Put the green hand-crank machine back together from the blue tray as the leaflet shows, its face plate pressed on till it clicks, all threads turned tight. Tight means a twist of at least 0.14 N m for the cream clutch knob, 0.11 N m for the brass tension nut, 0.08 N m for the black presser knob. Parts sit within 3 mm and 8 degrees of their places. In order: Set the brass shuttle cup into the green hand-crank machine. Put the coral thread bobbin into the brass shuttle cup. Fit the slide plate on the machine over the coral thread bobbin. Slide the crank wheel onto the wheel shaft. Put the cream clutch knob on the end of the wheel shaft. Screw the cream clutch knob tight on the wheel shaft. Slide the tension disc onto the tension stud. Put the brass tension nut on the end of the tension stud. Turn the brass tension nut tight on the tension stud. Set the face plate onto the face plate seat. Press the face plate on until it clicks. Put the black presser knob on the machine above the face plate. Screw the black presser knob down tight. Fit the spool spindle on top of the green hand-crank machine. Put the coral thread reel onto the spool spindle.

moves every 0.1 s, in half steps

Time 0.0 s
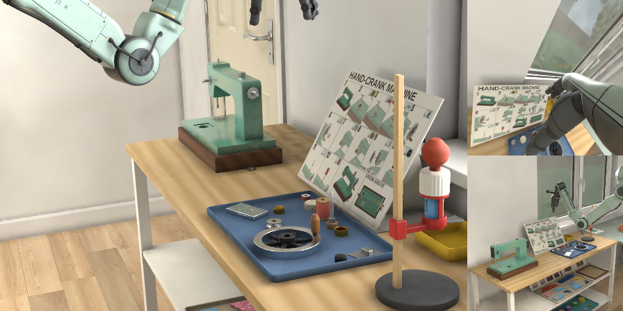C516 R521539681517598506589487457115t519487648i527625649m505626650r484626645e439557658

hold
Rm500498500
Ri497500500m500477498r500488501
Ri495500500m501448482r500451492
Ri493500499m502437455r502431465
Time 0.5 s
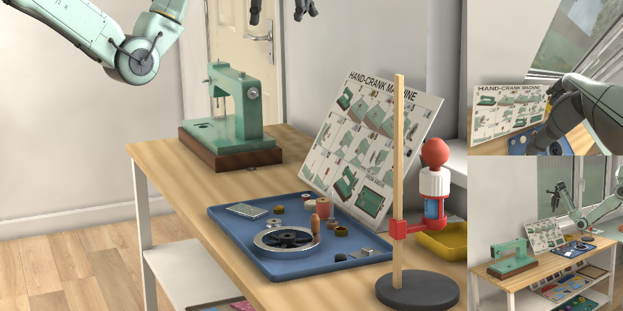C516 R521540681517598506589487457098t519487648i523624649m506583638r483589642e439557658

Rm502456451r503443438
Rm502482466r504475447
Rm501496487r501495472
Rm500498492
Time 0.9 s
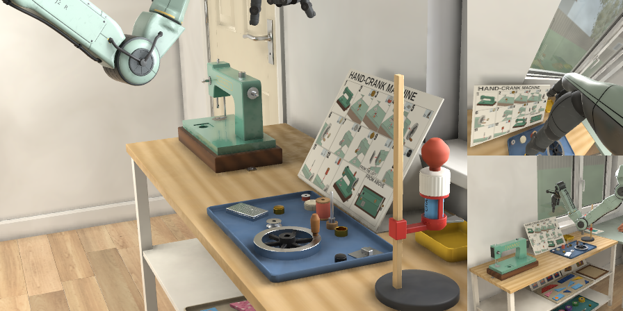C516 R521539681517598506589487457081t520487647i520621650m508553595r487548581e439557658

Ri500501500m500500494
R503504492504500498500t500503501i500497500m500500496
R507512478509498495500t500507501i500493500
R514530461514498493500t500510501i500491500
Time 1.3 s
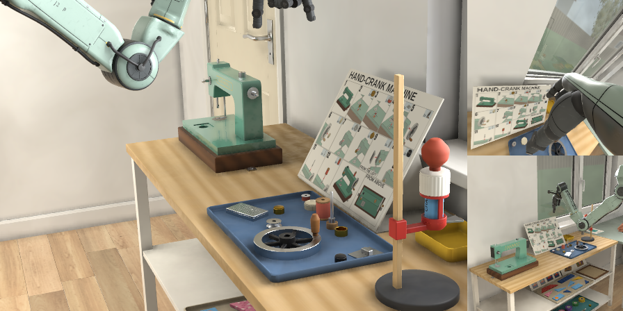C516 R522542678520597511589487457072t520492649i520615650m508553590r487548580e439559655

R519550450520498490500t500511500i500491500
R517564444522498491500t500510500i500491500
R515566445522498491500t500510500i500490500
R514568448522498491500t500510500i500489500
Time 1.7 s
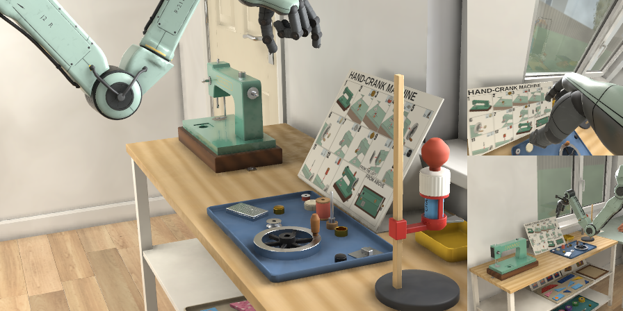C516 R526555667526593527589488456053t520506649i520602650m508553590r487548580e432570640

R514568448521498492500t500511500i500489500
R515568445520498495500t500511500i500489500
R515570445518498495500t500510500i500490500
R514570448513500495500t500510500i500495500
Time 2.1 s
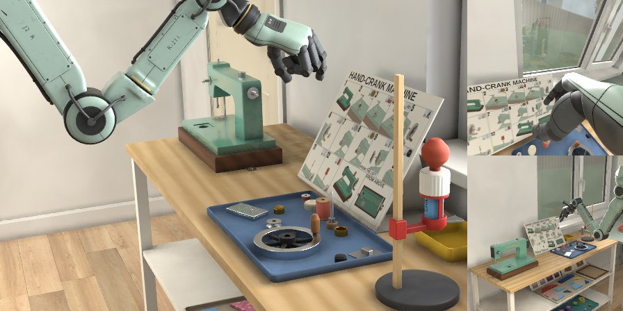C516 R530571655528587540590491457033t520519649i520589650m508553589r487548580e421579627

R515570450512500496500t500499500i500499500
R515568450510500497500t500509499i501488498m500500498r500500498
R512568449508500498500t499500500i500498500m500500501r500500499
R510570448506500499500t500504500i499500500m500500501
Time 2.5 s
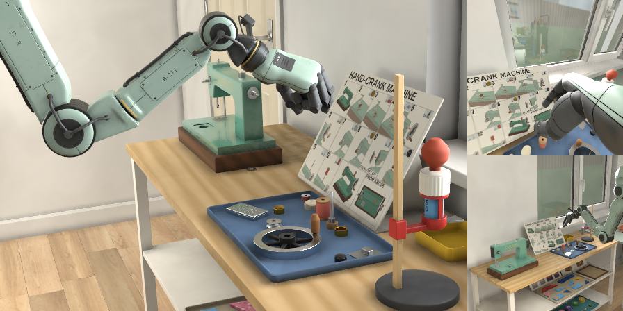C516 R533586644529584547590493457025t519524649i520584650m508552589r487548579e413583620

R510570448507500501500t500506499i500496499m500500501
R508568449t500502500i499501500r500500501
R506568450504502500500
R506570450505502502500
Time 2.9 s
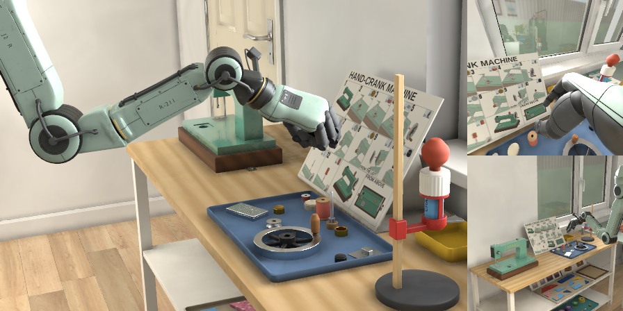C516 R535601633528582551590496456023t519526649i520585650m508552590r487548580e408584616

R507570452
R509570455501500502500i500501500
R511572459502500504500
R513574464
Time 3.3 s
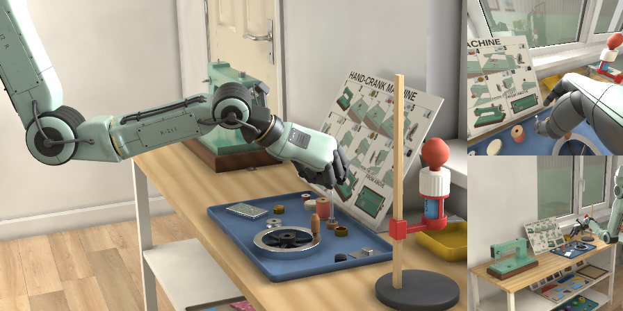C516 R537618623526581552590499457024t519526649i520586650m508552590r487548580e408584613

R516574470499500503500
R514564479
R512550489498502501500
R509530495
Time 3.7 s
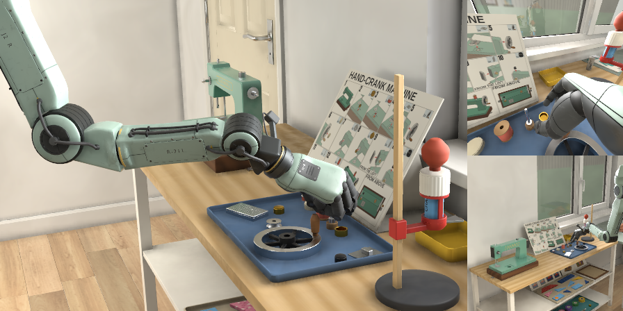C516 R540631619525582552590500457024t519526649i520586650m508552590r487548580e411583611

hold
hold
R498500501
hold
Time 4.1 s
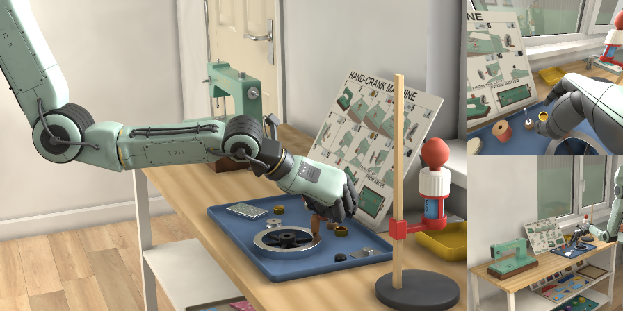C516 R540631619525582552590500456024t519526649i520586650m508552590r487548580e412583612

R506510499
R514524497
R516530496
R512530496
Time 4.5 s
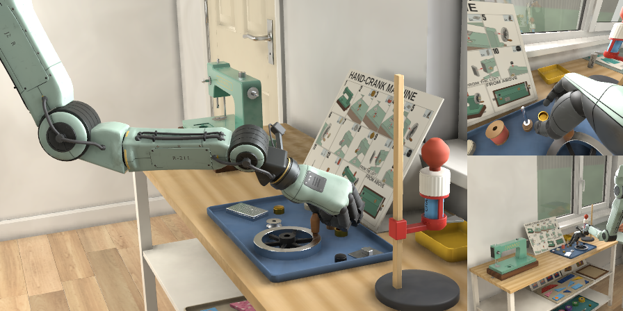C516 R543636619525582552590500456024t519526649i520586650m508552590r487548580e414582611

R504526498
R500524500
R500516500
hold
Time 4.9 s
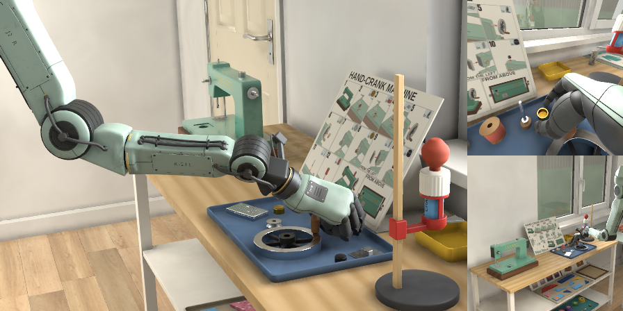C516 R543640619525582552590500456025t520525649i520586650m508552590r487548580e416581611

hold
Rt499501500
Rt499504500i500497500
Rt499505500i500496500
Rt499505500i500496500
Rt499505500i500496500
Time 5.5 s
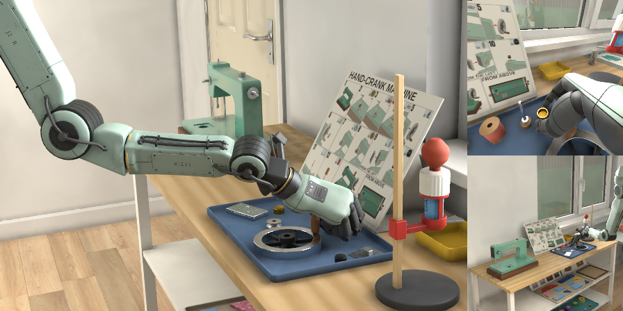C516 R543640619525582552590500456019t521529649i520583650m508552589r487548580e416581611

Rt499505500i500496500
Rt499505499i501496500
Rt499506499i501495500
Ri500496500
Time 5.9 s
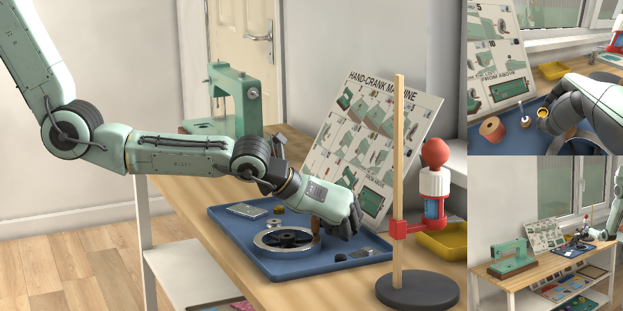C516 R543641619525582552590500456012t521534649i521578650m508552589r487548580e416581611

Ri500496500
Rt499502499i500497499r500500499
Rt499507498i501493498m500500497r500500497
Rt500512497i502489497m500500496r500500496
Rt499508498i501493498m500500496r500500496
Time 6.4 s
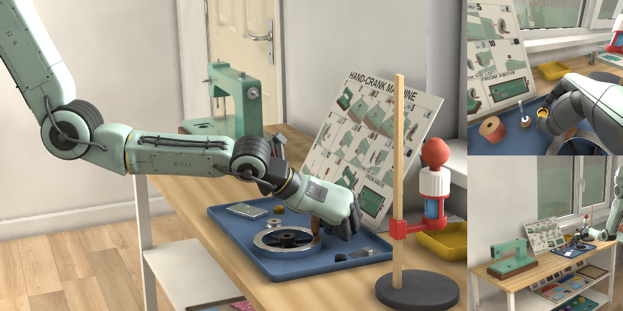C516 R543641619525582552590500456011t521535648i521576650m508552587r487548577e416581611

Rt499509498i501492498m500500496r500500496
Rt499505499i500496499m500500496r500500497
Rm500500496r500500497
Rt499504499i501497499m500500496r500501497
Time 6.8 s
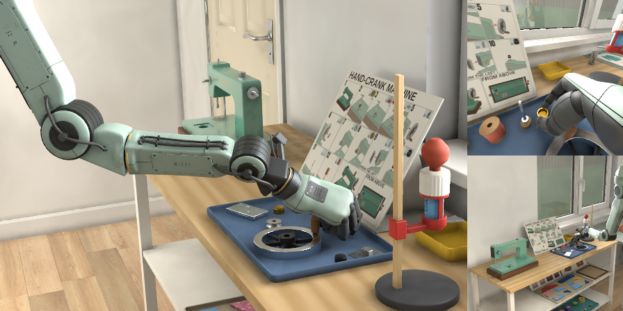C516 R543641619525582552590500456011t521534648i521576650m508553582r487548573e416581611

R500494500m500500497
R500482500m500501498r500502498
R500470500t500505499i500495499
R499464498
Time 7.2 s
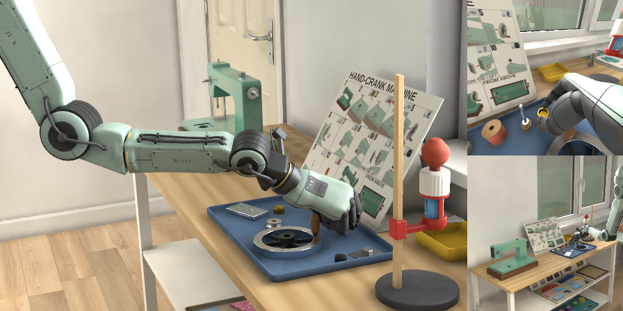C516 R543637619525582552590500456011t520535648i521577650m508553579r487550570e415582611

R493456495502506499500
R486442489504514498500
R481430498508522498500i501494499
R482424514510528497500t501507499i501493499m500500499
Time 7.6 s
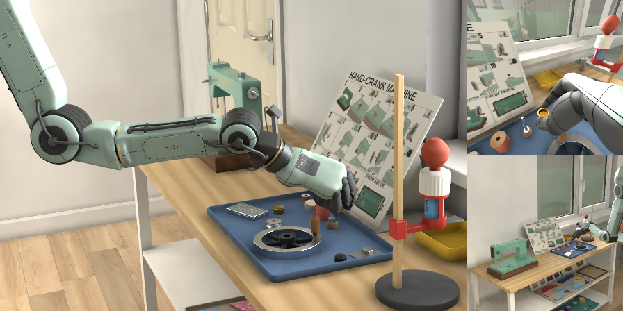C516 R541624617532580551585500447011t520535648i521576650m508554579r487551570e409584612

R486424534510528497500t501508498i501492498m500500498r499501499
R494426555512526496500t501509498i501491497r499501498
R496432567512526496500t501510498i501489497
R494436572513528495500t502512497i502489497
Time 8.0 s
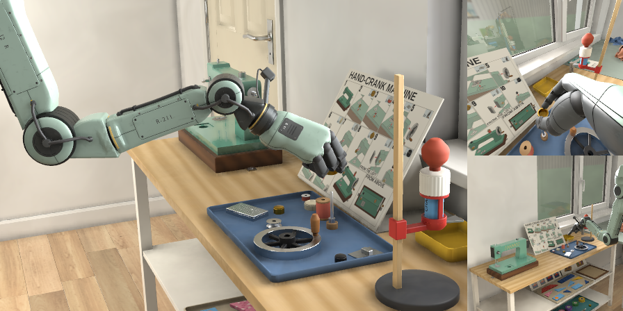C516 R539608628545575549571503430010t520535648i521576650m508554577r486552568e405585617

R492440569513526495500m500501499
R493446562512524496500i502488497
R497454551509520495500t501512497
R498464537505512497500
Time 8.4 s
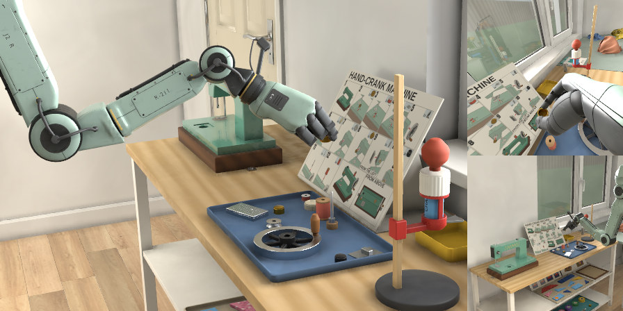C516 R538595641557569545557507418011t521535648i521576650m508554576r486552568e405585622

R497476521
Rt501510497i501490497
R501498502t500506498i500494498
Rt500505499i500495499m500499501
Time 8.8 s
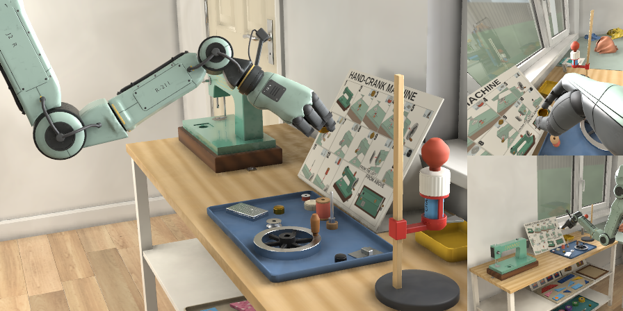C516 R537592643558568545555508417011t521535648i521576650m508554576r486552568e407585623

Rm500499502r500500501
B500500502
Rm500500502r501499502 B500500508
B500500516
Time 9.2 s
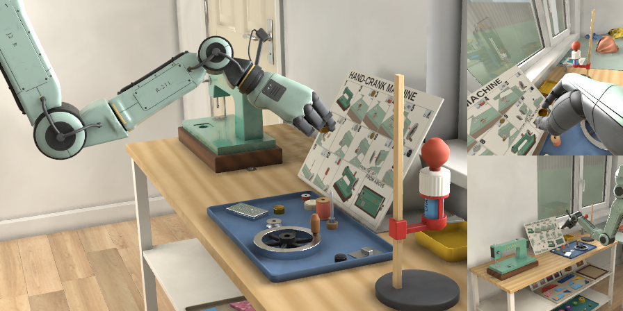C516 R537592645557568546556508418011t520535648i521577650m508553578r486551569e406585624

B500500524
R499500503 B500500531
B500500537
R499500503 B500500543
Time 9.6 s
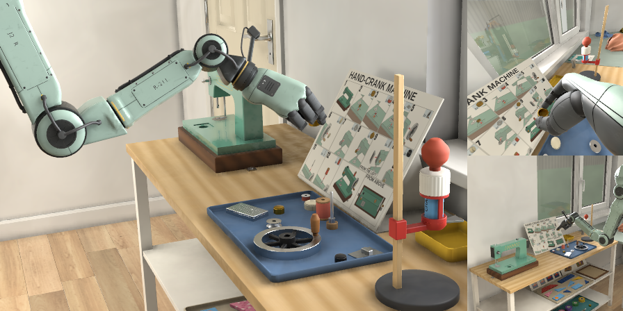C516 R533592661553568551563508423011t520535648i521577650m508553578r487551570e405585628

B500500550
B500500555
B500500558
B500500561
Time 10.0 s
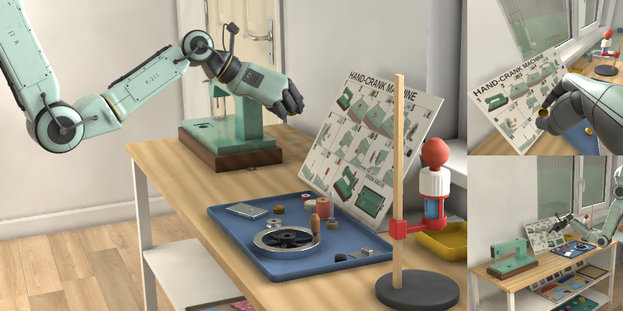C516 R522592690544568559575508435011t520535648i521576650m508553578r487551570e401585636

B500500563
B500500565
R498500501 B500500565
B500500565
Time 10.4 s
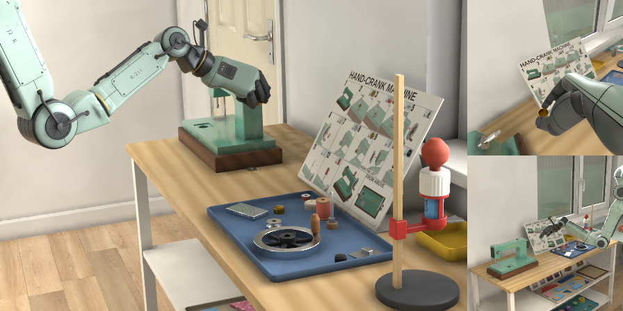C516 R502592721531568566587508451011t520535648i521576650m508553578r487551570e395585644

B500500564
B500500561
B500500558
B500500554
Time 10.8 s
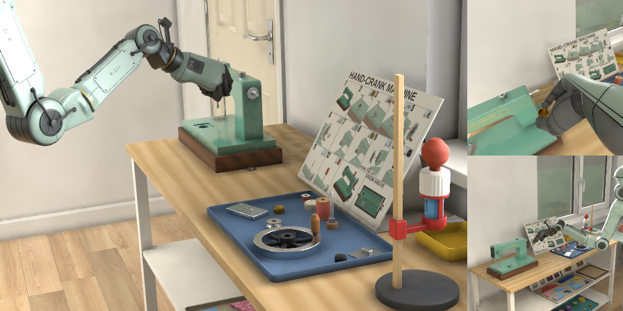C516 R478592747518568571595508469011t520535648i521576650m508553578r487551570e388585650

B500500549
R502498499 B500500544
B500500538
R502500499 B500500531
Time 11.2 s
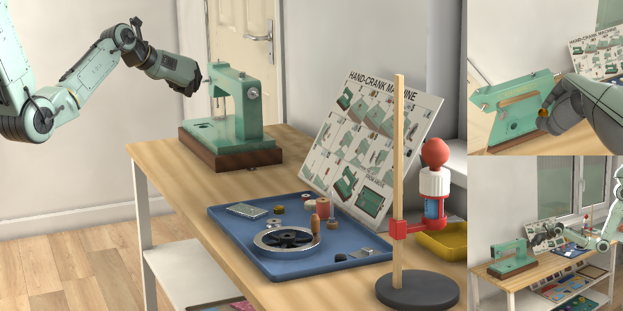C516 R458592762508568573598508482011t520535648i521576650m508553578r487551570e382585654

B500500523
R502500499501500502500 B500500516
R504500498 B500500508
B503500505
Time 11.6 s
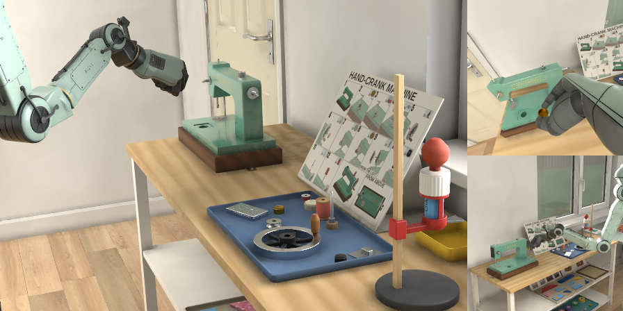C516 R450592767504568573599509487011t520535648i521576650m508553578r487551570e380584655

B513500508
B527500517
B538501525
R498506510 B546501530
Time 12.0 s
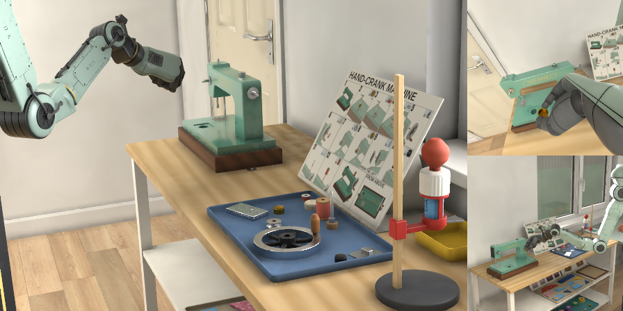C516 R446592781500568574599509492011t520535648i521576650m508553578r487551570e381585666

B549501531
B548501531
B543501529
B534501523
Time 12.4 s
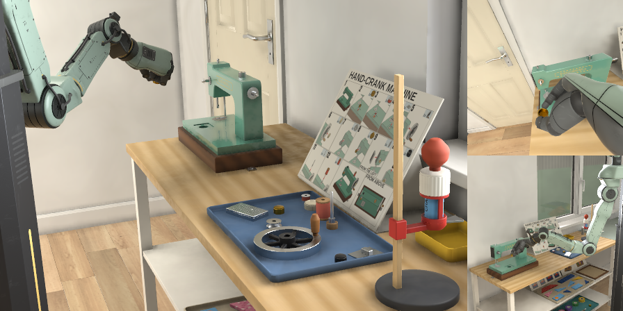C516 R435592809493568573600509502011t520535648i521576650m508553578r487551570e382585688

B521500514
R502496495 B509500504
R503494492502500499500
hold
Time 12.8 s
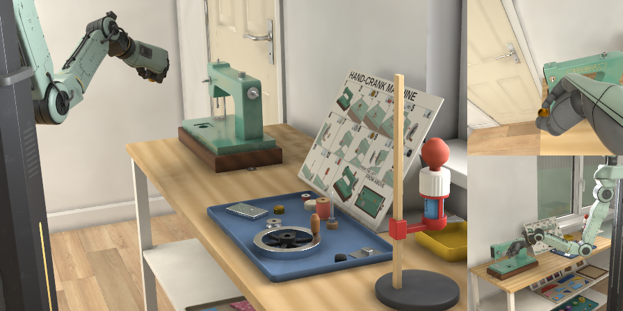C516 R433592816491568573600508504011t520535648i521576650m508553578r487551570e382585694

hold
hold
hold
R499508498e500508500
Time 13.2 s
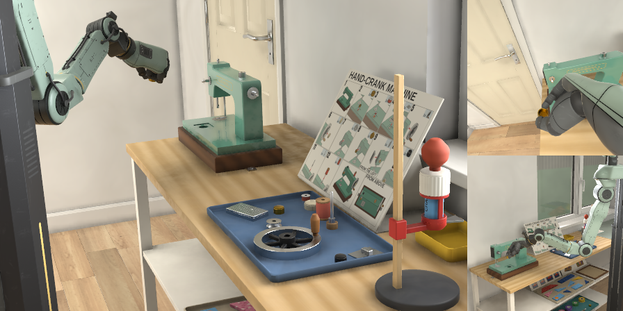C516 R433593816491568573600508504011t520535648i521576650m508553578r487551570e382585693

R501520497e500522500
R500536500e500536500
R501546502t502505499i501494498e499542498
R500552500e498542496
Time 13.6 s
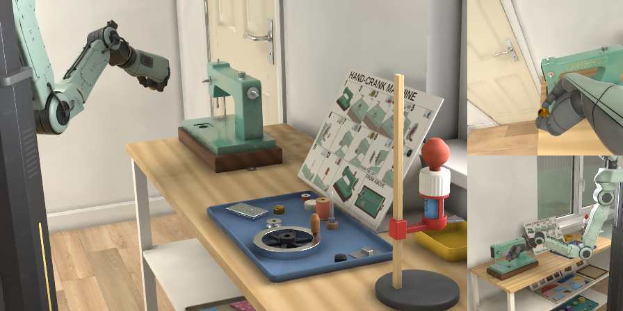C516 R433600816491568573600508504011t521535648i521576650m508553578r487551570e382591693

R499544498e499540498
R499538498e500540500
R500540500e500540500
R500540500e500540500
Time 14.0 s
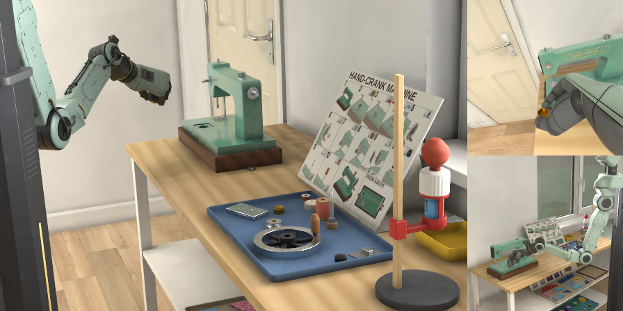C516 R433610816491568573600508504011t522535649i521576650m508554579r487551570e382601693

R500538500e500540500
R500536500t499505499e501540502
R500540500e501540502
R500538500e501540502
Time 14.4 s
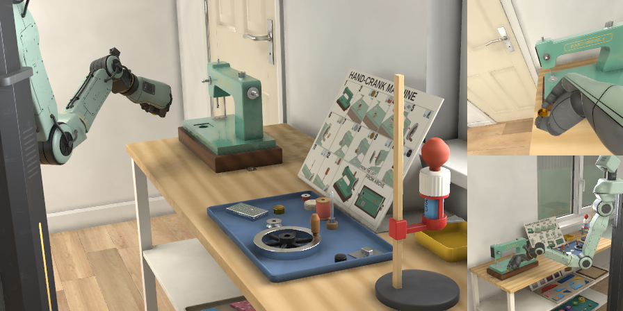C516 R433619816491568573600508504011t521535649i521576650m508554579r487551570e382610693

R500526500e502538504
R500510500e502522504
R500502500
hold
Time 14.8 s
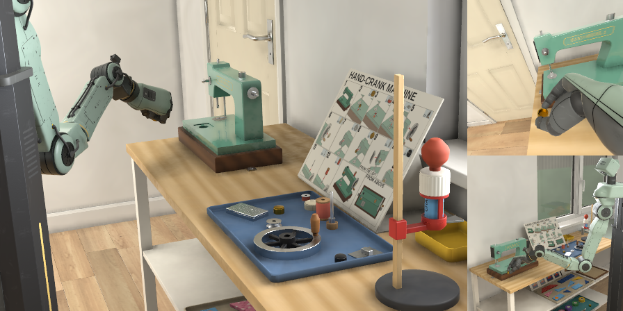C516 R433622816491568573600508504011t521535649i521576650m508554579r487551570e382615693

hold
hold
R512500494498506501500
R527498486496514500500
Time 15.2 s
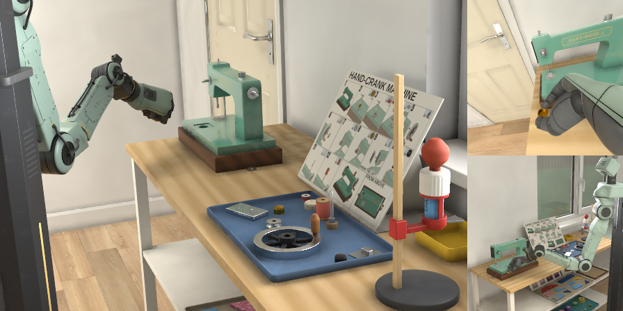C516 R435622815494569573600509501011t521535649i521576650m508554579r487551570e382615694

R533498486494522501500
R533500490492528502500t501506499
R531500491492532502500t501508498i501493498m500500499r500500499
R531498491491534500500t501509498i501492498m500500498r499501498
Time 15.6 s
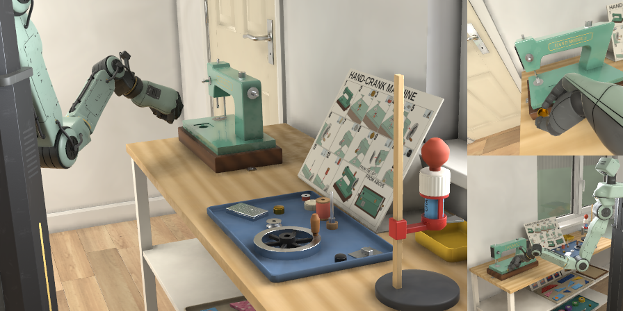C516 R443622812508572568597509478011t521535649i521576650m508554578r487551569e383613699

R532500488491536500500t501510498i501490498
R532498488491536500500t501511497i502489497
R534500487491534500500t501512497i502488497
R535500489491534500500m500501499
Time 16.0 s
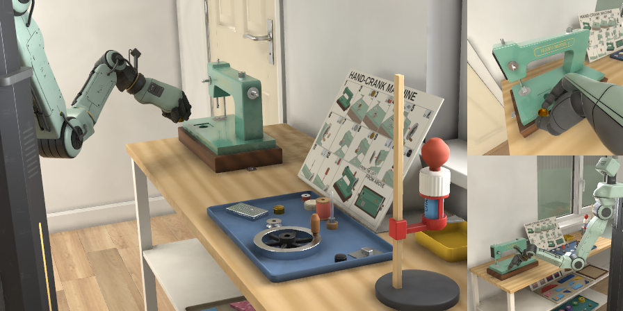C516 R451623809525576559588507453010t521535649i521576650m508554577r486552568e385609708

R535502489491536500500
R532502488491536500500
R530502489491534500500
R529500490491534500500
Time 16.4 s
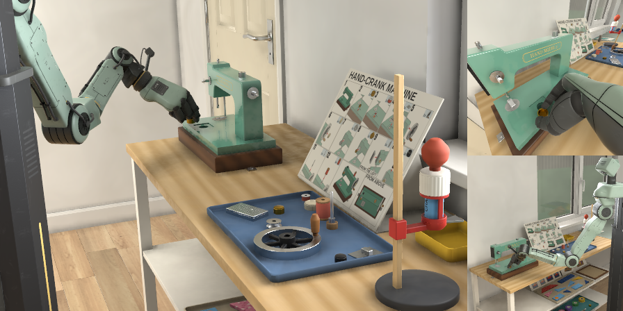C516 R459623806540580545572504431011t521535649i521576650m508555576r486552568e388603718

R527502491491532500500
R525504492494528501500
R524506494494522501500t501508498i501492498r500500499
R521508498496514500500t500505499i500495499
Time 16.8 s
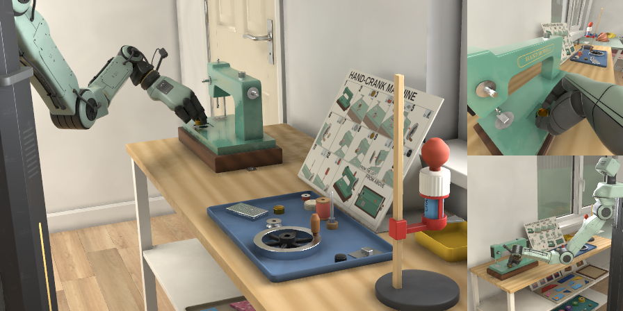C516 R465624804547582533557500418011t521535649i521576650m508555576r486552567e392596727

R513506500498506501500m500499501r500500501
R504502500m500499502
Ri501494498r500499502
hold
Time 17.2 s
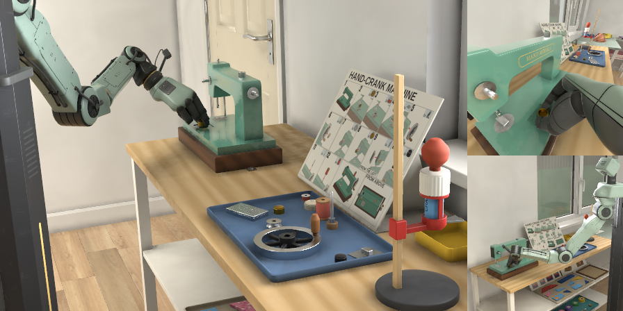C516 R466625803548582532556500417011t521535649i521576650m508553577r486551569e393595728

hold
hold
R504504503
R504508504498500501500
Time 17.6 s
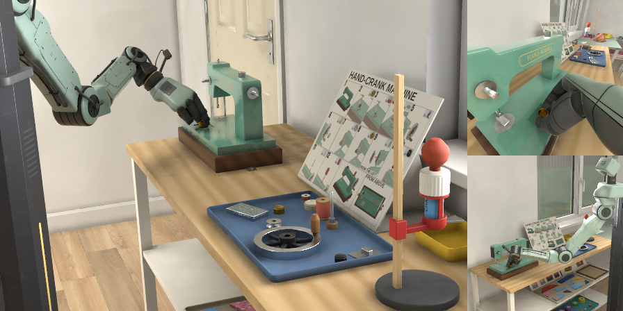C516 R467625804547582532556500417011t521535649i521576650m508554578r486551569e393594728

R504506503
R501506502
hold
R499502498m500500501
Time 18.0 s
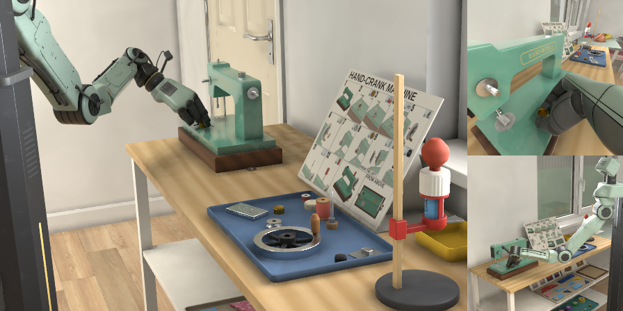C516 R467626804547582531556500417011t521535649i521576650m508554578r486551569e393594729

hold
hold
Rt499504499i500496499
Rt500501500i500499500
Rt500499500i500501500
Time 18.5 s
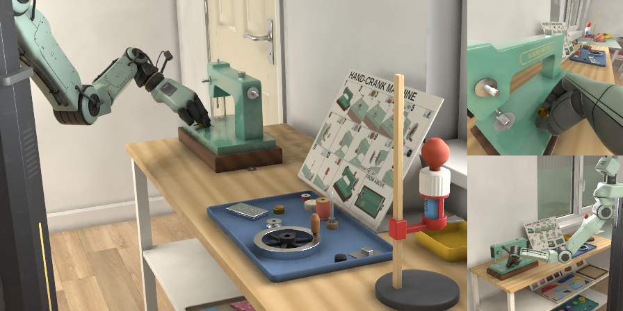C516 R467626804547582531556500417012t522534649i521577650m508553578r486551569e393594729

hold
Rt500499500i500501500
Rt500498500i500501500
Rt499496500i499503500
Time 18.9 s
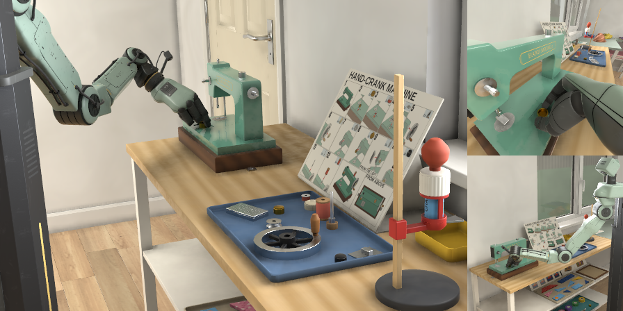C516 R467626804547582531556500417014t522533649i521578650m508554578r486551569e393594729

Rt499494500i499506500m500500502r500499503
Rt498494500i499507500m500498505r500499506
Rt497494500i499507500m500500504r501499507
Rt497494500m500500503r501499506
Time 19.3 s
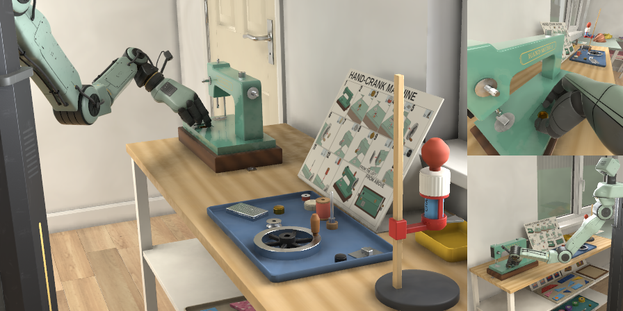C516 R467626804547582531556500417017t521531648i520582649m509553583r486549576e393594729

Rt497494500i499506500m500500503r500499504
Rt497493501i499506501m499500503
Rt498496501i499505501m499500506
Rt500504500i500497500m500500503r500500499
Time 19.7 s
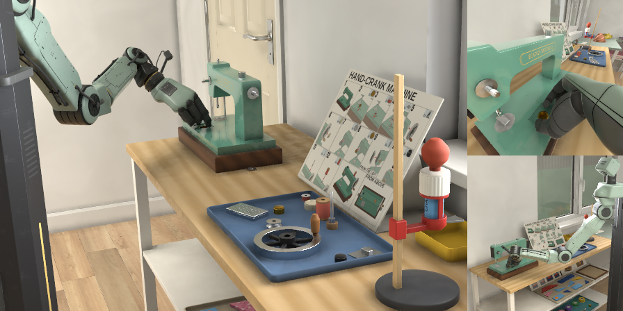C516 R467626804547582531556500417018t520530648i520583649m508552588r486548579e393594729

R497502499t500511498i501490498m500500498r500500497
R490490494t501514497i502487497r500500496
R480472488t499494501i499505501m500500502r500500502
R476460479m500500503
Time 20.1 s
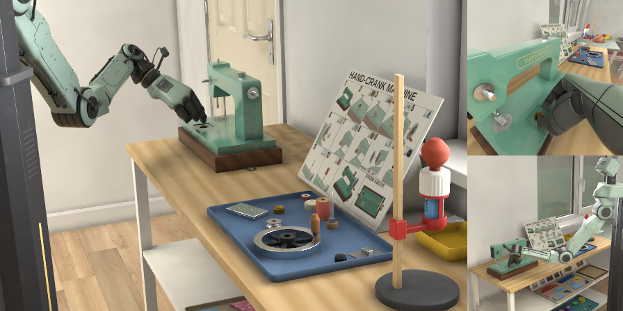C516 R464622802547582531556500417011t520535647i521579649m508552587r486548578e392595728

R479462472
R489480483m500500502
hold
hold
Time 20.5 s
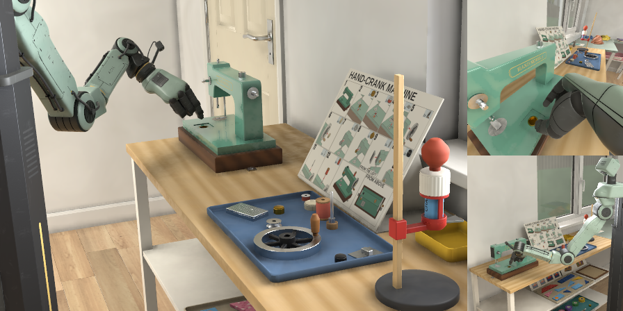C516 R462618799547583531556500417021t519528649i520584650m508552590r486548579e391597725

R494488492
R488478481
R492484484
hold
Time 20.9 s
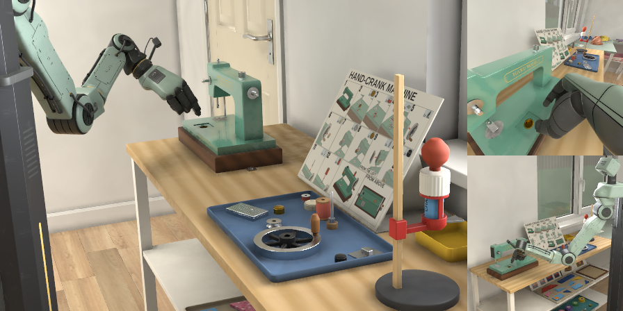C516 R460615796547582531556500417021t519528649i520584650m508552590r486548579e390599724

hold
hold
hold
Rt500496501i499506501
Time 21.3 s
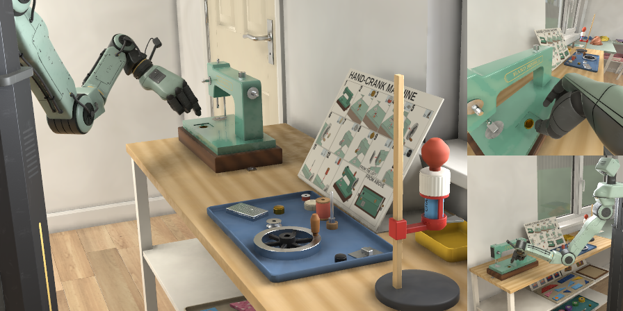C516 R460615796547582531556500417021t519528649i520584650m508552590r486548579e390598724

Rt500484502i499519502
Rt501471501i500532500
Rt501468498i501531497
Rt501475497i501520497
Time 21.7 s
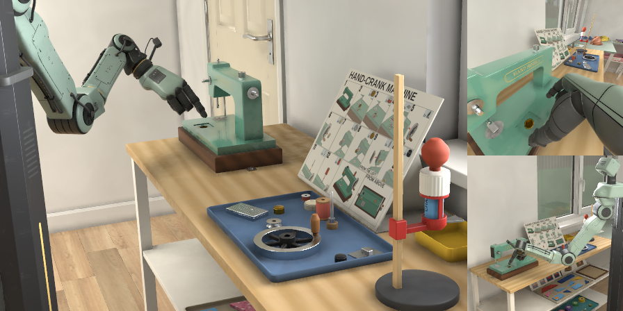C516 R460615796547582531556500417071t520496649i520620650m508552590r486548579e390598724

hold
hold
hold
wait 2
R502498481504494503500t500504501i500495501
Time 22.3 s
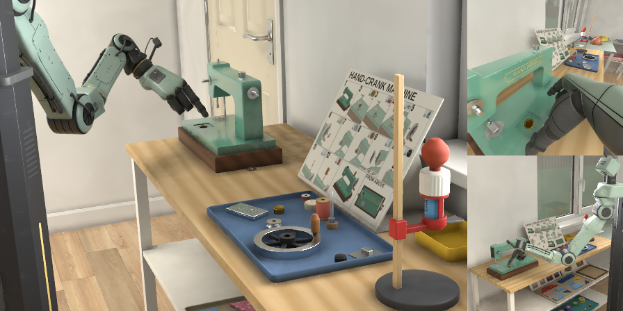C516 R460615796547582531556500417082t520487648i520625648m508552590r486548579e390598724

R504498460505486506500t500508501i500492501
R516502438509480509500t500511501i500490501
R526504424513476512500t499511500i499490500
R534504413511472512500t499510500i499490500
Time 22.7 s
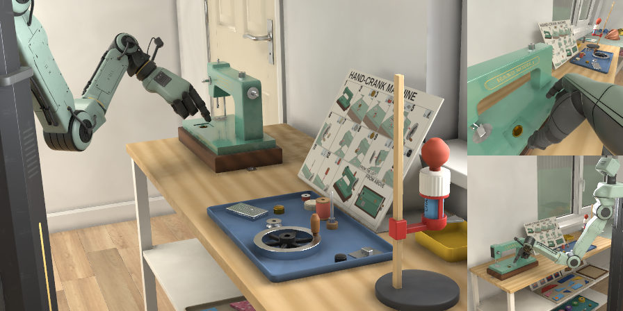C516 R463616784536583543567509426064t520499649i520612650m508552590r486548580e390607709

R539500404509468509500t500510500i500490500
R538498402508468507500t500509499i500490496
R536496403505470506500t500510493i501490489
R537498409503472505500t501511486i502490485
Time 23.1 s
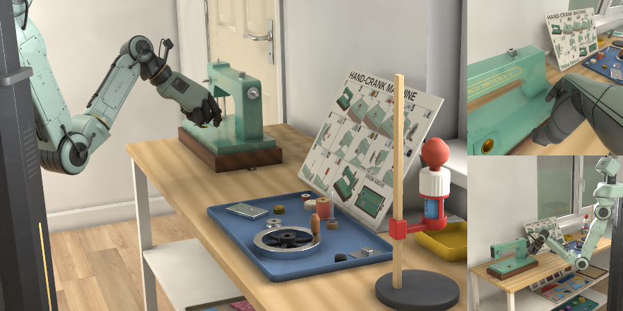C516 R471615763518582555582518446043t520512647i520597645m508552590r486548580e391614689

R540502415502472504500t502509484i503491486
R542504418500474504500t502506488i502491492
R545506421498474505500t501506493i501491496
R550512421496474504500t500508497i500498499
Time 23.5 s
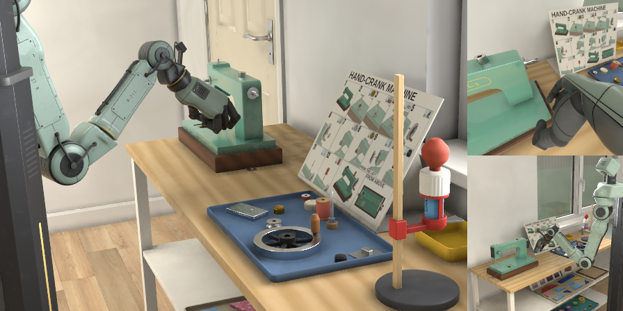C516 R479616745502582558591522465026t522523630i522585631m508552590r486548580e393616679

R552516417496474504500t500508499i500497500
R554516417493472504500t499498502i500498500m500500499
R556518416490470503500t500497500i500499500
R558520415489468501500t500501499i500499500
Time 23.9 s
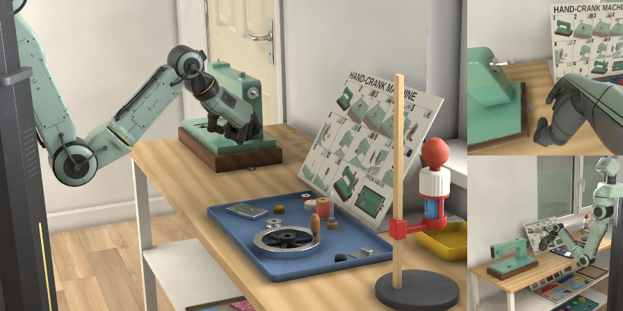C516 R491620726487584552596524485022t521526630i523582630m508552589r486548580e401615674

R555520414486468498500t501505498i501496499
R551516418485468497500t502512496i502488496m500500497r500500497
R546514423484468495500t501501500i500500501m500500501r501500500
R543514426481470494500t500499501i499504502r500500501
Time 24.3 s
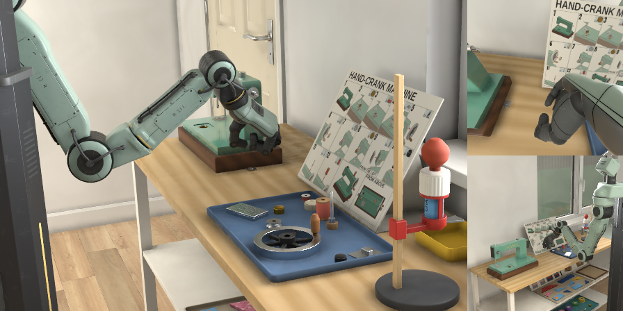C516 R502624707477589538597522508010t523535627i524575629m508552588r487548578e412611669

R543514431481470494500i499506502r500500502
R541512434481470494500
R537512436480470492500
R535510437480470492500
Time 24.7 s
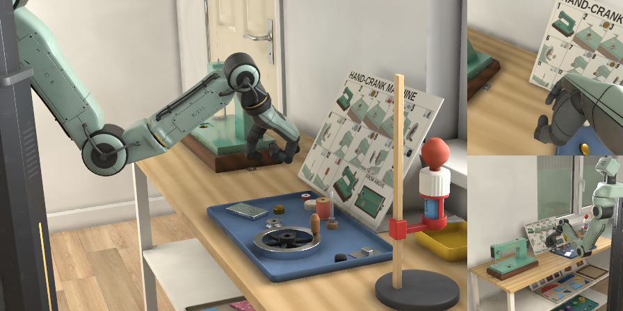C516 R511627691474595519594520528016t522531629i523581631m508552590r486548580e422607666

R536510439478470493500
R535512442478470493500
R534512447479472495500
R533512450481474494500
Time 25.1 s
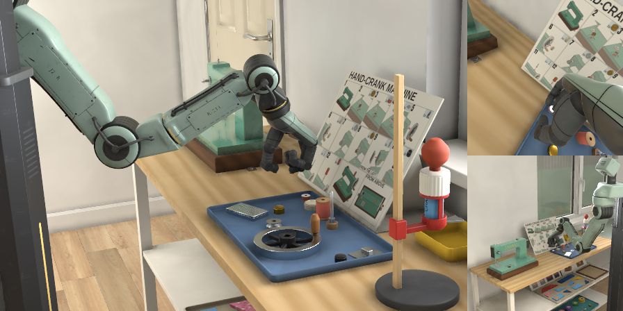C516 R519630677476597498586522546016t522531629i523581631m508552590r486548580e430602663

R525514461484478495500
R517518471487486496500
R511512486492492497500
R503504496
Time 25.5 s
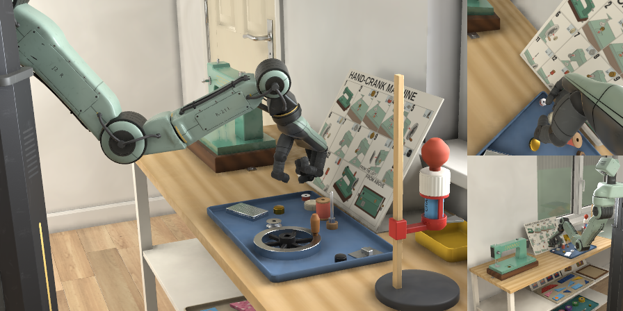C516 R524633670479597486580525554016t522531629i523581631m508552590r486548580e433599661

hold
hold
R509516504
R516532510
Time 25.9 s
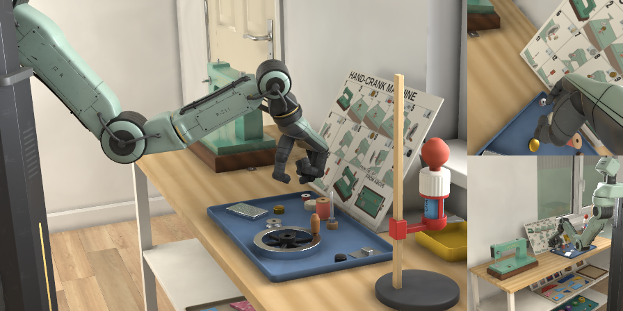C516 R525635670480597486580525554016t522531629i523581631m508552590r486548580e433599662

R513530509
R507522505
R504516503
R497512499
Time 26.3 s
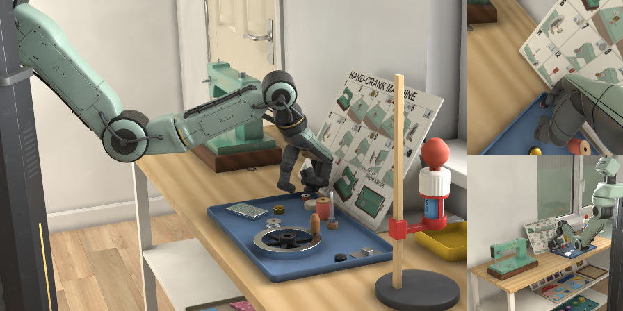C516 R527641671479597486580525554016t522531629i523581631m508552590r486548580e434599662

R491506496
R487504491
R483504488
R483502488
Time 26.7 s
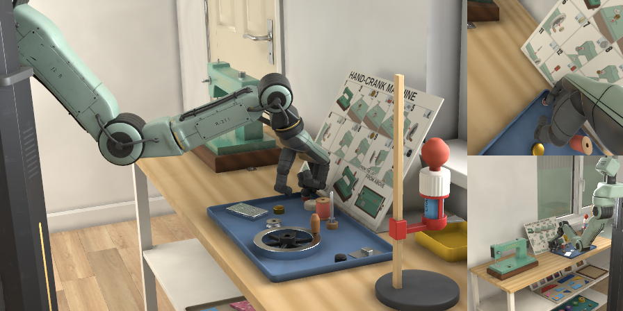C516 R524641670480597486580524554016t522531629i523581630m508552590r486548580e431601662

R483502488
R483502488
R489502492
R496500497
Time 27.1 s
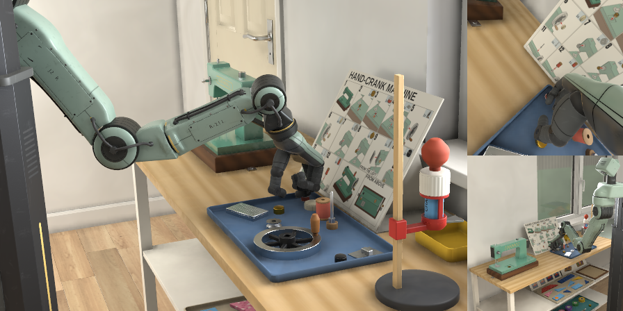C516 R521641668480597486580524554016t522531629i523581630m508552590r486548580e429602661

R500500500500500500500
hold
hold
R496500497
R490502494
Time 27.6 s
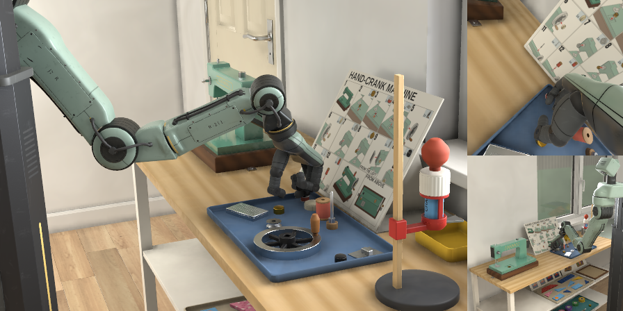C516 R521641667480597486581524554016t522531629i523581631m508552590r486548580e428602661

R487502491
R485502492
R484502490
R486502489
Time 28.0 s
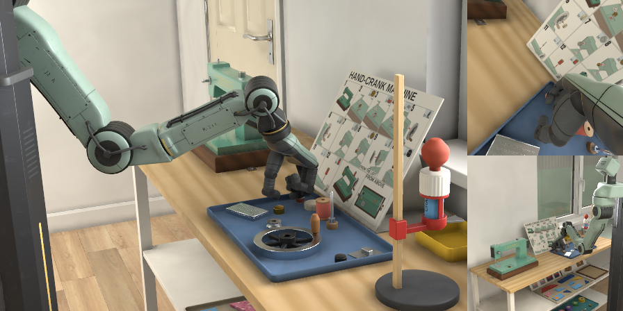C516 R517641665481597486581524554016t522531629i523581631m508552590r486548580e426604660

hold
hold
hold
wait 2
R500486500t500499500i499502500
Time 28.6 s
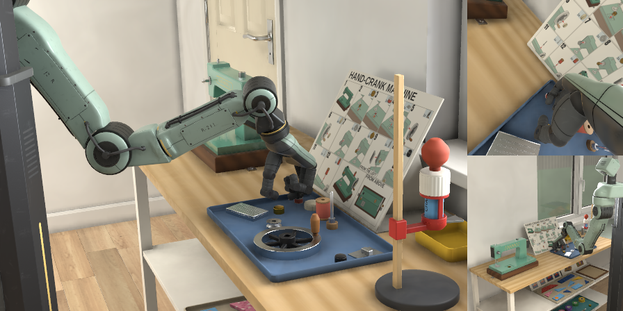C516 R517641665480597487581524554016t522531629i523581630m508552590r486548580e425605660

R500474500
R505474502504494496500i500501500
R512484505511488490500
R517488507515484486500
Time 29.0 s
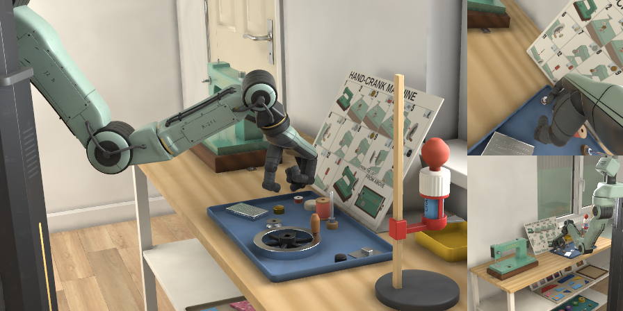C516 R519637666486599491578517560018t522531629i523583631m508552590r486548580e426604659

R520490508516480483500
R522492509517478480500
R521494510517480480500
R516498505514484484500
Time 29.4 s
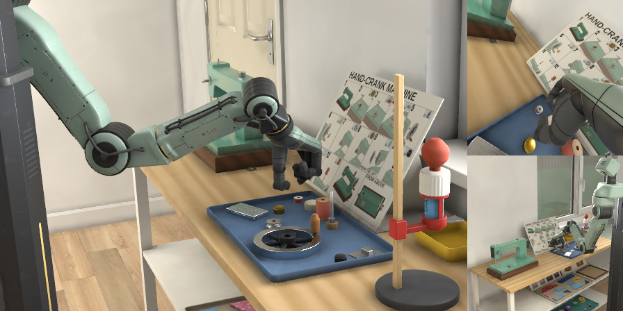C516 R524635668501600502568498573018t522530629i523583631m508552590r486548580e426604656

R509502504510490488500
R506502504506496495500
hold
R500500500
hold
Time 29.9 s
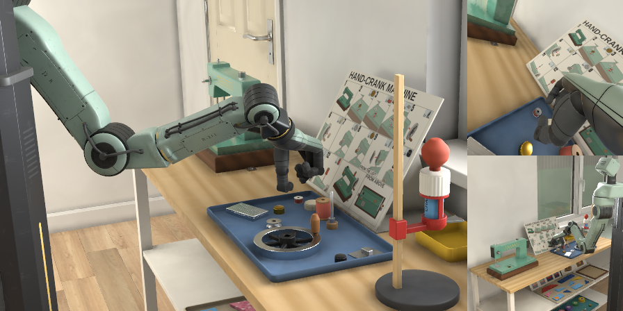C516 R526635669504600506566493575018t522530629i523583631m508552590r486548580e426604655

hold
hold
R504512507500498500500
R507524514
R507528514
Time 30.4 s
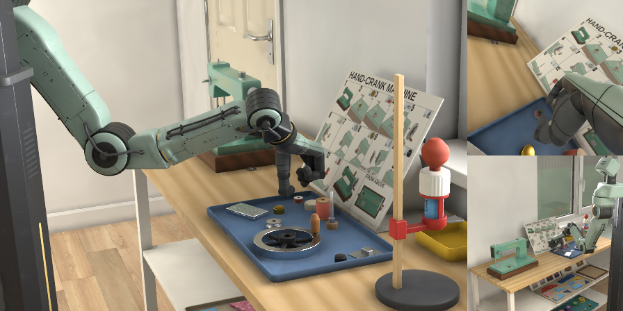C516 R527639671504600506565493576018t522530629i523583631m508552590r486548580e426604655

R505526509
R502524504
R501520502
R500510500
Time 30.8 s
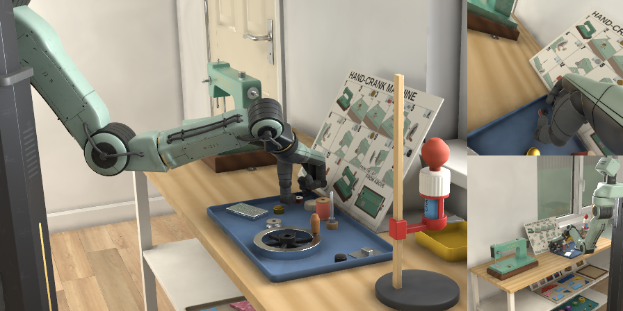C516 R527644672504600506565493575018t522530629i523583631m508552590r486548580e425604656

hold
hold
Rt500504500i500496500
Rt500505500i501495500
Ri501495500
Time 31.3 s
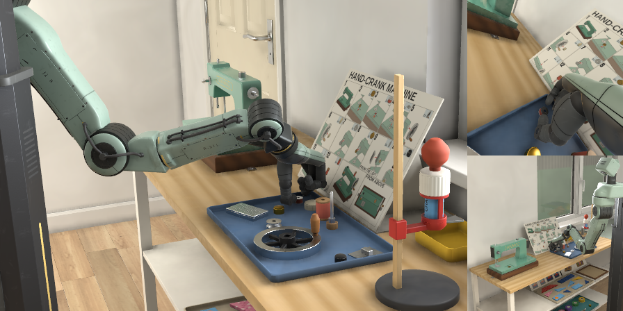C516 R527644672504600506565493575013t522534629i523579631m508552590r486548580e425604656

Ri501495500
Rt500501500i500495500
Rt500502500i500495500
Rt500503500i501495500
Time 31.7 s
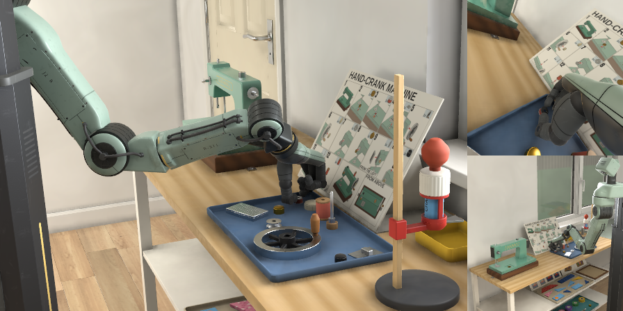C516 R527644672504600506565493575007t522536629i524573631m508552590r486548580e425604656

Rt500503500i501495500
Rt500503500i501495500
Rt500500499i500498499m500500499r500500499
Rt500502498i500497497m500500496r500500497
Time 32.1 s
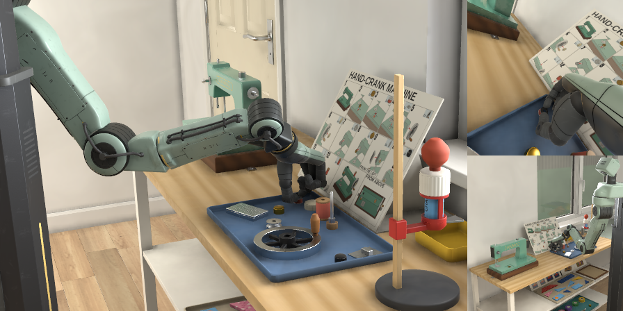C516 R527643672504600506565493575005t522537629i525570632m508552590r486548580e425604656

Rr500500496
Rt501505498i501495498m500500496r500500496
Rm500500496r500500497
Rm500500496r500500497
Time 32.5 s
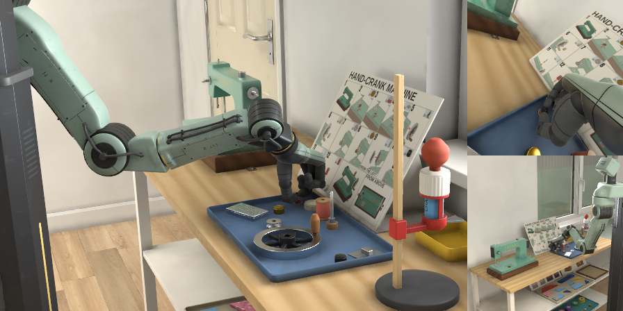C516 R527644671504600506565493575005t523537628i524570631m508552584r487548575e425604656

Rm500500496r500501497
hold
R500498500m500500496r500501497
R500490500
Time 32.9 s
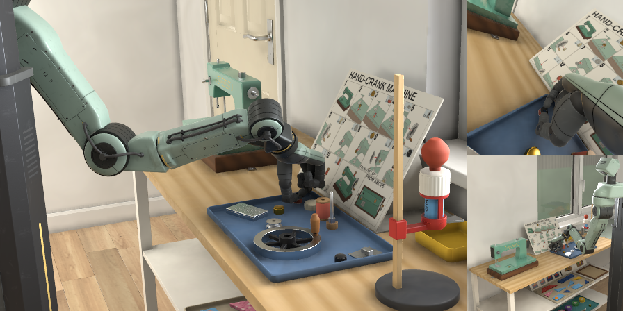C516 R527644672504600506565493576005t523537629i524570631m508552580r486550571e425604656

R501482502m500501497r500501497
R501478502
R496476504500502500500
R490474512502504504500m500501499r500501499
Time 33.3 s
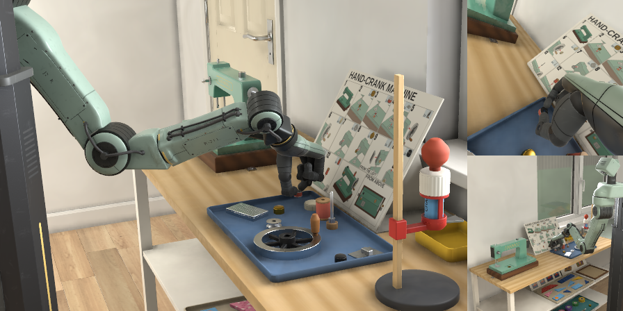C516 R527639672505600506566493575005t523537629i524570631m508553577r486550568e426604656

R480472526505508509500
R468470543508514516500
R459476557509518522500
R456482563510520524500
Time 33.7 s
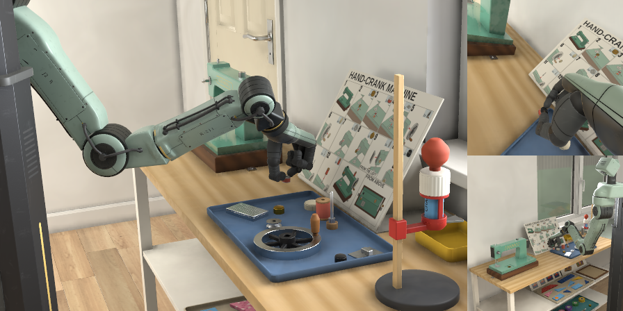C516 R520633681494599511573497568006t523537629i524570631m508554576r486551568e423606659

R457486565511522526500
R458488564509522527500
R458490564509522527500
R457490566508522525500
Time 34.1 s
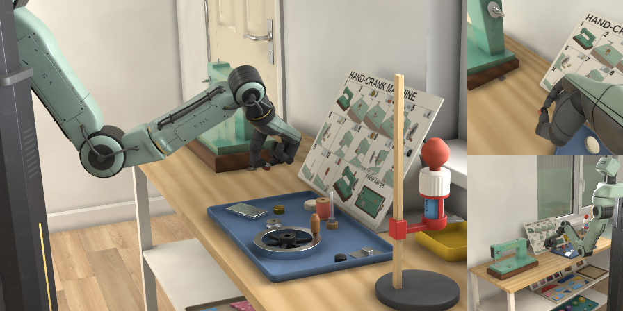C516 R509630696478595520584508554006t523537629i524570631m508554576r486551568e420608664

R457490571506522526500
R455488574505524527500
R452488578503524523500
R450488583501522520500
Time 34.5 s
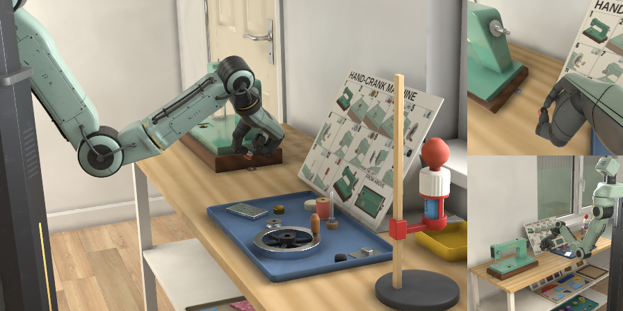C516 R499627713465589529589523538006t523537629i524570631m508554576r486551568e417609671

R449486584499522516500
R446486583496522511500
R444484584495520507500
R442484585493518504500
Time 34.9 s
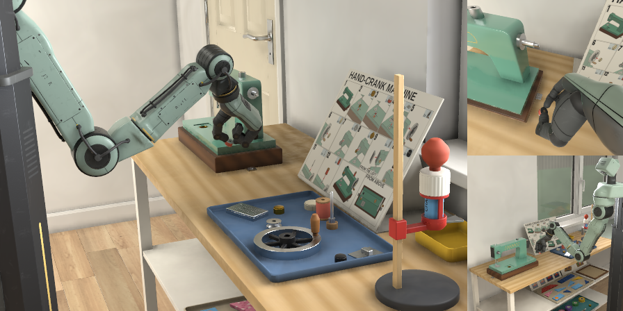C516 R486624732462587533592532522006t523537629i524570631m508554576r486551568e411611678

R444486584493518499500
R445486586491520496500
R447490590490522494500
R453494593489524492500
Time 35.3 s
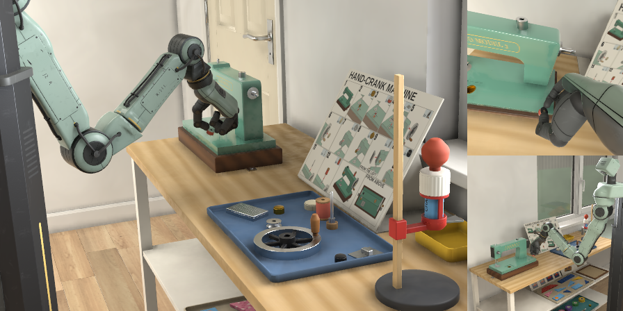C516 R474621752470590532595530504006t523537629i524570631m508554576r486551568e405611687

R461500596487526491500
R469506599484528490500
R476512599483526488500
R481514599479526486500
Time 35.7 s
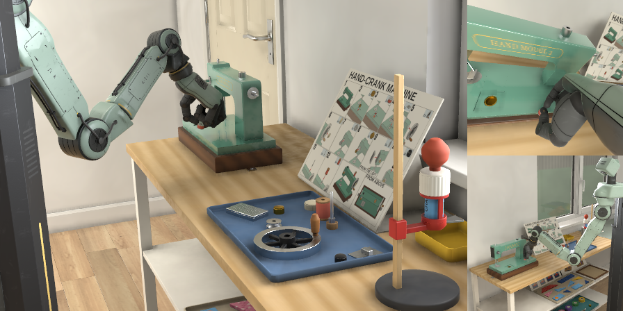C516 R468623773484595526596522481006t523537629i524570631m508554576r486551568e402607703

R484514593479522486500
R488512582479518486500
R491510574480516488500
R492506564482514487500
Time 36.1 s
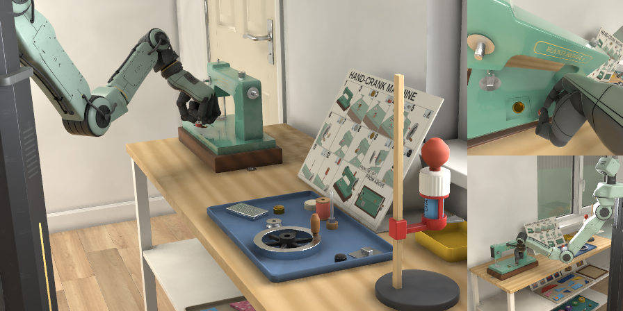C516 R466626792497599511593507463006t523537629i524570631m508554576r486551568e401597721

R495506556482512487500
R498506548486508489500
R506506538489506492500
R506506521493504495500
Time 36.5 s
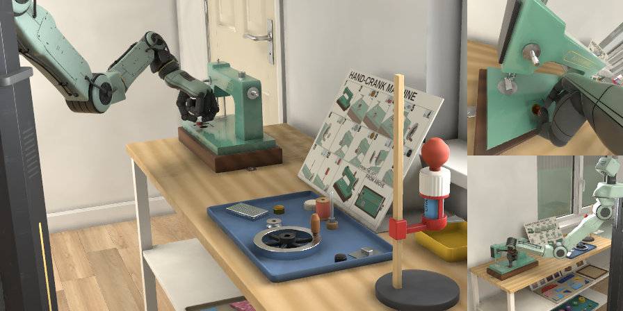C516 R466627802505600498590494456006t523537629i524570631m508554576r486551568e401586734

hold
R500500500
hold
hold
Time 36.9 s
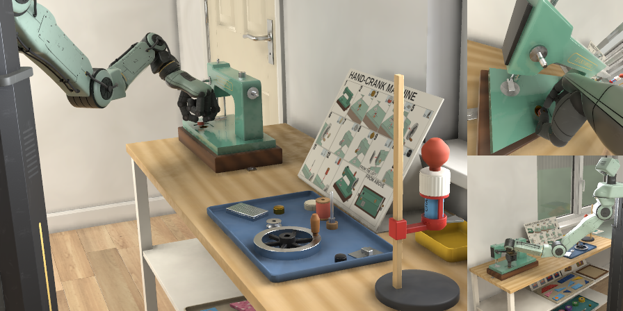C516 R466628803506600497589493456006t523537629i524570631m508554576r486551568e401585735

R504502500504500498500
R509504500508500498500
R509506500509500500500
R507506501507500501500
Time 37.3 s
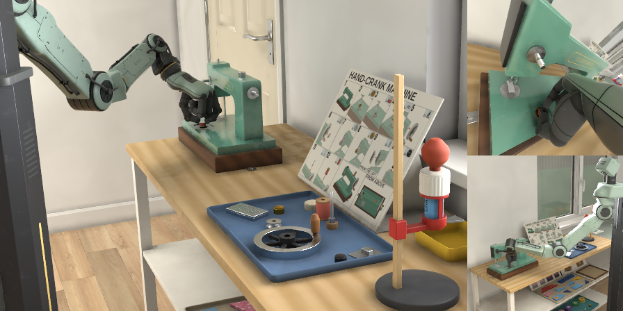C516 R468628803507600502589495456006t523537629i524570631m508554576r486551568e401587734

R504508500504500500500
R500508500
R500506500
hold
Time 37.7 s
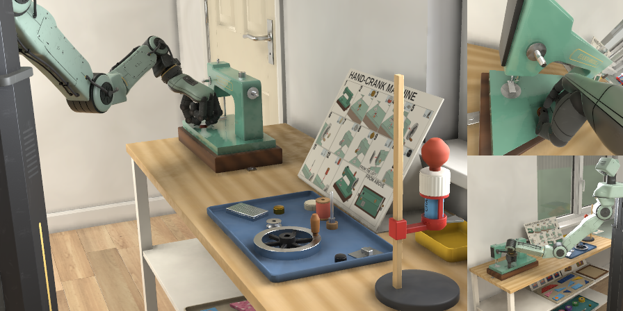C516 R468630804507600504589495456006t523537629i524570631m508554576r486551568e402588733

hold
Ri501495497
Rt500502500i500497499
Rt500499500i500500501
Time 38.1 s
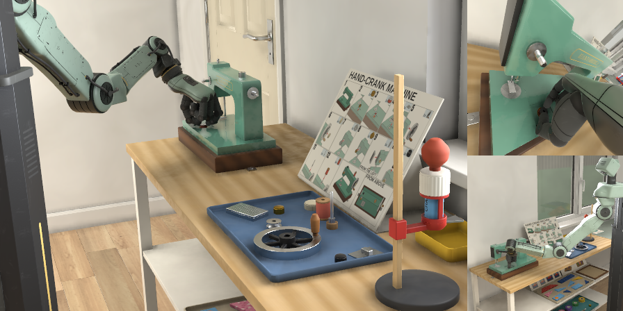C516 R468630804507600504589495456006t523537629i524570631m508554576r486551568e402588733

Ri500501500
Ri500502500
Rt500497500i499506499m500499504r500499504
Rt500494500i499509499m500498508r500499506
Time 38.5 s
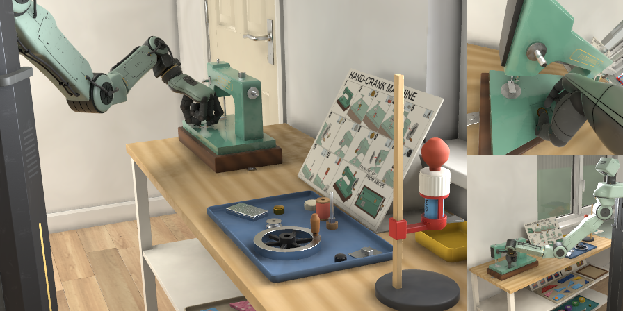C516 R468630804507600504589495456010t523535629i524574631m508553579r486551570e402588733

Rm500498509r500499506
Rt499498500m500500507r500499506
Rt500501500m500500505r500499505
Rr500499504
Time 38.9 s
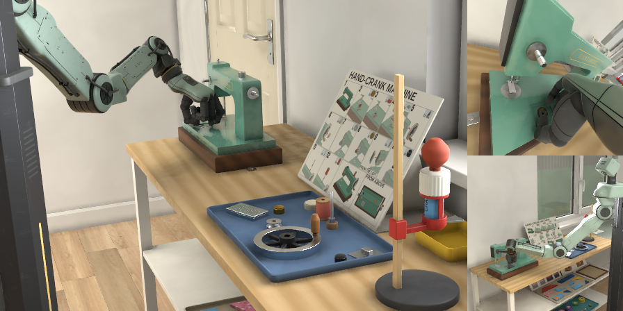C516 R468630804507600504589495456015t522532629i523579630m508552588r487549578e402588733

Rt500501500m500500502
hold
Rr500500501
hold
Ri500501500
R491490496t500496500i499504500
R479474490i499504500
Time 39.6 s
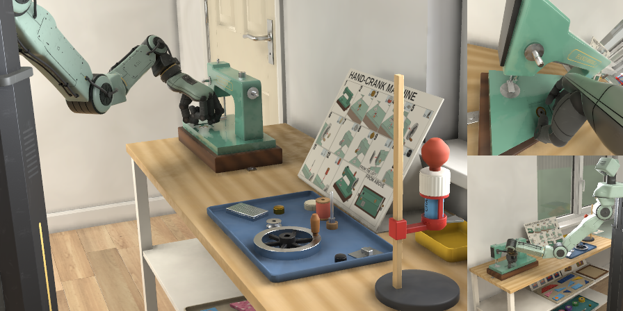C516 R467629803507600504590495456018t522530629i523582630m508552589r487549580e401588733

R484468468502504495500
R498474438505510488500
R516484416508512485500
R530490404509514482500
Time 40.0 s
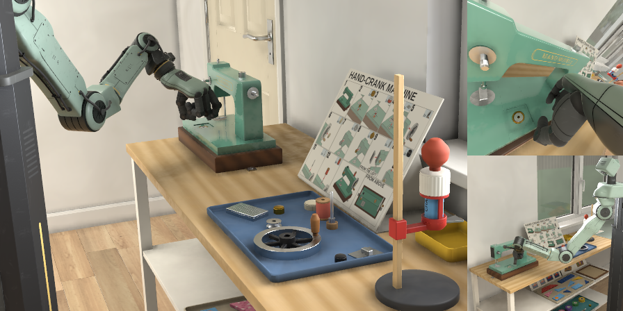C516 R468623789517598508585490449020t522529629i523584630m508552589r487549580e398597723

R536492399509514482500
R539492400507512483500
R541492400508512485500
R542492402506512486500
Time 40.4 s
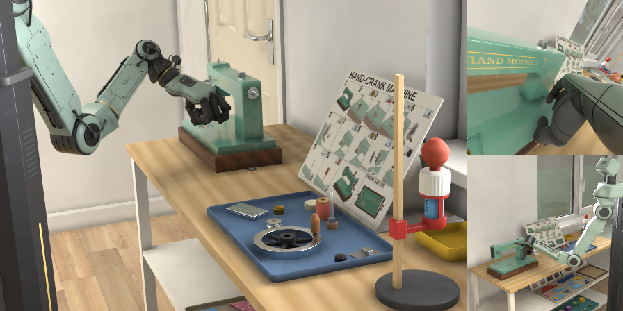C516 R478621767529595513579484441020t522529629i523584630m508552589r487549580e396607707

R543490404504512487500
R544490406504510487500
R543490404503508487500
R545490403504508489500
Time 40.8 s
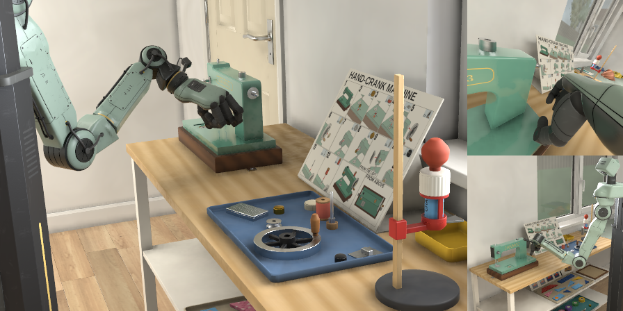C516 R488618745539591514573479435020t522529629i523584630m508552589r487549580e394612694

R546490405504508489500
R545490408502508490500
R547492407501508493500
R547492407500508496500
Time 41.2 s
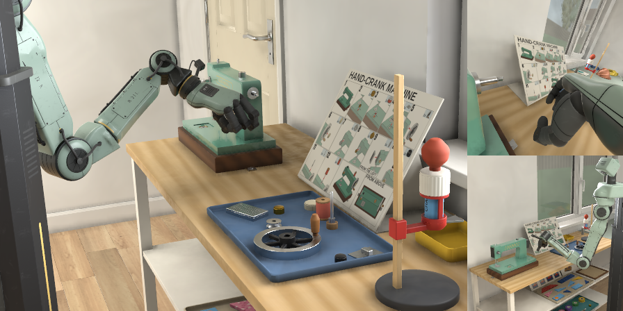C516 R499616724544589514568477430020t522529629i523584630m508552589r487549580e394615685

R544492406500508496500
R544494406500508496500
R544496406499508498500
R543498404498508501500
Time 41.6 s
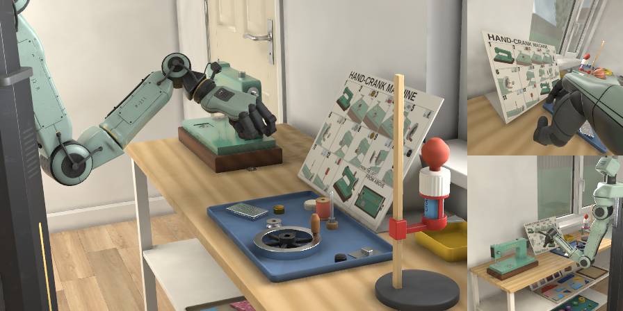C516 R509615702546588512564476427020t522529629i523584630m508552589r487549580e395616678

R542498402498510501500
R541498403498510501500
R539498404497510504500
R539500404498510505500
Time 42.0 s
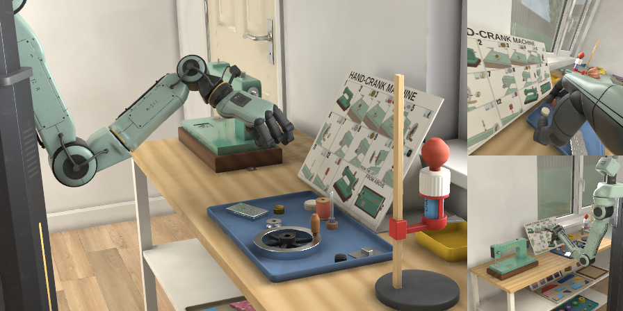C516 R518615680544589508559478423020t522529629i523584630m508552589r487549580e399615674

R538502402497510508500
R535504401496510509500
R535504401496508509500
R535506401496508511500
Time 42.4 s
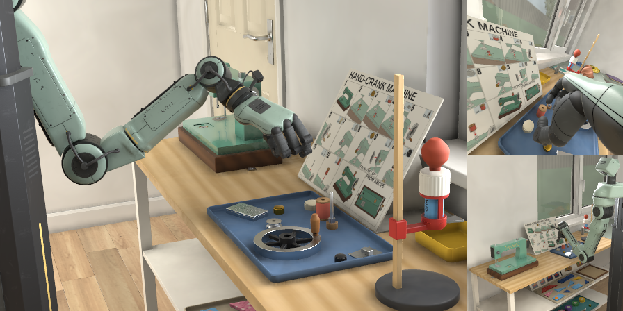C516 R526616658538592504556480420020t522529629i523584630m508552589r487549580e408613670

R537508401496508513500
R538508402496508513500
R538508402496508513500
R538510402495506516500
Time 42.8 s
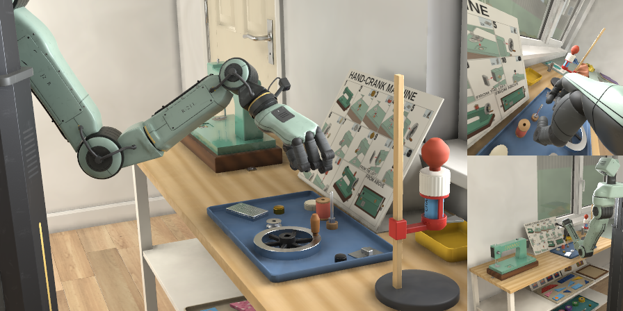C516 R533618635527596499554484417020t522529629i523584630m508552589r487549580e419608663

R538514402496504518500
R538516402496504518500
R539520404496502518500
R541526408495502516500
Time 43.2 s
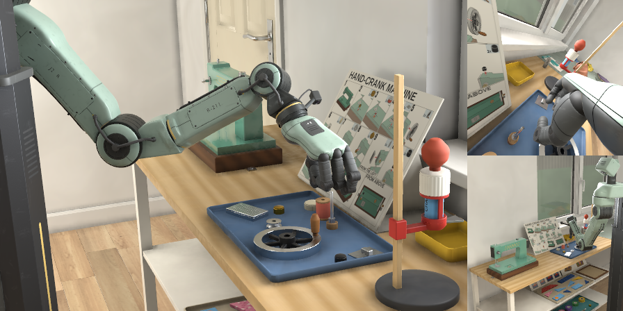C516 R541623613513599496554490416020t522529629i523584630m508552589r487549580e433599655

R538538416497502515500
R534548429497500513500
R526548449497500508500
R517542471
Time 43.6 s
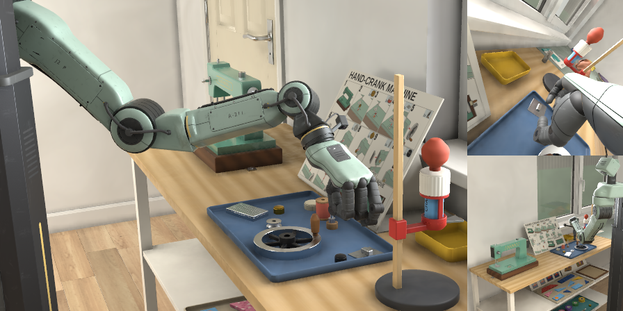C516 R548633599503600495554494416020t522529629i523584630m508552589r487549580e442590647

R508528489497500499500
R502512499
hold
hold
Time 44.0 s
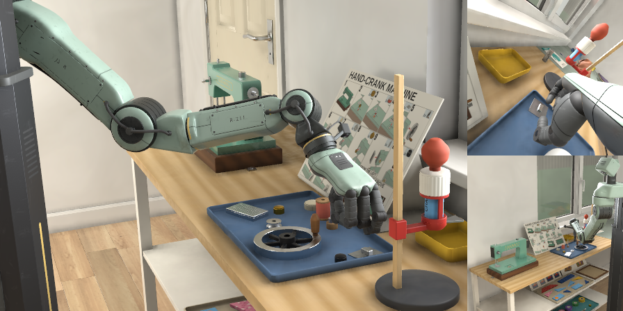C516 R548635598504600494554493416020t522529629i523584630m508552589r487549580e443589646

hold
hold
R505518493
R510534484
R508534485500498500500
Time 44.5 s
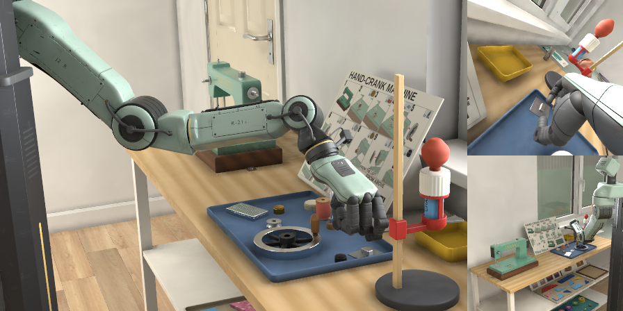C516 R549639596504600494554493416020t522529629i523584630m508552589r487549580e444588645

R504524491
R498516501
R494508510
R488506517
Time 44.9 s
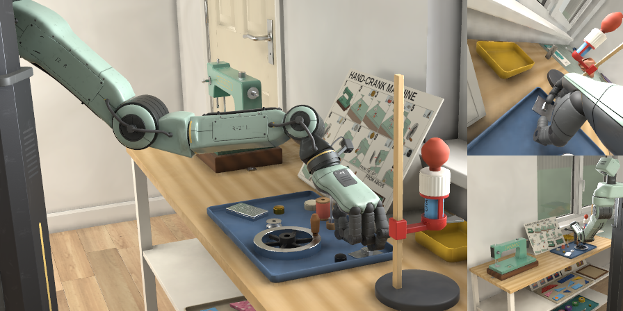C516 R549643596504600494555493417020t522529629i523584630m508552589r487549580e444588645

R487504518
R487504518i500500501
R488504517
R493504513
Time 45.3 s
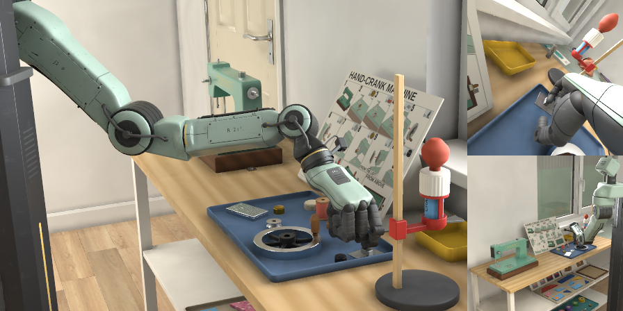C516 R547643600505600494555492417021t522529629i523584630m508552589r487549580e441591647

hold
R498504501
hold
hold
R501496497
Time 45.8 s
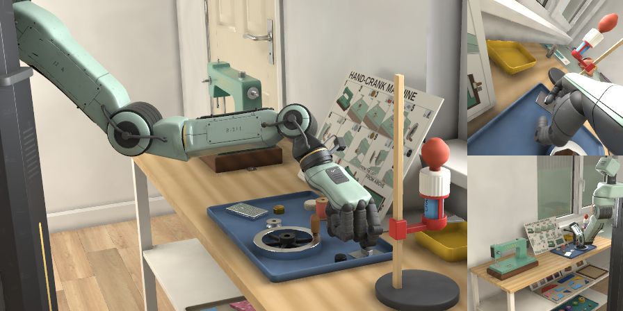C516 R547643600504600494555493417020t522529629i523584630m508552589r487549580e440591648

R504488491i500501501
R512488483500502500500
R516494478
R516500478i500500499
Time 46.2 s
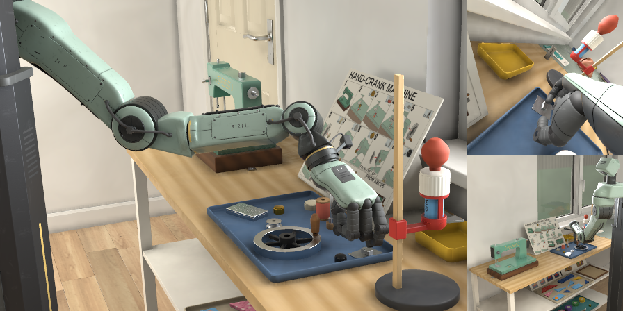C516 R549641596504600494554493416021t522529629i523584631m508552589r487549580e443588646

R512504480
R507506487
R501510497
R495508507
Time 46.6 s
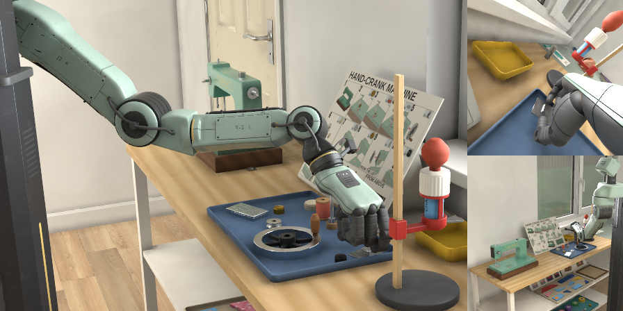C516 R551643594504600494554493416021t522529629i523584630m508552589r487549580e446586644

R491504513
R490502516
R488502517
R488502517
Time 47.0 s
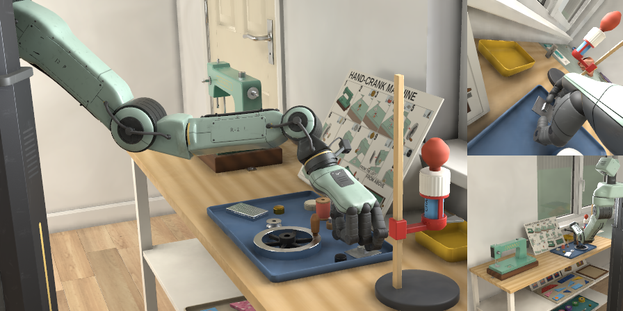C516 R548644598504600494554493416021t522529629i523584630m508552589r487549580e443589646

R490502516
R494502510i500499501
R497502504
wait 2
R503502496501502502500t500503500
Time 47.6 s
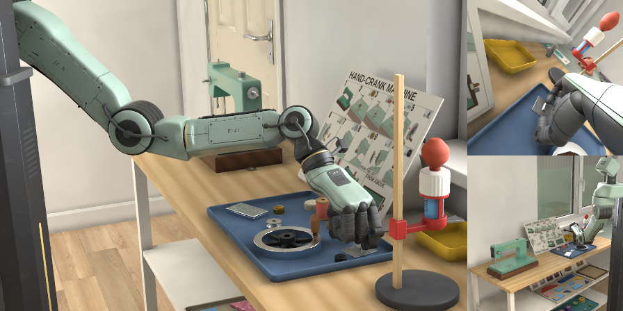C516 R547644600504600494554493416020t522529629i523584631m508552589r487549580e441591647

R506502490501504502500t500503499i500497499
R507502487500504500500t500504499i500496498m500500498r500500498
R505502488500504500500t500503499i501496498m500500497r500500497
Rt500503499i500496499m500500497r500500496
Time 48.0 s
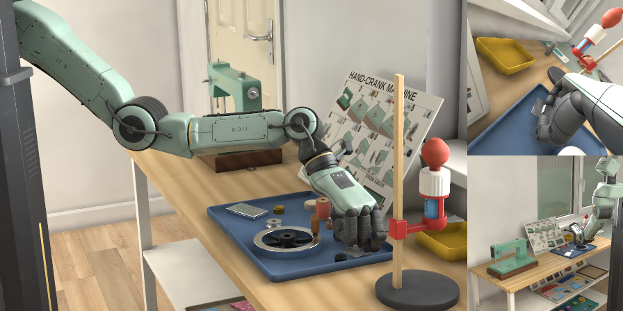C516 R548645597503600494552494415015t522533628i523580629m508552587r487549578e444588646

Rt500500501i500500501m500500502r500500502
R500498500t500502500i500497500m500500502r500500502
Rt500499501i500501501m500500503r500500503
hold
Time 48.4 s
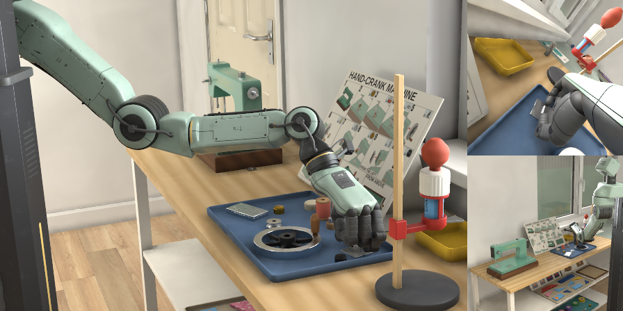C516 R549644597503600494551494415012t522534628i523578630m508552589r487549579e444588646

hold
Rt500503501i500497501
Rt500505500i500496500
Ri501495500
Ri501495500
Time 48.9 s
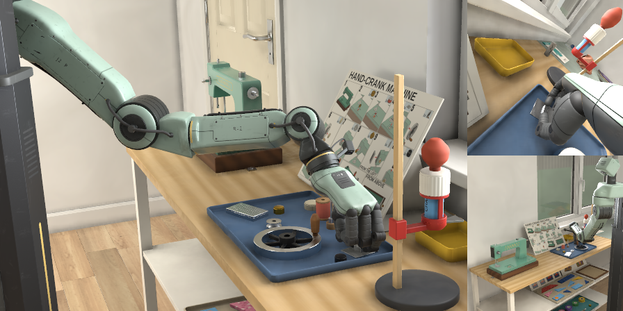C516 R549644597503600494552493415008t522537629i524576630m508552590r487549580e444588646

Rt500497500i500499500
Rt500500499i500498499m500500499r500500499
Rt500503498i500497498m500499496r500500496
Rt501505498i501496498
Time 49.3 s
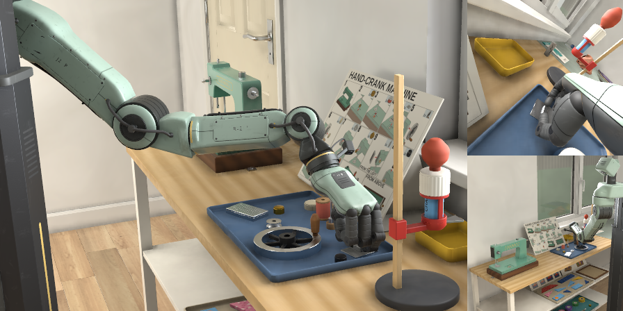C516 R549644597503600494551493415007t522536628i524574630m508552588r487549578e444588646

Rm500500496r500500496
Rt500505498i501495498m500500496r500500497
Rm500500496r500500497
Rm500500496r500501497
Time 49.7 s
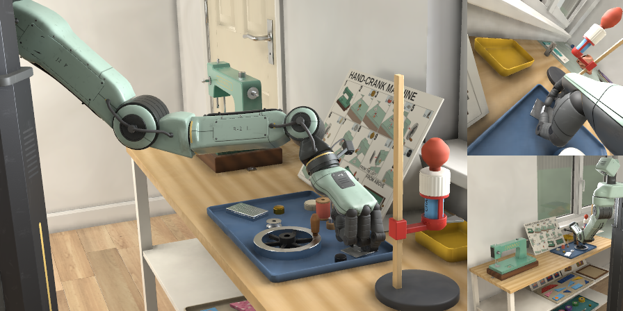C516 R549644597503600494552493415006t522537628i524574630m508552583r487549574e444588646

Ri501494498m500500496r500501497
R500496500m500500496r500501497
R500488500m500501497r500501497
R500480500
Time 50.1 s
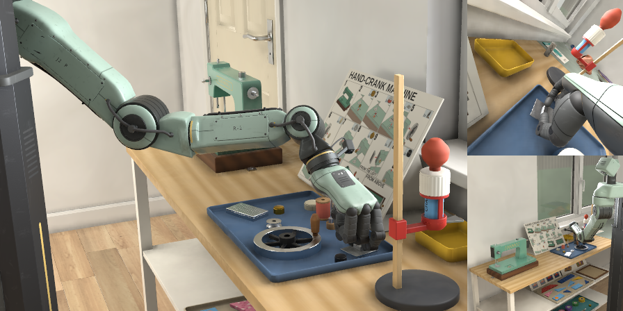C516 R549643597503600494552493415007t522537628i524573630m508552578r486550570e444588646

R500478500m500502498r500501498
R499472503499500498500
R499460507
R496448518499496494500
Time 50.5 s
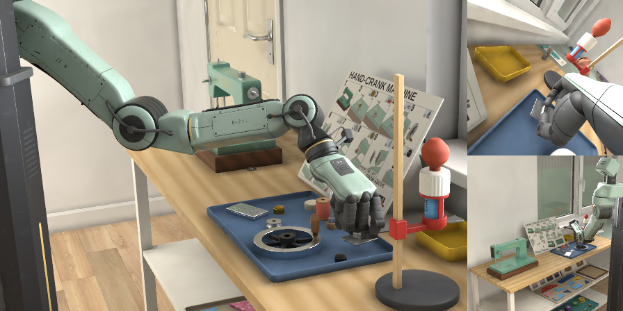C516 R549637598504600494552493415007t522537628i524573630m508554576r486551568e444588646

R491438536499492489500
R484440553497488486500
R480446566495486482500
R474456576495486482500
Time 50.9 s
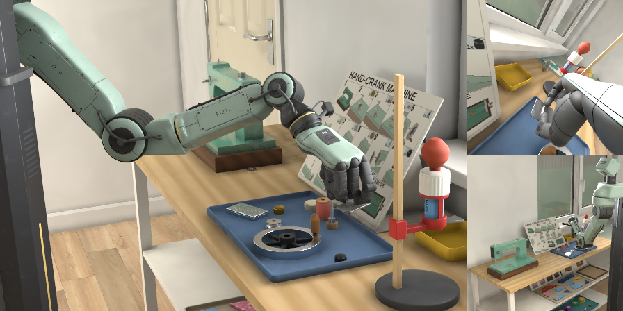C516 R546623609516598492557484420007t522537628i524573630m508554576r486551568e435597652

R465464585495484482500
R460470594495482482500
R458478598495482482500
R458484598495484482500
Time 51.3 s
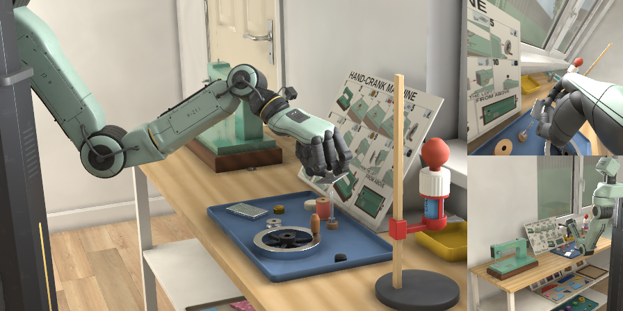C516 R538616629531595491564472428007t522537628i524573630m508554576r486551568e420607660

R456490599496484484500
R455496597497484486500
R453500598498482487500
R453502598499482489500
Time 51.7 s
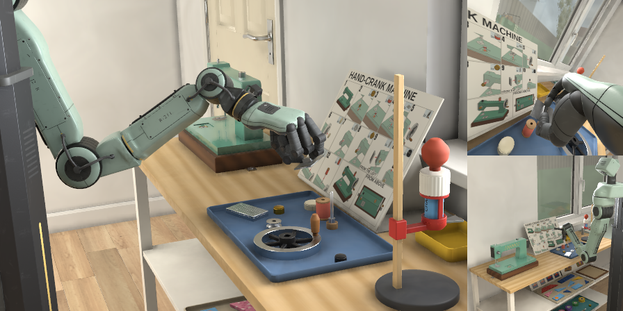C516 R529614650543590493568462438007t522537628i524573630m508554576r486551568e404614666

R456504599497482490500
R456506599497482490500
R455508597498482492500
R454510595496482493500t502505499
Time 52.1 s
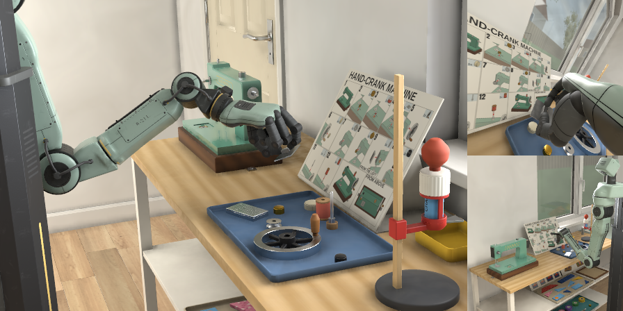C516 R519615672551586496573455448007t522537628i524573630m508554576r486551568e390618669

R454510595497482495500
R453508598498480496500
R453506598498480496500t501507498
R454508595496480497500
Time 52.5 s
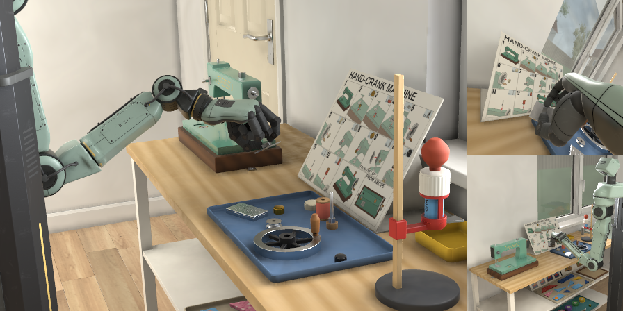C516 R509616694554584501577451460007t523537629i524573630m508554576r486551568e381619669

R451506594497480499500
R452504596498480501500
R452504596496478502500
R452504596497478504500
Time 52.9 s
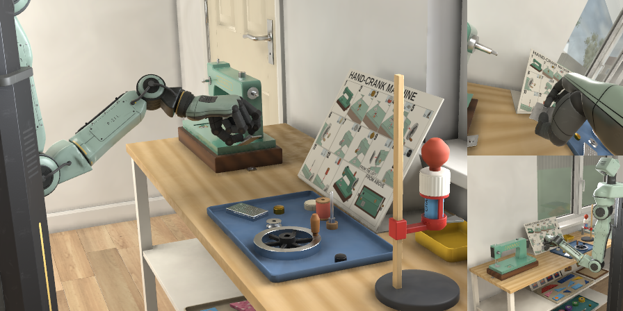C516 R498617715554584507582449473007t524537629i524573630m508554576r486551568e378619668

R454502595498480505500
R456502594496480506500
R455504597496480509500
R457504600496480511500
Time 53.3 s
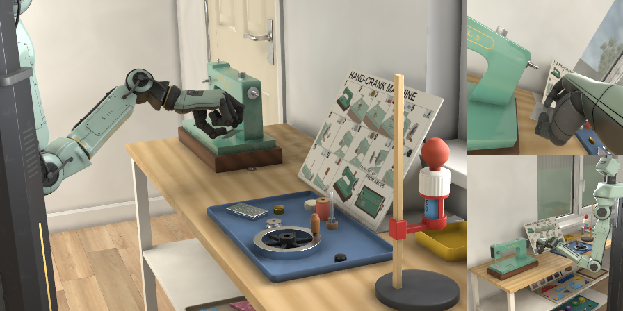C516 R488617736549586511587452487007t524537629i524573630m508554576r486551568e379619672

R460506599496480513500
R462508598494482514500
R463510599495482516500
R464512601493480517500
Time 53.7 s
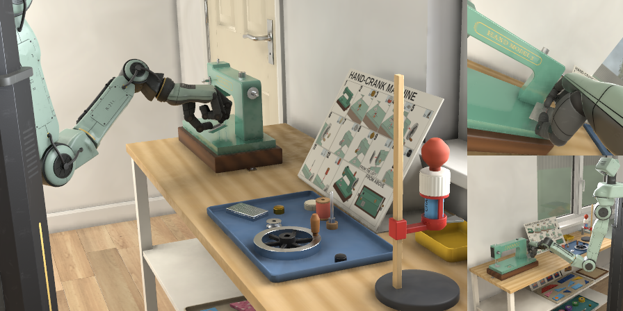C516 R479619758539591513592461501007t524537629i524573630m508554576r486551568e385617682

R466512600491480518500
R468510601489480519500
R471512602490480521500
R473514601490482521500t499507497
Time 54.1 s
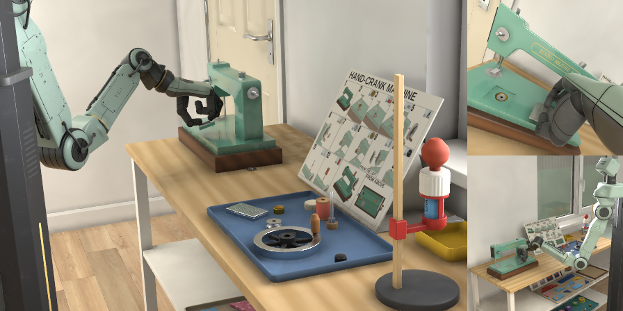C516 R471623781524597510595475518007t524537629i524573630m508554576r486551568e391612698

R477514597488482520500
R483514590488482520500
R493514571493488517500
R502512548495492512500
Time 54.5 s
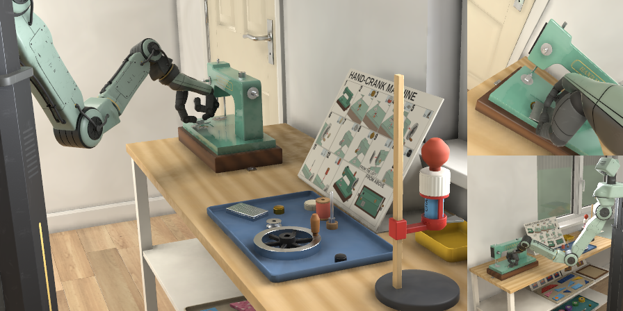C516 R466626800509600503595490530007t522538629i524573631m508554576r486551568e397603713

R503508523
R503502505501498502500
hold
hold
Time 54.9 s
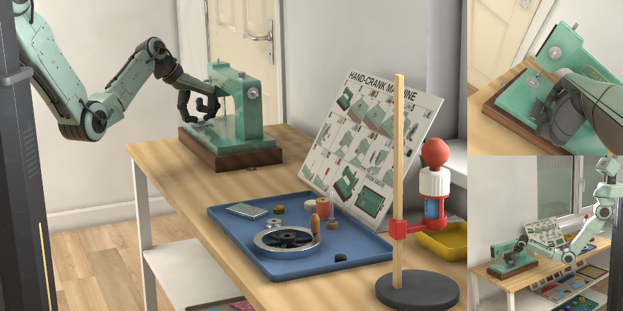C516 R467627803506600502594493533007t522538629i524573631m508554576r486551568e399601716

R505502502504504503500
R510504502507508505500
R510506502506506504500
R507506501504504503500
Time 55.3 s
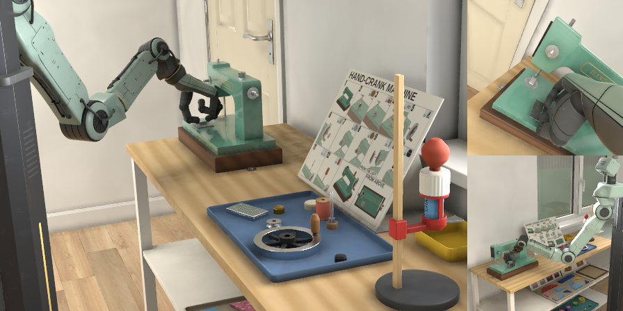C516 R468628804504600505596495529007t522538629i524573631m508554576r486551568e400601716

R503506501
R500506500
R500506500
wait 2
R499504503
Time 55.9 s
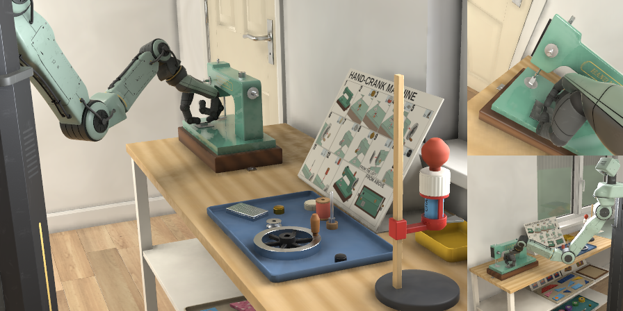C516 R468629804503600506596495528007t522538629i524574631m508554576r486551568e400601716

R499502503500500500500
R497502504t502506497i501493497
R497502504
R499504503
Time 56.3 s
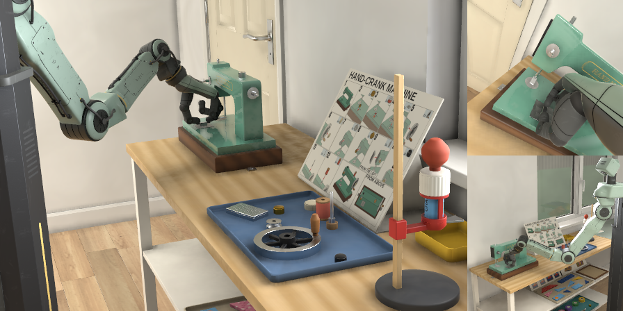C516 R468629804503600506596495528007t522538629i524573631m508554576r486551568e400601716

hold
R500502500
R502502499
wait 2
Rt500503499i500497499
Rt499500500i500499500
Rt500499500i500501500
hold
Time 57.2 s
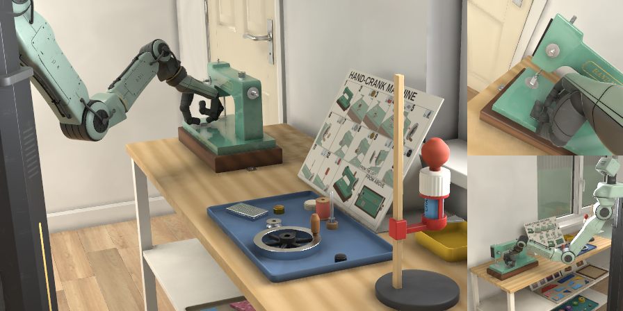C516 R468629804503600506596495528007t522537628i524573631m508554576r486551568e400601716

Rt500498500i500502500
Rt500498500i500502500
Rt500495500i499505500m500500501r500500501
Rt500494501i499507500m500499506r500498506
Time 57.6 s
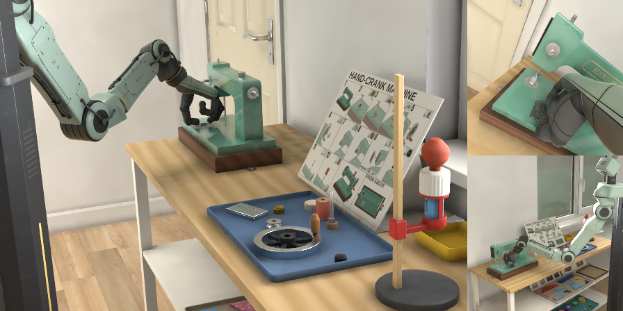C516 R468629804503600506596495528014t522533628i523578631m508554576r486551568e400601716

Rt500496500m500498509r500499506
Rm500498509r500499507
Rm500500507r500499506
Rr500499505
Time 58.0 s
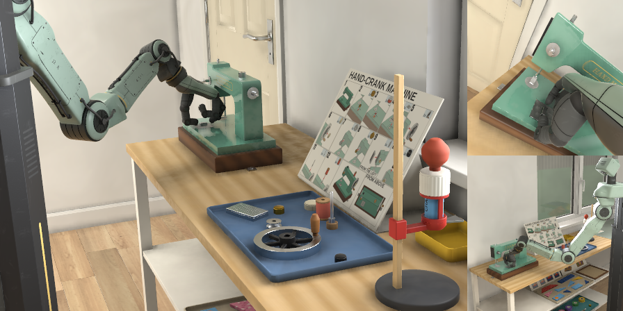C516 R468629804503600506596495528018t522530628i523582631m508552588r487549578e400601716

Rm500501503
hold
hold
R487486493
R477470485
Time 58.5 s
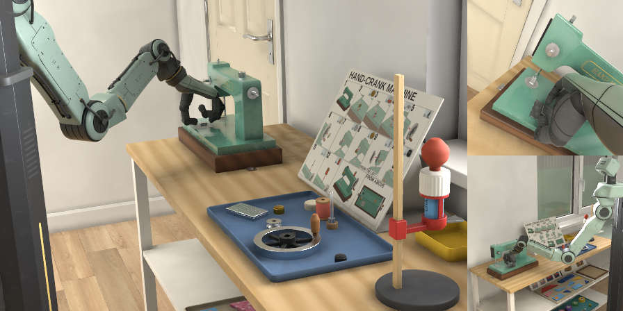C516 R467628804503600506596495528018t522530628i523582631m508553590r487549579e400601716

R475462477
R477460472
R482466473r500500501
R487476479
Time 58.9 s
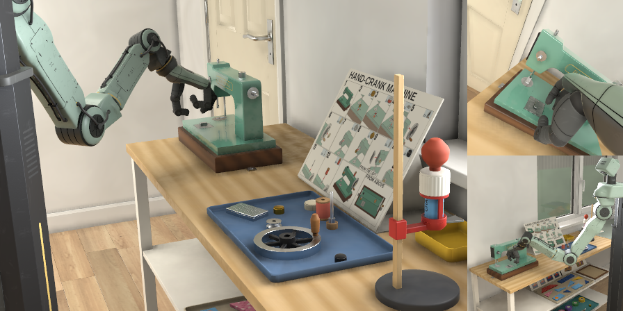C516 R462620798503600507596495528018t522530628i523582631m508553590r487549579e398603713

R492488488
R498494496
hold
hold
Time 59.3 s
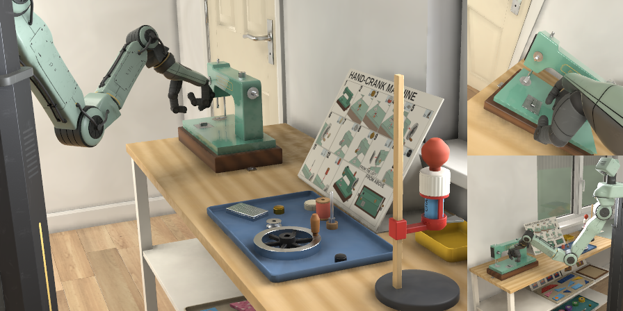C516 R461618797503600507596495528018t522530628i523582631m508553590r487549580e397604713

hold
Rt501498505i499505506
Rt501486516i497518516
Rt502474520i497532517
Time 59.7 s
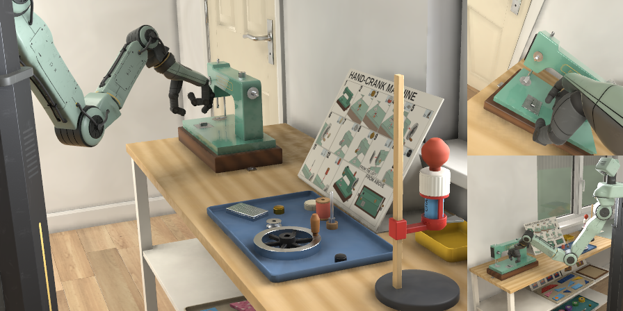C516 R462618797503600506596495528034t523521640i520596644m508553590r487549580e397604713

Rt500466513i498531509
Rt498471503i500522501
Rt496484499
Rt497493498
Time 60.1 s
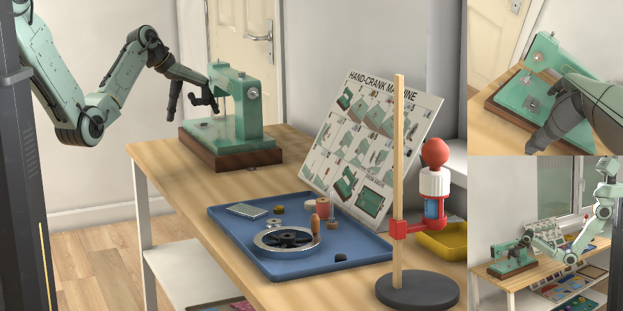C516 R462618797503600506596495528081t521488648i520625648m508553590r487549580e397604713

hold
hold
hold
R499496480505504497500t500506502i500494502
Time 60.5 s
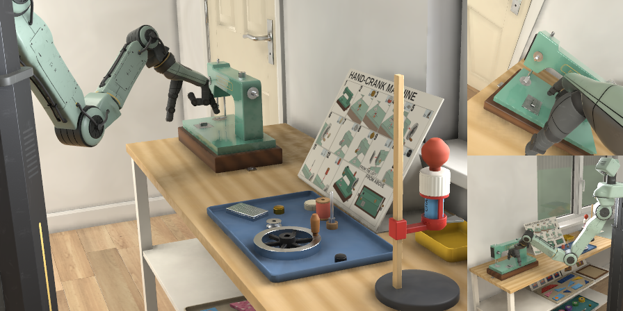C516 R462618796503600507596495527083t520487647i520625648m508553590r487549580e397604713

R502492459513510495500t500510502i500491502
R510492439520516495500t500512501i500489501
R517494424523520493500t500512500i500489500
R524496414524524490500t499509499i499490499
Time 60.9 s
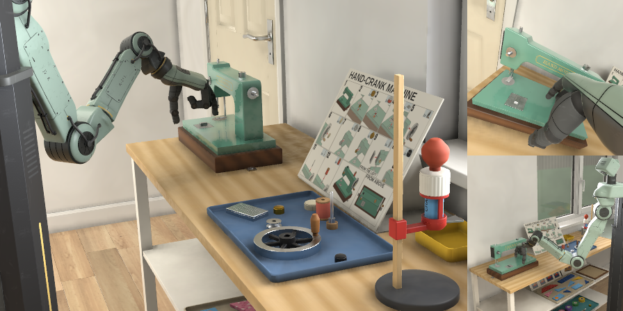C516 R465616782511597522598486513060t520502649i520610650m508553590r487549580e393610701

R527496408525524492500t499509500i499490500
R530492404525524492500t500509500i500490500
R531490401524526490500t500510500i500490500
R532492399522528491500t500510500i500490500
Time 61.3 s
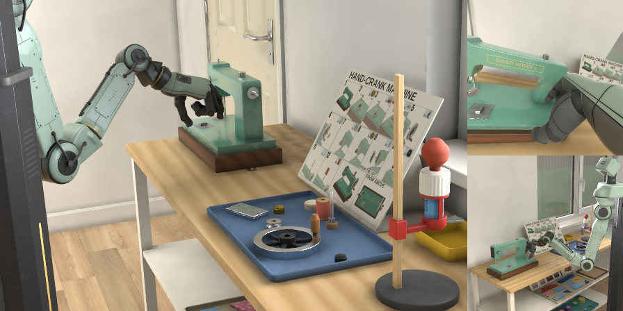C516 R472614761523590537597479490042t520514649i519596650m508553590r487549580e386617683

R533492398523526493500t500510500i500490500
R533494398521526492500t500509500i500495500
R533496398519526493500t500503500i500496500
R534500400517526494500t500503500
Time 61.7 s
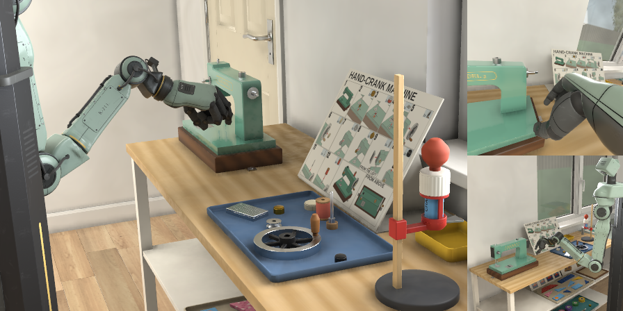C516 R480612738535582546592478468030t519522649i519589650m508553590r487549580e378619670

R534504400515526495500i500495499r500500499
R534506400512526496500t501510498i502489498m500500497r500500497
R534508400510526497500t500501500i500499500m499500500r500499500
R533510401510526497500i500504501r500500501
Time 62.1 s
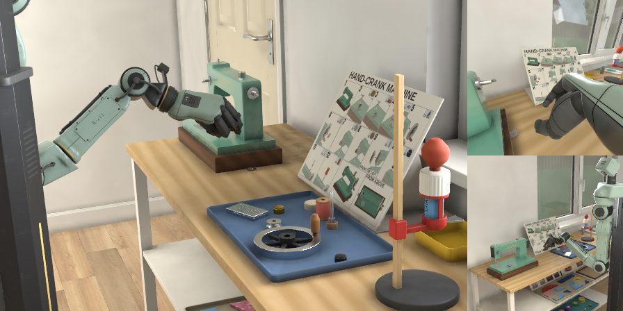C516 R488613716546576546584480449022t520527648i520584649m508553589r487548579e370619663

R532512399508526498500i499506501m500500502
R530514400506526499500
R527514399506526499500
R524514398504526500500
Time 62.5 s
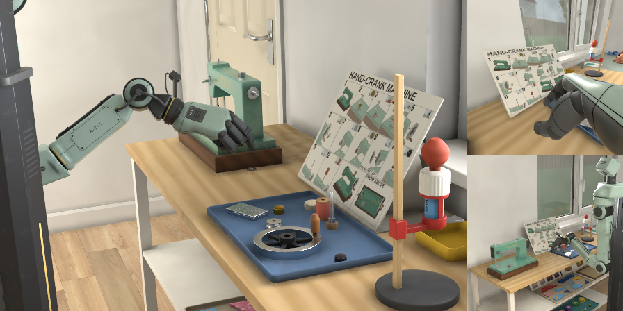C516 R494615693554573542573484433027t519525649i520588650m508553590r487549580e366619662

R524512398504526500500
R523512399505526502500
R522512397504526503500
R522510397502528504500
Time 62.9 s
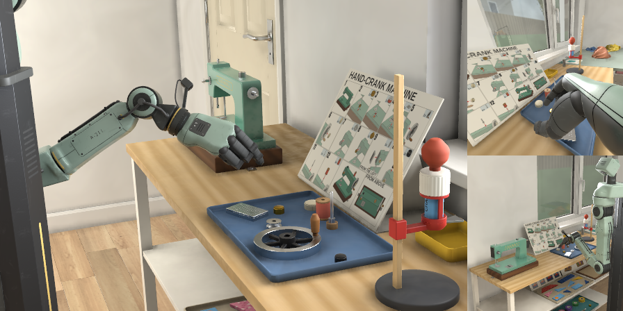C516 R499618669561572534559488420027t519525649i520588650m508553590r487549580e366619664

R522510397503528505500
R522510397503526505500
R522510397503526505500
R522512397501528506500
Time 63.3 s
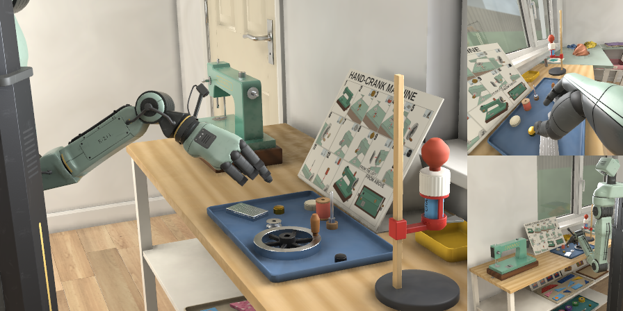C516 R504620646564573525543493410027t519525649i520588650m508553590r487549580e373619665

R522514397502526508500
R524514398502526508500
R525516400503524510500
R525518404503522510500
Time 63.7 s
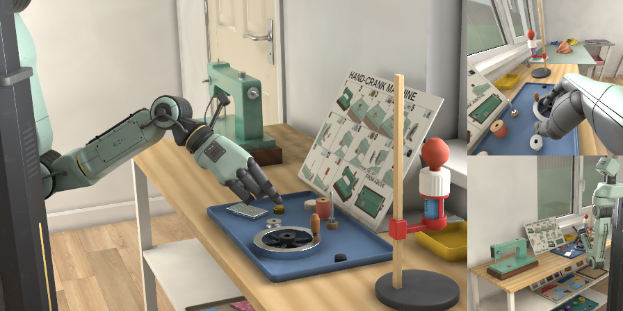C516 R509623623563576516526498403027t519525649i520588650m508553590r487549580e384618662

R524522414502520508500
R520528438501514506500
R514528461500508504500
R507516483
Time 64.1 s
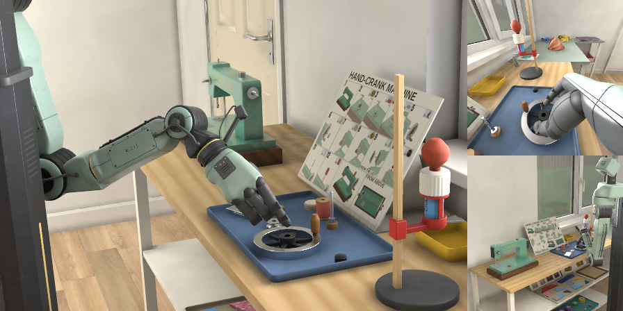C516 R512629610561579511518500402027t519525649i520588650m508553590r487549580e392617659

R503504496
R500500500500502500500
hold
hold
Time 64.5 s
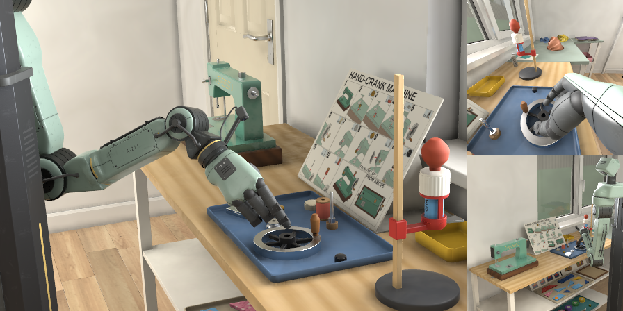C516 R512629610561579511517500401027t519525649i520588650m508553590r487549580e392617658

R506516490
R511532481498502501500
R511534486
R505530493
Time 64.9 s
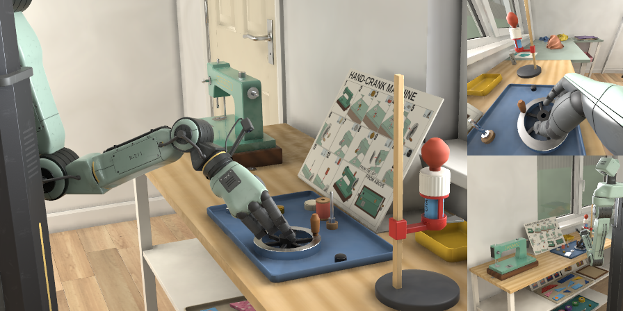C516 R514636607561579510516500401027t519525649i520588650m508553590r487549580e393617658

R499526498
R498524501
R498514501
R500504500
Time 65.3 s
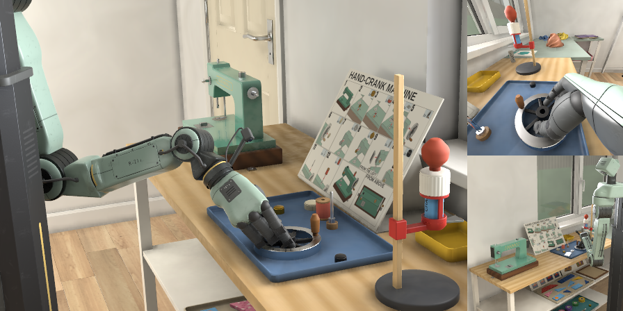C516 R514640607561579510516500401027t519525649i520588650m508553590r487549580e392617658

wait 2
Rt500504500i500498500
Rt500507500i500495500
hold
Rt500505500i500495500
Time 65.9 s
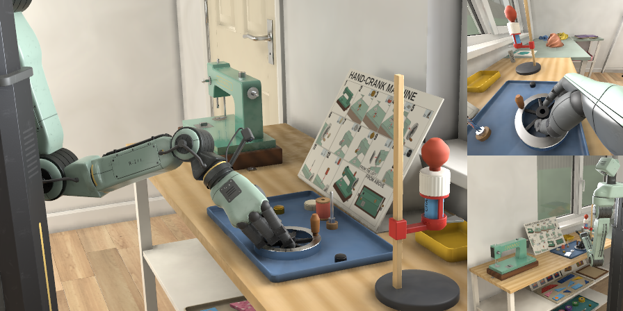C516 R514640607561579510516500401019t520530649i520584650m508553590r487549580e392617658

Rt500505500i501495500
Rt500505500i501495500
Rt500501499i501495500
Rt500503499i500499500
Rt501517496i502486496m500500498r500500498
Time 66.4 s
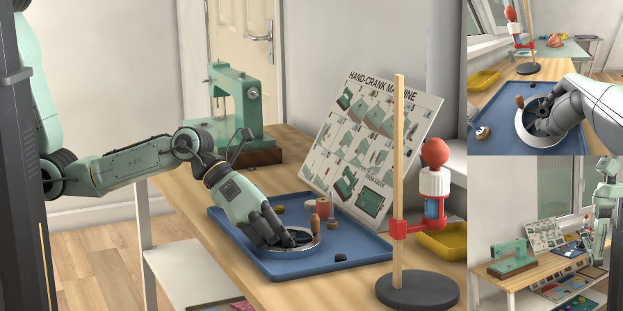C516 R514640607561579510516500401017t520531649i521580651m508553590r487549580e392617658

Rt502531490i504473490m500499496r500500496
Rt504541484i507463484
Rm500500496r500500497
Rm500500496r500500497
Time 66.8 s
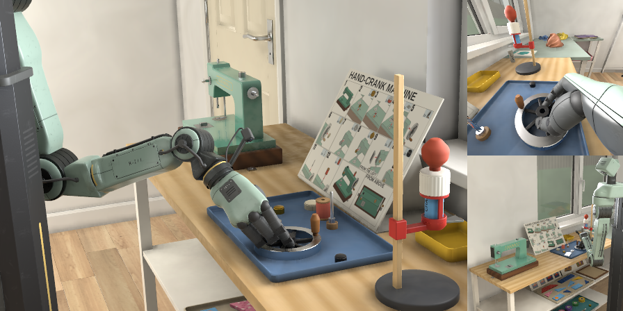C516 R514640607561579509516500401012t520534649i520578650m508552586r487549576e392617658

Rm500500496r500500497
Rm500500496r500501497
R500498500m500500496r500501497
R500486500
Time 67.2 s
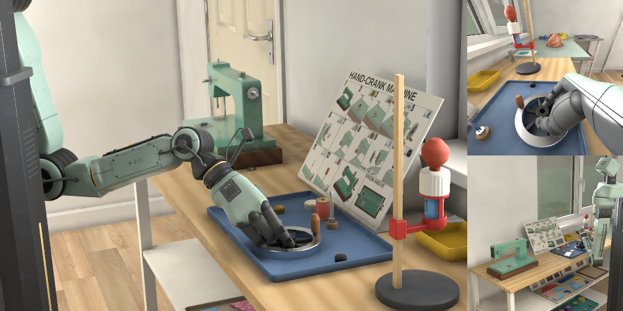C516 R514640607561579509516500401012t520534649i520578650m508552580r486550572e392617658

R500474500m500500497r500501497
R501462506504500498500
R497456520508500498500m500501498r500501497
R495458543515500499500
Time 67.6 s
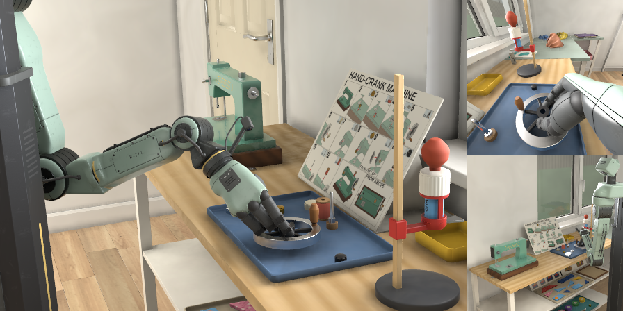C516 R514633609561578512516503401012t517534648i520578650m508553577r486551568e393617658

R495464565524500499500
R495468583529496499500
R495472592531492500500
R497474596532490502500
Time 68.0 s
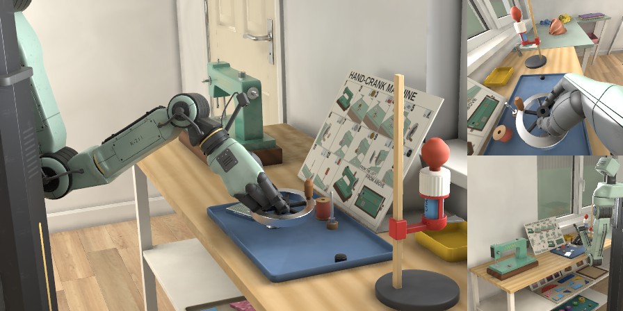C516 R513626627561574529518523404012t517535648i520578650m508553576r486551567e394617659

R500474597531490504500t508538485m500501499r500501500
R501476596530488505500
R501476596528488506500
R501472596527488509500
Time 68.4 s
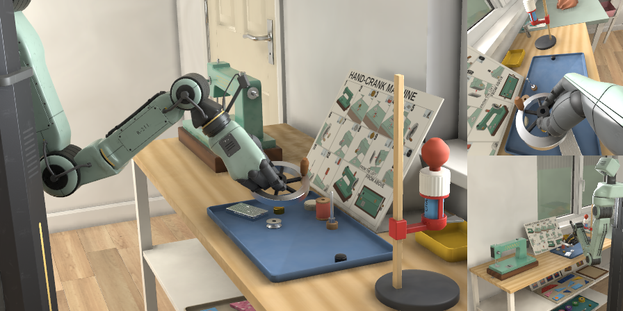C516 R513621650555568549523544413013t517535648i520579650m508554576r486552567e398616661

R501472596527488509500
R501470596527490509500
R501470596525492510500
R501472596527492509500
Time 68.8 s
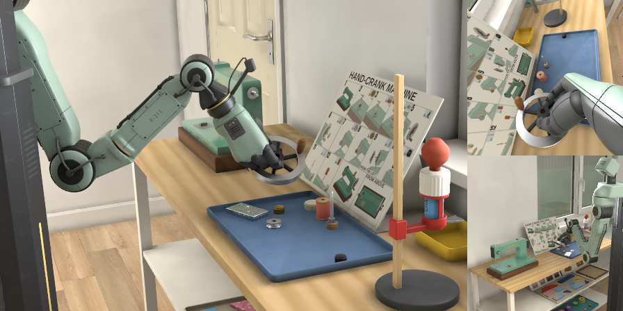C516 R513615672547561564525561425013t518535648i520579650m508554576r486552567e405614663

R500474597528492511500
R498476598530492510500t509538485
R497480596532490506500
R497480591534490505500
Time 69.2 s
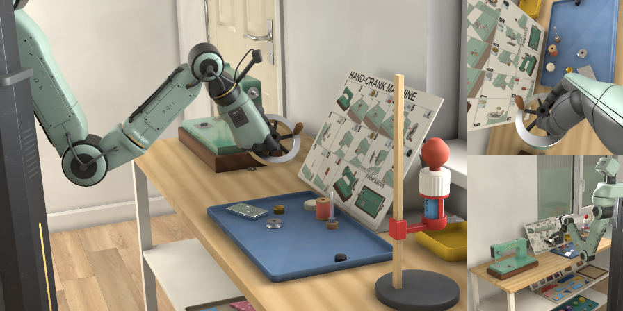C516 R513611694539548579524577441013t520535649i520579650m508554576r486552567e410612666

R495480588536490504500
R496484581537490502500
R495484574537492502500
R494482568537494502500
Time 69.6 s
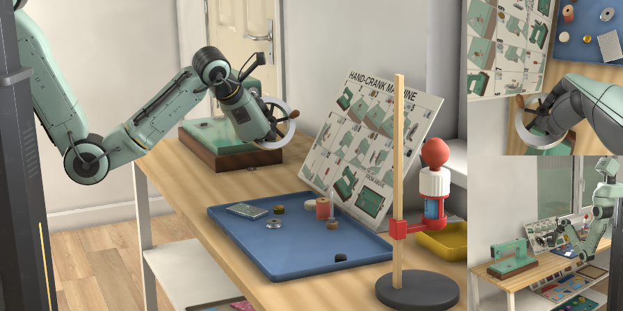C516 R512606713533526591525590465012t521535649i520579650m508554576r486552567e410612668

R494482564538494501500t505537485
R495480561538496501500
R494480559536498500500
R491480558534500501500
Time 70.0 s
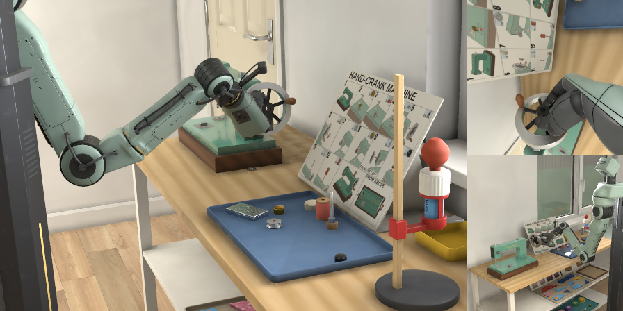C516 R511601728530500596525596492012t521535649i520579650m508554576r486552567e407613669

R490484556532502502500
R489488553522502500500
R489492541512500501500
R493496522
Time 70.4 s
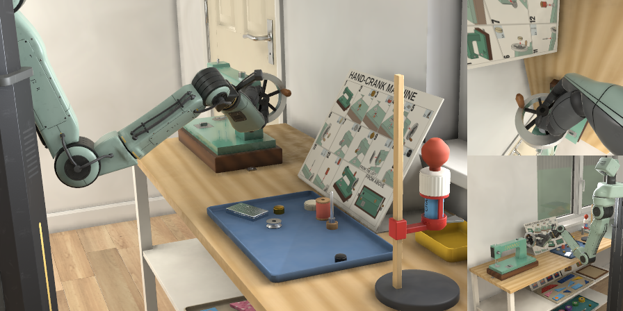C516 R509598739530485594524597508012t521535649i520579650m508554576r486552567e403614670

R496496506
hold
Rt504536485
hold
R500498500
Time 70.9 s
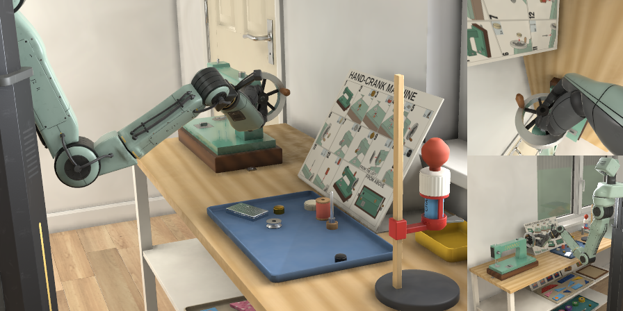C516 R508598740530485594524597508012t521536648i520580650m508554576r486552567e403614671

R497496504499500498500
R493492508496500497500
R492492511496500497500
R496496509
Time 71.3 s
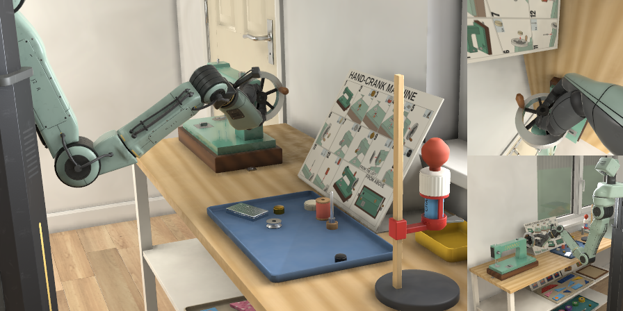C516 R508598742530486594525597506012t520536648i520580650m508554576r486552567e403614671

R496498509500500500500
R496496509
R496496513
R494496519
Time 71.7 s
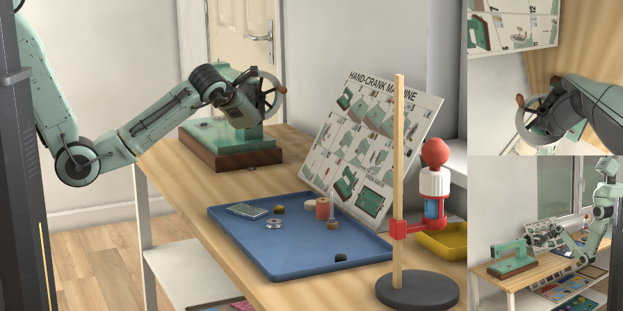C516 R507598744530486594525597506012t520536648i520580650m508554576r486552567e402614672

R493498517
Rt503535486
hold
hold
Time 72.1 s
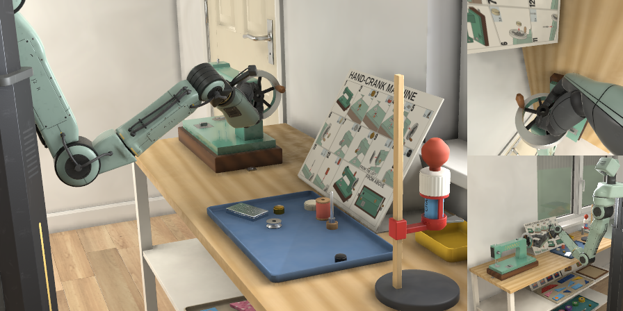C516 R506598746530486594525597506012t520536648i520580650m508554576r486552567e402615672

R497498508
R495496516
R492496520499498498500
R493496517
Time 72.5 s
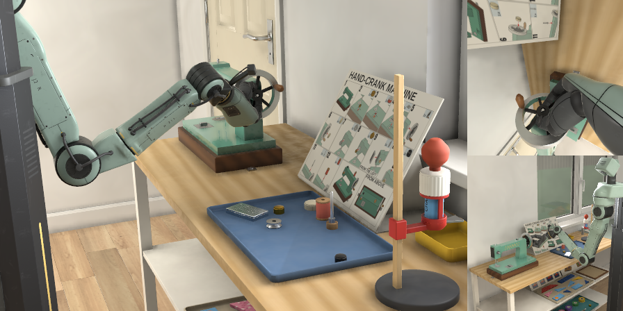C516 R505598749529487595525597506012t519536648i520580650m508554576r486552567e402615673

R496498511
hold
hold
Rt503527491i505470489
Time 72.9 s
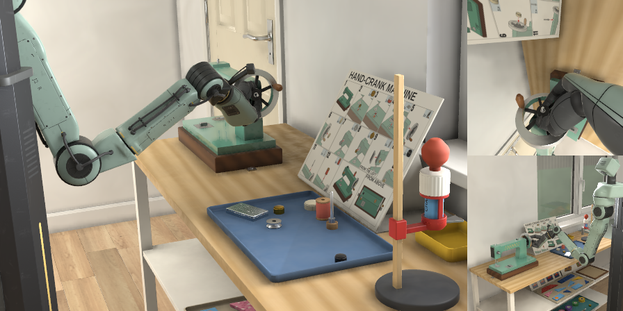C516 R505598750529487595526596506012t519536648i520580650m508554576r486552567e402614674

Rt501509498i502489498
Rt500499500i500501500
hold
Rt500499500
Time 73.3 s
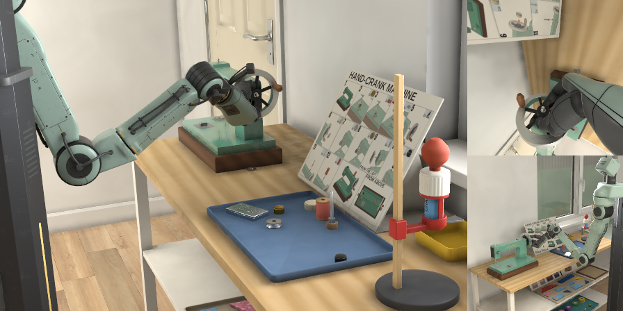C516 R505597750529486595526596506015t520534648i520583650m508554576r486552567e402614674

Rt500499500i500499500
Rt500497500i500501500
Rt500491500i500505500m500499504r500498503
Rt500488500i500508499m500498508r500497507
Rt500493500i500507499m500498509r500497508
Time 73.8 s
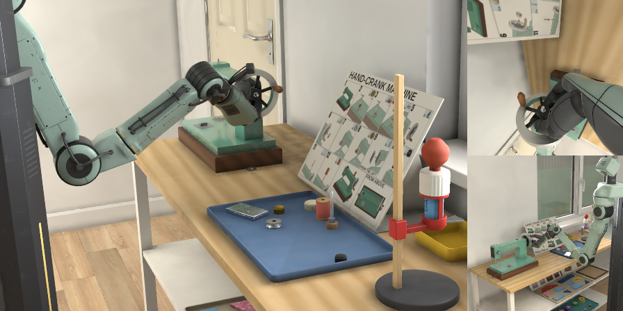C516 R505597750529486595526596506025t520526649i520588650m508553580r487550571e402614674

Rt500498500i500505499m499500507r500499507
Rt500501500m499500506r500500505
Ri500498500r500500504
Ri500496501
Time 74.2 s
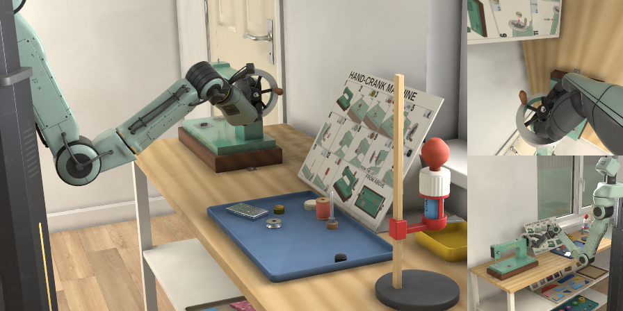C516 R505597750529486595526596506029t520524649i520592649m508552589r487549579e402614674

hold
Rt500502500i500499500
Rt500510499i501491499m500501499r500500498
Rt501517497i502484497m501500496r500500496
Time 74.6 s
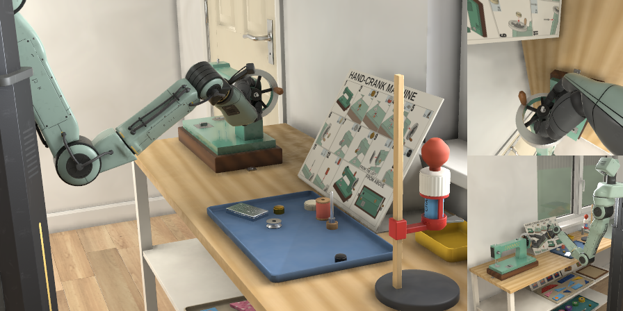C516 R505597750529487595526596506025t520527649i520589650m508552589r487549579e402614674

R500500500t501516497i502483497
Rt500509498i501491498m500500496r500500496
Rt500503500i500497500m500500496r500500497
Rt499498501i499501501m500500496r500500497
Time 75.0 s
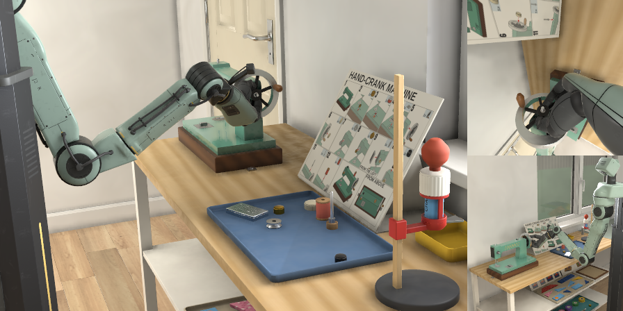C516 R505598750529487595526596506013t520535648i520582649m508552583r487549574e402614674

Rm500500497r500501497
R501500497t500499500m500501499r500501499
R504500482t500501500m500500501r500500501
R511500465i500499499m500500502
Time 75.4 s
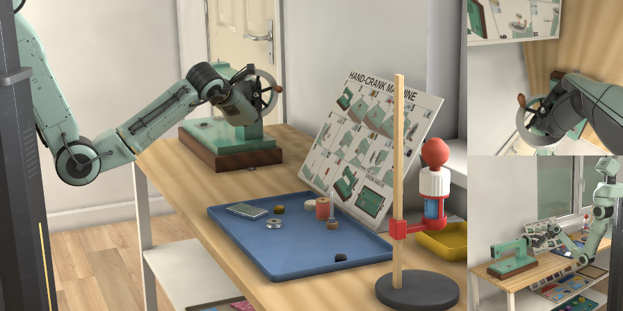C516 R505598749529487595526596506016t520533648i520583650m508553581r487549572e402614673

R515500454t500500499i500500499
R516500452t500494500i500504500m500500503r500499503
R518500451497500499500t500490501i500507501m500499504r500499505
R519502450494500501500m500500505r500500505
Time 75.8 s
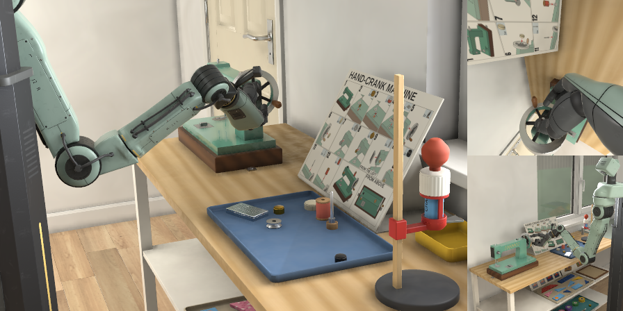C516 R509598738529487595526596505022t520529648i520587650m508552584r487548576e404614670

R519510450483504502500i500502500m500501504
R519516452473508500500t499498500m500501503r500500502
R519516457469510500500r500500501
R518518460466512504500
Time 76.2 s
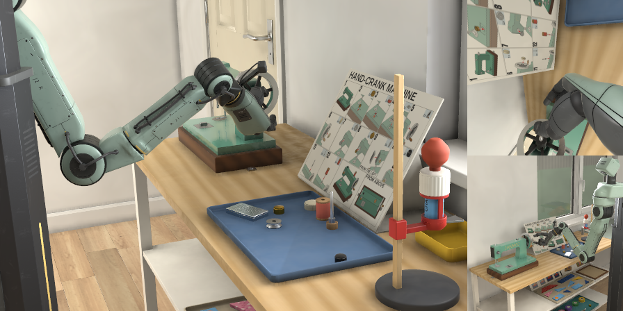C516 R513601727534504594525596487028t520524649i520589650m508553589r487548579e408613669

R518520460466512504500t500499500
R519520459465512502500
R519518457466514504500
R519516457466514504500
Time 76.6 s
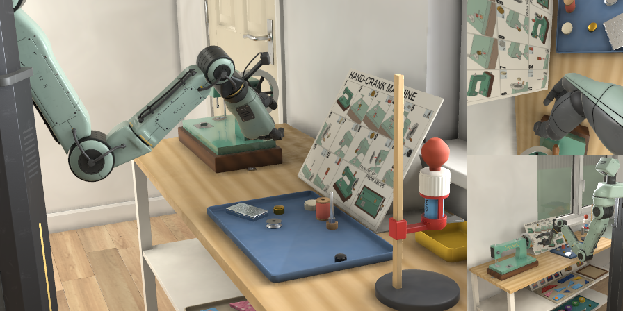C516 R518607717542528586520590461028t519523649i520589650m508553589r487548579e412611671

R516518456466512504500
R515520454466512504500
R517520453466514504500
R518520455466514504500
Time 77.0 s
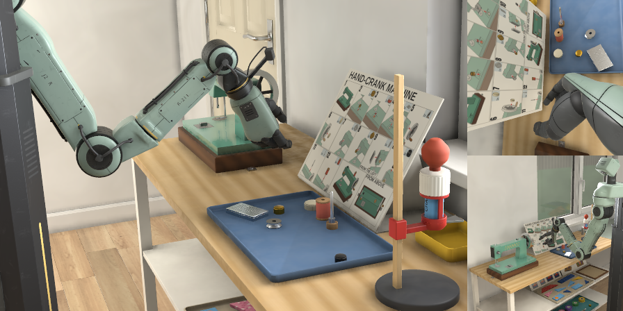C516 R522612706548550572513577438029t519523649i520589650m508553589r487548579e416609673

R516522456466512504500
R516522456466512504500
R516522456466514504500
R516520456464514505500
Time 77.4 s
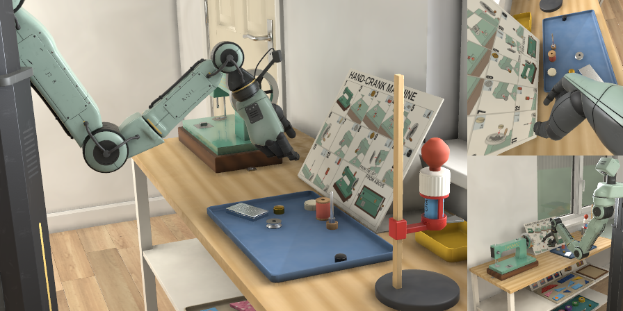C516 R525618694552567552504559420029t519523649i520589650m508553589r487548579e419608675

R515520459464514505500
R515520459466514504500
R513518460466514504500
R511516461466514504500
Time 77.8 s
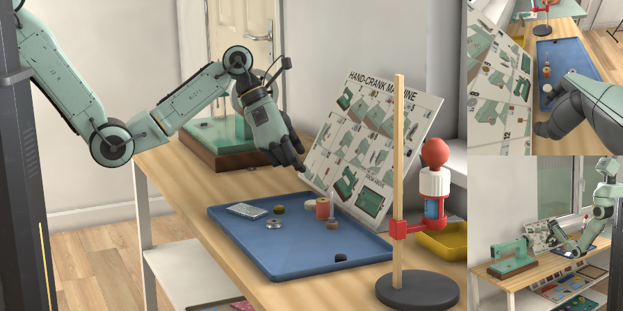C516 R529623684553580528494537407029t519523649i520589650m508553589r487548579e422606678

R511514461466512504500
R511516463467512506500
R508518467467510506500
R506518468471508504500
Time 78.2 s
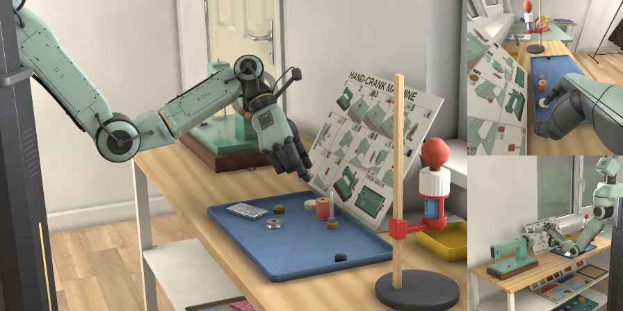C516 R531627674551586502485512402029t519523649i520589650m508553589r487548579e425604680

R505522470479506504500
R503524476486504503500
R500516487
hold
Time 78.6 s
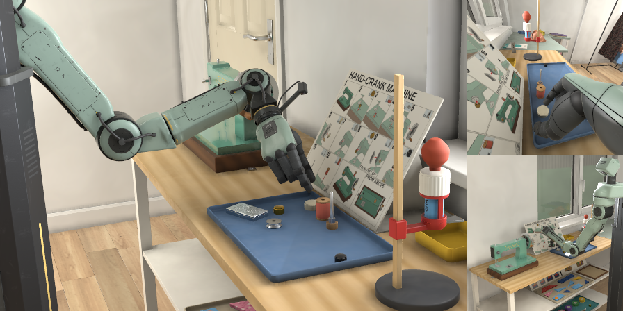C516 R532631668549587491481500402029t519523649i520589650m508553589r487548579e425603681

hold
R500510482
R501522466
R501528466
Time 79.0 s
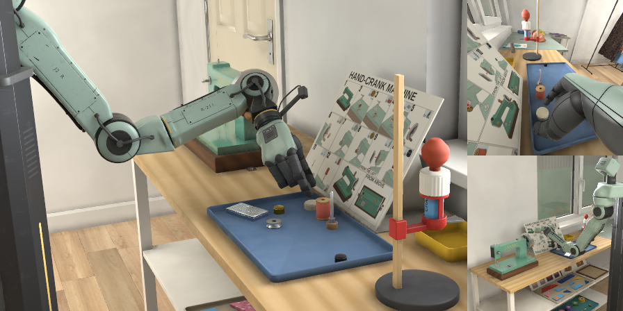C516 R532634664549587491481500402029t519523649i520589650m508553589r487548579e424604679

R501528475
R498528487
R499526498
R498516501
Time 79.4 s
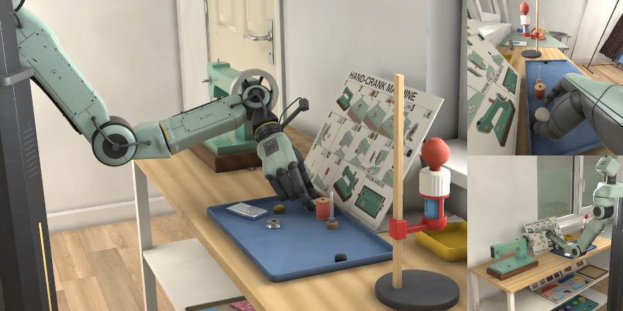C516 R532640661549587491481500402029t519523649i520589650m508553589r487548579e423605677

hold
hold
hold
Rt499504500i499497500
Rt499505500i499496500
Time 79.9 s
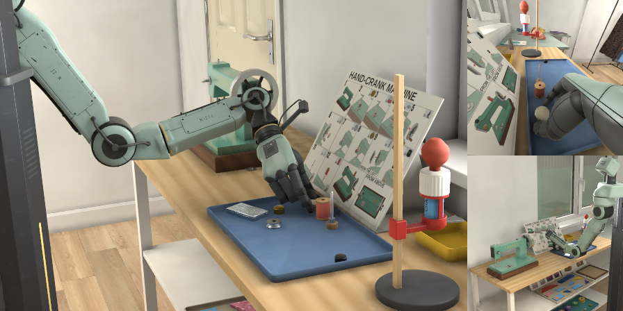C516 R531640661549587491481501402027t520524649i519587650m508553589r487548579e423605677

Rt499505500i500496500
Rt499505500i500495500
Rt499505500i500495500
Rt499505500i500495500
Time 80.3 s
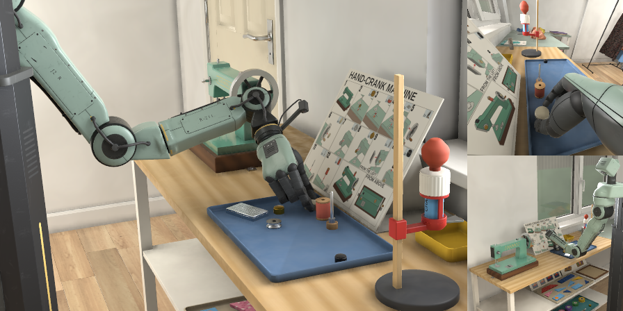C516 R531640661549587491481501402019t520529649i520582650m508553589r487548579e423605677

Rt499505500i500495500
Rt499504499i500497499
Rt500508498i501493498m500500498r500500498
Rt500513496i502489497m500500496r500500496
Ri502489497
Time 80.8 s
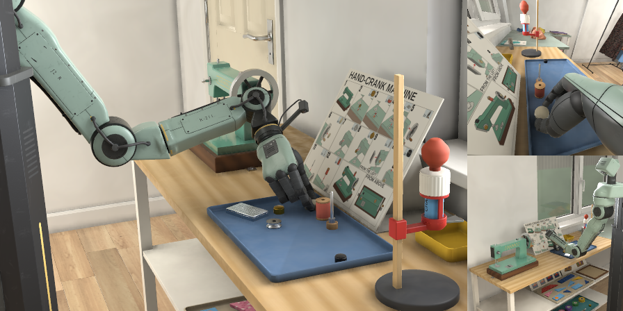C516 R531640661549587491481501402017t520531648i520581650m508553586r487548577e423605677

Rt500511498i501490498m500500496r500500496
Rt500507499i501494499m500500496r500500497
Rt499506499i500495499m500500496r500500497
Rm500500496r500501497
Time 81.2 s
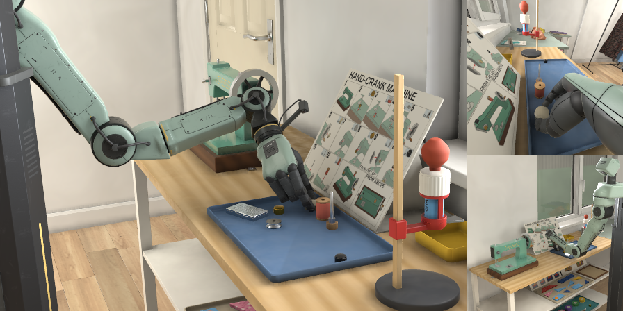C516 R531640661549587491481500402017t520531649i520581650m508553581r487548573e423605677

R500494500t500506499
R500482500r500501498
R501472502r500501499
R501470506504498498500
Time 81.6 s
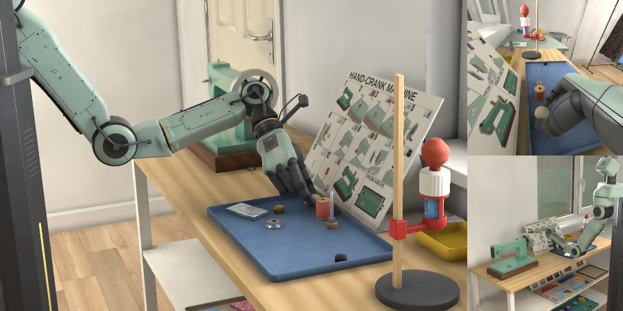C516 R532636662549587492482501402017t520531649i520581650m509553579r487550570e423605677

R500474513511492495500
R498480523516486492500
R496482531520482490500
R494482537524480490500
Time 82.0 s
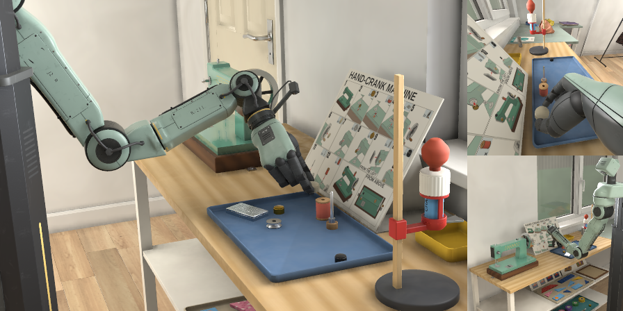C516 R531632668555583509493515401017t520531649i520581650m509553579r487550570e419607676

R493484539527480491500i501493499
R491482540529480492500t501508498i501492498m500501499r500501499
R489480544528478493500t501509498i501491498m500501498r500501498
R487480545529478494500t501510498i501490498m500501498
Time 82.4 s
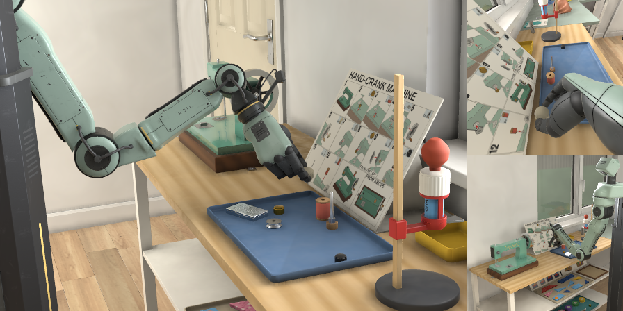C516 R529627679556575535510535407017t520531649i520581650m509554578r487551569e414610673

R487480545529478494500t502512498i502489498m500500498
R487480545529478494500t502513497i502488497
R485480546529478494500r500501499
R486478547528478493500t501512497
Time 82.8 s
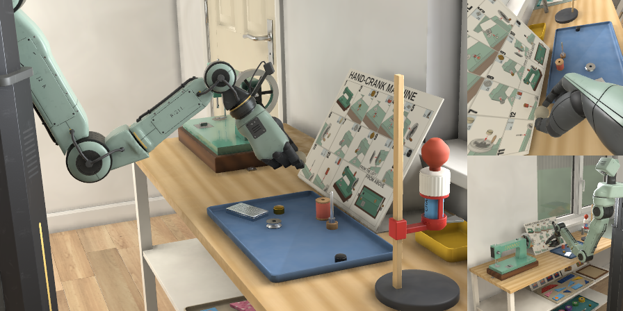C516 R526622691551563559527553420017t521532649i520581650m509554576r487552568e410612671

R488480547528478493500
R487480545529480492500
R489480544529480492500
R490482546529480490500
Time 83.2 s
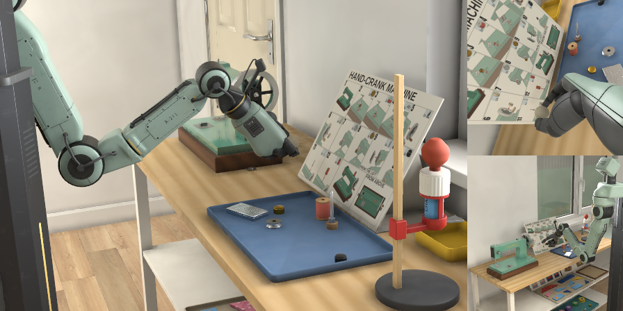C516 R523617702544545578542566438017t521531649i520581650m509554576r487552567e406613669

R488484547530482489500
R486484547530482489500
R486484547529482490500
R486486547529482490500
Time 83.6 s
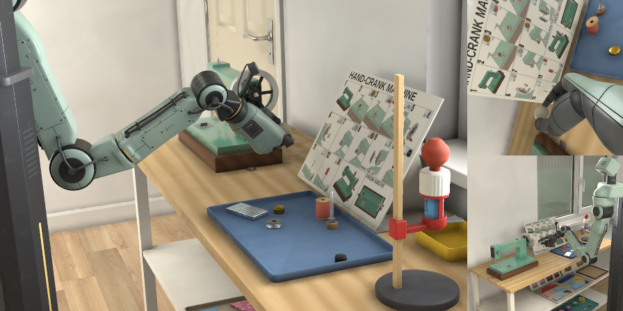C516 R519612714535523591555574460017t521531649i520581650m509554576r487552567e402615667

R485486546530482489500
R484484544531482491500
R484482544529482492500
R484482544529482492500
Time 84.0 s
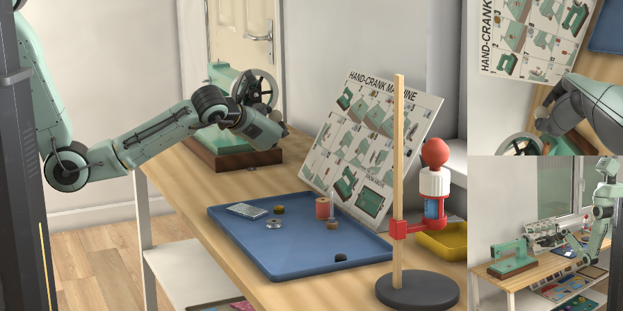C516 R515607724523499597564576486017t521531649i520581650m509554576r487552567e399616667

R484482544532484493500
R483480542533484494500
R483480542531484495500
R486482543529486496500
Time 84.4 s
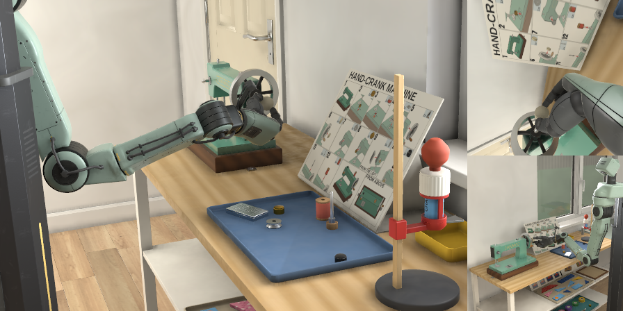C516 R511601734510474596567573512017t521531649i520581650m509554576r487552567e398616667

R486486543523490497500
R485490541515492499500
R489496530t501510498i501490498
Rt501506499i501493499
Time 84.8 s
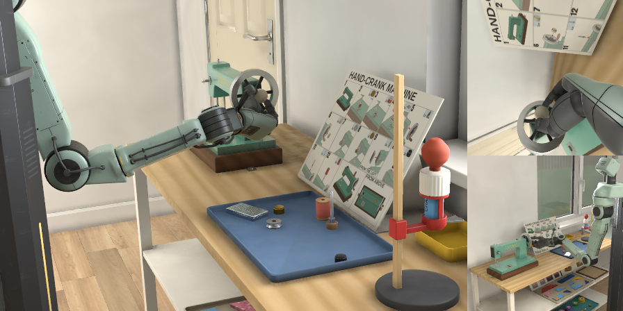C516 R508599741506465594567571522017t521531649i520581650m509554576r487552567e398616669

R498500501t501505499i501495499m500500501r500499501
hold
Rt500505499m500500502r500499502
R497500504i500494499
R495502512500498500500
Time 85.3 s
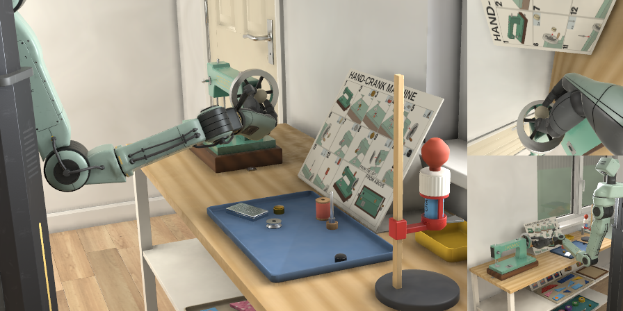C516 R508599742506465594567571522018t521531649i520581650m509554578r487551569e398616669

R494502514
R496502509499498498500
R496500511t501507499i501493498
R496498513t500508498i501491498m500500499r500500499
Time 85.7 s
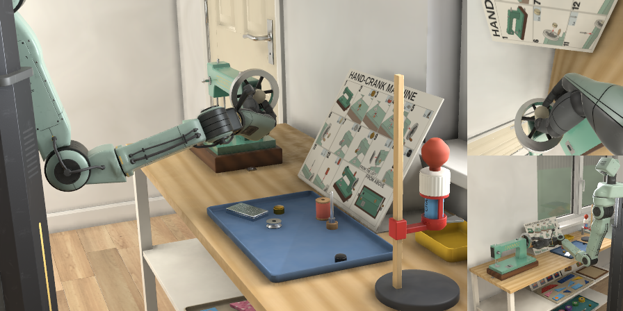C516 R507599743504466594567570522017t521531649i520581650m509554578r486551569e398616669

R494498514t500510498i501490498
Rt500511498i501490498m500500498r500501499
R496496513t501512497i502488497r500501499
R496496513t501513497
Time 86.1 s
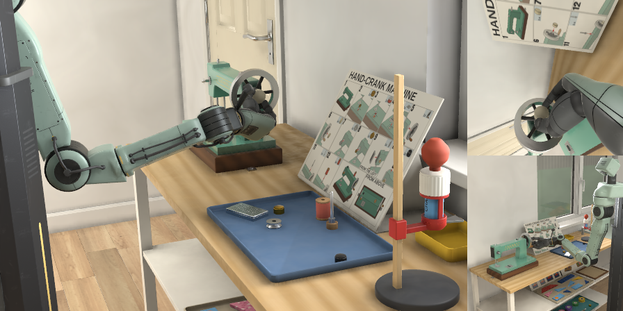C516 R507599744504467594568570522017t521531649i520580650m509554576r486552568e398616669

hold
R496496511
R497496504502500499500
R498496501
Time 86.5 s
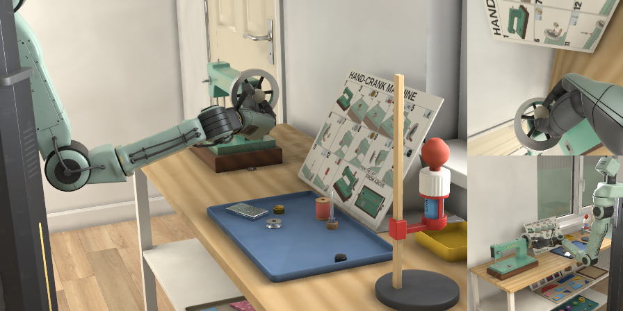C516 R507599744503467594568570522017t521531649i520580650m509554576r486552568e398616669

R497496504501502502500
R496494506
R497496508
hold
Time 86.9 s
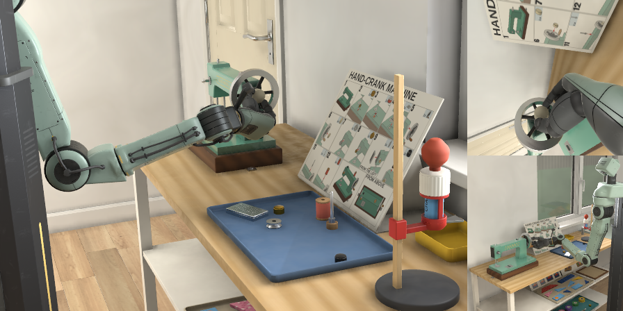C516 R507599744504467594568570522017t521531649i520580650m509554576r486552568e398616669

R498500510
hold
hold
R497500504
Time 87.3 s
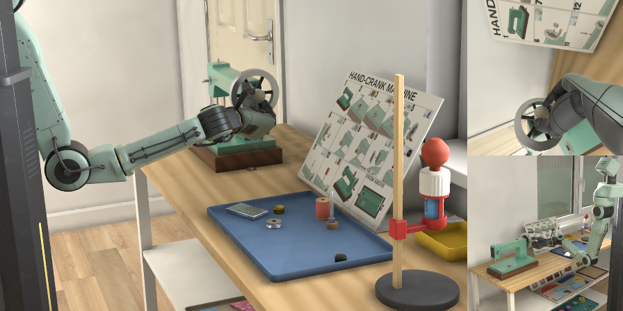C516 R507599744504467594568570522017t521531649i520580650m509554576r486552567e398616669

R498500501500500500500
R500502504
R499504507
R499502507
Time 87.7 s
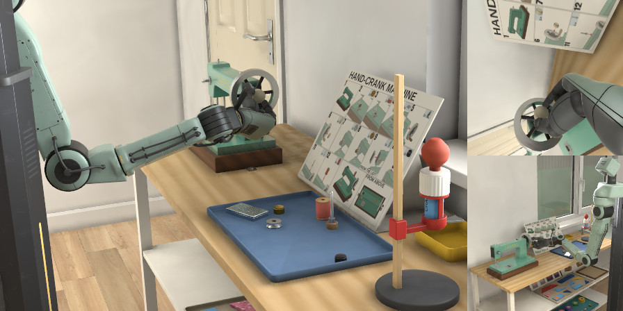C516 R507599744503468595568570521017t521531649i520580650m509554576r486552567e398616669

R502500508
R502498508
R501496506
R498496505
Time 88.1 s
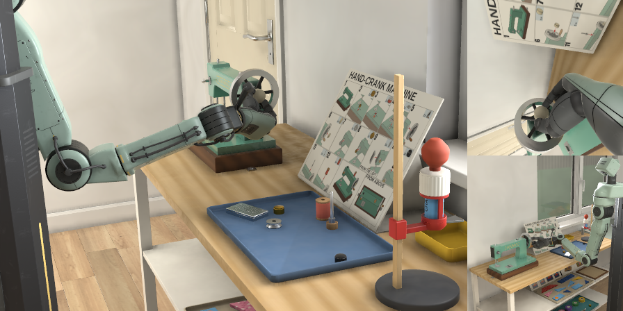C516 R507599744503468595568570521017t521531649i520580650m509554576r486552568e398616669

R496496504
R494496505
R493498504
R494502505
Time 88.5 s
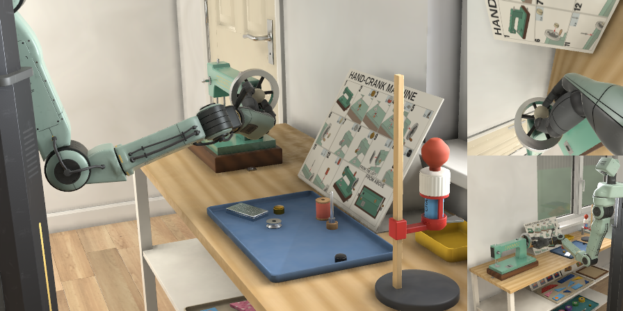C516 R507599744503468595568570521017t521531649i520580650m509554576r486552568e398616669

R496504506
R498504505
R499504507
R499502507
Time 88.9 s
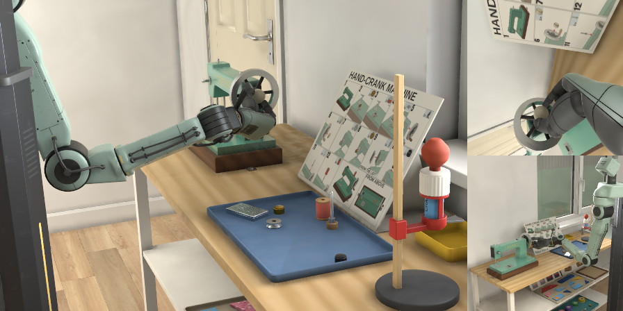C516 R507599744503468595568570521017t521531649i520580650m509554576r486552567e398616669

R497498508
hold
Rt499512497
hold
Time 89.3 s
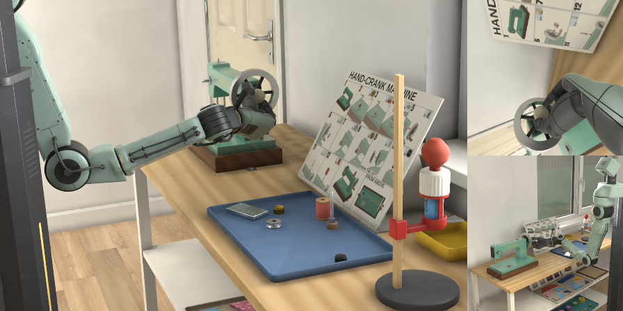C516 R507599744503468595568570521017t521531649i520580650m509554576r486552567e398616669

hold
R500498504
R499500503500500500500
R497502504
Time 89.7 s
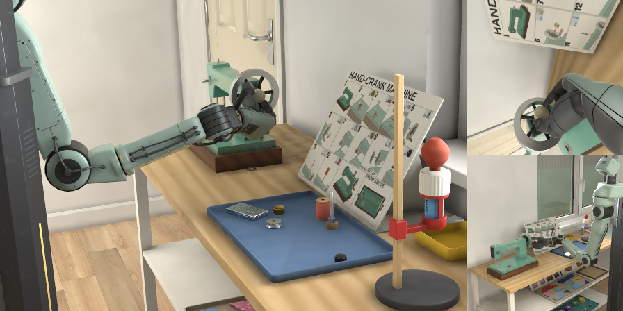C516 R507599744503469595568570521017t520531649i520580650m509554576r486552568e398616669

R498504505
R499504507
R502502508
R502498508
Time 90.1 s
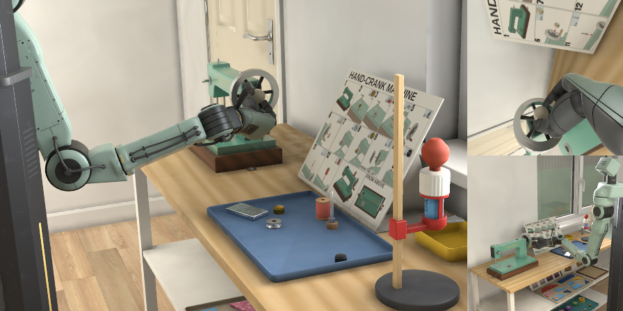C516 R507599744503469595568570521017t520530649i521579650m509554576r486552567e398616669

R501496506
R498494505t501514497
R496494504
R493496504
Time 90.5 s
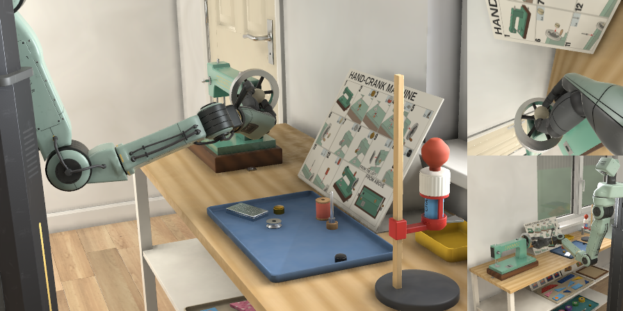C516 R507599744503469595568570521017t520531649i520580650m509554576r486552568e398616669

R491500505
R494502505
R496506504
R498506505
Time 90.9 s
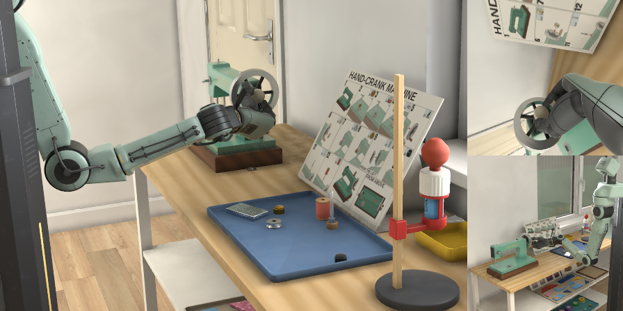C516 R507599744503469595568570521017t520531649i520580650m509554576r486552567e398616669

R499504507
R499502507
R499498507
R497498508
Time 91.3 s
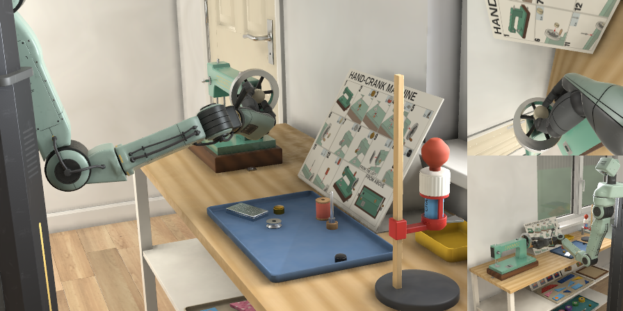C516 R507599744503469595568570521017t521531649i520580650m509554576r486552567e398616669

hold
hold
R500498504
R501498502500500500500
R497502504
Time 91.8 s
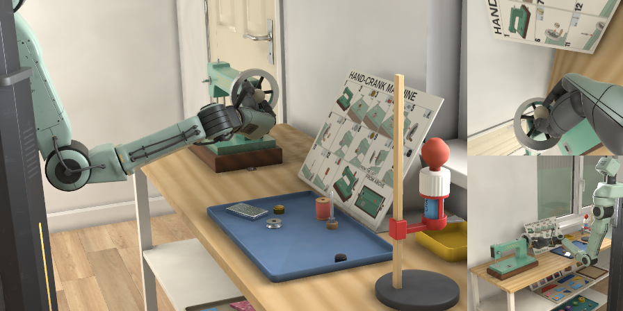C516 R507599744503470595568570520017t521531649i520580650m509554576r486552568e398616669

R496504506
R499504507
R502500508
R502498508
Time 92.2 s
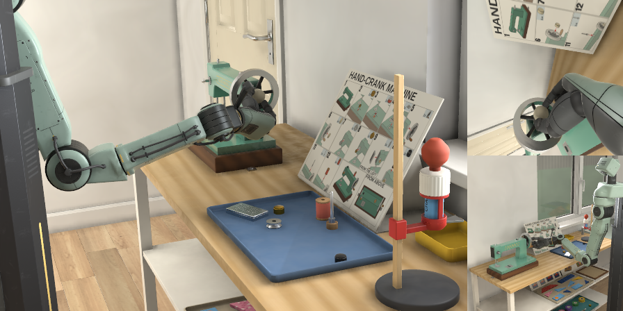C516 R507599744503470595568570520017t521531649i521580650m509554576r486552567e398616669

R501494506
R498494505
R494494505
R491496505
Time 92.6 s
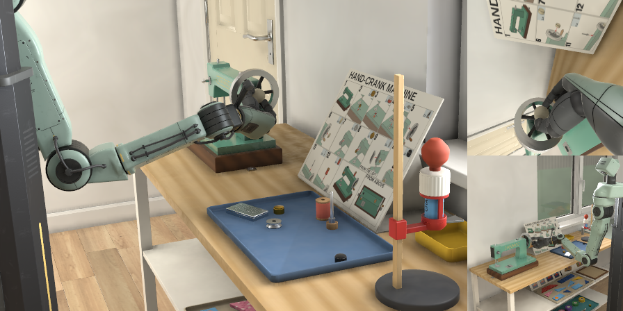C516 R507599744503470595568570520017t520531649i520580650m509554576r486552568e398616669

R491500505
R493502504t502511498
R494506505
R498506505
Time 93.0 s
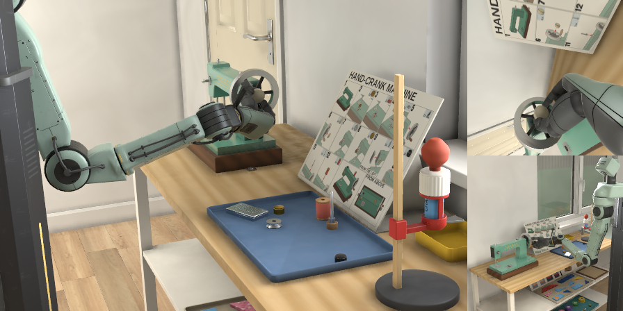C516 R506599744503470595569570520016t521532649i520581650m509554576r486552567e398616669

R501506506
R499502507
R497498508
R497496508t499513497
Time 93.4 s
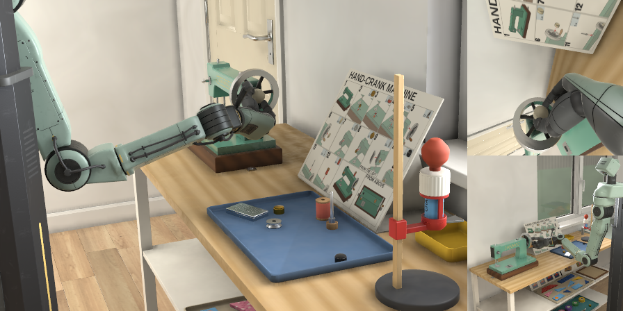C516 R507599744503470595568570520017t522531649i520580650m509554576r486552567e398616669

hold
hold
R497498508
R498498505
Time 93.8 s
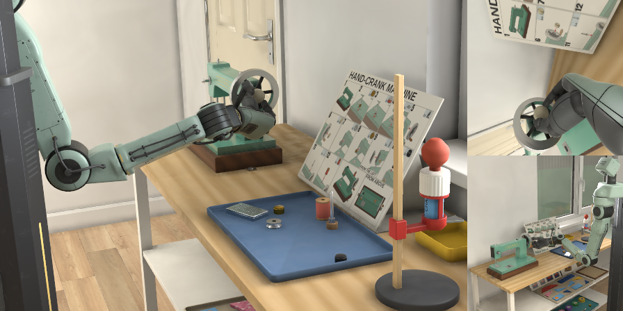C516 R507599744503470595568570520017t521531649i520580650m509554576r486552567e398616669

R503498492
R508500476
R511502463t501510498i501490498
R506504459t501506499i500494499
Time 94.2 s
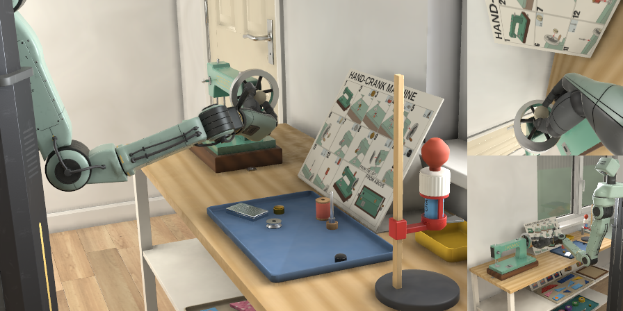C516 R508599739503469595568570521017t520531649i520580650m509554576r486552568e399616668

R484518468501502502500t501505499i500495499m500500501
R457532477503502505500r500499501
R444536482505502506500m500500502r500499502
R444536486505502506500
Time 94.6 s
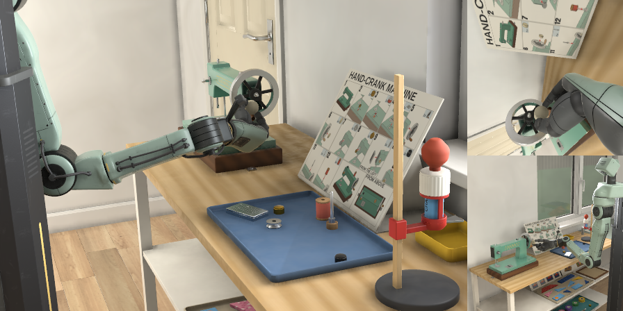C516 R500605733505468595566572521017t521531649i520581650m509554577r486551569e389618666

R454528506504502504500
R466518526504500503500
R478508536
R486504534
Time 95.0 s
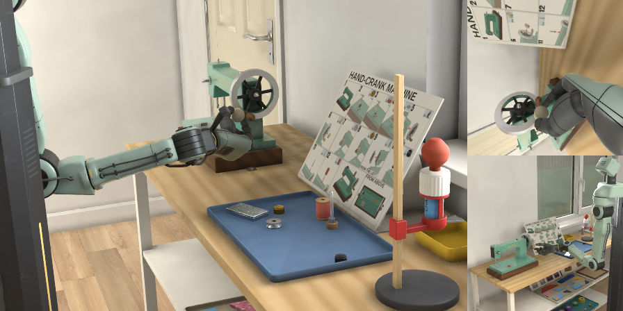C516 R492610737507466594565573522017t521531649i520581650m509554578r486551570e381619666

R497504521
R509508509
R513512504
R513512504
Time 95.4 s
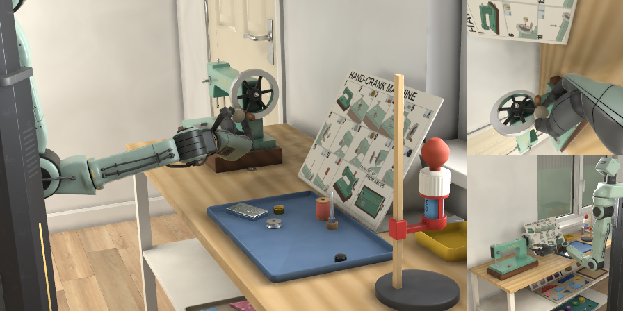C516 R494611741507465594565573522017t521531649i520581650m509554578r486551570e382619667

R516512505
R519510506499500498500
R522508507
R522508509501500497500
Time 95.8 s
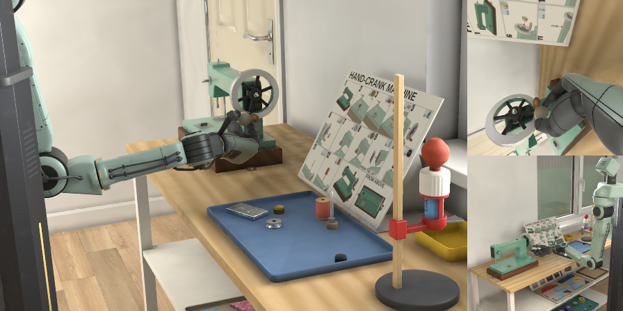C516 R498614742506466594565572522017t521531649i520581650m509554578r486551570e386618667

R524506508
R526504507
R527502509499502498500
R528500511501502497500
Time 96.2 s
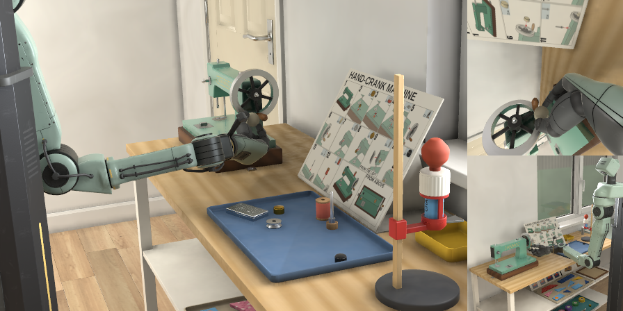C516 R503615744506465593567571523017t521531649i520581650m509554578r486551570e392617669

R530500510501500497500
R532498511
R532496511501500497500
R532492511502500495500
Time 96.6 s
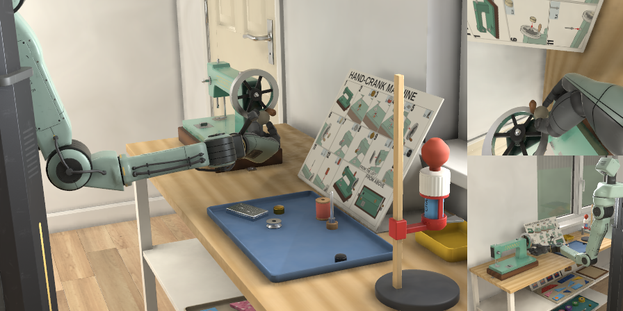C516 R510614746504464593568569524017t521531649i520581650m509554578r486551570e399615670

R532488511501502493500
R530484511503502492500t500506499i501494499
R528482511503500492500t500505499
R524478508503500492500
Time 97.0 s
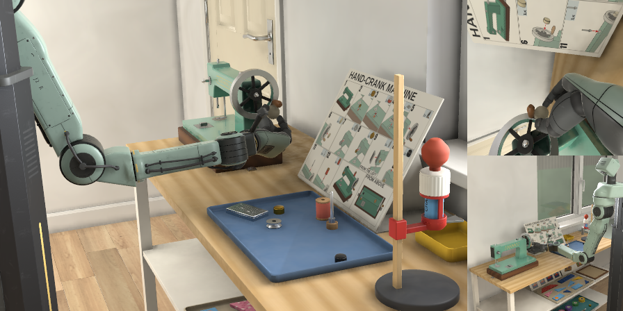C516 R517611749502462592572564525017t520531649i520581650m509554578r486551570e406613672

R522472507503500492500
R519470506503500492500
R513470504503502492500
R505472502503502492500t501506499
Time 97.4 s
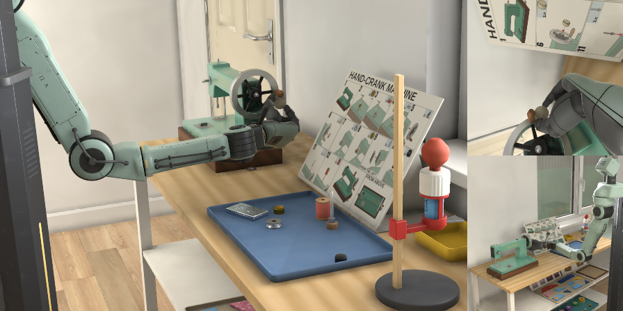C516 R521605750500460591576559526017t520531649i520581650m509554578r486551570e411611673

R500470500503500492500t501507498i501492498
R497472499503500492500t501509498i501491498m500500499r500501499
R495474498504500494500t501510498i501489497m500500498r500501498
R495478498504500494500t501511498
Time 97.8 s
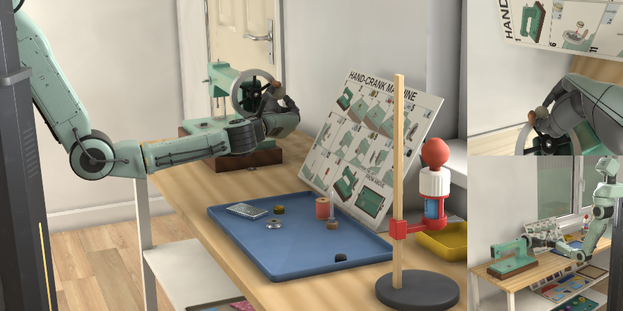C516 R521598750498458591580554527017t520531649i520580650m509554577r486552569e411611673

R492480497503500492500t501512498i502487497
R492480497i502488497
R492484497502500495500
R489488496504500494500
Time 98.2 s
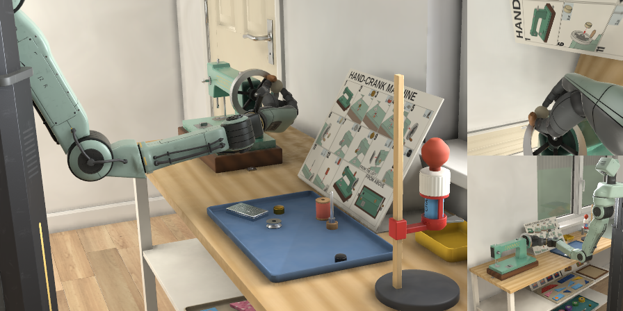C516 R519594749496457590582550528017t520531649i520580650m509554576r486552568e410612673

R489488496
R492490497503500496500
R492492497502500495500
R492494497t503512497
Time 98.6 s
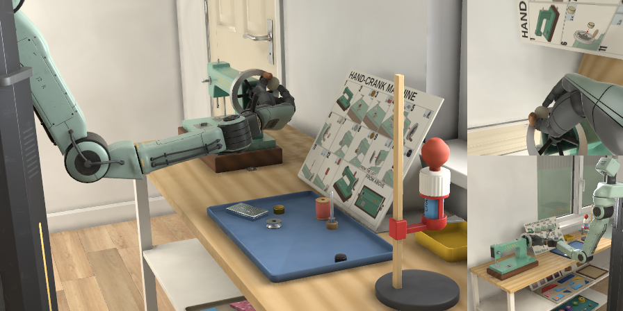C516 R517592748494455589584546528016t519531649i520580650m509554576r486552568e408613672

R493494499501498497500
R495496498501498497500
R496496497501500497500
R496496496
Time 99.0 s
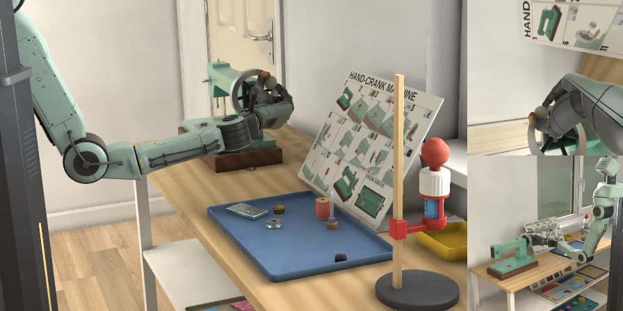C516 R515592748493455589585545529016t520532649i520580650m509554576r486552568e407613672

R492498484
R488502472
R483514475
R478526482499500503500
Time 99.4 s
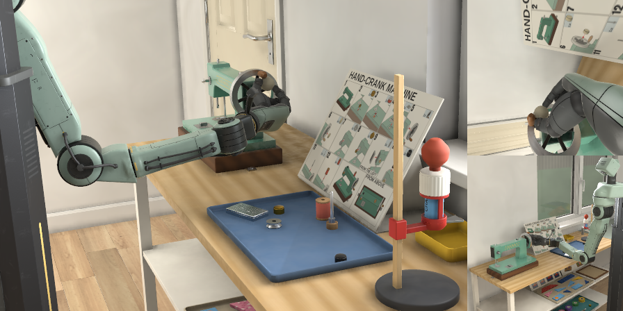C516 R513593744493455589585544529016t521531649i520580650m509554576r486552568e404614670

R476532488498500505500
R478530491
R488518495t501508498i501492498m500501499
R497506499t500505499i500495499m500501500
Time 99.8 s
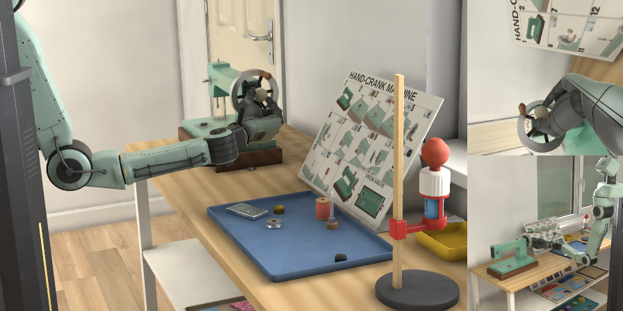C516 R509599741494456589584547528017t521531649i520580650m509554576r486552568e399616669

Rm500500501r500499501
Rm500499502
Rm500499502r500499502
R499500503495496498500
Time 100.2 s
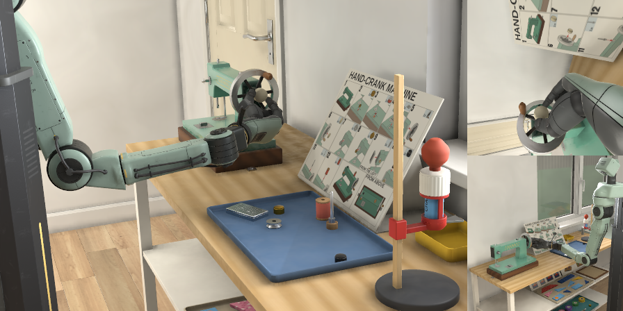C516 R509599742494456589584547528017t521531649i520581650m509553577r486551569e399616669

R498502505487494497500
R498502505487494496500
R498502505491496496500
R497500508495498498500
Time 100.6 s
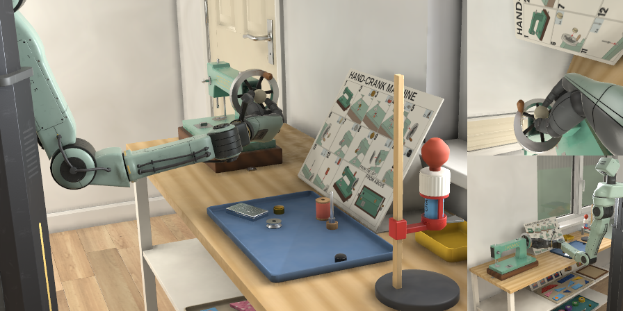C516 R508600743490463593584547528017t521531649i520581650m509553578r486550570e401615669

R496500509
R496500511
R496500513t500506499
Rt500508498i501493498r500501499
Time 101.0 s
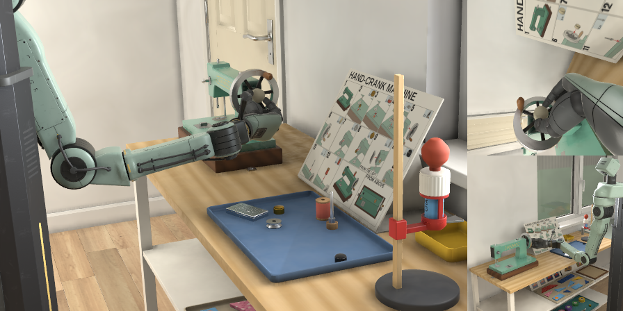C516 R507599745489464593584547528017t521530649i520580650m509553578r486550570e401615670

Rt500507499i500495499
R500500504t500509499i501494499m500500499
Rt500510498i501493498m500501499r500500499
R500500504499500503500t500512498i501491498m500501498
R499500503494500514500t500513497i501490498
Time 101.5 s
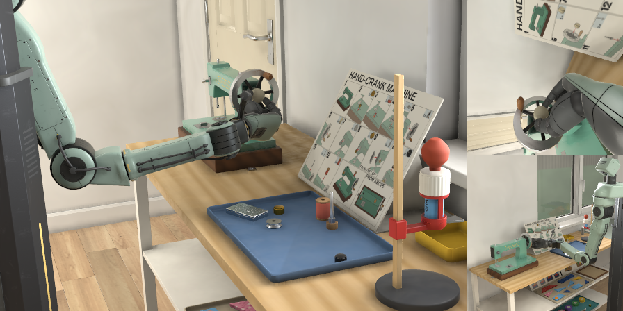C516 R507599745490465593583549528017t521530649i520579649m509554576r486551568e401615670

R496500502489500528500t501514497i502489498
R495498503489500535500
R496498502487500536500
R497498504487500536500
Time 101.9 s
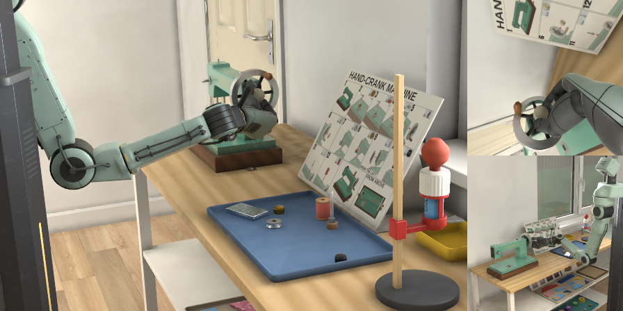C516 R507599745498472596567571522017t521531649i521579650m509554576r486551568e401615670

R497498504488500533500
R499498503492500520500
hold
hold
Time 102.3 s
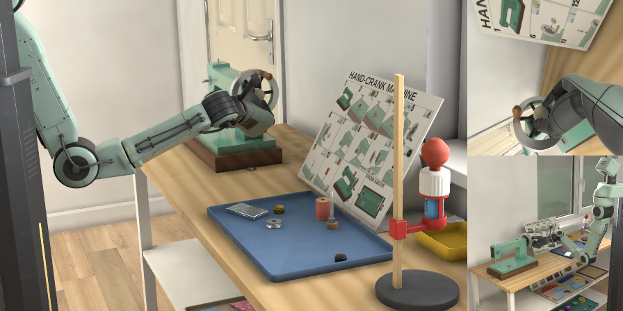C516 R507599745502476597558579519017t520531649i521579650m509554576r486551568e403615670

Rt501510498i500492498
Rt500503499i500497499
R500502504t500499500i501500500
Ri500501500
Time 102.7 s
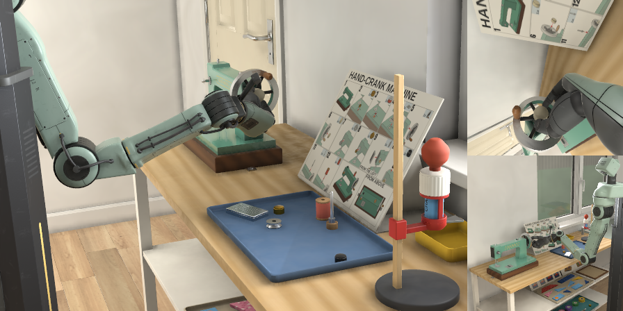C516 R507599745502476597558579519019t520529649i521580650m509554576r486551568e403614670

Ri500501500
Rt500499500i500502500
Rt500498500i500503500
Rt500496500i500505500m500499504r500499503
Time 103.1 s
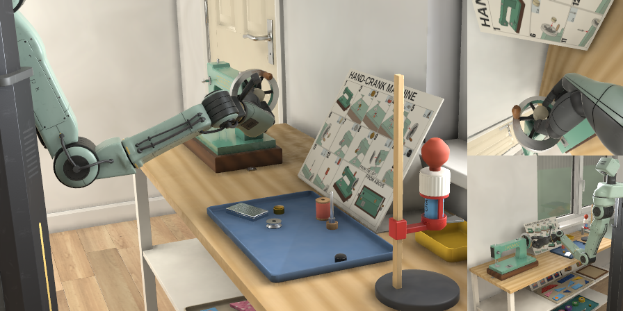C516 R507599745502476597558579519023t520527649i521583650m509554576r486551568e403614670

Ri499504500m500499507r500499506
R500498500501500502500t499499500i499503500m499500507r500499506
R497500499m499500507r500499506
R489508496508508498500m500499506r500499505
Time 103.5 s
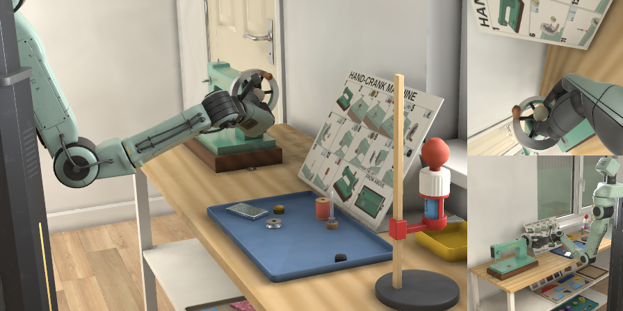C516 R506599745503475597558579519026t520525649i520587650m508553585r487549576e403615670

R484516495516516496500r500499504
R496522500513512495500m500500503
R513524504507504492500
R519506506504500491500r500500501
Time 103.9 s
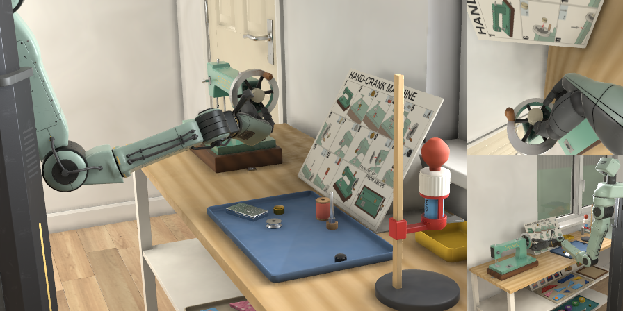C516 R507603745507467594563575522029t519522649i520587650m508552589r487549579e396616670

R518486504503500492500
R519478506503502492500t502505499
R525482510503502492500t504506499
R530490511501500493500t505507499
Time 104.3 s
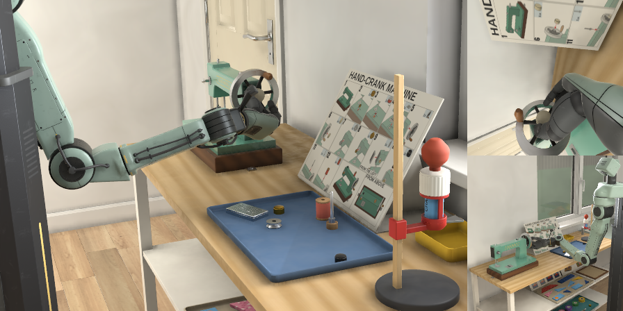C516 R511599747505464593568569524031t518520649i520587650m508552589r487549580e400615670

R527496509502500495500t504509499
R489480496504500494500t502511499
R453466483503500492500t500510499
R457484486502500490500t499504500
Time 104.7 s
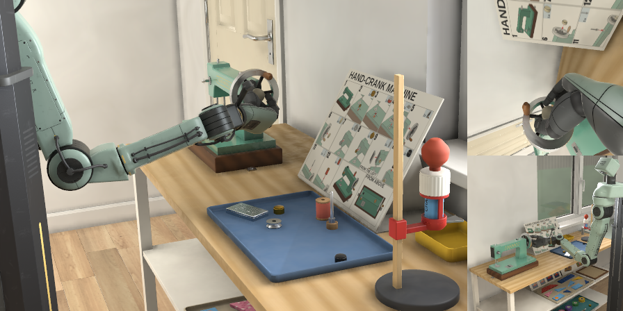C516 R507594745503462593572565524022t521530648i520588650m508552589r487549580e399616670

R478512493503500492500t499498500
R485526497503500492500t498496501
R479524495504500491500i500494499
R471514492504498491500t499498500i499494499
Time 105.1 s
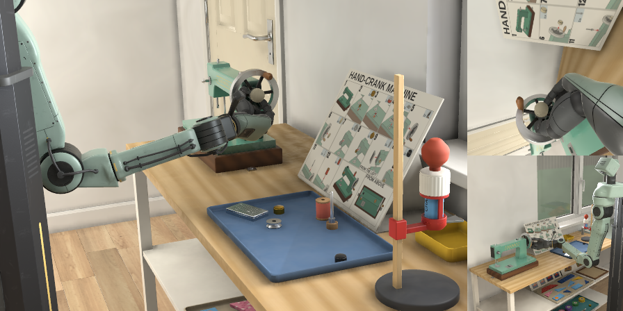C516 R503599744501460592576559526026t519526649i520590650m508553589r487549580e394617669

R476510492503498492500t500499500i500493499
R516520505503500492500
R552530518504500491500i501492499
R547512517504500491500i500498500
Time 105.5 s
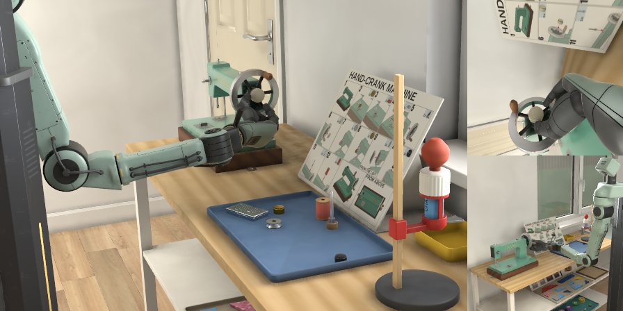C516 R508603746497457590580553528026t519523649i520584649m508552589r487549580e397616670

R520486508503500492500i500502501
R512472505
R518472509t504506499
R525484510t504507500
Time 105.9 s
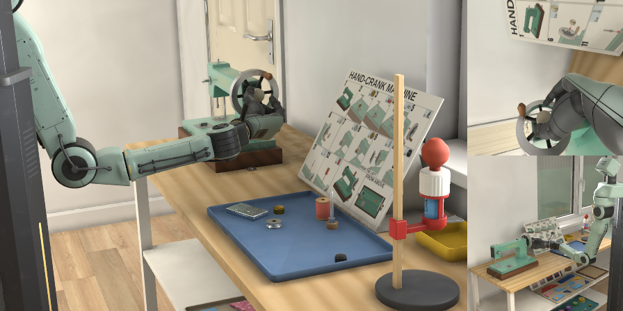C516 R511598747496456590582550528031t518520649i520586650m508552589r487549580e402615671

R522492509t504509499
R486482494t502511499
R448476482500500500500t501512499
R454492485t499504500
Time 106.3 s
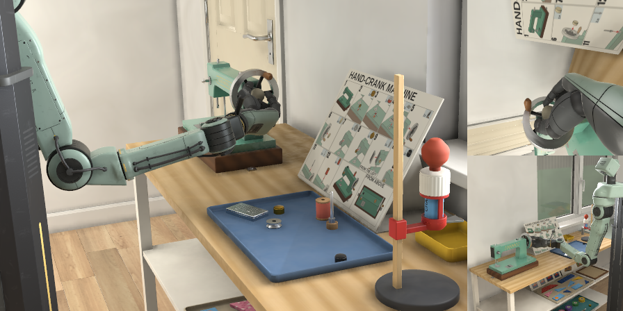C516 R506594745496457590582551528021t522530648i520588651m508553589r487549580e398616670

R481516494t498498500
R487528497t498496500i499496499
R482526496t499496500i499494498
R474516493500500500500i500494498
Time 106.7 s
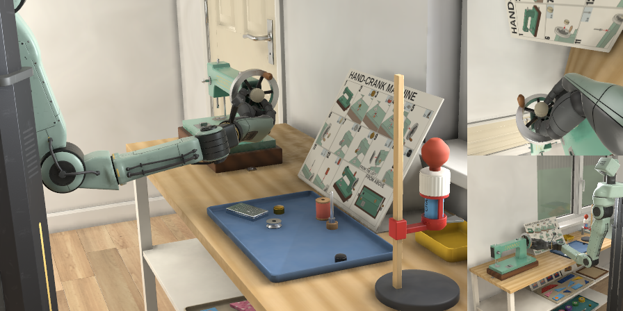C516 R503599744496457590582550528026t520526648i519591650m508553589r487549580e394617669

R476510492i500493499
R516518505
R554526518i501492499
R544508516i500498500
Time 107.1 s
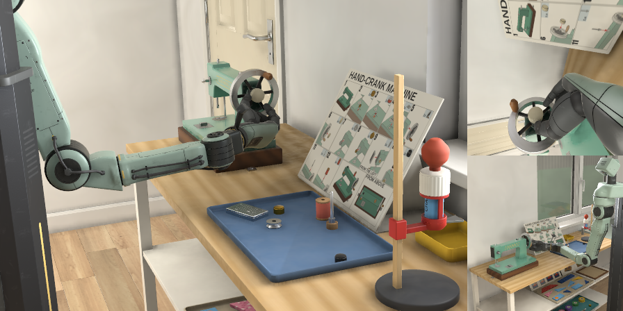C516 R508603746496456590582550528026t519523649i520584649m508552589r487549580e398616670

R517484507i500502501
R509472504t502504500
R517472507t504506500
R526484511t504507500
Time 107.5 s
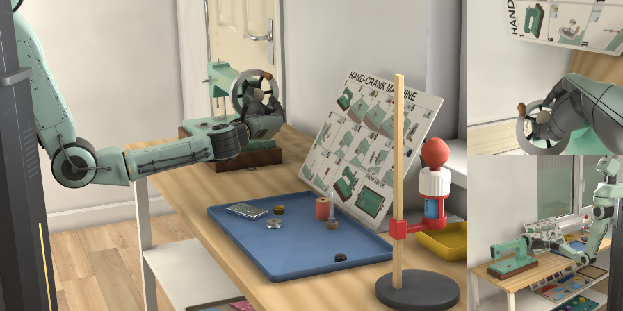C516 R511598747495456590582550528031t518520649i520586650m508552589r487549580e401615671

R522490509t504508500
R487482496t502511499
R449476483t500511499
R454492485t499504500
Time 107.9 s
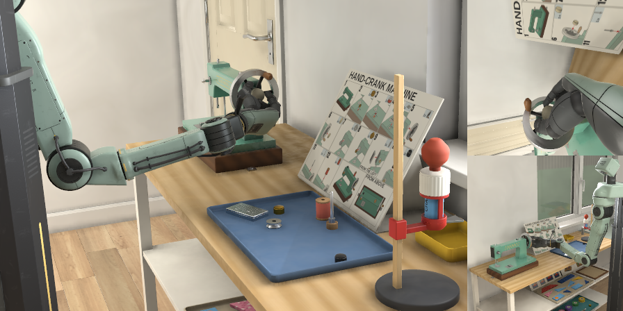C516 R506594746496457590582551527022t521530648i520588650m508553589r487549580e398616670

R481516494t498498500
R489528496t498496500
R482526496i499494499
R473516491i500494499
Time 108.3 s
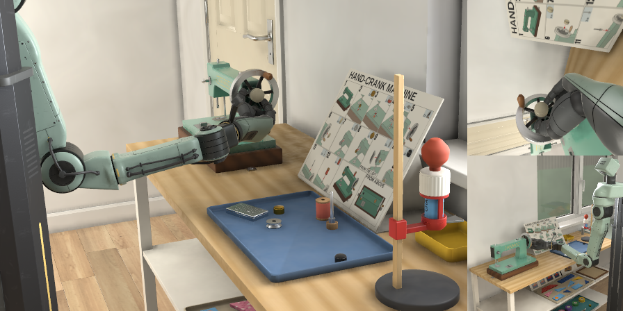C516 R503599745496457590582550528026t519526649i519591651m508553589r487549580e394617669

R476510492t500499500i500493499
R514518506
R552526518i500492499
R546508515i500498499
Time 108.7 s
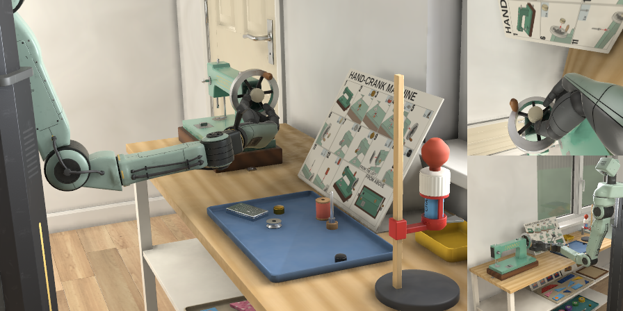C516 R508603746496456590582550528025t518524649i520584650m508552589r487549580e397616670

R519484506i500502500
R509472504
R518470509t505506500
R526484511t505507500
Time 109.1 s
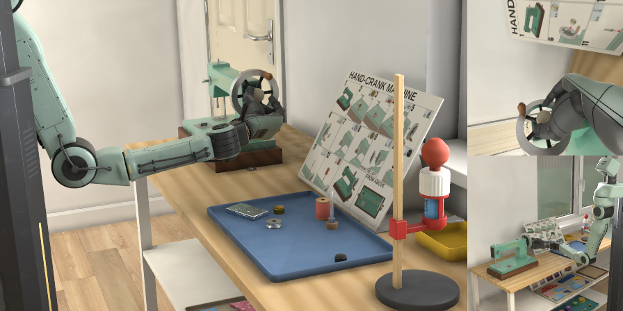C516 R511598747495456590582550528030t519520649i520586650m508553589r487549580e402615671

R530494510
R519498506t502511499
Rt500512498
Rt499511498
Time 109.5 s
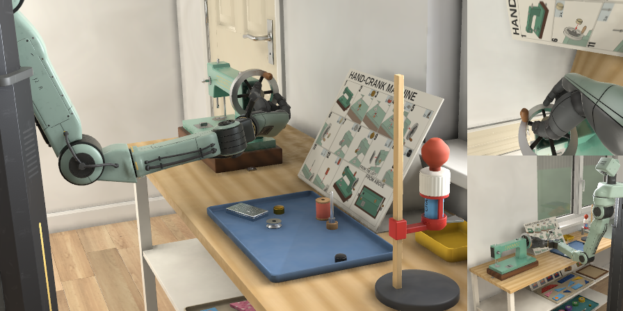C516 R514597749496456590582550528027t523524649i520586650m508553589r487549580e405614672

R502506499t497510498
Rt496509499
R498504496t495509499
R470492489t494508499
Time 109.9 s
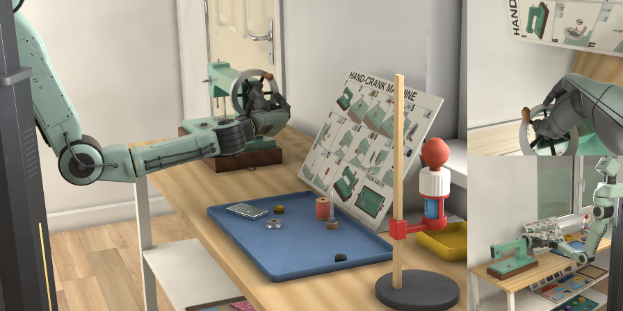C516 R513596748496457590582550528022t523529649i520586650m508553589r487549580e405614672

R440480479
R449494483t494502499
R478514493t499497500
R487528497t501494501
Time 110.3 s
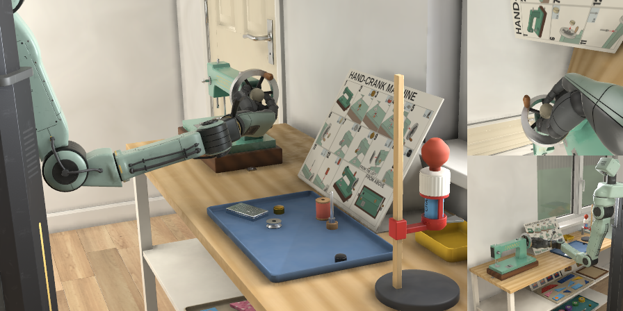C516 R506596745496457590582550527022t518531648i520590650m508553589r487549580e396616670

R482528496t502494501i499495500
R473516491i499495500
R473510491t501498500i500494499
R511518504i501493499
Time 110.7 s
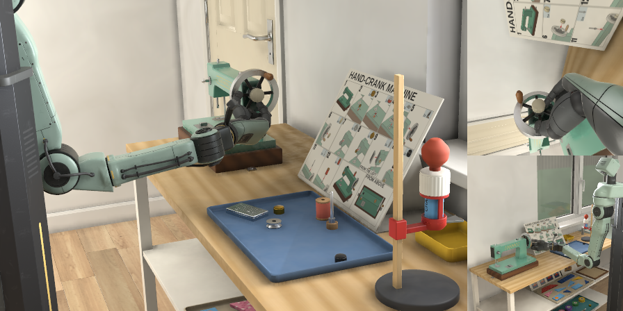C516 R501601744496457590582550528026t519526649i519589650m508552589r487549580e392617669

R551526517i500492499
R547510517i500498500
R520486508i500501500
R509472504i500502500
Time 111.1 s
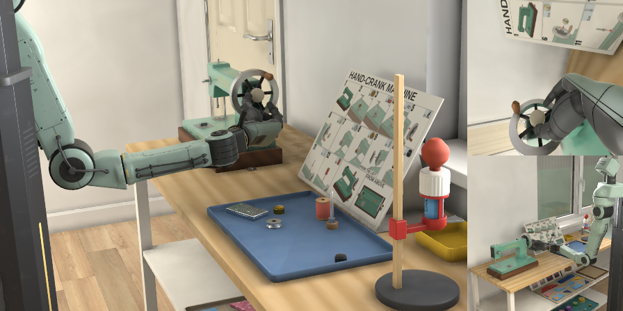C516 R509601746495456590582550529029t516521649i520585650m508553589r487549580e400615670

R515470508t504506500i500502500
R524482512t505507500
R525492510t504508500
R489484496t502511499
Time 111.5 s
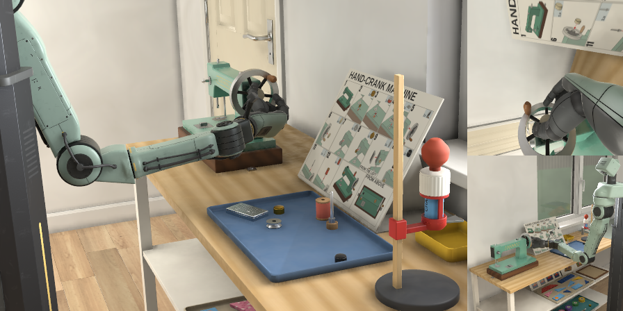C516 R513597748495456590582550528029t521522649i520587650m508553589r487549580e404614672

R449476483t500512499
R453490483t499505499
R478514493t498498500
R487528497t498496501
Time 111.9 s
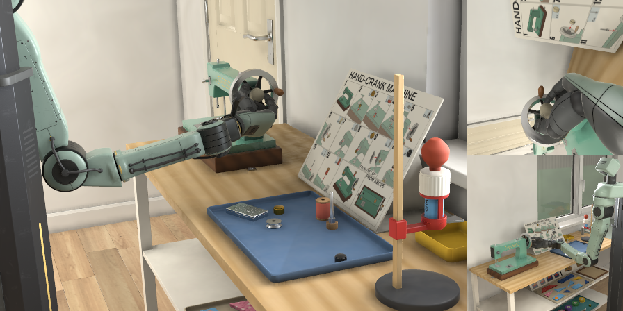C516 R505597746496457590582550528024t520529648i520591650m508553589r487549580e396616670

R482528496t499496500i500494499
R475516490i500494500
R475508490t500499500i500493500
R512516505
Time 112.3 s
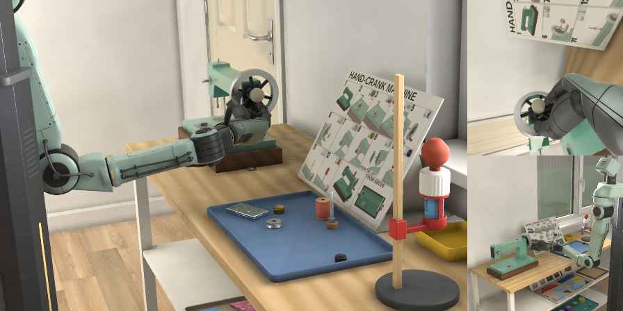C516 R501601744496457590582551528026t519525649i519589651m508552589r487549580e392617669

R552526518i500492499
R548512519i500496499
R521496510i498505500m500501502
R516486510i497512501
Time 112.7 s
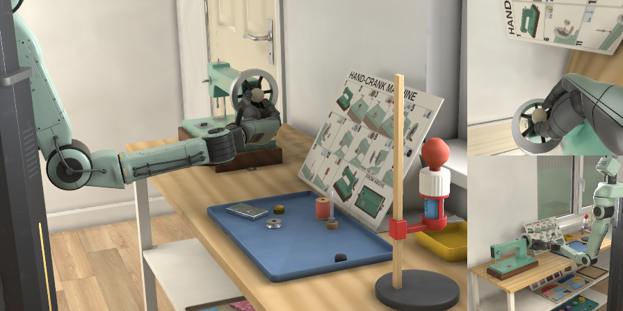C516 R508601746496457590582550527021t518523649i521575648m508552590r487549580e399616670

R522482513i497513501
R528484515t503504499i497515501
R527492513t503506499i497514501m499500500
R495486503t503507499i497516501
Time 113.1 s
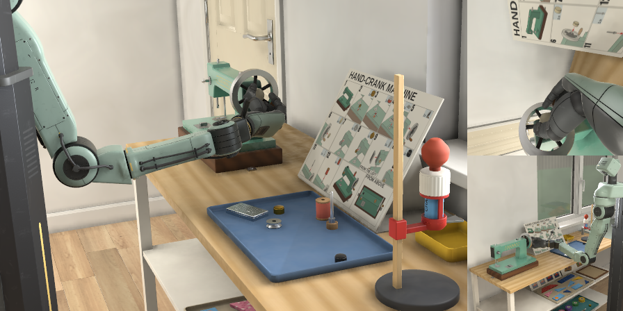C516 R512596747497457590582551527024t520523649i520581649m508552590r487549580e403614671

R459478494t502507499i497518501
R458492492t500502500i498506500
R478512493t499499500i501495500
R488524495t499498501i501493500
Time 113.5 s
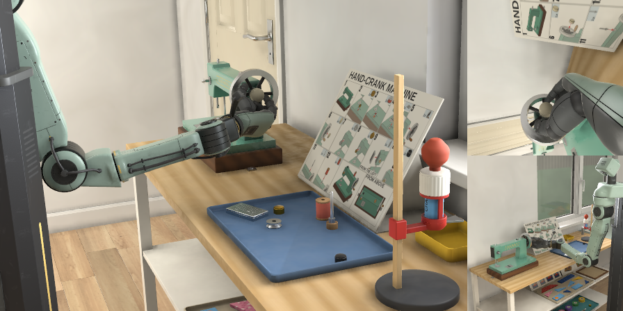C516 R505596746496457590582550528027t520527648i519593650m507552590r487549580e396616670

R487526496i501492500
R478520493i500492500
R474510493i500492500m501500500
R511514504i500493500
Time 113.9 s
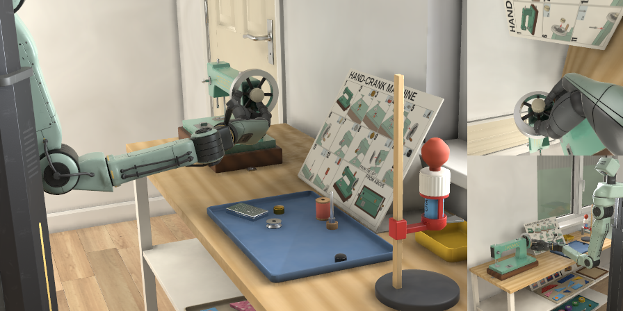C516 R501601745496457590582551528026t520526649i519589651m508552590r487549580e392617669

R551526517i501492499
R547512517
R522494509i499507501
R518484509i498514502
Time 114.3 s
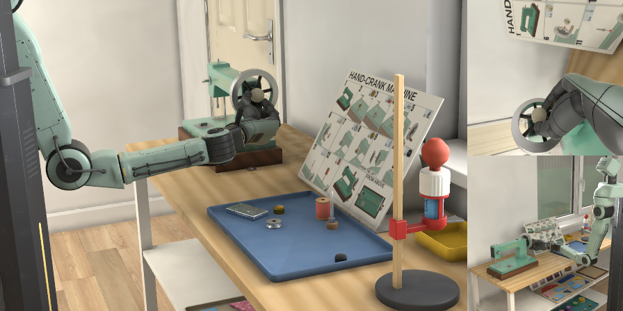C516 R508600746496457590582550527021t518524649i521575649m508552590r487549580e399616670

R523480511i498515501
R529486512i497516501
R527494513t503505499i498514500
R496492504t502506499i497516501m499501501
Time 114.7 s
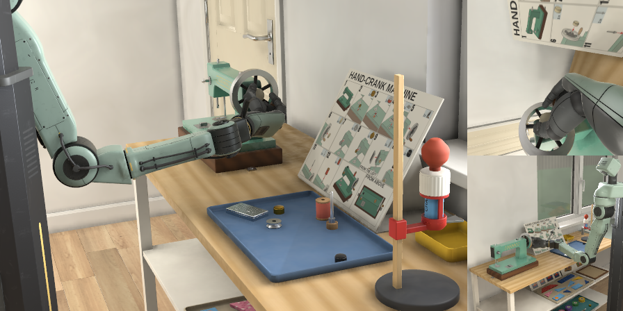C516 R511596747497457590582551527025t520523649i521583649m509551589r487549580e403614671

R461486493t502507499i497517501
R453490490t500503500i498509500m499501501
R463496489t499499500i500497500
R478506491i501492500
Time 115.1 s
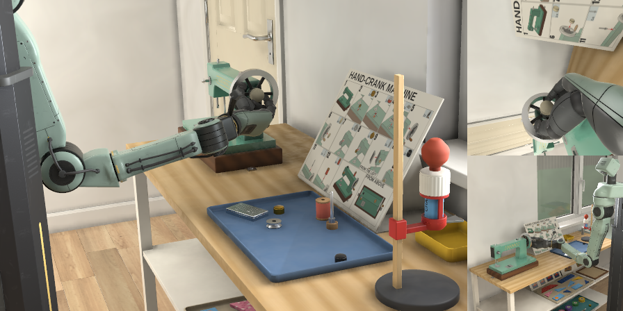C516 R503595745497457590582550527030t520527648i518600650m508553590r487549580e395617670

R486516494i501488500
R489514496i502484499
Ri502483499
Ri502483498
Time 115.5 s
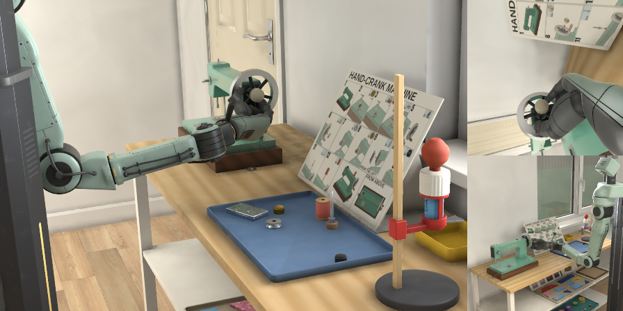C516 R502598745496457590582551528029t520526648i518596651m508552590r487549580e393617669

Ri502481498
Ri503480497
Ri503479497
Ri503478497
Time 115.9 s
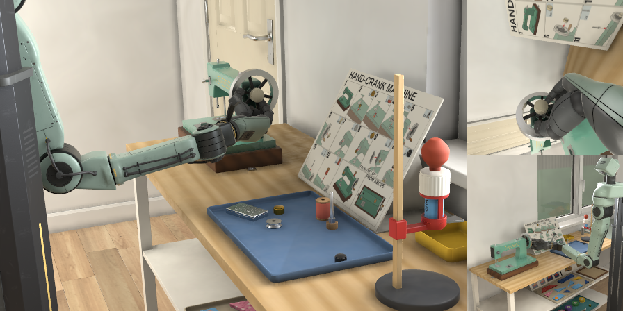C516 R502599745496457590581551528028t520526648i519593650m508552590r487549580e393617669

Ri503478497
Ri503477496
Ri504476496
Ri504476496
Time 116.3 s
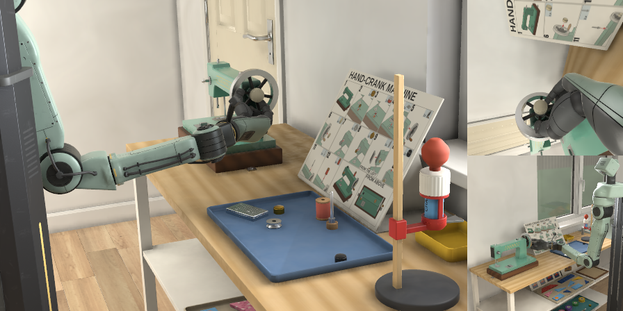C516 R502599745497457590581551527027t520526648i519591650m508552590r487549580e393617669

Ri504475495
Ri504475495
Ri504475495
Ri504474494
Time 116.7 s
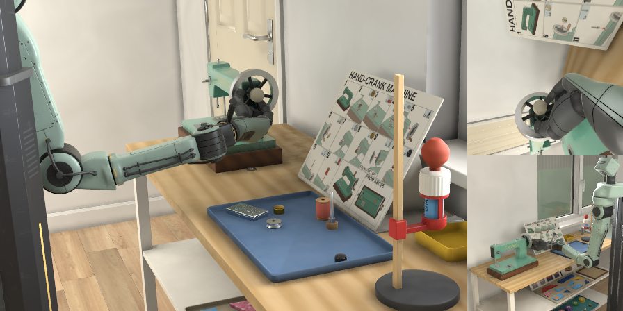C516 R503599745497457590581552527026t520526648i519590650m508552590r487549580e393617669

R496486497i504474494
R504490498i504473494
R511492499
R521492501
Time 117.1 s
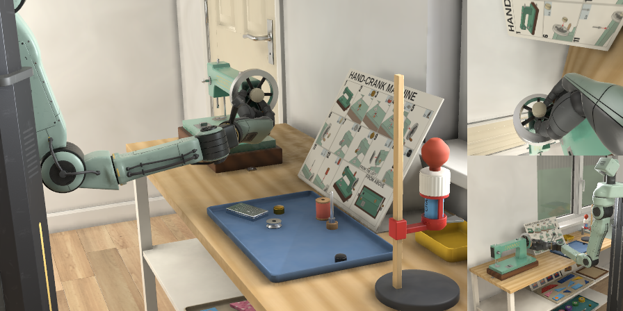C516 R505600746496457590581552528022t520526648i520582650m508552590r487549580e394617669

R523490502
R513490500i503483495
R504492498i502487496
Ri502490497
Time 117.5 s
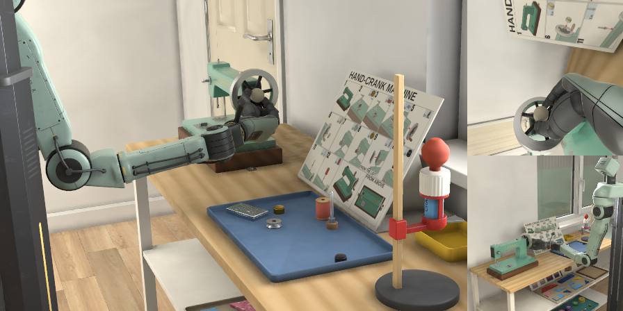C516 R507600747496457590581551528020t519526648i521577649m508552590r487549580e398616670

Ri501492497
R498494496i501494498
Ri501496498
Rt500503500i500499500
R500492496t500506500i499504501
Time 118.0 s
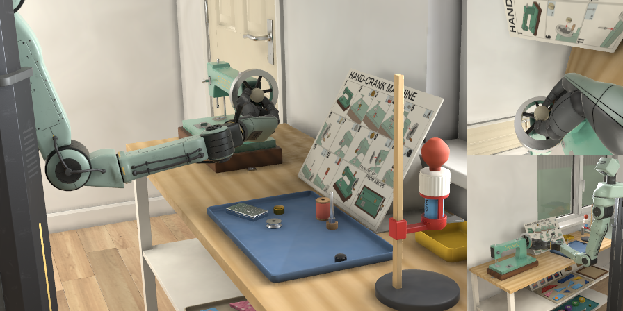C516 R507599747496457590582551528020t519527648i520579649m508553590r487549580e398616670

R500490496i499504501
Rt500501500i500501500
Rt501509498i502487497m500500497r500500498
Rt502518495i503480495m500499496r500500496
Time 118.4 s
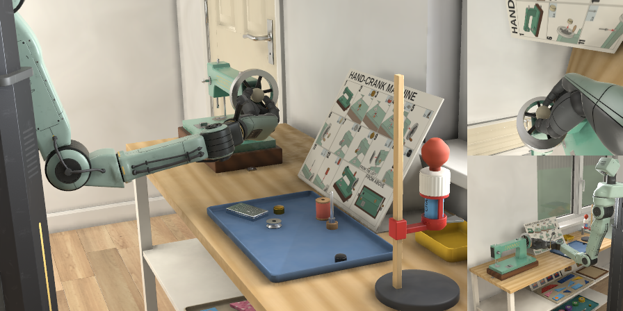C516 R507598746496457590582550528017t519531648i520581649m508553588r487549579e398616670

Rt501514496i502484496m500500496
Rt501515496m500500496r500500496
Rt501510498i502489498m500500496r500500497
Rt501511497i502487497m500500496r500500497
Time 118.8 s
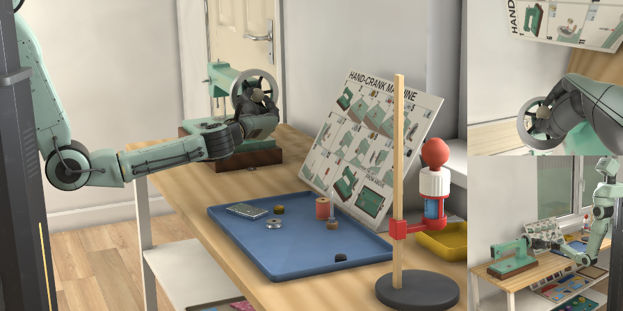C516 R507598746496457590582550528016t519532648i521581650m508553583r487549574e398616670

Rt501510498i501489498m500500496r500501497
Rm500500496r500501497
Rm500500496r500501497
Rm500500497r500501497
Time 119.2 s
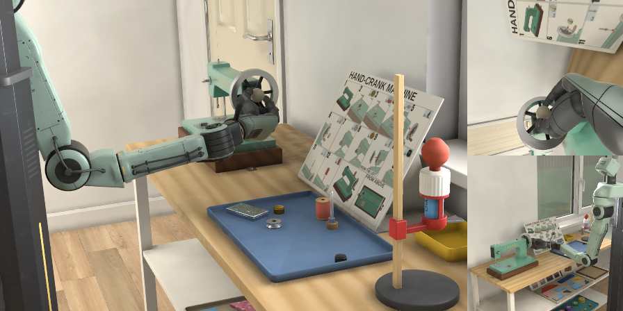C516 R507598746496457590582550528016t519532648i520581650m508553578r487550570e398616670

Rm500501498
hold
Rm500501499r500501499
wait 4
R496496500497500515500
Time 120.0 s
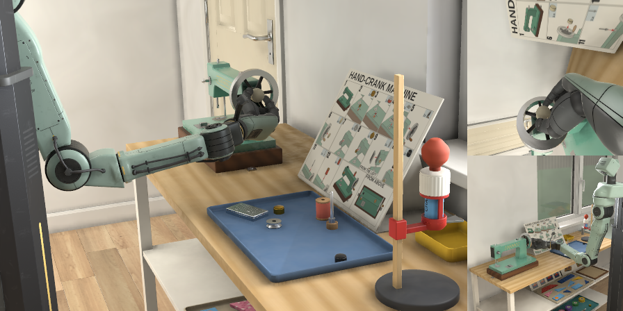C516 R507598746497457590581552528017t519531648i520581650m508554576r487552568e398616670

R495496498490500530500
R495496498489498535500t502511498i502487497
R496494500487498536500t502513497i502484495
R496494500487500536500t502515496i503481494
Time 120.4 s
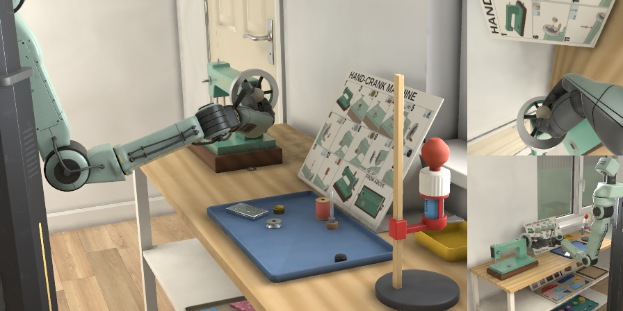C516 R507598746507466594563574522016t519533648i520581650m508554576r487552568e397616670

R495496498489500535500t503518495i504478493
R495494498489498535500t503521494i504476493
R497494499487498536500t503523493i504474491
R497494499487498536500
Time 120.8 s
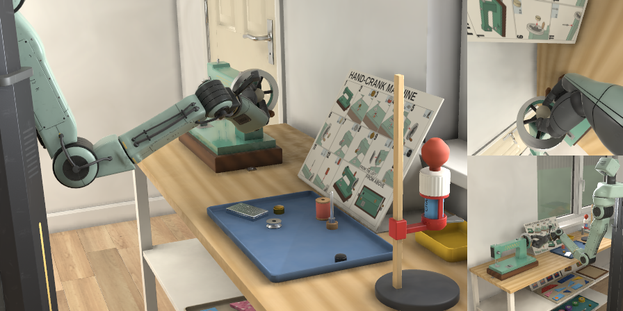C516 R506598746515479596540591514015t519533648i521581650m508554576r487552568e402615671

R496494497489500532500
R497496499494500519500
hold
hold
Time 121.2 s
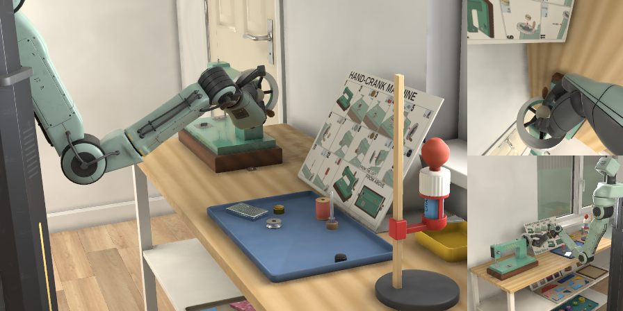C516 R506598746518484597529595510015t519533648i521581650m508554576r487552568e406613672

Rt503517495i503480494
Rt501506499i501493499
Rt500499500i500501500
hold
Rt500499500
Rt500499500i500500499
Rt500497500i500502500
hold
R502498499
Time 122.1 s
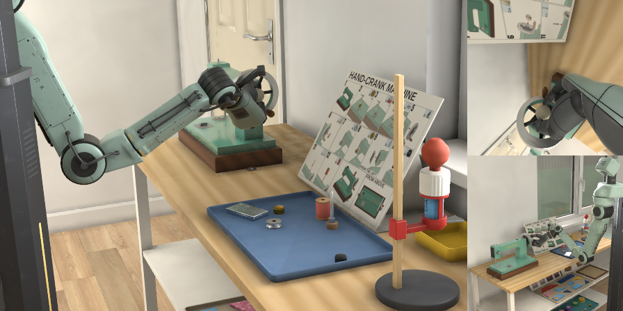C516 R506597746517484597529595510022t519529648i521585650m508554576r487552568e406613672

R513496503502500495500t500498500i499500500m500499504r500499503
R521490505504500487500t501498500i499500500m500499507r500498506
R510480502506500486500m500500507r500499506
R494474496504500487500t500498501i499501500m500500507r500499506
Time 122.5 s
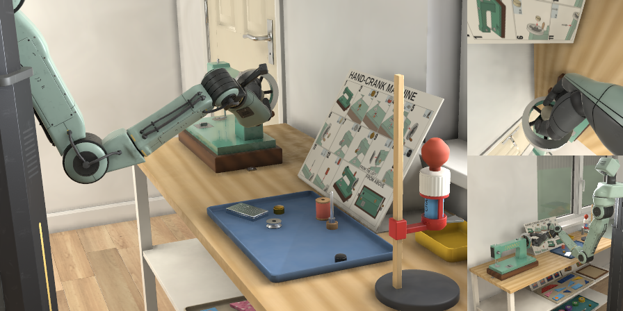C516 R509595747516480597536592513023t519527648i520586650m508553582r487550573e407613672

R484490495503500485500t500499501m500499504r500499505
R479512495505500484500m500499504
R474516493506500486500i500493499m500500502
R468512489506500486500i500492499
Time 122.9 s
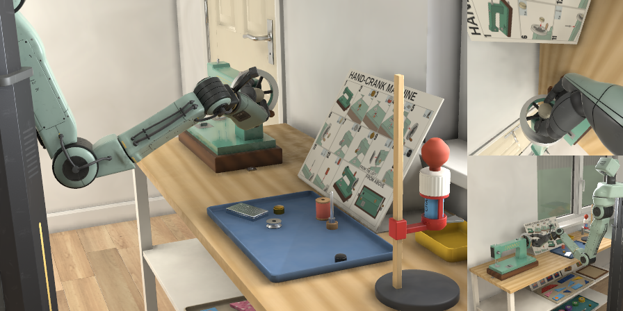C516 R505596745514476596547587516027t519526649i519592650m508552588r487549578e400615671

R468504489506500486500i500491499
R476502492506500486500i501489499
R509524504505500484500i501488499
R539546514507500483500i501488499
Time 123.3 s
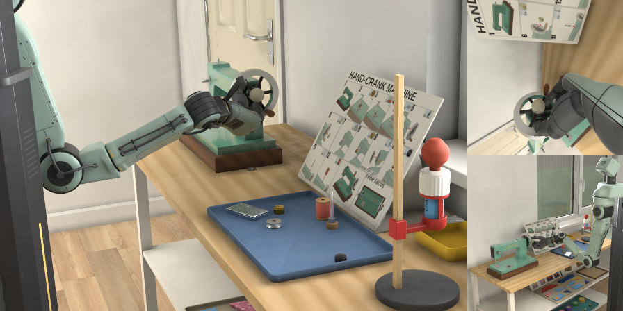C516 R502599744510471595556580519024t519526649i519586650m508552588r487549578e394617669

R539526514506500486500i501493499
R524496508504500487500i500502500r500500501
R522480507504500487500i499506501m500500501
R525482510504502487500i499506501
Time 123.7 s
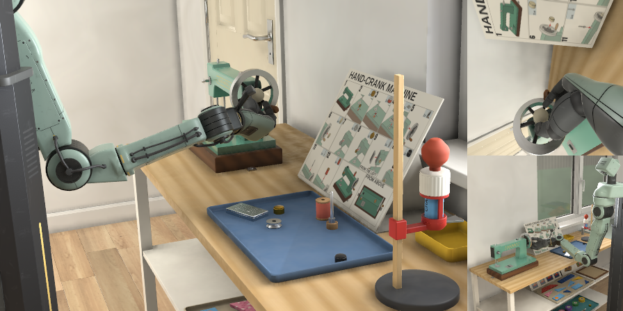C516 R508600747506465593565572523025t517523649i520582650m508552588r487549579e399616670

R530490511504502487500t503504499i499505500
R527498509504500487500t503504499
R491488496504500487500t502505499i499506501
R453474483503502485500i500502500
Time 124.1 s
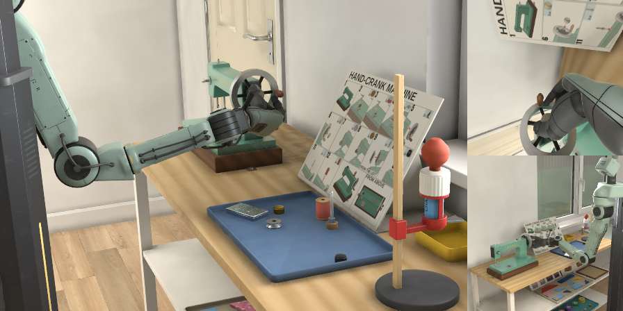C516 R511597748502461592573564525026t521525648i519587650m508552589r487549579e401615671

R449480483505500484500t500502500i500499500
R466498490506500486500t499499500
R478514496506498486500
R479520495506498486500i500486499
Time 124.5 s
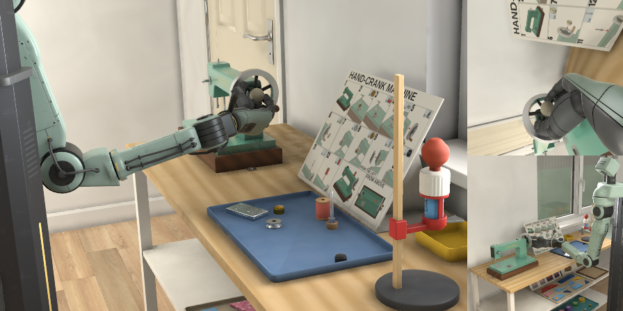C516 R504595745498458591580553527030t520526648i519598651m508552589r487549579e394617669

R482512496i500483498
Ri501481498
Ri501478498
Ri501475497r500500501
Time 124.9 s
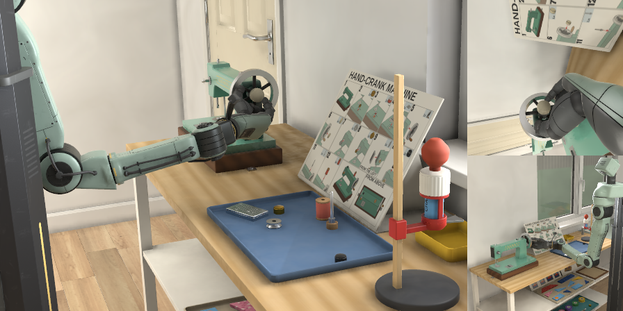C516 R503597744497457590582550527031t520526648i519599651m508552589r487549579e393617669

Ri502473496
Ri502471496m500500501
Ri503470495
Ri503468494
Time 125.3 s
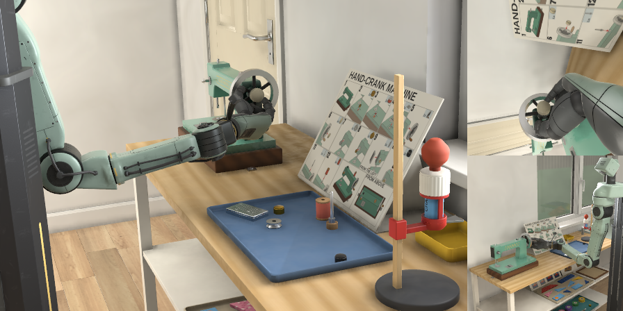C516 R503597744497457590582550527030t520526648i518597651m508552589r487549579e393617669

Ri504467494
Ri504465493m500501501
Ri505464492
Ri505463491
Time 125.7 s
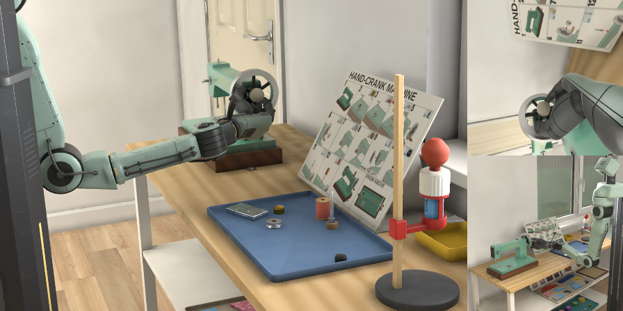C516 R503597745497457590582550527029t520526648i518596650m508552589r487549579e393617669

Ri506461491
Ri506460490
Ri506459489m500502501
Ri506459489r500499500
Ri506459489
hold
hold
Rm500502502r500501500
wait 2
R490500498
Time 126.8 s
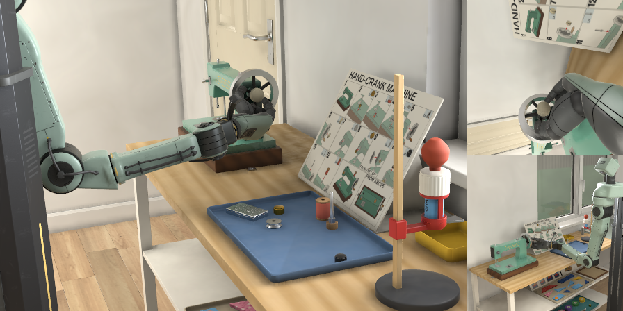C516 R504597745497457590582550526028t520526648i518594650m508552588r487549579e393617669

R500504500m500502503
R510504502
R516504505i506463489
R512504505
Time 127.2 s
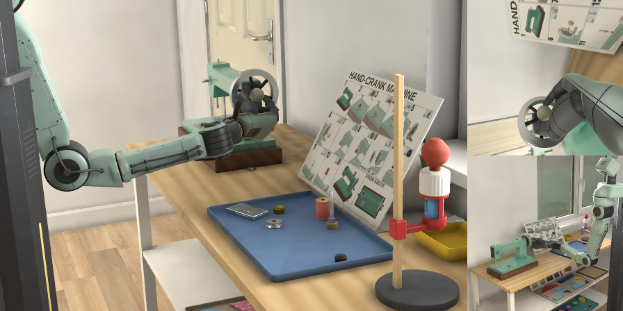C516 R507597746496458591582550527021t520526648i520582649m508551588r487548579e397616670

R502504504m500504504
Ri504474491
hold
Ri504476492m500505505
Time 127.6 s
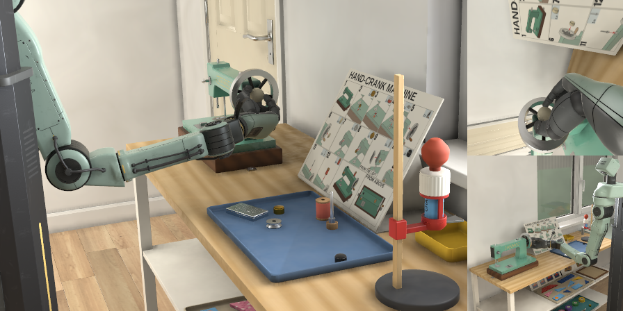C516 R507597746497458591582550526021t520526648i520580649m508551588r487548579e398616670

Ri503478493
R494506501t499501501i501489498m500503503r500500501
R493510504t500504500i500500501m500500501
R492514506t500505500i500503501
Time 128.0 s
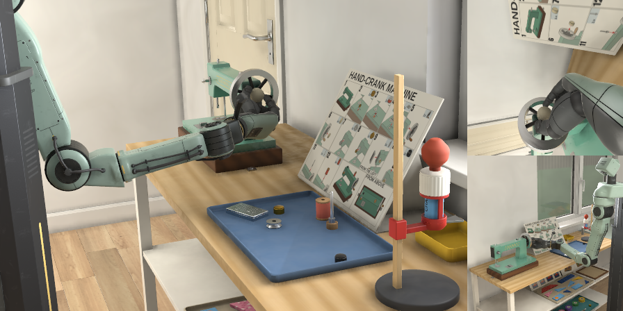C516 R507598746496458590583550527020t520528649i520583650m507552589r487548579e398616670

Rt500506500i500502500
Rm501500500
Rt499504500i499500500
Rt500504499i500496499
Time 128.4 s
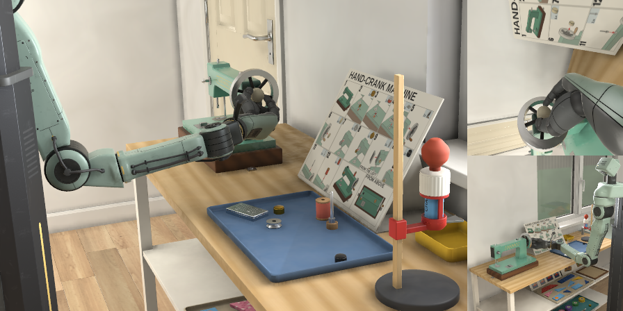C516 R507598746496457590583549527016t519533649i520584650m507552589r487548579e397616670

Rt501514496i502485497m501500497r500501498
Rt502523493i503476493m501500496r500500496
Rt503526491i504473492m501500496
Rt502527491m500500496r499500496
Rm500500496r500500497
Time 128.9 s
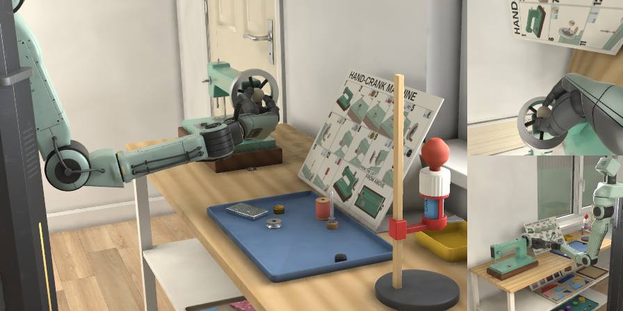C516 R507598746496457590583549527014t521534648i521581650m508552584r487548575e398616670

Rm500500496r500500497
Rm501500496r500501497
R496510506502498504500
Rm500501497r500501497
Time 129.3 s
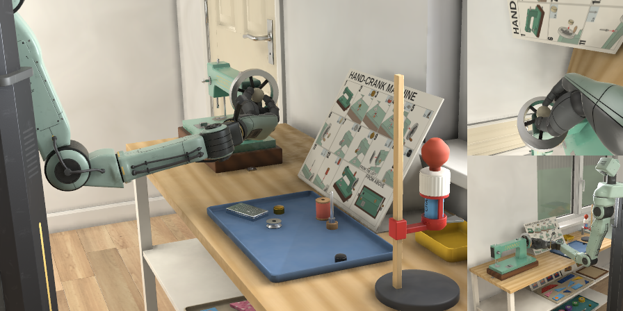C516 R507598746496456590582550528014t521534648i521581650m508552579r487549571e398616670

hold
R496510504500498504500m500501498r500501498
R494508505495498516500
R494506505489498530500m500501499r500502499
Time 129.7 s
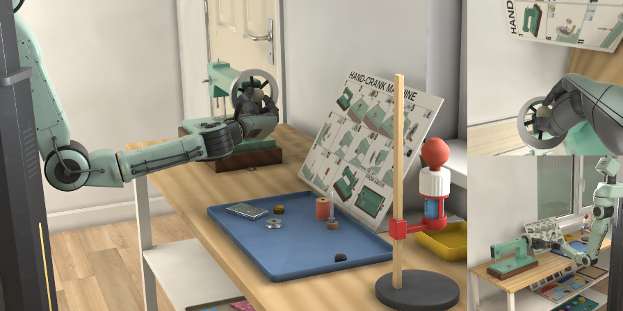C516 R507598746498457590580554527014t521534648i521581650m508553576r487550568e397616670

R491506505488498538500
R491506505488498538500
R493506504486498539500
R493506504486498539500
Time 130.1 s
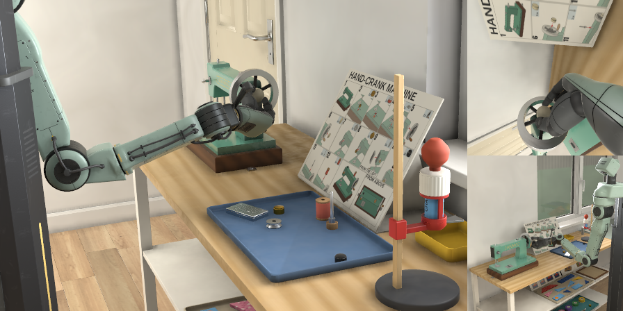C516 R507598746508467594562575521014t520534648i522582650m508554576r487552567e398616670

R491506505486498539500
R491506505487498540500
R491506505487498540500
R490506503487498536500
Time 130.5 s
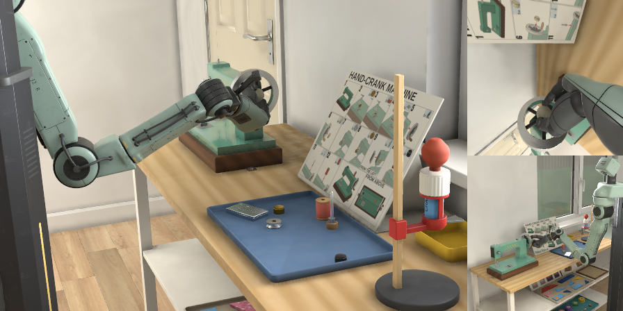C516 R507597746516478596539591514014t518534648i522582650m508554576r487552567e403614671

R490508503489498523500
R493508504
Rt505527492
R496506504499498503500
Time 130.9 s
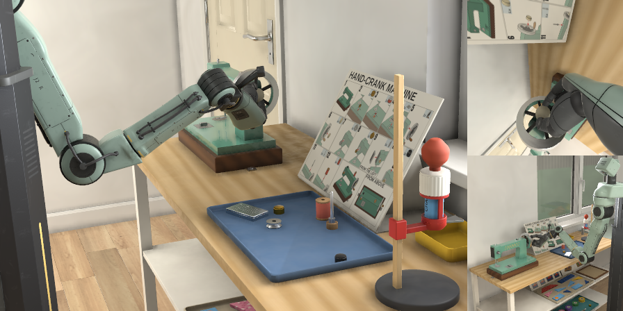C516 R506598746518484597530595511015t519534648i522581650m508554576r487552567e406613672

hold
Rt505528491
Rt504521494i502481495
Rt501507499i500493499
Rt499500500i500501500
Rt500499500
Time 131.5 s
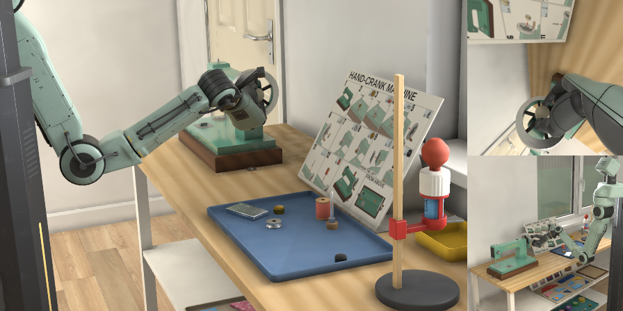C516 R506598746517483597530595511018t519531649i521582650m508554576r487552567e406614672

Ri500501500
Rt499500500i500501500
Rt499498500i500503500
Rt499493500i499508500m500499504r500499503
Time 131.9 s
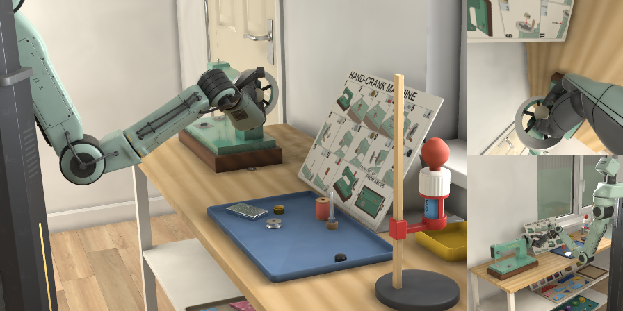C516 R506598746517484597529595511021t519529649i522584650m508554576r487552568e406613672

Rt500492499i498509500m500499507r500499506
Rt501495500i498508500m500500507r500499506
Rt501499500i499503500m500501506r500499507
Ri498501500m500501507r500499506
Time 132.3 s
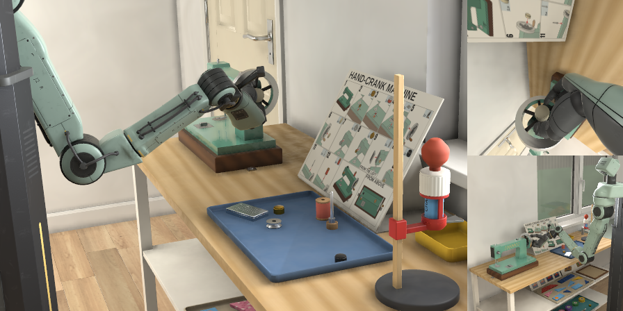C516 R506598746517484597529595511030t519523649i520592650m508552583r487550576e406613672

Rm500502507r500498505
Ri499499500m500501506
Rm499501507
R499508503502500499500i499499499m499501507
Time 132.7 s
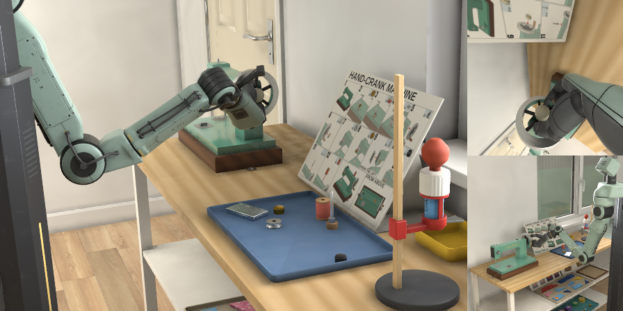C516 R506598746517484597530595510029t520523649i520591650m508551590r487548580e406613672

R501510502505500488500m499502506
R504514503511500477500
R504514503512500471500m500503504
R504514503511500470500
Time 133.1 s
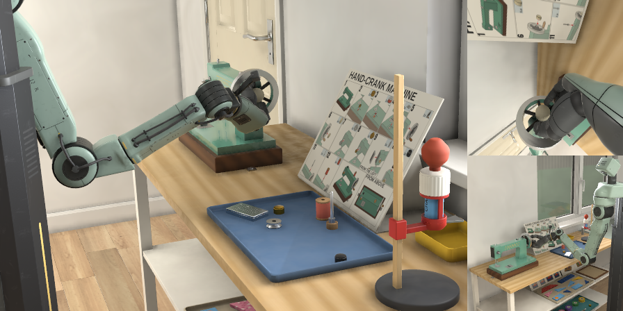C516 R506598746512475596547587516028t520523649i520590649m508551592r487548580e402615671

R504514503511500470500m500503503
R504514503513500469500i499501501
R504514503513502469500m500504502
R504512504512502471500m500504501
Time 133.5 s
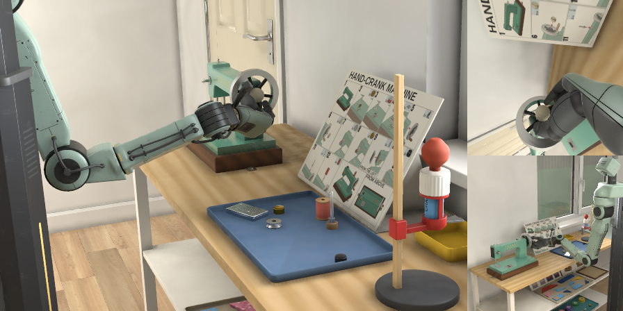C516 R506598746505465594566571522029t520523649i519590650m508552592r487548580e397616670

R504510504509500482500i499501500
R502510504m499503500
R502508504m499503500
Rm499503500
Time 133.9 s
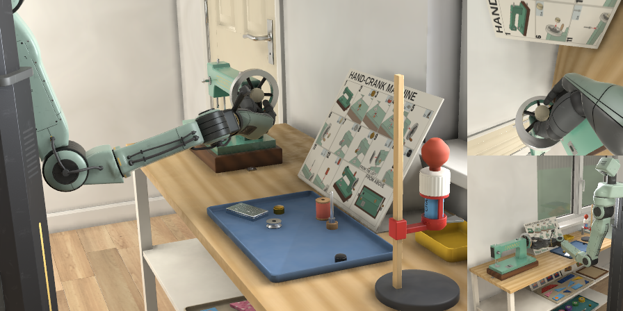C516 R506599746504463593570567524029t520523649i520589650m508554590r487548580e397616670

Rt500502500i499498500m500501500
R505506506t500505500i500494500m500499500
R506506508i500494500
Rt500504500i500493500
Rt500504500i500493500
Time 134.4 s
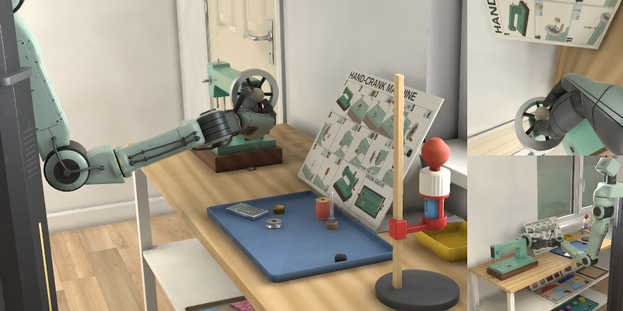C516 R507599746504463593570567524021t520527649i520582650m508552588r487548580e397616670

Rt500499500i501493500
Ri501493500
Rt500507498i501493498
Rt501521495i502484494m500500497r500501497
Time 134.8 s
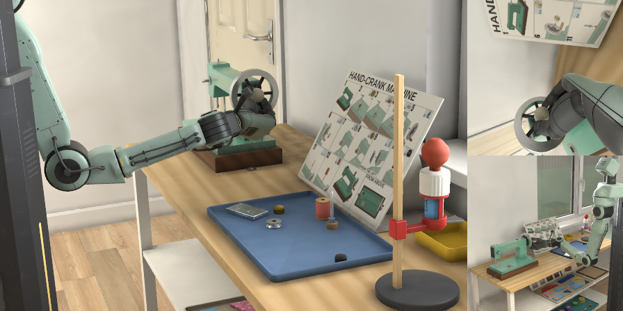C516 R507599747504463593570567525019t520526649i521577651m508552589r487548580e397616670

Rt502531491i504474490m500500496r500500496
R500500500t503533490i505472489
Rm500500496r500500497
Rt503531491i505472489m500500496r500500497
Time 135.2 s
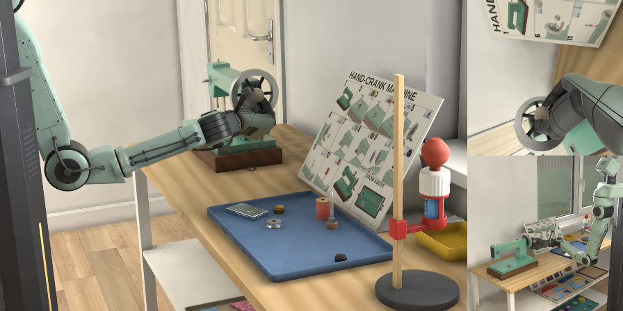C516 R507599747503462593570567525016t520529648i521576650m508553585r487548575e397616670

Rm500500496r500500497
Rm500500496r500500497
Rm500500496r500501497
hold
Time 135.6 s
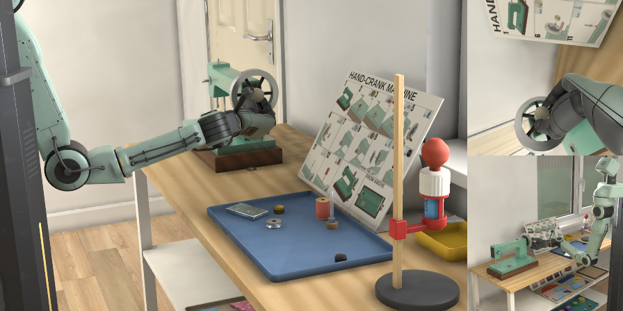C516 R507599747503462593570567525017t520529648i521576650m508553579r487549571e397616670

R500500500497500508500m500501497r500501497
R500498500493500522500
R497498499490500530500
R497498499489500530500m500501499r499502499
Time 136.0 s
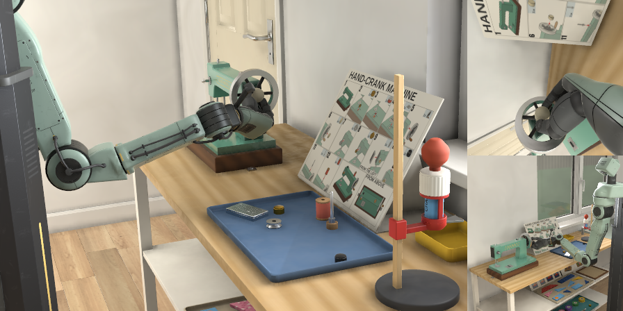C516 R507599747508467594560577522017t517530648i521576650m508554576r487550568e398616670

R498498501487500531500
R498498501488500533500t509530491
R498500501488500533500
R496500502488500533500t513530491
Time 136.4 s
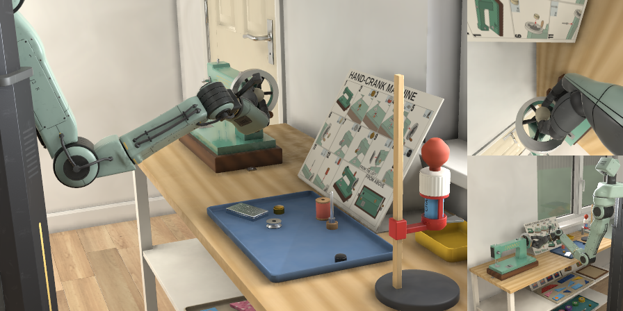C516 R507599747515478596540591515016t512530647i522577650m508555576r486552568e403614671

R499498503489500526500
R504498504493500513500
Rt514530491
hold
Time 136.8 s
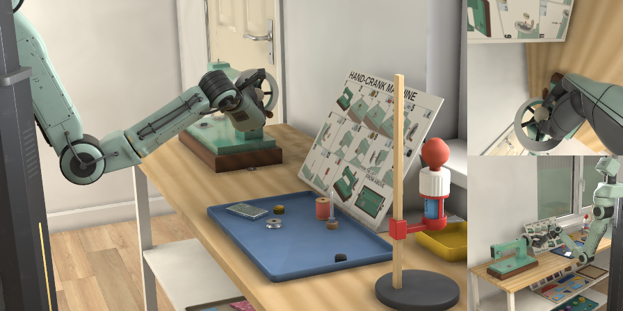C516 R506599746517484597529595511015t513531647i521576650m508555576r486552568e406613672

Rt516530491
Rt509515497i502486496
Rt499500500i500499500
Rt500499500i500501500
hold
Rt502500500i500501500
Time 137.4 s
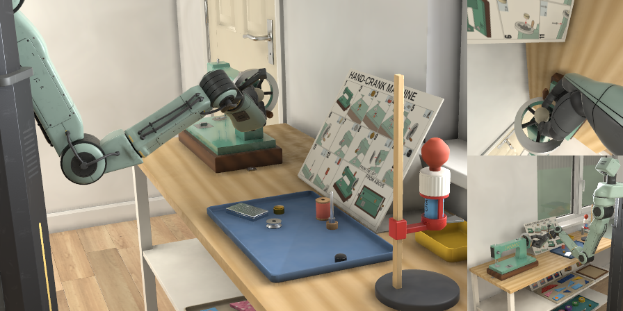C516 R507599746517484597529595510019t510528647i521577650m508555576r486552568e406613672

Ri500501500
Rt503497500i499505500m500500501r500500501
Rt507493501i499510500m500499506r500498505
R501498502t509493501m500500507r501497508
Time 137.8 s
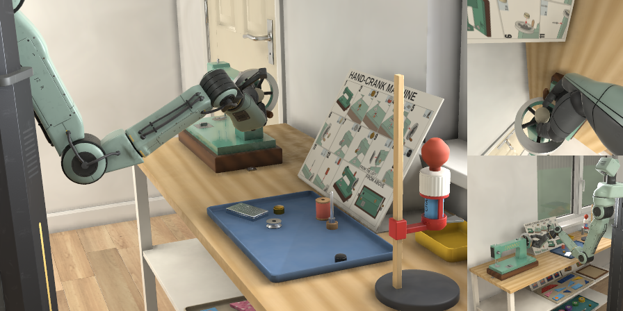C516 R507599747517484597528595510028t515522648i520585650m508554580r486550571e406613672

Rt507496501i499506500m500500507r501498508
Rt502501501m500499506r500499506
Rt500503500m500499505
Rm500499504r500500502
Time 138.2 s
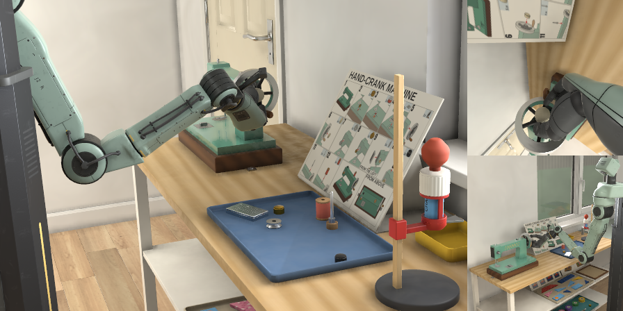C516 R507599747517484597529595510030t519522649i520589650m508553587r486548579e407613672

Rt500502500
Rm500500502
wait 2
R506500481
R513500460
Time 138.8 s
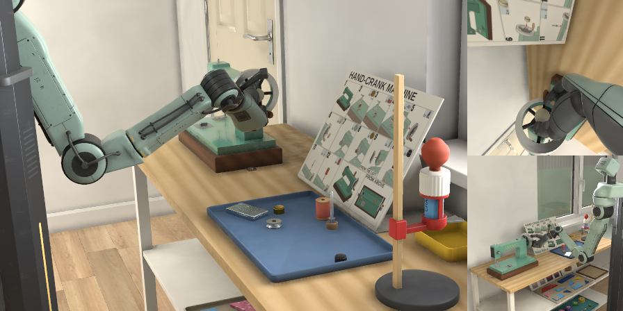C516 R508599744517484597528595510028t520524649i520589650m508553590r487549579e407613672

R517500449
R517502444495498498500
R511508443486498494500
R506512441475498490500
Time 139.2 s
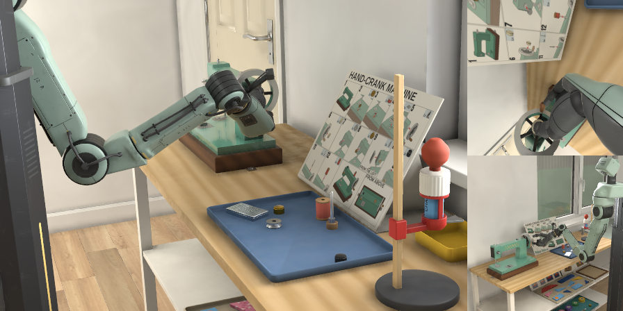C516 R511601731516491598531595503028t520524649i520589650m508553590r487549579e409612668

R502514443470496489500
R500516446469496487500
R500518446467498488500
R497518445466498486500
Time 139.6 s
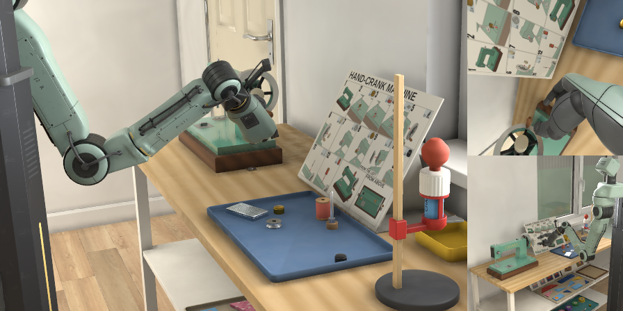C516 R511605719514515598541589481028t520524649i520589650m508553590r487549579e410612666

R497518441468498485500
R497518437470498484500
R496520430469498482500
R494522427469498482500
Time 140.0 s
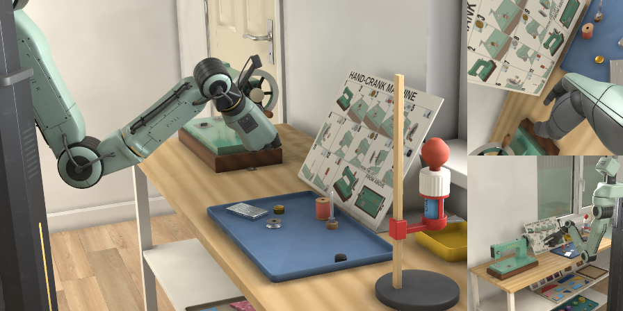C516 R510611703515536592552576462028t520524649i520589650m508553590r487549579e408613664

R492524423470498481500
R491528417472498480500
R491530412474498480500
R488530410474498480500
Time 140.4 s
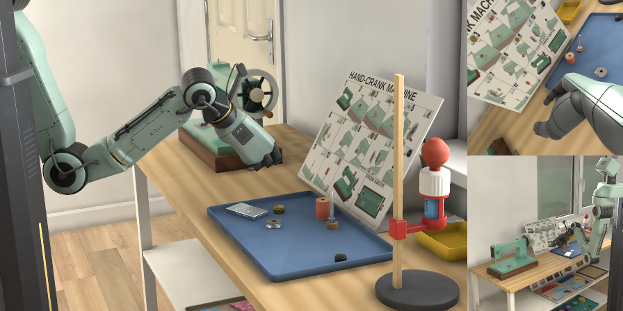C516 R508618684520552583563558449028t520524649i520589650m508553590r487549579e401615661

R484528407474500480500
R482528408474500480500
R482526408474500480500
R482524408473500478500
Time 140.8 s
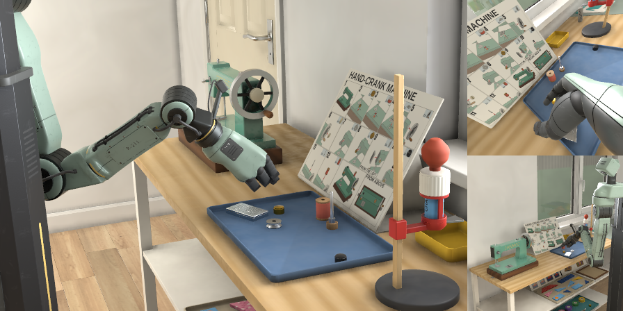C516 R505624662529563572571536440028t520524649i520589650m508553590r487549579e391617660

R484524412473500478500
R485524418475500477500
R488524423477500476500
R492526432478502480500
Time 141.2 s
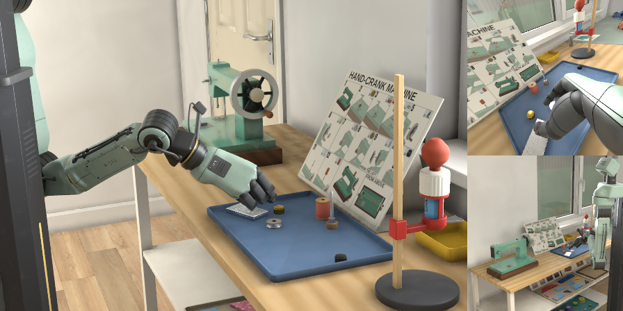C516 R502630643540570559576511436028t520524649i520589650m508553590r487549579e381619661

R500526451483502484500
R504524469489502488500
R503514485
R500506496
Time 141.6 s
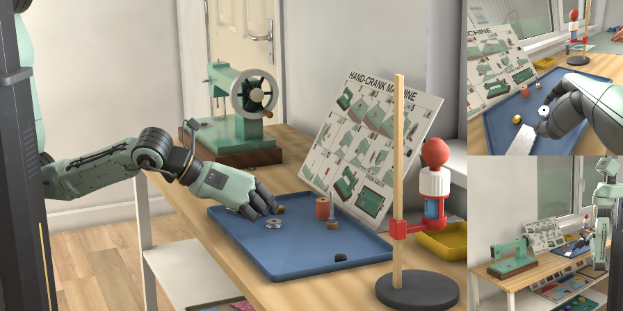C516 R503634637545571554576501435028t520524649i520589650m508553590r487549579e378619662

hold
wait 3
R501500502
R503500501
hold
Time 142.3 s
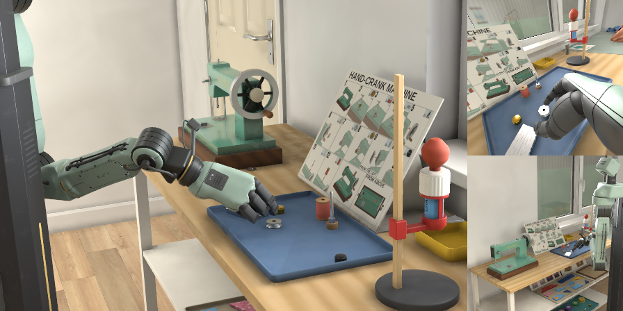C516 R503634637546571554576501435028t520524649i520589650m508553590r487549579e378619662

hold
hold
R513508495
R529516490
R531522491
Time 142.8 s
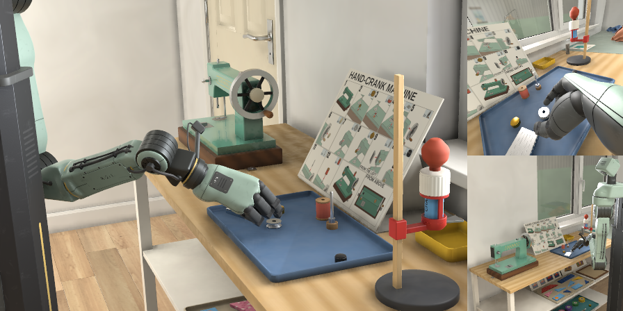C516 R506636636546570554576501435028t520524649i520589650m508553590r487549579e381619661

R523524493497500499500
R512524496
R502520499
R500512500
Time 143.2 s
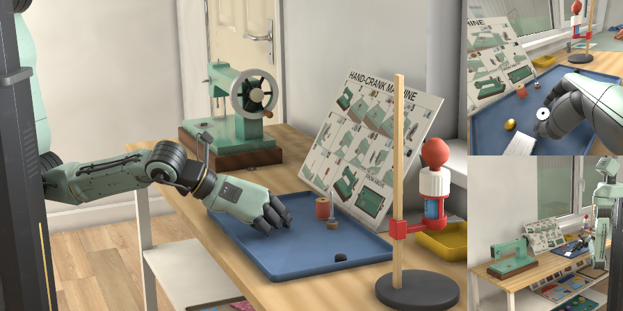C516 R509641635546571554576500435028t520524649i520589650m508553590r487549579e383619660

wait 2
Rt499502500i500498500
Rt499505500i500495500
hold
Rt499505500i500494500
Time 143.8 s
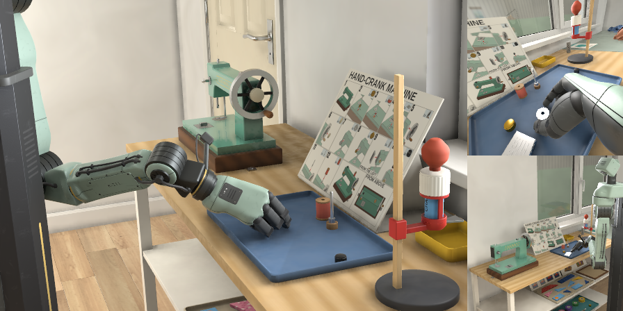C516 R510641635546571554576500435023t521527649i520585650m508553590r487549579e383619660

Rt498505500i500494500
Rt498505500i500494500
Rt498506500i500493500
Rt498506500i500493500
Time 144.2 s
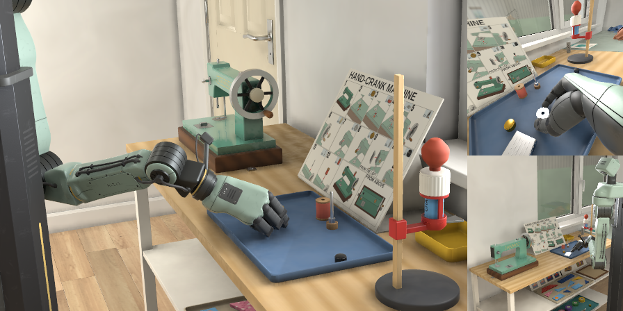C516 R510641635546571554576500435016t521531650i520579651m508553590r487549579e383619660

Rt498502499i500495499
Rt499506498i501493498m500500499
Rt499511497i501489497m500500496r500500497
Rt499516496i502487496
R498504501m500500496r500500496
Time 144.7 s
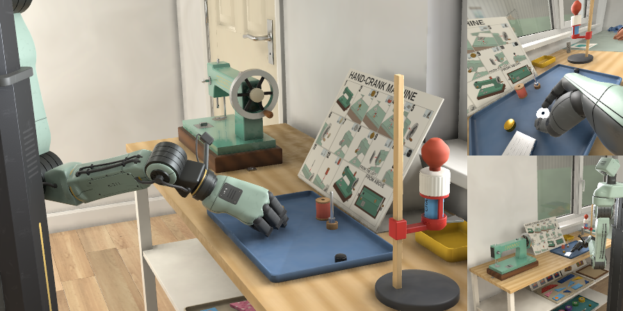C516 R510641635546571554576500435014t521532649i521577650m508553586r487549576e383619660

Ri502487496m500500496r500500497
Rm500500496r500500497
Rm500500496r500500497
Rm500500496r500501497
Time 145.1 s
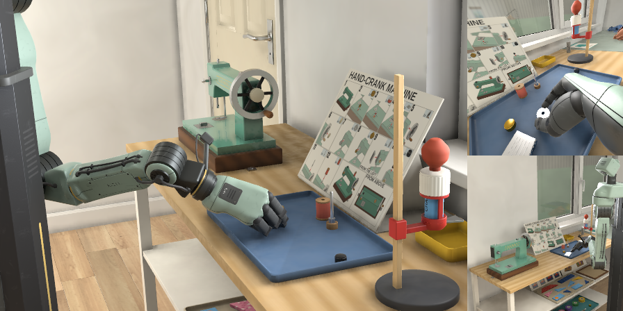C516 R510641635546571554576500435014t521532649i521577650m508553581r487549572e383619660

R500502500
R500490500m500500497r500501497
R498478501
R499466507499498498500t501510498i501491498m500501497r500501497
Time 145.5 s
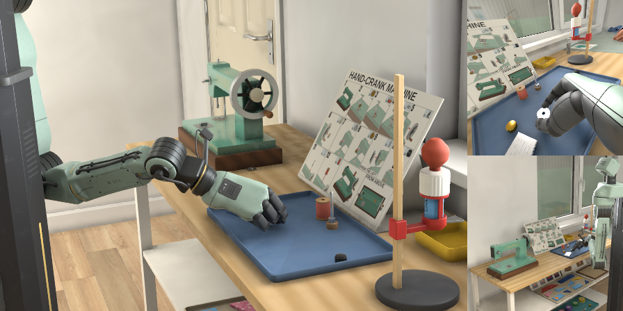C516 R509638635546571554576500435014t519532649i521577650m509553577r487550569e383619660

R497464517497494495500t502507499i501494499m500501499r500502498
R494468537496486488500r500501500
R490474556494478483500m500500502
R489478571492476479500i501492498r500499502
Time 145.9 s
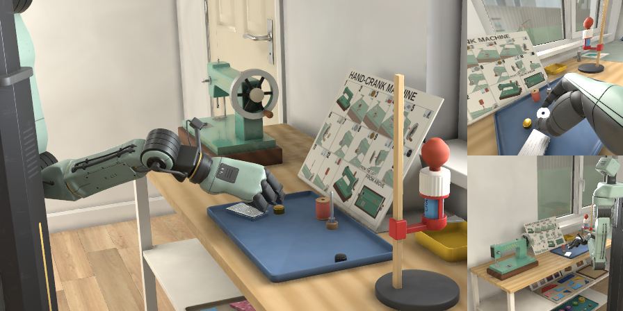C516 R508631645546569556583489445015t520532649i521578650m509554577r487551568e380619661

R490482577491474478500t501509498i501491498m500500501r500500501
R490486581490474476500t501510498i501490498m500500499r500500499
R489488584490474476500t501512497i501489497
R486490588491474478500t502513497i502487497r500501499
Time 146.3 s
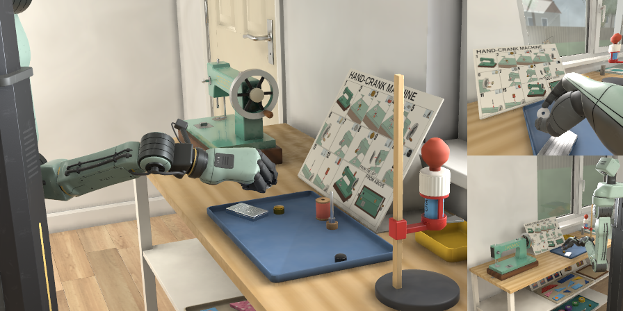C516 R506628664547566559588470464014t520532649i520578650m509554577r487551568e373619665

R485490590490474476500t502514497i502486496m500500499
R485490595490474476500
R485492599491474478500r500500499
R482494601491474478500
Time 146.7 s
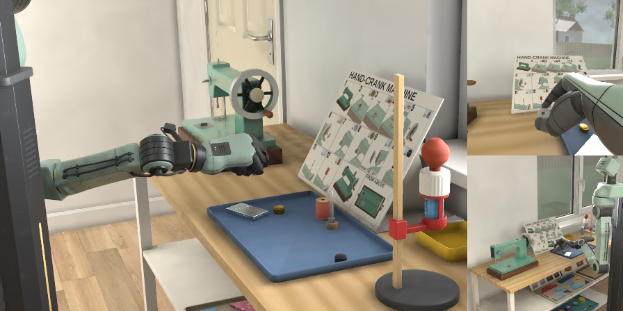C516 R502626686546563562587453484014t521532649i521577650m509554576r487552567e367619666

R480492602491474478500
R477490601492476479500
R475490600494478479500
R472490599494478479500
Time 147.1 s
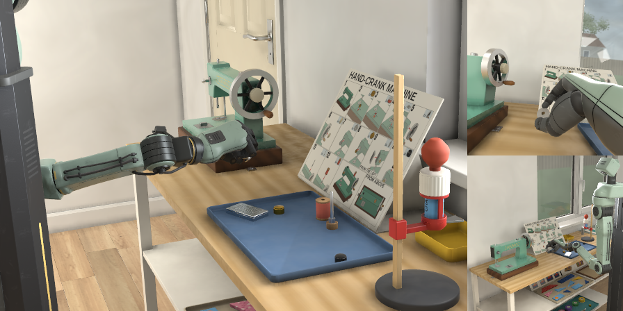C516 R497623708545560566579438503014t521532649i521577650m509554576r487552567e364619665

R469488599495478480500
R467484598496478479500
R461482596497478477500
R458482595497480477500
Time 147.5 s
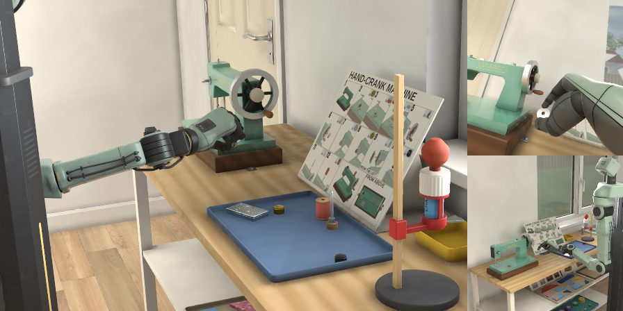C516 R489620730544556570566427517014t521532649i521577650m509554576r487552567e363619663

R458480593497482477500
R457478591499482476500
R455478592501482475500
R455480592501484475500
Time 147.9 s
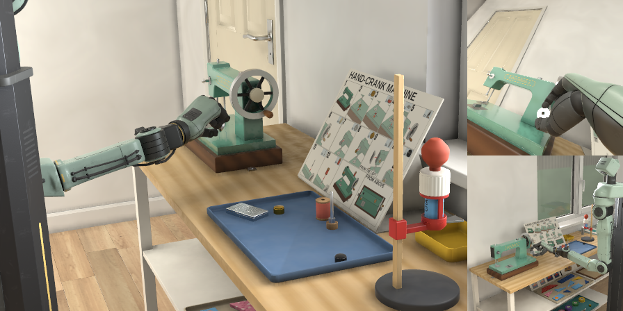C516 R479615751545549575548416526014t521532649i521577650m509554576r487552567e364619661

R455482592501484475500
R456484594501484475500
R458486595500486478500
R461486596500486478500
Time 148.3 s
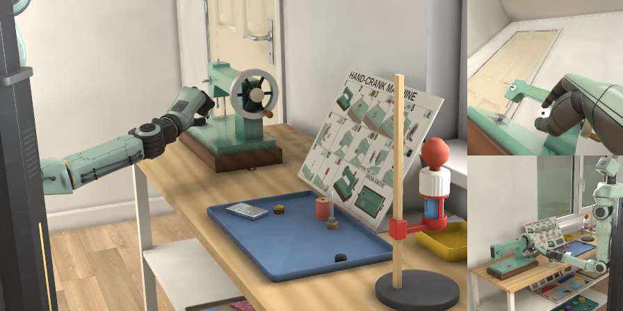C516 R469611772545541579529409530014t521532649i521577650m509554576r487552567e370619663

R464486597502486477500
R467486598503486476500
R469486599503488476500
R475480600504490478500
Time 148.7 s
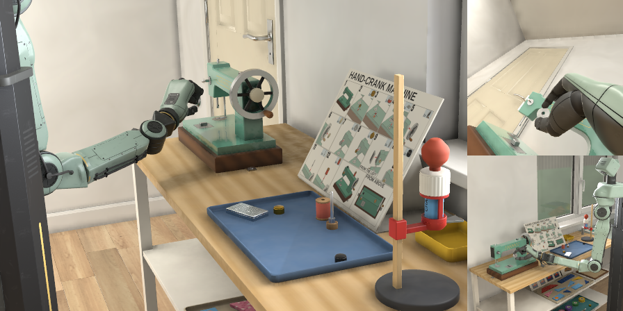C516 R462607794545531584509405530014t521532649i521577650m509554576r487552567e378619671

R480476598505492479500
R486472592506492481500
R496472585507494483500
R508476563507496487500
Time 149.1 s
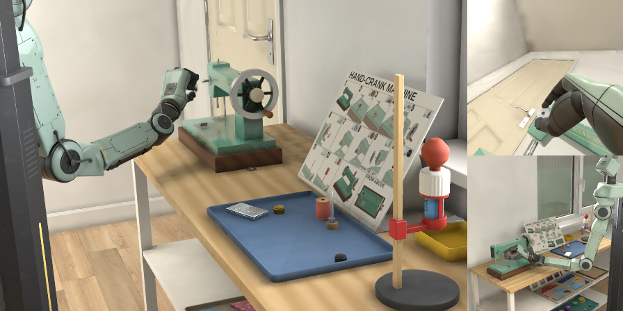C516 R460601814545520587494403525014t521532649i521577650m509554576r487552567e388616684

R516482541505498493500
R513490521t501512497i501489497
Rt501508498i501493498
Rt501507499i501494499m500500501r500500501
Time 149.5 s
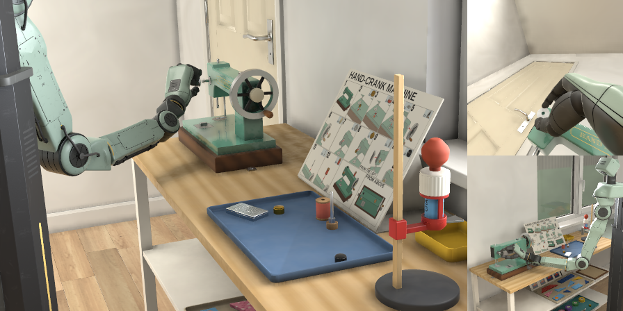C516 R462599818545518588492403524015t521532649i520577650m509554576r487552567e392614690

Rr500499502
Rm500500502
R506502504r500499502
R511502508500502500500
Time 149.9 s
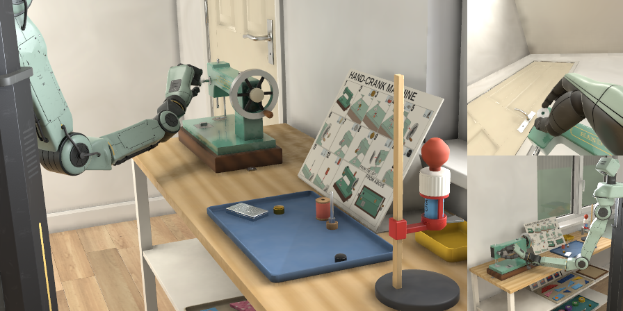C516 R463599818545518588492403524015t521532649i521578651m509554578r487551569e392614690

R510502506
R506500504
R508500503
R508498503
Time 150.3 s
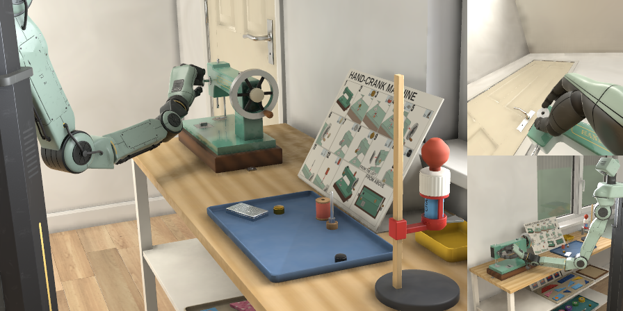C516 R465600819545518587493403524015t521532649i521578651m509554578r487550570e393613692

R505500502
hold
hold
hold
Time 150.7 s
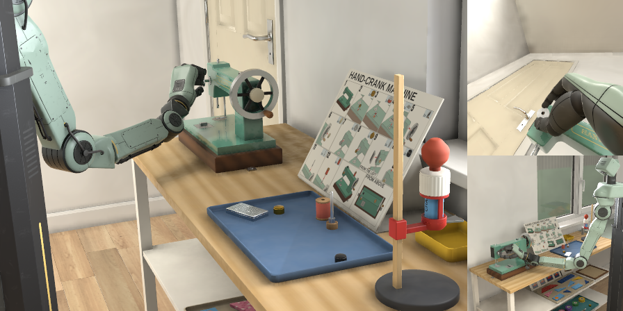C516 R465600819545518587493403524015t521532649i521578651m509554578r487550570e394613692

R507500501
R515500503
R521498505
R519498506
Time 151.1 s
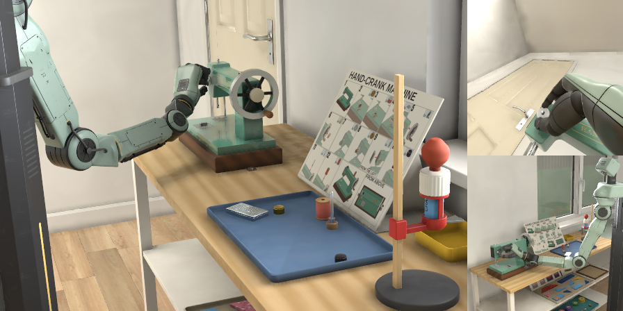C516 R469599820545518587492403524015t522532649i521578651m509554578r487550570e396612694

R511500504
hold
hold
Rt500504499i500496499
Rt500501500i500499500
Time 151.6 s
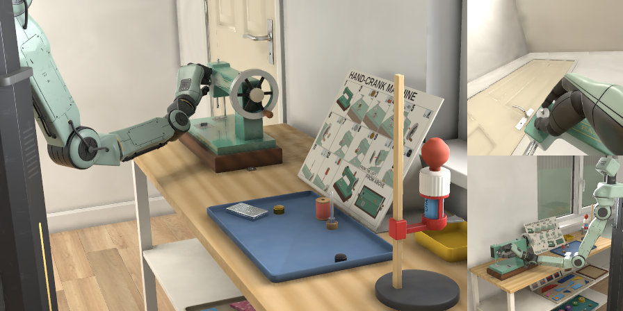C516 R469599821545518587493403524016t521531649i520579651m509554578r487550570e397612695

Rt500499500i500501500
hold
Rt500499500i500501500
Rt500499500i500501500
Rt500495500i499505500
Rt499493499i499508499m500498504r500499505
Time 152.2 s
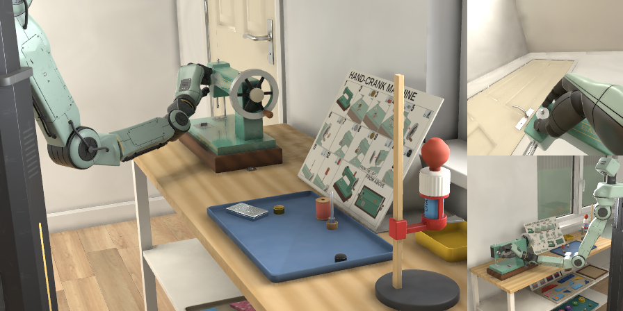C516 R470599821545518587493403524022t521527649i520583651m509554578r487550570e397612695

Rt499495499i499506499m500499504r500499506
Rt499499499m499500507r500499506
Rt499501500m499500507r500499505
Rm500500503
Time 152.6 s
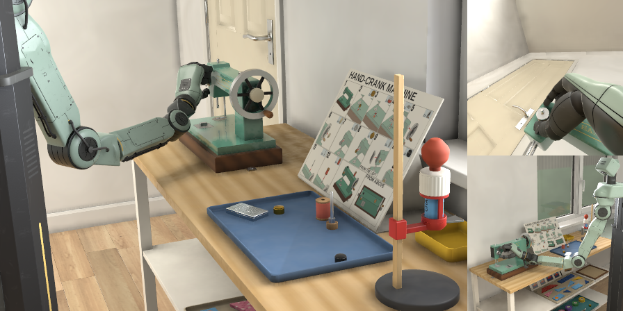C516 R470599821545518587493403524026t520525649i519588650m508552587r487549578e397612695

Rt499501500i500499500m500500503
Rm500500503r500500501
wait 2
R479500495t500499500i500501500
R461502484498500501500
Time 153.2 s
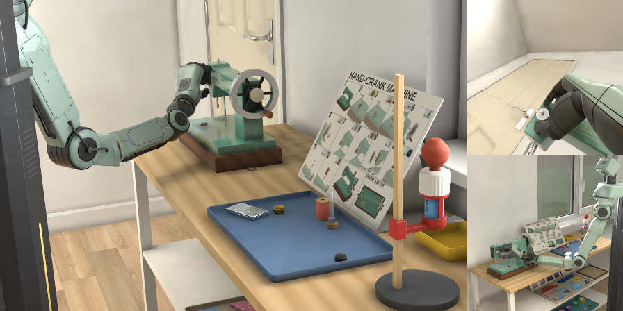C516 R468599820545518587493403524026t519525648i520587650m508552589r487548580e395612694

R460512469496500506500
R468520455496500509500
R486528433494500514500i500499500
R504532415492500520500
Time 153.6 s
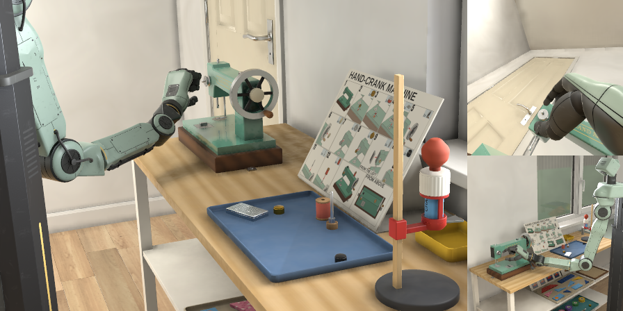C516 R461604810544525586500404528027t519524648i520588650m508552590r487548580e387617683

R515526405493502522500
R519518405495504521500
R522510406497504521500
R524504405497504521500
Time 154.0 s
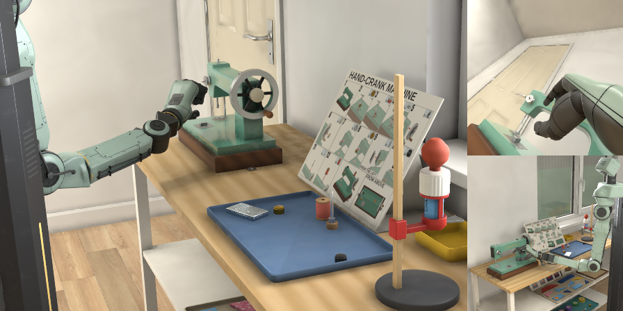C516 R465609788540536584516407532026t519524648i520588650m508552590r487548580e378619670

R525500404497506521500
R525500404497508521500
R525500404496508522500
R527500403497510524500
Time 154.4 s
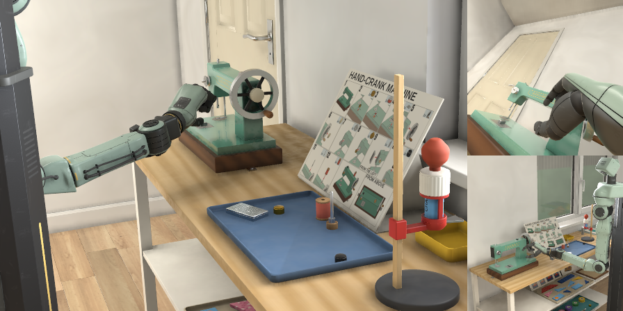C516 R470610766538545581533412533026t519524648i520588650m508552590r487548580e370619663

R531502401496514527500
R531506401497516529500
R532508403497518529500
R533508407497520529500
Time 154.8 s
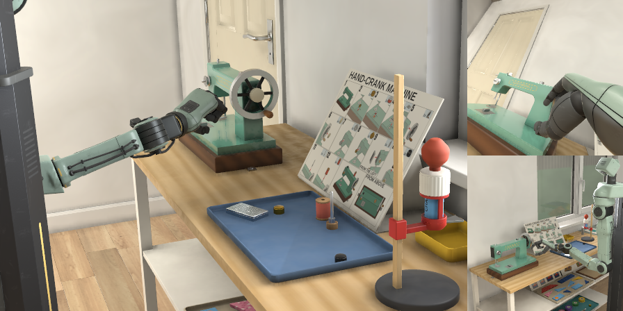C516 R477611744536555576555422530026t519524648i520588650m508552590r487548580e363619662

R534508409498524528500
R533508411500526527500
R533508414502526526500
R533508418503526523500
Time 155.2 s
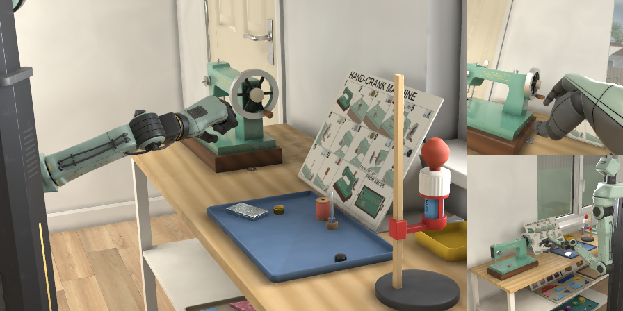C516 R484613723537562570575436517026t519524648i520588650m508552590r487548580e360618663

R532510421505528522500
R530510422507528523500
R529510425507528523500
R527510426506528521500
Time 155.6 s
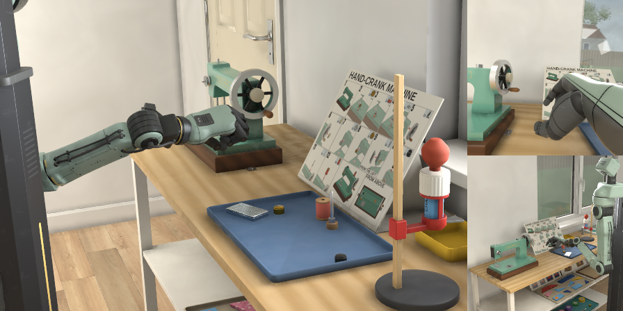C516 R491615705540565565587450497026t519524648i520588650m508552590r487548580e360618665

R526512427508528521500
R526512428508528521500
R526514428508528521500
R525516429510528520500
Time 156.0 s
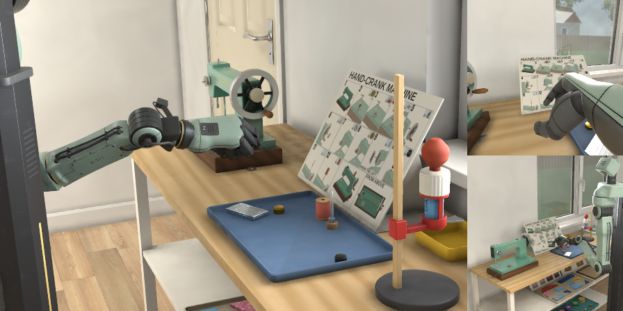C516 R497618689543567561590465475026t519524648i520588650m508552590r487548580e363619666

R523518430511528521500
R520520429509528522500
R520522429508528521500
R518524430510528520500
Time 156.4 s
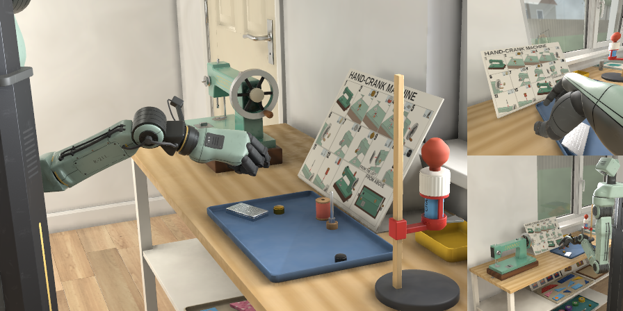C516 R501622672545568558587483453026t519524648i520588650m508552590r487548580e368619666

R518526435510526520500
R518530439509524518500
R518532451507520514500
R517530467503514510500
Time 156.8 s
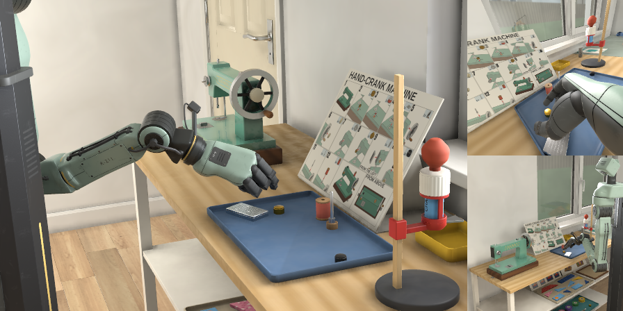C516 R505629658546570555578498437026t519524648i520588650m508552590r487548580e374619665

R512522483501508506500
hold
R502500499
hold
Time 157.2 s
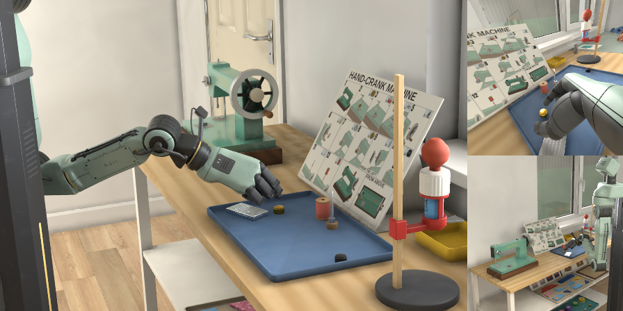C516 R507632656546571554576501435026t519524648i520588650m508552590r487548580e375619664

hold
R511508499t500504500i500496500
R529518494i500495500
R532528493t500504500
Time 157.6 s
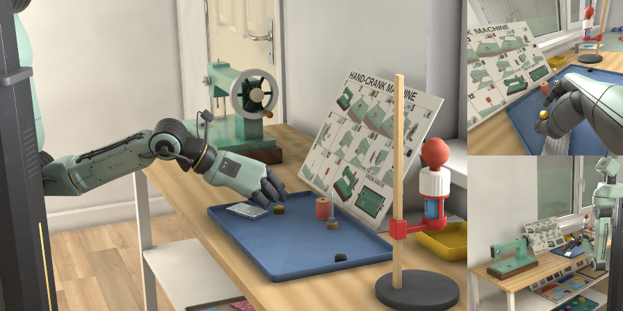C516 R511634655546571554576501435021t520528648i520584650m508552590r487548580e378619663

R526530494t500505499i500494499m500500499r500500499
R514530497t500499500i500499500m500501500r500500501
R504526500t500499500i500499500r500500501
R500518500t500506499i501493499m500500499r500500499
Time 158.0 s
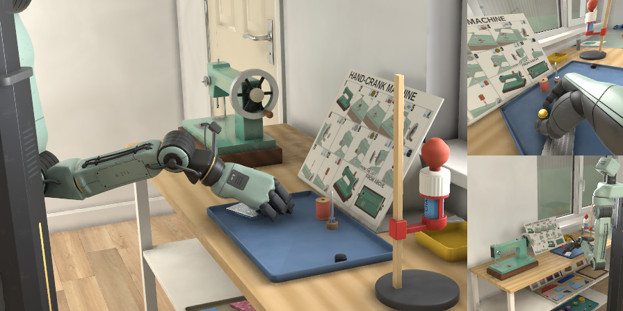C516 R513641655546571554576501435019t520529648i520581650m508553589r487548580e380619663

Rt500501500i500501500m500500501r500500499
Rt499500501m500500501
Rr500500501
Ri499501501
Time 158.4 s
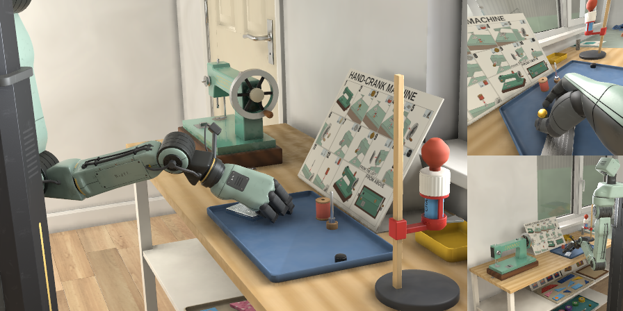C516 R513641655546571554576500435017t521532649i520582650m508553590r487548580e380619663

Rt499501500i500496500
Rt499505500i500495500
Ri501494500
Rt499505500i501495500
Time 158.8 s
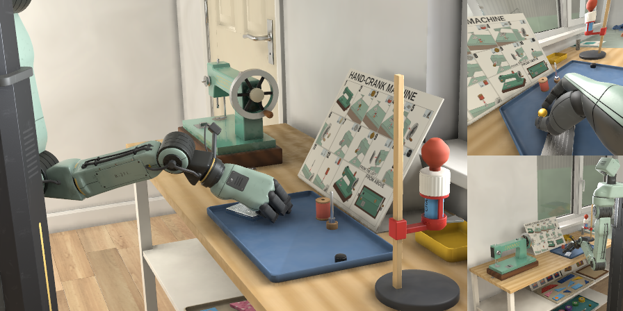C516 R513641655546571554576500435011t521535649i521577650m508553590r487548580e380619663

Rt499505500i501494500
Rt499501499i500498499
Rt499506498i501494498m500500498r500500499
Rt499511497i501490497m500499496r500500496
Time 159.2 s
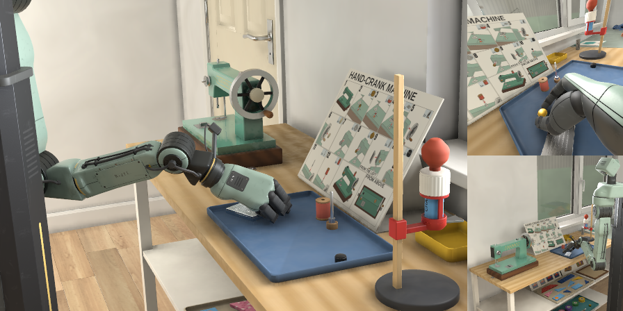C516 R513641655546571554576501435009t521535649i521574650m508553589r487549579e380619663

Rt499514496i501488496
Rm500500496r500500496
Ri502489497m500500496r500500497
Rm500500496r500500497
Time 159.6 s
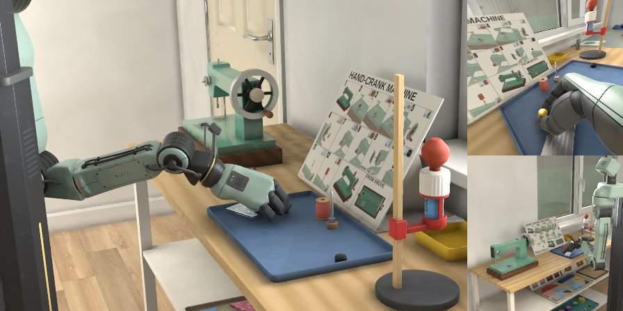C516 R513641655546571554576501435008t521536648i521574650m508552583r487549574e380619663

Rm500500496r500500497
Rm500500496r500501497
hold
R500492500m500500497r500501497
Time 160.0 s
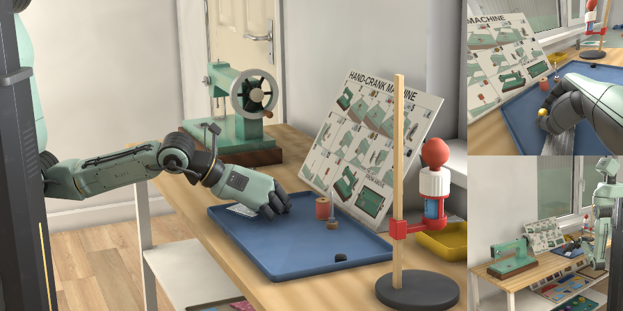C516 R513641655546571554576501435008t521537648i521574650m508552579r487550571e380619663

R500478500
R499468507496498497500t501509498i501490497m500501497r500501498
R497468515496494496500t501505499i500494498r500502498
R493468530493488490500i500495499m500501500r500501500
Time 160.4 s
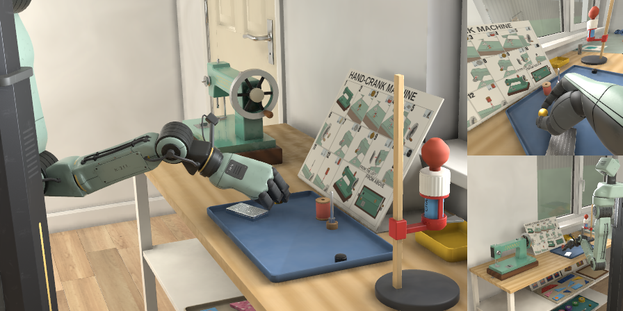C516 R513634657546571553578497437009t520536648i521575650m508553576r487551568e380619663

R490468546488480486500m500500502
R484470557485476483500r500499502
R481472564482476482500t501506499i501493498
R480474566482474482500t501508498i501492497r499500500
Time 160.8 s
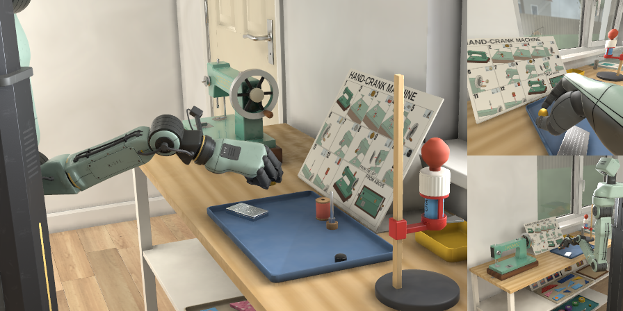C516 R509628670546572552586479453009t520536649i521575650m508553578r487550569e375619665

R480476566482474482500t501509498i501490497m500501499
R478478567481474480500t501511497r500501498
R477480570483474480500t502512497i502489497m500500498
R477480570484474481500t502513497i502488497m500500499
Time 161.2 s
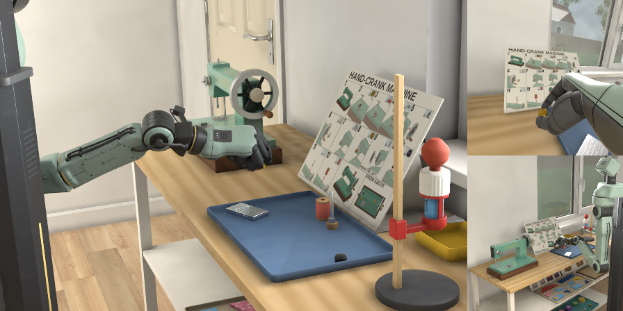C516 R504623686546573550589461475009t520536648i521574650m508554576r486551568e369619665

R475482571482476482500
R474482572481476480500
R472482573481474480500
R470484574482474482500
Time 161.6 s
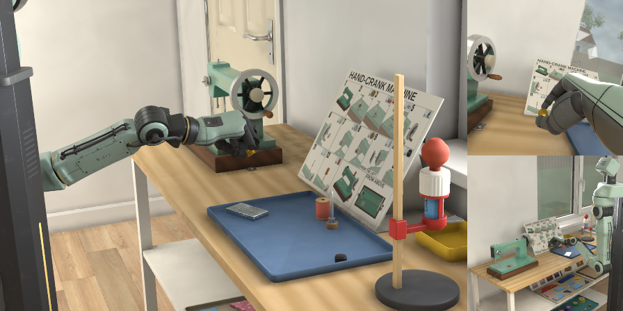C516 R498619702548574547584446499008t521537649i521574650m508554576r486552567e364619664

R468484574480474483500
R467484577480474483500
R467484577482474482500
R465484576482474482500
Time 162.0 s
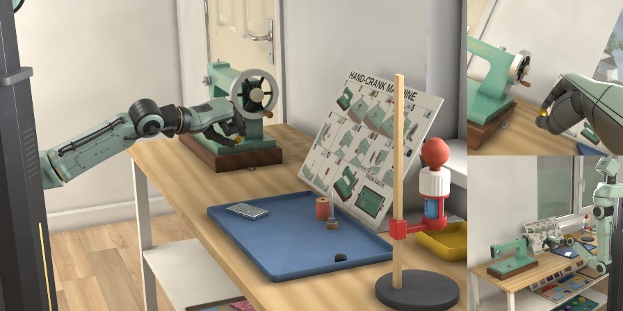C516 R491616719550575544574437524008t521537649i521574650m508554576r486552567e362619663

R465482576480474483500
R464482579480474483500
R464482579480476483500
R464482579480476483500
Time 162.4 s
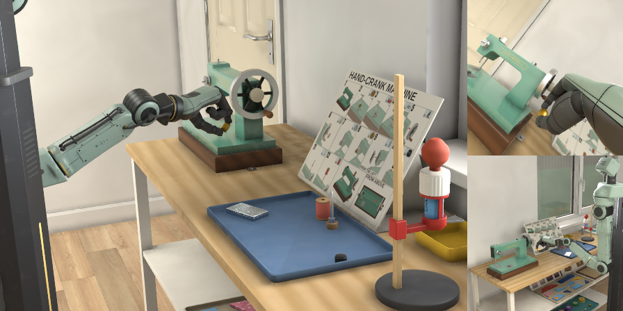C516 R483612736552575541558434547008t521537649i521574650m508554576r486552567e364619661

R465482576480474483500
R467482577480474483500
R467484577478476484500
R468486579478476484500
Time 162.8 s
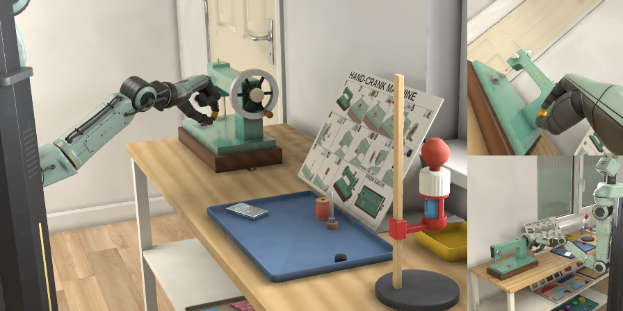C516 R475608753555574538539437567008t521537649i521574650m508554576r486552567e370619663

R471486580478476482500
R474488578478476482500
R475490580477476485500
R478490581477478485500
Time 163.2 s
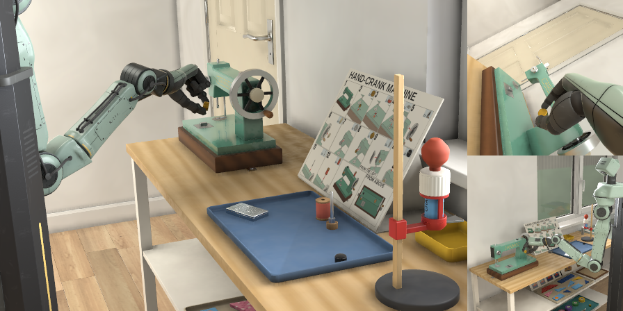C516 R469605771559573534518447583008t521537649i521574650m508554576r486552567e379619670

R481490582477478485500
R481492582475478486500
R481492582475478486500
R483492582475478486500
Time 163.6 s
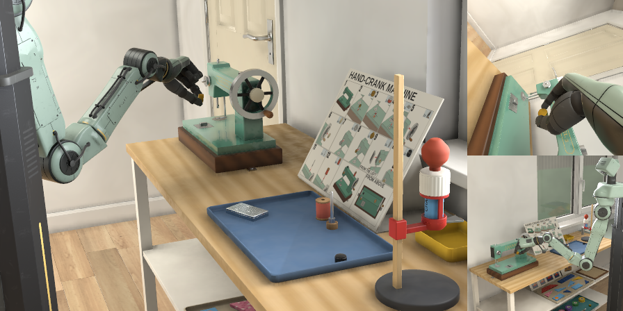C516 R465604789562572530498463593008t521537649i521574650m508554576r486552567e388616683

R483490582475478486500
R483488582475478486500
R483488581474480489500
R485486577474480489500
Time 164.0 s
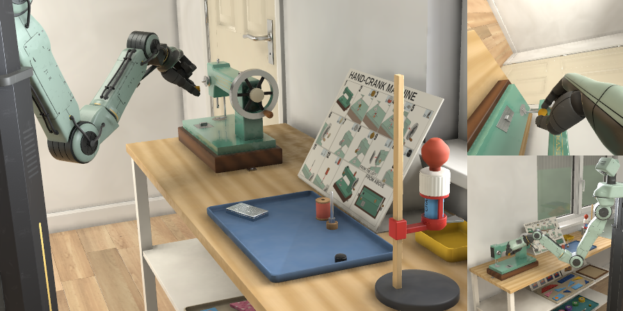C516 R462601807566571525480485597008t521537649i521574650m508554576r486552567e395610700

R490484573477480489500
R496486558480482492500
R502488544487486496500
R504492525493492499500
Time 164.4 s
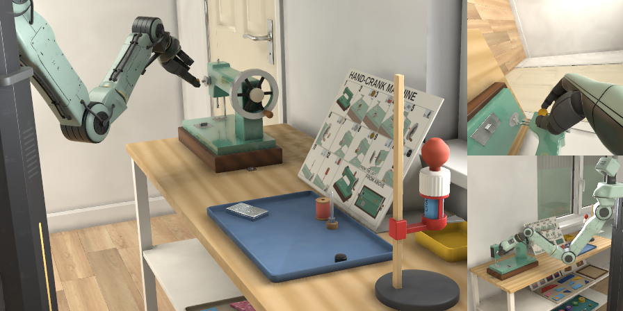C516 R462599819567571523468499595008t521537649i521574650m508554576r486552567e401602714

R502496508
R500498500500500500500t501511497i501489497
Rt501507498i501493498
Rt501505499i501495499
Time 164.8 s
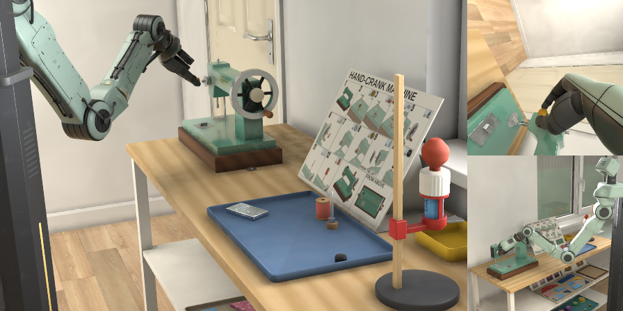C516 R462598819567571523468500595009t522536649i521575650m508554576r486552567e401601716

R505500502m500500501r500500501
R511500504500502500500t500505499m500499502r500499502
R513500503499504498500
R510498502
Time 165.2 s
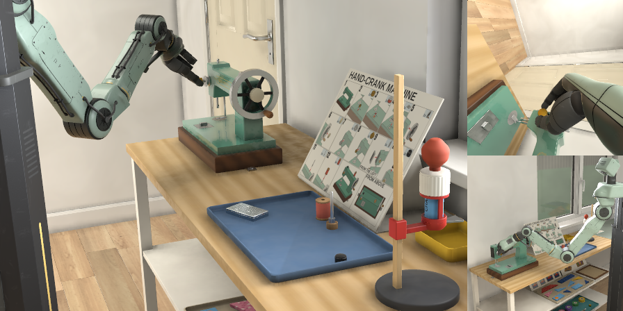C516 R464599820568571521469501595009t522536649i521575650m509553578r486551569e402600717

R508500503
R511500504
R508500503
hold
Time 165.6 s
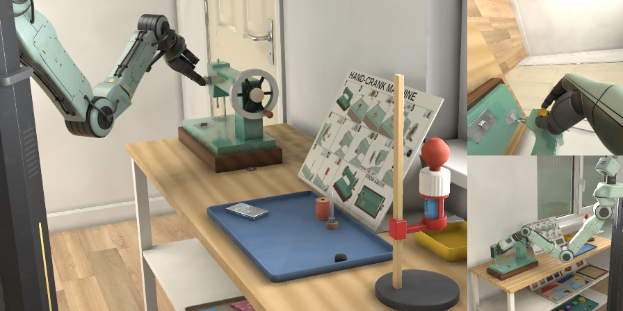C516 R465598821568571521469501595009t522536649i521575650m509553578r486551569e403599717

hold
R503500496516500505500
R504500494532500511500
R503500492536500513500t500507498i500494498m500500501
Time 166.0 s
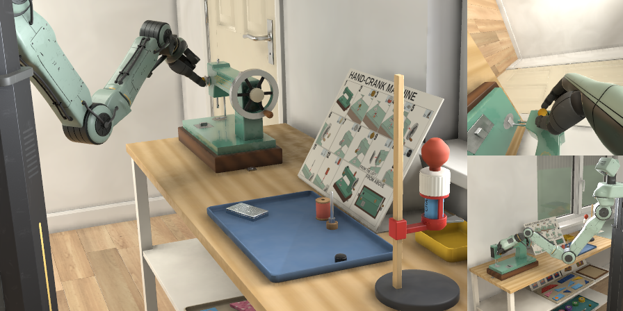C516 R465598820564570532470485594009t521536649i521575651m509553578r486551569e402602713

R504502494535500511500t500508498i500492498m500501500
R504502494537500511500i501490497m500501499r500501499
R504502494535500511500t501509498i502489497m500501498
R503500496522500507500t501511497i502488496r500501499
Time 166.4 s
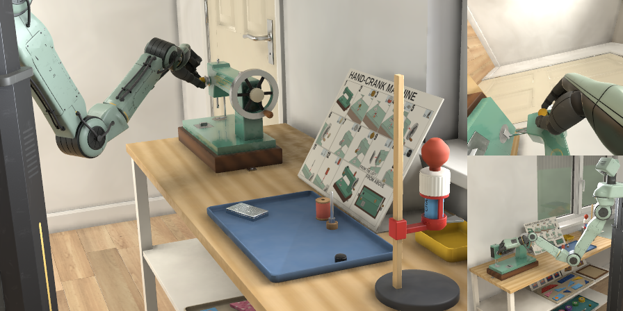C516 R466599820558565549472459587009t521537649i521575650m509554577r486551569e400608703

Rt501512497i502487496r500500499
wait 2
Rt500509498i501491498
Rt500503499i500497499
Rt500499500i500500499
Ri500501500
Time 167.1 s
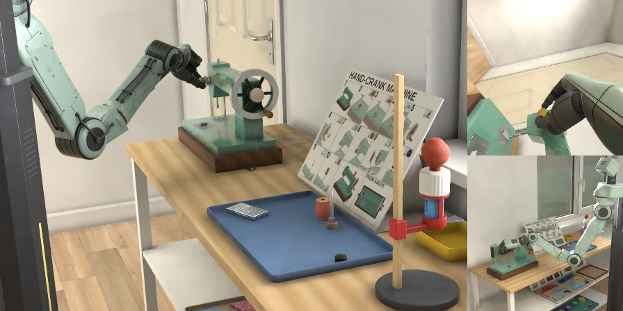C516 R466599820558565550472458586011t522535649i521576650m509554576r486551568e400608702

Rt500499500
Rt500499500i500501500
Rt500497500i500502500
Rt500497500i500503500
hold
Rt499499500m500499506r500498505
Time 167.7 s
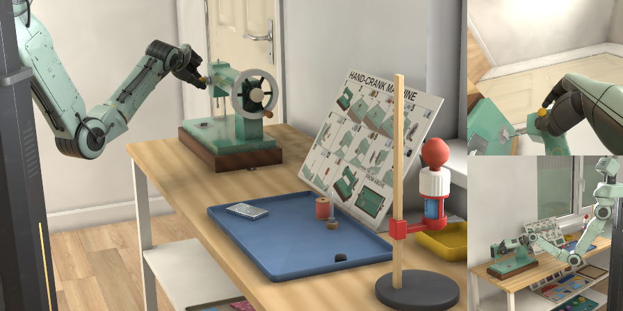C516 R466598820558565550472458586016t521532649i521579650m509554576r486551568e400608702

Rm500500507r500497508
R501490497496498497500t498499500i499501500m499500507r500497508
R501480497494496496500m499501504r500499506
R496478513492498497500r500500504
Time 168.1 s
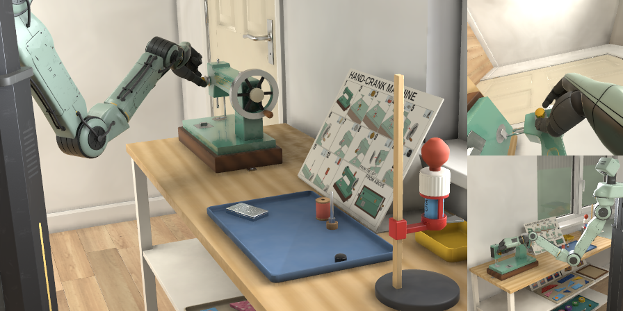C516 R466596820558565549470461587017t520532649i520581650m508554584r487548577e401607703

R491486527490500498500m500500503
R494502519492500497500
R496516506492500497500t501503500m500500502
R497524508492500497500t501506499m500500502
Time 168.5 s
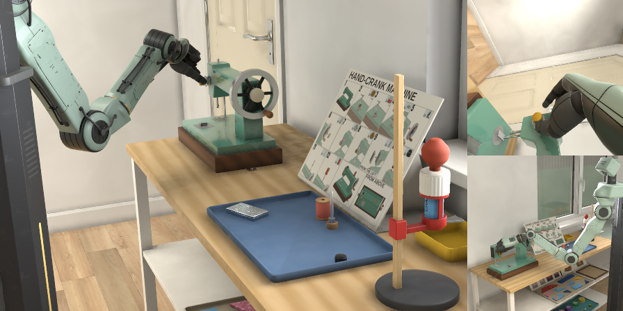C516 R465596822560567544470467590021t517527649i520581650m508554587r487548579e402605707

R497526515492498497500t503506499
R493522522492498497500t503508499m500499502
R492514520492500497500t504510499
R503510483492500497500t502512499
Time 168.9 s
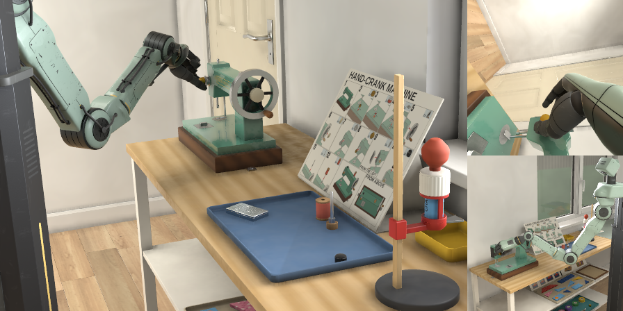C516 R465601825561568540469474592023t520525650i520581650m508553589r487548579e401604710

R515508450492500497500t502514498
R511496461492500497500t500508498
R505484488492500497500t499498500
R502476499492500497500t498495501
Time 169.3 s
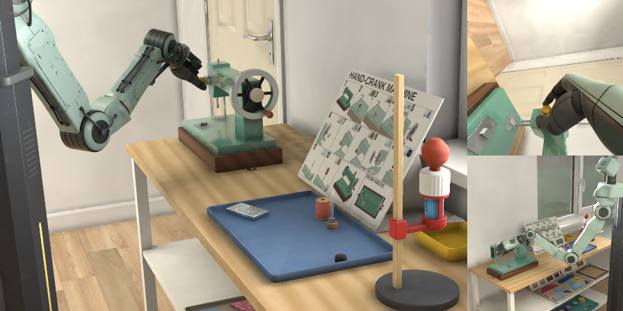C516 R467600818562569536468480593012t521537648i520584651m508553589r487548579e402605708

R502476495490500498500t498495501i500496499
R504478487489500496500i500495499
R504482487491500496500i501494498
R492492524492500497500t500499500
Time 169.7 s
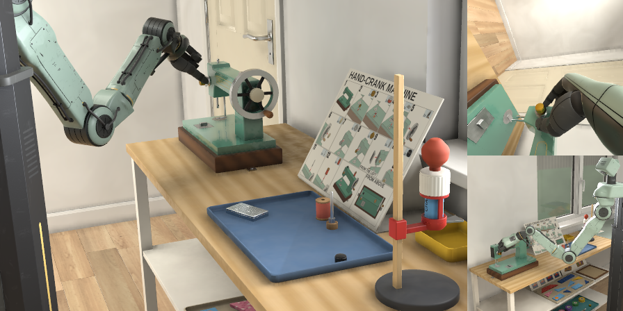C516 R467595816564570532467487594017t519532649i520583650m508553589r487548579e404603711

R481500559490502498500i501494499
R484508544492502497500i500499500
R494518510492500497500i499501501
R500524500492498497500i500502501
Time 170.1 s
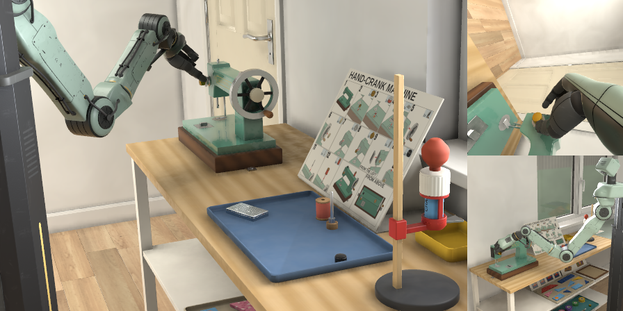C516 R465597823566571526468495595019t517528649i520579650m508552589r487548579e403599717

R501528506492498497500t504505500
R495526516495500498500t504506500i500501500
R493518517497500499500t503508499
R504506482t502510499
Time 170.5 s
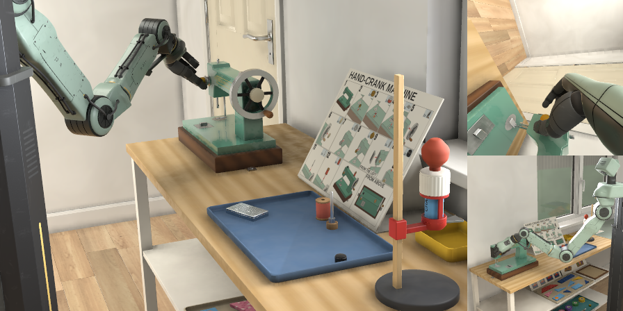C516 R465602825567571522468500595023t520525650i521581650m508553589r487548579e403599718

R516494447t501512498
R513486460t500506499
R503482492t499499500r500500501
R502476504t498496500i500496499
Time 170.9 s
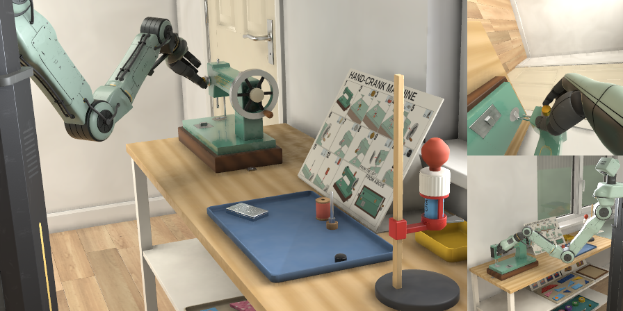C516 R467600818567571523467500595014t521535648i520584651m508553589r487548579e403601715

R503474496i500495499
R504480487t499498500i500495499
R504486487i500495499
R493496522i500494499
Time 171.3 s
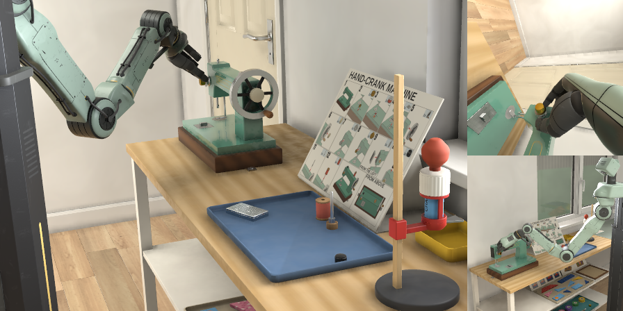C516 R467595817567571523468499595017t520532648i520583650m508553589r486548580e405599716

R483506556i500494499
R485512541i500499500
R495518507i500502500
R499524498
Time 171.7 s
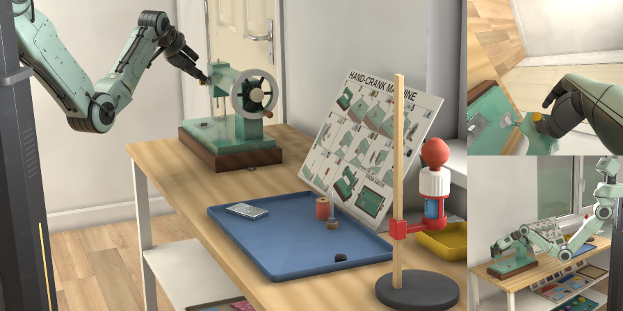C516 R465596824567571522468500595019t517528649i520579650m508552589r486548580e404597720

R500530504t503504500
R497528515t504506500
R494520514t504508499
R503504480t502510499
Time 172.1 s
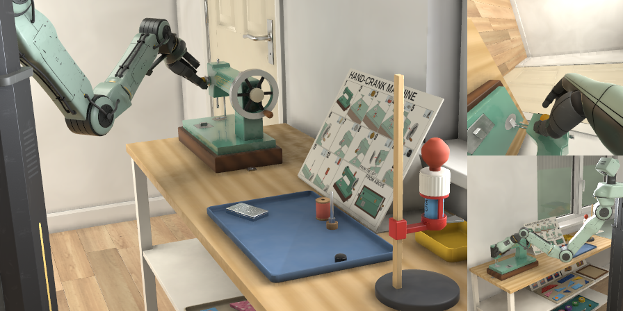C516 R465602825567571522468500595022t520525650i521580650m508553589r486548580e403599719

R514494448t501512498
R514486461t500505499
R504482491t499499500
R501476502t498496501
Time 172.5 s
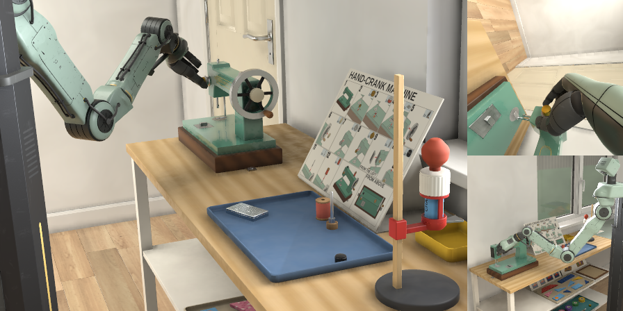C516 R467600819567571523467500595015t521535648i520584650m508553589r486548580e404600715

R501474497i500495500
R504480487t499498500
R505486488i500495500
R494496523i500493499
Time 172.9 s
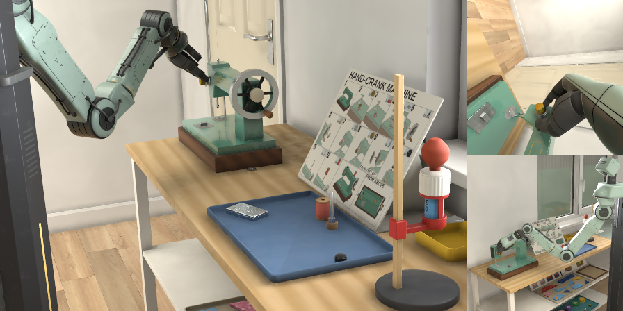C516 R467595817567571523468499595018t520532649i520584651m508552589r486548580e405599716

R483506556i500493499
R485512541i500498499
R495518507i500502500
R498524496t502504500
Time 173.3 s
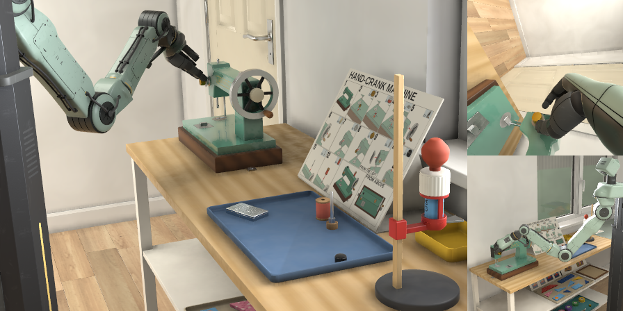C516 R465597824567571522468500595019t517528649i520578650m508553589r486548580e404597720

R500528504t503505500
R497526515t504506500
R492520520t504508499
R492508515t502511498
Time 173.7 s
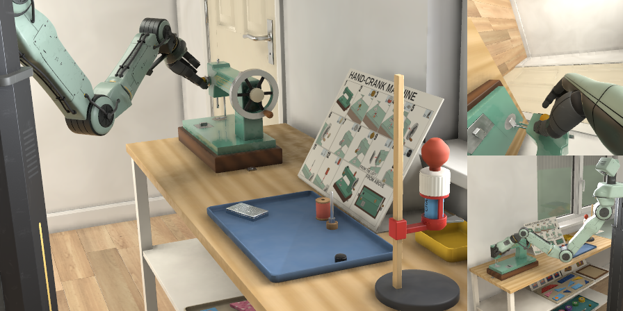C516 R465602825567571522468500595023t521524650i521580650m508553589r486548580e403598719

Rt501513498
Rt499514498
Rt499515497
Rt498515497
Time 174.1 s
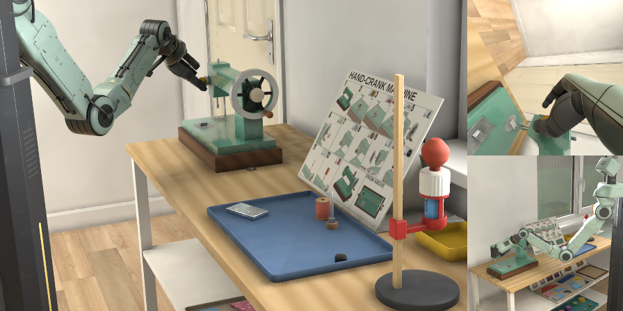C516 R465603826567571523468500595020t523527650i521580650m508553589r486548580e403598719

R496492504t497515497
R505490475t496515497
R518486446t495514497
R513482460t495509498
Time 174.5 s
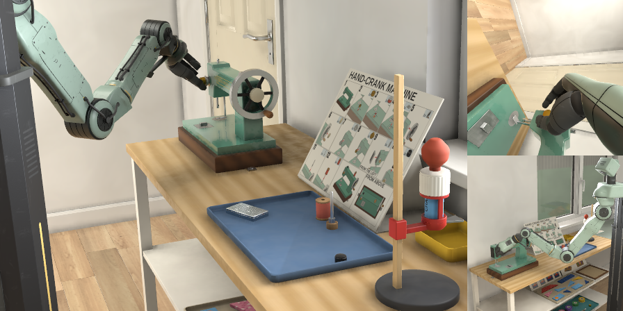C516 R467602820567571523468499595007t520540647i521580650m508553589r486548580e403601715

R504480489t498499500
R501476502t501491502
R501474497t501490502
R504478487i500496499
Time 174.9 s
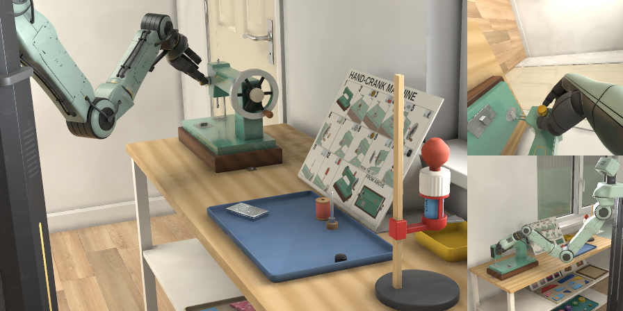C516 R467597819567571523468500595014t519535648i520583651m508553589r486548580e404599716

R505486484i500496499
R494494519t500498500i500494499
R482506554i500494499
R484512544
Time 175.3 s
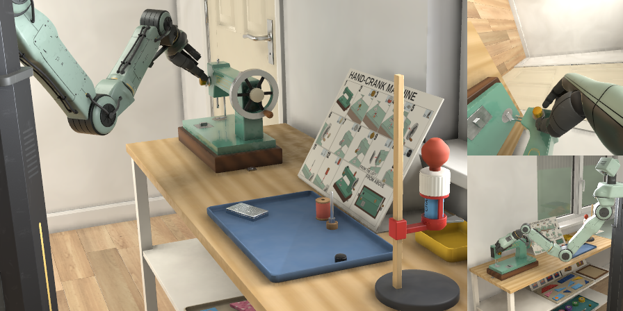C516 R466595823567571523468500595015t519532648i520579650m508552589r486548580e405597719

R494518510i500501500
R501524497t502504500
R501530502t504505500
R496526513t504506500
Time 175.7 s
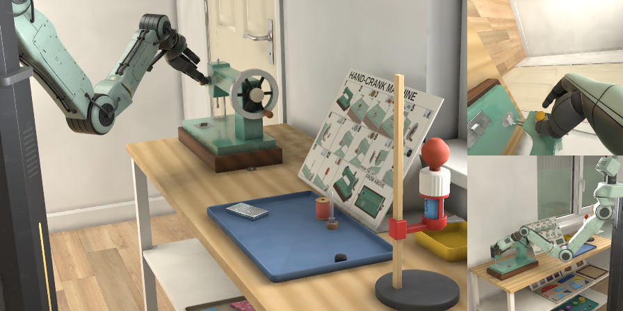C516 R466599824567571523468500595021t517526649i520580650m508553589r486548580e404598719

R493520517t504508499
R503506485t503510499
R514498448t501513498
R512488458
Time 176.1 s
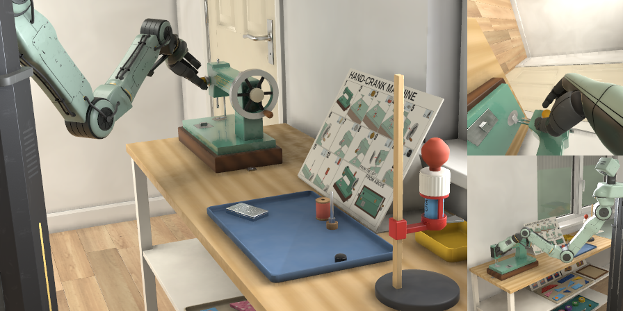C516 R467601820567571523468500595013t522534649i520580650m508553589r486548580e403600715

R504482489t498499500
R501476502t498496501
R501474497
R504478487t499498500i500495499
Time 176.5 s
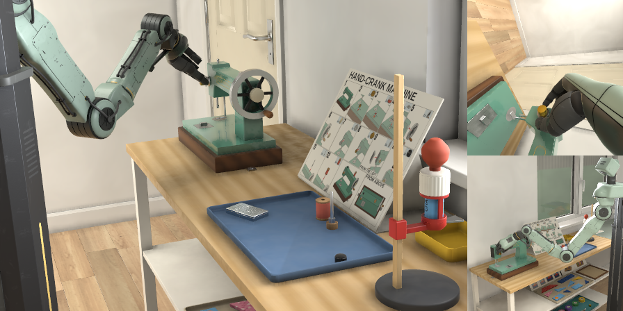C516 R467597819567571523468500595016t520533649i520583650m508553589r486548580e404599716

R506486486
R496496518
R482504554i500494499
R486510543i500498500
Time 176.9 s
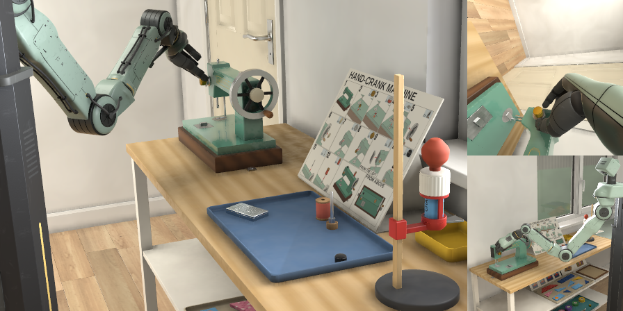C516 R466595823567571523468500595015t519532649i520579650m508552589r486548580e405597719

R494518510i500501500
R499524498
R502530504t504504500
R497528513t504505500
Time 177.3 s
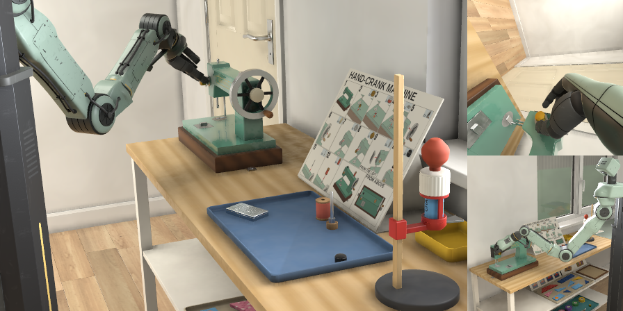C516 R466599824567571523468500595021t517526649i520580650m508553589r486548580e404598719

R493522517t504508499
R503508485t503510499
R514498448t501512498
R512488458t500508499
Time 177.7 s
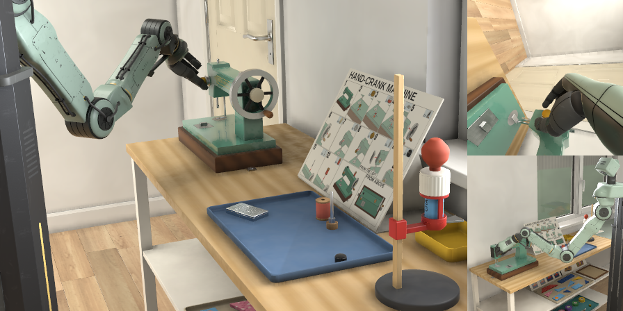C516 R467601820567571523468500595014t522534649i520580650m508553589r486548580e403600715

R504482491t498499500
R502476504i500497500
R501474497t499496501i500496500
R504478487i500496500
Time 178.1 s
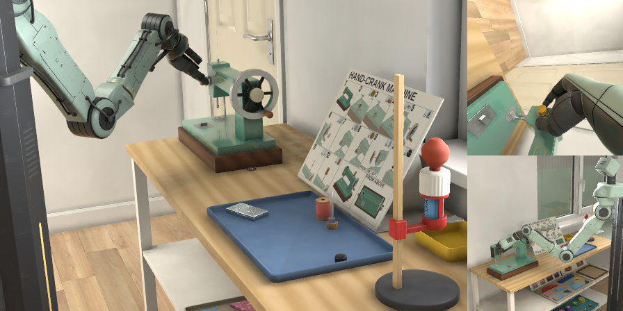C516 R467597819567571523468500595016t520533649i520583651m508552589r486548580e405599716

R505486484i500495499
R496496518
R483504556i501493499
R484512544i500498500
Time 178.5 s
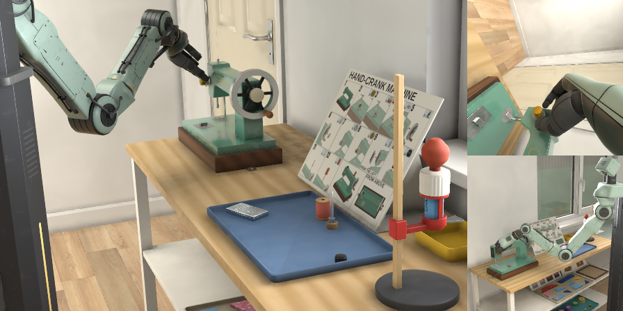C516 R467595823567571523468500595015t520531649i520579650m508552589r486548580e405597720

R494518510i500501500
R501524497t501504499
R502530504t503505499i500502500
R496528513
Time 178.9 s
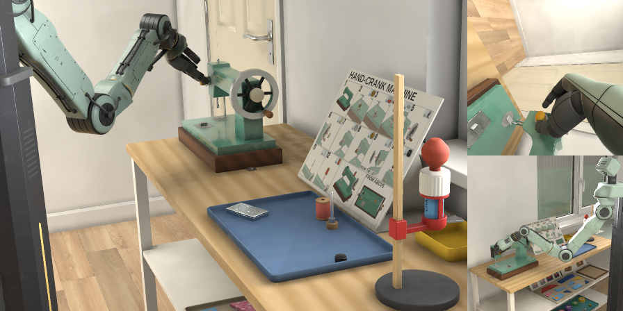C516 R466599824567571523468500595021t518526649i521580650m508553589r486548580e404598719

R493522517t503508498
R504506489t502511498
R514492453t501513498
R516486452t500510498
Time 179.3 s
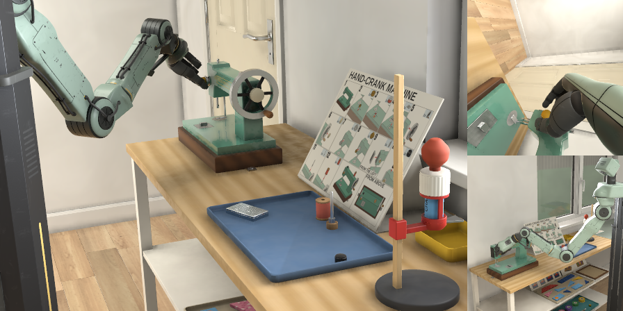C516 R467601821567571523468500595014t521534648i521580650m508553589r486548580e404600716

R510486470t499500500
R506484486t499496501
R504480491i500491499
Rt499497501i500489499
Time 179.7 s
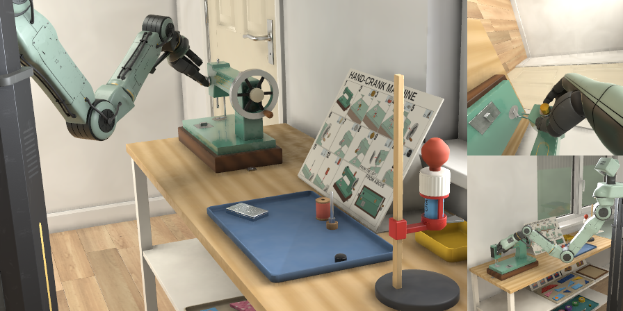C516 R468598817567571523467500594019t520533648i520590651m508553589r486548580e404600715

R505490493i500486498
Ri501484497
Ri502482497
R504504494i502482497
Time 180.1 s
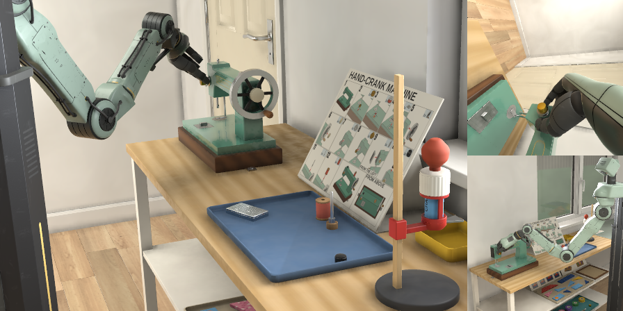C516 R468597817567571524467499594020t519531649i519588651m508552589r486548580e405600715

R504502494i502481496
R497498508i502480496
R491492527i503479496
R488494533i502483496
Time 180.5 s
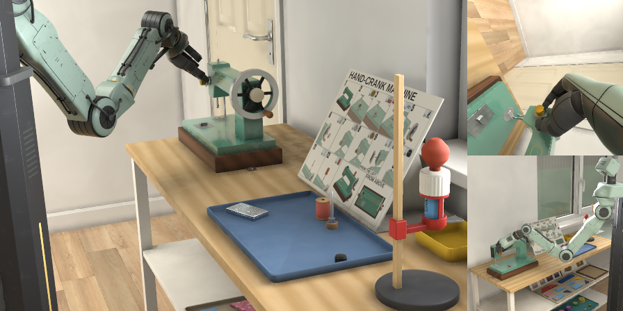C516 R467596820567571523468499595013t519531649i521575649m508552589r486548580e405598718

R487498531i501491497
R493508517i499504501
R500516500i498512503
R499524498i498513503
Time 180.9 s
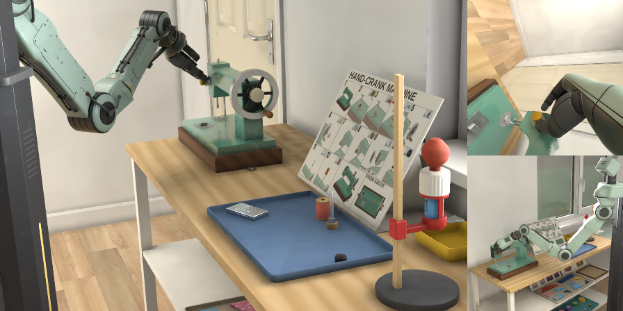C516 R466596824567571523468500595015t517529649i521572648m508553589r486548580e404597720

R498528505t503504500
R496526513t503506499
R497520515
R505508484t503510498
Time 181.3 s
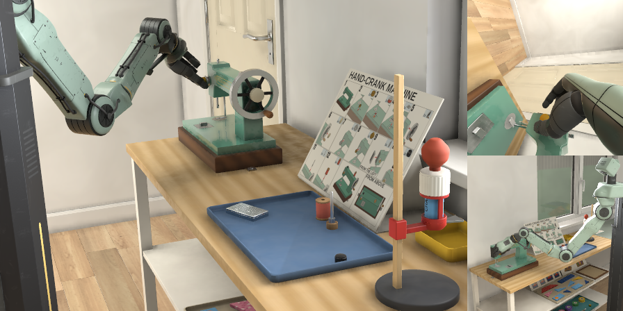C516 R466602825567571522468500595023t520525650i520580650m508553589r486548580e403598719

R517496449t501512498
R514488457t500507499
R504482489t499499500
R501476502t499496501
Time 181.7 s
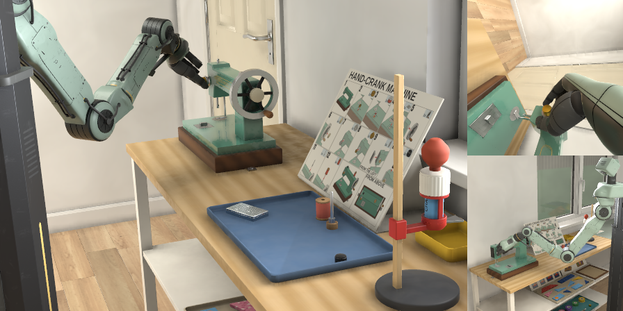C516 R467600819567571523467500595014t521535648i520585651m508553589r486548580e404600715

R501474497t499496501i500495500
R504478487i500494499
R506484486
R496494518i501492499
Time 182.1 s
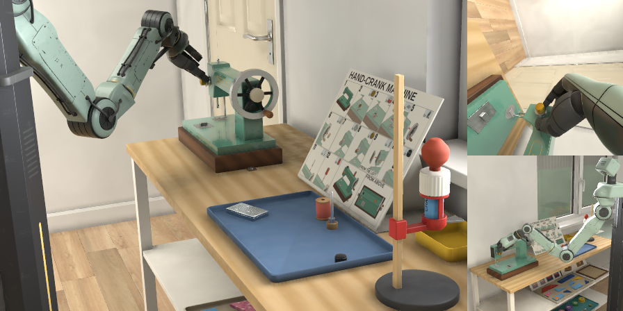C516 R468595817567570523468499595018t520531649i520584651m508552589r486548580e405599716

R484504553498500501500i501493499
R486512543i500497500
R495518512i500502500
R499524498
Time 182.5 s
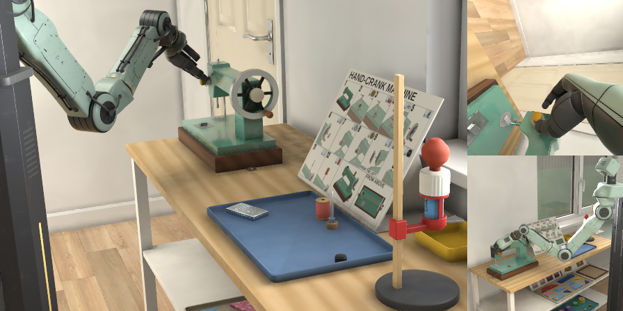C516 R466596824567571522468500595018t517528649i521578650m508552589r486548580e404597720

R501528502t502504499
R497526513t503506499i500502500
R495522516t503508499i499501500
R504508489t502510499
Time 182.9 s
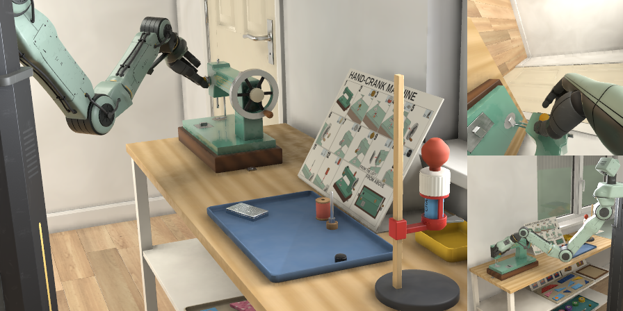C516 R466601825567571522468500595023t520524650i521580650m508553589r486548580e403598719

R515494454t501513498
R516488452t501509498
R509486469t499500500
R507484483t499496501
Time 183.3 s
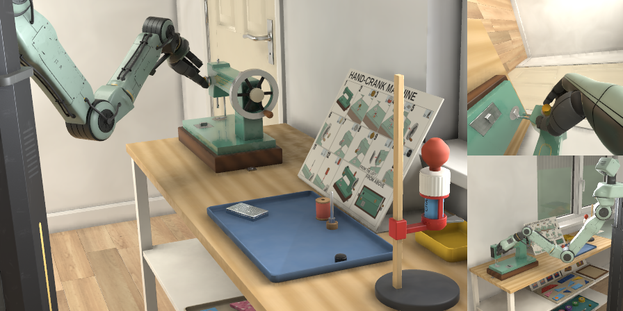C516 R468600818566571523467500594015t521536648i519589651m508553589r486548580e404601715

R506480490i501491499
R505482493i501488498
R504488491i501485498
Ri501483497
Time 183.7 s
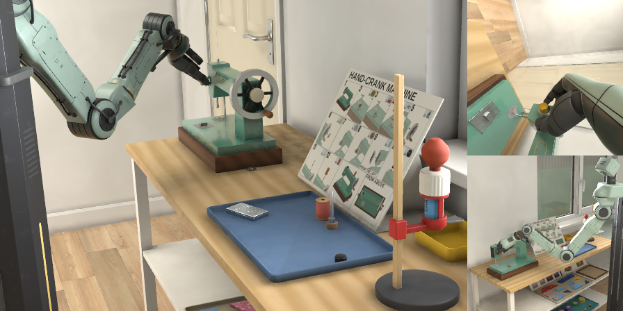C516 R468598817566571523467500594020t520532649i519591651m508553589r486548580e405600715

Ri502481497
R503494492i502479496
R488492486i503477496
R472490476i503476495
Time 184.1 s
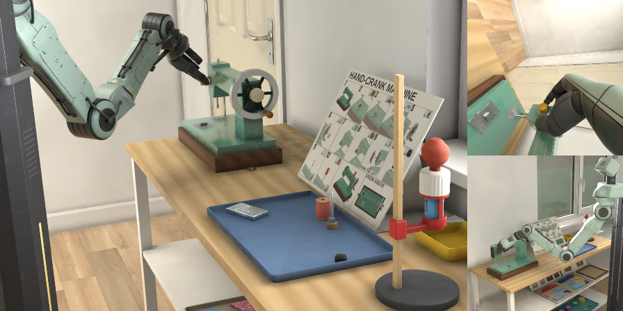C516 R467597817567571523467500594020t520532649i519589651m508552589r486548580e404600715

R467480465i504475495
R473468460i503481495
R479468468i499506502
R484474477i498514504
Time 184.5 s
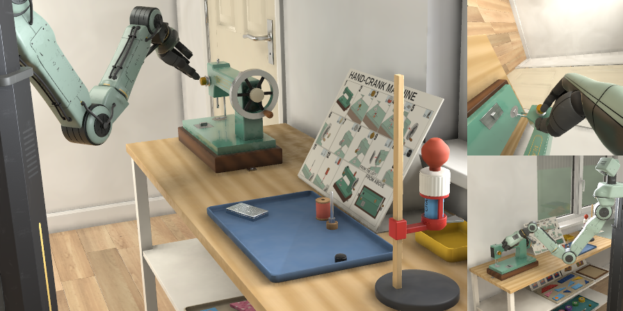C516 R461591809567571523467499595008t520532649i522567647m508552589r486548580e402603712

R489484488i498514503
hold
hold
R502500499
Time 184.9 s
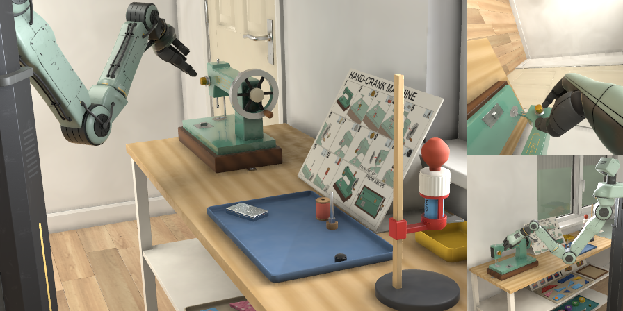C516 R459589808567571523468500595015t520532649i521580650m508553589r486548580e402603712

hold
Rt499496501i500506502m500500504
Rt499483503i500520503m499504523
Rt500469501i503529501m497528548
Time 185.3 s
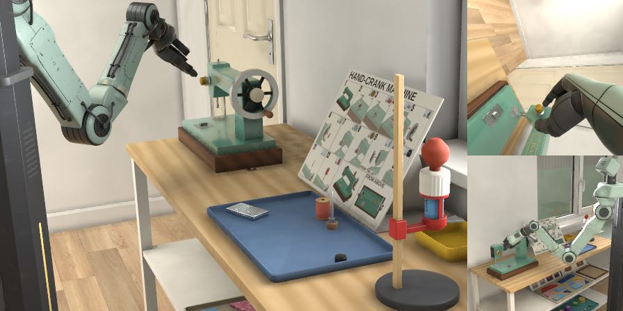C516 R459589808567571523468500595026t519526650i520589652m508552598r486548580e402603712

Rt500464498i508533498m497554552
Rt500472496i507525496m501565532
Rt500485497i507514497m503538510
Rm503522500
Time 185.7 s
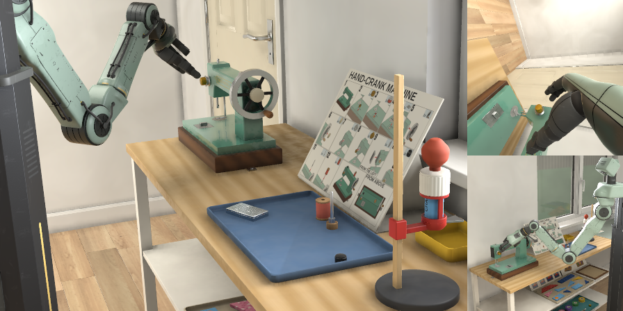C516 R460589808567571523468500595113t519489648i529624649m507617650r486548580e402603713

hold
hold
R496500502496498496500t500501500i500495501m500498500
R493500504490494489500t500504501i500492501m500493500
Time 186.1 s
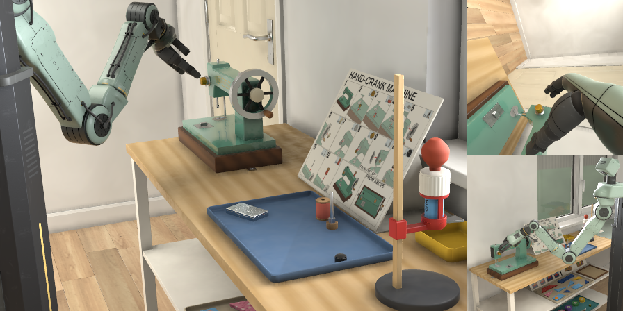C516 R459589808567570522467502594115t519488648i531624649m508625650r486548580e401602713

R494502505485492483500t500507501i500490501m500490500
R496506506481490480500t500510501i500490500m500490500
R497508508480490479500t500511500i500490500m500490500
R497510508479490477500t500510500i500490500m500490500
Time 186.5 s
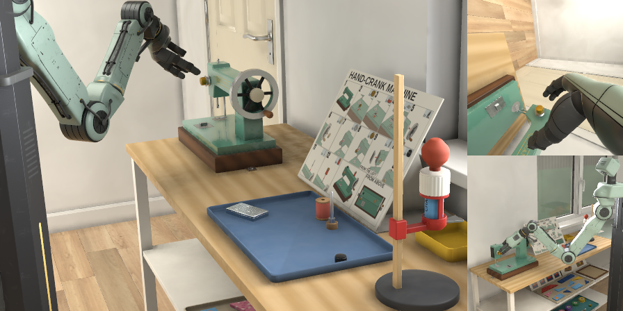C516 R459590809576563519462519590093t519499649i531610650m508612650r486548580e400601716

R497512508479488477500t500510500i500490500m500489500
R496512509482488478500t500510500i500490500m500489500
R498512510482490478500t500511500i500489500m500489500
R498512510479490477500t500510500i500489500m500490500
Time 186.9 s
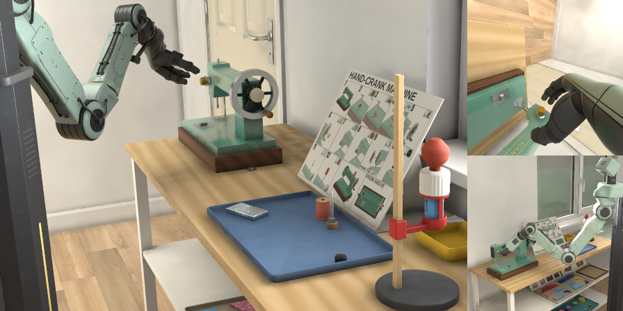C516 R459592811584551517460540582066t519512649i531597650m508598650r486548580e397601718

R498512510479488477500t500510500i500489500m500490500
R496512511480488479500t500510500i500495500m500489500
R498512510480490479500t500510500i500495500m500495500
R498512510480490479500t500508500i500495500m500495500
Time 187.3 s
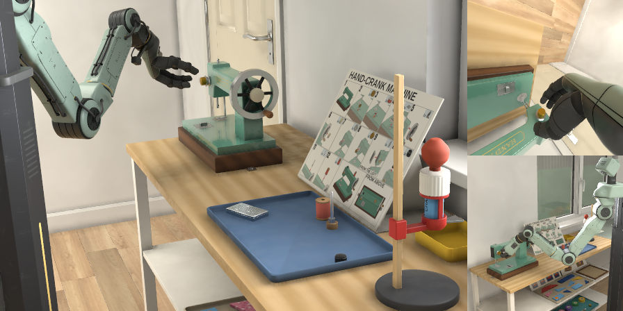C516 R459594813591538517462559571043t519524649i531587650m508586650r486548580e394600720

R500512509480488479500t500503499i500495499m500497499r500500499
R499510507479488477500t501514497i499490498m500490498r500500497
R499510507479488477500t500501500i500500501m500499500r500501500
R499510507480490479500t500506499i500498500m500498500r500500499
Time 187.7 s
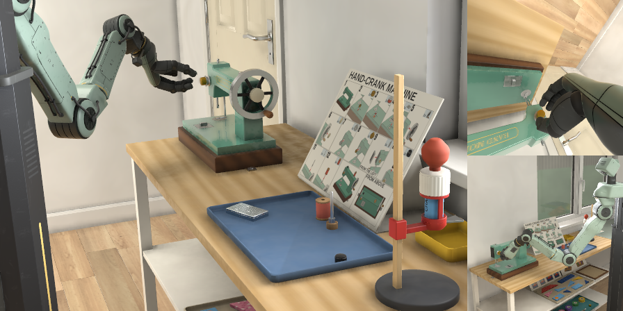C516 R459596815595525521468576557025t520535647i530578649m508579649r486548578e391601721

R499510507478490480500t499495501i500504500m500504501r500500502
R499510507478490480500i500503500
R501510506480490479500t500496501r500500501
R500510504480488479500
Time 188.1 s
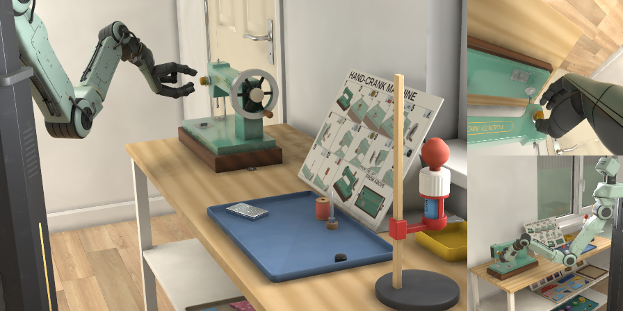C516 R459598817596513525478588541033t519530648i530583650m508582650r487548580e389601721

R500510504480490479500
R501508506481490480500
R504508507486492485500
R505506506490494489500
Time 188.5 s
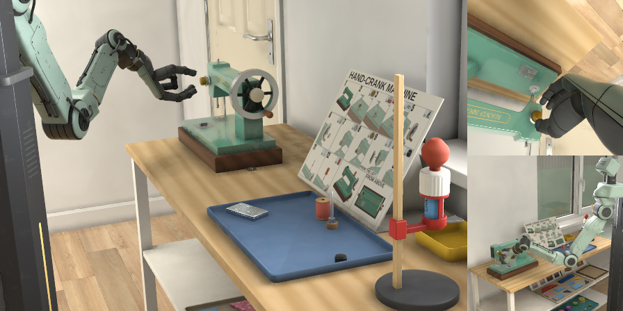C516 R460599819595502531489596527034t519530649i530583650m508583650r487548580e387601721

R504502503495496494500
hold
R500500500
hold
R503500501
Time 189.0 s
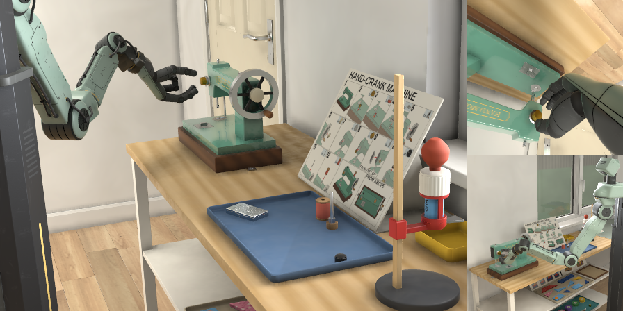C516 R460600819594500533491597525034t519530649i530583650m508583650r487548580e387601721

R513500503
R523502506
R526502507500502500500
R521500505
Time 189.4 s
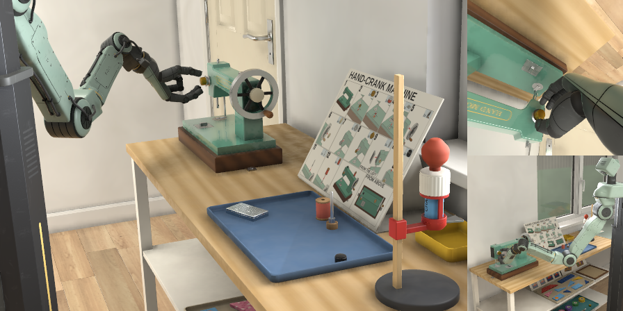C516 R464600820595500532491597525034t519530649i530583650m508583650r487548580e389600722

R511500504
R503500501
hold
hold
Rt500502500i500498500m500499500
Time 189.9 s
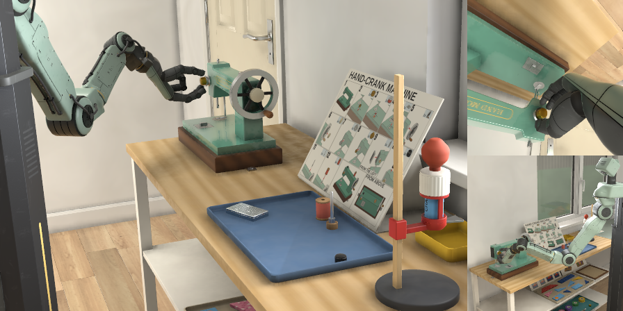C516 R466600821595500532491597525034t519530649i530583650m508583650r487548580e390599723

R498500501t500505500i500495500m500496500
R498500501500498500500t500505500i500495500
Rt500504500i500495500m500496500
Rt500504500i500495500m500496500
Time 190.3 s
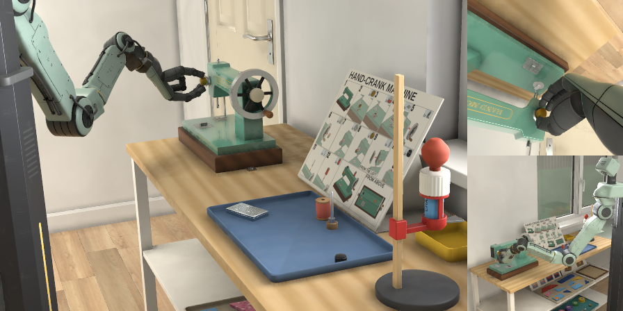C516 R466600821595500533491596525023t520535649i530577650m508578650r487548580e390600722

Ri500495500m500496500
Rt500499500i500495500m500496500
Ri500494500m500496500
Ri500499500m500496500
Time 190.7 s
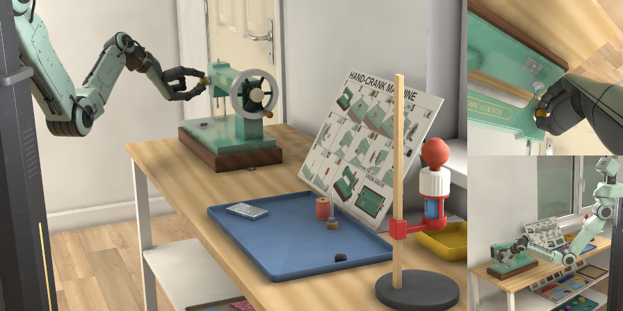C516 R465600821595500533491597525019t519535649i531572651m508573650r487548580e390600722

Ri500501499m500495500
Rm500495500
Rt501514496i499490497m500495497r500500498
Rt503528491i497483496m499489494r500500496
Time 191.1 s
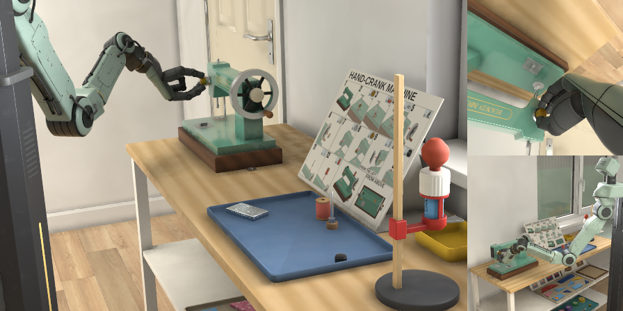C516 R465600821595500533491597525015t520537648i531571650m508570650r487549579e390600722

Rt503533488i497482494m499486492
R499498498t503525492i497485495m499489495r500500496
Rt503525491r500500497
R501500497i497484494r500500497
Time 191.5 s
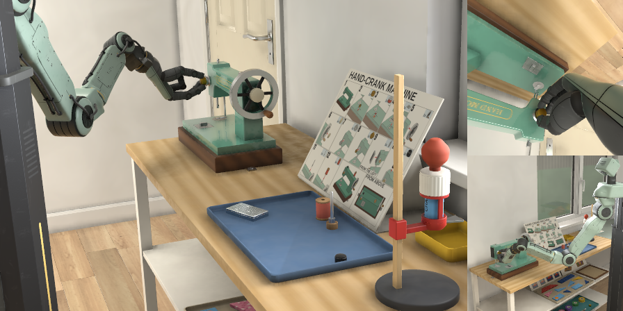C516 R465600821595500533491596525013t519538648i531571651m507569649r487549574e390600722

Rr500501497
Rt503526490i497483493m500489494r500501497
Rt504530488i496481492m500487493r500501497
R502500499508500503500t505535485i495479491m500484492r500501497
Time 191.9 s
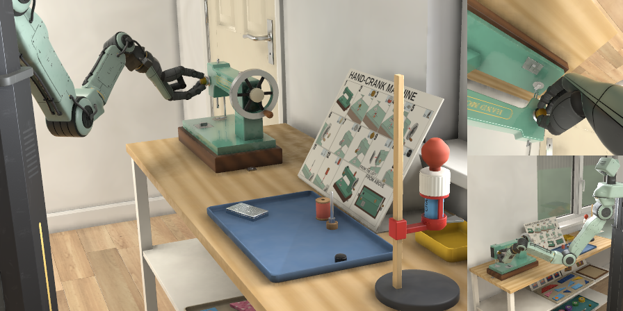C516 R465600821594500533491596526012t519539648i532570650m507569649r486550570e390600722

R504500498522502509500i495479491m500485492
R504500498532502511500r500501498
R505500497537500511500r500501499
R505500497538500512500
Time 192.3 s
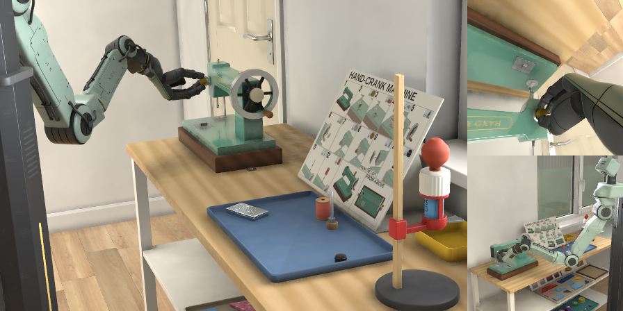C516 R465600821595500533483586548012t516539648i531570650m507571649r486551568e390603717

R506502499538500512500
R507502501538500512500
R507502501536500513500t511534486m499483492
R507502501536500513500
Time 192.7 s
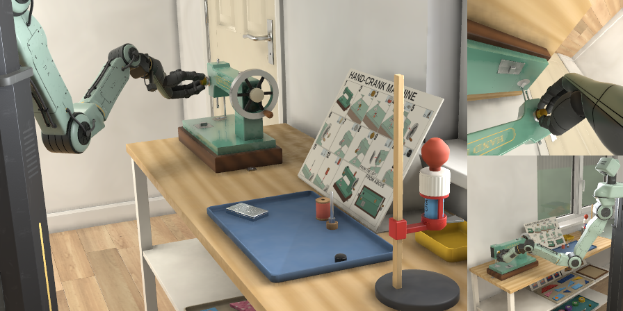C516 R466600820595500533476568569011t514540647i531569650m507571649r486551568e390607710

R507502501538500512500
R507502501538500512500
R507504501538500512500t514534486i496479491
R507504501538500512500
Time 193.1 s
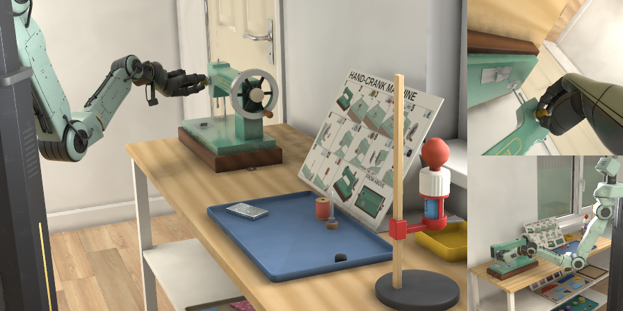C516 R466600820595500532471543585010t513540647i533567649m507571650r486551568e389610704

R507504501539500514500t516534485m500482491
R505506502539500514500
R505506502538500512500t517534486
R505506502528500511500
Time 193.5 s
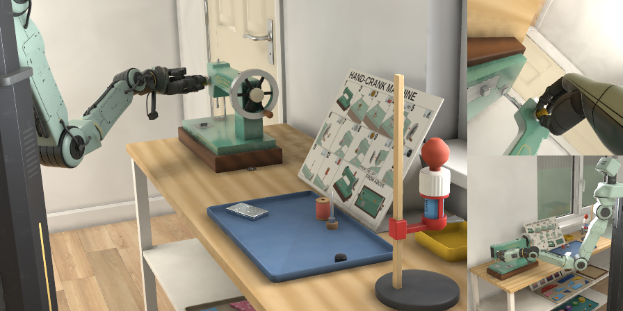C516 R466601820595500532468516594008t514541647i534565649m507572650r486551568e388612699

Rt517533486i493482491m500480490
R506504504
R506504504503500501500
Rt518533485m500479489
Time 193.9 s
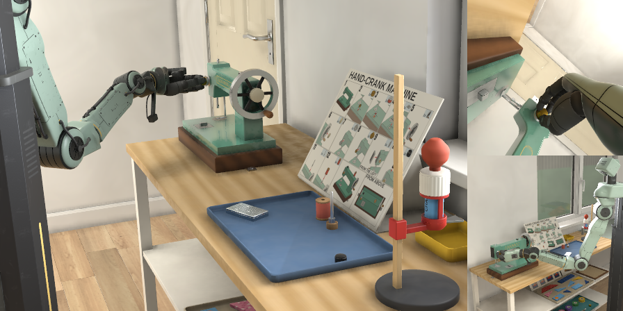C516 R466601820595500532468512594008t514541647i533564648m507573650r486551568e387613698

hold
Rt510517495i496491496m500489495
Rt499500500i500499500m500499500
Rt499499500i500501500m500501500
hold
Rt502500500i500501500
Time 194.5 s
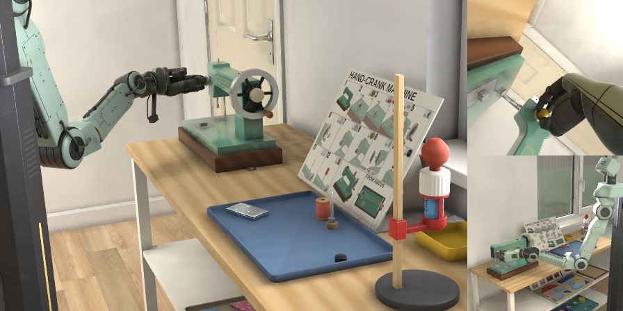C516 R466601820595500532468512594013t512538647i534566649m507575650r486551568e387613698

Ri500501500m500501500
Rt502497500i500506500m500505500r500500501
Rt505492501i500514500m501509500r500498506
Rt507489501i498518500m501512500r500499506
Rt504494501i498511501m501506500r500499507
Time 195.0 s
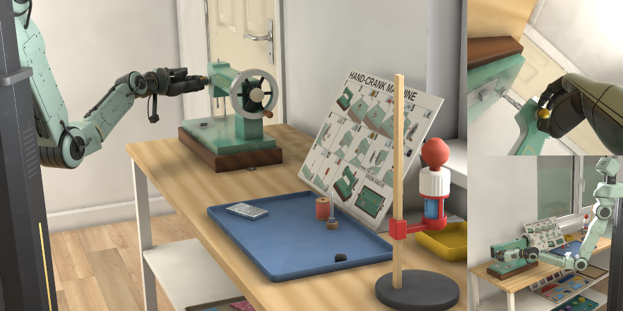C516 R467601821595500532468512594032t517531648i534580649m507583650r487550573e388613698

Rt502499501i497503501m501500500r500499506
Rr500499505
Rm500498500r500499503
hold
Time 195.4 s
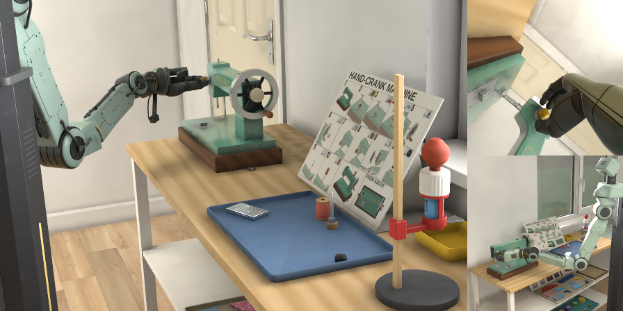C516 R467601821595500532468512594035t519529649i531583650m508583650r487548579e388612698

hold
hold
R497498499492500497500
R496494500476500492500
R496492500468500489500
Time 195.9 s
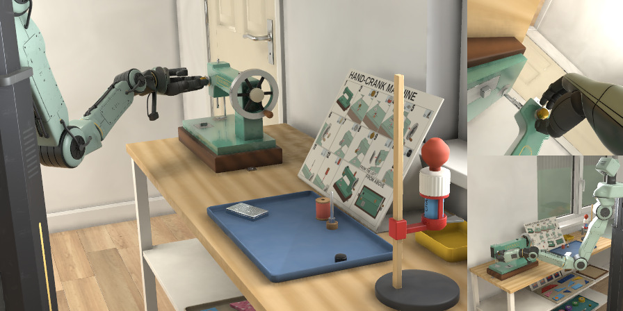C516 R466601820595500532469521593034t519530649i531583650m508583650r487548579e388612699

R497496499465500489500
R500500500462500488500
R500498500463500489500
R500498500465500489500
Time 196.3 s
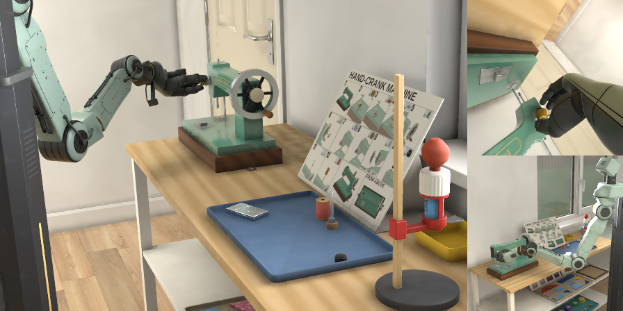C516 R466600820595500533471549583034t519530649i531583650m508583650r487548579e389610704

R500498500465500489500
R500500500463500489500
R501500502465502489500
R500500500465502489500
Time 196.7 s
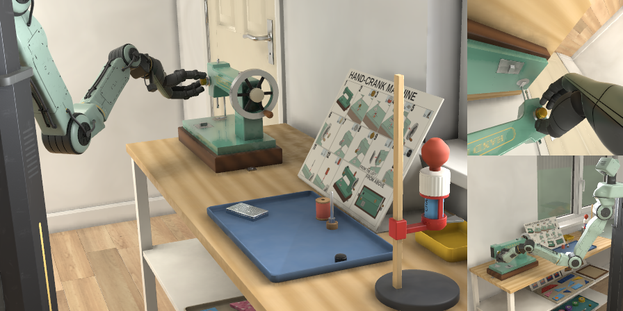C516 R466600820595500533477572566034t519530649i531583650m508583650r487548579e390607711

R498498501465500489500
R500500500463500489500
R500500500463502489500
R500500500465502489500
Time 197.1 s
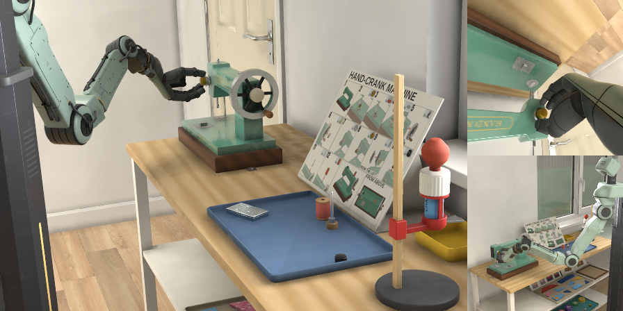C516 R466600820595500533485589543034t519530649i531583650m508583650r487548579e390603718

R500500500465500489500
R500498500473500491500
R498498501487500496500
hold
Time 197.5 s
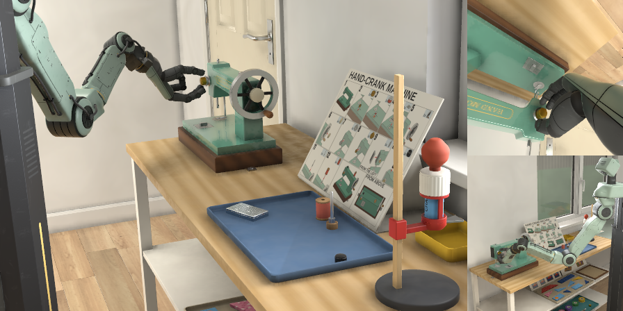C516 R465600821594500533491597524034t519530649i531583650m508583650r487548579e390600722

R500500500
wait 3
R500502500
hold
hold
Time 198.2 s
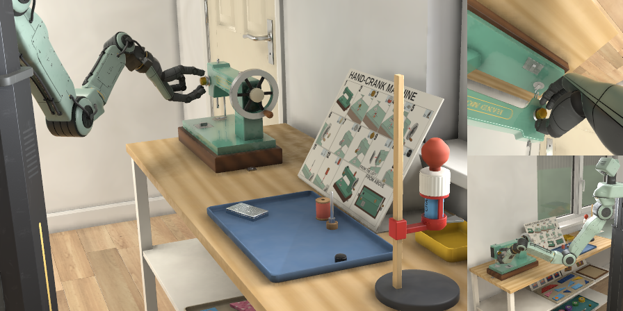C516 R466600821594500533491597524034t519530649i531583650m508583650r487548579e390600722

hold
R501500502t500504500i500497500m500496500
Rt500506500i500495500m500495500
Rm500495500
Rt500505500i500495500m500495500
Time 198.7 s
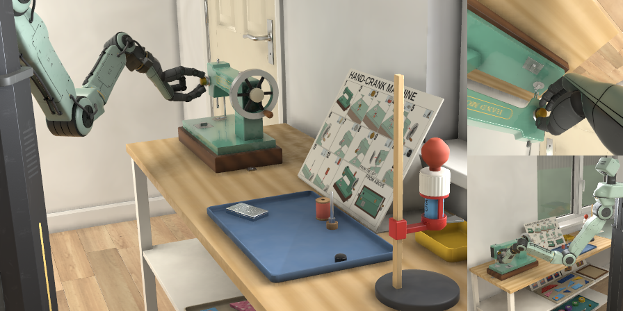C516 R466600821594500533491597524024t519535649i531578650m508578650r487548579e390600722

Rt500505500i500495500m500495500
Rt500500499i500495500m500495500
Ri500495500m500495500
Ri500499500m500494500
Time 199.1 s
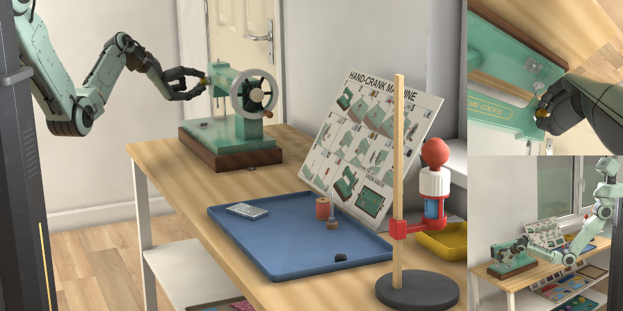C516 R466600821594500533491597524018t519535648i531572650m508572650r487548579e390600722

Rt501507499i499497499m500497499
Rt502523494i498491497m500492496r500501497
Rt503529490i498487495m499489493r500500496
hold
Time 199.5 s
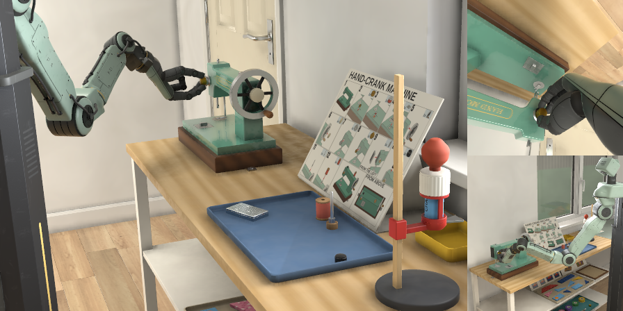C516 R466600821594500533491597524013t519539648i531572650m507570649r487549576e390600723

R498502501503502501500i498486495m499488494r500500497
R498502501516502505500t504530489i497484494m500487494r500500497
R499502498530500510500t505533487i497483494m500486494r500500497
R501502497536498513500t506537484i496481492m500484492r500501497
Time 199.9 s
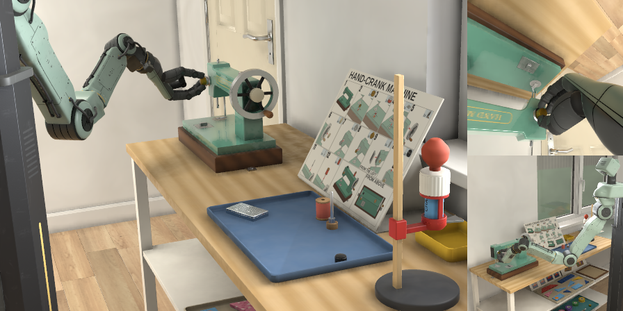C516 R466600821595500532487591539012t517539648i531571650m507570649r487549573e390601720

R502502499538500512500r500501497
R502504499538500512500r500501497
R502504499538500512500t511537484i497482493r500501497
R502502499538500512500
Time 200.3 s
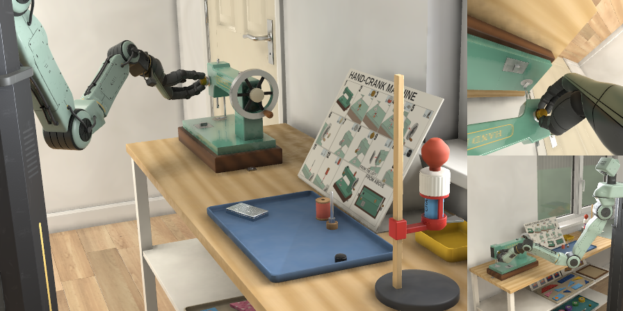C516 R466600821595500532479575563012t514539648i531569649m509571650r487550569e390605713

R502504499538500512500
R503504501538500512500t514537484m498481490r500501499
R502504499536500513500
R502506499536500513500
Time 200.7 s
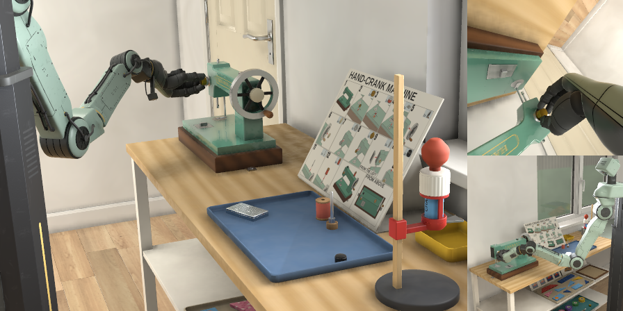C516 R466600821595501532472553580010t511541647i532568649m507571649r486551567e389609706

R503506501538500512500t518536485
R503508501538500512500
R503508501538500512500t522536485
R503508501538500512500
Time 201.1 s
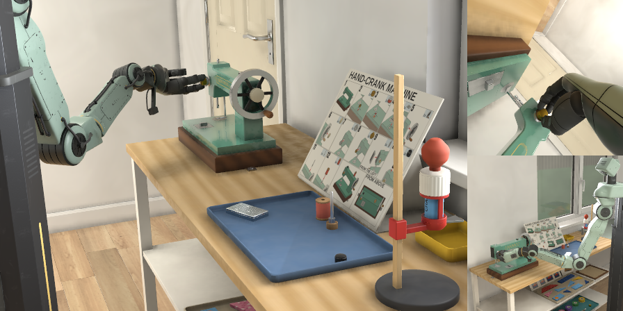C516 R466601821595500532469525592009t509541647i532567649m507571649r486551567e388611701

R501508502535500511500t524536484m499480490
R501508502522498507500
Rt526536484
hold
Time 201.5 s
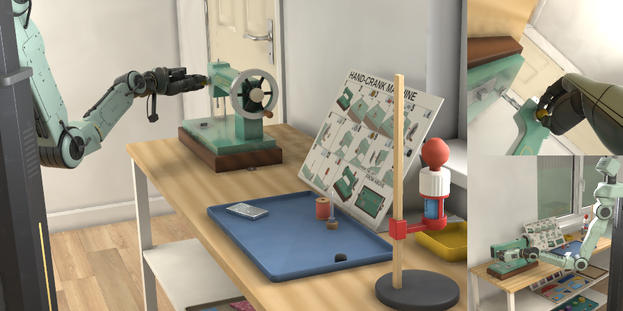C516 R466601820595499532468513594008t509542646i532567649m506571650r486551567e387612698

R504508503502500504500t527536484i495485493
hold
hold
Rt517528491i497487495m501485493
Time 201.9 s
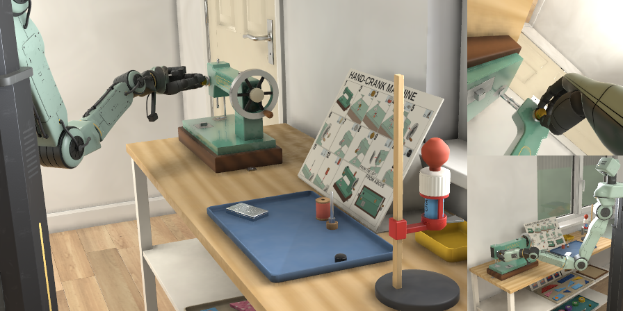C516 R465600821595499532468512594008t513541647i531571650m506566648r486551567e387612698

Rt505510498i499493498m500499500
R505516502t496500499i500497499m500505502
Rt497500499m499506502
Rt499500499i500499499
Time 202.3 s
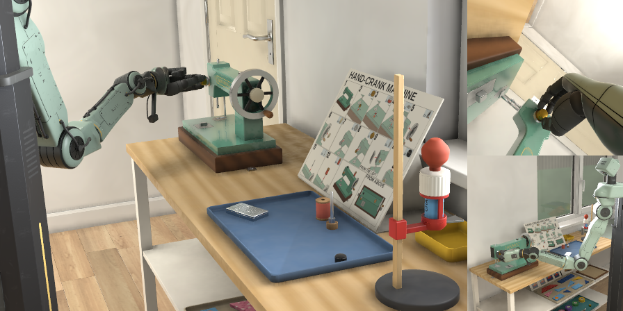C516 R466601821595500532468512594013t506539646i531569649m506572650r486551567e387613698

Rt502500500m500502500
Rt503499500i500503500m500503500
Rt507494501i500507501m501507500r500499503
Rt511490502i500511501m501512500r500498507
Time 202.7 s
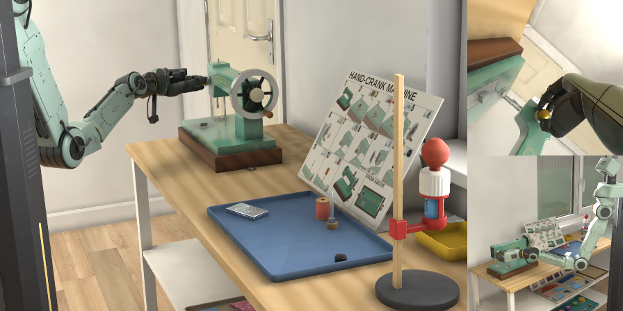C516 R466602821595500532468512594023t511534647i532574649m506578650r487550569e388613698

Rt513491502i499509501m502509500r500497508
Rt506496501i499506500m501503500r500499507
Rt501500500m501499500r500500505
Rt499502500
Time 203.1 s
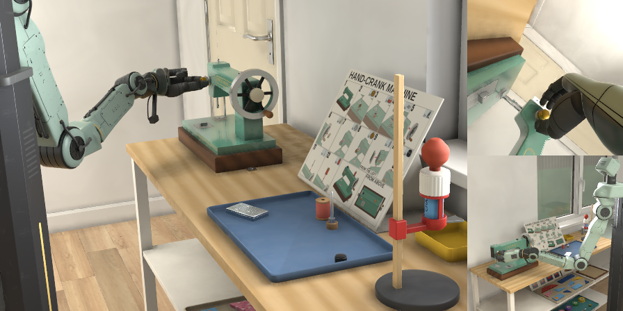C516 R466602821595500532468512594035t519528648i531582650m508584650r487549578e388612698

Rr500500502
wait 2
R500498500497500499500
R497494499484500495500
R496492500470500490500
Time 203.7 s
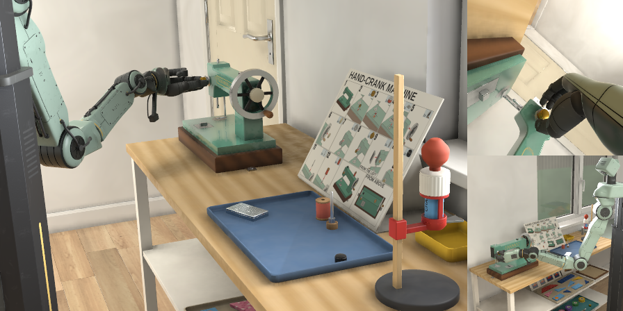C516 R466601821595500532468517593034t519530649i531582650m508583650r487549580e388612699

R497494499465500489500
R500498500464500487500
R501498502464500487500
R500500500465500489500
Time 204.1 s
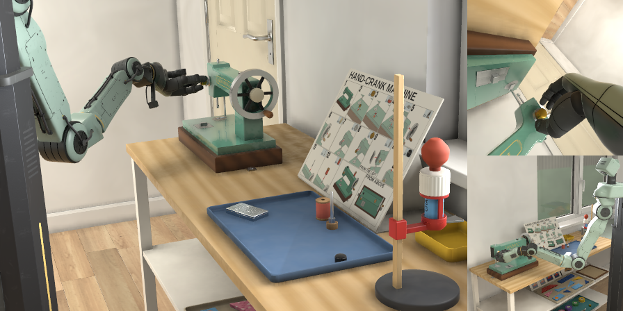C516 R466600821594500533471545584034t519530649i531582650m508583650r487549580e389610704

R500500500463502489500
R500498500463502489500
R500498500465500489500
R500500500465500489500
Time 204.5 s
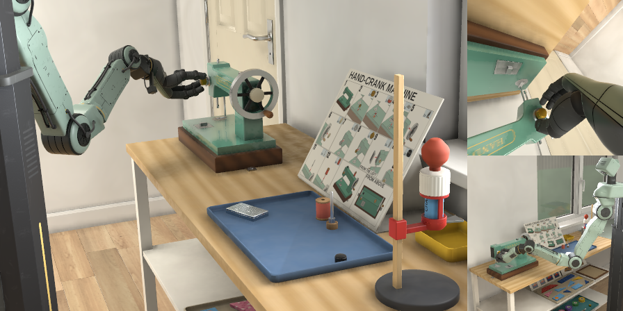C516 R466600821595500533477569568034t519530649i531582650m508583650r487549580e390607710

R500500500465500489500
R500500500463502489500
R501498502463502489500
R499500503465500489500
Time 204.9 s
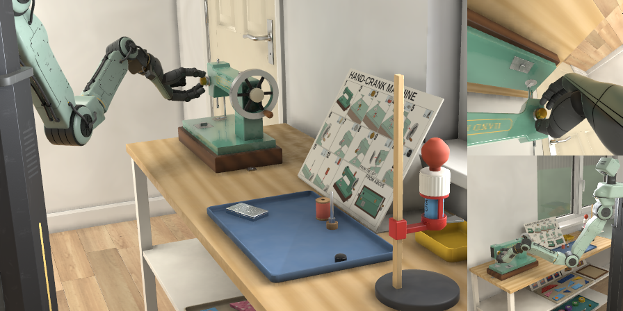C516 R466600821595500533484587546034t519530649i531582650m508583650r487549580e390603717

R498500501465500489500
R500498500468502489500
R500500500479502495500
hold
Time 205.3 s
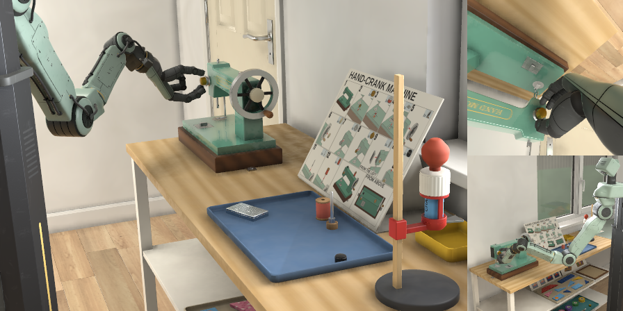C516 R466600821595500532491596525034t519530649i531582650m508583650r487549580e390599723

R499500498500500500500
hold
Rt500501500i500499500m500498500
Rt500505500i500496500m500495500
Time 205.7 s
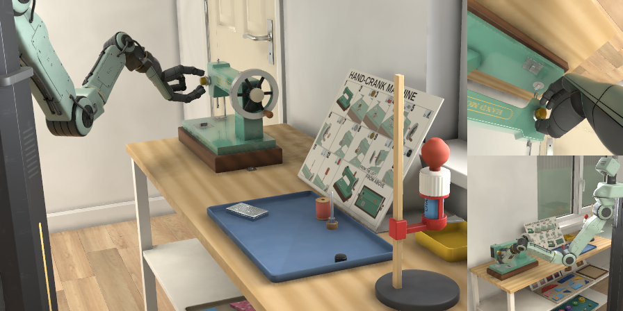C516 R465600821595500532491596525034t519530649i531582650m508583650r487549580e390600723

R502500499m500495500
Rt500504500i500496500m500495500
Rt500504500i500496500m500495500
Rt500504500i500496500m500495500
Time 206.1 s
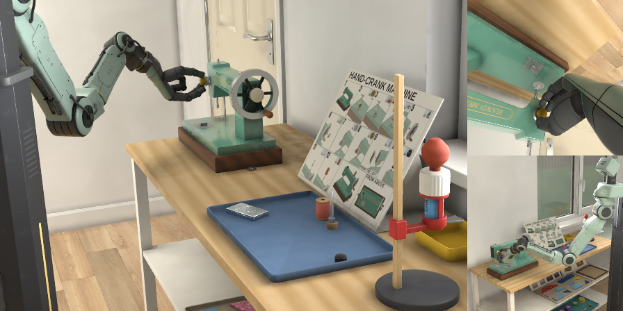C516 R466600821595500532491596525022t519535649i531577650m508576650r487549580e390600722

Rt500504500i500496500m500495500
Rt500499500i500496500m500495500
Ri500496501m500499500
Ri500495500
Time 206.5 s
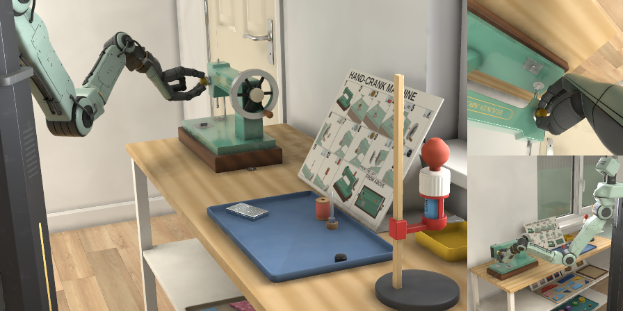C516 R466600821595501532491596525018t519535649i531572650m508572651r487549580e390600722

R500498500t500502499i500499499m500498499
Rt501516495i499494497m500491496r500500498
Rt503530490i497487495m499485493r500500496
Rt503530489i497486495m499485493
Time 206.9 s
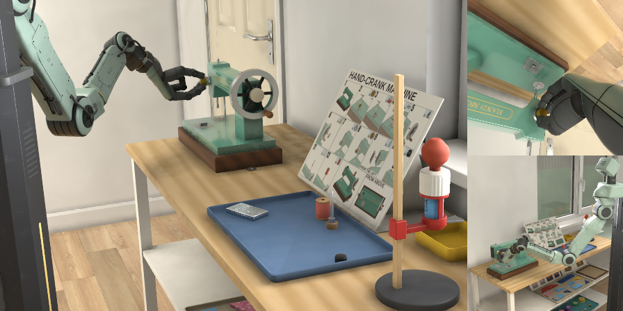C516 R466600821595500532491596525014t520538648i531571650m508571650r487549577e390600723

Rt503526491i498487495m499486494r500500497
Rr500500497
Rr500500497
R497498499r500501497
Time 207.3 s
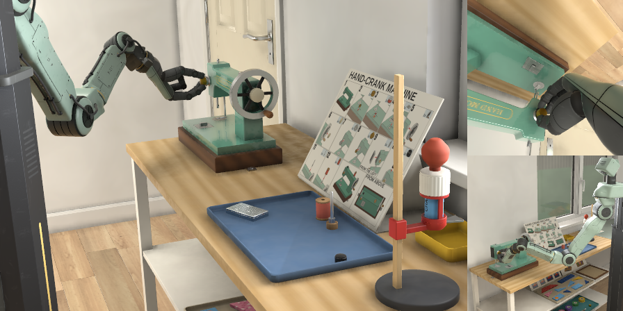C516 R466600821595501532491596525013t520538648i531571649m508571650r487549573e390600723

Rr500501497
Rt503527490i497487495m499486493r500501497
Rr500501497
R497500499508500503500r500501497
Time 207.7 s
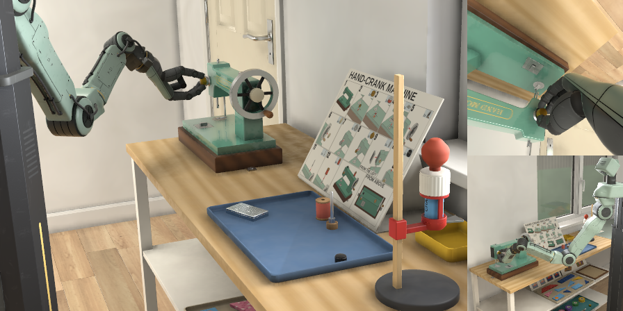C516 R466600821595500532491596526013t520539648i531571650m508571650r487550569e390600723

R499500498523500506500t503531488i497484494m499484492r500501498
R499500498532500511500t504534486i497483493m499482491r500501499
R500500500536500513500t505536485i497482493
R502502499538500512500t506535485
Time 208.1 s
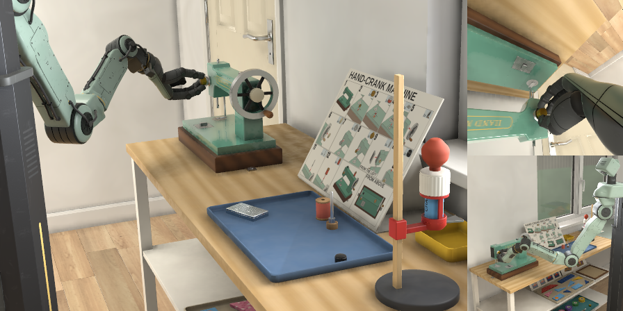C516 R466600821595500532483586548011t516540648i532570649m506570649r486552567e390603717

R502502499538500512500t508535485
R502502499536500513500
R502504499535500511500
R503504501537500511500t513534485m501481490
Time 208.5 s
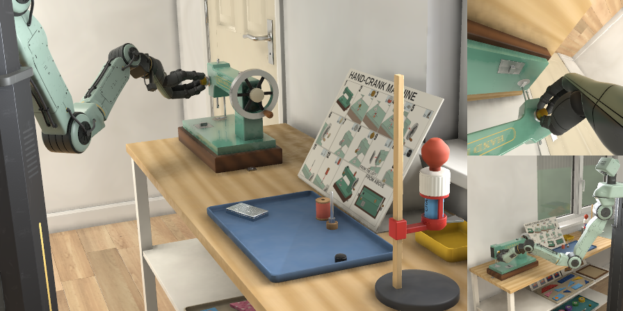C516 R466600820595500532476568570010t511541647i532567649m506571650r486552567e390607710

R503504501538500512500
R502504499538498512500t517534486
R504504498538500512500
R504506498536500513500t519535485i495484493m495479489
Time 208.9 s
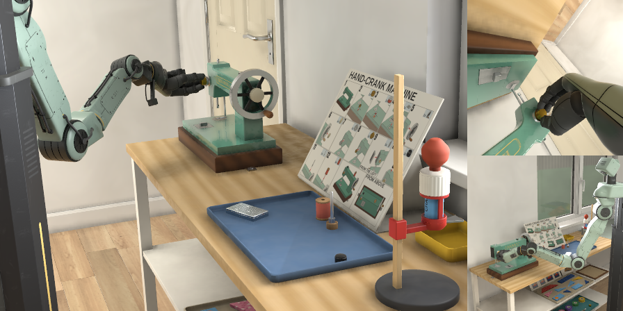C516 R465600821595500532471542586010t511540647i532568649m512572650r486552567e389610704

R504508498536500513500
R504508498536500513500t521535485
R509510500535500511500
R515510503527500509500t508526488i497489495m500485492
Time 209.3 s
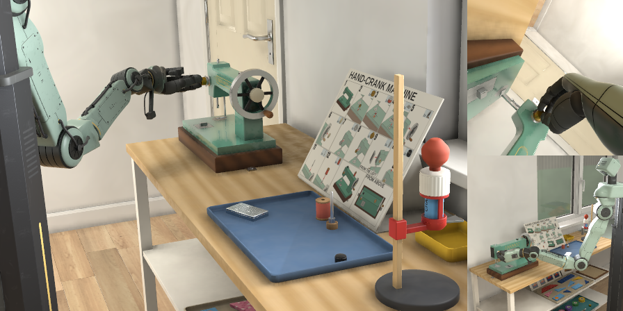C516 R464600821594500533468516593000t513547645i531564648m507568649r486552567e387612698

R516510501513500504500
R516510501504500503500
hold
hold
R514510502t509523490i498492496m499487493r500500501
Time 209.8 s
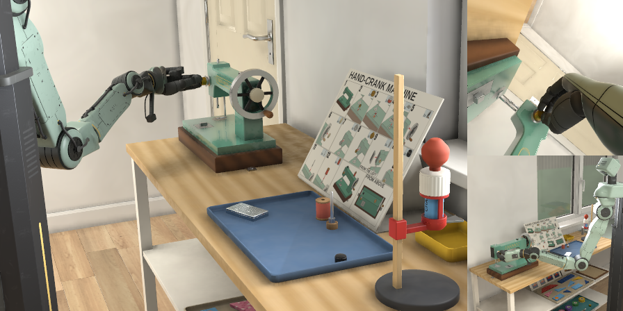C516 R464600821594499533467511594000t513548645i531565648m508568649r486552567e387613697

Rt508507497i499502499m500498497r500498505
Rt507489503i501513502m500510500r500497509
Rt506482504i502517503m500514501r500500508
Rt507478505i501517503m500514502r500499507
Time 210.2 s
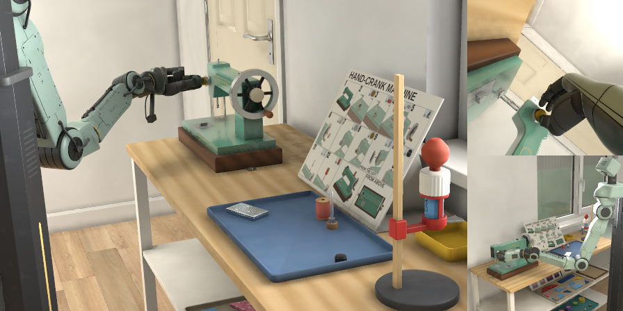C516 R465601820595500533468512594024t517537647i532579650m508580649r487550576e387613697

Rt507481504i499507501m500506501
R505500502t502494501
R498498501t499501500
Rt498504499i500499500
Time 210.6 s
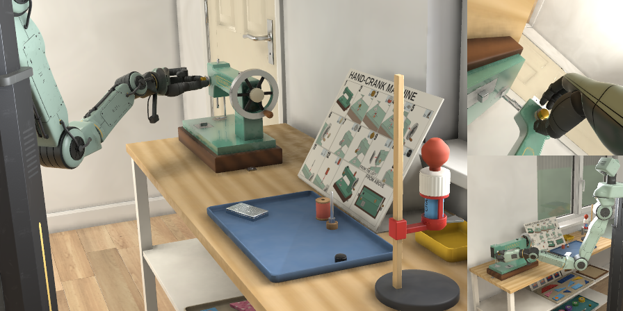C516 R466601821595500533468512594037t520527649i531583650m508583650r487548579e388613698

R498502501
hold
R502500499
hold
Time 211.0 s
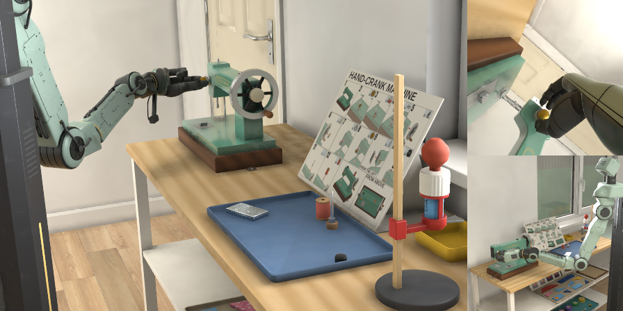C516 R466601821595500533468512594035t519529649i531583650m508583650r487548579e387613698

hold
R500498500492500497500
R497492499476500492500
R496490500467500488500
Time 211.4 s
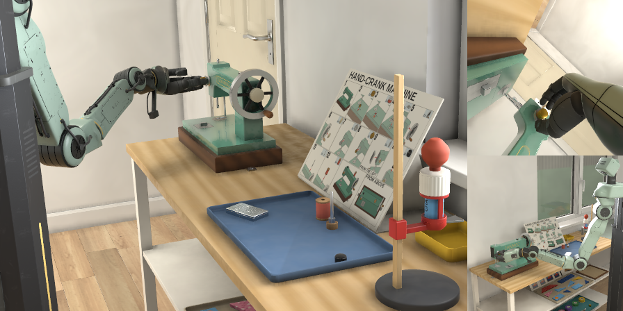C516 R466600821594500533468524592034t519529649i531583650m508583650r487548579e388612699

R498494501465500489500
R500500500463502489500
R500500500465502489500
R500500500465500489500
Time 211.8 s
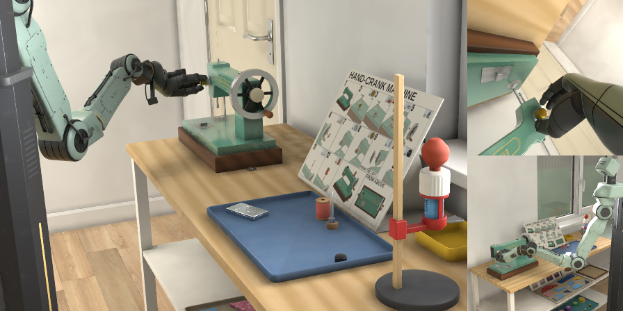C516 R465600821595500532472551581034t519529649i531583650m508583650r487548579e389610704

R500498500463500489500
R500500500463500489500
R501500502465500489500
R500500500464502487500
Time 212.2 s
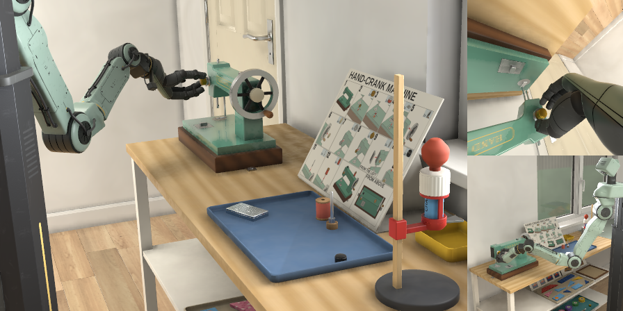C516 R466600821594500533478574563034t519529649i531583650m508583650r487548579e390607711

R500498500464502487500
R500500500463500489500
R500498500465500489500
R500498500465502489500
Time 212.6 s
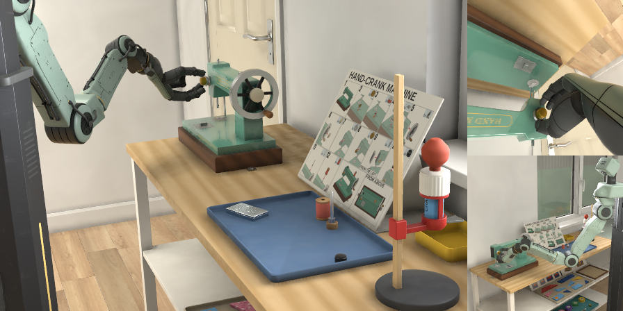C516 R466600821594500533487591540034t519529649i531583650m508583650r487548579e390603717

R498500501465502489500
R499500503473500491500
R500500500487500497500
hold
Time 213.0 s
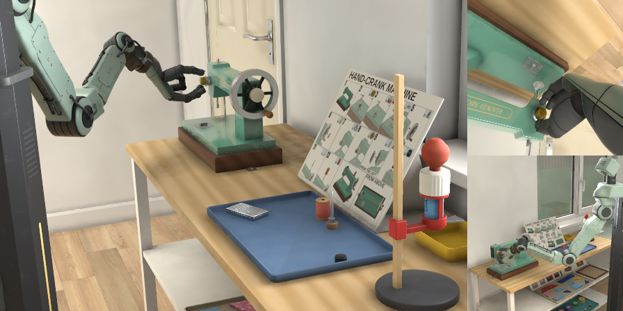C516 R465600821594500533491597524034t519529649i531583650m508583650r487548579e390600722

hold
hold
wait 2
R501502502
hold
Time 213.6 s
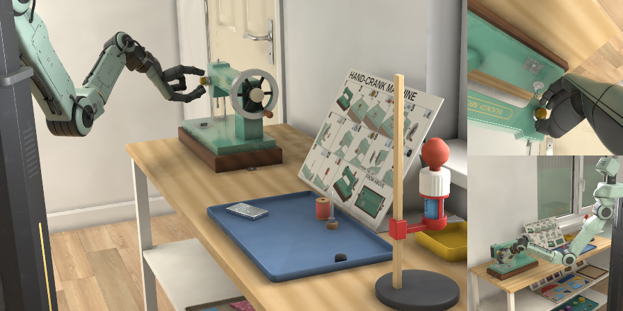C516 R466600821595500533491596525034t519529649i531583650m508583650r487548579e390600722

hold
hold
Rt500503500i500495500m500497500
R501498497t500504500i500494500m500495500
Rt500504500i500494500m500495500
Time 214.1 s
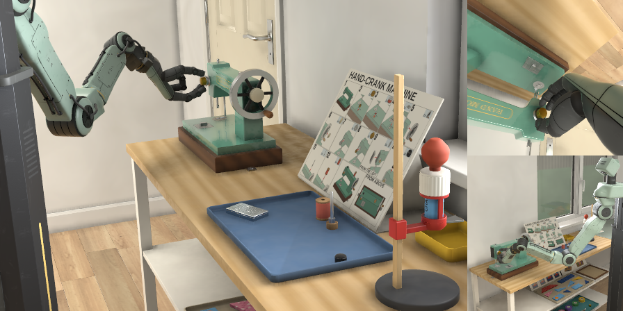C516 R466600821595500533491596525027t520532649i531578650m508579650r487548579e390600722

R500500500t500504500i500494500m500495500
Rt500504500i500494500m500495500
Rt500504500i500493500m500495500
Rt500504500i500498499m500495500
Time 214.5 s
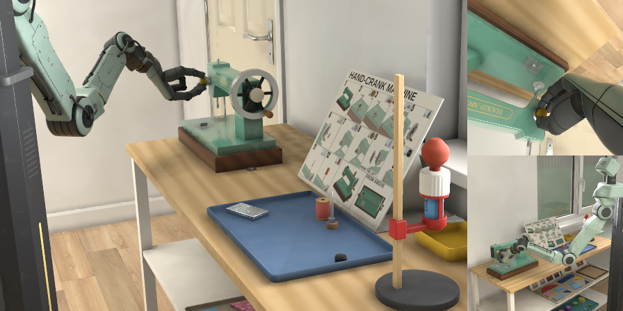C516 R466600821595500533491596525018t520536649i531572651m508573650r487548579e390600722

Rt500499500m500495500
Rt500501500i499497499m500499500
Rt501515496i498489498m500494497r500500499
Rt502527491i497484495m499489494r500500496
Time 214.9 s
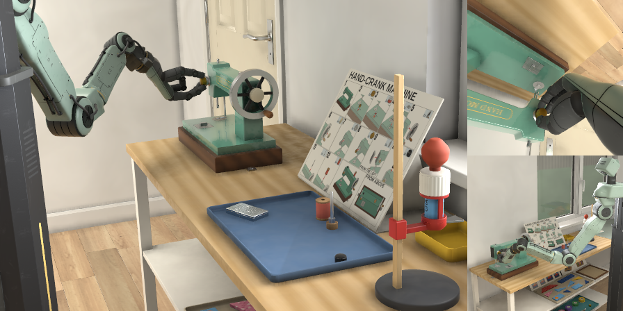C516 R466600821595500533491596525015t520537649i531571651m508571650r487548579e390600722

Rt503529490i497484494m499488494
Rt503529489i497483493m499487494r500500496
Rt503529489r500500497
Rt503530488i497482493r500500497
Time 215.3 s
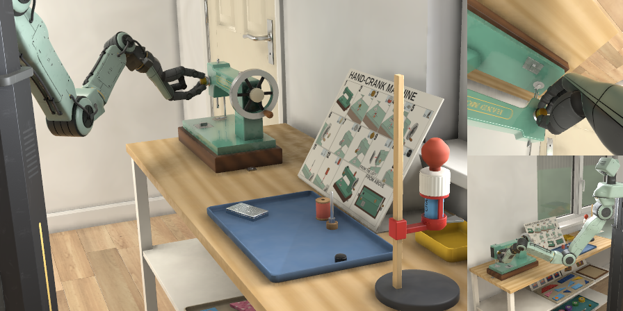C516 R466600821595500533491596525013t520538648i531571650m507570649r487548574e390600722

Rt503530489r500501497
R500498500r500501497
Rr500501497
Rt503531488i496481493m500486494r500501497
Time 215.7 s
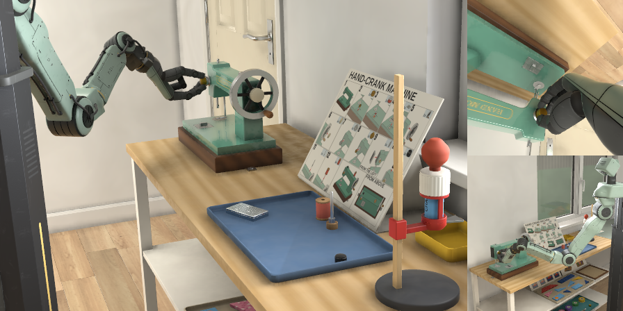C516 R466600821595501533491596525013t520539648i531571650m507570649r487550570e390600722

Rt504535486i496479492m500485493
R500498500508500503500t504537484i496478491m500483492r500501498
R500498500523500506500r500502499
R501500497532500511500m498483491
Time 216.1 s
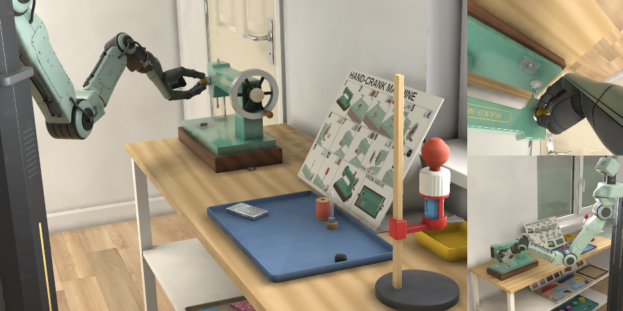C516 R466600821595500532487592536012t519539648i533570650m509571650r487552567e390601721

R503500496535500511500
R503500496537500511500
R502502499538500512500t509536484
R502502499536500513500
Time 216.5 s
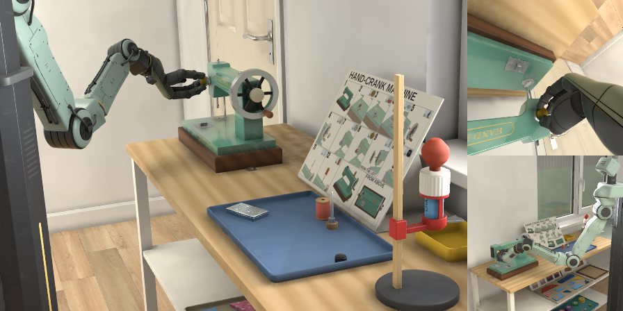C516 R466600820595501532479577560010t513541647i533568650m506571649r487552567e390605714

R502502499535500511500
R501504502537500511500t514535485m501481491
R501502502539500510500t517535485
R502504499537500511500
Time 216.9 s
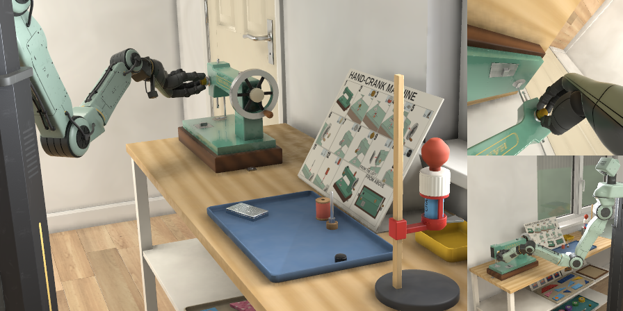C516 R466600820595501532473556578010t510541647i533566649m509573650r487552567e389608707

R502504499538500512500t519536484m498479489
R503504501538500512500
R502502504538500512500t519537484
R500504504538500512500
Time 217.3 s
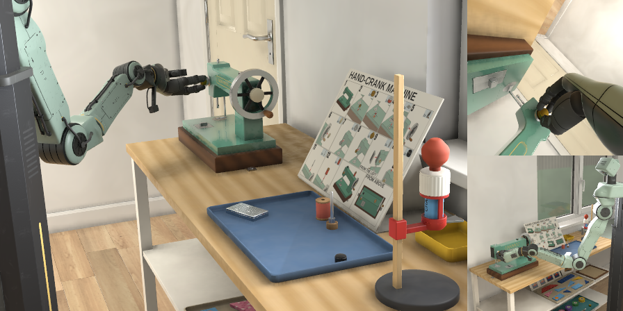C516 R466601820595501532469529590009t511541647i533565649m506573650r487552567e388611701

R500504504538500512500t521536483
R501504502530500510500
R501504502t524537483i494483492
hold
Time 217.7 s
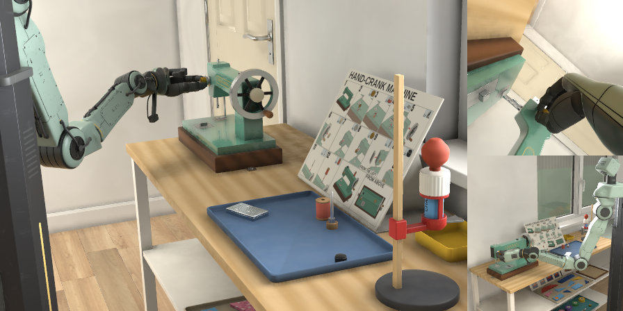C516 R466602821595501533468512594000t532554643i530562648m506571649r487552567e388613698

R501500502502500499500t506533485i496485493m500477489
R502498495t491516492m500483492
Rt491516493i497482493
hold
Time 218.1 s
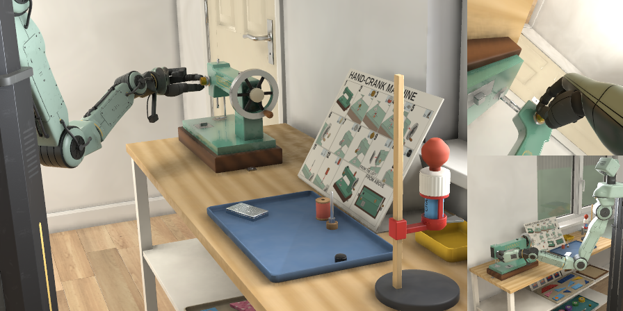C516 R466601822594500533467512594000t534559642i533567650m505566648r487552567e388612699

R504500491t492512495i495484493m502488494r500499501
Rt489496502i497495497m501498498r500498505
R504500491t489477506i500509499m501511501r500499506
Rt488470507i500511499m501515501r500497509
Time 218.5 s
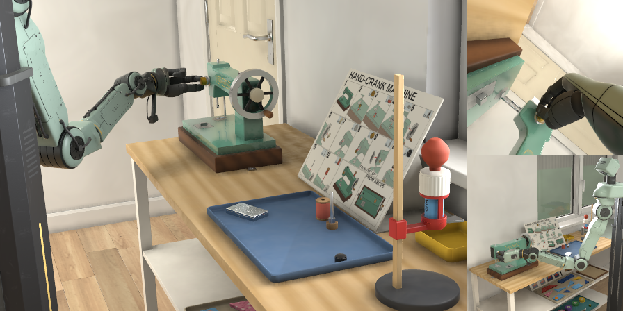C516 R465602821595501533468512594002t531552644i531573650m507574649r487550573e387612698

Rt487469507i500512500m501514501r500498508
Rt487478503m502508501
Rt495494500m501502500
Rt499501500
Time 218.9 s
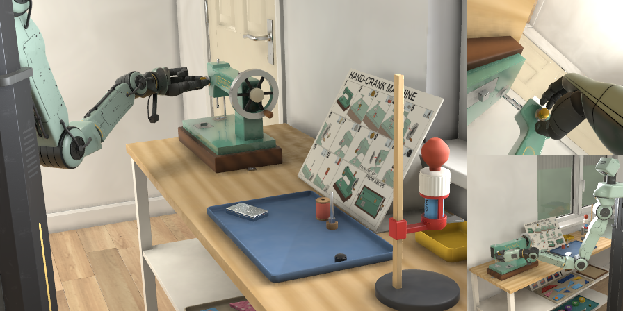C516 R466601821595500532468512594038t518526649i531582650m508584650r487548580e388613698

R498500501t502504500m500499500
R498500501
R500500500t501502500
hold
hold
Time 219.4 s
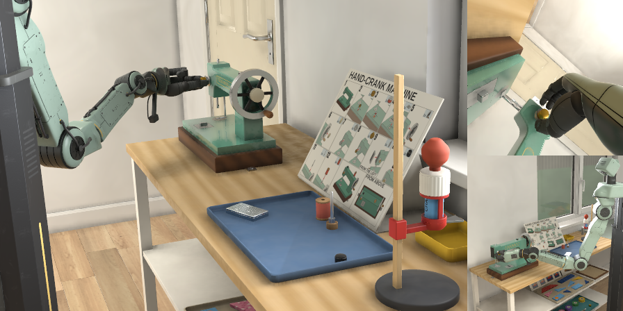C516 R466601821595500532468512594034t519529649i531583650m508583650r487548580e388612698

R482498491
R464494482
R459480472
R467466465
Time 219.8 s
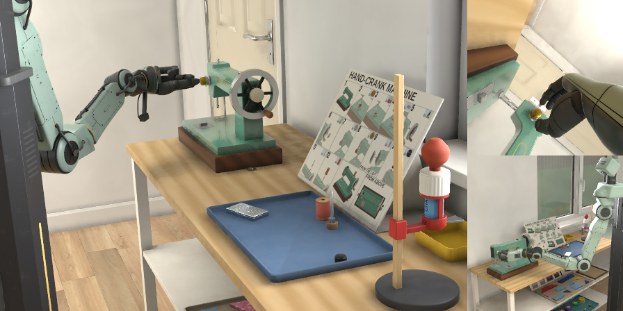C516 R459598816595500533468512594034t519530649i531583650m508583650r487548580e385614694

R477466469
R486472476
R494484488
R498496496
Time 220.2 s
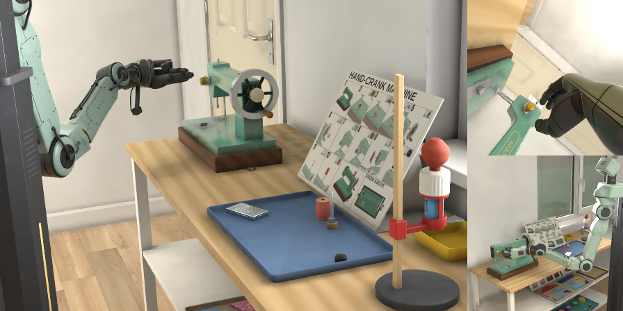C516 R456593812595501533468512594034t519530649i531583650m508583650r487548580e383615690

hold
hold
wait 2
Rt500496501i499506502m499495497
Rt500483502i497520503m498480483
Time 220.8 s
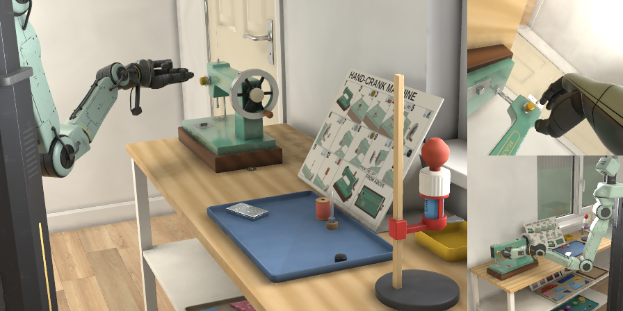C516 R456593812595500532468512594037t519527650i530587651m508579648r487548580e383615690

Rt500469501i494532501m499472463
Rt501468499i494533497m501477454
Rt500475496i493521495m501493465
Rt500487497i494509497m501498483
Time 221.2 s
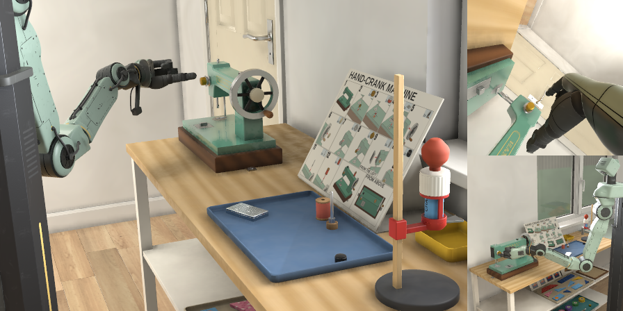C516 R456593812595500532468512594078t520490648i522622650m508553597r487548580e383615690

Rm500498493
Rm500499494
R501498497t500503501i500499501
R498492483501502506500t500506501i500495501
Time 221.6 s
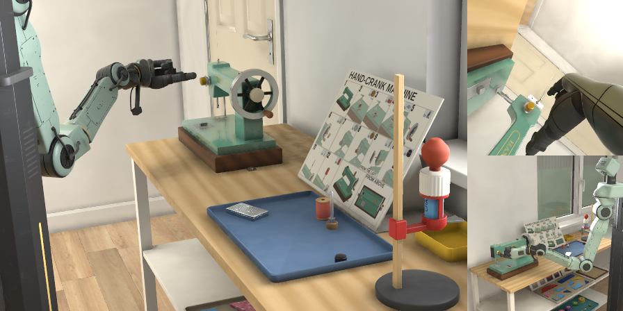C516 R456593811595501532468512594080t519489648i520624649m508552590r487548580e383615690

R497486463503504514500t500509501i500492502
R503488445503508523500t500510500i500491500
R510496432504510529500t500510500i500494499
R515504423504510534500t500510500
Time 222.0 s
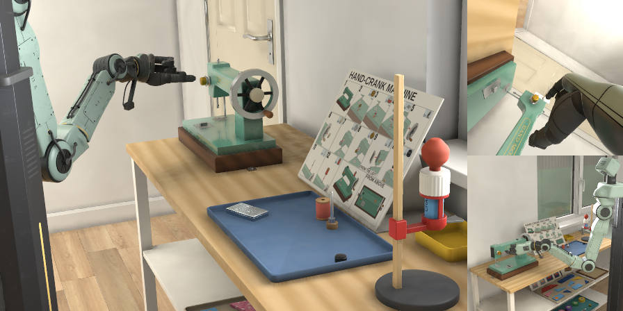C516 R457592798594518527472503596060t519502649i520610650m508552590r487548580e382617686

R516508416502512535500t500511500i500495499
R516510411504514534500t500511500i500492500
R517514406504514534500t500509500i500490500
R521518404503516532500t500502500i500495500
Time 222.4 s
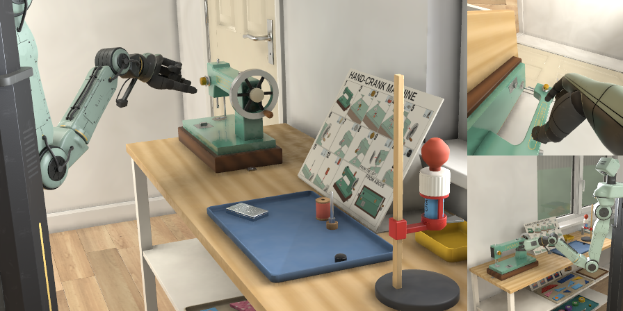C516 R460596777589542520481494598043t519514649i520601650m508552590r487548580e380618678

R523520403501518529500t500502500i500495500
R525520402502520526500
R528520401503522523500t501514499i501485499m500500497r500500498
R531520401503522519500t500501500i500498500m501500500r500501500
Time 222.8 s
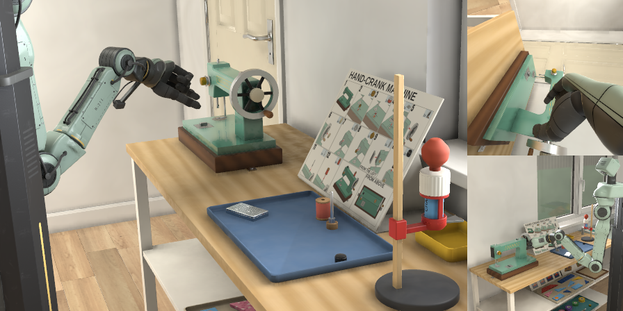C516 R466601755581558509496489599031t520522649i520590650m508552588r487548579e377619670

R534520404501522515500t500498500m500500501r500500501
R534520404501524515500r500500501
R533518402501524515500
R531518401503522514500
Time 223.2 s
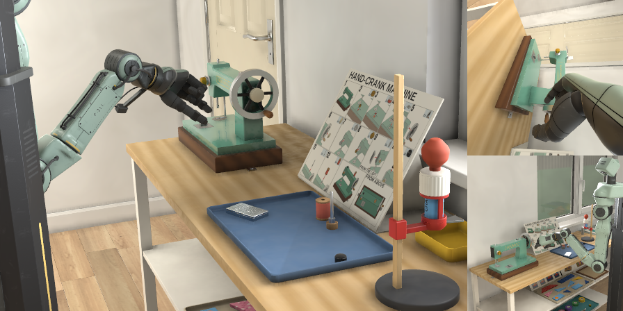C516 R473605733574567498514488598038t520516649i520596650m508552590r487549580e373619665

R530516400503522514500
R528516401503522514500
R526518401504522516500
R523520399504522521500
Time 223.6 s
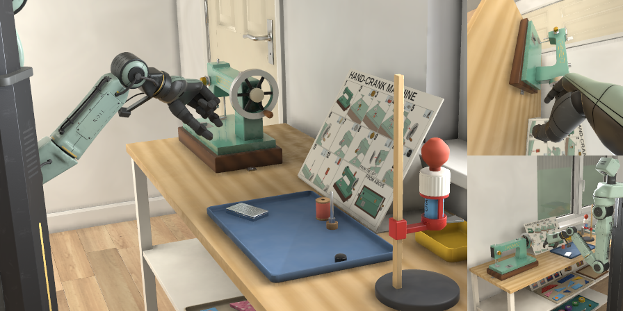C516 R478609711565576490530486594039t520516649i520596650m508552590r487549580e370619664

R522522397506522524500
R523524399508522525500
R522526401508520529500
R521528404509520531500
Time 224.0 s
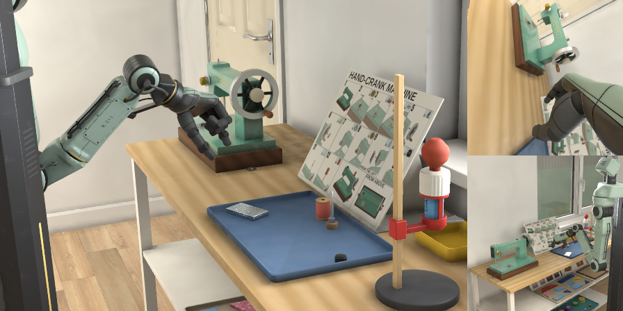C516 R482615688546588488546488588039t520516649i520596650m508552590r487549580e376619665

R523528408509520531500
R524528410509518531500
R523528412511518530500
R524528414511520530500
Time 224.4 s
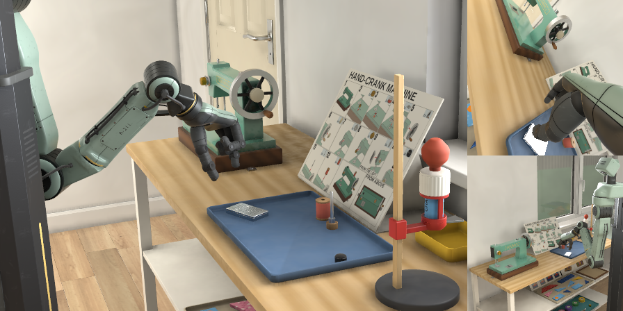C516 R485622669523597492560492580039t520516649i520596650m508552590r487549580e388618662

R525526418508518529500
R525526425507518528500
R523528435508518525500
R520528456505512520500
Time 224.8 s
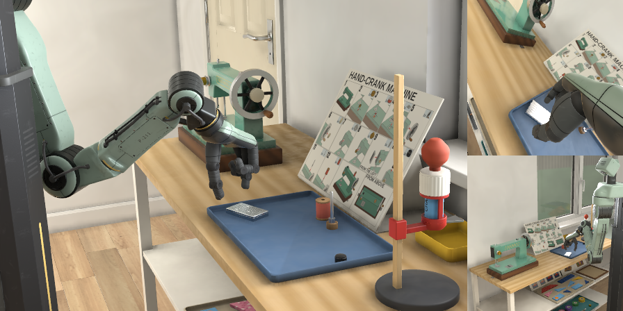C516 R490629653502600498571500571039t520516649i520596650m508552590r487549580e400615655

R519526475502508513500
R511516490
hold
hold
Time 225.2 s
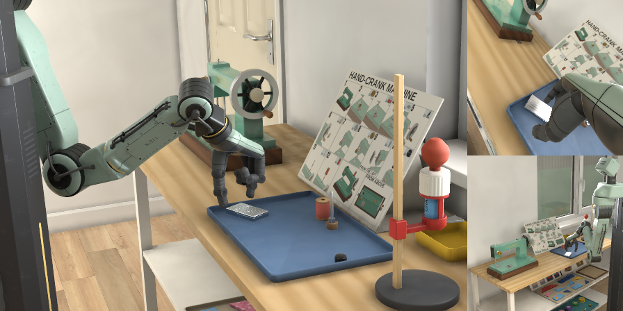C516 R491632651498600498572503569039t520516649i520596650m508552590r487549580e403614654

R512508510
R524520521
R525526523
R520528517
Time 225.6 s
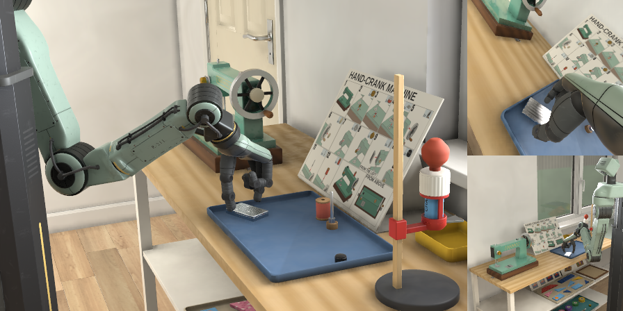C516 R496636655498600498572503569039t520516649i520596650m508552590r487549580e404614655

R511526508
R501522502
R500512500
hold
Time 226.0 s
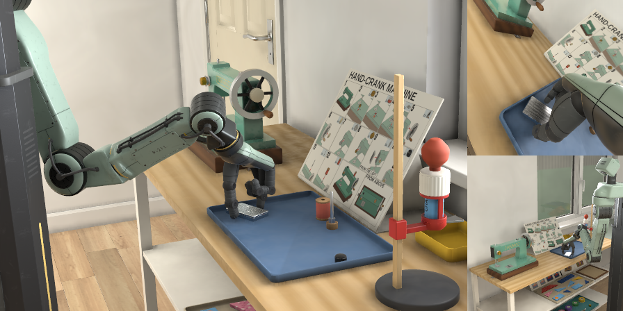C516 R497640656498600498572503569039t520516649i520596650m508552590r487549580e403614655

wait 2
Rt500505500i500497500
Rt500507500i500495500
Ri500495500
Rt500504500i500495500
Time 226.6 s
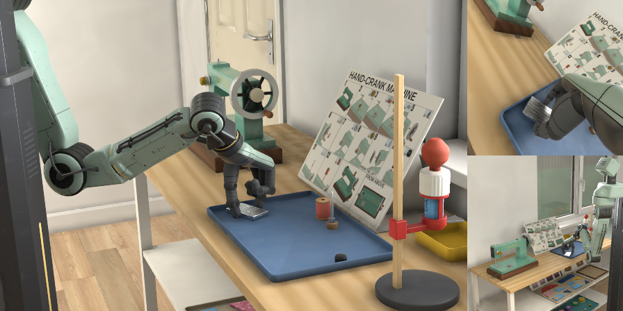C516 R497640656498600498572503569030t520522649i520591650m508552590r487549580e403614655

Rt500504500i500495500
Ri500495500
Rt500499500i500499500
Rt500504499i500496499m500500499r500500499
Rt501509498i501491498m500500496r500500496
Rt501512498i501489498
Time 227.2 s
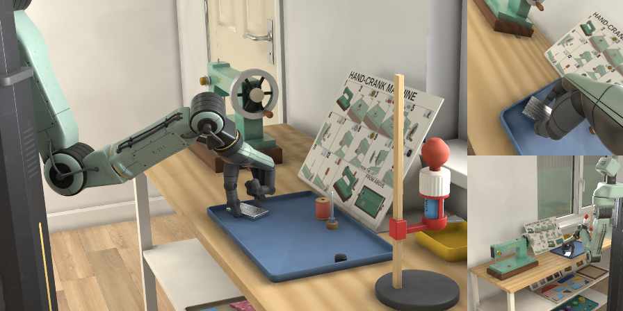C516 R497640656498600498572503569026t520525649i520587650m508552588r487549578e403614655

Rm500500496r500500496
Ri501489498m500500496r500500497
Rm500500496r500500497
Rm500500496r500500497
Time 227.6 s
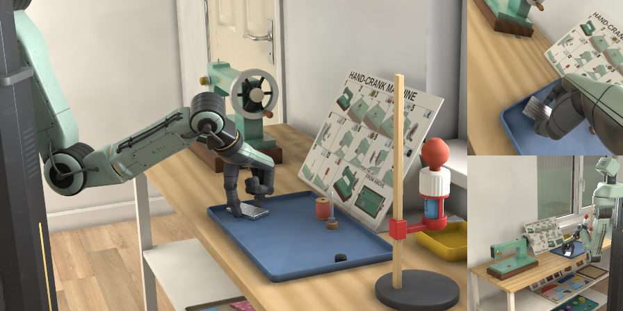C516 R497640656498600498572503569026t520525648i520587650m508552582r487549574e403614655

Rm500500496r500501497
R500494500
R500482500m500500497r500501497
R500470500500502500500
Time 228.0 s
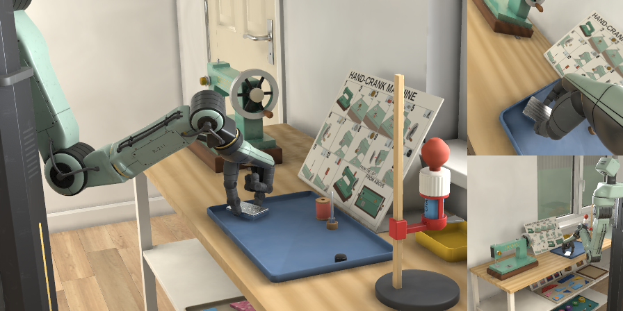C516 R497638656498600498572503569026t520525649i520587650m508552578r487550570e404614655

R500462500496504497500t500511498m500501498r500501498
R501460502491506496500
R502458504485512492500m500501499r500502499
R502458504479518490500
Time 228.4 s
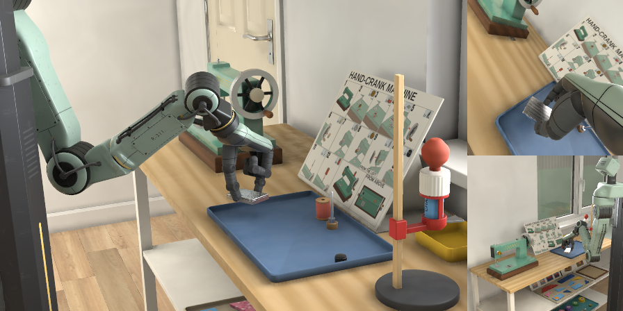C516 R497630656502600492576504564026t519525648i520587650m508553576r487551568e405614656

R499458503477520489500
R498458501474520489500
R498456501474522489500
R499452503476522488500
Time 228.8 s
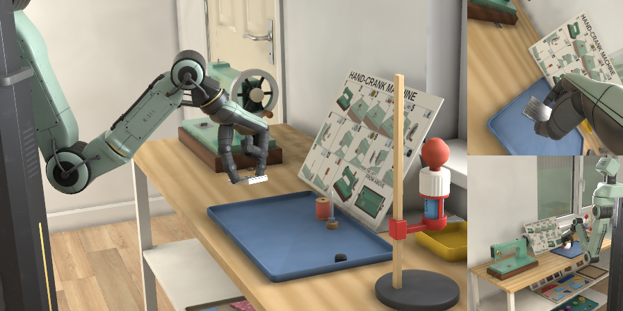C516 R497620655507596472586508550026t519525648i520587650m508554576r487552568e403615661

R499448503476520488500
R498446501475520486500
R496444502475522486500
R497446504475522486500
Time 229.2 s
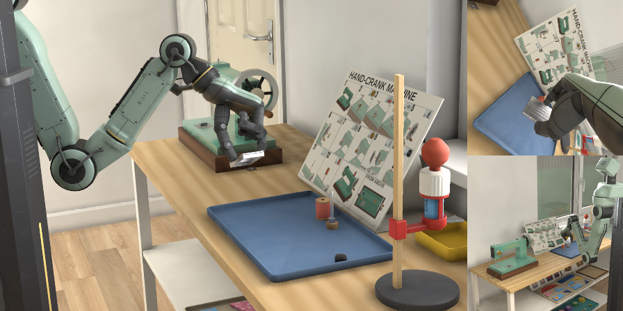C516 R497608655511588453594506533026t519525648i520587650m508554576r487552568e404614666

R497450504475522486500
R496454500475522486500
R496454500477522485500
R496456500478520487500
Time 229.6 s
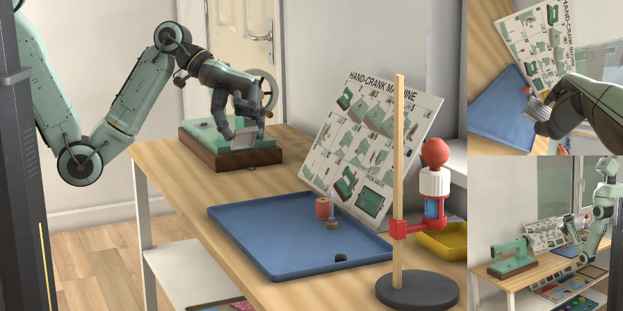C516 R496596654511577437599499516026t519525648i520587650m508554576r487552568e405614671

R496458502478518488500
R496460502481516489500
R496462502486512494500
R498472501492506497500
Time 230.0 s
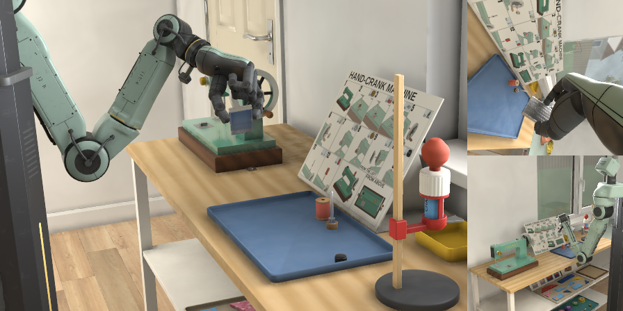C516 R495587654508566426600493504026t519525648i520587650m508554576r487552568e407613676

hold
R500498500497500499500
hold
hold
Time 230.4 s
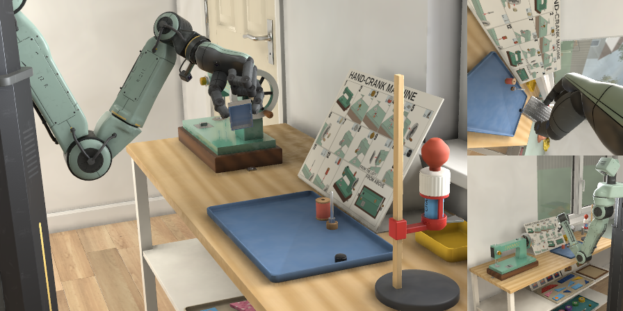C516 R495585654508565424600492504026t519525648i520587650m508554576r487552568e408612676

B500500503
B500500510
B500500520
R499500503 B500500531
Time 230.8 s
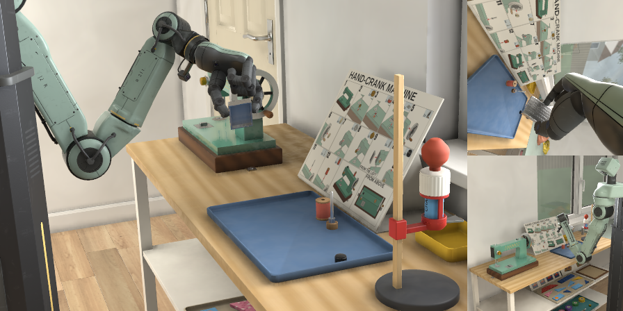C516 R495585658510565425599492507026t519525648i520587650m508554576r487552568e407612677

B500500541
B500500548
B500500554
B500500558
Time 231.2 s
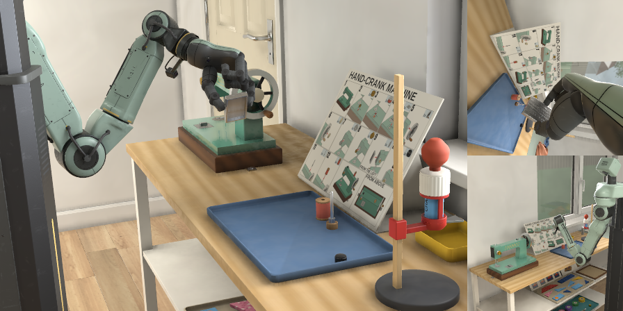C516 R492585676521565427597492521026t519525648i520587650m508554576r487552568e402612683

B500500561
R498498501 B500500561
B500500560
R500500500 B500500557
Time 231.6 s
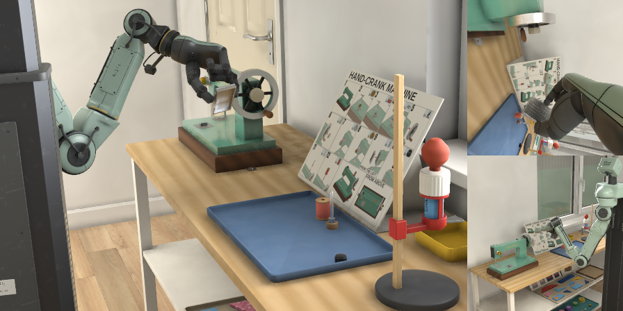C516 R484585699535565432592492539026t519525648i520587650m508554576r487552568e394612688

B500500551
B500500543
B500500535
B500500525
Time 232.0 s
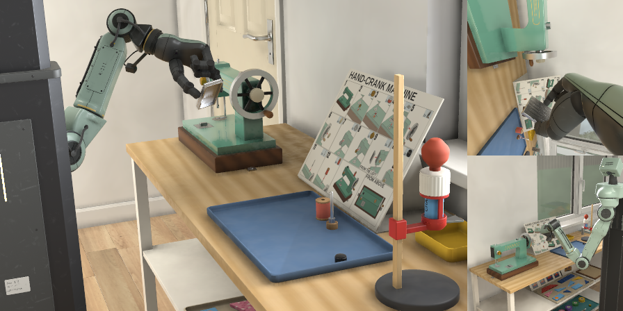C516 R475585714544565438585492551026t519525648i520587650m508554576r487552568e388612691

B500500515
R501500497 B501500506
B505500500
B513500498
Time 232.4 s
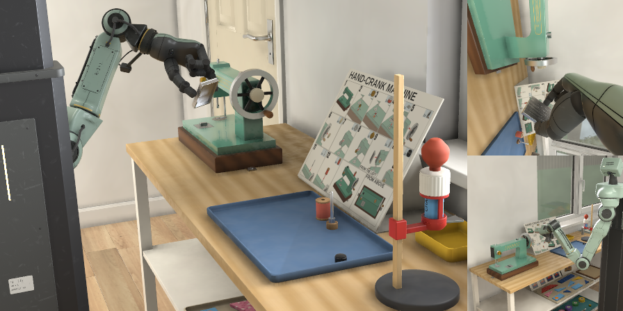C516 R473585717545565439584492554026t519525648i520587650m508554576r487552568e386612692

R499498503 B521500499
B529500499
B536500499
B542500498
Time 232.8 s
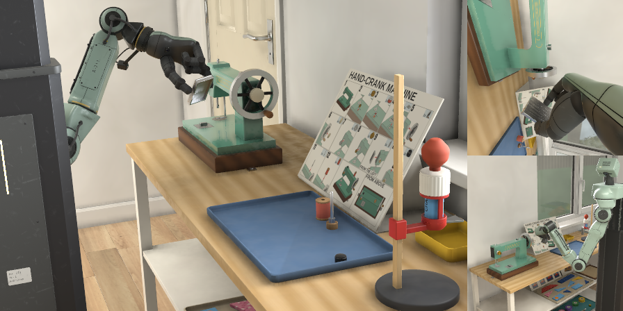C516 R469585729545565439584492554026t519525648i520587650m508554576r487552568e382612704

B548500498
B553500498
B556500499
B559500499
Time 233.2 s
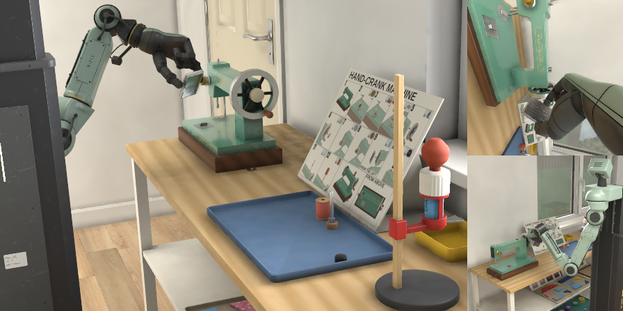C516 R462585750545565439584492553026t519525648i520587650m508554576r487552568e375612726

R500500500 B560500498
B560500498
B560500498
B559500498
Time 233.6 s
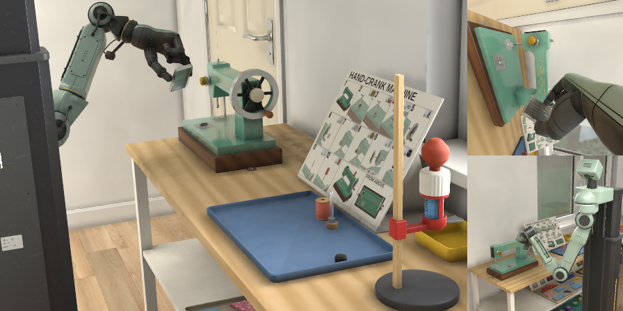C516 R453585776545565438585492553026t519525648i520587650m508554576r487552568e366612751

B556500499
B552500499
B547500499
B541500499
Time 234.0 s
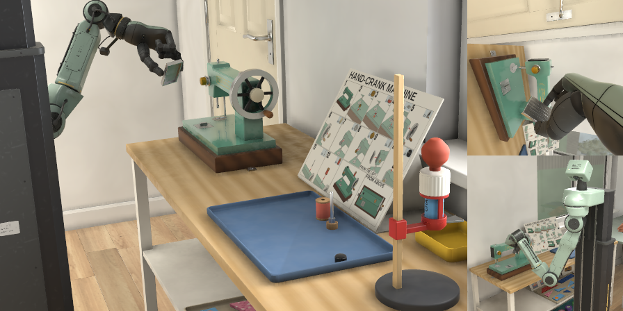C516 R446585798544565438585492552026t519525648i520587650m508554576r487552568e359612774

B534500499
B527500499
Rt501511498 B520500499
B512500500
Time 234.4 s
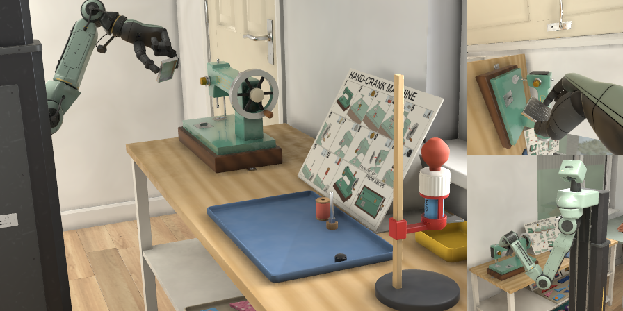C516 R442585809544565438585492552026t519525648i520587650m508554576r487552568e355612786

hold
hold
hold
hold
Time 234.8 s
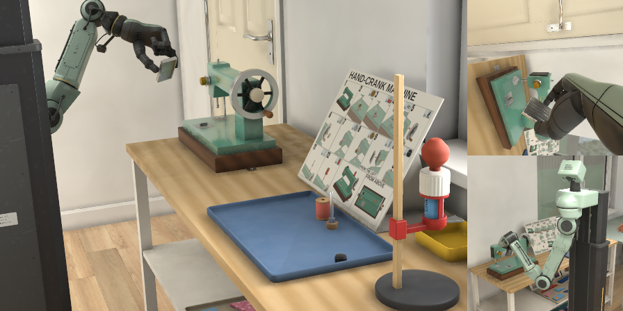C516 R442585810544565438585492552026t519525648i520587650m508554576r487552568e355612787

hold
hold
hold
hold
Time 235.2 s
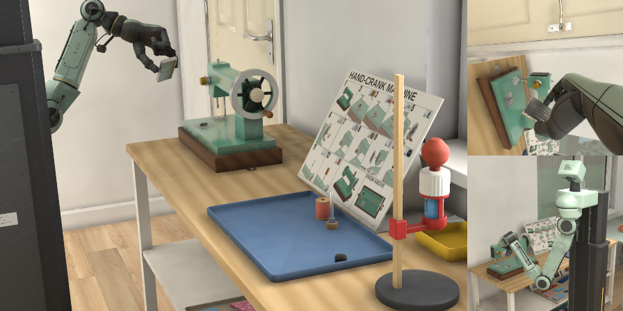C516 R442585810544565438585492552026t519525648i520587650m508554576r487552568e355612787

hold
R502500504
R512506519495502498500
R523512537489506496500
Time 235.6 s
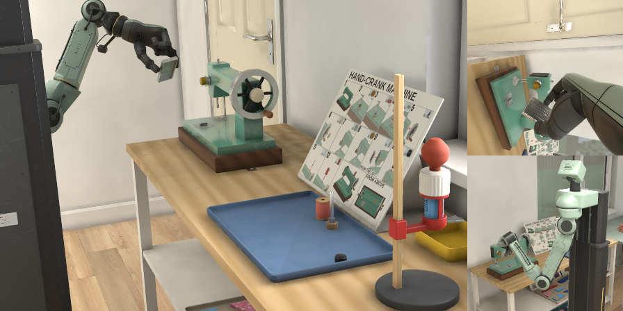C516 R443586812544564437585492552026t519525648i520587650m508554576r487552568e355612788

R532518553481510494500
R533520564474510493500
R532520567470510490500
R532520567471510488500
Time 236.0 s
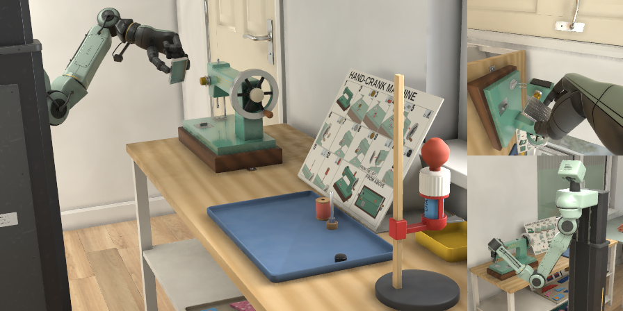C516 R450589824541548423589497545026t519525648i520587650m508554576r487552568e358608797

R533520562474510489500
R533522553476508492500
R535522547478506491500
R539520536480506492500
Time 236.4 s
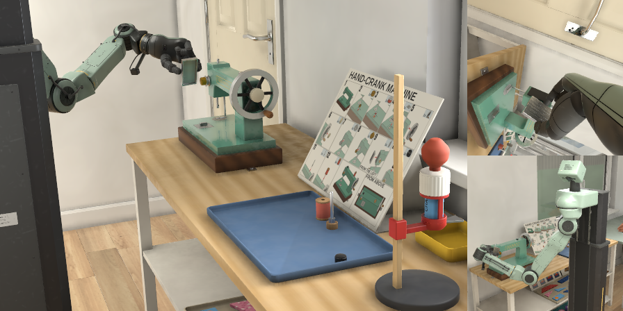C516 R458593836537529412592498538026t519525648i520587650m508554576r487552568e363601807

R541520528481508494500
R541520524481508494500
R540518518482506496500
R540516509482504496500
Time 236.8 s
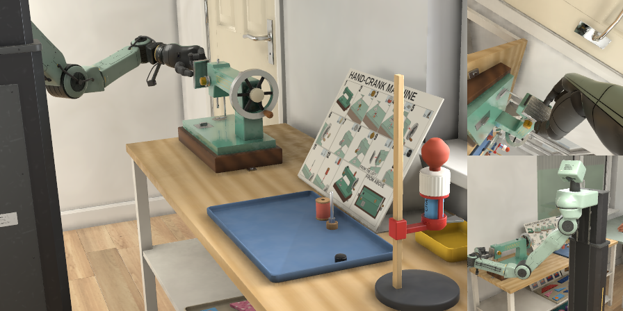C516 R467597842532513406595500532026t519525648i520587650m508554576r487552568e370592816

R538516505484504495500
R537514497487502496500
R534512487489500496500
R522508486493500499500
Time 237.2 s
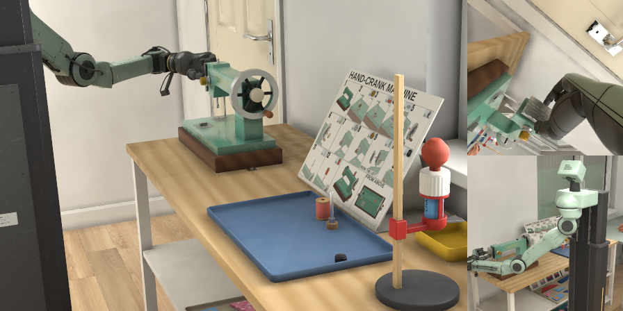C516 R475600841530501404596500530026t519525648i520587650m508554576r487552568e376586819

hold
hold
hold
R501500493498502501500
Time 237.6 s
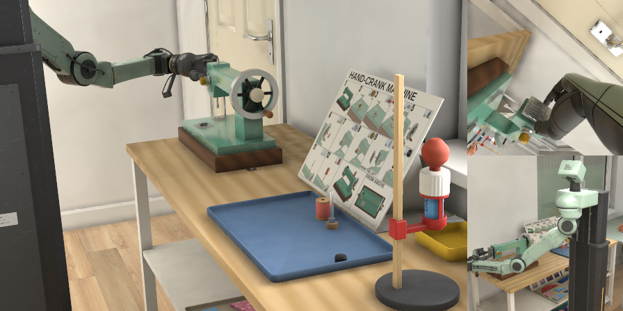C516 R476600840530500405595500530026t519525648i520587650m508554576r487552568e377585819

R503500487496504500500
R504500489
R503500492
R501500493
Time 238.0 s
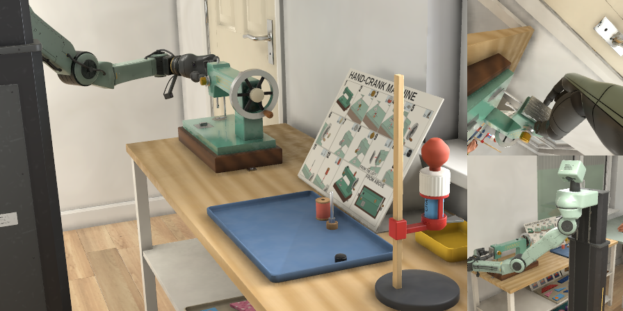C516 R476600838528498404596501528026t519525648i520587650m508554576r487552568e378585818

R501498493
R502498495
R501500497
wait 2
Rt501506499i501495499
Rt500499500i500499500
Ri500501500
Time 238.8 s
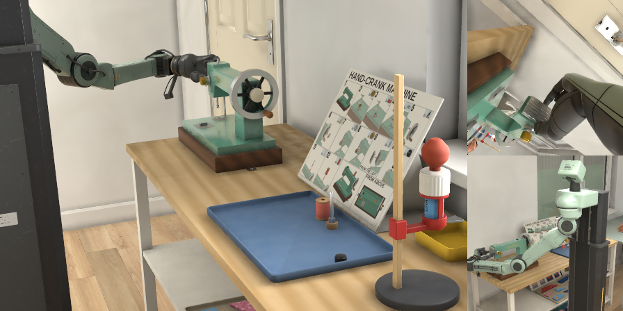C516 R477600837528498404596501528028t519523649i520588650m508554576r487552568e377586818

hold
Rt500499500i500501500
Ri500501500
Rt500495500i500505500
Rt500496500i500504500
Rm500499503r500499503
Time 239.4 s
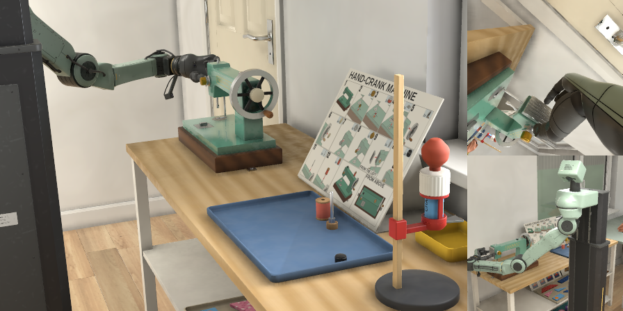C516 R477600837528498404596501528035t519519649i520593650m508554576r487552568e377586818

Rm500500507r500498506
Rm500500507r500499506
Rm500500507r500499506
Ri500501500m500499506r500499505
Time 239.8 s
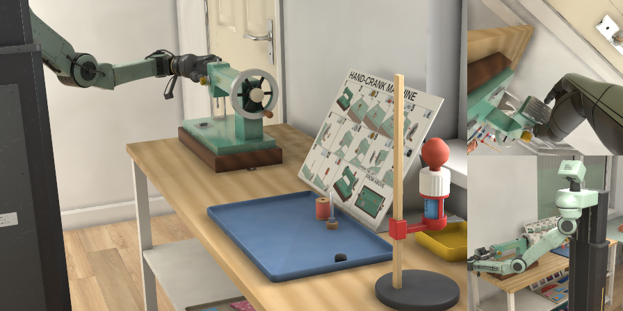C516 R477600837528498404596501528035t519519649i520593650m508553585r487550576e377586818

Rm500499505r500498505
Rm500500503
R495500507
R486500521
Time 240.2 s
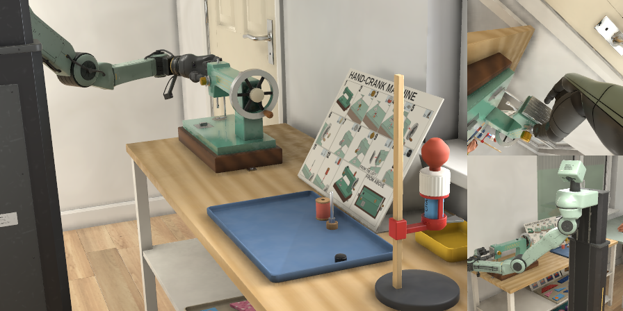C516 R476600838528498404596501528035t519519649i520594650m508553589r487548580e377586818

R474500520
R463500503
R462500488
R470498481
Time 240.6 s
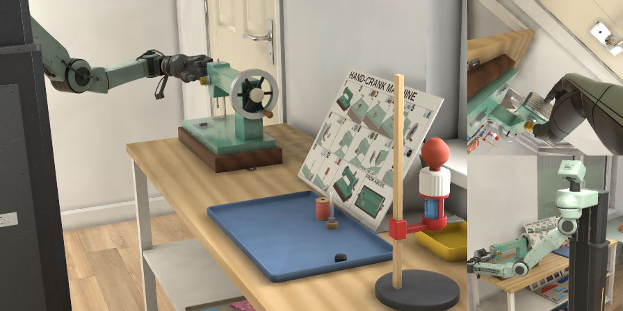C516 R469600838528498404596501528035t519519649i520594650m508553589r487548580e373590817

R485500483
R497502486
R505502484
R507500478
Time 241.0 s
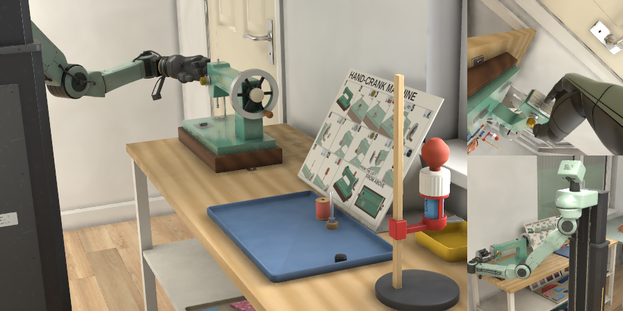C516 R467600837530498405595501530036t519519649i519594649m508553589r487548580e370593814

R509500473i500499501
R509500469
R511500465i501499501
hold
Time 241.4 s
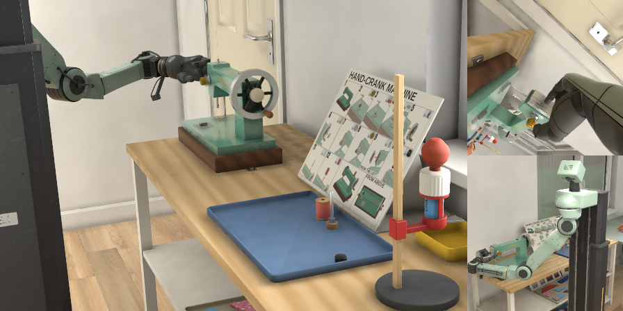C516 R468600837532498405595500532035t519519649i519593649m508553589r487548580e369595812

R510500466
hold
hold
R504502478
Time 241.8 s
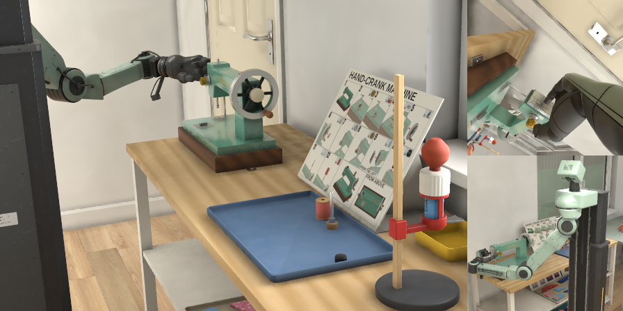C516 R468600837532498405595500532035t519519649i519593649m508553589r487548580e369596812

R502502490i501501501
R504500500i501501501
R507500510
R522502513i501502501
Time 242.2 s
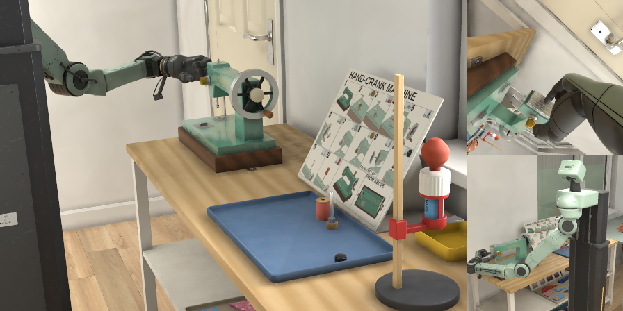C516 R469600838529498404596501529035t519519649i520594651m508553589r487548580e371592815

R534500514
R533498508i499500499
R527498500i499499499
R518498491
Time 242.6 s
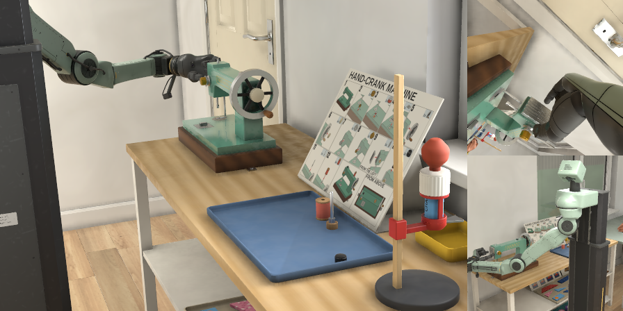C516 R476600839528497404596501528035t519519649i519594650m508553589r487548580e377585820

R510500484
R504500487
R503500492
hold
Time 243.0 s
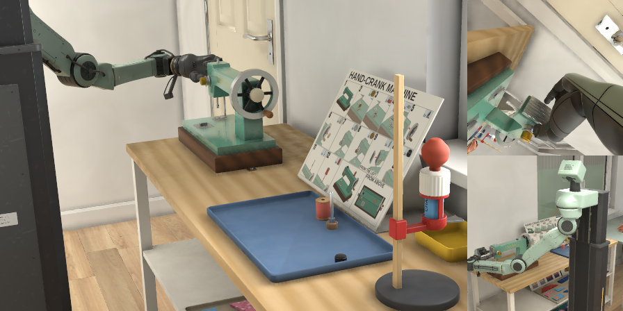C516 R477600837528498404596501528035t519519649i519594650m508553589r487548580e377586818

R500500500
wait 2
Rt500503500i500497500
Rt500505500i500495500
Ri500495500
Rt500504500i500495500
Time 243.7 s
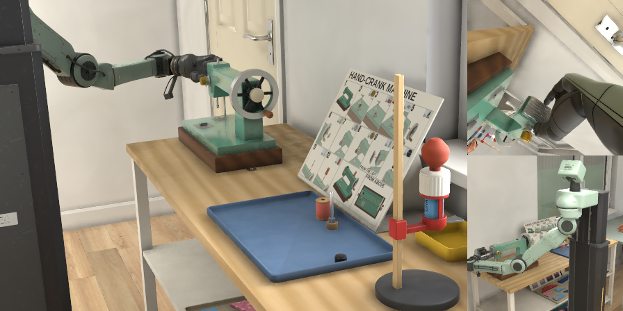C516 R477600837528498404596501528029t519523649i520590650m508553589r487548580e377586818

Rt500503500i500495500
Rt500504500i499500500
Rt500501500i500497500
Rt501505499i501493499m500500498r500500498
Rt501509498i502489498m500500496r500500496
hold
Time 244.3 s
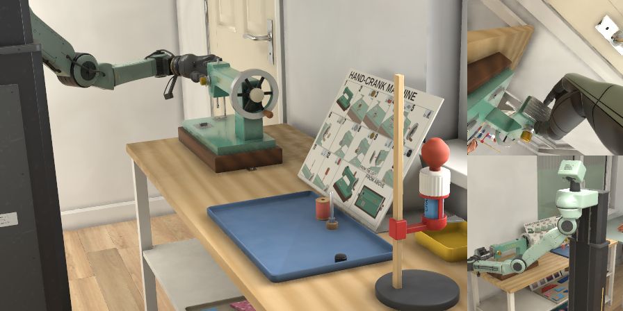C516 R477600837528498404596501528026t520525648i520587650m508553587r487548577e377586818

Rt500510498i501489498m500500496r500500496
Rm500500496r500500497
Rm500500496r500500497
Rt501509499m500500496r500501497
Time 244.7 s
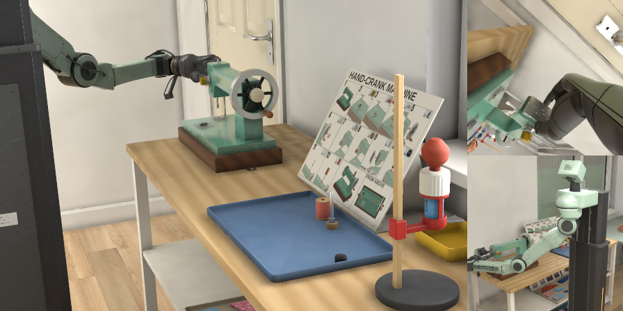C516 R477600837528498404596501528025t519525648i519587650m508553582r487548573e377586818

hold
R498500501m500500497r500501497
R498500505m500501497r500501497
R496500506
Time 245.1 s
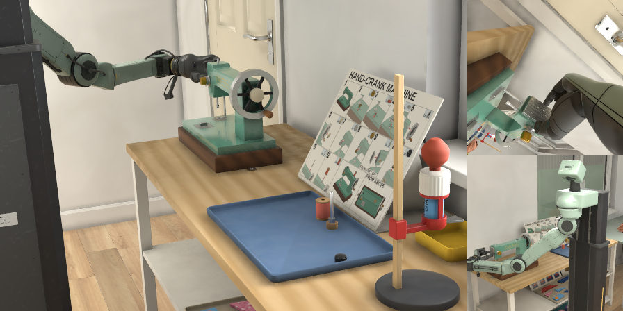C516 R477600837528498404596501528025t519525648i519587650m508553578r487550569e378586818

hold
Rm500501499r500502499
hold
Rt500502499i501494499m500500501r500500501
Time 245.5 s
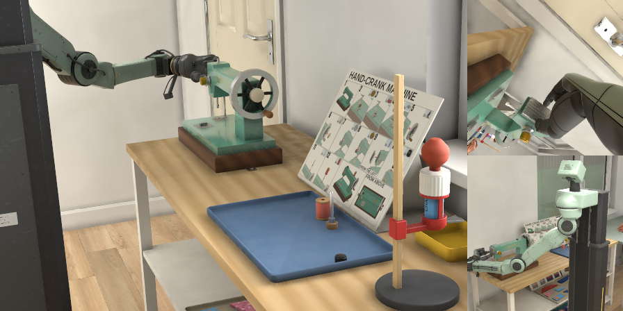C516 R476600839528498404596501528018t520532648i520583649m508554576r487552568e377585819

Rt500498500i501498500m500499502r500499502
Rt500491501i500505501m500499506r500498505
Rt499487502i499511501m500500507r500497508
Rt499487501i499512500m500500507r500497508
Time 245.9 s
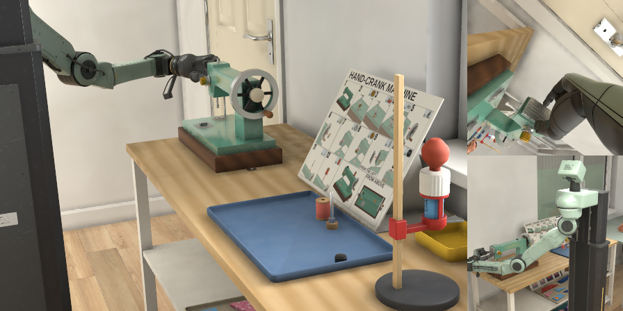C516 R476600838528498404596501528027t520524648i520588650m508553582r487549573e377586819

Rt500492500i500509500m500500507r500499507
Ri500504500m500499506
Ri500501500
hold
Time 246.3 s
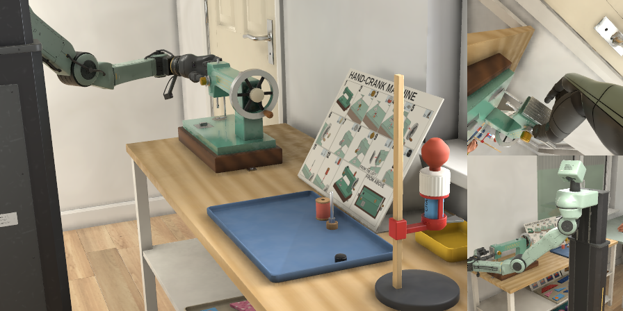C516 R476600838528498404596501528039t520517648i519596650m508552590r487548580e377586818

hold
hold
R494498519
R488496538
R490486547504502503500
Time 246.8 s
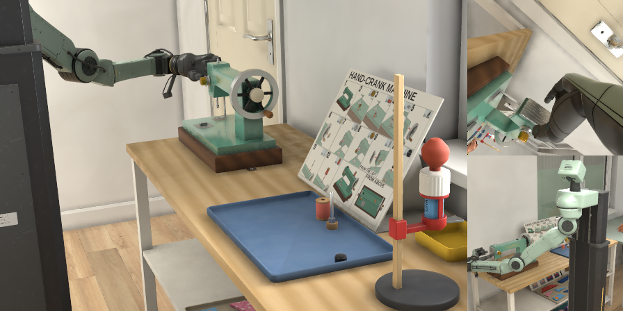C516 R475600842528498404596501528039t520516648i519596650m508552590r487548580e378582822

R498470546510504506500
R514446529519506511500
R530430510527508513500
R541428488530508516500
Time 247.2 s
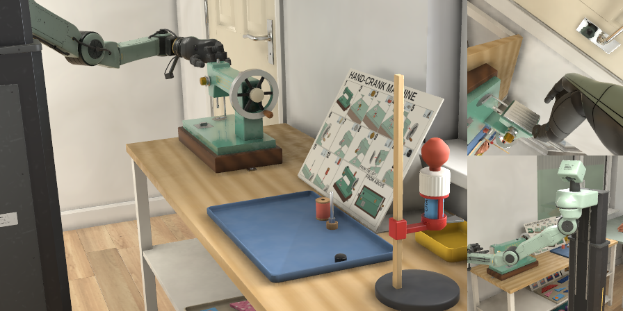C516 R478589849523512403597504524039t520516648i519596650m508552590r487548580e383571828

R549436473532506515500
R555448459531504513500
R555454450531502513500
R553458446533500512500
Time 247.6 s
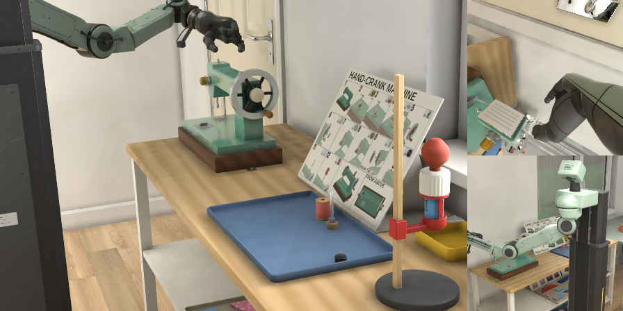C516 R489578841517537409597510522039t520516648i519596650m508552590r487548580e392566824

R551462450533500512500
R544466455530500511500
R538468460527500509500
R533472468520500508500
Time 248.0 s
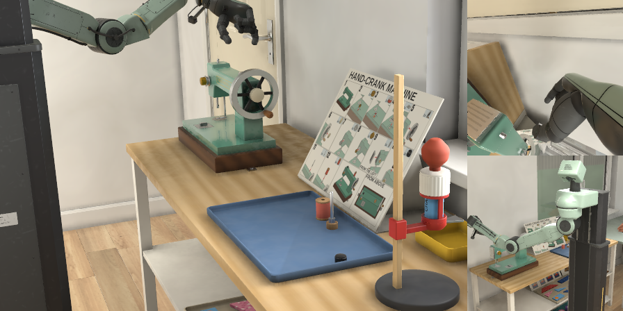C516 R499572831513559420596513525039t520516648i519596650m508552590r487548580e401562817

R527474477513500504500
R515484490
hold
R498500501500500500500
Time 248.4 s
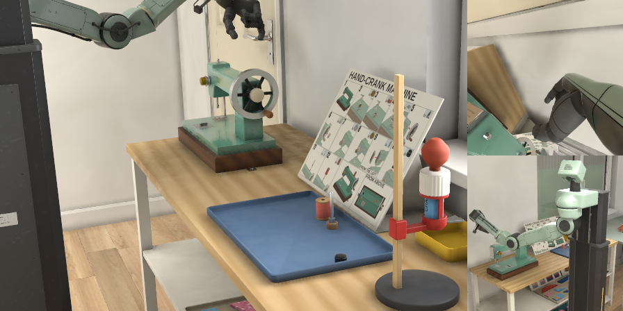C516 R503568828512564424596513526039t520516648i519596650m508552590r487548580e405559815

hold
hold
B496500500
B490500500
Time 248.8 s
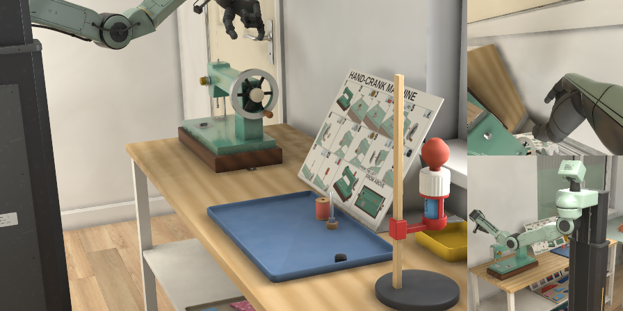C516 R503568828512564424596513526039t520516648i519596650m508552590r487548580e405559814

R501498497 B482500500
B475500500
B469500500
B463500500
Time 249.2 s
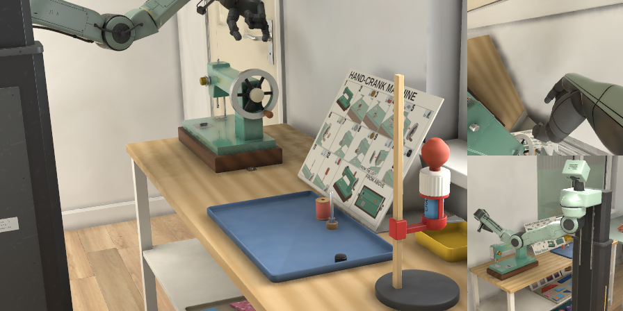C516 R506568817512564424596513526039t520516648i519596650m508552590r487548580e409559804

B457500501
B451500501
B447500500
B444500500
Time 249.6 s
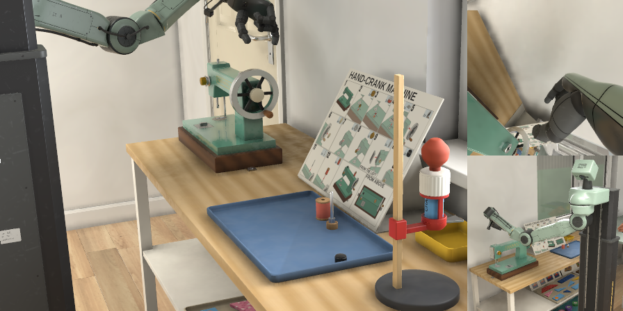C516 R513568797512564424596513526039t520516648i519596650m508552590r487548580e415559784

B442500500
B439500500
B438500500
B438500500
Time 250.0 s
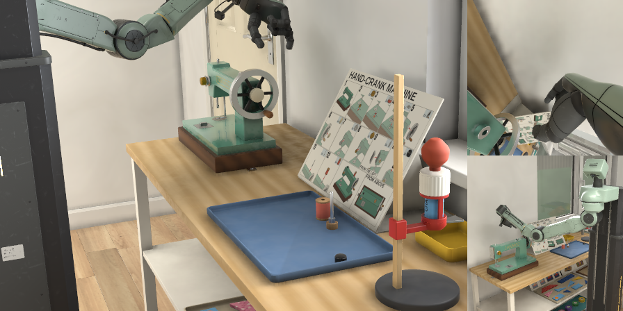C516 R522568772512564424596513526039t520516648i519596650m508552590r487548580e424559758

B439500500
B441500500
B443500500
B446500500
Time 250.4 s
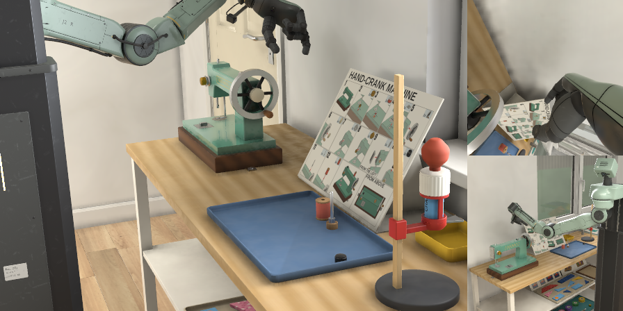C516 R530568746512564424596513526039t520516648i519596650m508552590r487548580e432559733

B450500500
B455500500
B461500500
B467500500
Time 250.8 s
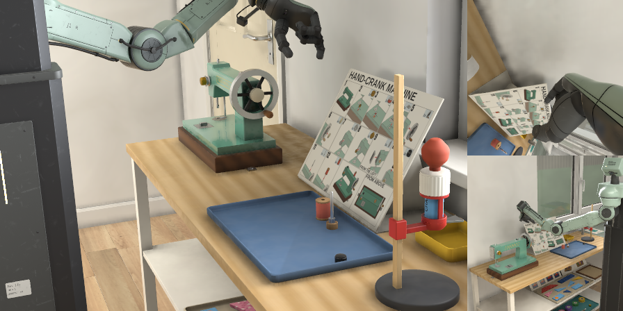C516 R537568727512564424596513526039t520516648i519596650m508552590r487548580e439559713

B473500500
B480500500
B487500500
hold
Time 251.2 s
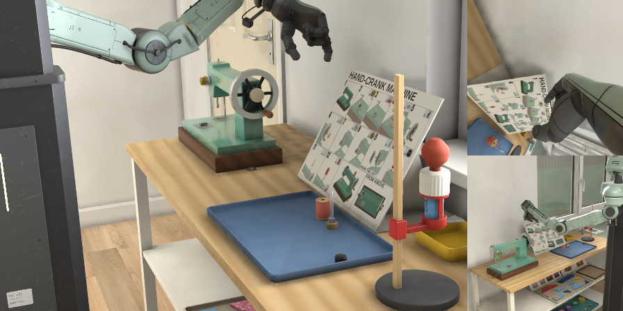C516 R540568718512564424596513526039t520516648i519596650m508552590r487548580e442559704

B499500496
B500500487
B500500476
R504500494 B500500465
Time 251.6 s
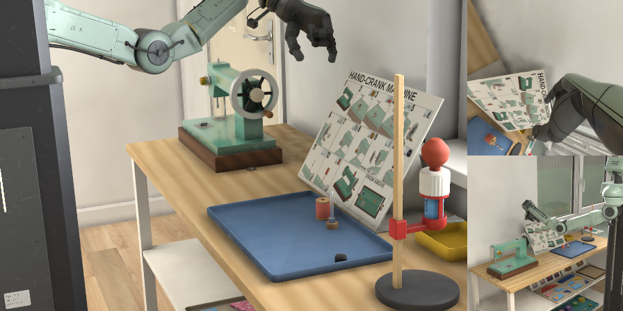C516 R543568712509564424597513522039t520516648i519596650m508552590r487548580e445559702

B500500457
R501500497 B500500450
B501500444
B501500441
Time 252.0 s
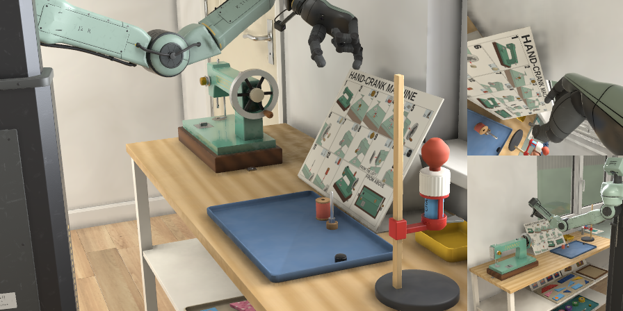C516 R553568684497564423599513507039t520516648i519596650m508552590r487548580e455559690

B500500440
R499500498 B499500439
B500500442
B500500446
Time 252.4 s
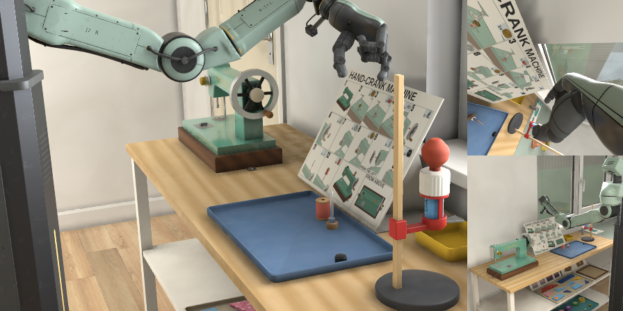C516 R560568649483564425598514489039t520516648i519596650m508552590r487548580e464559673

B500500453
R499498503 B500500461
R499498503 B500500470
B500500479
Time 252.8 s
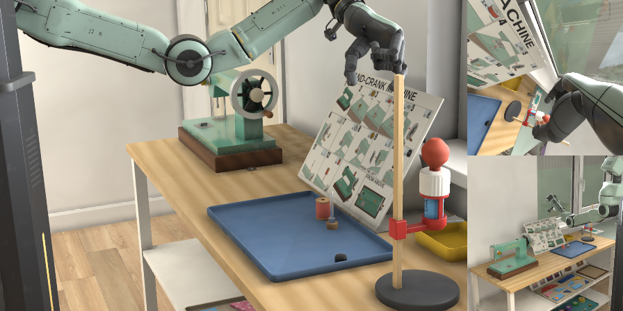C516 R561568626474564428596514477039t520516648i519596650m508552590r487548580e469559662

R499500503 B500500490
R500500504
hold
hold
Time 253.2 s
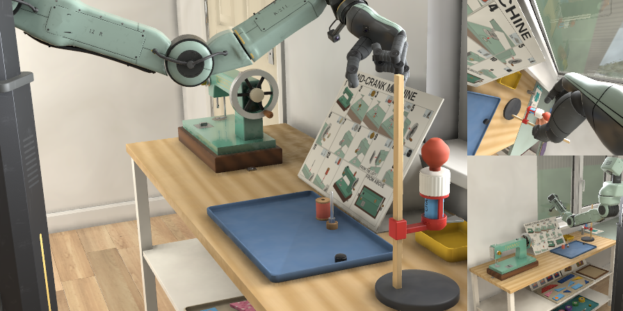C516 R561568623472564428596514475039t520516648i519596650m508552590r487548580e470559660

hold
R493516486504498500500t500501500i500499500
R484534472509496500500t500504500i500496500
R479548459516492501500t500508500i500492500
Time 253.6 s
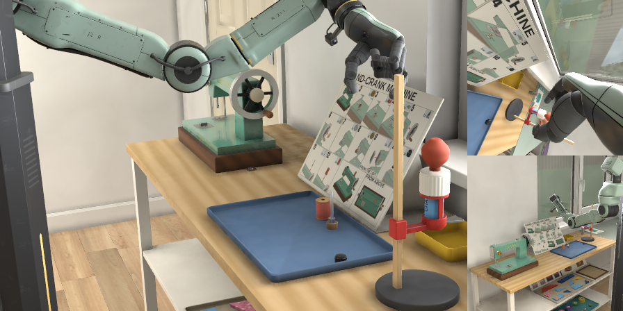C516 R560572621473566430596514477037t520518648i519595650m508552590r487548580e468563658

R480556452524486499500t500510500i500490500
R478562448530484501500t500510500i501490500
R476564447532484502500t500507499i501492499m500500498r500500498
R474568444531484500500t500497500i499500500m500500499r500500499
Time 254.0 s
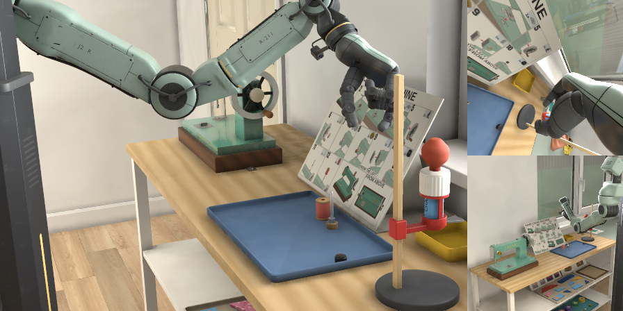C516 R555586610481580443598518492019t520529648i520583650m508552589r487548580e462574645

R470572441531484500500t500499500i500499500
R466574441532484497500i500501500m500500501r500500501
R464574442532484497500t501515497i502486497m500500499r500501499
R464572447532484497500t500501500i499500500m500500501r500500501
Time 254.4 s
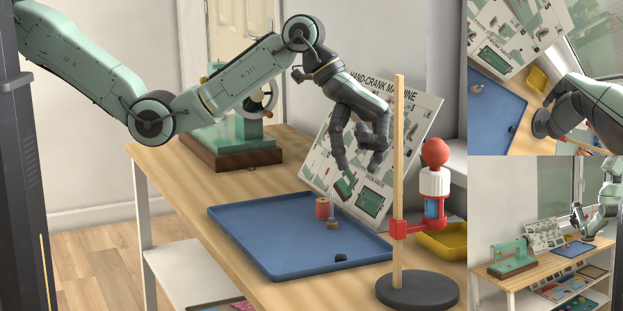C516 R548603598488591461598517509016t520531648i521580649m508552589r487548579e452584631

R466568450533484494500t499498501i499503501
R467564452532484493500t500508499i501493499m500500499r500500499
R466562455531484495500t500499501i500501501m499500500r500501500
R466558459530484494500r500500501
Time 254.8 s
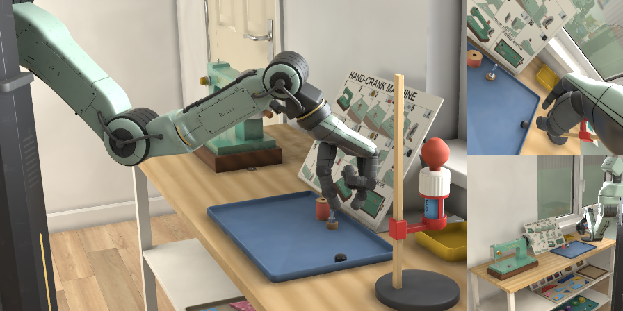C516 R541618589496598483596509525008t520536648i521575649m508552589r487549579e443589619

R468554463529488494500m500500501r500500501
R477548473521492496500t500498500
R487540484514494497500
R495524494
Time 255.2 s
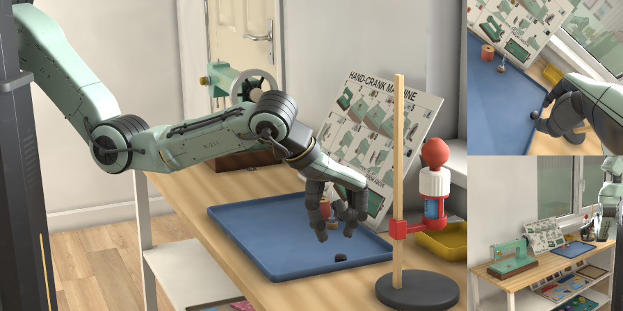C516 R536629583500600499594501533017t520531649i520581650m508552590r487549580e438590612

hold
hold
R508514503
R517532507
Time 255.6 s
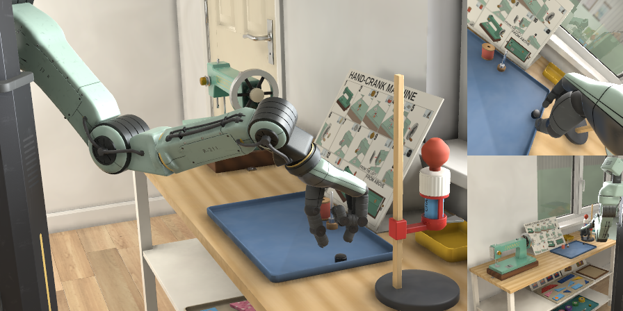C516 R537631583500600500594500533017t520531649i520581650m508552590r487549580e438590612

R516534505
R508530503
R500526500
R498522501
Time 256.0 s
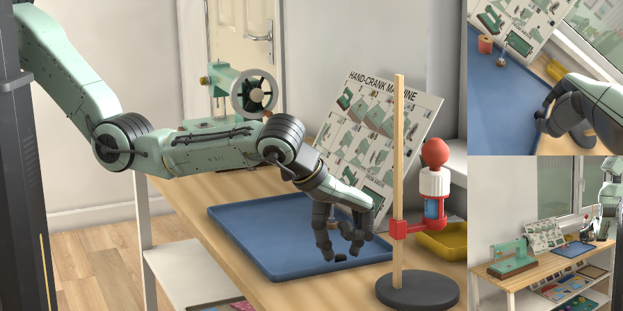C516 R539638584499600500594501533017t520531649i520581650m508552590r487549580e439589613

R498512501
R500504500
hold
hold
hold
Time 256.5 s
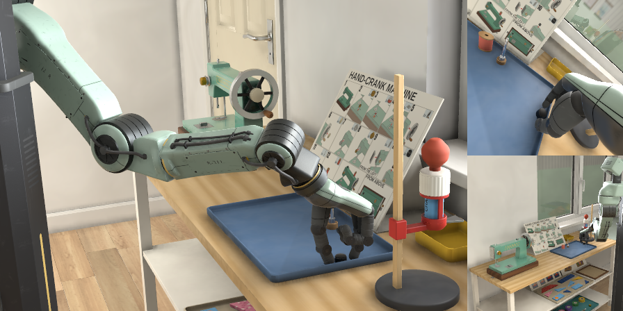C516 R539640584500600500594500533017t520531649i520581650m508552590r487549580e439590613

hold
hold
R500500500
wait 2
Rt500502500i500497500
Rt500505500i501494500
Rt500505500i501493500
Rt500504500i501493500
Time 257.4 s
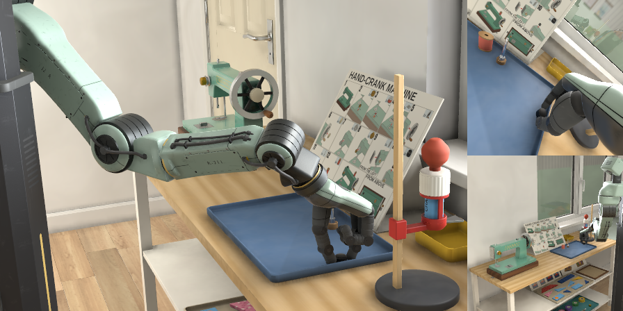C516 R539640584500600500594500533009t520535649i521575651m508552589r487549580e439590613

Rt500504500i500494500
Rt500499500i500498499
Rt500505498i501493497m500500499r500500499
Rt501512497i502488496m500500496r500500496
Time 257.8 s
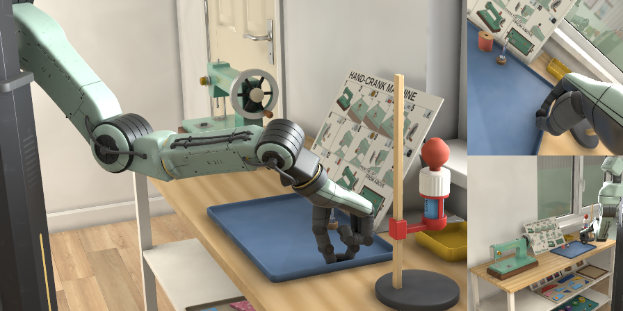C516 R539640584500600500594500533008t520535648i522572650m508552589r487549579e439590613

Rt501516495i502486495
Rm500500496r500500496
Rt501515496i502486496m500500496r500500497
Rm500500496r500500497
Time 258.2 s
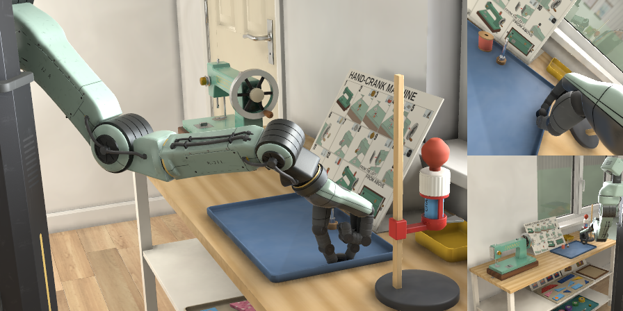C516 R539640584500600500594500533006t519537648i521572650m508553583r487549574e439590613

Rm500500496r500500497
R500498500m500500496r500501497
R500486500
R500474500m500500497r500501497
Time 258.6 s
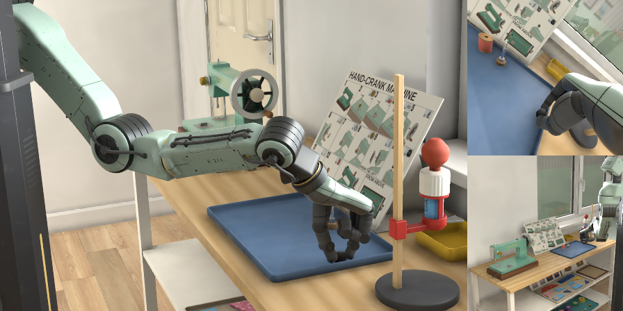C516 R539638584500600500594500533006t519537648i521572650m508553579r487550571e439590613

R498466505
R497460517500498500500m500501497r500501498
R497456542499494503500
R498454566497490504500r499502499
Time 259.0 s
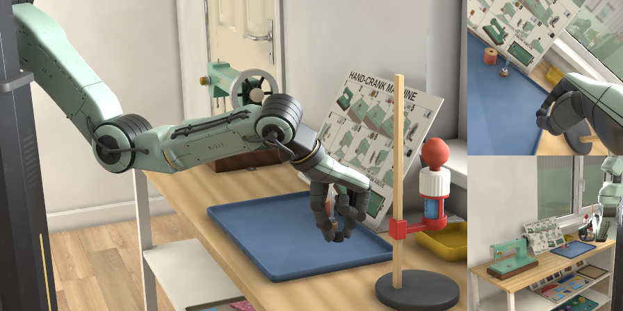C516 R538629590499600499593501536007t519537648i521572650m508554576r487551568e439590615

R497456587496488504500
R495460597495486507500
R495464601495486507500
R495464601496488504500
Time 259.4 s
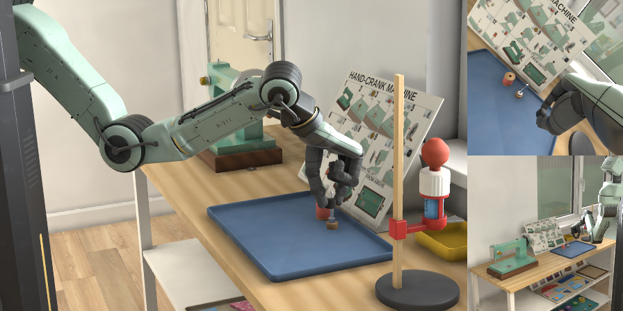C516 R537620612496600494589506545007t519537648i521572650m508554576r486552568e440593624

R496464603496488504500
R496466603496488504500
R496466603496488502500
R495466601496488502500
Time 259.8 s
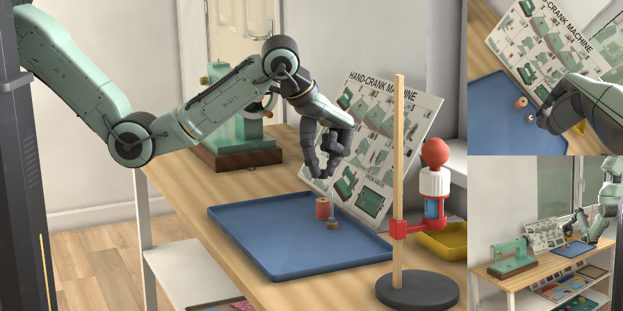C516 R536612634495599490585510552007t519537648i521572650m508554576r486552568e442594634

R495464601496490502500
R497464600496490502500
R497464600497490499500
R496464598497492499500
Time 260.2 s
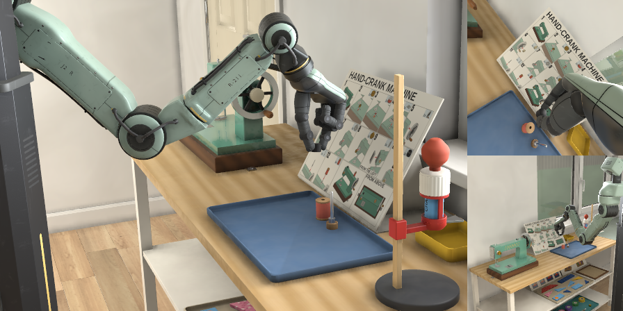C516 R536604657496599486581511558007t519537648i521572650m508554576r486552568e445593645

R496464598497490499500
R496464598497490499500
R494464599500492500500
R494462599500492500500
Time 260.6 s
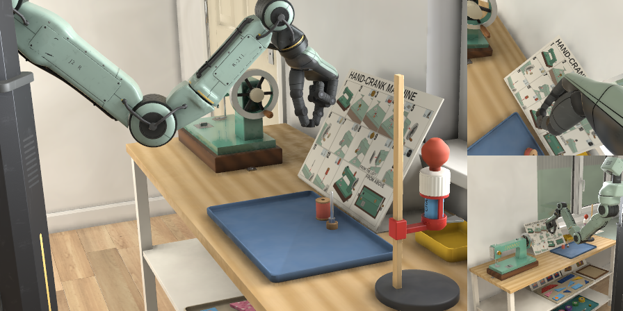C516 R535596679497599484577512563007t519537648i521572650m508554576r486552568e449589656

R493462600499490498500
R490464599499492498500
R487464598502492499500
R487464598502492499500
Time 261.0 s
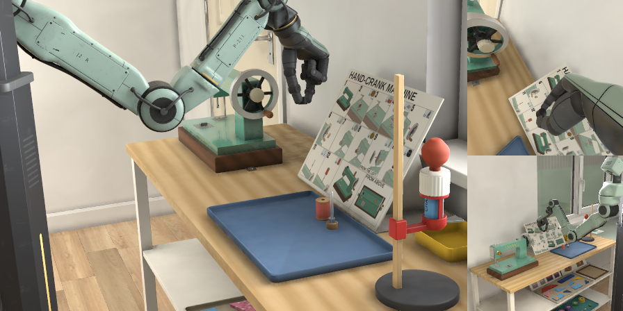C516 R532588701500599484572512568007t519537648i521572650m508554576r486552568e452584668

R484466598502492499500
R482466597502492499500
R480468598503492501500
R478470599503490501500
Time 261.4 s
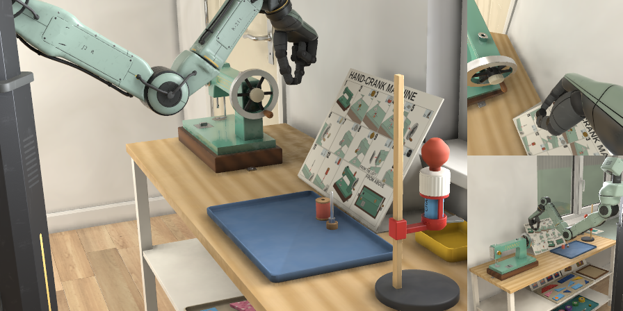C516 R528581723500599484568511573007t519537648i521572650m508554576r486552568e453578680

R473474597503490501500
R471474598503492501500
R469476599503492501500
R467480598503492501500
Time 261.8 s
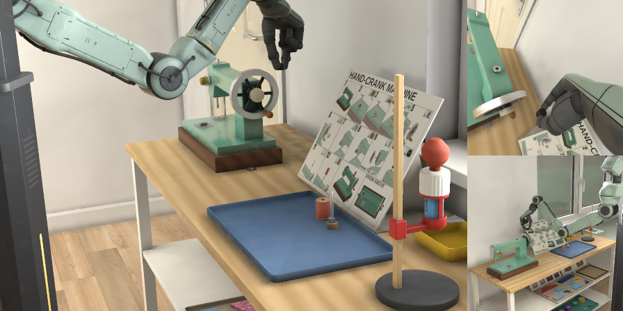C516 R522575745500599486563511577007t519537648i521572650m508554576r486552568e452572693

R464482597503492501500
R461484596503492501500
R458488595504492500500
R458490595505492502500
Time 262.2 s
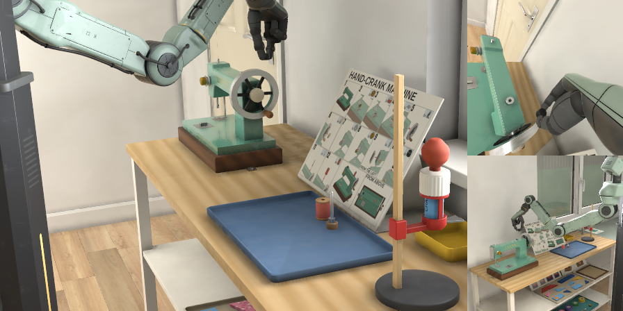C516 R513572767500599487558510581007t519537648i521572650m508554576r486552568e448566704

R456494594505492502500
R453496593504492500500
R453498593504492500500
R452500591507492501500
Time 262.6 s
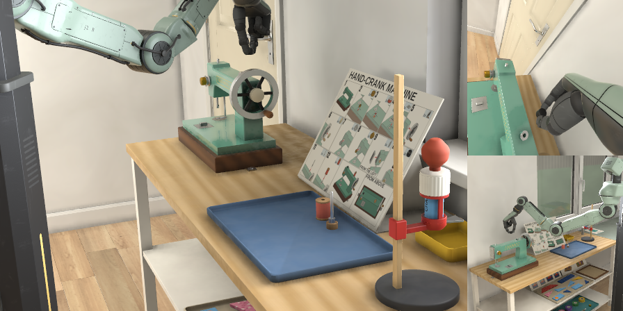C516 R503571789499599490552509585007t519537648i521572650m508554576r486552568e443561715

R450502591507492501500
R449506589507494501500
R447506590508494498500
R446510588508494498500
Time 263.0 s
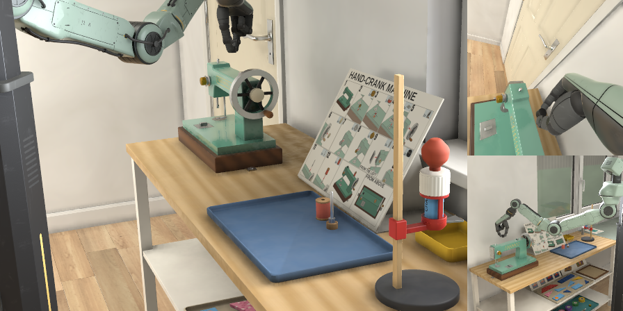C516 R491573809499600494548505588007t519537648i521572650m508554576r486552568e436557723

R448512583509494500500
R452514574509494500500
R465518554508496498500
R476518537
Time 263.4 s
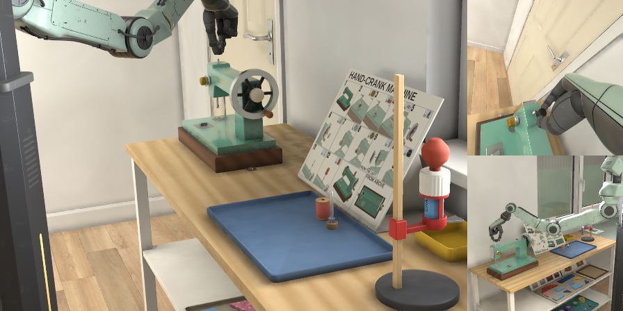C516 R481577824500600499544501590007t519537648i521572650m508554576r486552568e430554729

R488510517504498500500
hold
R502500499502500499500
hold
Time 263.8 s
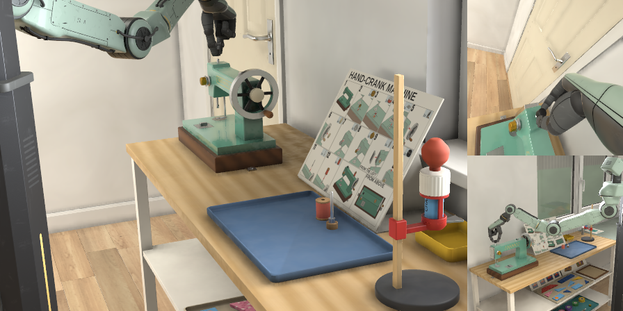C516 R480577825500600500544500590007t519537648i521572650m508554576r486552568e429554730

R500502500
R503508501
R505514502
R504514500
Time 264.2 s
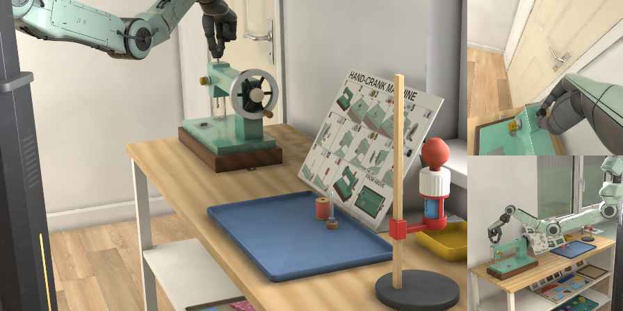C516 R481579826500600500544500590007t519537648i521572650m508554576r486552568e429554729

R502510499
R500510500
R498514501
R500510500
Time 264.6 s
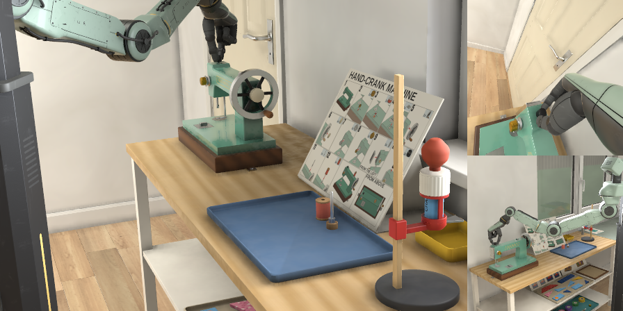C516 R481582826500600501544499590007t520537648i521572650m508554576r486552568e429556729

Rt502513496i503484494
hold
hold
R501502497500516500500
R499502498500532500500
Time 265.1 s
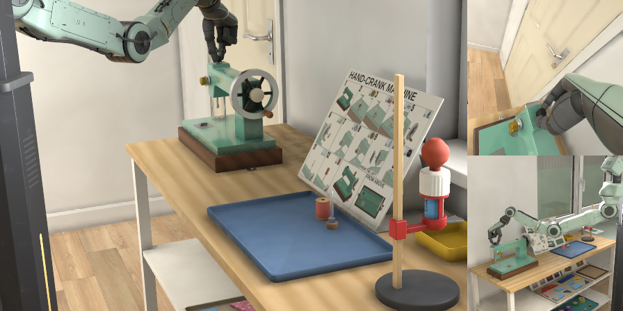C516 R481582826500600501551499586007t520537648i522572650m508554576r486552568e428556729

R499502498500538500500
R501502497500538500500
R501500497500536500500
R499500498500534500500
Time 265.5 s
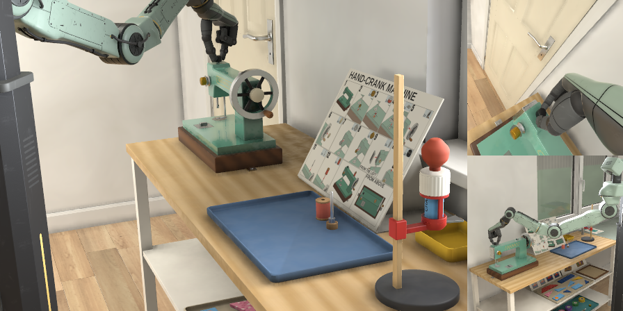C516 R481582825500600502573499568007t520537648i522572650m508554576r486552568e424558731

R500500500499522498500
R500500500
R498500501t501514496i502486495
hold
Rt500511498i501489497
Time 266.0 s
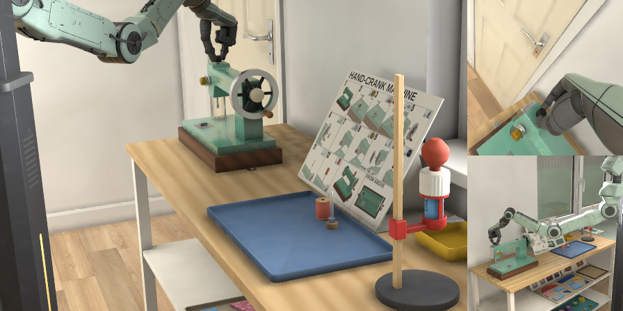C516 R481582826501600501578499563007t520537648i521572650m508554576r486552568e422557732

Rt500504499i500496499
Rt501500500i501500500
Rt501499500i501500500
Ri500500499
R500502500t500499500i499501500
Rt500497500i499503500
Rt500496500i500503500
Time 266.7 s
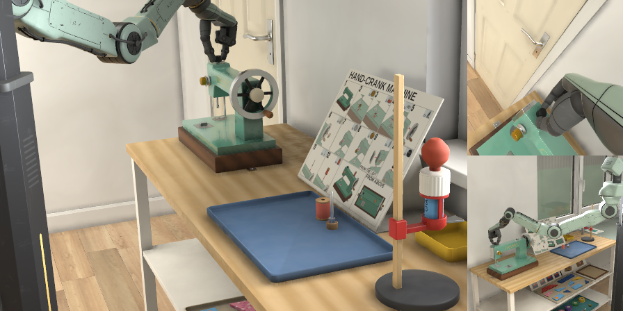C516 R481582826501600501578499563011t520534648i521575650m508554576r486552568e422557732

Rt500498500m500500501r500499501
Ri500503500m500499506r500498505
R501498497t500501500i499503500m500499507r501497508
R505498493498496501500m500499504r501497508
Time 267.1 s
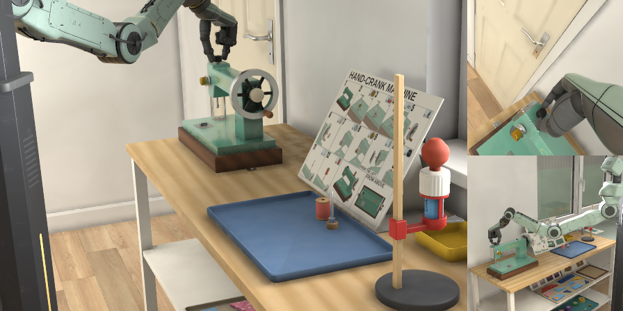C516 R481582825501600501577499563015t520532648i521579650m508553581r486550573e422557732

R512498489498492501500m500500507r500499506
R521498501498492501500t499500500r500500504
R521500514500492500500m500500506
R504498516500490500500
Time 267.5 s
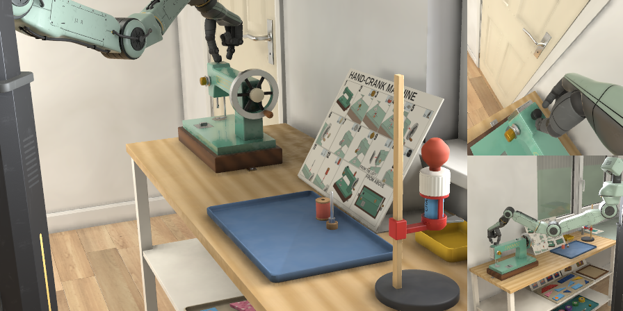C516 R485582826500600500573500568017t519530649i521580650m508552588r487549579e425554732

R487500513500490500500
R481500516502492499500t502504500
R484500522502492499500t504504500
R489500526500490500500t506506500
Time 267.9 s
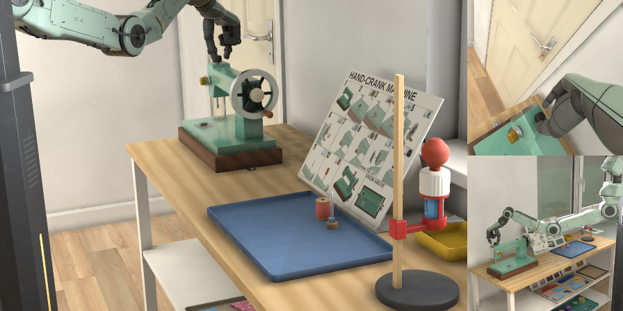C516 R483582828500600500568500573020t514526649i521580650m508552589r487549579e425553733

R493500526501492502500t508509499
R487502502502494499500t507513498
R477502472502494499500t504514498
R472502458500494500500t501510498
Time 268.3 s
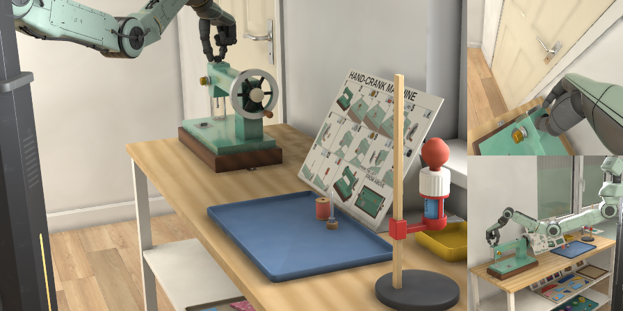C516 R479582828500600500564500577011t523535648i521580650m508552589r487549579e423556732

R491498469500492500500t498500500
R511498486501492502500t497496501
R521502487498492501500t497495501
R520500481498492501500i500496499
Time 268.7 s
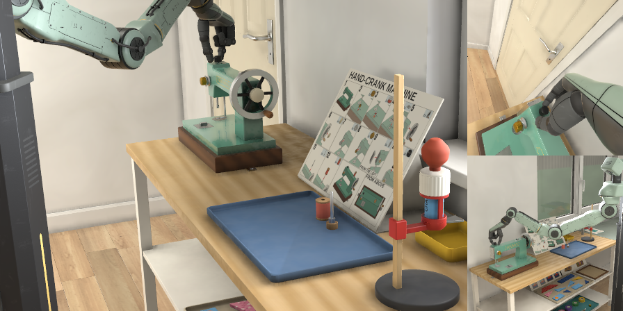C516 R479582824501600500559499581014t521535649i521583651m508552589r487549579e425560729

R512500476498492501500t499498500i500495499
R504500478500492500500
R508500503500492500500i500494499
R516500532498492501500
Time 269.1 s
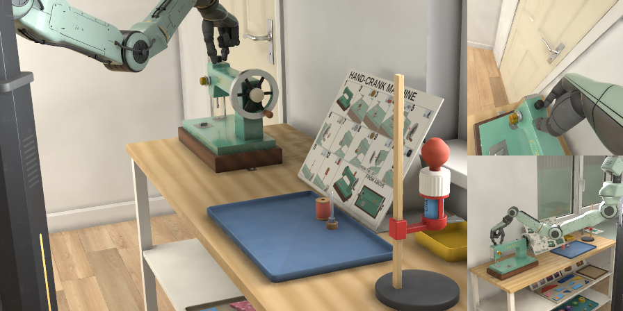C516 R482582821501600500554500584014t520533649i520580650m508552589r487549579e427561727

R522500547500494500500i500496499
R508500534502494499500i500501500
R488498513502492499500i500502501
R478498509502492499500i500503501
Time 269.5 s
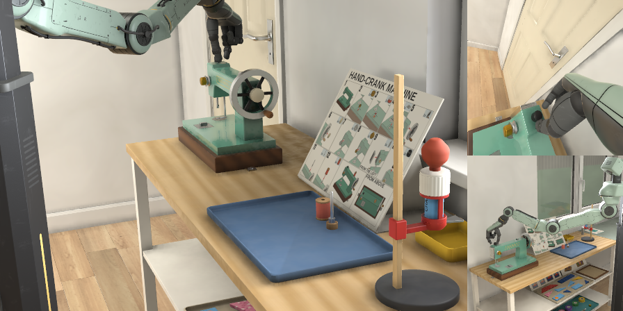C516 R484582827500600500549500587017t517529649i521578650m508552589r487549579e429552730

R476500514500492500500t503505499
R482500522501492502500t505506500
R489500523
R489500501502498499500t505512499
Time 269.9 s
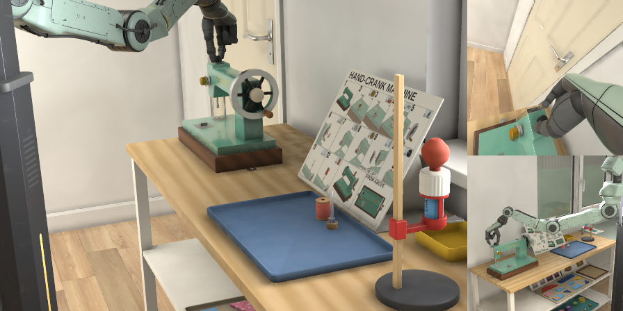C516 R480582830500600499544501590022t519525650i521580650m508552589r487549579e428550732

R486502471t503514498
R484502454t501510498
R496500466t499501500
R513498487t498496501
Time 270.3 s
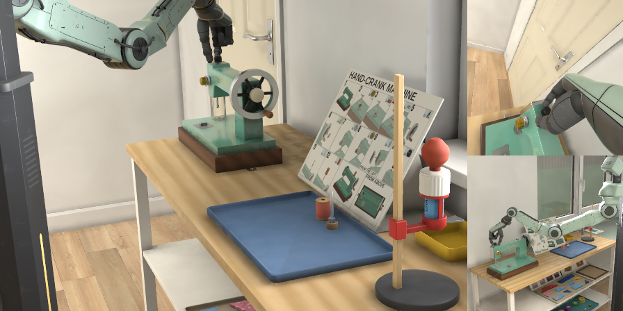C516 R477582824501600501544499590011t522538648i521583651m508552589r487549579e426560728

R522500491t498495500
R523502484498502501500i499496499
R516500478t499498500i499495499
R507498478i499494498
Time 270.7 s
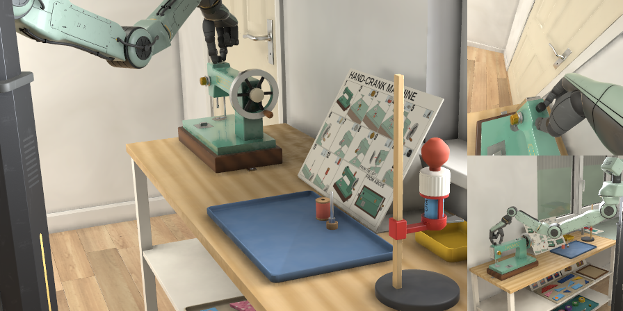C516 R482582822500600500544500590016t520533648i520583651m508552589r487549579e429560727

R509500504i500493498
R515500537
R516498550
R502498530i500501501
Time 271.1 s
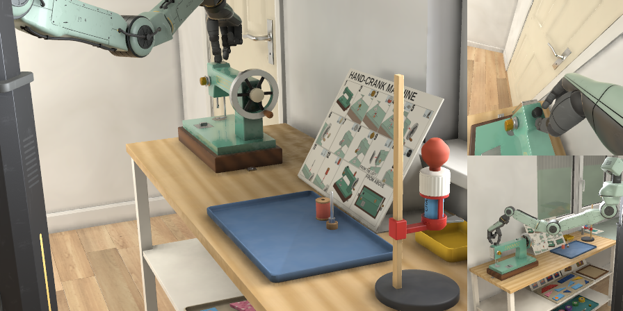C516 R485582827499600499544501590014t519531649i521577649m508552589r487549579e430551730

R484498508i499503501
R478500509t502504500
R479500515t503504499i500501500
R484500522t505506499
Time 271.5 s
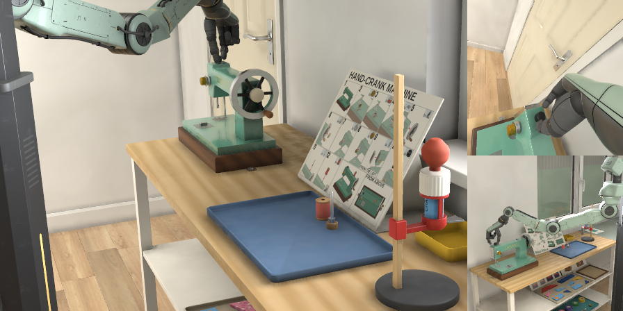C516 R482582828500600500544500590020t516527649i520579650m508552589r487549579e429552731

R488502522t506508499
R487500497t506512498
R484500468t503513498
R484502454t501509498
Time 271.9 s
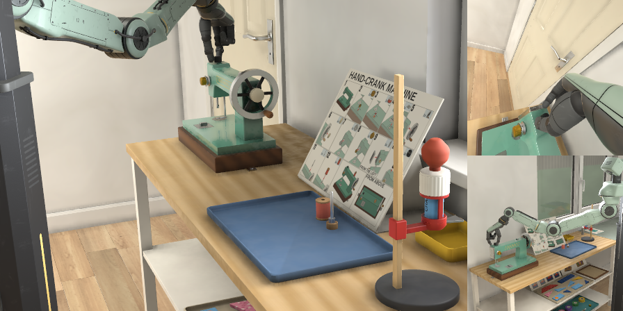C516 R478582827500600500544500590011t522535648i520579650m508552589r487549579e427556730

R500500469t498500500
R517498489t497496501
R524500490t498495501
R523500484i500495500
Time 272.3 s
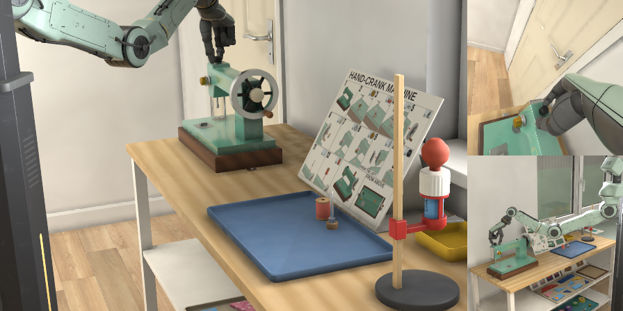C516 R480582824500600500544500590014t520534648i520583650m508552589r487549579e428559728

R513500478i500494499
R507500483
R511500512i500493498
R515500542i500494499
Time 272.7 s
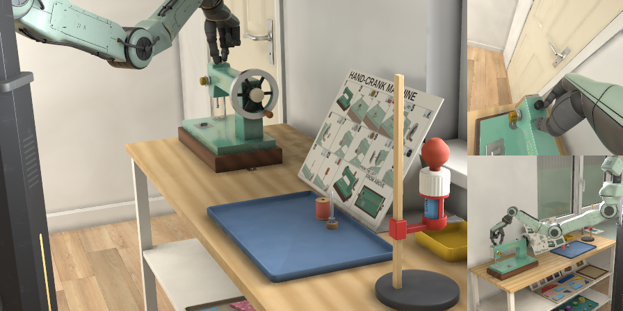C516 R483582822500600500544500590013t520533648i520579650m508552589r487549579e430558727

R513498547i500499500
R499498525i500502500
R484498508t500502500
R478500509t502504500i500502501
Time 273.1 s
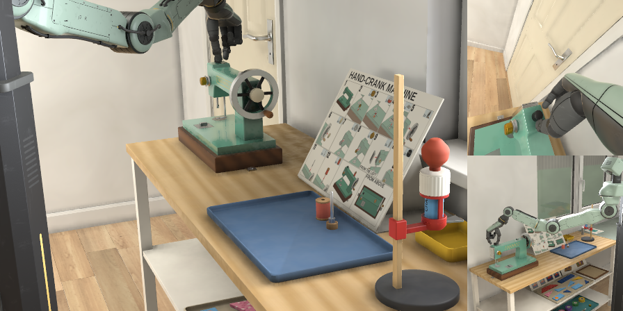C516 R484582827500600499544501590017t517530649i521578649m508552589r487549579e430551730

R478500518t503504500
R483500524t505506499
R492500524t506509499
R499500516t505513498
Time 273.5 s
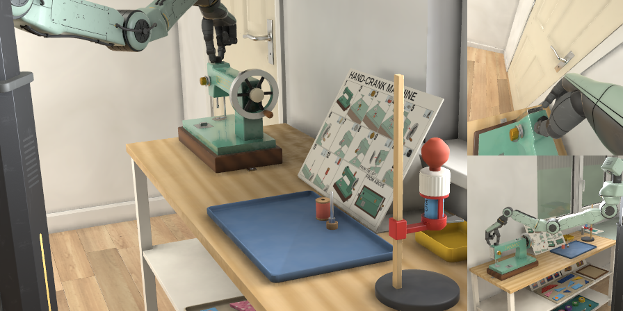C516 R480582831500600499544501590023t520524650i521580651m508552589r487549579e428549732

R502500508t502515498
Rt500513498
R506500499t498510498
Rt496507498
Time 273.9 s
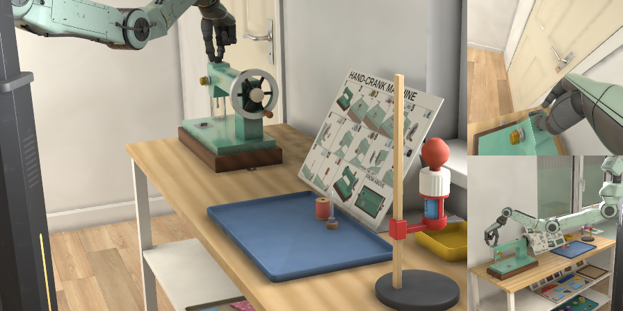C516 R480582832500600500544500590011t525536648i521580651m508552589r487549579e428549732

R504500494t494504498
R494500474t493499500
R485500454t493496501
R488500450t492493501
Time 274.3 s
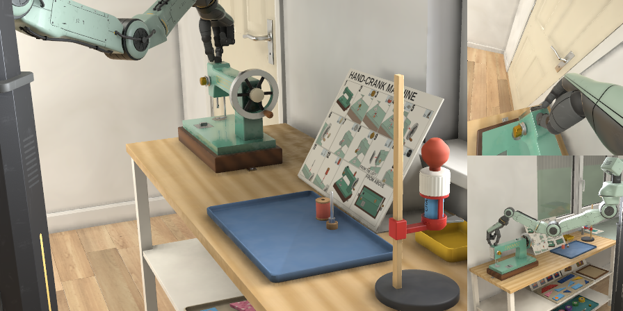C516 R478582827500600500544500590006t522540647i521580651m508552589r487549579e427557730

R503500471t494493501
R516500492t500495501
R521502492t502497501i499495499
R519502484i499495498
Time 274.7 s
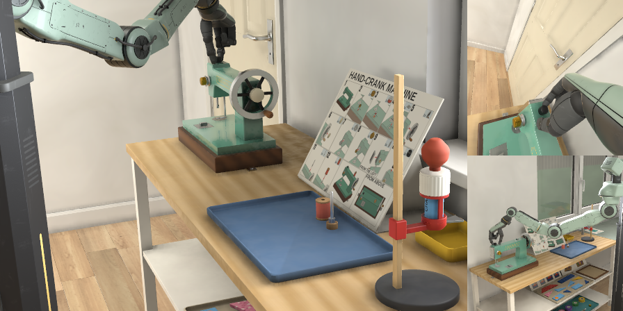C516 R480583824500600500544500590015t518534648i520583651m508552589r487549579e428559728

R511498477t502499500i500495498
R507498483i500494498
R512500514i501493499
R517500543i500493499
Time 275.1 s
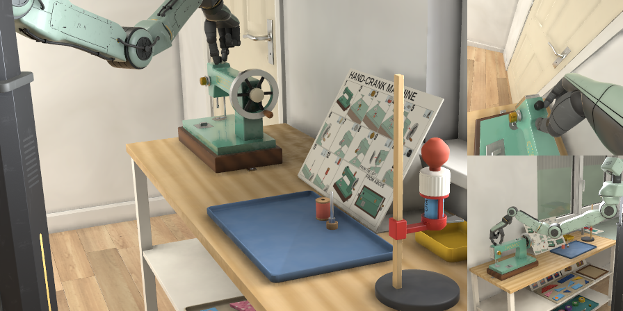C516 R483583822500600500544500590014t519533648i520579649m508552589r487549579e429558727

R514498545i500498500
R497498521i500502500
R483498506i500503501
R478500509t502504500
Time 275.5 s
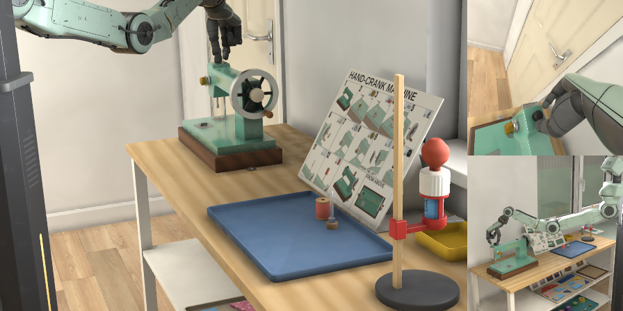C516 R483582827500600500544500590017t517530649i521578650m508552589r487549579e430552730

R478502518t503504500
R486500525t505506500
R490500516t506509499
R487502487t505513498
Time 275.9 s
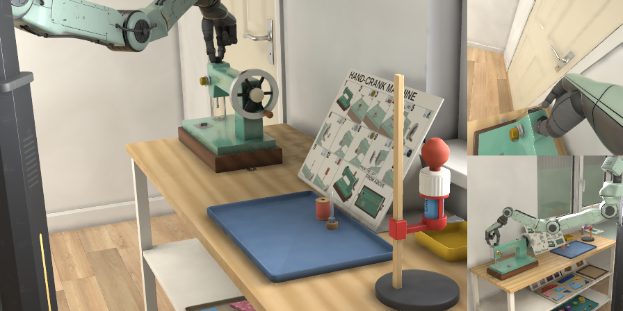C516 R480582830500600499544501590021t520526650i521580650m508552589r487549579e428550732

R482502460t502513498
R487500457
R506498477t498498500
R520500490t498495500
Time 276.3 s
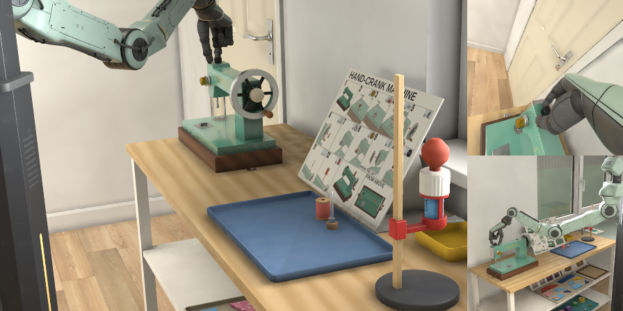C516 R478582824500600501544499590011t522537648i521583651m508552589r487549579e427560728

R523502488t498495501i499496499
R520500481i499495499
R512500476i499494499
R508500489
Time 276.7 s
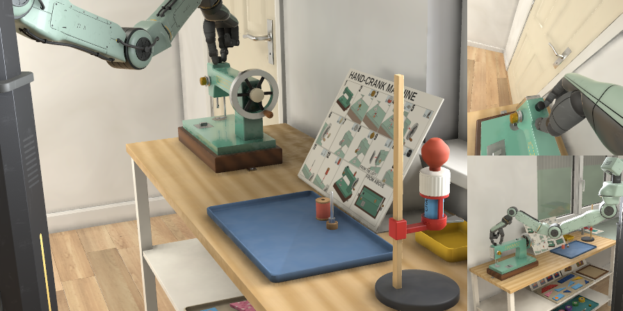C516 R482583821500600500544500590016t520532649i520583651m508552589r487549579e429560726

R511500521i500494499
R515500548i500495499
R510500542i500499499
R493498517i500502500
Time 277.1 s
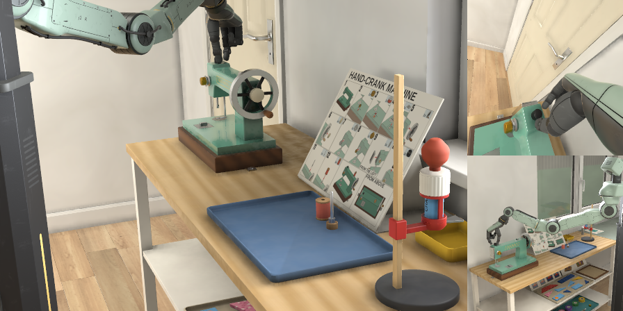C516 R485583827499600499544501590016t519529649i521577650m508552589r487549579e430551730

R481498507
R479500511t502504499
R480500519t504505499
R484500526t506506499
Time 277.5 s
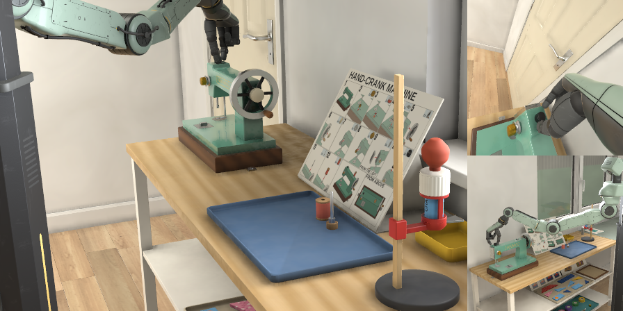C516 R482583829500600499544500590020t513527649i521579650m508552589r487549579e429552731

R484500513t509509499
R477500485t512513498
R470500463t513514498
R486500464t506508499
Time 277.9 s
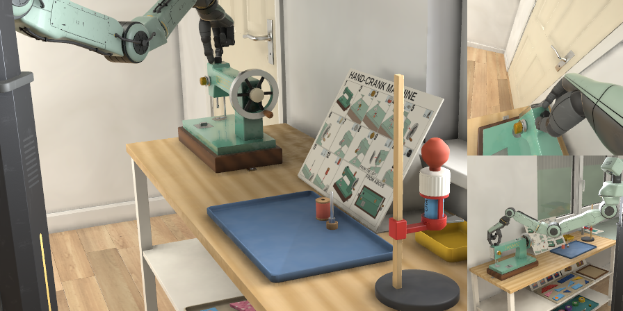C516 R477583826500600500544500590011t523536647i521579650m508552589r487549579e426559729

R509500482t499499501
R524500490t496495501
R529500486t496495501i499498500
R520500478
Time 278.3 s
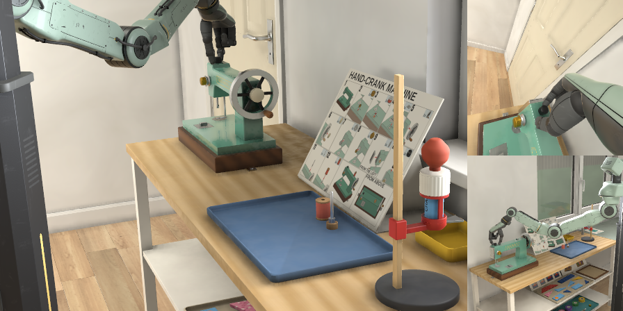C516 R480583823500600500544500590015t521534648i520583651m508552589r487549579e428559728

R510500475i500495499
R509502495i500494499
R513502529i500494499
R515500551i500497499
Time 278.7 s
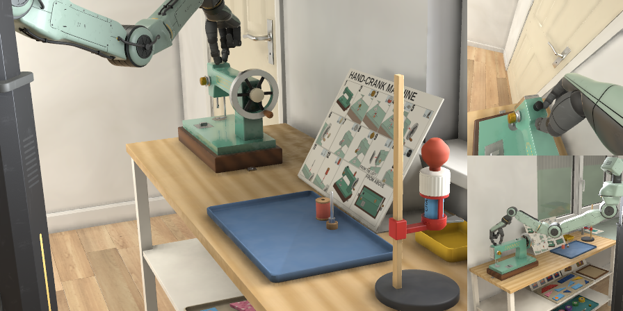C516 R484583823500600500544500590013t520532649i520578650m508552589r487549579e430557728

R506500538
R491500513i499501500
R481500507i499502501
R478500514t502504500i499503501
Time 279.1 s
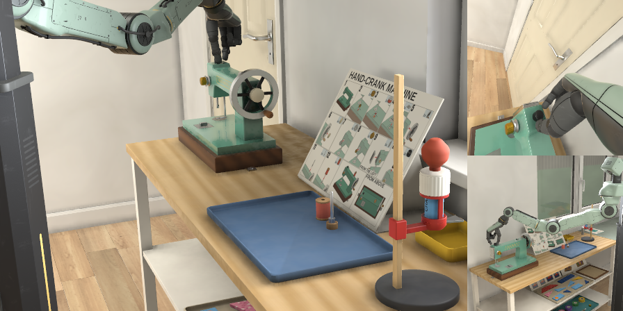C516 R483583828500600500544500590017t517529649i520578650m508552589r487549579e429552730

R481500521t504505499i500502500
R486502525t506507499
R483502506t509510499
R478500478t512514499
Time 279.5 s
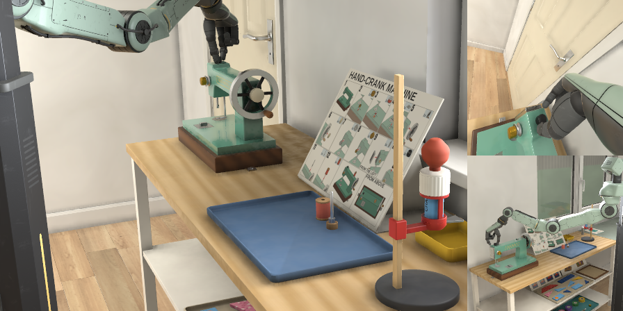C516 R481583829500600499544501590021t513526649i521580650m508552589r487549579e428552731

R478500462t512514498
R489500461t504506499
R501500470t498498500
R513502478t496495501
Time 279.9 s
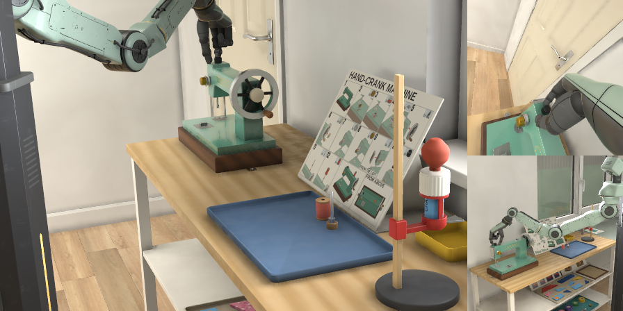C516 R477583823500600501544499590013t523538648i521587651m508552589r487549579e426562727

R520502481t496495501i499491499
R518502482i499488499
Ri499486498
Ri500483497
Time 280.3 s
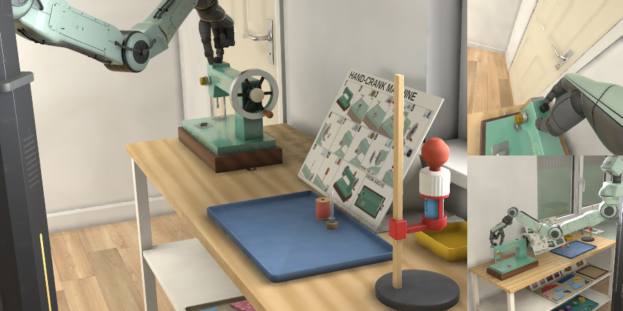C516 R478583822500600501543499590019t520533649i521590652m508552589r487549579e427562727

Ri500481497
Ri500480496
R512502487i500478496
R512500494i501477495
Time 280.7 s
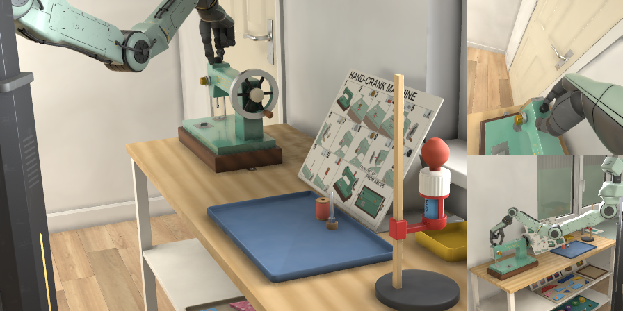C516 R479583822500600501543499590018t520533649i520588651m508552589r487549579e428561727

R516500501i502476495
R513498509i502478494
R510498511i502481495
R504500507
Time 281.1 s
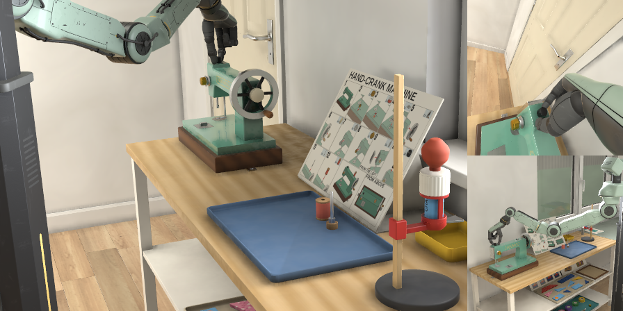C516 R481583826499600500544500590012t520532649i521574649m508552589r487549579e429556729

R500500500i501489497
Ri500492497
Ri499494498
Ri499495498
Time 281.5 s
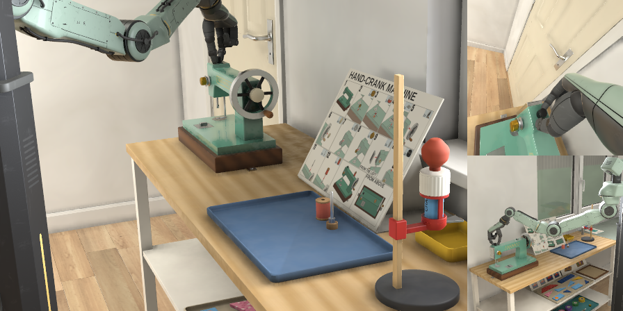C516 R481583826500600500544500590012t519532649i521572649m508552589r487549579e428556729

Rt501502500i499496498
Rt501504500i499500500
Rt501506500i499503501
R499498498t500506500i499504501
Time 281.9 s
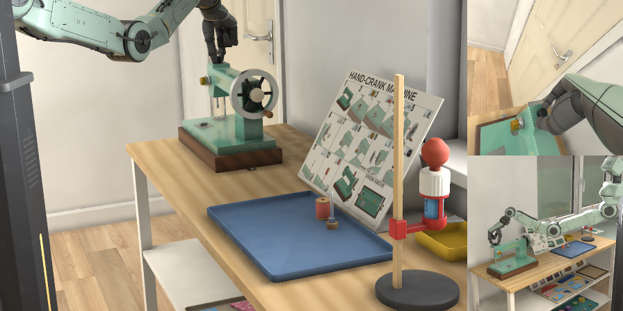C516 R481583826500600500544500590009t519536649i521576650m508552589r487549579e428556729

Rt500506500
Rt500502499i500499500
Rt501511497i502489498m500500498r500500498
Rt502520493i503480494m500500496r500500496
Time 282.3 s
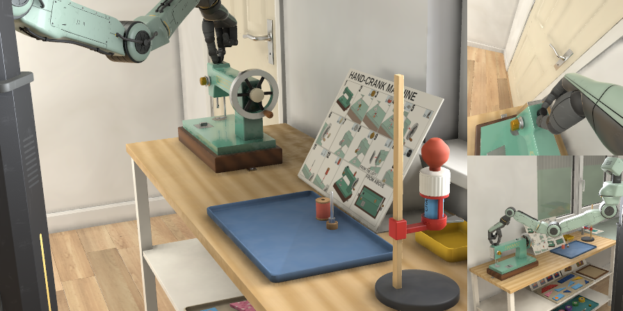C516 R481583826500600500544500590006t519538649i521574650m508552588r487549578e428556729

Rt502522493i503480493
Rt503523492i503480493m500500496r500500497
Rt503524492m500500496r500500497
Ri504479493m500500496r500500497
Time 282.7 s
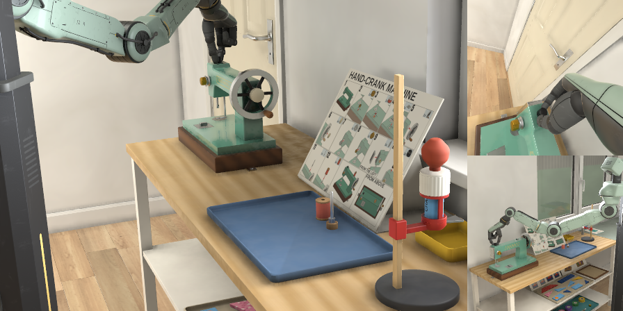C516 R481583826500600500544500590005t519539648i521574650m508552583r487549574e428556729

Rt504525491i504479492m500500496r500501497
Rm500500496r500501497
Rt504526491i503478491m500500496r500501497
Rt504527490i503476491m500501497r500501497
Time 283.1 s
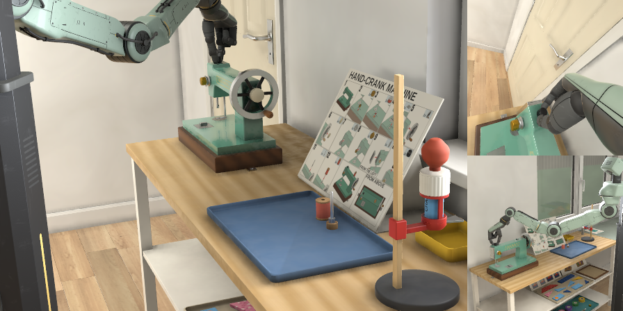C516 R481583826500600500544500590005t519539648i522573650m509553578r487550570e428556729

hold
Ri504477491m500501499r500501498
R500500500500504500500t505528490i504476491r500501499
R500500500500518500500
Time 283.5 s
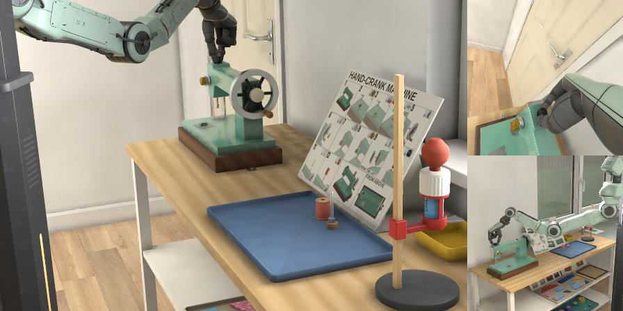C516 R481583826500600500547500588005t518539648i521573650m509554576r487551568e428557729

R500498500500530500500
R500500500500536500500
R500500500500538500500
R500500500499538498500
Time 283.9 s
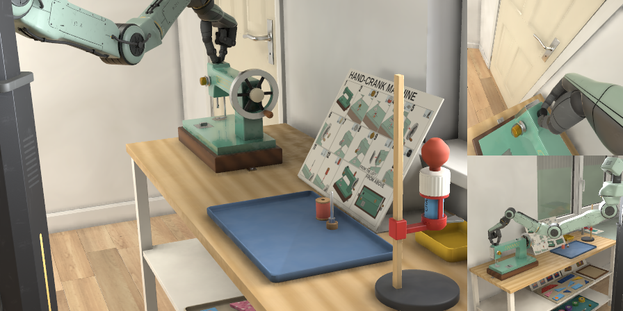C516 R481583826500600501569500572005t516539648i521573650m509554576r487551567e424558731

R502500499499538498500t508528490
R502500499500538500500
R504498498498538501500t511528490
R504498498497538499500
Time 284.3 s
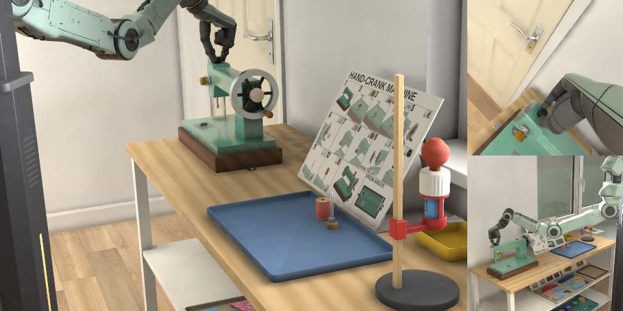C516 R481583826499600500587500549005t514539648i521572649m509554576r487551567e421555734

R502500499499538498500
R501498497499538498500
R501498497499534498500t514528490i504478491
R498498501500520500500
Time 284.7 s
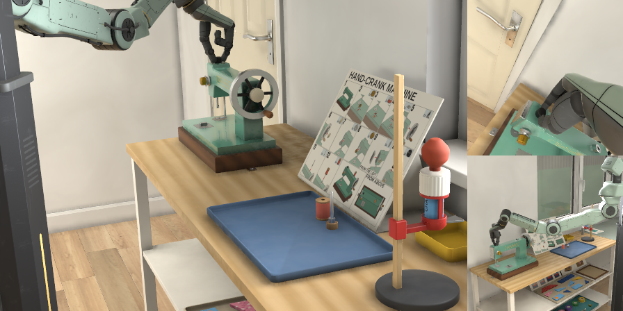C516 R481583825500600500597500525004t516539648i522571649m509554576r487551567e418550738

R496498506
hold
hold
Rt509520494i502486495
Rt503506499i501496499
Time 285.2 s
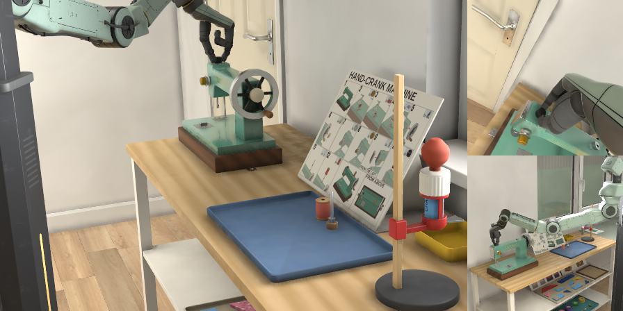C516 R481583825500600500597500524004t515539648i522571649m509554576r487551567e418548738

Rt500499500i500501500
hold
R497500504
Rt502500500i500500499
Rt502497500i500502500
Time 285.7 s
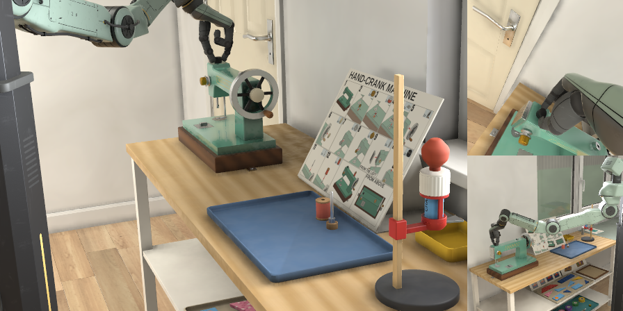C516 R481583825500600500597500524008t514537648i522574649m509554576r487551567e418548738

Rt504492500i499508500m500500502r500498504
R500500500t505492500i498510501m500500505r500499506
Rt503496500i499506500m500500507r500499506
Rt501500500i499501500m499500507r500499507
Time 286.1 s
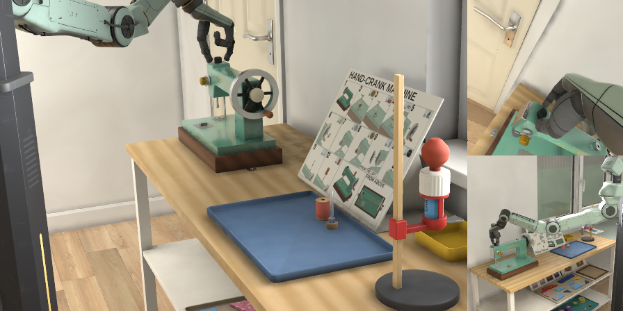C516 R481583826500600500597500524020t519529648i520583650m509553581r487550573e418548738

Rm499501505r500499506
Rm500500503r500499504
Rm500500503
hold
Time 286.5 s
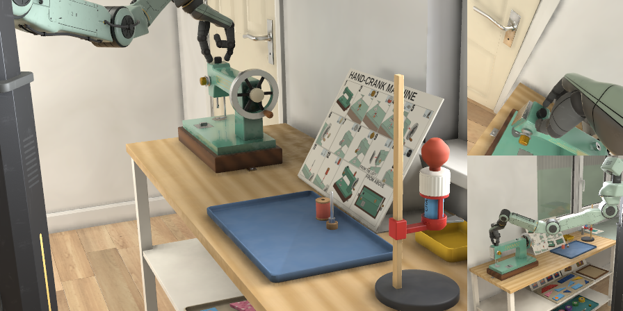C516 R481583825500600500597500524019t519530648i520582650m508553587r487548579e418548738

R500496500t501499500i500501500m500500502r500500501
R500478500m500500502
R503460496501502502500t500499500m500499502
R513454482505504506500
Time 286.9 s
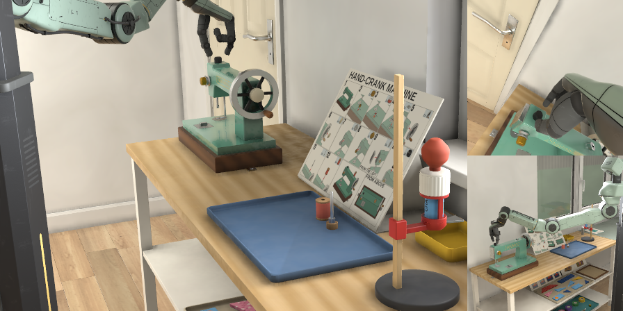C516 R481577825499600501597501523020t520529649i520584650m508553589r487549580e418546739

R530460462513506512500
R546474441517506516500
R557482426521506519500
R560488416523506520500
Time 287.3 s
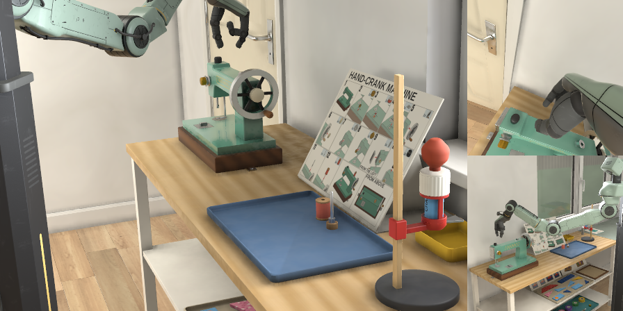C516 R492571812488598516598509519020t519529648i520584650m508552589r487549580e427553731

R559490408525506519500
R553494401523504515500
R550498400522502513500
R548500400522502512500
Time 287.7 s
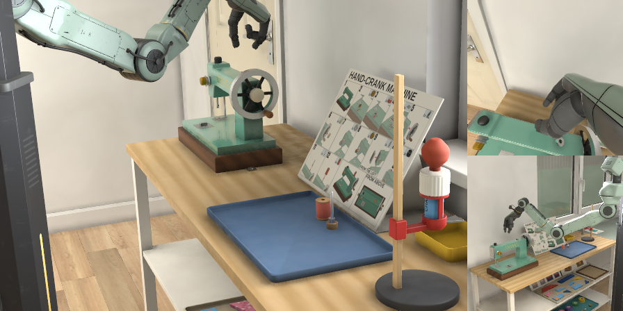C516 R503569791479592534597516518020t519529648i520584650m508552589r487549580e438566716

R544504397520502508500
R540506397519502506500
R538508398517502507500
R535512397516502505500
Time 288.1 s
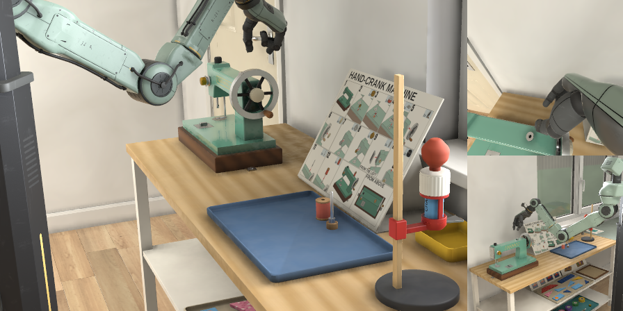C516 R512570769476585547597517519020t519529648i520584650m508552589r487549580e444576699

R535516397515504503500
R533516398514504502500
R533518398514504502500
R532520399513506503500
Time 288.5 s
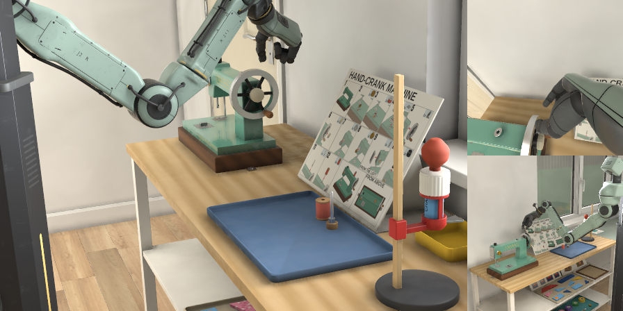C516 R519574746477578558597516517020t519529648i520584650m508552589r487549580e446585681

R530522400512508501500
R530524400511508499500
R528524401509506500500
R525526400509506500500
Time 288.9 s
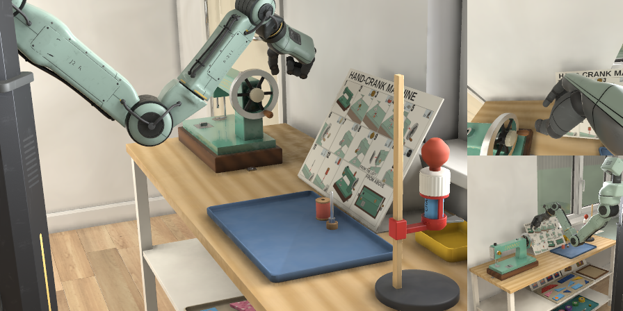C516 R526579724481574565598514513020t519529648i520584650m508552589r487549580e445592667

R525528400509508500500
R524528401506508499500
R519530401504508498500
R516530400505508497500
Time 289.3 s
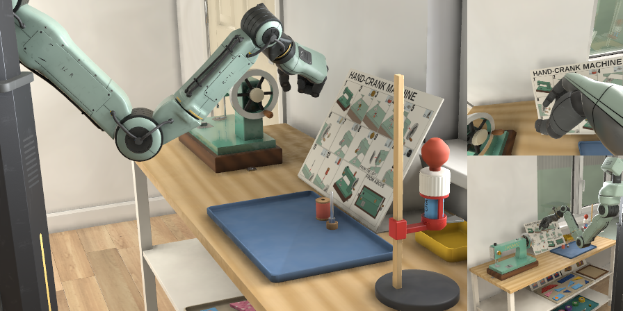C516 R531585702486570570599513508020t519529648i520584650m508552589r487549580e441596654

R515530401505506497500
R514530399504506498500
R512534400504506498500
R508534402503506496500
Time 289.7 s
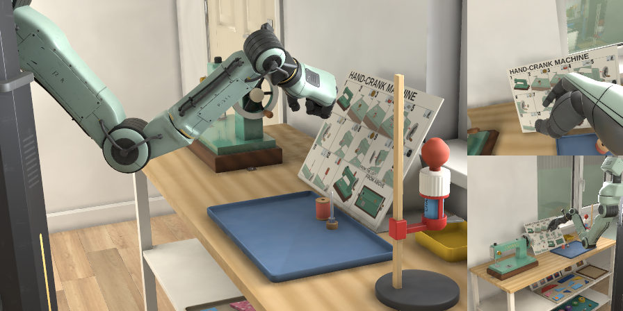C516 R534592679490568573599510504020t519529648i520584650m508552589r487549580e438599643

R507534402502506495500
R506536401502506495500
R504540402503506496500
R504540402502508495500
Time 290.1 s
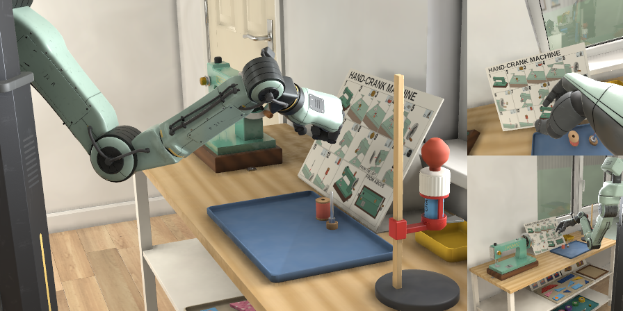C516 R536601657496567574600507499020t519529648i520584650m508552589r487549580e433601634

R503542404502508495500
R502546407502508495500
R502550407502510495500
R503554409502512495500
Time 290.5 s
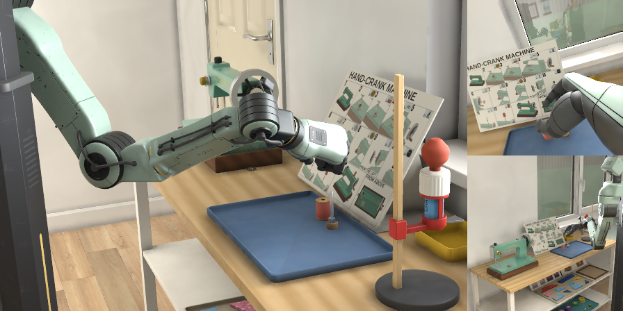C516 R537611635504565576600502493020t519529648i520584650m508552589r487549580e429602626

R502558411500512496500
R502560420501512497500
R501560432501512497500
R502554452499510498500
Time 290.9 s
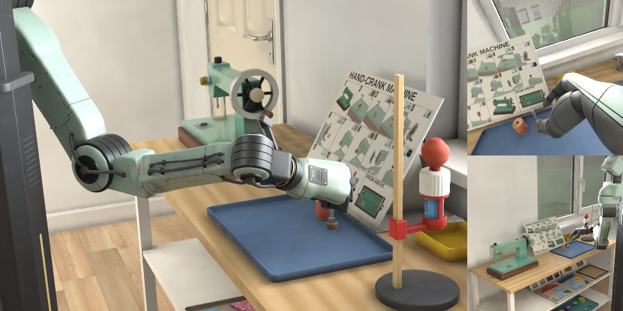C516 R537625619512564576599500484020t519529648i520584650m508552589r487549580e427601621

R502544472500508500500
R501524488
R501508497
R500500500497502499500
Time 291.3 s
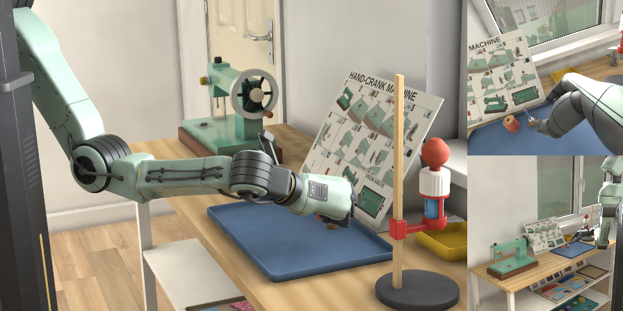C516 R538629616514564576598500482020t519529648i520584650m508552589r487549580e426601620

hold
hold
R504512521t500501500
R507526537t500505500i500496500
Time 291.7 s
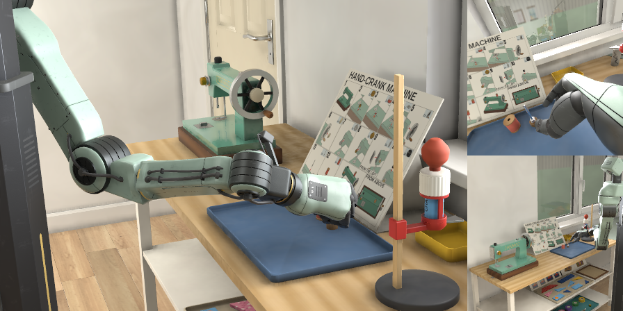C516 R538631619514564575598500481019t519530649i520583650m508552589r487549580e426602621

R507526541
R506518539t500504500i500496500
R506512533t500504500i500496500
R505506527i500496500
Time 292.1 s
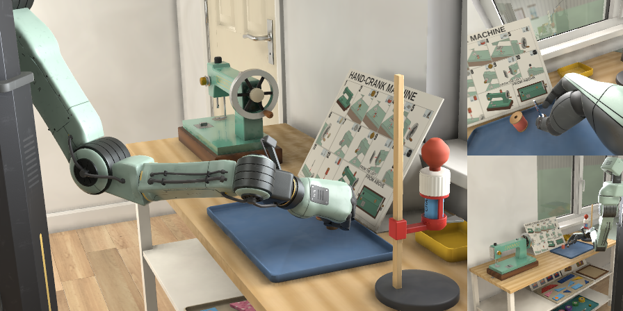C516 R540635627514564575598500481011t520536649i520578650m508552589r487549580e425604625

R504502516t500503499
R500500504t501513497i502487497m500500497r500500497
Rt500499500i500499500m499500500r500500499
Rt501505499i501494499m500500499r500500499
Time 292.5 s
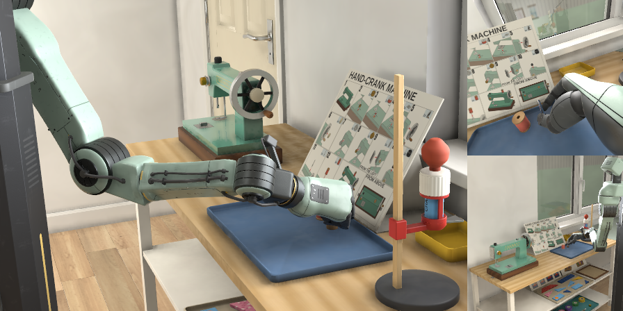C516 R540635628515564575598500481002t520541647i521572649m508552588r487549578e424604626

Rt499494502i499506502m500500502r500500502
Rt499497501i499503501
Rt500500501i500500501r500500501
Rt500504500i500496500
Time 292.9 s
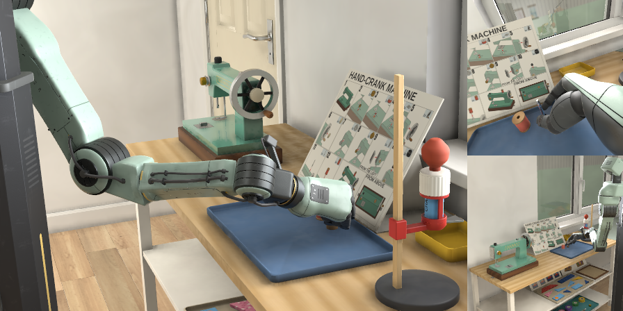C516 R540635628515564575598500481004t520540648i521573650m508552590r487549580e424604626

Rt500505500i501495500
Rt500504500i501495500
Rt500504500i501495500
Rt500504500i500495500
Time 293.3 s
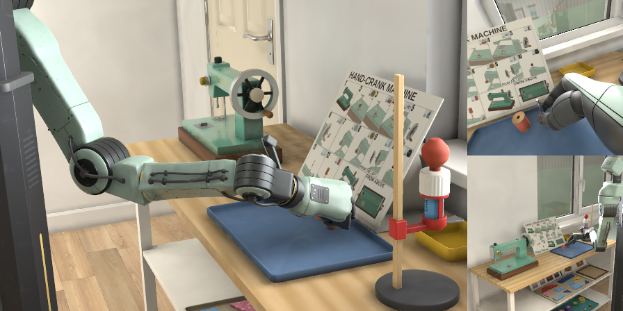C516 R540635628515564575598500481000t520544649i522567651m508552590r487549580e424604626

Rt500501500i500499500
Rt500504498i500495498m500500498r500500499
Rt501508497i502492496m500499496r500500496
Ri502492497
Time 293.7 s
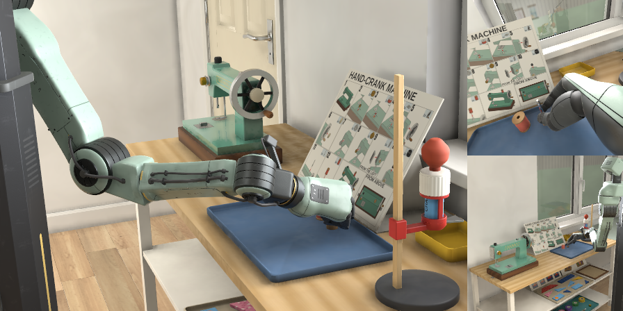C516 R540635628515564575598500481000t520545648i522566650m508552587r487549577e424604626

Rt501509498i501492498m500500496r500500496
Ri501492498m500500496r500500497
Rm500500496r500500497
Rt501508497m500500496r500501497
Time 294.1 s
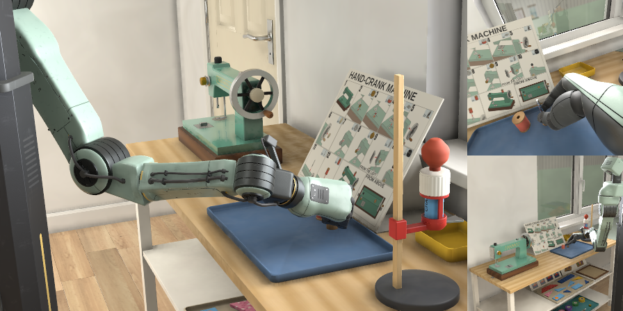C516 R540635628515564575598500481000t520545649i522566650m508552582r487549573e424604626

R500498500
R500486500m500500496r500501497
R500472500
R500462504m500501497r500501497
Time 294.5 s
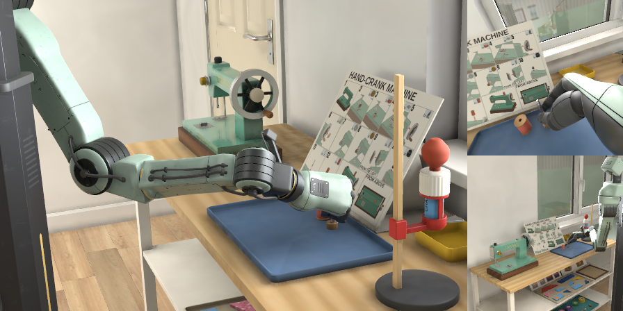C516 R540631628515564575598500481000t520545648i522566650m508552578r487550570e424604626

R497456513500498500500
R494446532500494500500
R489438553500490500500m500501499r500501499
R484438571498488501500
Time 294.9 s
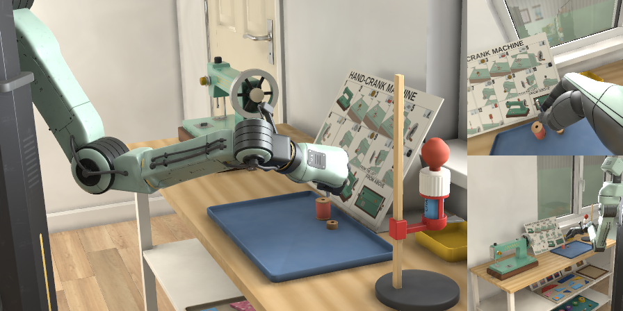C516 R538619637511565575599499486000t520545648i522566650m508554576r487551568e425605628

R483442585498488501500
R483446590501488502500
R482450592503488501500
R483454594502488499500
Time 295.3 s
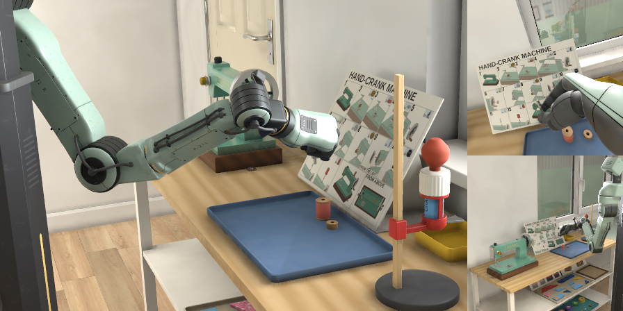C516 R534607658504565576600500494000t520545648i522566650m508554576r487552568e425606635

R483454594502488499500
R481454595503488501500
R481454595503488501500
R482454592502488499500
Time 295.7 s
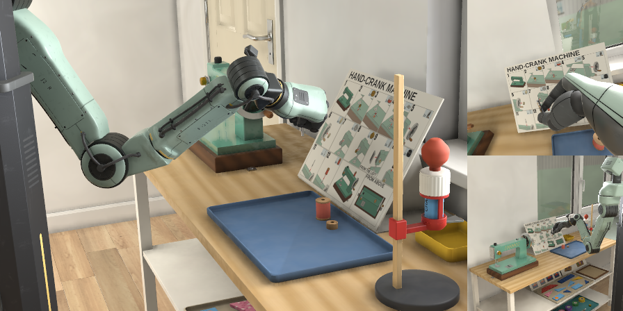C516 R529597679498565576600500503000t520545648i522566650m508554576r487552568e426606641

R482452592502488499500
R479450591502490499500
R478448590502490499500
R476448590502490499500
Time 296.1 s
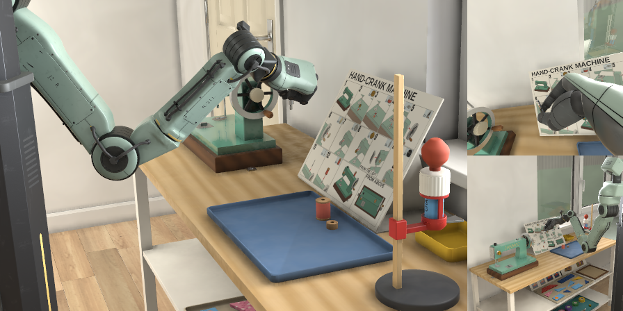C516 R524585700492564576599499511000t520545648i522566650m508554576r487552568e430604649

R476448590502492499500
R475450589501492497500
R472452590501492497500
R470452591502492499500
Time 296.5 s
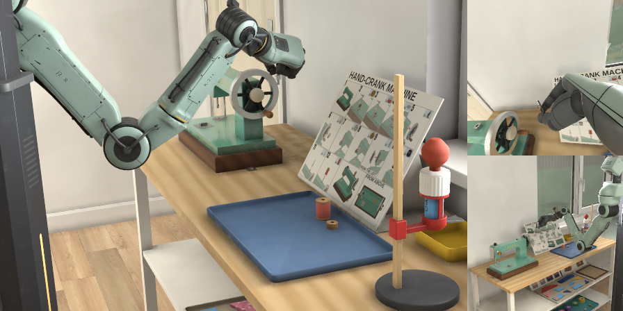C516 R518574720489564576599498516000t520545648i522566650m508554576r487552568e434602658

R470456591502492499500
R469464594502492499500
R467470595500492500500
R464476597500492500500
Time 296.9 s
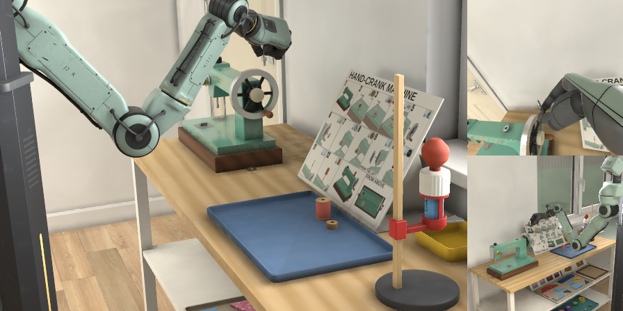C516 R511567741484564575597498523000t520545648i522566650m508554576r487552568e436598668

R465484599500492500500
R463498599501492502500
R464508597501492502500
R467520589501492502500
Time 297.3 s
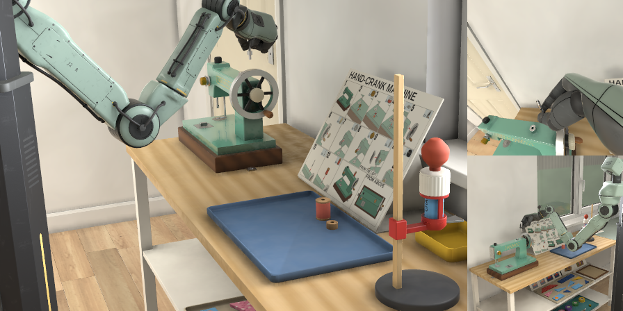C516 R503567763478564574596499529000t520545648i522566650m508554576r487552568e435596680

R469530576498492501500
R477536552
R488534529500498500500
R495520512
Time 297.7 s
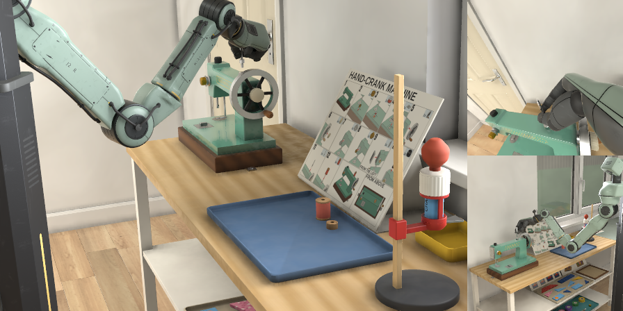C516 R498574774475565572595500533000t520545648i522566650m508554576r487552568e431597684

hold
hold
R500500500
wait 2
R502500499
Rt502507498
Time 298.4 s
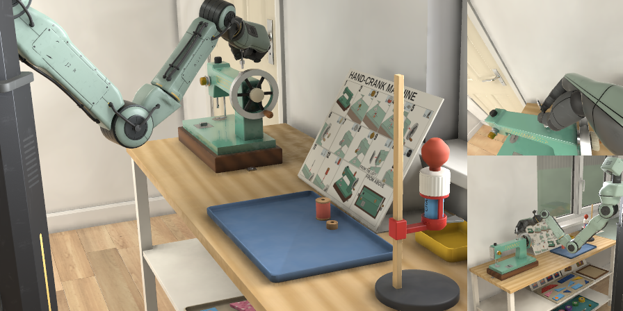C516 R499574774475564573595500532000t520545648i522566650m508554576r487552568e430597684

R500500500
hold
hold
R498508501503500501500
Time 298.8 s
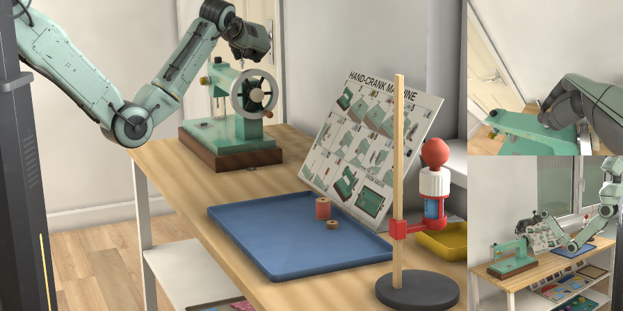C516 R499575774475564573595500532000t520545648i522566650m508554576r487552568e430597684

R496516500
R497516499
R500510500
R500514500
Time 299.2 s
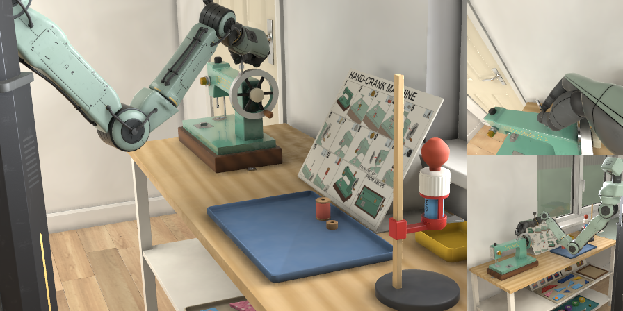C516 R498578774475563573595500532000t520545648i522566650m508554576r487552568e428599683

R500518500
R500512500
hold
hold
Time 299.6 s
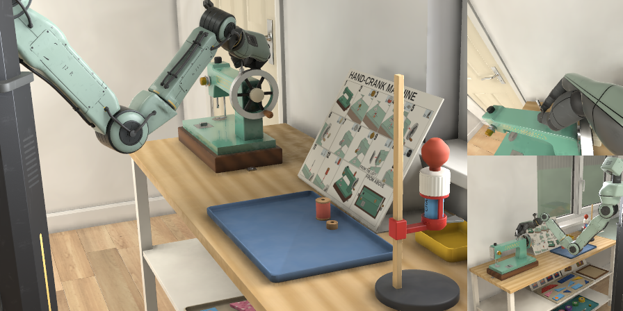C516 R498580774475563573595500532000t520545648i522566650m508554576r487552568e427600682

hold
Rt501504499i501496499
Rt499500500i500499500
Rt500499500i500501500
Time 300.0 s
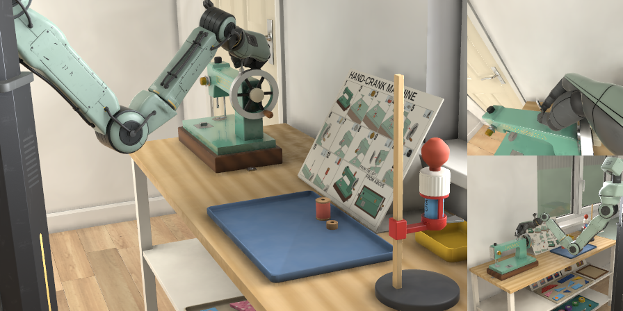C516 R498580774475563573595500532000t520544649i522567651m508554576r487552568e427600682

hold
Rt501499500i500501500
Ri500501500
Rt500495500i499506500m500500501r500500501
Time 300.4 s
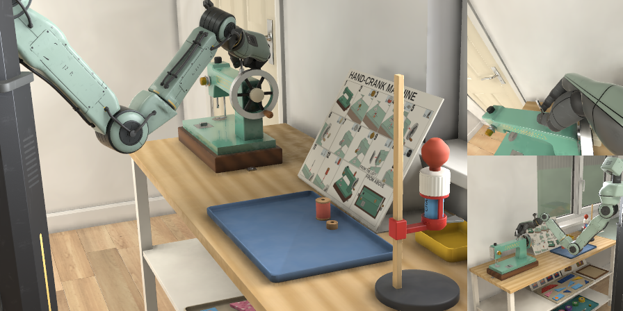C516 R498580774475563573595500532000t520543649i522568651m508554576r487552568e427600682

Rt500493500i499508500m500500502r500498505
Rt499494500m500499508r500497508
Rt499498500i499503500m500499505r500497508
Rm500499508r500499506
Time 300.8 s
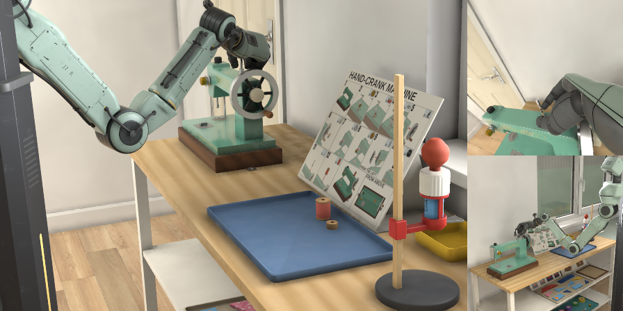C516 R498580774475563573595500532008t519537649i521576651m508553582r487548576e427600682

Rm500500506r500500504
Rm500500506
hold
hold
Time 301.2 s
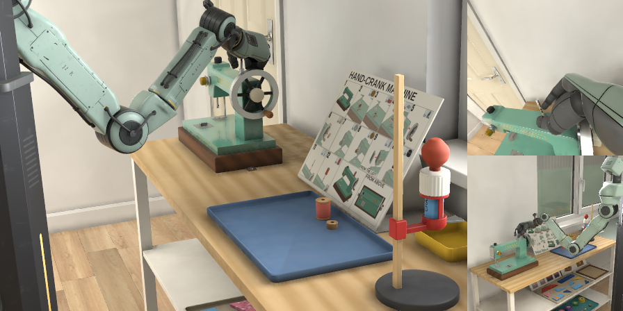C516 R498580774475563573595500532008t519537649i521576651m508552589r487548579e427600682

R506494481t500497500i499503499
R511488461t500494500i499506499
R517486449t500491500i499509500
R517484444t500489500i499511500
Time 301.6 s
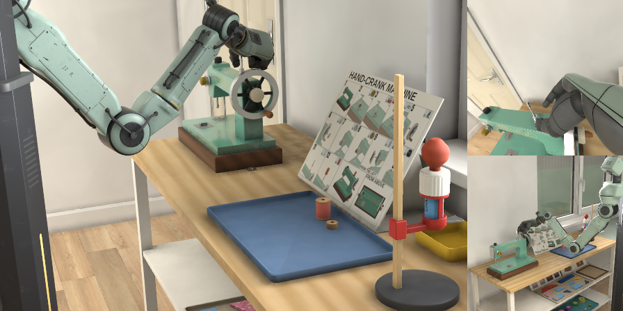C516 R501578765475563573595500532019t519530649i520583650m508552589r487548579e429600679

R518486430500504500500
R522490415499510498500
R522500401499516498500i500501500
R519510396500518500500
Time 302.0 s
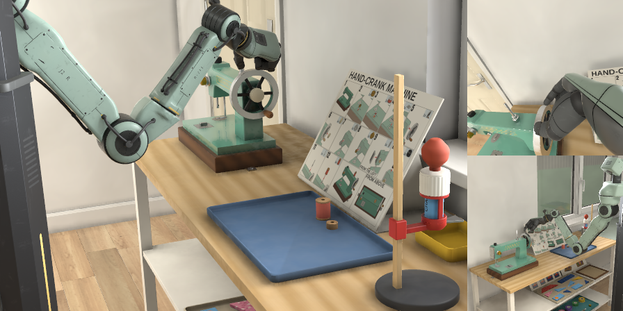C516 R506577745483564575597499523028t519524649i520589650m508552589r487548579e429602671

R520520398500522500500
R519528401500524500500
R520536402500522500500
R521540404500522500500
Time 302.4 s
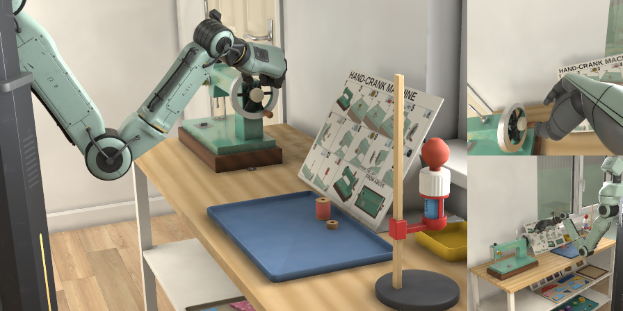C516 R511583723497563577600498506028t519523649i520589650m508552589r487548579e422608661

R521544404498522501500
R519546405498522501500
R518546408500522500500
R518548408500522500500
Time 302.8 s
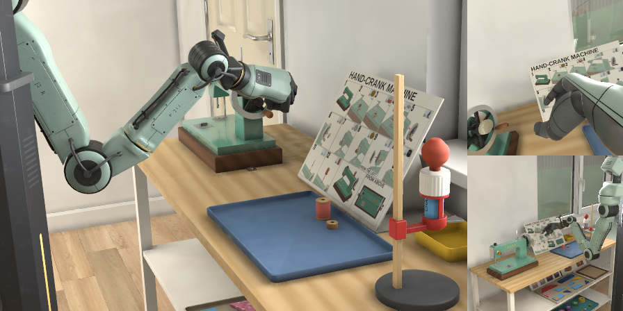C516 R516593702509563577599499489028t519523649i520589650m508552589r487548579e413613653

R518548408498520501500
R517546406498522501500
R516546407498524501500
R513544406498524501500
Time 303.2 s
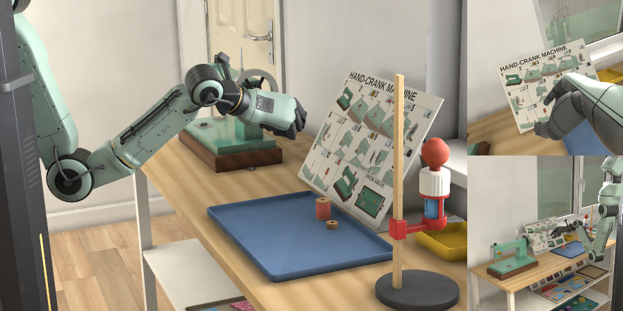C516 R520604680522564574596500472028t519523649i520589650m508552589r487548579e405615648

R515542405497524499500
R515544405497524499500
R513546406498526501500
R512548409498526501500
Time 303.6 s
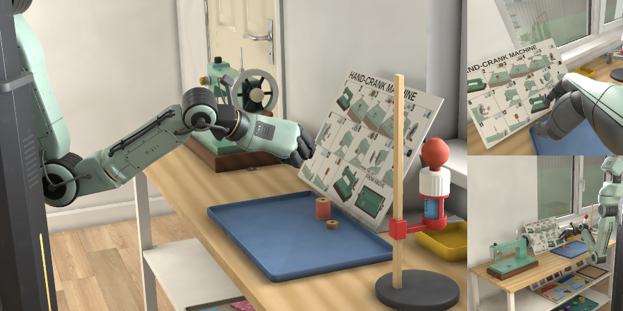C516 R524614659535564568589499455028t519523649i520589650m508552589r487548579e399617646

R514550412500526500500
R513556415500526500500
R516562425500524500500
R517562440500522500500
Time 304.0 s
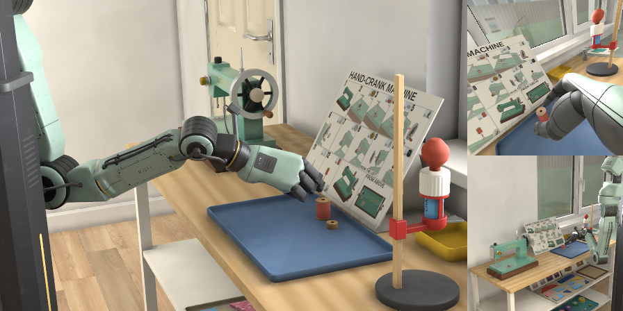C516 R528626640546564561580500440028t519523649i520589650m508552589r487548579e396617644

R518556464498516501500
R516542487498510501500
R511522499
hold
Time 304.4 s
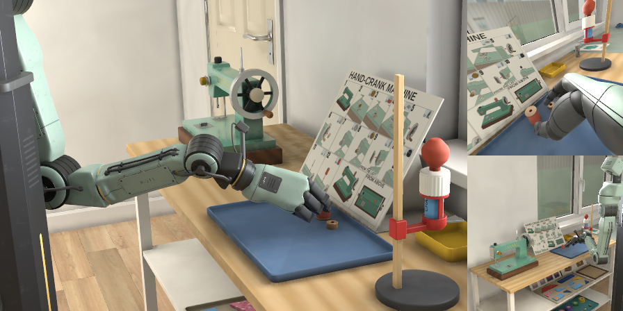C516 R531634637550564558576500435028t519523649i520589650m508552589r487548579e396617644

hold
hold
R507512510
R516522519
R519516520
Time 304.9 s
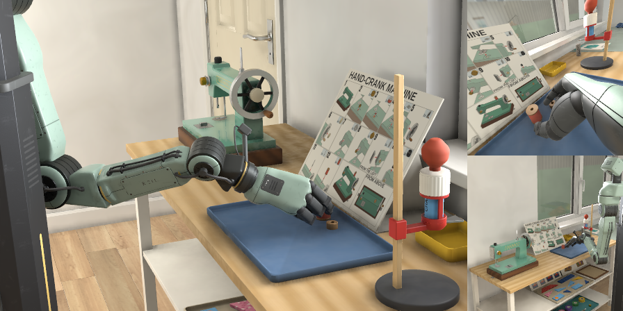C516 R532636639550565558576500435028t519523649i520589650m508552589r487548579e397617645

R516506519
R516502519
R514504518
R507502510
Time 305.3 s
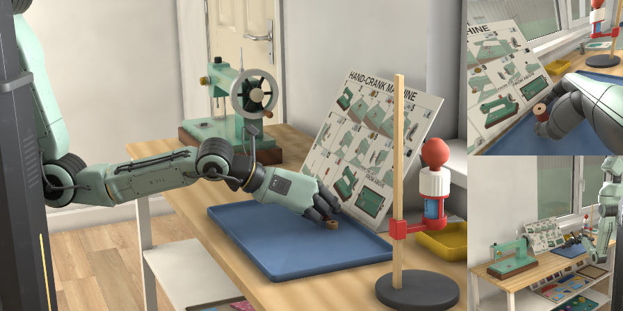C516 R536638643550564558576500435028t519523649i520589650m508552589r487548579e399617645

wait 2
R500500500
hold
Rt501504500i500497500
Rt501505500i500496500
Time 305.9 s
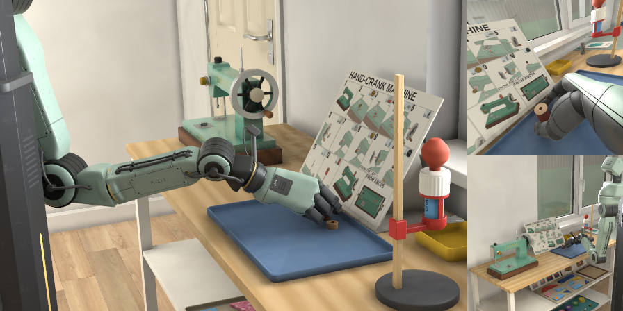C516 R536638643550564558576500435027t519524649i520588650m508552589r487548579e399617645

Rt500505500i500496500
Rt500504500i500496500
Rt500504500i500496500
Ri500496500
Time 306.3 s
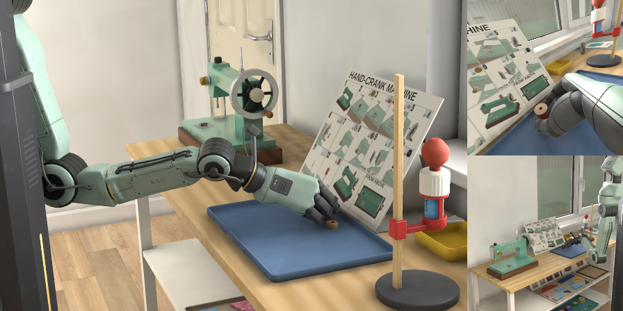C516 R536638643550564558576500435019t520530649i520583650m508552589r487548579e399617645

Rt500504500i501496500
Rt500504500i501495500
hold
Rt500502499i500497499
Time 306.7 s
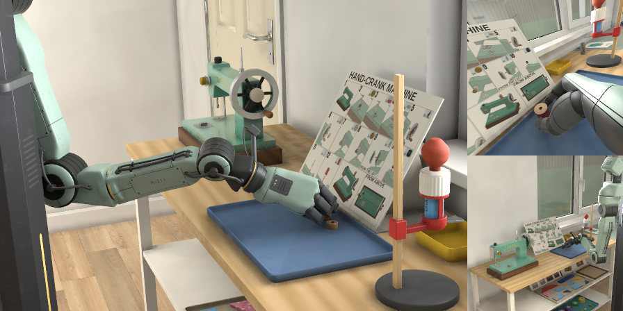C516 R536638643550564558576500435014t520533649i521580650m508552589r487548579e399617645

Rt500507498i500493498m500500497r500500498
Rt501512497i501489497m500500496r500500496
hold
Rt501512497i502488497m500500496r500500497
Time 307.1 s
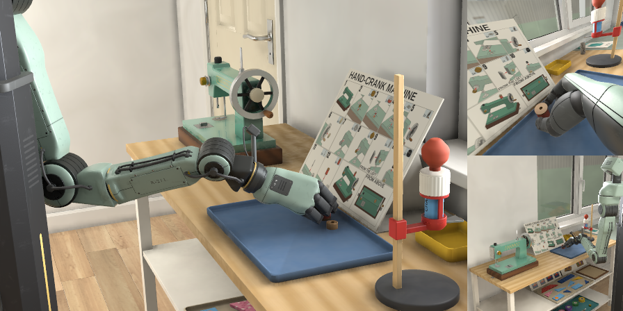C516 R536638643550564558576500435013t520534648i520579650m508552586r487548576e399617645

Rm500500496r500500497
Rm500500496r500500497
Rm500500496r500501497
Rm500500496r500501497
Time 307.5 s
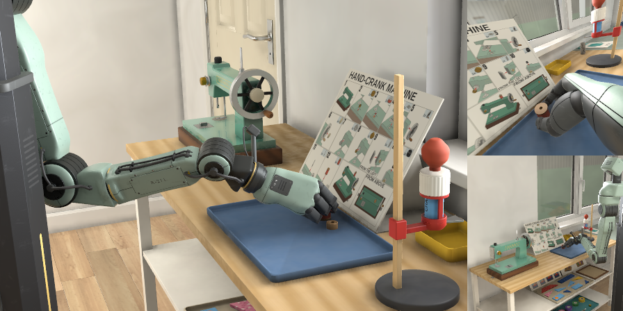C516 R536638643550564558576500435013t520534648i521579650m508553580r487549572e399617645

hold
R499498498m500501497r500501497
hold
hold
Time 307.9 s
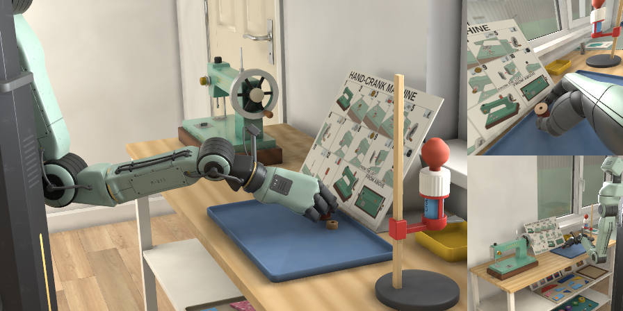C516 R536638643550564558576500435013t520534648i521579650m508554576r487550568e399617645

Rr500502499
hold
R500498500
R500488500
R500474500
R498464505
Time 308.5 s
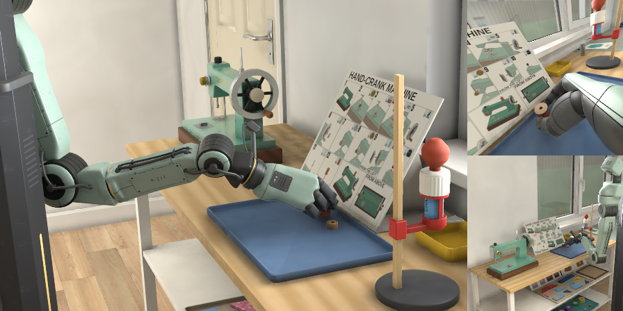C516 R536635643550564558576500435013t520534648i521579650m508554576r487552567e400616645

R497460515
R491452536500496500500
R484446557500492500500
R481446573499490503500
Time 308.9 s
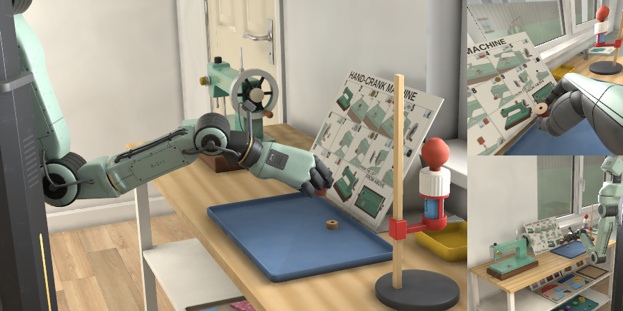C516 R534624651548565559577500437013t520534648i521579650m508554576r487552567e400617646

R479448582499488503500
R479448587500486500500
R482450588502486499500
R483450590502488499500
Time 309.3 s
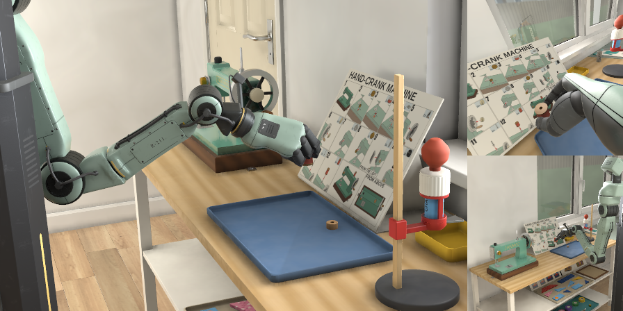C516 R529613670543565563583500444013t520534648i521579650m508554576r487552567e401616650

R483450590503488501500
R482450588503486501500
R480450589500486500500
R480450589500488500500
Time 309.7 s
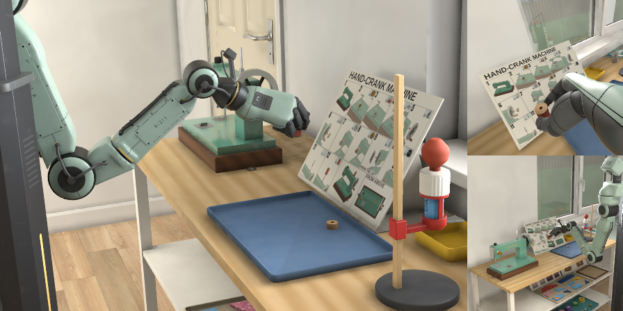C516 R525602690537565567587500451013t520534648i521579650m508554576r487552567e404615654

R479448587502488499500
R476448586503488501500
R476448586501488502500
R474448585500488500500
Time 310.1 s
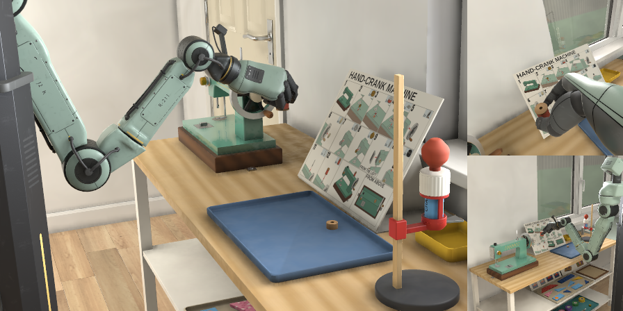C516 R519590710531565570591501459013t520534648i521579650m508554576r487552567e411613660

R472448586500488500500
R471448584500488500500
R471448584500490500500
R469450585498490501500
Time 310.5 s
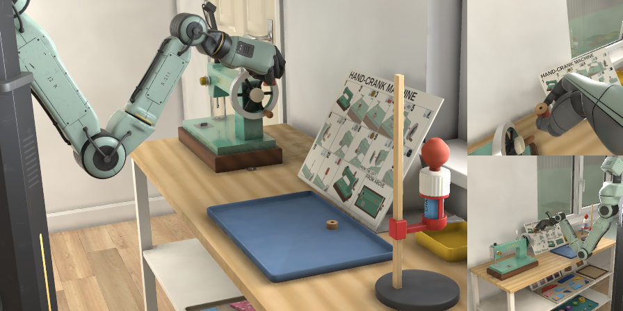C516 R513578729526565572594500466013t520534648i521579650m508554576r487552567e417609670

R467450586499490503500
R469452585501490502500t502511498
R470452587500490500500
R471454589500492500500
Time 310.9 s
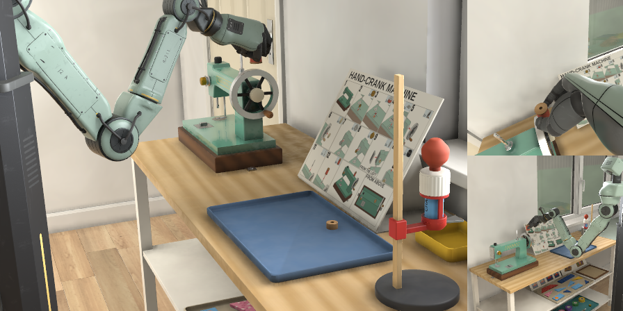C516 R505568749520565573596501473013t520534648i521579650m508554576r487552567e422602683

R471456589502492499500
R474464585502492499500
R476472577502492499500
R481488559502494499500
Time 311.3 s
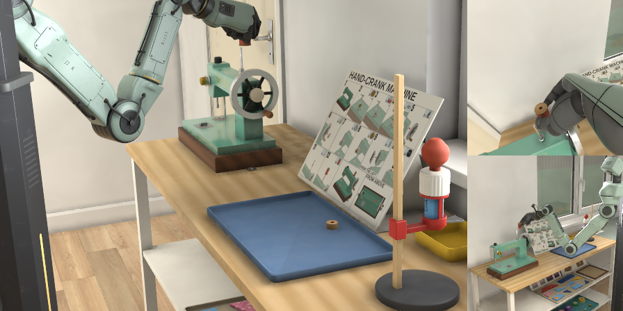C516 R499559768516565575598501478013t520534649i521579650m508554576r487552567e424596695

R489504539502496499500
R494506519
hold
R500500500
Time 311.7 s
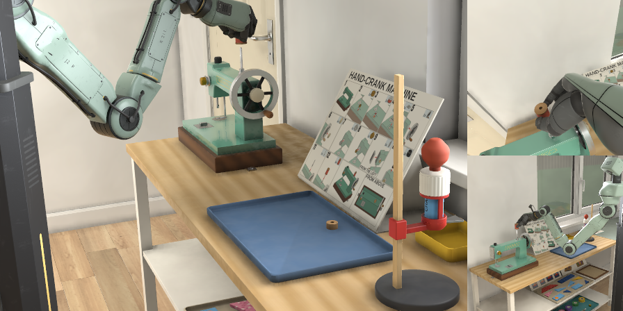C516 R498560773515564575598500480013t520534649i521579650m508554576r487552567e423595697

hold
hold
R498508501
R497514499
R498514501
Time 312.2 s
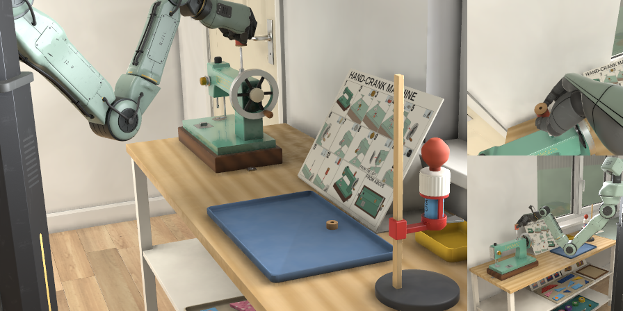C516 R497562773515564575598500480013t520534649i521579650m508554576r487552567e422596696

R498508501
R500508500
R500510500
R500508500
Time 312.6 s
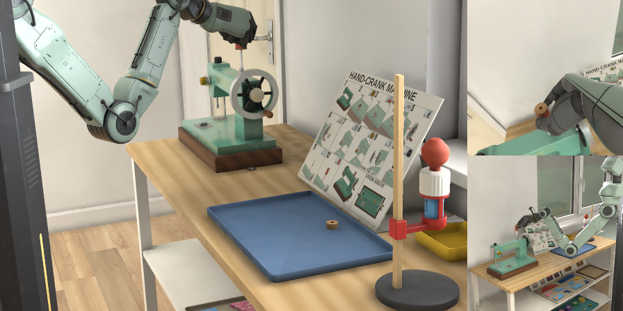C516 R497564774515564575598500480013t520534649i521579650m508554576r487552567e421598695

hold
hold
hold
R500512500
R500524500
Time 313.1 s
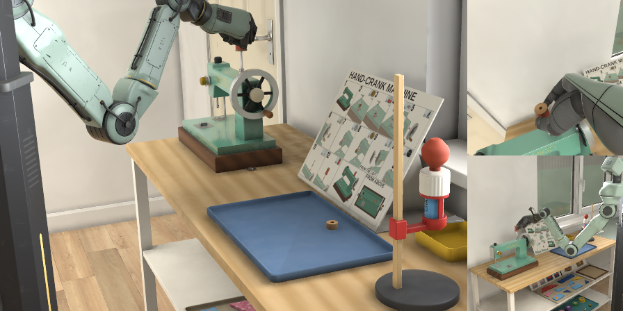C516 R497565774515564575598500480013t520534649i521579650m508554576r487552567e420598694

R500528500
R499528498
R499530498
R500528500
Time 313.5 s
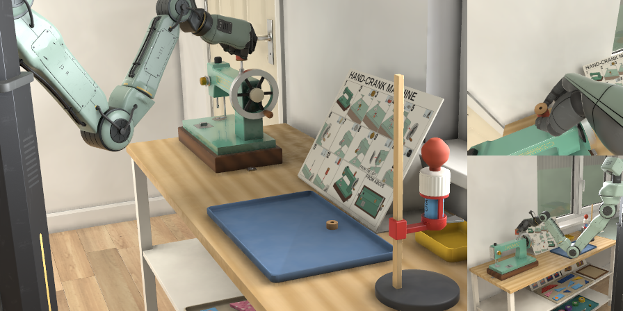C516 R497572773515564575598500480013t520534649i521579650m508554576r487552567e417601691

R500528500
R500526500
R500514500
hold
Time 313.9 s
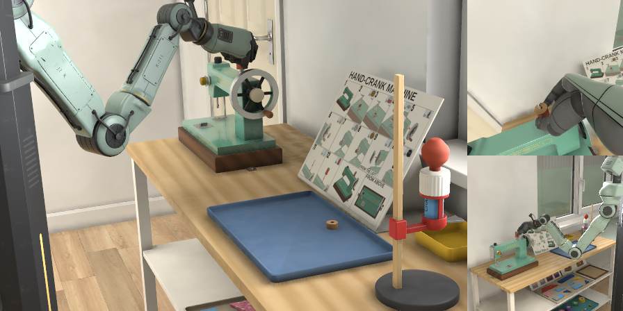C516 R497577774515564575598500480013t520534649i521579650m508554576r487552567e415603689

hold
hold
Rt501506499i501494499
Rt499500500i500499500
Rt500499500i500501500
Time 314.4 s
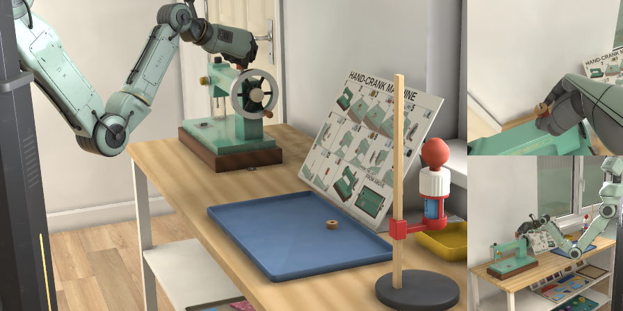C516 R497577773515564575598500480015t520533649i521580650m508554576r487552567e415603689

hold
Rt500499500i500501500
Ri500501500
Rt500495500i499505500m500500501r500500501
Rt500493500i499507500m500499506r500498505
Ri499505500m500500507r500499506
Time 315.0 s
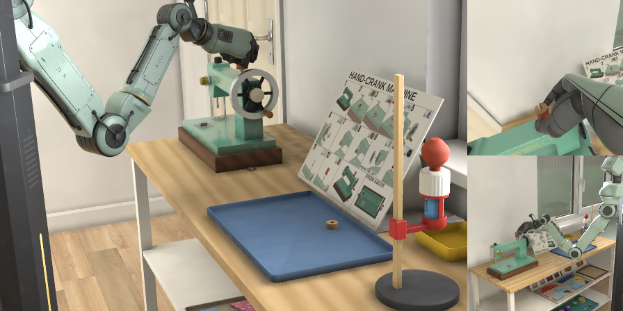C516 R497577773515564575598500480023t520528649i520585650m508553578r487551569e415603689

Rm500500507r500499506
Rm500500507r500499506
Rm500498505r500498505
Rm499500504r500498504
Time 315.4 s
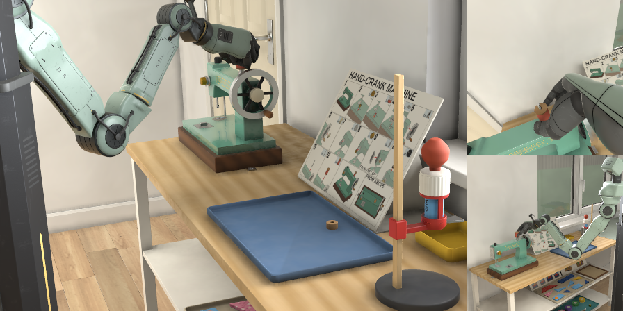C516 R497577774515564575598500480026t520525649i519588650m508552588r487549577e415603689

Rr500499502
hold
hold
R495496482t500497500i500503500
R494490465t500493500i500506500
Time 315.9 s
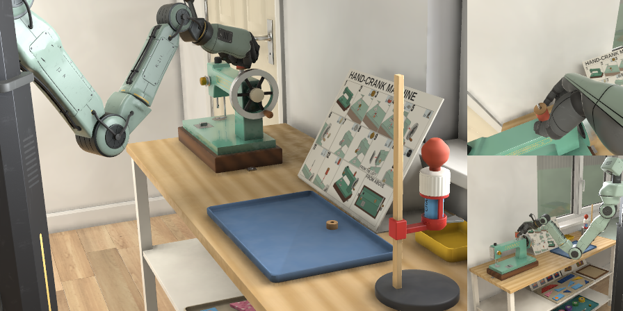C516 R497577772515564575598500480027t520524649i520589650m508553589r487548579e415604688

R492486457t500490500i500509500
R489482456t500489500i500510500
R477476455t500489500i500510500
R464466451t500489500i500510500
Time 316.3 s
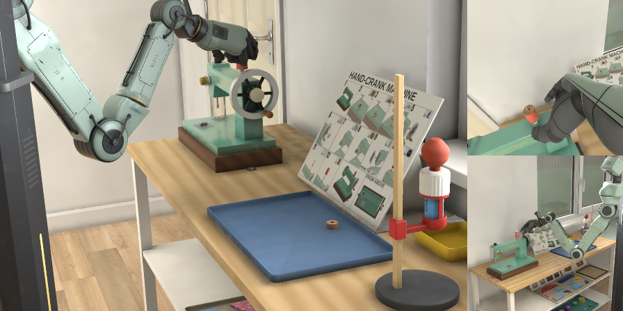C516 R494573762515564576598500480046t520511649i520601650m507553589r487548579e414605685

R453454447t500490500i500510500
R448448446
R451452451
R454460458
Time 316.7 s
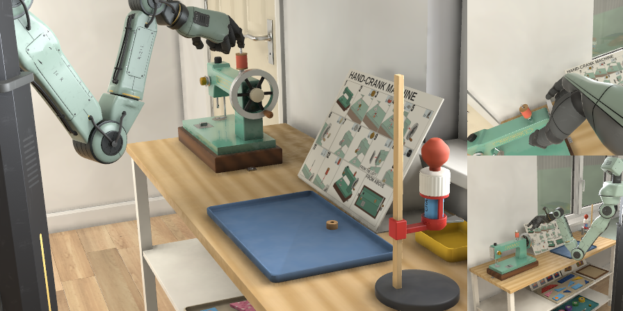C516 R483562750516564576598500480061t519502649i520611650m507553589r487548579e414606684

R466468468
R477478476
R487488488
R496496497
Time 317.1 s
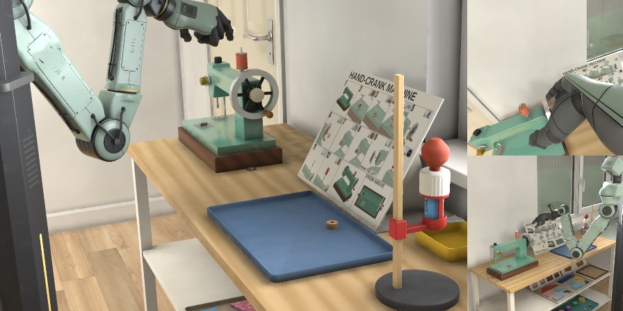C516 R477557745515564575598500480061t519501649i520611650m507553589r487548579e416605685

hold
hold
hold
hold
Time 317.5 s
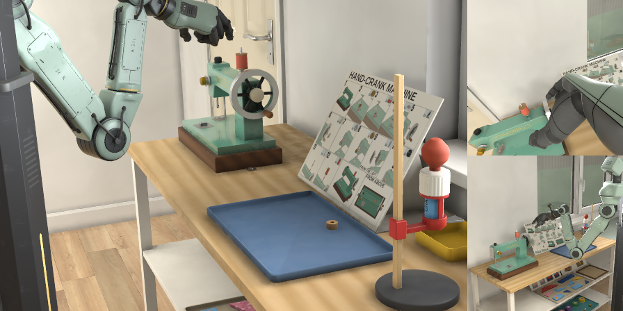C516 R477557745515564575598500480061t519501649i520611650m507553589r487548579e416604685

hold
hold
hold
hold
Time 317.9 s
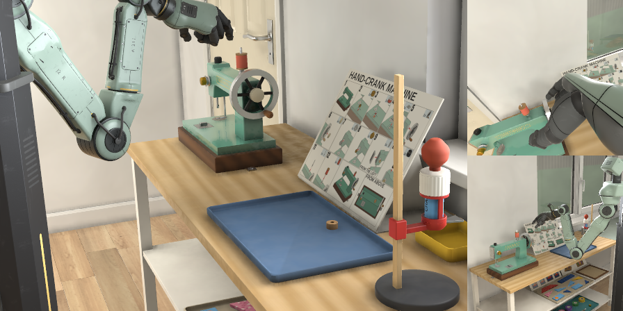C516 R477557745515564575598500480061t519501649i520611650m507553589r487548579e416604685

done
